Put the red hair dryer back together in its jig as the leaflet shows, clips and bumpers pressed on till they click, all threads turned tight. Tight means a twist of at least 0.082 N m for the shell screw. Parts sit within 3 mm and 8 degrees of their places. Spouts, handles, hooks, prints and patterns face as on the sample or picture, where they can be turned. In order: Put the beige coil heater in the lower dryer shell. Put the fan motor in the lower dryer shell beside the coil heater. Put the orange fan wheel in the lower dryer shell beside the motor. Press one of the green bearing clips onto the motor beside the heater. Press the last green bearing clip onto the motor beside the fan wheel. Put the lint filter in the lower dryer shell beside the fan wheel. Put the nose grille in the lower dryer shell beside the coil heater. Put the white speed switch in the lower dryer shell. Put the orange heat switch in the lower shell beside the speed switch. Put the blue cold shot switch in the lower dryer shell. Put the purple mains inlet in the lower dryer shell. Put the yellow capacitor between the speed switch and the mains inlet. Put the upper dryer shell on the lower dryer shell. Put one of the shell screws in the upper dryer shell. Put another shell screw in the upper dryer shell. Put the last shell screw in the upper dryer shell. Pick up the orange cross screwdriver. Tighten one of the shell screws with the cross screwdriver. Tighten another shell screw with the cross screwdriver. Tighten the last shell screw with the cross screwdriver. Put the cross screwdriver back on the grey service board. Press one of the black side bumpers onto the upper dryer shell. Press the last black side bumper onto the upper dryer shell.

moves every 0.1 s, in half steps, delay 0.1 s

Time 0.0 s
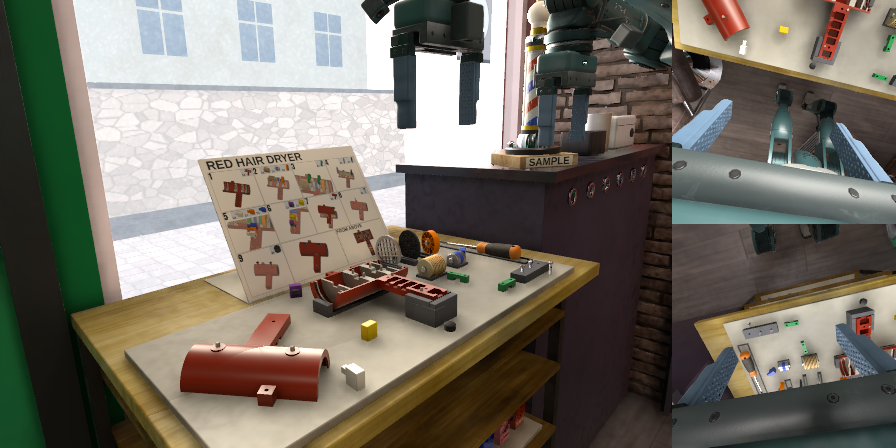C513 R588514418500600500425500433110e650471459 L529503376500600500575500566110e507462305

hold
B504503500
B513509500
B524518500
B534525500
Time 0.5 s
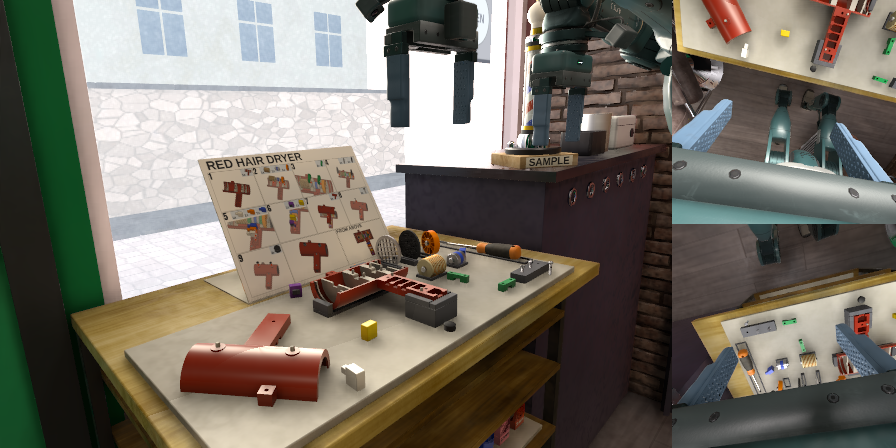C513 R585513419500600500425500433110e647471460 L526503377499600501575500566110e504462305

B540529500
B540529500
B536526500
B527520500
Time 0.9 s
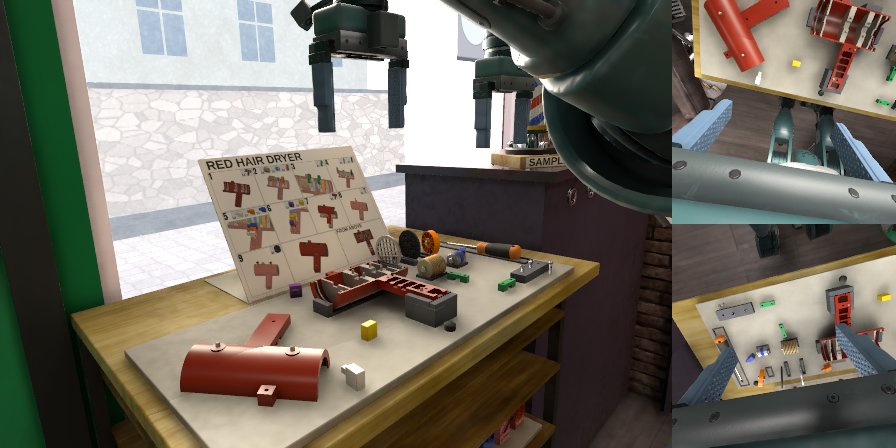C513 R567514423500600500425500433110e628471464 L508503381500600500575500566110e485462309

B516511500
hold
hold
hold
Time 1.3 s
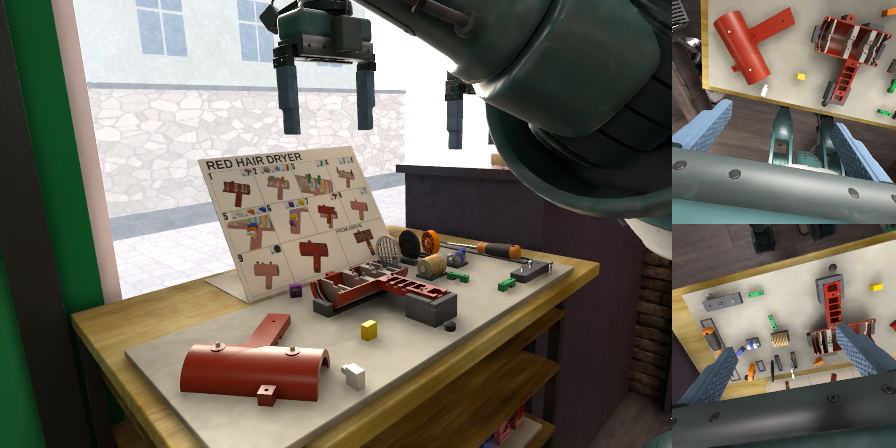C513 R557514425501600500425501433110e618471466 L498503383500600500575500566110e476462312

hold
hold
hold
hold
hold
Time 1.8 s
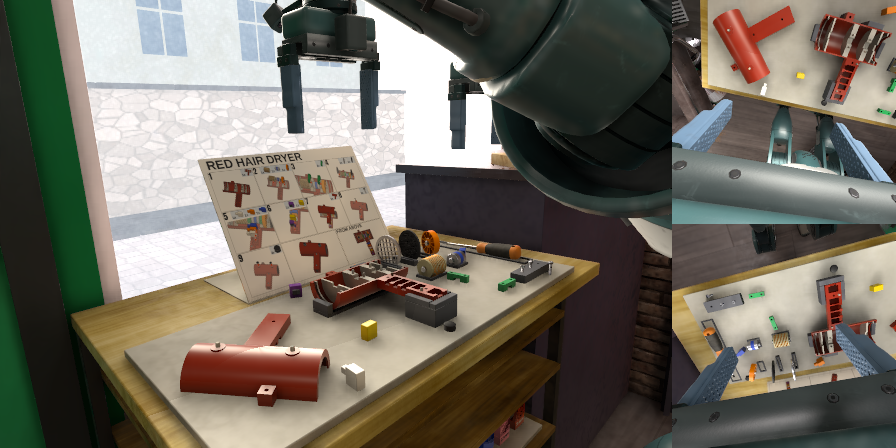C513 R558514425500600500425500433110e619471466 L499503383500600500575500566110e476462312

L496502503502500502500
L494504509505502503500
L489504516509504505500
L484506523513504506500
L479506530516506509500
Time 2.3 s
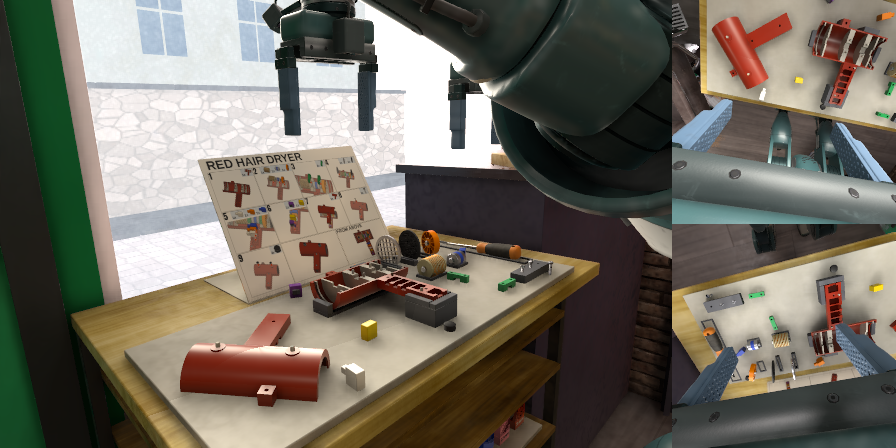C513 R558514425500600500425500433110e619471466 L497504385498600504576499565110e476462312

L474506537521508513500
L469506544525510516500e499506492
L466504549527512517500e498506490
L463498553530514521500e497510492
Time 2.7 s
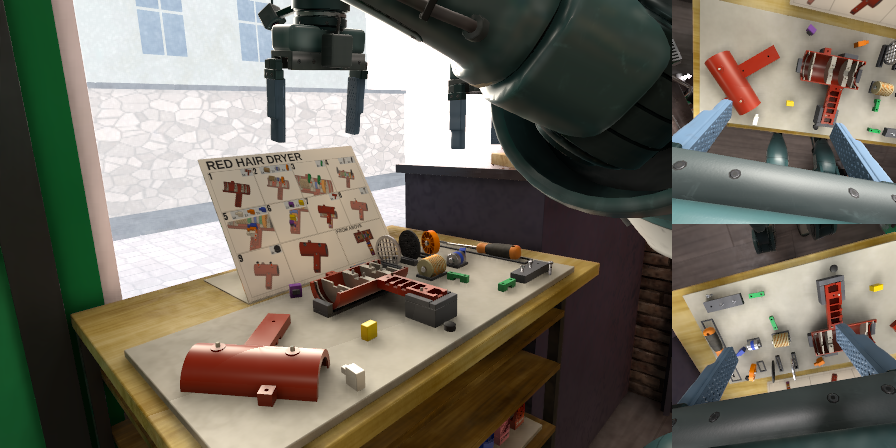C513 R558514425500600500425500433110e619471466 L492505392490598519580497560110e475464311

L460494558533518525500e495512493
L458488560534522529500e494514491
L458480562536526532500e494516489
L461472564537528538500e494518489
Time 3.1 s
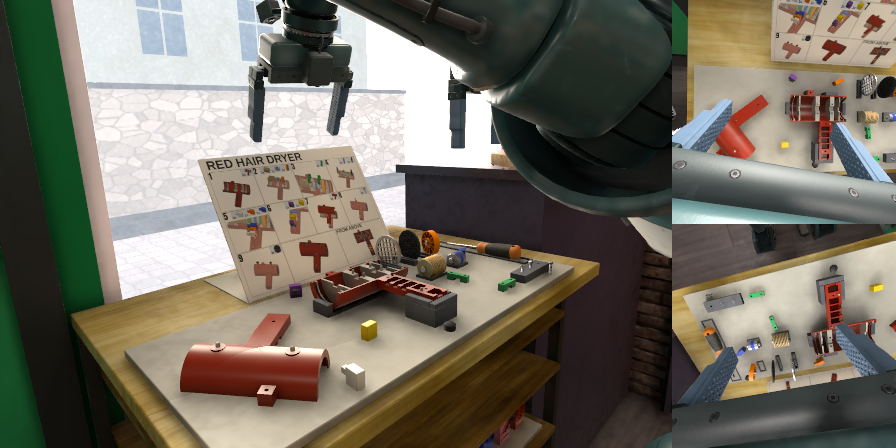C513 R557513425500600500425500433110e619471466 L485505403479590539586498550110e474466309

L466464563538532542500e494518489
L474456559539534546500e496518487
L485450555537538550500e496518487
L497446551536542555500e496520487
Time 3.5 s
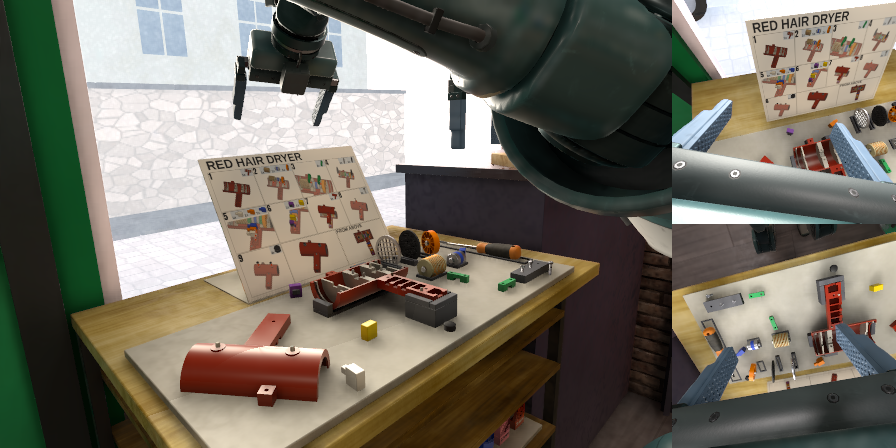C513 R558514425500600500425500433110e619471466 L476497418468563570594516529110e473470307

L512442545535544559500e496520487
L528444534532546563500e495522485
L543448525530548568500e495524485
L560458516529550572500e497520484
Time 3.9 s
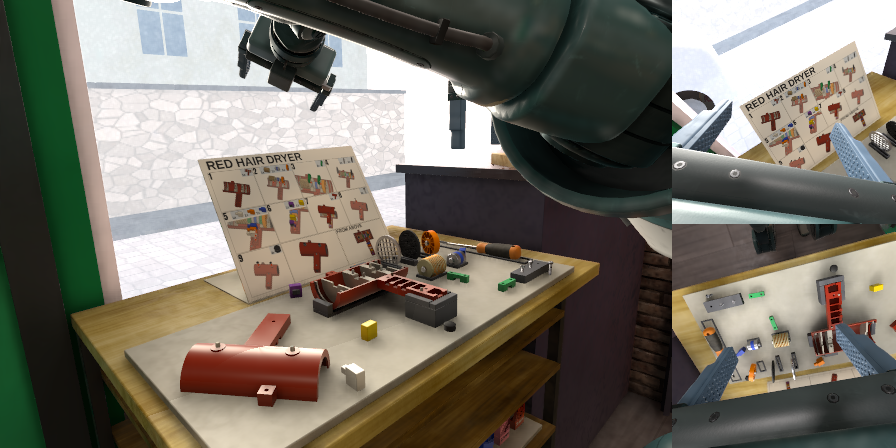C513 R557514425500600500425500433110e619471466 L479485428475530592585551507110e472474304

L574470503527552574500e499520484
L586484491524554577500
L592502480522554577500
L598520470520556580500
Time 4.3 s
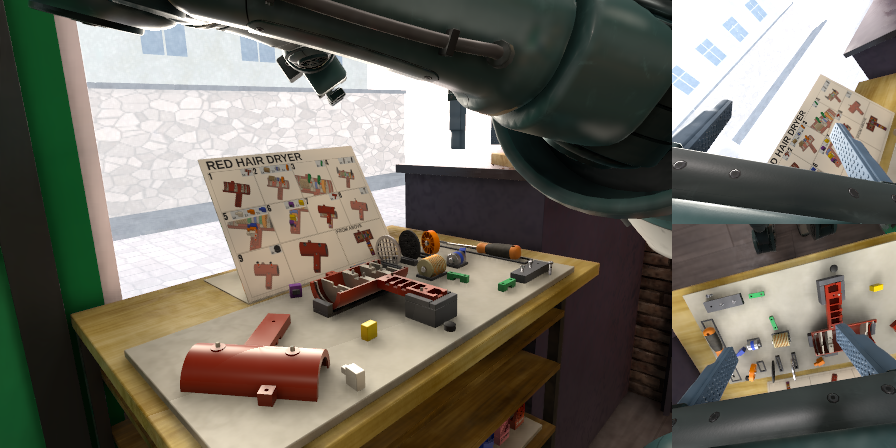C513 R558514425500600500425500433110e619471466 L494478429504504600546589495110e472478301

L598542458516556580500
L593560449512556579500e501514482
L585576440510556579500
L571594432508554578500
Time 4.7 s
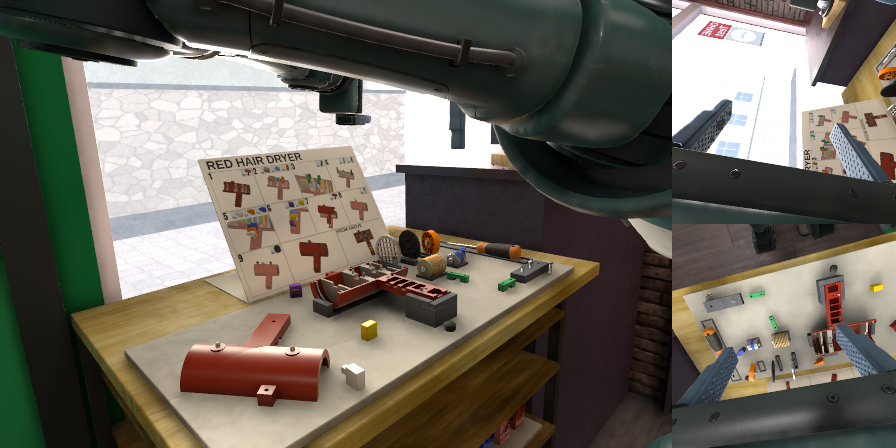C513 R557514425500600500425500433110e619471466 L512485421537503593494600499110e472482297

L558606427505554576500e503518485
L541612422501554575500e503518483
L524616419499552573500e503518485
L506616420496550570500e501516486
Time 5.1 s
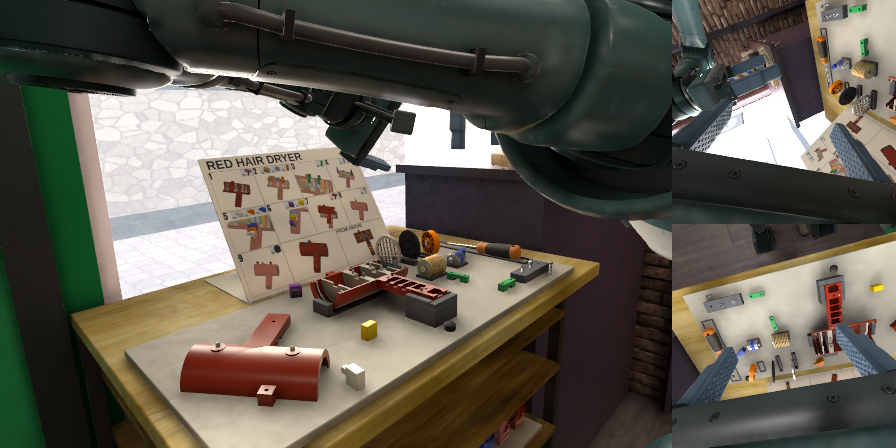C513 R558514425500600500425500434110e619472466 L527508404564533570438576520110e472486293

L490612421493548566500e504510487
L474606421491546563500e504512489
L464596423488544561500
L455584427486540557500
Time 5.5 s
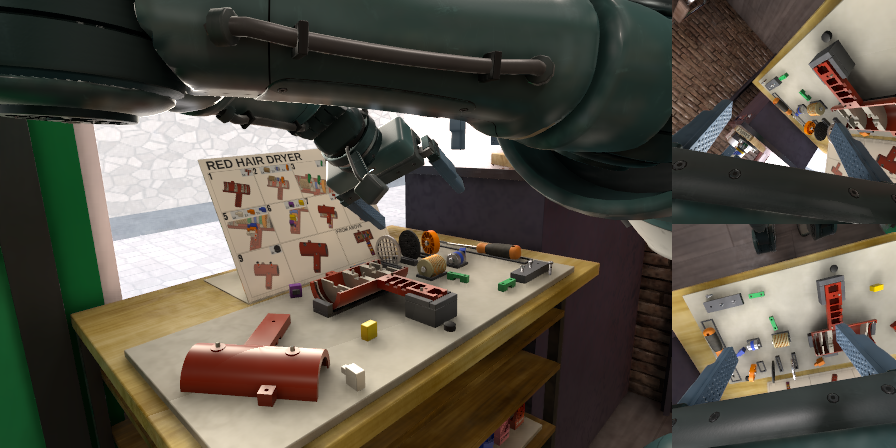C513 R558514425500600500425500433110e619471466 L525532387560566545420541544110e473490290

L447574432485536553500
L444562437484532549500
L443552441485528543500
L444542447485524539500
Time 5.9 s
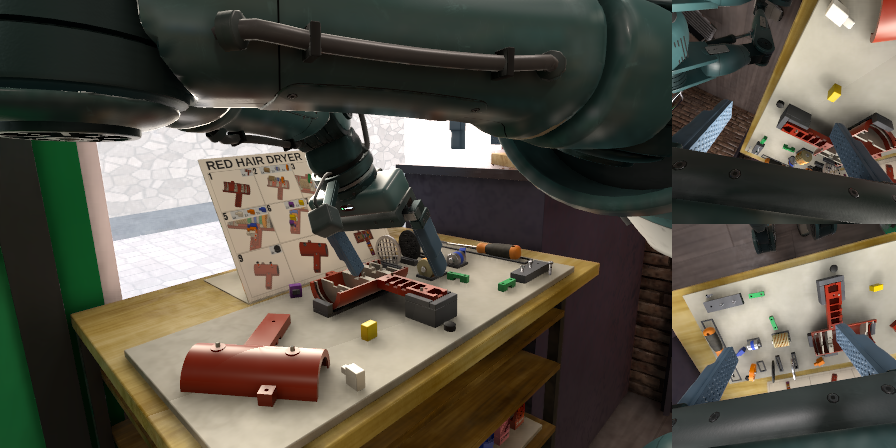C513 R558514425500600500425500433110e619471466 L514549372537590524424515563110e474491287

L447534455484522535500e501512492
L452524460485518531500
L457518465486516527500
L463512472490512522500
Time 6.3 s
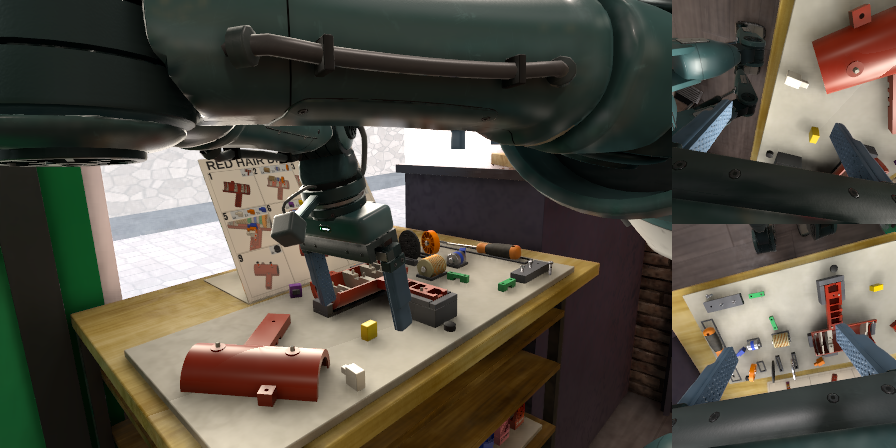C513 R558514425500600500425500434110e619471466 L504556363518598511432504573110e475493285

L470510477491510518500
L478506481492508514500
L486504488495504509500
L493502495497502505500
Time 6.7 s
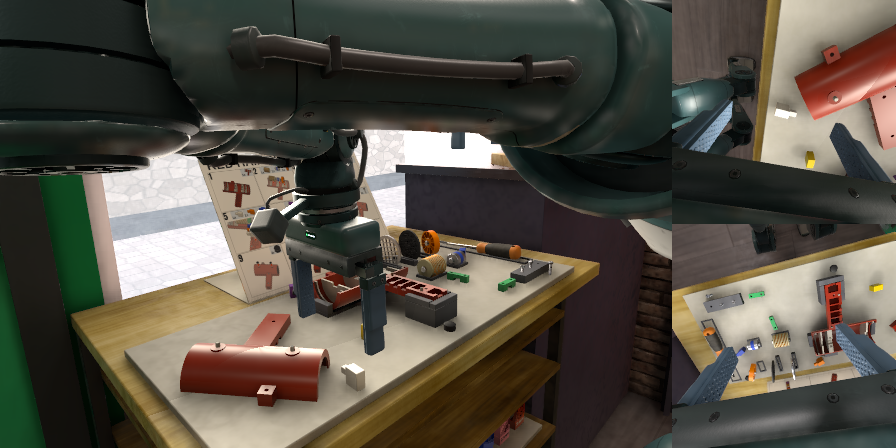C513 R557514425500600500425500433110e619471466 L496558357502600502439500579110e475494284

L498500498
hold
hold
R497510505500510500460 L512508508500500502460
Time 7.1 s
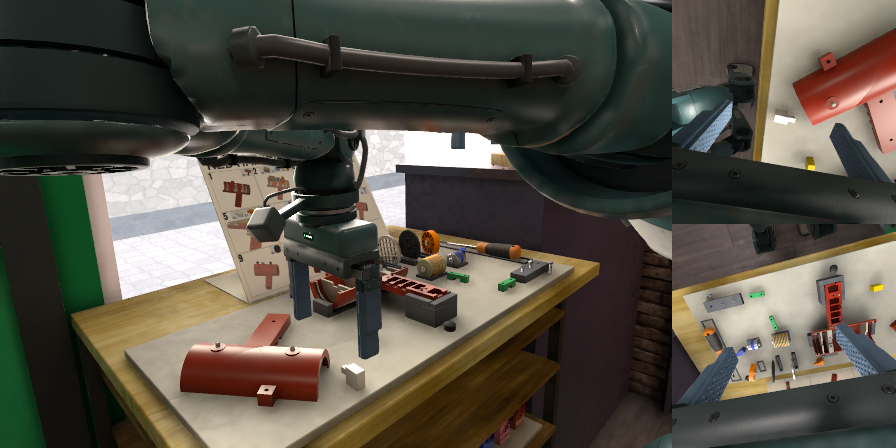C513 R558514425500600500425500433110e619471466 L495558356500600500440500580110e475494284

R492522514500524500460 L522518519500500502460
R485540527500544500460 L527536524500500500460
R478558538500562500460 L524550522502500500460
R474572545500578500466 L517546513502500500460
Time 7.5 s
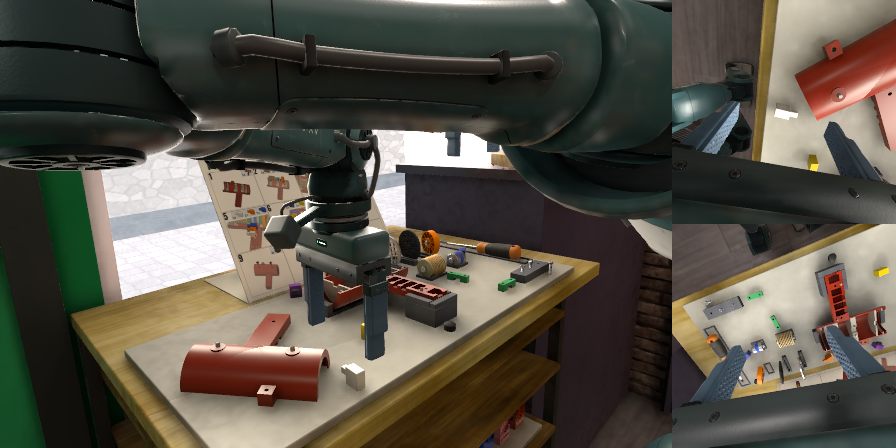C513 R556517427500600500418500443091e619473467 L498561359499600500440499580095e473493290

R472580550500588500500e499526508 L507530505500500500460
R471584554500592500500e497526507 L502514502500500500462
R471584554500592502500e493530505
R471584552500592502500e487534504
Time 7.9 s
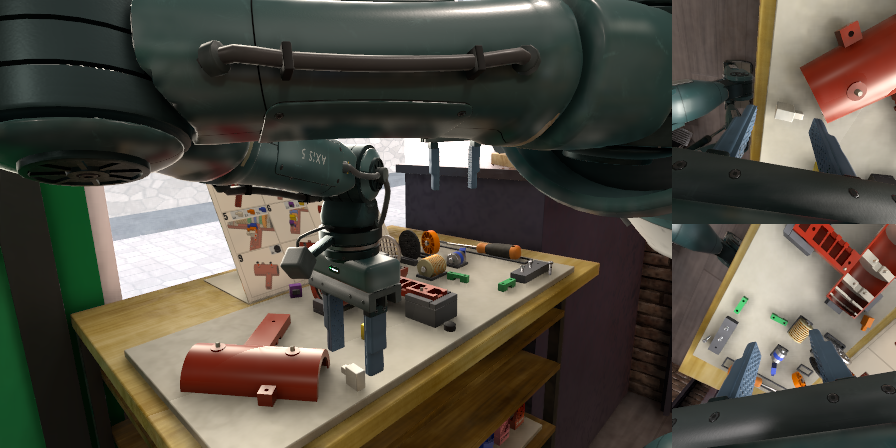C513 R550535438501600500400501507053e618479468 L501570361499600501440499580055e471495295

R470584550500590500500e482532503
R475582543500576500500e484534503
R482578534502558500500
R489566520502534502500
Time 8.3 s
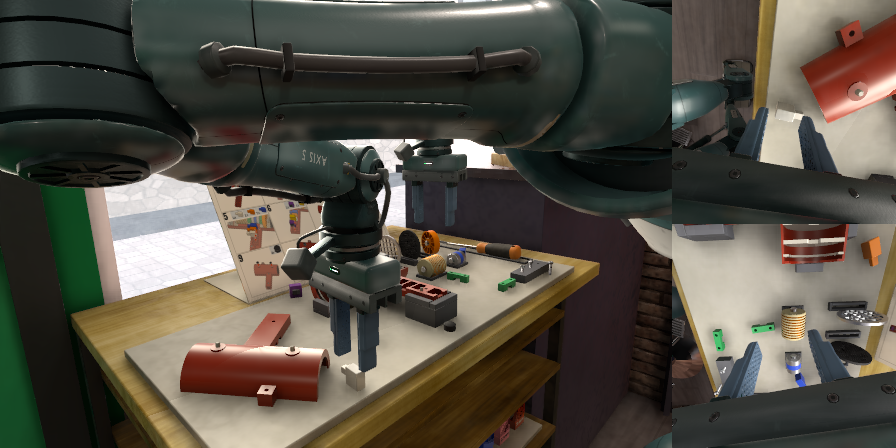C513 R545551448501600499420501561053e615486469 L501570361499600501440499580035e471495294

R494554509500516502500
R498536502
R500522500
R500510498
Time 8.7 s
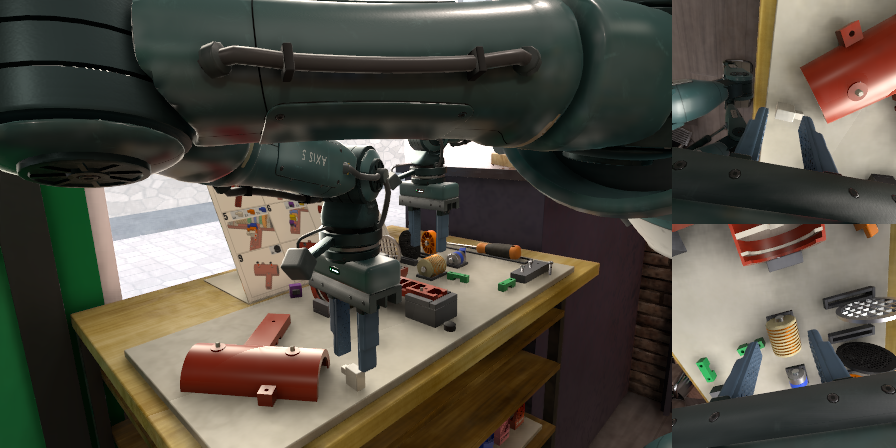C513 R542565452500600500436501577053e613492469 L501570361499600501440499580035e471495294

hold
hold
hold
R500510500
R502522498
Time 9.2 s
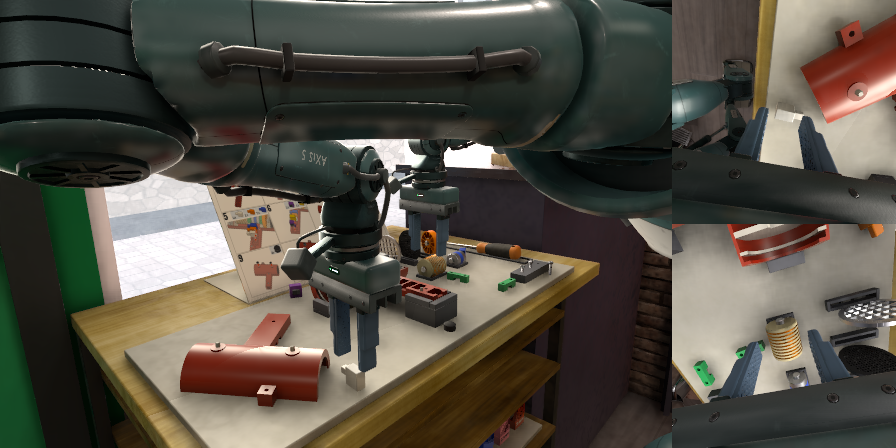C513 R542566451500600500436500577053e613493469 L501570361499600501440499580035e471495294

R502534498
R502538500502500498500
R500532500
R500522500500500500500
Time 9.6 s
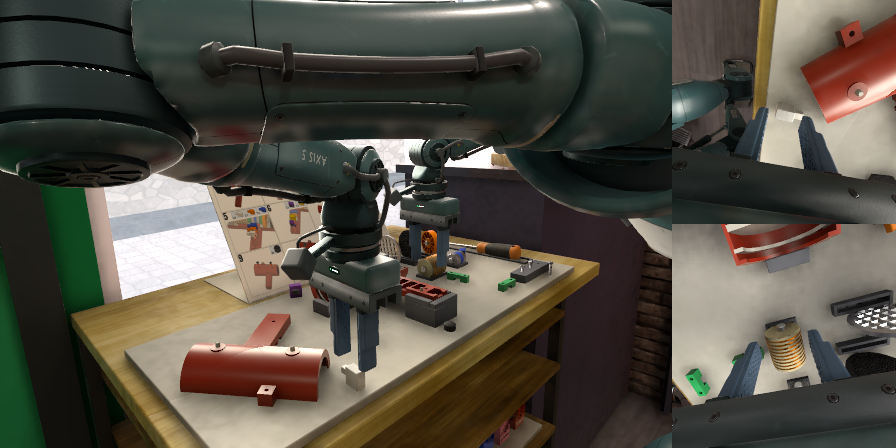C513 R543572451501600500436501577053e612496469 L501570361499600501440499580035e471495294

R500510500
hold
hold
R500500500500500500483
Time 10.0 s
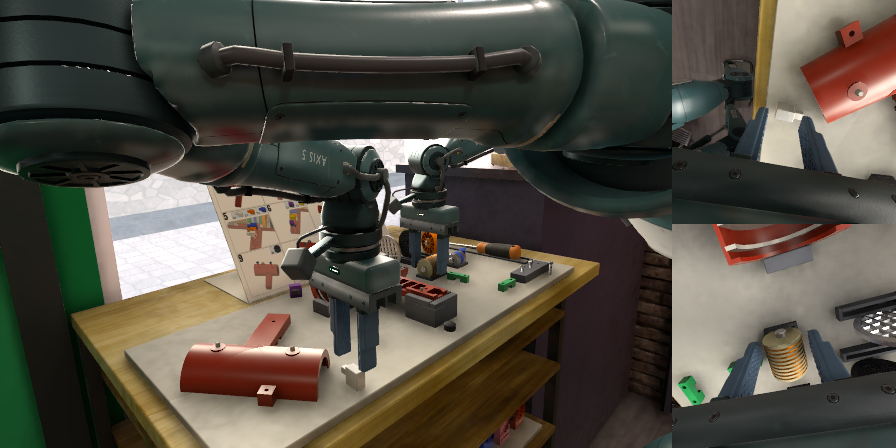C513 R543575451501600500436501577053e612497469 L501570361499600501440499580035e471495294

hold
hold
hold
hold
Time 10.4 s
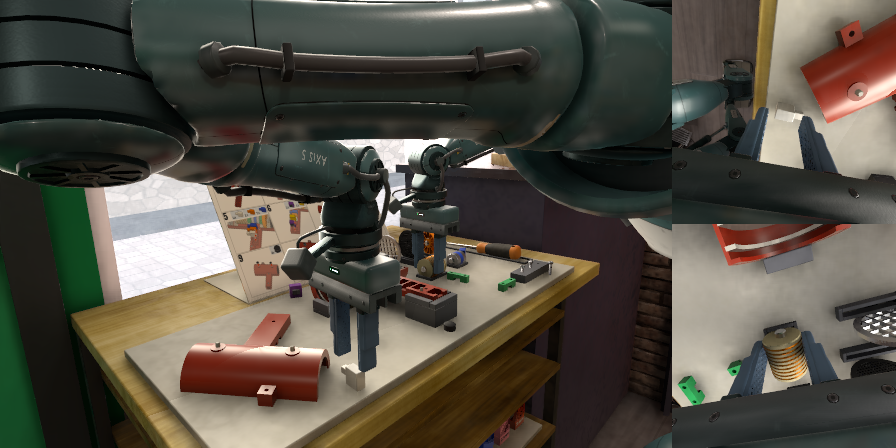C513 R543575451501600500436501577039e612497469 L501570361499600501440499580035e471495294

hold
R500492500500500500496
R500480500
R491458495
R479436485
R458432469
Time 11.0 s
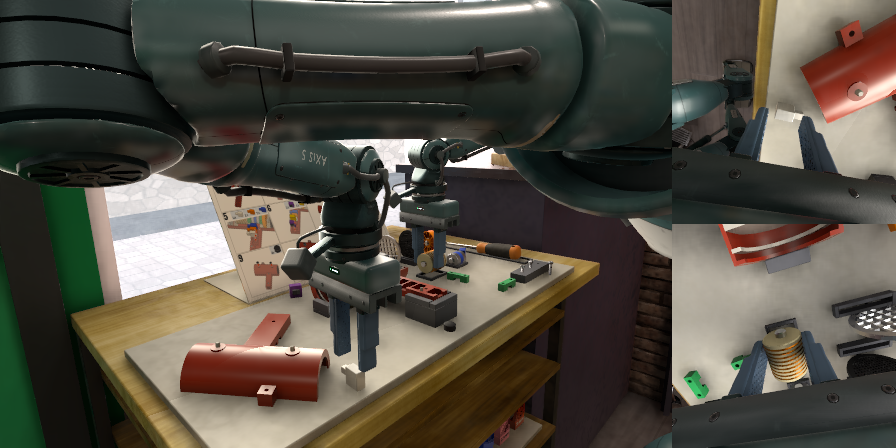C513 R543572451501600500436501577039e612495469 L501570361499600501440499580035e471495294

R433448453500498500500
R417466442e412480465
R409478435500498500500
R409482435
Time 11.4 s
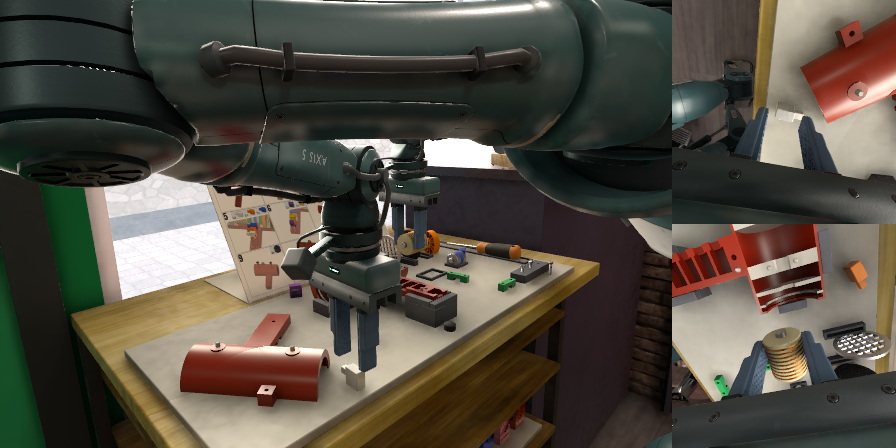C513 R532560443501600500435501576039e599490465 L501570361499600501440499580035e471495294

R407484435500498502500
R410484437500496502500
R414488440
R430502451
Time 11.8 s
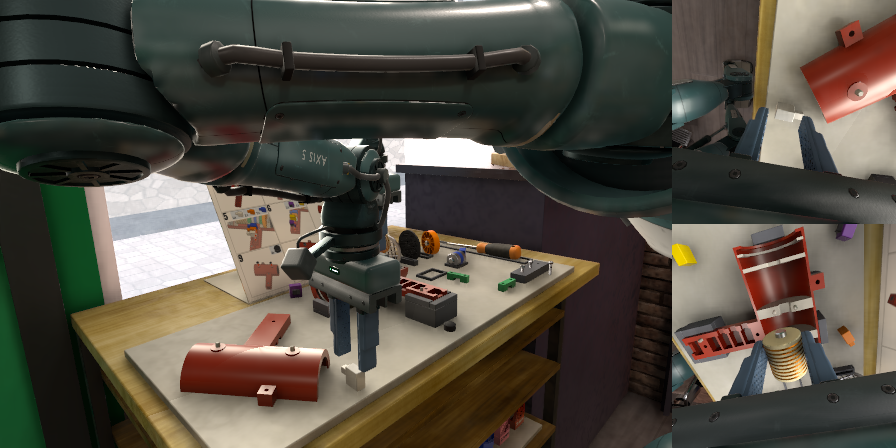C513 R512556430501600500434500575039e580490452 L501570361499600501440499580035e471495294

R456524469
R479536485
R493532497
R498520500
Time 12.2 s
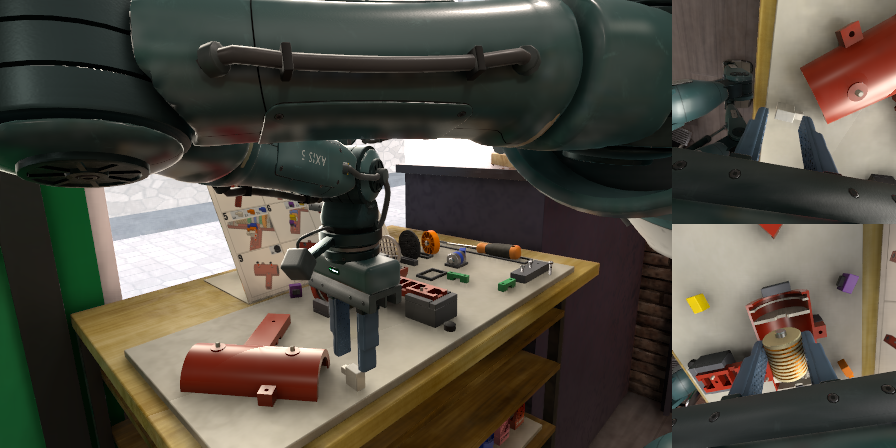C513 R499559420501600500434500575039e570494442 L501570361499600501440499580035e471495294

hold
hold
hold
R502504500500498500500
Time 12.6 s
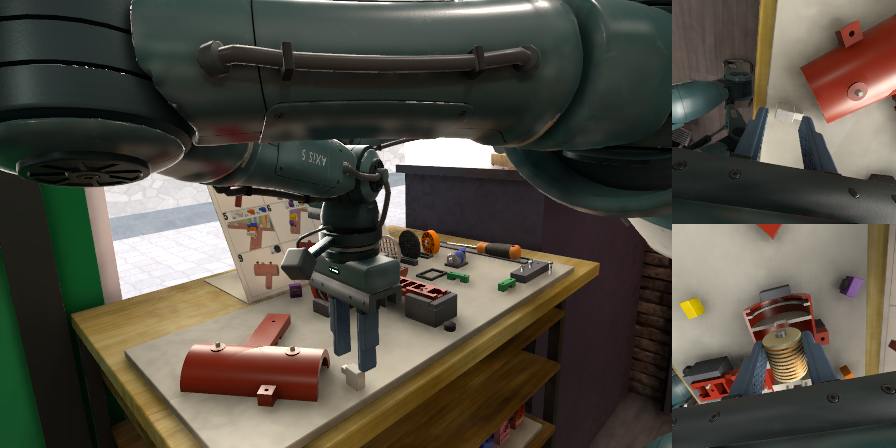C513 R499562420500600500434500575039e570495442 L501570361499600501440499580035e471495294

R500510500
R500512500
R500508500
R500506500
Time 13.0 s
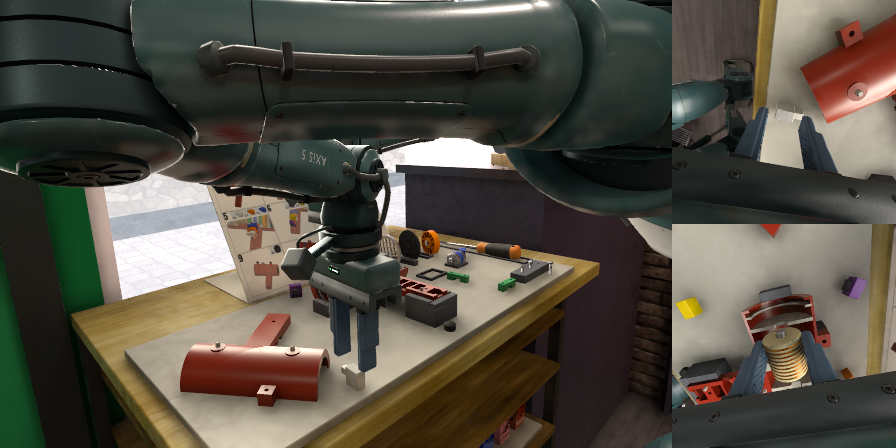C513 R499564420501600500433500574039e570496442 L501570361499600501440499580035e471495294

R500506500
hold
hold
hold
R500508500
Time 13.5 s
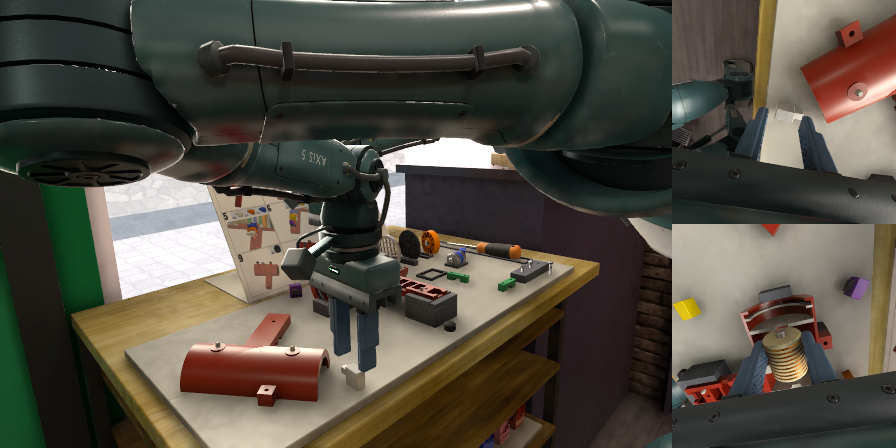C513 R499565420500600500433500574039e569497442 L501570361499600501440499580035e471495294

R500516500
R500520500
R500516500
R500510500
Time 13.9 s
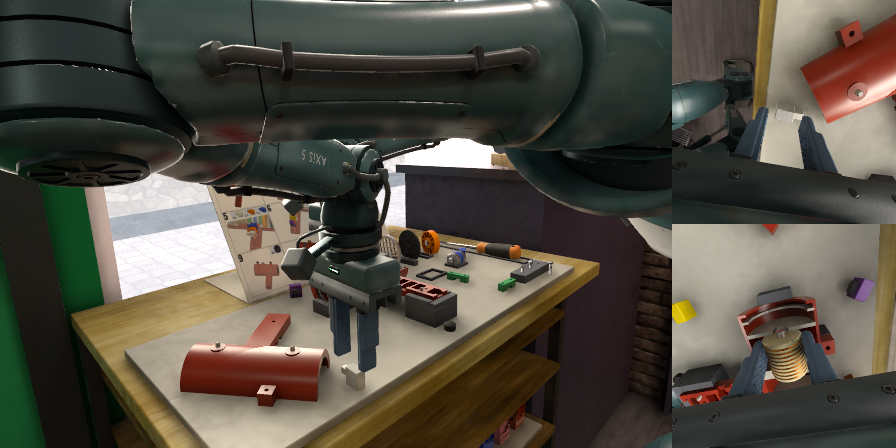C513 R499568420500600500433500574039e569498442 L501570361499600501440499580035e471495294

R500504500500500500510
R500500500500500500507
hold
hold
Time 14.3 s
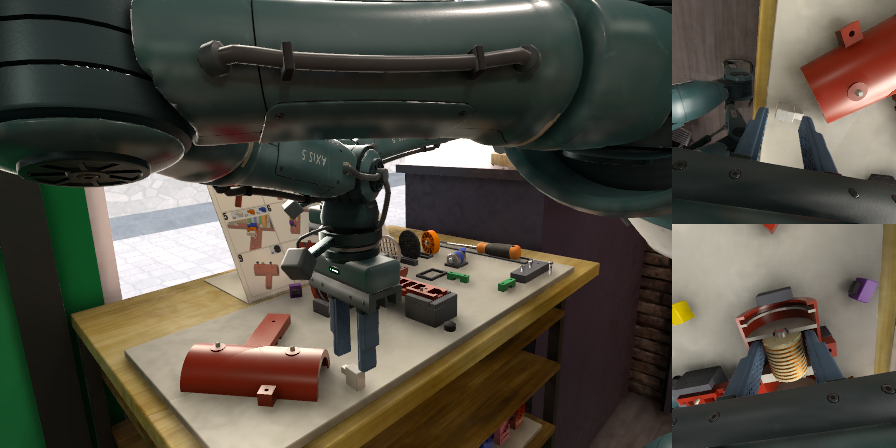C513 R499569420500600500433500574046e569499441 L501570361499600501440499580035e471495294

R500498500
R500488500
R505474503
R519464515
R540462529500500500497
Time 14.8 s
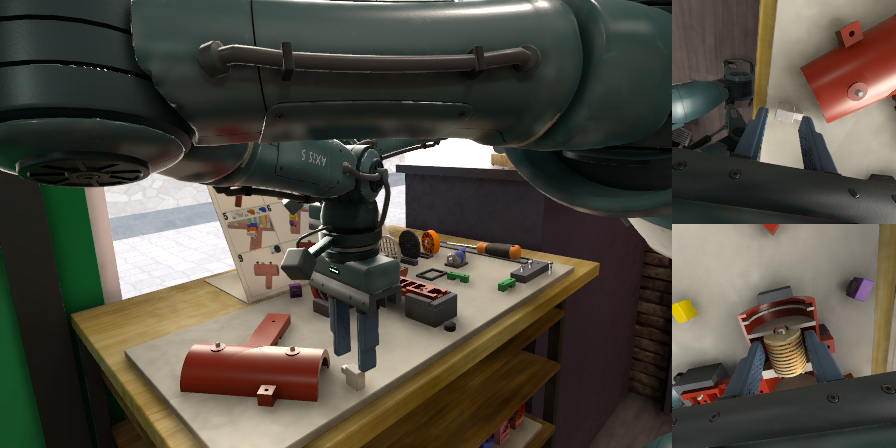C513 R499566421500600500433500574046e570497442 L501570361499600501440499580035e471495294

R561474548
R580490561
R587500568
R587500568
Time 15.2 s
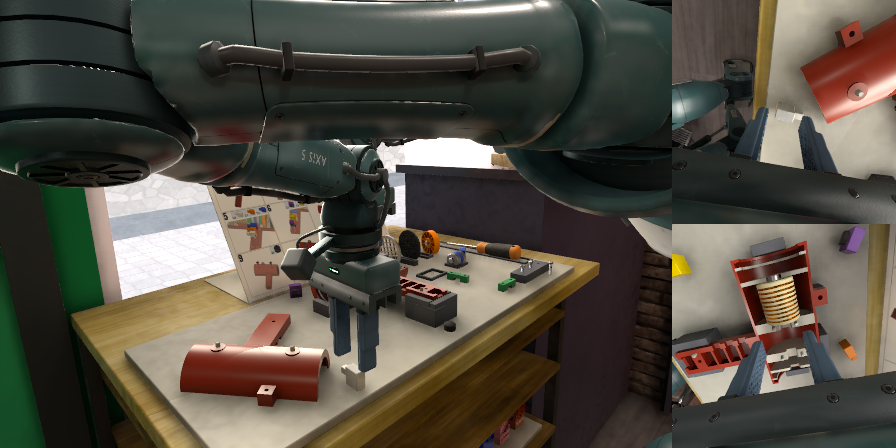C513 R511561430500600501433499574043e581493454 L501570361499600501440499580035e471495294

R587500566
R587500566e589490543
R587500568500500498500e592490537
R587500568e595490530
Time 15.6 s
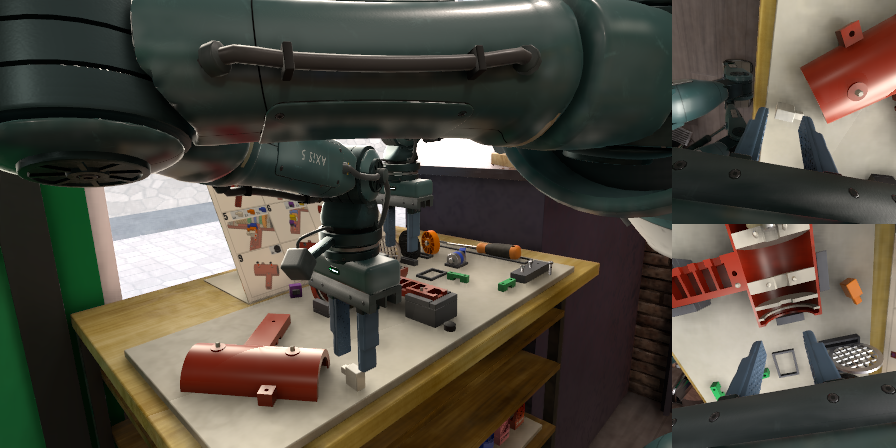C513 R530561444500600500433500574043e601491465 L501570361499600501440499580035e471495294

R589502565
R587500564
R582502563
R575508558
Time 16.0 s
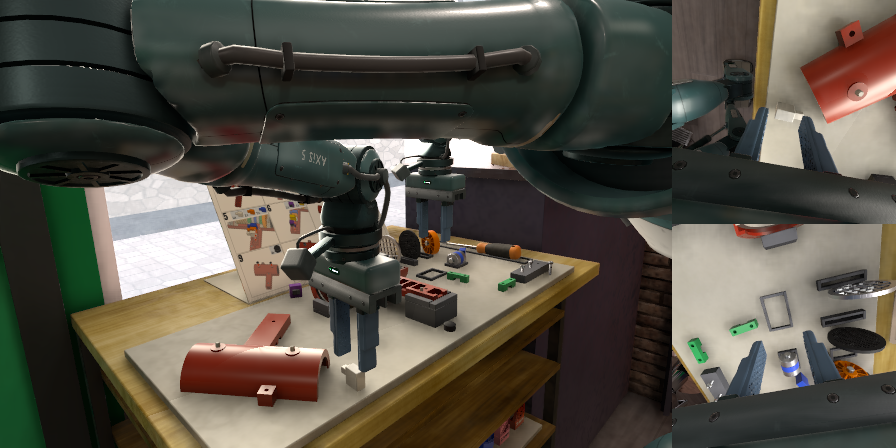C513 R549561458500600500433500574043e621490471 L501570361499600501440499580035e471495294

R552524540
R529538523
R512536510
R503524504
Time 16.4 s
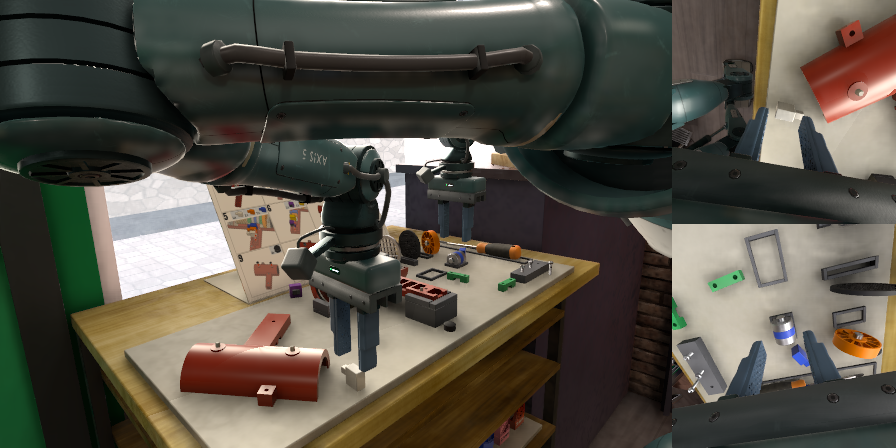C513 R560565467500600500433500574043e633493471 L501570361499600501440499580035e471495294

R500512500
hold
hold
R500508498
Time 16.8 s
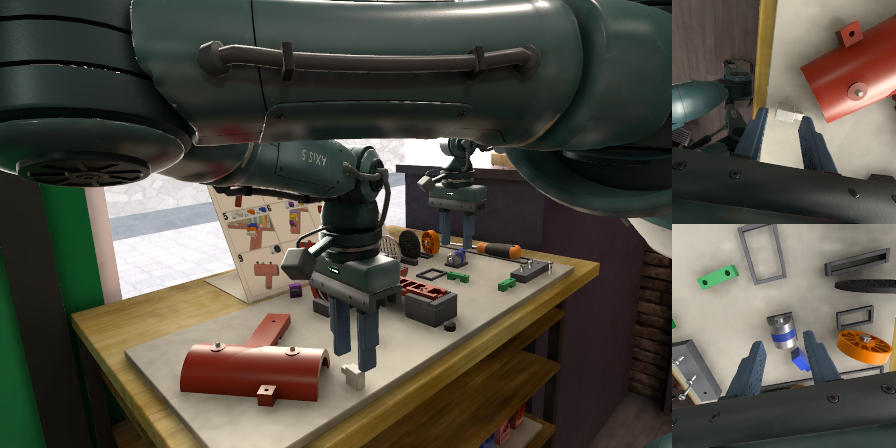C513 R561569468501600500433500574043e633494471 L501570361499600501440499580035e471495294

R500518498
R502528498
R500532500
R500528500
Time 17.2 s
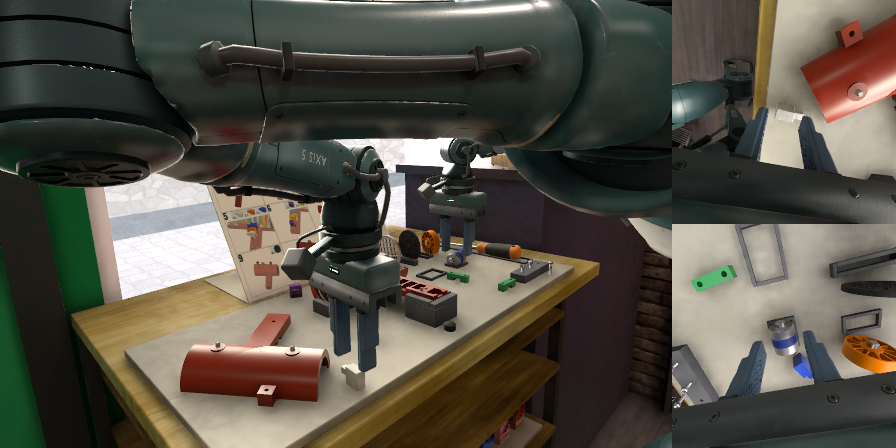C513 R561573467501600500433500574043e633496472 L501570361499600501440499580035e471495294

R500518500
R500508500
R500502500
hold
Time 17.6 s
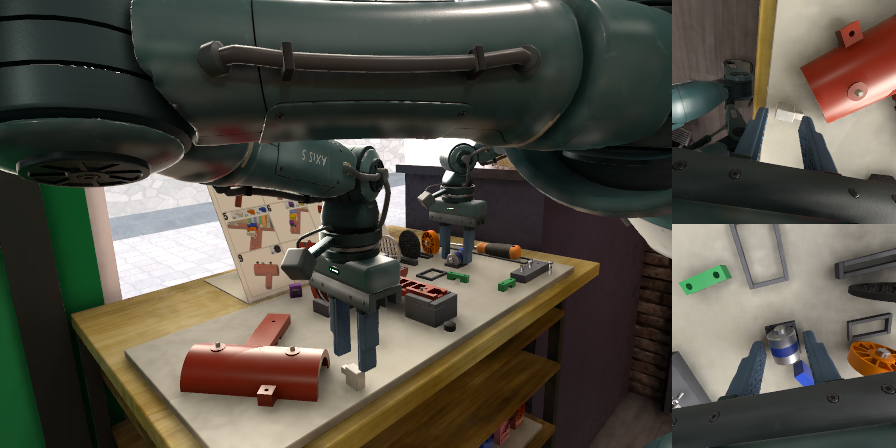C513 R561576467501600500433500574043e632498472 L501570361499600501440499580035e471495294

R500500500500500500482
hold
hold
hold
hold
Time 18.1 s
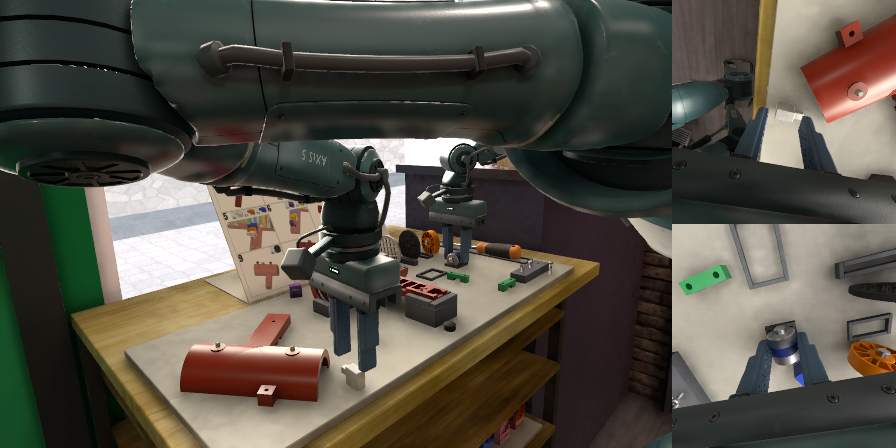C513 R561576467501600500433500574029e632498472 L501570361499600501440499580035e471495294

hold
R500494500500500500496
R500482500
R491464494e492480499
R476446482e482470499
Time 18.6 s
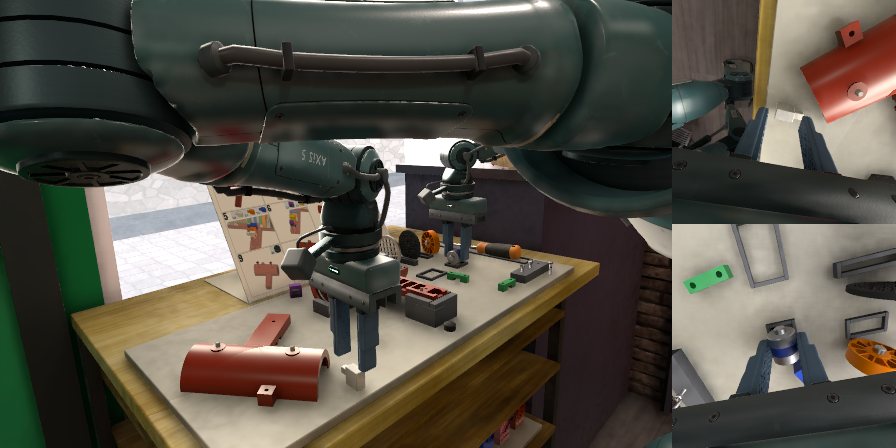C513 R561575467501600500433501574029e632497472 L501570361499600501440499580035e471495294

R456446467
R432462451
R418478441
R414482438
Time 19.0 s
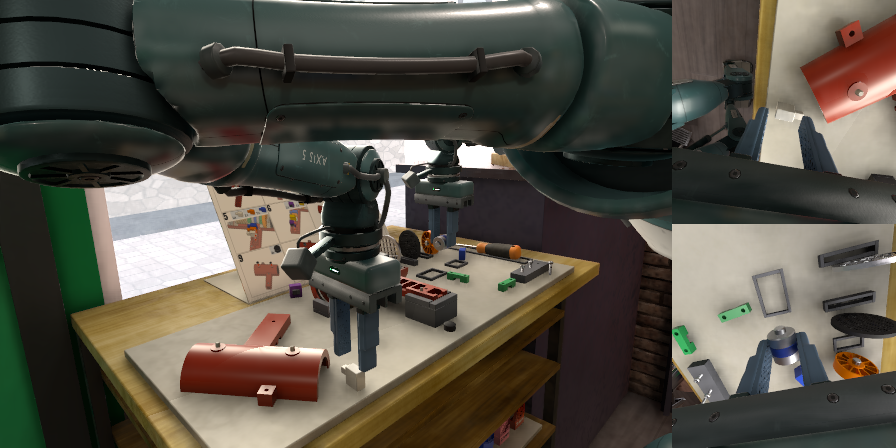C513 R550564459501600500433500574029e624492471 L501570361499600501440499580035e471495294

R416484438
R416484438
R416484438
R414482438e414492460
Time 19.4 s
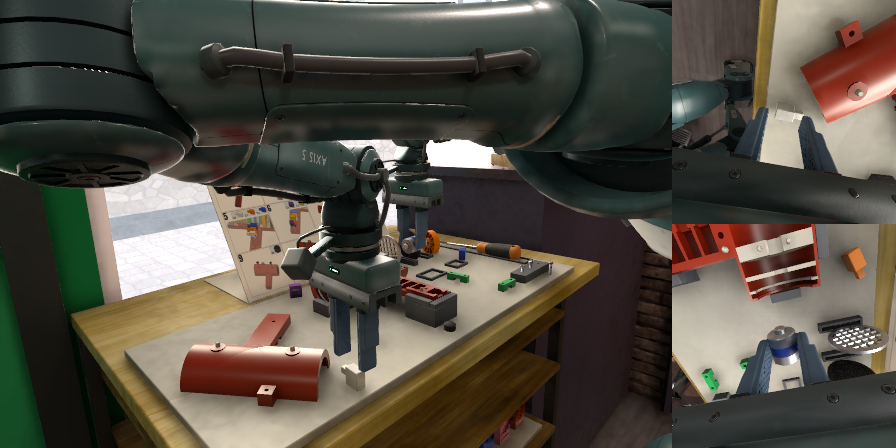C513 R532561446501600500433501574029e604492467 L501570361499600501440499580035e471495294

R418482439e417492456
R423484445e423498453
R437496454e442504460
R458516471e460512471
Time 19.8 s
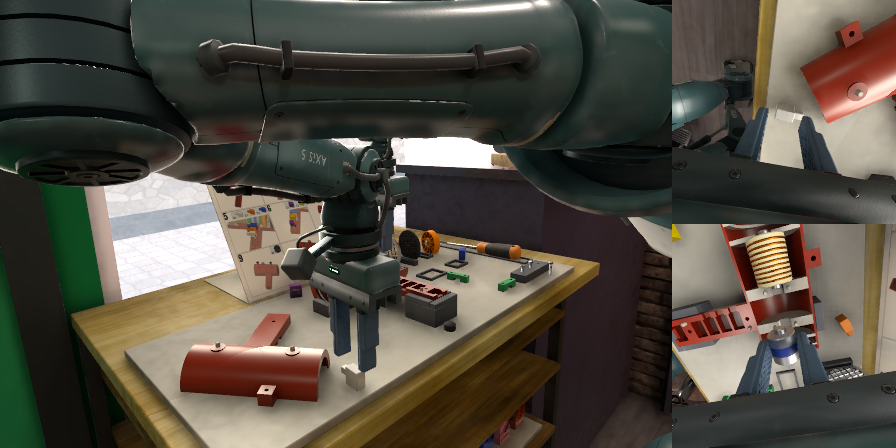C513 R515558434501600500433501574029e586491458 L501570361499600501440499580035e471495294

R479526485e481514485
R493524495
R498514498
hold
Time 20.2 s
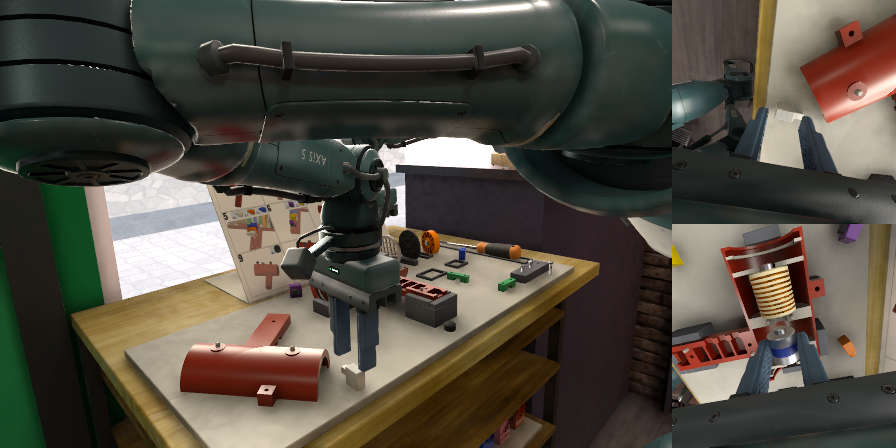C513 R510562430501600500433500574029e580493453 L501570361499600501440499580035e471495294

hold
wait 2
R502504502
R502510502
R500512500
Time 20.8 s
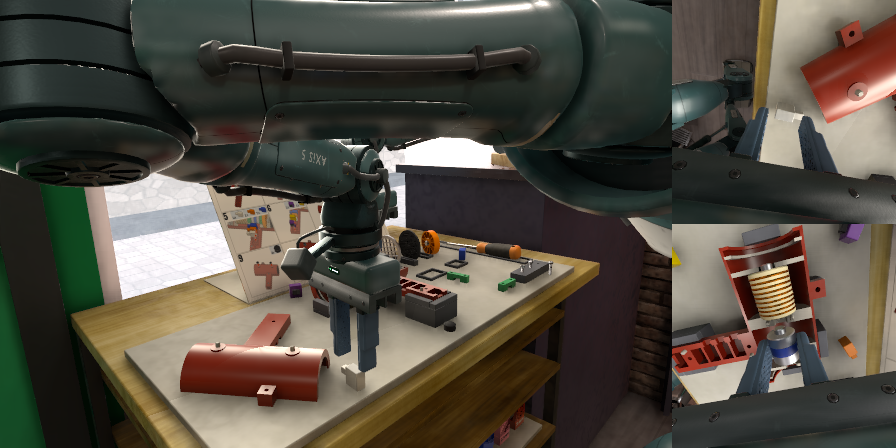C513 R510563431501600500433500574029e580494453 L501570361499600501440499580035e471495294

R500508500
R500506500
R500506500
hold
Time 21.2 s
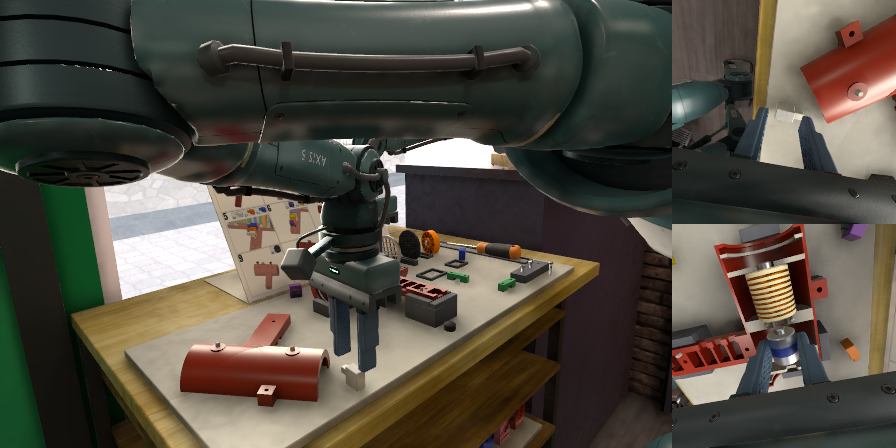C513 R511565431501600500433500574029e580495453 L501570361499600501440499580035e471495294

hold
hold
R500506500
R500512500
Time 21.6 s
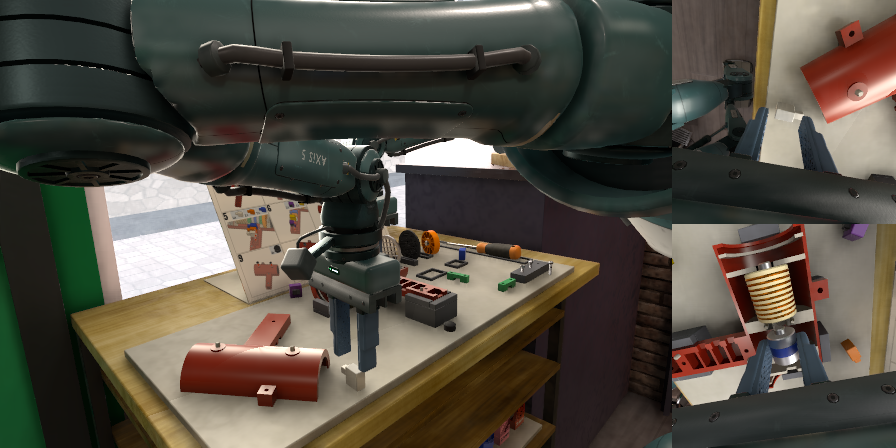C513 R510566431501600500433500574029e580495453 L501570361499600501440499580035e471495294

R500512500
R500508500
R500504500
R500502500500500500510
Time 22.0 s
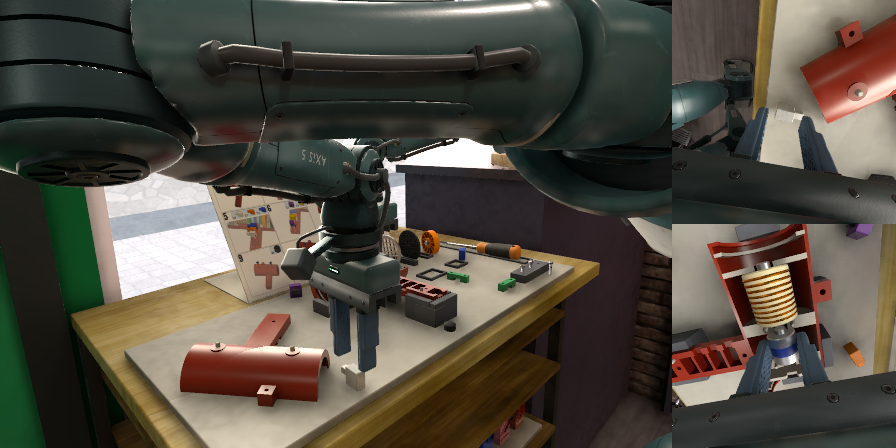C513 R511568431501600500433500574029e580497453 L501570361499600501440499580035e471495294

R500500500500500500507
hold
hold
hold
hold
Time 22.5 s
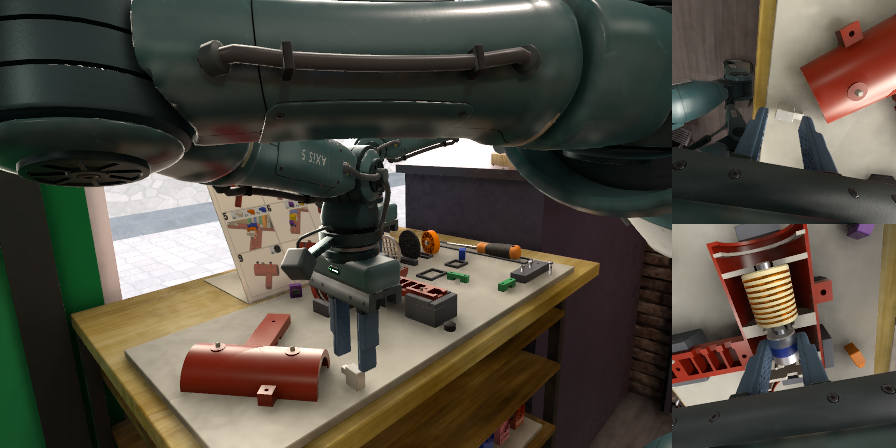C513 R511569431501600500433500574030e580497453 L501570361499600501440499580035e471495294

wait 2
R500498500
R500486500
R503472504500498500500
R514454520500488500500
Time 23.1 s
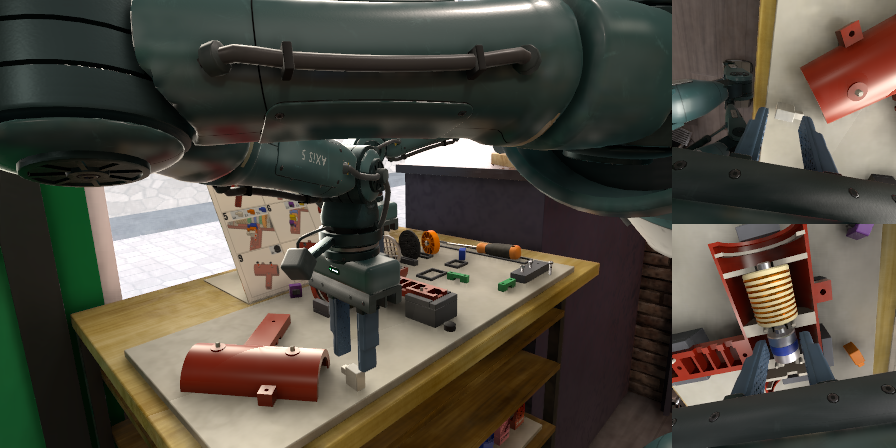C513 R511567431501600500433500574036e580496453 L501570361499600501440499580035e471495294

R527446538498476500491
R546460565498462500500
R560484585500450500500
R566498596500444500500
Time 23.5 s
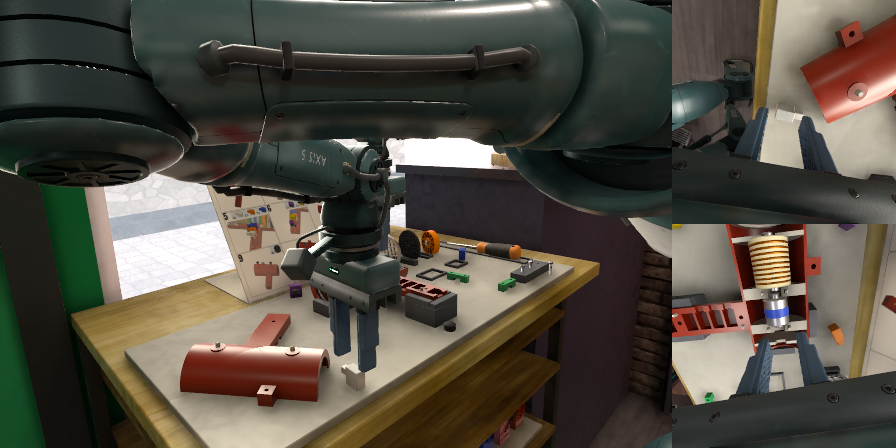C513 R516558439500600500421500562027e588491458 L501570361499600501440499580035e471495294

R566498596500442500500
R567498594500442498500
R567498594502442498500
R566498596500444500500
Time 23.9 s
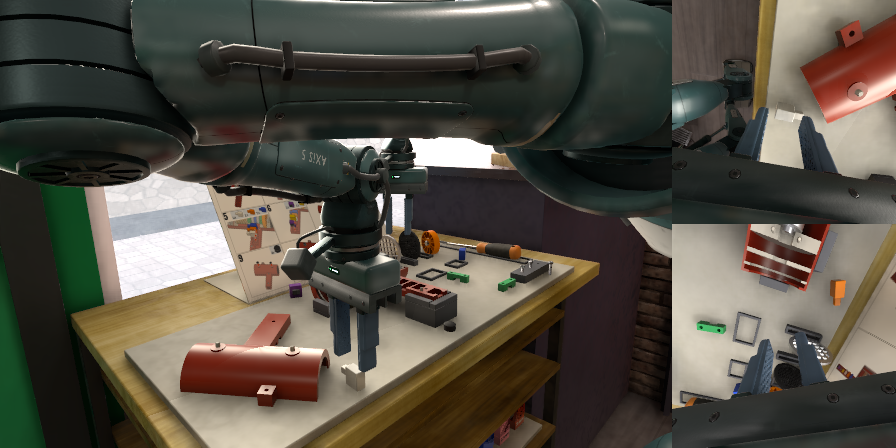C513 R530557459500600499403501525027e604492467 L501570361499600501440499580035e471495294

R565498594500444500500e562496515
R565498590500444500500
R560498585500448500500
R546510567500460500500
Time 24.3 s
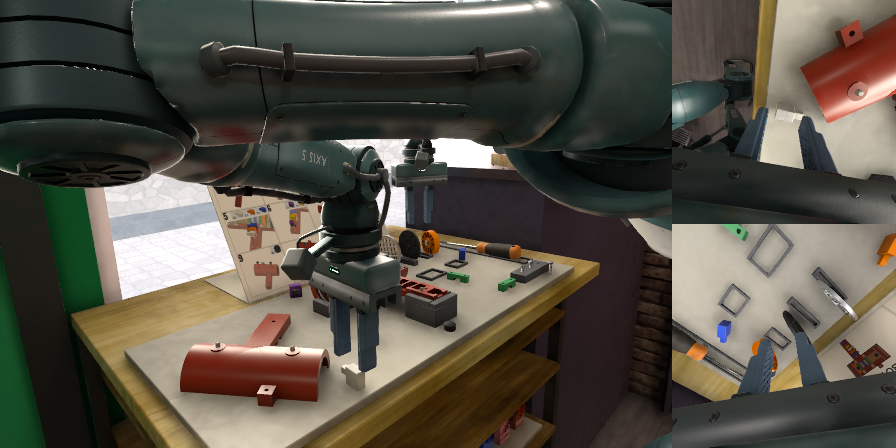C513 R544557479500600499401500483027e618492470 L501570361499600501440499580035e471495294

R530522545502472500500
R516526522502484500500
R505522507
R500514500
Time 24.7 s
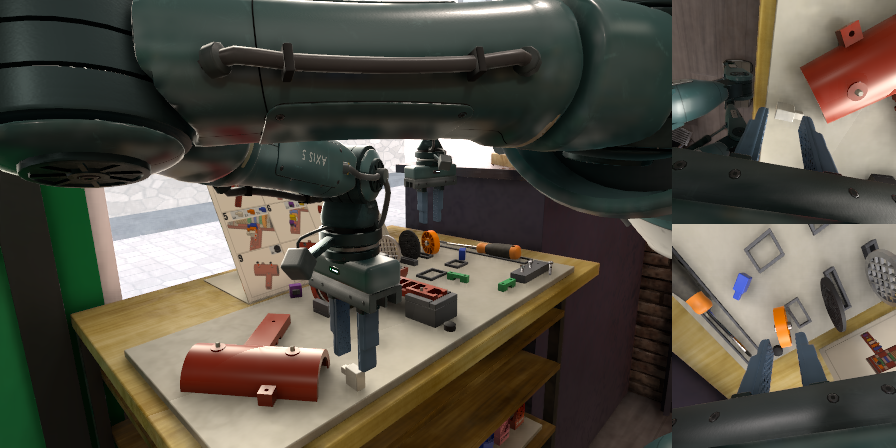C513 R551560489500600500408500462027e623494471 L501570361499600501440499580035e471495294

hold
hold
hold
R500514500500502498500
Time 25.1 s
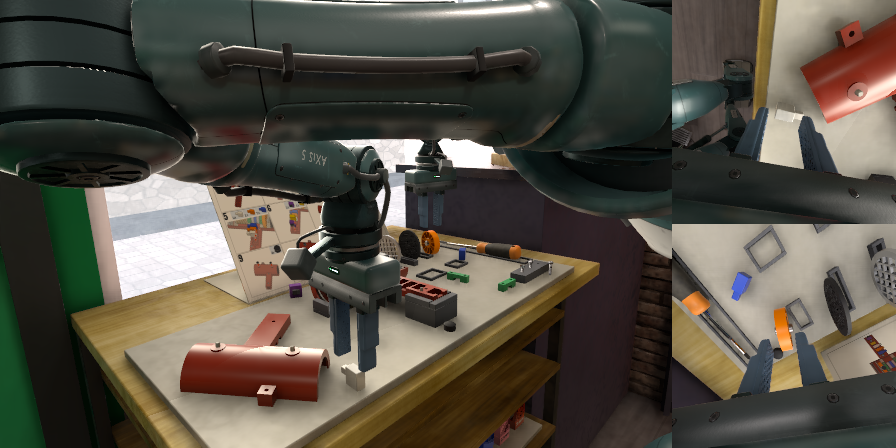C513 R551562489500600500408500462027e623495471 L501570361499600501440499580035e471495294

R500530500
R500536500500502500500
R500528500
R502516500
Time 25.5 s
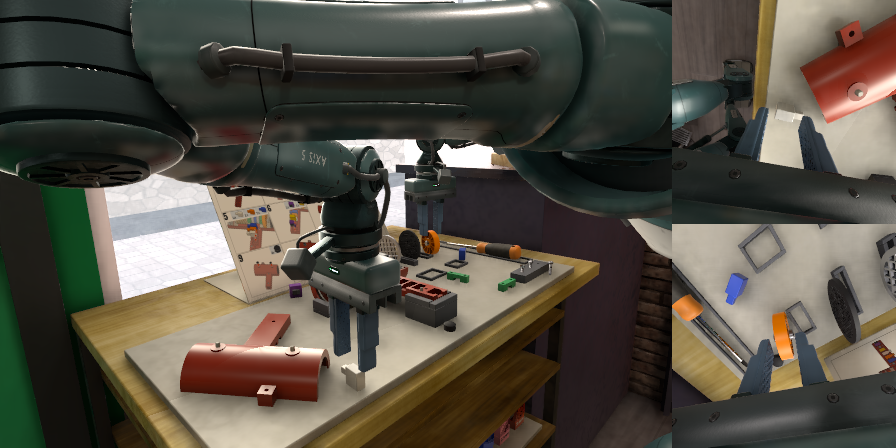C513 R551568489501600500407501463027e622497471 L501570361499600501440499580035e471495294

R500506500
hold
R500500500500500500484
hold
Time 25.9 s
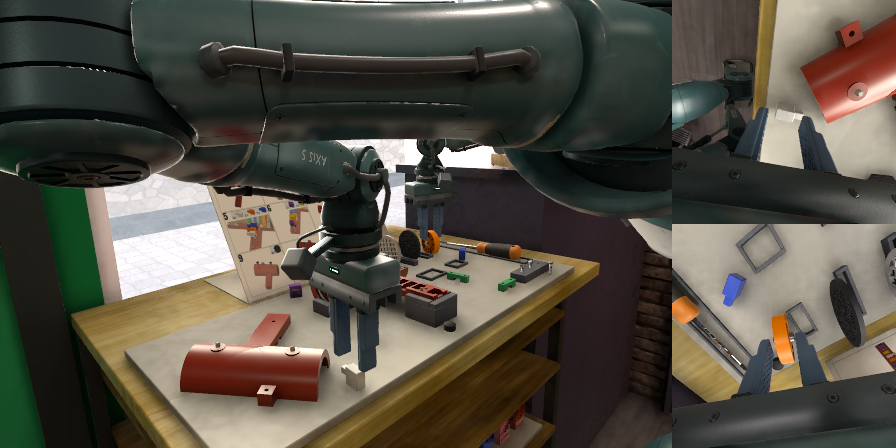C513 R551569489501600500407501463027e622498471 L501570361499600501440499580035e471495294

hold
hold
R500498500
R500488500
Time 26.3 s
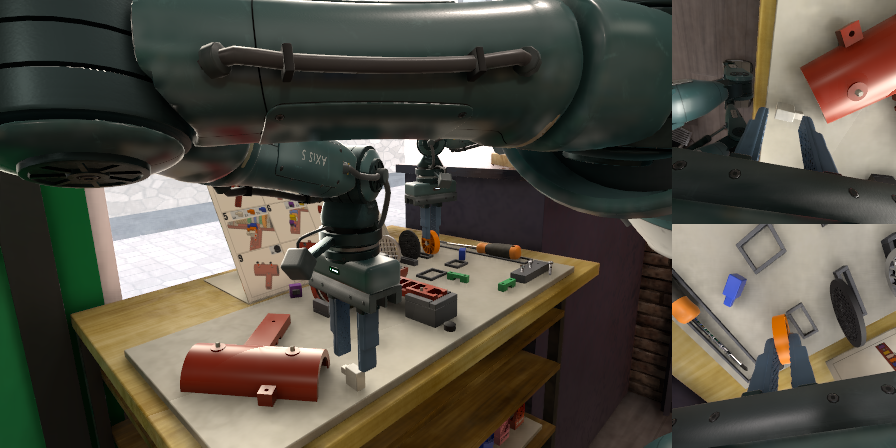C513 R552569489501600500407501463013e622498471 L501570361499600501440499580035e471495294

R500472500500500500497
R498446500
R495424495
R484416476500496500500
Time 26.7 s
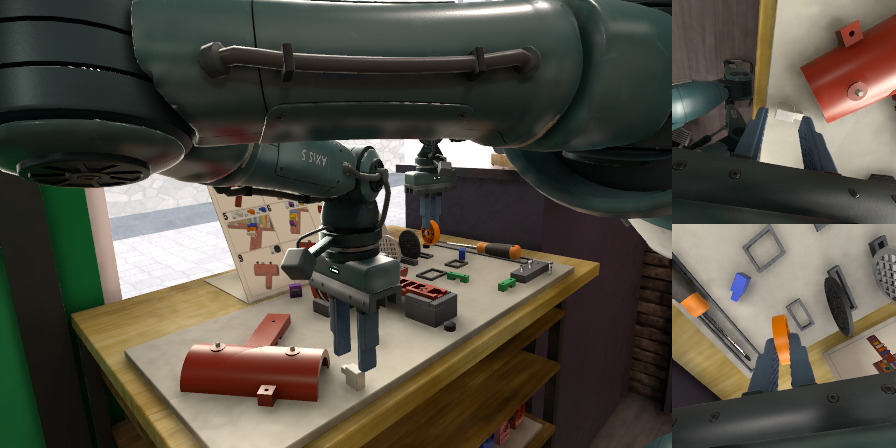C513 R551561489501600500407501463013e623495471 L501570361499600501440499580035e471495294

R472422454500490500500
R455446431500486500500e468470493
R445472416500484500500e452476490
R442488411500484500500
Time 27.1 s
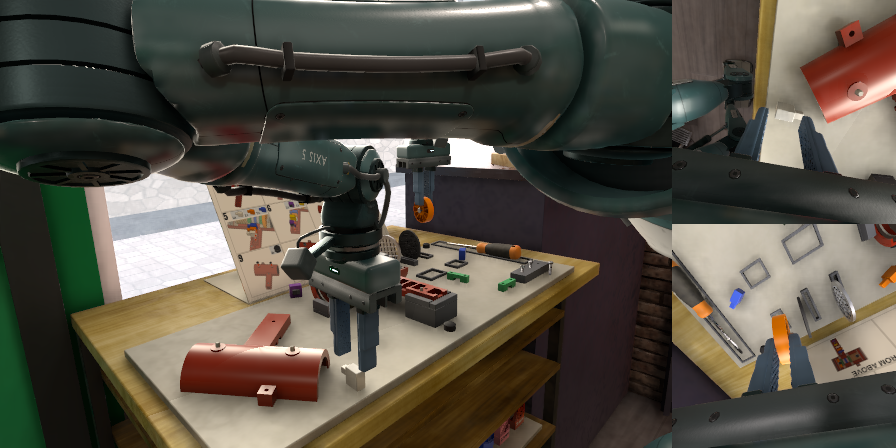C513 R544547478501600500410501456013e620488470 L501570361499600501440499580035e471495294

R441492409500484500500
R441494409498482500500
R439494409498482500500
R439494409500482500500
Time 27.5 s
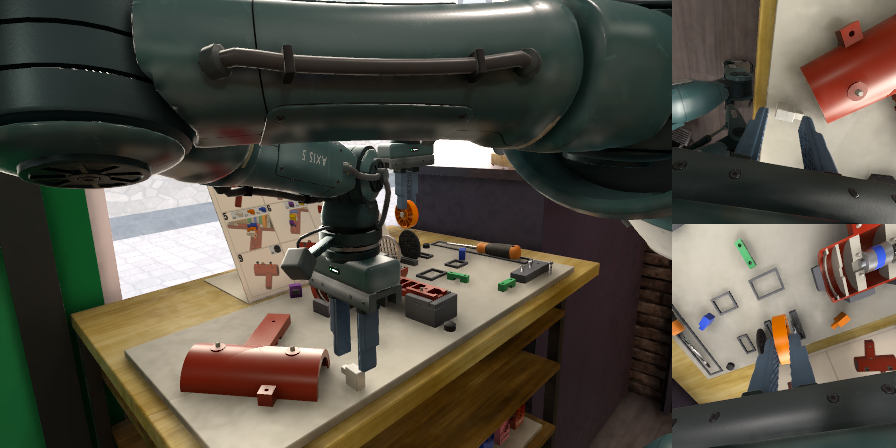C513 R532545459501600500416501445013e608486467 L501570361499600501440499580035e471495294

R442496411500482500500
R447510418500484500500
R455526431500488500500
R472542456498492500500
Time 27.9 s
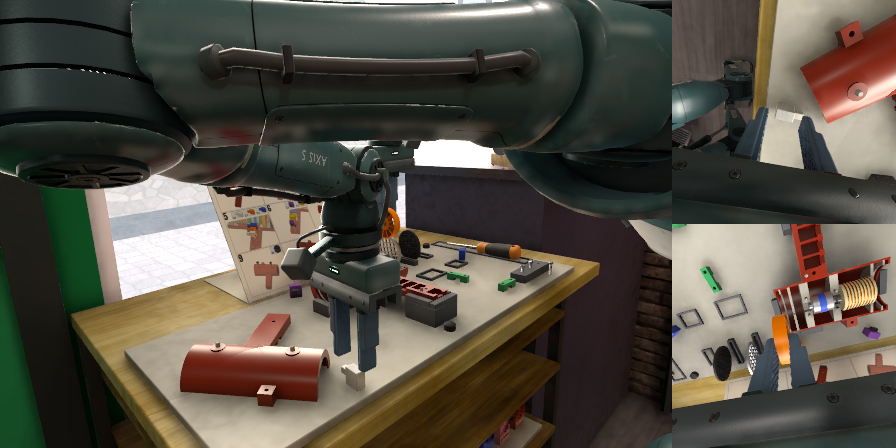C513 R520546441501600500424501435013e593486461 L501570361499600501440499580035e471495294

R487548482
R497540496
R500526500
hold
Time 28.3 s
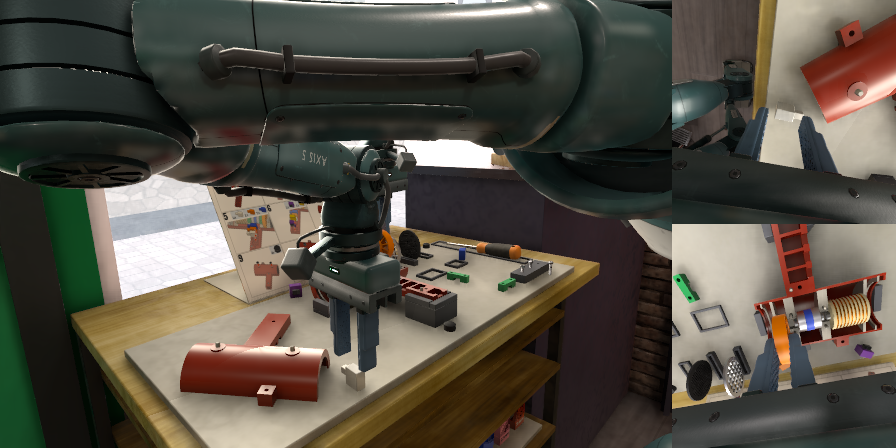C513 R517555437501600499425500433013e588491459 L501570361499600501440499580035e471495294

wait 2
R500500500
hold
R500506500
R502510500502500498500
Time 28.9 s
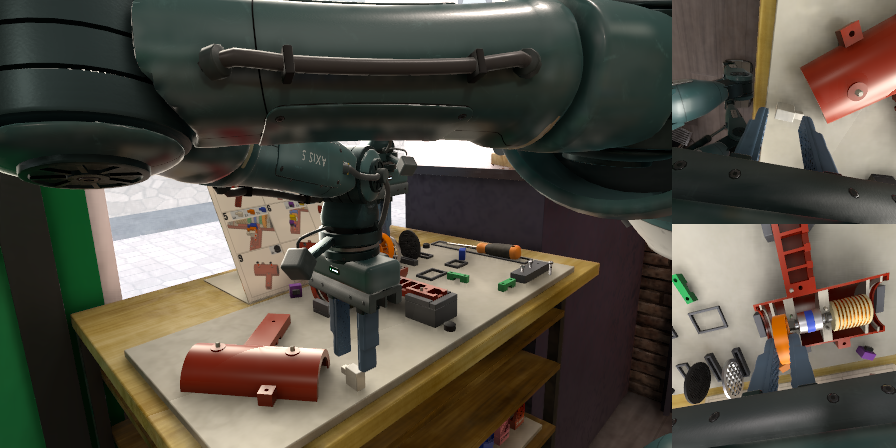C513 R517555437501600499425500433013e588492459 L501570361499600501440499580035e471495294

R502512500
R500510500
R500508500
R500506500
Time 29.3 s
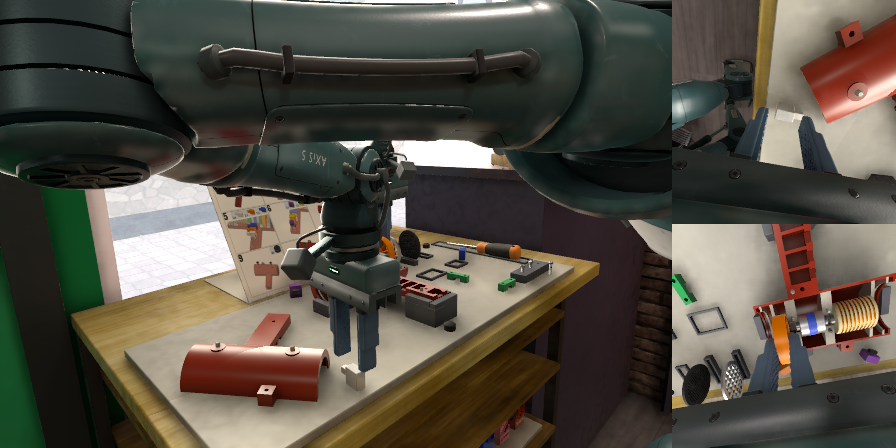C513 R517557437502600500425502433013e588493458 L501570361499600501440499580035e471495294

R500504500
hold
hold
R500508500
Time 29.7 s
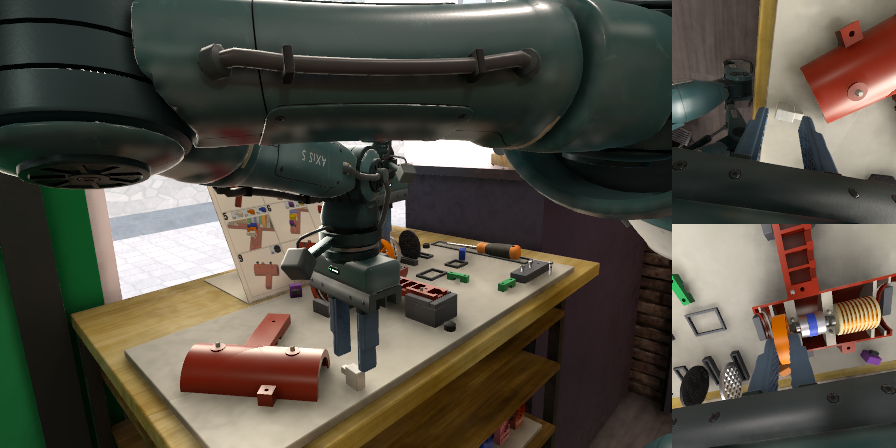C513 R517558437502600500425502433013e587493458 L501570361499600501440499580035e471495294

R500516500
R500520500e500506500
R500520500e498502498
R500520500
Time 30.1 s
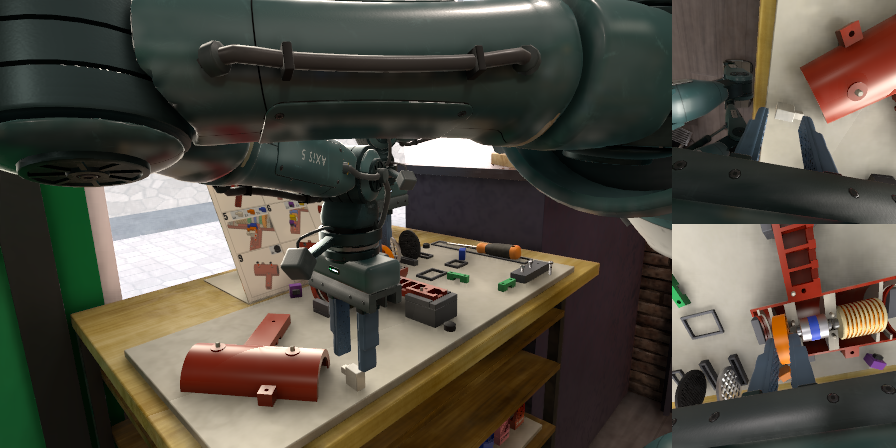C513 R517561437502600500425502433013e587494458 L501570361499600501440499580035e471495294

R500516500
R500508500
R500502500500500500507
hold
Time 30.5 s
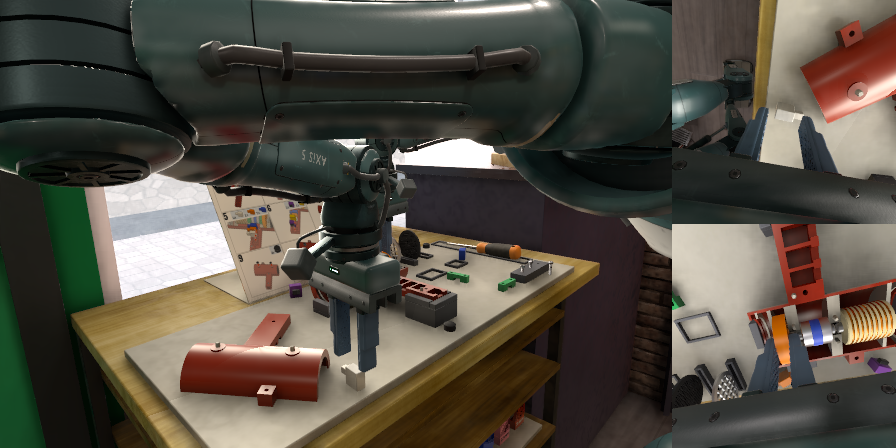C513 R517565437502600500425502433013e587495458 L501570361499600501440499580035e471495294

hold
hold
R500498500
R500488500
R504478499
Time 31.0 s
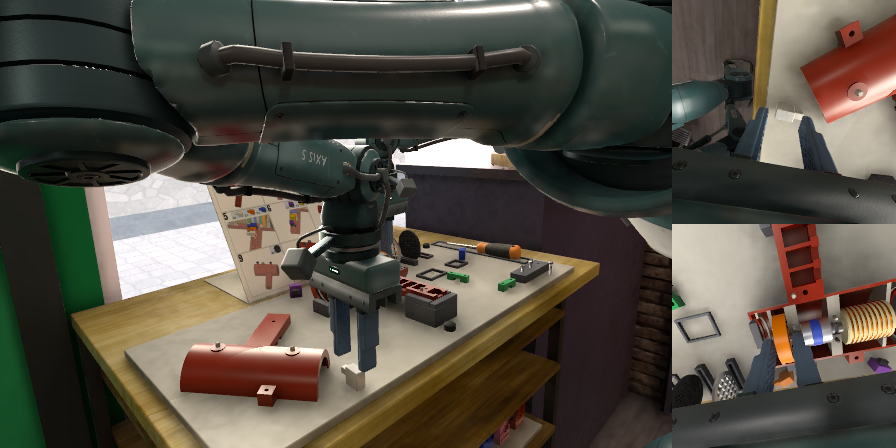C513 R517564437502600500425502433020e587495458 L501570361499600501440499580035e471495294

R520466498
R542460497500500500534
R570474496
R592494494500502500500
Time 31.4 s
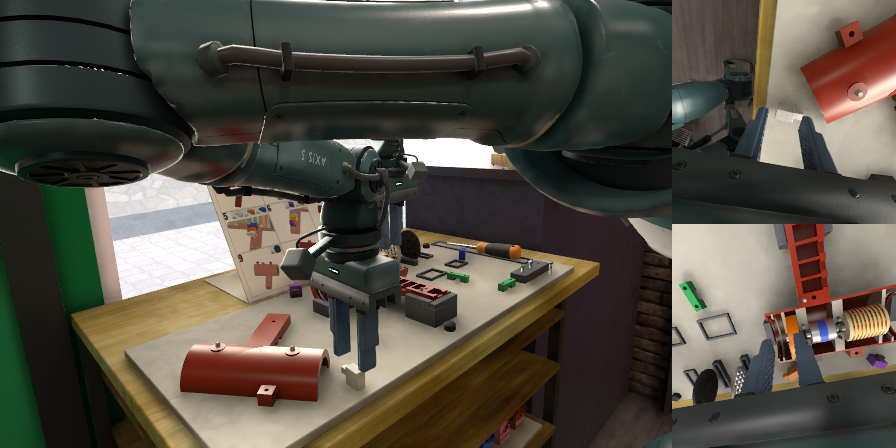C513 R522558436502600500425502433023e591491461 L501570361499600501440499580035e471495294

R603504494500504500500
R604504492
R604504492498502500500
R604504492500502500500
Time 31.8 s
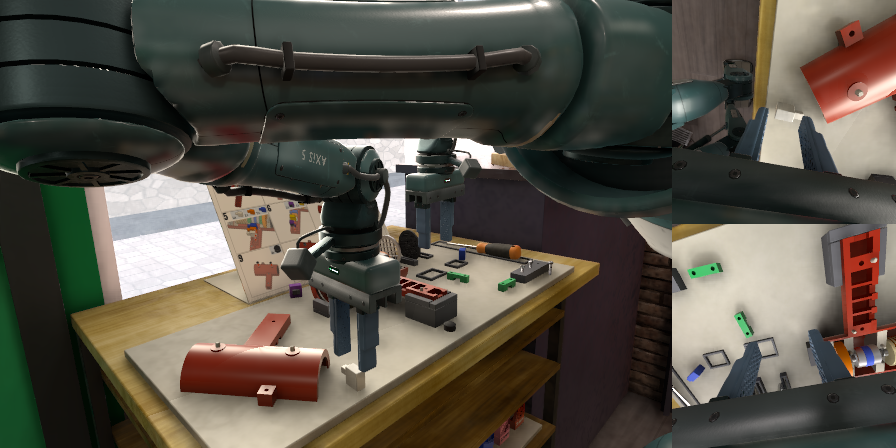C513 R545557434501600500424501435054e608490468 L501570361499600501440499580035e471495294

R604506494500504500500
R600512492e589500509
R586530495
R566548496
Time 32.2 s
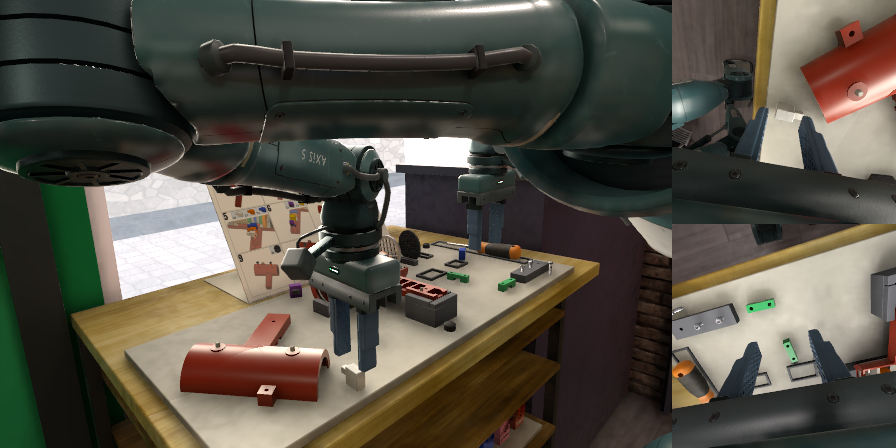C513 R564559433500600500423500436054e628490471 L501570361499600501440499580035e471495294

R540556497500502498500
R516552499
R504538499
R500524500
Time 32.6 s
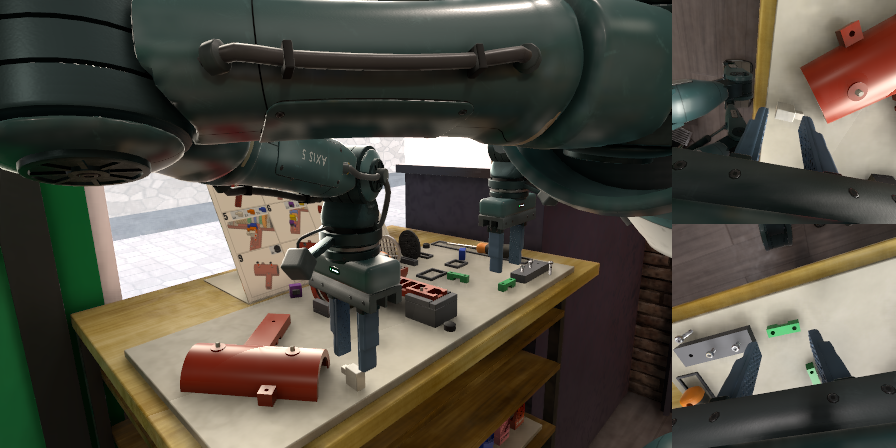C513 R574570432501600500422500437054e635495471 L501570361499600501440499580035e471495294

R500510500
R500504500
hold
hold
R500512500
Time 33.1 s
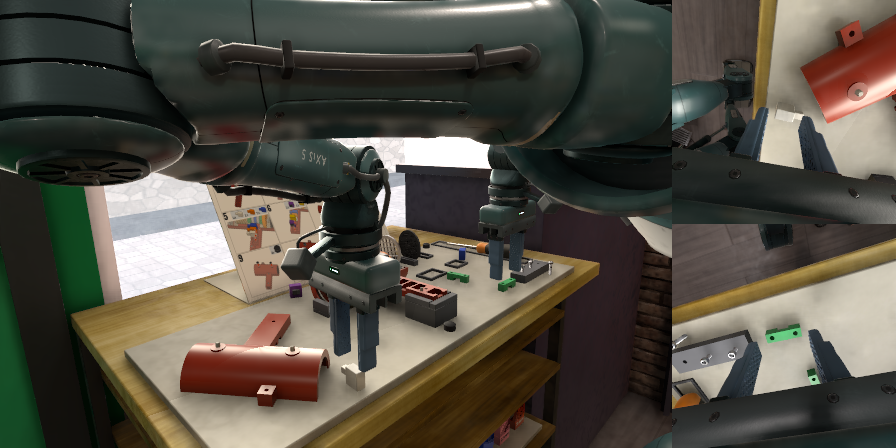C513 R574572432501600500422500437054e635497471 L501570361499600501440499580035e471495294

R500524500
R500528500
R500522500500500500460
R500512500500500500460
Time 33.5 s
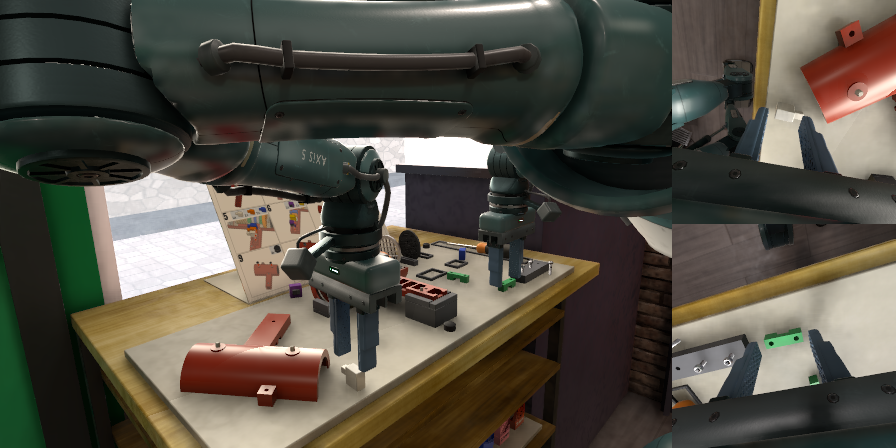C513 R574576432501600500422500437054e634499471 L501570361499600501440499580035e471495294

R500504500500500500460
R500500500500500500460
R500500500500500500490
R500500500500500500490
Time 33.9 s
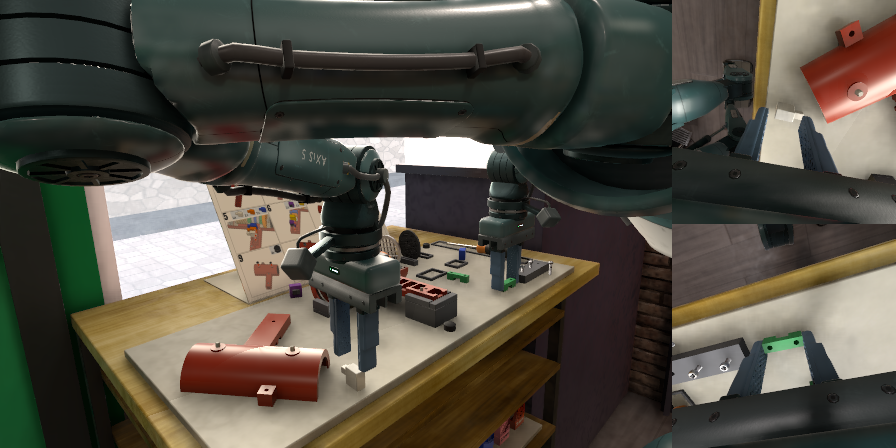C513 R574578432501600500422500437040e634500471 L501570361499600501440499580035e471495294

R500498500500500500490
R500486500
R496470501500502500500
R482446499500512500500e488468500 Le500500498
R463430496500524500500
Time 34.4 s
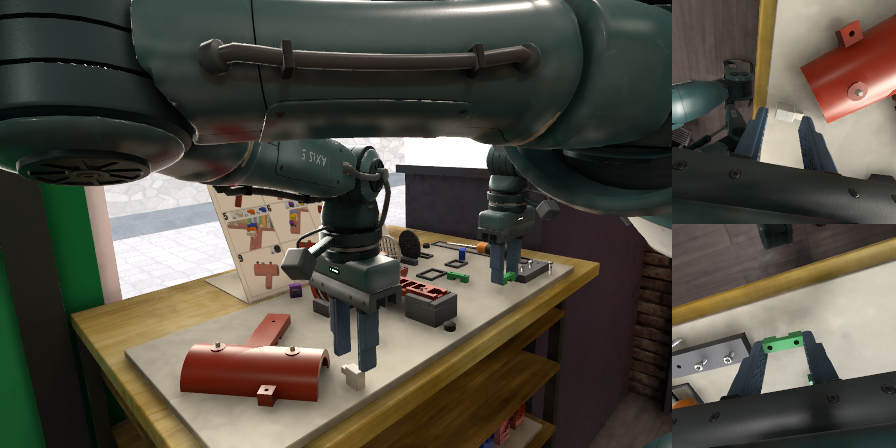C513 R573573432501600500421500438041e634499471 L501570361499600501440499580035e471495294

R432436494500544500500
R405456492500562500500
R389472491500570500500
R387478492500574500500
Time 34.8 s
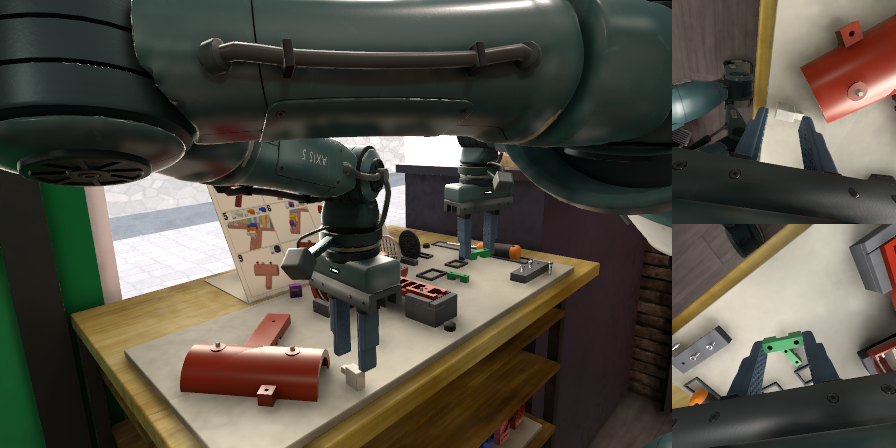C513 R557562431501600500405501470041e622493471 L501570361499600501440499580035e471495294

R387480492500574502500e406490474
R387482492500574502500e409488467
R387482492500574502500
R389482493500574502500
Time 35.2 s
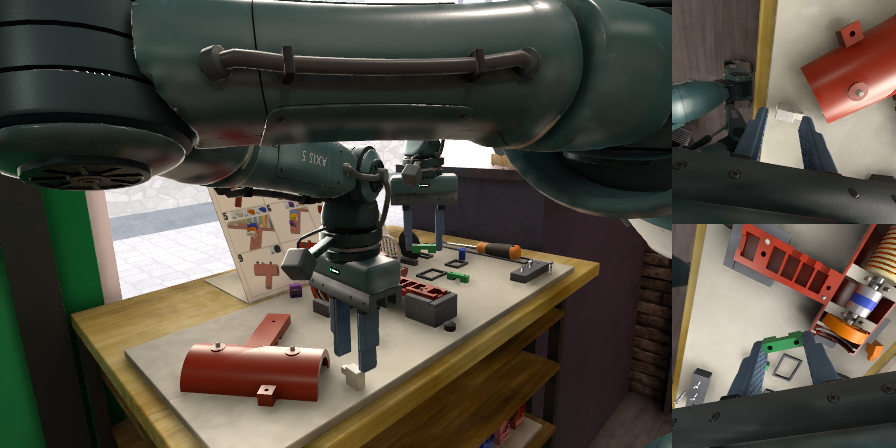C513 R533557429501600500403501524040e601491465 L501570361499600501440499580035e471496294

R391484495500572502500
R399488494502566500500
R428510495502548500500
R457534497500530502500
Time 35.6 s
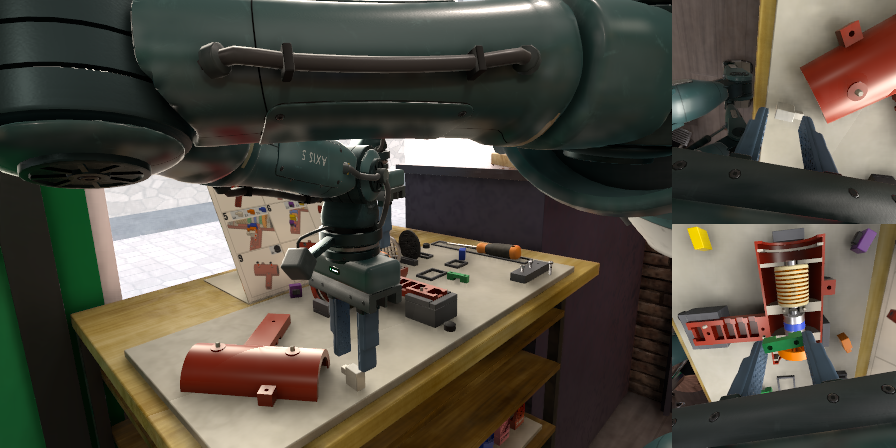C513 R511554428502600500427501568040e582491454 L501570361499600501440499580035e471495294

R482538503500514502500
R494528503
hold
R500504500
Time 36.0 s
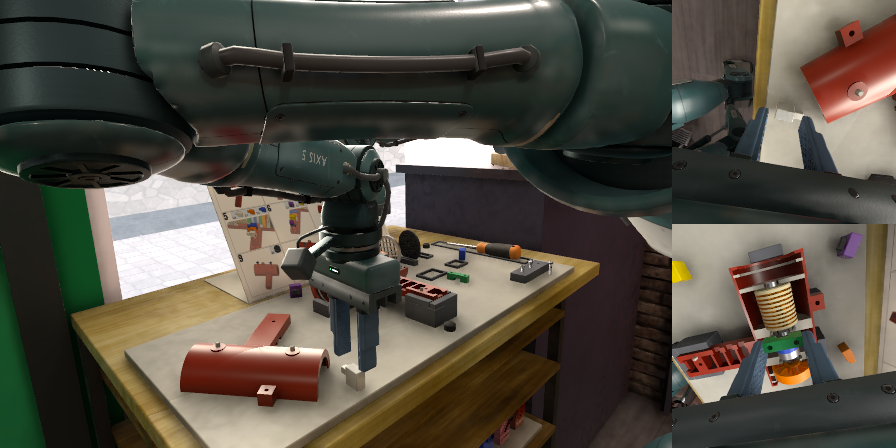C513 R507561428501600500433501575040e577494450 L501570361499600501440499580035e471495294

hold
hold
R500508500
R500516498
R500518498500500502500
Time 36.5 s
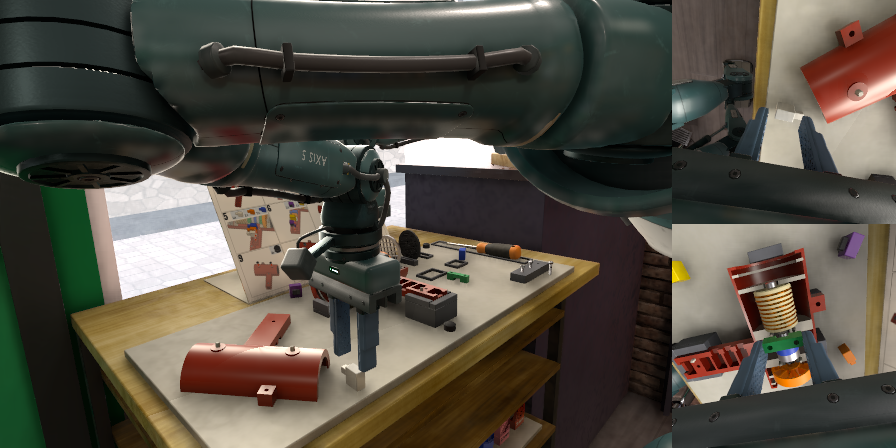C513 R507562428501600500433501574040e577495450 L501570361499600501440499580035e471495294

R500516500
R500512500
R500510500
hold
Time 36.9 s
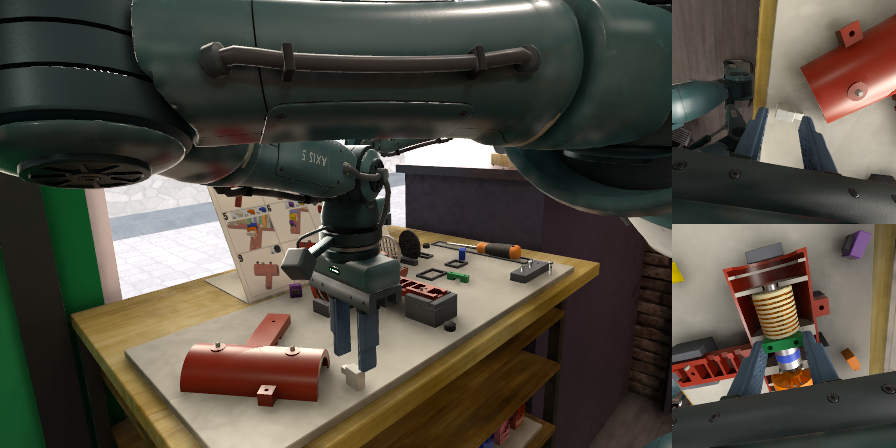C513 R507565428500600500433500574040e577497450 L501570361499600501440499580035e471495294

hold
hold
R500508500
R500518500
R500524500
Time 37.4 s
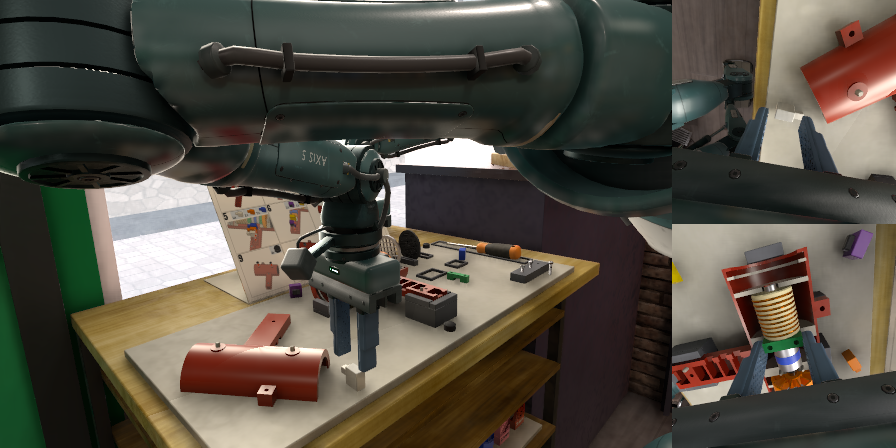C513 R507566428500600500433500575040e577497450 L501570361499600501440499580035e471495294

R500532500
R500540500
R500548500
hold
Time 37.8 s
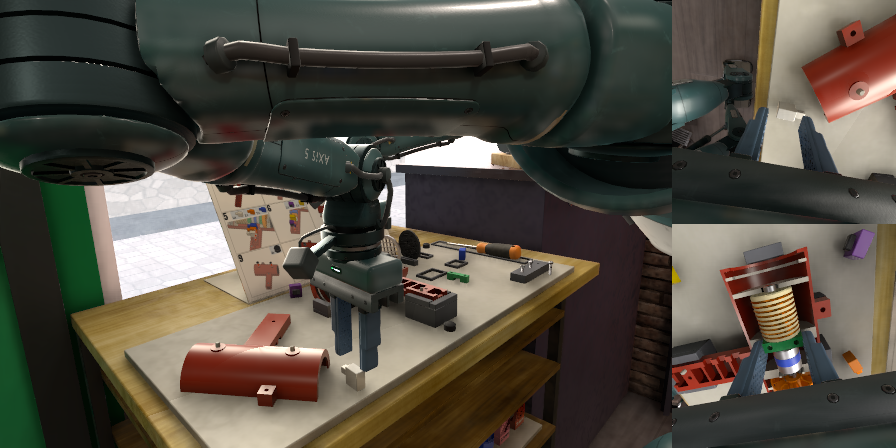C513 R507567428500600500433500575040e577498450 L501569361499600501440498580035e471495294

R500550500
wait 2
R500540500
R500532500
R500520500
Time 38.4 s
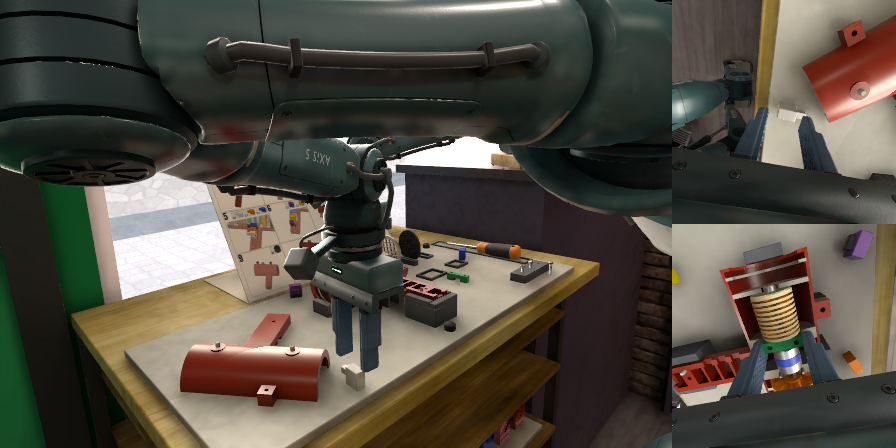C513 R507567428499600500433499575040e577498450 L501570361499600501440498580035e471495294

R500510500
R500502500
R500496500
R500494500
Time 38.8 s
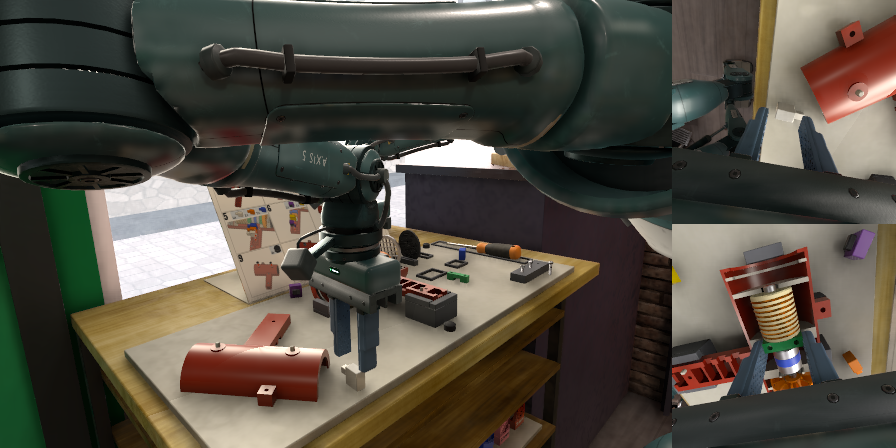C513 R507567428500600500433500574040e577498450 L501570361499600501440499580035e471496294

hold
hold
hold
R500502500
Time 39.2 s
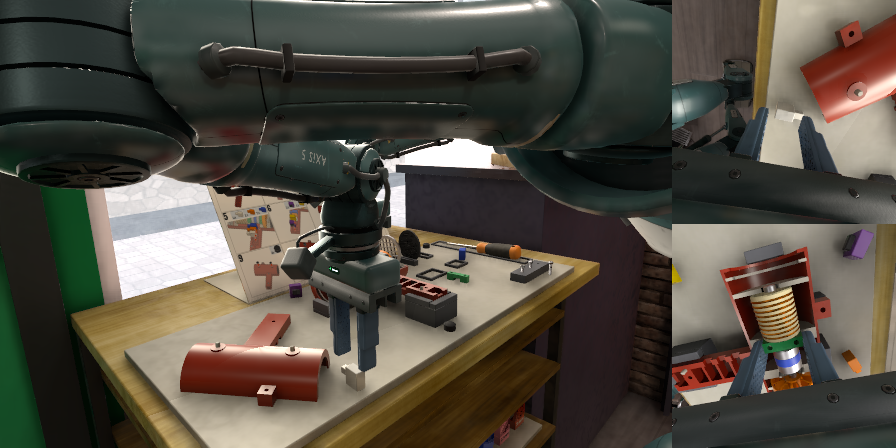C513 R507566428500600500433500574040e577498450 L501570361499600501440499580035e471495294

R500504500500500500510
R500504500500500500507
hold
hold
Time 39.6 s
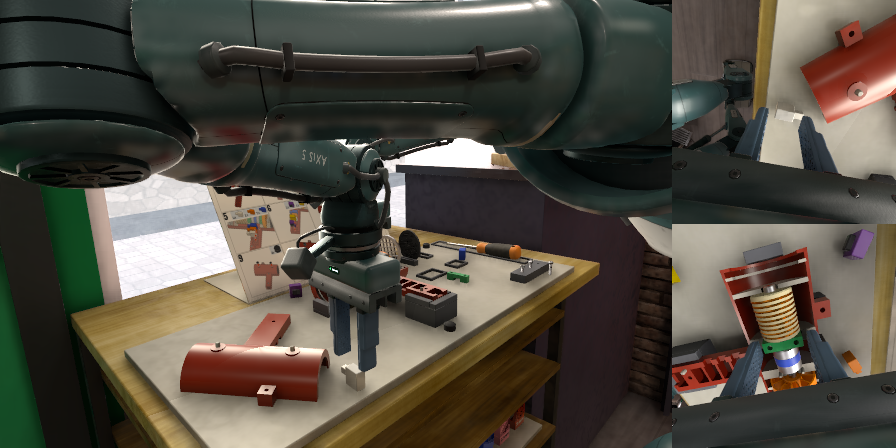C513 R507567428500600500433500574050e577498450 L501570361499600501440499580035e471495294

R500498500
R500488500
R504474499
R521458506500498500500
R543448515500496500500
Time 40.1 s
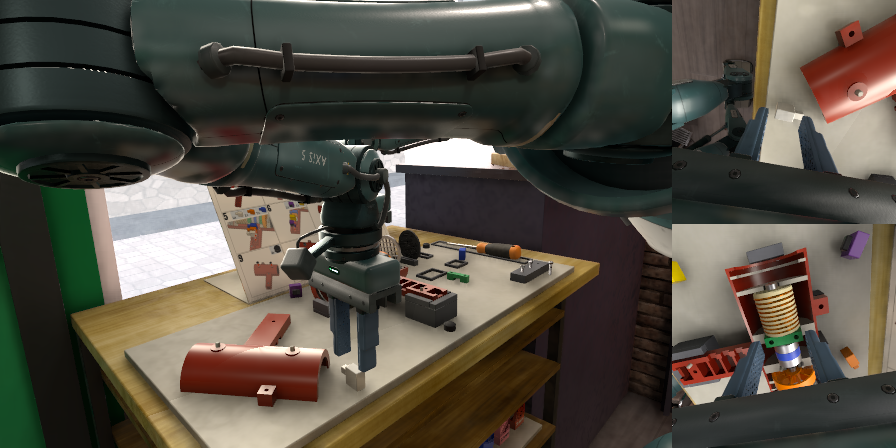C513 R508563427500600500433500574047e578496451 L501570361499600501440499580035e471495294

R572462526500494498500
R595486532500494498500
R606500536500492498500
R608502536500492500500e602488549
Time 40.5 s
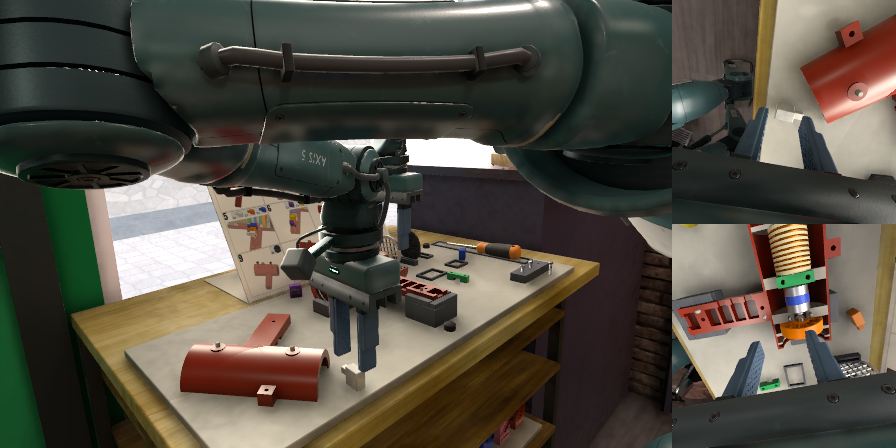C513 R521557432500600500430500572047e590491460 L501570361499600501440499580035e471495294

R608504536500492500500e600490539
R606508534500492498500
R593530530500494498500
R574552526500496498500
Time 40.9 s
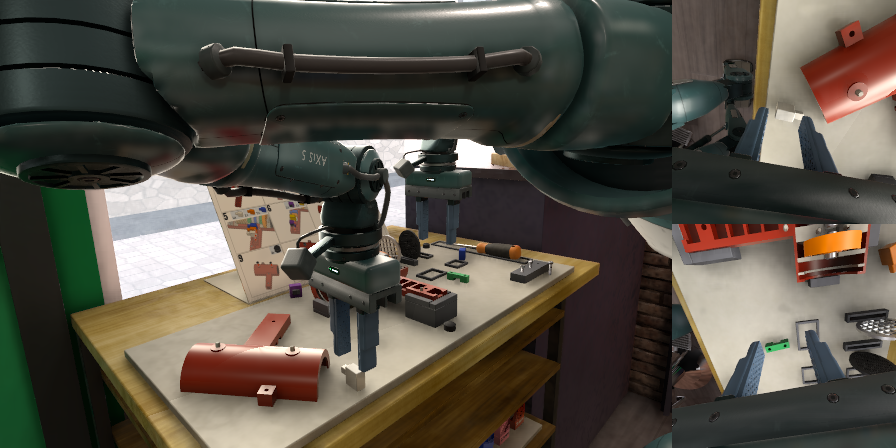C513 R547558441500600500426500567047e612490469 L501570361499600501440499580035e471495294

R545562514500496498500
R519558507
R504544501
R500528500
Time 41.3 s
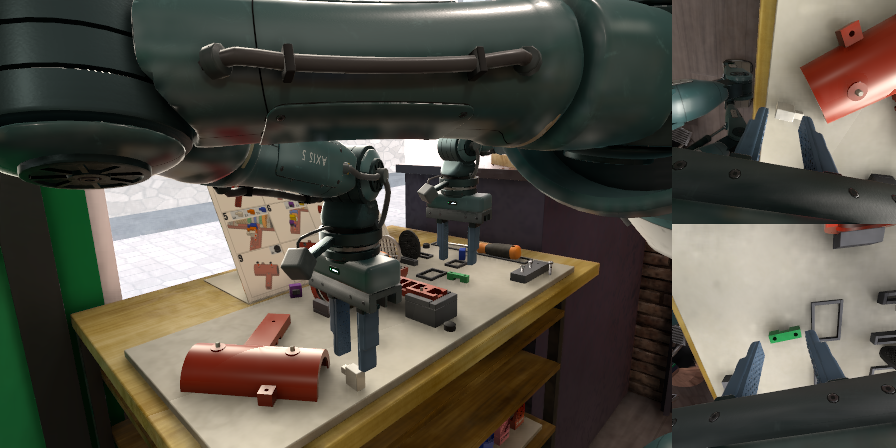C513 R555570443501600500424501566047e622495471 L501570361499600501440499580035e471495294

R500514500
hold
hold
R500512500
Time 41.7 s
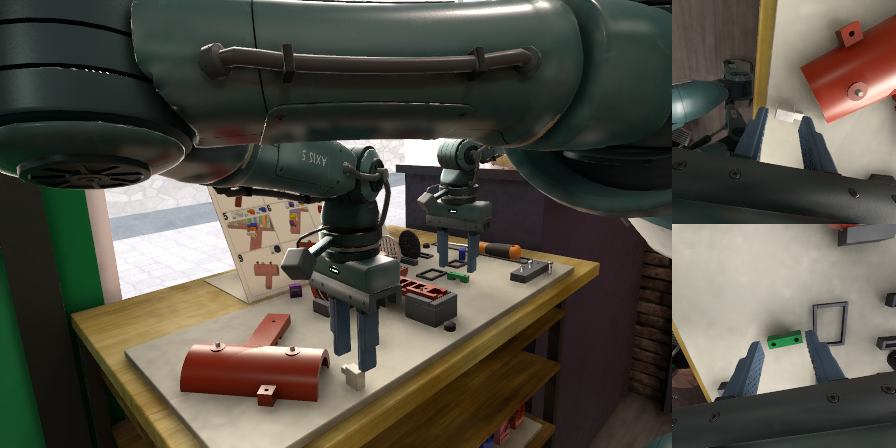C513 R555572443501600500425500566047e621497471 L501570361499600501440499580035e471495294

R500524500
R500528500
R500522500
R500512500
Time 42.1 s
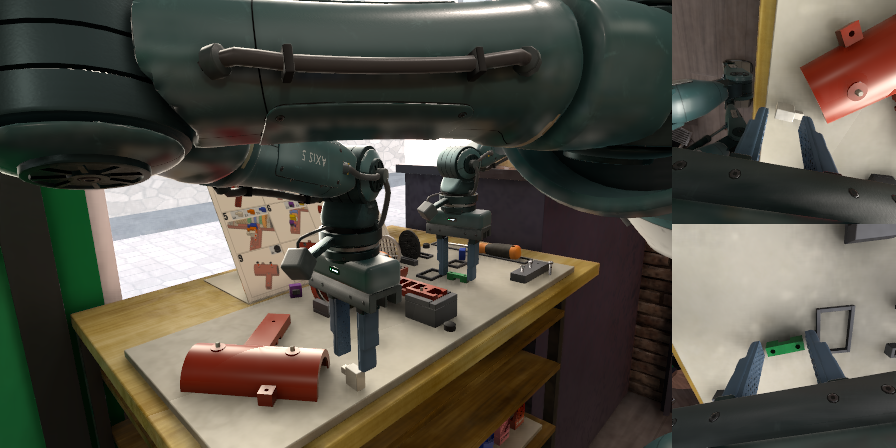C513 R555577443501600500425501566047e621499471 L501570361499600501440499580035e471495294

hold
hold
R500500500500500500460
R500500500500500500460
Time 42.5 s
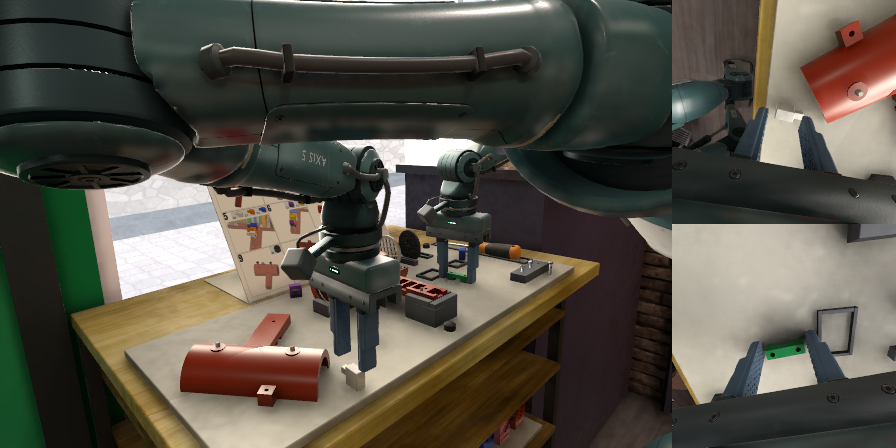C513 R555578443501600500425500566047e621500471 L501570361499600501440499580035e471495294

R500500500500500500460
R500500500500500500490
R500498500500500500490
R500486500500500500490
R496470499
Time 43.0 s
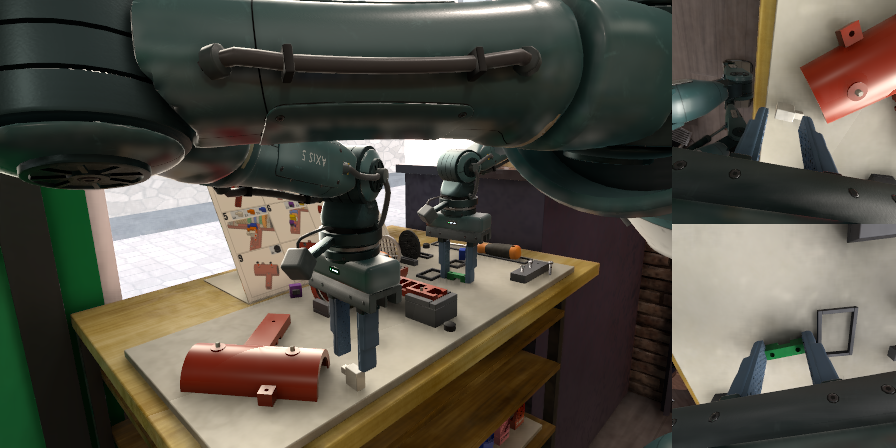C513 R555578443501600500425501566040e621500471 L501570361499600501440499580035e471495294

R483444495500502500500e487468498 Le500498500
R464426490500504500500e471460495
R434432483500506500500e441470488
R407450478500508500500e415478479
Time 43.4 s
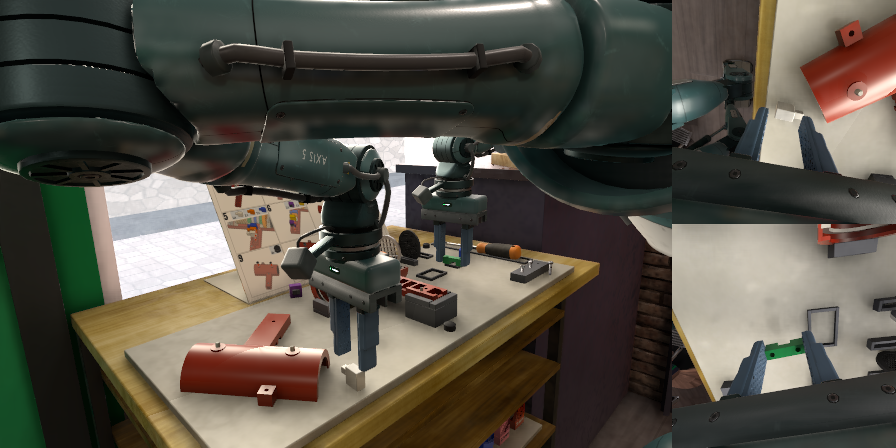C513 R551567442501600500425500567040e618494471 L501570361499600501440499580035e471495294

R394464474500508500500
R392470473500508500500
R393474472500508500500
R402482477500508502500
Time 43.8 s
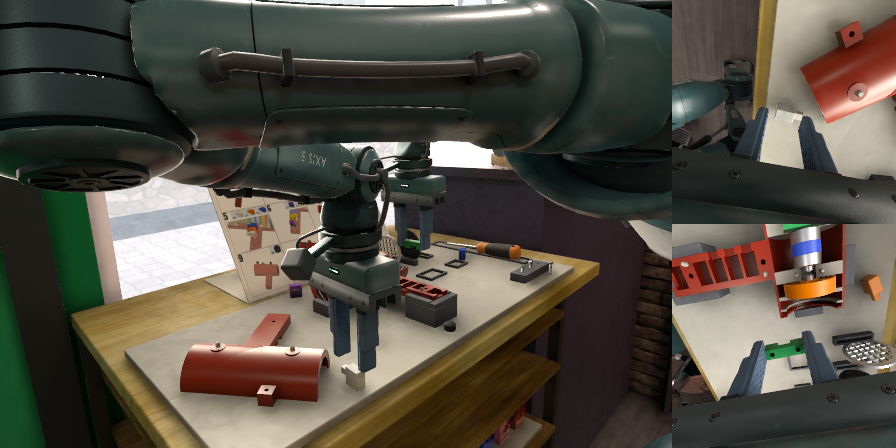C513 R530558437501600500430501571040e598491464 L501570361499600501440499580035e471496294

R428506482500506502500
R455528490500504502500
R481534497
R496526501
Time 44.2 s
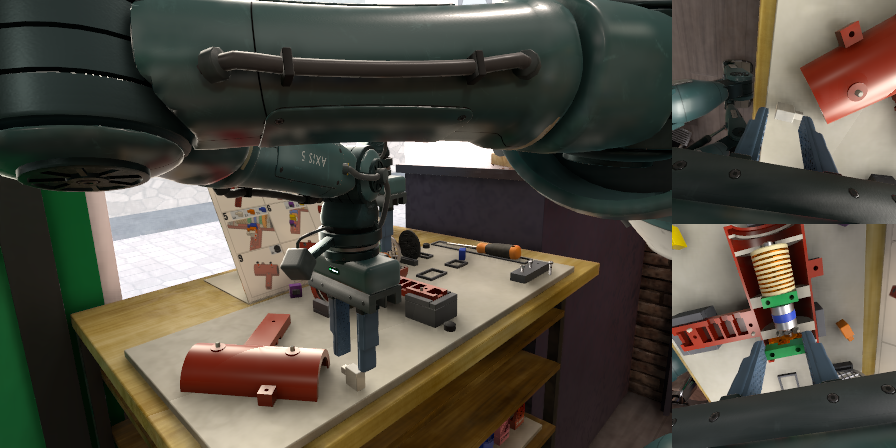C513 R514559433501600500433501574040e584493456 L501570361499600501440499580035e471496294

R500514502
hold
R500502500
hold
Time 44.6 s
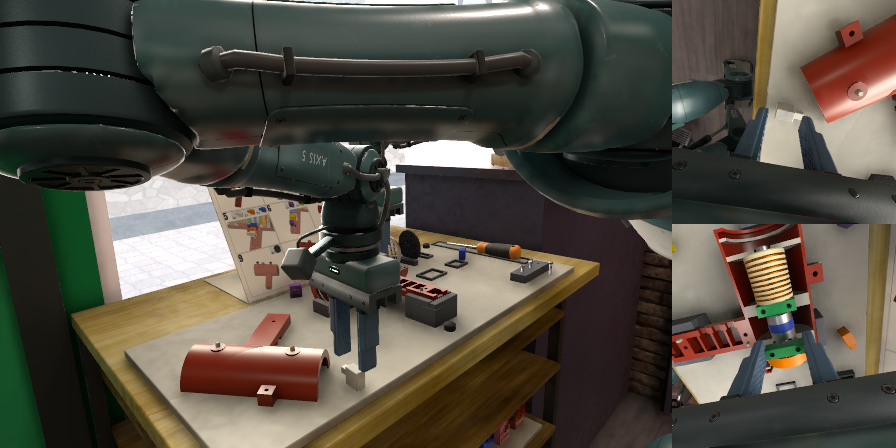C513 R513562433501600500433500574040e584495456 L501570361499600501440499580035e471496294

hold
hold
R503504504
R505510505
R505512503
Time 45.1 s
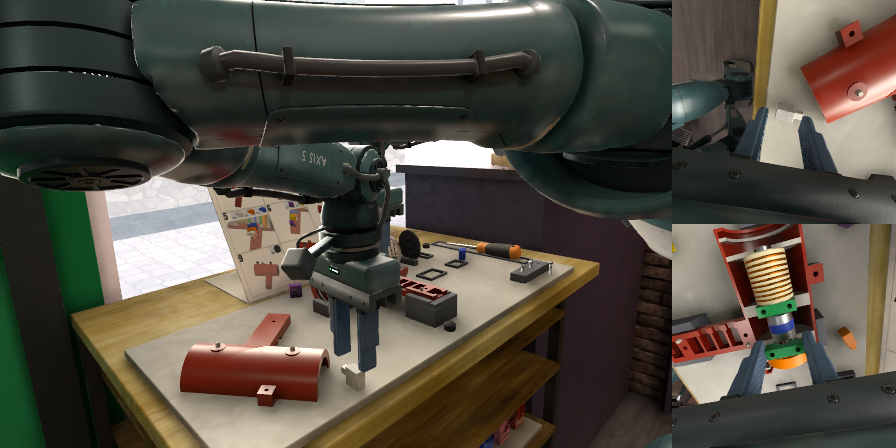C513 R513563433501600500433500574040e584495456 L501570361499600501440499580035e471496294

R502512502
R500512500
R498510500
hold
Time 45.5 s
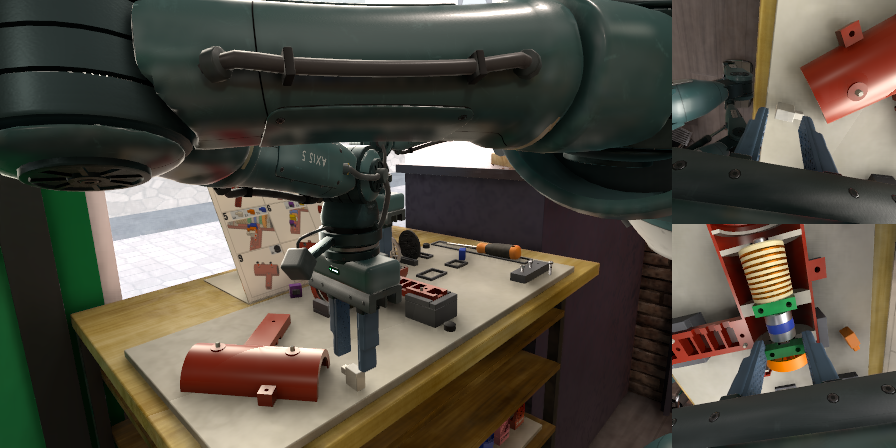C513 R514565434501600500433500574040e584496456 L501570361499600501440499580035e471496294

R500500500
hold
hold
R500508500
R500518500
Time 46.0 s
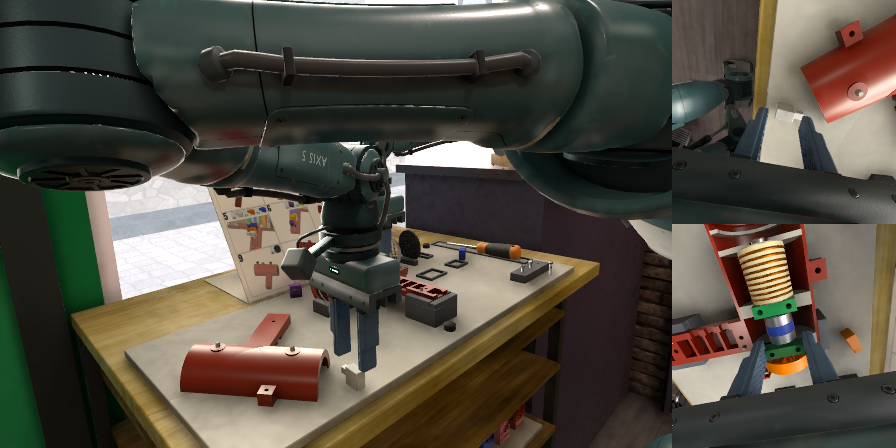C513 R514566434501600500433500574040e584497456 L501570361499600501440499580035e471496294

R500524500
R500532500
R500540500498500498500
R500548500
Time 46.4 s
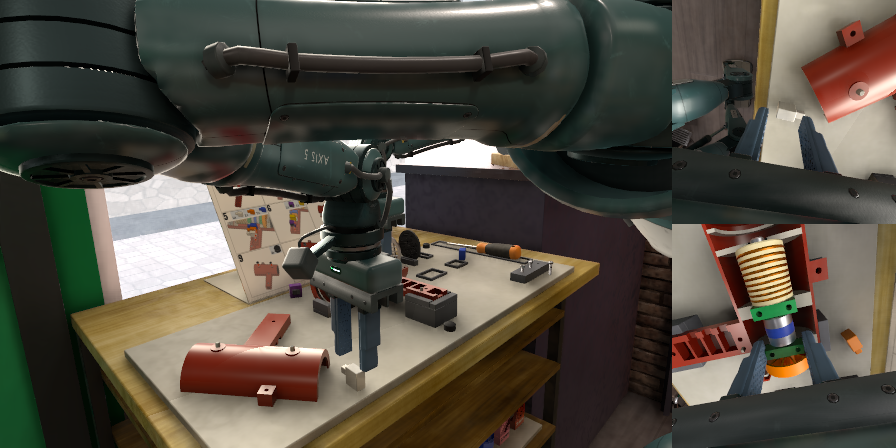C513 R514567434500600501433500574040e584497456 L501569361499600501440498580035e471496294

hold
hold
hold
R500540500
R500532500
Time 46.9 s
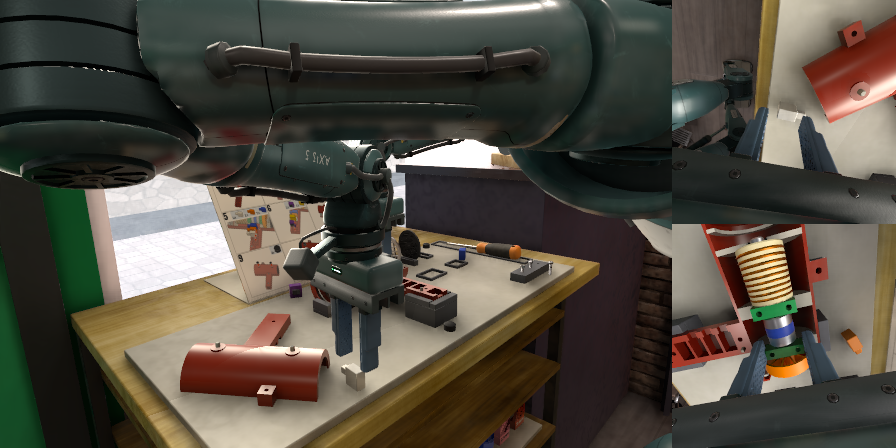C513 R514567434501600500433500574040e583498455 L501570361499600501440498580035e471496294

R500520500
R500508500
R500502500
R500496500
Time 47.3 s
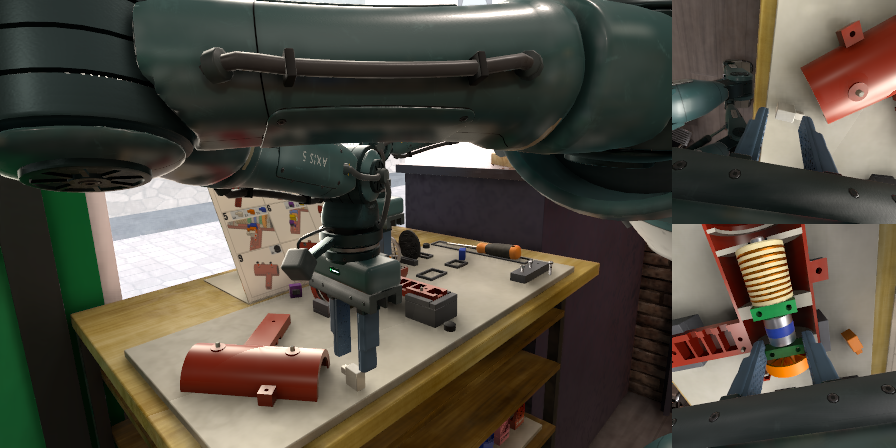C513 R514567434501600500433501574040e584497456 L501570361499600501440499580035e471496294

R500494500
hold
hold
hold
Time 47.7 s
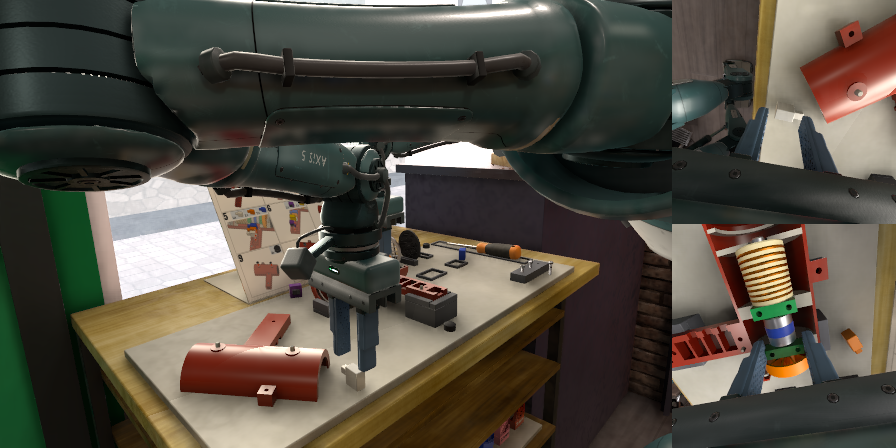C513 R514566434501600500433501574040e584497456 L501570361499600501440499580035e471496294

R500500500
R500504500500500500510
R500504500500500500507
hold
hold
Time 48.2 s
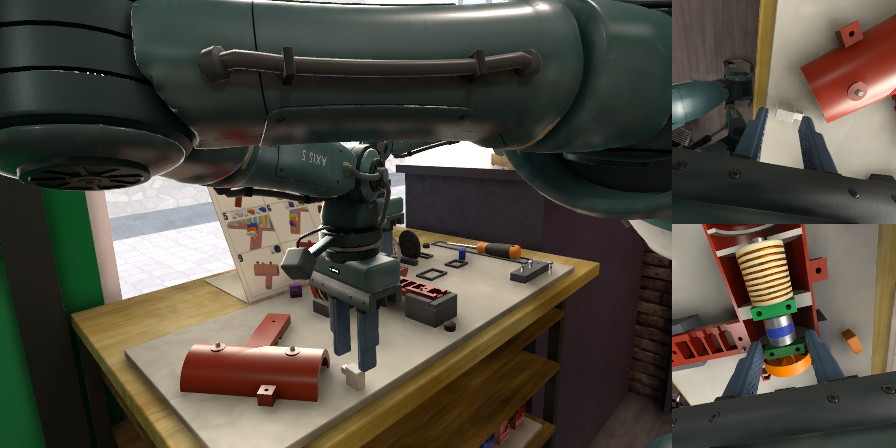C513 R514567434501600500433501574047e584497456 L501570361499600501440499580035e471496294

R500498500
R500488500
R502470500
R505444505500496500500
R509424519500484500473
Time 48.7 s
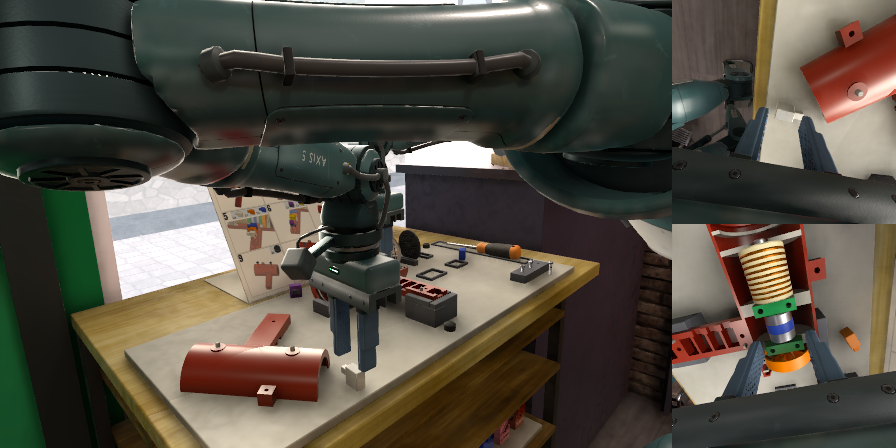C513 R514564434501600499433501574047e584496456 L501570361499600501440499580035e471496294

R523430547500458500500
R540450576500434500500
R549474595500418500500
R552492600500412500500
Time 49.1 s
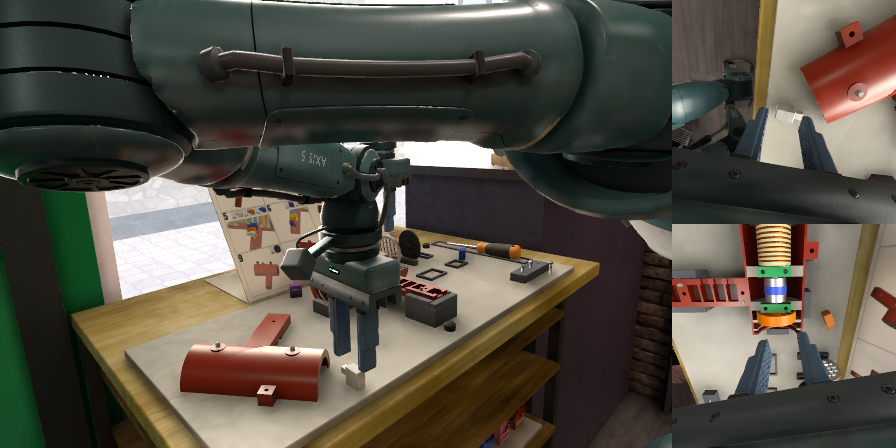C513 R519550443501600500415501553026e591489460 L501570361499600501440499580035e471496294

R553500602500410500500
R553502602500408500500e559504524
R552506598500412500500e554502519
R548514589500420500500
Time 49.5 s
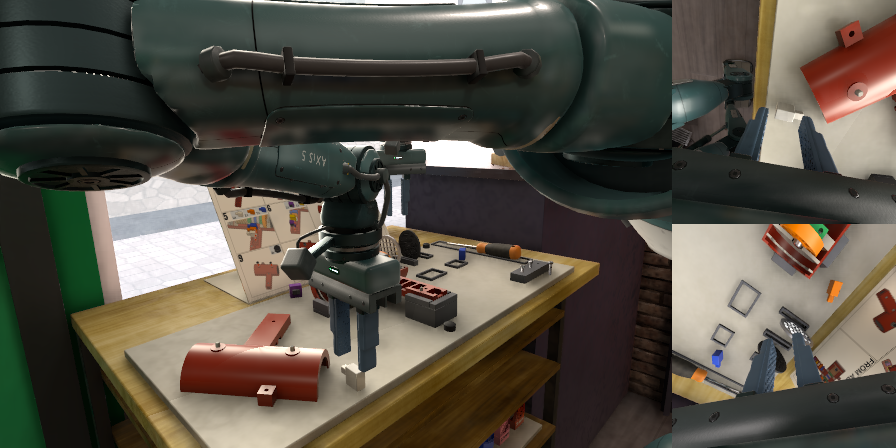C513 R530549465501600500401501490020e605490467 L501570361499600501440499580035e471496294

R534530563500442500500
R516544534502468500500
R506542513502486498500
R503528504
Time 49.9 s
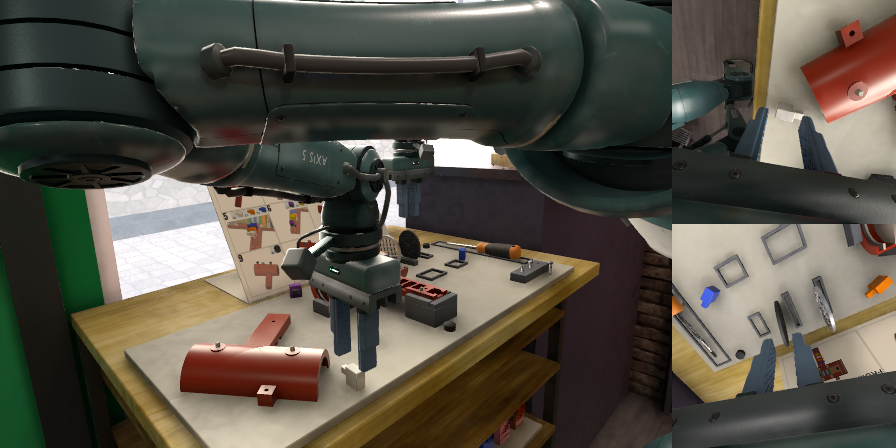C513 R537554479500600500414500449020e611493469 L501570361499600501440499580035e471496294

R500512500
hold
hold
R500516498
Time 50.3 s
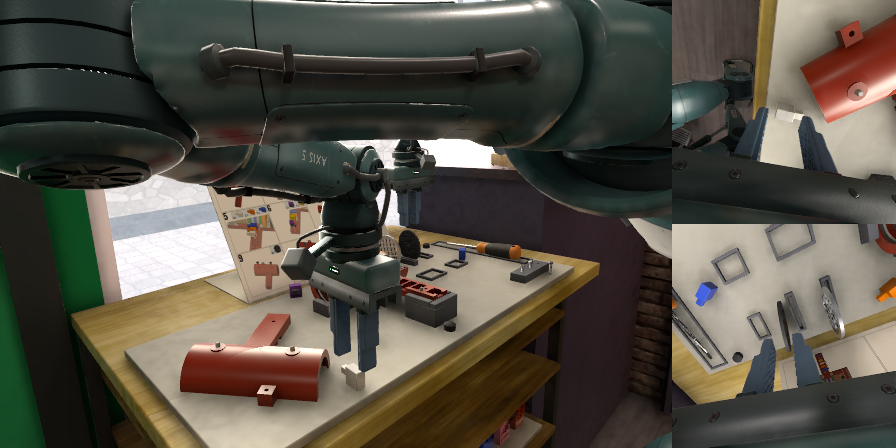C513 R537558479501600500415501448020e611495469 L501570361499600501440499580035e471496294

R500532498
R500534500
R500526502
R500516500
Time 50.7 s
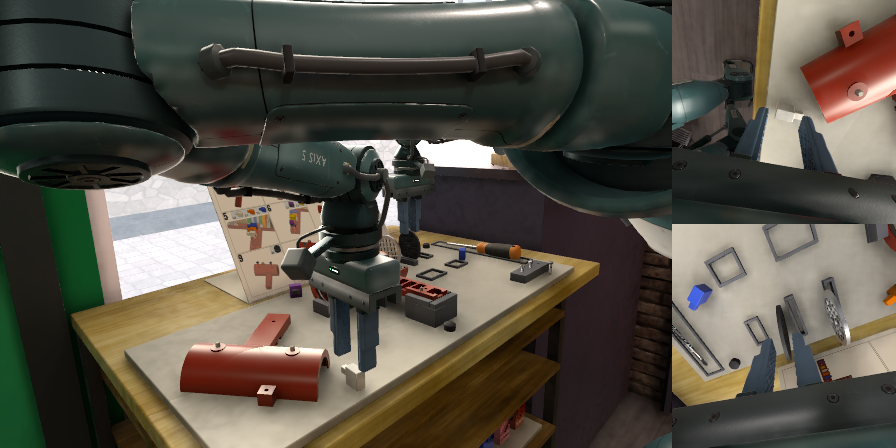C513 R537563479501600500415501448020e611497469 L501570361499600501440499580035e471496294

hold
hold
R500498500500500502480
hold
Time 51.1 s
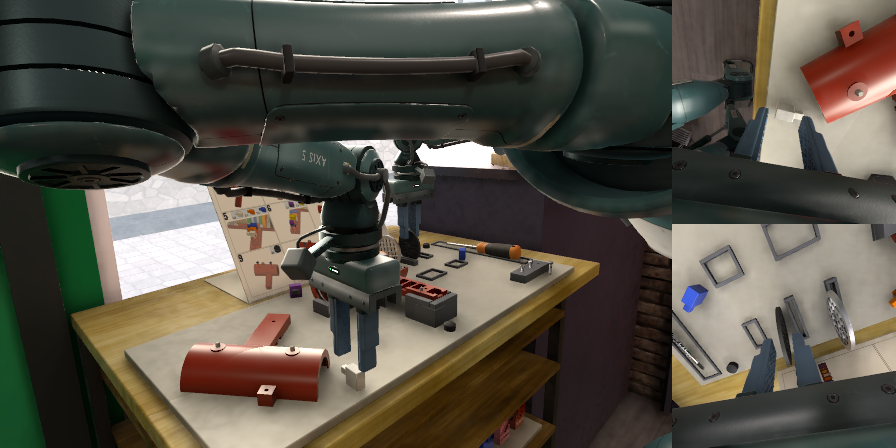C513 R537565479501600500415501448020e610499469 L501570361499600501440499580035e471496294

hold
hold
hold
hold
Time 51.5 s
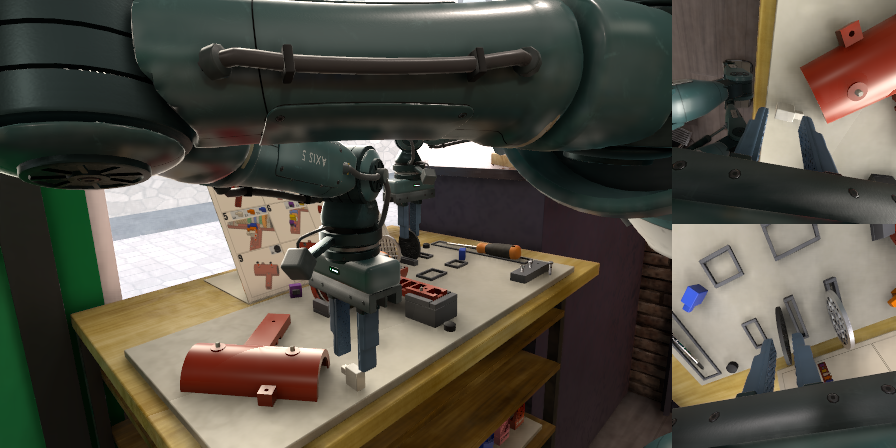C513 R537565479500600500415500448016e611498469 L501570361499600501440499580035e471496294

hold
hold
hold
R500488500
R500474500
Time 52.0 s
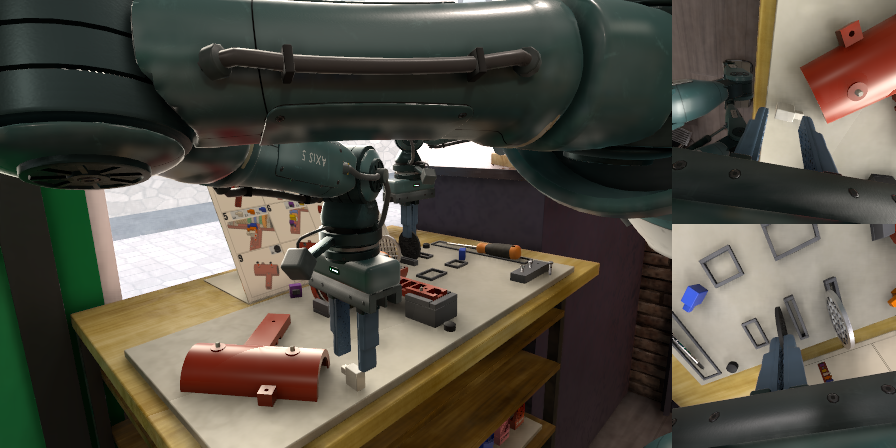C513 R537565479500600500415500448003e611498469 L501570361499600501440499580035e471496294

R500452498
R497436492
R489426473500498500500
R479428449500494498500
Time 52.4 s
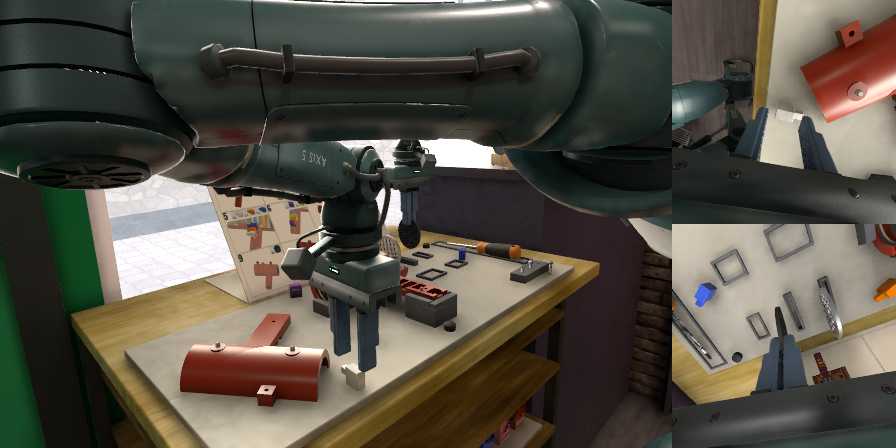C513 R537558479500600500415500448003e611494469 L501570361499600501440499580035e471496294

R468448424500490498500
R463472407500486500500
R460488401498486500500e461488485
R460492401498486500500e452486480
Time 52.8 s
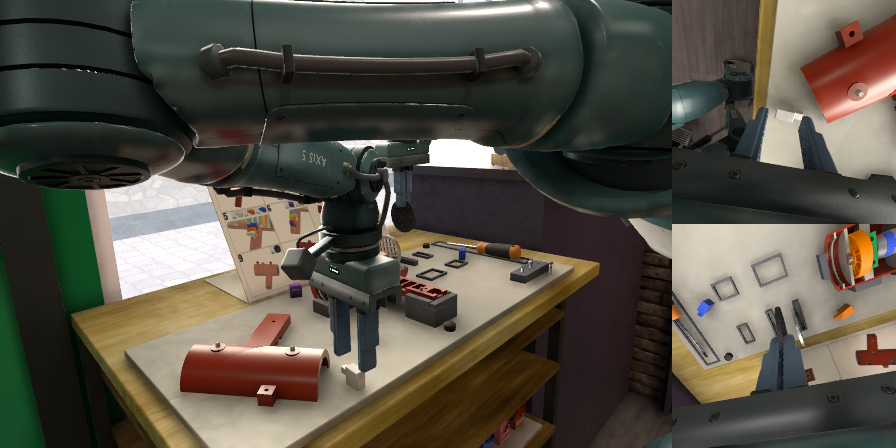C513 R531545464501600501419501442003e606489467 L501570361499600501440499580035e471496294

R463502407500488500500
R467512418500488500500
R479530449
R490544475
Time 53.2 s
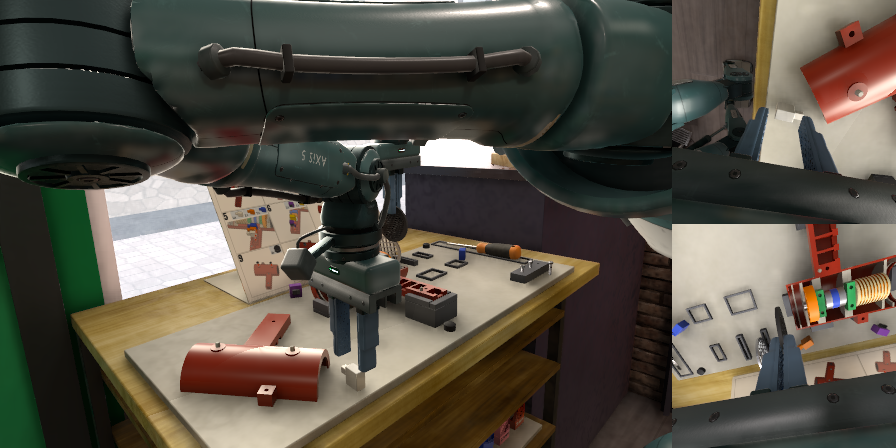C513 R524545444501600501424501434003e596487463 L501570361499600501440499580035e471495294

R497540492
R500524498
R500510500500498500500
R500504502
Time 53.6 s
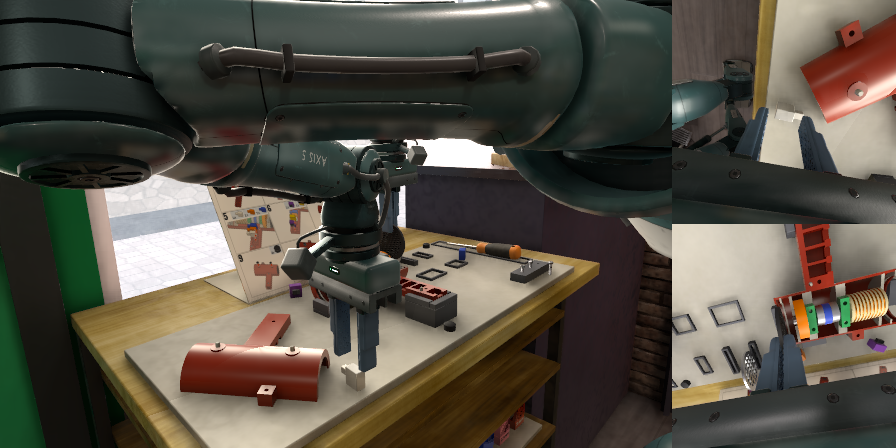C513 R522552441501600500425501434003e594491462 L501570361499600501440499580035e471495294

hold
hold
R500506500
R500514500500502500500
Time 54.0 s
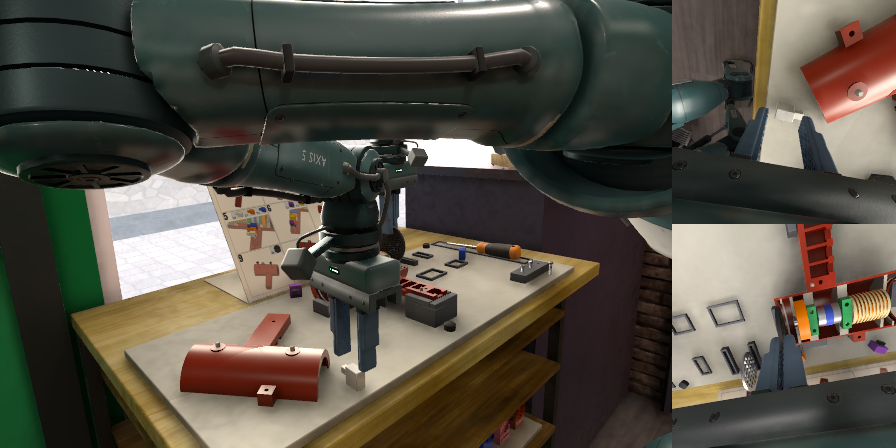C513 R522553441501600500426501433003e594492462 L501570361499600501440499580035e471495294

R500518502
R500520502
R502518500
R502516500
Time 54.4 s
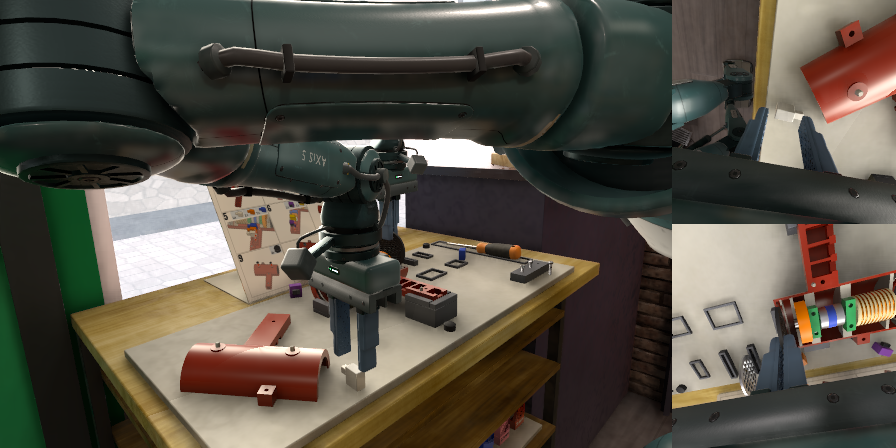C513 R522556441501600500425501434003e594493462 L501570361499600501440499580035e471495294

R500512500
R500510500
hold
hold
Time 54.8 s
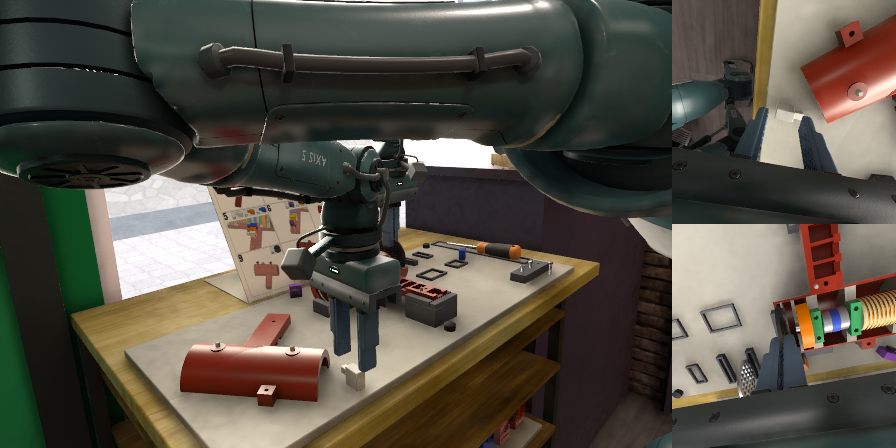C513 R522559441501600500425501434003e594495462 L501570361499600501440499580035e471495294

hold
R500508500
R500516500
R500518500
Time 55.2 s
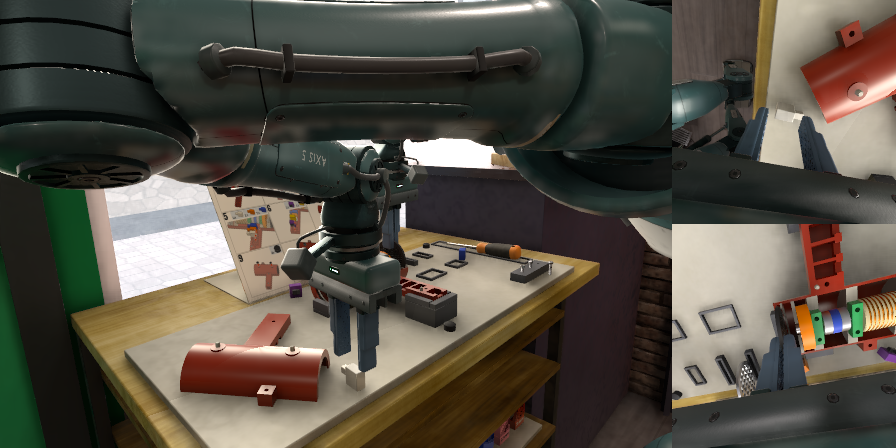C513 R522560441501600500425501434003e594495462 L501570361499600501440499580035e471495294

R498514500
R500508500
R500502500500500500510
R500500500500500500507
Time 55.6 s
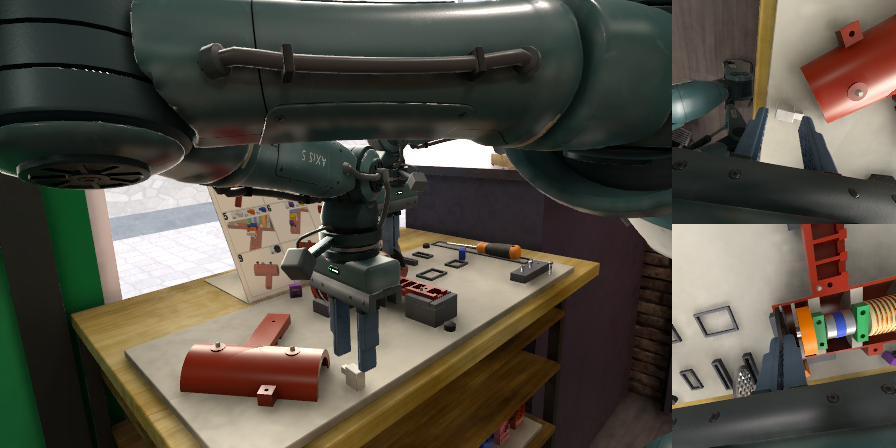C513 R522563441501600500425501434003e593497462 L501570361499600501440499580035e471495294

hold
hold
R500498500
R500488500
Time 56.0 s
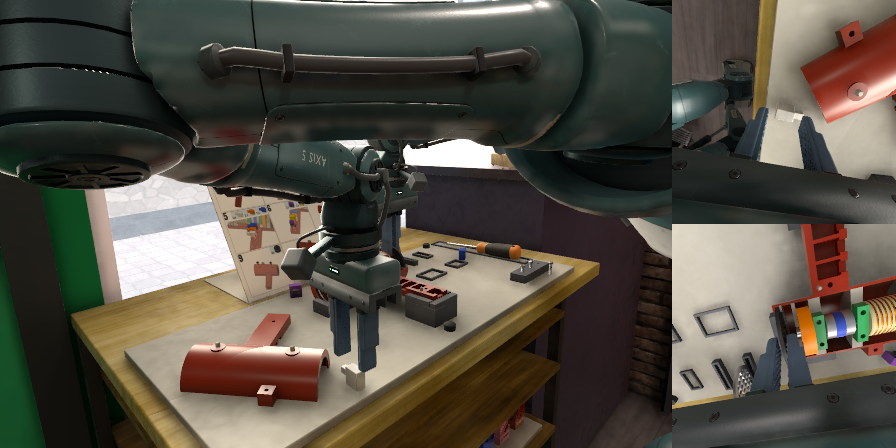C513 R522563441501600500425501434009e593497462 L501570361499600501440499580035e471495294

R500476502
R501458516
R502450536500500500511
R506464568
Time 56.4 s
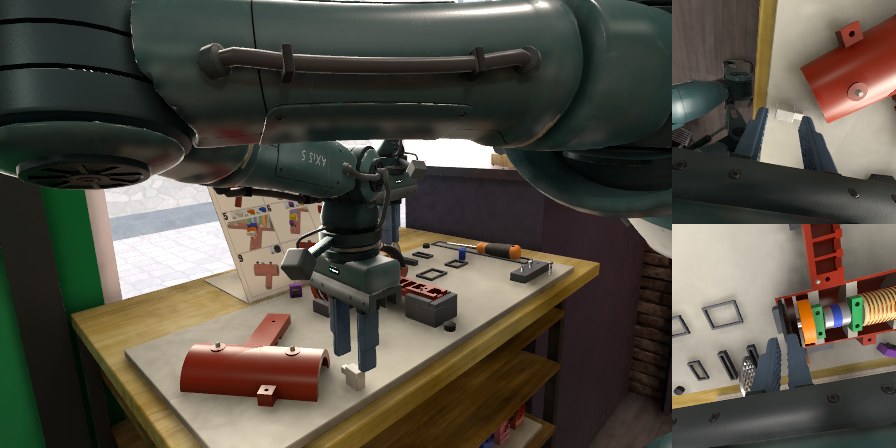C513 R522556444501600500425501434011e594494462 L501570361499600501440499580035e471495294

R508486592
R507498598
R506504588
R506514566
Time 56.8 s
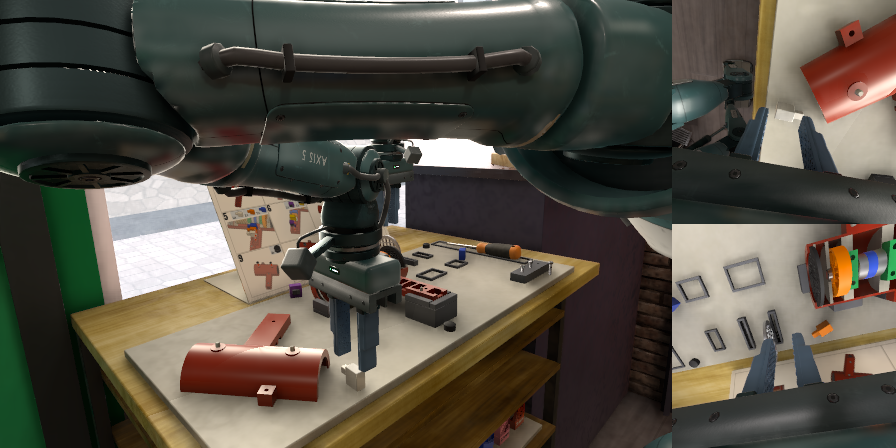C513 R524553462501600500425500434020e598493464 L501570361499600501440499580035e471495294

R503526542
R502526520
R499520504
R500510498
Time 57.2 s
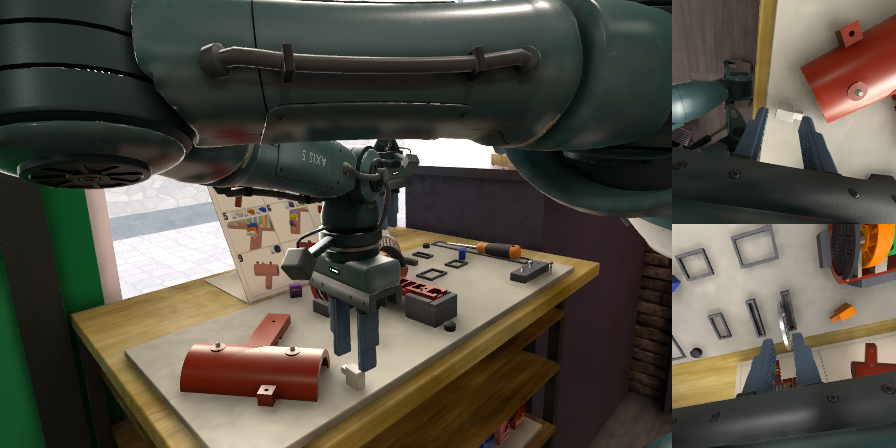C513 R524557470501600500425501434020e599495465 L501570361499600501440499580035e471495294

hold
R500500500
hold
R500502500
R500514500
R500528500
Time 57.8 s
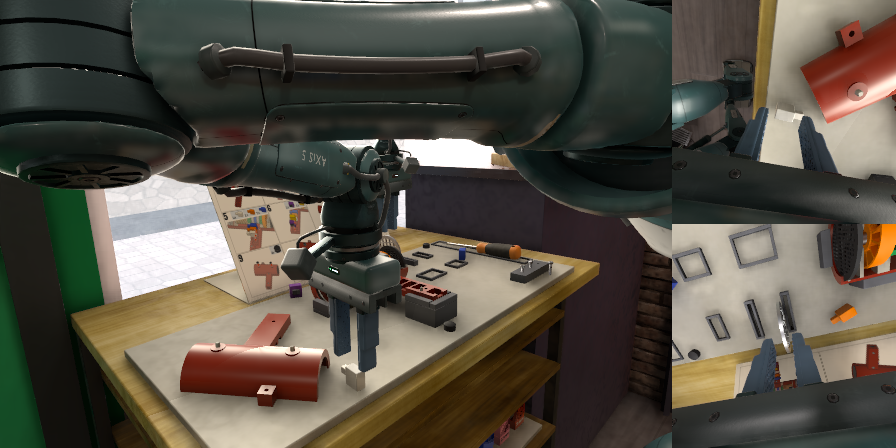C513 R524558470501600500425501434020e598496465 L501570361499600501440499580035e471495294

R500532500
R500528500
R500516502
hold
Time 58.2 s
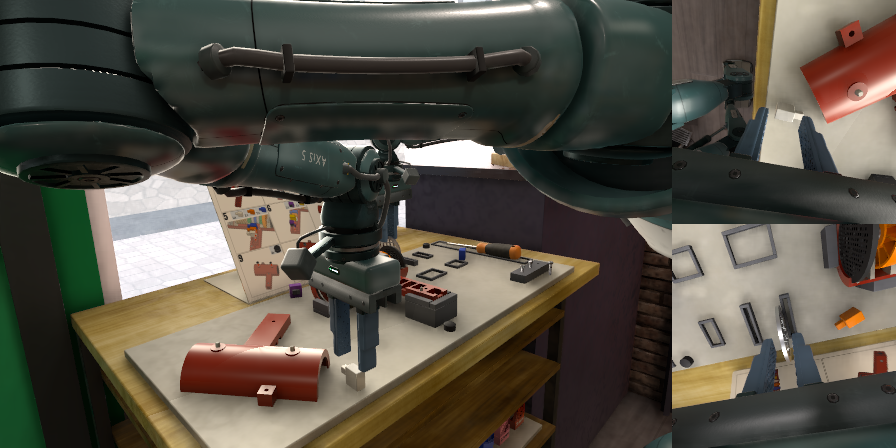C513 R524564470501600500425501434020e598499464 L501570361499600501440499580035e471495294

hold
R500500500500500500480
hold
hold
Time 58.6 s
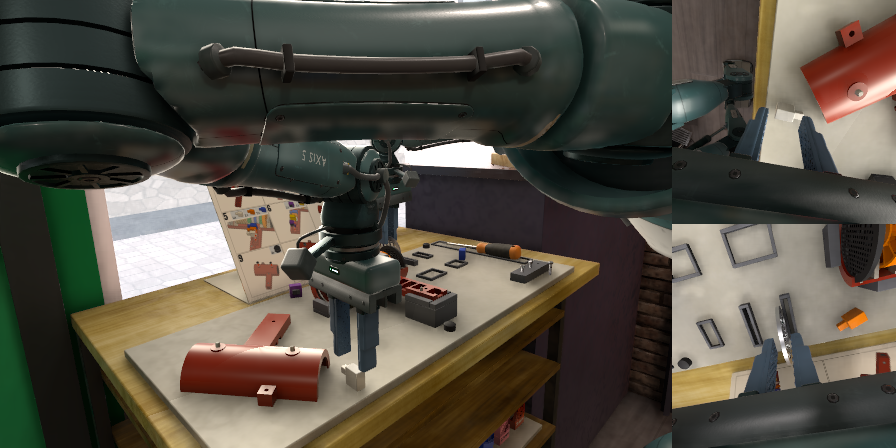C513 R524565470501600500425501434013e598499464 L501570361499600501440499580035e471495294

hold
R500498498
R500488498
R500472500
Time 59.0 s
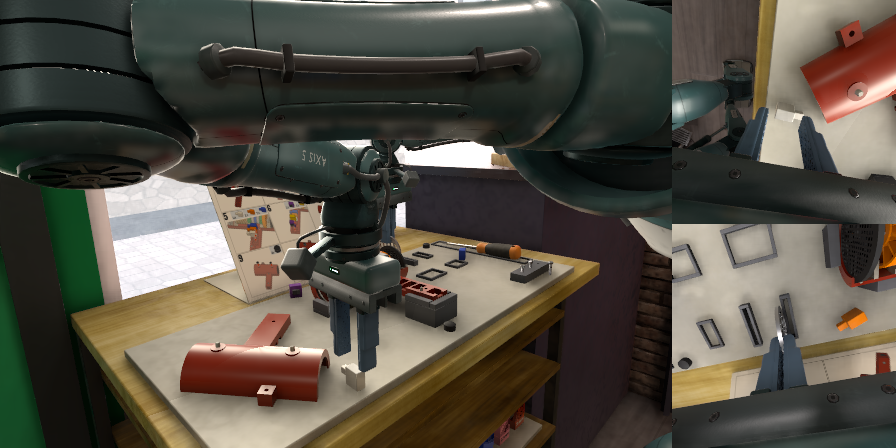C513 R524565470501600500425501434003e598499464 L501570361499600501440499580035e471495294

R500448500
R497428496
R491414481
R479412463
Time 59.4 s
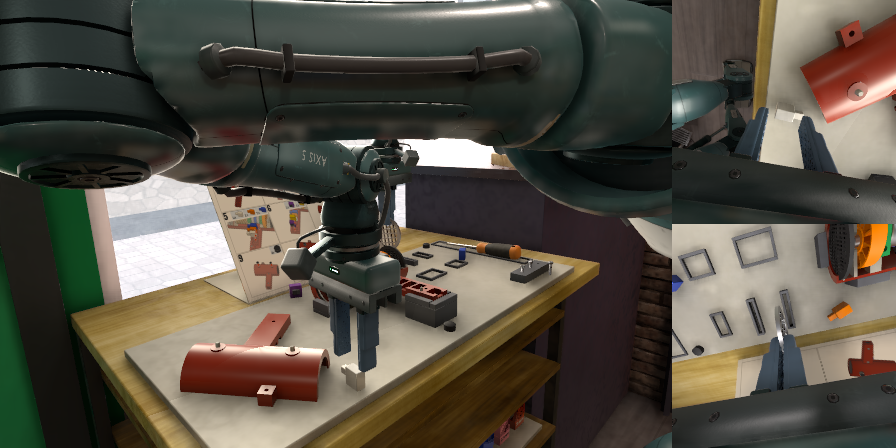C513 R524553469501600500425501434003e599495465 L501570361499600501440499580035e471495294

R463436438e466460478
R450468415
R444490404
R442496403
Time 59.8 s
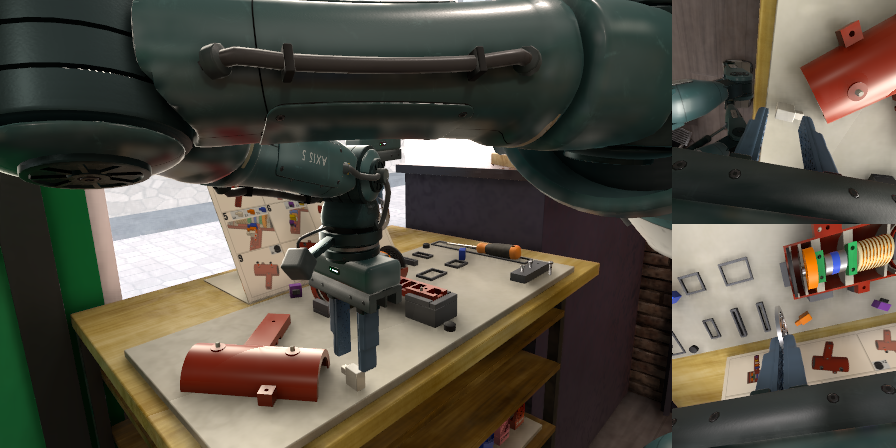C513 R516541455501600500425501434003e592487460 L501570361499600501440499580035e471495294

R442498403
R442498403
R444498402
R445500406
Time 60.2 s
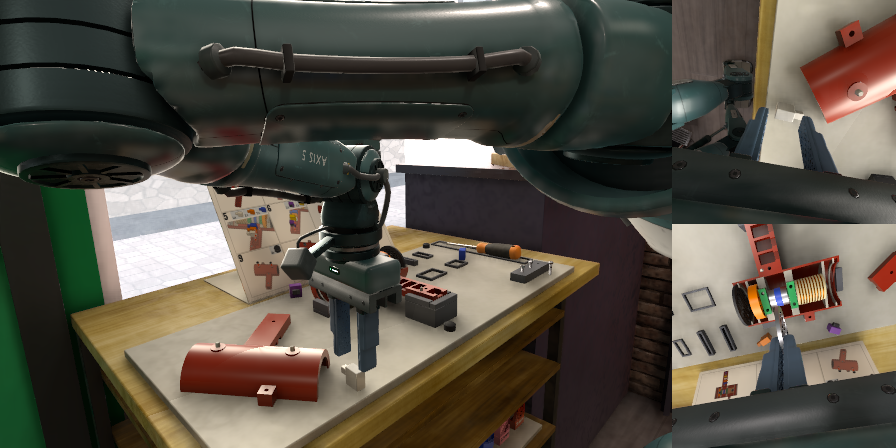C513 R503541434501600500425501434003e578486450 L501570361499600501440499580035e471495294

R448512412
R456528423
R471544452
R486550480
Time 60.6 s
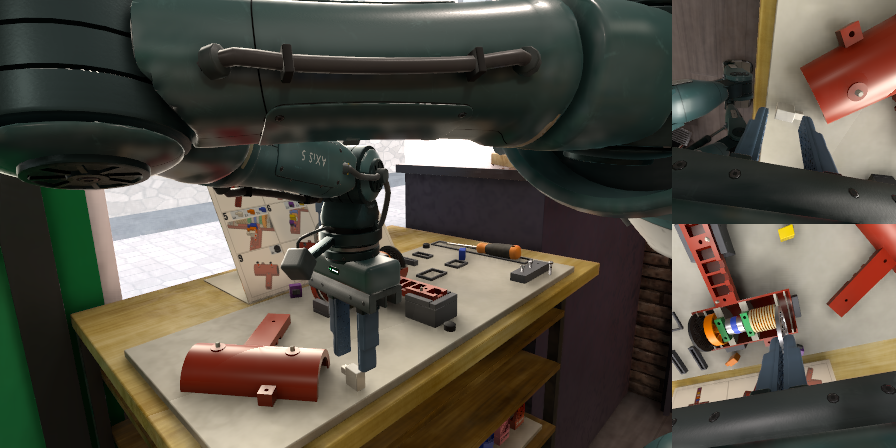C513 R493545416501600500425501434003e566488436 L501570361499600501440499580035e471495294

R497542494
R500526498
R500512500
R500504502
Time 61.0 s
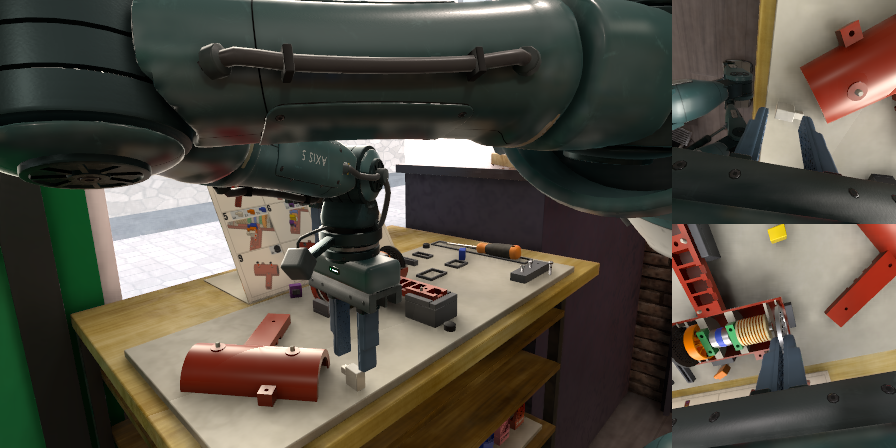C513 R492552414501600500425501434003e564493434 L501570361499600501440499580035e471495294

hold
hold
R500506500
R500514500500498502500
R500520502
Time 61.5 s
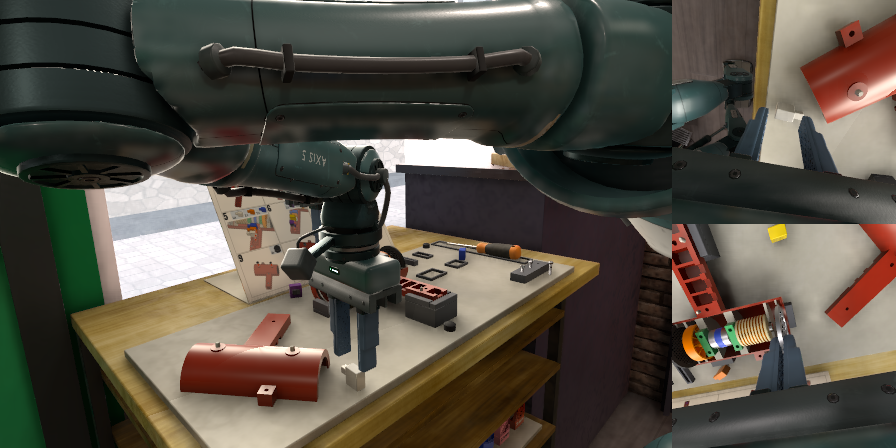C513 R492553415501600500425501434003e564493434 L501570361499600501440499580035e471495294

R500520502
R498518500
R498514498
R500512500
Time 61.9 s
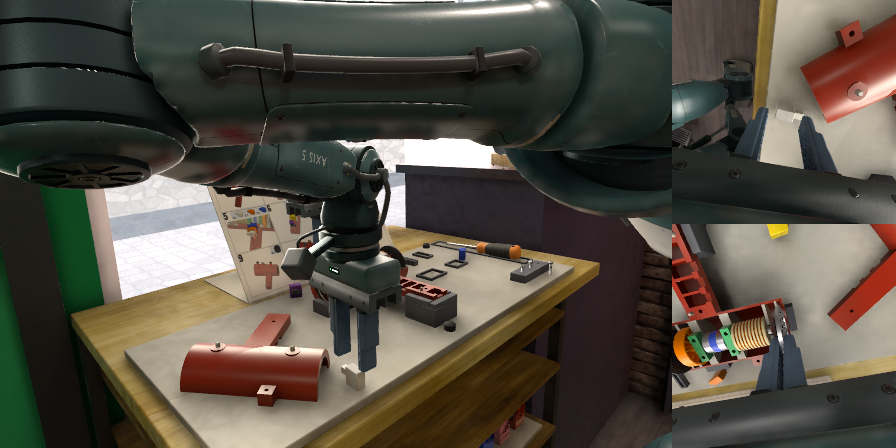C513 R492557415500600500426500433003e564496435 L501570361499600501440499580035e471495294

R500510500
hold
hold
hold
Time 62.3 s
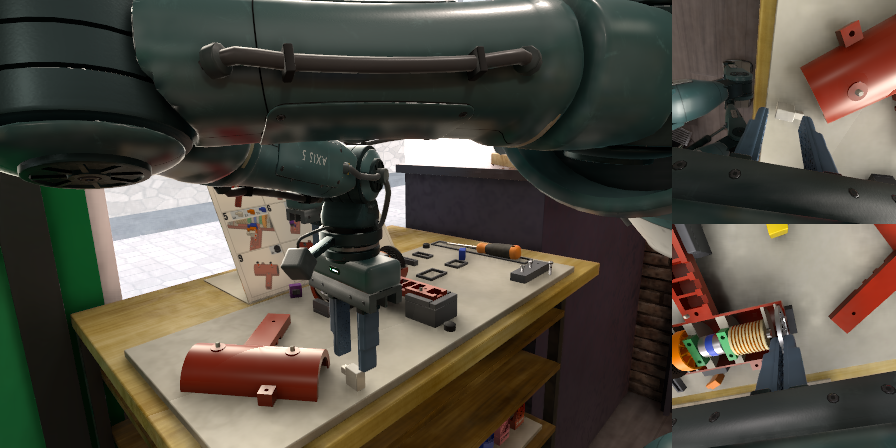C513 R492559415500600500426500433003e564497434 L501570361499600501440499580035e471495294

R500508502
R500516502 L498502500
R498520502 L498510500500504500500
R496518503 L496516501500506500500
R496518503 L496520503
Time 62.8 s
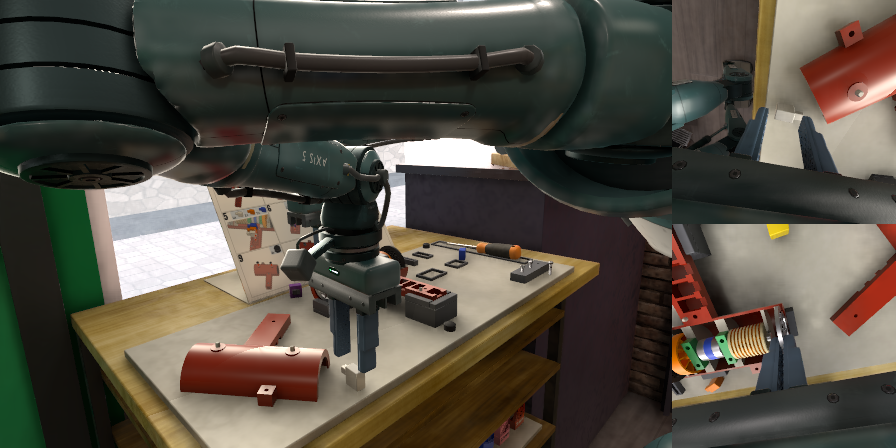C513 R493560414500600500426500433003e564497434 L501570361499600501440499580035e471496294

R496520503500500500510 L498518502500502498484
R496520503500500500507
L498502500
hold
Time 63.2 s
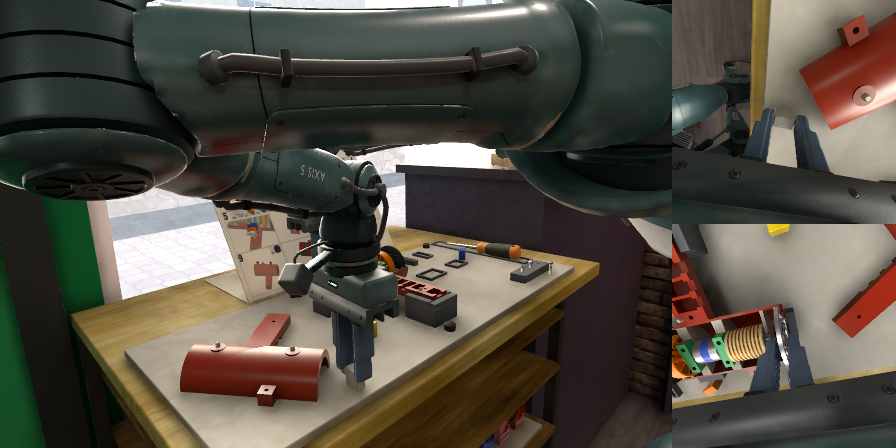C513 R492563415501600500426501433009e564499434 L500574361500600501443499582022e471497295

R502494500
R500486502 L500500500500500500497
R503474504500504500500
R517464515500520500500
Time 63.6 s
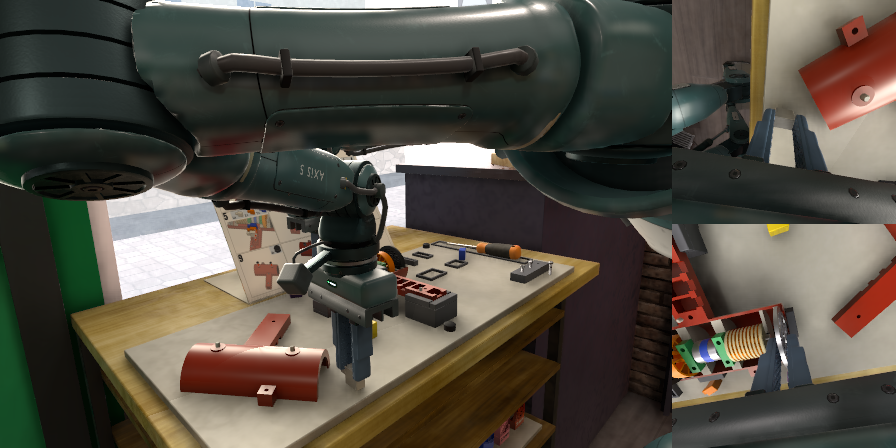C513 R492562415500600500426500433009e564498434 L500574361500600501443499582021e471497295

R538462532500538500526
R562476552500562500500
R584496574502580498500 L500498502
R598504592503590493500 L503486504
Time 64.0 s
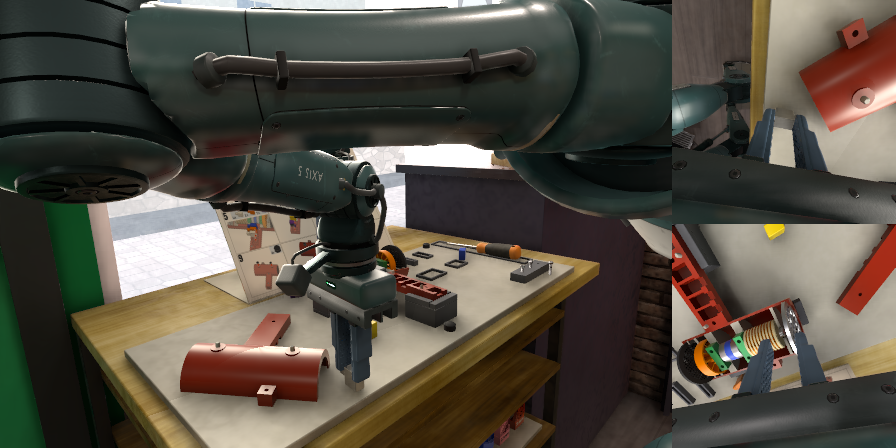C513 R496555418499600499415498448026e570493443 L500574361500600501442499582021e471497295

R603512600503592491500 L506470509498496502500
R597512588501592494500e588486564 L513452526498478500500
R596512582503592493500 L523444549500458500500
R606518595504594487500 L536454575500434500500e483472597
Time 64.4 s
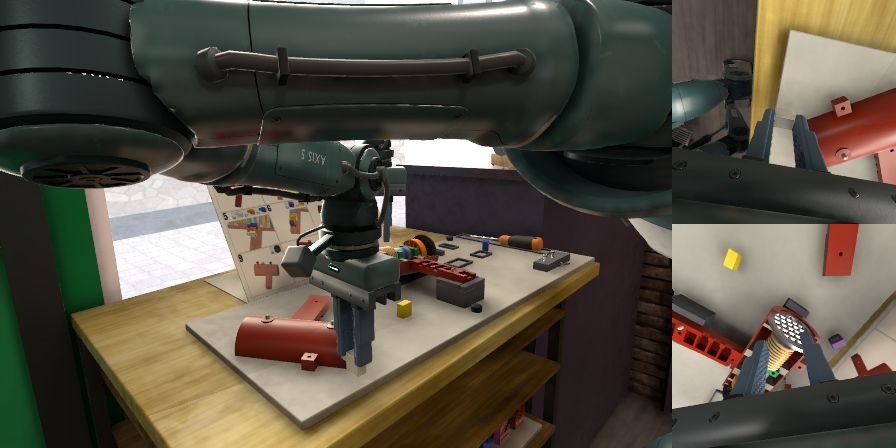C513 R515553433495600498401496514037e588490459 L501568363499600501437499578021e470495297

R503504508498496500500 L503500506498502500500e499502494 B500500500
R494522503500482498500 Le510516452 B500500500
hold
R502520498501498492503
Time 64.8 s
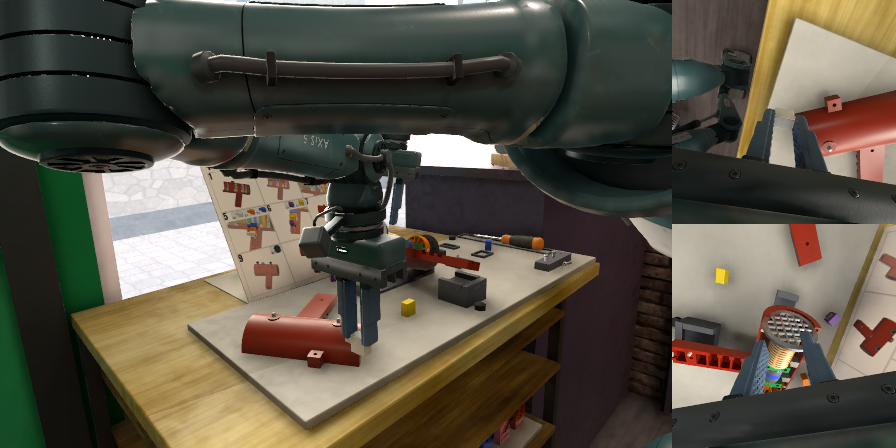C513 R517546436486599496408488537037e595488463 L503565366499600500430500571021e469494300

hold
hold
hold
hold
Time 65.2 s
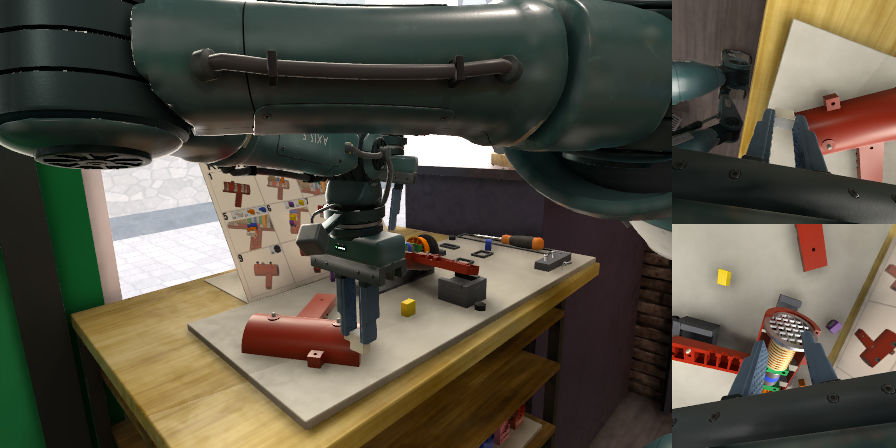C513 R516548435488599496406490531039e594488462 L503565366499600501431499572021e469494300

hold
hold
R505508507501502496500
hold
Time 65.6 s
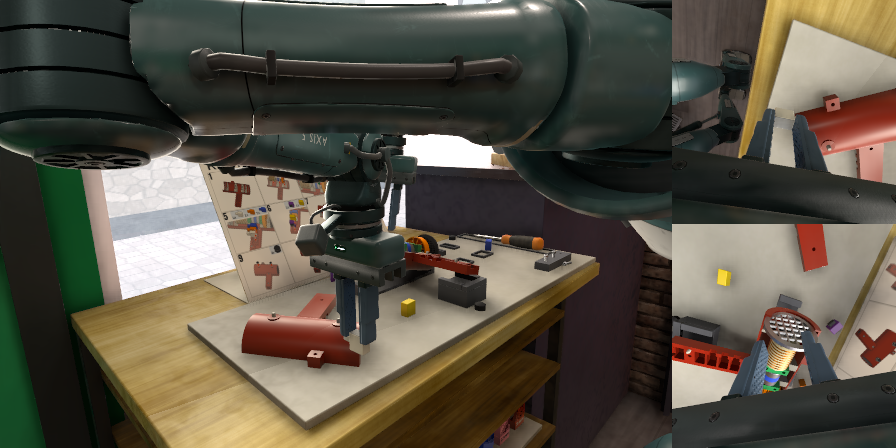C513 R516548435489599496406490532039e593488462 L502565366499600500431499572021e469494300

hold
hold
R505510503501502494500
R502516502503502491500
R502520500505502491500
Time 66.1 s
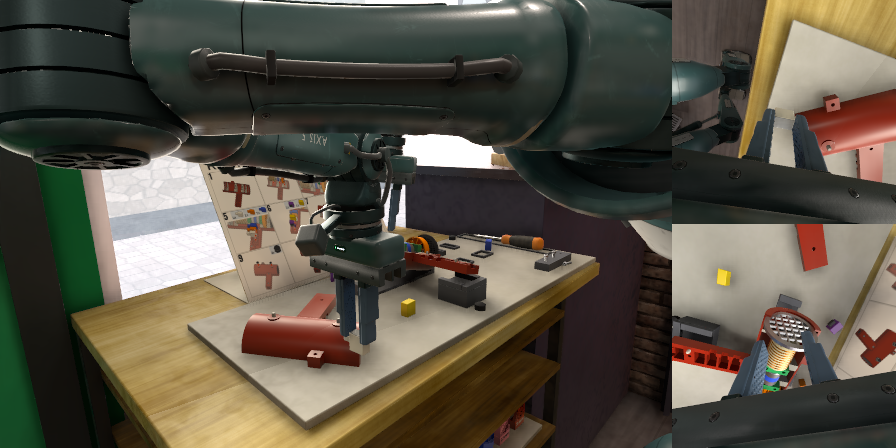C513 R516549435490599496406491532039e593488461 L502565366499600500431499572021e469494300

R502520500505504491500
R502520500503504491500
R502520500503502491500
R502520502503502491500
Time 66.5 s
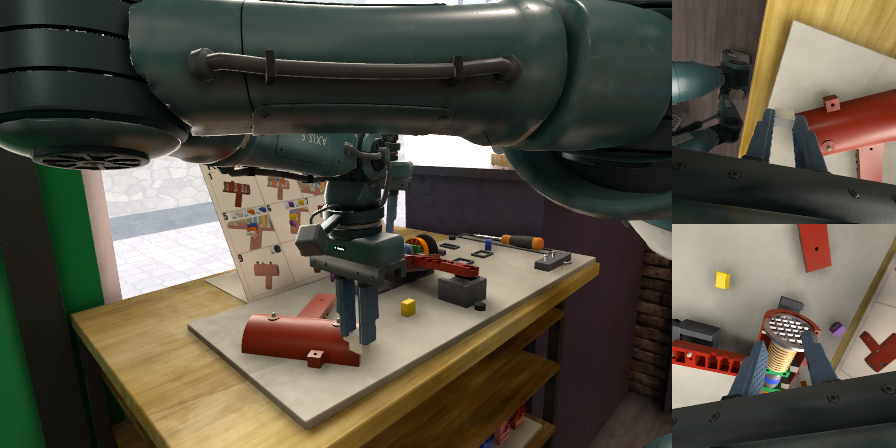C513 R515551433493600498406494532039e589489459 L502565366499600500431499572021e469494300

R502520502503502491500
R504520501503502491500
R504518501
R507514503501500494500
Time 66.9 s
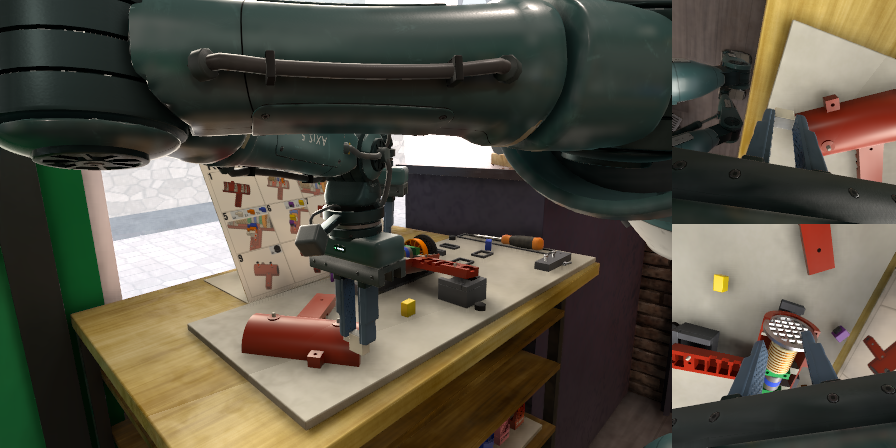C513 R514554432496600499405497532039e586490458 L502565366499600500431499572021e469494300

hold
hold
hold
hold
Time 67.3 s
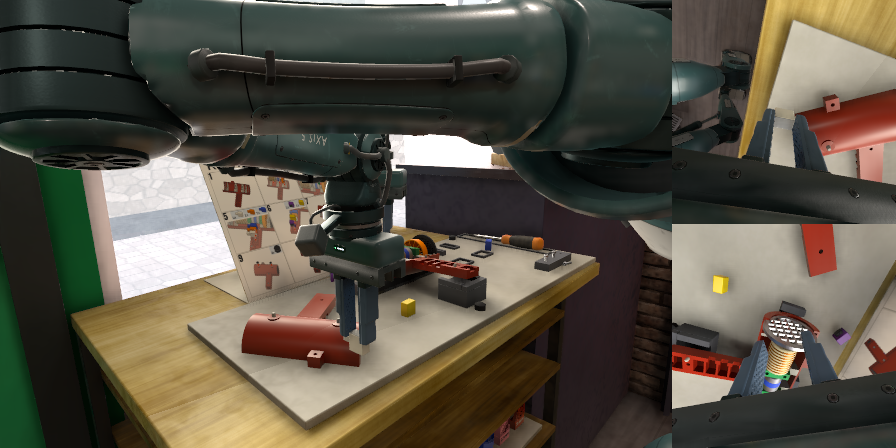C513 R513555432497600499405498532039e586490457 L502565366499600500431499572021e469494300

hold
R507510507501502494500
R505512507
R503514508503502493500
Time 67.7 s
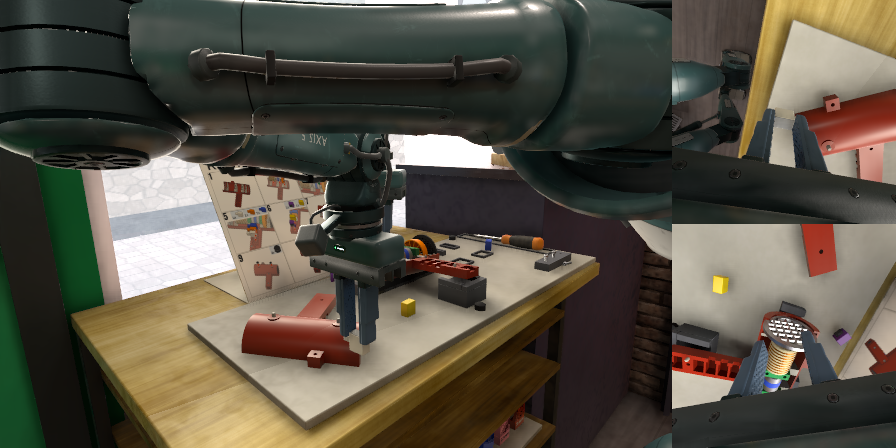C513 R513555432498600499405498532039e585491457 L502565366499600500431499572021e469494300

R503514508503502493500
R503516506
R505516505503502493500
R505516505503502493500
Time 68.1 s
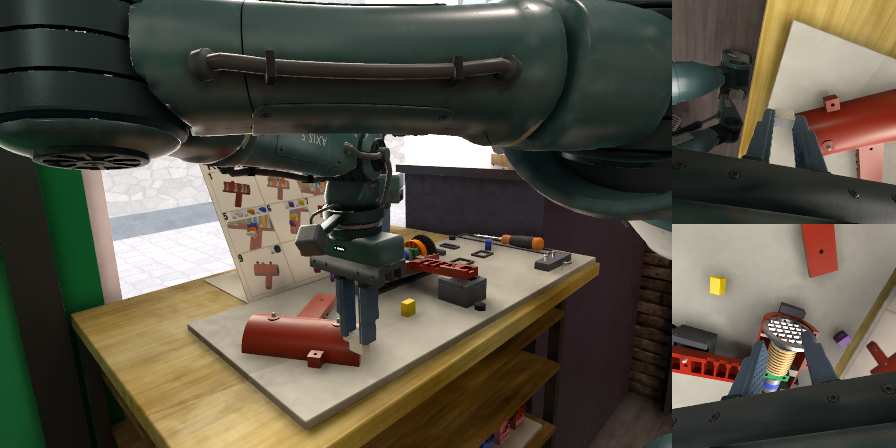C513 R512557432500600500405500532039e584491456 L502565366499600500431499572021e469494300

R505514503501502494500
R504512501501502494500
R502512502
R502510502503502495500
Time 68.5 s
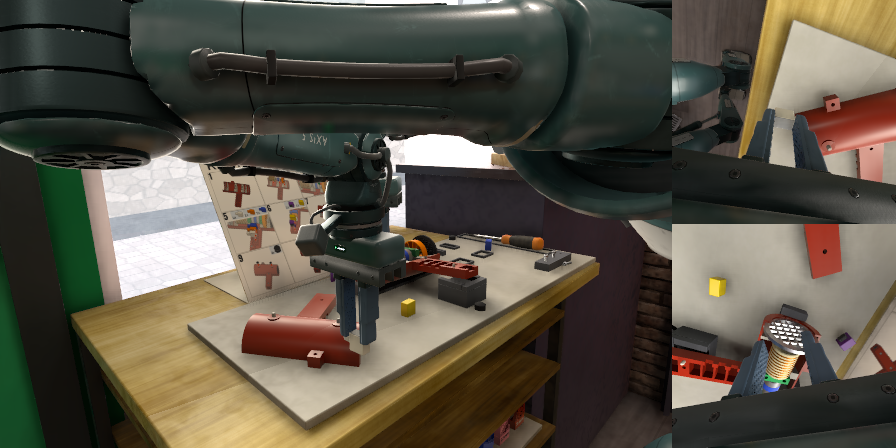C513 R512558431502600500405502532039e582492455 L502565366499600500431499572021e469494300

R500508500
hold
hold
hold
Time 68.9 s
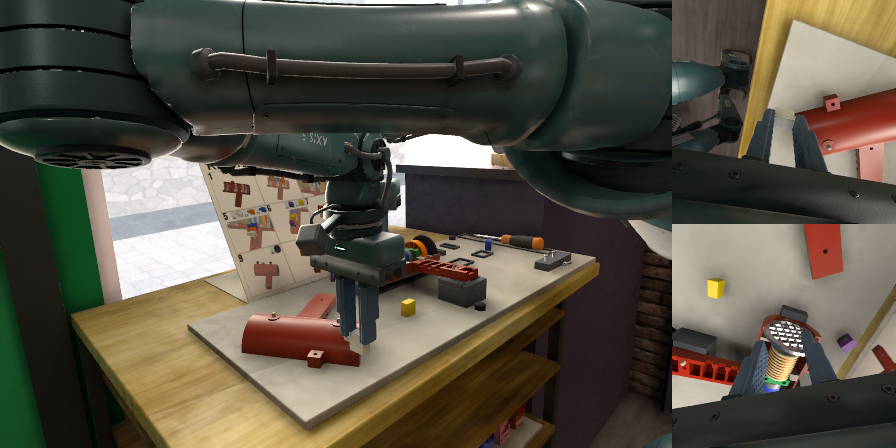C513 R512559431503600502406503533039e581493454 L502565366499600500431499572021e469494300

R500502498
R497502496
hold
hold
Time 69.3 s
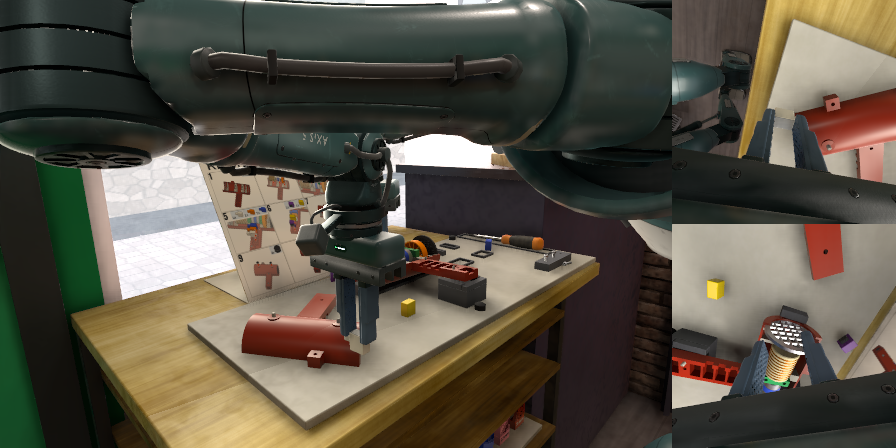C513 R512560431504600502406503533038e580493453 L502565366499600500431499572021e469494300

hold
R498488500 L500484500
R500474500498500500514 L500468500
R502460500498496500500 L500464500
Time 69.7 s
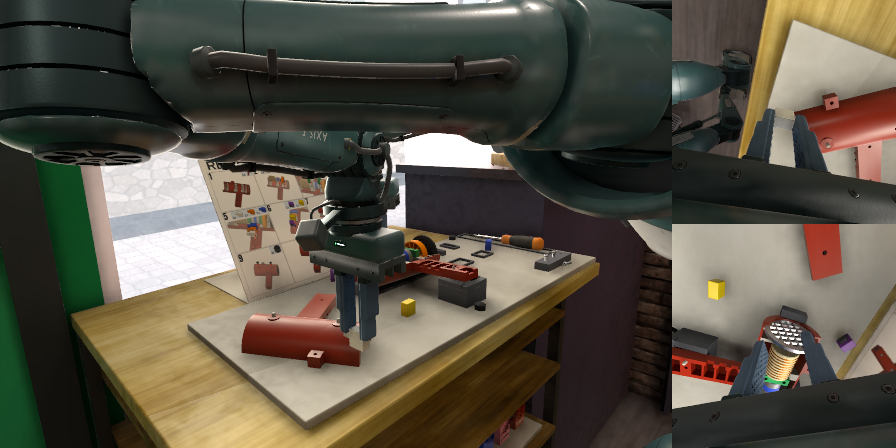C513 R511558431504600502406503533038e580492453 L502562366499600501431499572021e469494299

R511454502498488500500 L500470500
R538468509496460501500 L500482500
R568490516492430501500
R583502520490414502500
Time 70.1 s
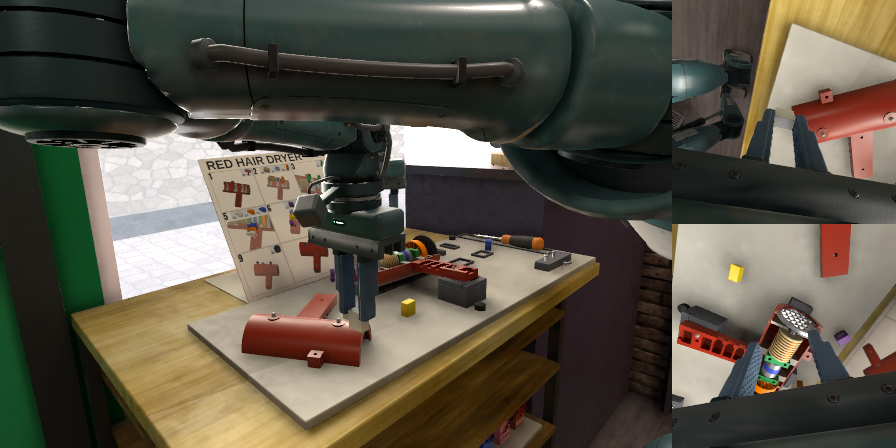C513 R517551432503600500401503513052e584489456 L502557366499600500431499572021e470492298

R587506519491410504500e579506545
R580516516491414504500e580508539
R571528514491424504500
R546542510494450503500
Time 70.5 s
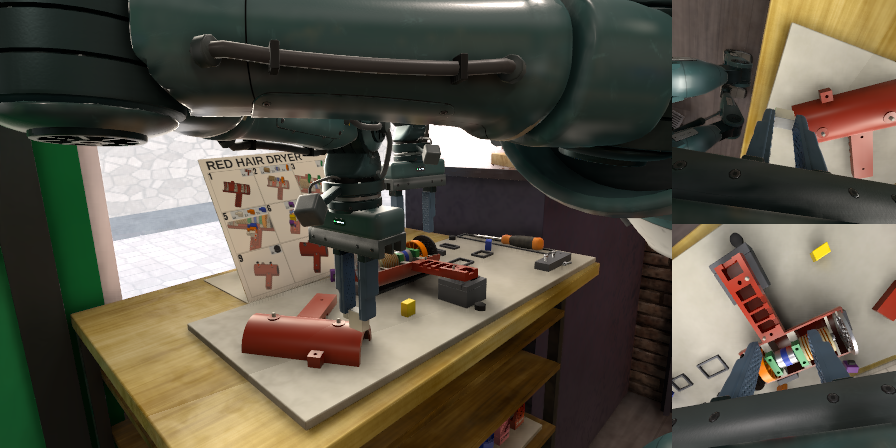C513 R535553436502600494413499451052e601490466 L503557366499600500431499572021e470491298

R521546504498476500500
R506538501
R500526500
hold
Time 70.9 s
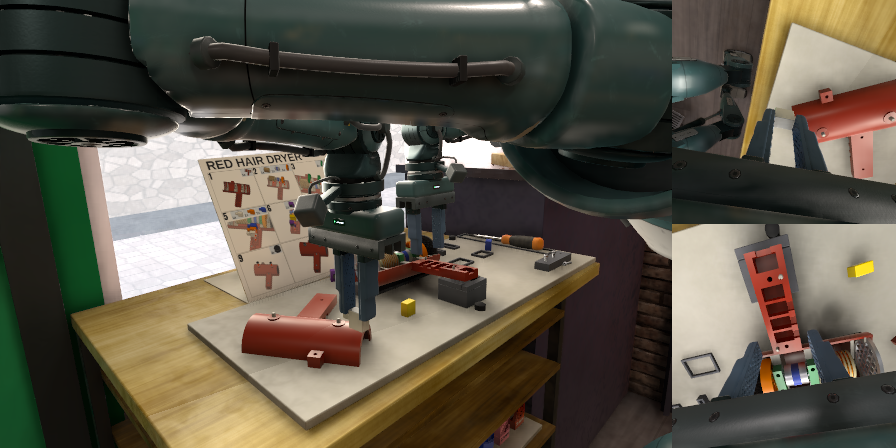C513 R539561436503600493422498437052e607495468 L502557366499600500431499572021e470491298

hold
hold
hold
R500500502
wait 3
R502514500
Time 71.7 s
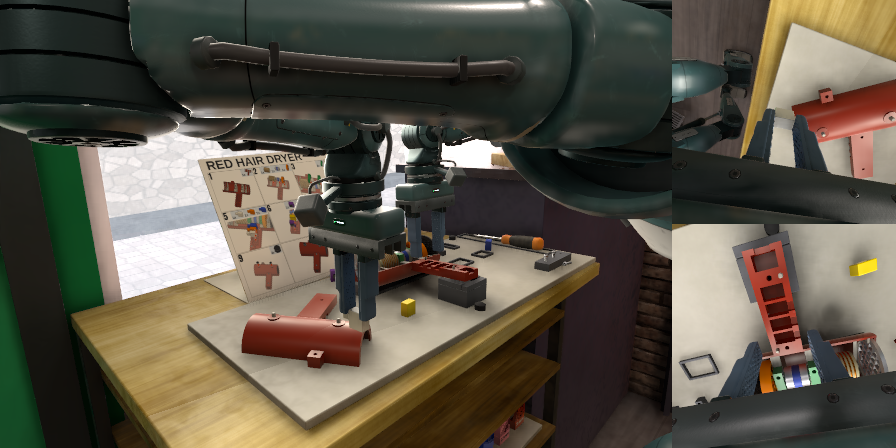C513 R539562437503600493422498437052e607496468 L503557366499600500431499572021e470491299

R502528498
R501532496500500502500
R499526496
R502516498
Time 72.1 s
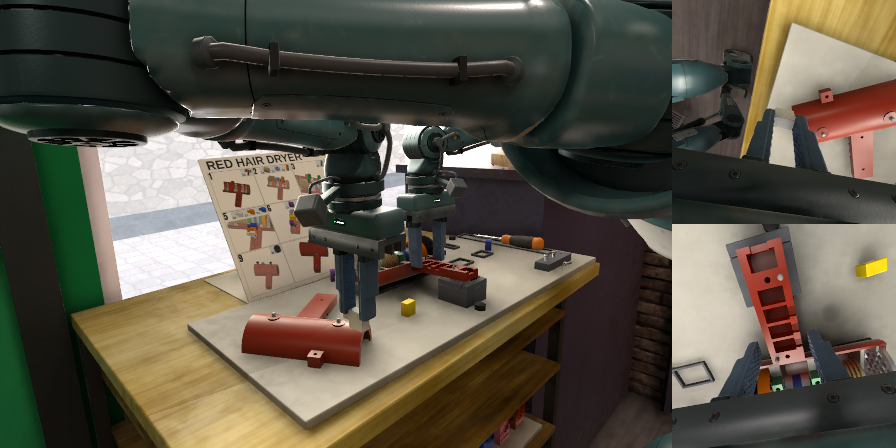C513 R539567436502600493422497437052e607498468 L502557366499600500431499572021e470491299

hold
hold
R500500500500500500478
hold
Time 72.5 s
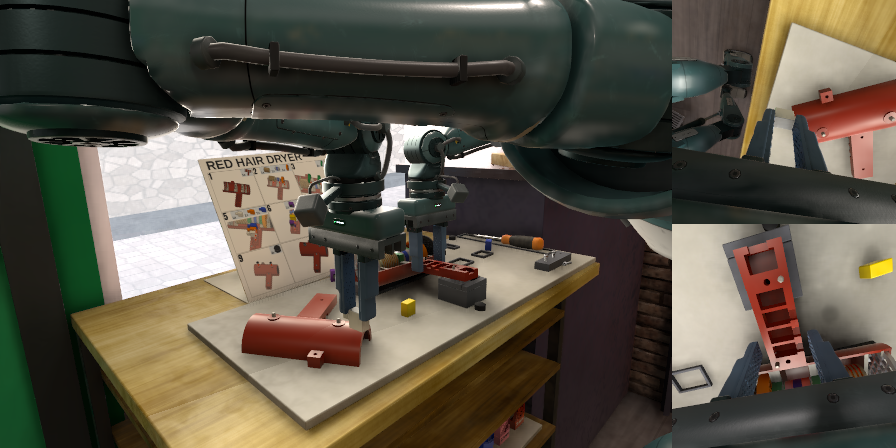C513 R540569436502600493422497437052e607499468 L503557366499600500431499572021e470491299

hold
hold
hold
hold
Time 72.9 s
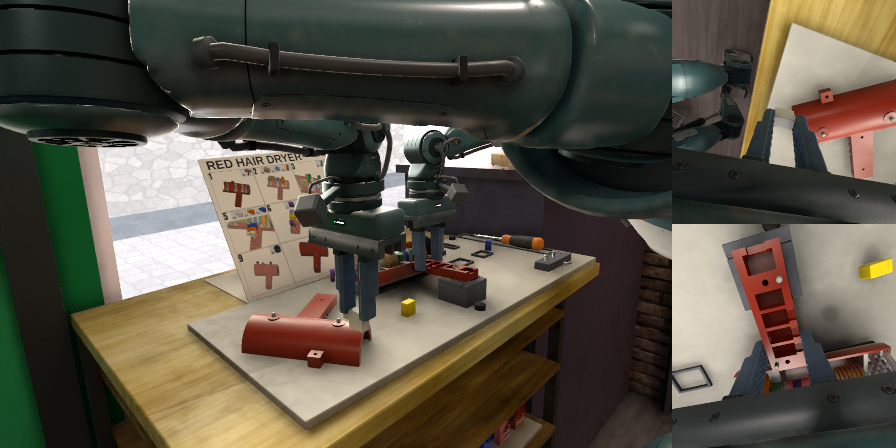C513 R539569436502600493422497437037e607499468 L503557366499600500431499572021e470491298

R498500500500500500491
R498498502500498498500
R496498503502498498500
R496498503504498497500
R498500502504498499500
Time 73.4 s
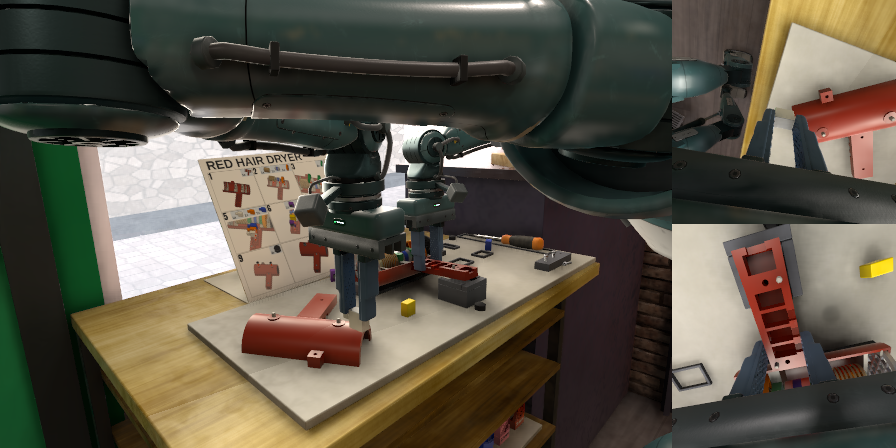C513 R539569436503600494423498437037e606499468 L503557366499600500431499572021e470491299

R498502502504498501500
R498504502505498503500
R498504500
R498506500505498503500
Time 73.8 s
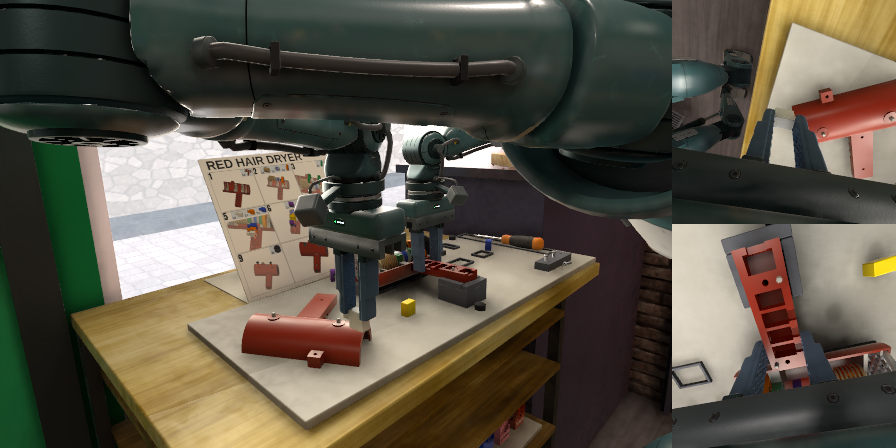C513 R539569436502600497423500436037e605499467 L503557366499600500431499572021e470491298

R498508500
R498508500502498502500
hold
hold
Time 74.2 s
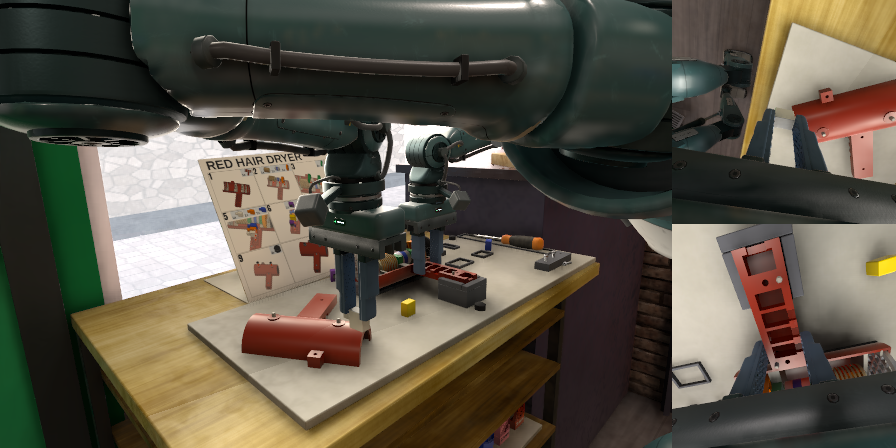C513 R539570436500600500423500436037e605499467 L503557366499600500431499572021e470491299

R495506497
R490506492
R486506488
R481504483
R478504480
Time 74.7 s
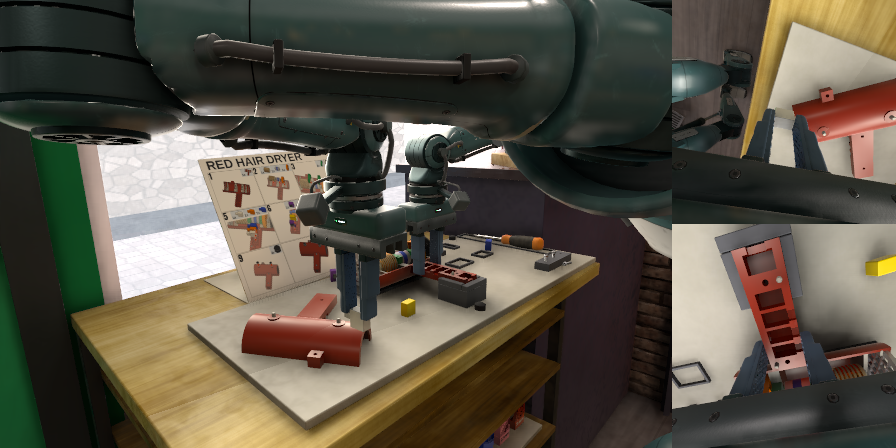C513 R539570436500600500423500436037e605499467 L503557366499600500431499572021e470491299

R478506478
R485506484
hold
hold
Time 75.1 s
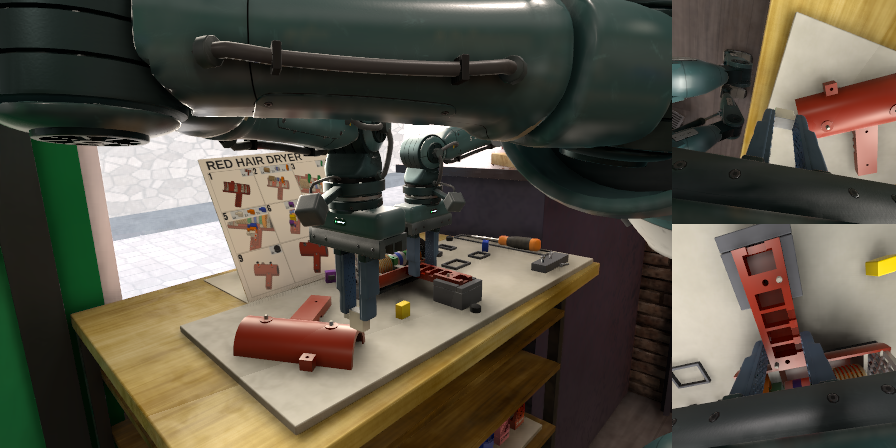C513 R536570434501600500423501436037e602499466 L503557366499600500431499572021e470491299

hold
hold
R485504482498496500500
R477504474
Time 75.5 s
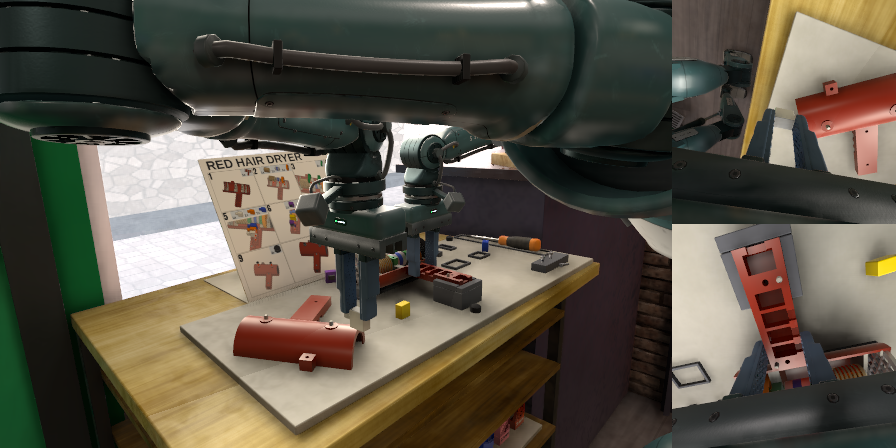C513 R536570434501600500423501436037e602499466 L503557366499600500431499572021e470491299

R467506465
R467504463498494500500
R467504465
R469504465
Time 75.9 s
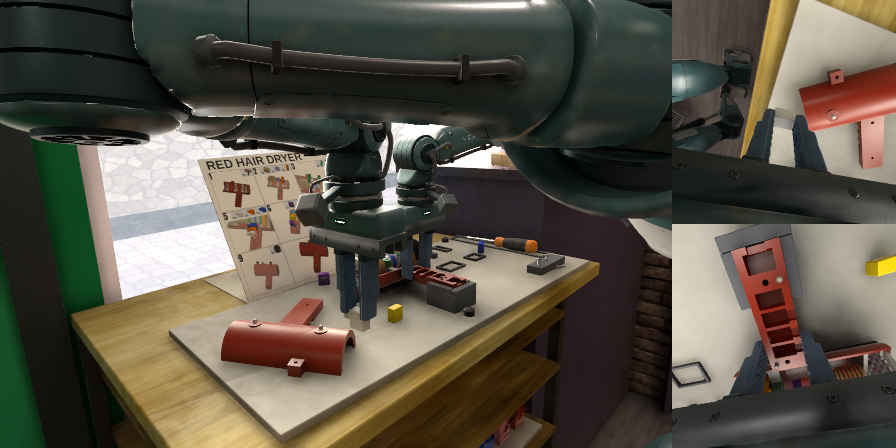C513 R532570431501600500423501436037e597500464 L503557366499600500431499572021e470491299

R469504463
R469504463
R469504463498492500500
R469504463
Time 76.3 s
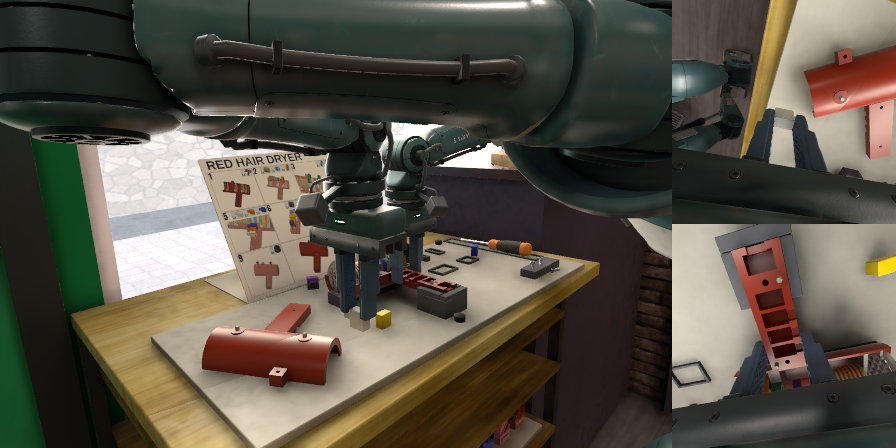C513 R527570426501600500423501436037e591500461 L503557366499600500431499572021e470491299

R472504466
R476504470
hold
R491504483
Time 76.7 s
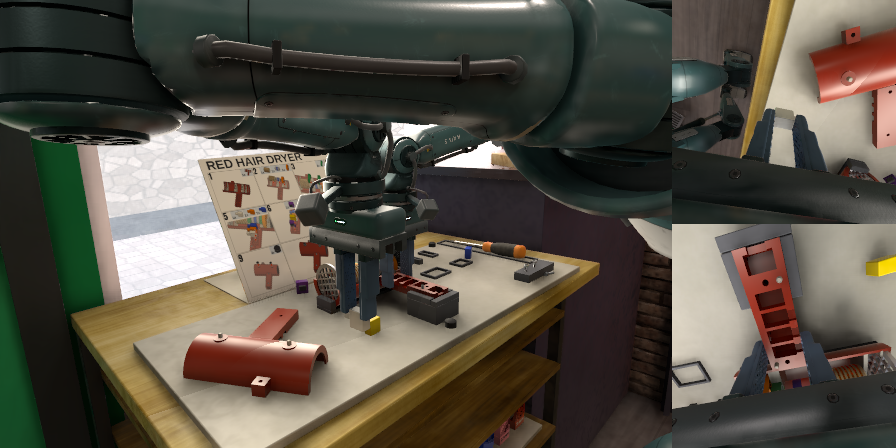C513 R523570422501600501423501436037e586501458 L503557366499600500431499572021e470491299

hold
hold
R497502494498496500500
R500500498498500500511
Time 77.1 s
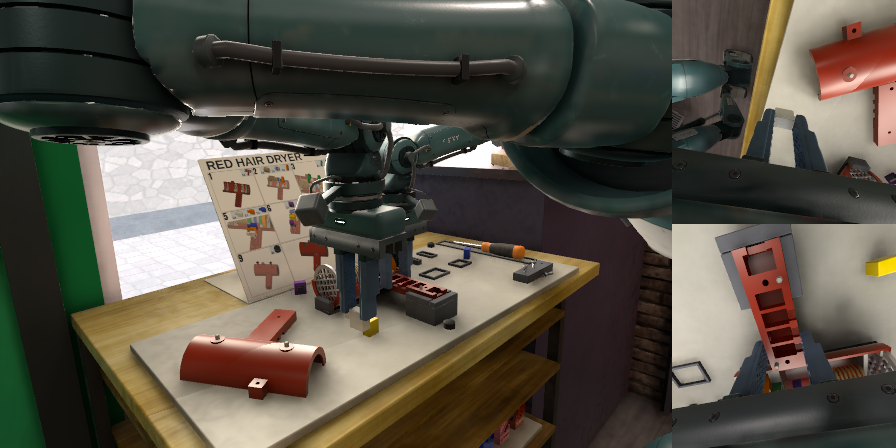C513 R522570421501600500423501436037e586501457 L503557366499600500431499572021e470491299

R500498500
hold
hold
hold
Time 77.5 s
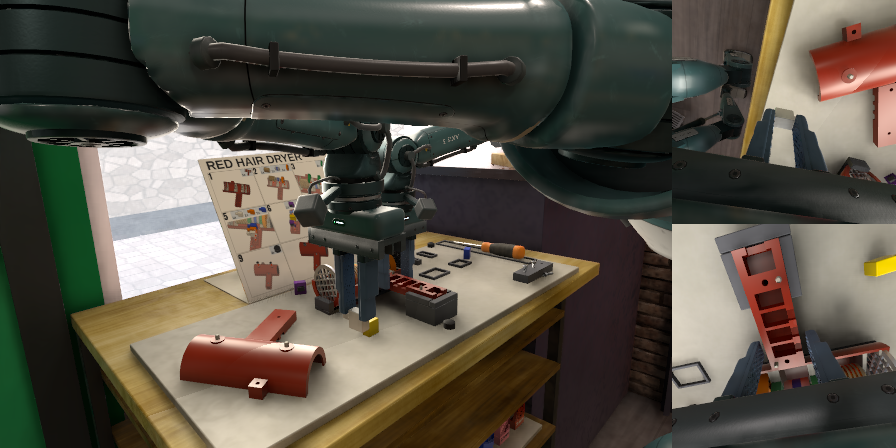C513 R522570421500600500423500436048e586501458 L502557366499600500431499572021e470491298

R502490500
R502476500
R498460500
R492450499500500500471
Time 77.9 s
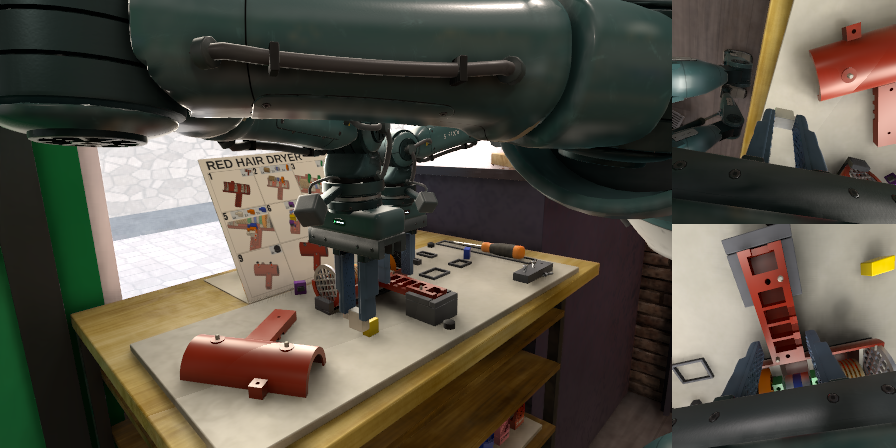C513 R522567421500600500423500436048e587500458 L502557366499600500431499572021e470491298

R469444497497500496500
R444446494493500493500
R419458490490500492500
R407474490490500492500
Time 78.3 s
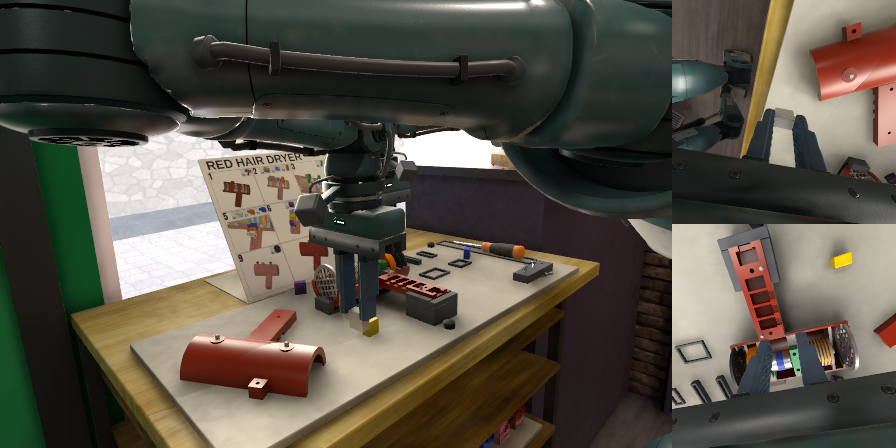C513 R514555421504600496423500436023e582495455 L503557366499600500431499572021e470491299

R409484492491498494500
R419488492491498494500
R442502494493500495500
R461522497495500497500
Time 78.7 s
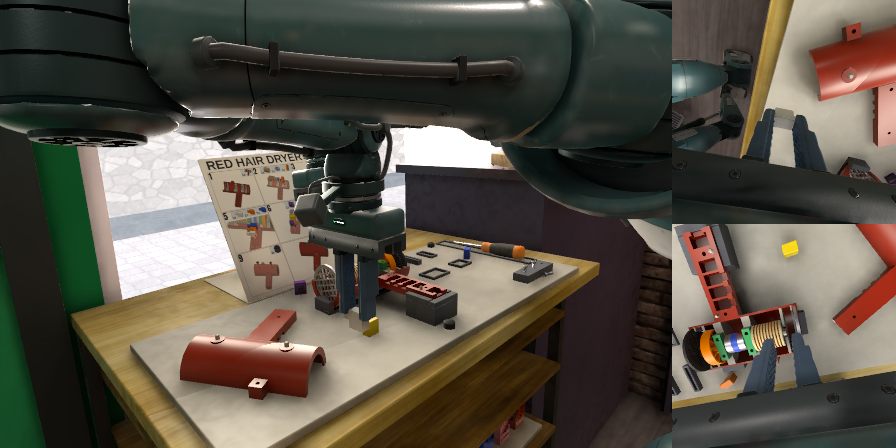C513 R495551419510599489424500435019e566495438 L502557366499600500431499572021e470491299

R480528500
R494524499
R498514502
hold
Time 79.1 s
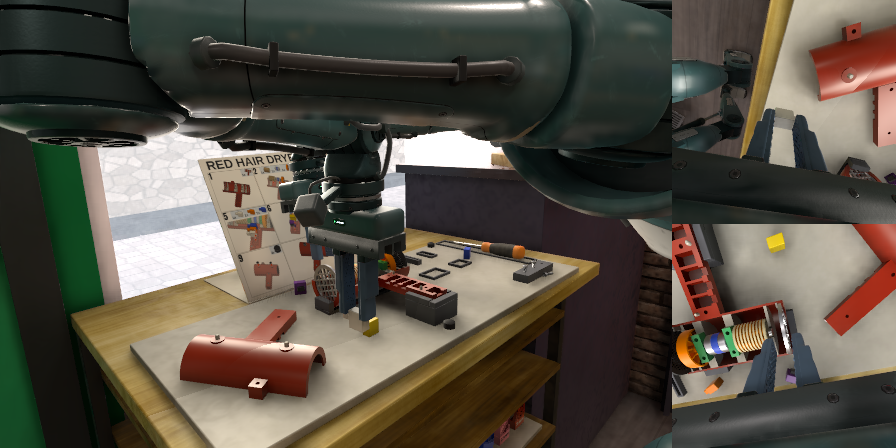C513 R492556418511599488424500435019e561498429 L502557366499600500431499572021e470491299

hold
hold
R498506500497500496500
R498512500493500493500
R500520498491500494500
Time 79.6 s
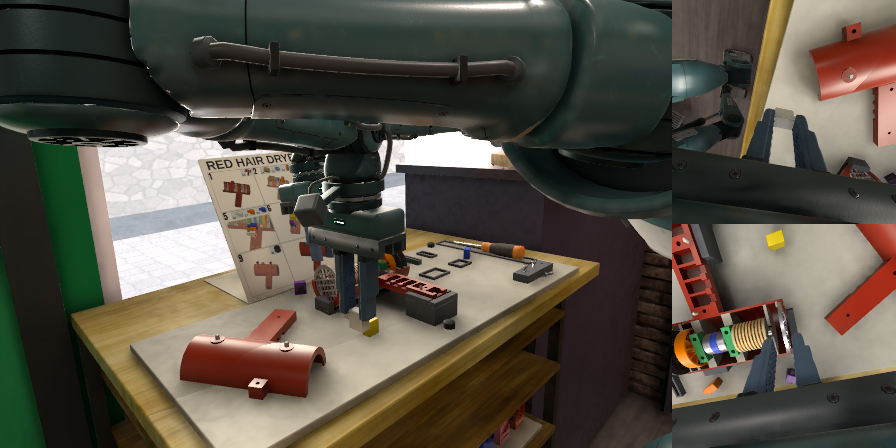C513 R492557419511599487424500435019e560499428 L503557366499600500431499572021e470491299

R504524497493500493500
R504522497
R501518496
hold
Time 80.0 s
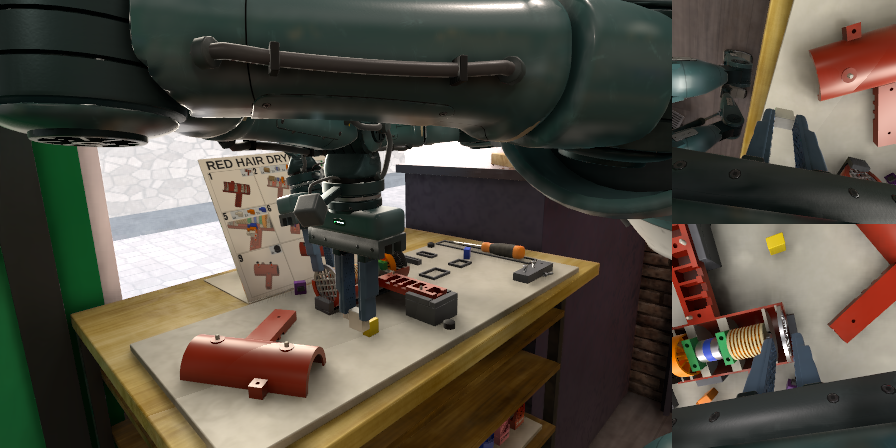C513 R492561418516597482424500435019e558502421 L502557366499600500431499572021e470491299

hold
R500500502500500500481
hold
hold
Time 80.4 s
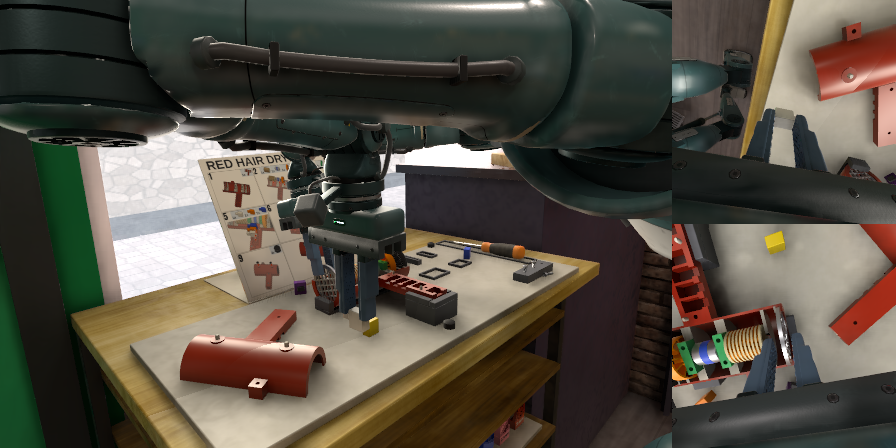C513 R492563418516597482424501435017e558503421 L503557366499600500431499572021e470491299

hold
hold
R500498498502500502500
R500498498505500505500e513504530
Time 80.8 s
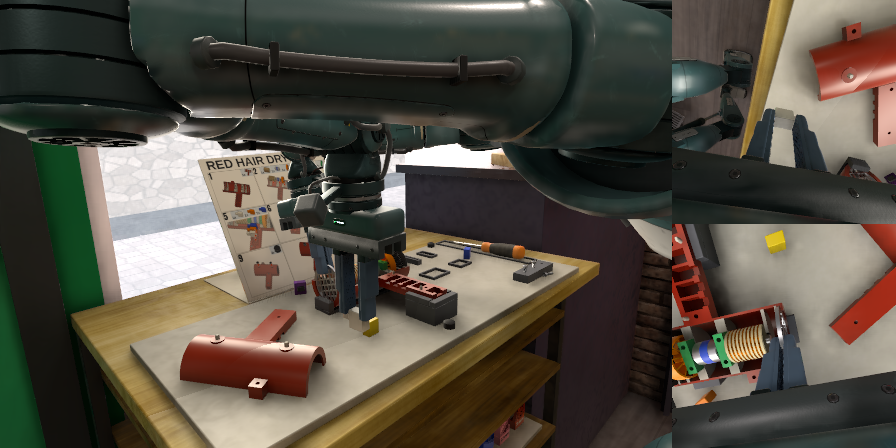C513 R492563418516597482424501435003e558503421 L503557366499600500431499572021e470491299

R500498500510500508500
R500498500510500510500
R502498498512500510500
R502498498512500510500
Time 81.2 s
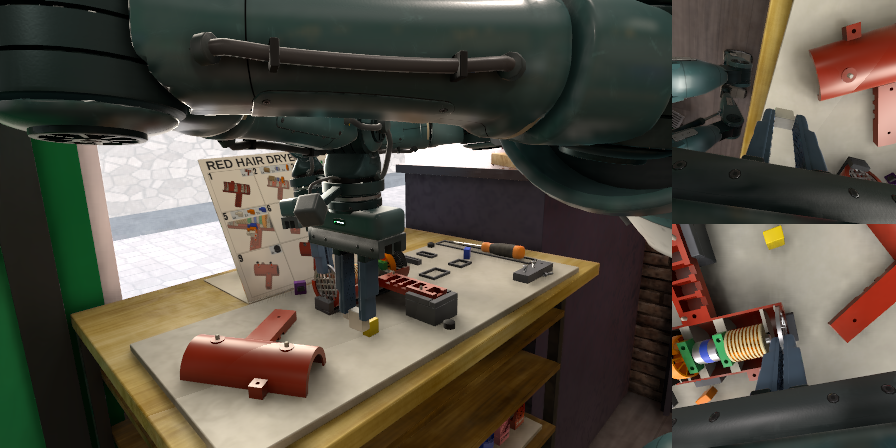C513 R492562418511599488424500435003e561503429 L503557366499600500431499572021e470491299

R502500498514500512500
R502500498514500512500
R502500498512500510500
R502500498510500508500
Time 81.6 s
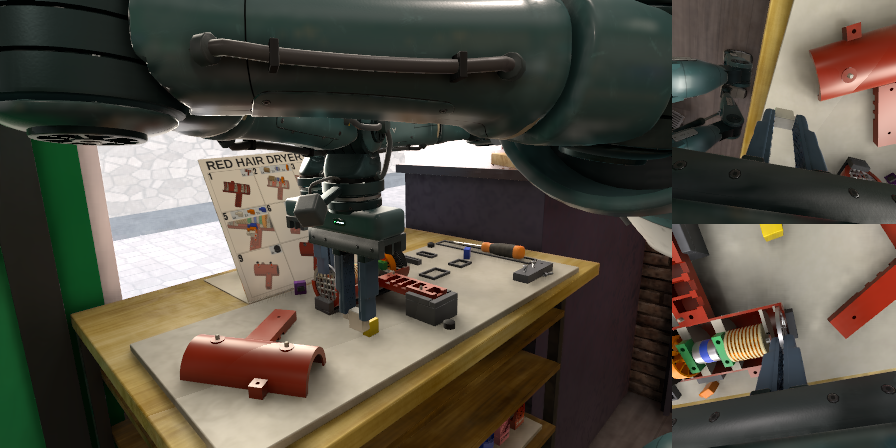C513 R492562417502600498424501435003e564502435 L503557366499600500431499572021e470491299

R502500498507500507500
R502502498505500505500
hold
hold
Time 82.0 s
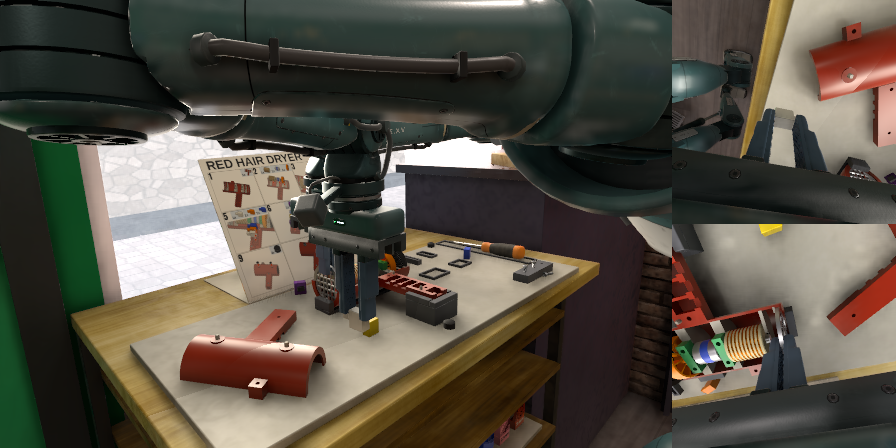C513 R493562417497600504424500435003e566501437 L503557366499600500431499572021e470491299

hold
R500500500500500500513
hold
hold
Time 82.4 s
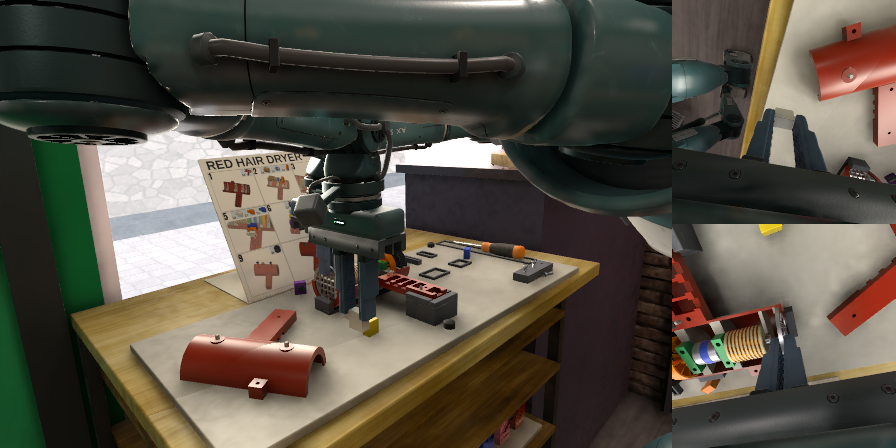C513 R493563417497600504424500435008e566501437 L502557366499600500431499572021e470491299

hold
R500490500
R498476500498500498500
R498468500495500497500
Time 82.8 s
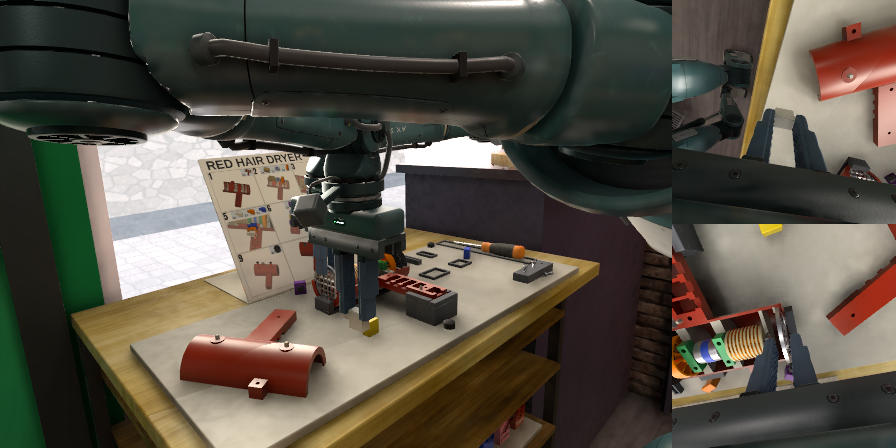C513 R493561417497600504424500435016e566501437 L502557366499600500431499572021e470491299

R498468502493500495500
R500478500495500495500
R500490500
hold
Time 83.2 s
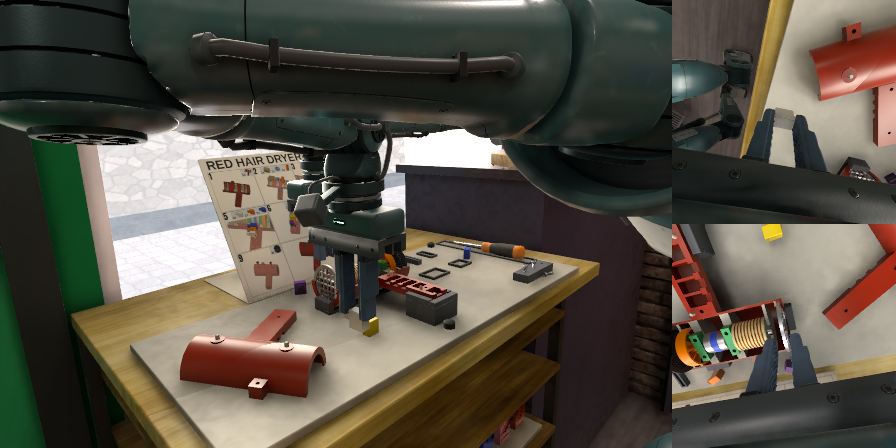C513 R493556417500600501424501435016e565498436 L503557366499600500431499572021e470491299

hold
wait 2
R502488502500502500520
R507478507498508500500
R529478523498530500500
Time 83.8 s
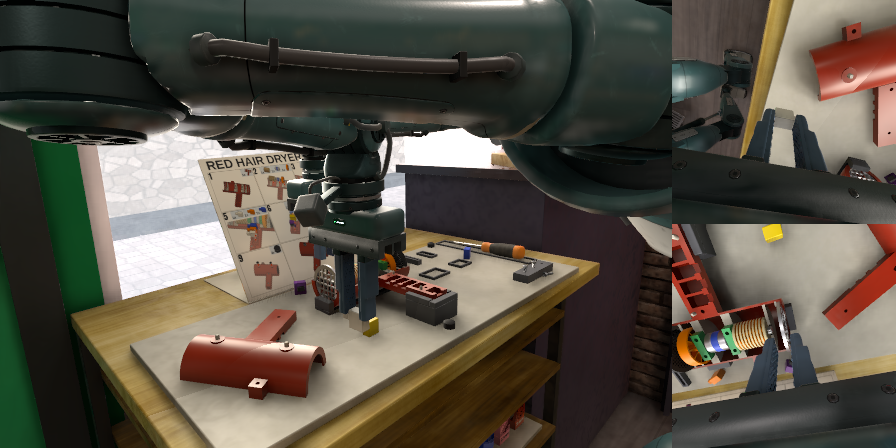C513 R493555417500600501423501436020e565497436 L502557366499600500431499572021e470491299

R552486544500554500500
R571494558500570500500
R581502565500580500500
R585506566500584498500 L506500509500492500500
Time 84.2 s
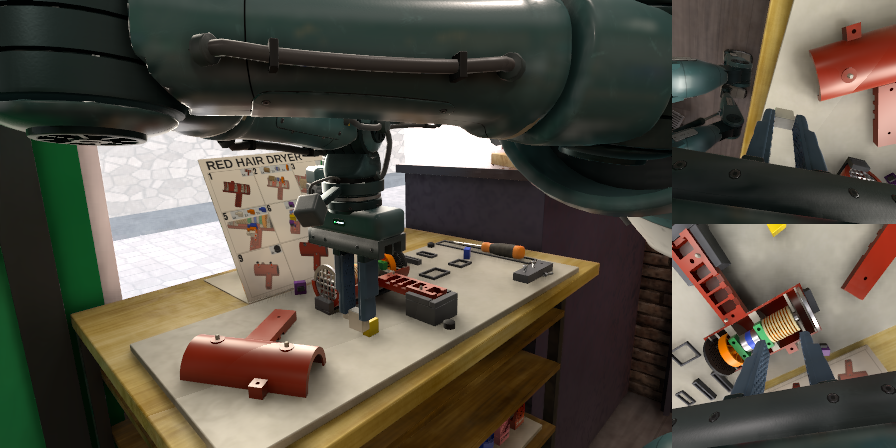C513 R503551425500600500406500465036e574495448 L502557366499600500431499572021e470491299

R585506568500586498500 L510498523500480500500
R585506568498586500500 L520498543500464500500
R585508568498584500500 L531496561500446500500
R583508568500584498500 L540494578500432500500e495482611
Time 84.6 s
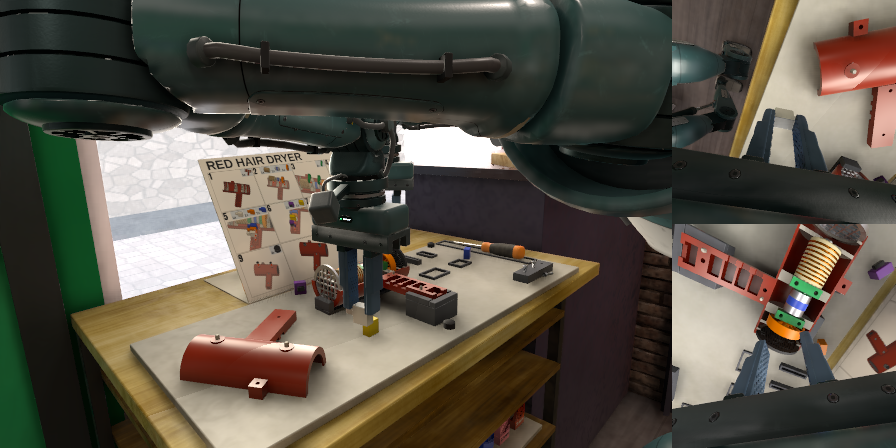C513 R521552440500600500404500527036e593496462 L505557371500600500421499561021e468491305

R583506567500584498500 L544494588500424500500
R585504566500586498500 L545494592502422500500
R585506568500586498500e591496520 L547494591502420500500
R585508568500584498500e590496514 L545494592502420500500
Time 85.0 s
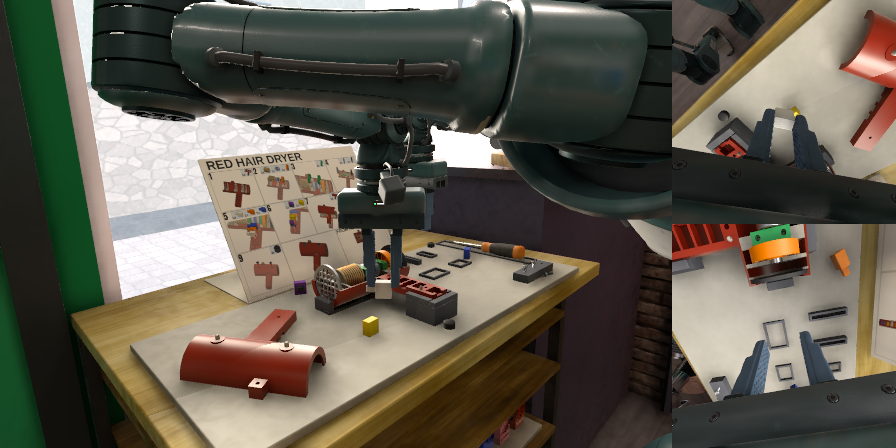C513 R539554454500600500438500578036e613497470 L514556388499600500401499513021e469488329

R583506568500584500500e589498509 L544494590500420500500
R585506566500584500500 L543494584500426500500
R583512565500582498500 L538498575502434500500
R571530556500572498500 L526512552502454500500
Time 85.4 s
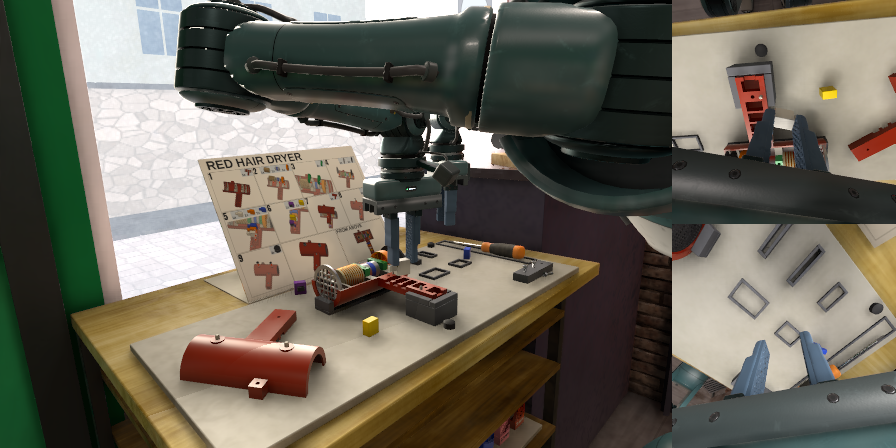C513 R557555469500600500496500600036e632496472 L524555407499600500410499457021e476487351

R555548545500558500500 L513528530502472500500
R534556529502534500500 L504530511
R516554511500514498500 L501520504
R505540503500504498500 L500510500
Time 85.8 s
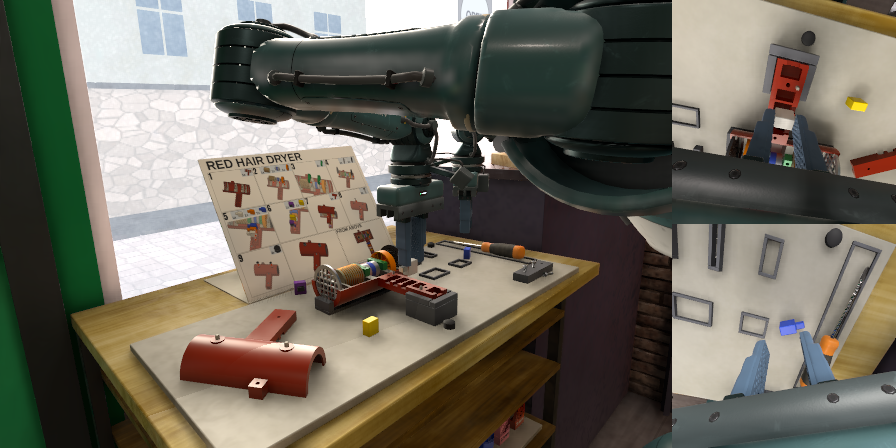C513 R569562478500600499536501593036e643500470 L528558415500600500423500437021e479489359

R500524500
R498512500 L500500498
hold
hold
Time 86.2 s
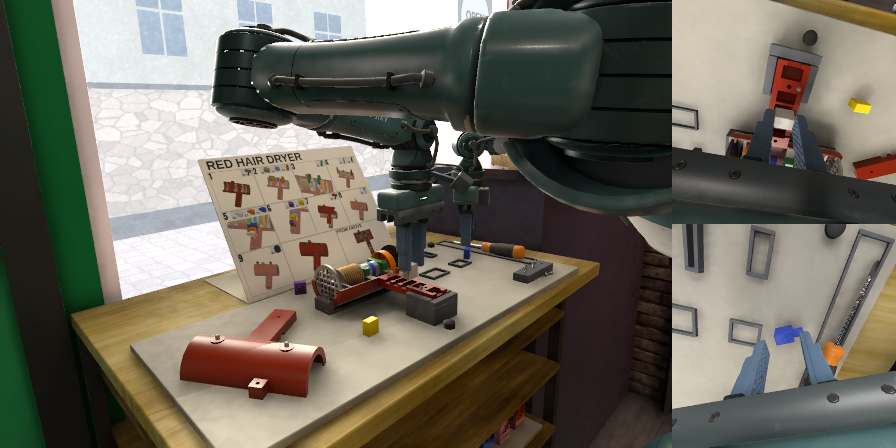C513 R570570479501600499539500592036e643502470 L528560415499600501423500437021e479490359

hold
L500506500500498500500
L500510502
L500512502
L500510500
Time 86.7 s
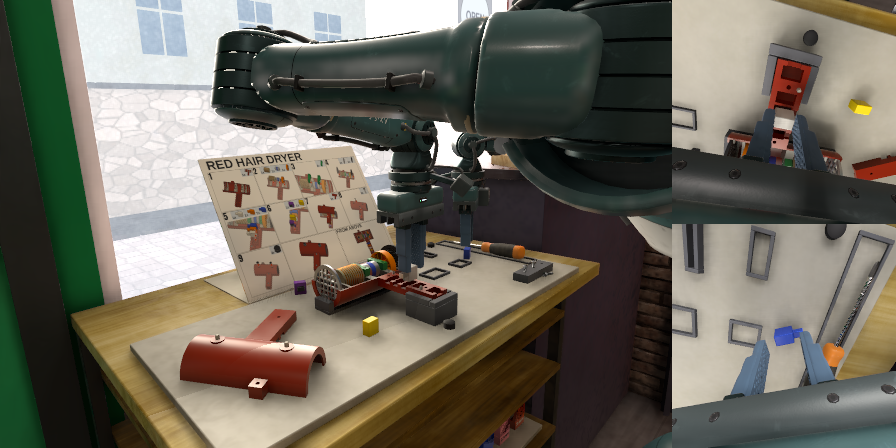C513 R569570479501600499539500592036e643502470 L528561415500600501423500436021e479490359

L500508500
L500506500
hold
hold
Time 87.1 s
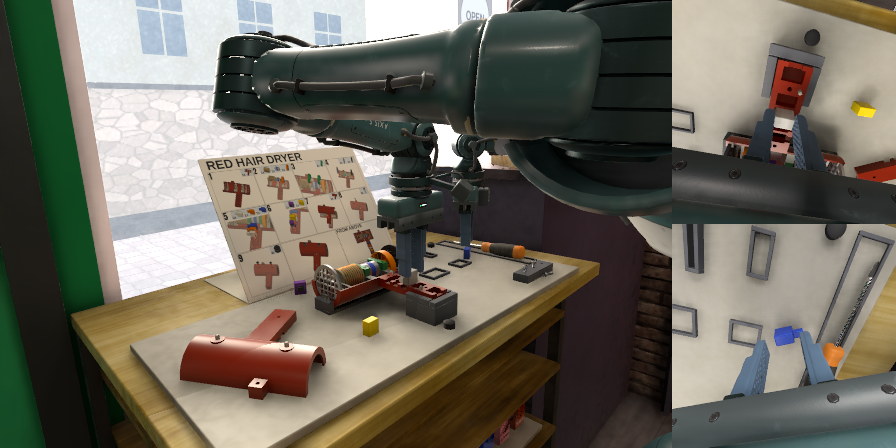C513 R569570479501600499539500592036e643502470 L528563415499600501423500436021e480491359

hold
hold
hold
L502500502
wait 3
L500508500
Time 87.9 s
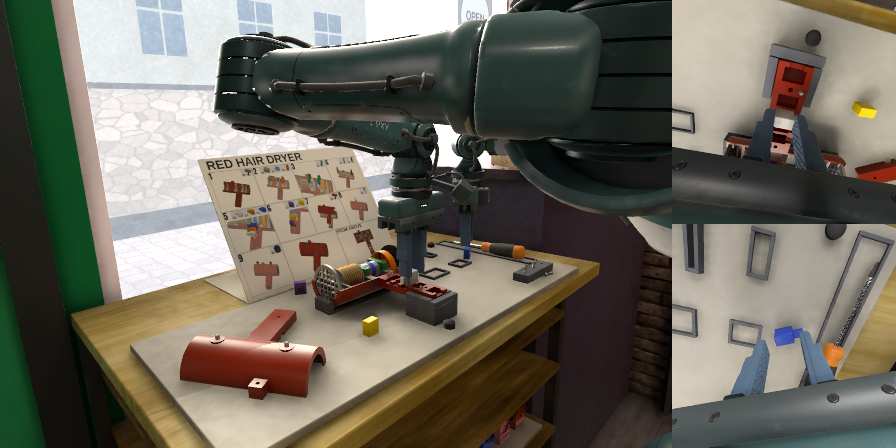C513 R569570479501600499539500592036e643502470 L528563416499600501423500436021e480492360

L500516500
L500514500
L500506500500500500507
L500500500
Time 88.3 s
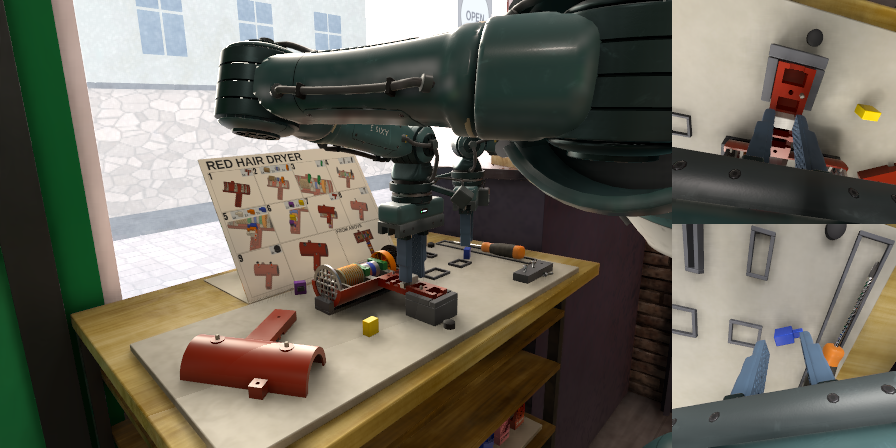C513 R569570479501600499539500592036e643502470 L528565416500600501423500436021e480493360

hold
hold
L500498500
L500488500
L498472502500500500507
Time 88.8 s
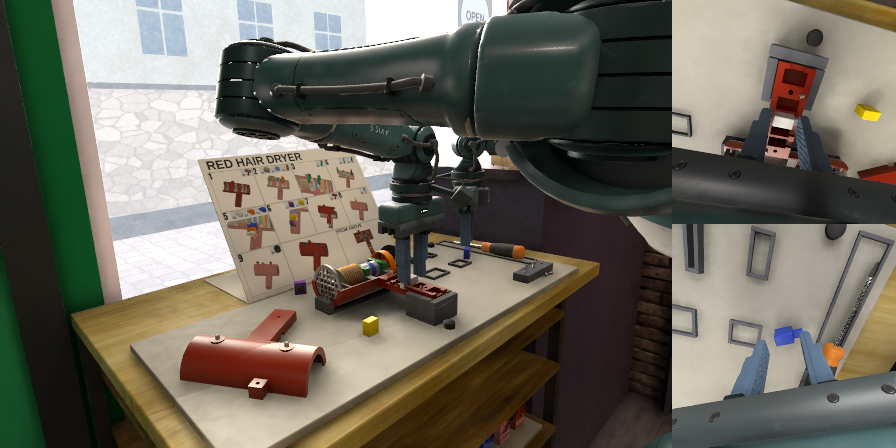C513 R569570479501600499539500592036e643502470 L528565416499600501423500436028e480493360

L493452516500496500500
L484440533500490500500
L472454562500482500500
L463478588500476500500
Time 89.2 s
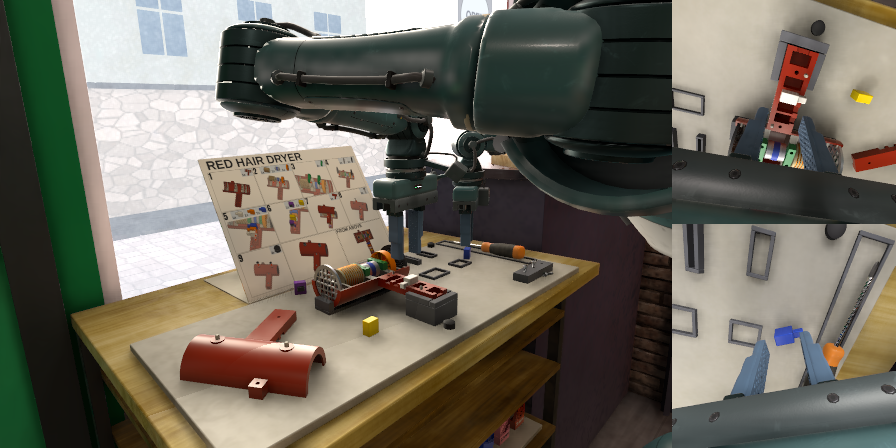C513 R569570479501600499539500592036e643502470 L526555421499600501426500432035e480488360

L457496601500474500500
L455502601500472500500
L455502601500472500500
L456508597500474500500
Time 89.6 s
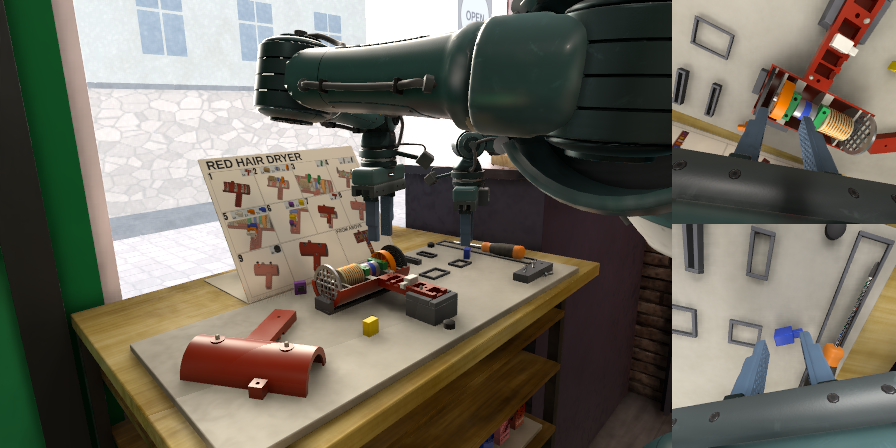C513 R569570479501600499539500592036e643502470 L518553439500600500439500421035e488490370

L462528586500478500500
L470552570502482500500
L481564542502488502500
L491562518
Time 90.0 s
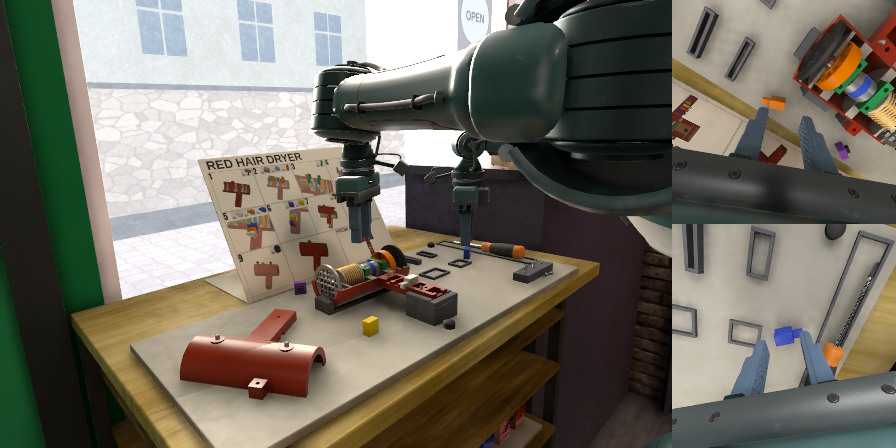C513 R569570479501600499539500592036e643502470 L510560458501600500454500411035e502496383

L497546507500498502500
L498530502
L500516500
hold
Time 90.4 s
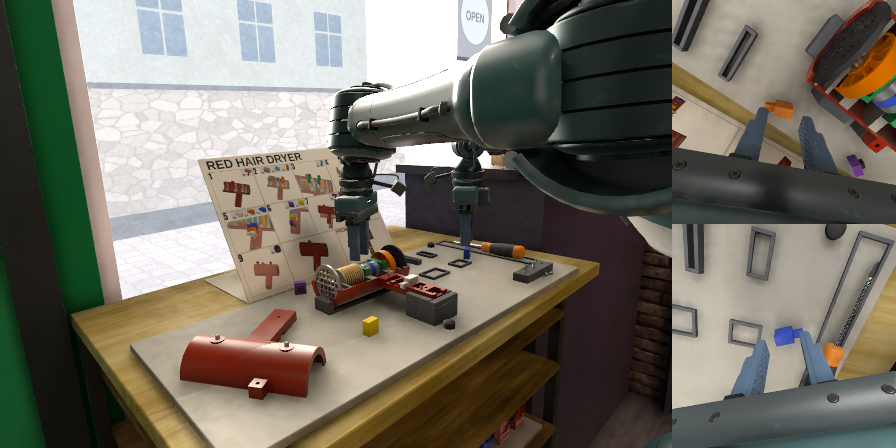C513 R569570479501600499539500592036e643502470 L509569460500600500456500410035e507502385

hold
hold
L500508502
L500516502
L502520502
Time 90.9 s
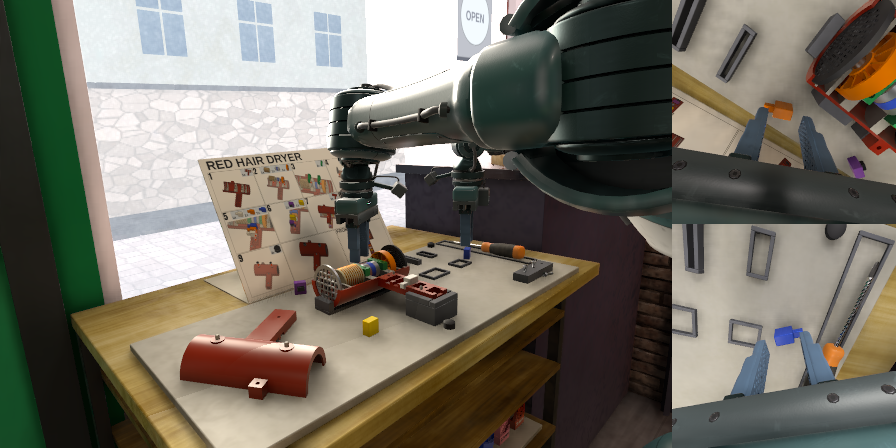C513 R569570479501600499539500592036e643502470 L509570460500600500456500410035e507503385

L502516502502500500483
L500510500
L498504498500500500500
L500500500
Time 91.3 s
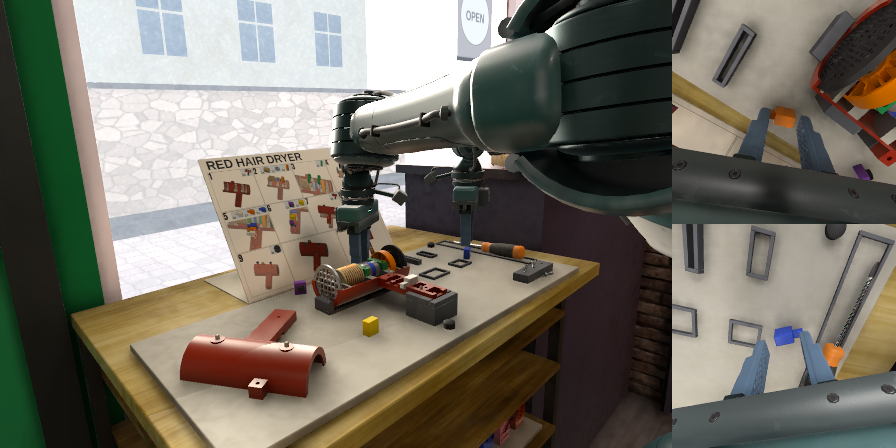C513 R569570479501600499539500592036e643502470 L509573460500600501456501410026e508505385

L502498500
L500488500
L498470500
L500444500500502500500
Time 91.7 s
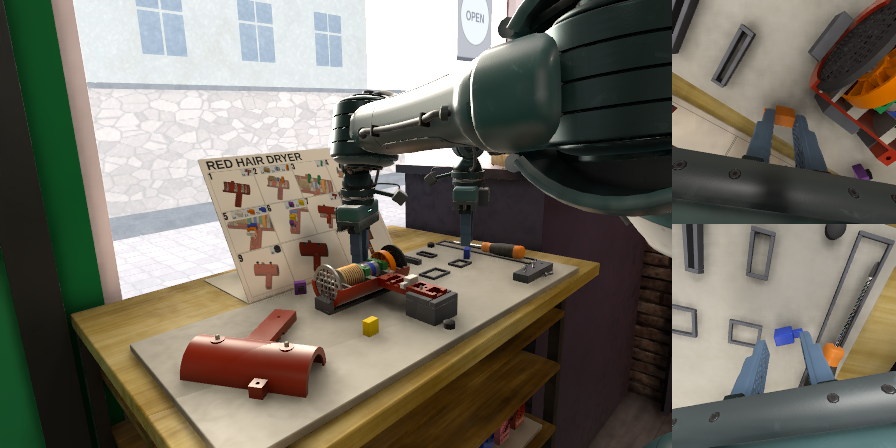C513 R569570479501600499539500592036e643502470 L509572460500600500456500410021e508504385

L502422498500508500500
L506414487500532500500
L510422476500560500500
L512450467500582500500
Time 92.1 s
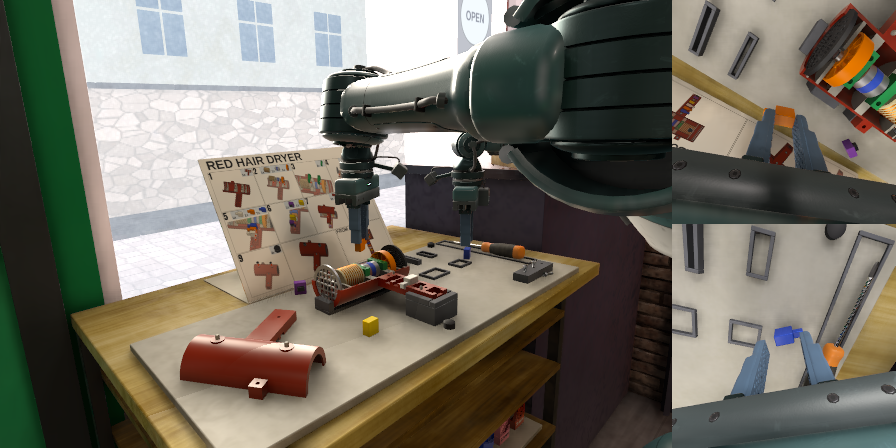C513 R569570479501600499539500592036e643502470 L510558459500600500447500415021e504496383

L514480463500594500500
L515494461500598500500
L515496461500598500500
L516496463500598500500
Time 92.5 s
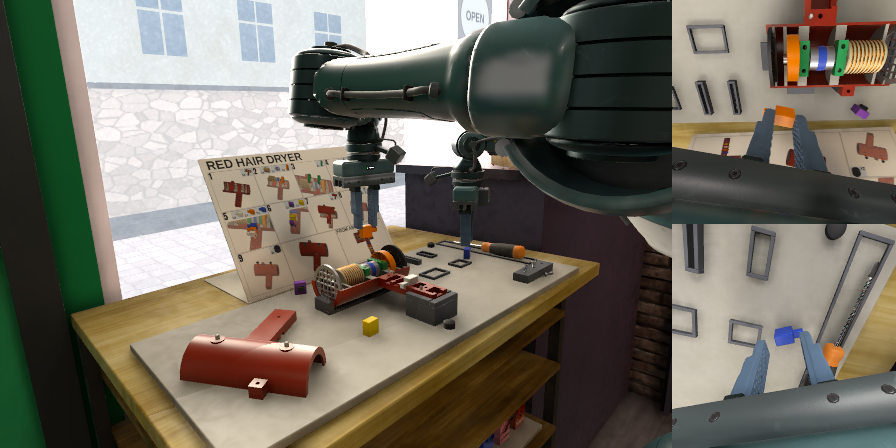C513 R569570479501600499539500592036e643502470 L512551451500600501406500466021e495491377

L516498463498598500500
L516498463498598500500
L515496461500598500500e478492478
L513496461500598500500e477492474
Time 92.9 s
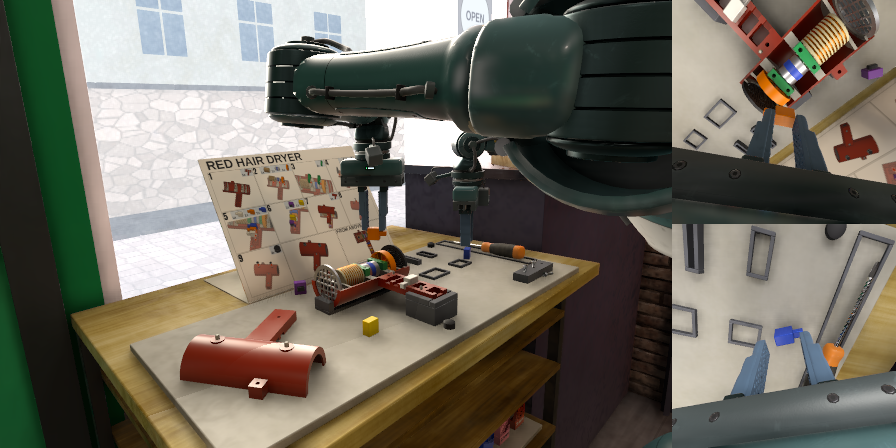C513 R569570479501600499539500592036e643502470 L516550443500600501407499537021e490491372

L513496461500600500500e480496477
L516496463500600500500
L516496463498598500500
L515498461498598500500
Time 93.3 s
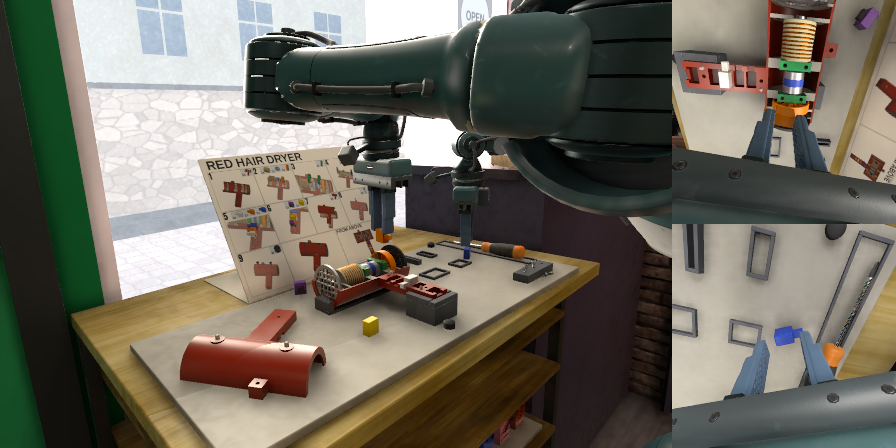C513 R569570479501600499539500592036e643502470 L519549435500600501456499590021e485490366

L515496461500598500500
L515496461500598500500
L514498463500598500500
L514510465498594500500
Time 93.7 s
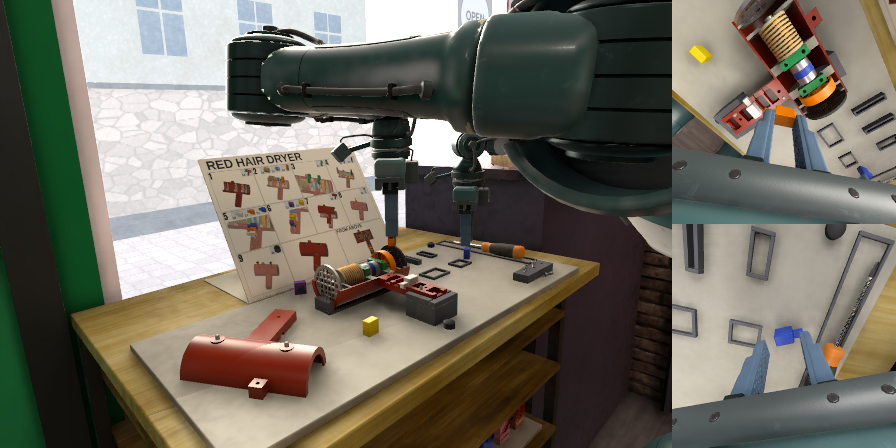C513 R569570479501600499539500592036e643502470 L522549427500600501517499598021e481490362

L512524467498582500500
L508542478498554500500
L502552489500526500500
L502542498
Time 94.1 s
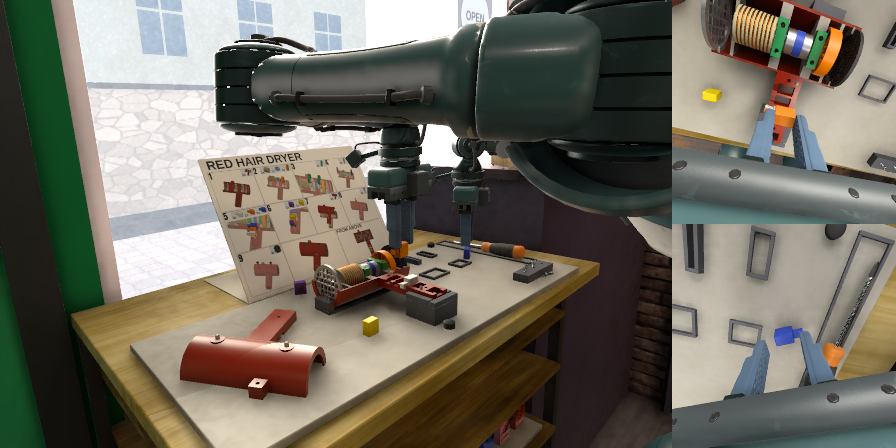C513 R569570479501600499539500592036e643502470 L524553420500600501575500567021e479493359

L500526500
L500512502
hold
hold
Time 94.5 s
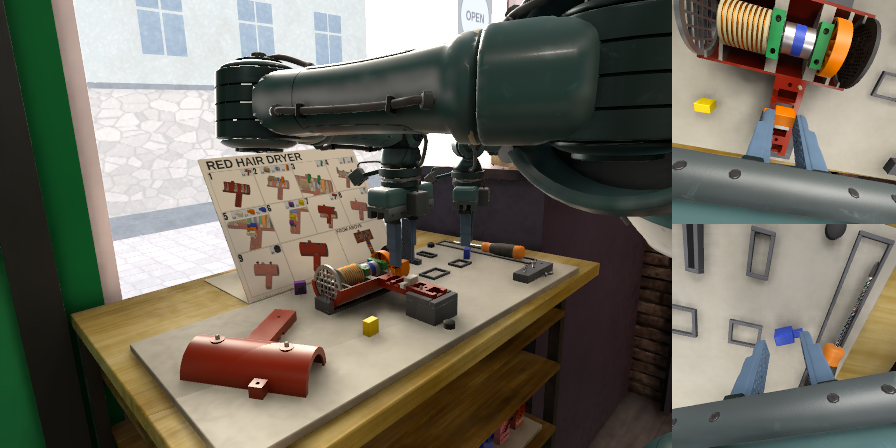C513 R569570479501600499539500592036e643502470 L525560419500600501577499564021e479497359

hold
L502504498
L502510498
L502512498498500500500
L500510500
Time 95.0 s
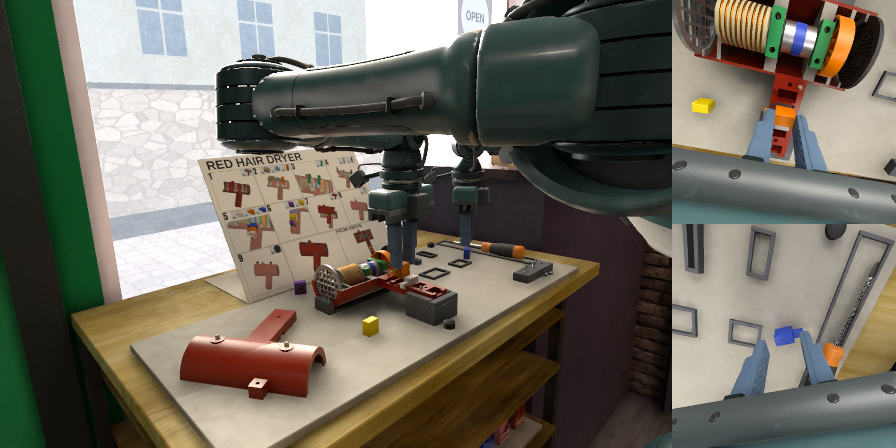C513 R569570479501600499539500592036e643502470 L525561419500600501577499564021e479497359

L500508500
L500506500
L500504500
hold
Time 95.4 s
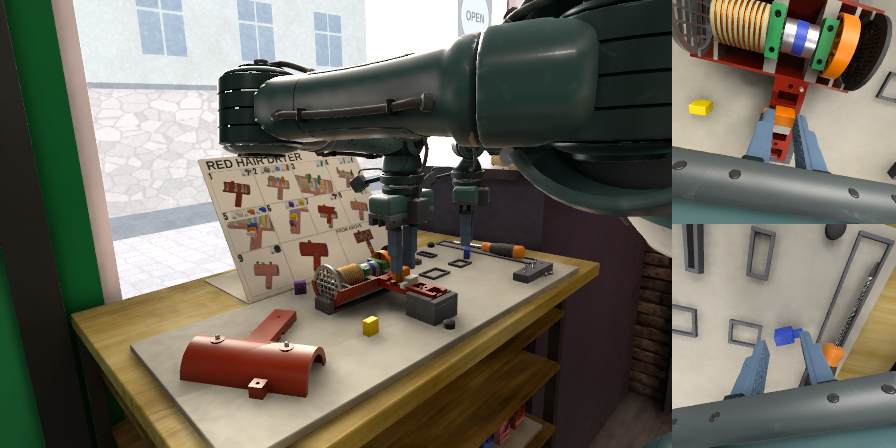C513 R569570479501600499539500592036e643502470 L525563419500600500577500564021e479498359

hold
hold
R500508500 L500508500
R500518500 L500516500
R500520500
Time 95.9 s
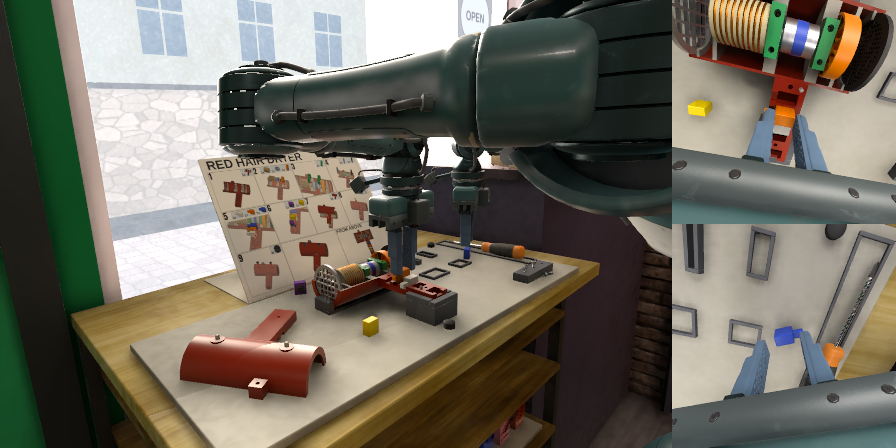C513 R569571479501600499539500592036e643502470 L525563419500600500577500564021e480499359

R500516500500500502483 L500504500500500500507
R500510498
hold
hold
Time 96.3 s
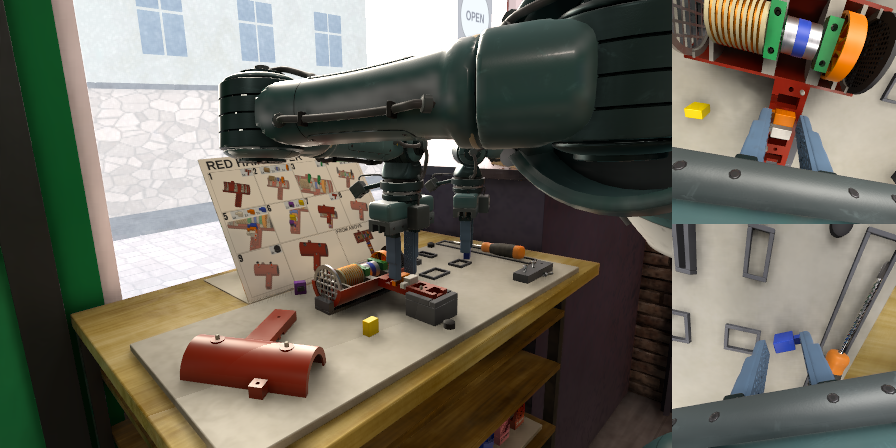C513 R569574478500600499539501592036e643504470 L525565419500600500577500564028e480499360

hold
hold
hold
hold
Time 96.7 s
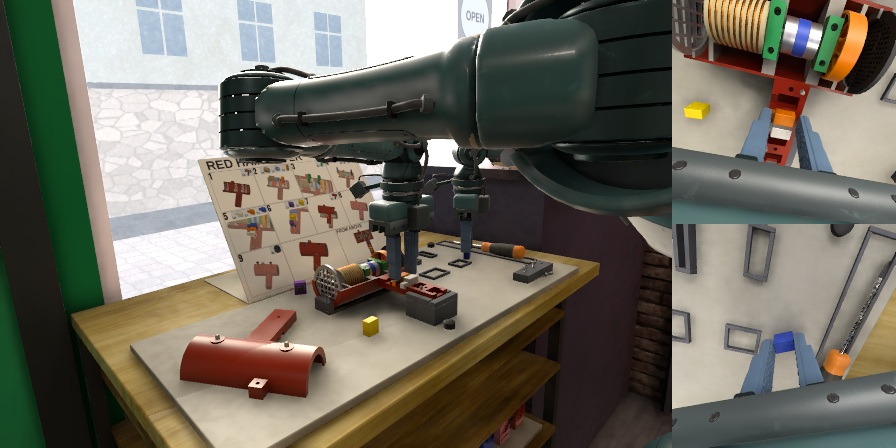C513 R569574478500600499539501592022e643504470 L525565419500600500577500564028e480499360

L500498500
L500488500e498484498
R500498502e498496500 L498472500500498500507e496480499
R500488500e500490500 L486450502500484500500e496472489
R498472498500498500500e502482502 L472438503500464500500
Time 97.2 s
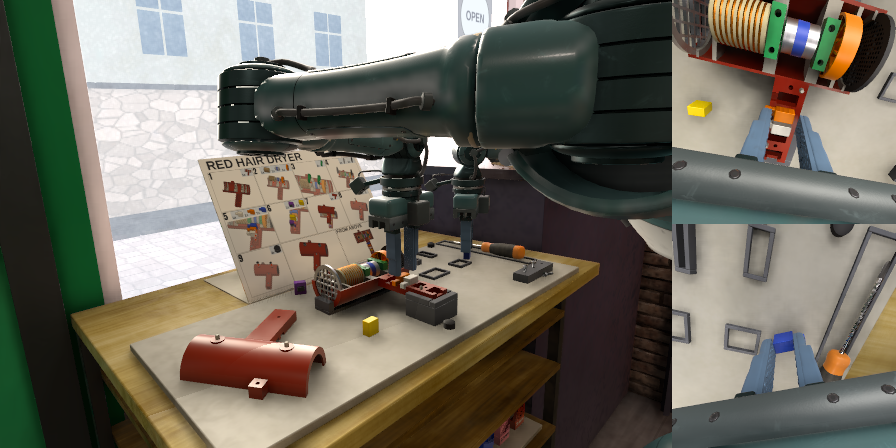C513 R569574478500600499539500592022e643504470 L525563419500600500577500564028e479497359

R492450489500488498500e500478502 L448456505500436500500
R482432477500470500500 L430480506500412500500
R464440456500442500500 L420496506500402500500
R448462438500418500500 L422502506500400500500
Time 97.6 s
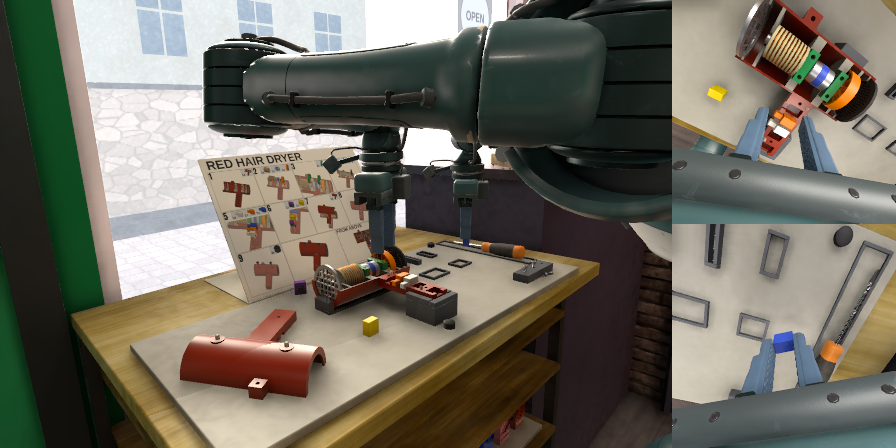C513 R568564476500600500529500596022e642499471 L515553420500600500542500591035e477493355

R439478430500406500500 L422502508500400500500
R438486428500402500500 L422500508500400500500
R440490427500402500500 L422500508500402500500e493494485
R440492427500404500500 L422500508500402500500
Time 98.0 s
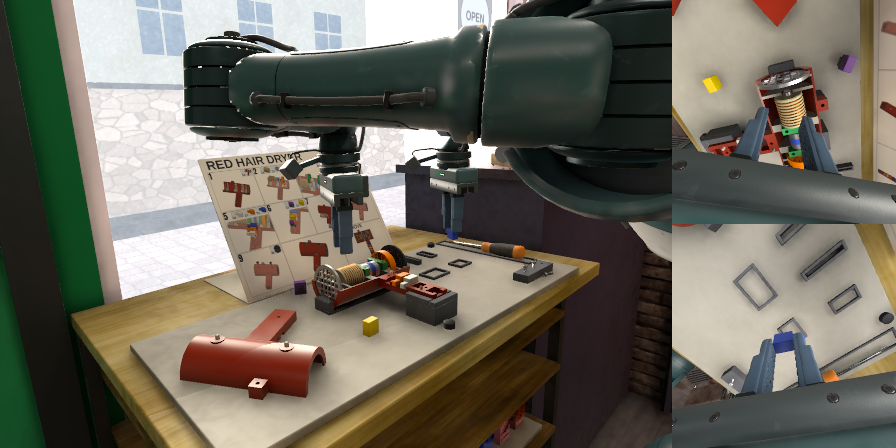C513 R556558462500600500465500594022e630498472 L498553422500600500470500595035e474493350

R438492428500404500500 L422500508500400502500
R440492427500402500500 L422502506500400502500
R441490429500402500500 L422502506500402500500
R441488429500404500500 L422506508500404500500
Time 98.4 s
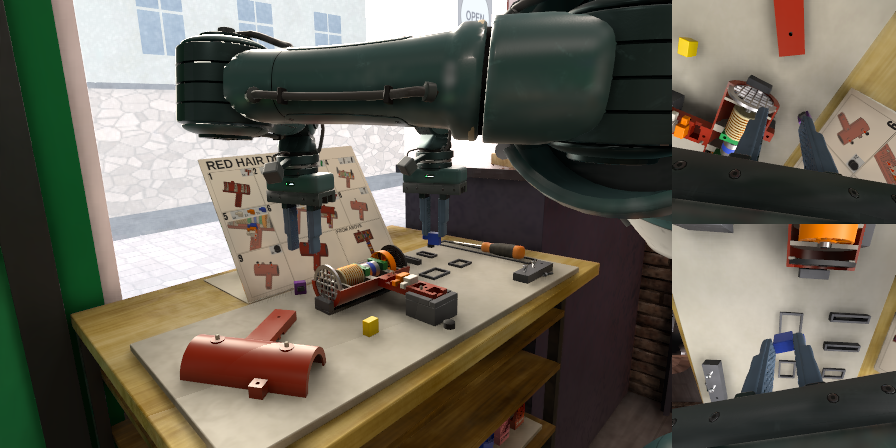C513 R545557449501600500416500555022e614497470 L483553423500600500419500558035e474493348

R438488428498404500500 L432528508500414500500
R441490429498404500500e423492469 L444552506500428502500
R443494431500408500500e431490468 L466564502500456502500
R448498438500416502500 L486560500502482502500
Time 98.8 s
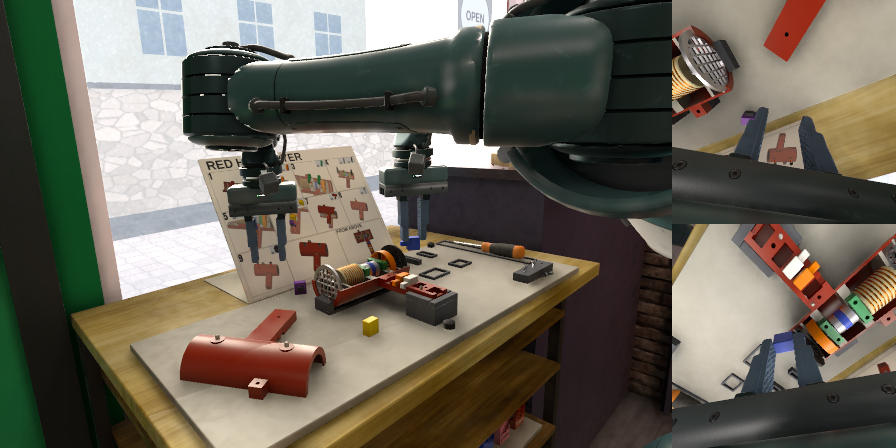C513 R530554431501600500403501477022e597496464 L466559425501600500401501489035e474496350

R464516458500440500500 L498544500
R480534477500466500500 L498524500
R492538491500486500500 L500512502500500500500
R499526496
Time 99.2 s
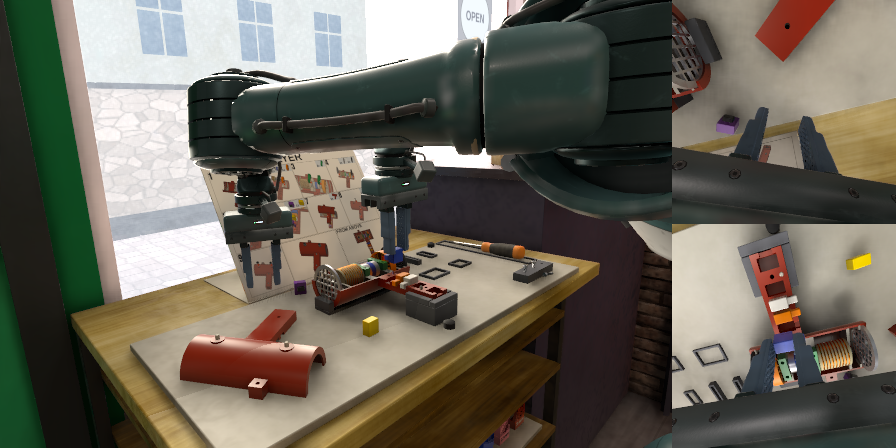C513 R523556422501600501421501438022e587497459 L465568425500600501402500481035e475501351

R500512500
hold
R500500502
hold
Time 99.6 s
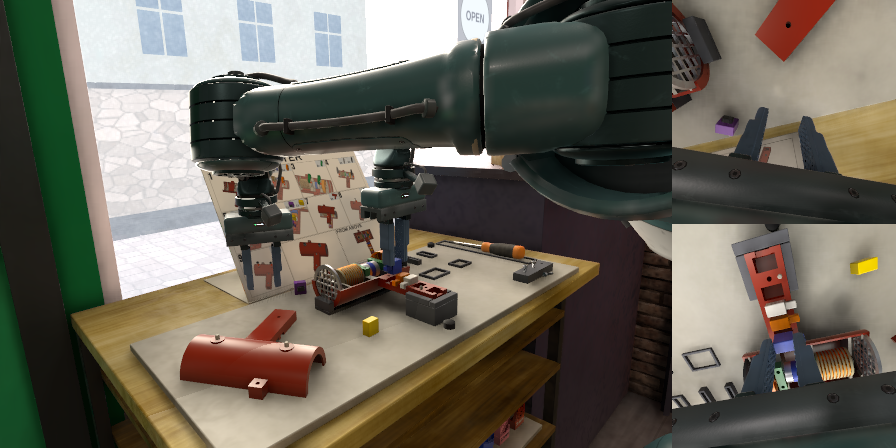C513 R522561421501600500424501436022e587499458 L465569425500600501402500480035e475501351

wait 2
R500506500500498502500
R502510500
R502510500
R500508500
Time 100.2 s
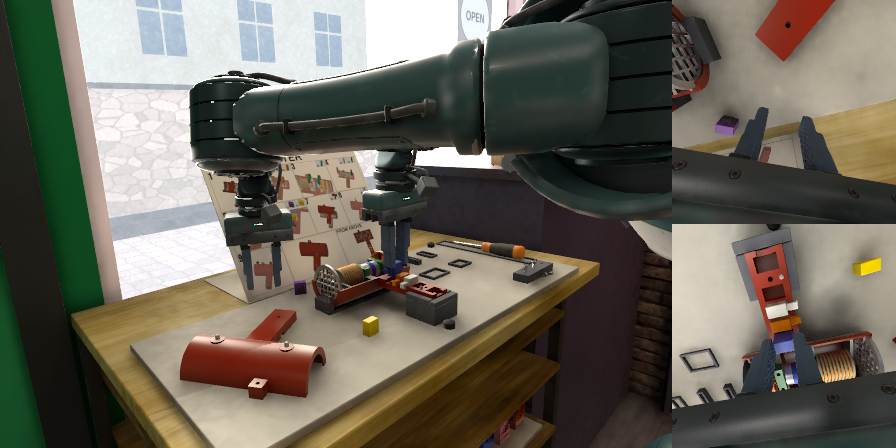C513 R522562421500600501424500435022e587500459 L465569425500600501402500480035e475501351

R500508500
R500508500
hold
hold
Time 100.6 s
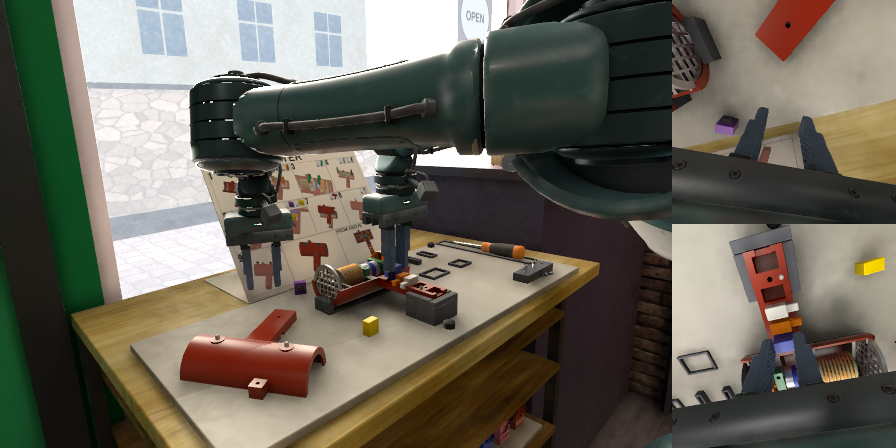C513 R522564421500600501424500435022e587501459 L465569425500600501402500480035e475501351

hold
R500508500
R500516500
R500514500
R502508500500500500510
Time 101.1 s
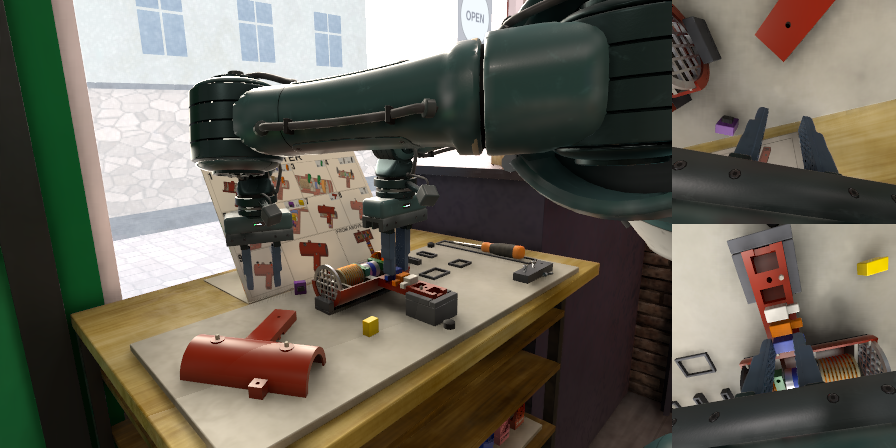C513 R522565421500600501424500435022e587502458 L465569425500600501402500480035e475501351

R502506500500500498507
hold
hold
R500504498 L502500502
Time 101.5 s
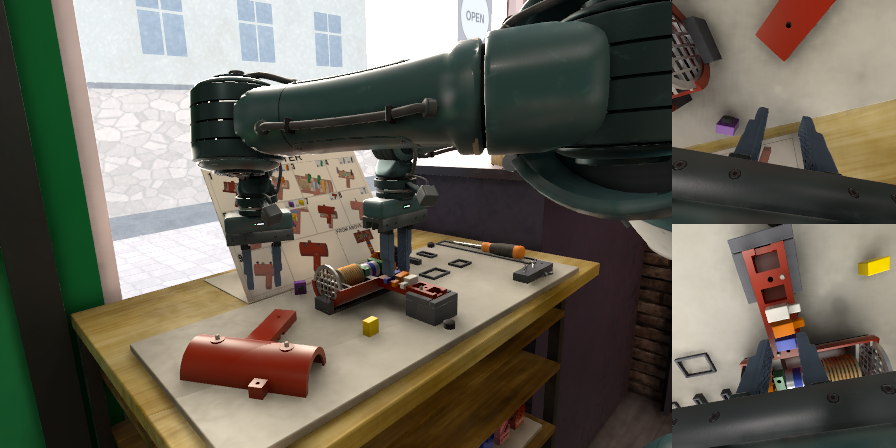C513 R522565422500600500424500435028e587502458 L465569425500600501402500480035e475501351

R500494498 L510496508
R502478500 L522492519
R515456514 L543486537
R534444531 L560484550
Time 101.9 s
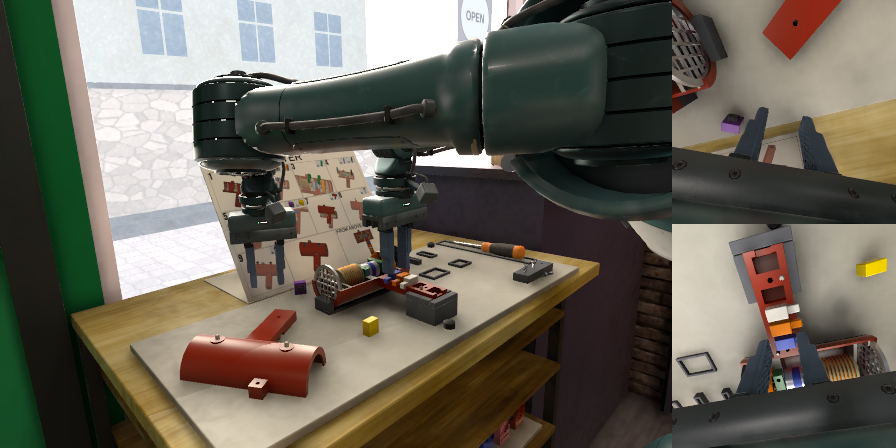C513 R522563421500600500424501435029e587501458 L467569427500600501402500480035e476501352

R559460548 L557490549498500500500
R579486565 L543502537
R586498572500500500500 L524514520
R588500574 L507518507
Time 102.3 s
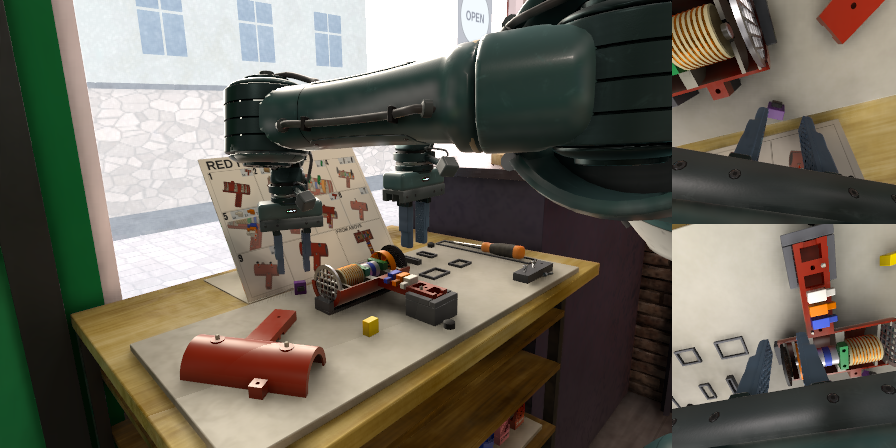C513 R534555431500600500424500435029e601497466 L478567436500600500402500480035e481501362

R586500574 L500512500
R586502572
R584502570e603496508 L500502500
R579500565e591492500
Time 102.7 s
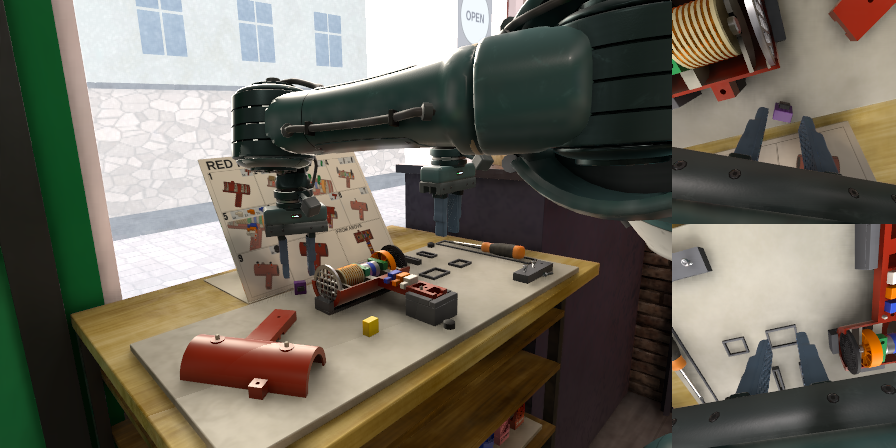C513 R550555445500600500424500435029e624497471 L479569437500600500402500480035e482502363

R565502556
R550508542
R529514523
R512518510
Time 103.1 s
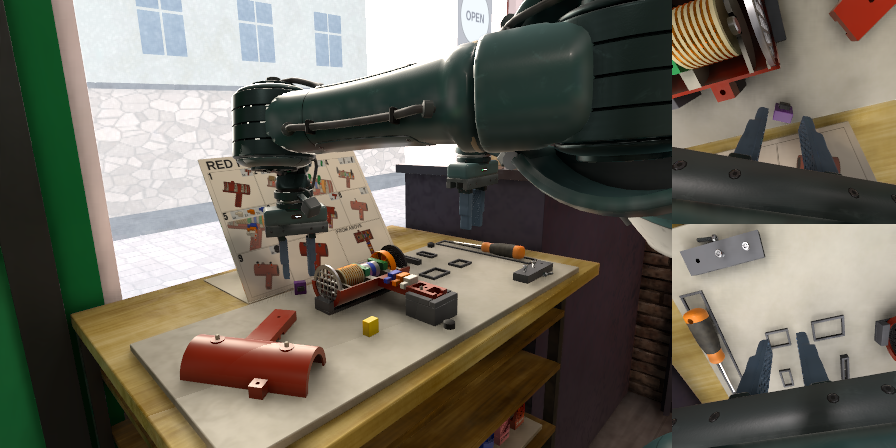C513 R567556459500600500424500435029e641496471 L479569437500600500402500480035e482502363

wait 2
R500500500
hold
L500502500
L500512502
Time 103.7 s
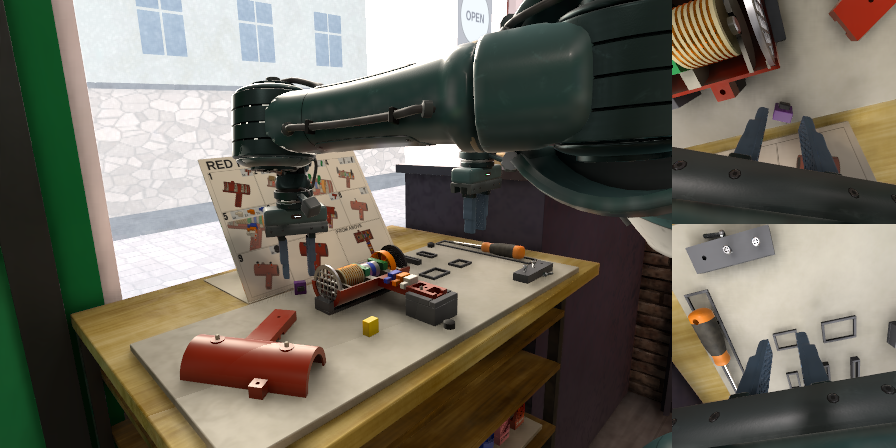C513 R568558460500600500424500435029e642497471 L479569437500600500402500480035e482502363

L503522504
L502524502
L500518500
L498512500
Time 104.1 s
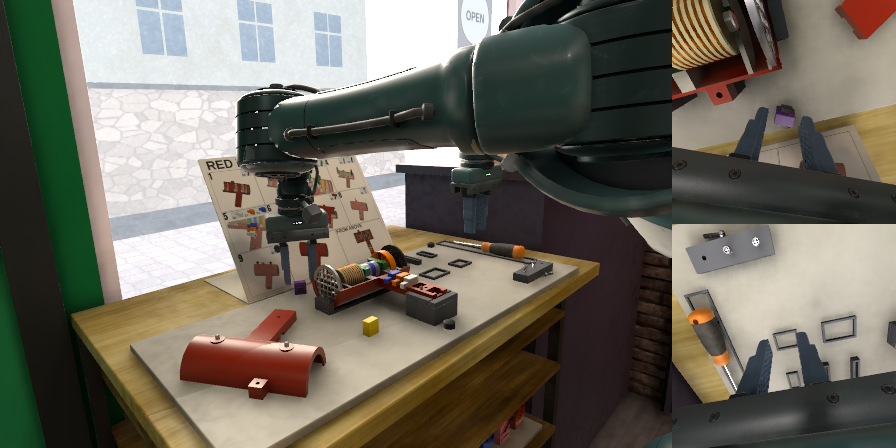C513 R568558460500600500424500435029e642497471 L479573438500600500402500480035e483504363

hold
L500500500
L500498500500500500483
hold
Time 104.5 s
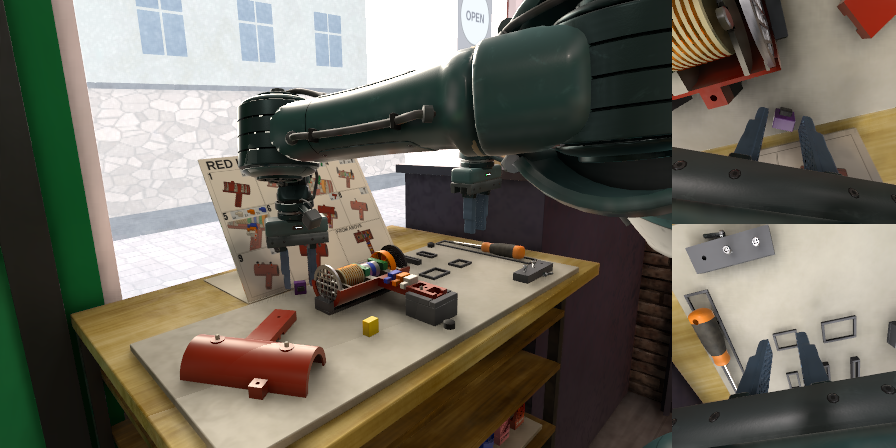C513 R568558460500600500424500435029e642497471 L479574438500600500402500480035e483505364

L500500500
hold
L500498500
L500486500
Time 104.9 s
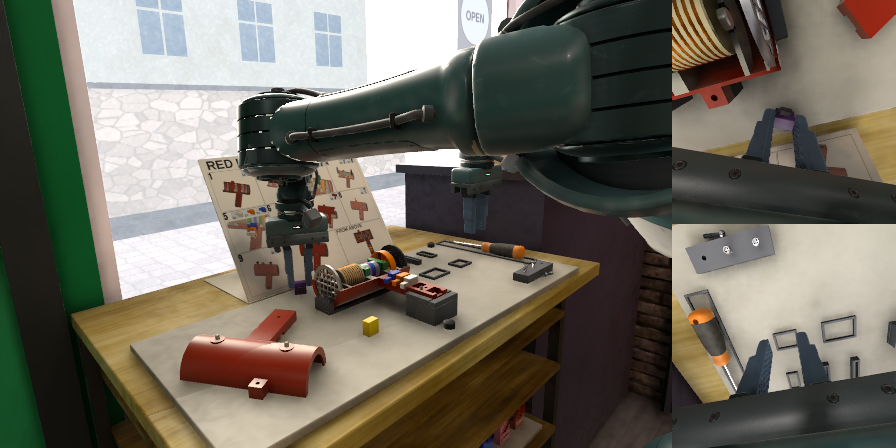C513 R568558460500600500424500435029e642497471 L479574438500600500402500480021e483505364

L502470500
L509442496
L520420488500496500500
L548424473500488500500
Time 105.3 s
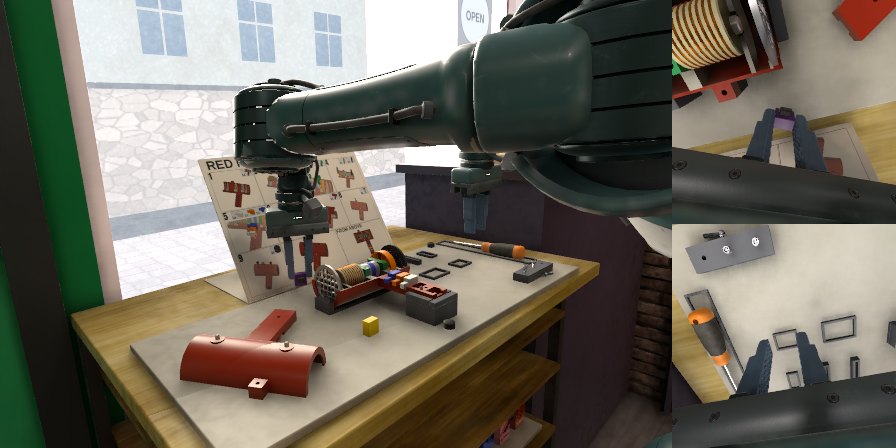C513 R568558460500600500424500435029e642497471 L480568437500600500402500480021e482501363

L576446458500480500500e477460463
L593468449500476500500e482466469
L600482446500474500500
L604492443500474498500
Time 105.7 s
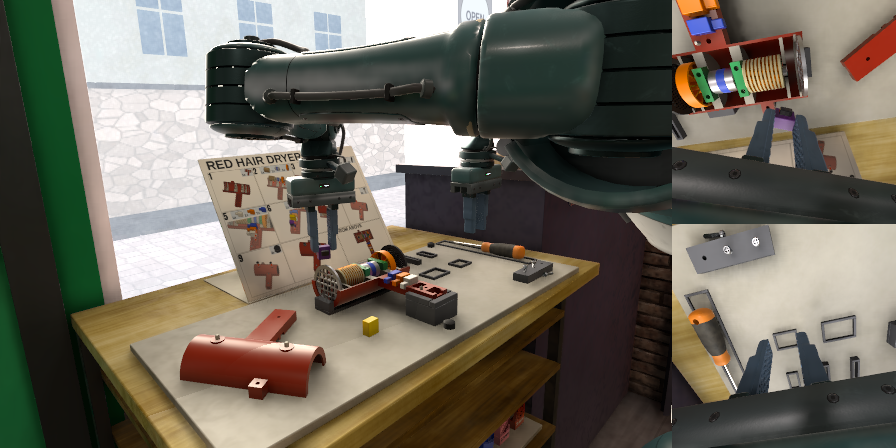C513 R568558460500600500424500435029e642497471 L494555430499600501405500468021e477492356

L602488445500474498500
L604490443498474498500
L602492445498474498500
L598496448500474498500
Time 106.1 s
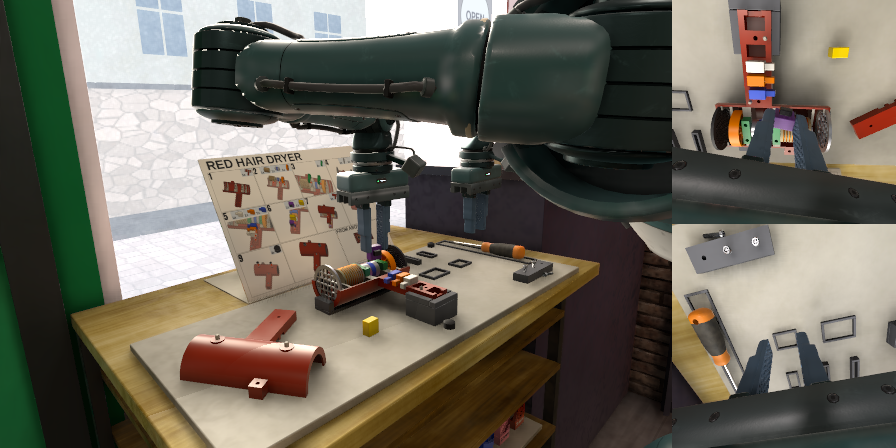C513 R568558460500600500424500435029e642498471 L516553417500600501413500451021e476489353

L591504451500476498500
L563524466500484500500
L533544482500492500500
L513544494
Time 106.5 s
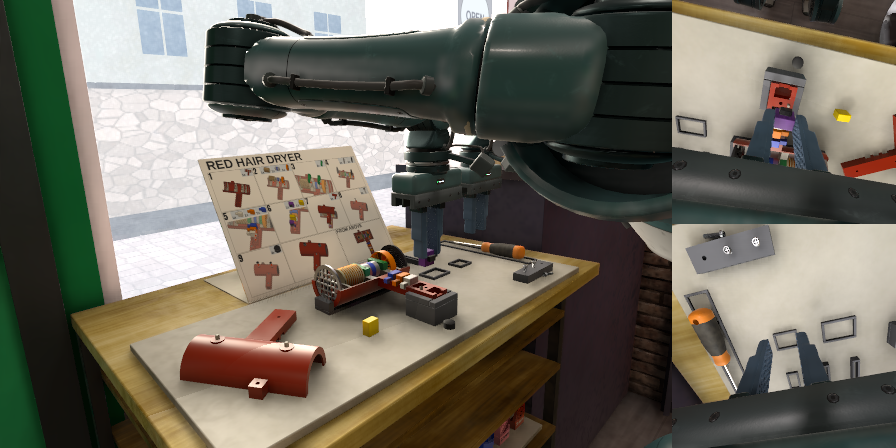C513 R568558460500600500424500435029e642498471 L534554408499600501422500437021e478489357

L504530497
hold
L500504500
hold
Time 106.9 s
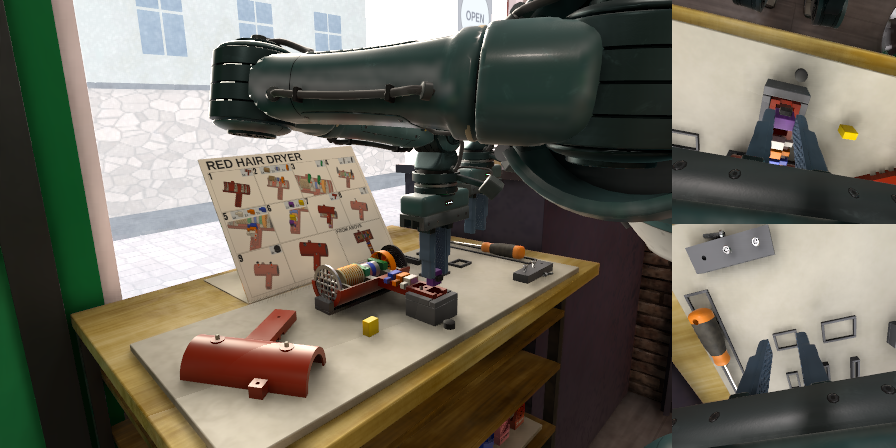C513 R568558460500600500424500435029e642498471 L535561407500600501423500436021e479493358

hold
L500504500
L498510500500498498500
L498512500
L500508500
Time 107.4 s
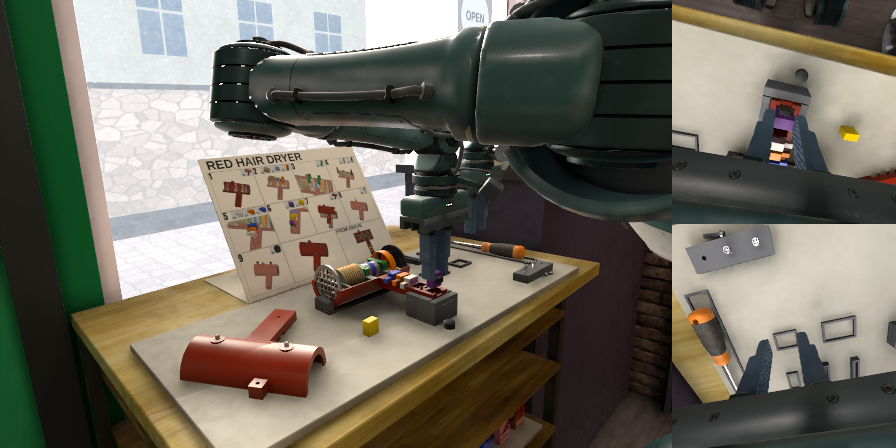C513 R568558460500600500424500435029e642498471 L535562407500600501423501436021e479493358

L500506500
L500506500
L500504500
hold
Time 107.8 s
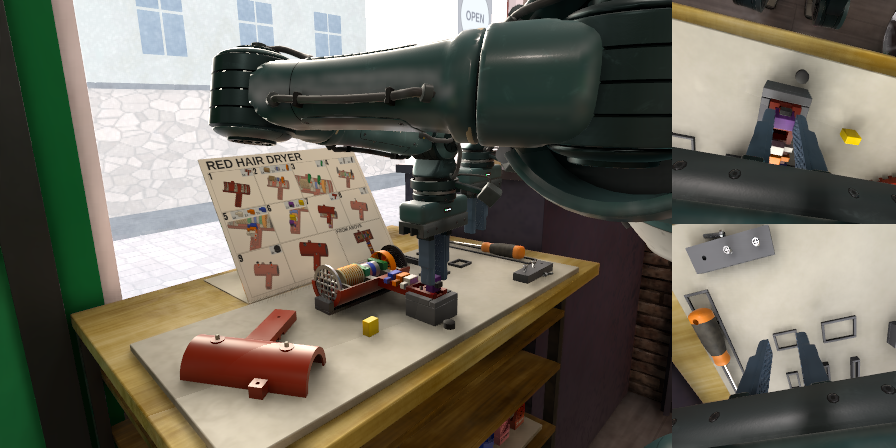C513 R568558460500600500424500435029e642498471 L535563407501600501423501436021e479494358

hold
L500508500
L500516500
L500514500
L500504500500500500507
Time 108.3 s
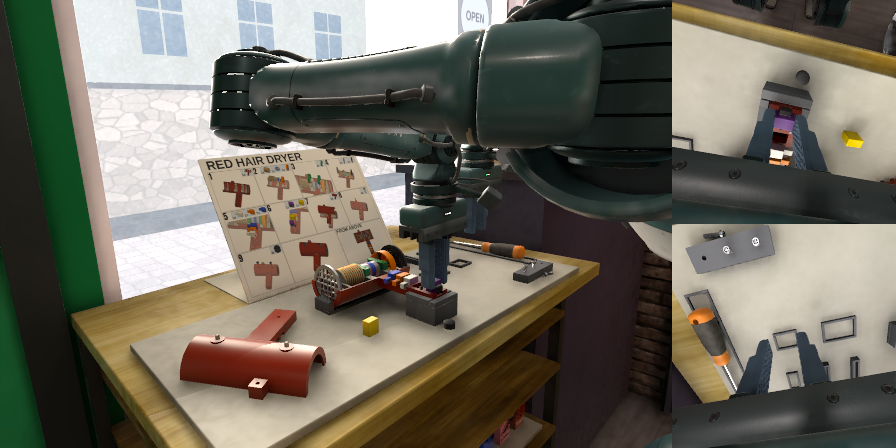C513 R568558460500600500424500435029e642498471 L535565407501600501423501436021e479495358

hold
hold
hold
hold
L500490500
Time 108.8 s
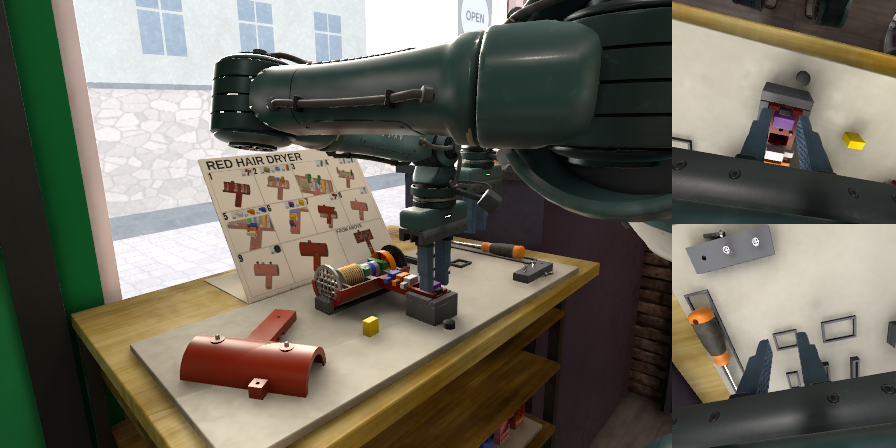C513 R568558460500600500424500435029e642498471 L535566407501600501423501436028e479496358

L495478497500500500507
L476472488
L451474478500498500500
L429484466500496500500e467482431
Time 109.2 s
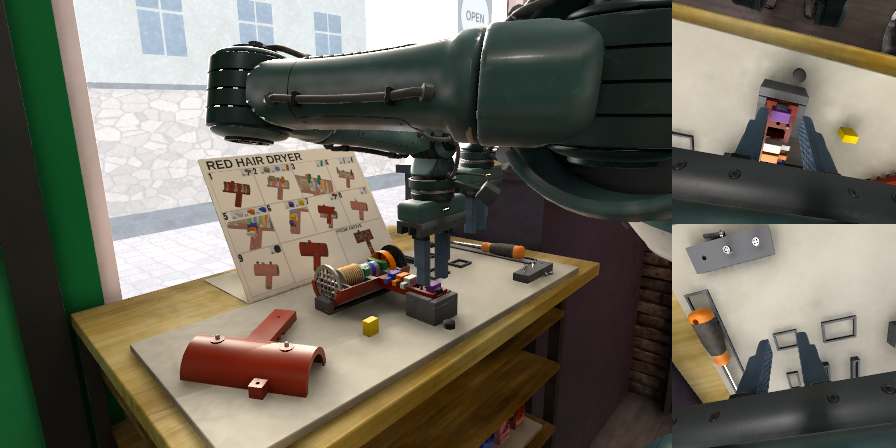C513 R568558460500600500424500435029e642498471 L533562406501600501423501436035e477494356

L413496459498496500500
L411506457498496502500
L422516461
L449530475500498500500
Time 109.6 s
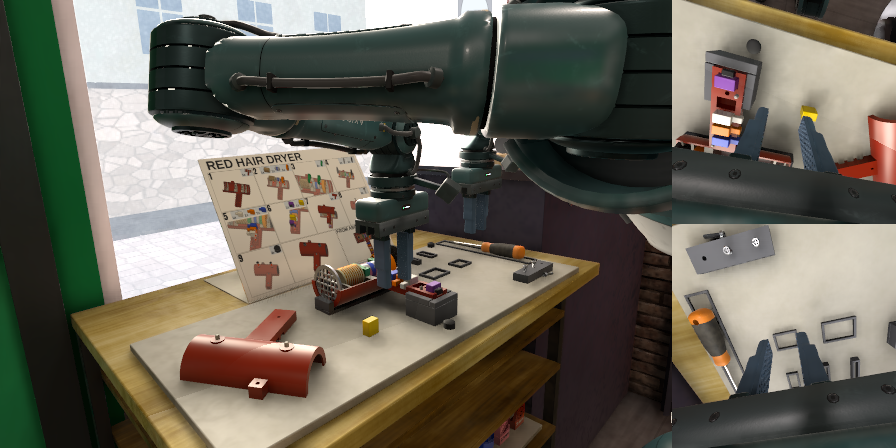C513 R568559460500600500424500435029e642497471 L516561398500600500425500434035e470492339

L476542488500498500500
L491538495
L498524498
L500512500
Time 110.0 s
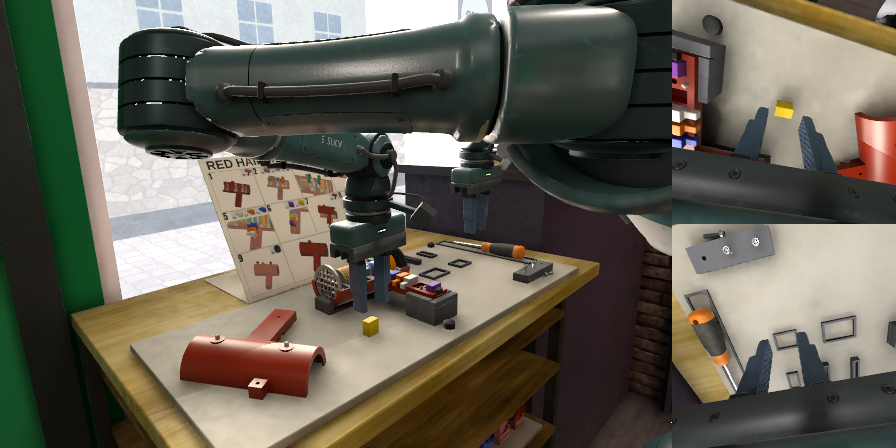C513 R568558460500600500424500435029e642497471 L509568394500600500426500433035e469496332

hold
hold
hold
L500510502500498500500
L500520502500496500500
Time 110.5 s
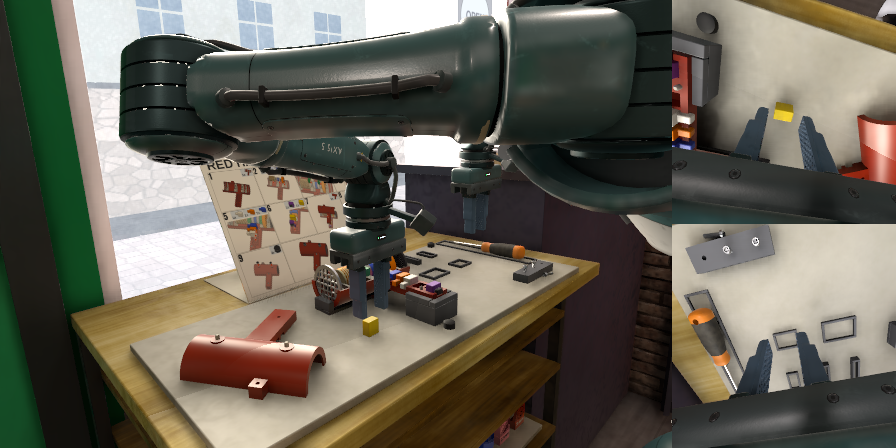C513 R568558460500600500424500435029e642497471 L509569394500600500426500433035e469496332

L500524500
L500520500
hold
L500502500
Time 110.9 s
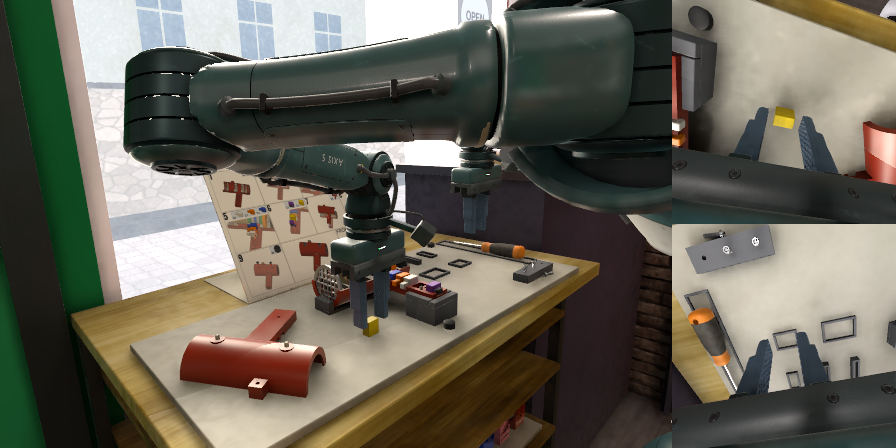C513 R568558460500600500424500435029e642497471 L509574394500600500427500431035e469499333

L500500500500500500483
hold
hold
hold
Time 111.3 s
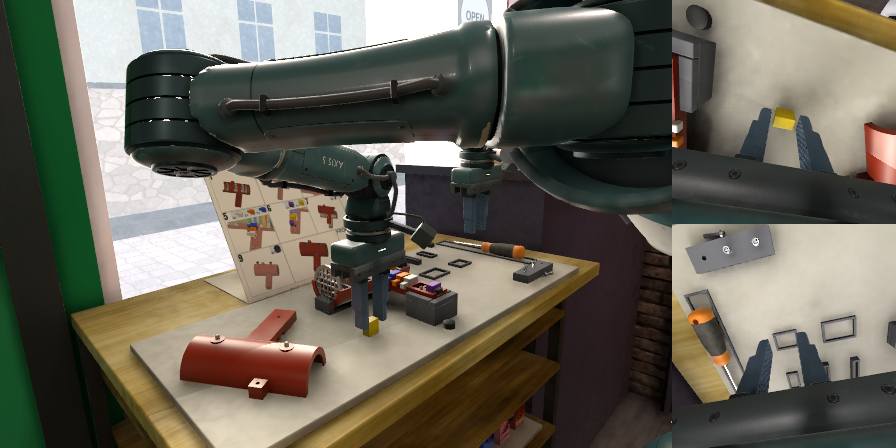C513 R568558460500600500424500435029e642497471 L509574394500600500427500431025e469499333

L500498500
L500488500
L503474504
L514454512500502500500
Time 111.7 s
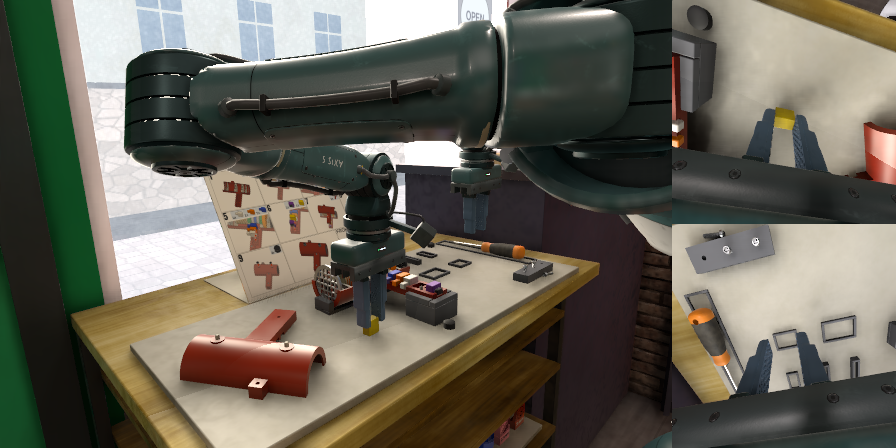C513 R568558460500600500424500435029e642497471 L509573394500600500427500431021e469498333

L529438523e507466529
L550442544500504500500e516464558
L565456558500506500500
L572464562500506500500
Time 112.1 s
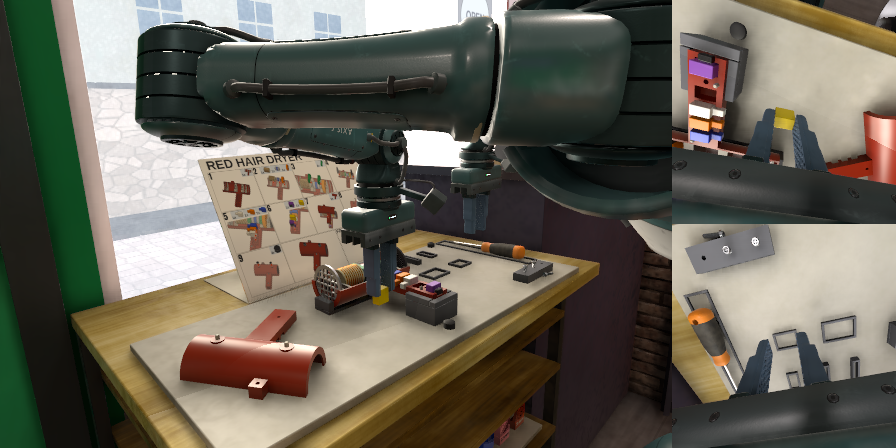C513 R568558460500600500424500435029e642498471 L515562399500600501426500433021e471492340

L567472555500506500500
L550492542500504500500
L531514527
L515522514
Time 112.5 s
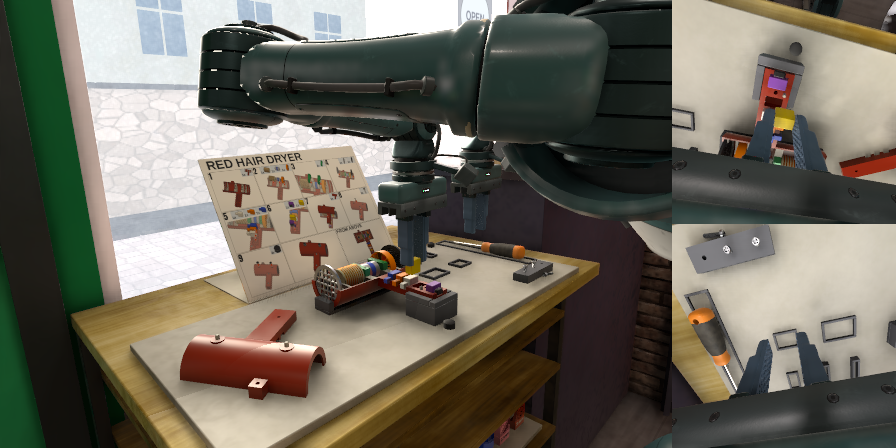C513 R568558460500600500424500435029e642498471 L529557411500600500423500436021e478490356

L505520503
L500512500
hold
hold
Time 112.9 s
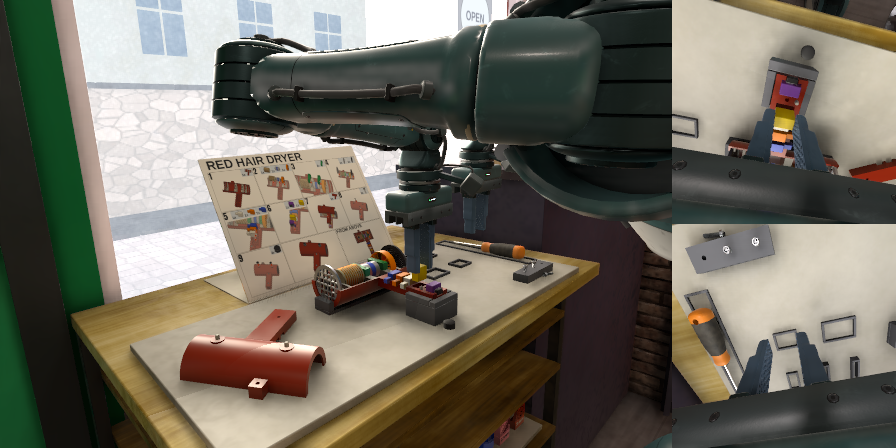C513 R568558460500600500424500435029e642498471 L531560412500600500423500436021e479492359

L500500500500502500500
hold
hold
L500504498
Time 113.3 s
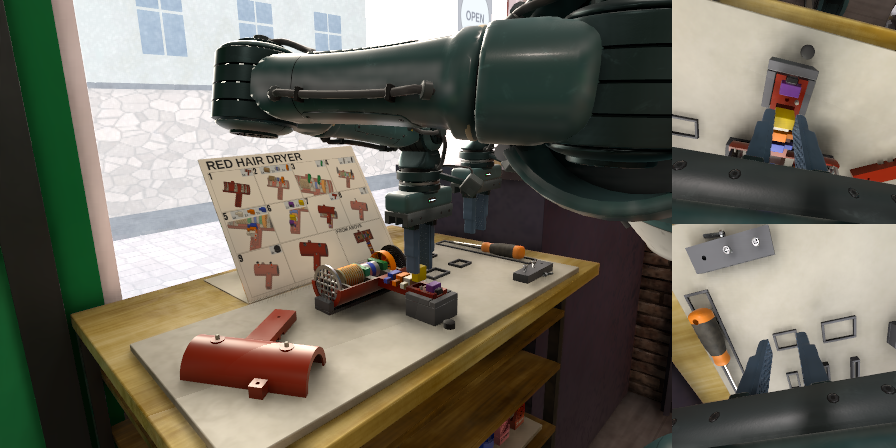C513 R568558460500600500424500435029e642498471 L531561413500600500423500436021e479493359

L500510498
L500512498
L500508500
L500506500
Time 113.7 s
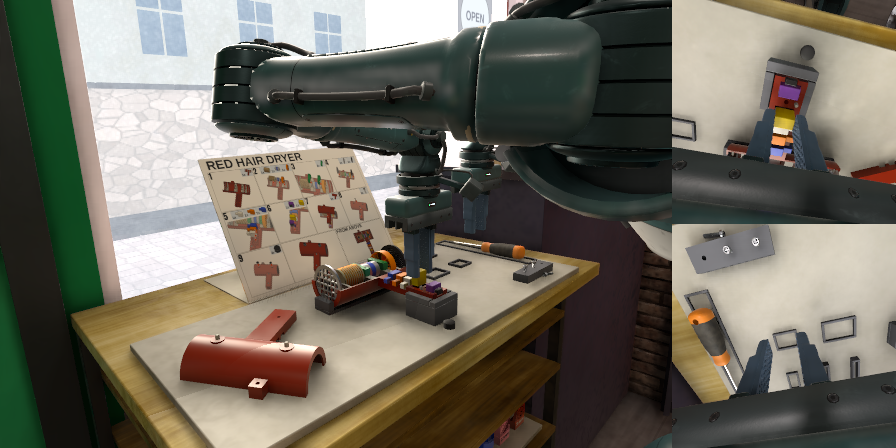C513 R568558460500600500424500435029e642498471 L530562412500600500423500437021e479493359

L500506500
hold
hold
hold
L500508500
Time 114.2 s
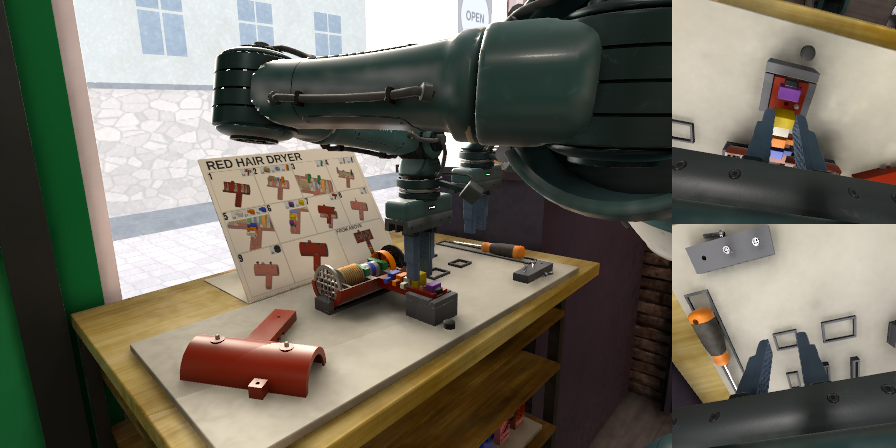C513 R568558460500600500424500435029e642498471 L530563412500600500423500436021e479494359

L500516500
L500514500
L500506500500500498507
hold
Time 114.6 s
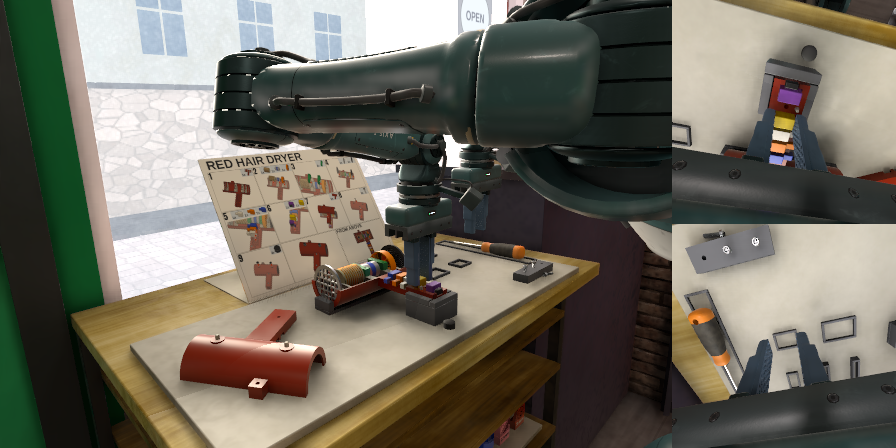C513 R568558460500600500424500435029e642498471 L530566412500600500423500437021e479495359

hold
hold
R502500500500500500493 L500498500
R513500494 L500486500
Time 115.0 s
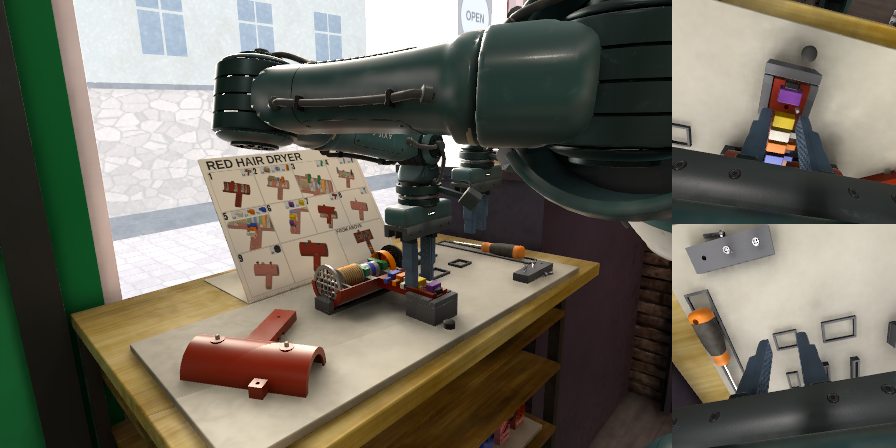C513 R568558460500600500424500435028e642498471 L530566412501600500423501437028e479496359

R528500485 L496474499500500500522
R554500472 L478466492500510502500
R577502462 L454466482500522502500
R590506456e585498473 L425478469500534500500
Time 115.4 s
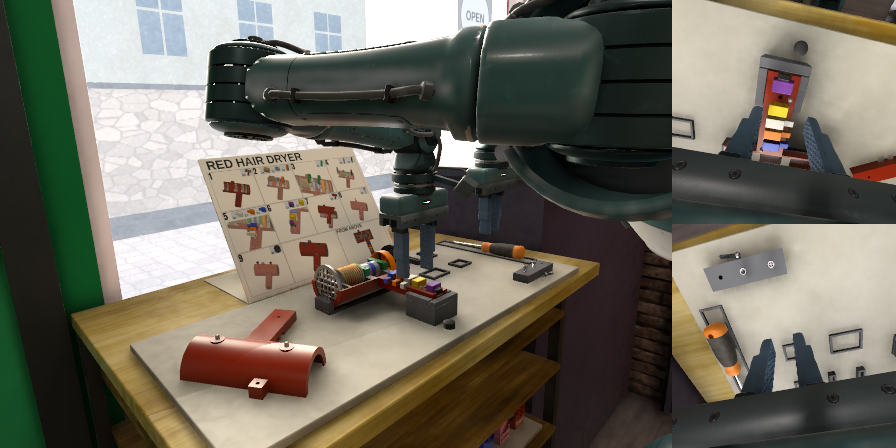C513 R574558457500600500424500435022e648498469 L529561412500600500421500439046e478493357

R587514454e584496469 L408492462500542500500
R561532467 L399500459500544500500
R533548482498502498500 L399502459500546500500
R513542494 L397500459500548500500
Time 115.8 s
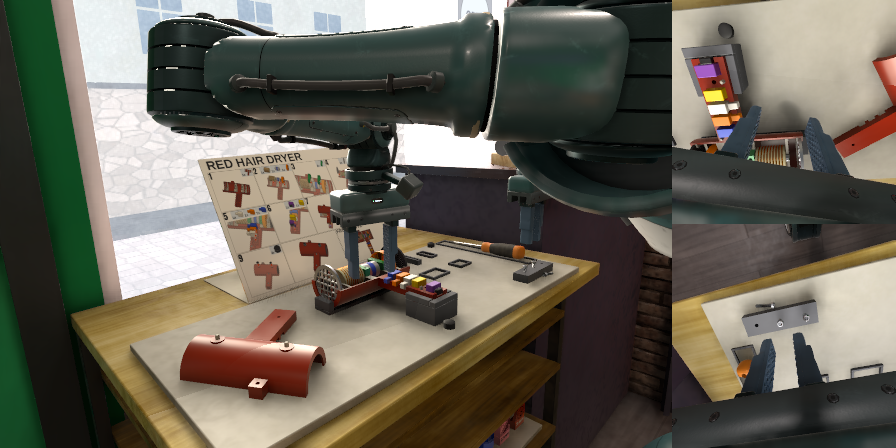C513 R592563448500600500424500435022e665498463 L508558403500600501406500467050e471491341

R504528499 L397500459500548500500
R500514500 L399500457500546502500
L401500459498546502500e495498438
L406500462498544500500e498496445
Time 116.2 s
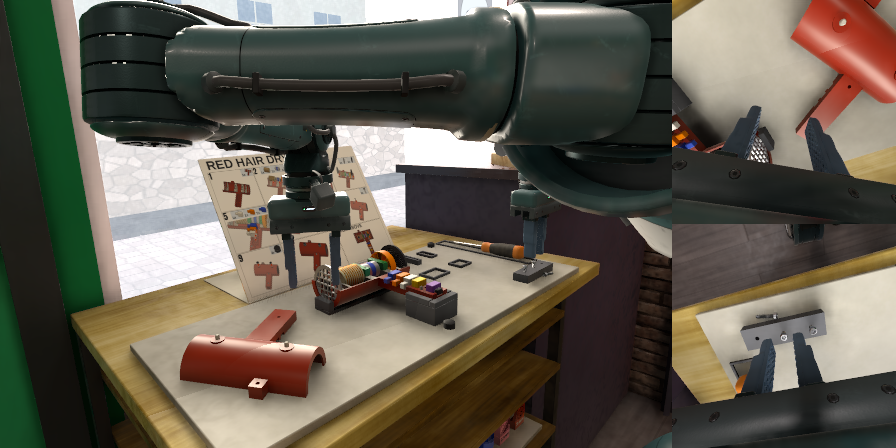C513 R593569447500600499424500436022e665500463 L486558394500600501400500501050e467493323

L412504465500540500500e500502455
L434514473500532502500e501510469
L458524483500520502500e501506482
L480526491500510500500e501506492
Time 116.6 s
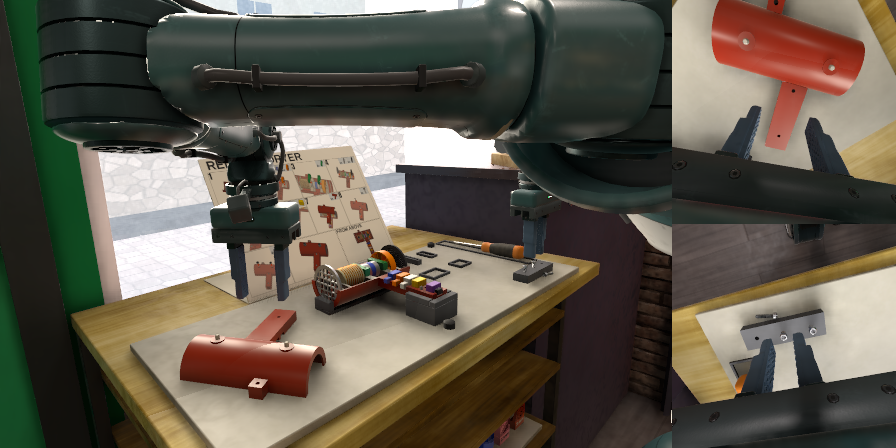C513 R593569447500600500424500436022e665500463 L470560388500600500404500527050e467493313

L494520499e500508498
hold
hold
hold
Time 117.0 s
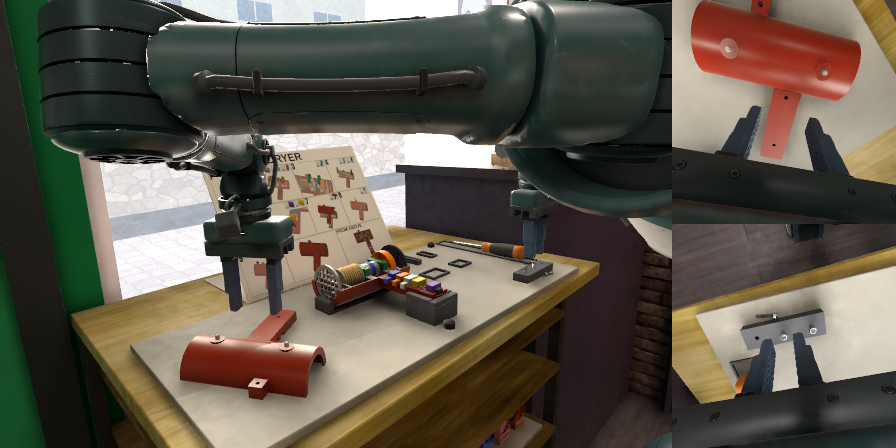C513 R593568447500600500424500436022e665500463 L468564387500600500404500529050e467494313

hold
L500510500
L500522502
L500532502
L500538500
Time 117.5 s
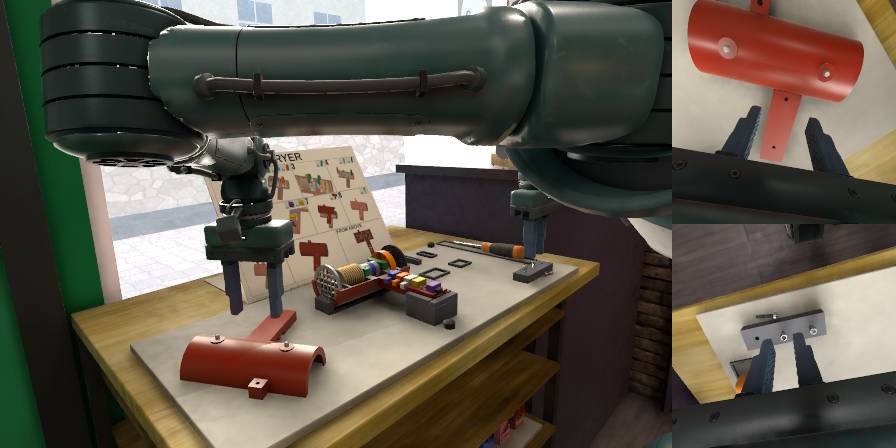C513 R593569447500600500424500436022e665500463 L468566387500600500404500529050e467495313

L500542500500500502500
L500540500
L500528500
L500518500500500500460
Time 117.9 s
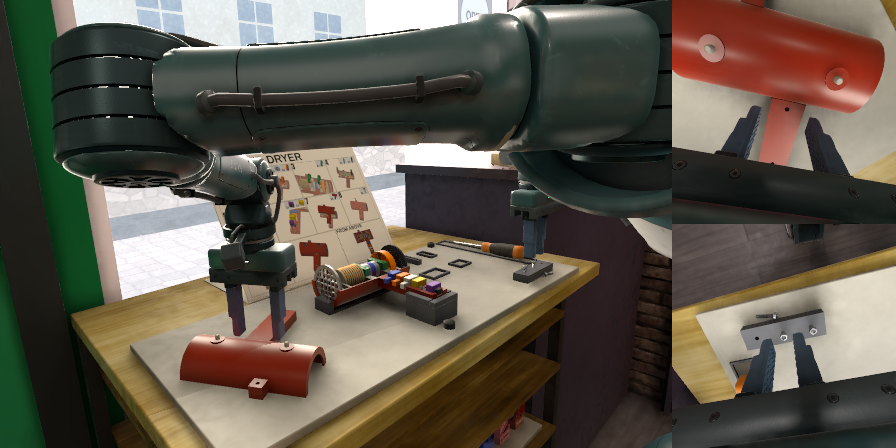C513 R593569447500600500424500436022e665500463 L468573387500600500404499529050e467499314

L500510500500500500460
L500504500500500500460
L500500500500500500461
hold
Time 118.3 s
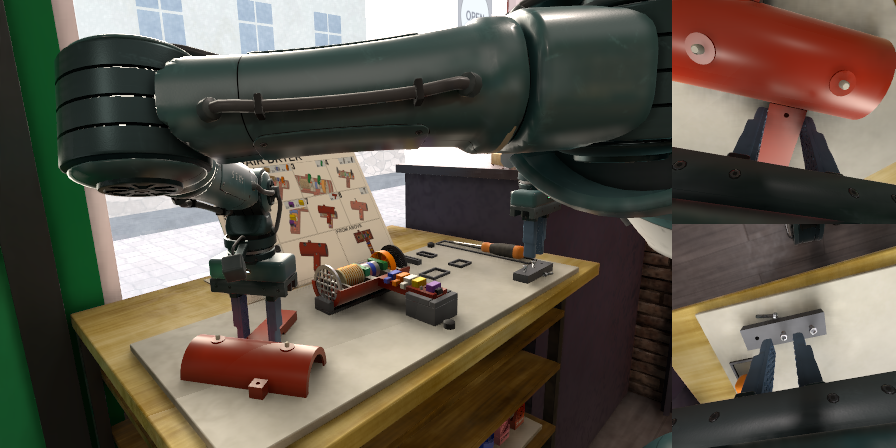C513 R593569447500600500424500436022e665500463 L468577387499600500404499529037e467500315

hold
L500496500
L500486500
L500468500
L502440502500502500500
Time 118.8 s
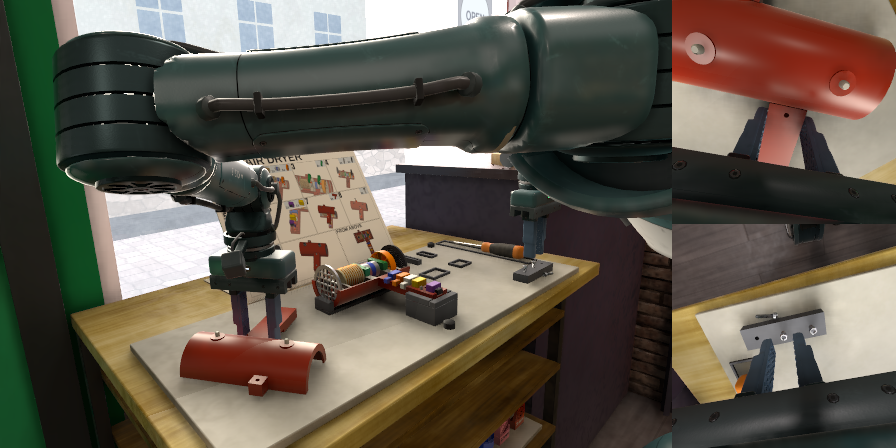C513 R593569447500600500424500436022e665500463 L468575387499600500404499529037e467499315

L507416507500508500500
L526410520500532500500e500464512
L549418534500556500500e501460528
L569442547498580500500
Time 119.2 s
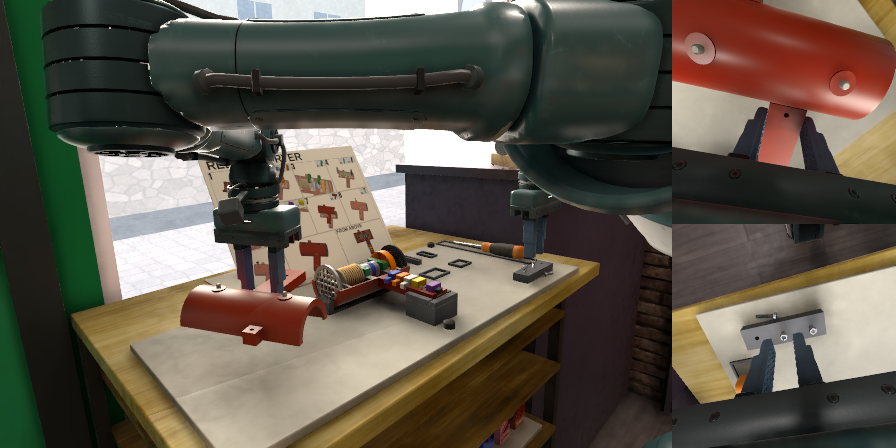C513 R593568447500600500424500436022e665500463 L472558390499600501410499544037e467494314

L581464555498594500500
L585476558500600498500
L588480560500600498500
L585480558500600500500
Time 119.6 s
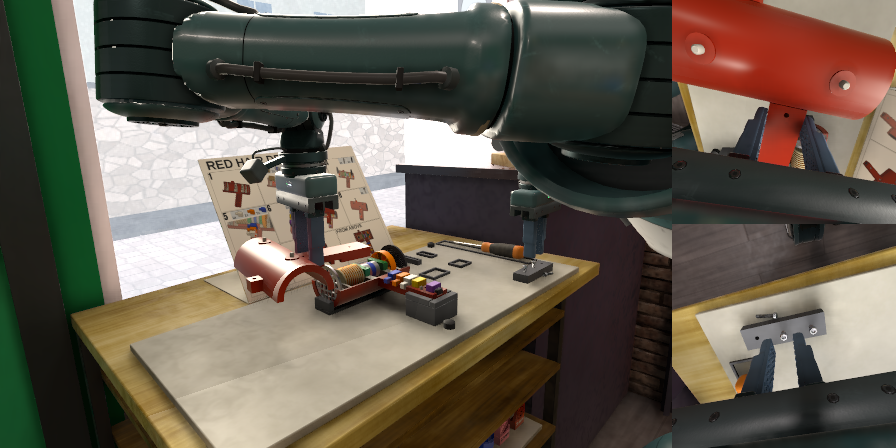C513 R593568447500600500424500436022e665500463 L489550402500600500459500591037e468489327

L585480558500602500500e523486583
L588480560500602500500
L586482560502600500500
L581492555502596500500
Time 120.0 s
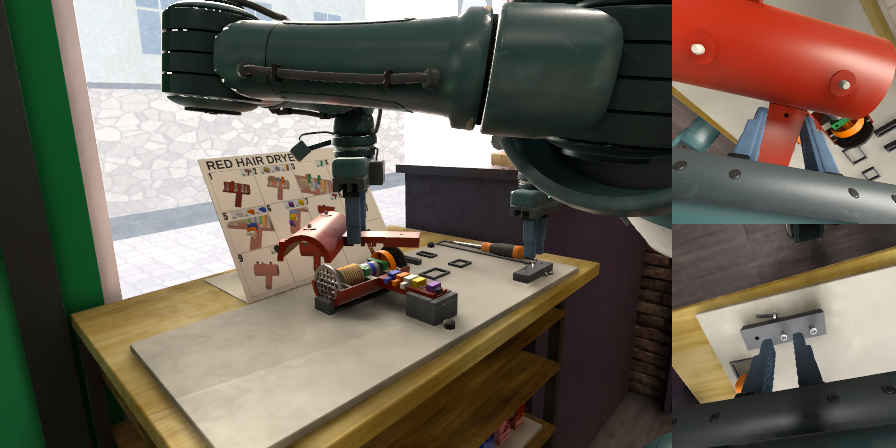C513 R593569447500600500424500436022e665500463 L508546414499600500533500595037e473487345

L572506548500586500500
L548530532500556500500
L523548516500528500500
L507544505
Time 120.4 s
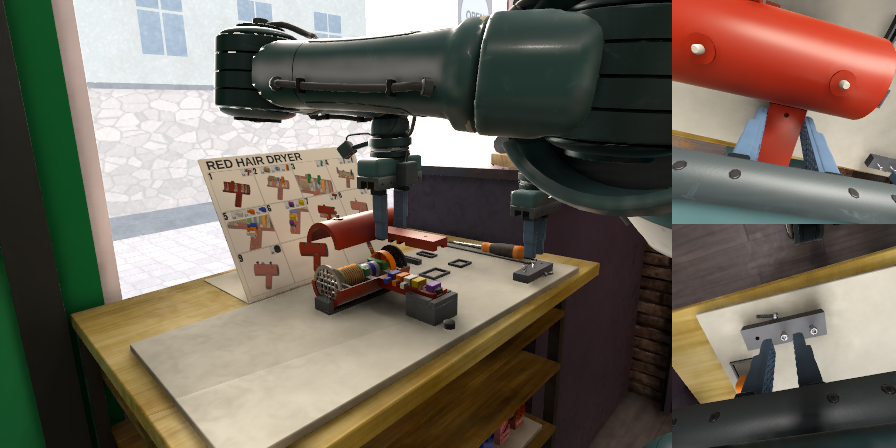C513 R593569447500600500424500436022e665500463 L521550423500600500575500566037e480489359

L500528500
L500512500
L500504500500500500500
hold
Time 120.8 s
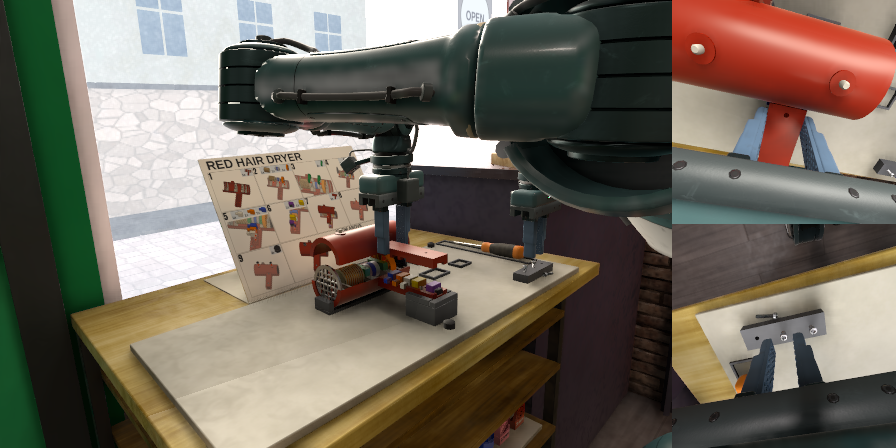C513 R593569447500600500424500436022e665500463 L521555423500600500577500564037e480492360

hold
L500508500
L500518500
L500526500
L500530500
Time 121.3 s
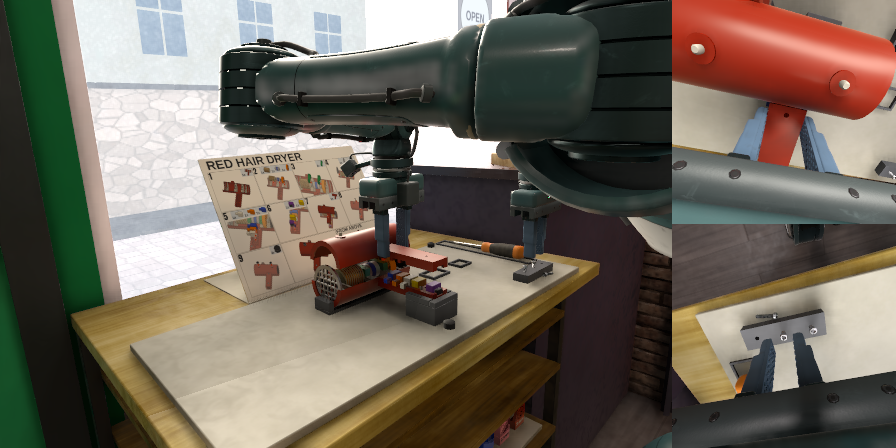C513 R593569447500600500424500436022e665500463 L521557423500600500577500564037e480494360

L500528498
L500520500
L500512500
L500510500
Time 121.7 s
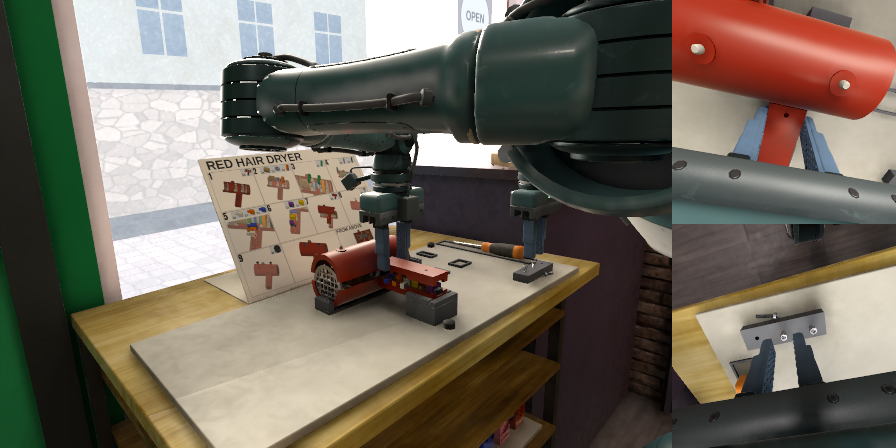C513 R593569447500600500424500436022e665500463 L521562423500600500577500564037e480496361

hold
hold
hold
R500510500 L500506500
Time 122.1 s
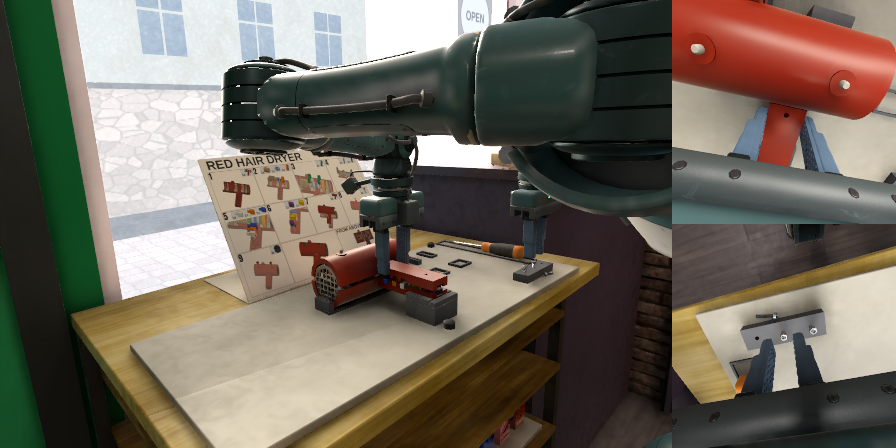C513 R593569447500600500424500436022e665500463 L521564423500600500577500564037e480497361

R500520500 L500512500
R500524500 L500510500
R498518502
R500510500
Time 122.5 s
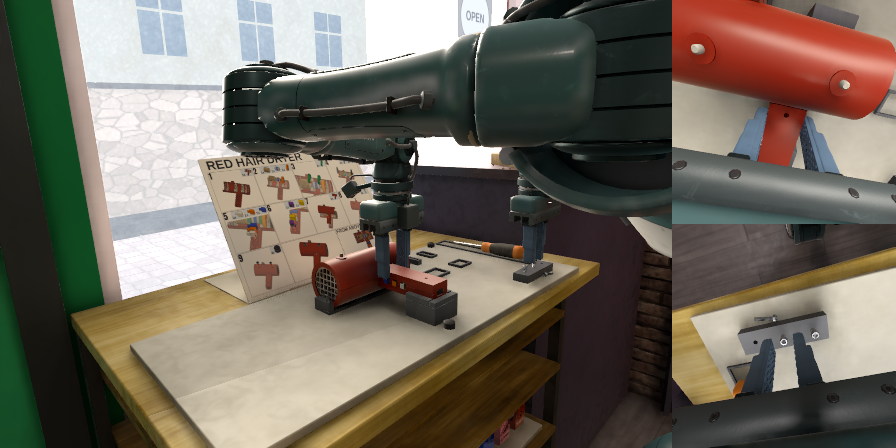C513 R593572447500600499424500436022e665501463 L521566423500600500577500564037e480498361

hold
hold
R500500500502500500486 L500500500500500500510
L500500500500500500507
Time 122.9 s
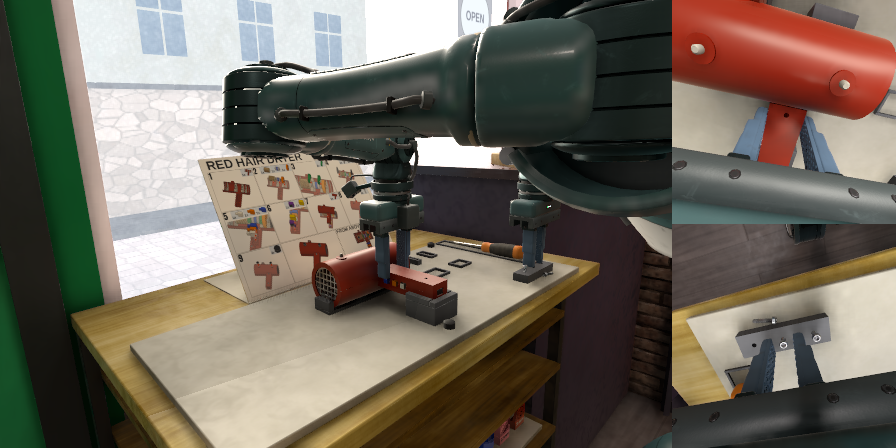C513 R593573447500600499424500436022e664502463 L521566423500600500577500564037e480498361

hold
hold
hold
hold
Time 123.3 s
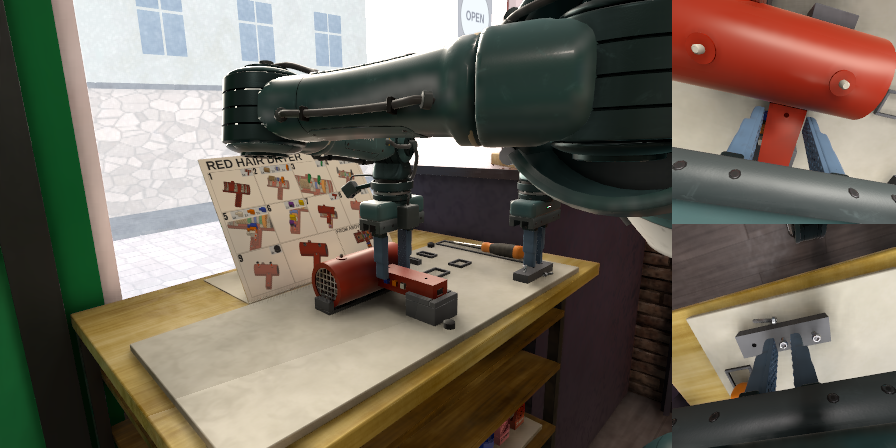C513 R593573447500600500424501436012e664502464 L521566423500600500577500564044e480498361

R500498500 L500498500
R500488500 L500488500
R500472500 L498476498
R500450500 L488458490
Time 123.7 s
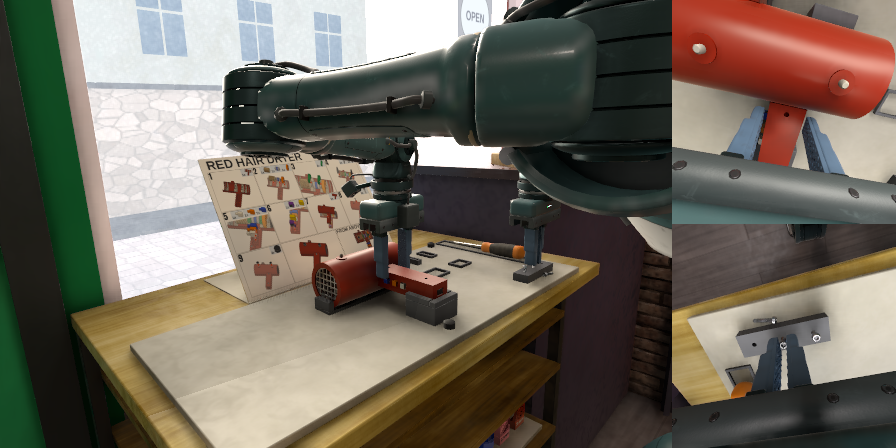C513 R593572447500600500424501436008e664501463 L521565423500600500577500564044e480498361

R496430501 L476448478e485464474
R481414497 L452460460
R458410493498500500500 L431482441
R427434489 L421496433
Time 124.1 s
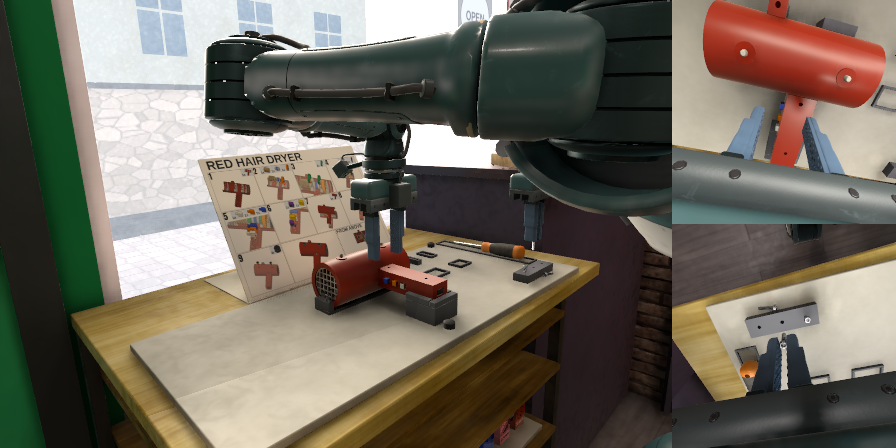C513 R592558447500600501424501436008e664497464 L516556419500600500577500564044e477492354

R404464487e391478536 L421500431
R392486487 L421500433
R388492485 L421500433
R389496483 L421500431
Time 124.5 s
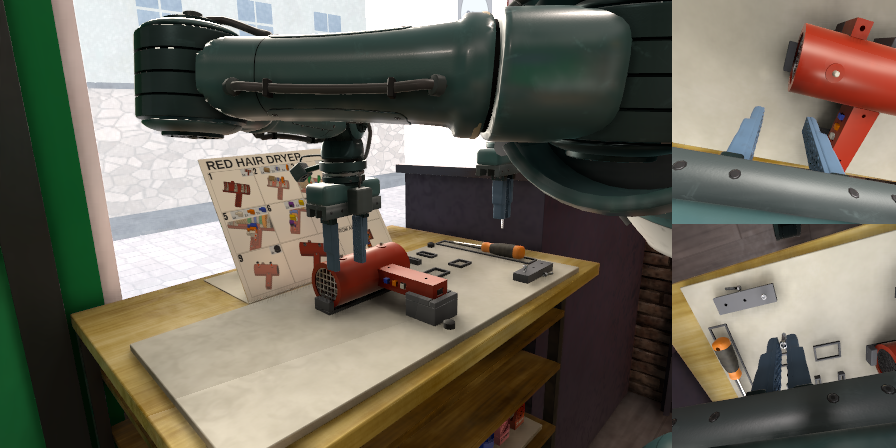C513 R573548445501600500424500436008e644493470 L499555404500600501577500564044e469492335

R390496485 L421502433
R390494487 L426502436
R388494485 L433502443
R390496485e396490474 L445504453
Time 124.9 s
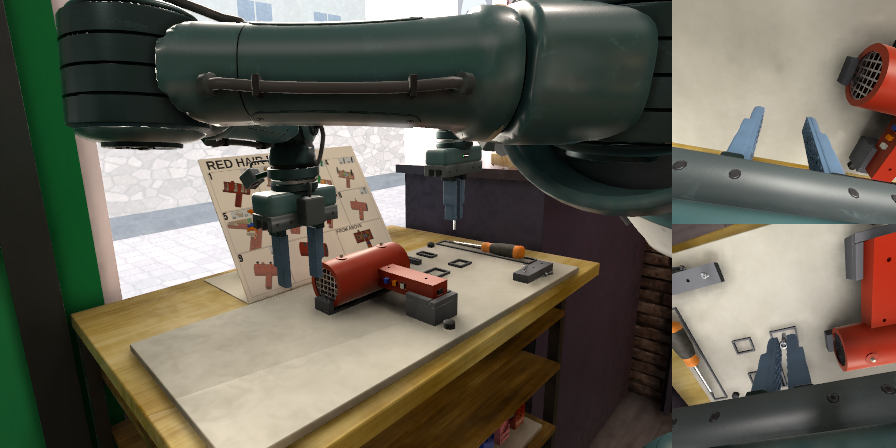C513 R549547442501600500423501436008e618492471 L482555390500600501577500564044e467493316

R390496487 L459508465
R388494487 L476514480
R388494487 L491516494
R390496487 L498510498
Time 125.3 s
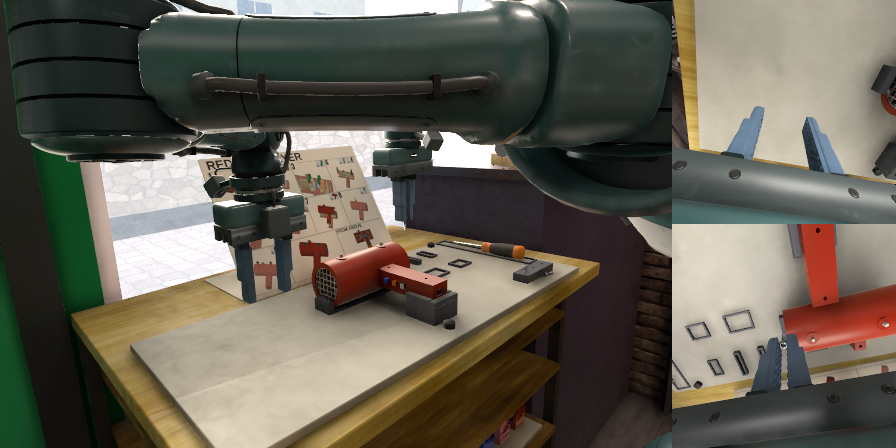C513 R526546438501600500423501436008e596491463 L473557382500600500577500564044e468494307

R392498489
R399510490
R411524491
R442542496 L500500502
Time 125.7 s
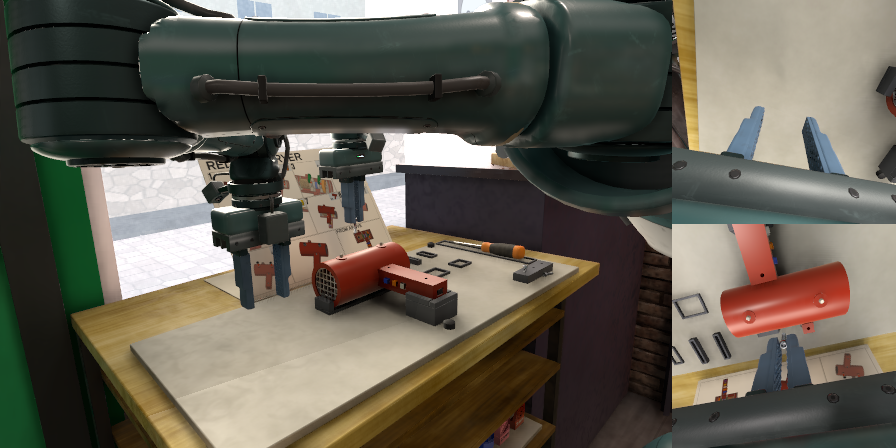C513 R503546435501600500423501436008e576492449 L473558382500600500577500564044e468495307

R472552501
R493544505
R499528504
R500514502
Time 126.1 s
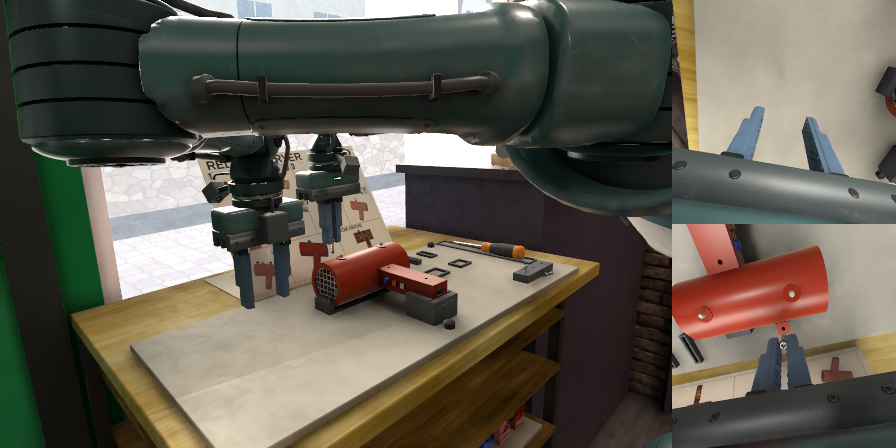C513 R495555434501600500424500436008e569497442 L473558382500600500577500564044e468495307

hold
hold
hold
R500504500502500500500
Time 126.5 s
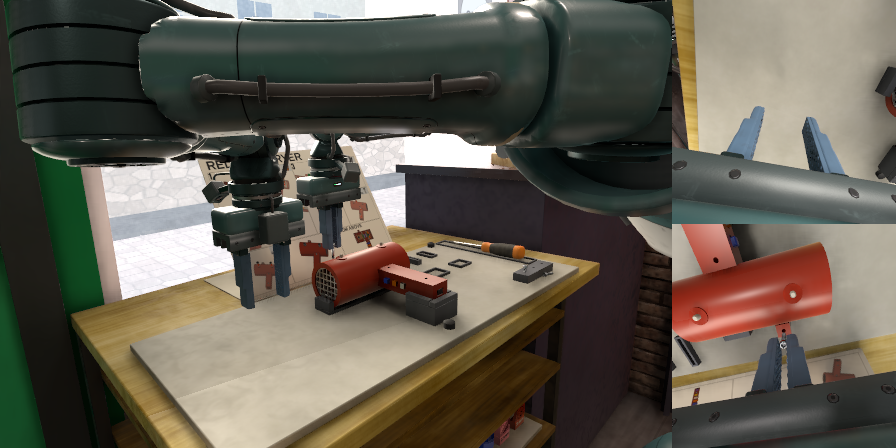C513 R495557435500600500424500436008e569498442 L473558382500600500577500564044e468495307

R502508498502500502500
R502510498
R500510502
R500510500
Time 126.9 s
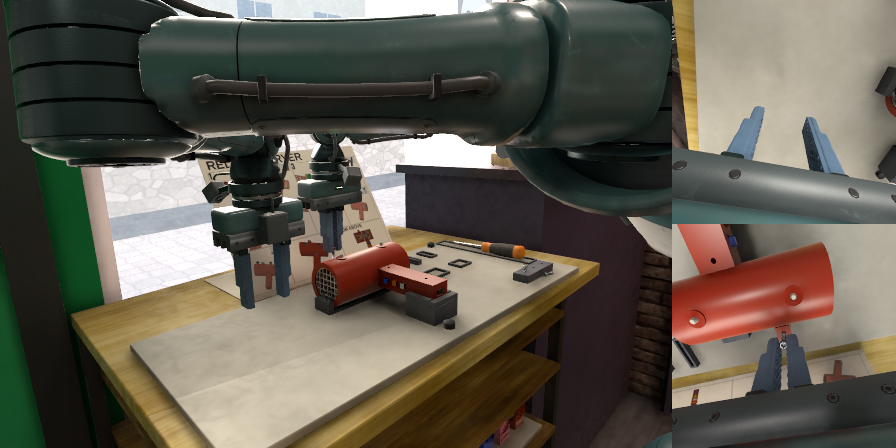C513 R495558434500600501424500436008e570498443 L473558382500600500577500564044e468495307

R500508498
hold
hold
hold
R500508500
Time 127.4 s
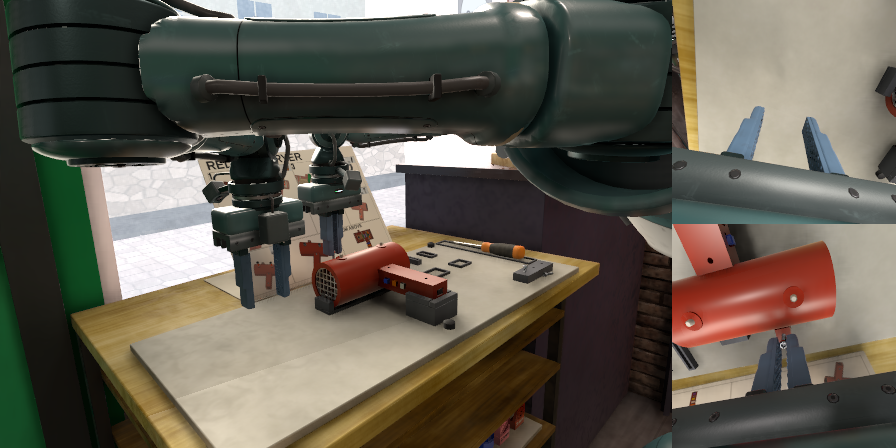C513 R495559434500600501424500436008e570499442 L473558382500600500577500564044e468495307

R500514500
R500518500
R500514500
R500508500
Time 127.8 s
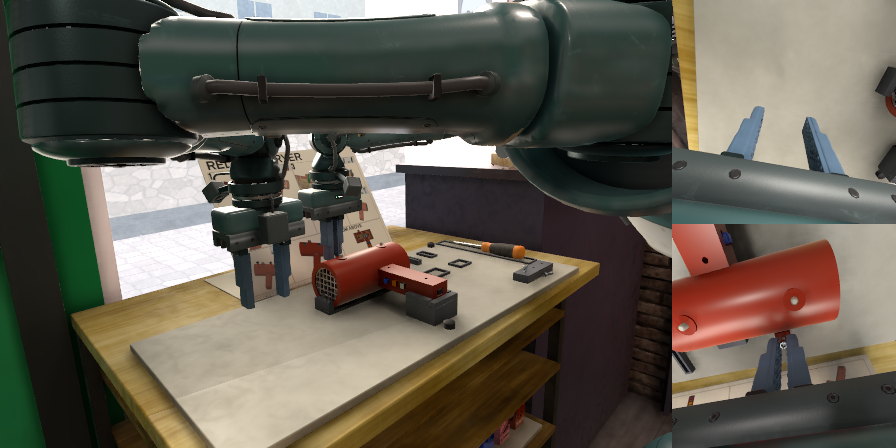C513 R495562434500600501424500436008e570500442 L473558382500600500577500564044e468495307

R500502500500500500504
hold
hold
hold
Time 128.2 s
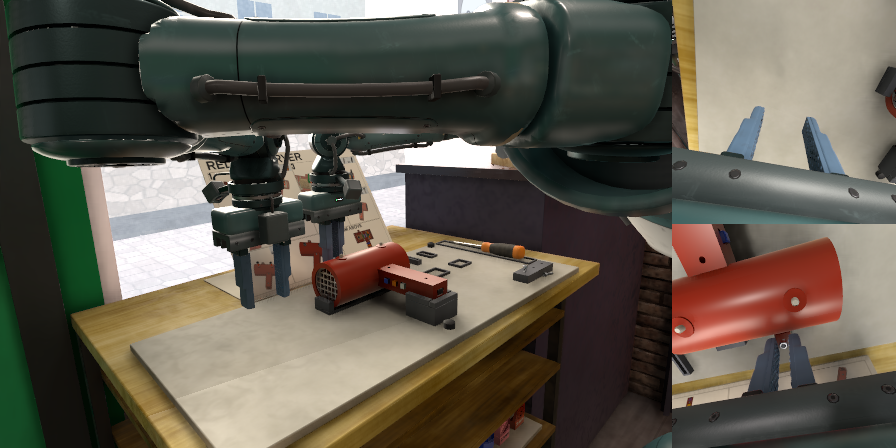C513 R495563434500600501424500435013e569501442 L473558382500600500577500564044e468495307

R500498500
R500488500
R504474499500500500509
R518458501
R537450504
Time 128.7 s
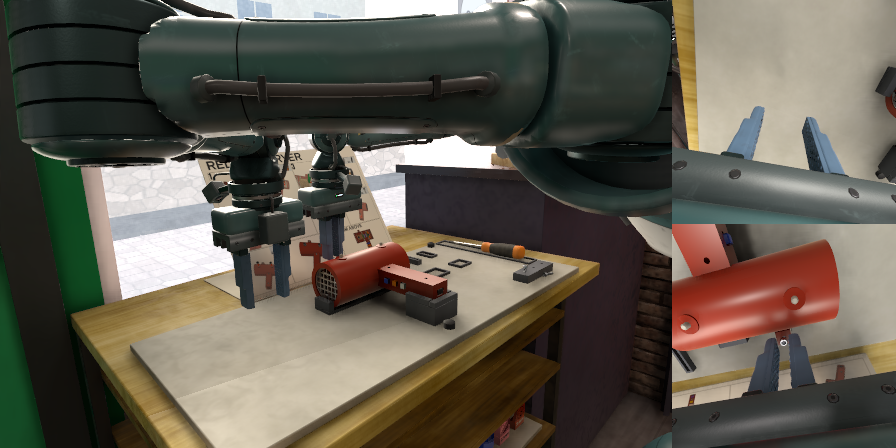C513 R495561434500600501424500436013e570499443 L473558382500600500577500564044e468495307

R568462506
R595484508
R607498507
R609502507
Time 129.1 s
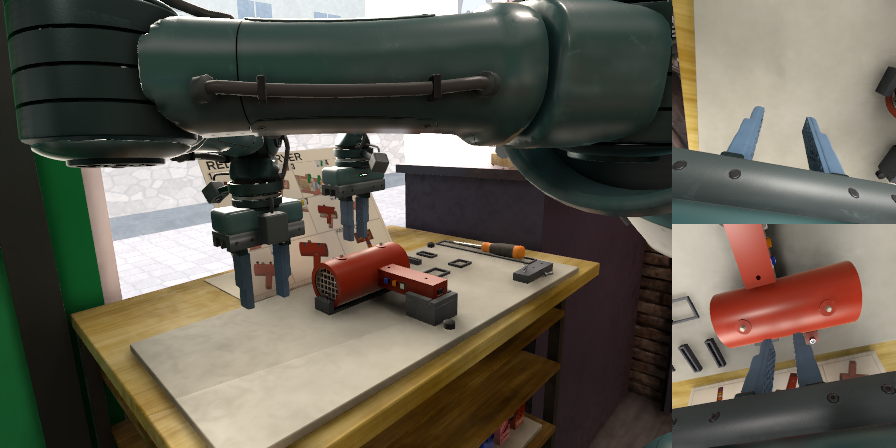C513 R506553435499600502424500435022e582495454 L473558382500600500577500564044e468495307

R607502507
R607502507
R609502507
R609502507
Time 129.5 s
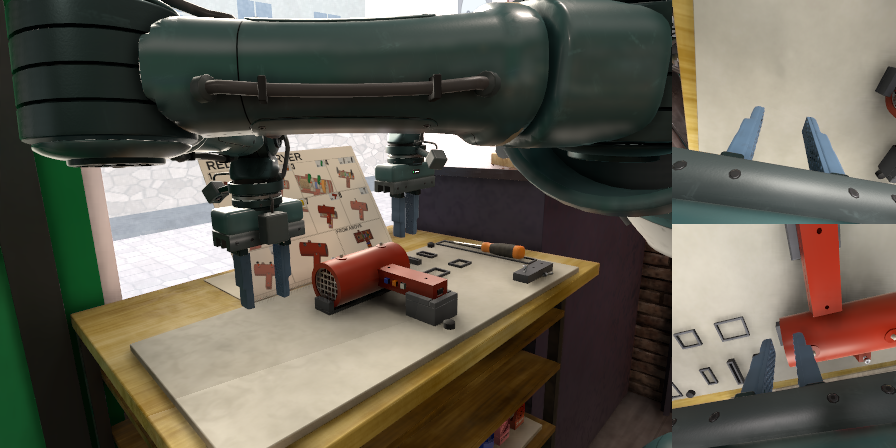C513 R529553437499600502424500435022e601494466 L473558382500600500577500564044e468495307

R609502507
R609502507497500496500
R607502509
R607502509e608494501
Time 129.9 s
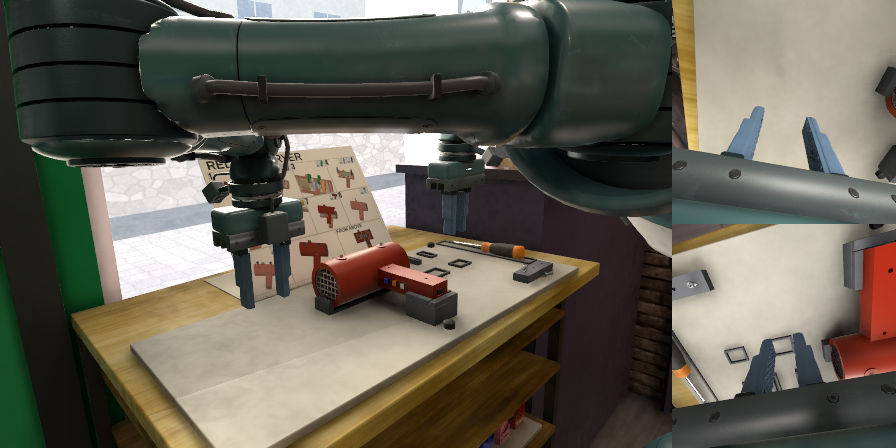C513 R555553438499600501424500436022e623494471 L473558382500600500577500564044e468495307

R609504507
R605510506
R589532507
R568552506
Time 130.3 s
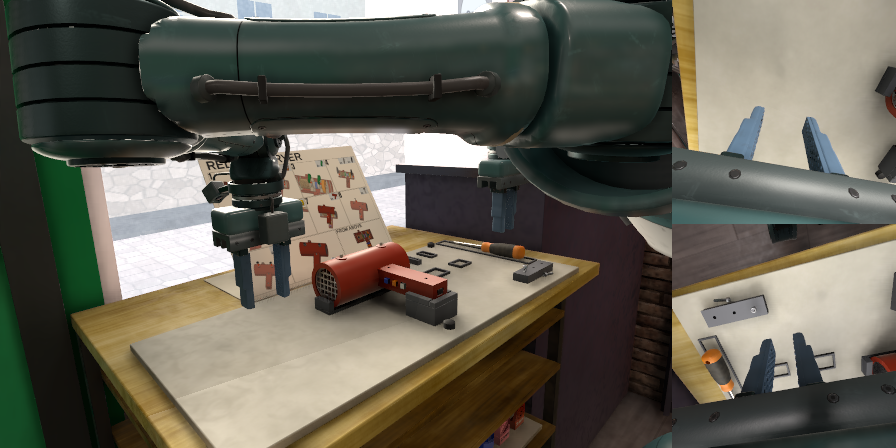C513 R577554440500600500424500435022e647494470 L473558382500600500577500564044e468495307

R541560505
R517556503
R504542501
R500526500
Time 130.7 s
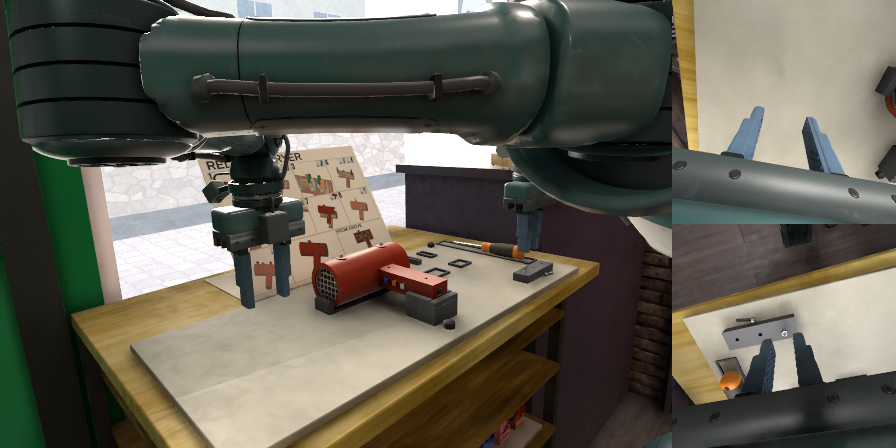C513 R587564441500600500424500435022e657499467 L473558382500600500577500564044e468495307

hold
R500502500
hold
hold
R500510500
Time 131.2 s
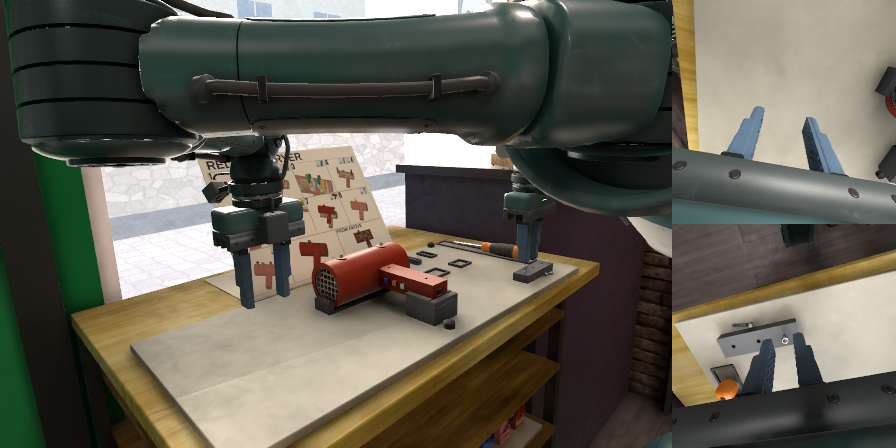C513 R587568441500600500424500435022e657501467 L473558382500600500577500564044e468495307

R498522500
R500524500
R500518500
R500510500
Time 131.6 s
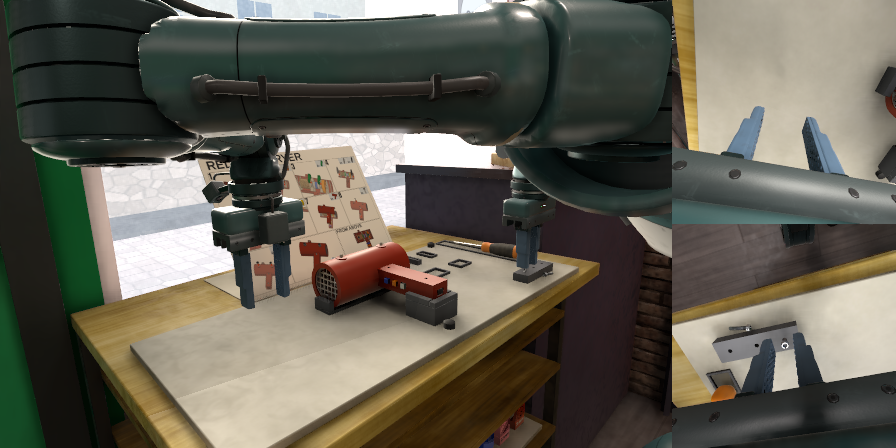C513 R587572441500600500424500435022e656502467 L473558382500600500577500564044e468495307

hold
hold
R500500500500500500486
hold
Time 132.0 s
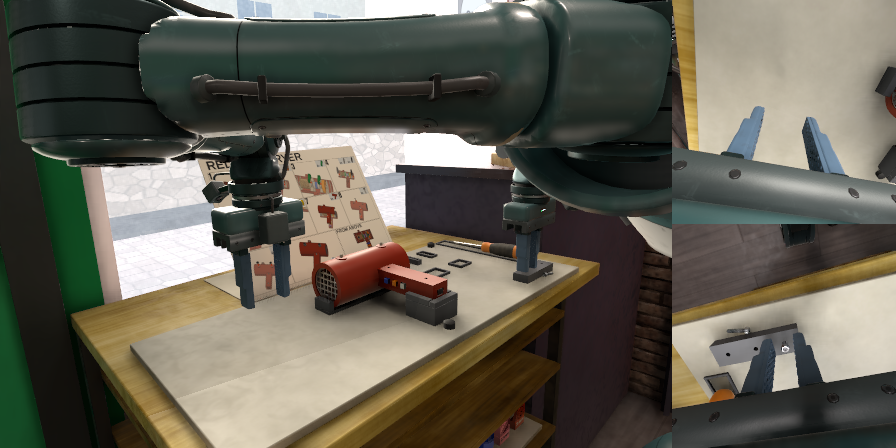C513 R587573441500600500424500435022e656503467 L473558382500600500577500564044e468495307

hold
hold
R500498500
R500488500500500500497
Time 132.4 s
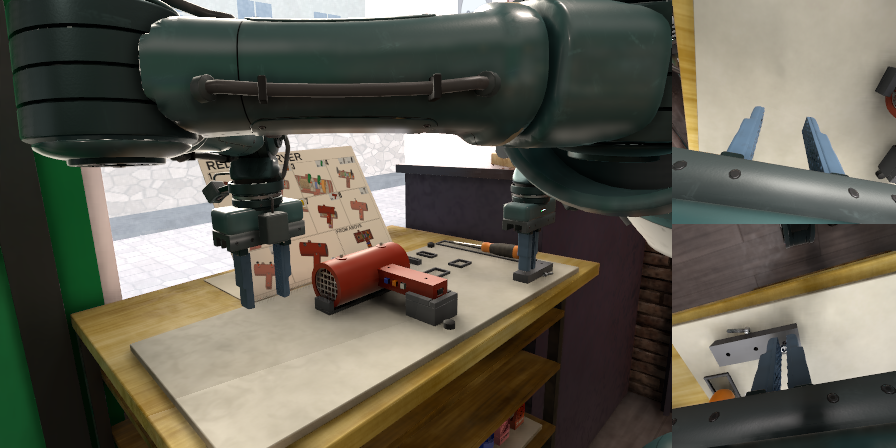C513 R587573441500600500424500435008e656503467 L473558382500600500577500564044e468495307

R498474500
R491456497
R481444493
R449448487e440478519
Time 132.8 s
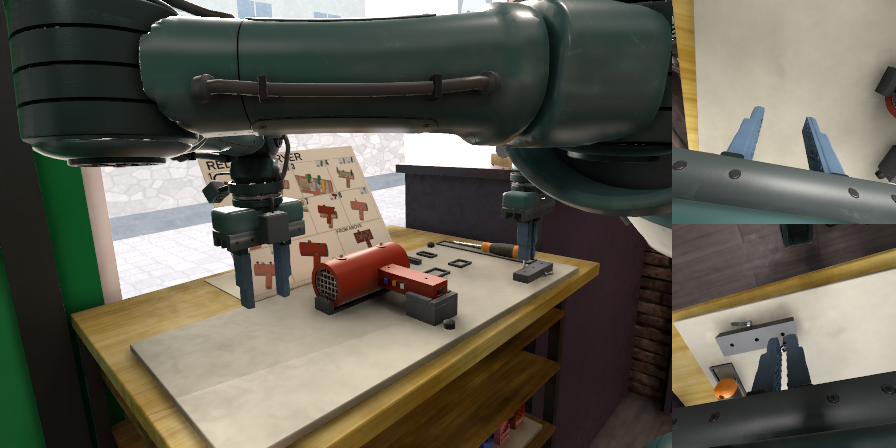C513 R586566441500600500424500436008e656501467 L473558382500600500577500564044e468495307

R419462480e405478523 Le502490500
R404474476
R400480475
R398484473
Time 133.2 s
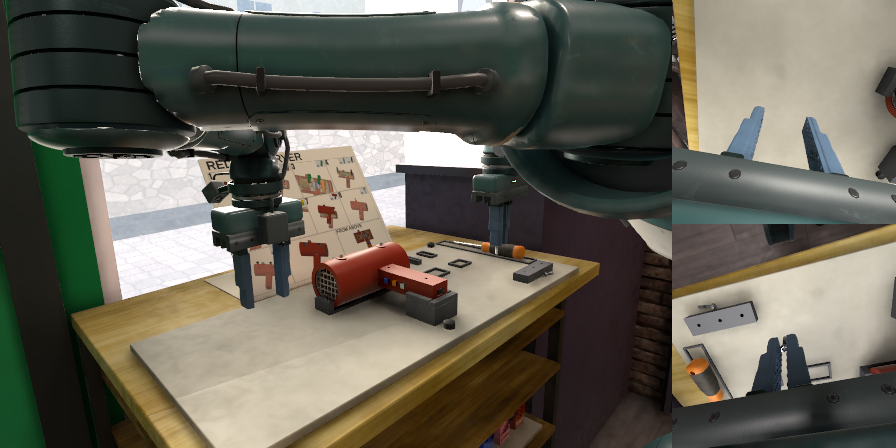C513 R569559437501600500424501435008e638497471 L473558382500600500577500564044e468494307

R398484473
R400484475
R400482475
R398482473
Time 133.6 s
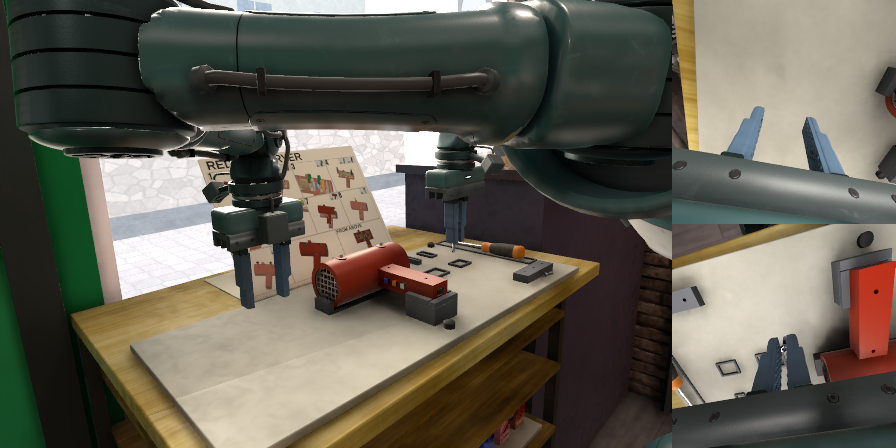C513 R550556432501600500424501435008e614496470 L473558382500600500577500564044e468494307

R400484475
R406484476
R417488480
R439506487
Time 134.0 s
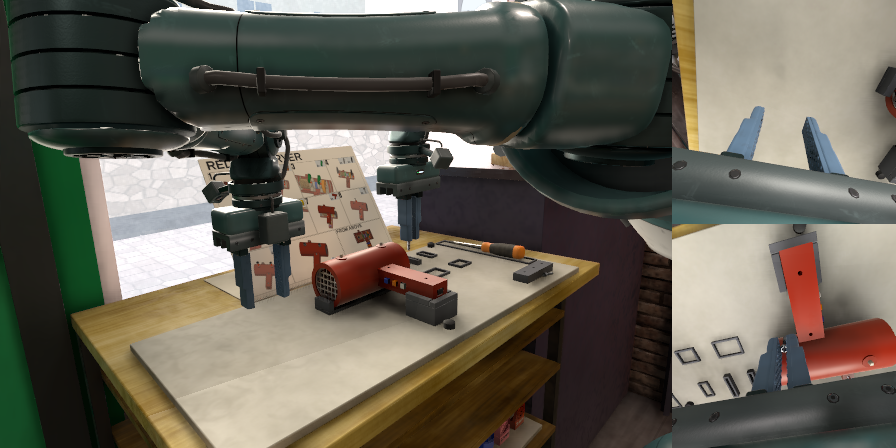C513 R529552426501600500424501436008e594495463 L473558382500600500577500564044e468494307

R464524492
R485528497
R496520499
R500512500
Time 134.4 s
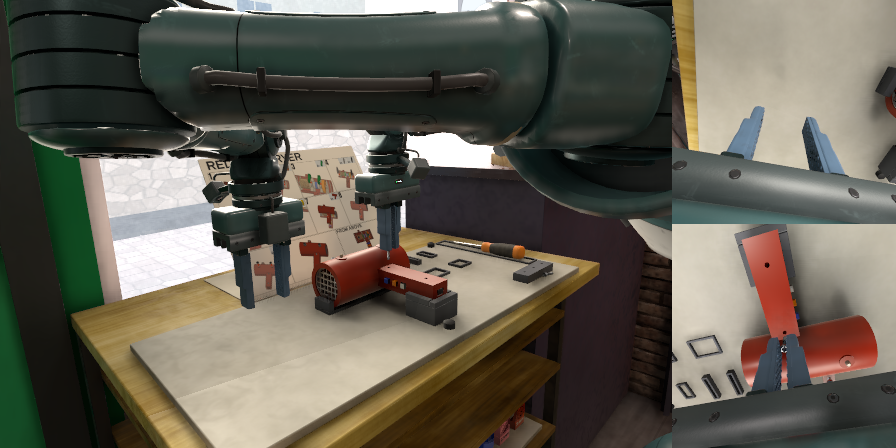C513 R520555424501600500424501435008e586497458 L473558382500600500577500564044e468494307

R500504500
hold
hold
R502504500502500500500
R502510498504500497500
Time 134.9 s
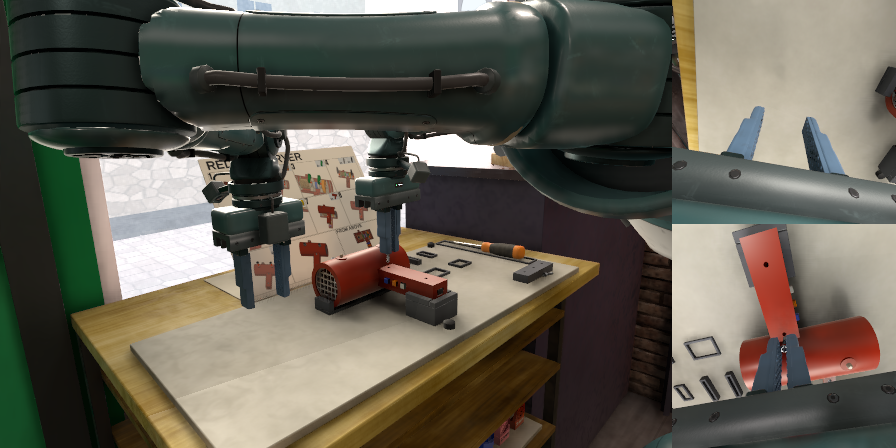C513 R520557424500600501424501435008e586497458 L473558382500600500577500564044e468494307

R502512498
R500510500
R500508502
R500506500
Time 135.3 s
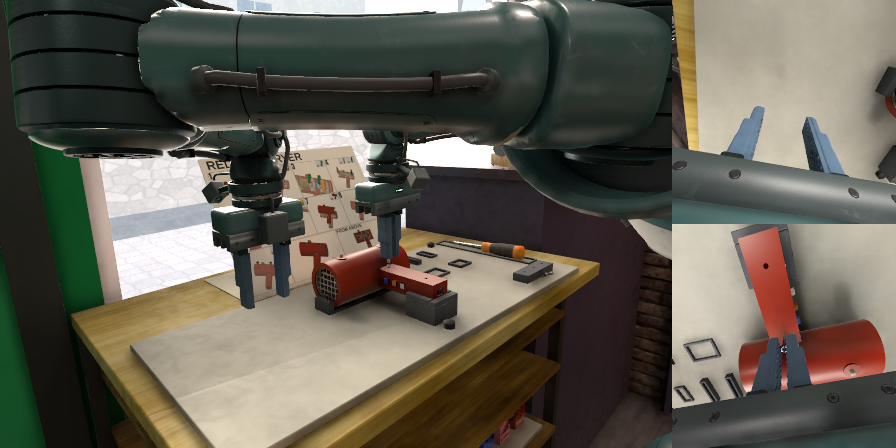C513 R520559424502600502424503436008e586498457 L473558382500600500577500564044e468494307

hold
hold
hold
R500508500
R500514500
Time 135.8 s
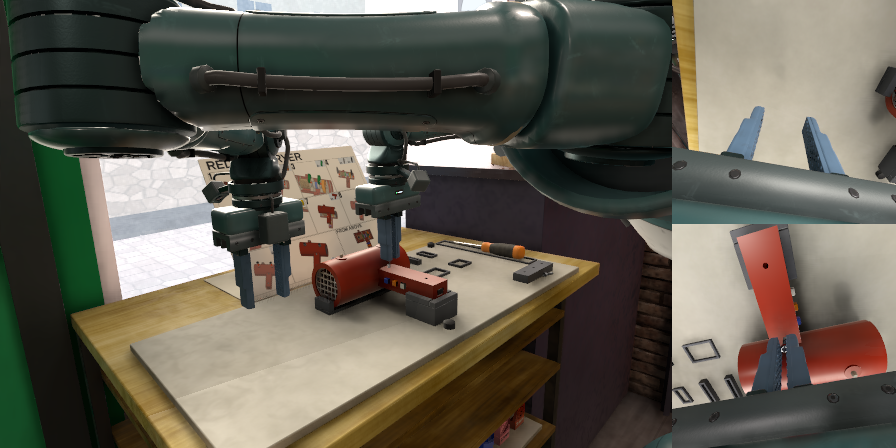C513 R520559424502600502424503435008e586498457 L473558382500600500577500564044e468494307

R500518500
R500514500
R500508500
R500504500500500500505
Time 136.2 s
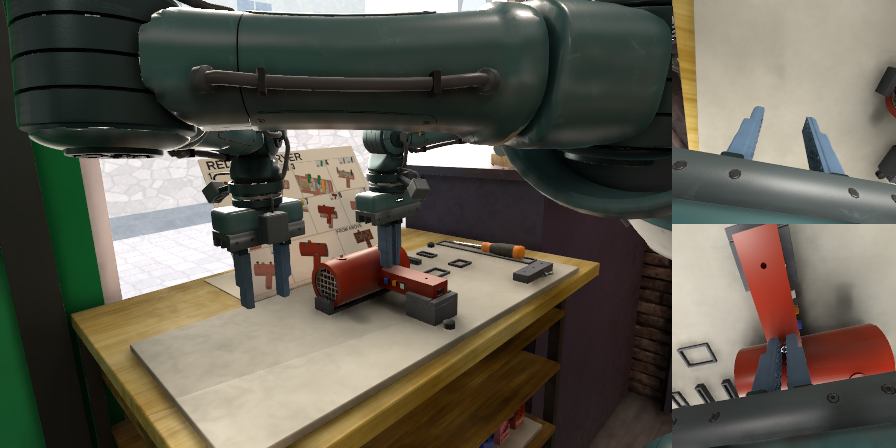C513 R520563424502600502424503435008e586500457 L473558382500600500577500564044e468494307

hold
R500500500
hold
R500498500
R500488500
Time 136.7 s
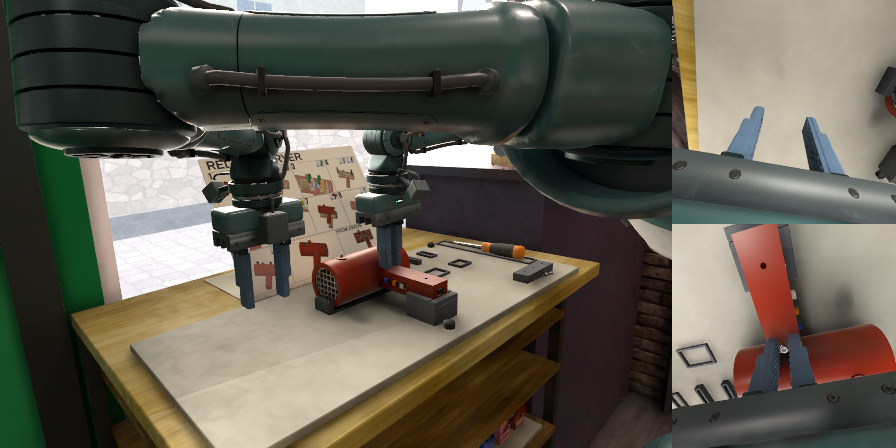C513 R520563424502600502424503435013e585500457 L473558382500600500577500564044e468494307

R502476502500500500527
R521470506e519476515
R547474512
R573488520
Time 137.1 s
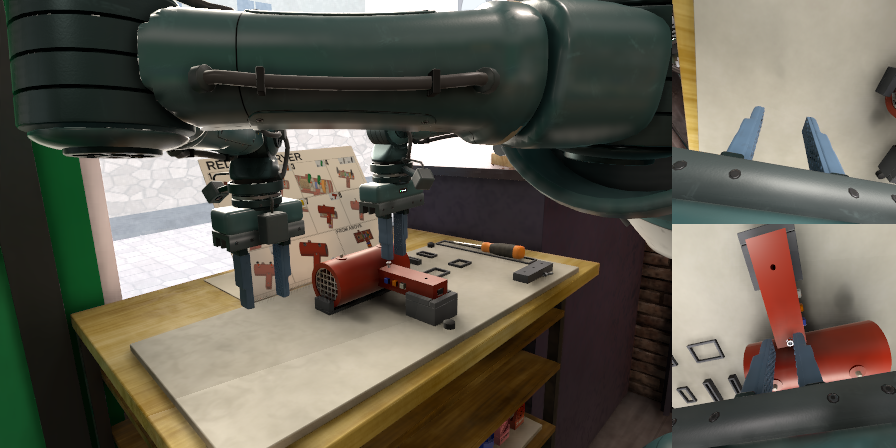C513 R523558424502600502424503435026e587497458 L473558382500600500577500564044e468493307

R592502524
R602508527498500500500
R604508526
R604508526
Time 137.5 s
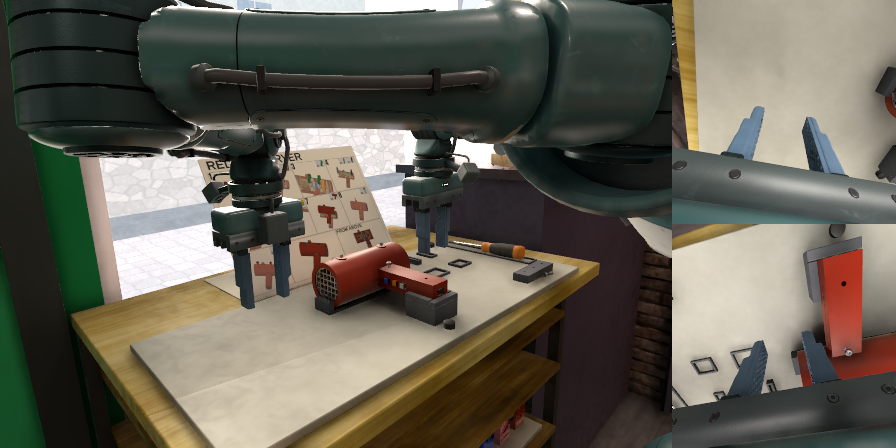C513 R543558430501600501424501435040e604496467 L473558382500600500577500564044e468493307

R604510526
R604510526
R602510527500500500500
R602508527
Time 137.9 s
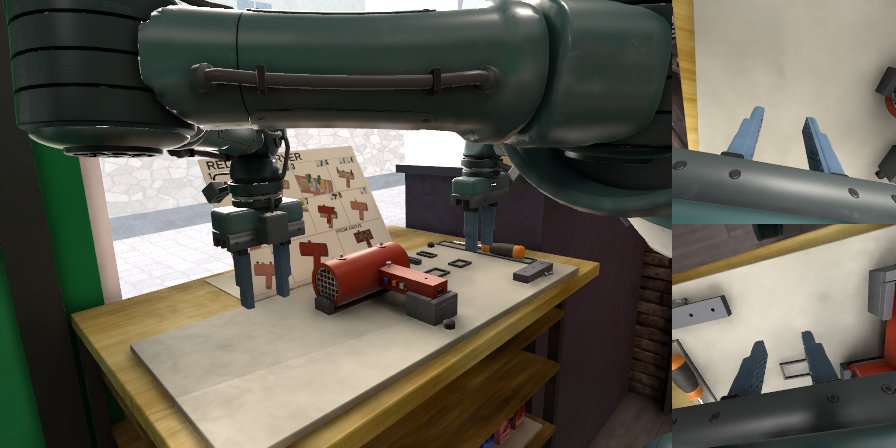C513 R565560435501600501424501435040e627497471 L473558382500600500577500564044e468493307

R603508529498500500500
R605508528
R602510527
R594520524
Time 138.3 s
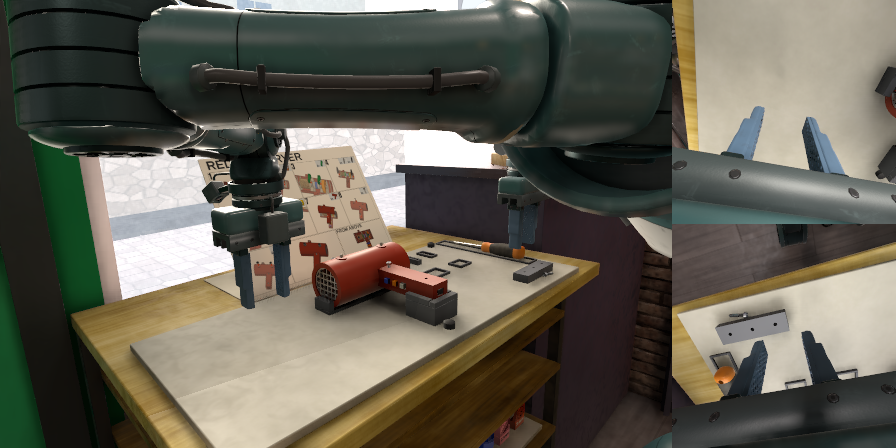C513 R587561441499600500424500435040e654498468 L473558382500600500577500564044e468493307

R579530521
R551542513
R523548506
R507538503
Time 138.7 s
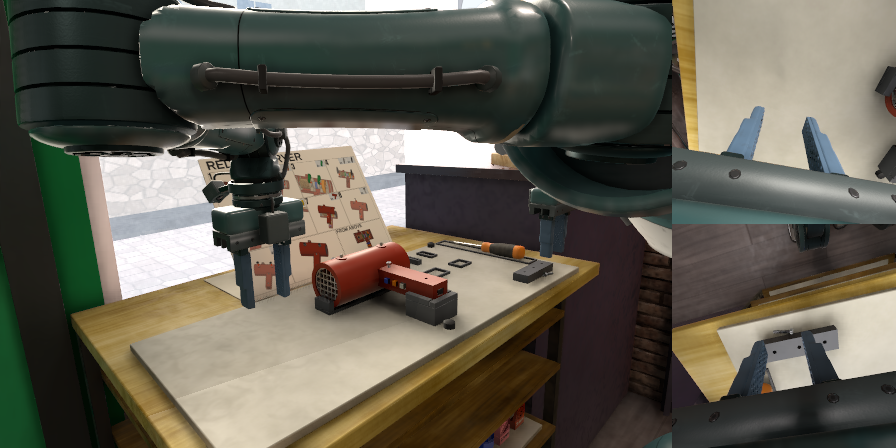C513 R600567444500600500424500435040e673499458 L473558382500600500577500564044e468493307

R500524502
R498510500
hold
R500500500
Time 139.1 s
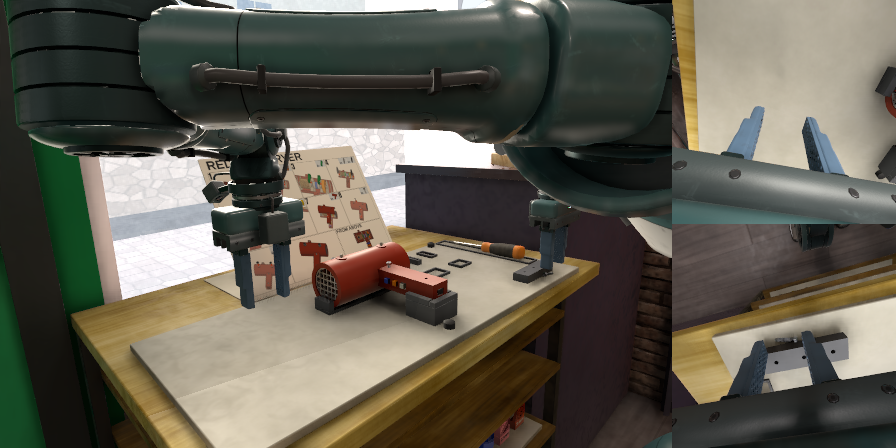C513 R601573445500600500424500435040e673501458 L473558382500600500577500564044e468493307

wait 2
R500504498500508500500
R499510496500514500500
R499516496500512500500
R502522498500508500500e493496505
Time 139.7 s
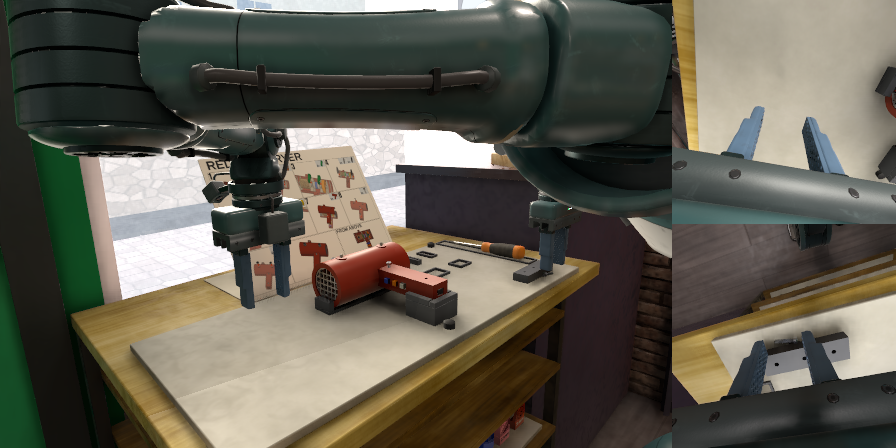C513 R601574444500600500420500439040e673501459 L473558382500600500577500564044e468493307

R502520500e492498503
R498514500500500500485
R500510500
hold
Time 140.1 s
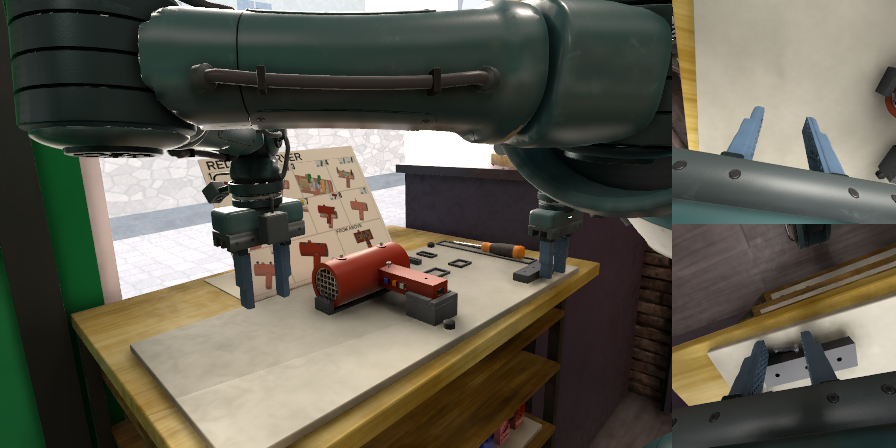C513 R601578444500600500418500442034e671501460 L473558382500600500577500564044e468493307

hold
R500498500
R500488500
R498476498500504500500
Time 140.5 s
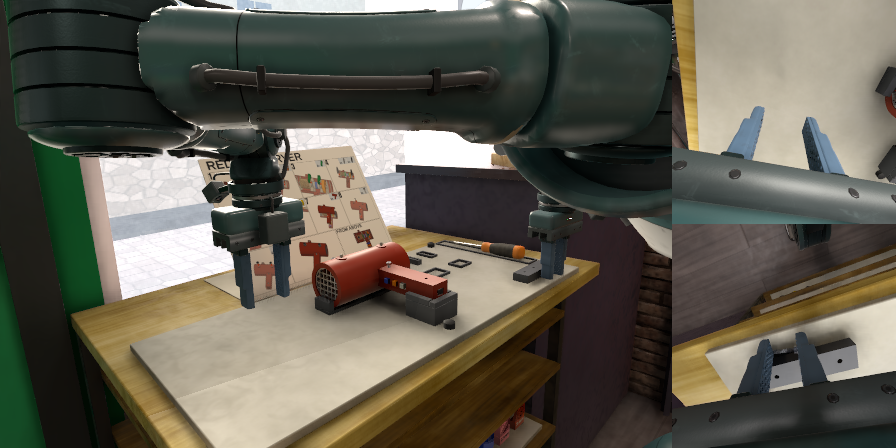C513 R601578444500600500419500442027e671501460 L473558382500600500577500564044e468493307

R485466497500518500500
R466464492500536500500
R440478484500564500500
R421494477500588500500
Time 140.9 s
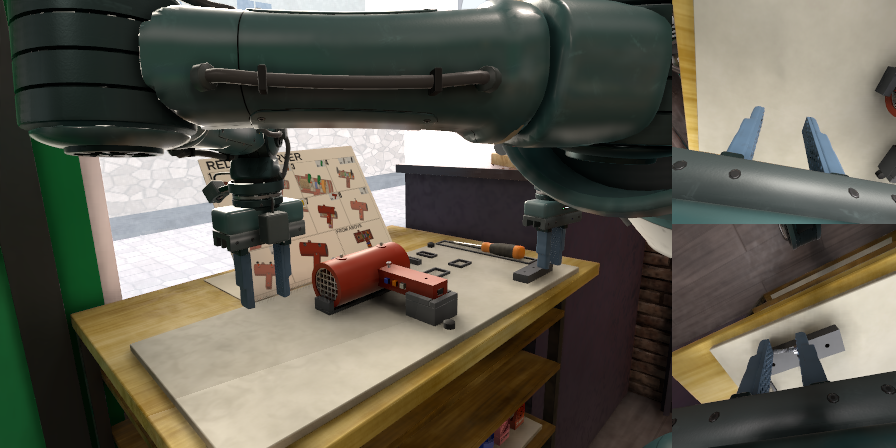C513 R598572443500600500412500453027e669500461 L473558382500600500577500564044e468493307

R412500473500600500500
R412500473500602500500e390512532
R416502474498598500500e400510522
R423502477500588502500
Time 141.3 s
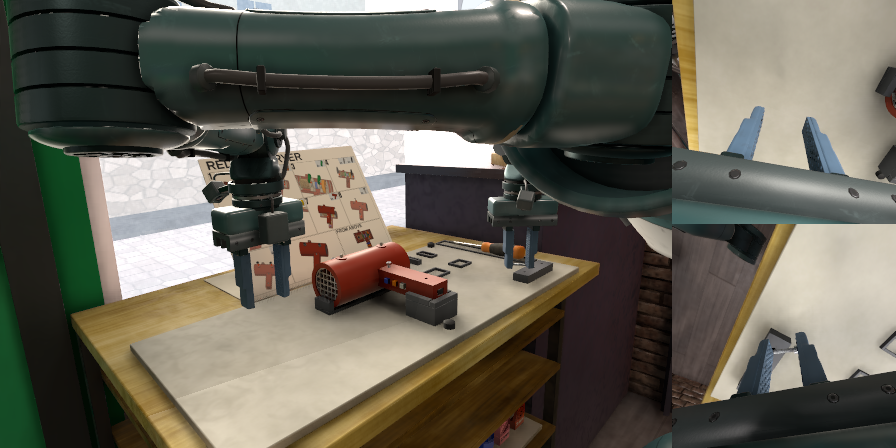C513 R580571438501600500402501520027e647503469 L473558382500600500577500564044e468493307

R440514482500570502500
R457524489500550502500
R477526496500528500500
R491522497500510500500
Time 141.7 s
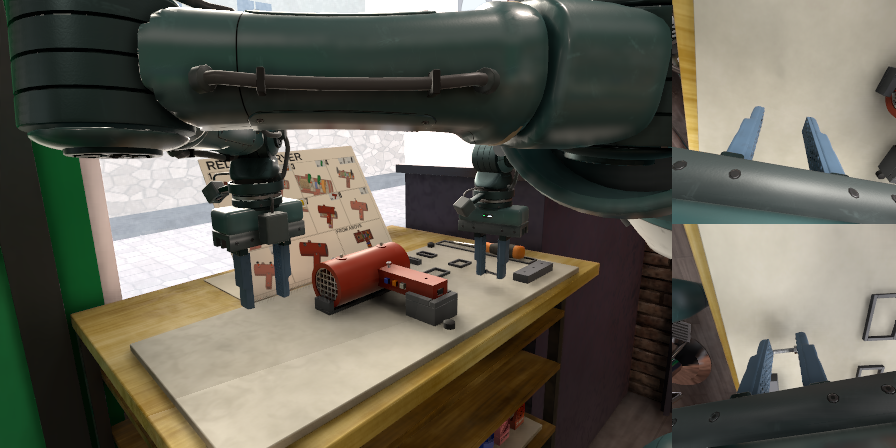C513 R568573434501600500423501564027e631507471 L473558382500600500577500564044e468493307

hold
R500504500
hold
hold
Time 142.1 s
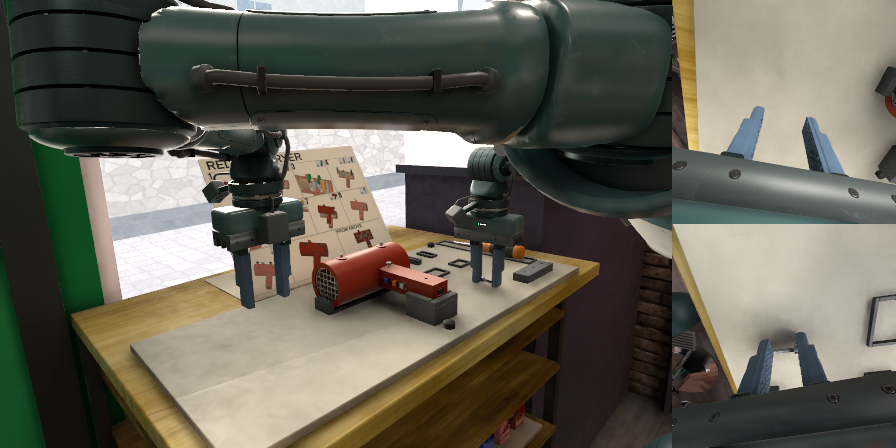C513 R566577434501600500428500570027e630509471 L473558382500600500577500564044e468493307

R502506500
R502510500500500500511
R500508500
hold
hold
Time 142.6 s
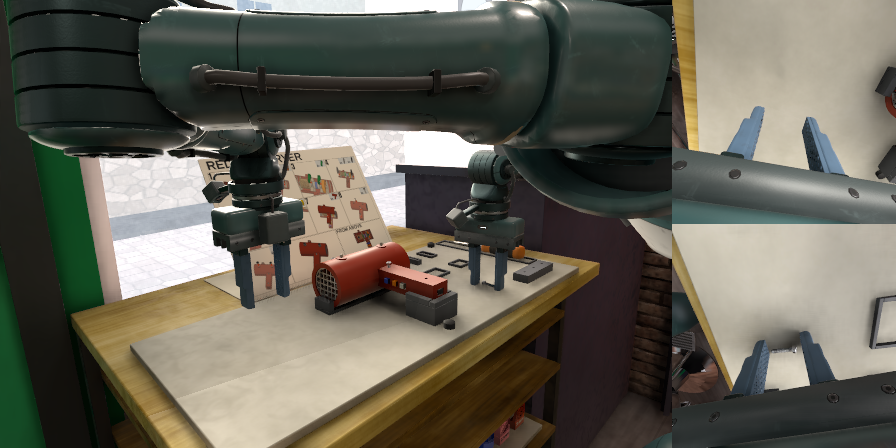C513 R566578434501600500428500570036e630510470 L473558382500600500577500564044e468494307

R500498500
R500486500
R500474502498504500500
R499470504493526493500
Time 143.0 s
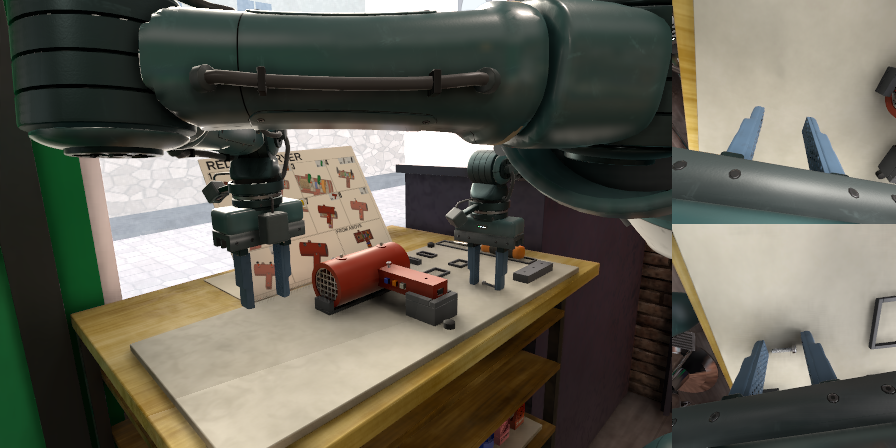C513 R566577434501600500428500570038e630509471 L473558382500600500577500564044e468494307

R499474504487548482483
R497484507483566473500
R497494507484576466500
R497498507487578462500e471500499
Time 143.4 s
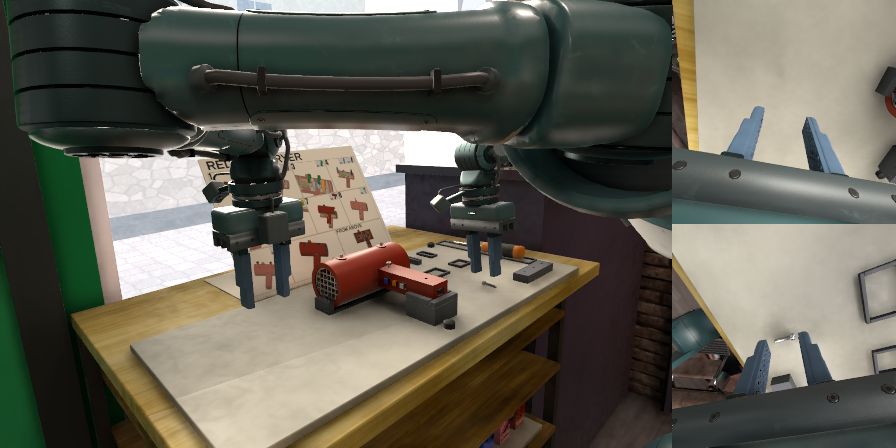C513 R566572435511599490454514588028e628508471 L473558382500600500577500564044e468494307

R499498506489578459500
R497496509494576454500
R497498509498574452500
R495496509501568449500
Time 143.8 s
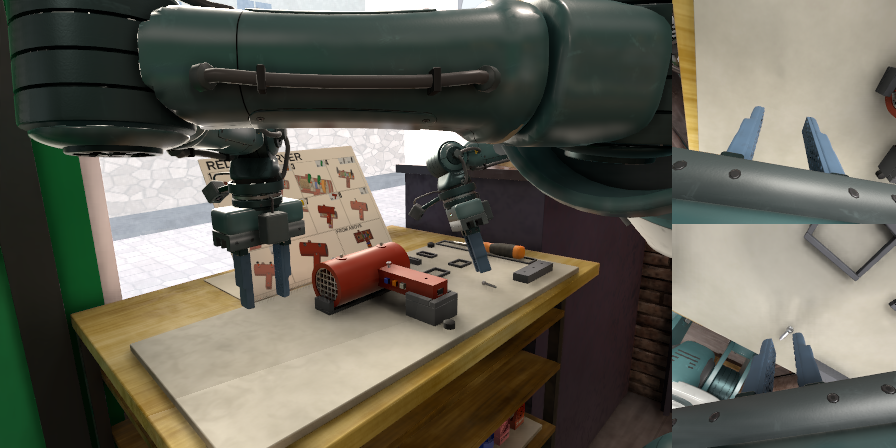C513 R565571437529591471516525595021e621509470 L473558382500600500577500564044e468493307

R497496509503562449500
R497498507504552455500
R499504504506538464500
R498512502504522477500
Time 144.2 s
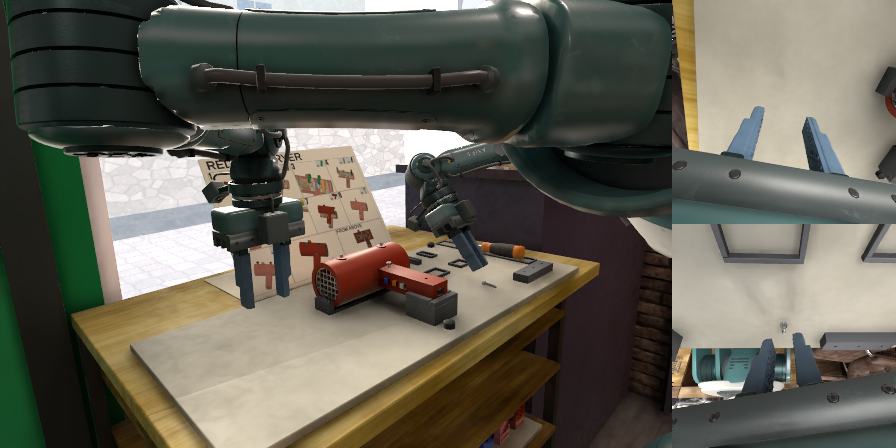C513 R564571438543578455563509577021e614510469 L473558382500600500577500564044e468493307

R498516502502510489500
R500512500
hold
hold
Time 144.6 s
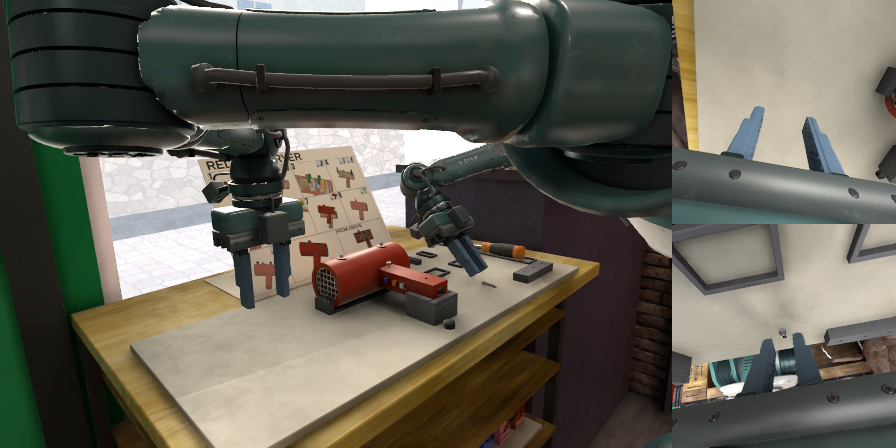C513 R564573439547574452572500570021e611512468 L473558382500600500577500564044e468493307

hold
R505508495498504498500
R512516488495508495500
R514518485
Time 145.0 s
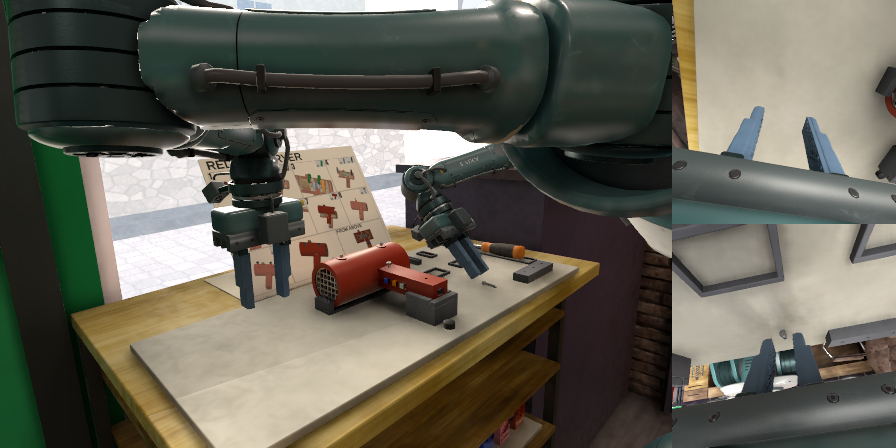C513 R565574438546573451573500568021e611512468 L473558382500600500577500564044e468493307

R510516488500502498487
R507510493500500500500
hold
hold
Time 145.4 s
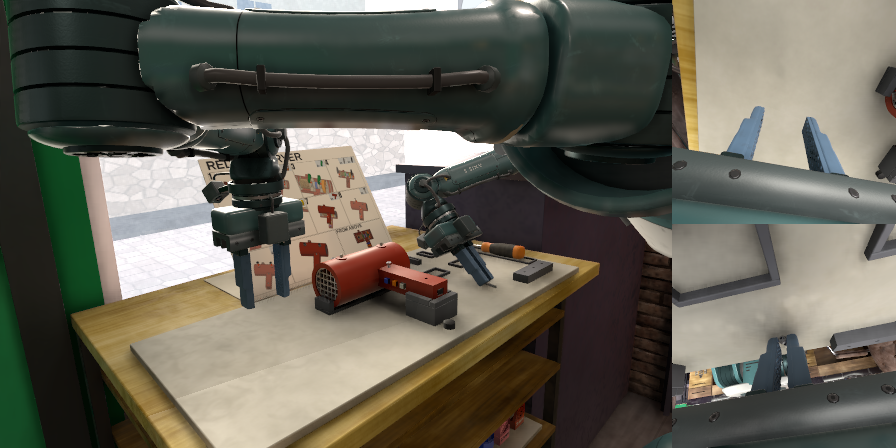C513 R567577436547572449574500567009e613514467 L473558382500600500577500564044e468493307

R500500500
R500490500500500500497
R500474498
R495450495497496509500
R488438490493490519500
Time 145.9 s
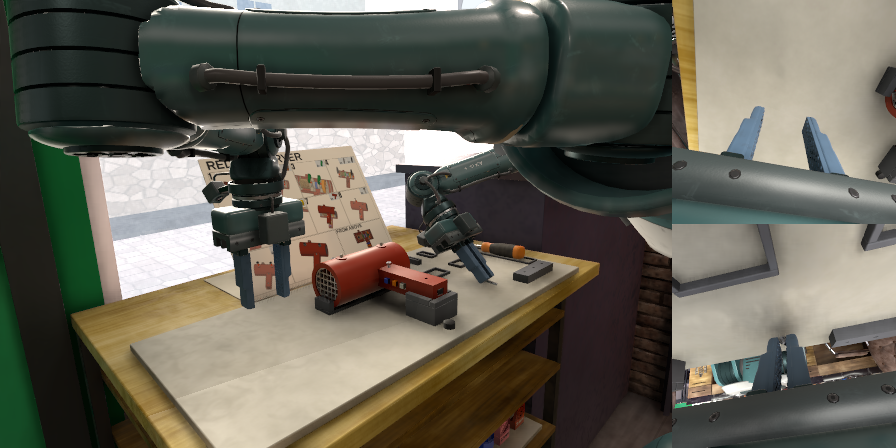C513 R567575435546572449574500567008e613513468 L473558382500600500577500564044e468493307

R472446479489478543500
R458466469487466563500
R453476464486460571500e527496505
R453480462489458573500
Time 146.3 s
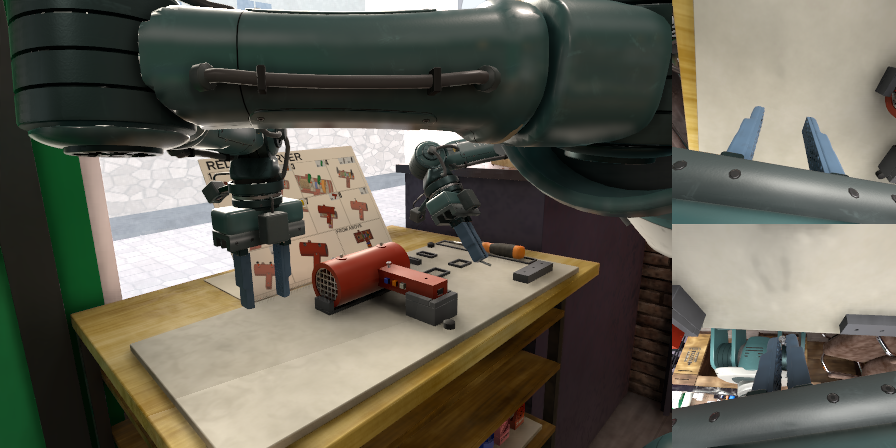C513 R561564431532580450559525577008e618510469 L473558382500600500577500564044e468493307

R451480462495458574500
R451480462499456573500
R451478462505456572500
R451478464509456572500
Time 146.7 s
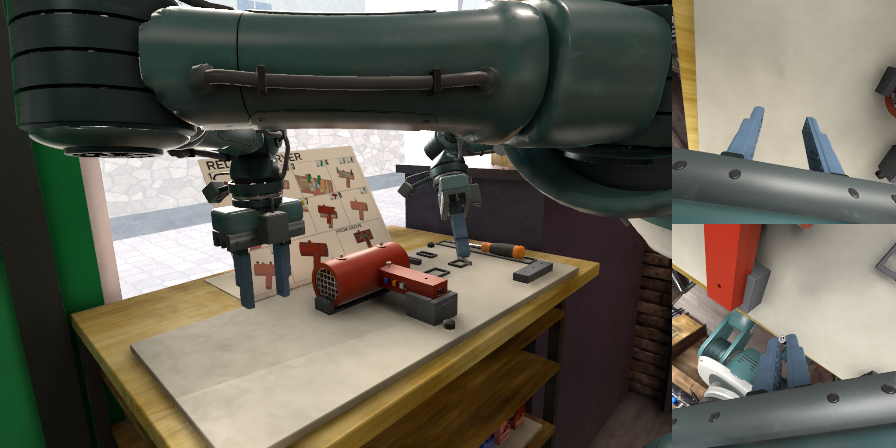C513 R551560423502587451511549587008e623511470 L473558382500600500577500564044e468493307

R451478464513456573500
R453478464517458572500
R455476465520460568500
R458480467523464561500
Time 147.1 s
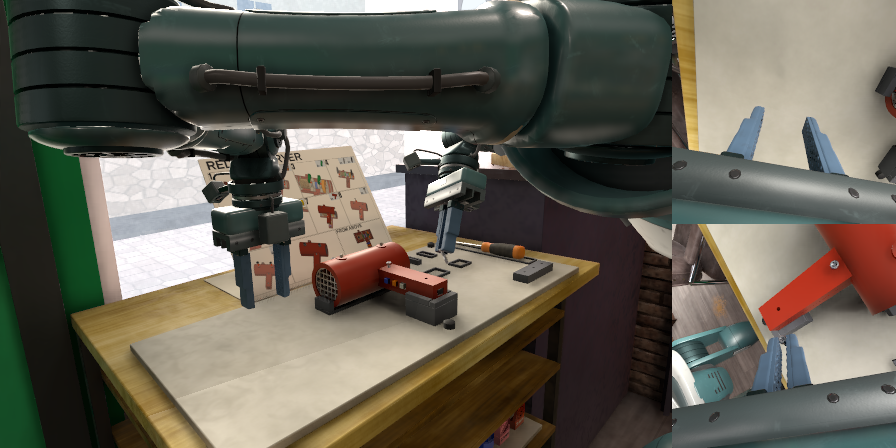C513 R541555415470584454459532585008e626514469 L473558382500600500577500564044e468493307

R467498475518474546500
R479516483513484530500
R491524494507492515500
R498520498
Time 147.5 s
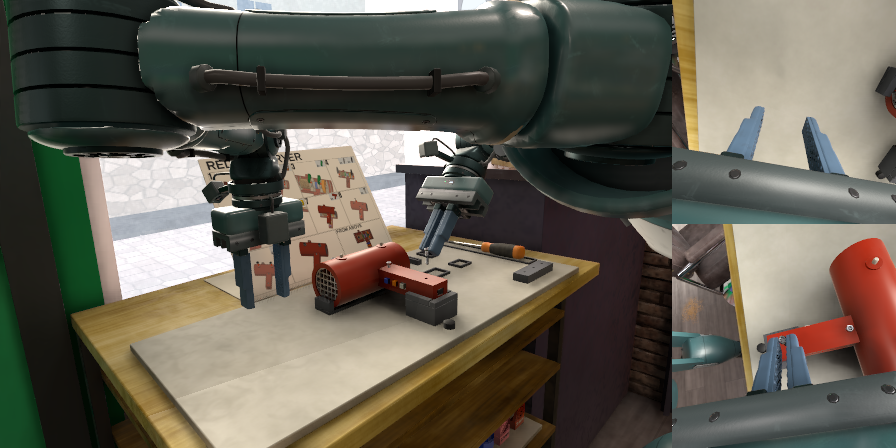C513 R533554410451576457436502577008e626518468 L473558382500600500577500564044e468493307

R502514500
hold
hold
hold
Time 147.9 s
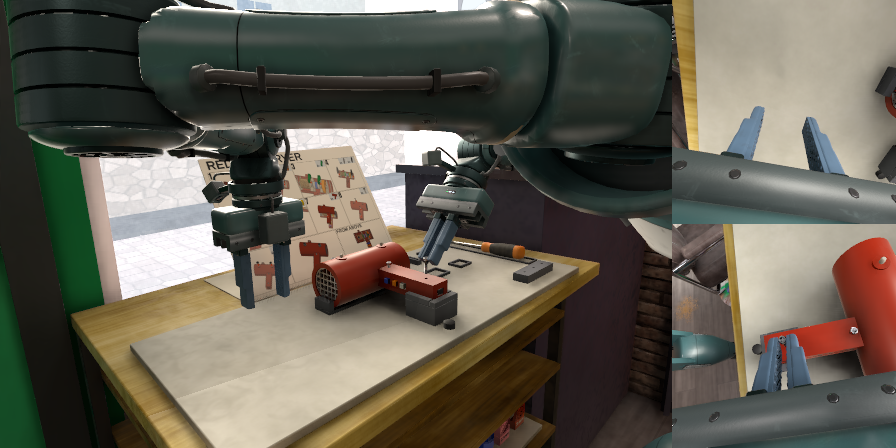C513 R533557409450575457435500576008e627520468 L473558382500600500577500564044e468493307

R500502500496500501500
R502506498492500499500
R502510498492500499500e506502499
R502510498
R500510500498500500500
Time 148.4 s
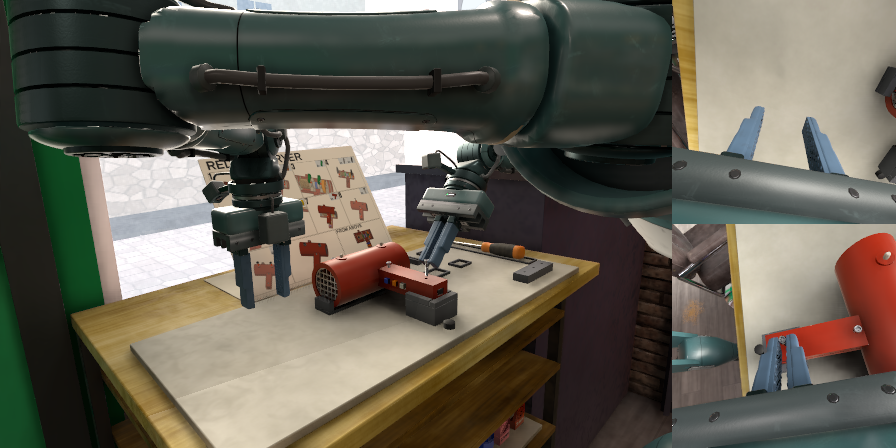C513 R534558409450573454435504576008e628521468 L473558382500600500577500564044e468493307

R500510498
R500508500
hold
hold
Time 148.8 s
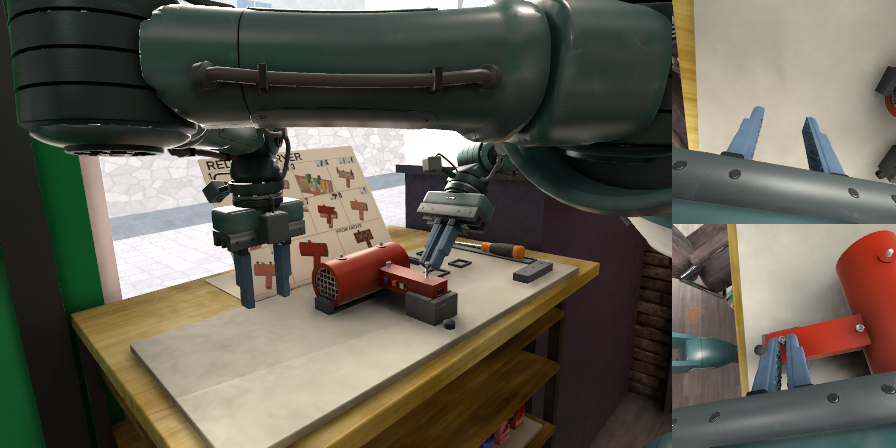C513 R534559409450572453435504576008e629521468 L473558382500600500577500564044e468493307

R500502500
R500496500
R500492500
R500490500
R500492500
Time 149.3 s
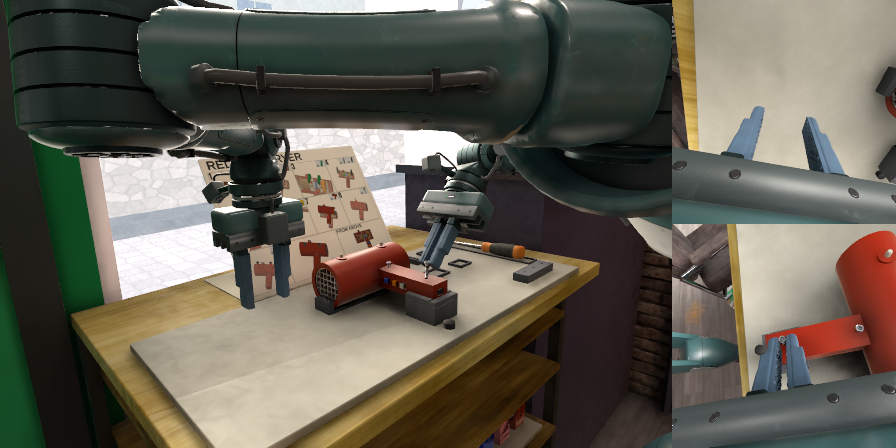C513 R534558409450573453435504576008e628521468 L473558382500600500577500564044e468493307

hold
R500500500
hold
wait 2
R498504500
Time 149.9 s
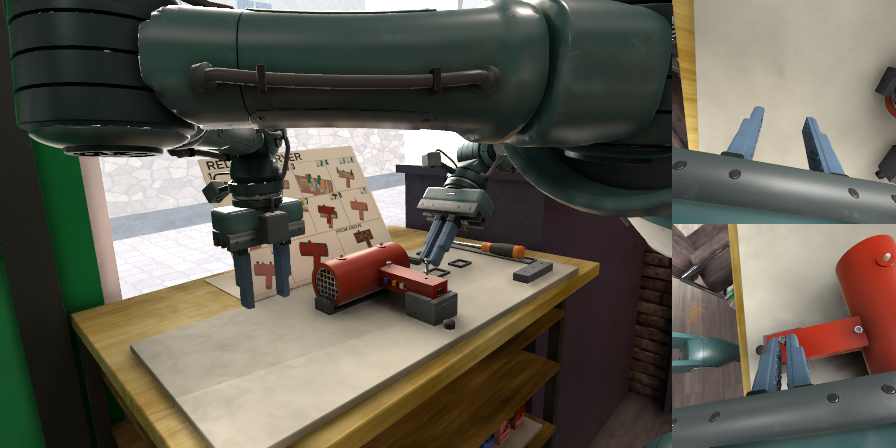C513 R534557409450573453435504576008e628520468 L473558382500600500577500564044e468493307

R498508502498500500500
R498510502
R500508502
R500506500
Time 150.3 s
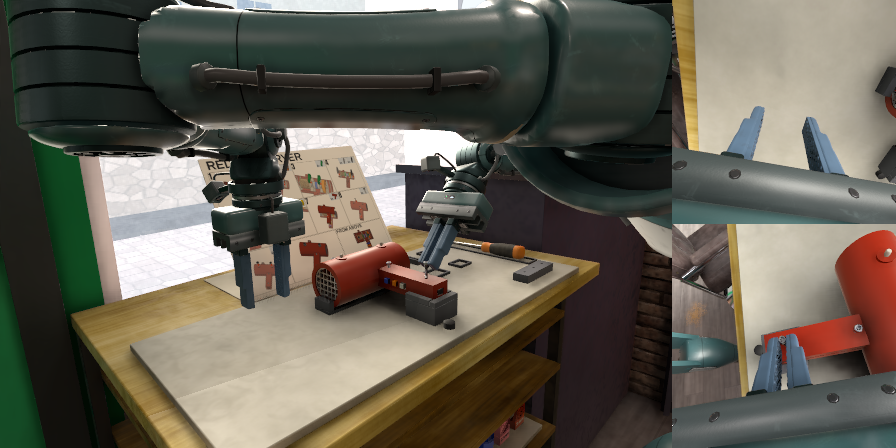C513 R533559409450572452435505576008e629521468 L473558382500600500577500564044e468493307

R500506500
hold
hold
hold
R500508500
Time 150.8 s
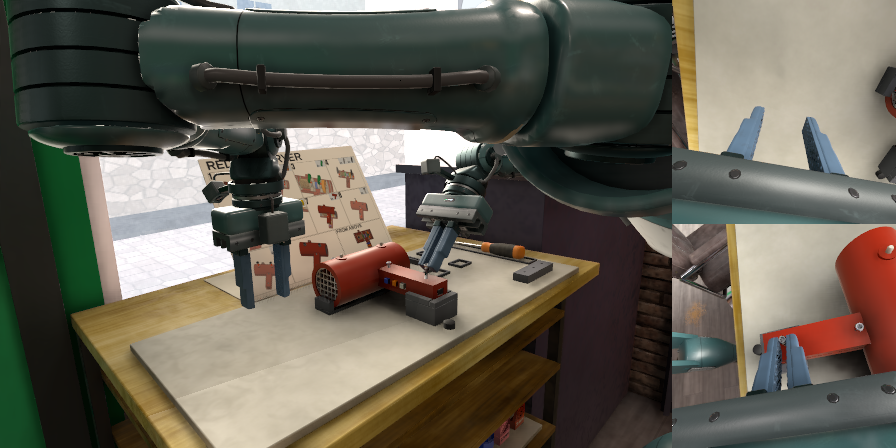C513 R533560409450572452435505576008e629522467 L473558382500600500577500564044e468493307

R500516500
hold
R500504500500500500505
hold
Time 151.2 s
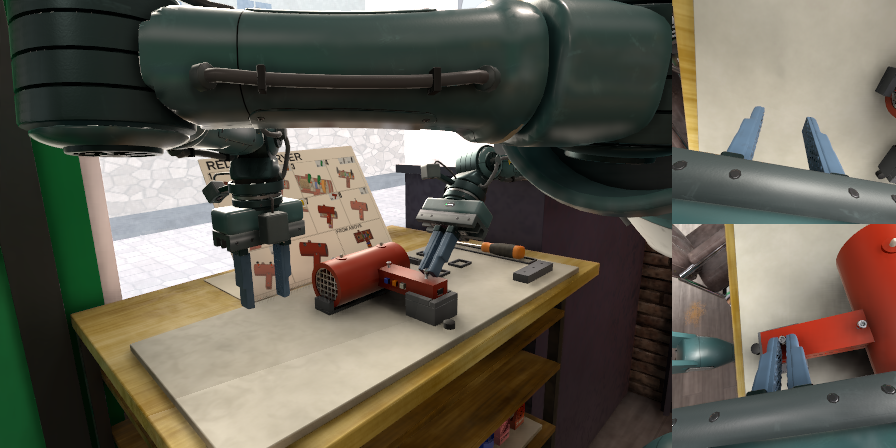C513 R533562409450572452435505576008e629523467 L473558382500600500577500564044e468493307

R500502500
hold
R500500500
R500490500
R503478504502498500532
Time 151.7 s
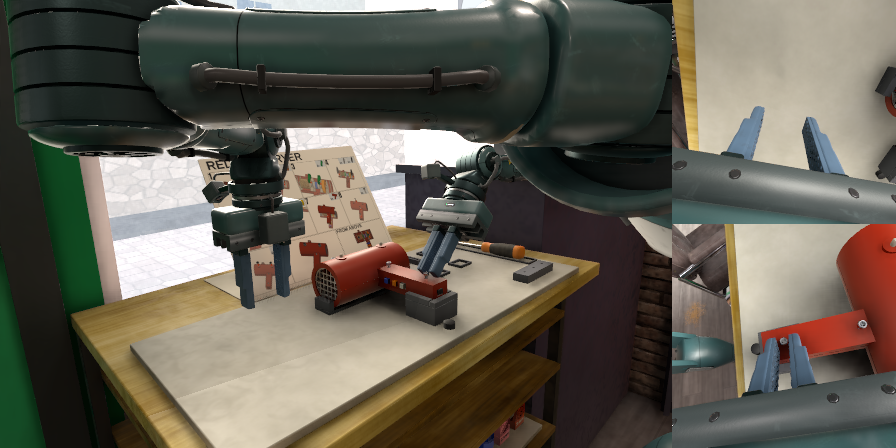C513 R533562409450572452435505576013e629523467 L473558382500600500577500564044e468493307

R516472524513490502500
R534474545523480504500
R553486568533468502500
R563500582539460501500
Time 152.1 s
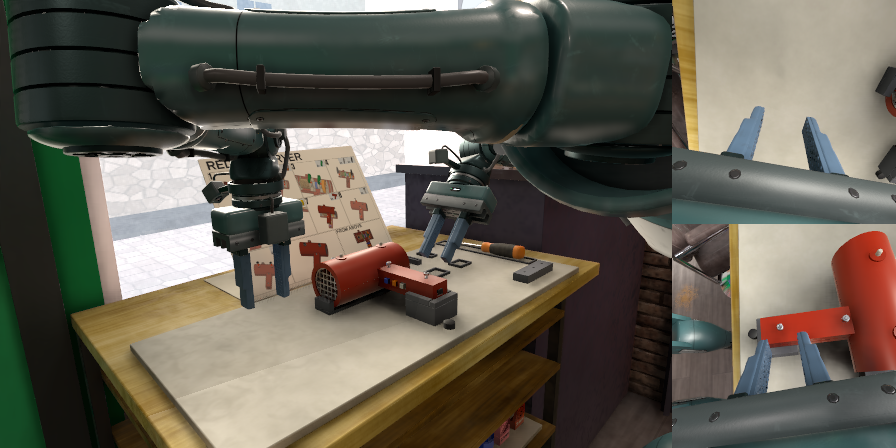C513 R538556415453577456427495569035e632518468 L473558382500600500577500564044e468493307

R567504590541456501500
R569504591538454499500
R569504591538452497500
R567504590536450498500e546468496
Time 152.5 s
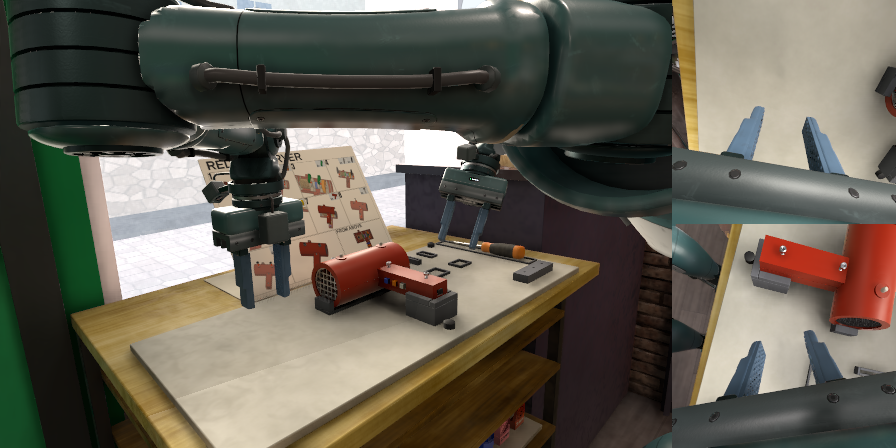C513 R553557435466588467410479538045e644511469 L473558382500600500577500564044e468493307

R569504589534448496500
R569504591533448492500
R569502591533446490500
R569502591530446488500
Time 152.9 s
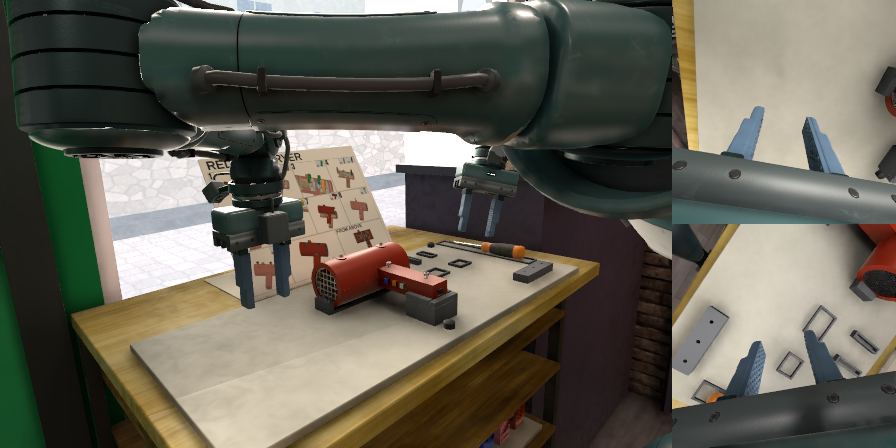C513 R567558454479596480403478496045e653506468 L473558382500600500577500564044e468494307

R569502591526446487500
R569504589524446486500
R563512582522450486500
R553520572520456486500
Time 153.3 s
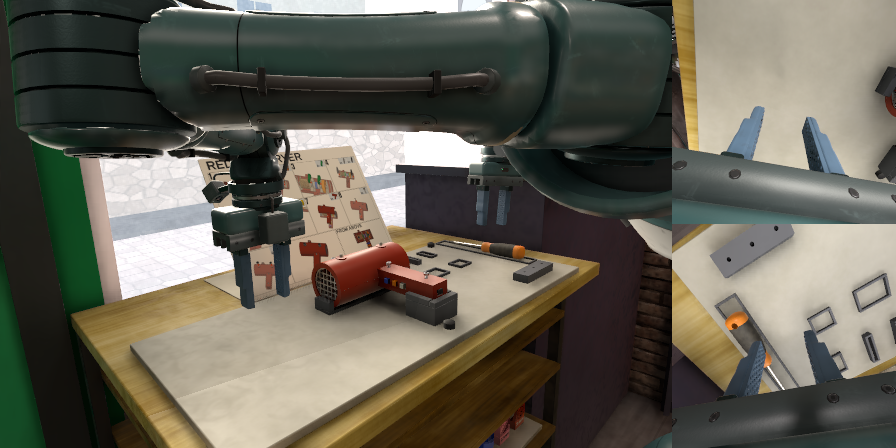C513 R582558473493600493411491455045e659503466 L473558382500600500577500564044e468494307

R537536548512470490500
R518546523505484495500
R505540507
R500524502
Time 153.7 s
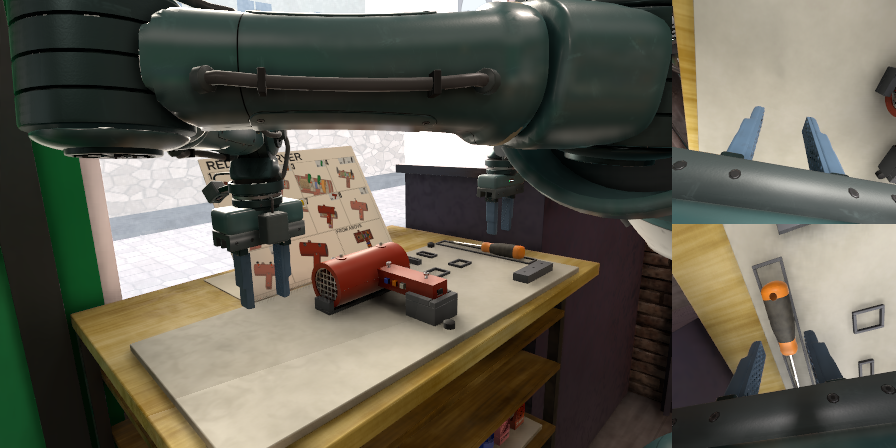C513 R589566482500600499421500439045e662504465 L473558382500600500577500564044e468494307

hold
hold
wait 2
R500510498502502498500
R500522498502504498500
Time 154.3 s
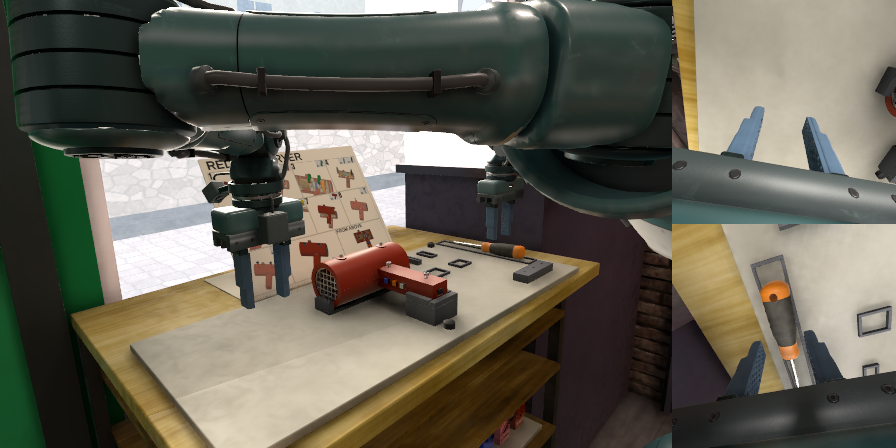C513 R589568482500600500421500439045e661505465 L473558382500600500577500564044e468494307

R498532500500504500500e496504501
R498536500e498504500
R500530500e496506501
R502520500500500500460e498504500
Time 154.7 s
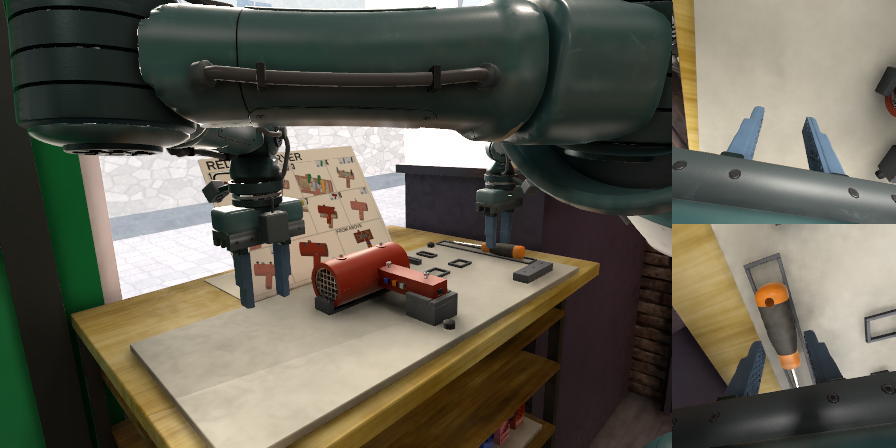C513 R588574482500600500420500441045e660506465 L473558382500600500577500564044e468493307

R500508502500500500460
R500502500500500500460
R500500500500500500466
hold
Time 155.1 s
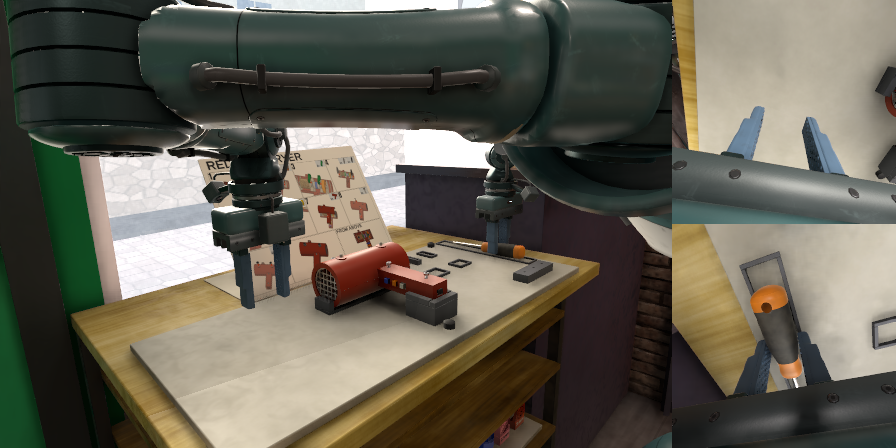C513 R588577482500600500419500441031e660507465 L473558382500600500577500564044e468493307

hold
R500498500
R500488500
R498472498500502500500
R488450490496508503500
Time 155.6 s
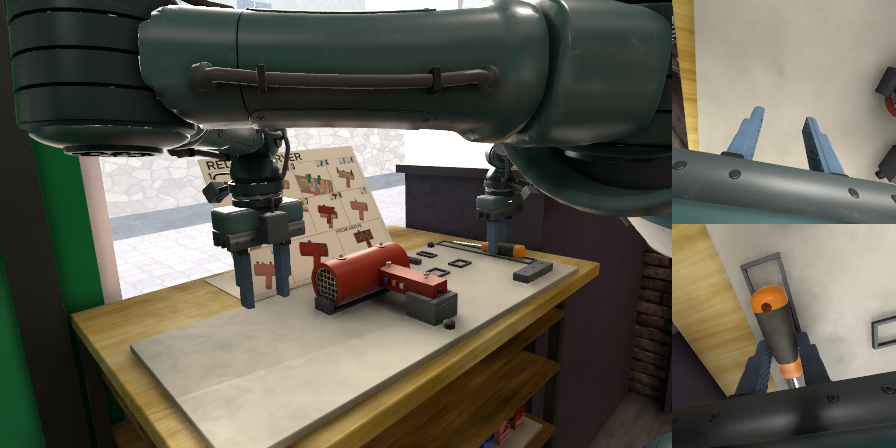C513 R588576482500600500419500441030e660507465 L473558382500600500577500564044e468493307

R474434478493518507500 L502498500500500500511
R452432460488532512500 L507492507502500498500
R435436444480544516500 L517482515505500495500
R428440438476550514500 L532464529510500490500
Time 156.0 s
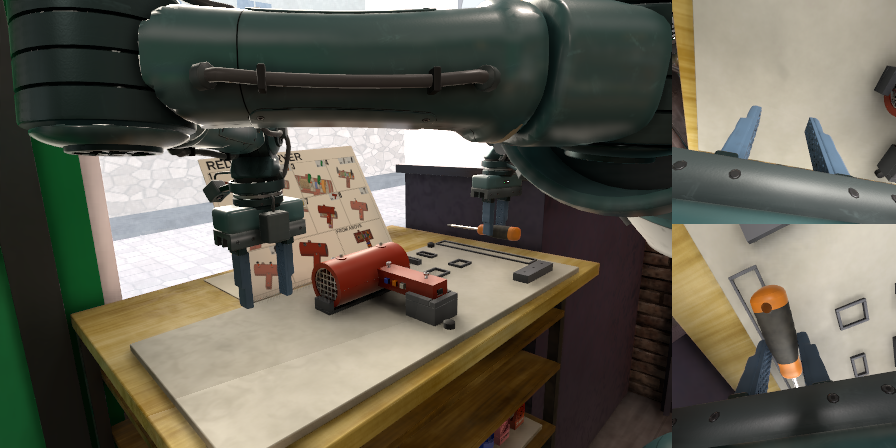C513 R583564477495600495412493452030e659504465 L473557382500600501577499564054e468493307

R425442434474550515500 L546448541515500483500
R425444434472550513500 L556436551519498480500
R426442436470550512500e463494511 L563430556519498478500
R424442436469550510500e461492511 L565426558518500476500
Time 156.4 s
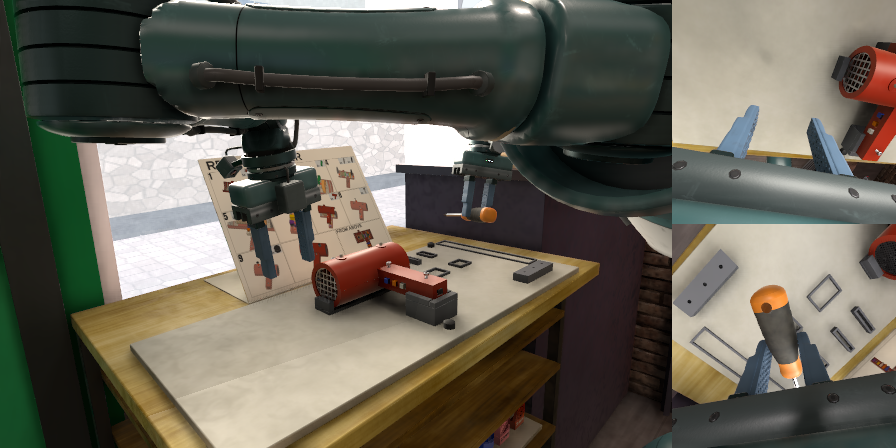C513 R567551464481596482403479490030e653504468 L482547390511599511576485563055e468491309

R424442436467550508500e463492511 L565426558520500476500
R426442436465548506500e457492510 L565426558520498478500
R426438436462546505500 L565424558520498478500
R426440436460546503500 L563424558520500476500
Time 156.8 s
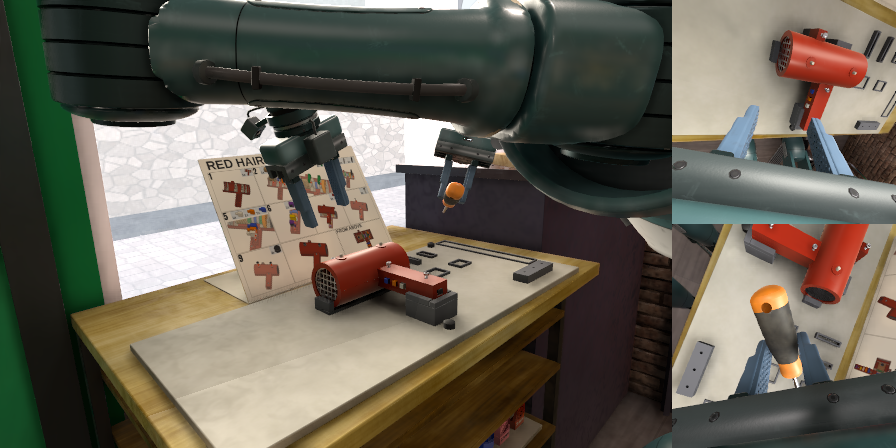C513 R551539450467589469408476531030e644502470 L496531403527593525571464560055e468488315

R426442438460544503500 L563426556520500476500
R431444441462540501500 L560428552519498478500
R438450446463536498500 L555434549519498478500e503488530
R454476459471526499500 L546446543515500483500
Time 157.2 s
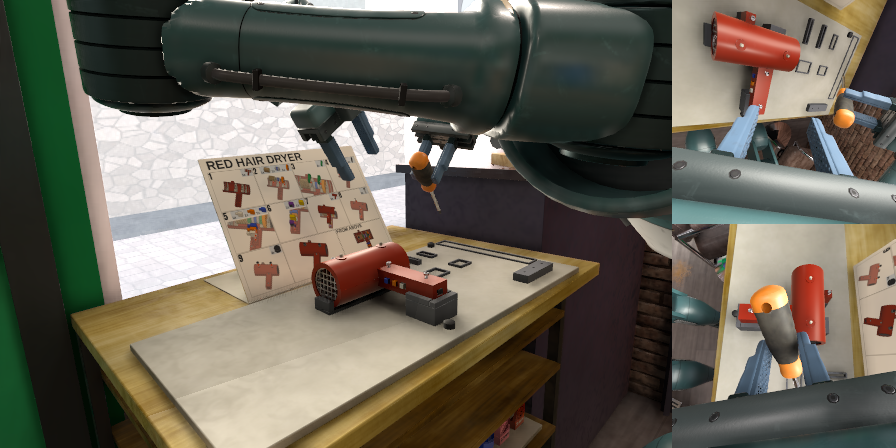C513 R536526436454578457423489563030e633501471 L510515415541583537563444554055e468486323

R469504475482516499500 L537460534512500486500
R486518488490508500500 L524486520508500490500
R495518497 L510506508
L502508502
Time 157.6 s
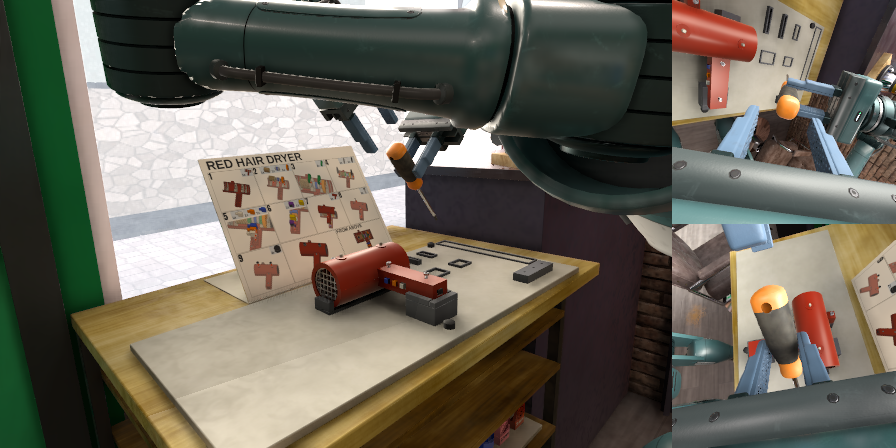C513 R529525430449571452433501574030e629502471 L518507422550575544556433549055e469485328

R502504500
hold
hold
L507510505
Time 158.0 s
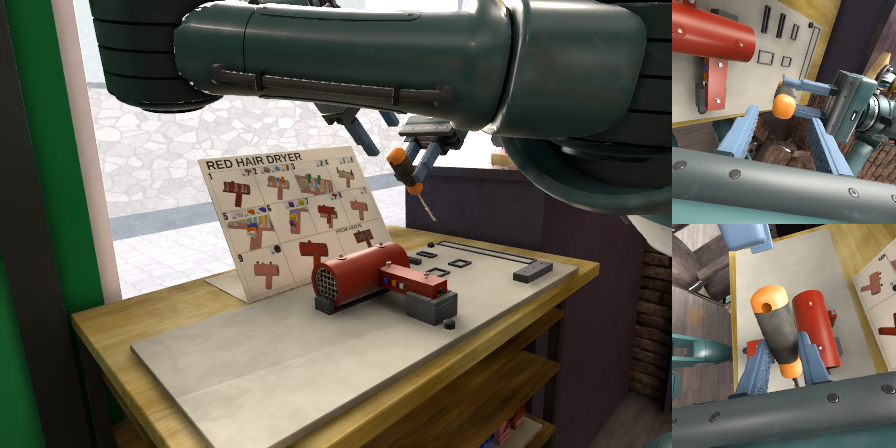C513 R529526430448571452433501574030e629503471 L519508422550574545556433548055e469486328

L514522512
L526536520
L531544525
L531546527
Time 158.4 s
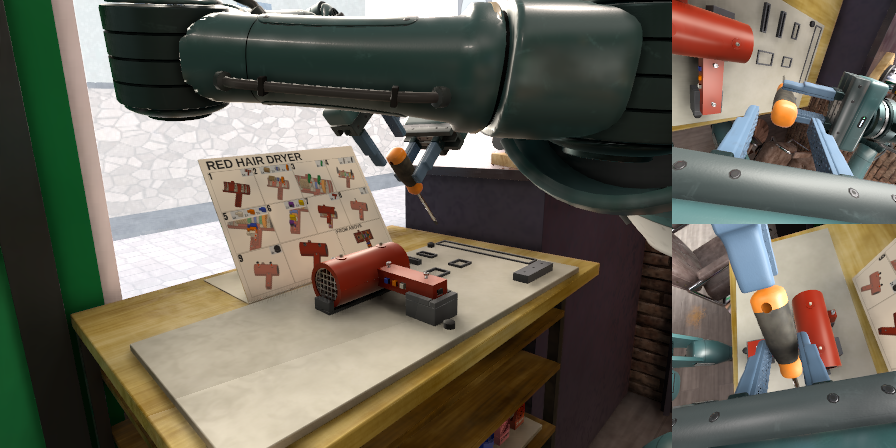C513 R529526430448571452433501574030e629503471 L522513425550574545556433548055e469487330

L529542525
L522532519
L512520512
L505508505
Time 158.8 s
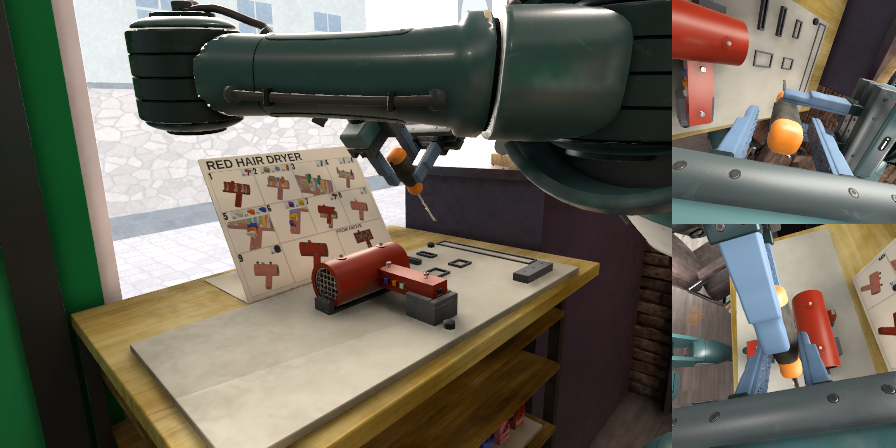C513 R529526430448571452433501574030e629503471 L528521430550574545556433549055e470491336

hold
L500500500
L500500500500498500460
L500500500500498500460e499494496
L500500500500500500460e499494496
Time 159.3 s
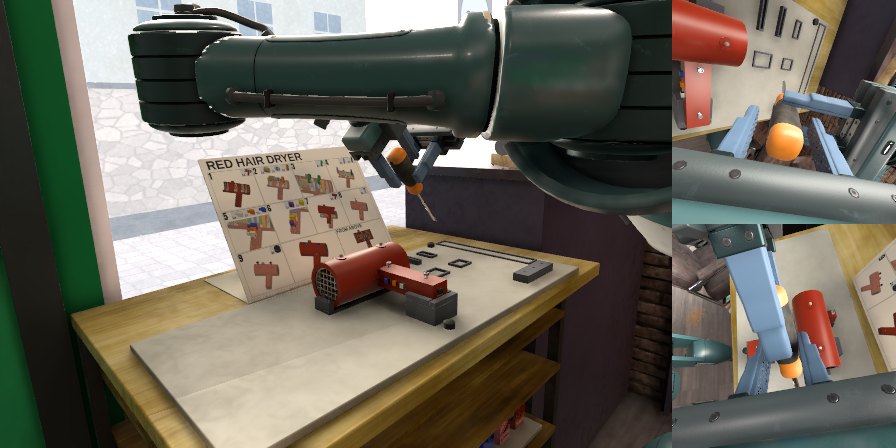C513 R529526430448571452433501574030e629503471 L528522430550574545556433549052e470491337

L500500500500500500460
L500500500500500500466
hold
hold
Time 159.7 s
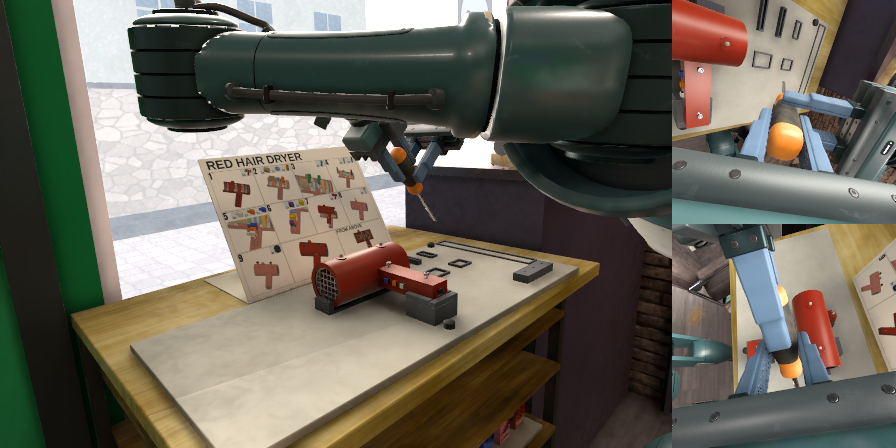C513 R529526430448571452433501574030e629503471 L528522430550574545556433549028e470490337

hold
R500500502500500500520 L500500500
hold
hold
hold
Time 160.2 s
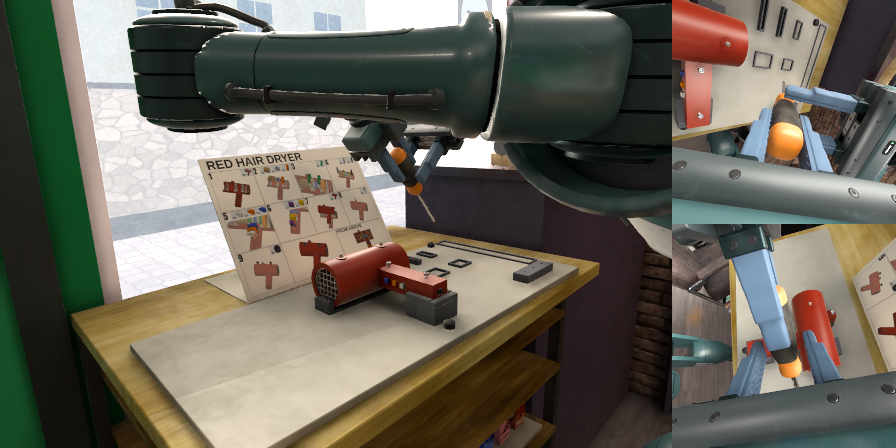C513 R529526430448571452433501574047e629503471 L528522430550574545556433549028e470490337

hold
hold
R505494503
R512486508
R519474517
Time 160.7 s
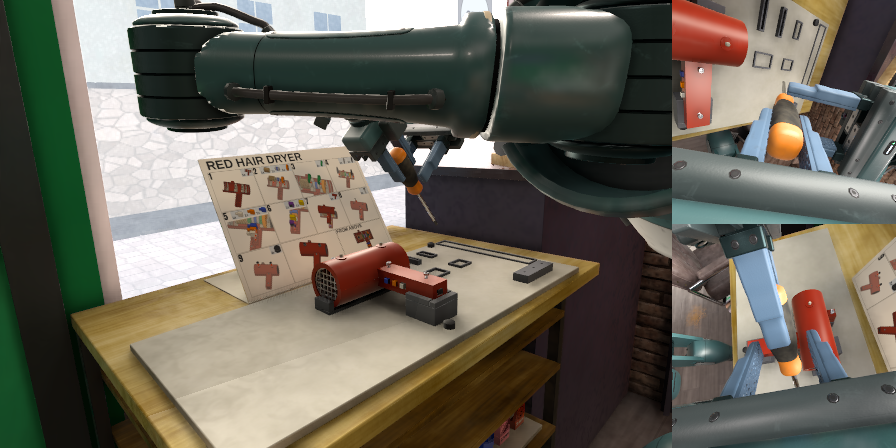C513 R529526431449571452433501574050e629503471 L528522430550574545556433549028e470490337

R527464524
R527464524
R519472517
R512490512496500503500 L500500498498496498500
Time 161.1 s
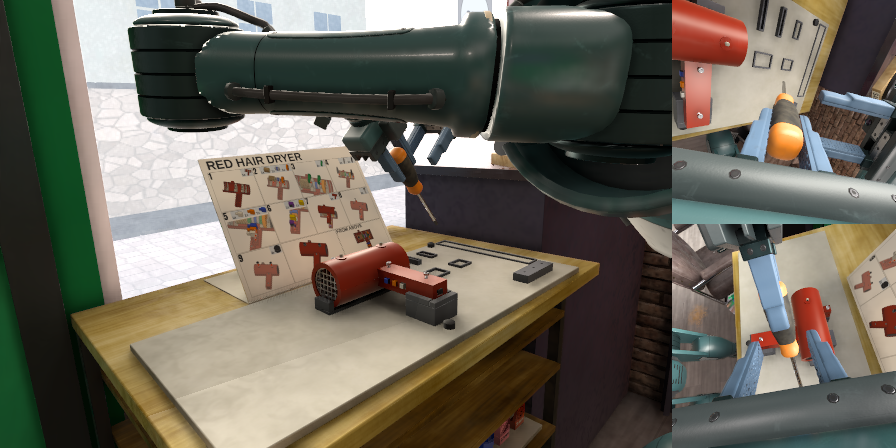C513 R534519435448571453433501574050e634501471 L528522430550574545556433549028e470490337

R512510512494502509500 L500500498491488495500
R518532519485504521500 L501498496480474489500
R528550530476504535500 L503498491466458482500
R537564538471504542500 L504498487457442477500
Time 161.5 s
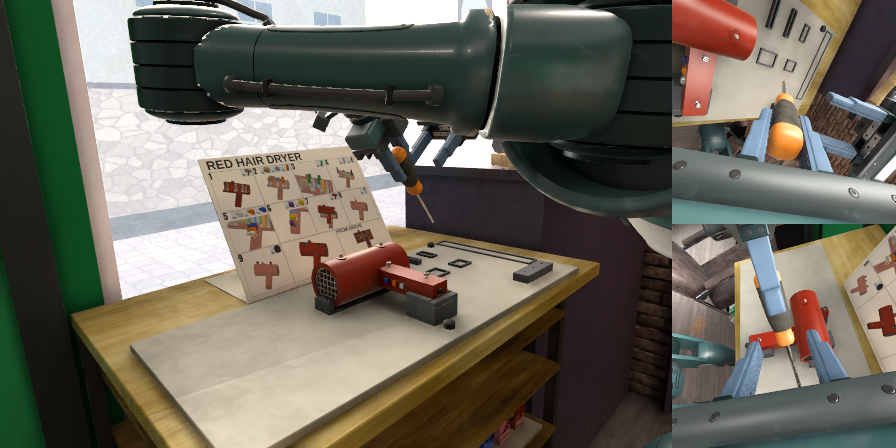C513 R538522439440561448434499575050e641504470 L528522429548576544544436563028e470489337

R542572543469504544500 L503496485451432474500e509456505
R535572538472506539500 L503496485449426475500e511450506
R523570526482504526500 L503496485451422474500
R512558512490502514500 L503496485453420476500
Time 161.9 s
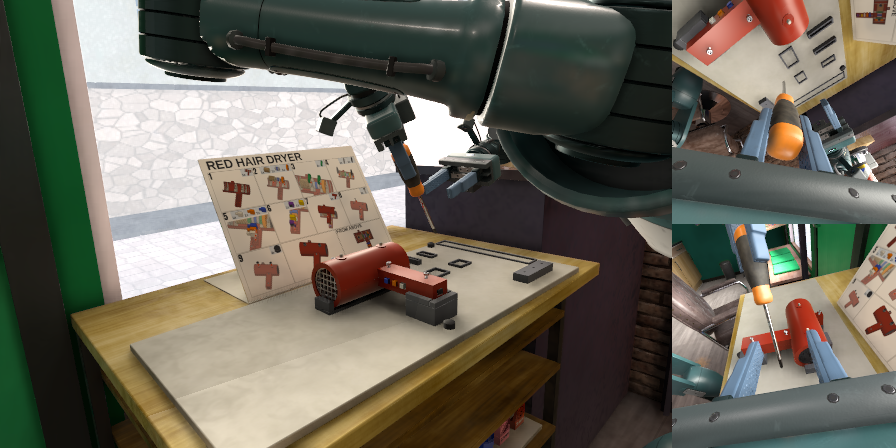C513 R545537447425529441438497578050e659518463 L529521426541583538494461592028e472480338

R505540503 L503496485453420478500
R502522500e500504500 L503496485454418480500e518452507
Re498496502 L503496485458416481500e521450504
L503496485460414483500e521452504
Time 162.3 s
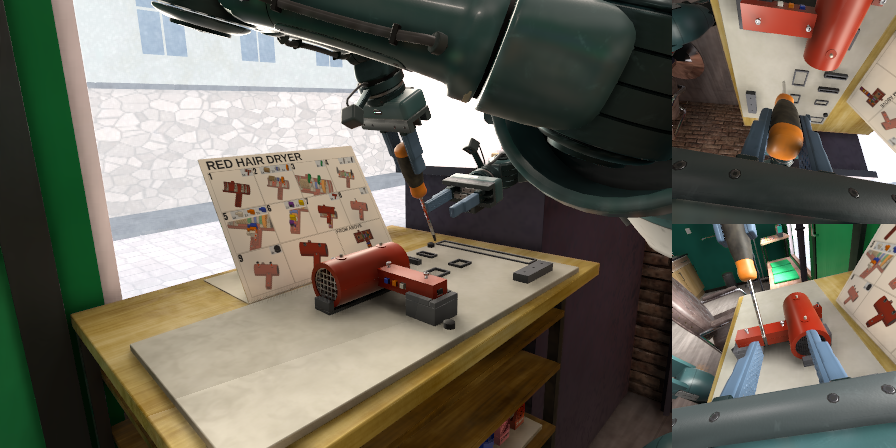C513 R546544448423524440438497578050e661523460 L530521423534589531437497578028e475471339

R500500500500500500500 L503496483461414485500e523452506
R500502500 L503496483463414486500e528452507
L505496485463412488500
L503496485466410490500
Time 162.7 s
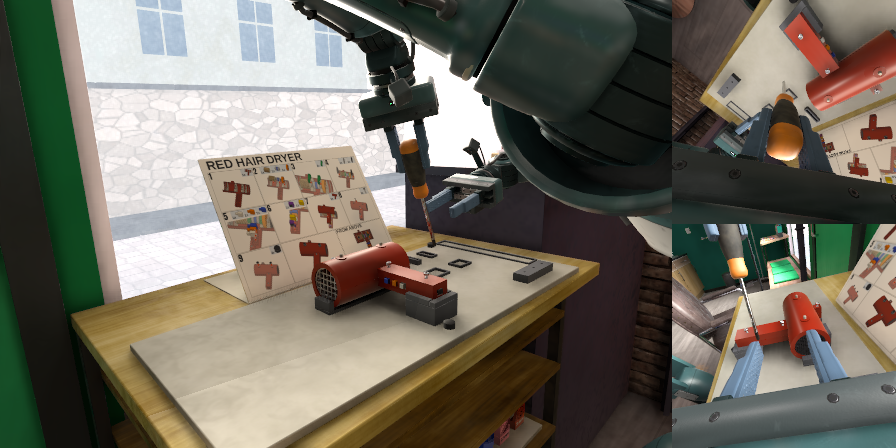C513 R546544448423524441438497578050e661522460 L530520420526594524405520522028e480461340

L503494485468410491500
L503494483470410493500
L503494485473410497500e543448504
L503496485475408498500e549448503
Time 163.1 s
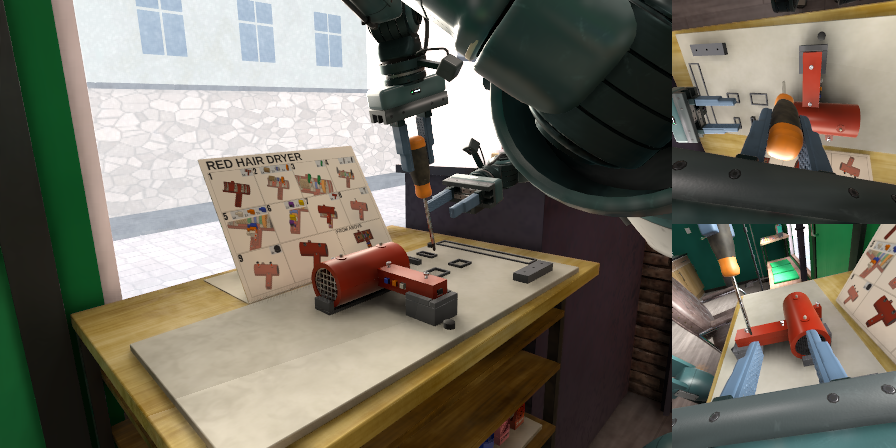C513 R546544448423524440438497578050e661522460 L531519416517597516414523454028e487451342

L503494485477406498500e551452503
L503494485480406500500e551454503
L503494485480408502500e556456504
R500500500 L503496483483410505500e558458506
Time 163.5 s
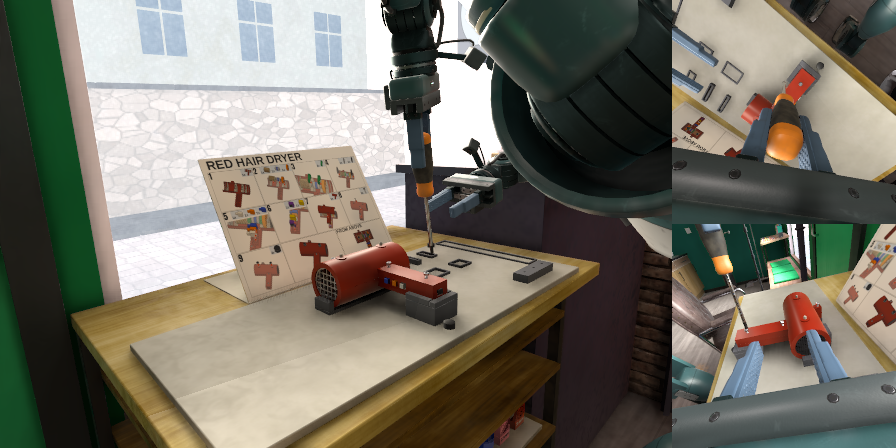C513 R546544448423524440438497578050e661523461 L532518413508599509464512407028e498440342

L501496486485414507500
L502498487489424506500e534482506
L503506491493440505500e519494507
L501514494496462503500e514496508
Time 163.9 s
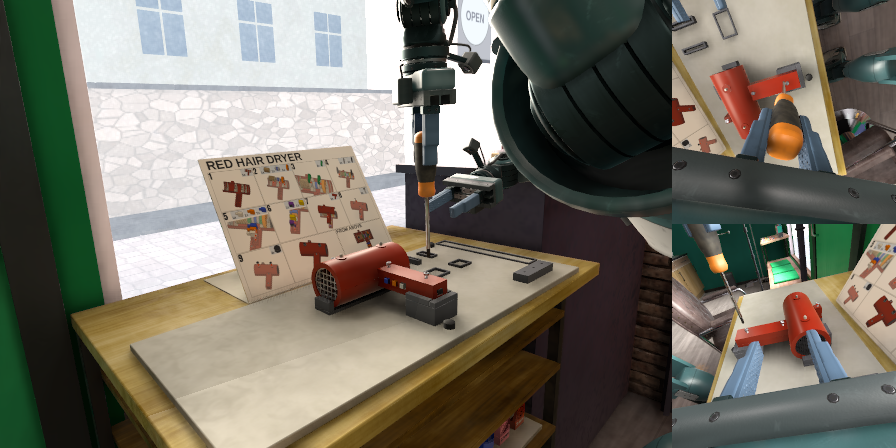C513 R546544448423524440438497578050e661523461 L532518410501600502522502402028e508433344

L501518496498484500500
L500514500
L500508500
hold
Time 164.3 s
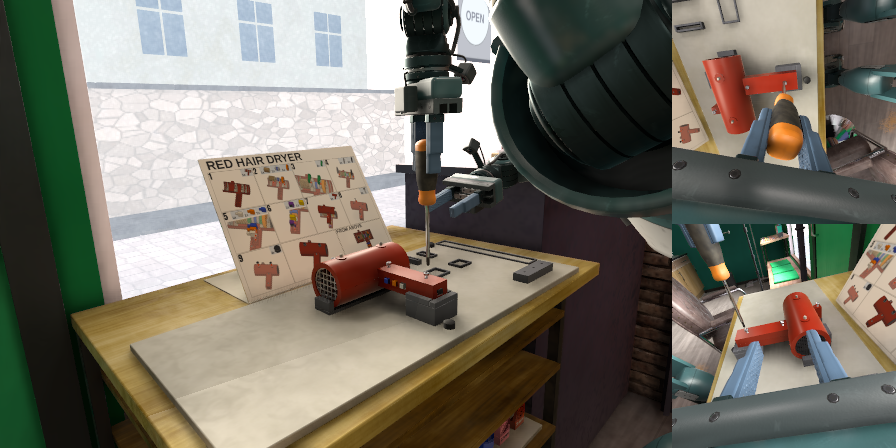C513 R546544448423524441438497578050e661522461 L532521410500600501533501406028e510433345

hold
hold
L495506497498500500500
L493512495
L495512495
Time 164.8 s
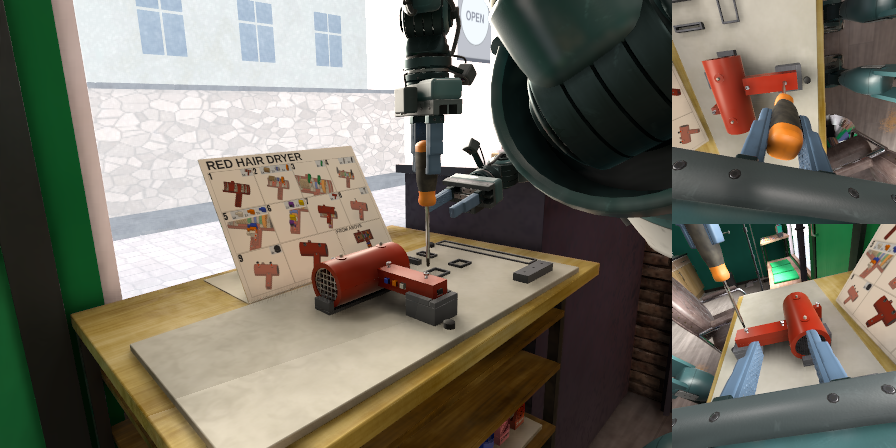C513 R546544448423524440438497578050e661523461 L532521409499600500533501406028e510433345

L498506498
L500506500
L500508502500508500500
L498506502500548500500
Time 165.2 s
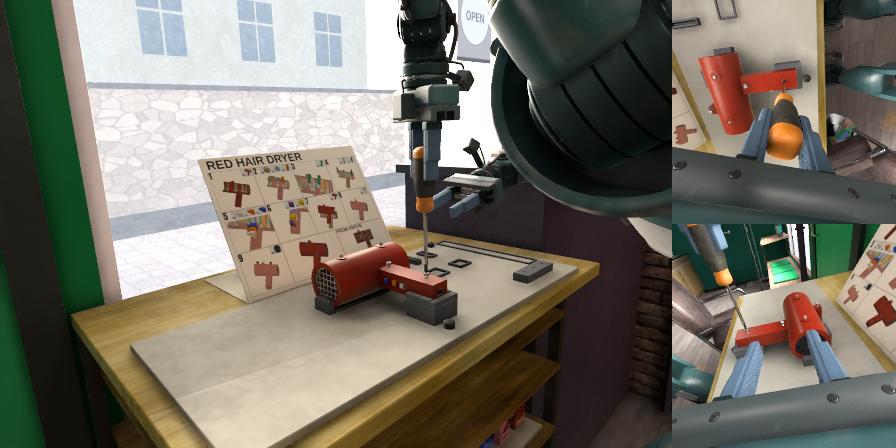C513 R546544448423524440438497578050e661523461 L532523409499600500533500406028e509434346

L499506504500592500500
L497506505500614498500
L499506504500618498500
L501506504500620500500
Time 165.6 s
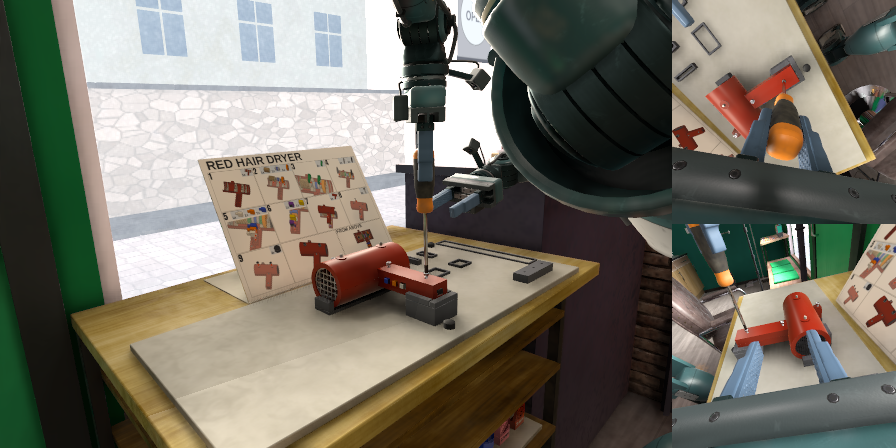C513 R546544448423524441438497578050e661523461 L531524410499600500479499402028e502439347

L503504504500620500500e465538510
L501504504500620500500
L503504504500620498500
L502504502500618498500e473536511
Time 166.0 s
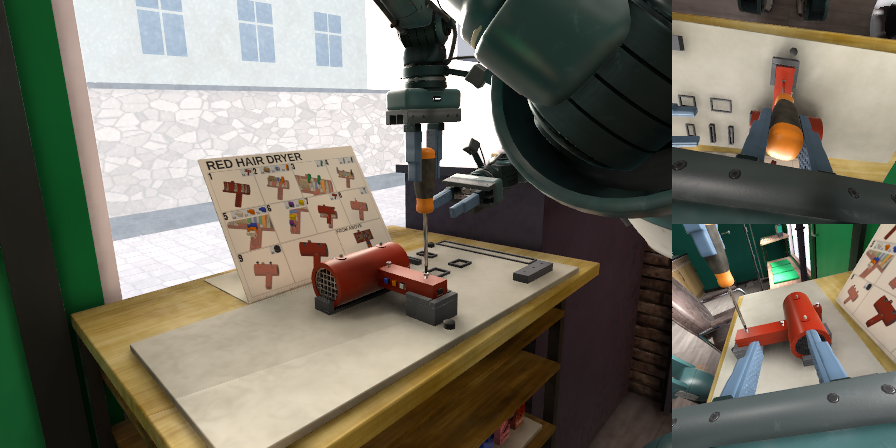C513 R546544448423524441438497578050e661523461 L532524410499600500411499454028e494447349

L504504501500618500500
L504504499500620500500
L504504499500620500500
L502504498500618498500e481534507
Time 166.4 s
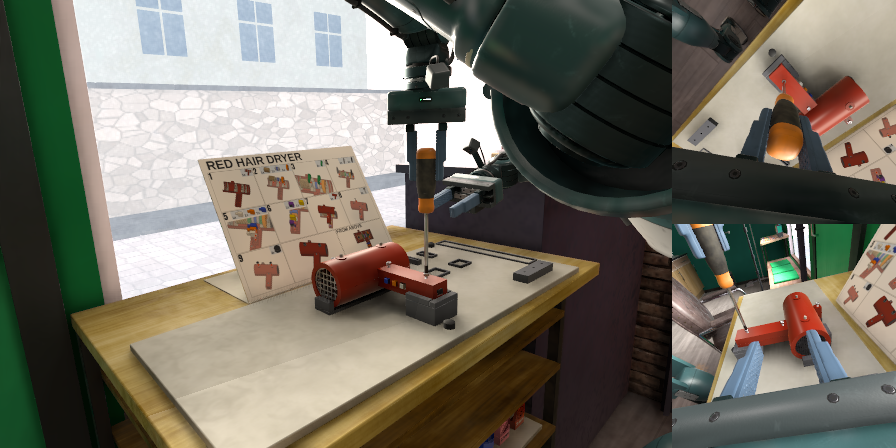C513 R546544448423524441438497578050e661522461 L533524411499600500407499538028e489455351

L504504497500618500500
L503504495500620500500
L501504496500620500500e485532507
L499506496500620500500
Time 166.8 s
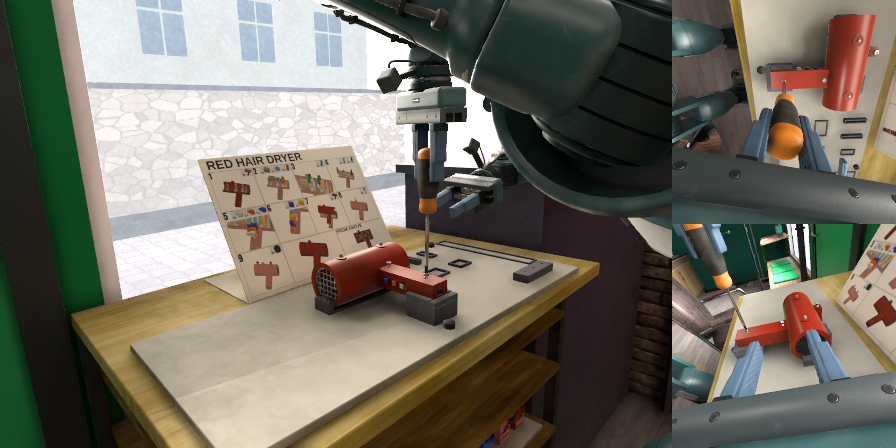C513 R546544448423524441438497578050e661523461 L534524410499600500469500595028e485462353

L499506496500620500500
L499506496500620500500e489528504
L497506496500620500500
L497506496500620500500
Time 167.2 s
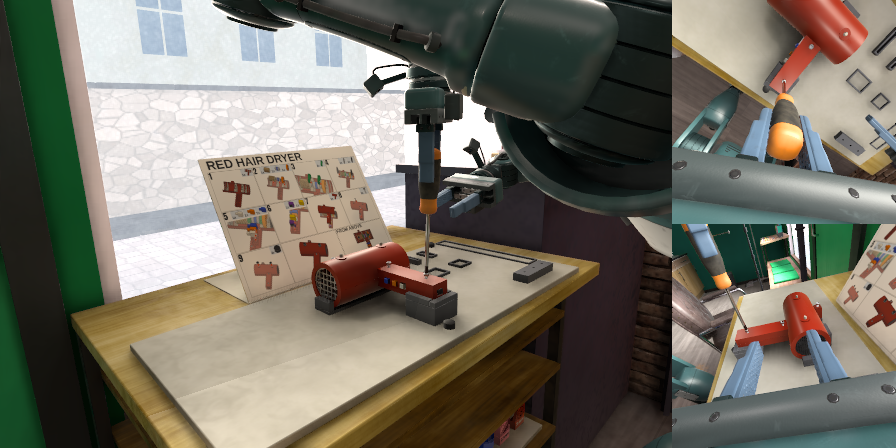C513 R546544448423524441438497578050e661522460 L534524409500600500544500590028e483468354

L495506497500618500500
L493506497500618500500e492526501
L494506499500612500500
L496506499498572500500
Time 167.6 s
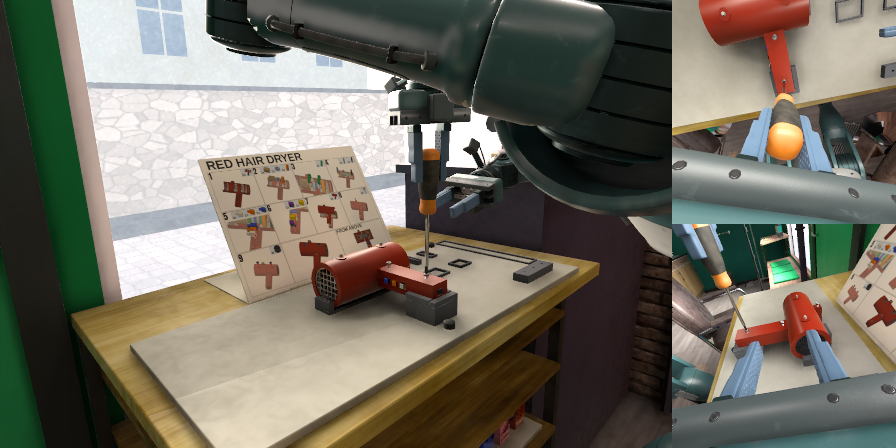C513 R546544448423524440438497578050e661523461 L533524408500600500599500514028e481473354

L498506500498528500500
hold
hold
L500498498500496500500
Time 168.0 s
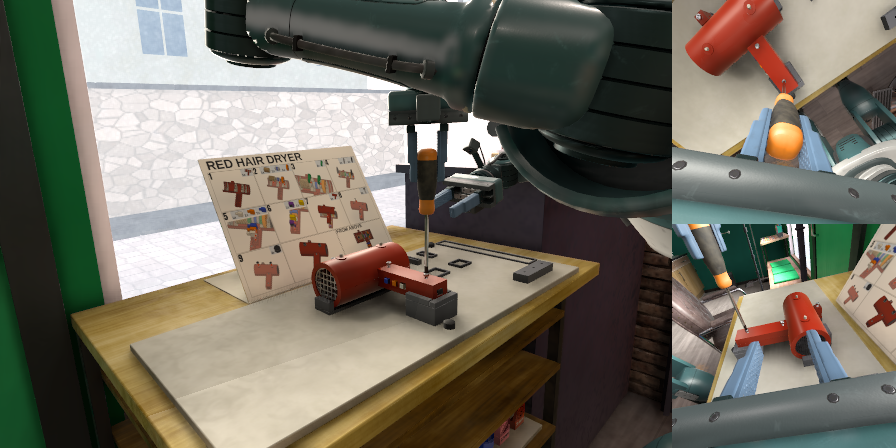C513 R546544448423524440438497578050e661523461 L533524409500600500598500482028e480476355

L500492500500484500500
L502490500500444500500
L504494501500404500500e508472497
L505498503500384500500
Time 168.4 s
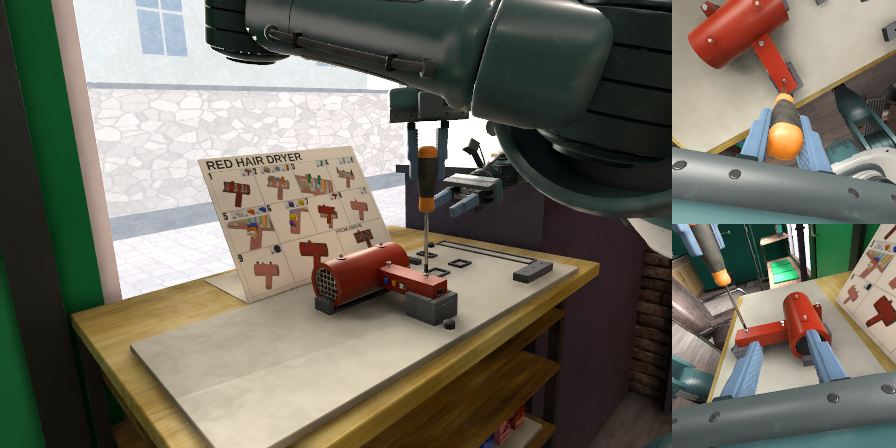C513 R546544448423524440438497578050e661523461 L533523408500600500600500492028e480474354

L505500503500380500500
L503500504500380500500e511470496
L501500506500380500500
L501498506500380500500
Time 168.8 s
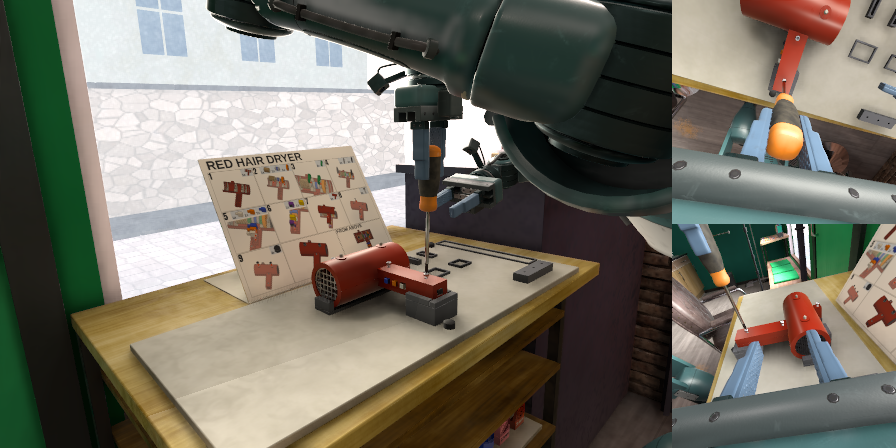C513 R546544448423524440438497578050e661522460 L534523409500600500564500577028e482468354

L501500504500380500500e515468495
L499500504500380500500
L499498504500380500500
L497498505500380500500e517466493
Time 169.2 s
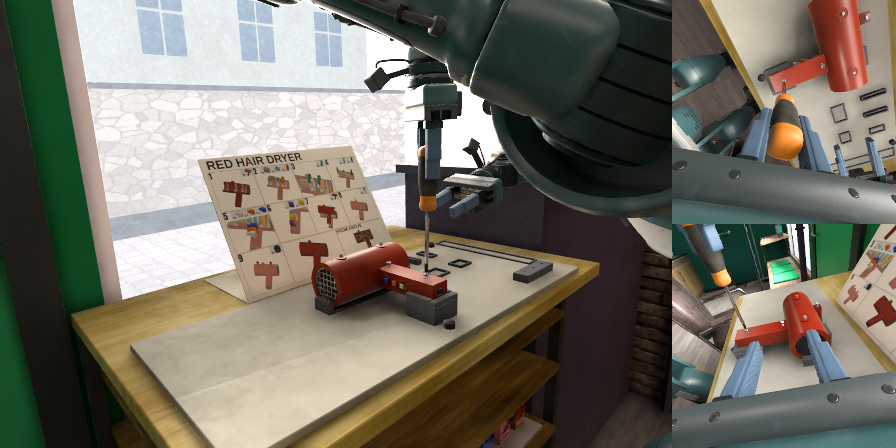C513 R546544448423524440438497578050e661523461 L534523410500600499481501598028e485461353

L496500503500380502500
L496500501500380502500
L496500501500380500500
L494498501500378500500e522464488
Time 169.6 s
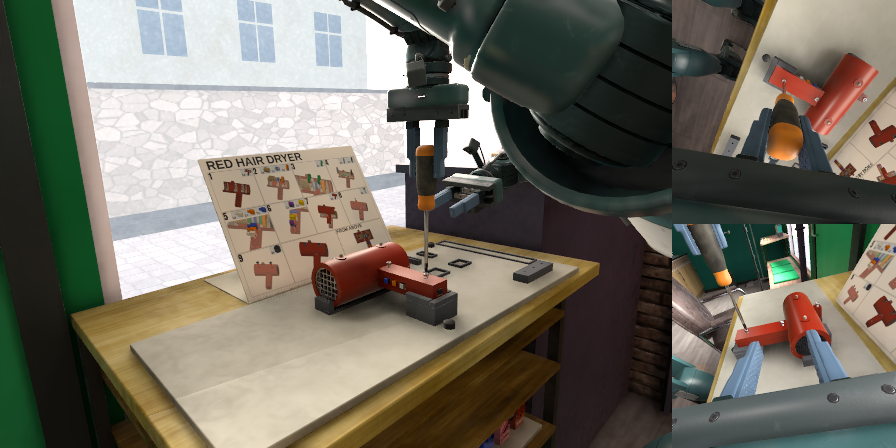C513 R546544448423524440438497578050e661522461 L533523411499600500418500557028e489455351

L494498499500378500500
L495498497500380500500
L497500496500380500500e533462490
L497500496500380502500
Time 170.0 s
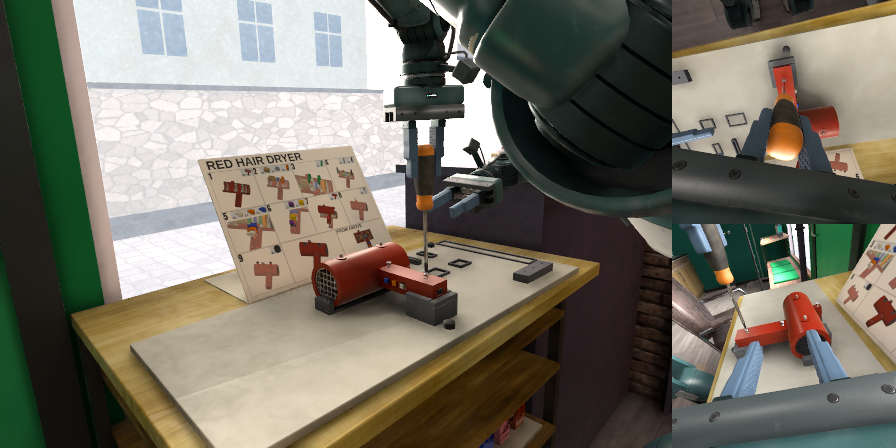C513 R546544448423524440438497578050e661523461 L532523411500600500408500461028e494447349

L499500496500380502500
L499500494500380500500
L499498494500388500500
L499498496500430500500e532476496
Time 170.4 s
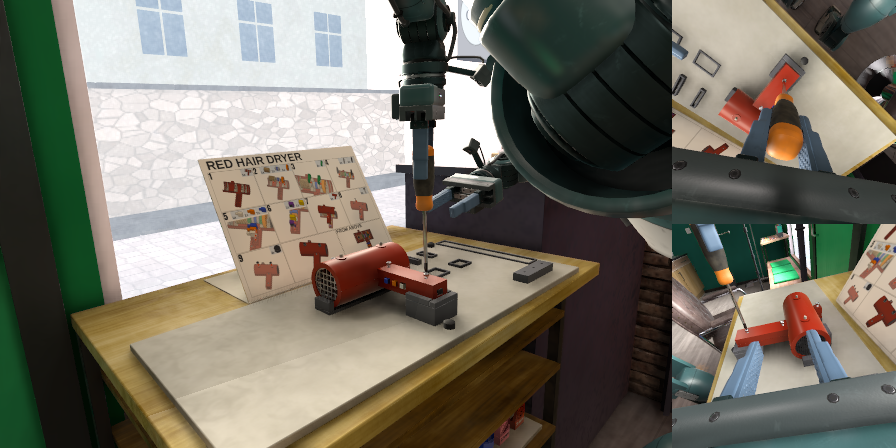C513 R546544448423524440438497578050e661523461 L531523410499600500472500404028e502439346

L502500500500474500500
hold
L500500500
L500500500
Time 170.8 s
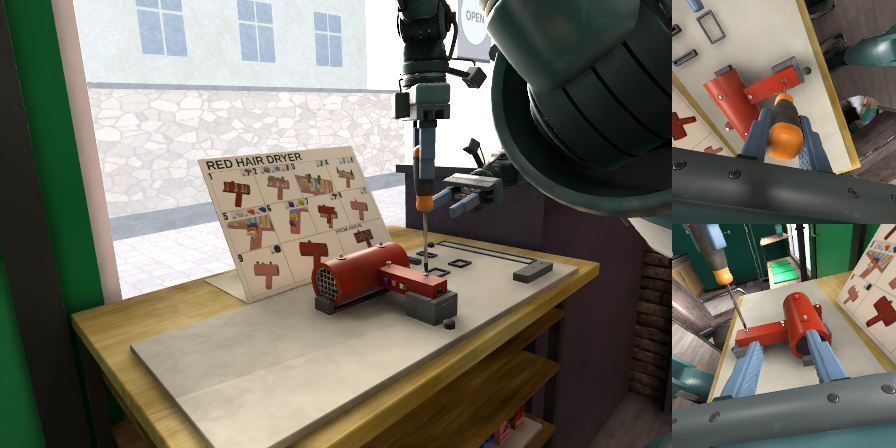C513 R546544448423524440438497578050e661523461 L531523409499600500503500400028e506436346

L500506500
L500514500500508498500
L498512502500548498500
L499504504500594500500
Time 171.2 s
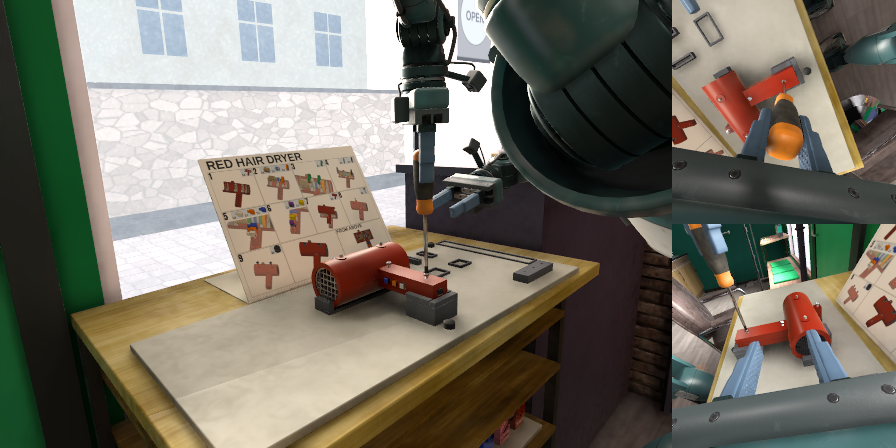C513 R546544448423524441438497578050e661523461 L531524409500600500497500400028e505437347

L501504506500618500500
L501504504500622500500
L501504504500622498500e465538510
L503504504500622498500
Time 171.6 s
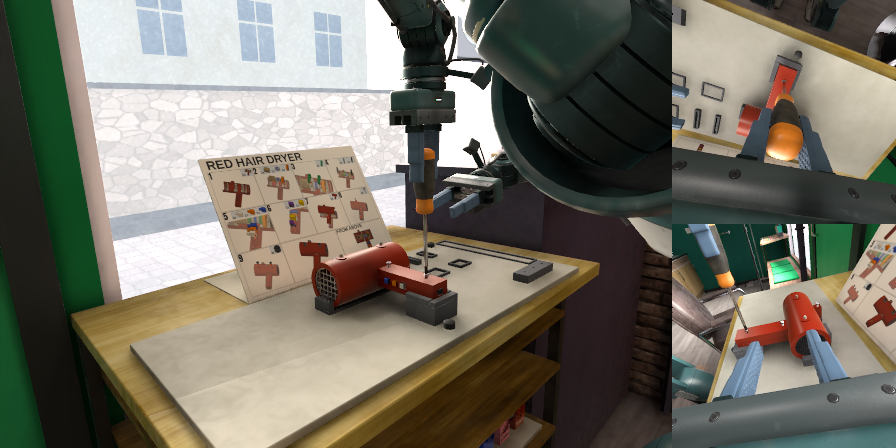C513 R546544448423524441438497578050e661523461 L532524410499600500424499436028e497444348

L504504501500624500500
L504504501500624500500
L504506499500622498500e475538508
L504506499500622498500
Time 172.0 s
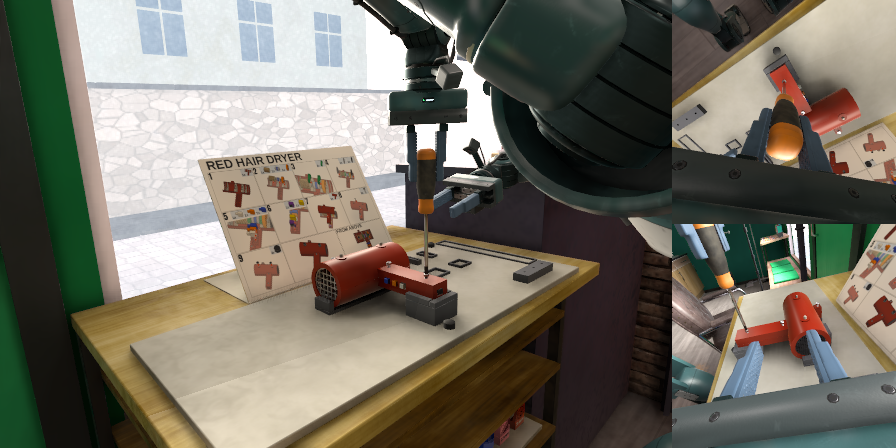C513 R546544448423524441438497578050e661523461 L533524411499600500402499520028e491452351

L504506497500624498500
L504506497500624498500e479534508
L501506496500622498500
L501506496500622498500
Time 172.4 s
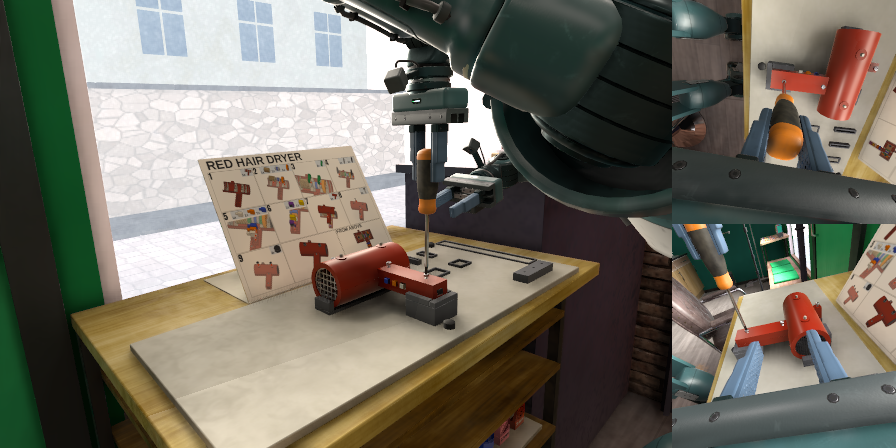C513 R546544448423524441438497578050e661522461 L534524410500600500444500583028e487459352

L501506496500622498500
L501506494500624500500e486530502
L499506494500624500500
L497506494500624498500
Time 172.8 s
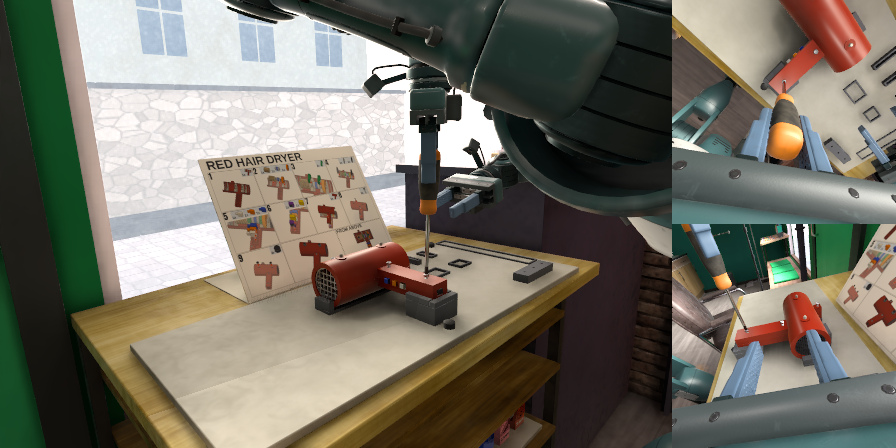C513 R546544448423524440438497578050e661522460 L534524409499600500540500592028e483466353

L495506497498624498500e489530504
L495506497498622500500
L495506497500622500500
L493504497500614500500
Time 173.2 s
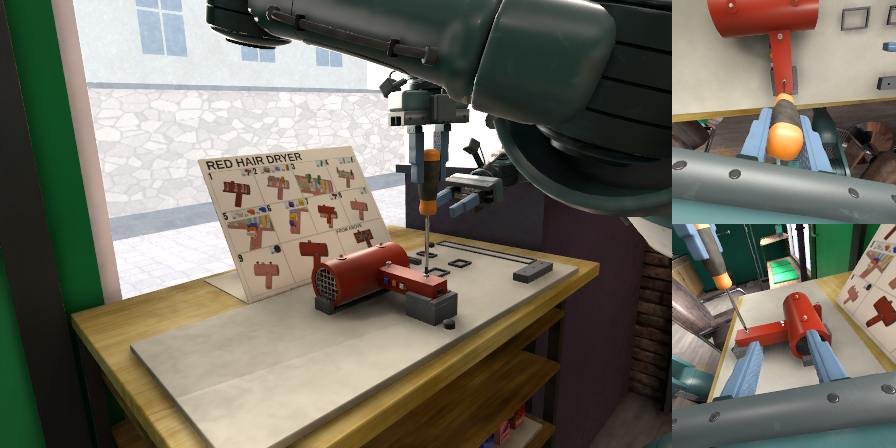C513 R546544448423524441438497578050e661522461 L533524409500600500597500526028e481471354

L496498499500570500500
L498492500498514500500
L502490500498452500500e506478497
L504494501500404500500e509470496
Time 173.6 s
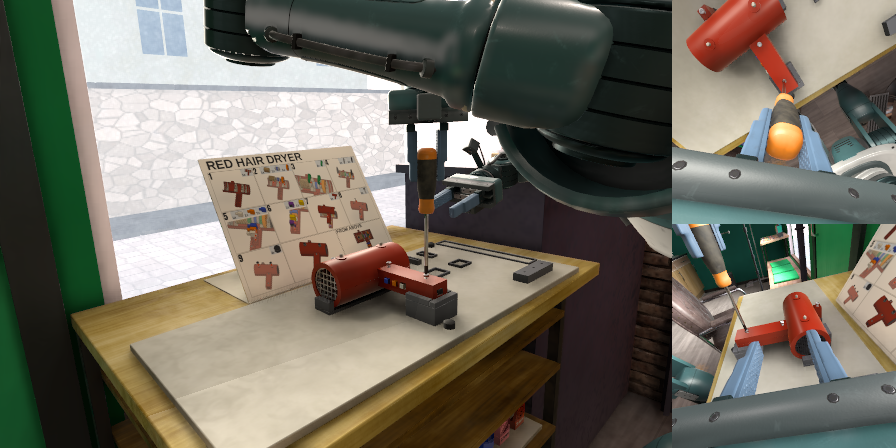C513 R546544448423524440438497578050e661522461 L533523408500600499600500492028e480475355

L505498503500384502500
L505500503500380500500
L503500504500380500500e511470496
L501498504500380500500
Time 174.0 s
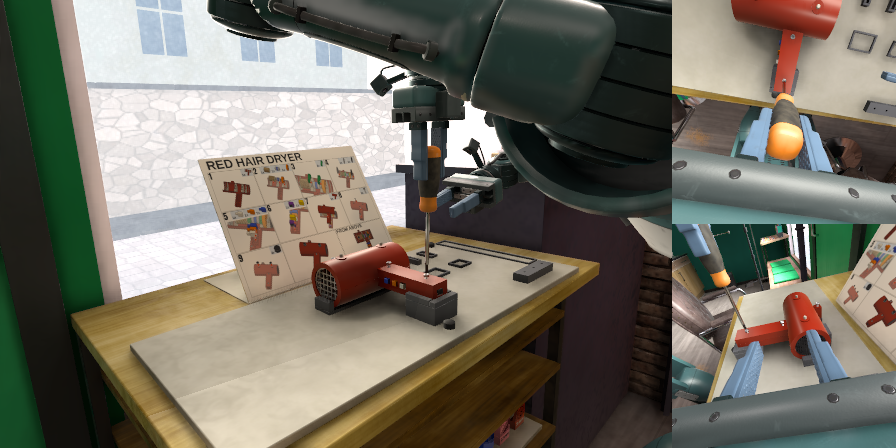C513 R546544448423524440438497578050e661523461 L534523409500600499572501569028e482469354

L501498506500380500500
L501500506500380500500e513470496
L499500504500380502500
L499500504500378502500
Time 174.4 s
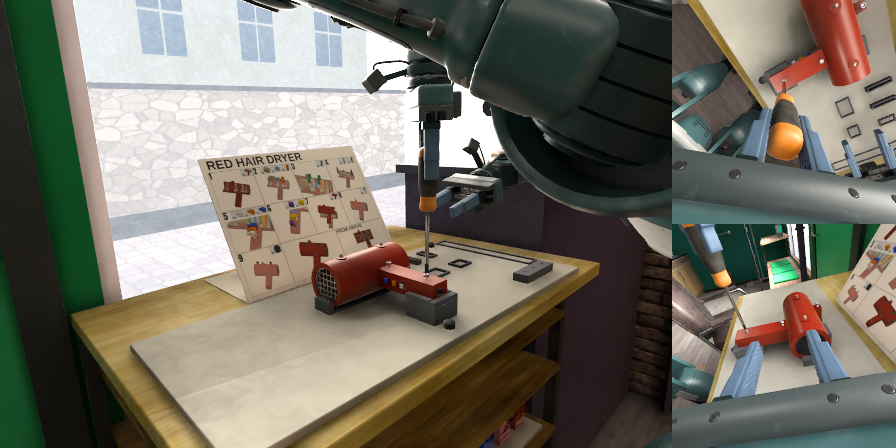C513 R546544448423524440438497578050e661523461 L534523410500600499493501600028e485463353

L497500505500378500500e517466491
L496498503500380500500
L496498501500380502500
L496500501500380502500
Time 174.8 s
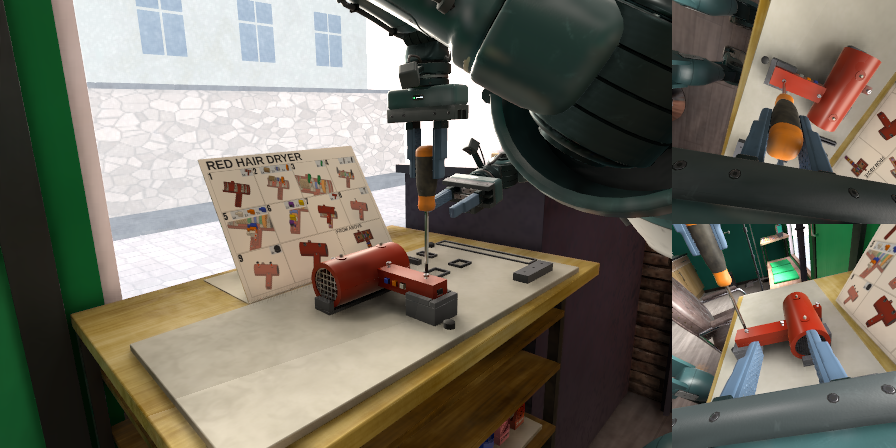C513 R546544448423524440438497578050e661523461 L533523411500600499418500557028e488456351

L494500501500380500500e525464490
L494500499500380500500
L496498499500380500500
L497500496500380500500
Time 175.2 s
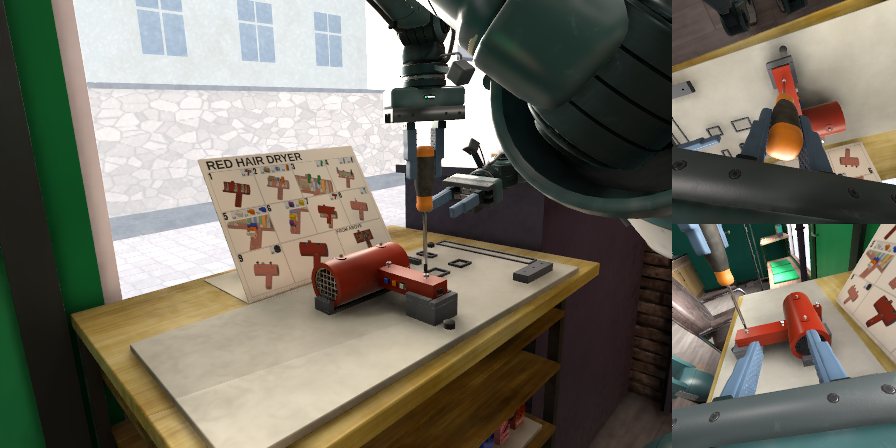C513 R546544448423524440438497578050e661523461 L532523411500600499404500472028e493449349

L497500496500380500500e537458489
L497500494500380502500
L499498494498380502500
L501498496500388500500
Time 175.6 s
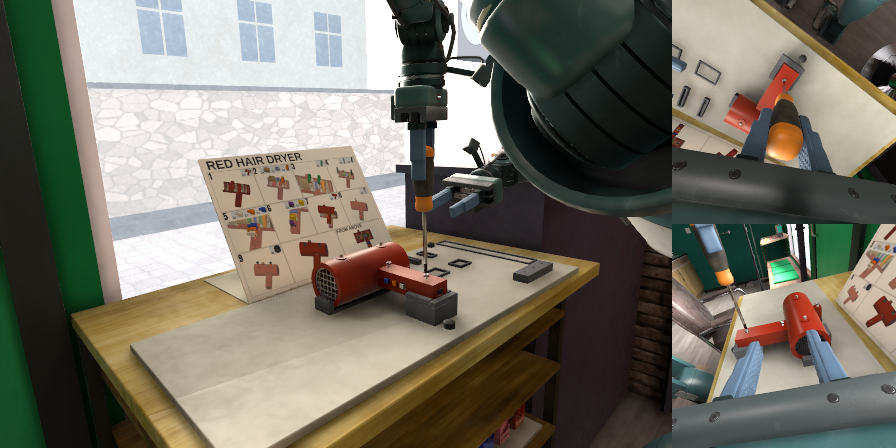C513 R546544448423524440438497578050e661522461 L531523410499600500461500408028e500440347

L502498498500428500500
L500500498
L500500500500496500500
hold
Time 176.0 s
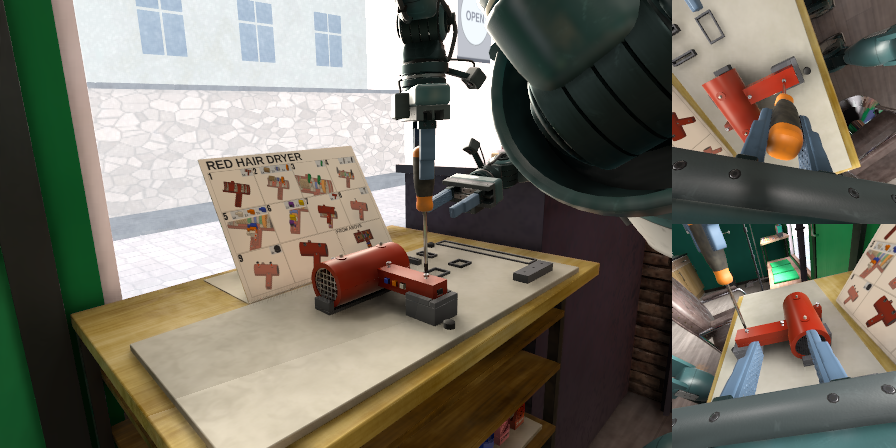C513 R546544448423524440438497578050e661522460 L531523409499600500503500400028e506436346

L500500500
hold
L500508500
L500514500500508498500
L500512502500550498500
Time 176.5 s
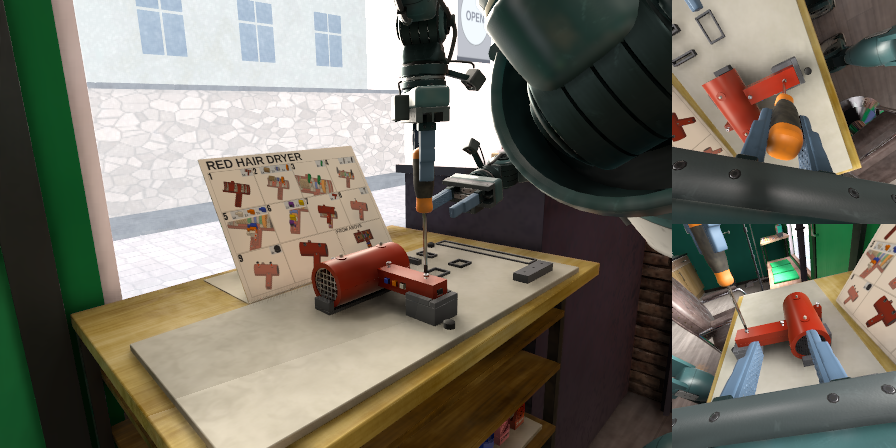C513 R546544448423524440438497578050e661522461 L531524409500600500502500400028e506436346

L501504504500594500500
L501504504500616500500
L501504504500622498500e461538509
L503504504500624498500
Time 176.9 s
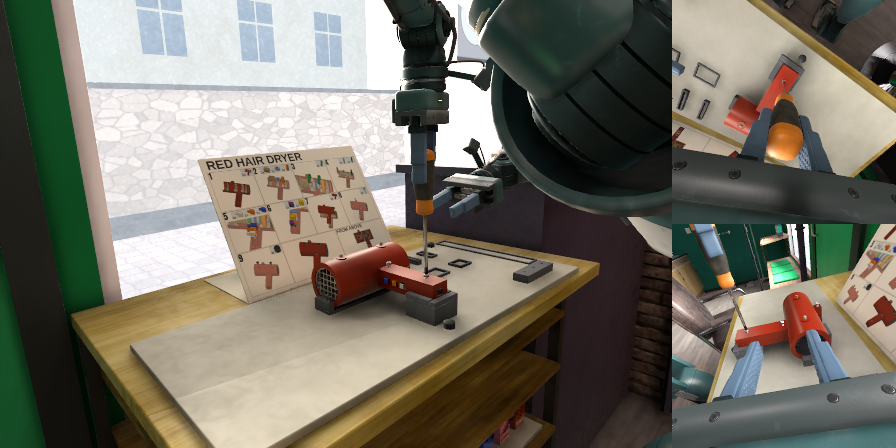C513 R546544448423524441438497578050e661522461 L532524410499600500440499420028e500441348

L503504504500622500500
L504504501500622500500
L502506502500624498500e471540509
L504506499500624498500
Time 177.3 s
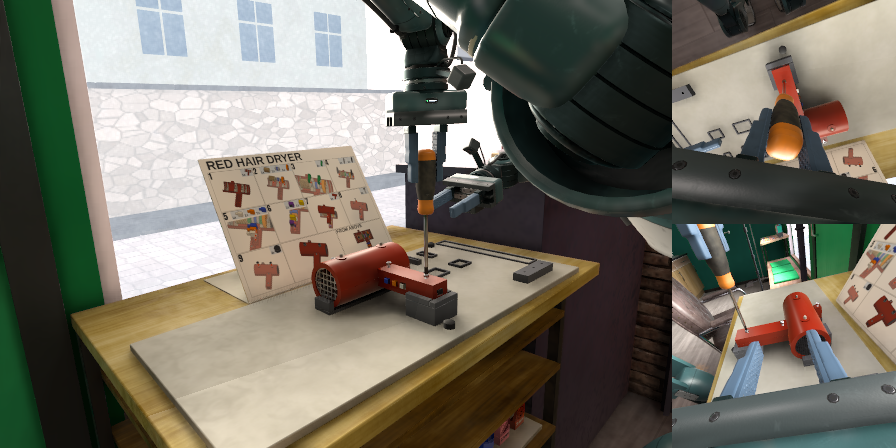C513 R546544448423524441438497578050e661522461 L533524411499600500400499497028e493449350

L504506499500622498500
L504506497500622500500e477536508
L504506497500624498500
L501506496500624498500e483532507
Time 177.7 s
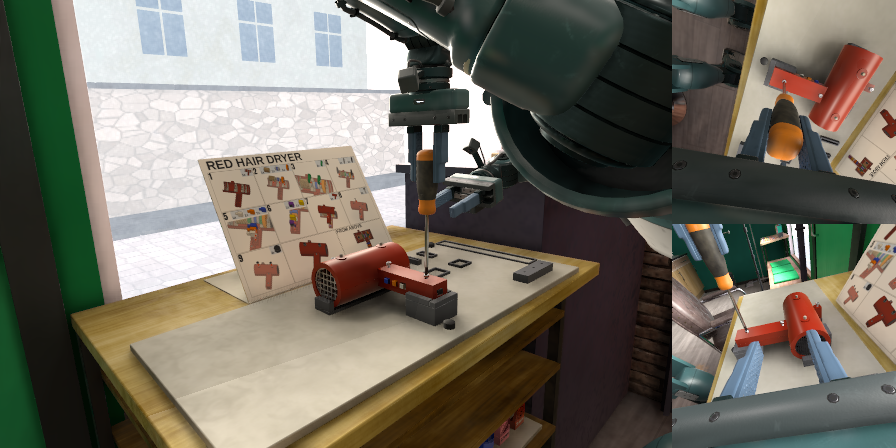C513 R546544448423524441438497578050e661522461 L533524410500600500435500576028e488457352

L501506496500622498500
L501506494500622500500
L499506494500624500500
L497506494500624498500e486532502
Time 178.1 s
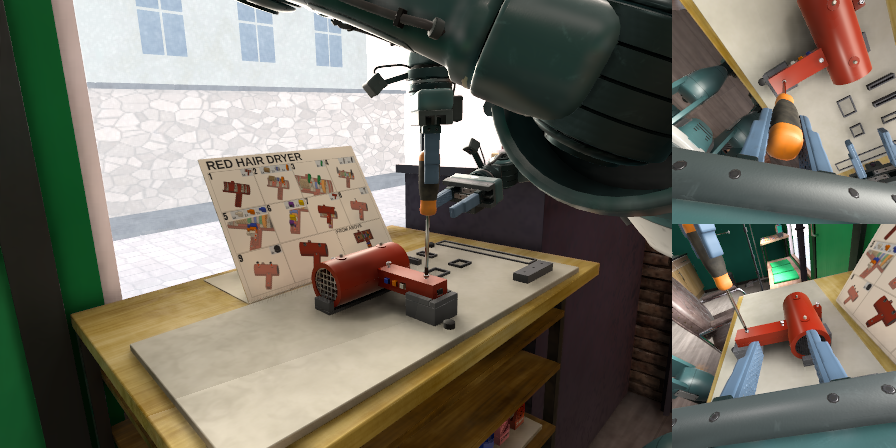C513 R546544448423524441438497578050e661522460 L534524409499600500519500598028e484464353

L497506496500622498500
L497506496500622500500
L495506497500624500500e491528504
L495506497500624500500
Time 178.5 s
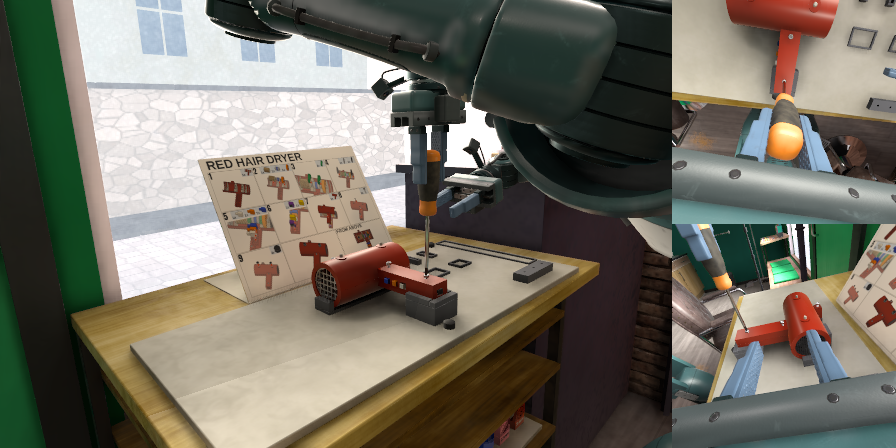C513 R546544448423524440438497578050e661523461 L533524409500600500582500557028e482470354

L496504499500614500500
L496498499498570500500
L498492500498514500500
L502490500500452500500
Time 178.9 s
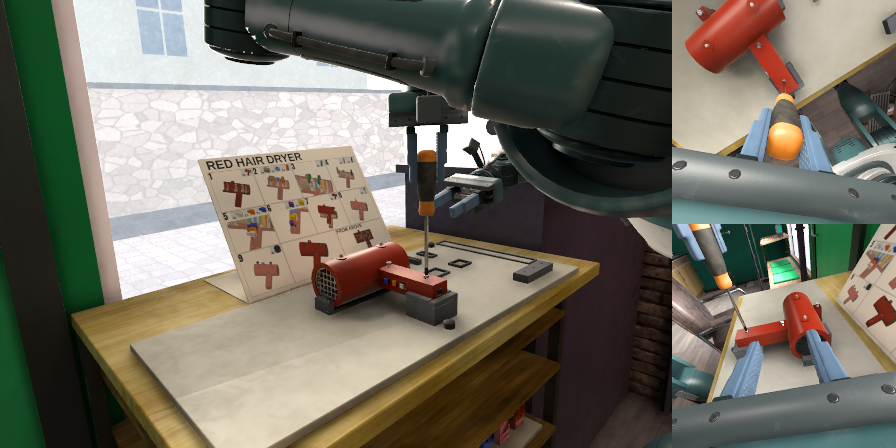C513 R546544448423524440438497578050e661523461 L533524408500600500599500486028e480475354

L504494501500406502500e508472497
L504498501500384500500
L505500503500380500500e511468494
L503500504500380500500
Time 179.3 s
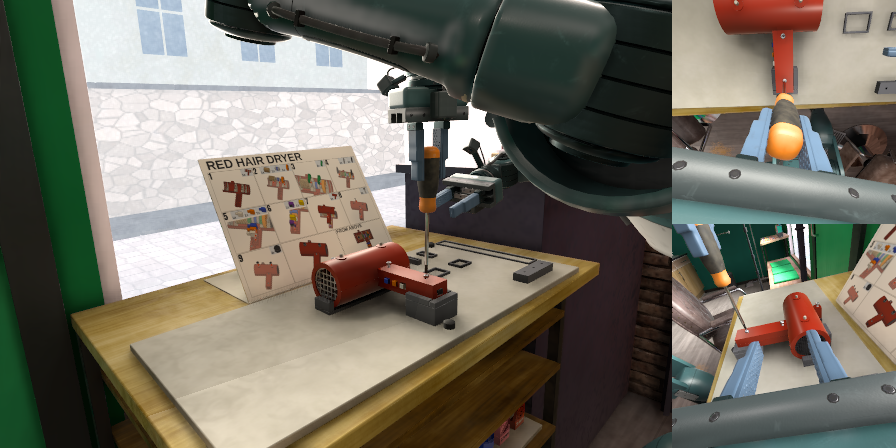C513 R546544448423524441438497578050e661522460 L533523409500600500586500551028e481470354

L503498506500378500500
L501500506500378500500e511470496
L501500504500380500500
L499500504500380500500
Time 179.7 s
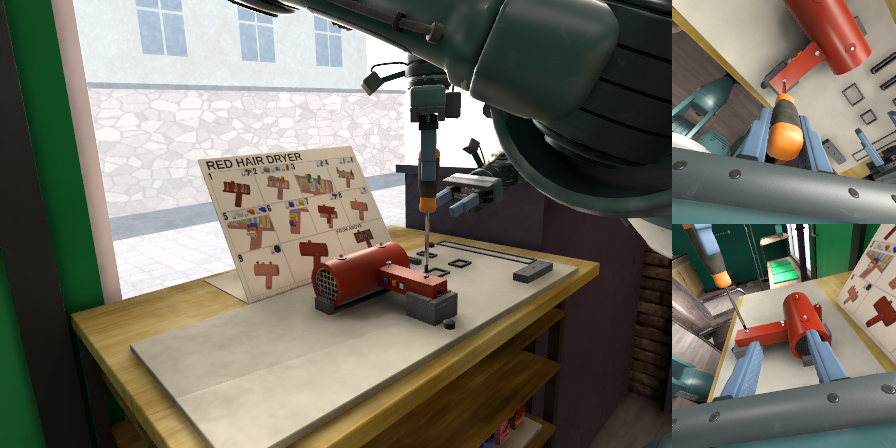C513 R546544448423524441438497578050e661523461 L534523410500600499514501599028e484464353

L499500504500380500500e517468495
L497500505500380502500
L496498503500380502500
L496498503500380500500e521466490
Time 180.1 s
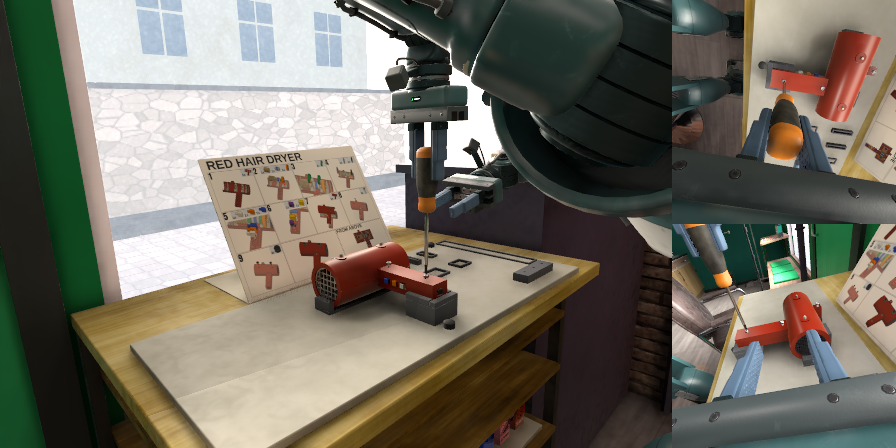C513 R546544448423524440438497578050e661523461 L533523411500600500433500574028e487457352

L496500501500378500500
L496500501500378500500
L494498499500380500500e527462491
L494498499500380500500
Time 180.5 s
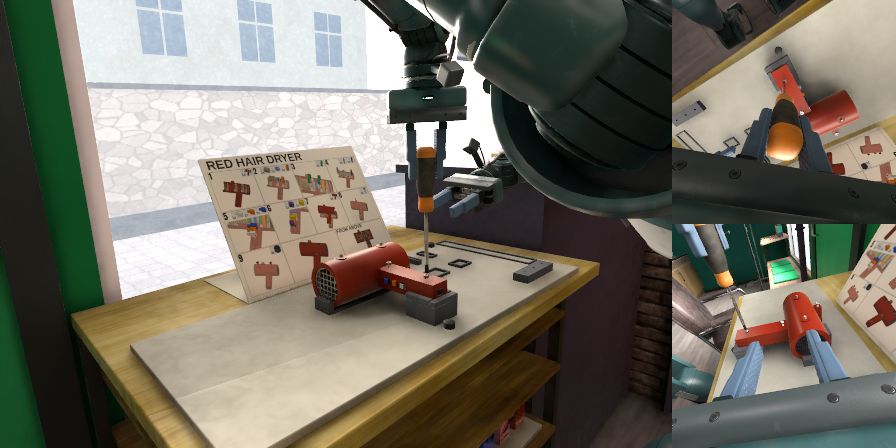C513 R546544448423524440438497578050e661523461 L532523411500600500400500494028e492451350

L497500496500380502500
L497500496498380500500
L497498496498380500500e541462491
L499498496500380500500
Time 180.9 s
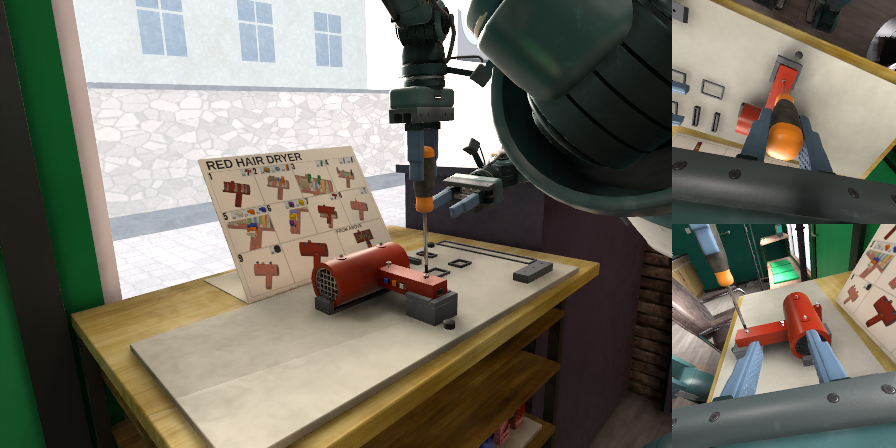C513 R546544448423524440438497578050e661522460 L531523410500600499442500419028e498443348

L501500496500388502500
L499500496500430500500
L500500498500474500500
hold
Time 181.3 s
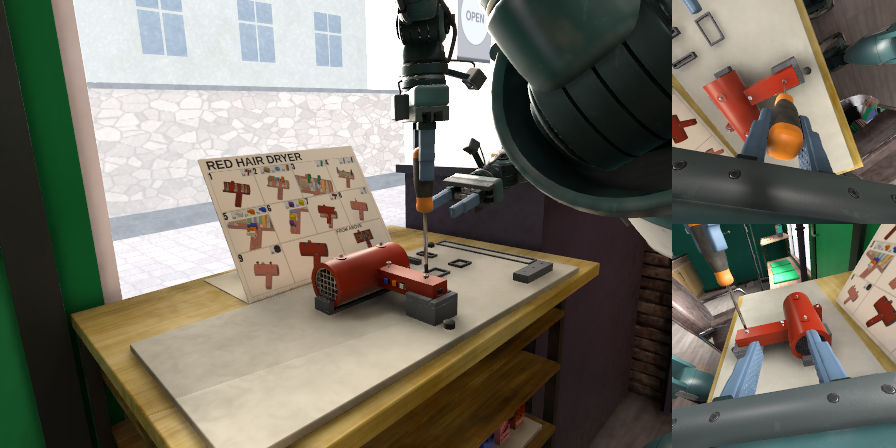C513 R546544448423524440438497578050e661523461 L531523409500600500503500400028e507436346

hold
L500508500
L500514500500508500500
L500512502500548500500
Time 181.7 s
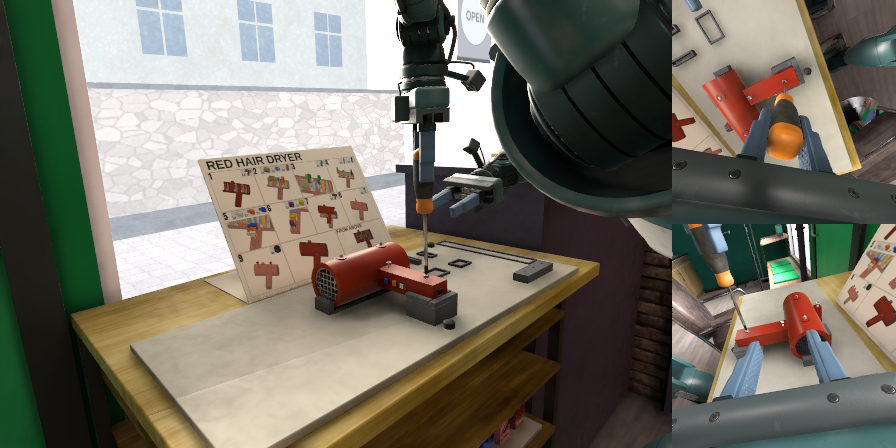C513 R546544448423524440438497578050e661523461 L531524409500600500502500400028e507436346

L501506504500594500500
L501506504500618498500e457538510
L501506504500622498500
L503506504500622498500
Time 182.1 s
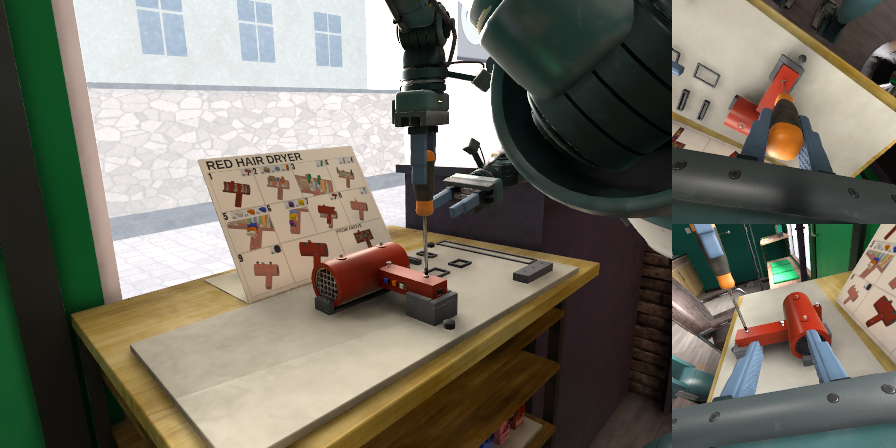C513 R546544448423524441438497578050e661523461 L532525410500600500440499420028e501441348

L503506504500624498500
L504506501500624498500e467540510
L504506499500622498500
L504506499500622498500
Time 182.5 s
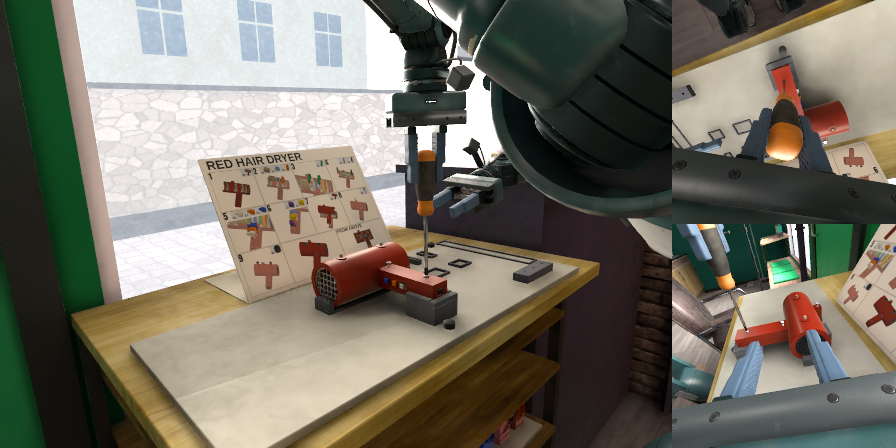C513 R546544448423524441438497578050e661523461 L532525411499600500400499497028e493449350

L504506499500624498500e475538510
L504506497500624498500
L503506495500622500500
L503506495500622500500e481534505
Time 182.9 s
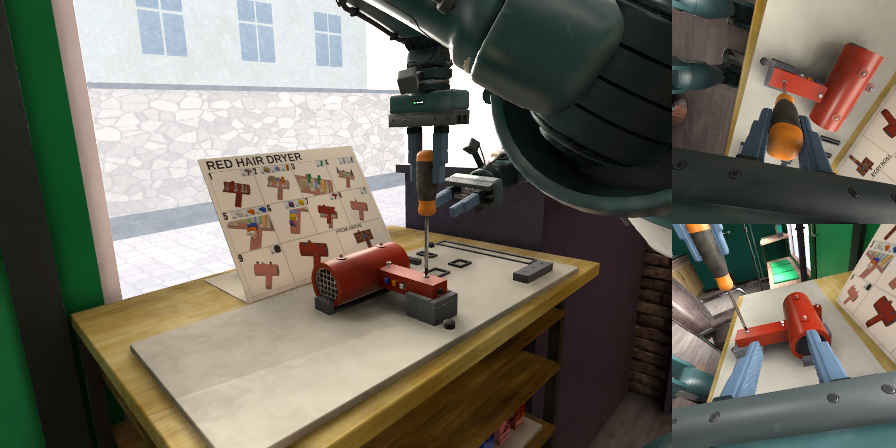C513 R546544448423524441438497578050e661522461 L533525411500600500427500569028e488456352

L501506496500624498500
L499506494500624498500
L499506494500622498500e484532503
L499506494498622500500
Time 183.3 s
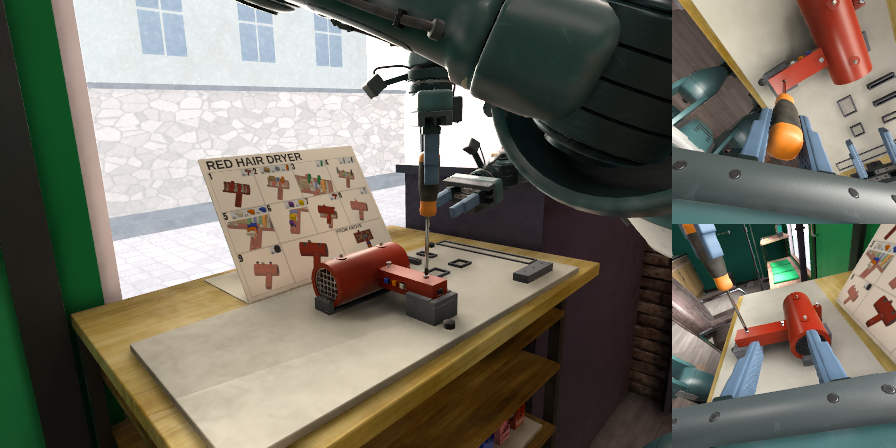C513 R546544448423524441438497578050e661523461 L534525409500600500519500598028e484464353

L497506494498624500500
L495506495498624498500e486532502
L495506497498622498500
L495506497500622500500
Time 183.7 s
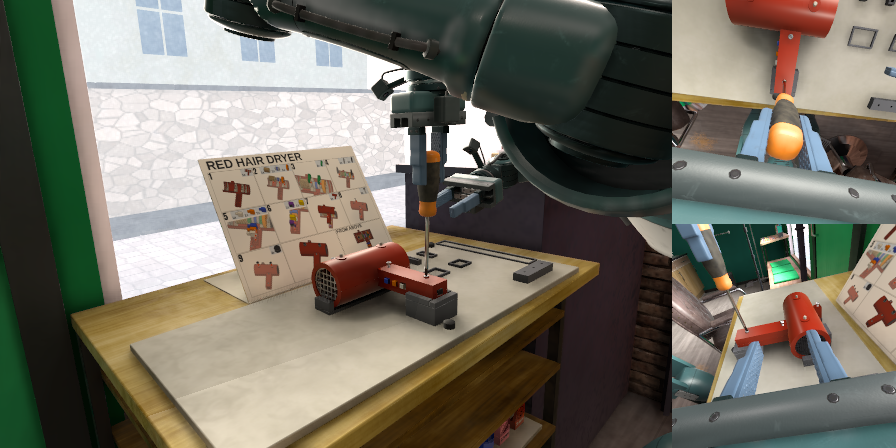C513 R546544448423524441438497578050e661522461 L533525409500600500588500547028e482470353

L495506497500614500500e492526501
L496500499498570500500
L498492500498514500500
L502492500498452500500
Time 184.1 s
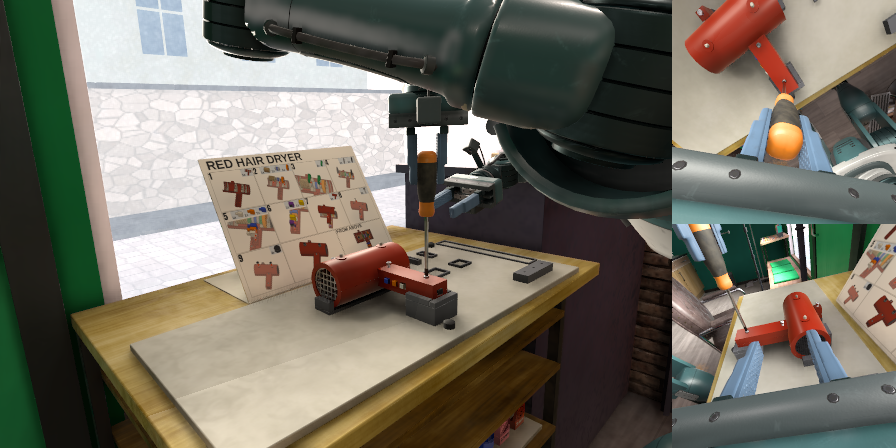C513 R546544448423524440438497578050e661523461 L533525408500600500599500486028e480474354

L504494499500406500500
L504498501500384500500e509470496
L505500503500380500500
L503500506500378500500
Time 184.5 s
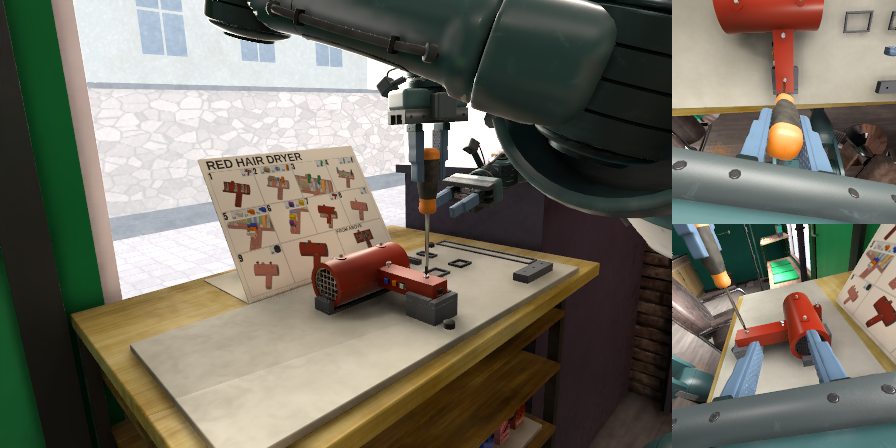C513 R546544448423524440438497578050e661523461 L533524408500600499591500541028e481470353

L503500504500378500500e513470496
L501498504500380500500
L501498506500380500500
L499500506500380502500e518466497
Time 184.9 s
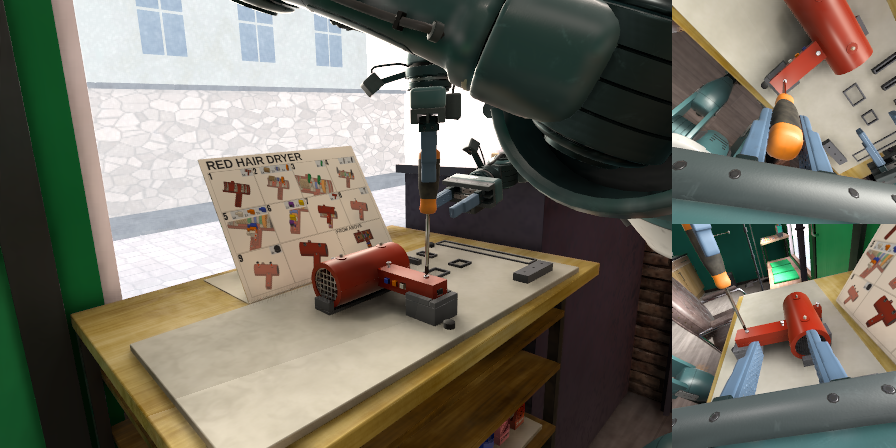C513 R546544448423524440438497578050e661523461 L534524409500600500514500599028e484464353

L499500504500380502500
L499498504500380500500
L496500503500380500500e519466493
L494500503500380500500
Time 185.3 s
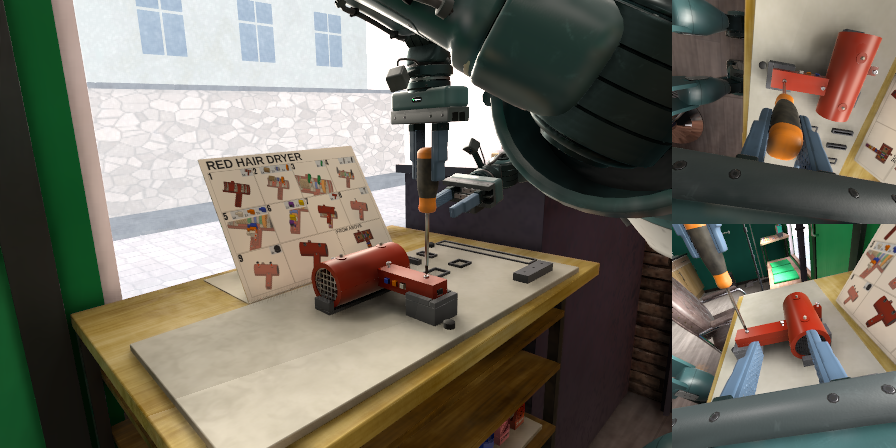C513 R546544448423524440438497578050e661523461 L533524410500600500432500574028e487457352

L496498503500380500500
L496498501500378500500e525464492
L494500499500378502500
L495500497500380502500
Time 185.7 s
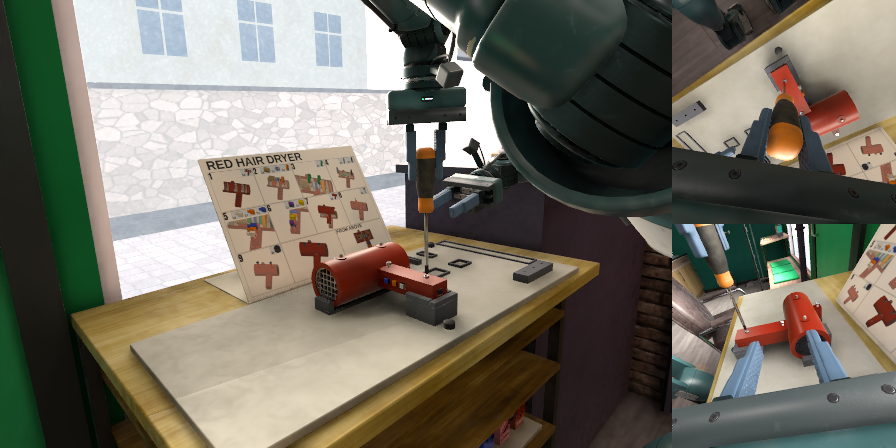C513 R546544448423524440438497578050e661522461 L532524411500600500400500494028e492450350

L497500496500380500500e535462490
L497498496500380500500
L497498496498380500500
L499500496498380500500
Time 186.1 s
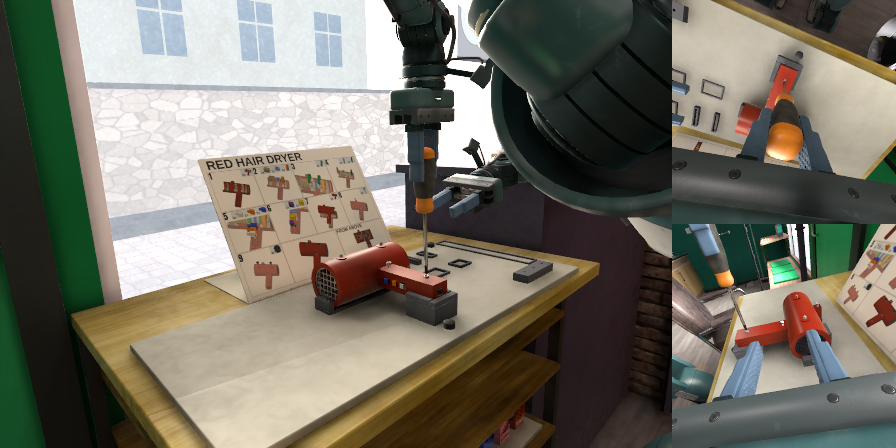C513 R546544448423524440438497578050e661523461 L532524410500600500433500426028e499442348

L499500496500388500500
L499500496500430500500
L500500498500474500500
hold
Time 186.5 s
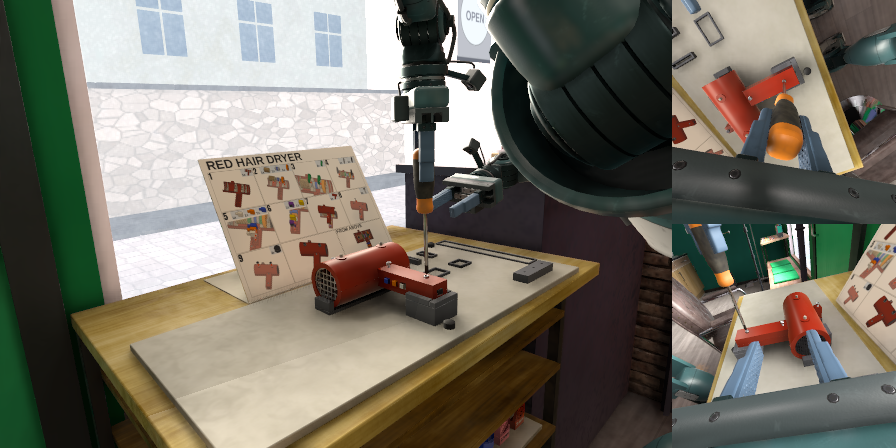C513 R546544448423524440438497578050e661522461 L531524409500600500502500400028e507436346

hold
L500506500500500500500e507498503
L500510500500508500500
L500508502500550500500
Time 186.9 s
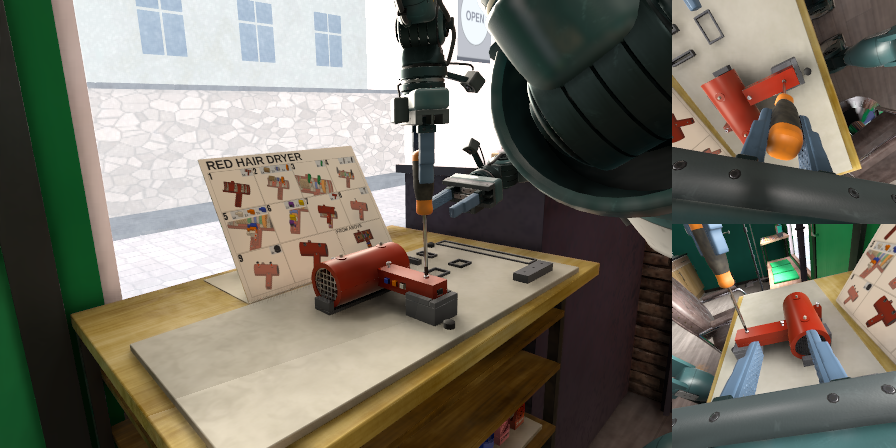C513 R546544448423524440438497578050e661523461 L531525409500600500503500400028e507435347

L501504504500594500500
L501504504500616500500
L501504504500622498500
L501504504500624498500e459540509
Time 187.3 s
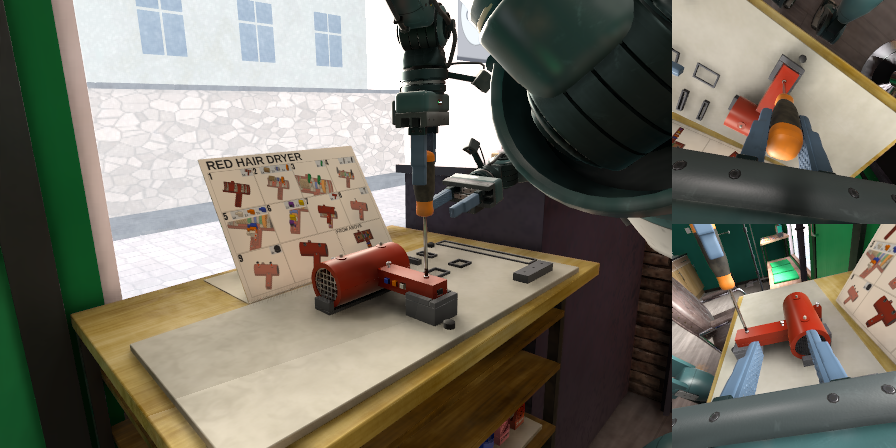C513 R546544448423524441438497578050e661523461 L532525410499600500440499420028e501440348

L502504502500624498500
L504504501500622500500
L504504499500622500500
L504504499500622498500e473538509
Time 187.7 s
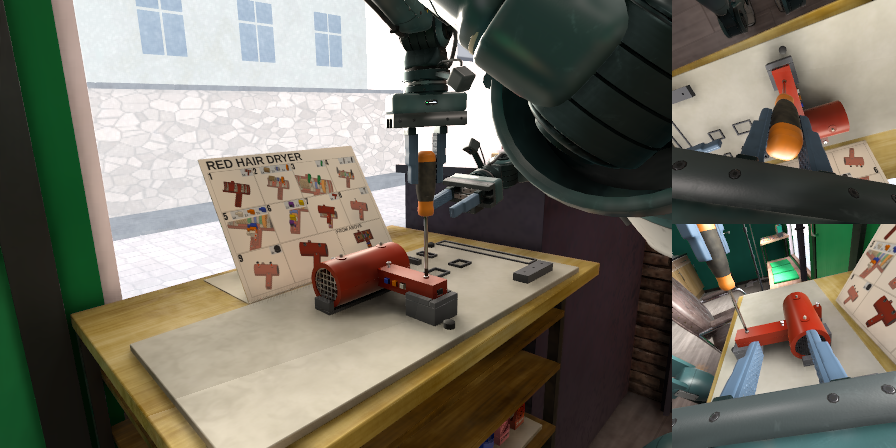C513 R546544448423524441438497578050e661522461 L533525411499600500400499497028e493448350

L504504497500622498500
L504504497500624500500
L503504495500624500500e479536508
L501504496500622498500
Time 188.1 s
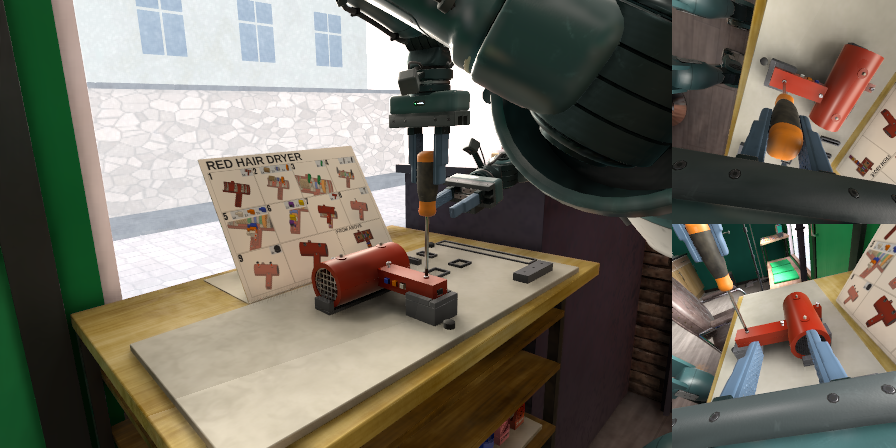C513 R546544448423524441438497578050e661522461 L534525410499600500436500576028e488456352

L501504496500622498500
L499504494498622500500e485532505
L499504494500624500500
L497504494500624500500e486530502
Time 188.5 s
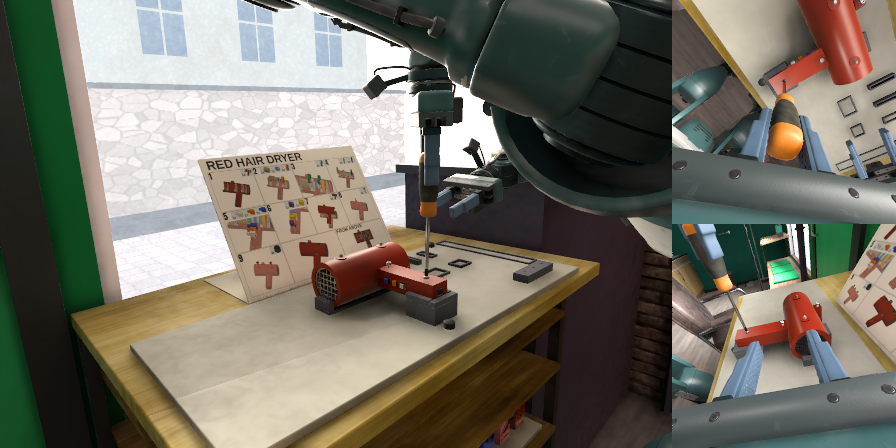C513 R546544448423524440438497578050e661523461 L534525409500600500519500598028e484463353

L495504495498622500500
L495504497498622500500
L495504497498622500500e488528502
L493504497498622500500
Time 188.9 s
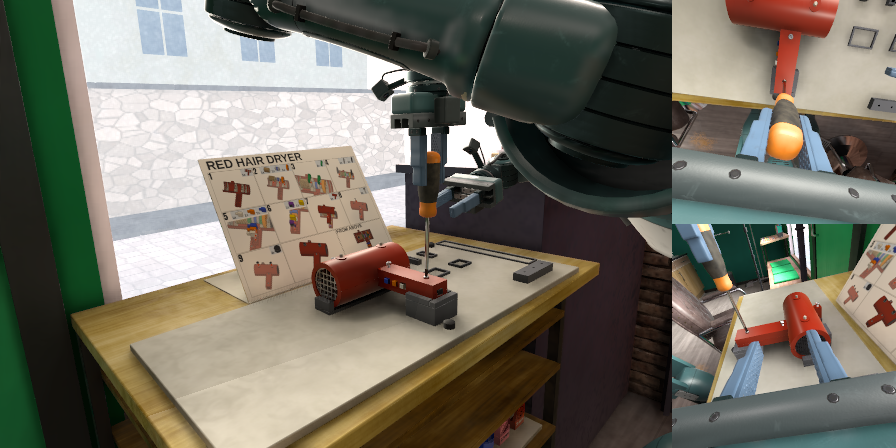C513 R546544448423524440438497578050e661523461 L533525409500600500588500547028e482470354

L493504497500614500500
L496498499500570500500
L498490498498516500500
L502490500498454500500e508478499
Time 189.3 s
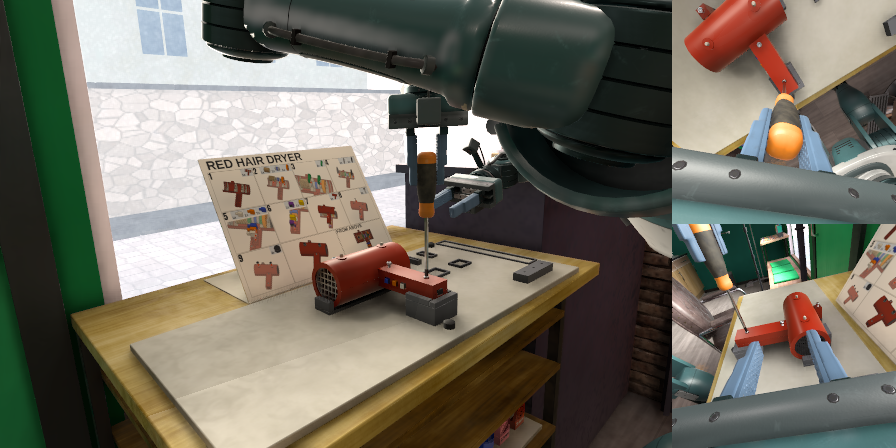C513 R546544448423524441438497578050e661523461 L533525408500600500599500487028e480474354

L504494501498406502500e509468496
L504498501500384502500
L505498503500380500500
L503500504500380500500e509472494
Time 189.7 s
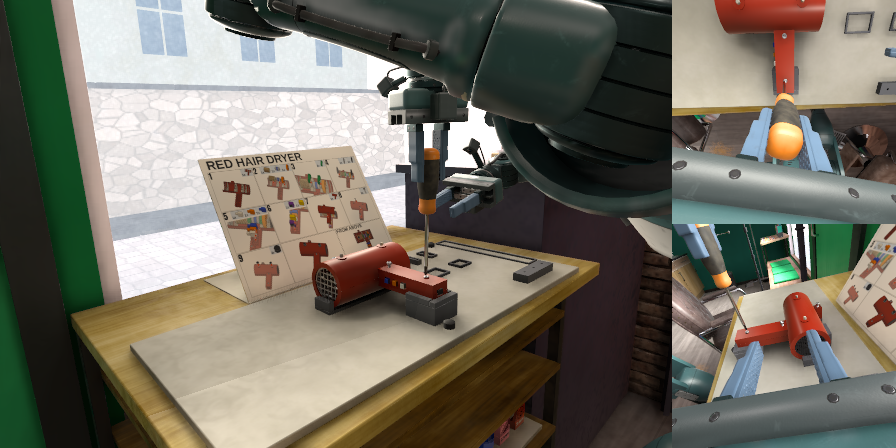C513 R546544448423524440438497578050e661523461 L533524408499600499586501551028e482469354

L503500504500380500500
L503500506502380500500
L501500506500380500500e515468495
L499498504500380500500
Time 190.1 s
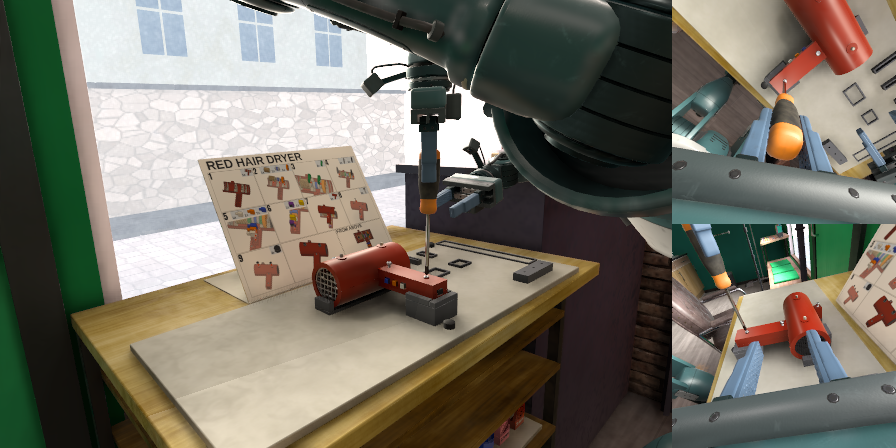C513 R546544448423524440438497578050e661522461 L534524409500600500526500597028e484464353

L499498504500378502500
L499500504500380502500e519466495
L497500505500380500500
L496498503500380500500
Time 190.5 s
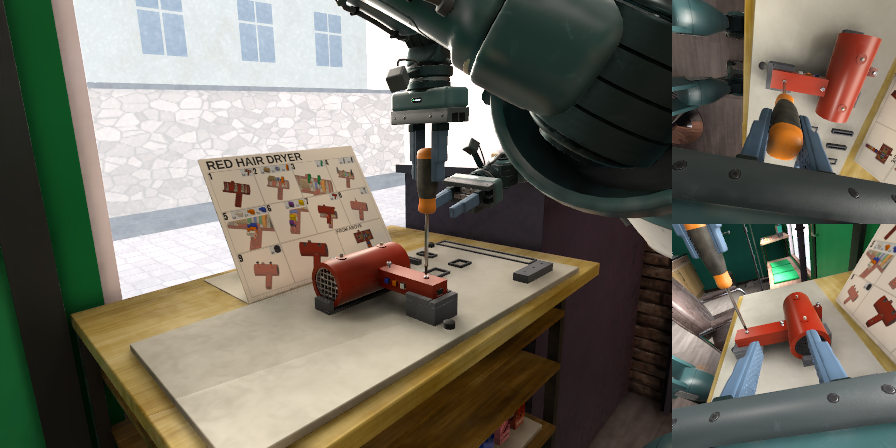C513 R546544448423524440438497578050e661523461 L533524410500600500433500574028e488457352

L494498501500380500500e525464492
L494500501500380500500
L496500501500378500500
L496500499500378502500e533462492
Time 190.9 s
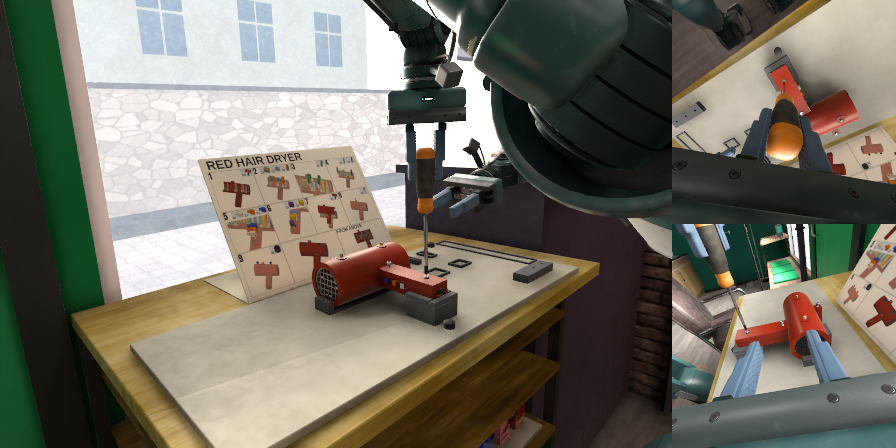C513 R546544448423524440438497578050e661523461 L532524411500600500400500494028e492449350

L495498497500380502500
L497498496500380500500
L497500496500380500500e543460492
L497500494498380500500
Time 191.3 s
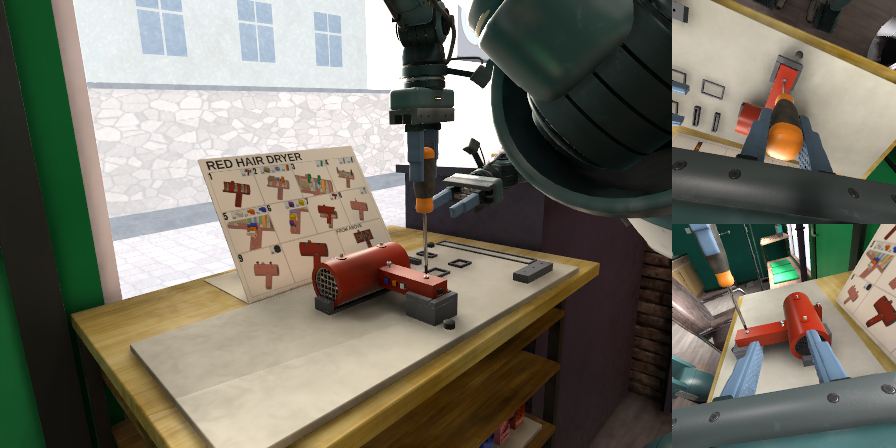C513 R546544448423524440438497578050e661523461 L532524410500600500433500426028e499442348

L499498494498388500500
L501500496500430500500
L500500500500474500500
L500500500
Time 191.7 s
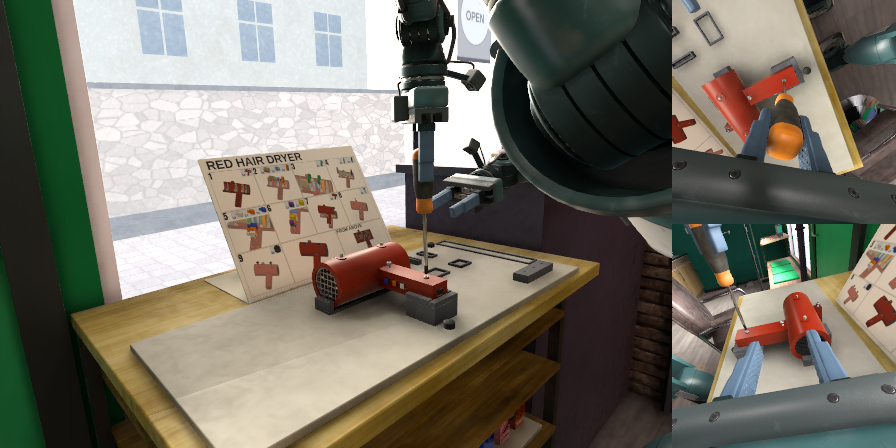C513 R546544448423524440438497578050e661522461 L531524409500600500503500400028e508435346

L500500500500500500500
hold
hold
L500506500
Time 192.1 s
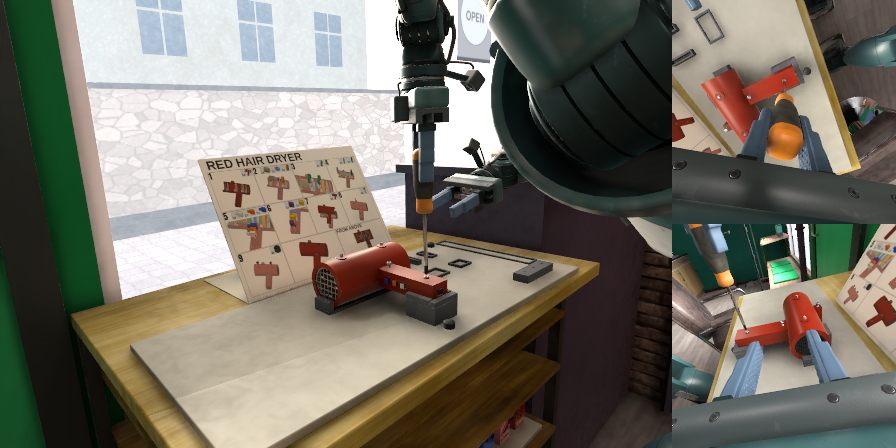C513 R546544448423524440438497578050e661522461 L531524409500600500503500400028e508435346

L502514500500508500500
L502512502500550500500
L501504504500594500500
L501504504500616498500
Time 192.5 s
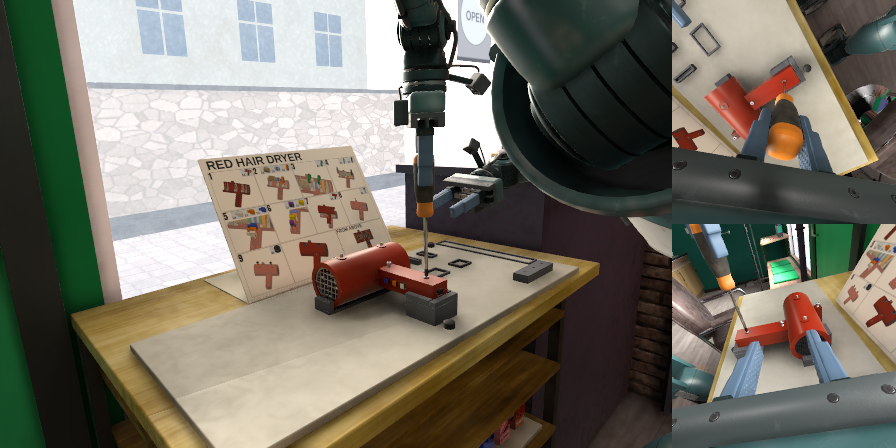C513 R546544448423524440438497578050e661522461 L532525410499600500480500402028e506436347

L501504504500624498500e455540510
L503504504500628500500
L505506503500630500500
L504506501500632498500
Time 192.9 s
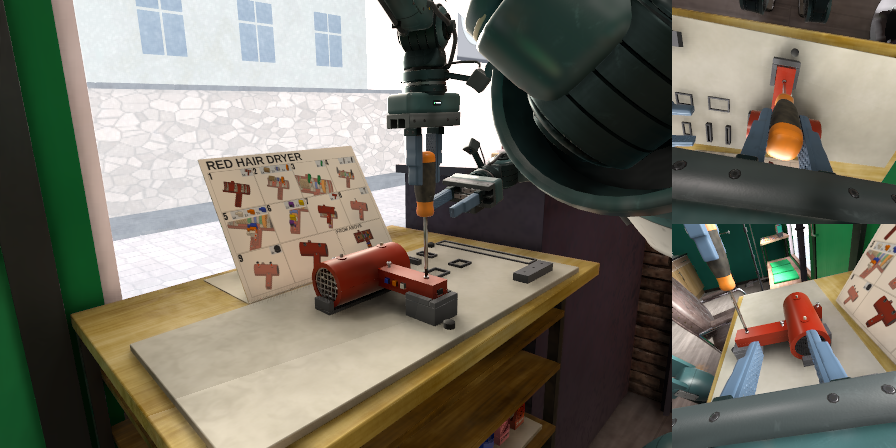C513 R546544448423524441438497578050e661522460 L532525411499600500413499450028e498444349

L504506501500634498500e467542508
L504506499500636498500
L506506497500636500500
L503506495500634500500e475538508
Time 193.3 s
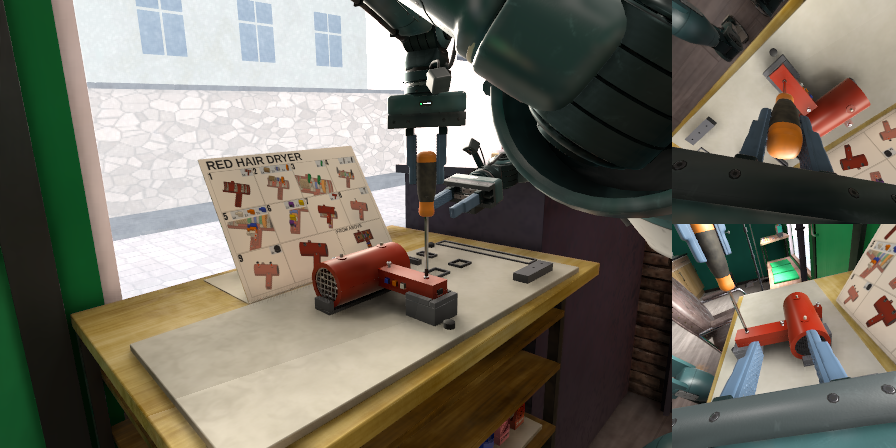C513 R546544448423524440438497578050e661523461 L533525411500600500407500536028e491452351

L503506495500626500500
L502506498498588500500
hold
L500506498500524500500
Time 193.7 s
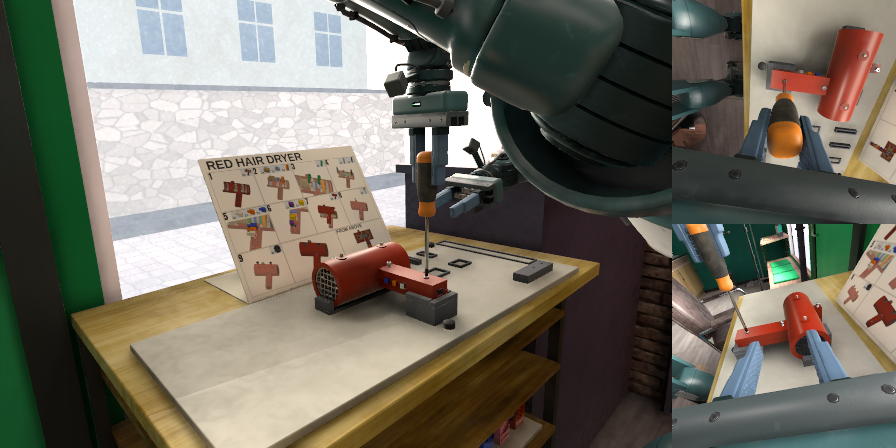C513 R546544448423524441438497578050e661522461 L534525410500600500444500583030e487458352

hold
hold
L502502500498510502500
L502500500498504502500
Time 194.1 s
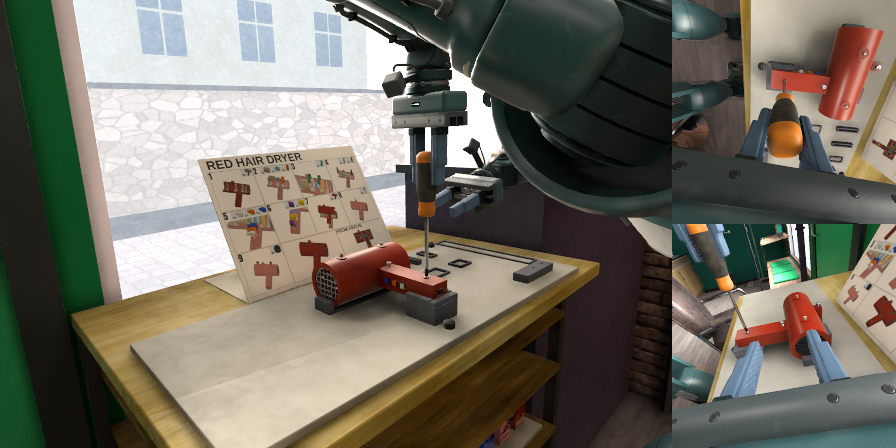C513 R546544448423524441438497578050e661522461 L534525410500600500446500584029e487458352

L500494498500502500500
L500488498500500500500
L500476500
L500466500498494500500
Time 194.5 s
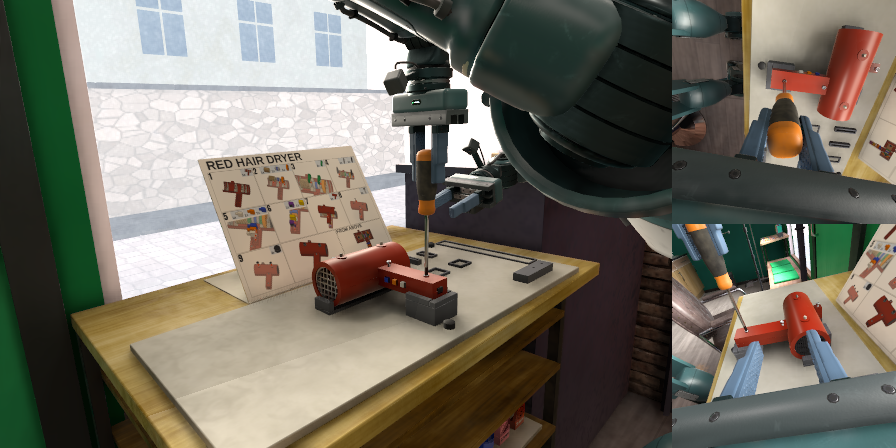C513 R546544448423524440438497578050e661523461 L534524410500600500444500583029e487458352

L494466503498466500500
L488472510500434500500e517470491
L484484515500410500500e521468492
L483492517500400500500e521472494
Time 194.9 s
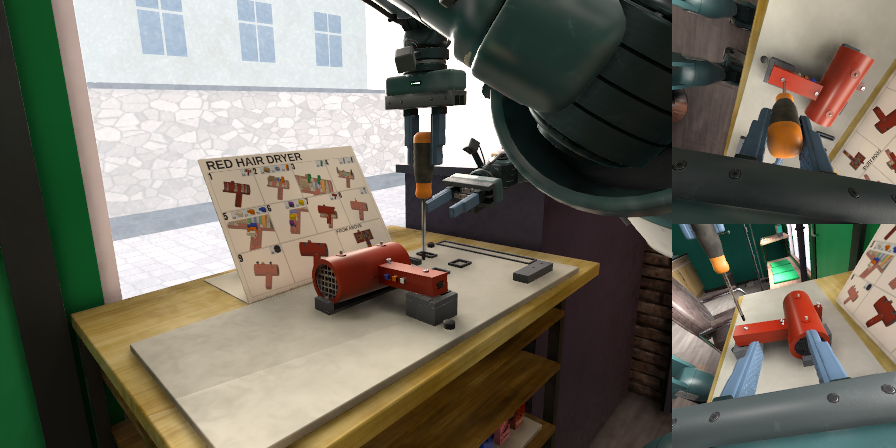C513 R546544448423524441438497578050e661522461 L532517412500600500421500561029e489453350

L482498515500398502500e520476498
L482500515500396502500e522474498
L482500515500396500500e524474500
L482500515500396500500
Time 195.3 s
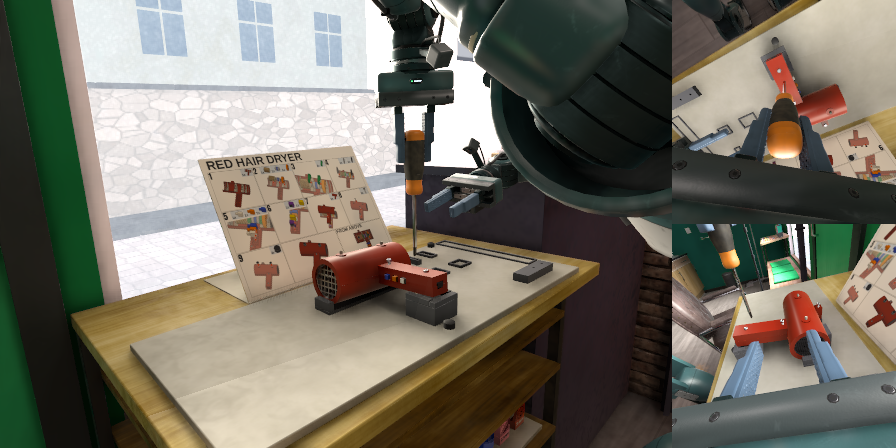C513 R546544448423524440438497578050e661522461 L528517415500600499401500489029e494448350

L482500515500396502500
L485500517500396502500
L483498517500396500500
L482500515500396500500e533478504
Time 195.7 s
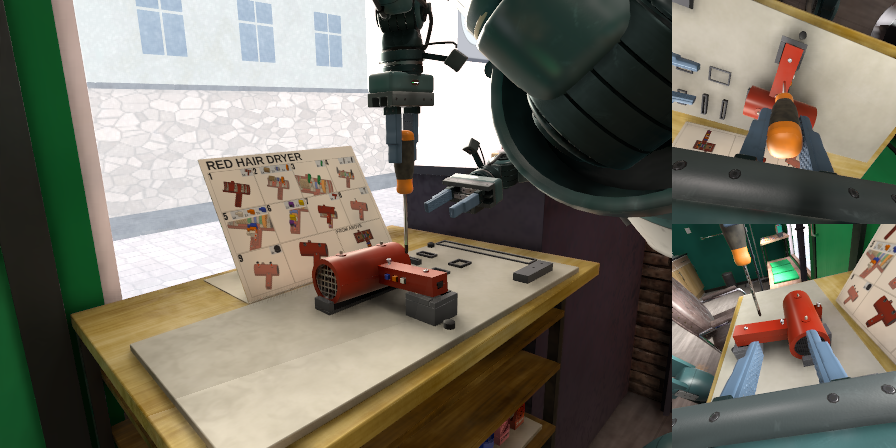C513 R546544448423524441438497578050e661522461 L525517419499600499436499423029e499443350

L482500515500396500500e536476506
L484500515500396502500e524488508
L484500515500400502500e508500509
L484502515500406500500e497508509
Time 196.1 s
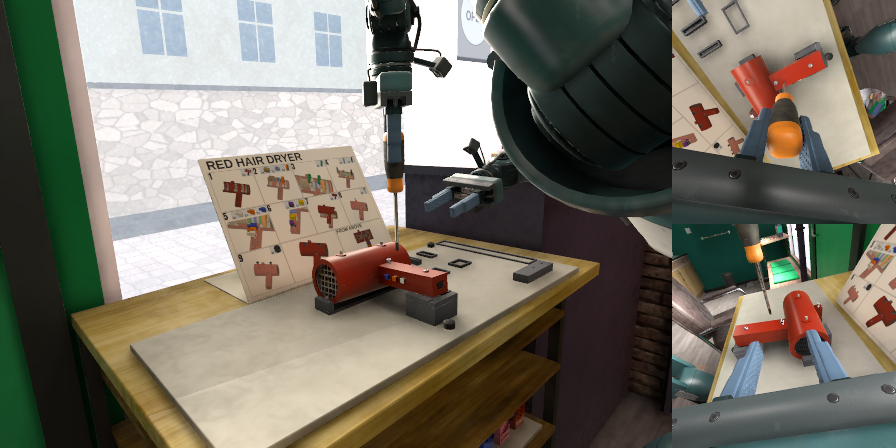C513 R546544448423524440438497578050e661522461 L522517421500600500499499400029e505439352

L486506513500422500500e502504510
L489512508500442500500
L494518503500468500500
L500518500
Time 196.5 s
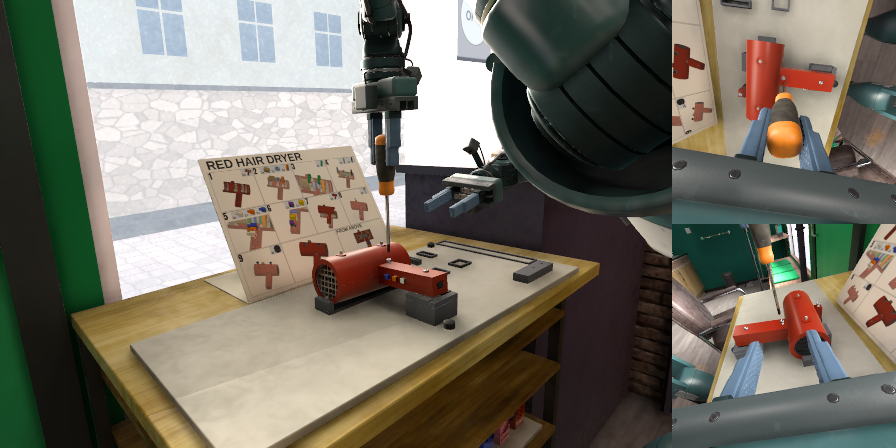C513 R546544448423524440438497578050e661522461 L518519424500600500556500417029e506440354

L500514500500498500500
hold
hold
hold
L504498501
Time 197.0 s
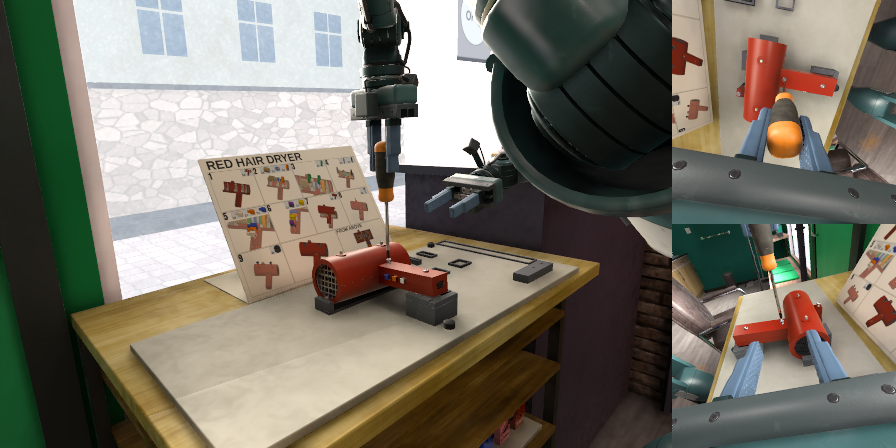C513 R546544448423524441438497578050e661522461 L518521424500600500558500419029e506440355

L507500503
L504502501
L502504500
L500508500
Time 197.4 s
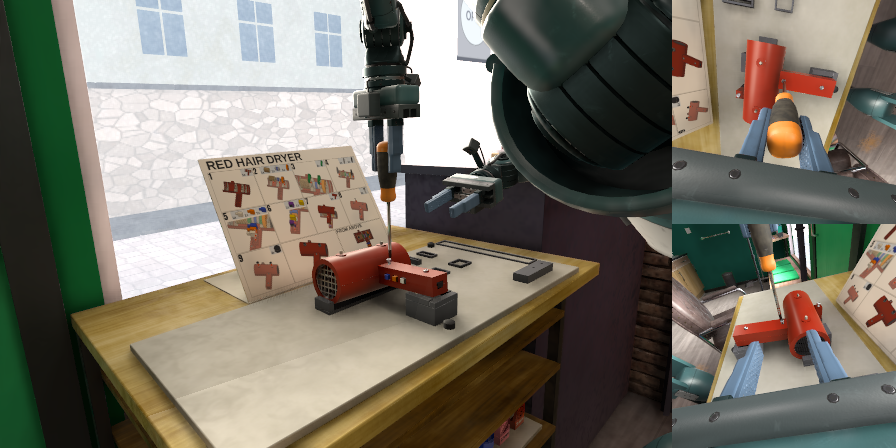C513 R546544448423524440438497578050e661522461 L519522425500600500558500418029e507440355

L500508500500508500500
L498510502500550500500
L498510502500594500500
L498510502500616498500
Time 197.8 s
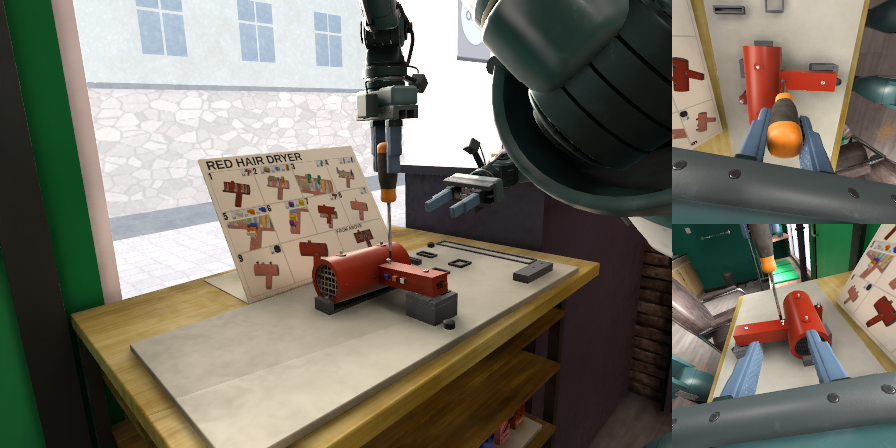C513 R547544448423524441438497578050e661522460 L519522425499600500537500407029e505442355

L499510504500622498500
L499510504498622498500
L500510502498622500500e473534507
L502510502500622500500e476530504
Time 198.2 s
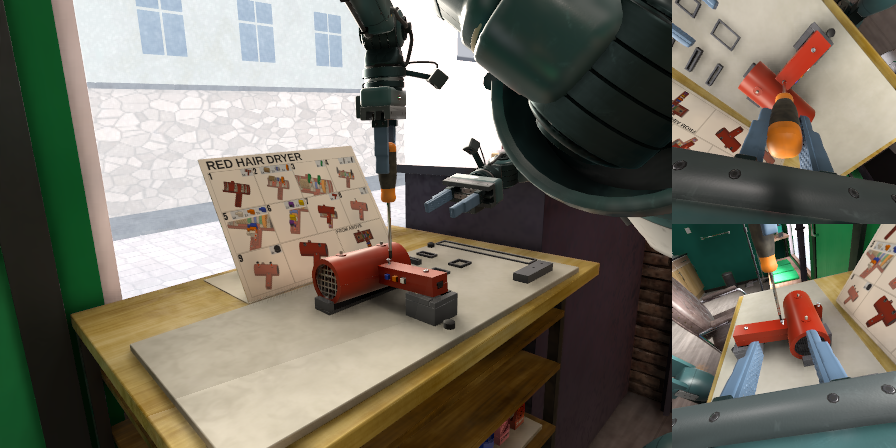C513 R546544448423524441438497578050e661522460 L519522426499600500462500408029e497449356

L502510500500622500500e477532506
L502510500498622498500e477534508
L500512500498622498500e479534508
L502512500498622500500
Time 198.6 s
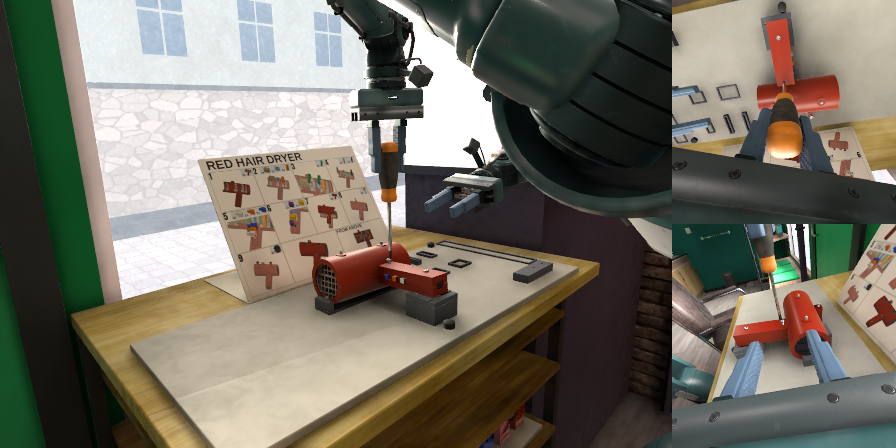C513 R546544448423524441438497578050e661523461 L520522426500600500402500482029e493455357

L502512498498622500500
L501512496498622500500
L499512496498624500500
L499512496498624500500e487526504
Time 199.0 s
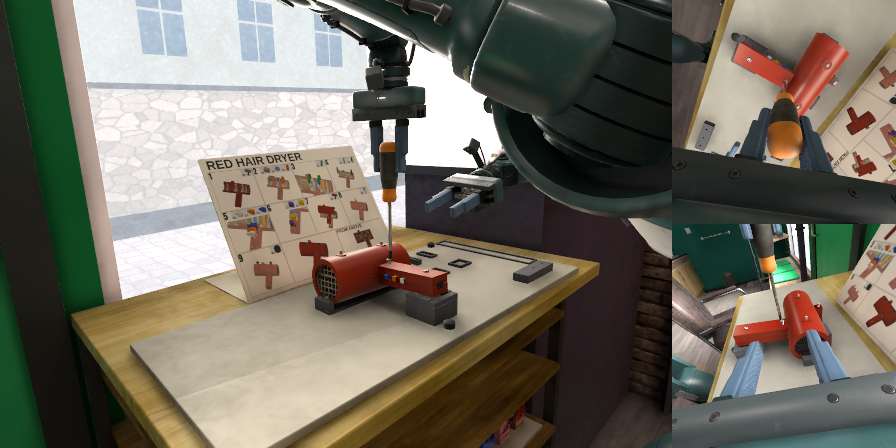C513 R547544448423524441438497578050e661523461 L521522426500600500417500556029e489461358

L499512496498622500500e489524504
L499512494500622500500e488524502
L499512494500622500500
L497512496500622500500
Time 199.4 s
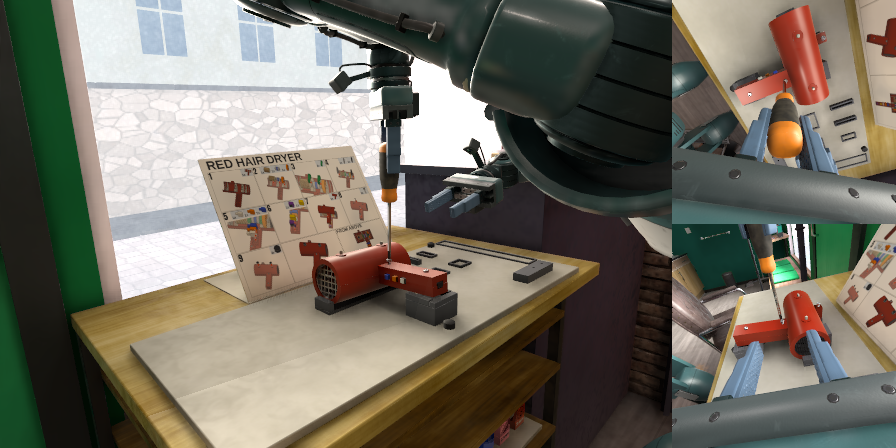C513 R547544448423524441438497578050e661523461 L521522425500600500503500600029e487466358

L497512496500622500500
L495512497500622498500
L495510497498622498500e492522501
L495508497498622500500e494518503
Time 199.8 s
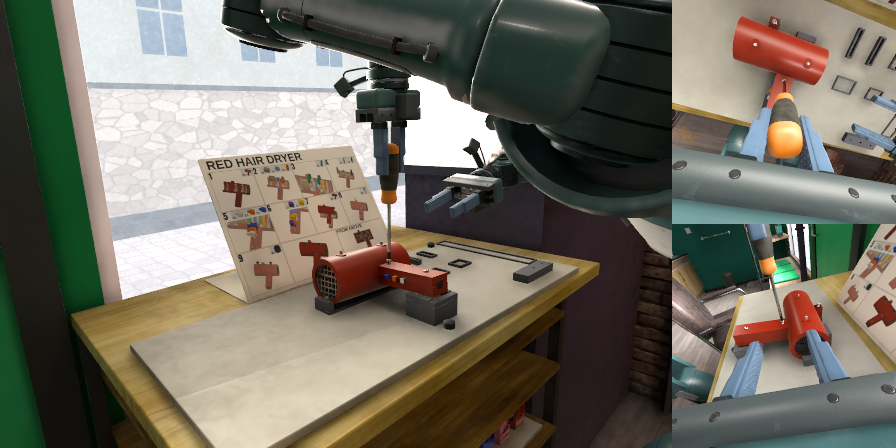C513 R546544448423524440438497578050e661523461 L521522424500600501579500561029e484471358

L496508499498616500500e494518503
L496508499498574500500
hold
hold
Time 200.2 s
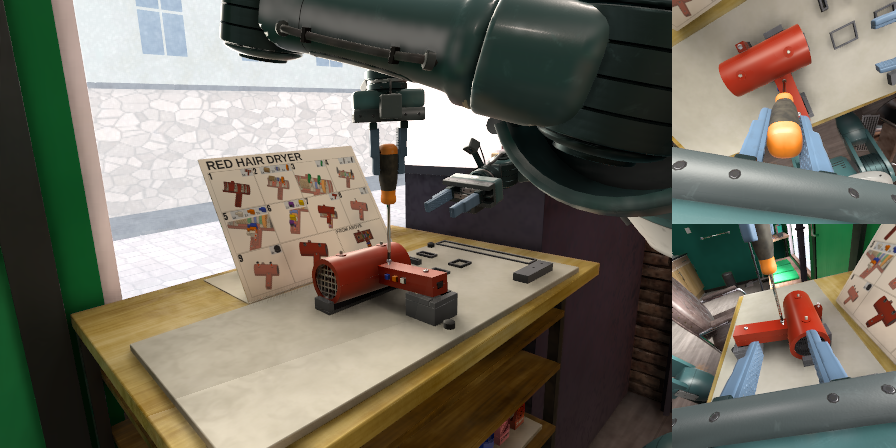C513 R546544448423524441438497578050e661522461 L520522424500600500600500500029e483474359

hold
L500498500498498500500
L500492500498486500500
L502490500500446500500
L504494499500404500500
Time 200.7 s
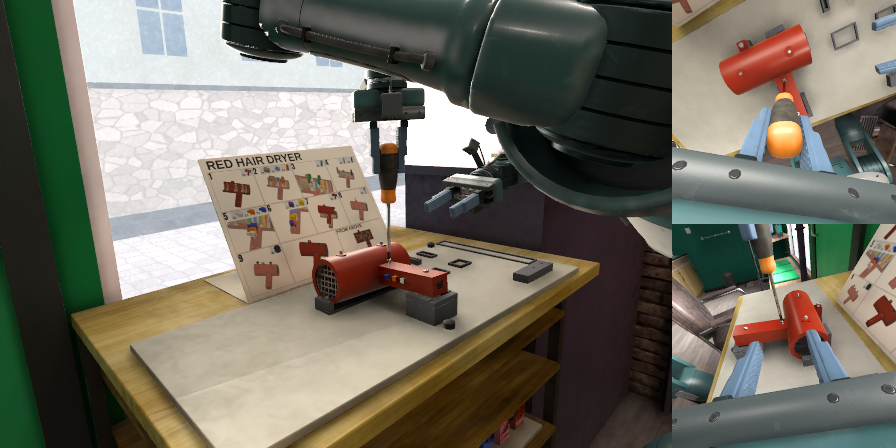C513 R546544448423524440438497578050e661522461 L520522424500600499600501509029e483474359

L504498501500384500500
L503500504500380500500e508476497
L501500504500380500500
L501500504500380500500
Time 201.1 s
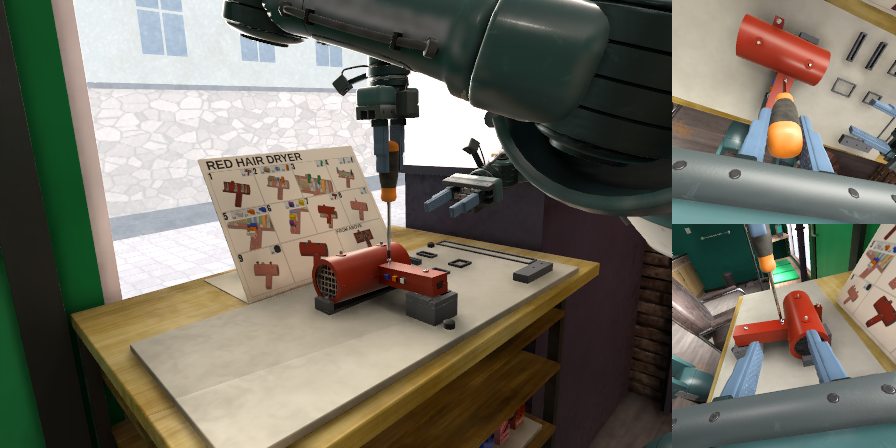C513 R546544448423524440438497578050e661522461 L521521425500600499560501580029e485470359

L501500504500380500500
L501500504500380502500e514472498
L501500504500378502500
L499498504500378500500
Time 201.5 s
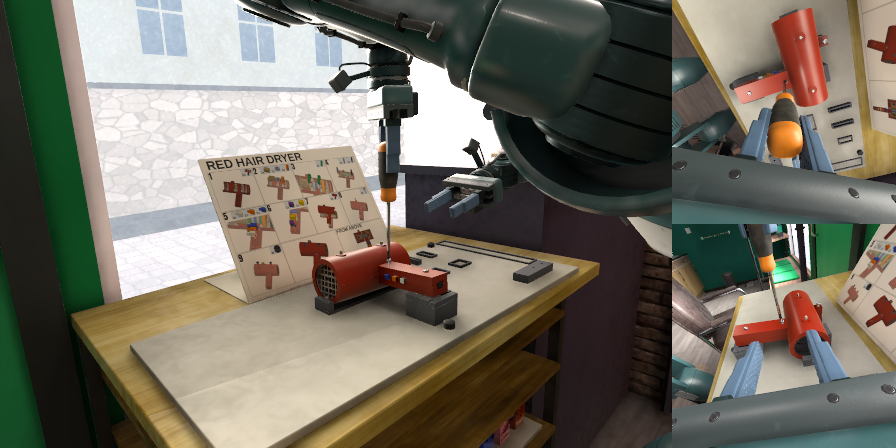C513 R546544448423524440438497578050e661522461 L521521425500600499487501599029e487465358

L496500503502380500500
L496500503500380502500e515472495
L498500500500380500500
L496498503500380500500
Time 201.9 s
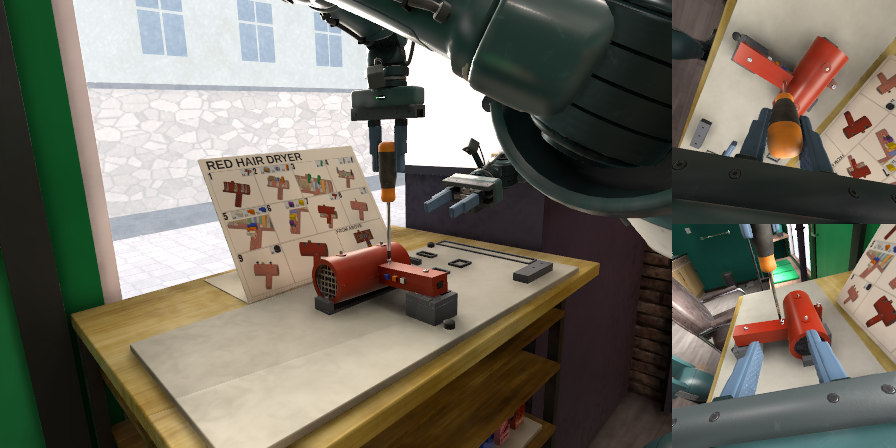C513 R546544448423524440438497578050e661523461 L520521426500600500409500542029e489460358

L496500501500380500500e517470495
L496500499500378502500
L497498496500380502500
L497498496500380500500
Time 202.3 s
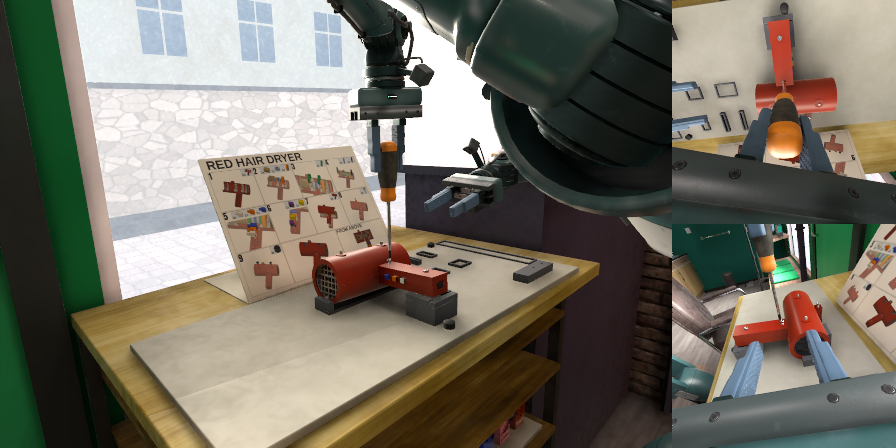C513 R546544448423524441438497578050e661522461 L520521426499600500410499456029e493454357

L497500496500378500500e528468495
L498500498500378500500
L500498498500380500500
L499498496500388500500
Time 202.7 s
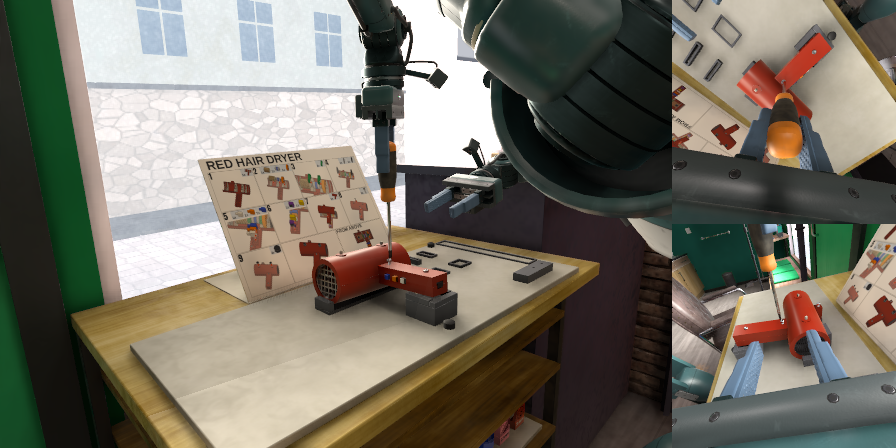C513 R546544448423524440438497578050e661523461 L519521425500600500478500402029e498448356

L499500496500430500500
L500500498500474500500
L500500500
hold
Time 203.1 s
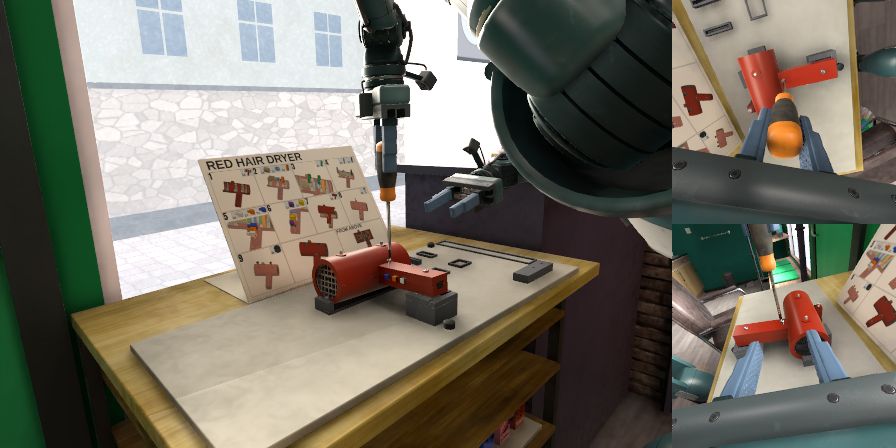C513 R546544448423524440438497578050e661523461 L519521425500600500520500402029e502444355

hold
L500506500
L500512500500508500500
L500512500500548500500e489512504
L500510502500594500500e476524504
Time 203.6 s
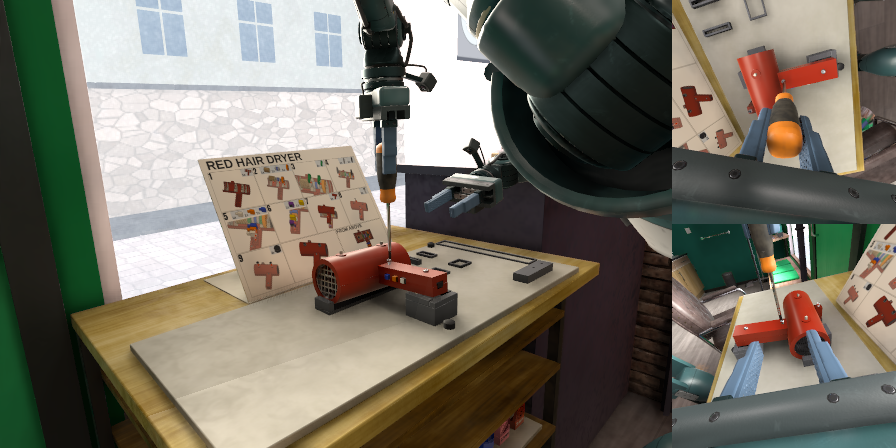C513 R546544448423524441438497578050e661523461 L519522425500600500518500402029e502444355

L501510504498618498500e468534506
L501510504498622498500e467538508
L500510502498622498500e469538508
L500510502500624498500e473536507
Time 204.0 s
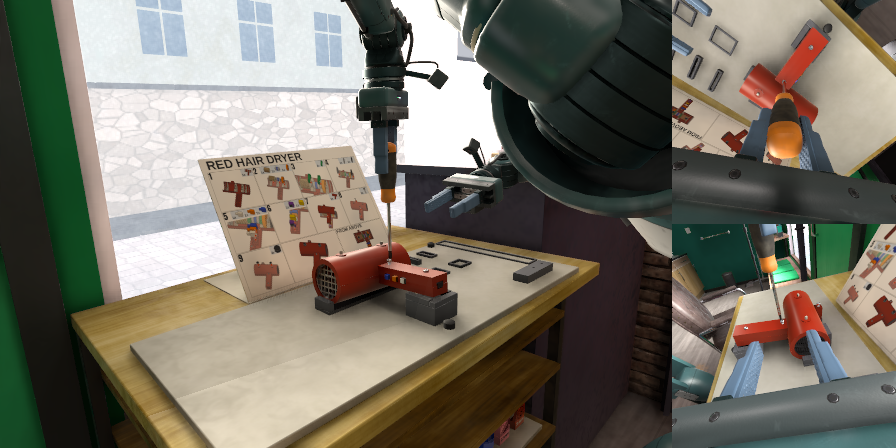C513 R546544448423524441438497578050e661522461 L519522426499600500454500411029e497449356

L502510502500624500500
L502510500498624500500
L502512500498622500500
L502512498498622500500
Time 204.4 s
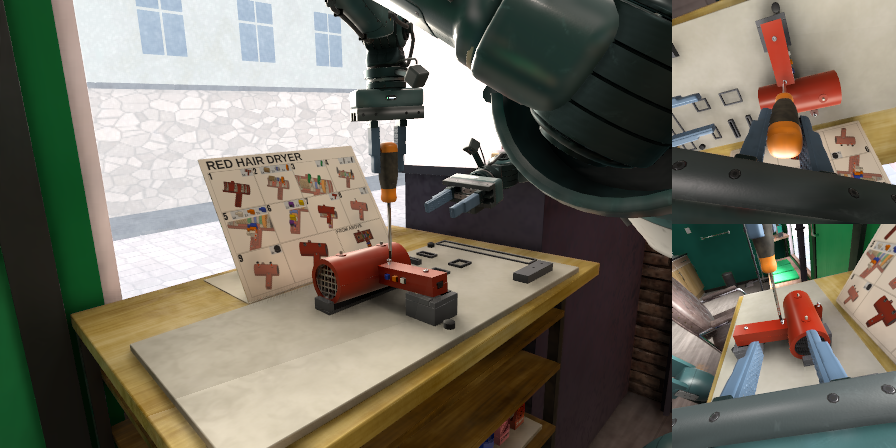C513 R546544448423524441438497578050e661523461 L520522426500600500400500491029e492456357

L502512498500624500500e485528505
L501512496498624500500e486526502
L501512496498622500500e487528504
L499512496498622500500e486528502
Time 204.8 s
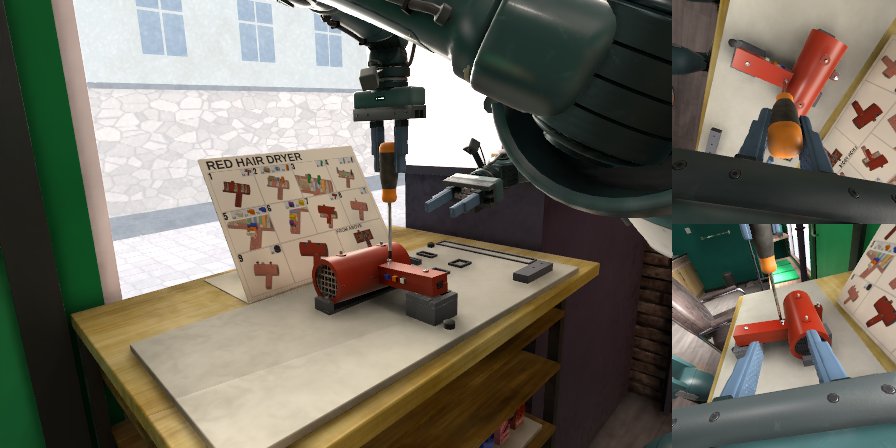C513 R547544448423524441438497578050e661523461 L521522426500600500431500572029e489462358

L497512494498624500500e486528502
L497512494500624500500e486528500
L497512494500622500500e486528500
L495512495498622500500e488526502
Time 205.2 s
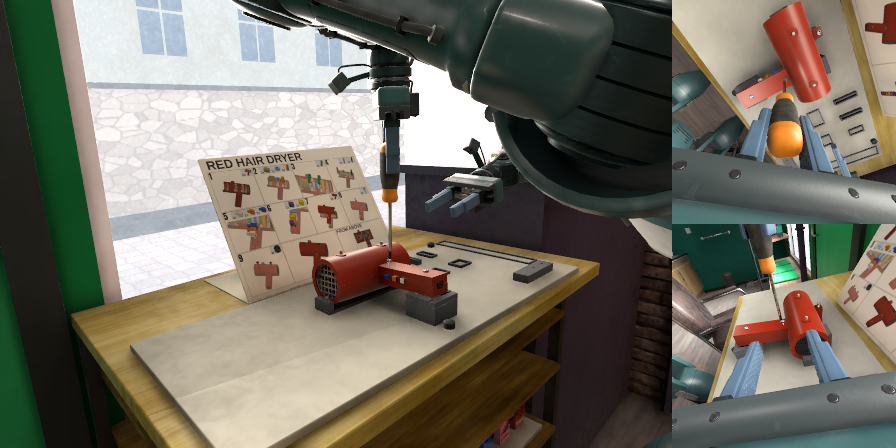C513 R547544448423524441438497578050e661523461 L522522425500600500502500600029e486467358

L493512497498624500500e490524502
L493512497498624502500
L493512497500622502500
L491512497500614500500
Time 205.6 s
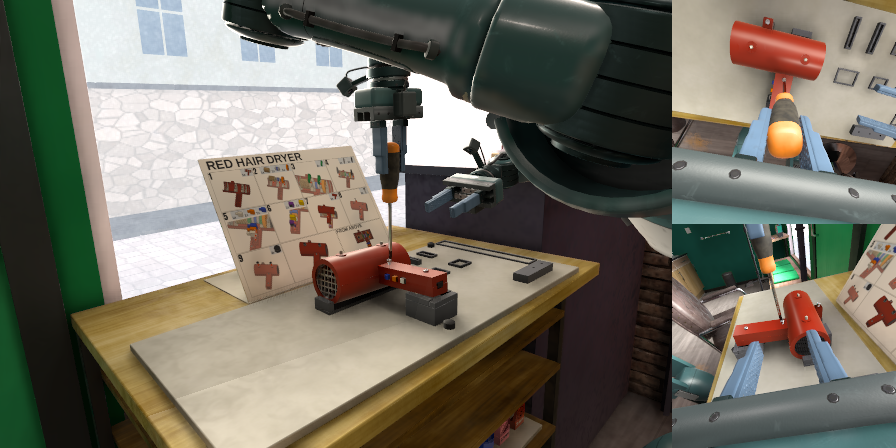C513 R547544448423524441438497578050e661523461 L521522424500600500585500552029e484471359

L494506499498570500500
L496500501498514500500
L500498500498450502500
L502498500500404502500e508476499
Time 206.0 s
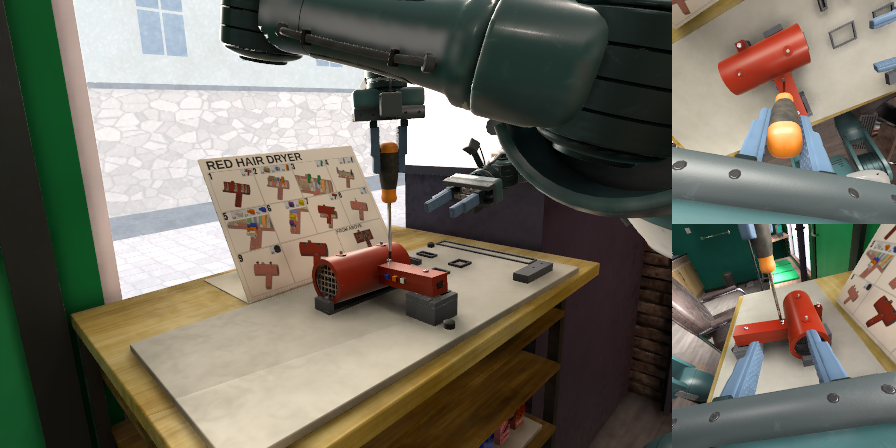C513 R546544448423524440438497578050e661523461 L520522424500600500600500503029e483474359

L504498501500384502500
L505498503500380500500
L503500506500380500500
L501500504500380500500e510476498
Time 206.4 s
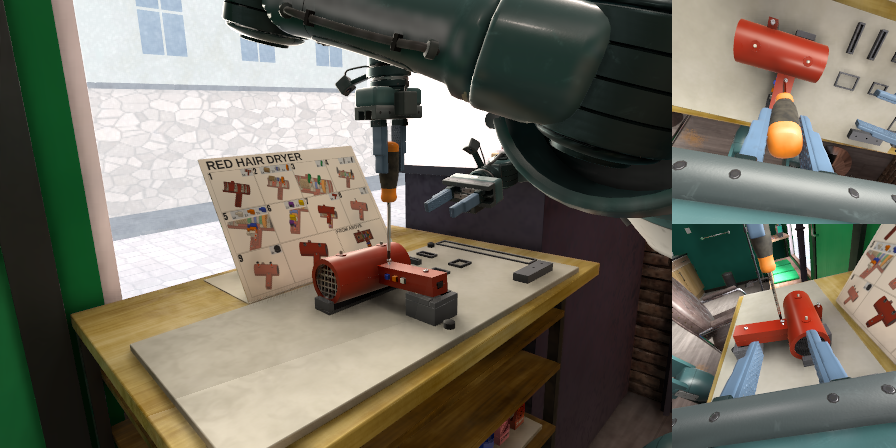C513 R546544448423524440438497578050e661523461 L521521424499600499568501573029e485470359

L501500504502380500500
L501498504502380500500
L499500504500380500500
L497500505500380500500e516472499
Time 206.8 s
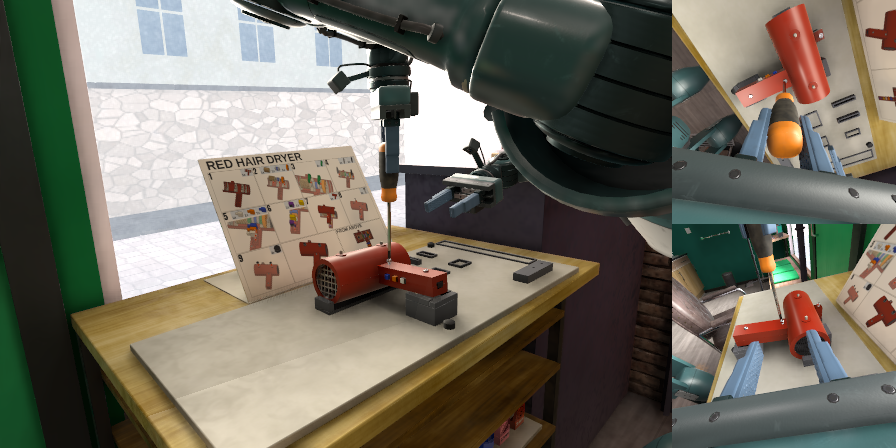C513 R546544448423524441438497578050e661522461 L521521425500600500486500599029e486465358

L497500505500380500500
L496498503500378502500
L496498501500378502500
L496500501500380500500e518470497
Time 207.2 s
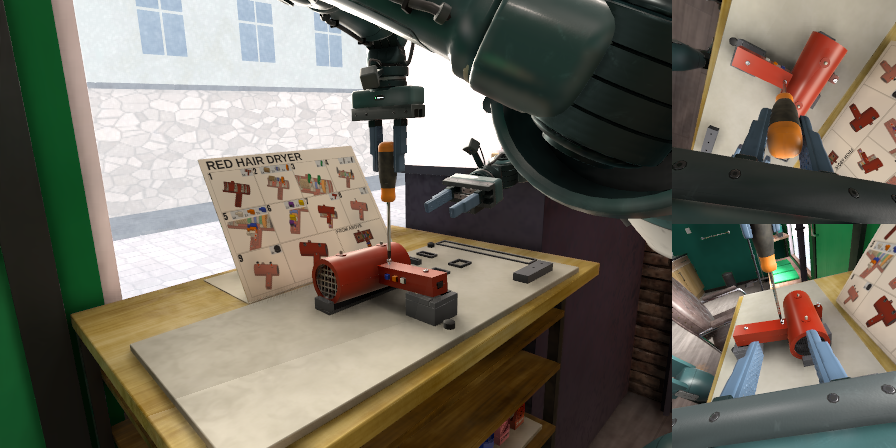C513 R546544448423524440438497578050e661523461 L520521426500600500414500552029e490460358

L496500501500380500500
L496498499500380500500
L495500497500380500500
L497500496500380500500e526468495
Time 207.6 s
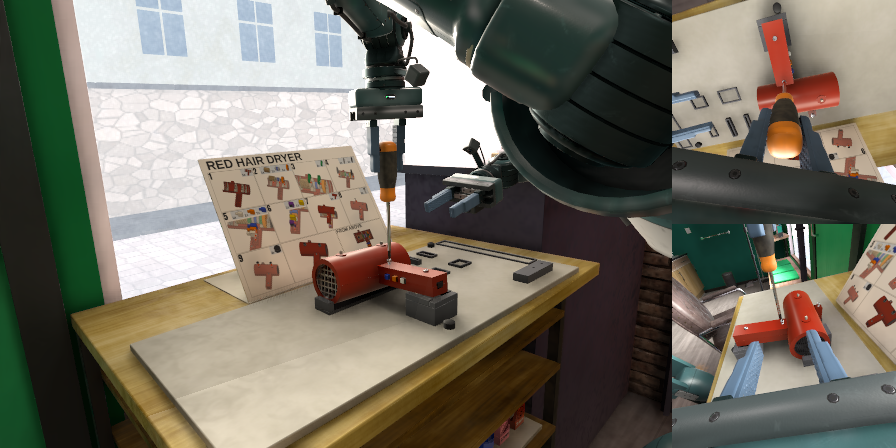C513 R546544448423524440438497578050e661522461 L520521426500600500406500466029e493454357

L497500496498380500500
L499498496500380500500
L499498496500378500500
L499498496500386500500
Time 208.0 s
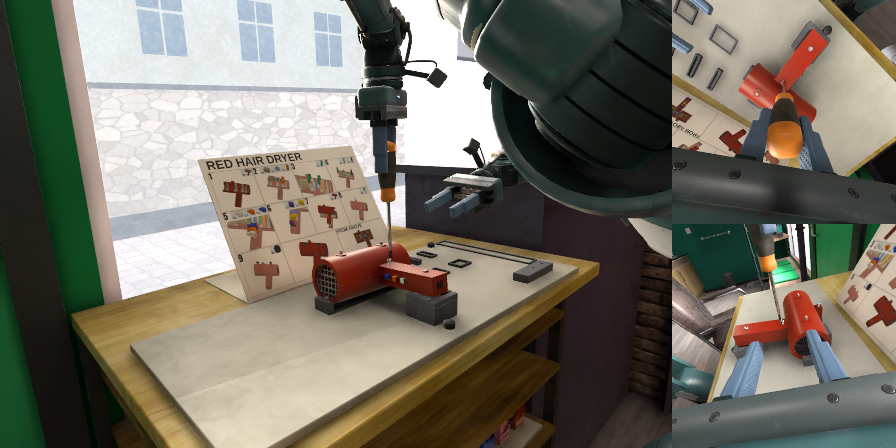C513 R546544448423524440438497578050e661523461 L519522425500600500467500406029e498448355

L500500498498430500500
L500500498498474500500
L500500500500496500500
hold
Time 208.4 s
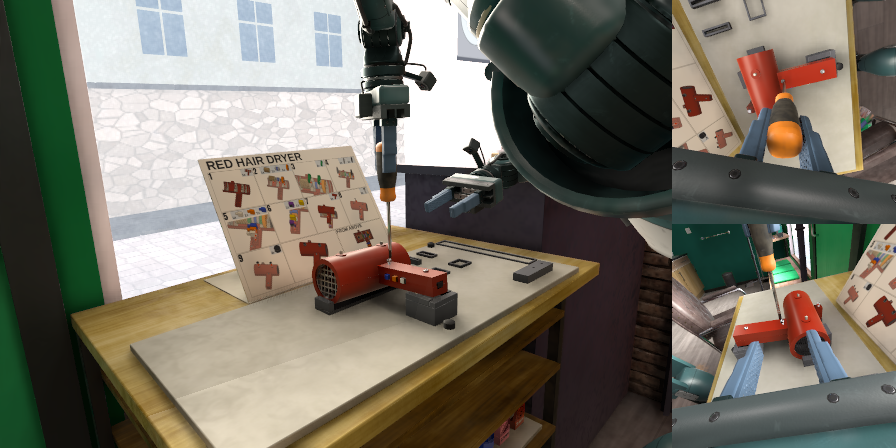C513 R546544448423524440438497578050e661523461 L519521425500600499520499402029e502444355

L500502500
L500508500
L500512500500508500500
L500510502500550500500
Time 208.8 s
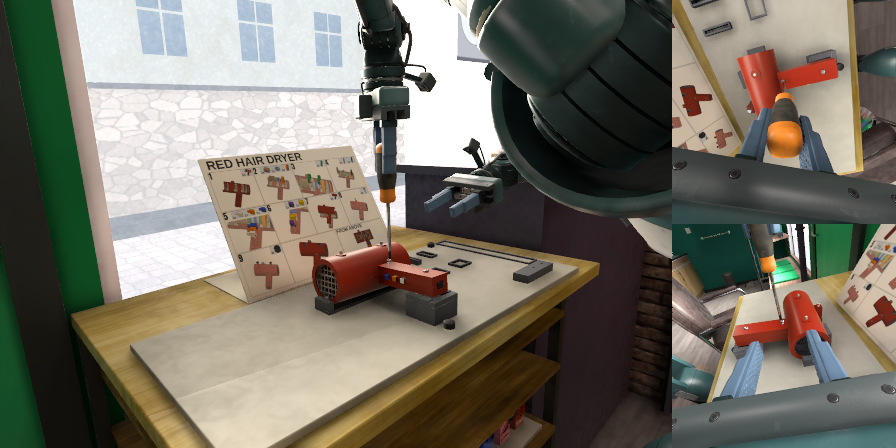C513 R546544448423524440438497578050e661523461 L519522425500600500520500402029e502444355

L501512504500594500500e476524504
L499512504500616500500e470530505
L501512504500622500500e468534506
L501512504500624500500e471536507
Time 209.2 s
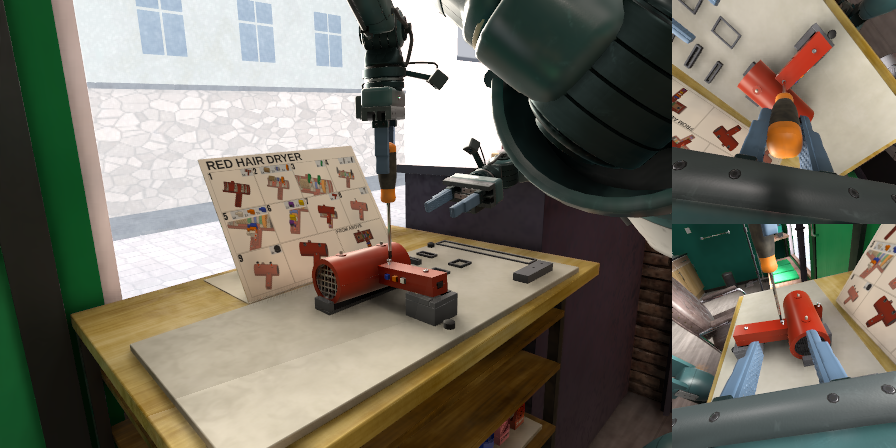C513 R547544448423524441438497578050e661522461 L519522426499600500455500411029e498448356

L500512502498624500500e473536507
L502512502498624500500e475536508
L502512500498622500500e479534506
L502512500498622500500e481532505
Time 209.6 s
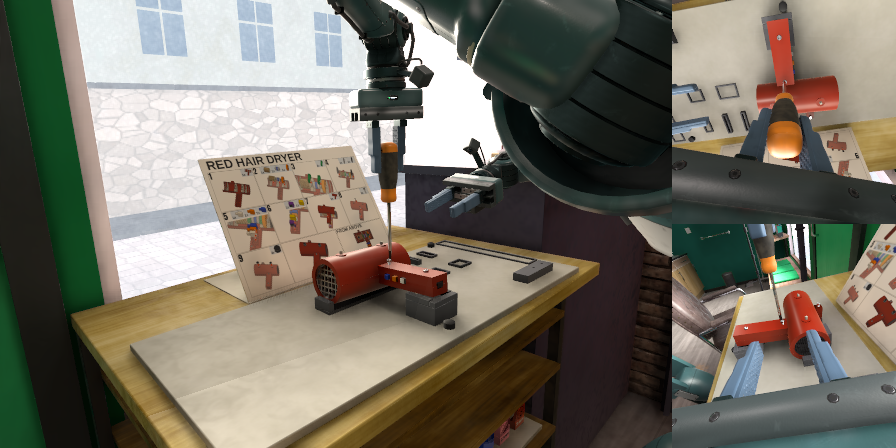C513 R546544448423524441438497578050e661522461 L520522426499600500402499480029e493454357

L502512498498624500500e481532505
L502512498498624500500e483532505
L501512496498624500500e485532505
L501514496498622500500e485530505
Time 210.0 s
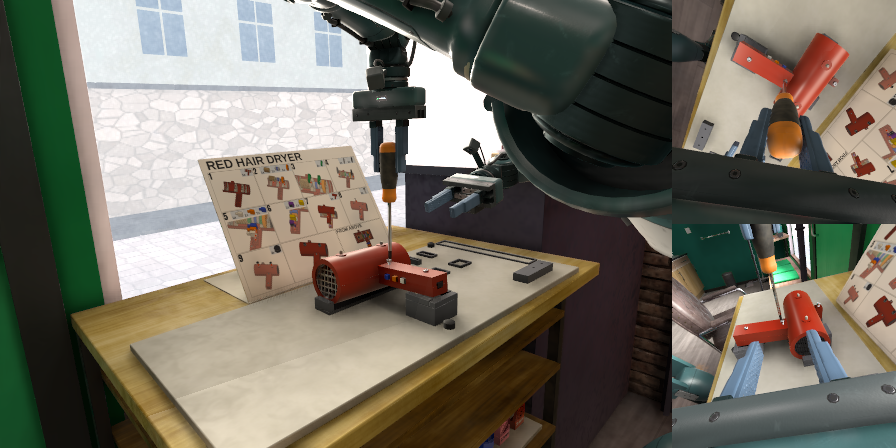C513 R546544448423524441438497578050e661523461 L521522426500600500423500564029e489460358

L499514496498622500500e484528503
L499514494498624500500e486528502
L497514494498624500500e486528500
L497514494498624500500e486530500
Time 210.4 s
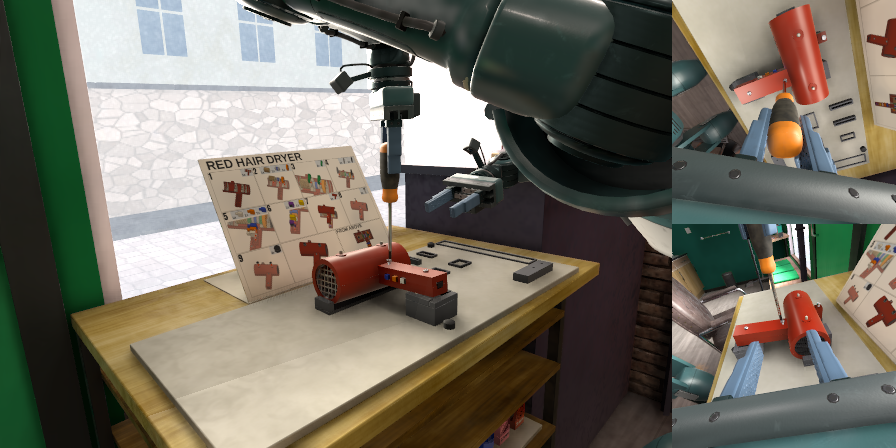C513 R547544448423524441438497578050e661522460 L522522425500600500502500600029e487465358

L495514495498622500500e488528502
L495514495498622500500e490526502
L493514497498624500500e490526502
L493514497498624500500e490526502
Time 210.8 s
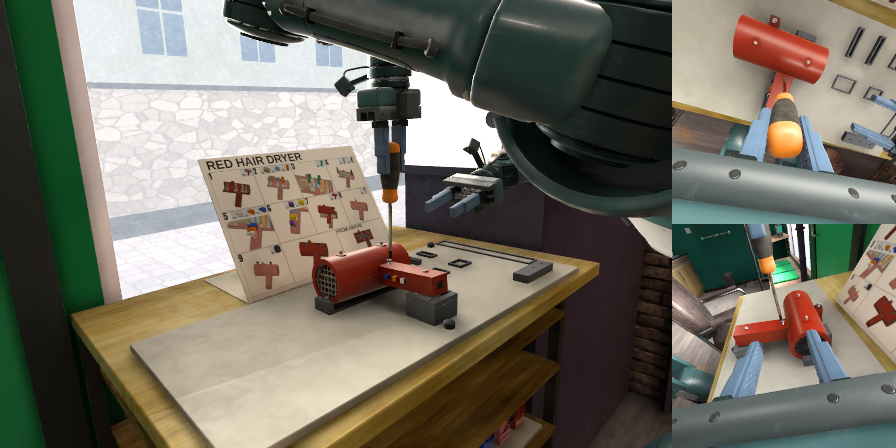C513 R547544448423524440438497578050e661523461 L521522424500600500579500561029e484470358

L491514497498614500500e492524501
L494506499500568500500
L496500499498514500500
L500500500498452502500
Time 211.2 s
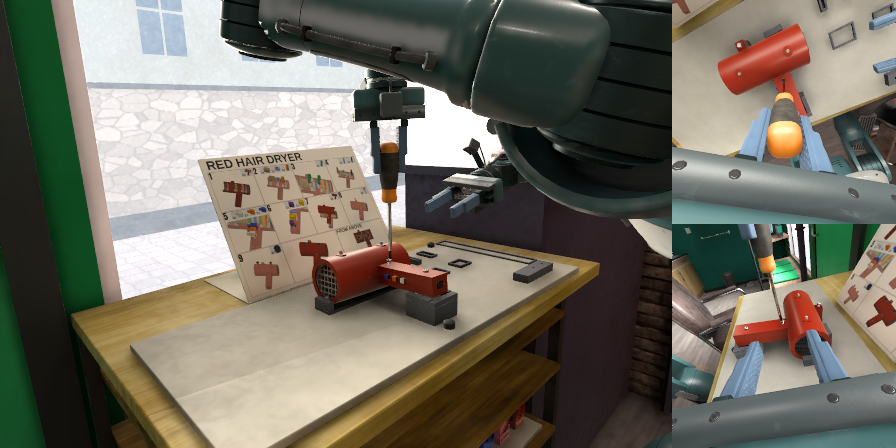C513 R546544448423524440438497578050e661523461 L520522424501600500600499503029e483474358

L504500501500404502500
L504498501500384502500
L503498504500380500500e508476499
L503500506500380500500
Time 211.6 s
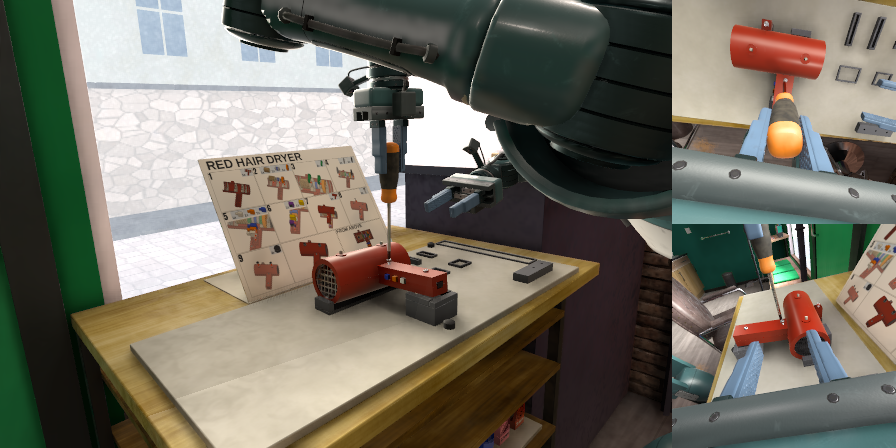C513 R546544448423524440438497578050e661523461 L521522424499600499576501565029e484471359

L503500504500380500500
L501500504502380500500e509476494
L499498504502380500500
L499498504500380500500
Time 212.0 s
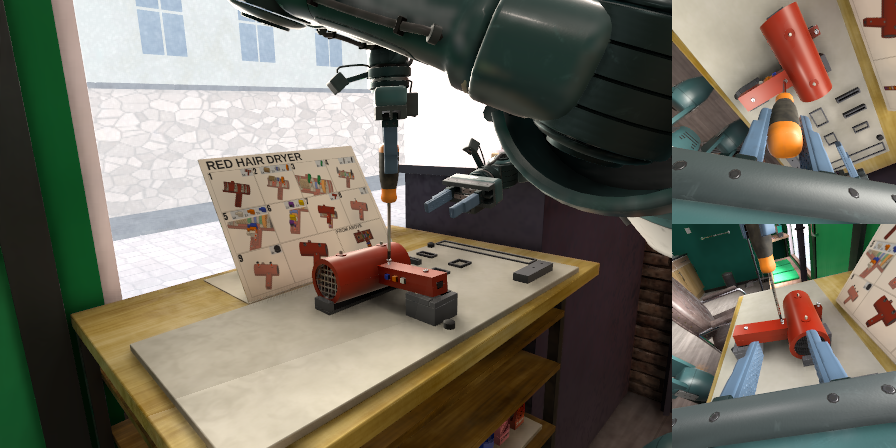C513 R546544448423524440438497578050e661522460 L521522425500600500497500600029e486466358

L499500504500380500500
L497500505500380500500e516472499
L496500503500378502500
L496498501500378502500
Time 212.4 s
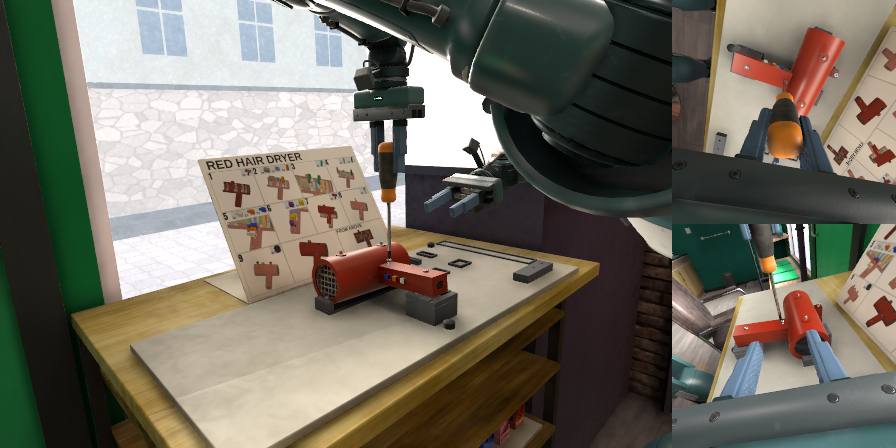C513 R546544448423524440438497578050e661523461 L520522426500600500421500561029e489461358

L496500501500380500500
L494500501500380500500e517472495
L496500499500380500500
L498498498500380500500
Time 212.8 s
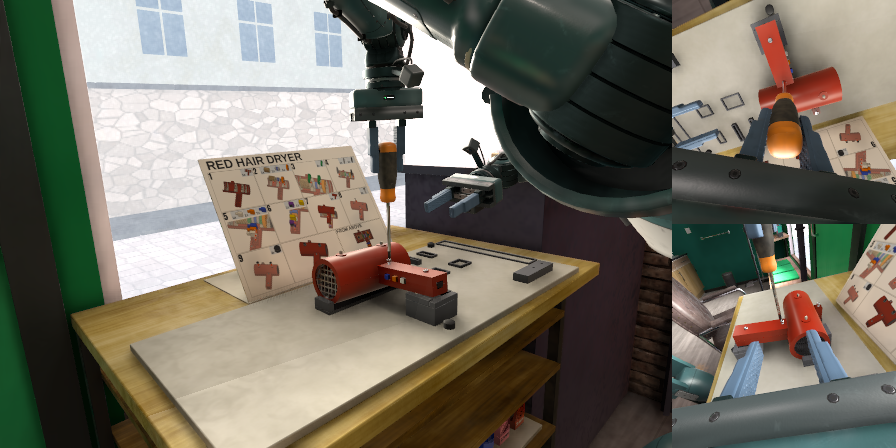C513 R546544448423524440438497578050e661522461 L519522426500600500403500477029e492456357

L497500496500380500500e526468495
L495500497500380500500
L497500496500380502500
L499500496498380500500
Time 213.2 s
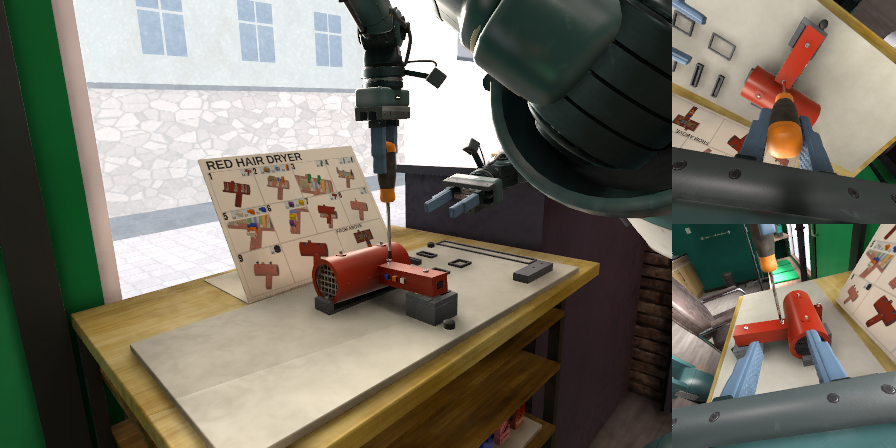C513 R546544448423524440438497578050e661523461 L519522426500600500447500415029e497449356

L501498496500388500500
L499498496500428500500
L500500498500472500500
hold
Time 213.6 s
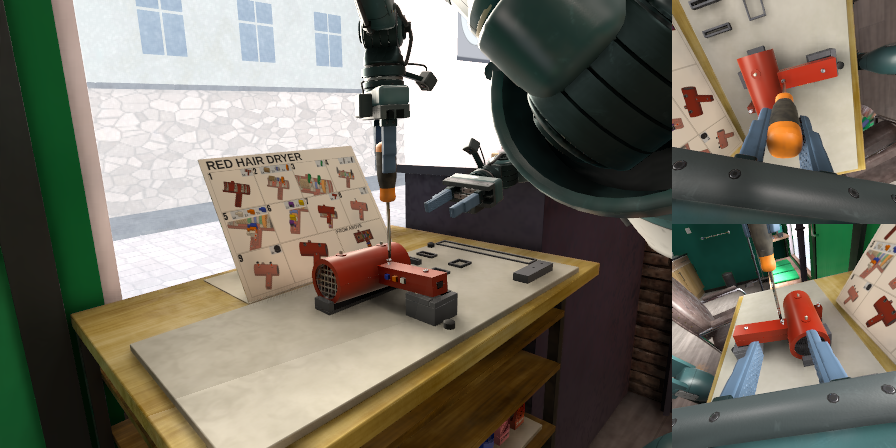C513 R546544448423524440438497578050e661523461 L519522425500600500520500402029e502444355

L500500500
L500500500
L500508498
L498514500500508500500
L498514500500550500500e489512506
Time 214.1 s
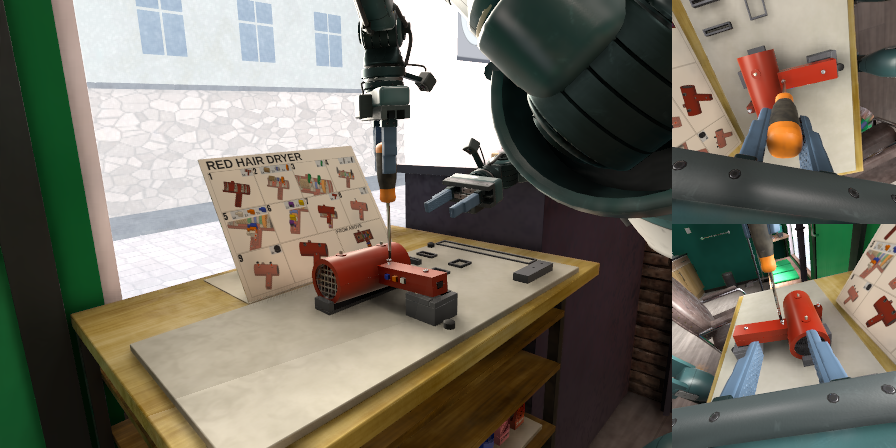C513 R546544448423524440438497578050e661523461 L519522425500600500520500402029e502444355

L499514504498594500500
L499514504498618500500
L501514504500622500500
L500514502500624500500
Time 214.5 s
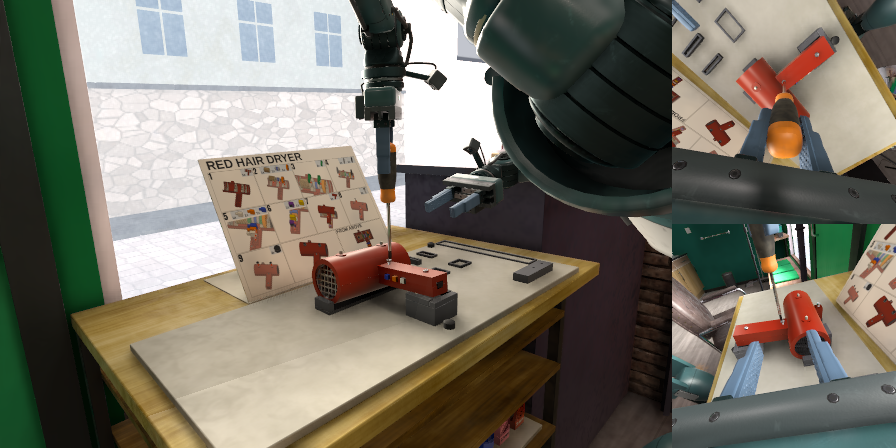C513 R547544448423524441438497578050e661522460 L519522426500600500465500406029e498448356

L501516504498624500500
L502516502498624500500e479534508
L502516502500622500500e481530505
L504516499500622500500e481532505
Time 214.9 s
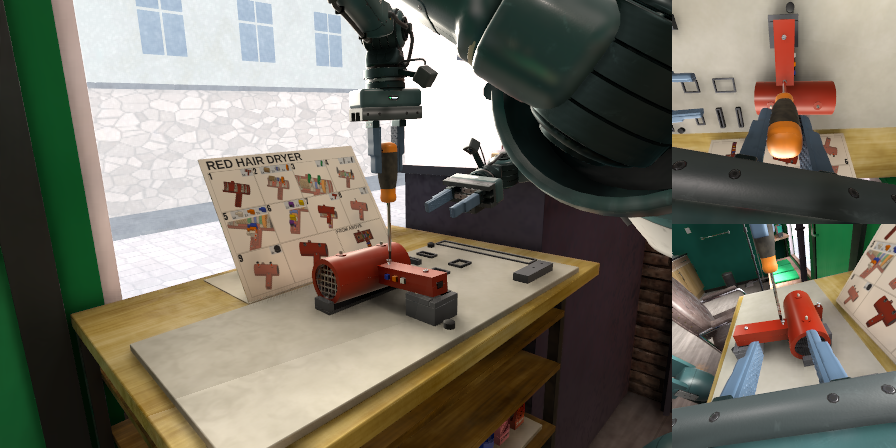C513 R547544448423524441438497578050e661523461 L520522427500600500405499469029e493454357

L502516500498622500500e481532507
L502516498498624500500e481532505
L501516496500624500500e482530503
L501516494500624500500
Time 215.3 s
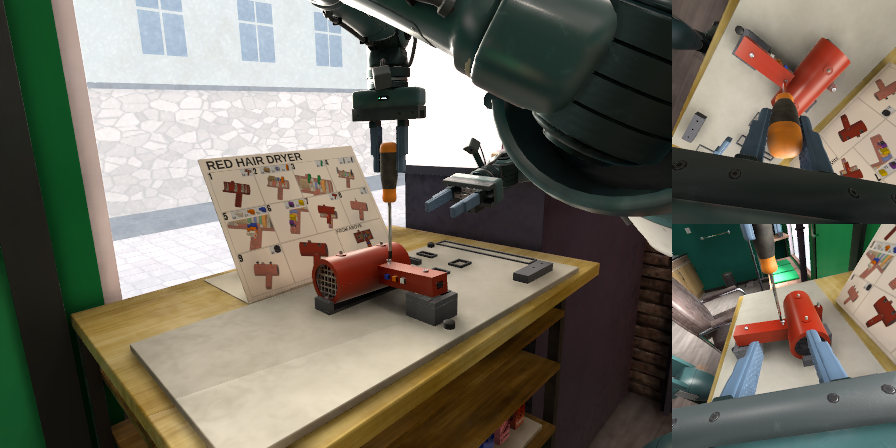C513 R547544448423524441438496578050e661522460 L521522426500600500416500555029e490460358

L499516494498624500500
L497516494498622500500
L497516494498622500500
L497516494498624500500e488526502
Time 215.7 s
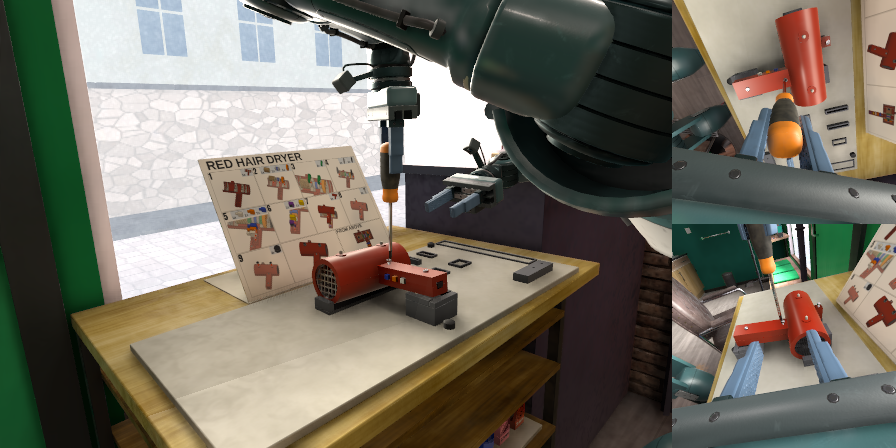C513 R547544448423524441438497578050e661523461 L522522425500600500490500600029e486466358

L495516495498624500500e490522502
L493518495498622500500e490524500
L493518495498622502500
L491518495498624502500
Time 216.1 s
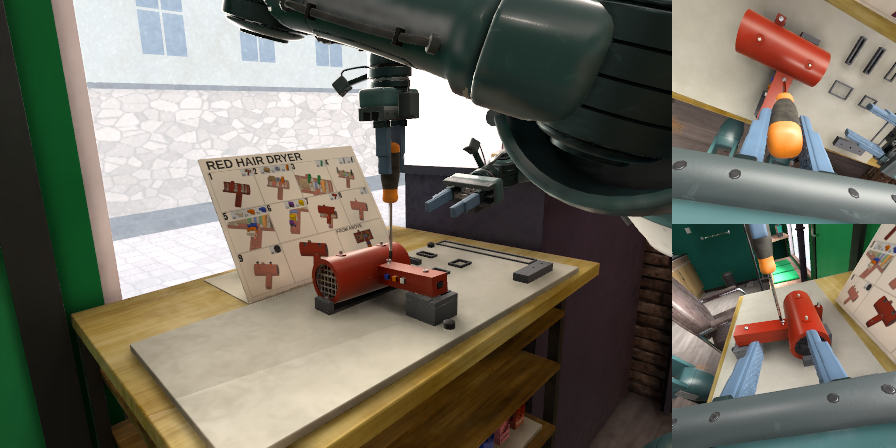C513 R547544448423524441438497578050e661522461 L521522424500600500572499570029e484470358

L491516497498614500500
L495506497498570498500
L500500498498514498500
L504498499498452500500
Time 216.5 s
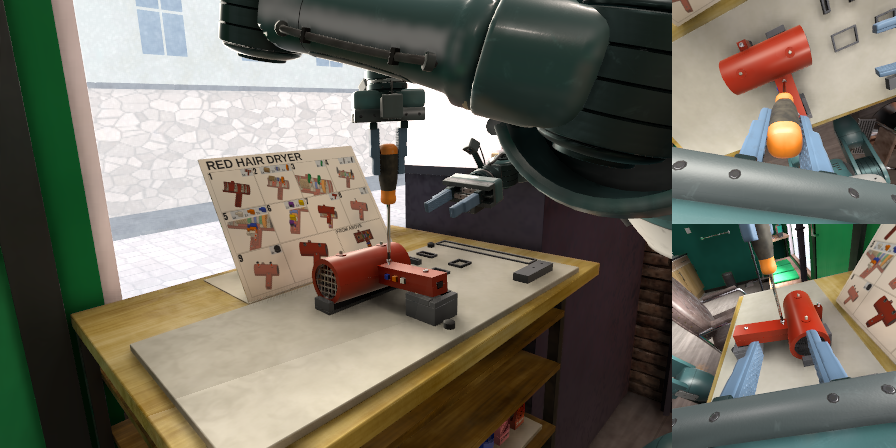C513 R546544448423524440438497578050e661523461 L520522424500600501600500504029e483474358

L506498499498406500500e508478501
L504498501498384500500
L505500503500380498500
L503502504500380500500e510478498
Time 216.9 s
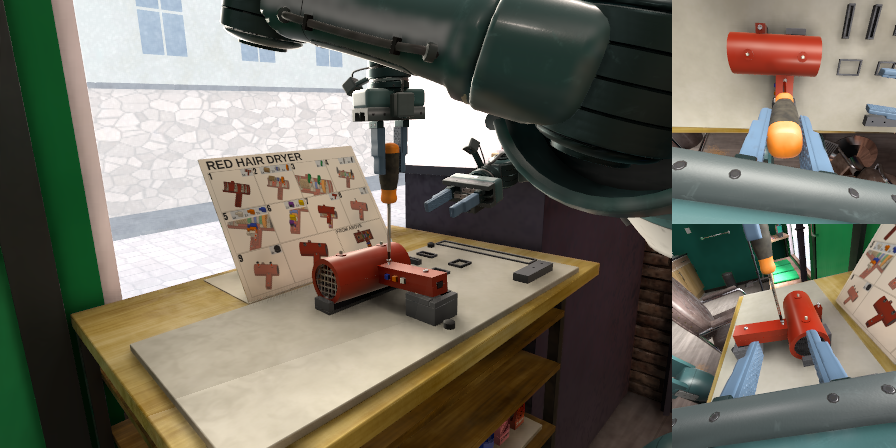C513 R546544448423524441438497578050e661522461 L521522424499600500583501556029e484471358

L503500504500378500500
L501500504500378500500
L501500506500380500500e512476500
L499500506500380500500
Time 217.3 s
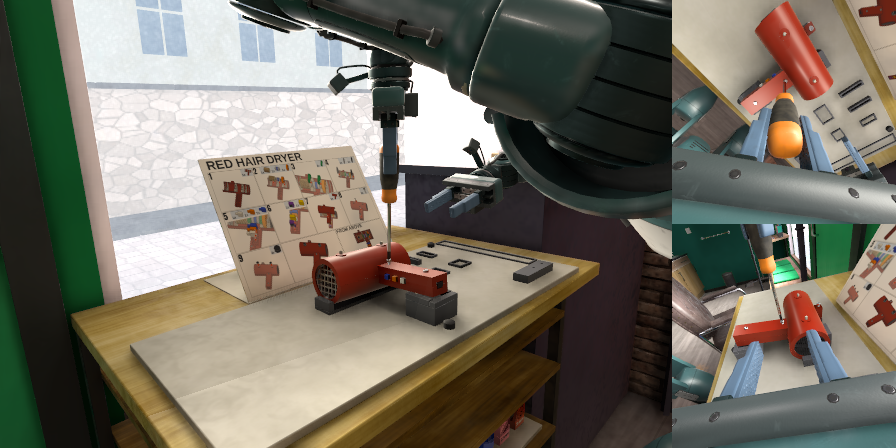C513 R546544448423524440438497578050e661523461 L521522425499600500508500600029e486466358

L499500504500380500500
L496500503500380500500e513474496
L496500503500380500500
L496500503500378500500
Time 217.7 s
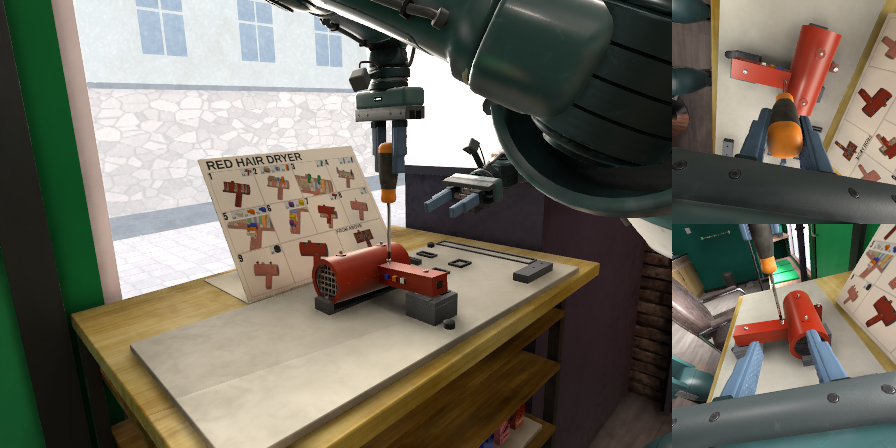C513 R546544448423524440438497578050e661523461 L521522426500600500428500569029e489461358

L496500501500380500500
L496500499500380500500e517470493
L496500499500380500500
L497500496500380500500
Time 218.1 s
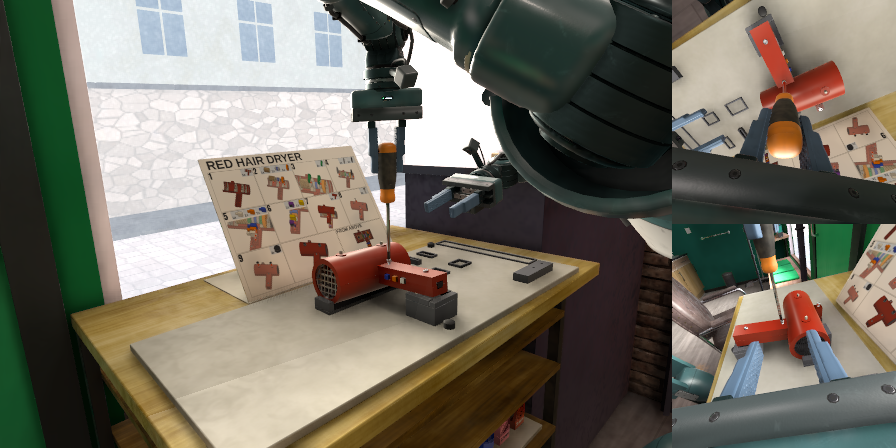C513 R546544448423524440438497578050e661523461 L520522427500600500400500499029e492456357

L497500496500380500500e523468494
L497500494500380500500
L497500494498378500500
L499500494498380500500
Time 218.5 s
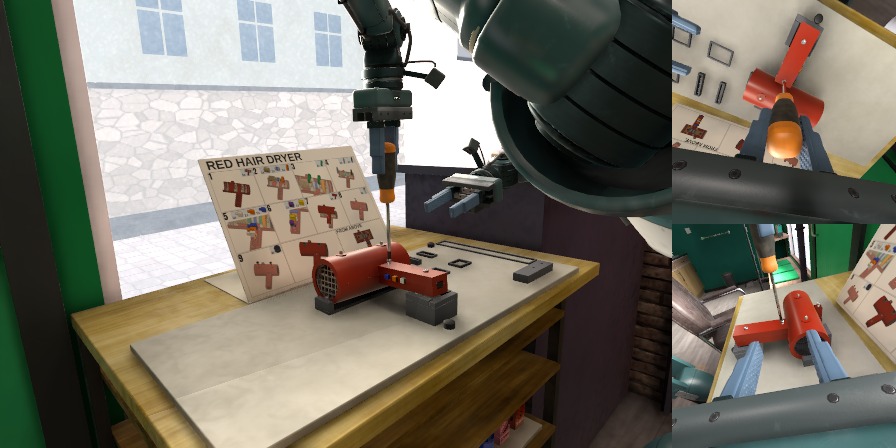C513 R546544448423524440438497578050e661522461 L519522426500600500447500415029e497449356

L499500494498388500500
L501500496500430500500
L502500498500474500500
hold
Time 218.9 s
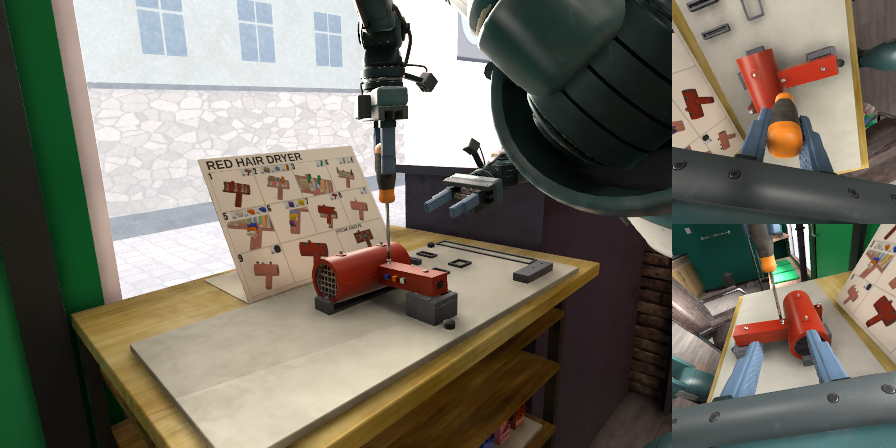C513 R546544448423524440438497578050e661522461 L519522425499600500518500402029e502443355

L500500500500500498500
L500502500
L500508500
L500514502500508498500e501504506
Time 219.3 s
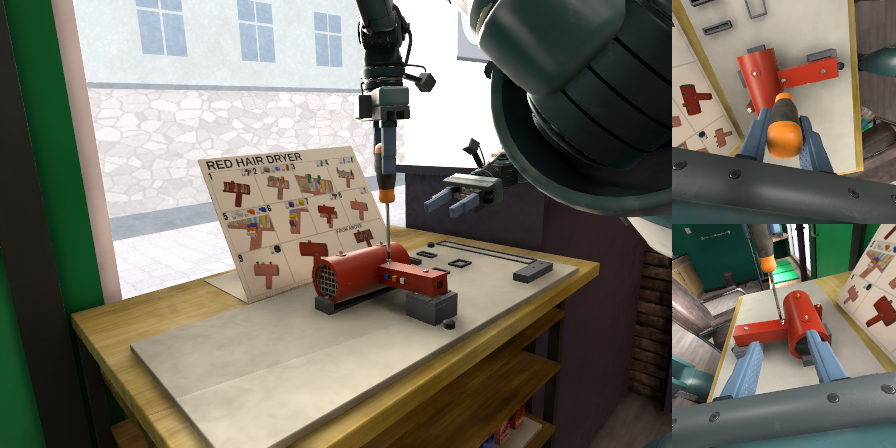C513 R546544448423524440438497578050e661522461 L519522425499600500520500402029e503443355

L500514500498550498500
L500514502498594500500
L501514504498618498500
L501514504498622498500
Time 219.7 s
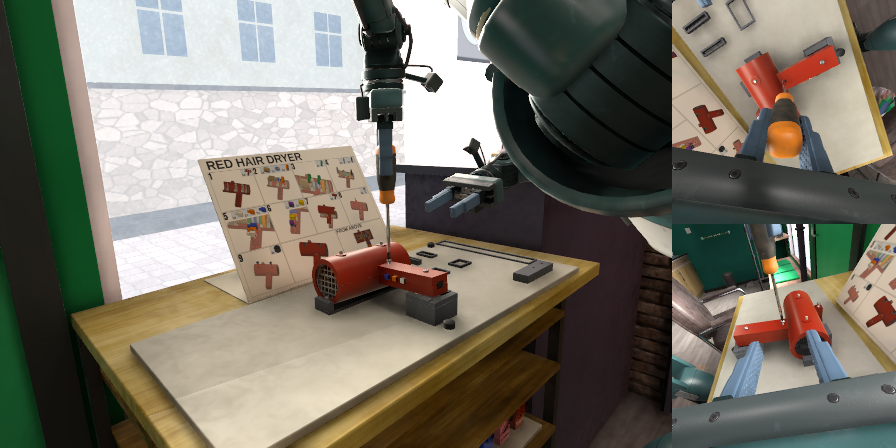C513 R547544448423524441438497578050e661522461 L519522426499600501486500401029e500446356

L503514504498624498500
L504514501498624498500e475534508
L504514501498624498500e479532508
L504514499498622498500e479534506
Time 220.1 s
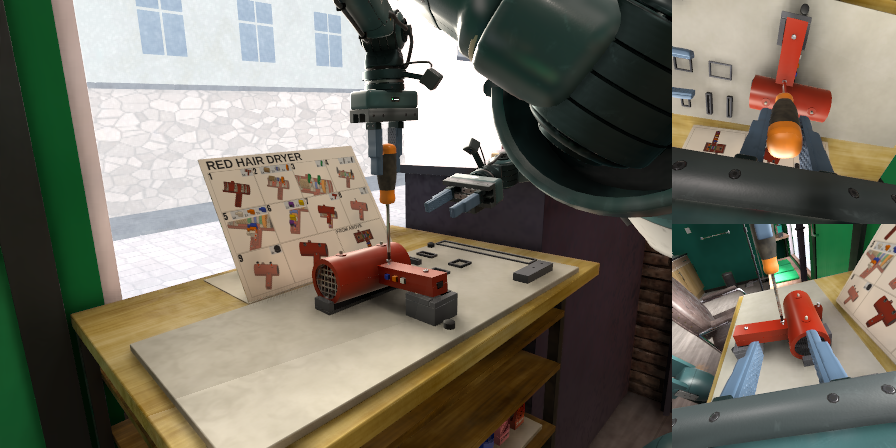C513 R546544448423524441438497578050e661522461 L519522427499600500420499440029e494453357

L504514499498622498500e479536506
L506514497498624498500e479534506
L506514497498624498500e481534505
L503514495498624498500e480534503
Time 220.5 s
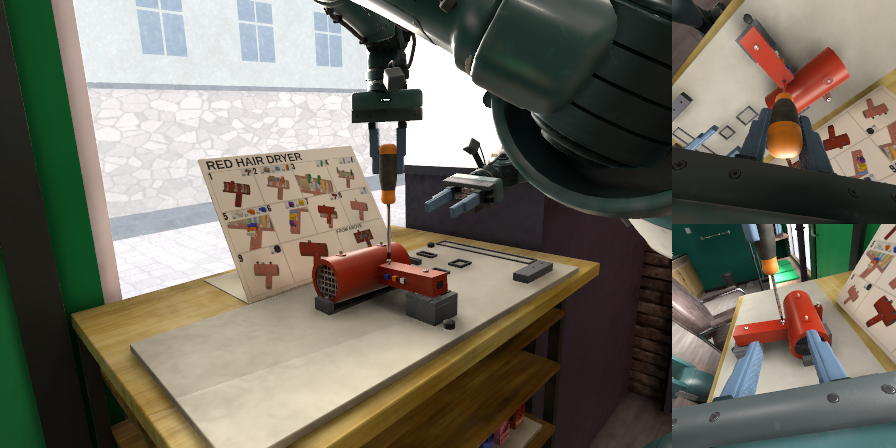C513 R546544448423524441438497578050e661523461 L521522427499600500406499535029e491458358

L503514493497624496500e482532503
L501514494497622496500
L501514494498622498500
L501512494498624498500
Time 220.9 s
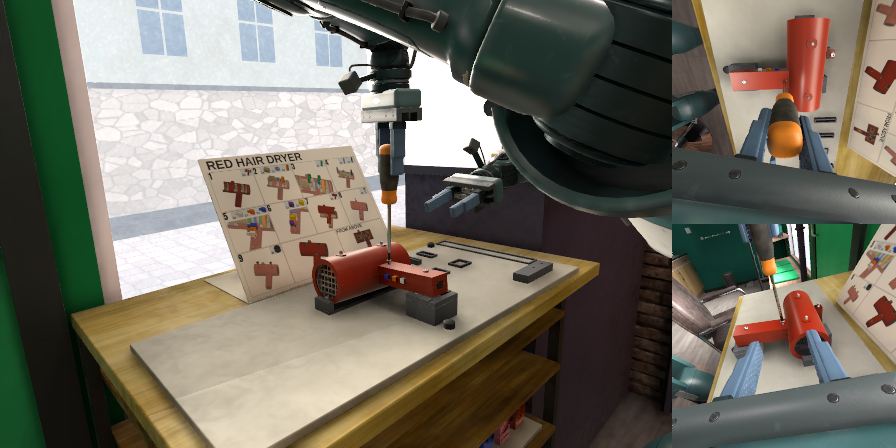C513 R546544448423524441438497578050e661523461 L521523426499600501469499595029e488464358

L499512492498624498500
L497512492498624498500e488526500
L497512494498622498500e490522500
L495512495496622499500e490524502
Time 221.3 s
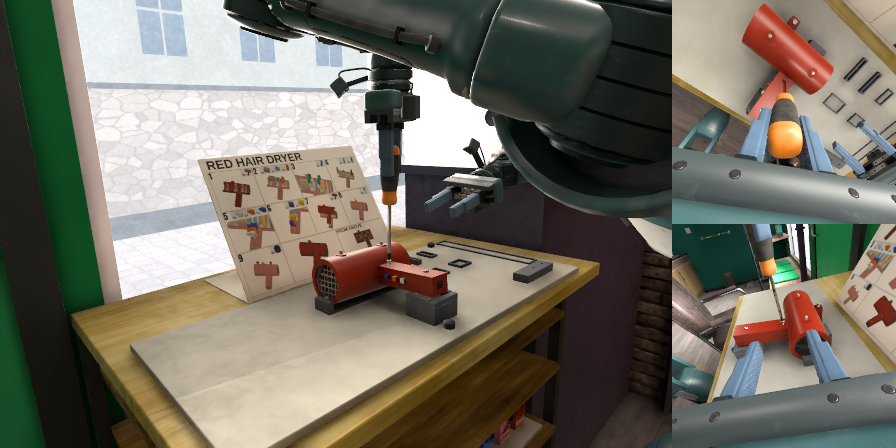C513 R546544448423524441438497578050e661523461 L521523425499600501555500584029e485469358

L495512495496624499500e490526502
L493512497498614498500
L495506497498570498500
L500498498496514499500
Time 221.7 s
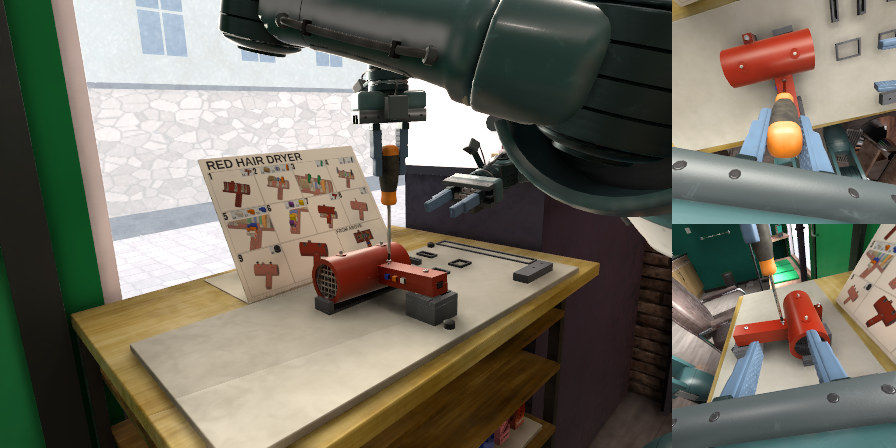C513 R546544448423524441438497578050e661522461 L520523424499600501599501512029e483473358

L502498500496454499500
L504498499498412500500
L504498499500392500500e508478499
L504498501498388500500
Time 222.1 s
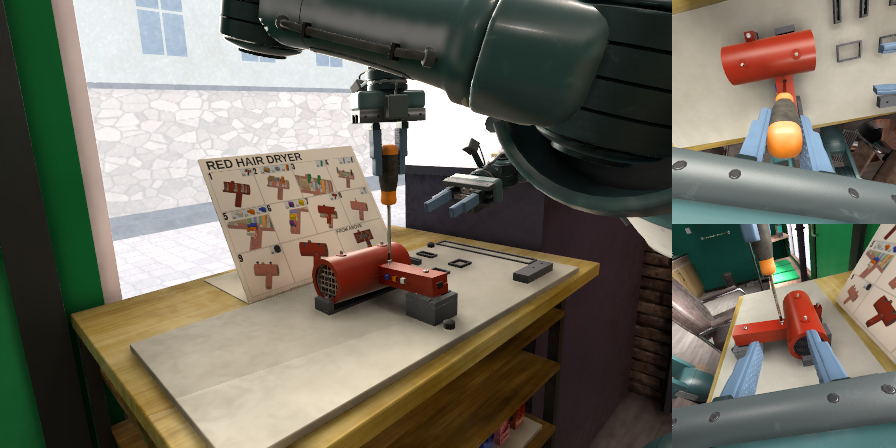C513 R546544448423524440438497578050e661522461 L520523424500600500594500535029e483473358

L505500503498388500500
L503500504498388500500
L501500504500386500500e512476500
L501500506500386500500
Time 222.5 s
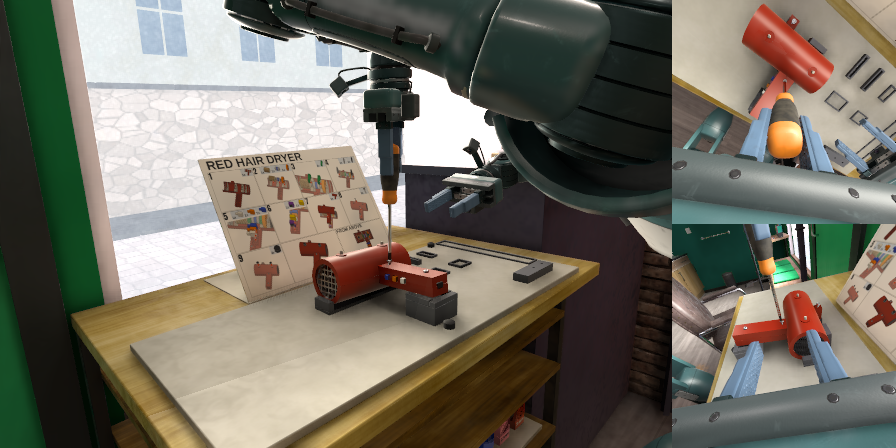C513 R546544448423524440438497578050e661523461 L521522425500600500538501592029e485468359

L501500506500388500500
L499500504500388500500
L497500505500388500500e512476498
L497500505500388500500
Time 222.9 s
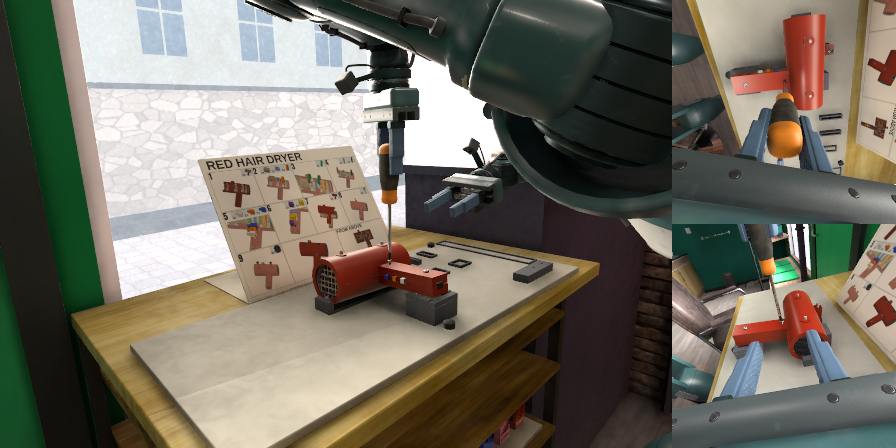C513 R546544448423524440438497578050e661523461 L521522426500600500457500590029e488464358

L496500503500388500500
L496500503500388502500e516474497
L496500501500388500500
L496500501500394500500
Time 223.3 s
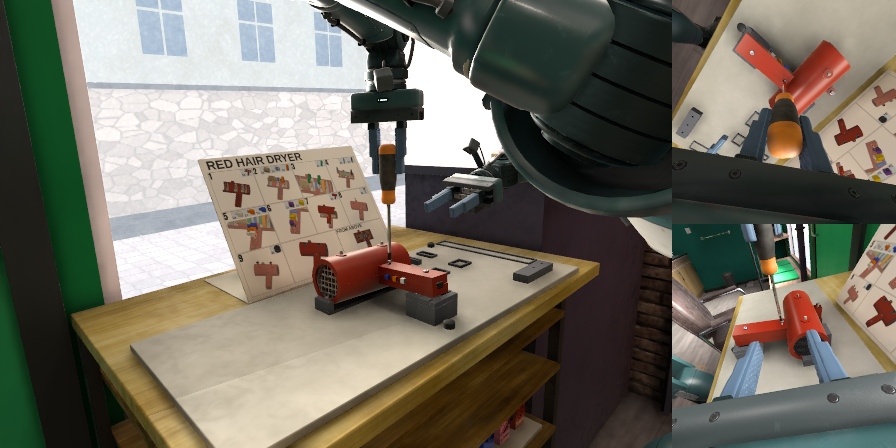C513 R546544448423524441438497578050e661522461 L520523427500600500405500530029e491458358

L496500499500434500500
L498500498500476500500
L500498500500496500500
hold
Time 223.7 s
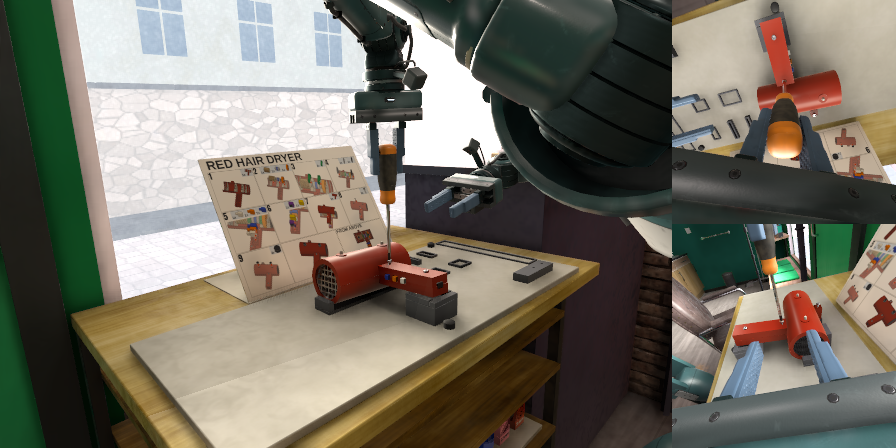C513 R546544448423524440438497578050e661522461 L520523427500600500402500480029e492455357

L500502500
L500510500
L500518498500506500500e503500504
L502516500500536500500
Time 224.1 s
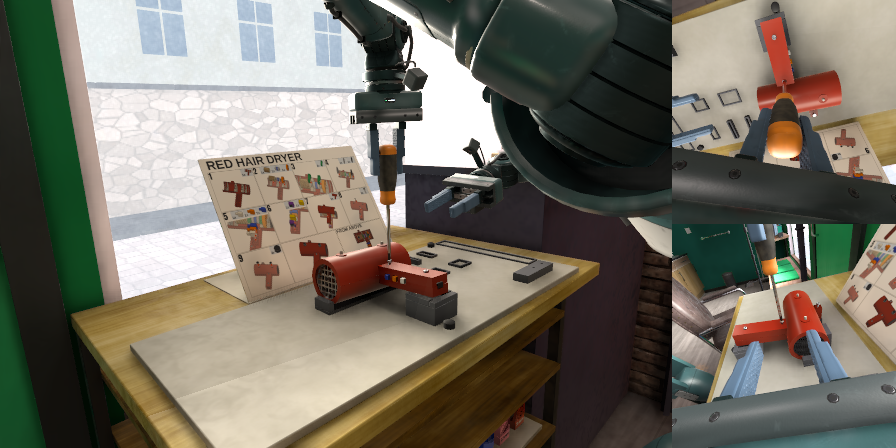C513 R546544448423524440438497578050e661522461 L520523427500600500402500480029e492456357

L504516499498570500500
L504516499498586498500
L502516498500590498500
L504516497500590498500
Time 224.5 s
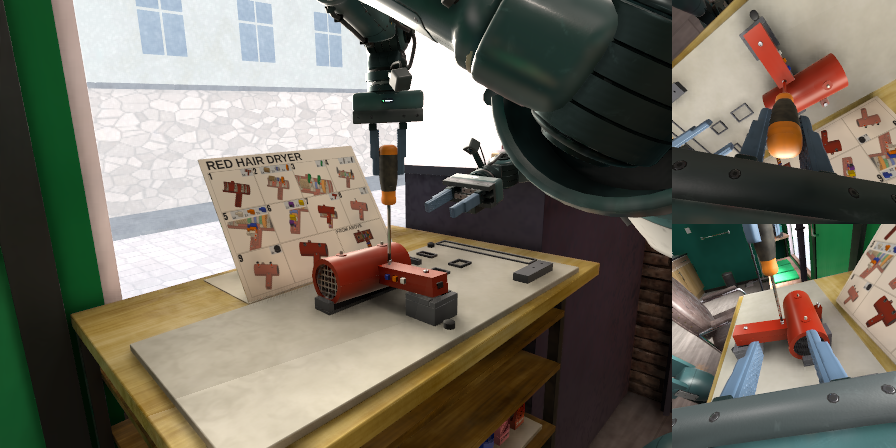C513 R547544448423524441438497578050e661523461 L520523427499600500402499521029e491458358

L502516498498584498500
L502516498498554498500
L500516498
hold
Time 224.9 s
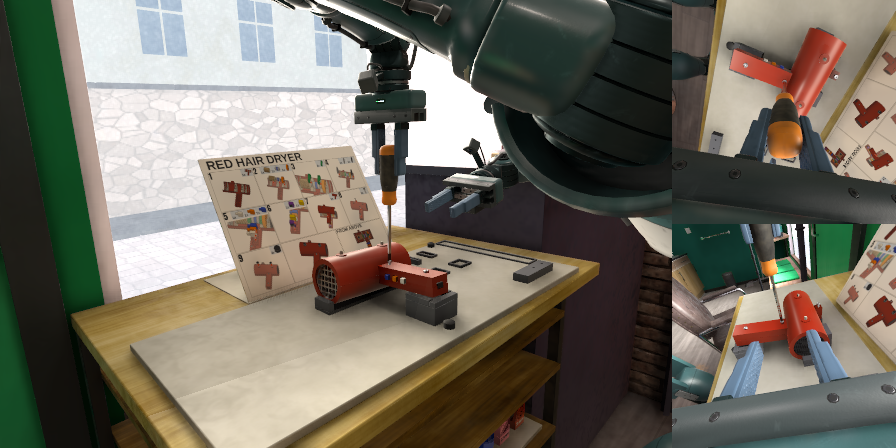C513 R547544448423524441438497578050e661523461 L521523426499600500427499569029e489462358

L500516500500502498500
hold
hold
L500510500498496498500
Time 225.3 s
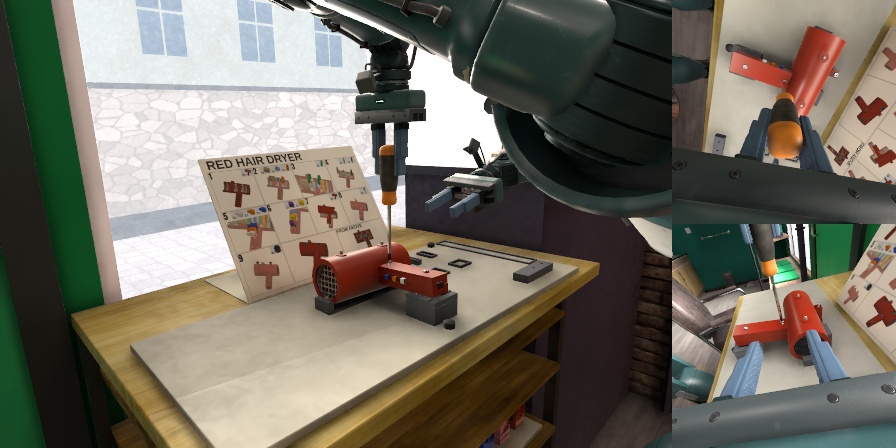C513 R546544448423524441438497578050e661523461 L521523426499600500429499570029e489462358

L498502500498486498500e504492499
L498502500500446500500
L496502501500406500500
L496502499500386500500
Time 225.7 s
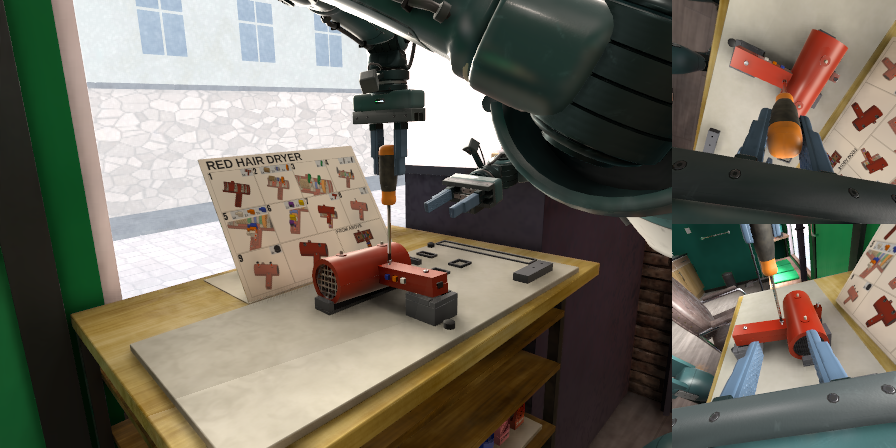C513 R546544448423524440438497578050e661522461 L521523426500600500417500556029e490460358

L494502499500382500500e520470497
L496502499498382500500
L496502499498382500500
L495502497498382500500
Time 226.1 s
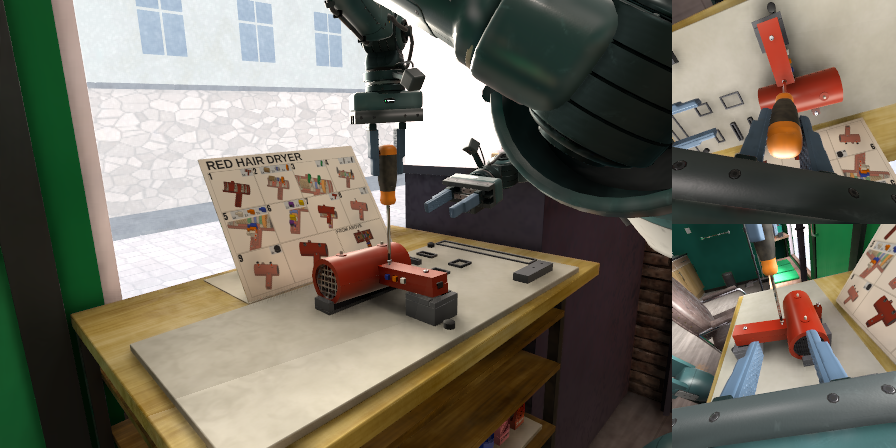C513 R546544448423524440438497578050e661523461 L520523426500600500403500475029e493454357

L495502495500390500500
L497502496500430500500e518478497
L500502498498474500500
L500502500498496500500
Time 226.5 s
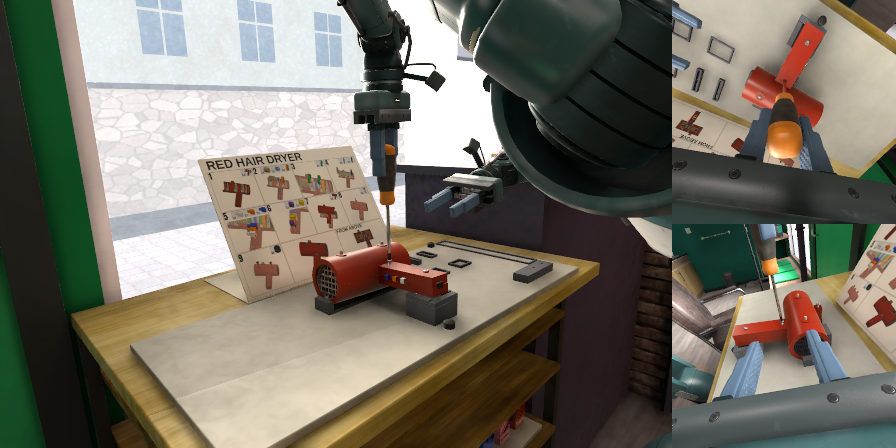C513 R546544448423524440438497578050e661522461 L519523426500600501445500417029e497449356

hold
R498502500500500500540 L500500498
R490510502501500496540 L500490500
R480524503502498489540 L500480500
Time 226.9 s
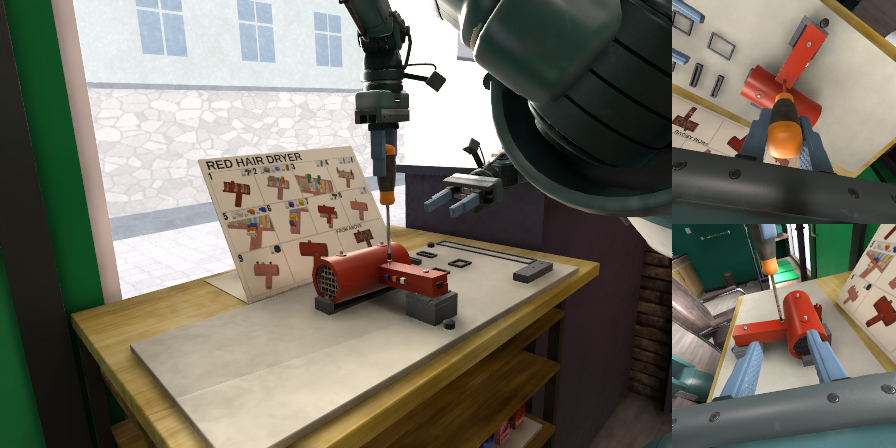C513 R546544448423524441438497578055e660523461 L519523426500600500447500415029e497449356

R464542504505498481535 L500476500
R452556506507498472500 L500478500
R446558504507498472500
R449554497506498477500 L500496500
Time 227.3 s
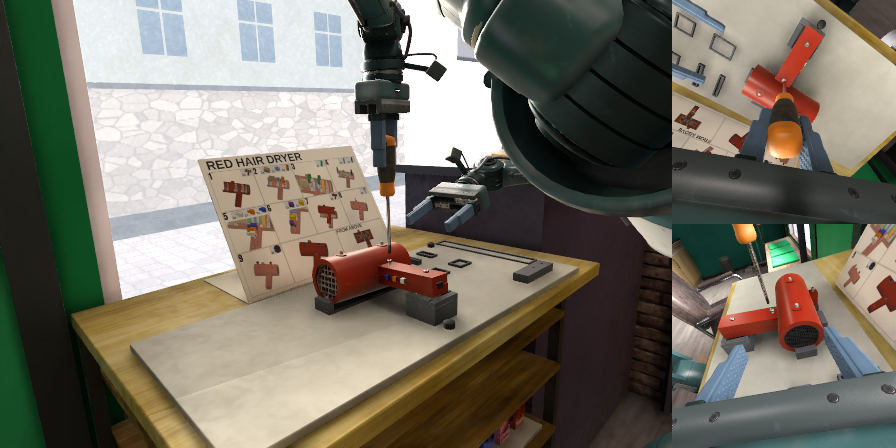C513 R539552449428536440437502577091e651524463 L519519426500600500446500416029e498448355

R457546487505500485500
R464534482505500491500
R473522485
R482512489
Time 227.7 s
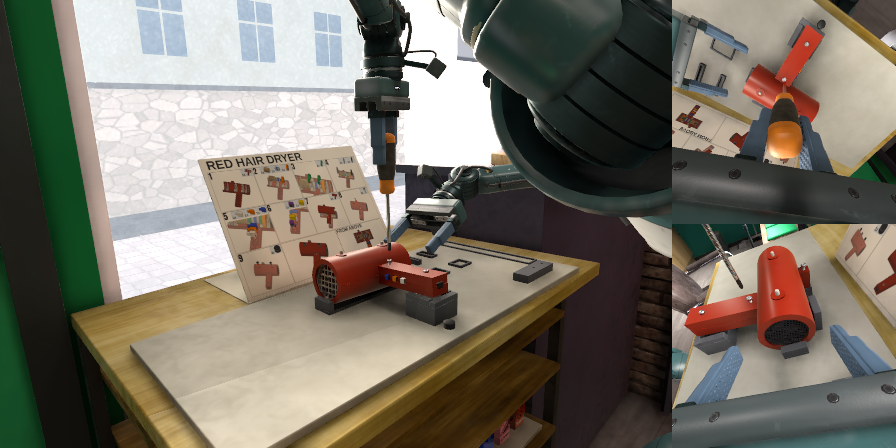C513 R530562447434547441436507577099e639526465 L519518426500600500446500416029e498447355

R493506493
hold
hold
R500500500
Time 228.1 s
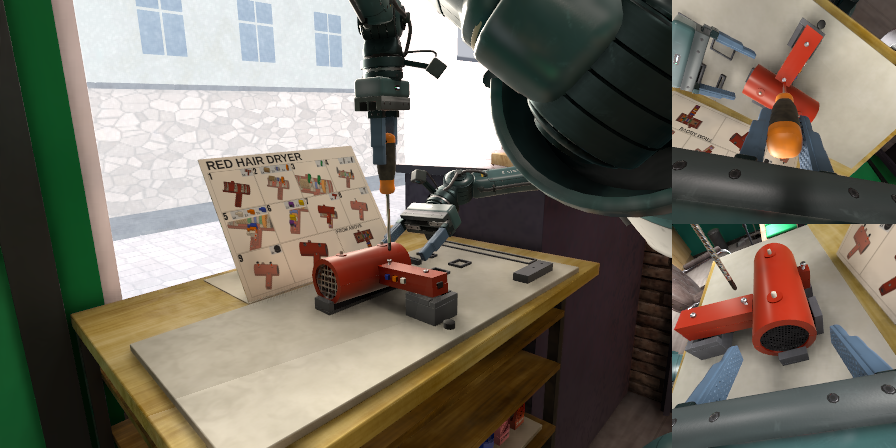C513 R527564445434547441437507577099e637527465 L519518426500600500446500416029e498448355

hold
R493504493
R486510488
R481516483
R476516480500502500500
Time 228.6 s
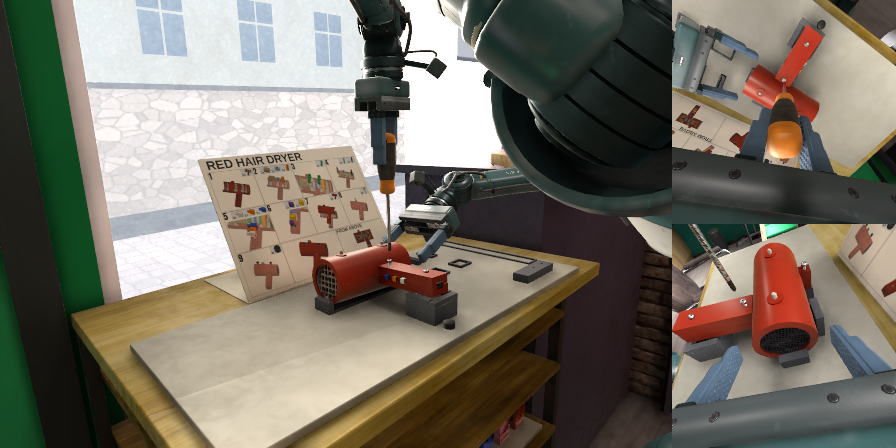C513 R526565444434547441437507577099e636528465 L519518426500600500446500416029e498448355

R481514483
R486510488
hold
hold
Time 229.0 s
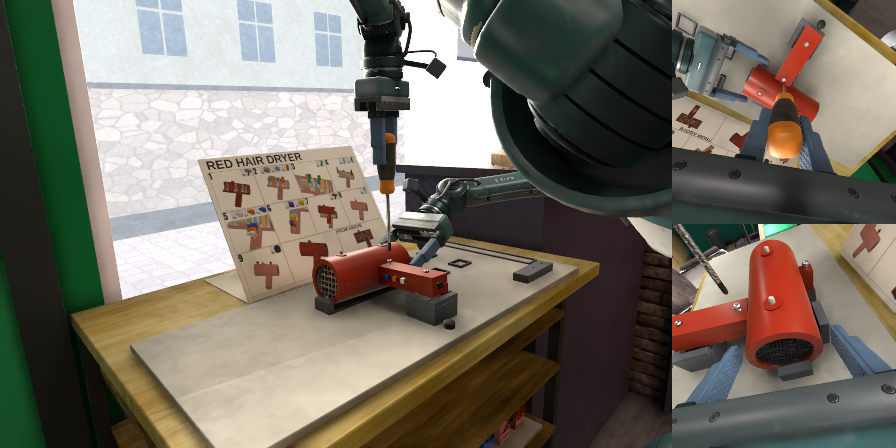C513 R522568440434547442437507577099e632530464 L519518426500600500446500416029e498448355

R500500500500500500474
hold
hold
hold
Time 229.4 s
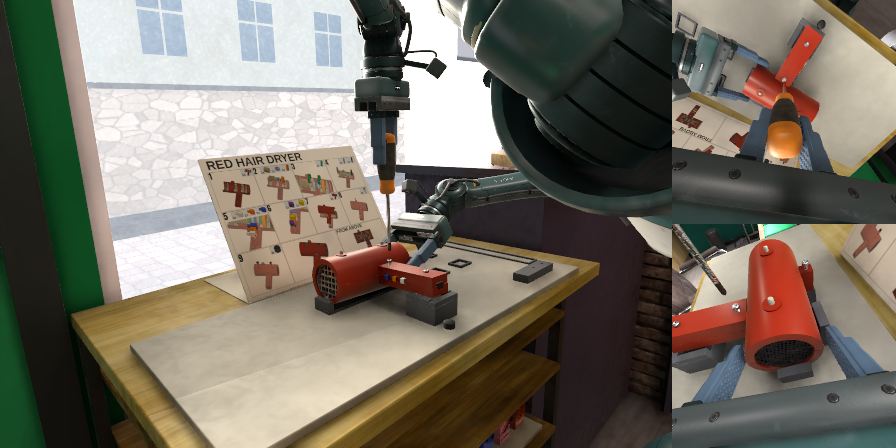C513 R522568440434547442437507577090e632530464 L519518426500600500446500416029e498448355

hold
hold
R500500500500500500493
R498498500500498500504
R498498502
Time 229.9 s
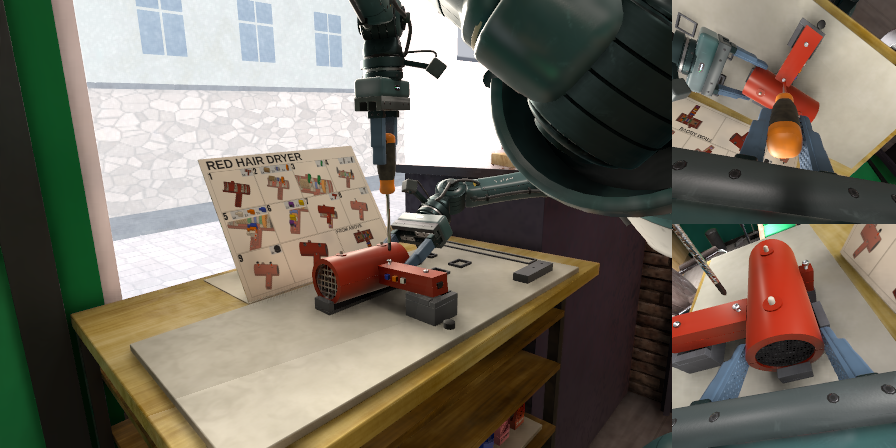C513 R522568440434547442437507577078e632530464 L519518426500600500446500416029e498448355

R496498503500496498500
R496496503
R496498503500498500500
hold
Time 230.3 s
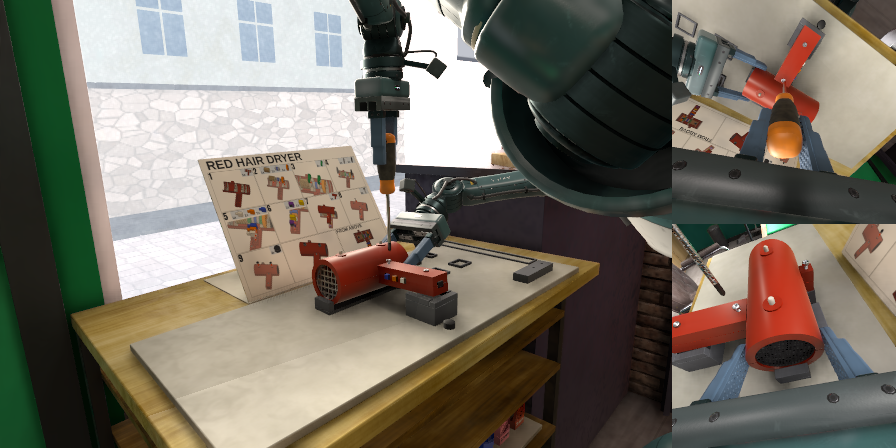C513 R521568441435548441436507576078e630530464 L519518426500600500446500416029e498448355

R498498500502498502500
hold
R500498500505500503500
R500500500505500503500
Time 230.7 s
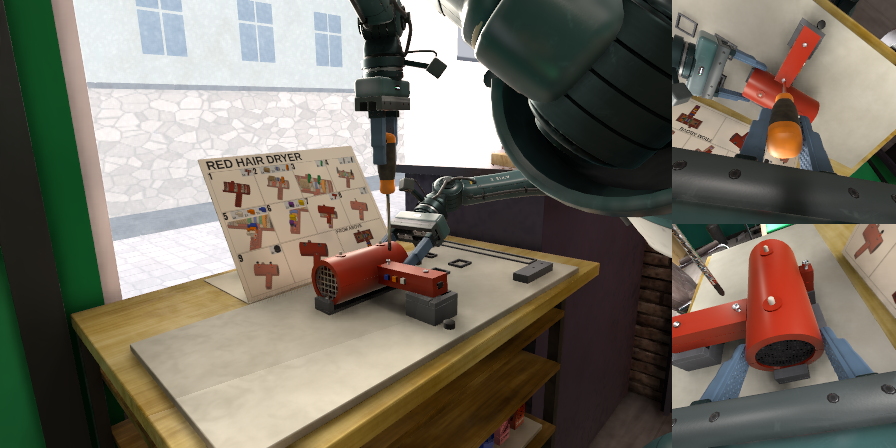C513 R521568441436549441435506576078e630529464 L519518426500600500446500416029e498448355

R500500500503500504500
R500500500502500502500
R500500500502500502500
R500502500502500502500
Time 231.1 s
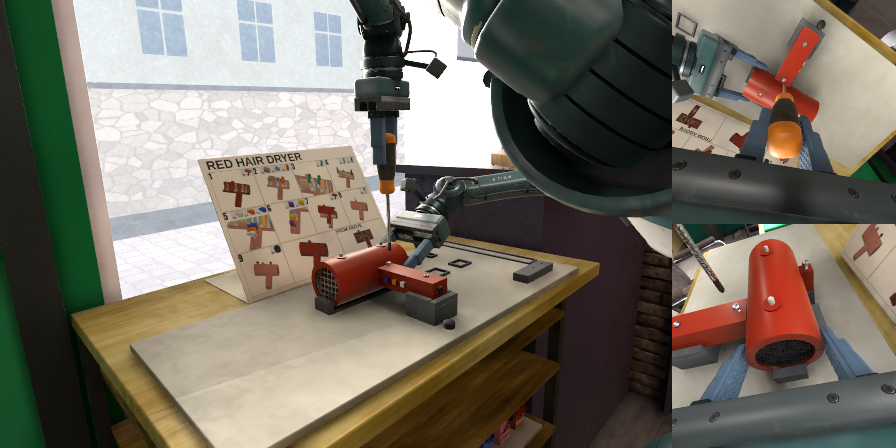C513 R521568441435550443435502576078e631529464 L519518426500600500446500416029e498448355

hold
hold
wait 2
L500500500500488500500
L500498500500472500500
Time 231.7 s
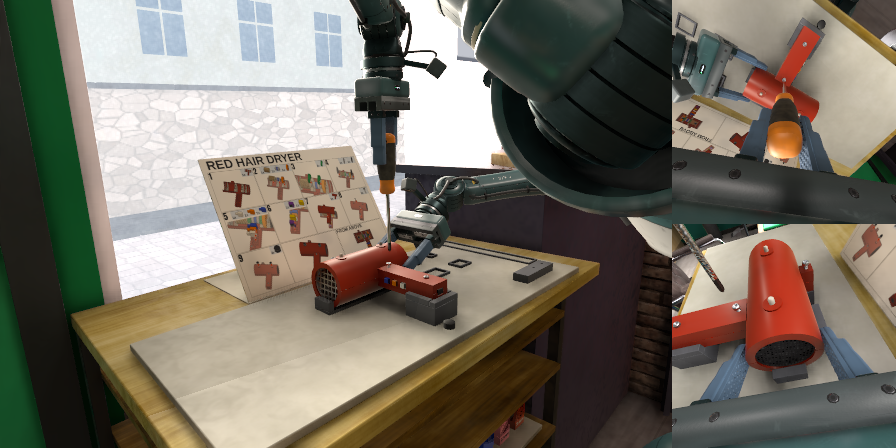C513 R521568441434550444435501576078e631529464 L519518426500600500446500416029e498448355

L500498498500448500500
L499500496500426500500
L499500496500410500500
L499498496500402500500
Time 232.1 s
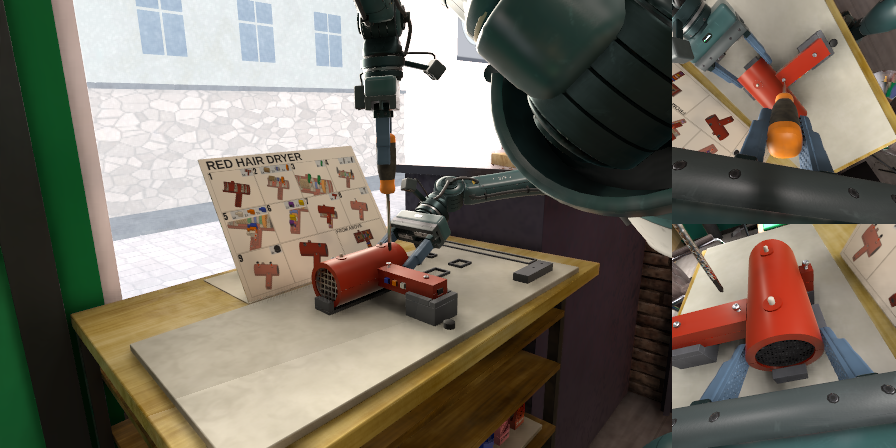C513 R521568441434550444435501576078e631529464 L519518425500600500488500401029e500445354

L500498498500402500500e522482498
L500500498500408500500
L498506498498424500500
L500508498498444500500
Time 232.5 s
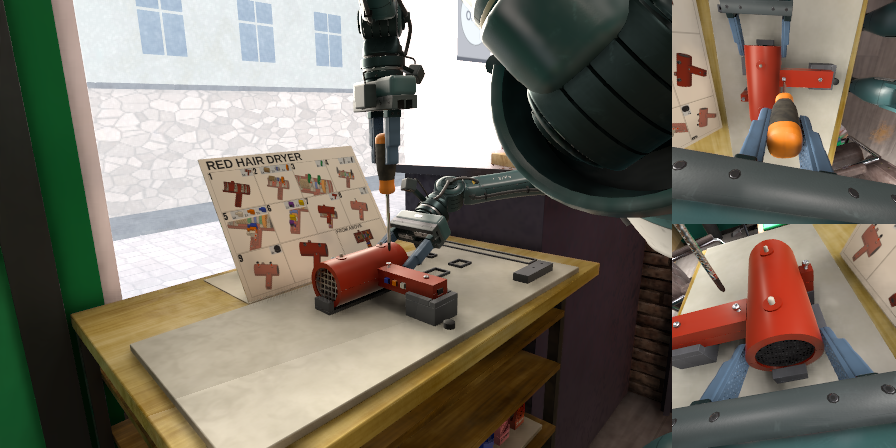C513 R521568441434550444435501576078e631529464 L519518424500600500554500416029e505441354

L500514498500468500500
L500518498
L500512500
hold
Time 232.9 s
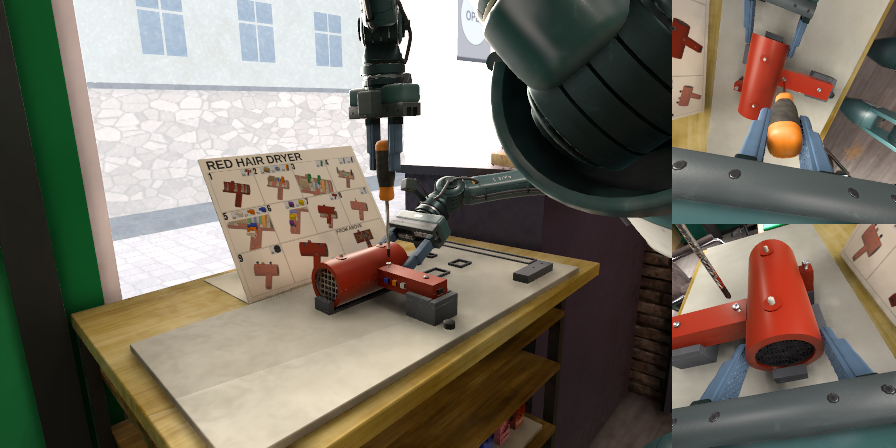C513 R521568441434550444435501576078e631529464 L519521424500600500570500428029e507440354

hold
L500506502
L500512502
L500512500
L500508500
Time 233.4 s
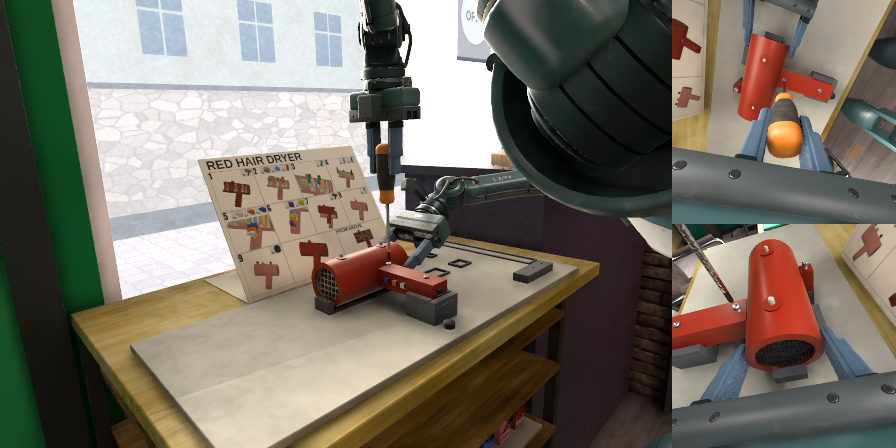C513 R521568441434550444435501576078e631529464 L519523424500600500569500428029e507440355

L500508500
L500508500500508500500
L498506502500546500500
L497506505500588500500
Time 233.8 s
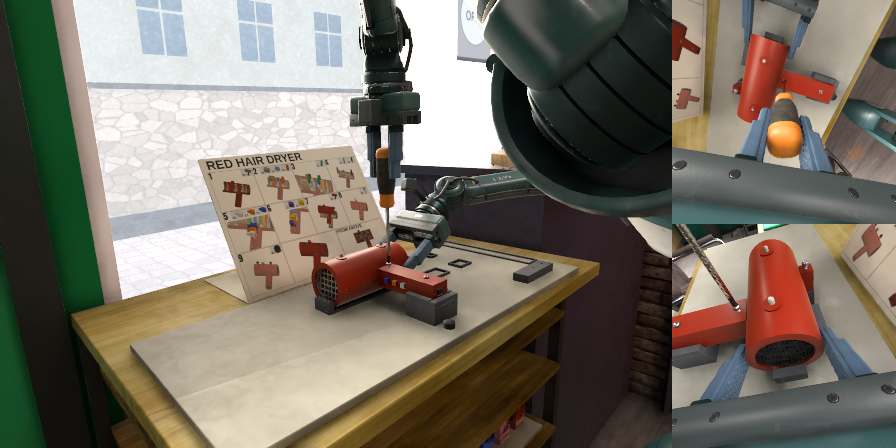C513 R521568441434550444435501576078e631529464 L519524424500600500569500428029e507441356

L497508505500610500500
L499506504500616500500
L499506506500616500500
L499506506498616498500
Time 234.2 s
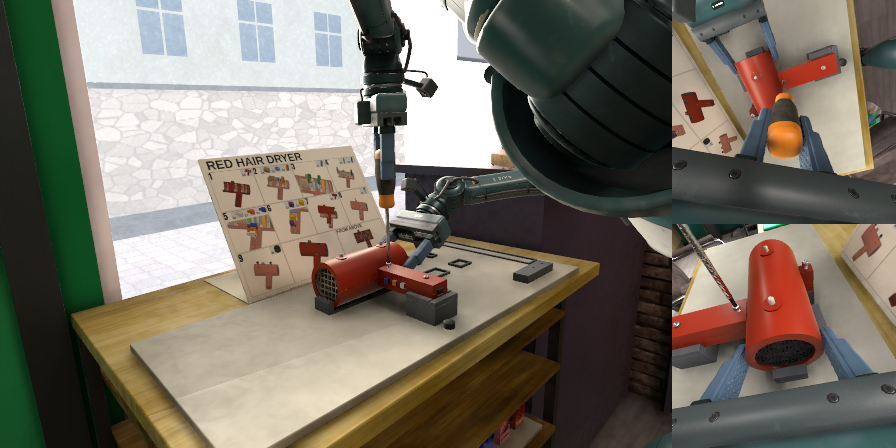C513 R521568441434550444435501576078e631529464 L518524425499600500503500400029e500446356

L501506506500614500500
L503506504500614500500
L503506504500616500500
L503506504500616498500
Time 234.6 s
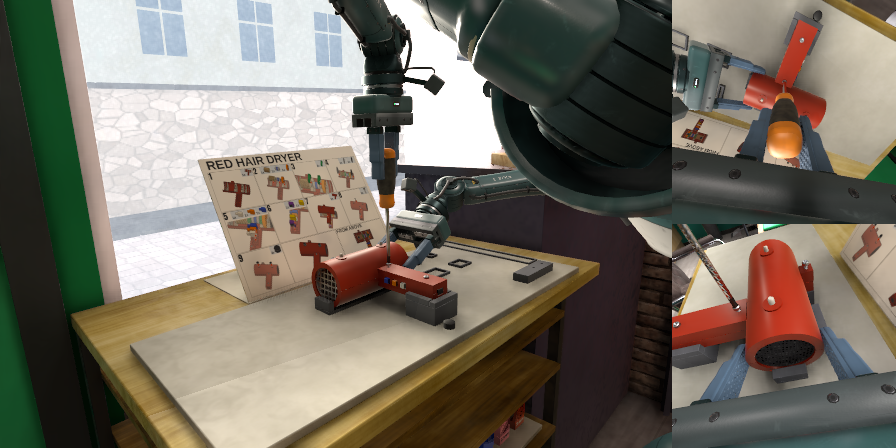C513 R521568441434550444435501576078e631529464 L519524426499600500427499431029e494454357

L504506501500616498500e485526505
L504506499500616500500
L506506499500616500500
L504506499500616498500
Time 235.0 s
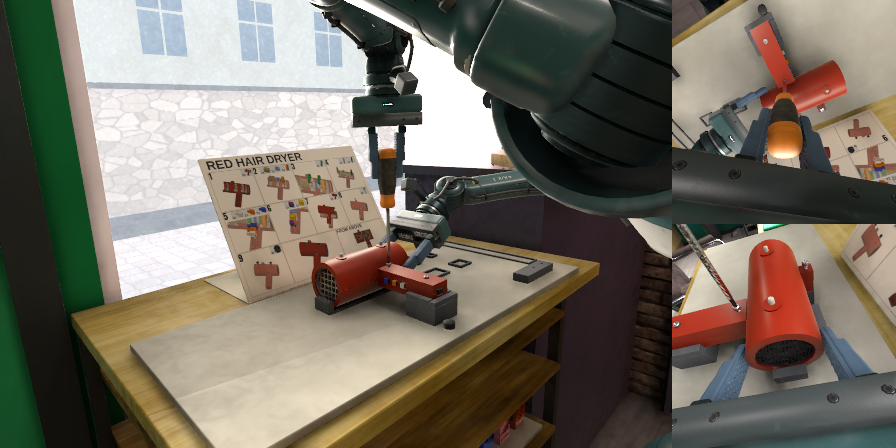C513 R521568441434550444435501576078e631529464 L520524427499600500400499509029e490459358

L504506497500616498500
L503506495500614500500e488522502
L503506495500614500500
L501506496500616500500
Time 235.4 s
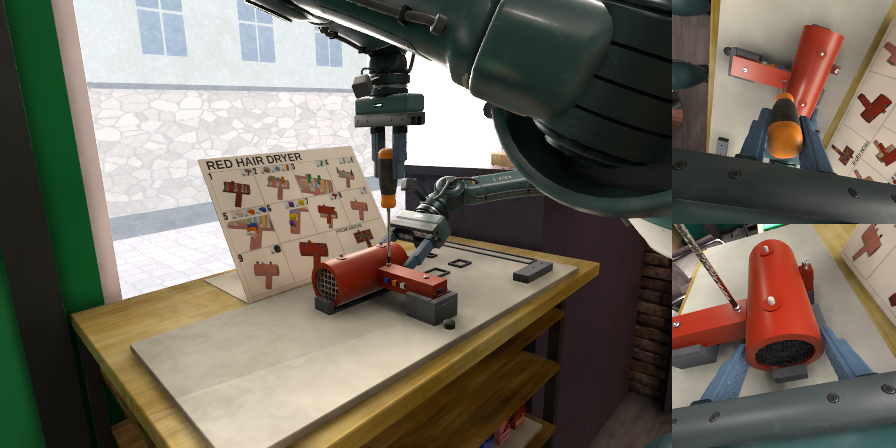C513 R521568441434550444435501576078e631529464 L521524426500600500432500573029e488464359

L499506494498616498500
L499506494498616498500e490520500
L497506494500616500500
L497506494500616500500
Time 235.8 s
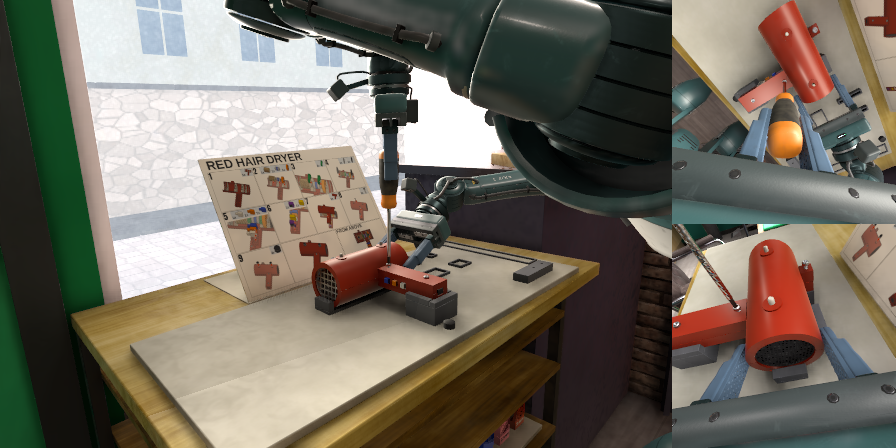C513 R521568441434550444435501576078e631529464 L521524425500600500509500600029e485469359

L495506497498616500500
L495506497498616500500
L493506497498616500500e494516499
L493506497500608500500
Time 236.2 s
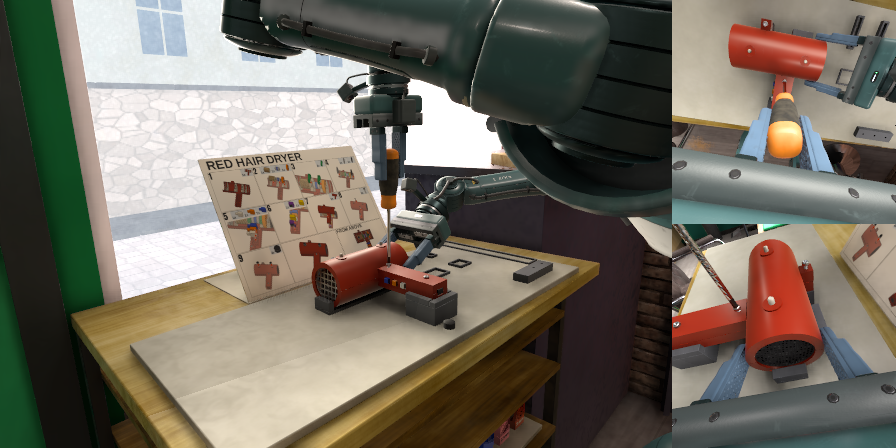C513 R521568441434550444435501576078e631529464 L520524424500600500586500551029e483474359

L496506499498568500500
L498506500498526500500
hold
hold
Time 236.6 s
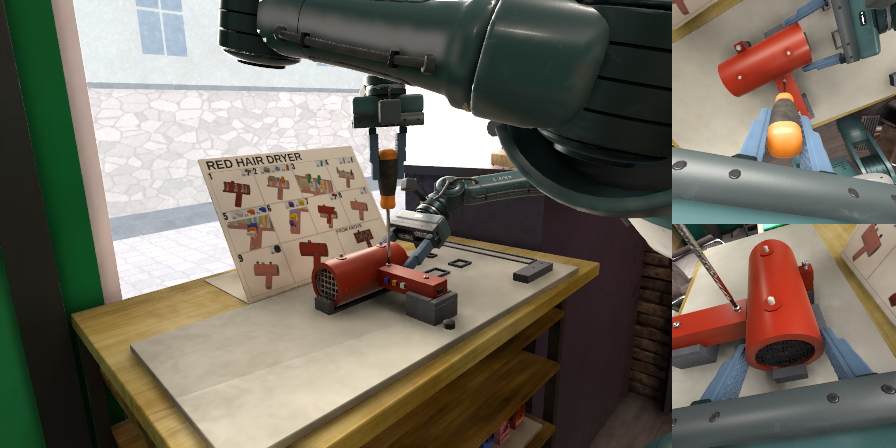C513 R521568441434550444435501576078e631529464 L520524424500600500600500502029e482475359

L500498498500496500500
L500492500500486500500
L502490500498446500500
L506494501498404500500
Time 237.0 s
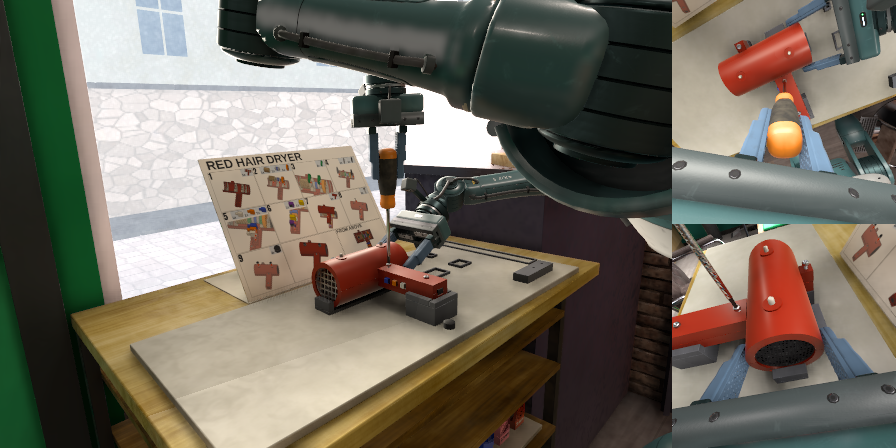C513 R521568441434550444435501576078e631529464 L520524424500600500600500506029e482475358

L507498503500384500500e508478501
L503500506500380502500
L503500506500380500500
L503500506502380500500e510476498
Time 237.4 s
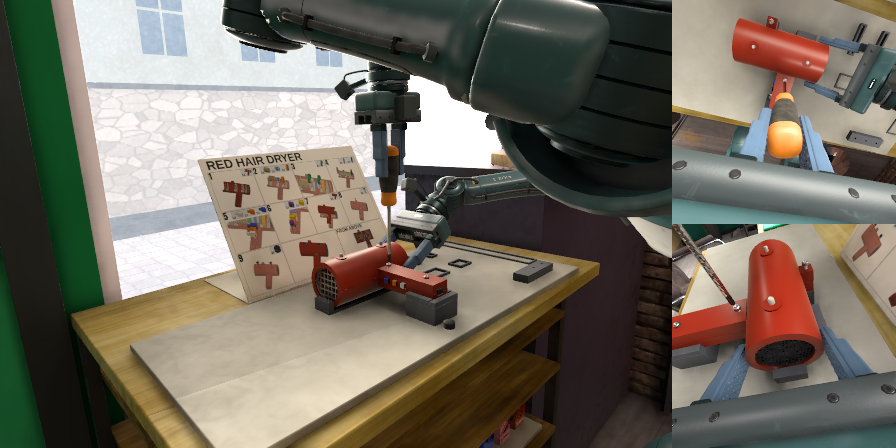C513 R521568441434550444435501576078e631529464 L521523424499600499567501574029e484471359

L501500506502380500500
L499500506500380500500
L499500504500378500500
L497500505500378500500e514472500
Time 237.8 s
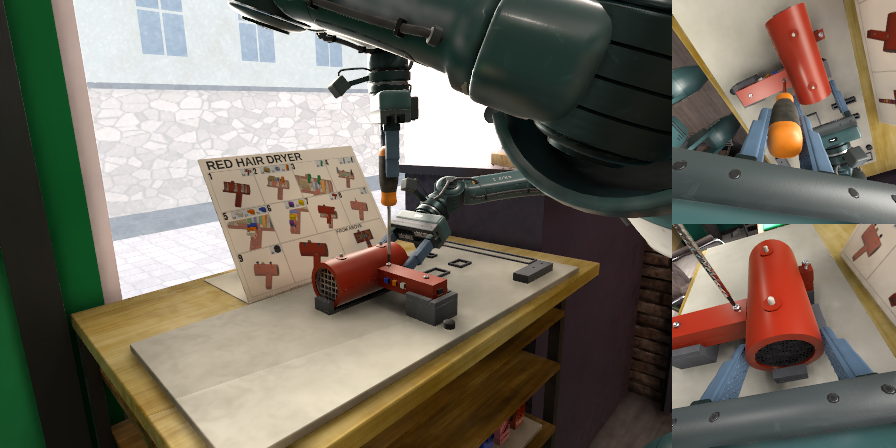C513 R521568441434550444435501576078e631529464 L521523425500600500496500600029e486467359

L497498505500380500500
L497498505500380500500
L494500503500380502500
L494500501500380502500e518472497
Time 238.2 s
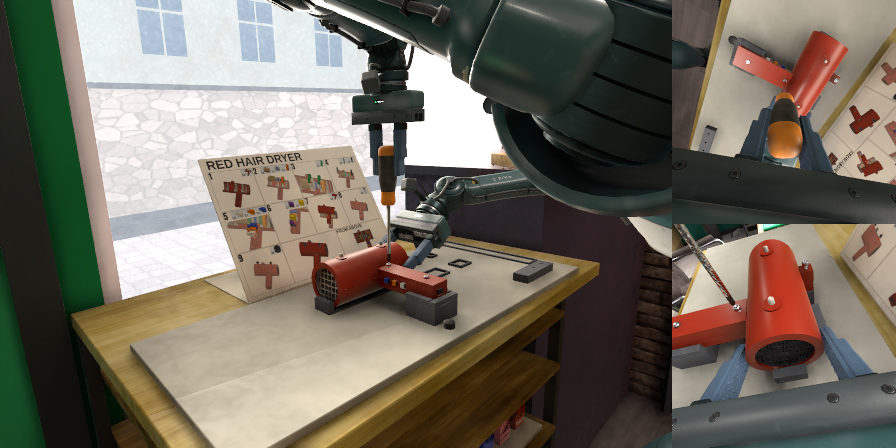C513 R521568441434550444435501576078e631529464 L520523426500600500414500550029e489461358

L494500501500380500500
L494500499500378500500
L495500497500378500500e519470495
L497500496500380500500
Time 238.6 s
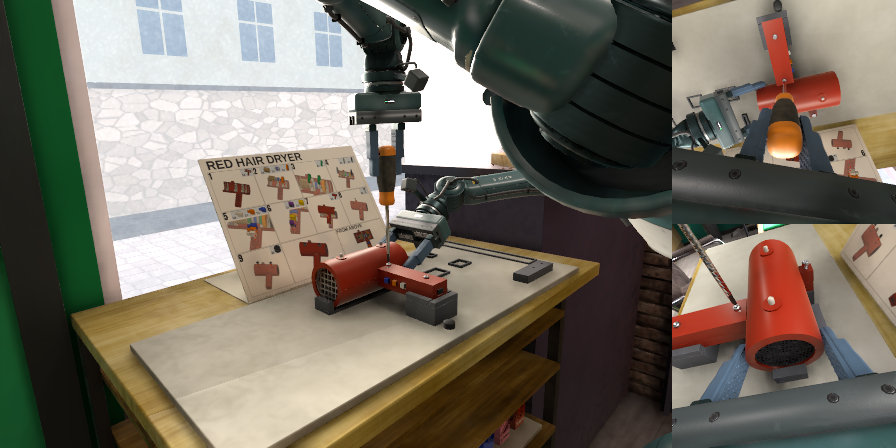C513 R521568441434550444435501576078e631529464 L519523427500600500407500464029e492456357

L497498496500380500500
L497500494500380500500
L497500494500380500500e532464496
L499500496498388500500
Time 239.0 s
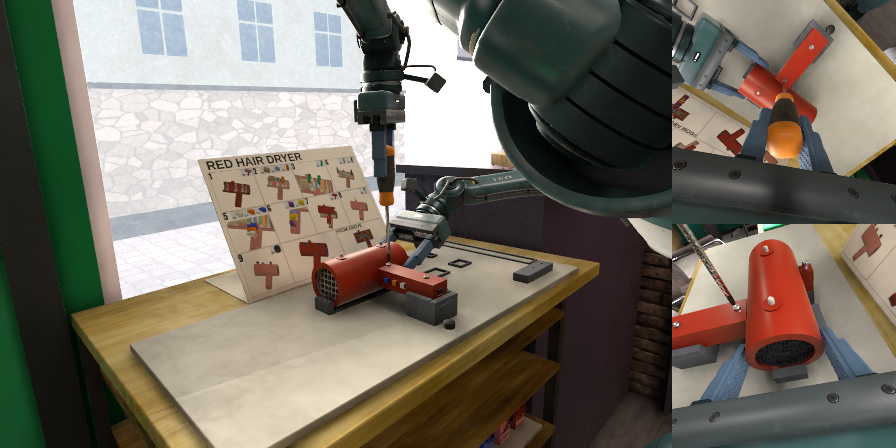C513 R521568441434550444435501576078e631529464 L518523426500600500469500405029e497450356

L500498498500428500500
hold
L500500500500496500500
L500500500
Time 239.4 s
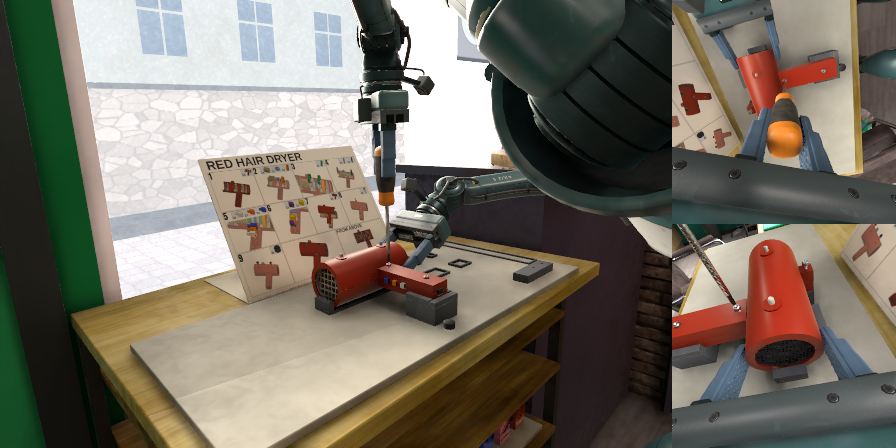C513 R521568441434550444435501576078e631529464 L518523425500600500522500402029e501445355

hold
hold
L500508500
L500514500500508500500
L500512502500550500500
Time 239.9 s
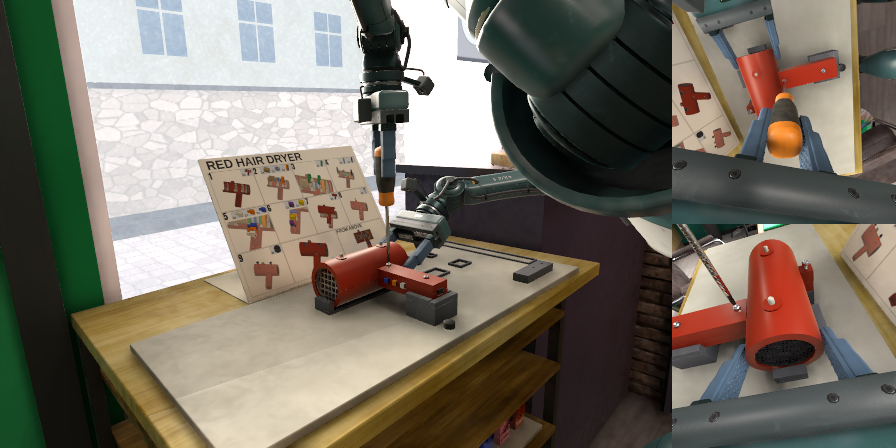C513 R521568441434550444435501576078e631529464 L518524425500600500522500402029e501445356

L501506504500594500500
L501506506498618500500
L501506506498622498500
L501506506500622498500
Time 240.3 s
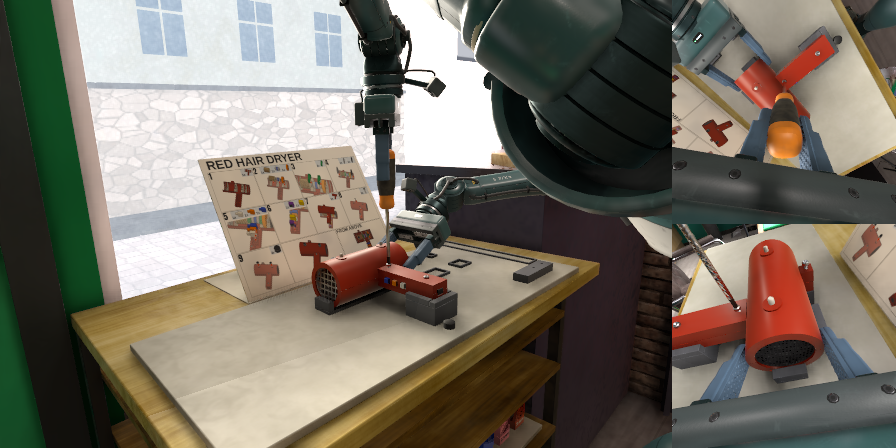C513 R521568441434550444435501576078e631529464 L519524426499600500466499406029e497450357

L503506504500622498500e478530504
L505506503500624500500
L506506501500624500500
L506506499500622498500
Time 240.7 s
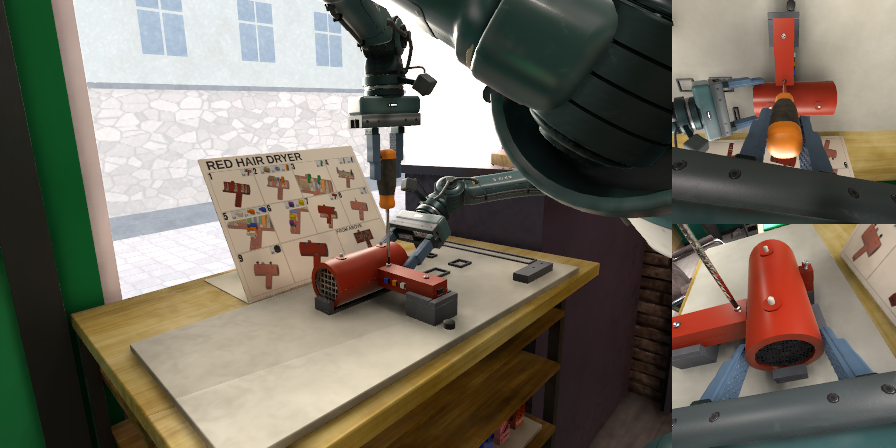C513 R521568441434550444435501576078e631529464 L519525427499600500405499468029e492456358

L504506499500622498500
L504506497500622498500e487526504
L506506497500624498500
L505506495500624500500
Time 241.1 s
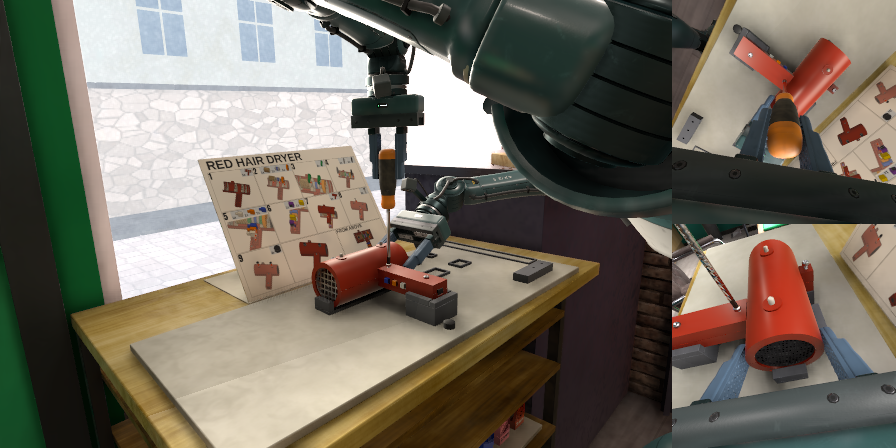C513 R521568441434550444435501576078e631529464 L520525426499600500415500553029e489462358

L503506495498622500500
L501506494498622498500e488524500
L499506494498624498500
L499506492498624498500
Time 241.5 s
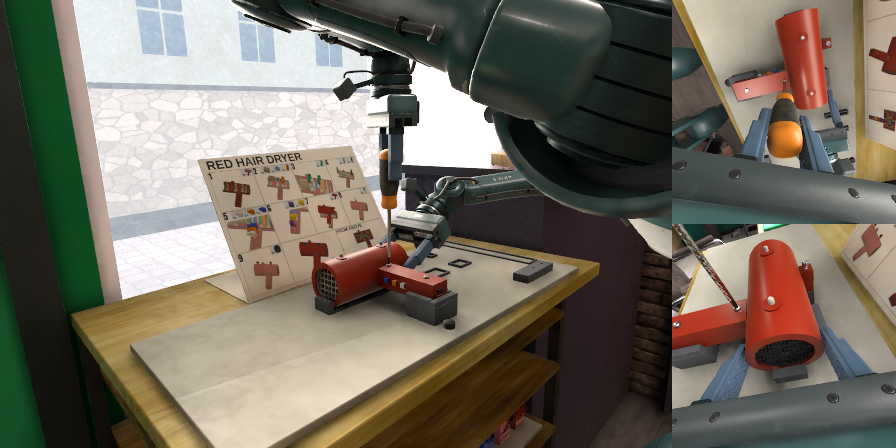C513 R521568441434550444435501576078e631529464 L521525426499600500488500599029e486467359

L497506494498622498500
L495506495498622498500e490522500
L495506495498624500500
L495506495500624500500
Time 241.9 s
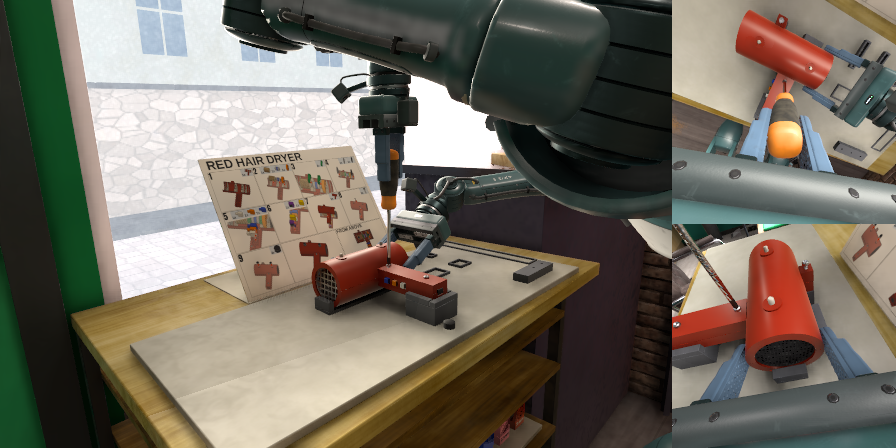C513 R521568441434550444435501576078e631529464 L521525425499600500562500579029e484472359

L493506497498614500500
L496500499498568498500
L498492500498514500500
L502492500498452500500e506482501
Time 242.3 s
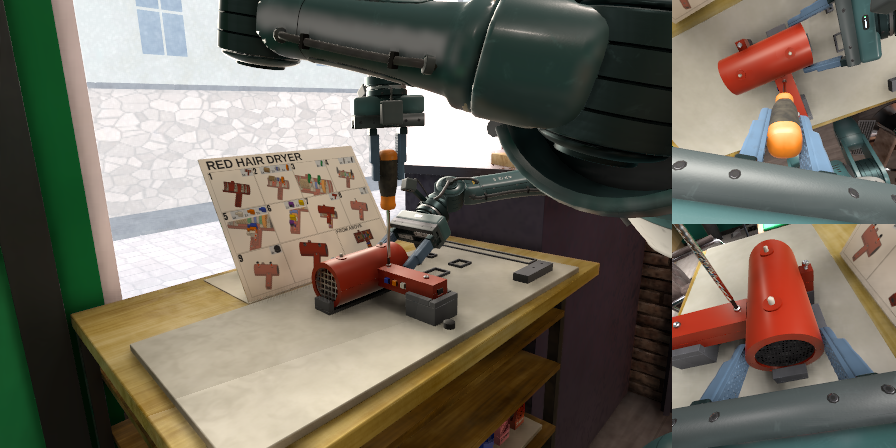C513 R521568441434550444435501576078e631529464 L520525424500600500600500505029e482476358

L504494501498404500500e508474497
L507498503500384500500
L505500503500380500500
L503500504500380500500
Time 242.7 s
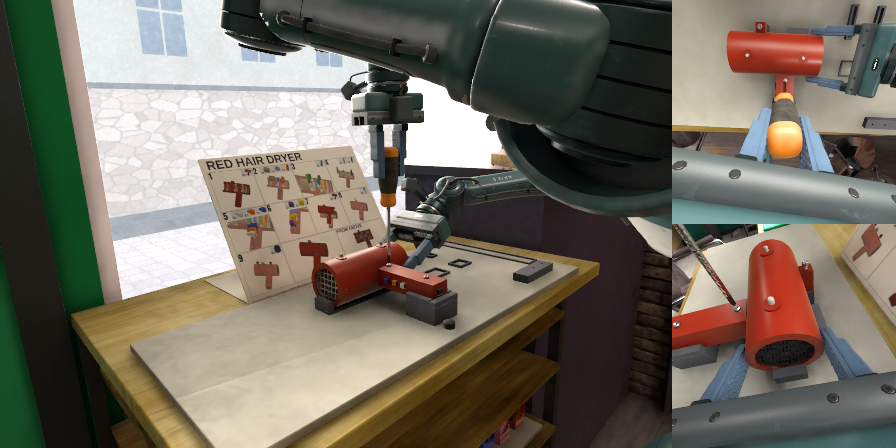C513 R521568441434550444435501576078e631529464 L521523424500600499581501558029e484472359

L503500506502380500500e510476500
L501500508500380502500
L501498508500380502500
L499500506500380500500
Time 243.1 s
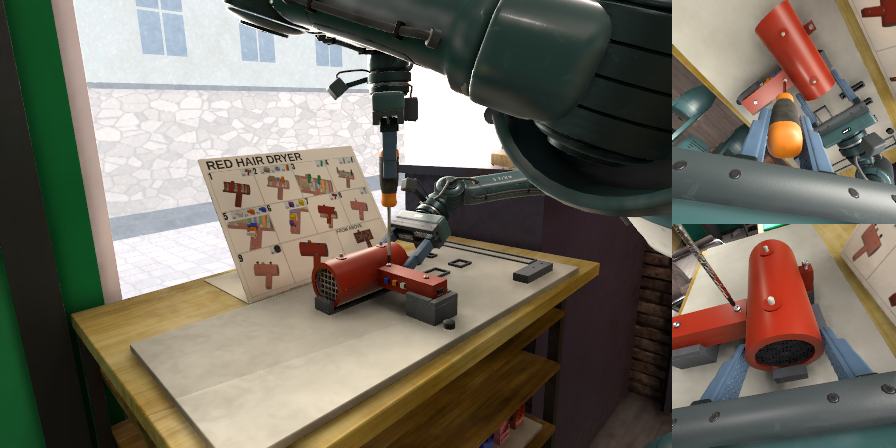C513 R521568441434550444435501576078e631529464 L521524425500600499507501600029e486467359

L497500505502378500500e511474496
L495500505500378500500
L497500505500380500500
L494500503500380500500
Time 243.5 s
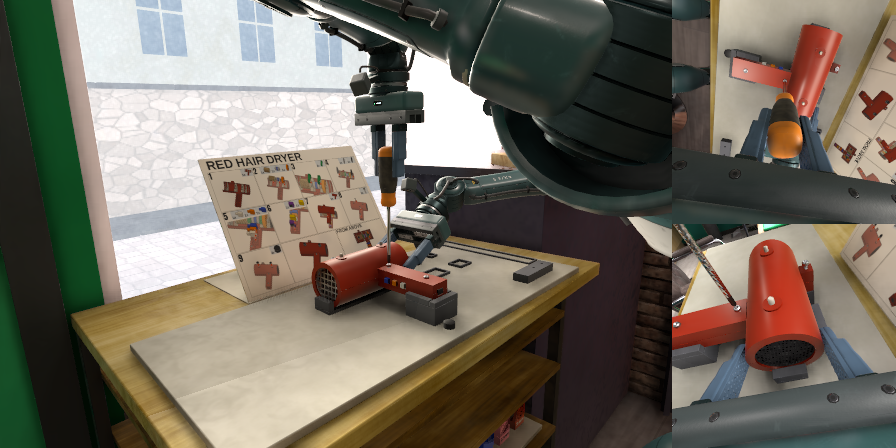C513 R521568441434550444435501576078e631529464 L521523426500600500426500568029e488462359

L494498501500380502500e517470495
L494498501500380502500
L494500499500380500500
L495500497500380500500e519470493
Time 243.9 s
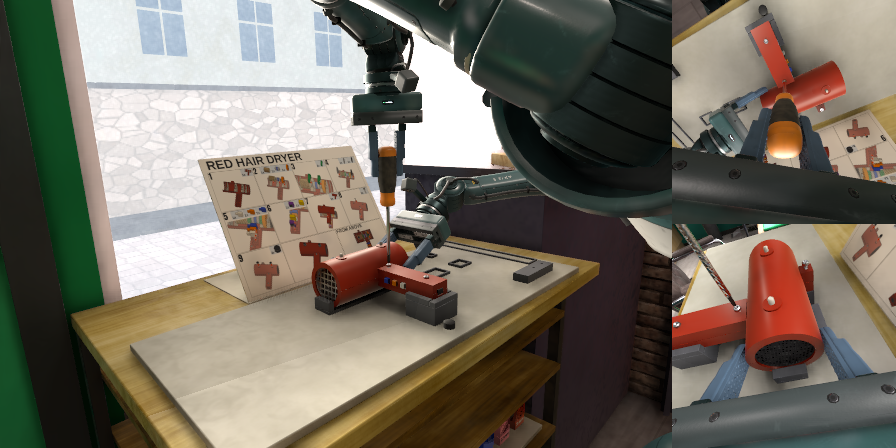C513 R521568441434550444435501576078e631529464 L520523427499600500401499486029e492457358

L495500497500380500500
L497500496500380502500
L497500494500378500500
L499500494500378500500e532464494
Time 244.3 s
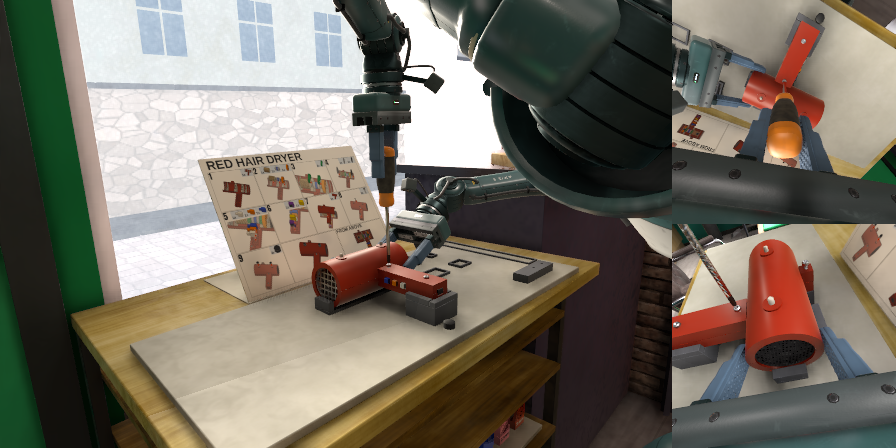C513 R521568441434550444435501576078e631529464 L519524426500600500448500415029e496451356

L499500494500388500500
L500498498500430500500
L500500500500474500500
L498500500
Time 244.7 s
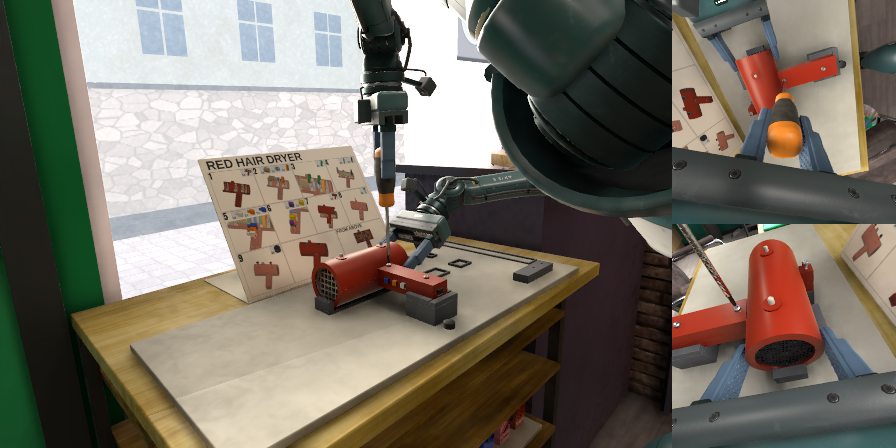C513 R521568441434550444435501576078e631529464 L518524425500600500520500402029e501445355

hold
L500498500500500500500
hold
L500504500
L500512500
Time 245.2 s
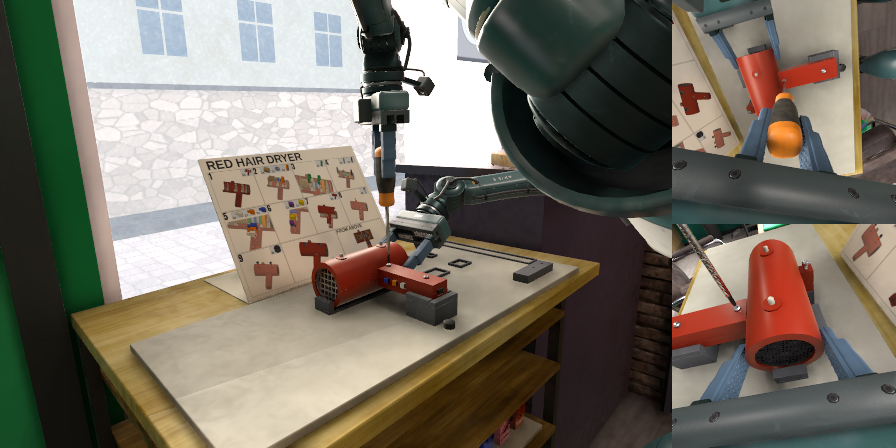C513 R521568441434550444435501576078e631529464 L518523425500600500522500402029e502445355

L500514502500526500500
L499508504498574500500
L499506506498608500500
L501506506500620498500
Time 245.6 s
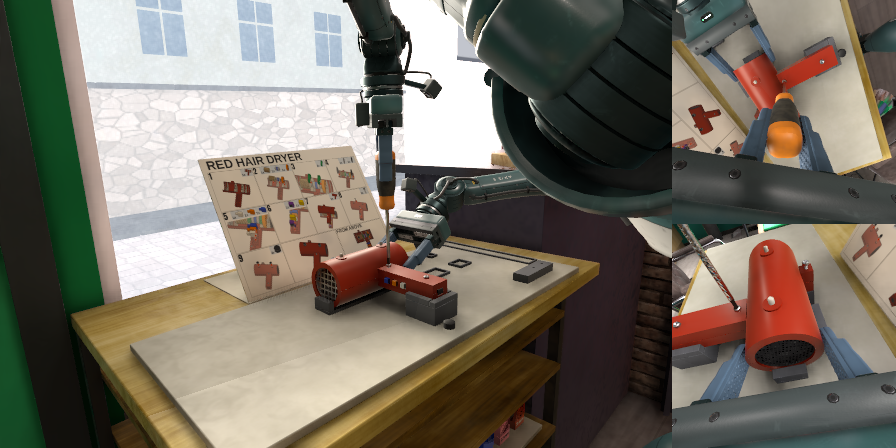C513 R521568441434550444435501576078e631529464 L518525426499600499488499401029e499447356

L503506504500624498500e474532505
L503506504500624498500
L505506503500622498500
L504506501500622498500
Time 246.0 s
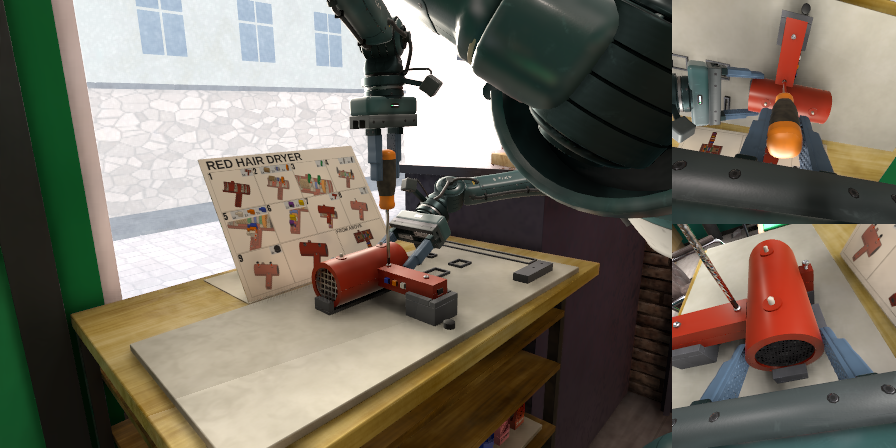C513 R521568441434550444435501576078e631529464 L519525427499600500415499447029e494454357

L506506501500624498500
L506506499500624498500e485526505
L506506497500624498500
L506506497500622498500
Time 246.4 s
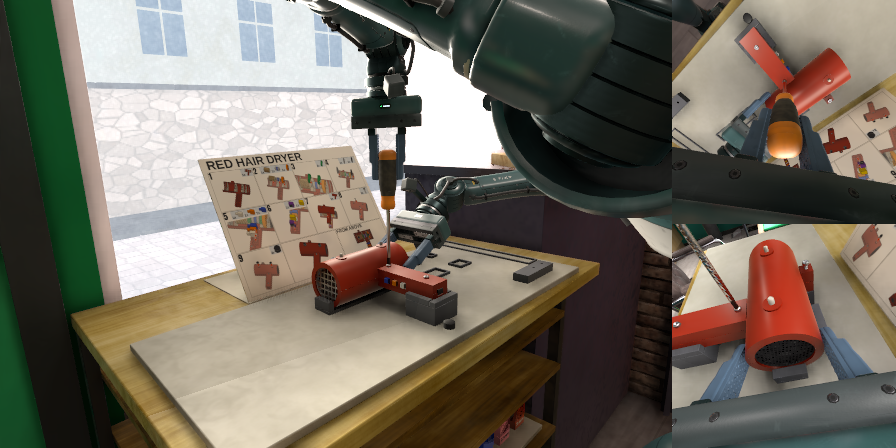C513 R521568441434550444435501576078e631529464 L520525427499600500406499533029e490460358

L503506495500622498500
L503506495498624498500
L501506494500624500500e488524500
L501506494500622500500
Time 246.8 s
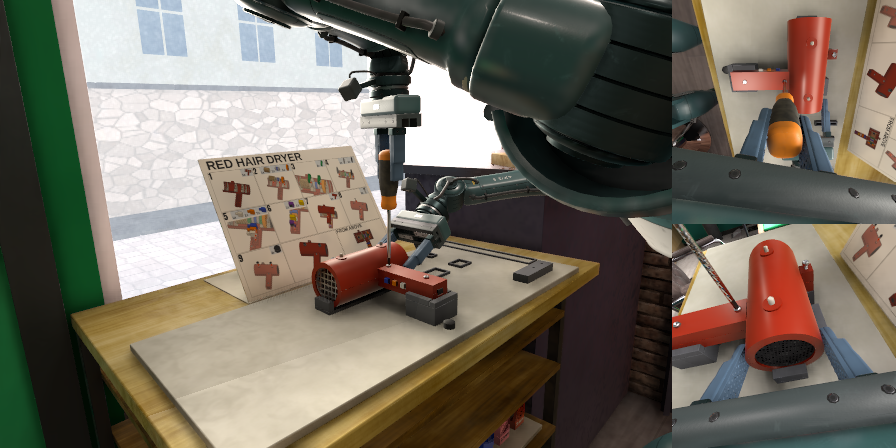C513 R521568441434550444435501576078e631529464 L521525426499600500467500594029e487466359

L499506494498622498500
L497506494498624498500e490522502
L497506494498624498500
L497506494500622500500
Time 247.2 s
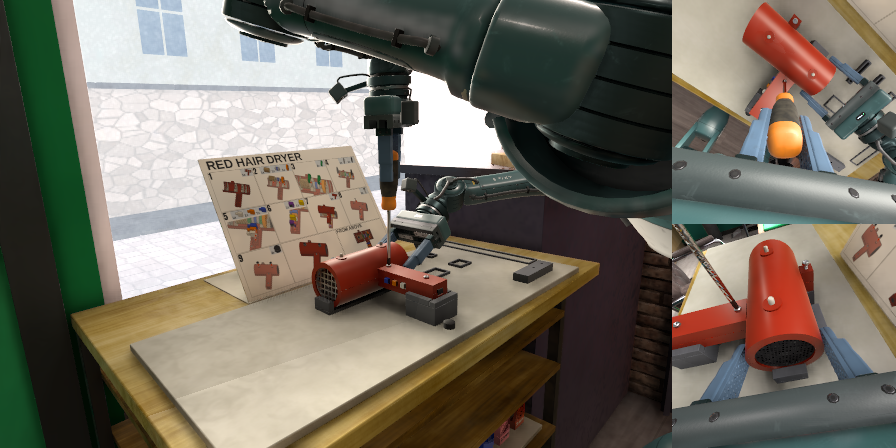C513 R521568441434550444435501576078e631529464 L521525425500600500553500585029e485470359

L495506495498622500500
L493506497498624498500
L494502499498594498500e496512501
L498496498
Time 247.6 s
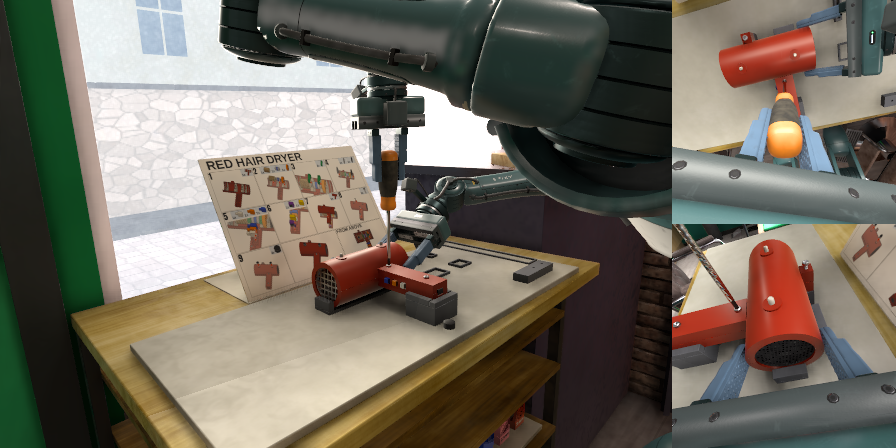C513 R521568441434550444435501576078e631529464 L520525424500600500597500523029e483475359

L502492500498482500500
L504492499498426500500
L504496501500392502500
L505500503502380502500e508478499
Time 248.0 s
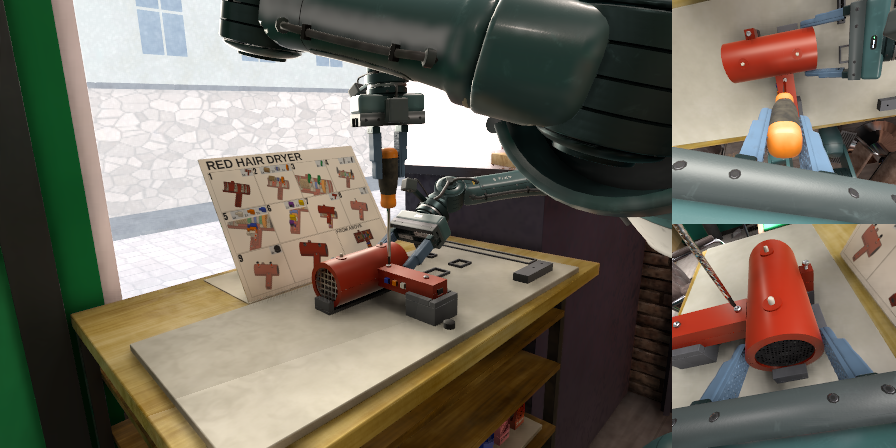C513 R521568441434550444435501576078e631529464 L520524424500600499592501539029e483474359

L505500505502380500500
L503498506500380500500
L501500506500380500500e512476500
L501500506500380500500
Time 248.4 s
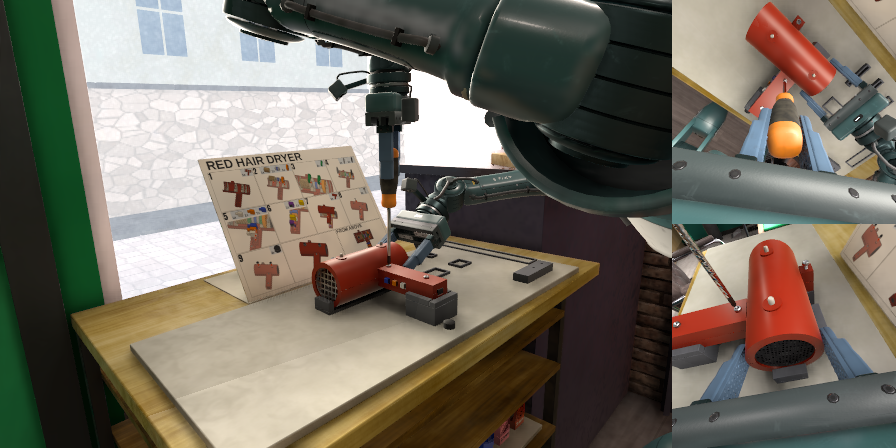C513 R521568441434550444435501576078e631529464 L521524425500600499528501596029e485470359

L499500506500380500500
L499500506500378500500
L497500505500380502500e514472498
L497498505502380502500
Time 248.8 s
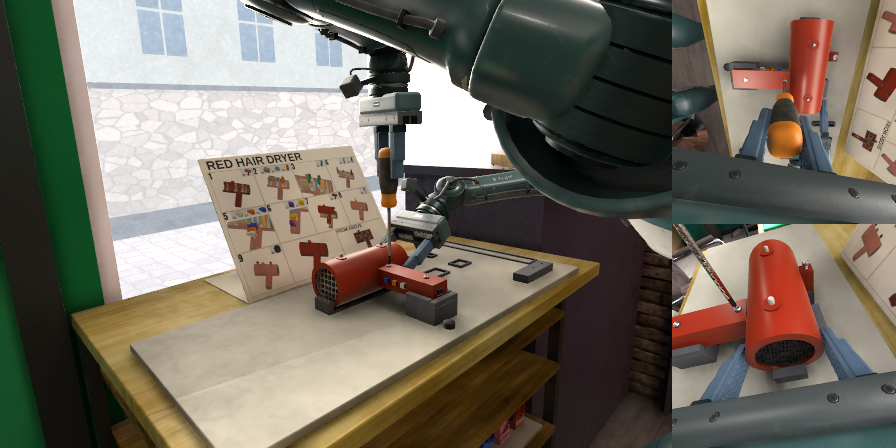C513 R521568441434550444435501576078e631530464 L521524426500600499453501588029e487465359

L494498503502380500500
L494500501500380500500
L494500501500378500500e518470497
L494500501500380500500
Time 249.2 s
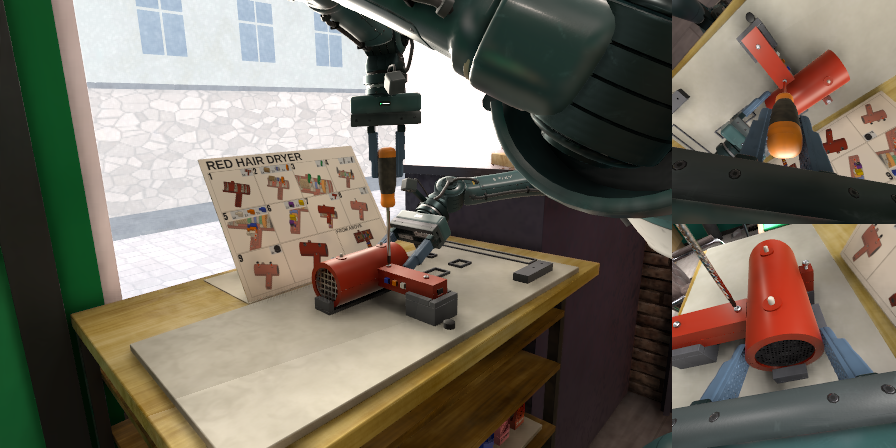C513 R521568441434550444435501576078e631529464 L520524427500600500400500508029e490460358

L494500499500380500500
L495500497500380500500
L497498496500378500500e528466495
L497498496498380500500
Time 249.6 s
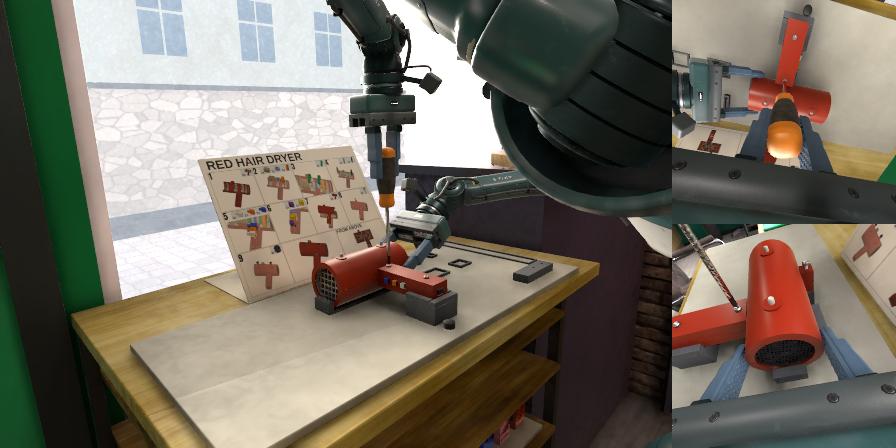C513 R521568441434550444435501576078e631529464 L519524426500600500431500428029e494454357

L497500494498380500500
L499500494500380500500
L499500496500406502500
L500500498500452500500
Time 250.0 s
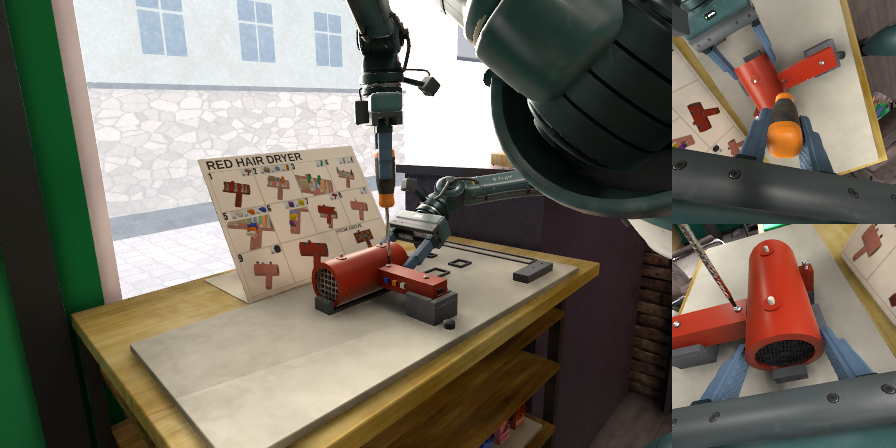C513 R521568441434550444435501576078e631530464 L518524425500600500510500401029e500447356

L500500500
hold
hold
L500506500
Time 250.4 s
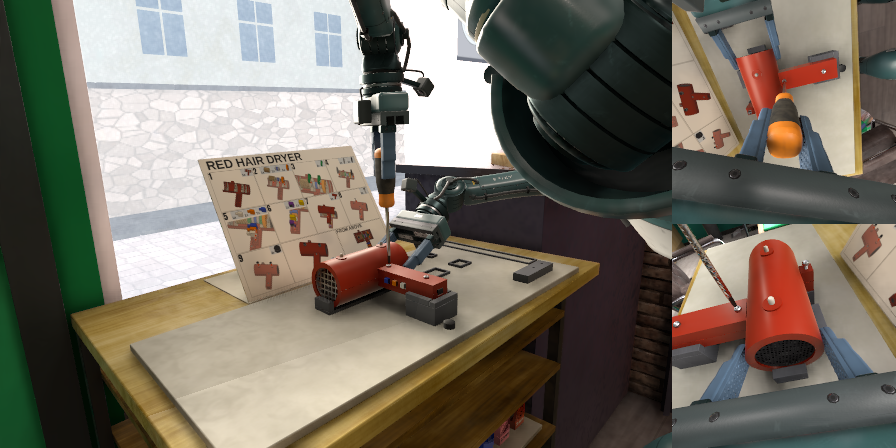C513 R521568441434550444435501576078e631530464 L518524425500600500522500403029e501445356

L500514500500508500500
L500512502500546500500
L501506504500586500500
L501506504500608500500e475526507
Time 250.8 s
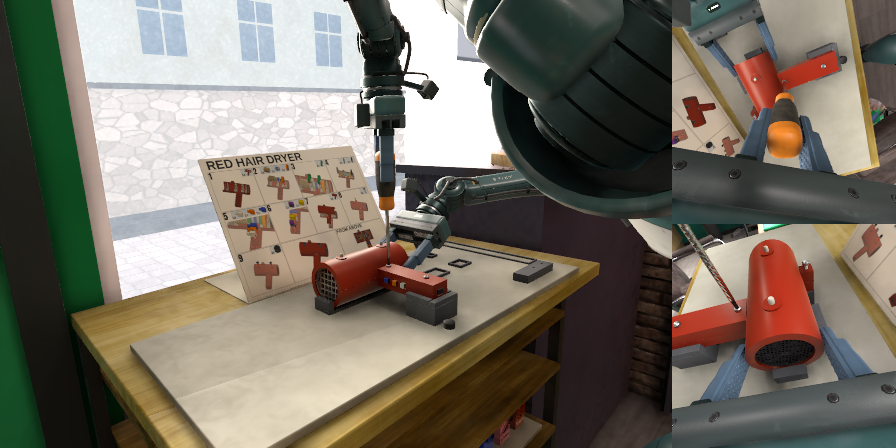C513 R521568441434550444435501576078e631530464 L518525425499600500500500400029e500447356

L501506506500612500500
L503506504500612500500
L503506504500614498500
L503506504500614498500
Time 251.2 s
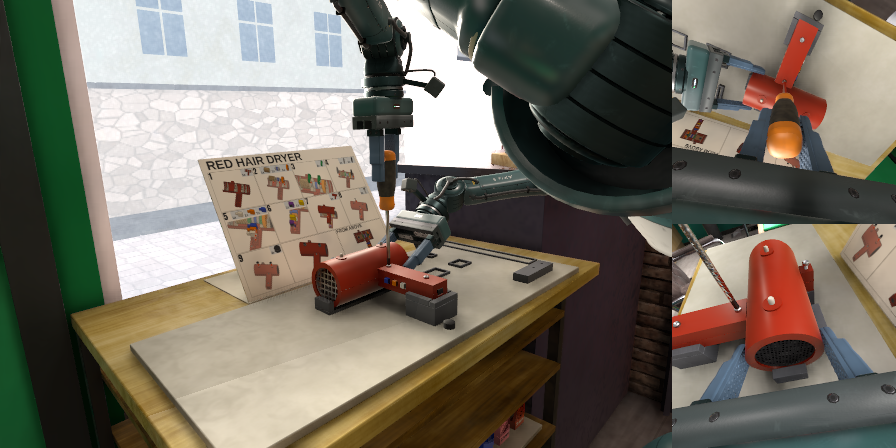C513 R521568441434550444435501576078e631529464 L519525426499600500435499424029e495452357

L505506503500612498500
L506506501500612500500e487524504
L506506499500606500500
L502506500500568498500
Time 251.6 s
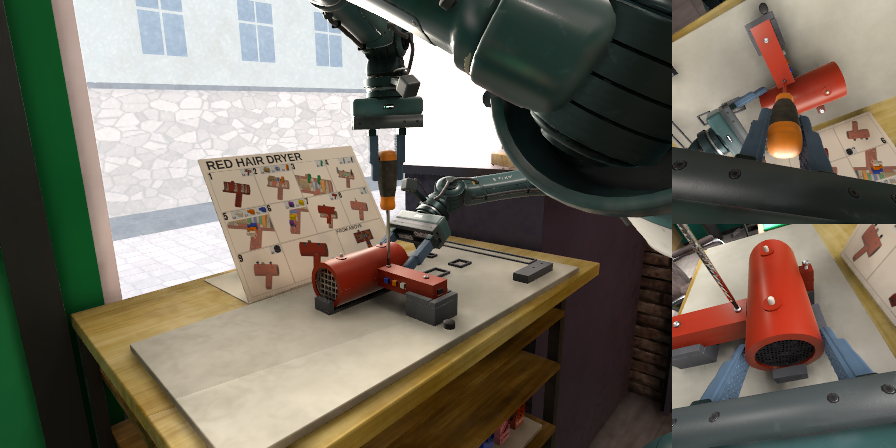C513 R521568441434550444435501576078e631529464 L520525427499600500400499505029e491458358

L500506500500526498500
hold
hold
L502506500500550500500
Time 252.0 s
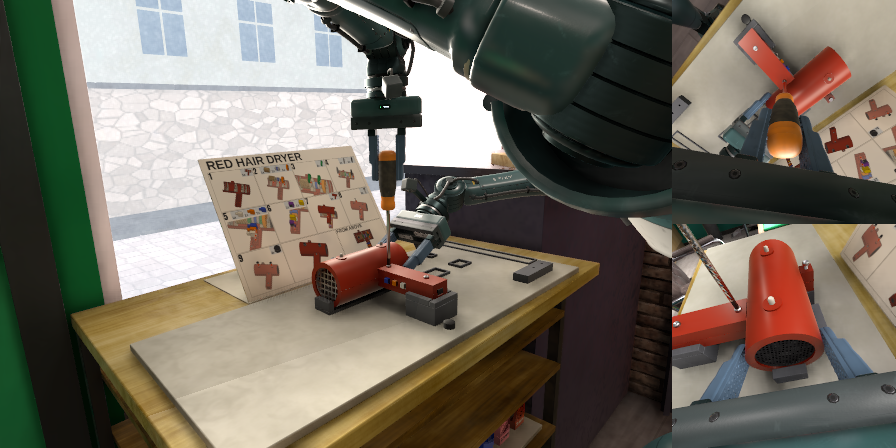C513 R521568441434550444435500576078e631529464 L520525427499600500403499525029e490460358

L504506497498592500500
L502506498500570498500
L500506498500528498500
L500506500
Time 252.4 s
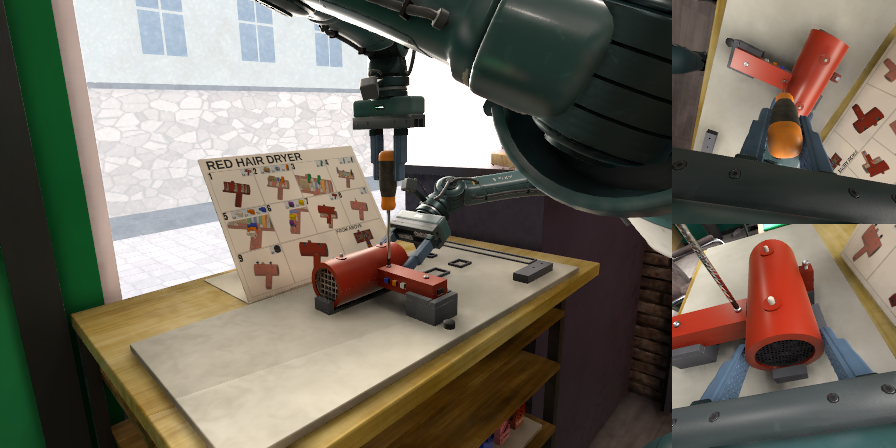C513 R521568441434550444435500576078e631529464 L521525426500600500422500563029e488463359

hold
L502506500498508500500
L502506498500550500500e496506499
L503506495500586500500
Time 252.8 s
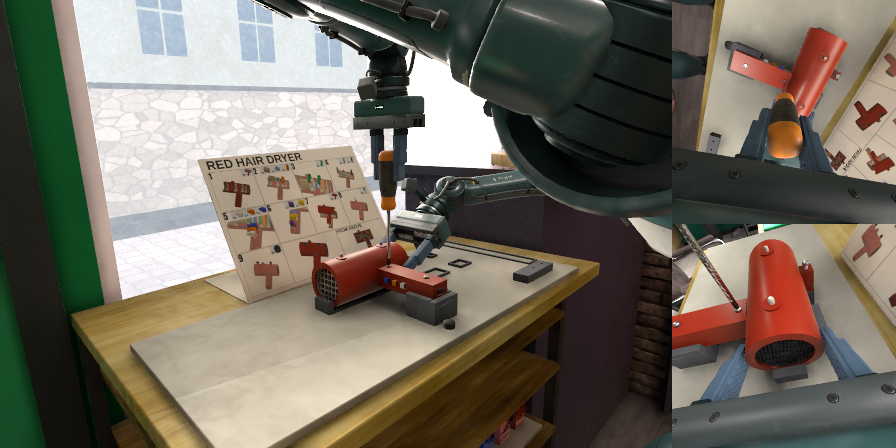C513 R521568441434550444435500576078e631529464 L521525426499600500428500569029e488463359

L502506498500568500500
hold
L500506500498506498500
hold
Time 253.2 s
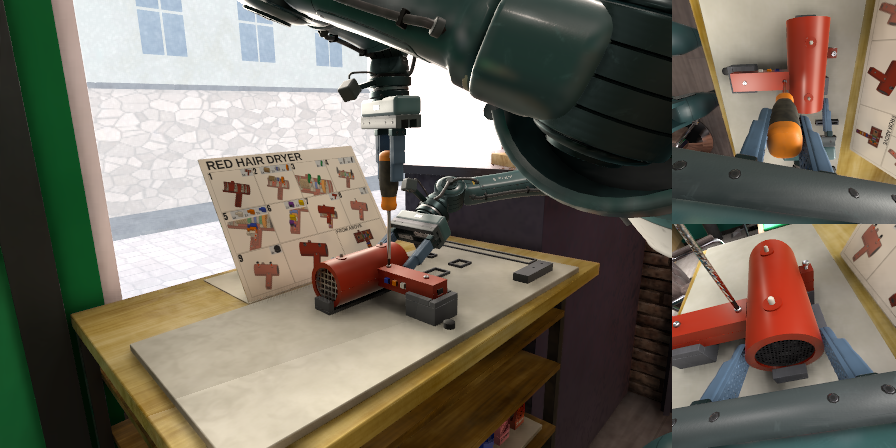C513 R521568441434550444435500576078e631529464 L521525426499600500459500591029e487465359

hold
L499506496500550500500
L501506496500592500500
L499506496500570498500
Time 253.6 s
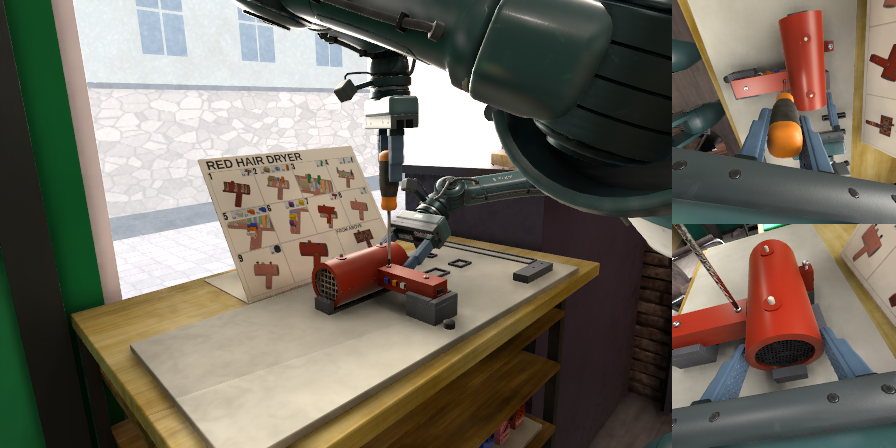C513 R521568441434550444435500576078e631529464 L521525426499600500481500598029e487466359

L500506498498528498500
L500506500
hold
L500506498500508500500
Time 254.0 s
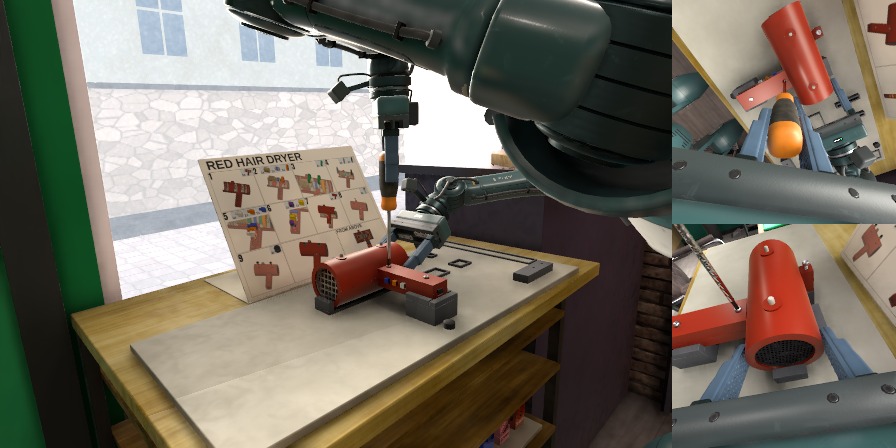C513 R521568441434550444435500576078e631529464 L521525425500600500502500600029e486468359

L499506496500546500500e498504498
L499506496498580500500
L500506498498562500500
L500506498498528500500
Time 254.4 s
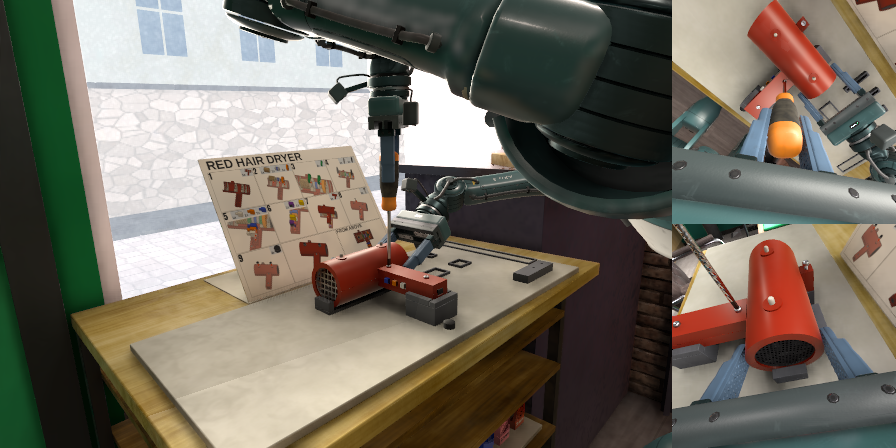C513 R521568441434550444435500576078e631530464 L521525425499600500536500593029e485469358

hold
hold
L500506498500534500500
L497506496500560500500
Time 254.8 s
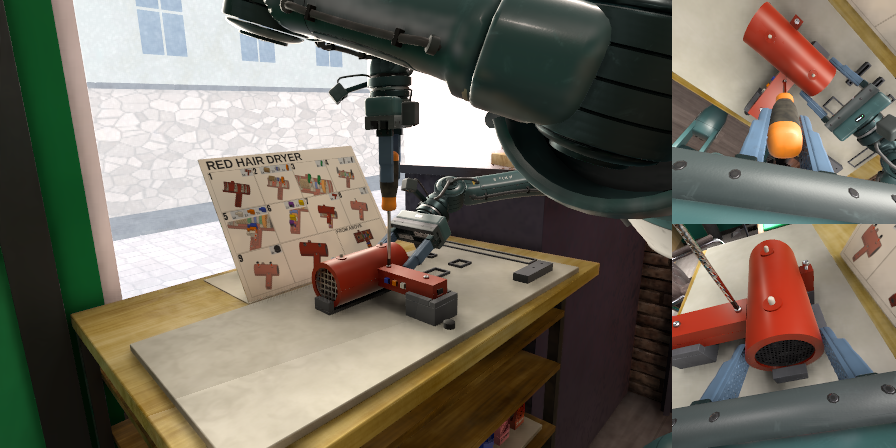C513 R521568441434550444435500576078e631530464 L521525425499600500543500590029e485470359

L498506498498548500500
hold
L500506500498508500500
hold
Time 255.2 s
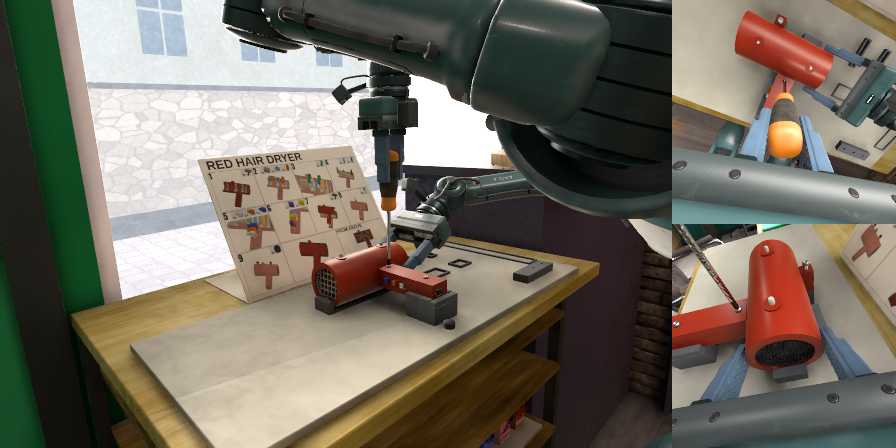C513 R521568441434550444436500577078e631529464 L521525425499600500564500577029e484472359

L500506498500504500500
L500504498500498500500
L500502500498490500500
L500496500498488498500
L500490500
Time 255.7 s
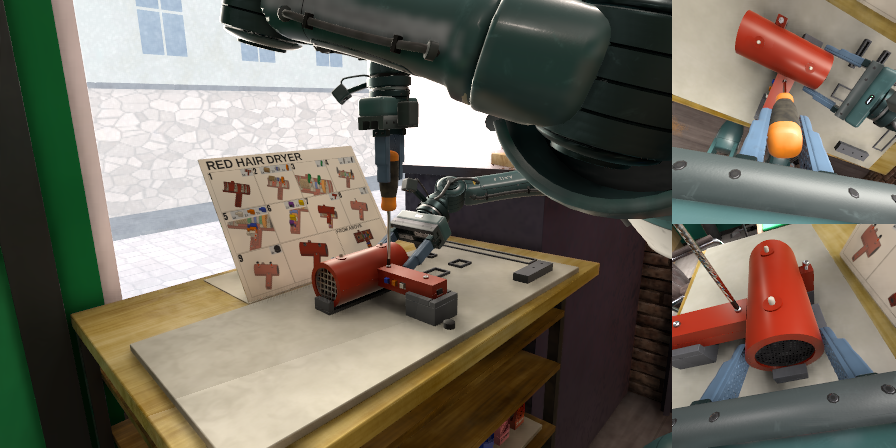C513 R521568441434550444436500577078e631529464 L521525424499600500562500579029e484471359

L500478500500496500500
L498470500500492500500
L494464503500466500500e509472494
L487464506500436500500
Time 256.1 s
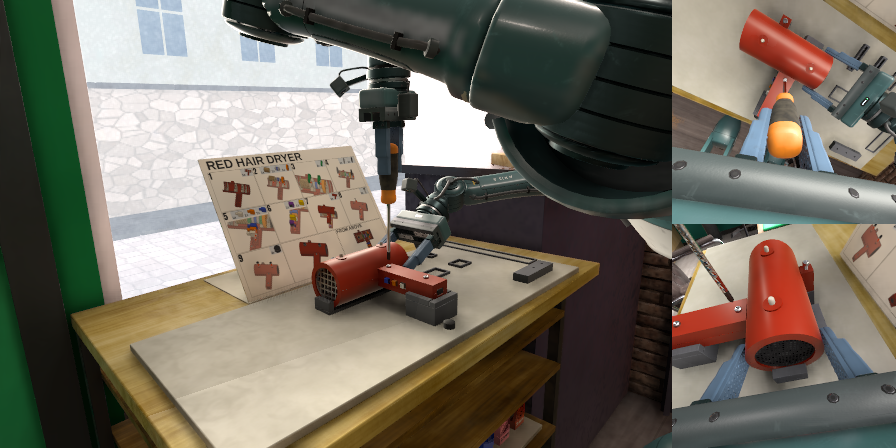C513 R521568441434550444435500576078e631529464 L521522424500600500558500581029e485470358

L483478507500414500500
L481494507500402500500
L479500508500398502500
L479500508500396502500e507480495
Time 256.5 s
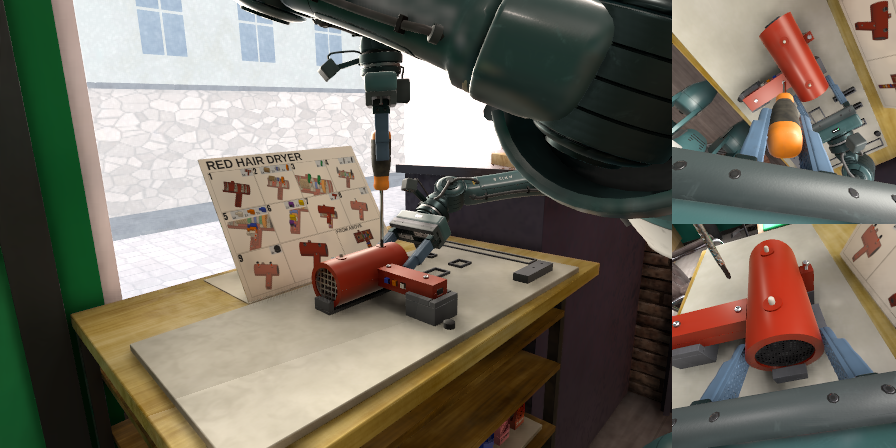C513 R521568441434550444435500576078e631529464 L518516426500600499512501599029e486465357

L479500506500396500500e509478494
L479500506500396500500
L481500507500398502500
L481500507500398502500
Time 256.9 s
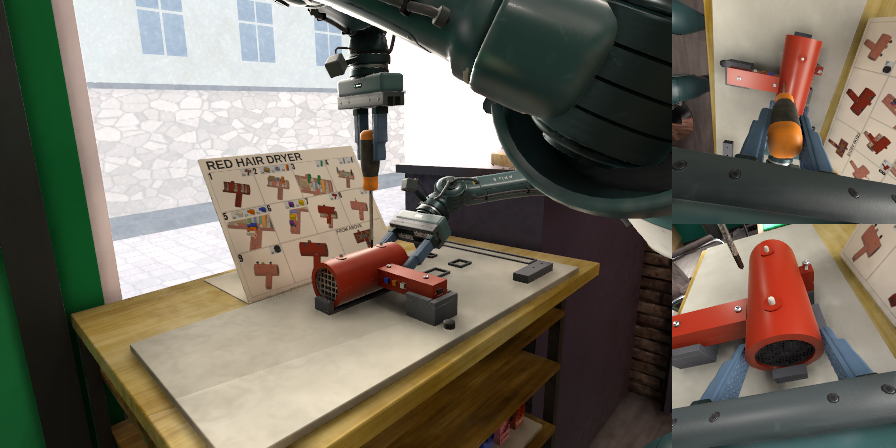C513 R521568441434550444435500576078e631530464 L513516427500600499432500574029e488461356

L479498508502396500500
L479500508502396500500e510480498
L479500508500396500500e514480500
R500500500500500500500 L481500507500398502500e514482501
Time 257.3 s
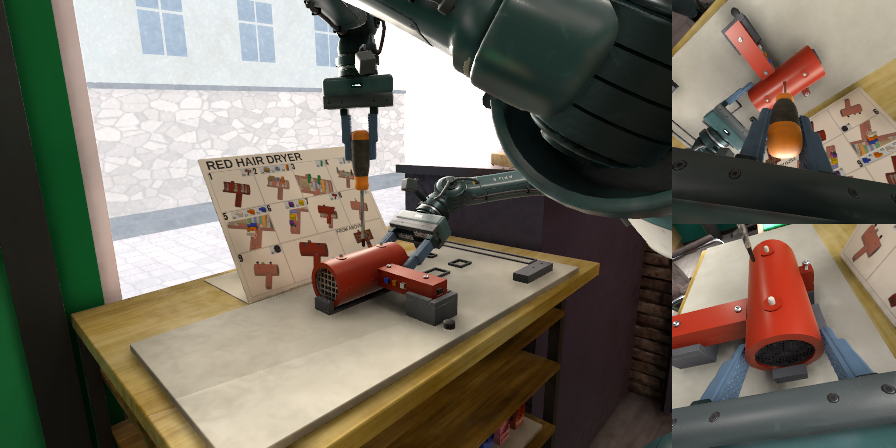C513 R521568441434550444435500576078e631529464 L509516429500600500400500507029e490458356

L479500508500398500500e513486502
L479500508500396500500e515484503
L479500506500396500500
L481500505500396502500
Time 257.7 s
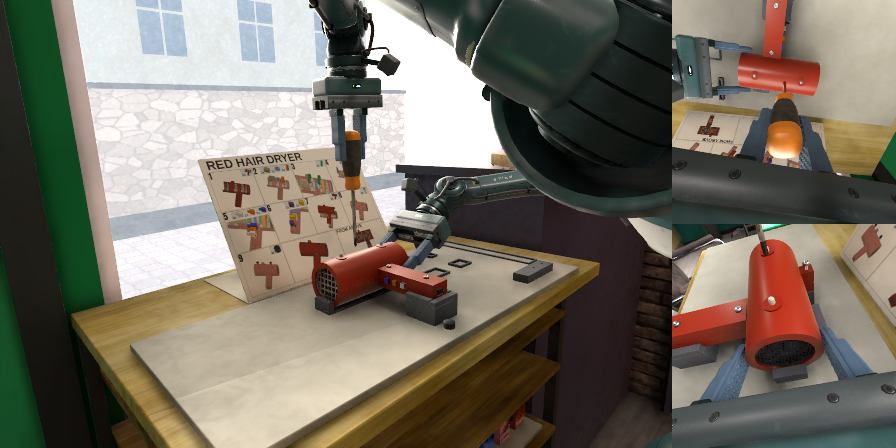C513 R521568441434550444435500576078e631529464 L504516430500600500423500436029e493454356

L481500507500396500500
L479500508500398500500
L479498508500398500500
L481500507500396500500e505500507
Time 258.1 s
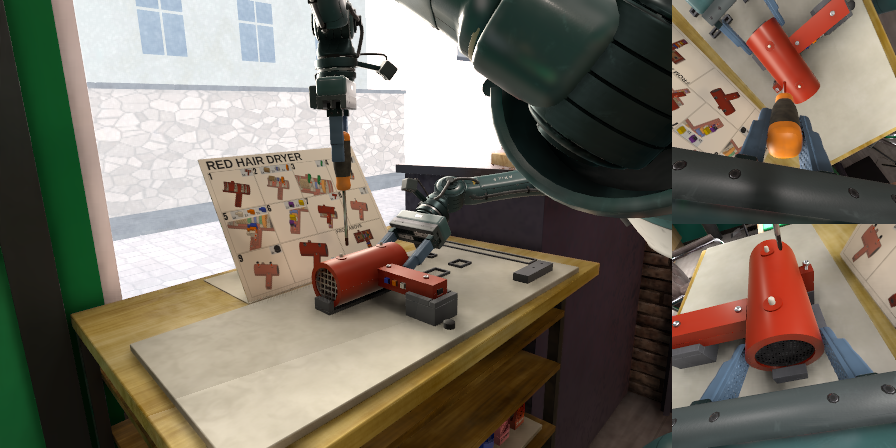C513 R521568441434550444435500576078e631529464 L501517432500600500480500402029e496452357

L481500505500400500500e495510505
L481502505500406500500e495510505
L485508505500424500500
L491518504500444500500
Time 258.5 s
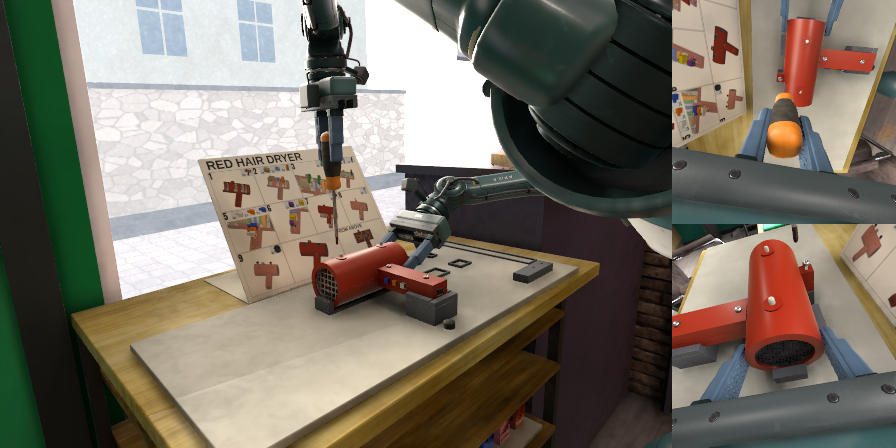C513 R521568441434550444435500576078e631529464 L496516433500600500558500419029e496453358

L494522503500470500500
L498522500
hold
L500504500
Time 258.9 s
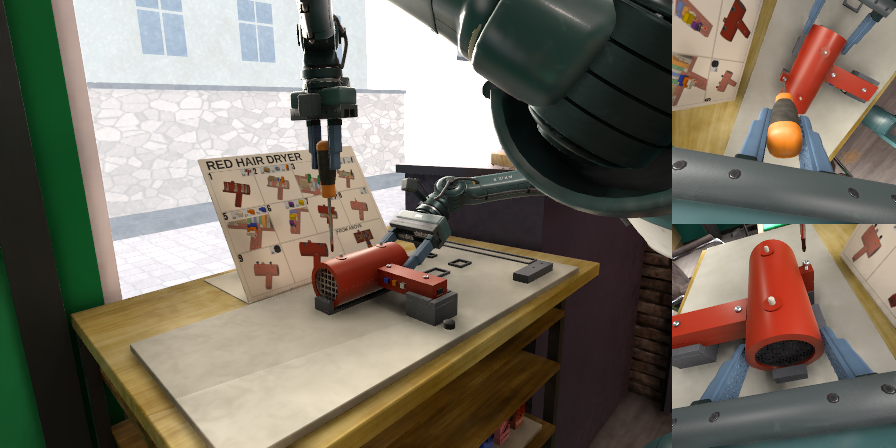C513 R521568441434550444435500576078e631529464 L494521434500600500577500437029e496454360

L500500500500500500500
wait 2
L502506502
L502510502
L500512502
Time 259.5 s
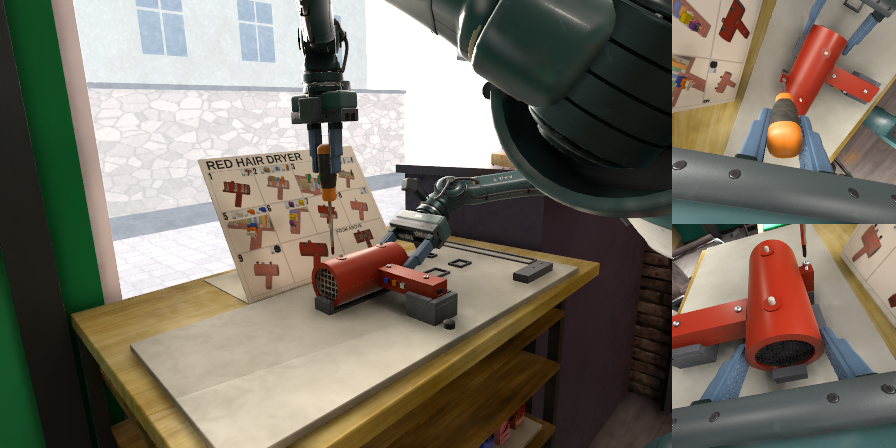C513 R521568441434550444435500576078e631529464 L495522434500600500577500437029e496454360

L500508500
L500508500
L500508500500508500500
L498508502500546500500
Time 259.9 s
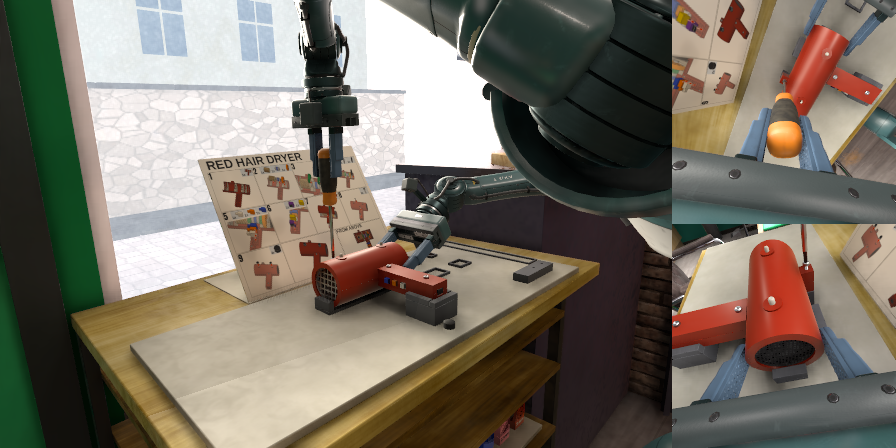C513 R521568441434550444435500576078e631529464 L495523434500600500577500436029e496455360

L496508503498588500500
L497508505498608500500
L497506505500612500500
L499506504500614498500
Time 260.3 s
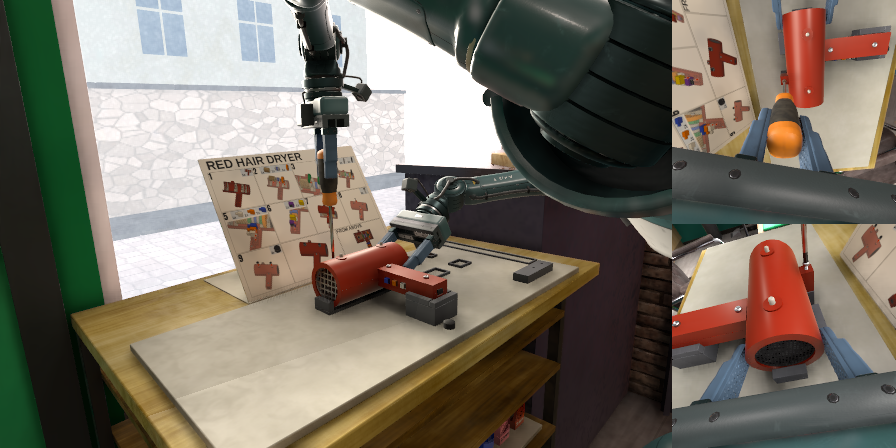C513 R521568441434550444435500576078e631529464 L494524435499600500525500403029e493458361

L499506504500614498500
L501506504500614500500e491518504
L503506504500614500500
L503506504500614500500
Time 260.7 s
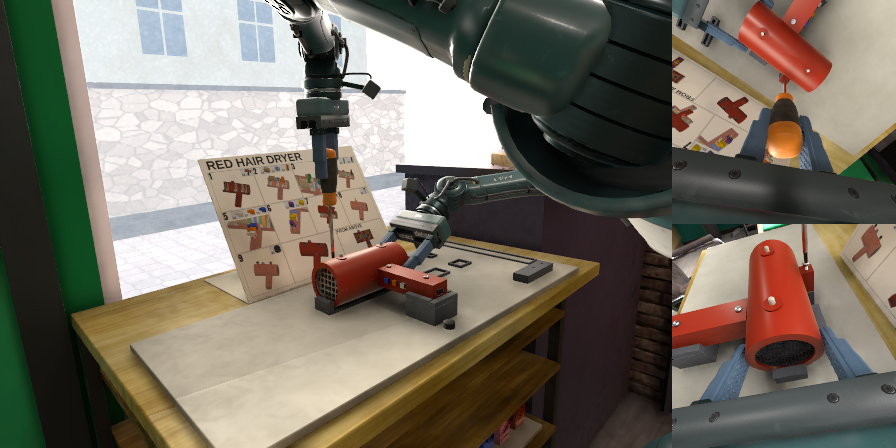C513 R521568441434550444435500576078e631529464 L495524436499600500446500416029e490462361

L503506504500614498500
L502506502498614498500
L504506501500614500500
L504506499500614500500e494510499
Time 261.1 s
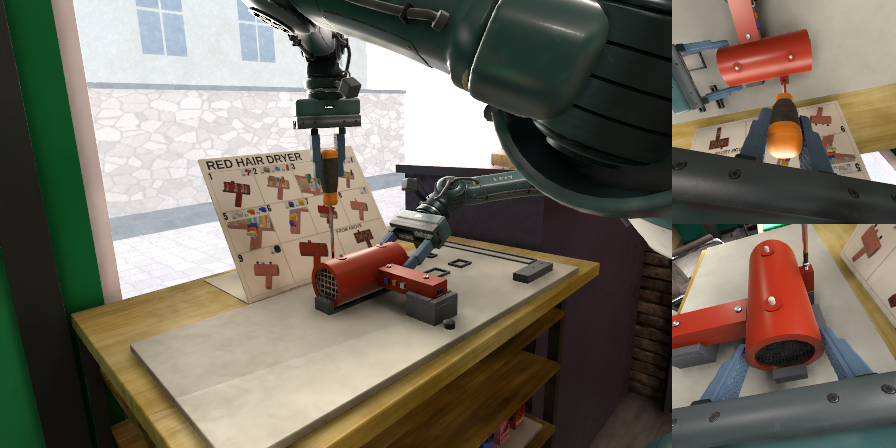C513 R521568441434550444435500576078e631529464 L495524437499600500401499484029e489466362

L504506499500616498500
L504506497498616500500
L504506497498614500500
L501506496500612498500
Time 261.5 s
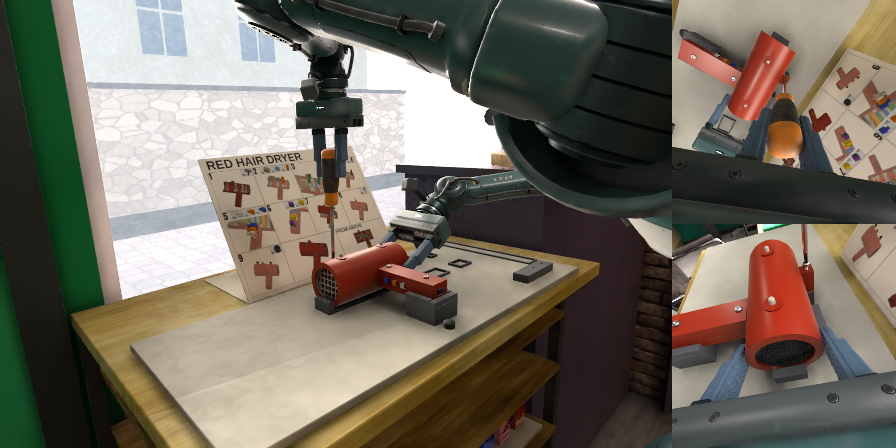C513 R521568441434550444435500576078e631529464 L497524436499600500422499563029e487469362

L501506496500614498500
L501506494500614500500
L501506494498614500500e493510497
L497506494498614498500
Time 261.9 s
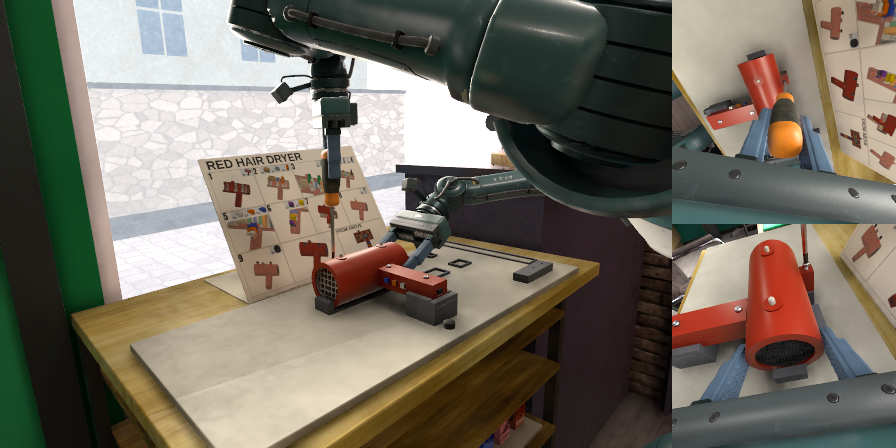C513 R521568441434550444435500576078e631529464 L497524435499600500493500600029e485472361

L497506494498614498500
L495506495500614500500
L495506495500614500500
L495506497498614500500
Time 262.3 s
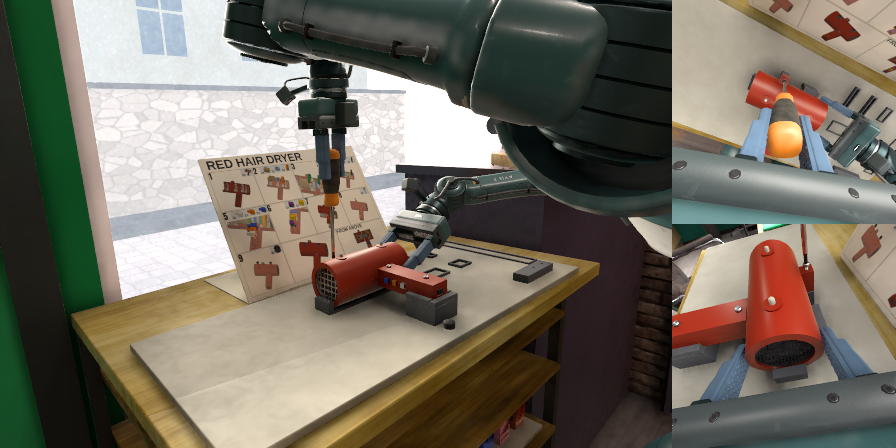C513 R521568441434550444435500576078e631529464 L497524434500600500569500572029e484475360

L496506499498606500500e498506500
L496506499498568500500
hold
L498506500500506500500
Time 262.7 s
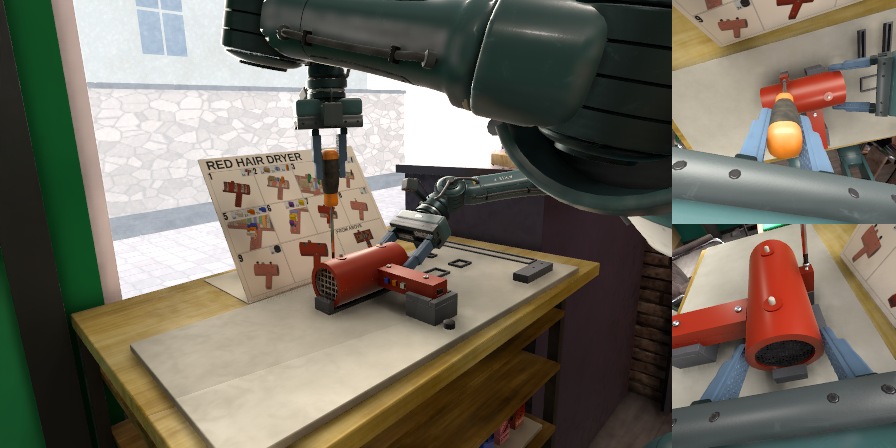C513 R521568441434550444435500576078e631529464 L496524434499600500598501521029e483476360

hold
hold
L500498500498496500500
L500492500498484500500
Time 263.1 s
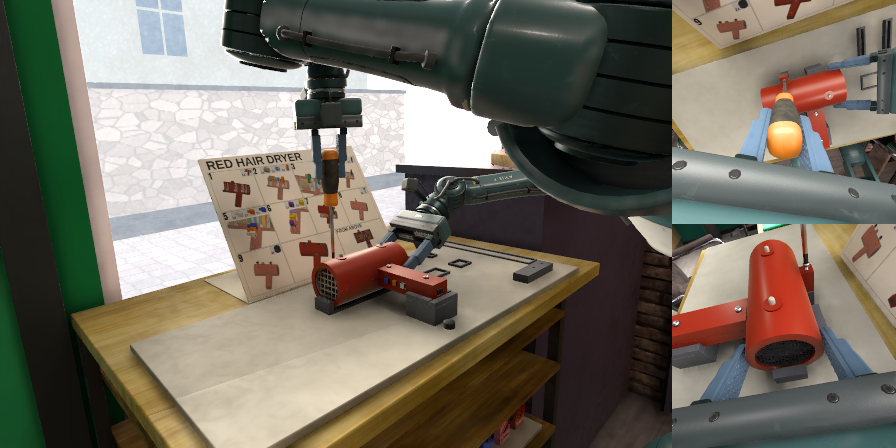C513 R521568441434550444435500576078e631529464 L496524434500600500598500519029e483476360

L502492500500444500500
L504496501500404500500
L503498504500384500500
L503498506500380500500
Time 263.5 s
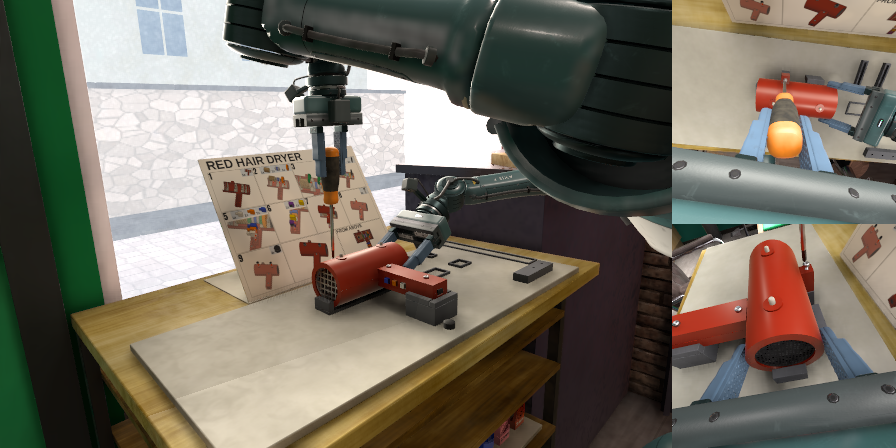C513 R521568441434550444435500576078e631529464 L496523434500600499578501563029e484475360

L503500506502380502500e508482501
L501500506500380502500
L501498506500380500500
L499500506502380500500
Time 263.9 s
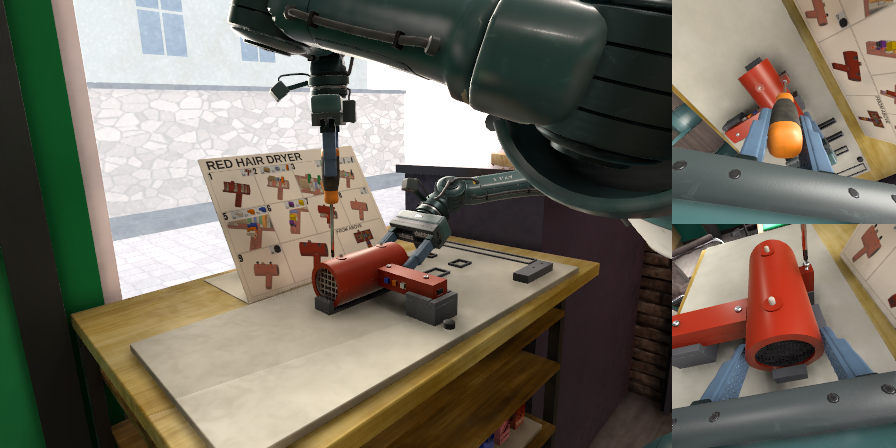C513 R521568441434550444435500576078e631529464 L497523435499600499501501600029e486472361

L499500504502378500500
L497500505500378500500e511480502
L496500503500380500500
L494500503500380502500
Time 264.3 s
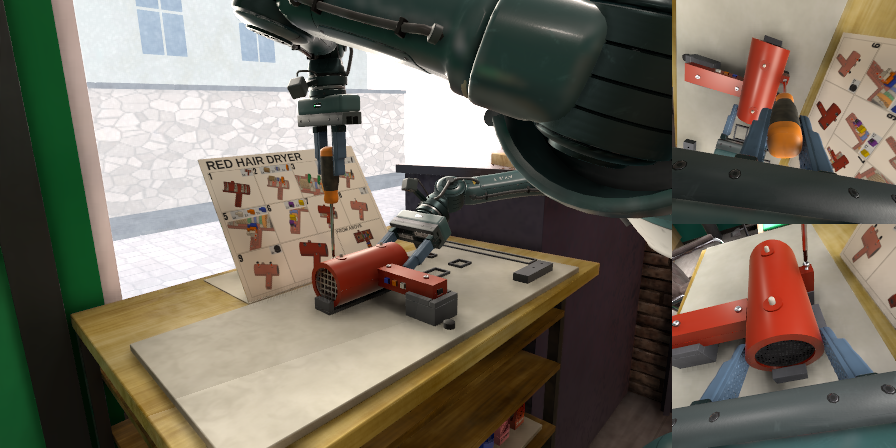C513 R521568441434550444435500576078e631529464 L496523436500600500422500563029e487469361

L494500501500380502500
L494500501500378500500
L494500499500380500500
L496498499500380500500
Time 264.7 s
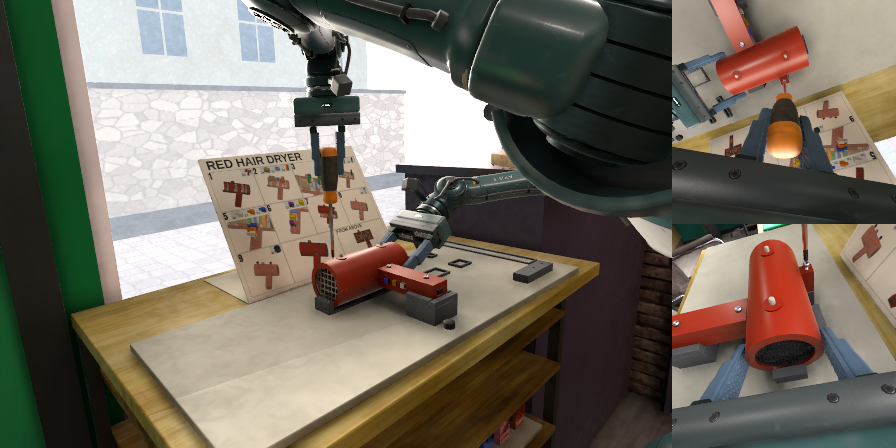C513 R521568441434550444435500576078e631529464 L495523437500600500402500480029e489466362

L497498496500380500500e512478498
L497500496500378500500
L497500496500380502500
L497500494500380502500
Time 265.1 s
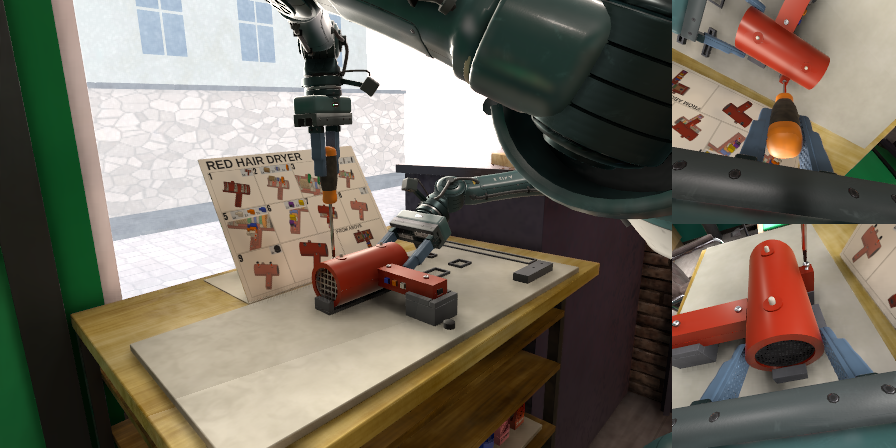C513 R521568441434550444435500576078e631529464 L494523436500600500454500411029e491462361

L499500494500380500500
L501498496500388500500
L502500498500428500500
L500500498500472500500
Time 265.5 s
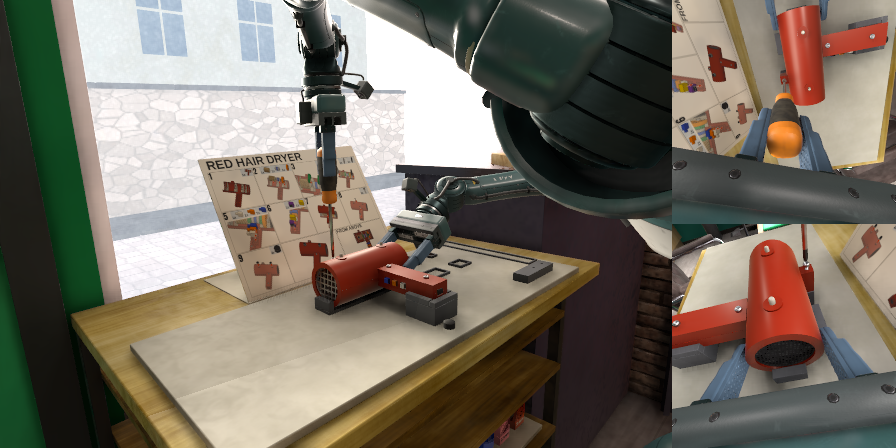C513 R521568441434550444435500576078e631529464 L494523435499600500527500404029e493458360

hold
hold
L500508500
L500514500500508500500
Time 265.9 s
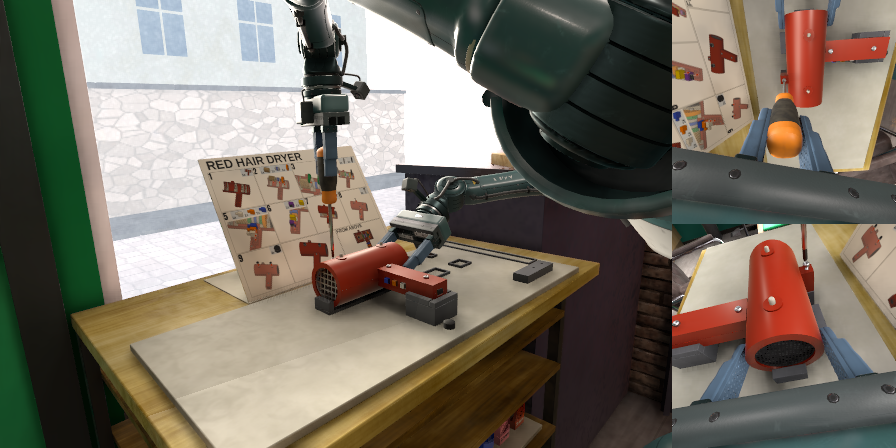C513 R521568441434550444435500576078e631529464 L494523435499600500539500408029e493458360

L500512502500550500500e494508503
L499508504498596500500e491516504
L499506506498618500500e489522504
L499506504500622498500
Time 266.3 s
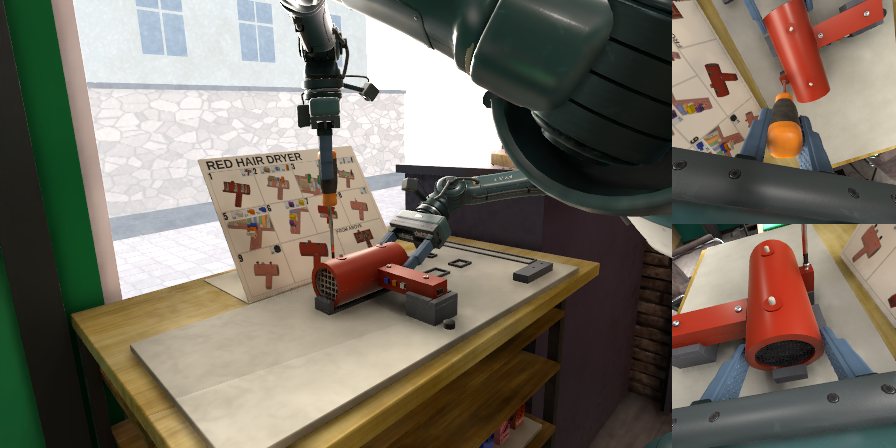C513 R521568441434550444435500576078e631529464 L494524435499600500494500400029e492459361

L501506504500622498500
L503506504500622500500
L505506503500624500500
L504506501500624500500
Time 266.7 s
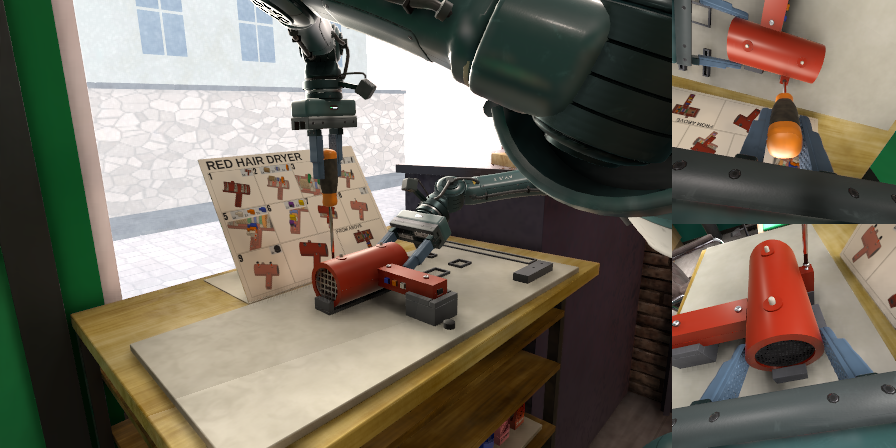C513 R521568441434550444435500576078e631529464 L495524436499600500419500442029e489464361

L504506501498624500500e494516503
L504506499498624500500
L504506499498624500500
L504506497500622498500
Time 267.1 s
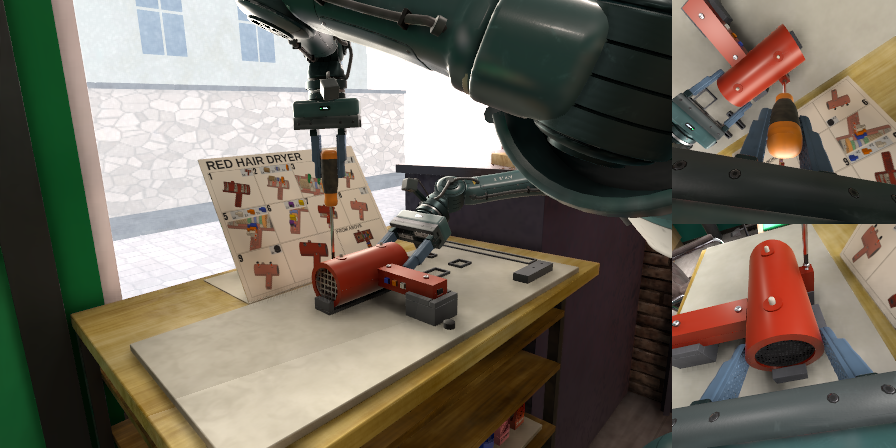C513 R521568441434550444435500576078e631529464 L496524437499600500404499528029e488468362

L503506495500622498500
L503506495500624500500e491512497
L501506496498624500500
L499506494498622500500
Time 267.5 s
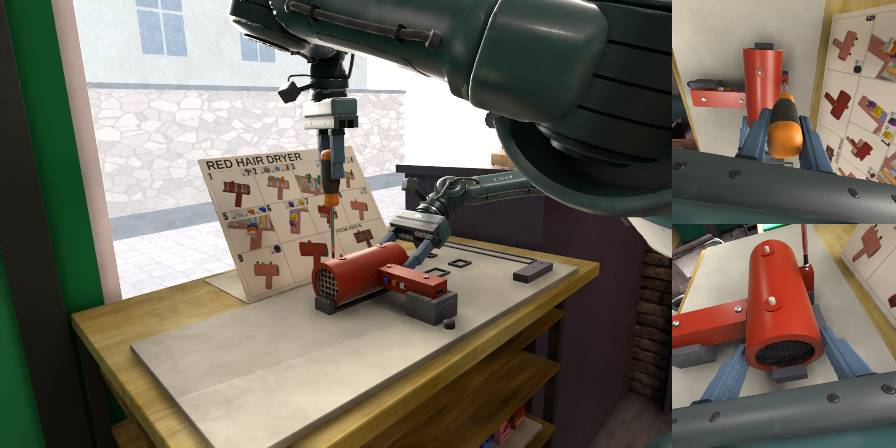C513 R521568441434550444435499576078e631529464 L497524436500600500451500587029e486471361

L499506494498622500500
L497506494500624500500
L497506494498624498500e493514495
L495506495498622500500
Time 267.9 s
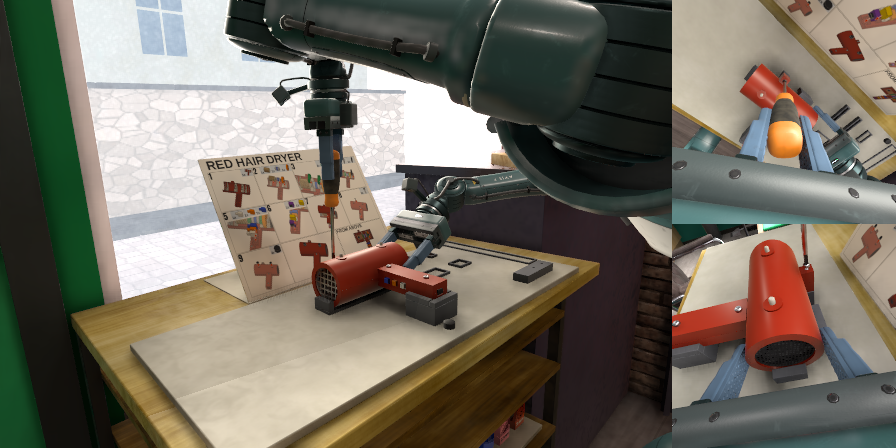C513 R521568441434550444435499576078e631529464 L497524435500600500548500588029e484474360

L495506497498622500500
L493506497498614500500
L496498499498570500500
L498492498500514500500
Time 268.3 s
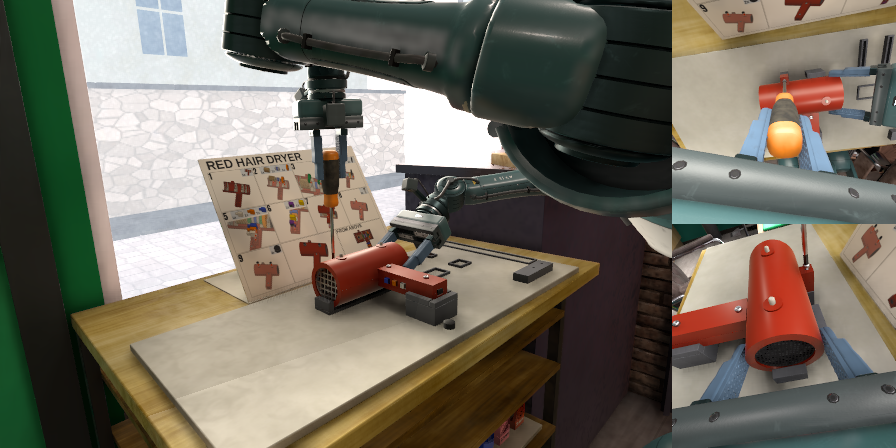C513 R521568441434550444435499576078e631529464 L496524434500600500597500525029e483477360

L502492500500452500500e504486499
L504494501500406500500e506482501
L505498505500384500500
L503500506500380500500
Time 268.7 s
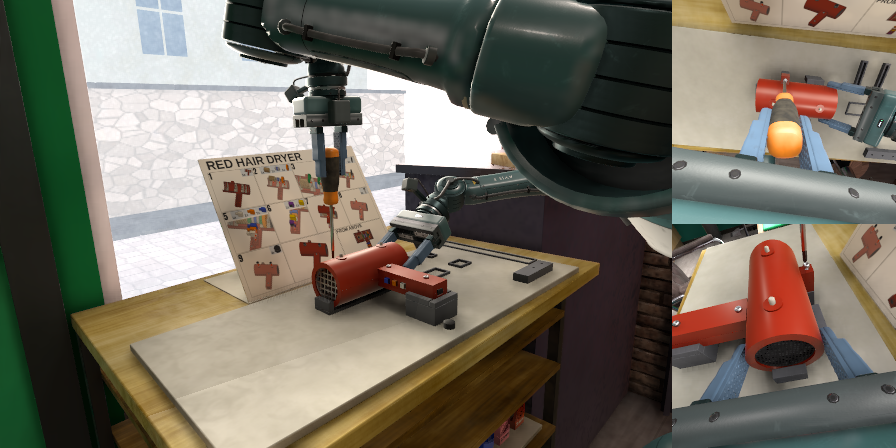C513 R521568441434550444435499576078e631529464 L496523434500600500578500563029e484475360

L503500504500380500500
L501500504500380500500e509484503
L501500506500380500500
L499498506500378502500
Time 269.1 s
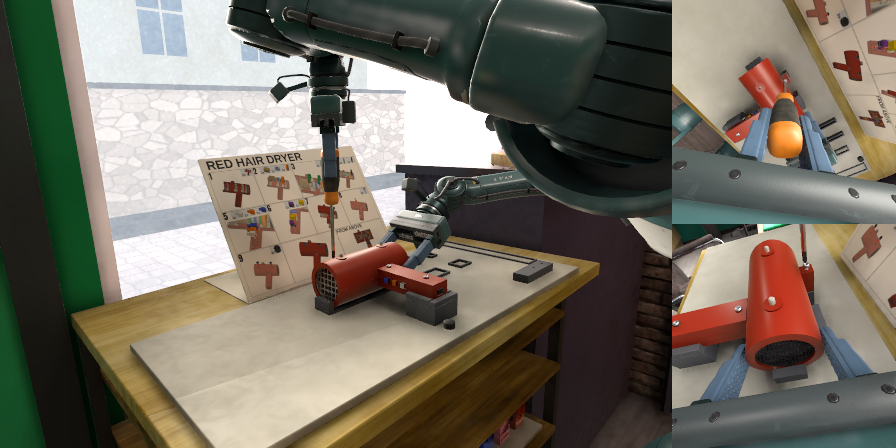C513 R521568441434550444435500576078e631529464 L497523435500600499500501600029e485472361

L497500505500380502500
L497500505500380502500
L497500505502380500500e508482501
L494500503502378500500
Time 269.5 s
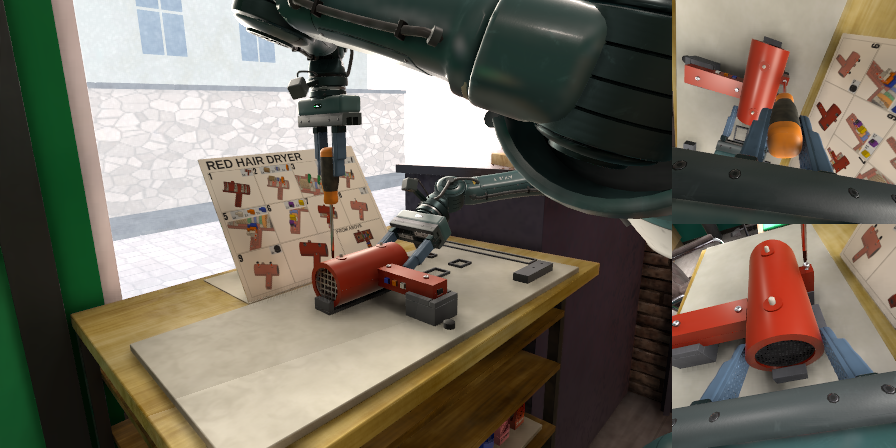C513 R521568441434550444435500576078e631529464 L496523436500600499430500572029e487470362

L494500501500378500500
L496500501500380500500
L496500501500380502500
L495498497500380500500
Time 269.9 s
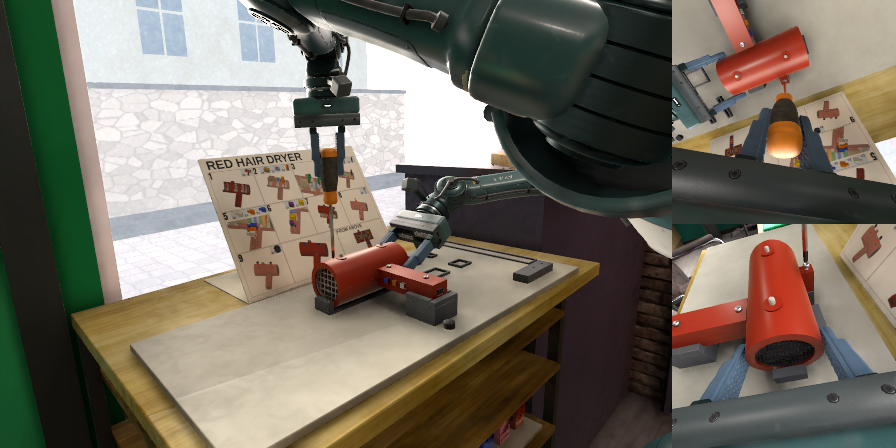C513 R521568441434550444435500576078e631529464 L495523437500600500402500480029e488466361

L495498497500380500500e510478498
L495500497500380500500
L497500496500378500500
L499500494500378500500
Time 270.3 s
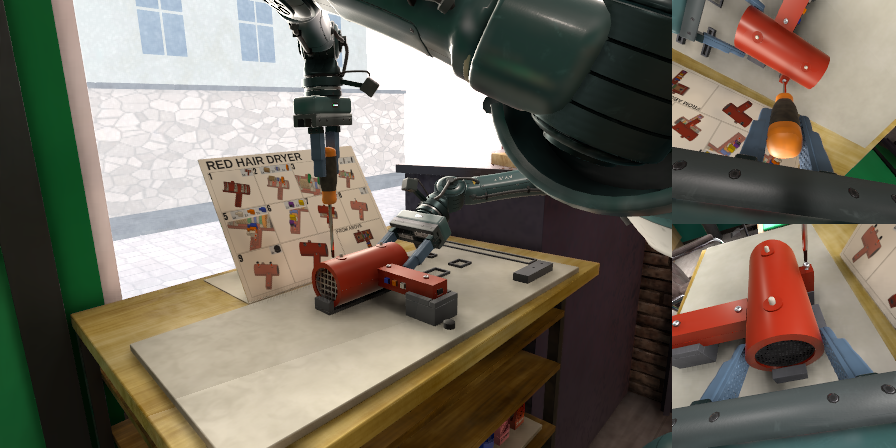C513 R521568441434550444435500576078e631529464 L494523436500600500454500411029e490462361

L499500494500380500500
L501500496500388500500e518476499
L500500498498428500500
L500498500
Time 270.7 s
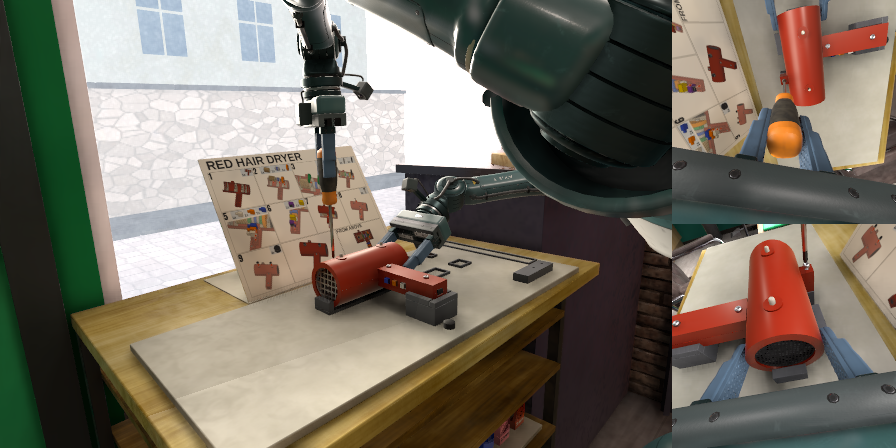C513 R521568441434550444435500576078e631529464 L494523435500600500534500406029e493458360

L500500500500496500500
hold
hold
L500506500
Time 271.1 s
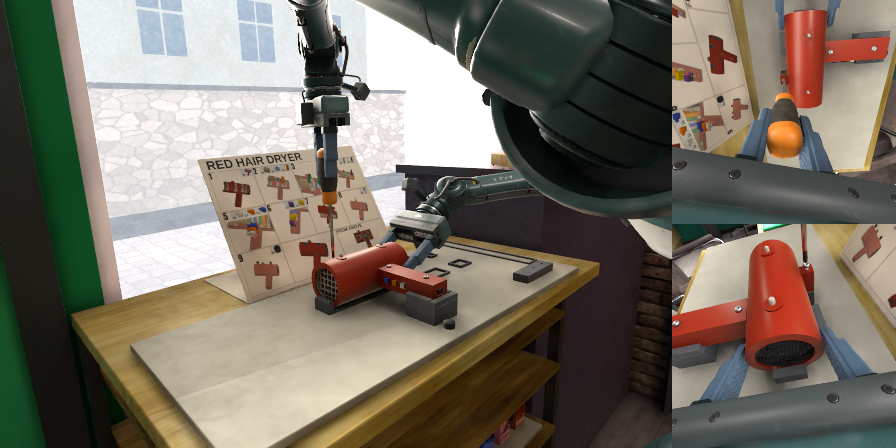C513 R521568441434550444435500576078e631529464 L494523435500600500539500408029e494457360

L500512500500508500500
L498512502500548500500
L499506504500594500500
L499506506500618500500
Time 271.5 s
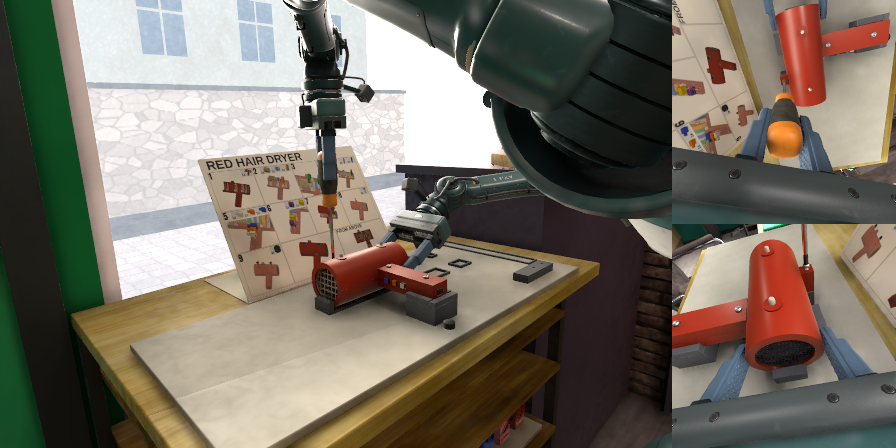C513 R521568441434550444435500576078e631529464 L494524435499600500516500401029e493458360

L499506506500622500500
L501506506500622498500
L503506504500624500500
L505506503500624500500e492516501
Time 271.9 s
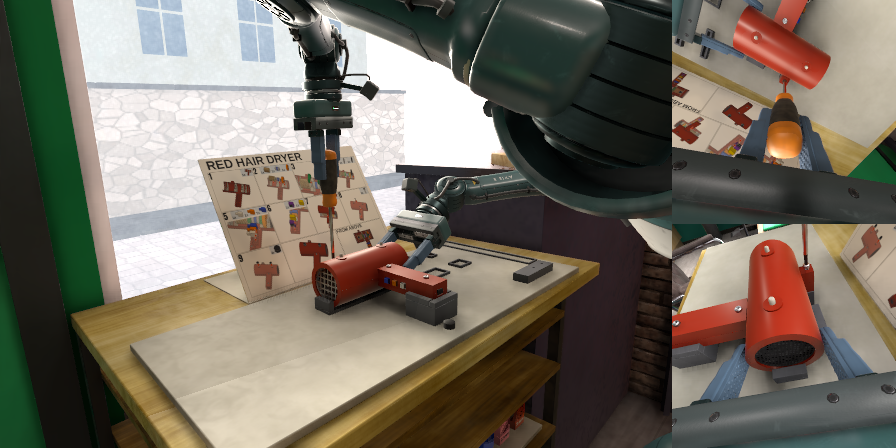C513 R521568441434550444435500576078e631529464 L495524436500600500434500425029e490464361

L504506501500624500500
L504506501498624500500
L504506501498622498500
L504506499498622498500
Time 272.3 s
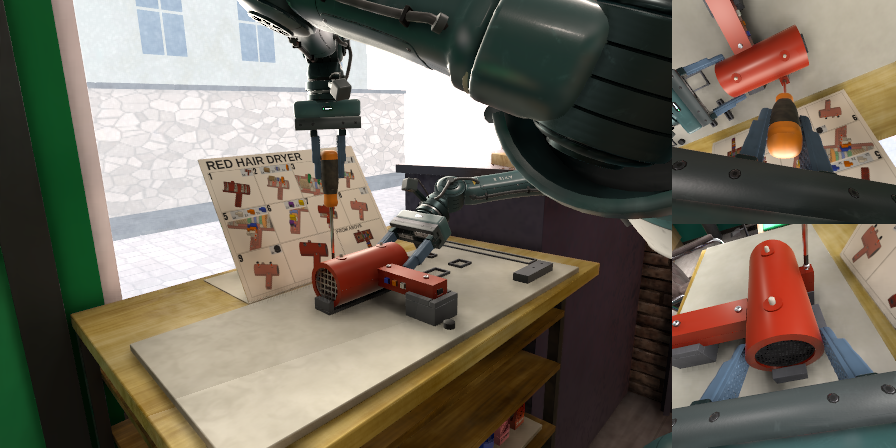C513 R521568441434550444435500576078e631529464 L496524437499600500400499506029e488467362

L504506497500624498500e491512497
L503506495500624500500
L503506495500622500500
L501506496500622500500
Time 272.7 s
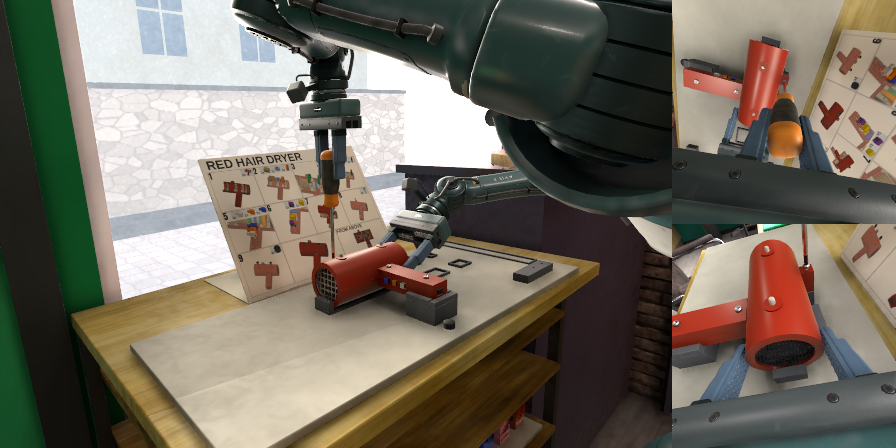C513 R521568441434550444435500576078e631529464 L497524436499600500442500581029e487470361

L499506494498624500500
L499506494498624500500
L499506494500622500500
L497506494500622498500e493510495
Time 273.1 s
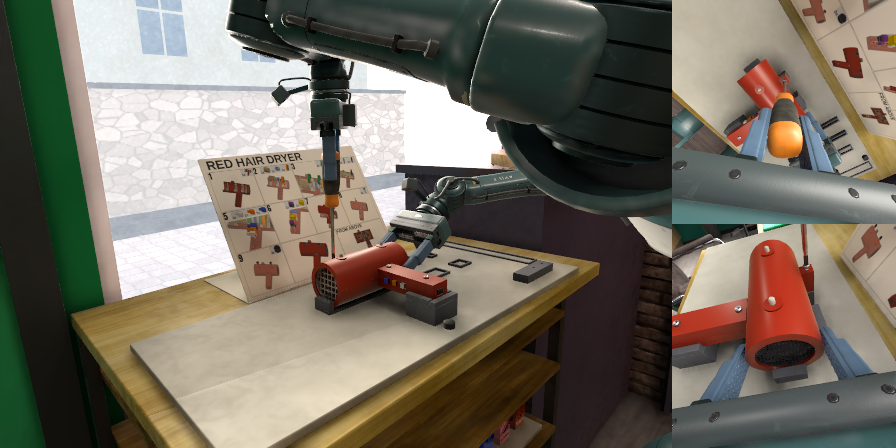C513 R521568441434550444435500576078e631529464 L497524435499600500527500596029e485473361

L495506497498624498500
L495506497498624500500
L495506497498614500500
L496498499500570500500
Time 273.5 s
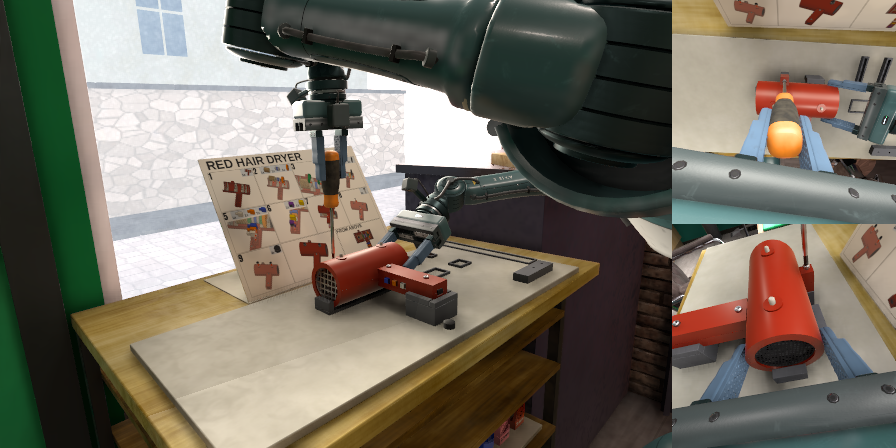C513 R521568441434550444435499576078e631529464 L496524434500600500592500540029e483476360

L498492500500514500500
L502492502500450500500
L504496501500404500500
L505500503500384500500e506484501
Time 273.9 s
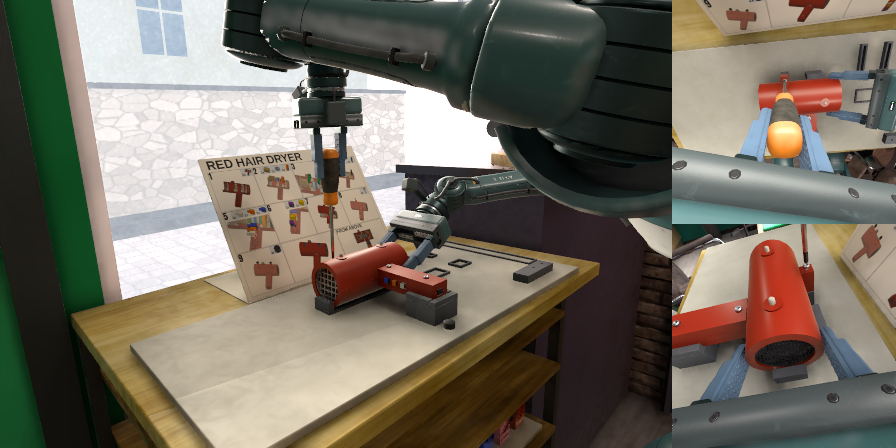C513 R521568441434550444435500576078e631529464 L496523434500600500589500545029e483476360

L505500505500382500500
L503498506500380500500
L501500506500380500500
L499500504500380500500e509484503
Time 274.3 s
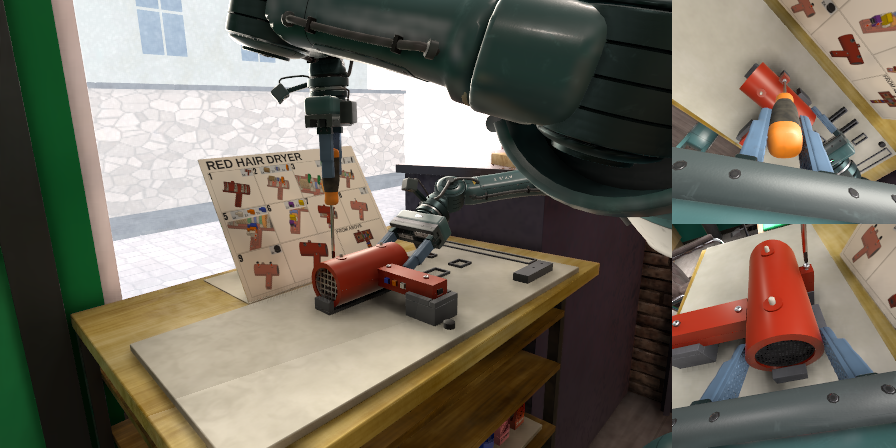C513 R521568441434550444435500576078e631529464 L497523435500600500522500597029e485473361

L499500504500380502500
L499498504500378502500
L497500505500378500500
L497500505502380500500
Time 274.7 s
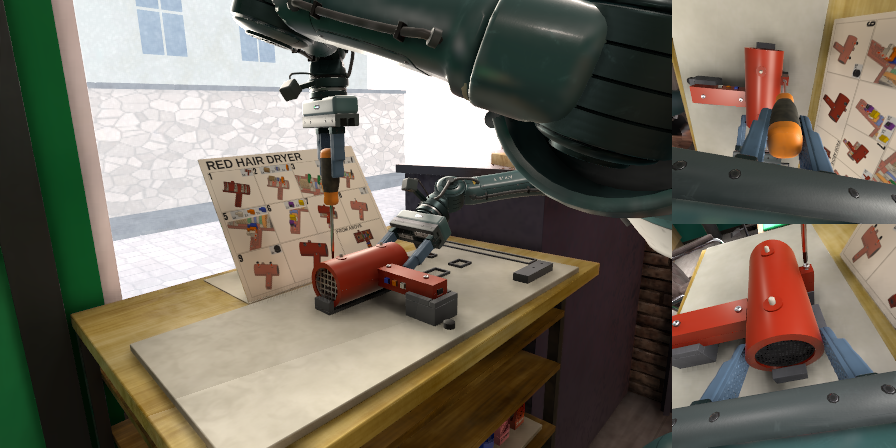C513 R521568441434550444435500576078e631529464 L497523436499600499438500579029e487470361

L494500503500380500500e508484501
L496500501500380500500
L494498501500380502500
L494500499500380502500
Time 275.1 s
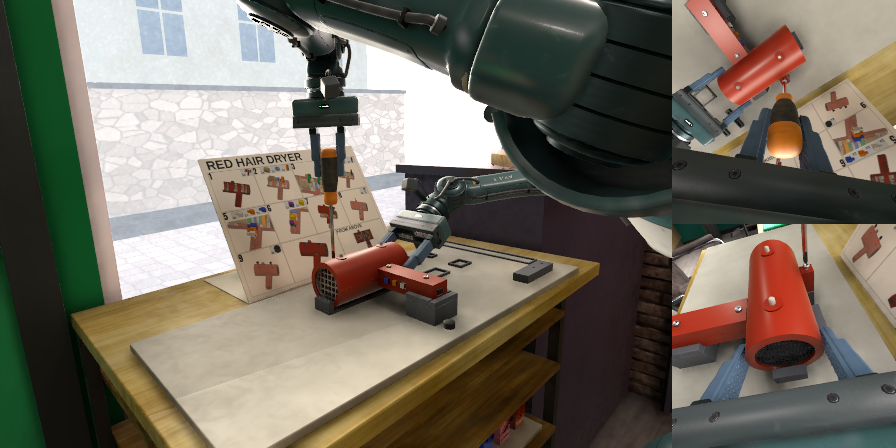C513 R521568441434550444435500576078e631529464 L496523436500600500400500502029e488467362

L496500499500378500500e510480498
L495500497500378500500
L495500497500380500500
L497500494500380500500
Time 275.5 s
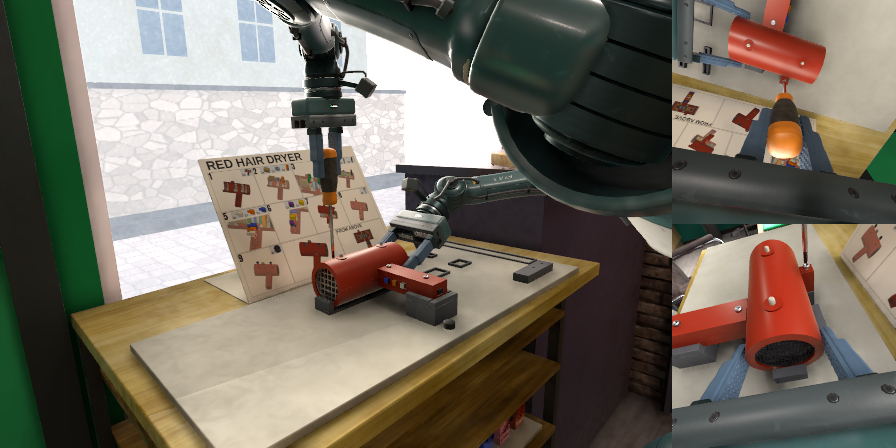C513 R521568441434550444435500576078e631529464 L494523436500600500436500423029e490464361

L499500496500380500500
L499498496500380502500e516474497
L501500496500388500500
L501498496500428500500
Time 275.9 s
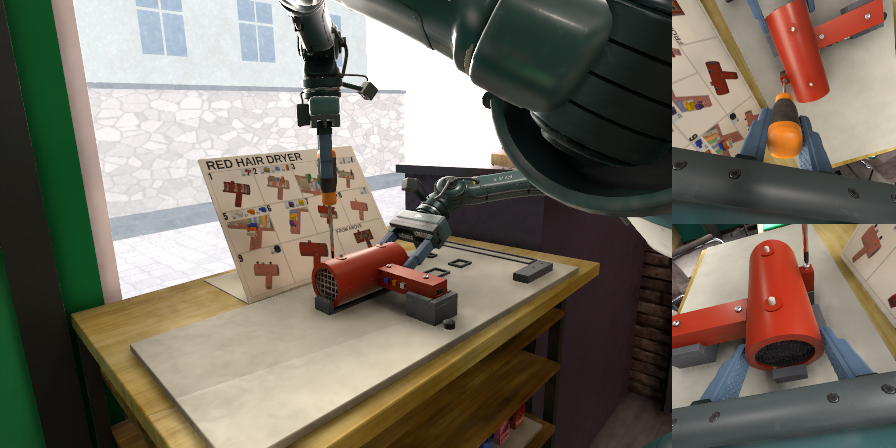C513 R521568441434550444435500576078e631529464 L494524435500600500507500400029e492459360

hold
L500500500500496500500
hold
hold
L500508500
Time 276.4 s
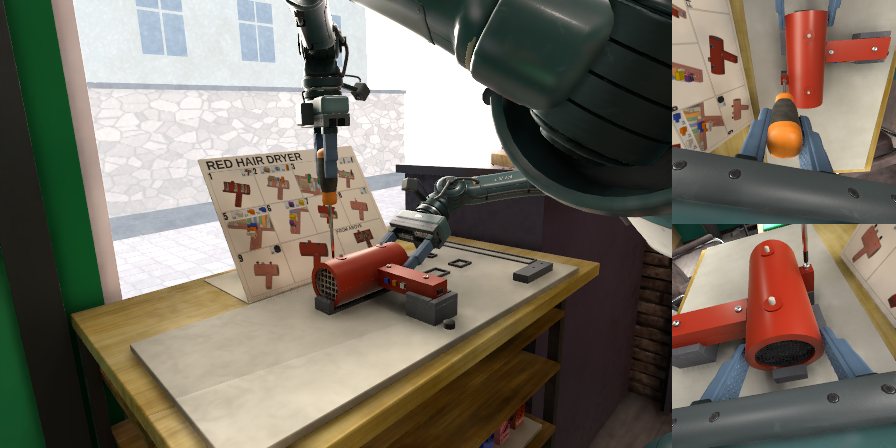C513 R521568441434550444435500576078e631529464 L494523435500600500538500408029e493457360

L500514500500508500500
L498512502498548500500
L499506504498594500500
L499506504500618500500
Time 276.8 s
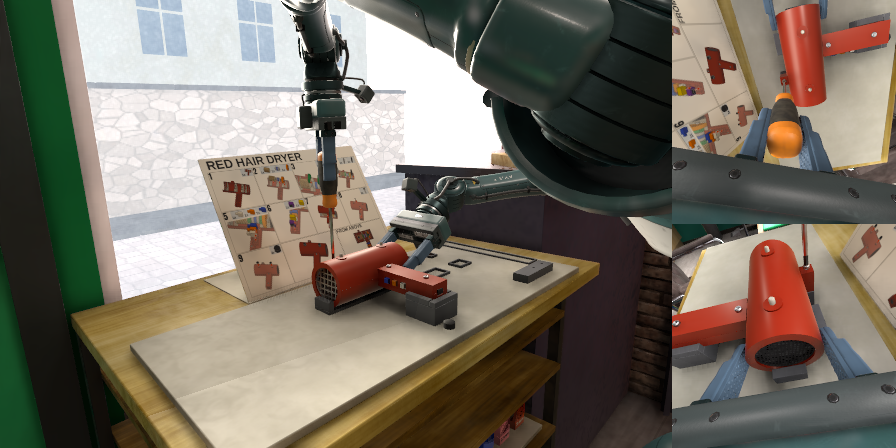C513 R521568441434550444435500576078e631529464 L494525435499600500516500401029e492459361

L499506504500624498500e488522502
L501506504500622498500
L503506504500622500500
L505506503500624500500
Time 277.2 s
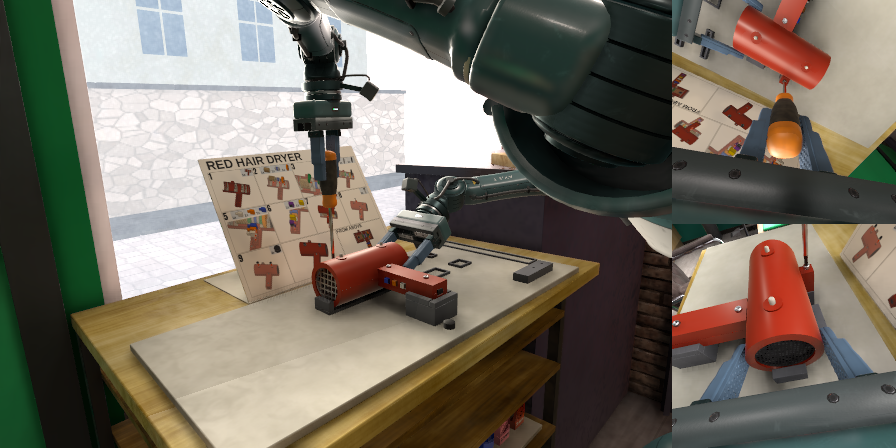C513 R521568441434550444435500576078e631529464 L495525436500600500434500425029e490463361

L505506503500624500500
L504506501498624500500
L504506499500624500500e492514501
L504506499500622498500
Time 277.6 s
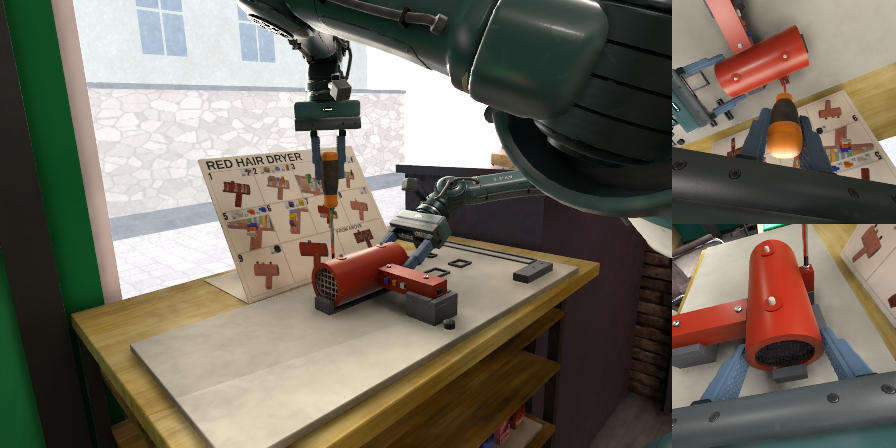C513 R521568441434550444435500576078e631529464 L496525437499600500400499506029e488468362

L504506497498622500500
L504506497498624500500
L501506496500624498500
L501506494500624498500e491512495
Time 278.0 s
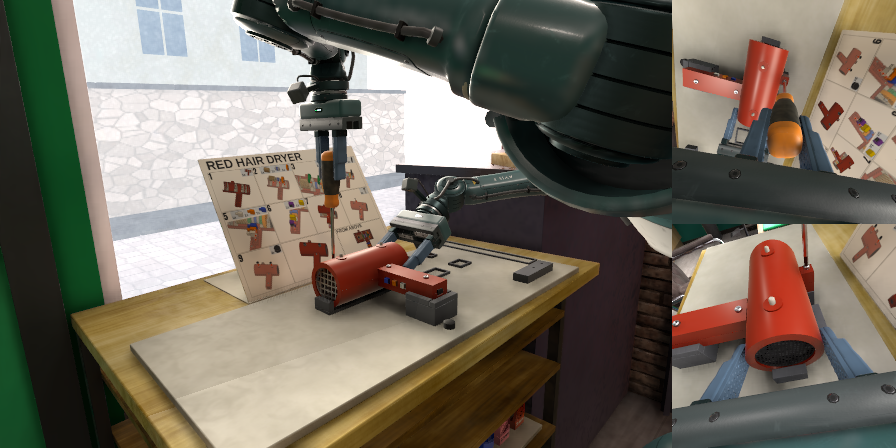C513 R521568441434550444435500576078e631529464 L497525436499600500433500574029e487470362

L501506494500622500500
L499506494498622500500
L497506494498624500500
L497506494498624498500
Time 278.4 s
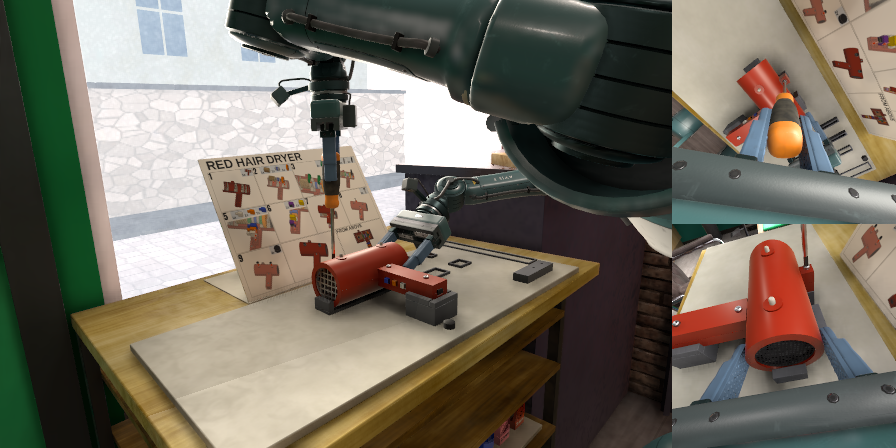C513 R521568441434550444435500576078e631529464 L497525435499600500527500596029e485473361

L495506495500622500500
L495506497500622500500e493512497
L495506497498616500500
L496498499498570500500
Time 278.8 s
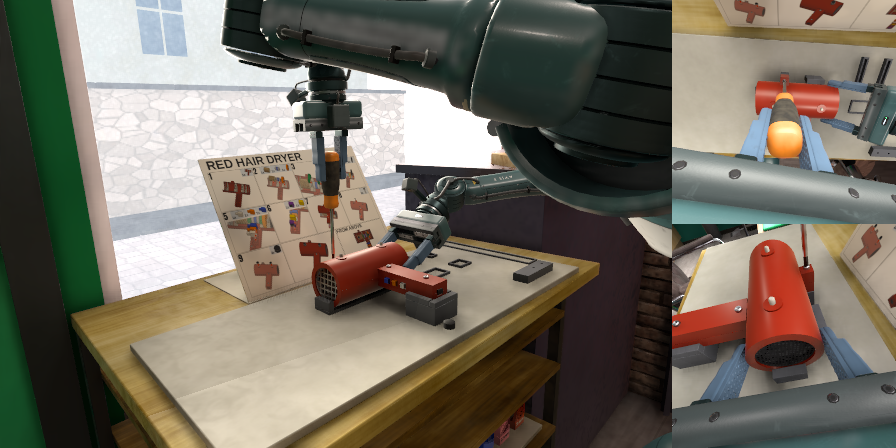C513 R521568441434550444435500576078e631529464 L496525434500600500592500540029e483476360

L498492500498514500500
L500492500500452500500
L504494501500406500500
L505498503500384500500e506484501
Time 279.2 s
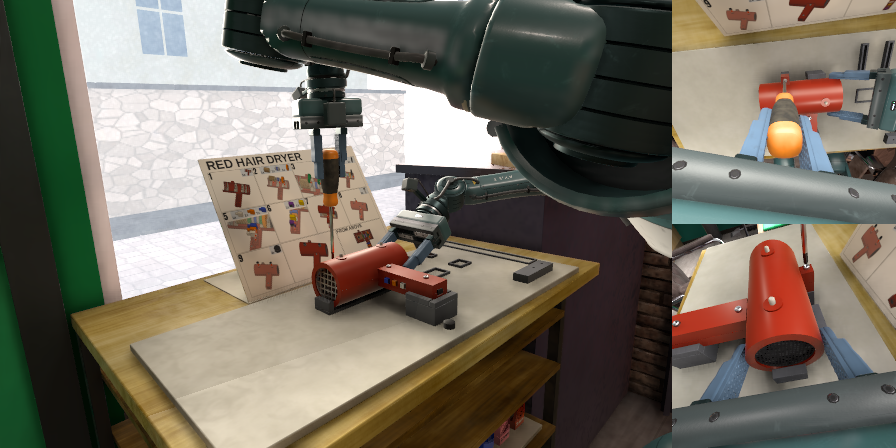C513 R521568441434550444435500576078e631529464 L496524434500600500589501545029e483476360

L505500505500380500500
L503500506500380500500
L501500506500380502500
L499500506500380502500e511482502
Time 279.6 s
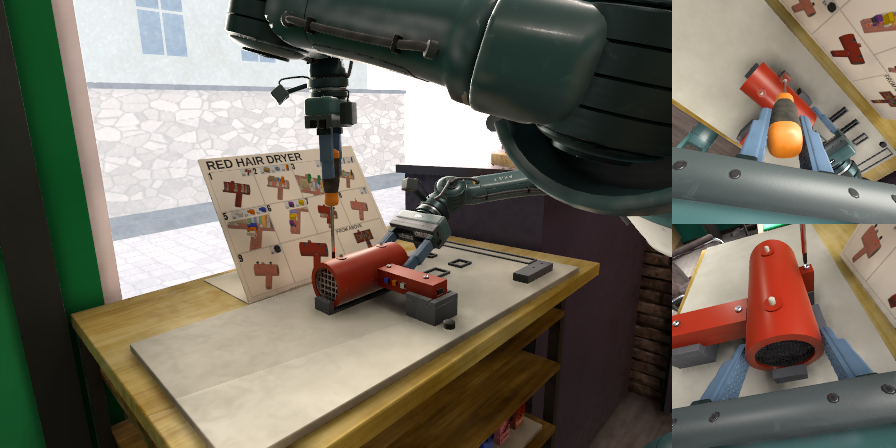C513 R521568441434550444435500576078e631529464 L497524435500600499523501597029e485473361

L499500506502378500500
L499498504502378500500
L497500505500380500500
L497500505500380500500
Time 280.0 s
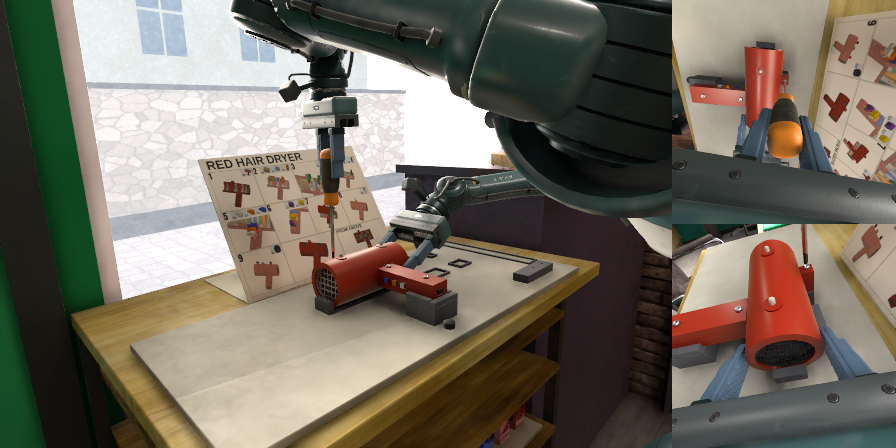C513 R521568441434550444435500576078e631529464 L497524436500600500438500579029e486470361

L494500503500380502500
L494500501500380502500e510480500
L494500499500380500500
L496498499500378500500
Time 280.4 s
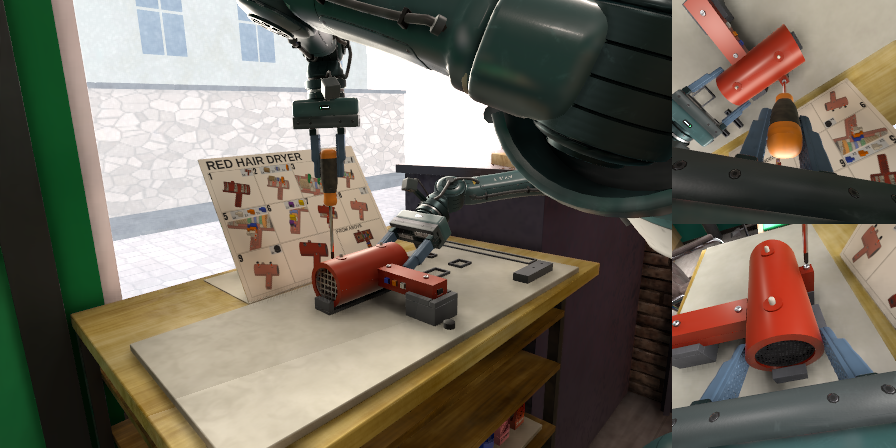C513 R521568441434550444435500576078e631529464 L495524437499600500400499502029e488467362

L496500499500378500500
L496500499500380500500
L495500497500380500500e511476496
L497498494500380502500
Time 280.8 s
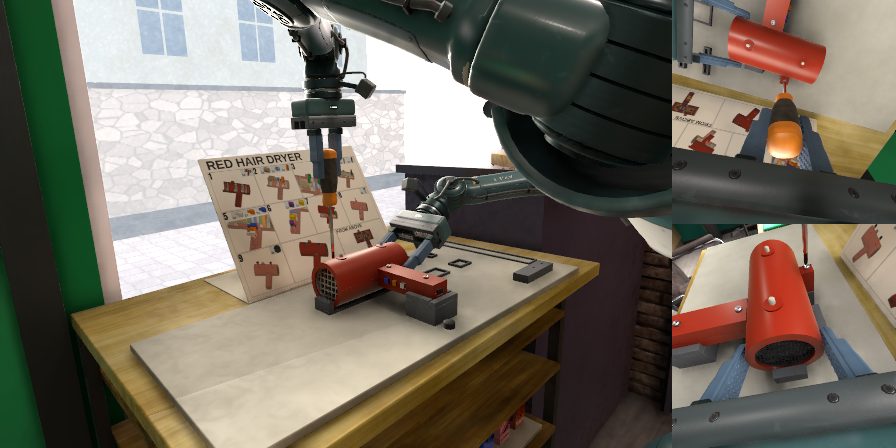C513 R521568441434550444435500576078e631529464 L495524436500600500435500424029e489464361

L499498494500380502500
L501500494500380500500
L501500496500388500500
L500500498500428500500
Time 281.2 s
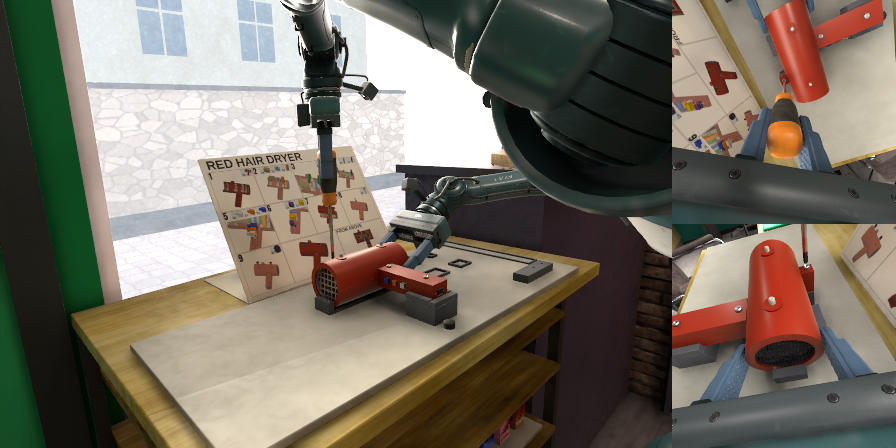C513 R521568441434550444435500576078e631529464 L494524435499600500518500402029e492459360

L500500500500472500500
hold
hold
L500508500
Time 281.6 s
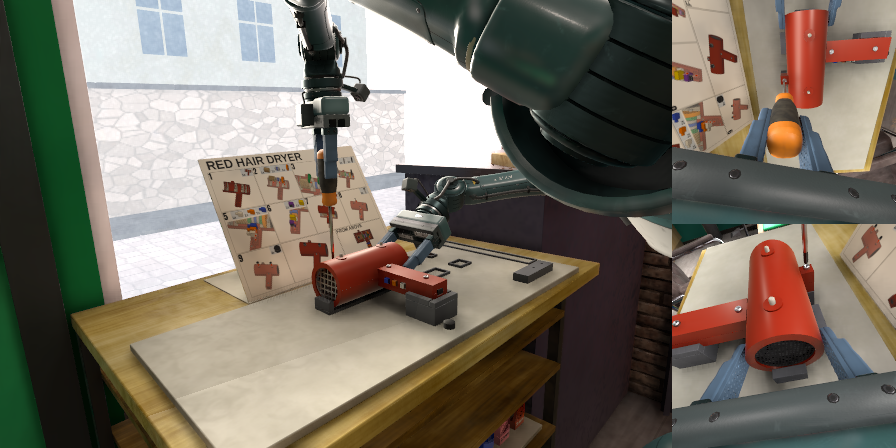C513 R521568441434550444435500576078e631529464 L494524435499600500539500408029e493458360

L500514500500508500500
L498510502500546500500
L499506504500586500500
L499506504500606500500
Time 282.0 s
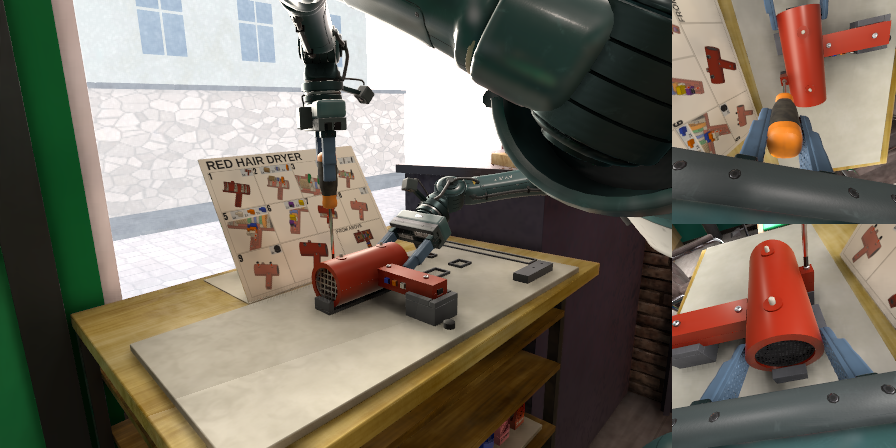C513 R521568441434550444435500576078e631529464 L494525435499600500517500402029e492459360

L501506504500612500500e491518504
L501506504500612498500
L501506504500612498500
L503506504500614500500
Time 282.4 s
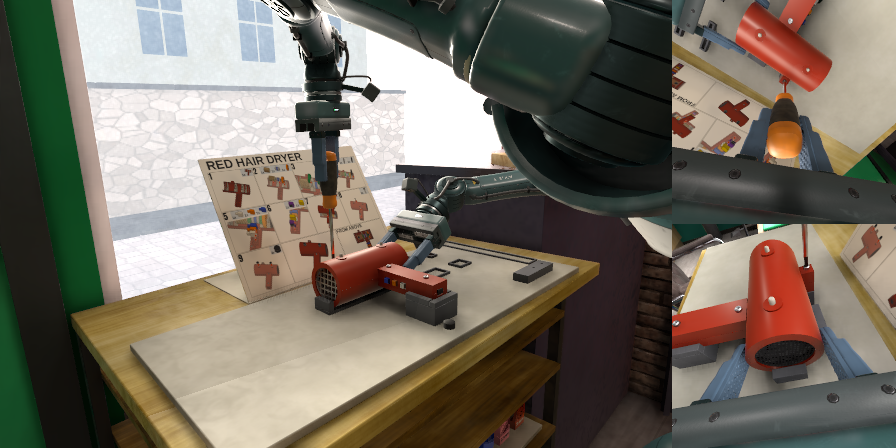C513 R521568441434550444435500576078e631529464 L494525436500600500441500419029e490463361

L505506503500614500500
L505506503500612500500
L504506501500612500500e494514503
L504506499500612500500
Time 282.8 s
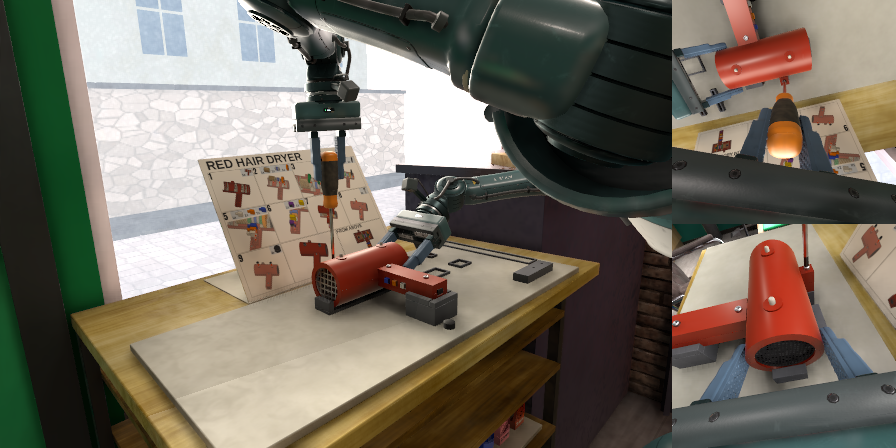C513 R521568441434550444435500576078e631529464 L495525437499600500401499488029e488467362

L504506499500612500500
L504506497498612498500
L504506497498614498500
L501506496500614500500e491512497
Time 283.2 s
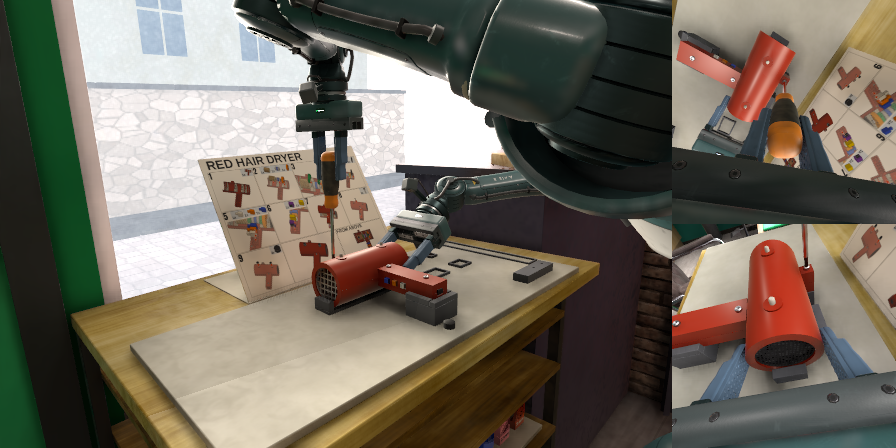C513 R521568441434550444435500576078e631529464 L496525436499600500423500564029e487470362

L501506496500612500500
L501506496500612498500
L499506496498606500500
L499506496500568500500
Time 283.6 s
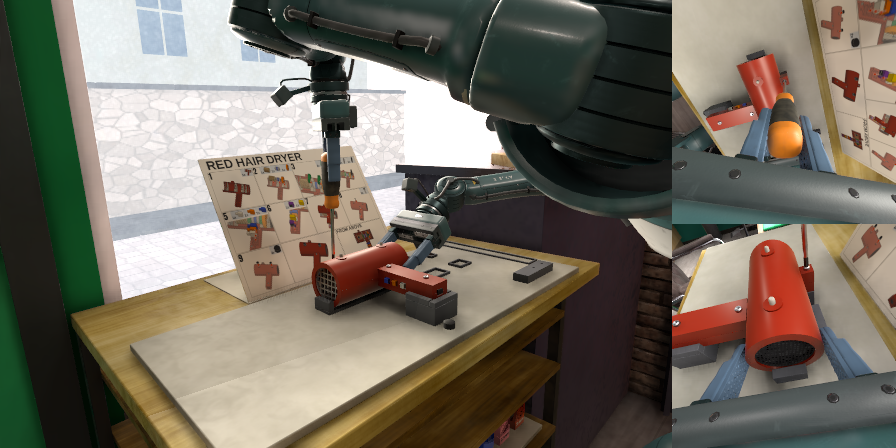C513 R521568441434550444435500576078e631529464 L497525435500600500493500600029e485472361

L500506498500526500500
hold
hold
L498506498500550500500
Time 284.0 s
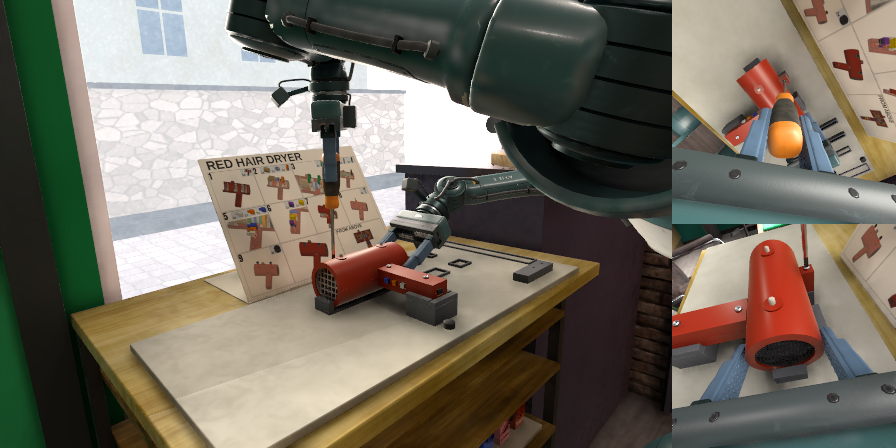C513 R521568441434550444435500576078e631529464 L497525435499600500514500599029e485473361

L497506496500592498500e493510497
L497506496500570498500
L500506498498528500500
hold
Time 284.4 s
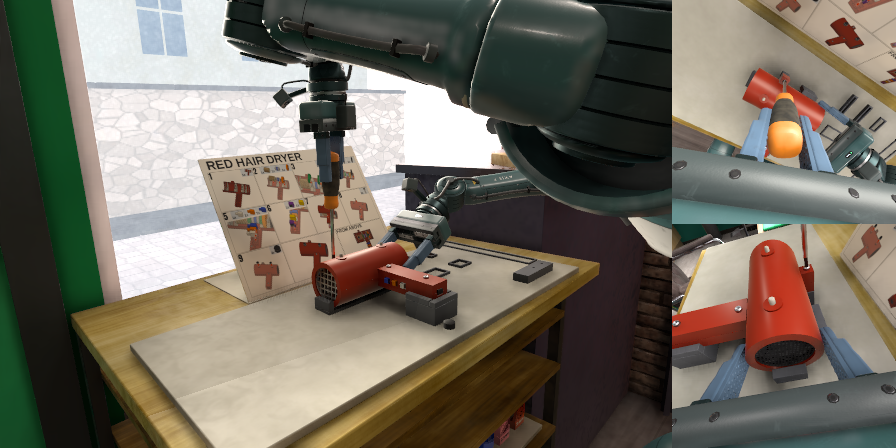C513 R521568441434550444435500576078e631529464 L497525435500600500554500584029e484474360

L500506500
L498506500500508500500
L498506498500550500500
L497506496500586500500
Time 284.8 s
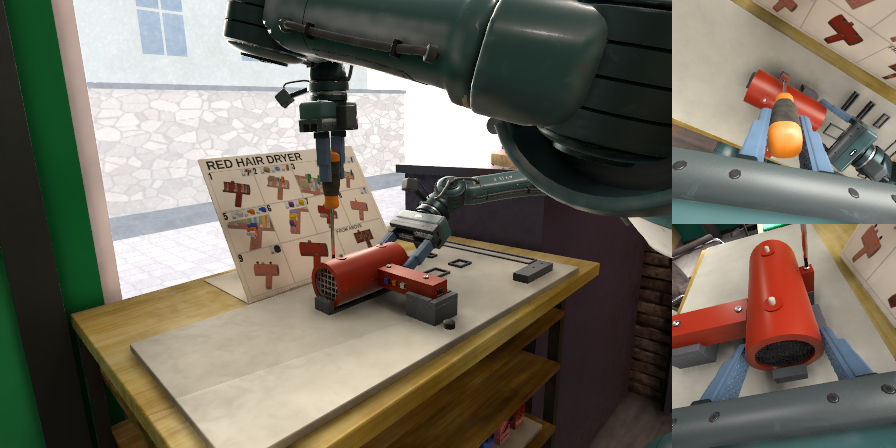C513 R521568441434550444435500576078e631529464 L497525435500600500560500580029e484475360

L498506498500568500500
hold
L498506500498506500500
hold
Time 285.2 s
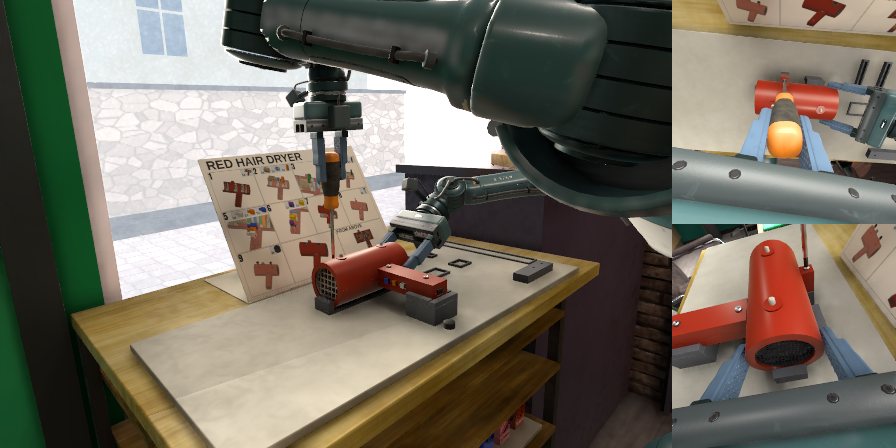C513 R521568441434550444435500576078e631529464 L496525434500600500585500552029e483476360

hold
L498506498500540500500
L496506499500574500500
L498506498500558500500
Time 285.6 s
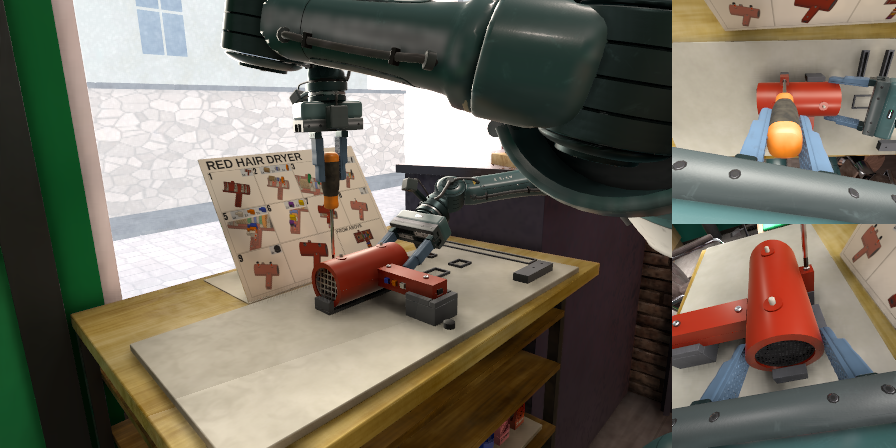C513 R521568441434550444435500576078e631529464 L496525434500600500593500536029e483476360

hold
hold
hold
L500500500498498500500
L500492502498488500500
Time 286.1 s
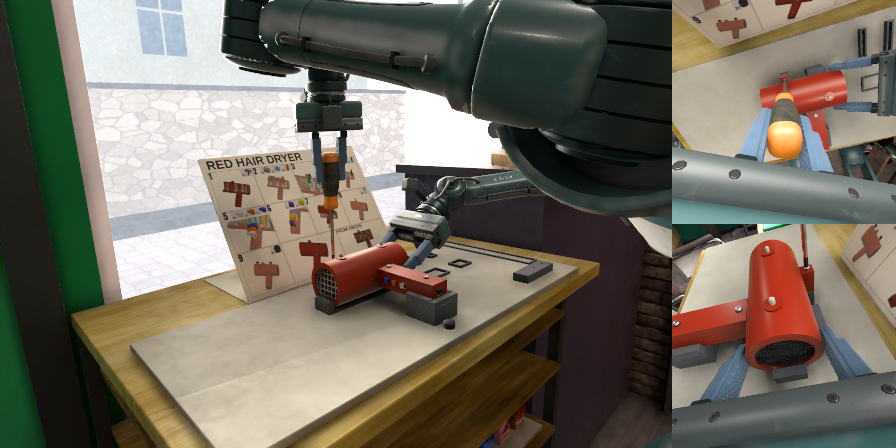C513 R521568440434550444435500576078e631529464 L496525434500600500598500520029e483477360

L500492502500450500500e506484501
L502494502500410500500
L505498503500392500500
L505500503500388500500
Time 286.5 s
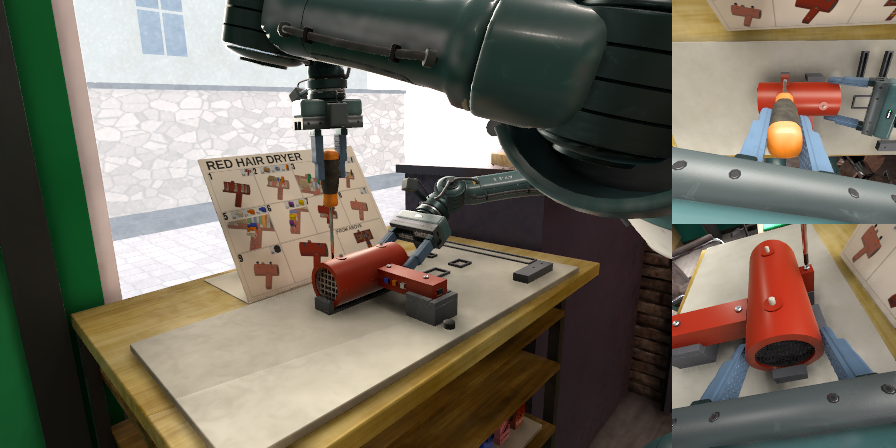C513 R521568441434550444435500576078e631529464 L496524434499600500590501544029e484475360

L503500504500388500500
L501500506500388500500
L501500506500388500500e509484503
L499500506500388502500
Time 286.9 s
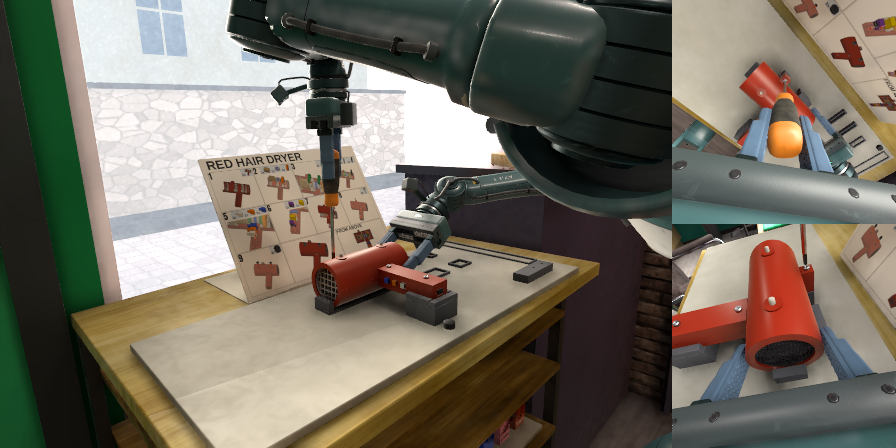C513 R521568441434550444435500576078e631529464 L497524435500600499520501598029e485473361

L497498505500388502500
L497500505502386500500
L497500505502386500500
L496500503500388500500e508482501
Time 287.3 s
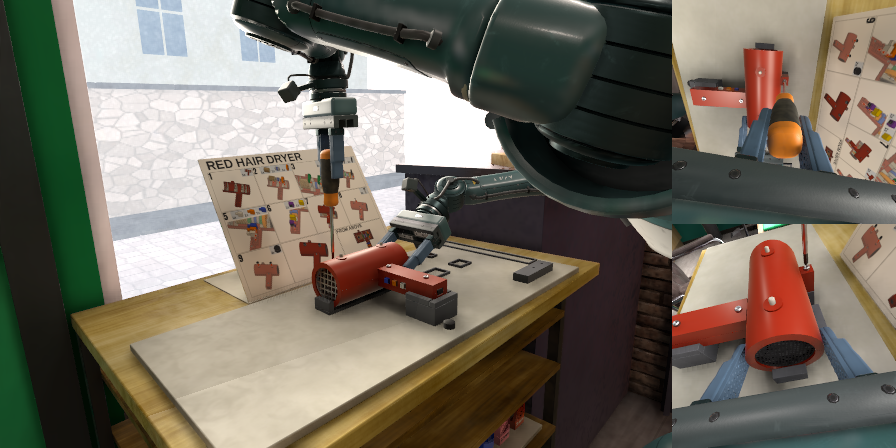C513 R521568441434550444435500576078e631529464 L497524436500600500441500581029e486471361

L496500503500388502500
L496500501500388502500
L496500499500388500500
L494500499500394500500
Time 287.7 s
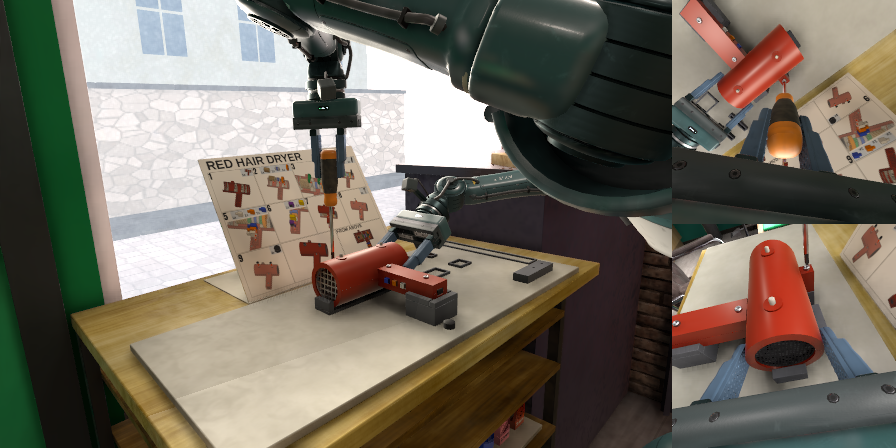C513 R521568441434550444435500576078e631529464 L496524437499600500401499511029e488467362

L496500501500434500500
L500498500500476500500
L500500500500496500500
hold
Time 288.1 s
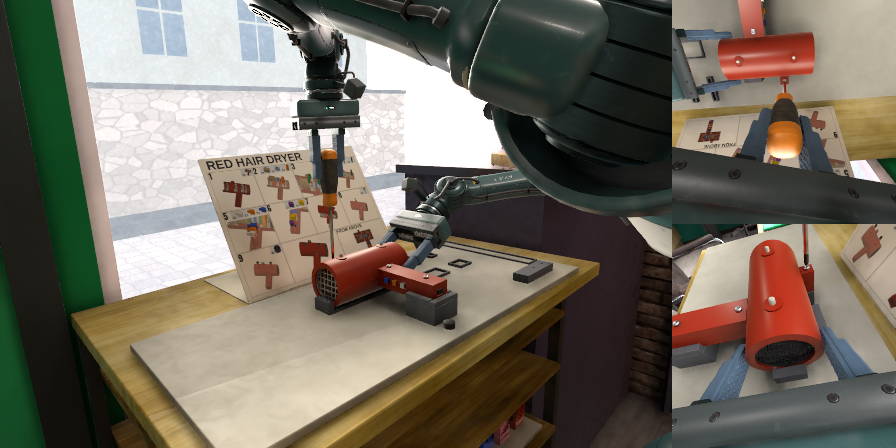C513 R521568441434550444435500576078e631529464 L495524437500600500408500462029e489466361

hold
L500506500
L502512500500508500500
L502510500500546500500
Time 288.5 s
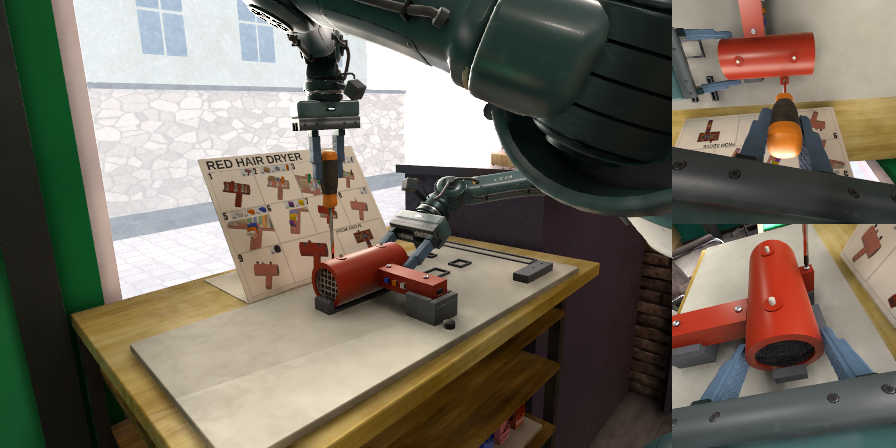C513 R521568441434550444435500576078e631529464 L495525436500600500407500462029e489466361

L504506501500580500500
L502506502500564500500
hold
hold
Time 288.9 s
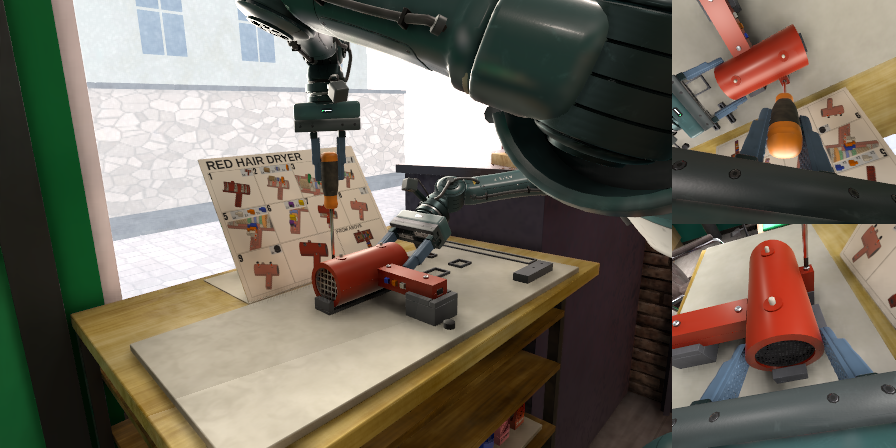C513 R521568440434550444435500576078e631529464 L496525437499600500400499501029e488468362

hold
L500506500500530500500e500500500
L502506500500552500500
L502506500500540500500
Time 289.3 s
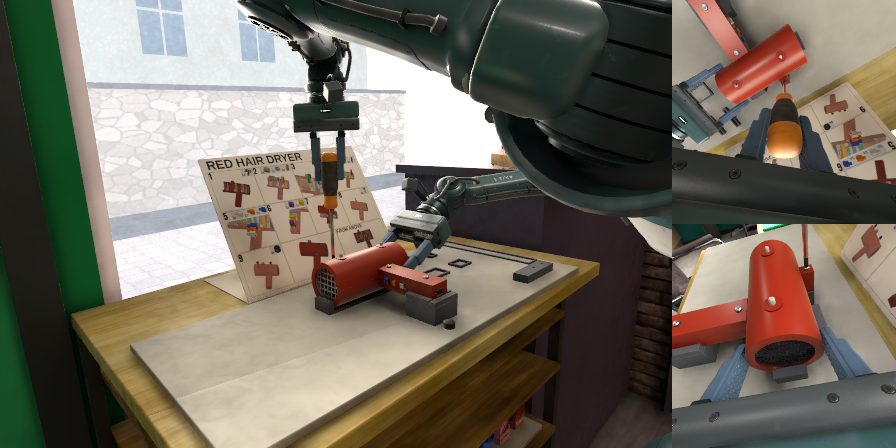C513 R521568440434550444435500576078e631529464 L496525437500600500401500514029e488468362

hold
hold
R500502500500500500518 L500502500500496500500
L500500500500490500500
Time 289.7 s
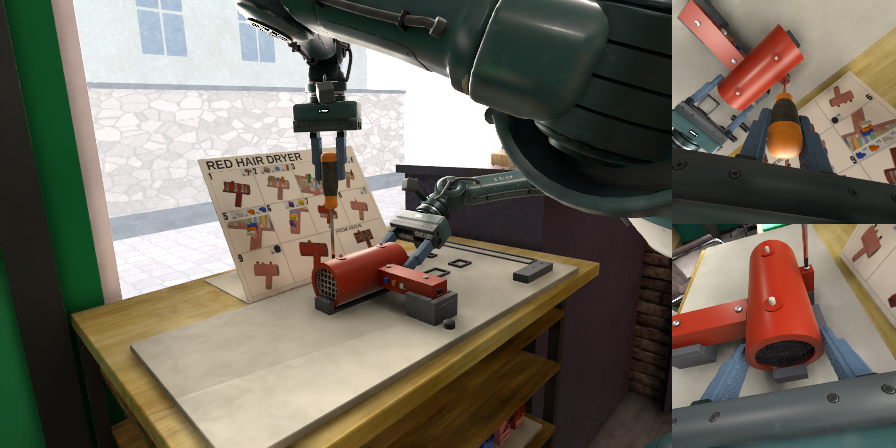C513 R521568440434550444436500576078e631529464 L496525437500600500403500524029e488468362

L500494500500490500500
L500488500500492500500
L500478500500498500500
R500498500 L504474499502506498500
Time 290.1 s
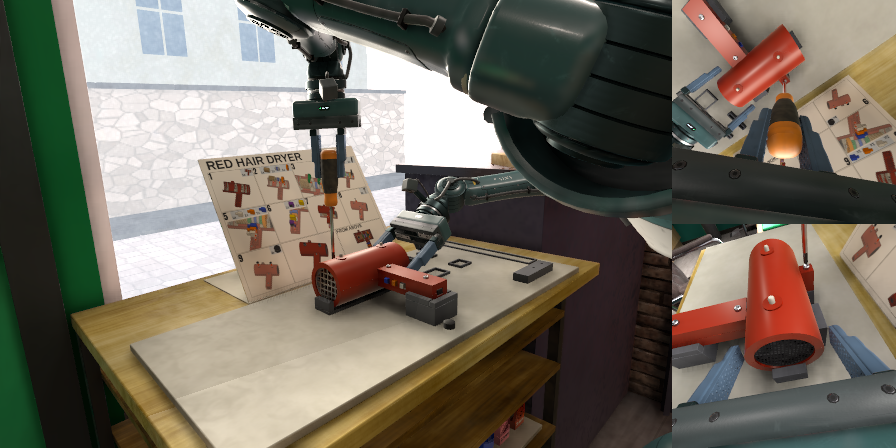C513 R521568441434550444436500576096e632529464 L496524436500600500402500518029e488468361

R507492507 L516480497507530493500
R517486515 L528488495514556487500
R527480524 L537494493520574486500
R533476525 L541498493524580488500
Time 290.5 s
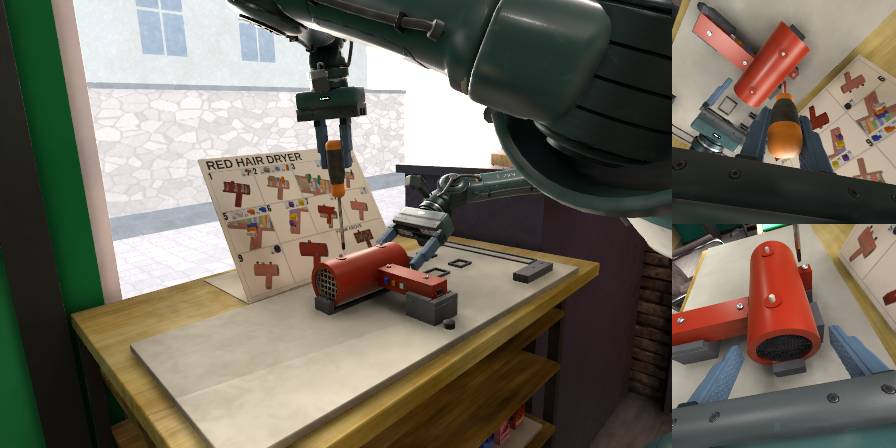C513 R523566443434550444436500577096e633529465 L500520436507600506411503545029e486467359

R528480521e523480506 L541500493528582489500e469522465
R517486513500498500460 L541498493531582490500
R509484503500498498460 L541498493535582494500
R506476497501500496460 L541498491538580495500
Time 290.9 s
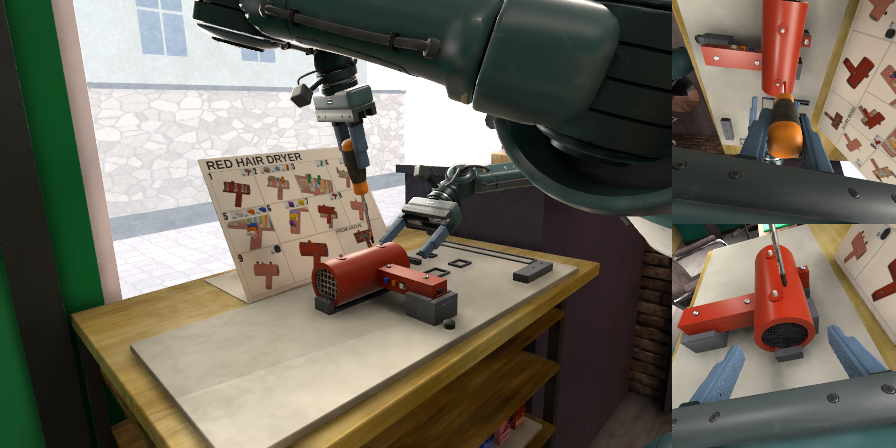C513 R528562446434550444435500576089e638525466 L509519434522596519452493588029e479472352

R506454491505500495468 L543496490540578499500
R510432486507498493500 L543496492543576503500
R513416481508498488500 L541498493548576506500
R515406479510498488500 L541498491550574507500e483538473
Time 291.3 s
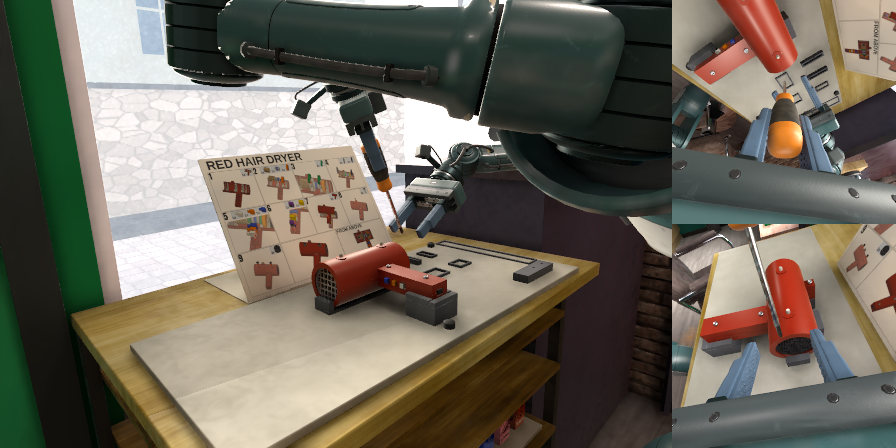C513 R530551444437555445435500576053e640519468 L518519432536588531507464593029e474481345

R514402477510498488500 L539496491550568507500e485536472
R515404479508498488500 L537496491546560508500
R515410481508498488500 L529506493540548509500
R513418481508498488500 L522516496532534509500
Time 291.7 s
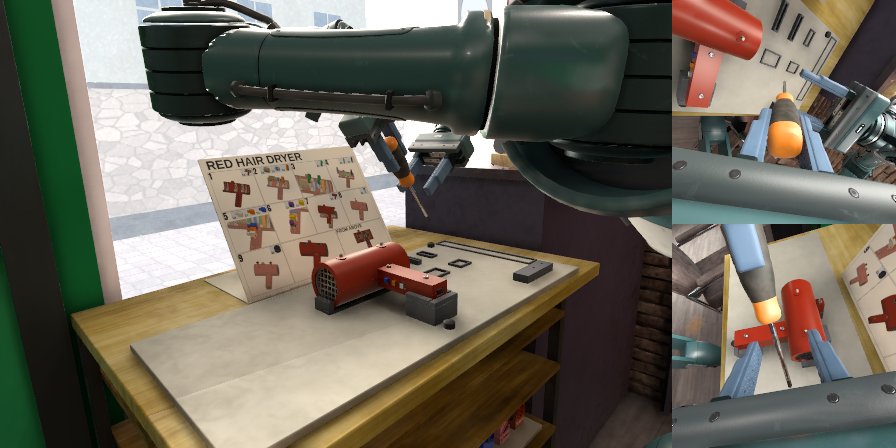C513 R533531440443565449434500575052e639507470 L526518431548578541548438562029e471489340

R509432484506498491500 L512518498517518505500
R508448488505498493500 L504518499506508501500
R505470493 L500512500
R503486495502498498500
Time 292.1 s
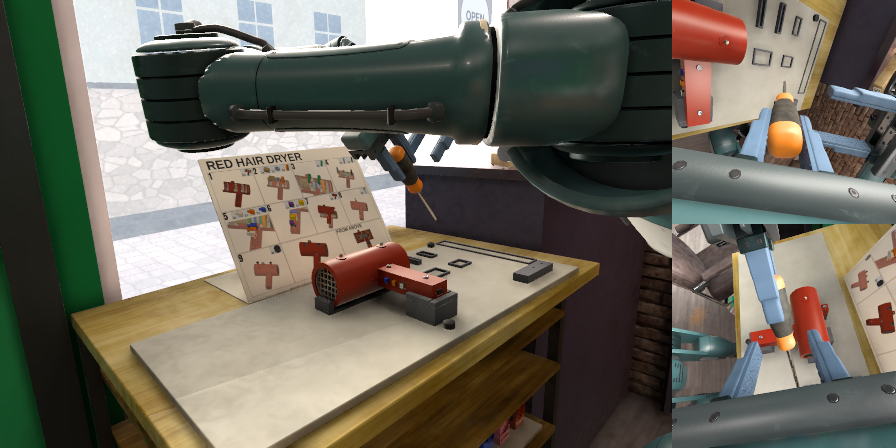C513 R536517437448571452433501574052e637499471 L528522430552574543557433547029e470494338

hold
R500500500500500500500
hold
R500500500
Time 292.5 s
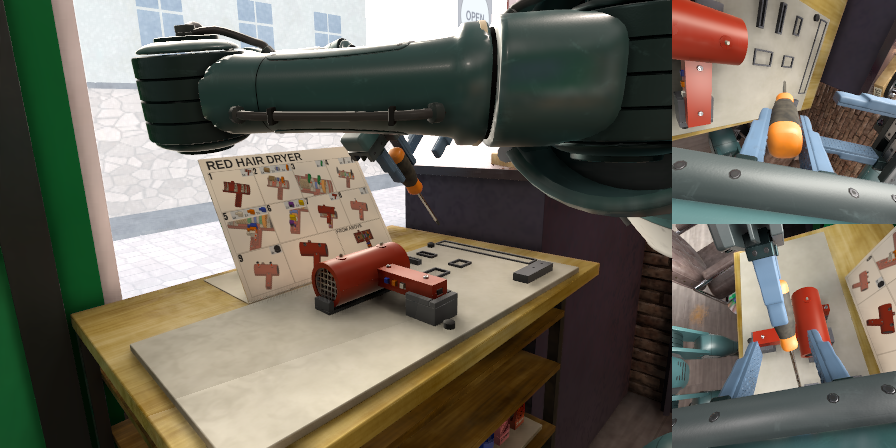C513 R536517437448571452433501574052e636498471 L528522430551574543557433548029e470494338

R500500498
R495506495
R488516492
R481526485e484500501
R476534480
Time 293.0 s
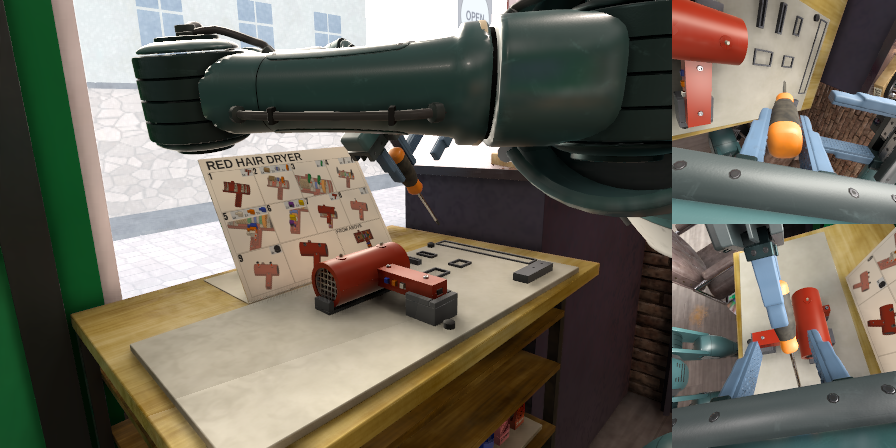C513 R535518436448571452433501574052e635498471 L528522430551574543557433548029e470494338

R476532478
R478530481
R483522487
R490514492
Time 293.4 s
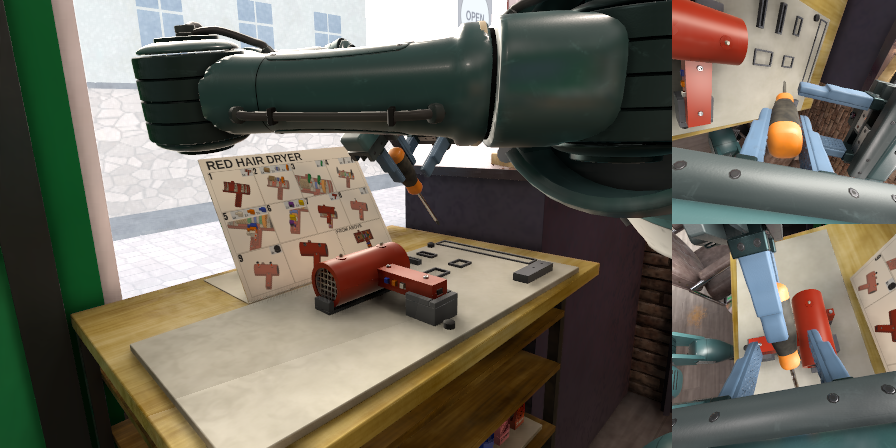C513 R530525431449571452433501574052e631500471 L528522430551574543557433548029e470494338

R495506497
hold
R500500500
R500500500500500500460
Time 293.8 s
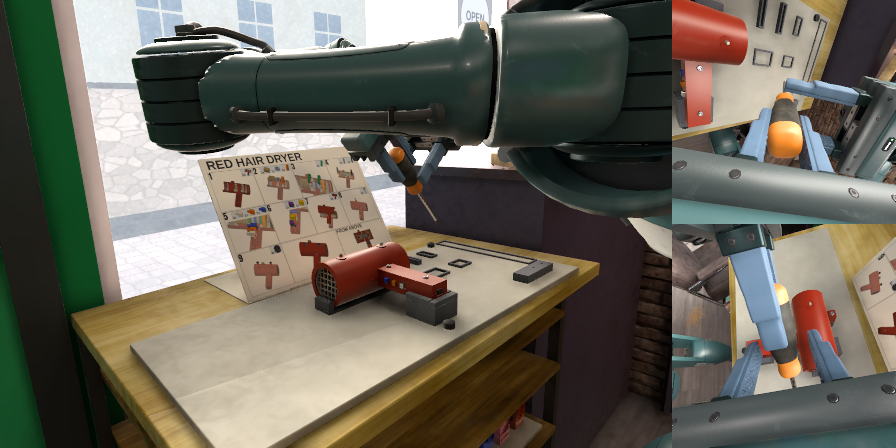C513 R528527430448571452433501574052e629501471 L528522430551574543557433548029e470494338

R500500500500500500460
R500500500500500500460
R500500500500500500460
L502500500
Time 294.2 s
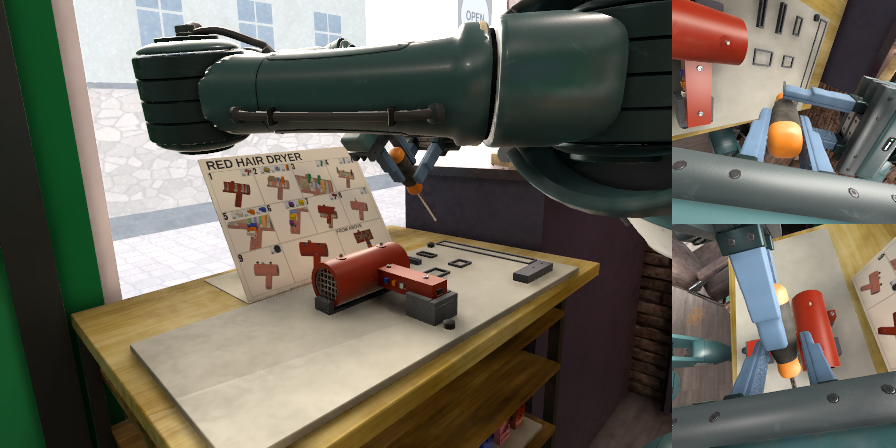C513 R528527430448571452433501574032e629501471 L528522430551574543557433548029e470494338

hold
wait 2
L502500500500500500517
hold
hold
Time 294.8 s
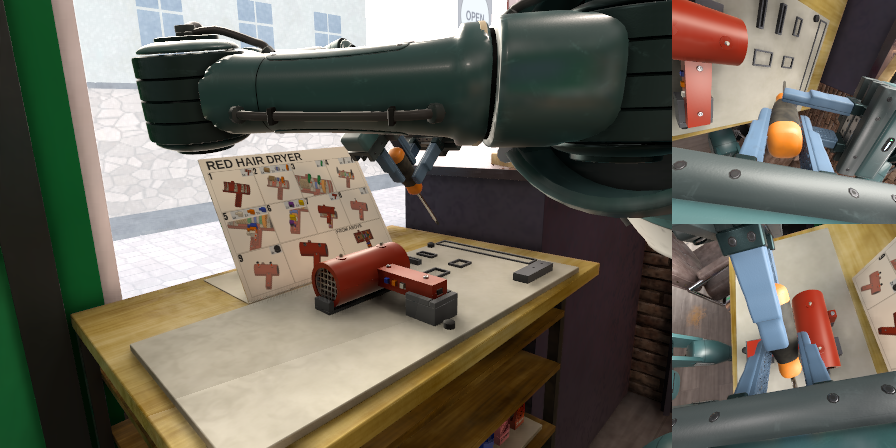C513 R528527431448571452433501574031e629501471 L528522430551574543557433548034e470494338

hold
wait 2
L495494495
L486482488
L476466482
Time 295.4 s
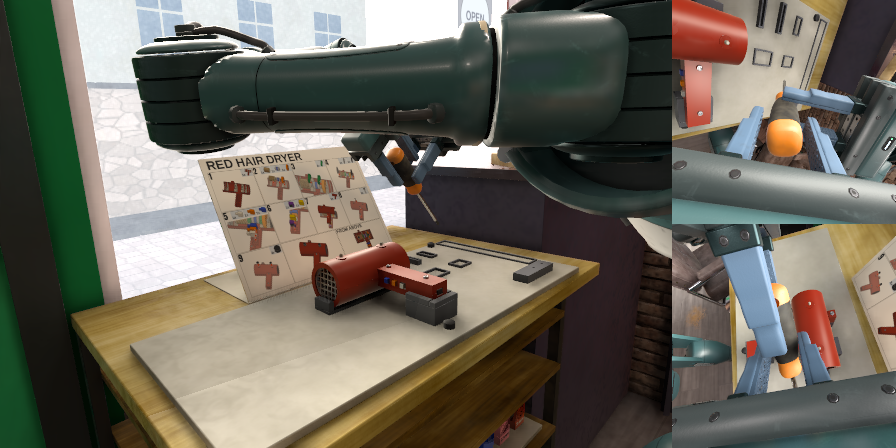C513 R528527431448571452433501574031e629501471 L528522430551574543557433548046e470494338

L467454473
L469456473
L478466481
R505502503502498502500 L488476490500500500485
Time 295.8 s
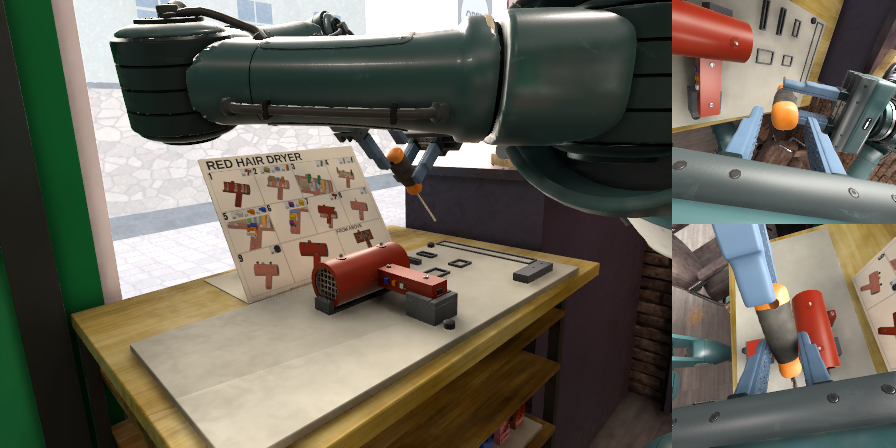C513 R528527430448571452433501574031e629501471 L522514425551574544557433548046e469492332

R514508512508494501500 L495476497
R529520525518484501500 L505488493497500505500
R548534540529474503500 L515512481490500512500e503480504
R564544554537464502500 L525544467483500519500e502480502
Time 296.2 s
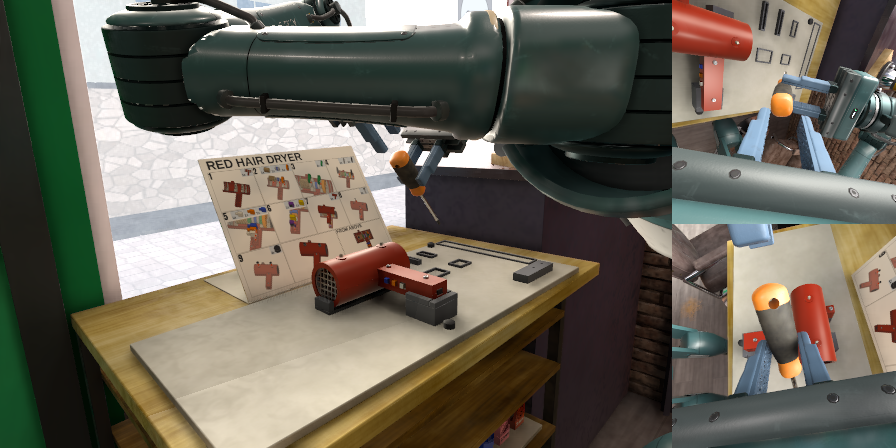C513 R531529433451574454429496570031e632501471 L521509423550575543557434548031e469490331

R574548562543456501500 L531570460478500524500e504484509
R577552566545452500500 L533586456476502527500e505488517
R577554568542450499500 L530590454477502529500
R579554567540448495500 L532592452477500529500
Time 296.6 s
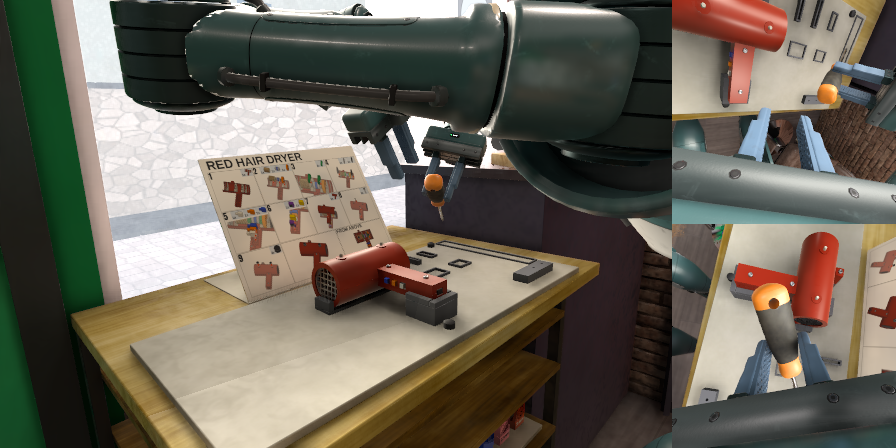C513 R546539446461585465412477541031e642502471 L527522415537588531567452556031e470486333

R579552567539446493500 L532590452477500529500
R579550567537444491500 L532590452475500529500
R579550567535444490500 L532588452475500529500
R579552567532444488500e535494490 L529586456478502524500
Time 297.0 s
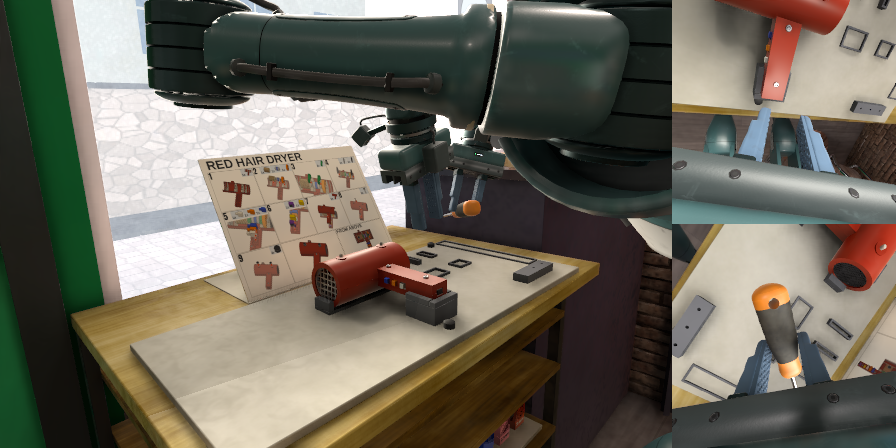C513 R563550460477595478403475497031e651503469 L534542405517598515575478562031e472486342

R579550567530442485500 L524582465483502519500e524512557
R575548566525444483500 L516574475488500514500
R569552559522450484500 L508562486493500507500
R555554545516460487500 L503546495
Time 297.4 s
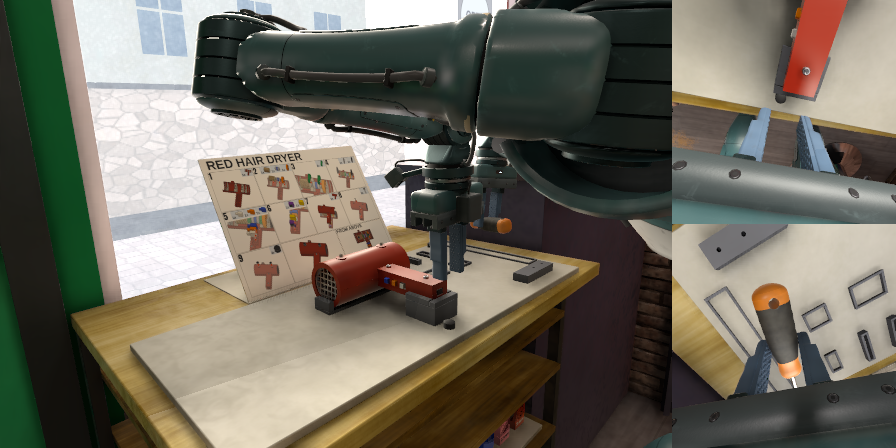C513 R578559473491599491410488458031e658502466 L538558398502600502577497564031e477488355

R533552527511474492500 L502530500500500500500
R515546514505488495500 L500516500
R505538505
R500528500
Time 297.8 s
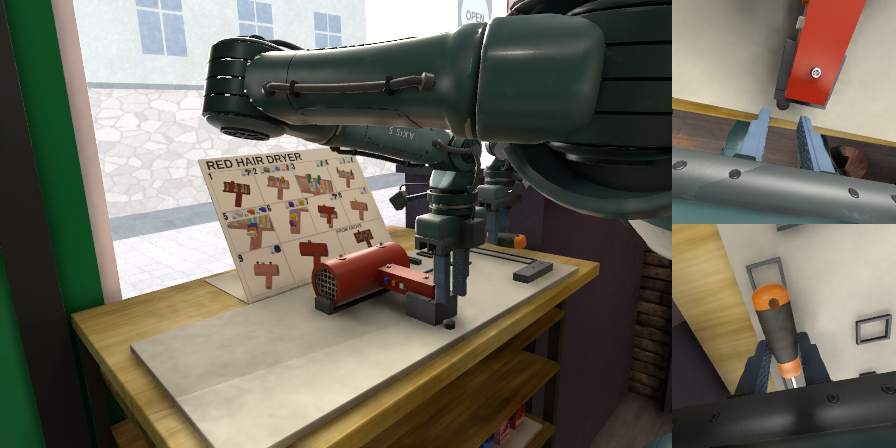C513 R588572481500600500423500436031e660504465 L539567397500600500577500564031e478493356

R500520500
R498512500
R500506500
hold
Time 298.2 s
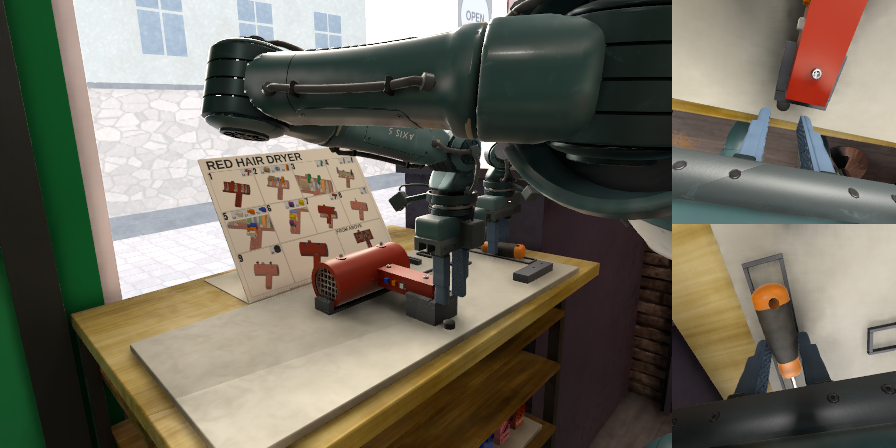C513 R588577481501600500423500436031e659506465 L539567397500600501577499564031e478493356

hold
hold
L500512500
L498526498
L498538498
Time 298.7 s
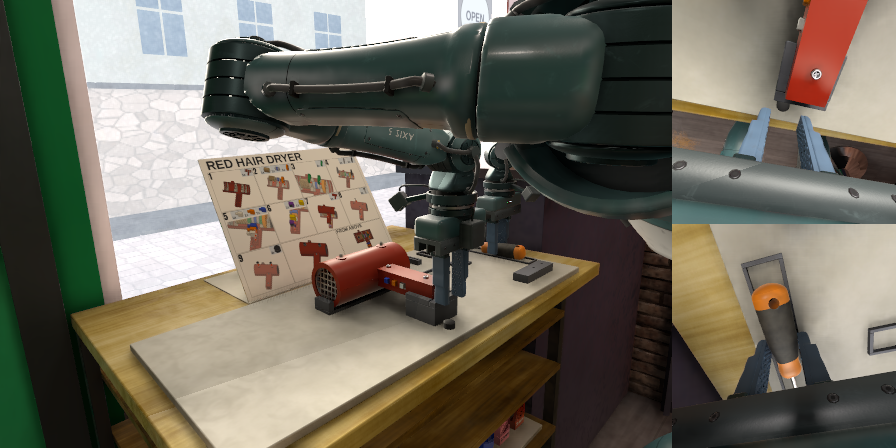C513 R588577481501600500423500436031e659506465 L539568397500600501577499564031e478493356

L500544500
L500536500
R498500500500500500511 L500524500500500502469
L500512500
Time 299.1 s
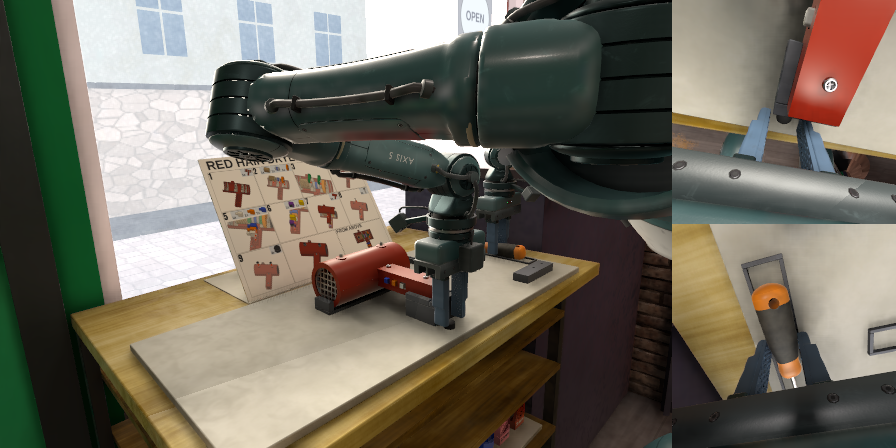C513 R588577481501600500423500436031e659506465 L539576397500600500577499564031e478498357

R500500500 L500504500500500500500
hold
hold
hold
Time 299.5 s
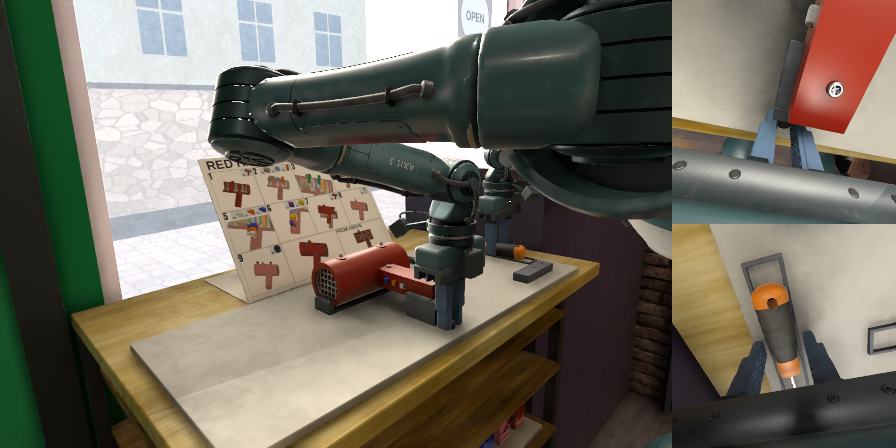C513 R588577481501600500423500436042e659506465 L539578397500600500577500564016e478499358

R500498500 L500498500
R500488500 L500488500
R496472501500502502500 L500472500
R483454509500516502500 L500448502
R467446522500536500489 L496426503
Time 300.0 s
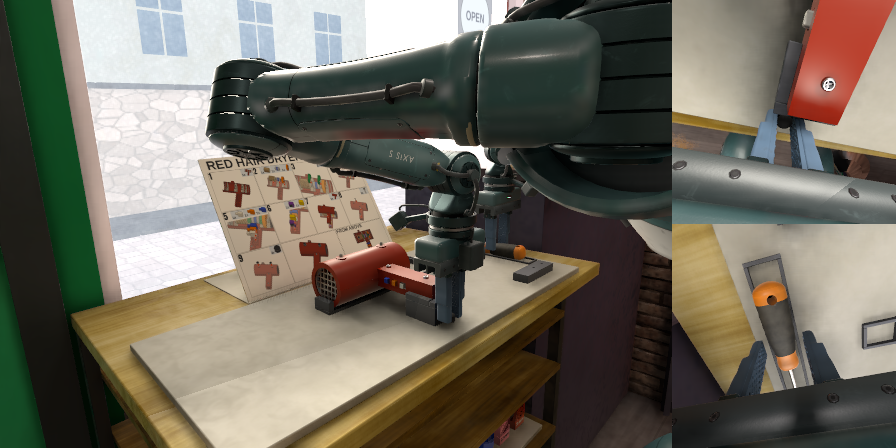C513 R587573482500600500422500437042e660505465 L539573397500600501577500564016e478497357

R444462540500564498500 L482414511
R424484554500588500500 L464414525
R415498560500598500500 L442430539
R415500560500598500500 L426448550e492474475
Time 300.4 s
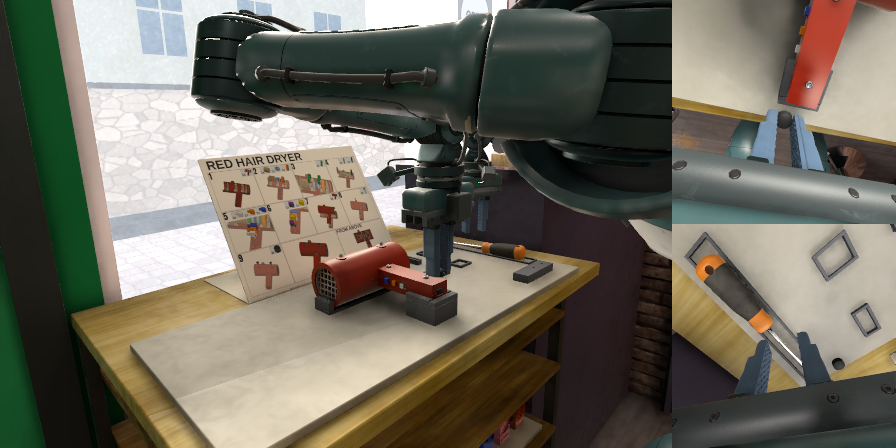C513 R574566491500600500401500484031e648505469 L533556400500600501577500564016e476488353

R418502555500594500500 L416460555e492480479
R424506552502586500500 L414466556e496488487
R446522538502562500500 L414468556e499492494
R468536524502536500500 L416472555
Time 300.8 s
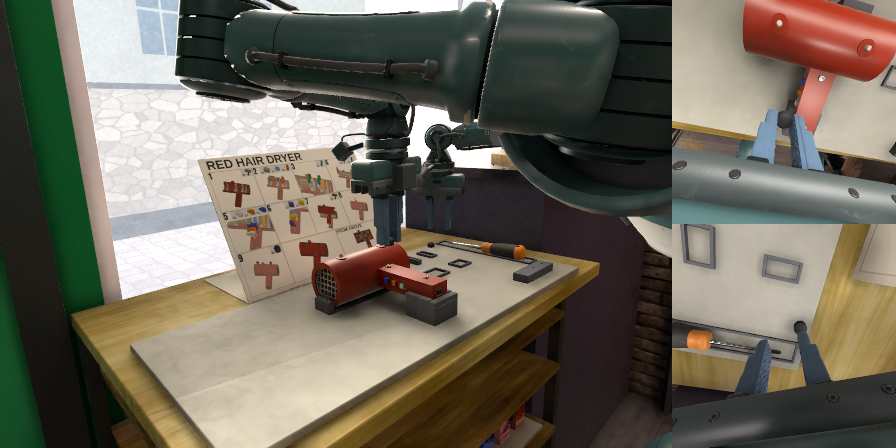C513 R557567502501600499412501547031e627506471 L516547412500600500577500564016e475484349

R488538512502516502500 L422486552
R496526503 L433506544
R500512500 L456528528
R500504500500500500500 L480542512
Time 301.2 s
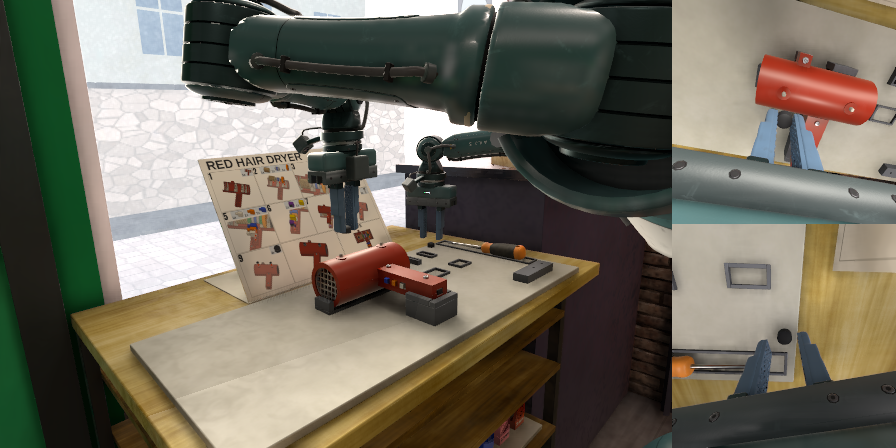C513 R555574504500600500418500557031e621509470 L500545422500600500577500564016e476485350

L494540503
L500526502
L502512500
hold
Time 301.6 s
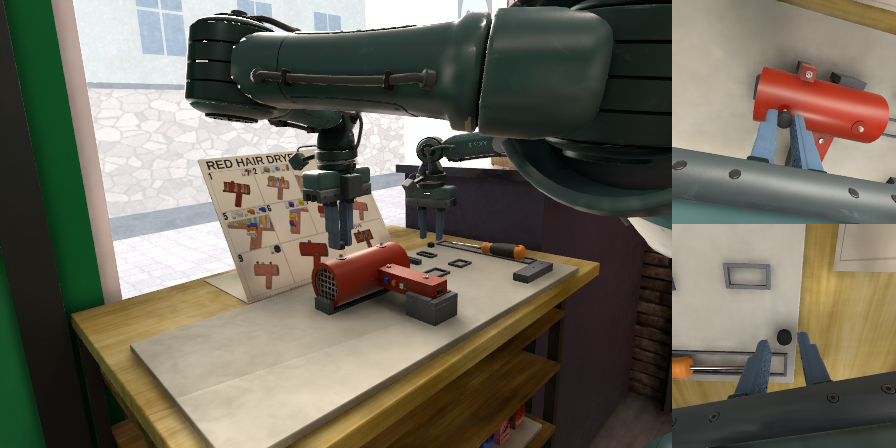C513 R555574504500600500418501557031e621510470 L499552423500600500577500564016e476489352

hold
hold
L500504502
L500510502
L500512500
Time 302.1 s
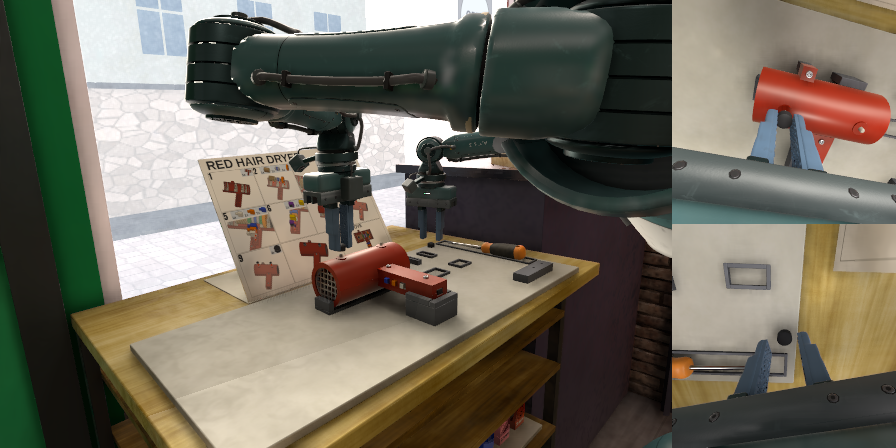C513 R555574504500600500418501557031e621510470 L499553423500600500577500564016e475489352

L500510500
L500508500
L502508500
hold
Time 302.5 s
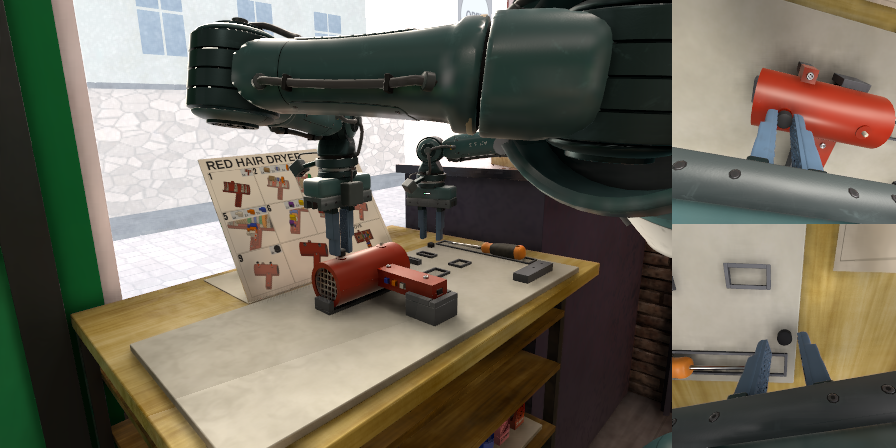C513 R555574504500600500418501557031e621510470 L499555423500600500577500564016e475490352

L500502500
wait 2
L500508500
L500516500
L500526500
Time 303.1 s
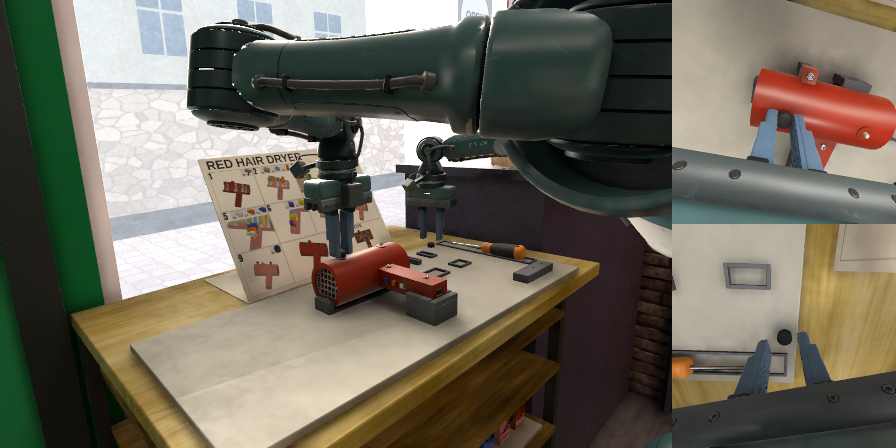C513 R555574504500600500418501557031e621510470 L499556423500600501577500564016e476490352

L500536498498500500500
L500542498
L500548498
L500550498
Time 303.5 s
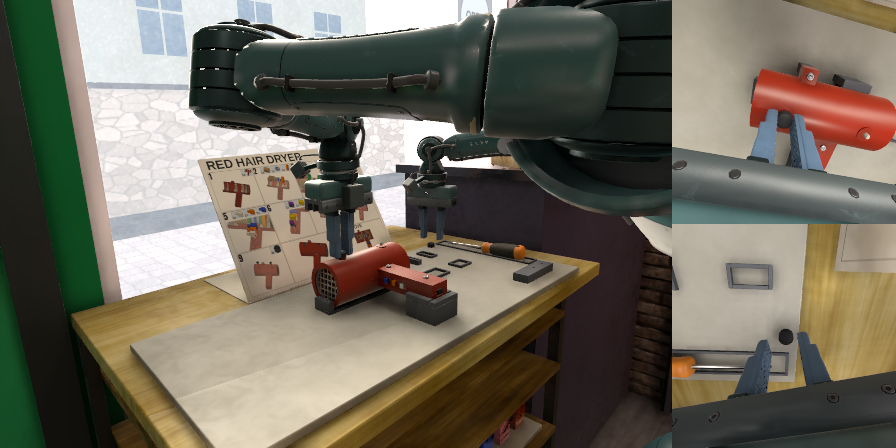C513 R555573504500600500418500557031e621509470 L499556423499600501577500564016e476491352

hold
hold
L500542498
L500532498
L500520498
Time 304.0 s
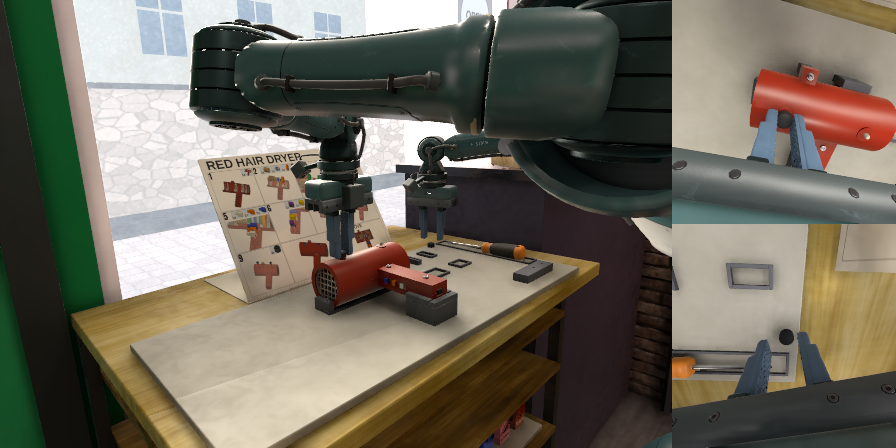C513 R555574504500600500418500557031e621510470 L499556423499600501577500564016e476491352

L500510498
L500502500
L500496500
L500494500
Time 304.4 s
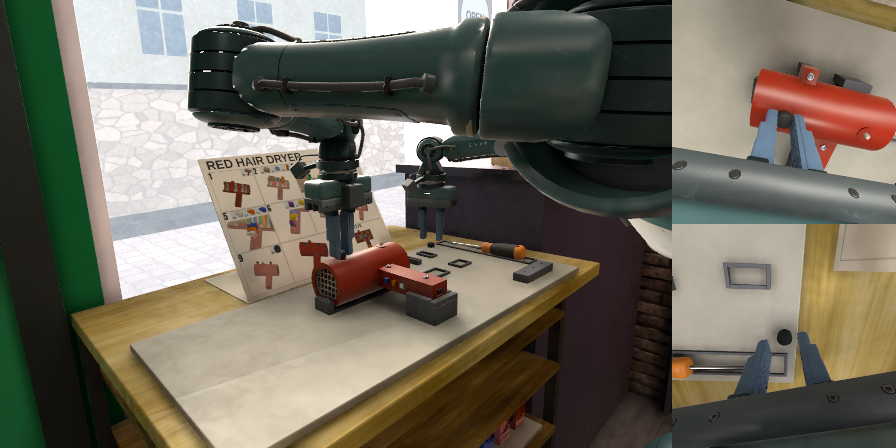C513 R555574504500600500418501557031e621510470 L499556423499600500577500564016e476491352

hold
hold
hold
R500510500
R500520500
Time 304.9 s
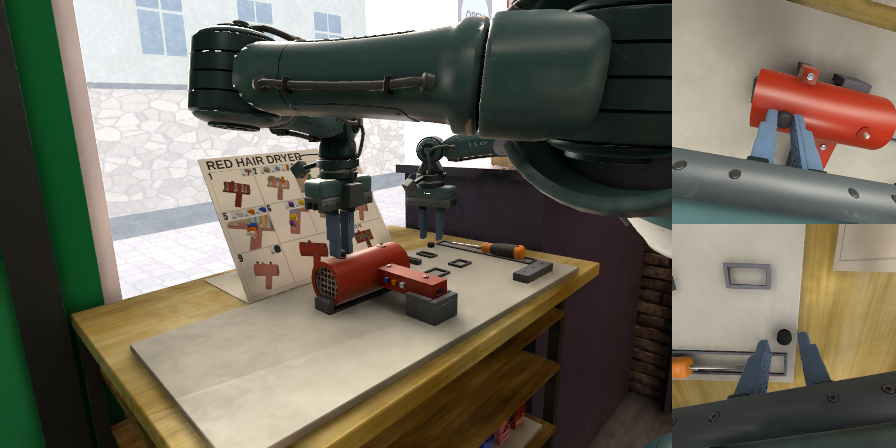C513 R555574504500600500418501557031e621510470 L499556423499600500577500564016e476490352

R500522500 L500500498
R500518500 L500502498
R502510500
hold
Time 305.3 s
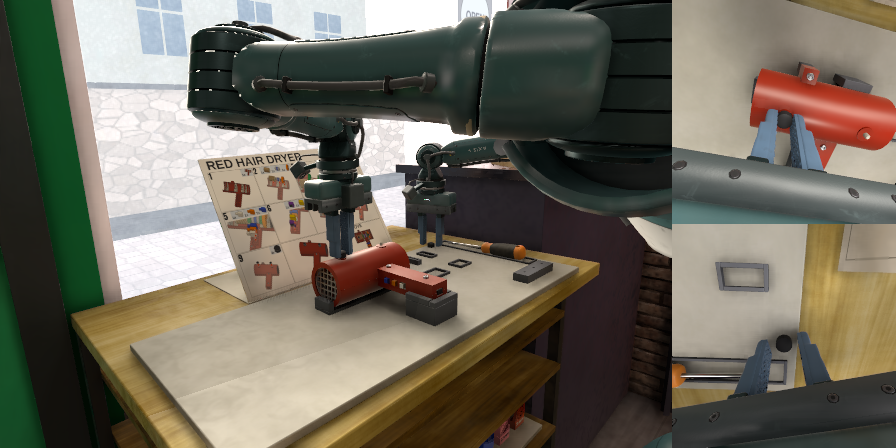C513 R555578504500600500418501557031e620511469 L499556423499600500577500564016e476491352

L500500500
R500500500500500500469 L500500500500500500510
L500500500500500500507
hold
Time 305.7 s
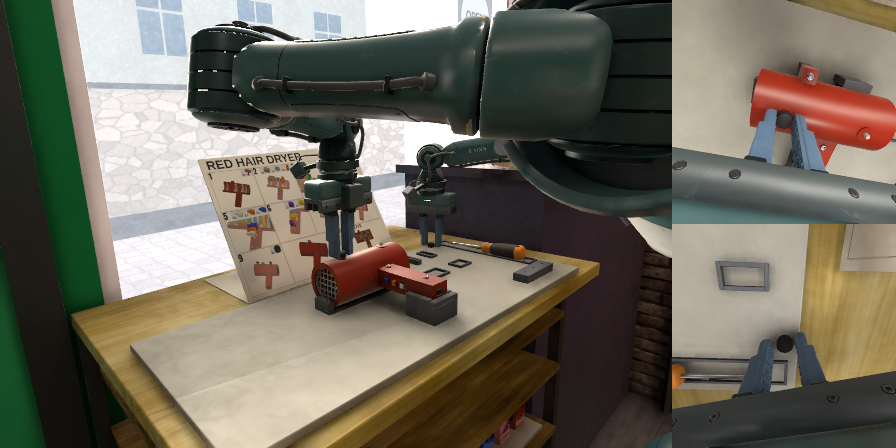C513 R555578504500600500418501557021e620511469 L499556423499600500577500564023e476491352

hold
hold
R500488500 L500490500
R497472496 L500476498e502480500
R489452482 L497456492
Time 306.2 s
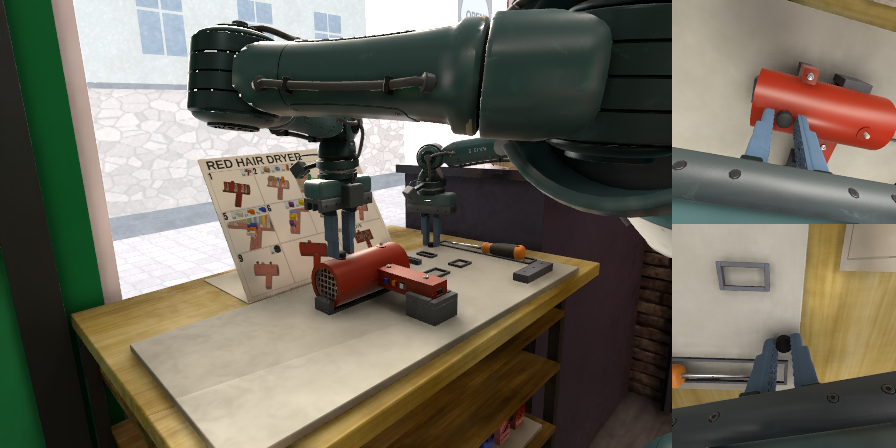C513 R555577504501600500418501557017e620511470 L499555423499600500577500564023e476490352

R479440461 L491442481500500500540
R464446437 L478440457500500500540
R453460417 L464446435500500500540
R445468408e473486497 L458452422500500498540
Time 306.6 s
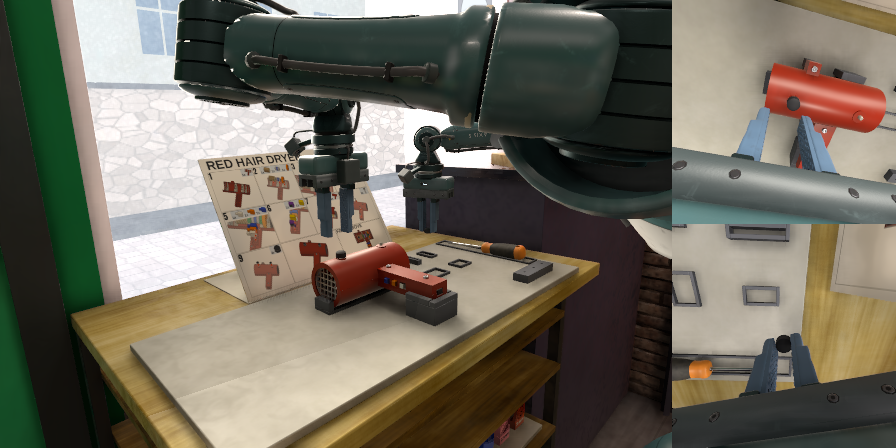C513 R551566497500600500418500557016e621507470 L497544419499600500577501564037e474484347

R445470406e467484496 L457458420500500498534
R447472406 L460464426
R449472407 L464468433498500500500
R447470408 L470476444
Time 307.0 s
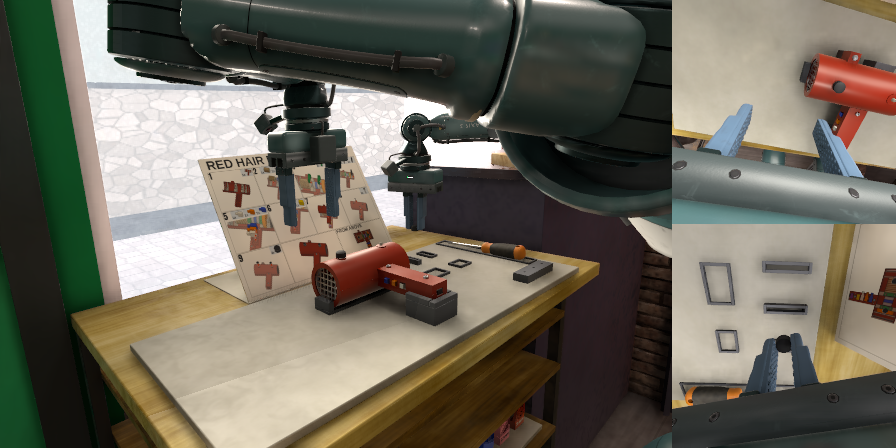C513 R539560477501600500418500557016e614504469 L488535402500600501577500564073e470481328

R447470408 L476488458
R447470408 L485502474
R447472408 L494510491
R450472411 L500510498
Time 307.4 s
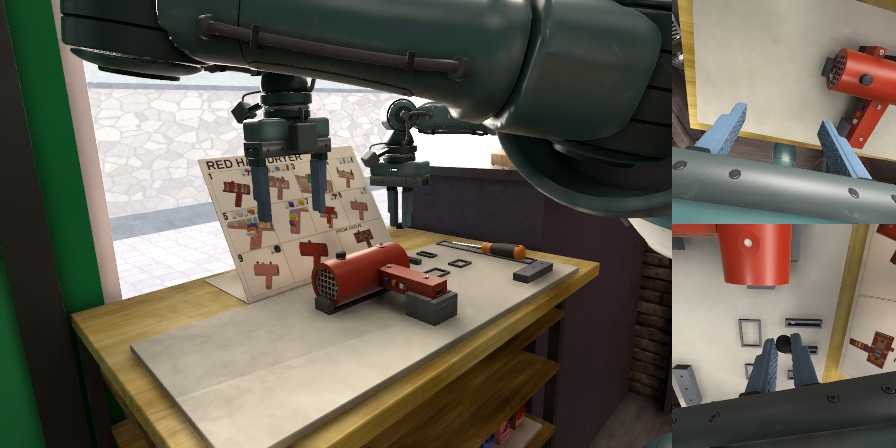C513 R530554459501600500418500557016e602502466 L483532393500600500577500564080e469482319

R455476419
R467496439
R477516461
R489524484
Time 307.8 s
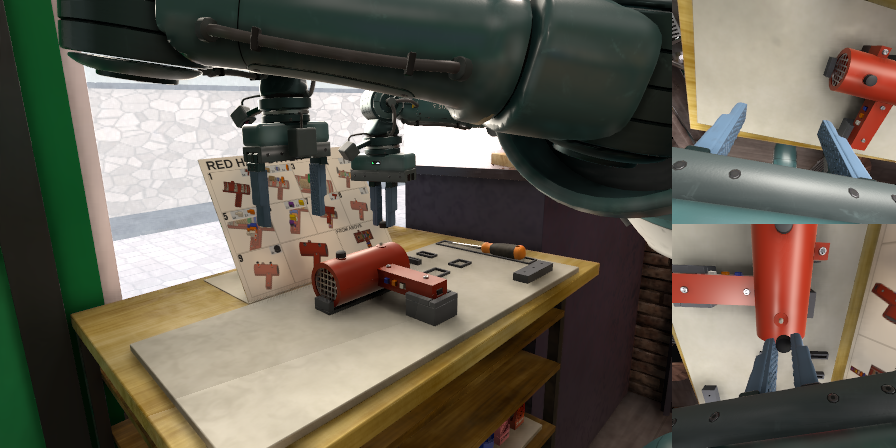C513 R520549441501600500418500557016e591500461 L482533393500600500577500564080e469482318

R497520494
R500512500
hold
hold
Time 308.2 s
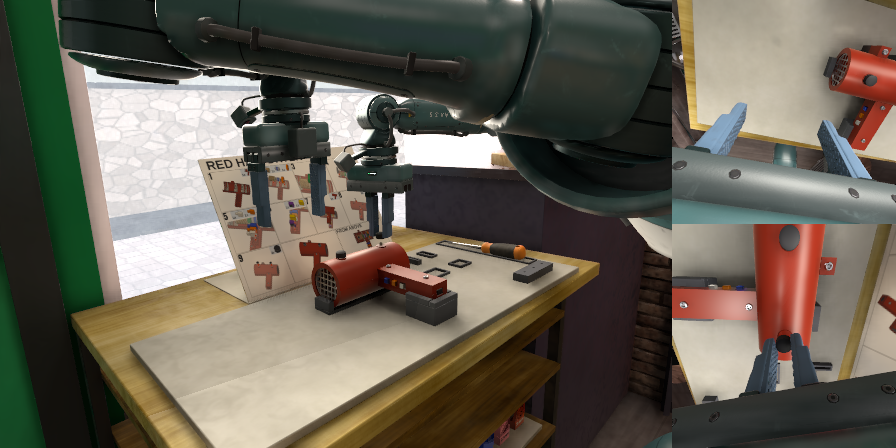C513 R517553438501600500418501557016e589502460 L483533393500600500577500564080e469482318

hold
R502506502
R503510504500500498500
R502512502
R500510500
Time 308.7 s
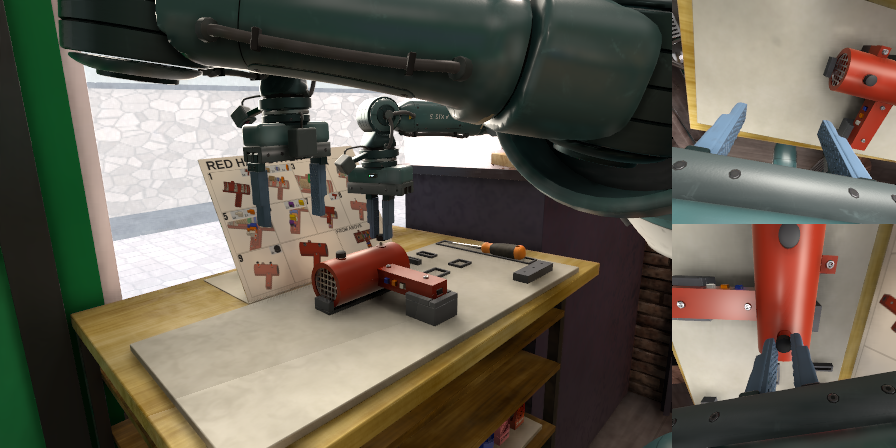C513 R518554438501600500418501557016e589503460 L483533393500600500577500564080e469482318

R500508500
R500508500
hold
hold
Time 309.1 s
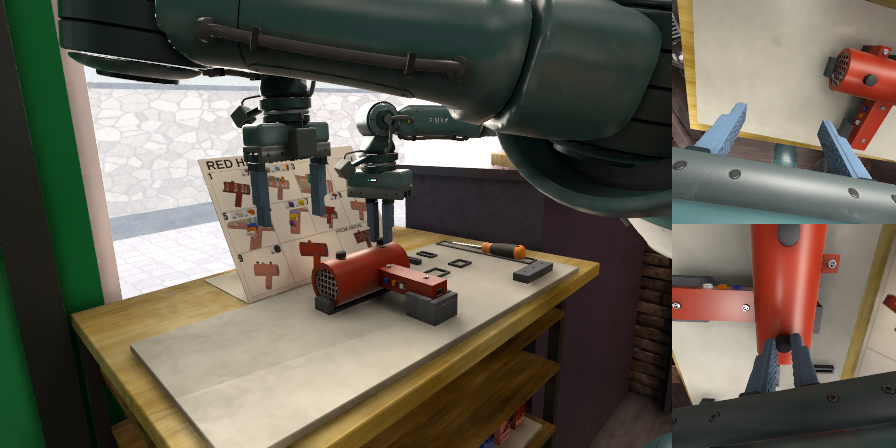C513 R518556438501600500418501557016e589504459 L482533393500600500577500564080e469482318

hold
R500508500
R500518500
R500526500
R500536500
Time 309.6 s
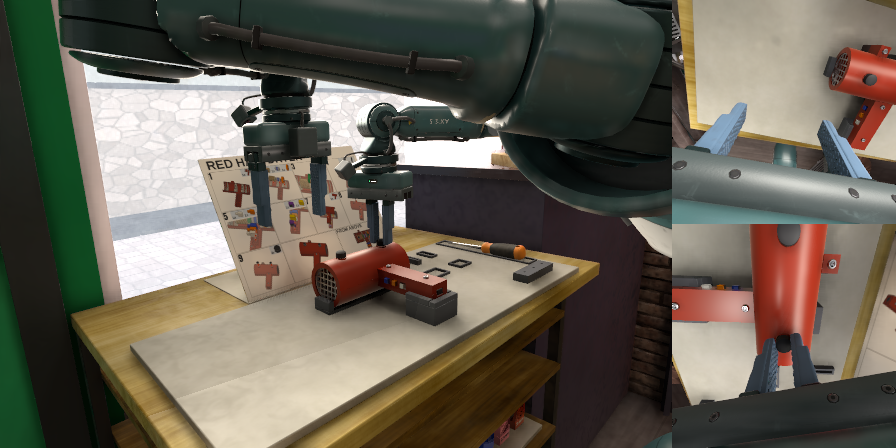C513 R518556438501600500418501557016e589504459 L483533393500600500577500564080e469482318

R502542500
R502548500500500498500
R502550500
hold
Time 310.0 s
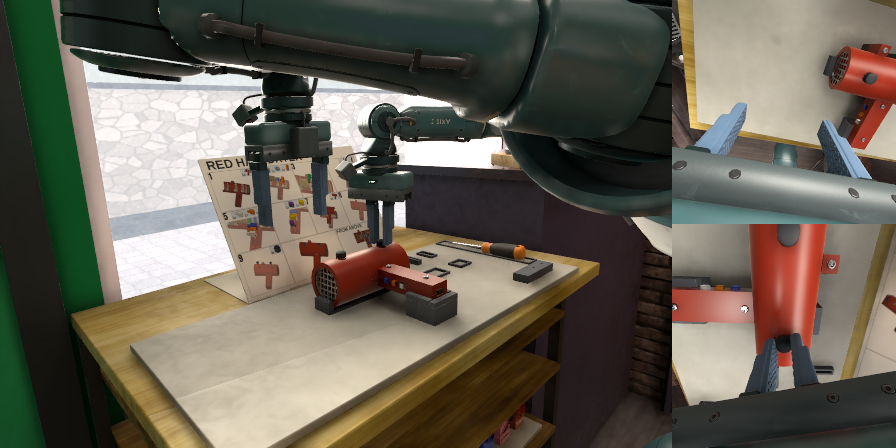C513 R518557438500600501418499557017e589504459 L483533392499600500577500564080e469482318

hold
R502542500
R502532500
R502522500
R502510500
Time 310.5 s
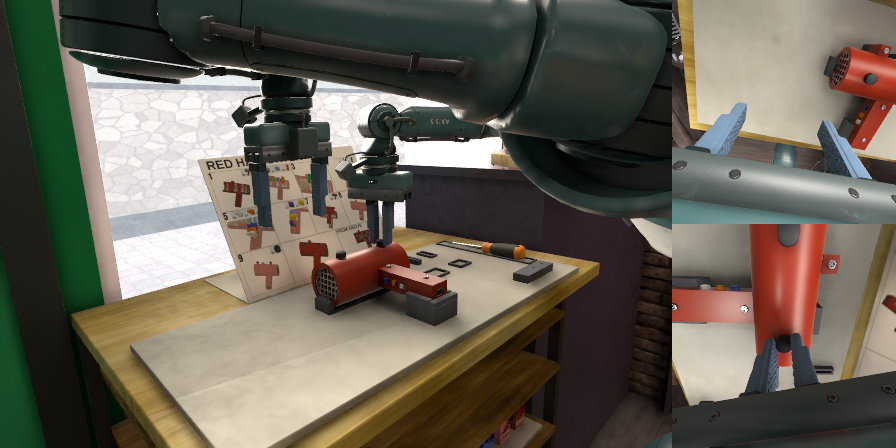C513 R518557438500600500418500557016e589504459 L483533392500600500577500564080e469482318

R502502500
R502496500
L500500500
R500494500
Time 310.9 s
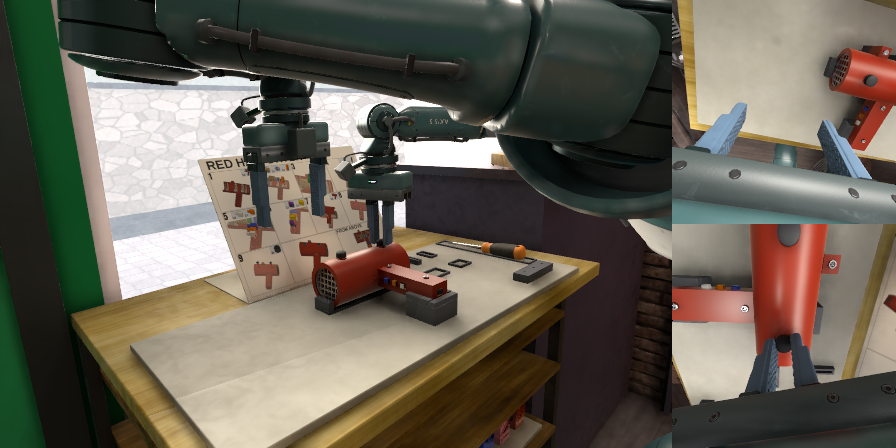C513 R518556438501600500418501557016e589504460 L482533393500600500577500564080e469482318

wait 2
R500500500
R500502500500500500510
R500502500500500500507
hold
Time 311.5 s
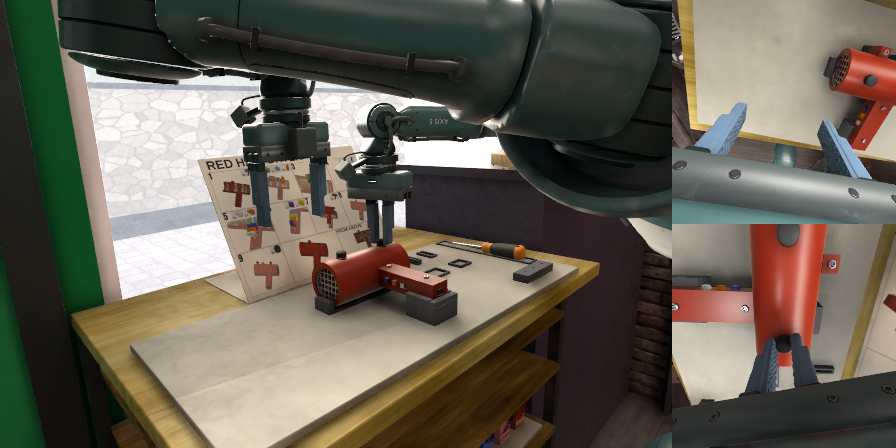C513 R518556438501600500418501557017e589504459 L482533393500600500577500564080e469482318

R500502500
R500500500
R500488500
R504470499500500500540
R516444501500500500540
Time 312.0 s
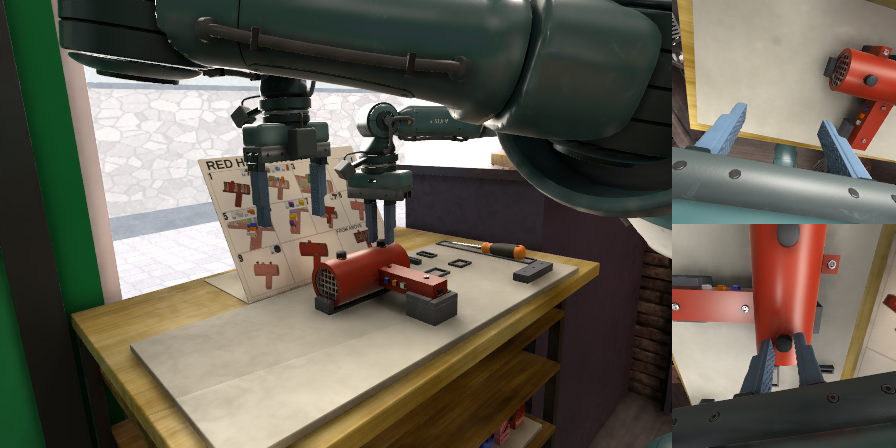C513 R518555438501600500418501557023e589503459 L482533393500600500577500564080e469482318

R535424504500500500540
R560422504500500500540
R578434504500500500535
R576448507e564470527
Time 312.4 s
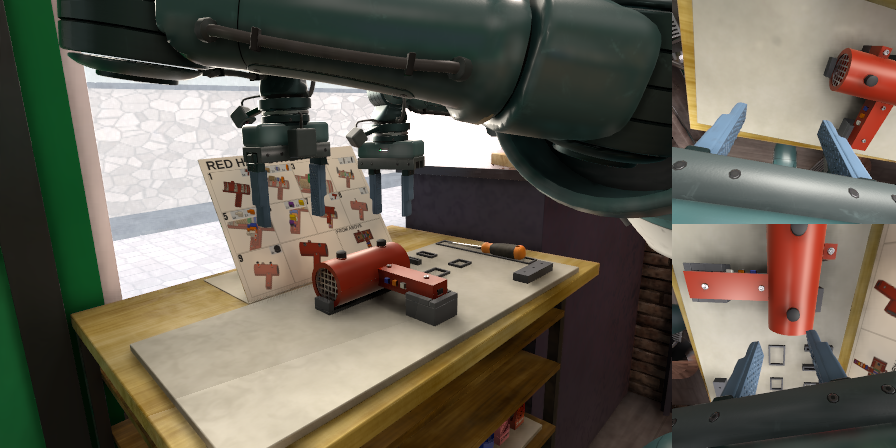C513 R525541439501600500418500557054e595497463 L482533393500600500577500564080e469482318

R562462505e554460519
R539482503e534472510
R520502500
hold
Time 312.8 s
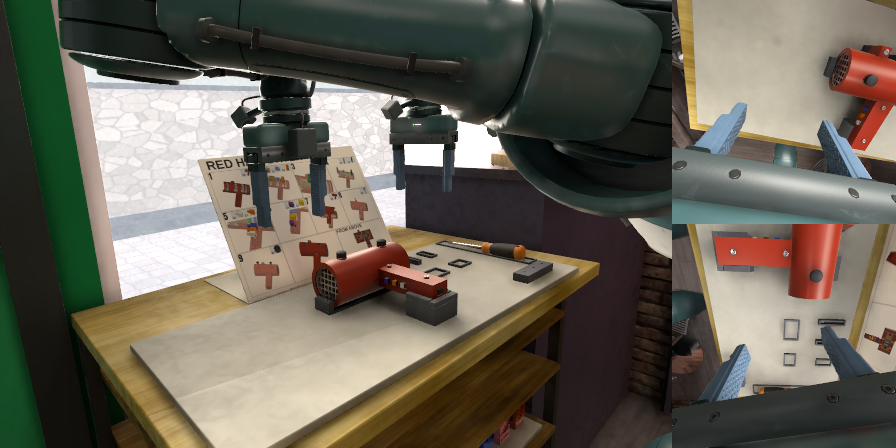C513 R538533440501600501418500557080e606490468 L483533393500600500577500564080e469482318

R502504502
hold
R500500500
hold
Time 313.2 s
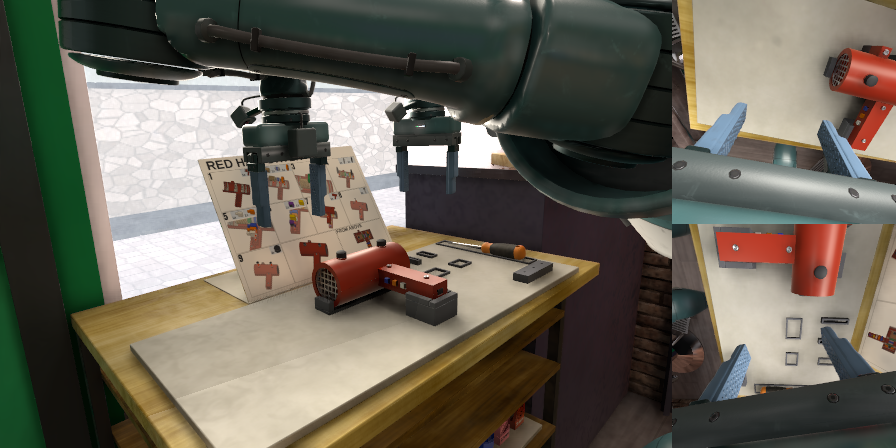C513 R539534440501600500418501557080e607491468 L482533393500600500577500564080e469482318

hold
hold
hold
hold
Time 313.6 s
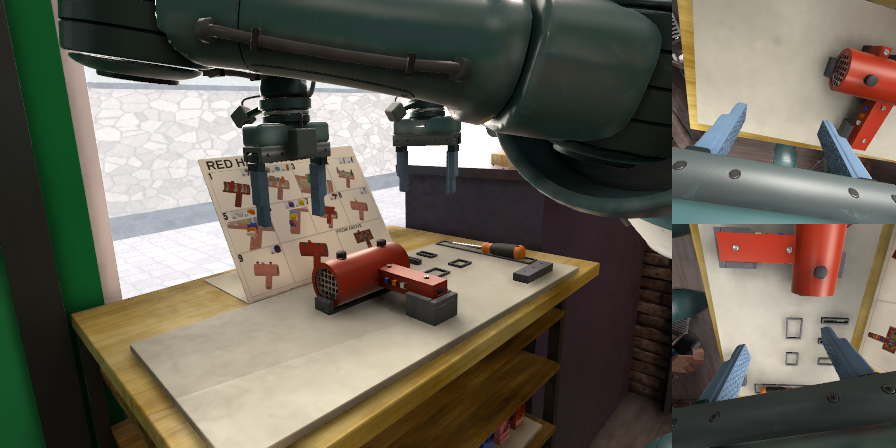C513 R539534440501600500418501557080e607491468 L482533393500600500577500564080e469482318

hold
hold
hold
hold
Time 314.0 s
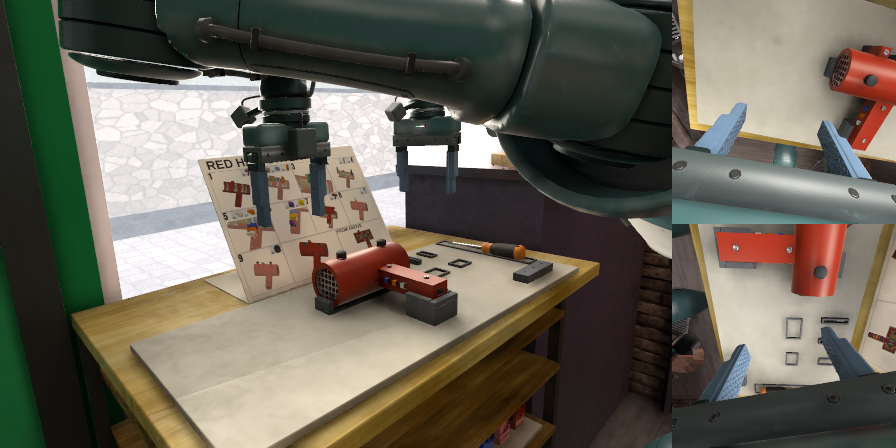C513 R539534440501600500418501557080e607491468 L482533393500600500577500564080e469482318

done
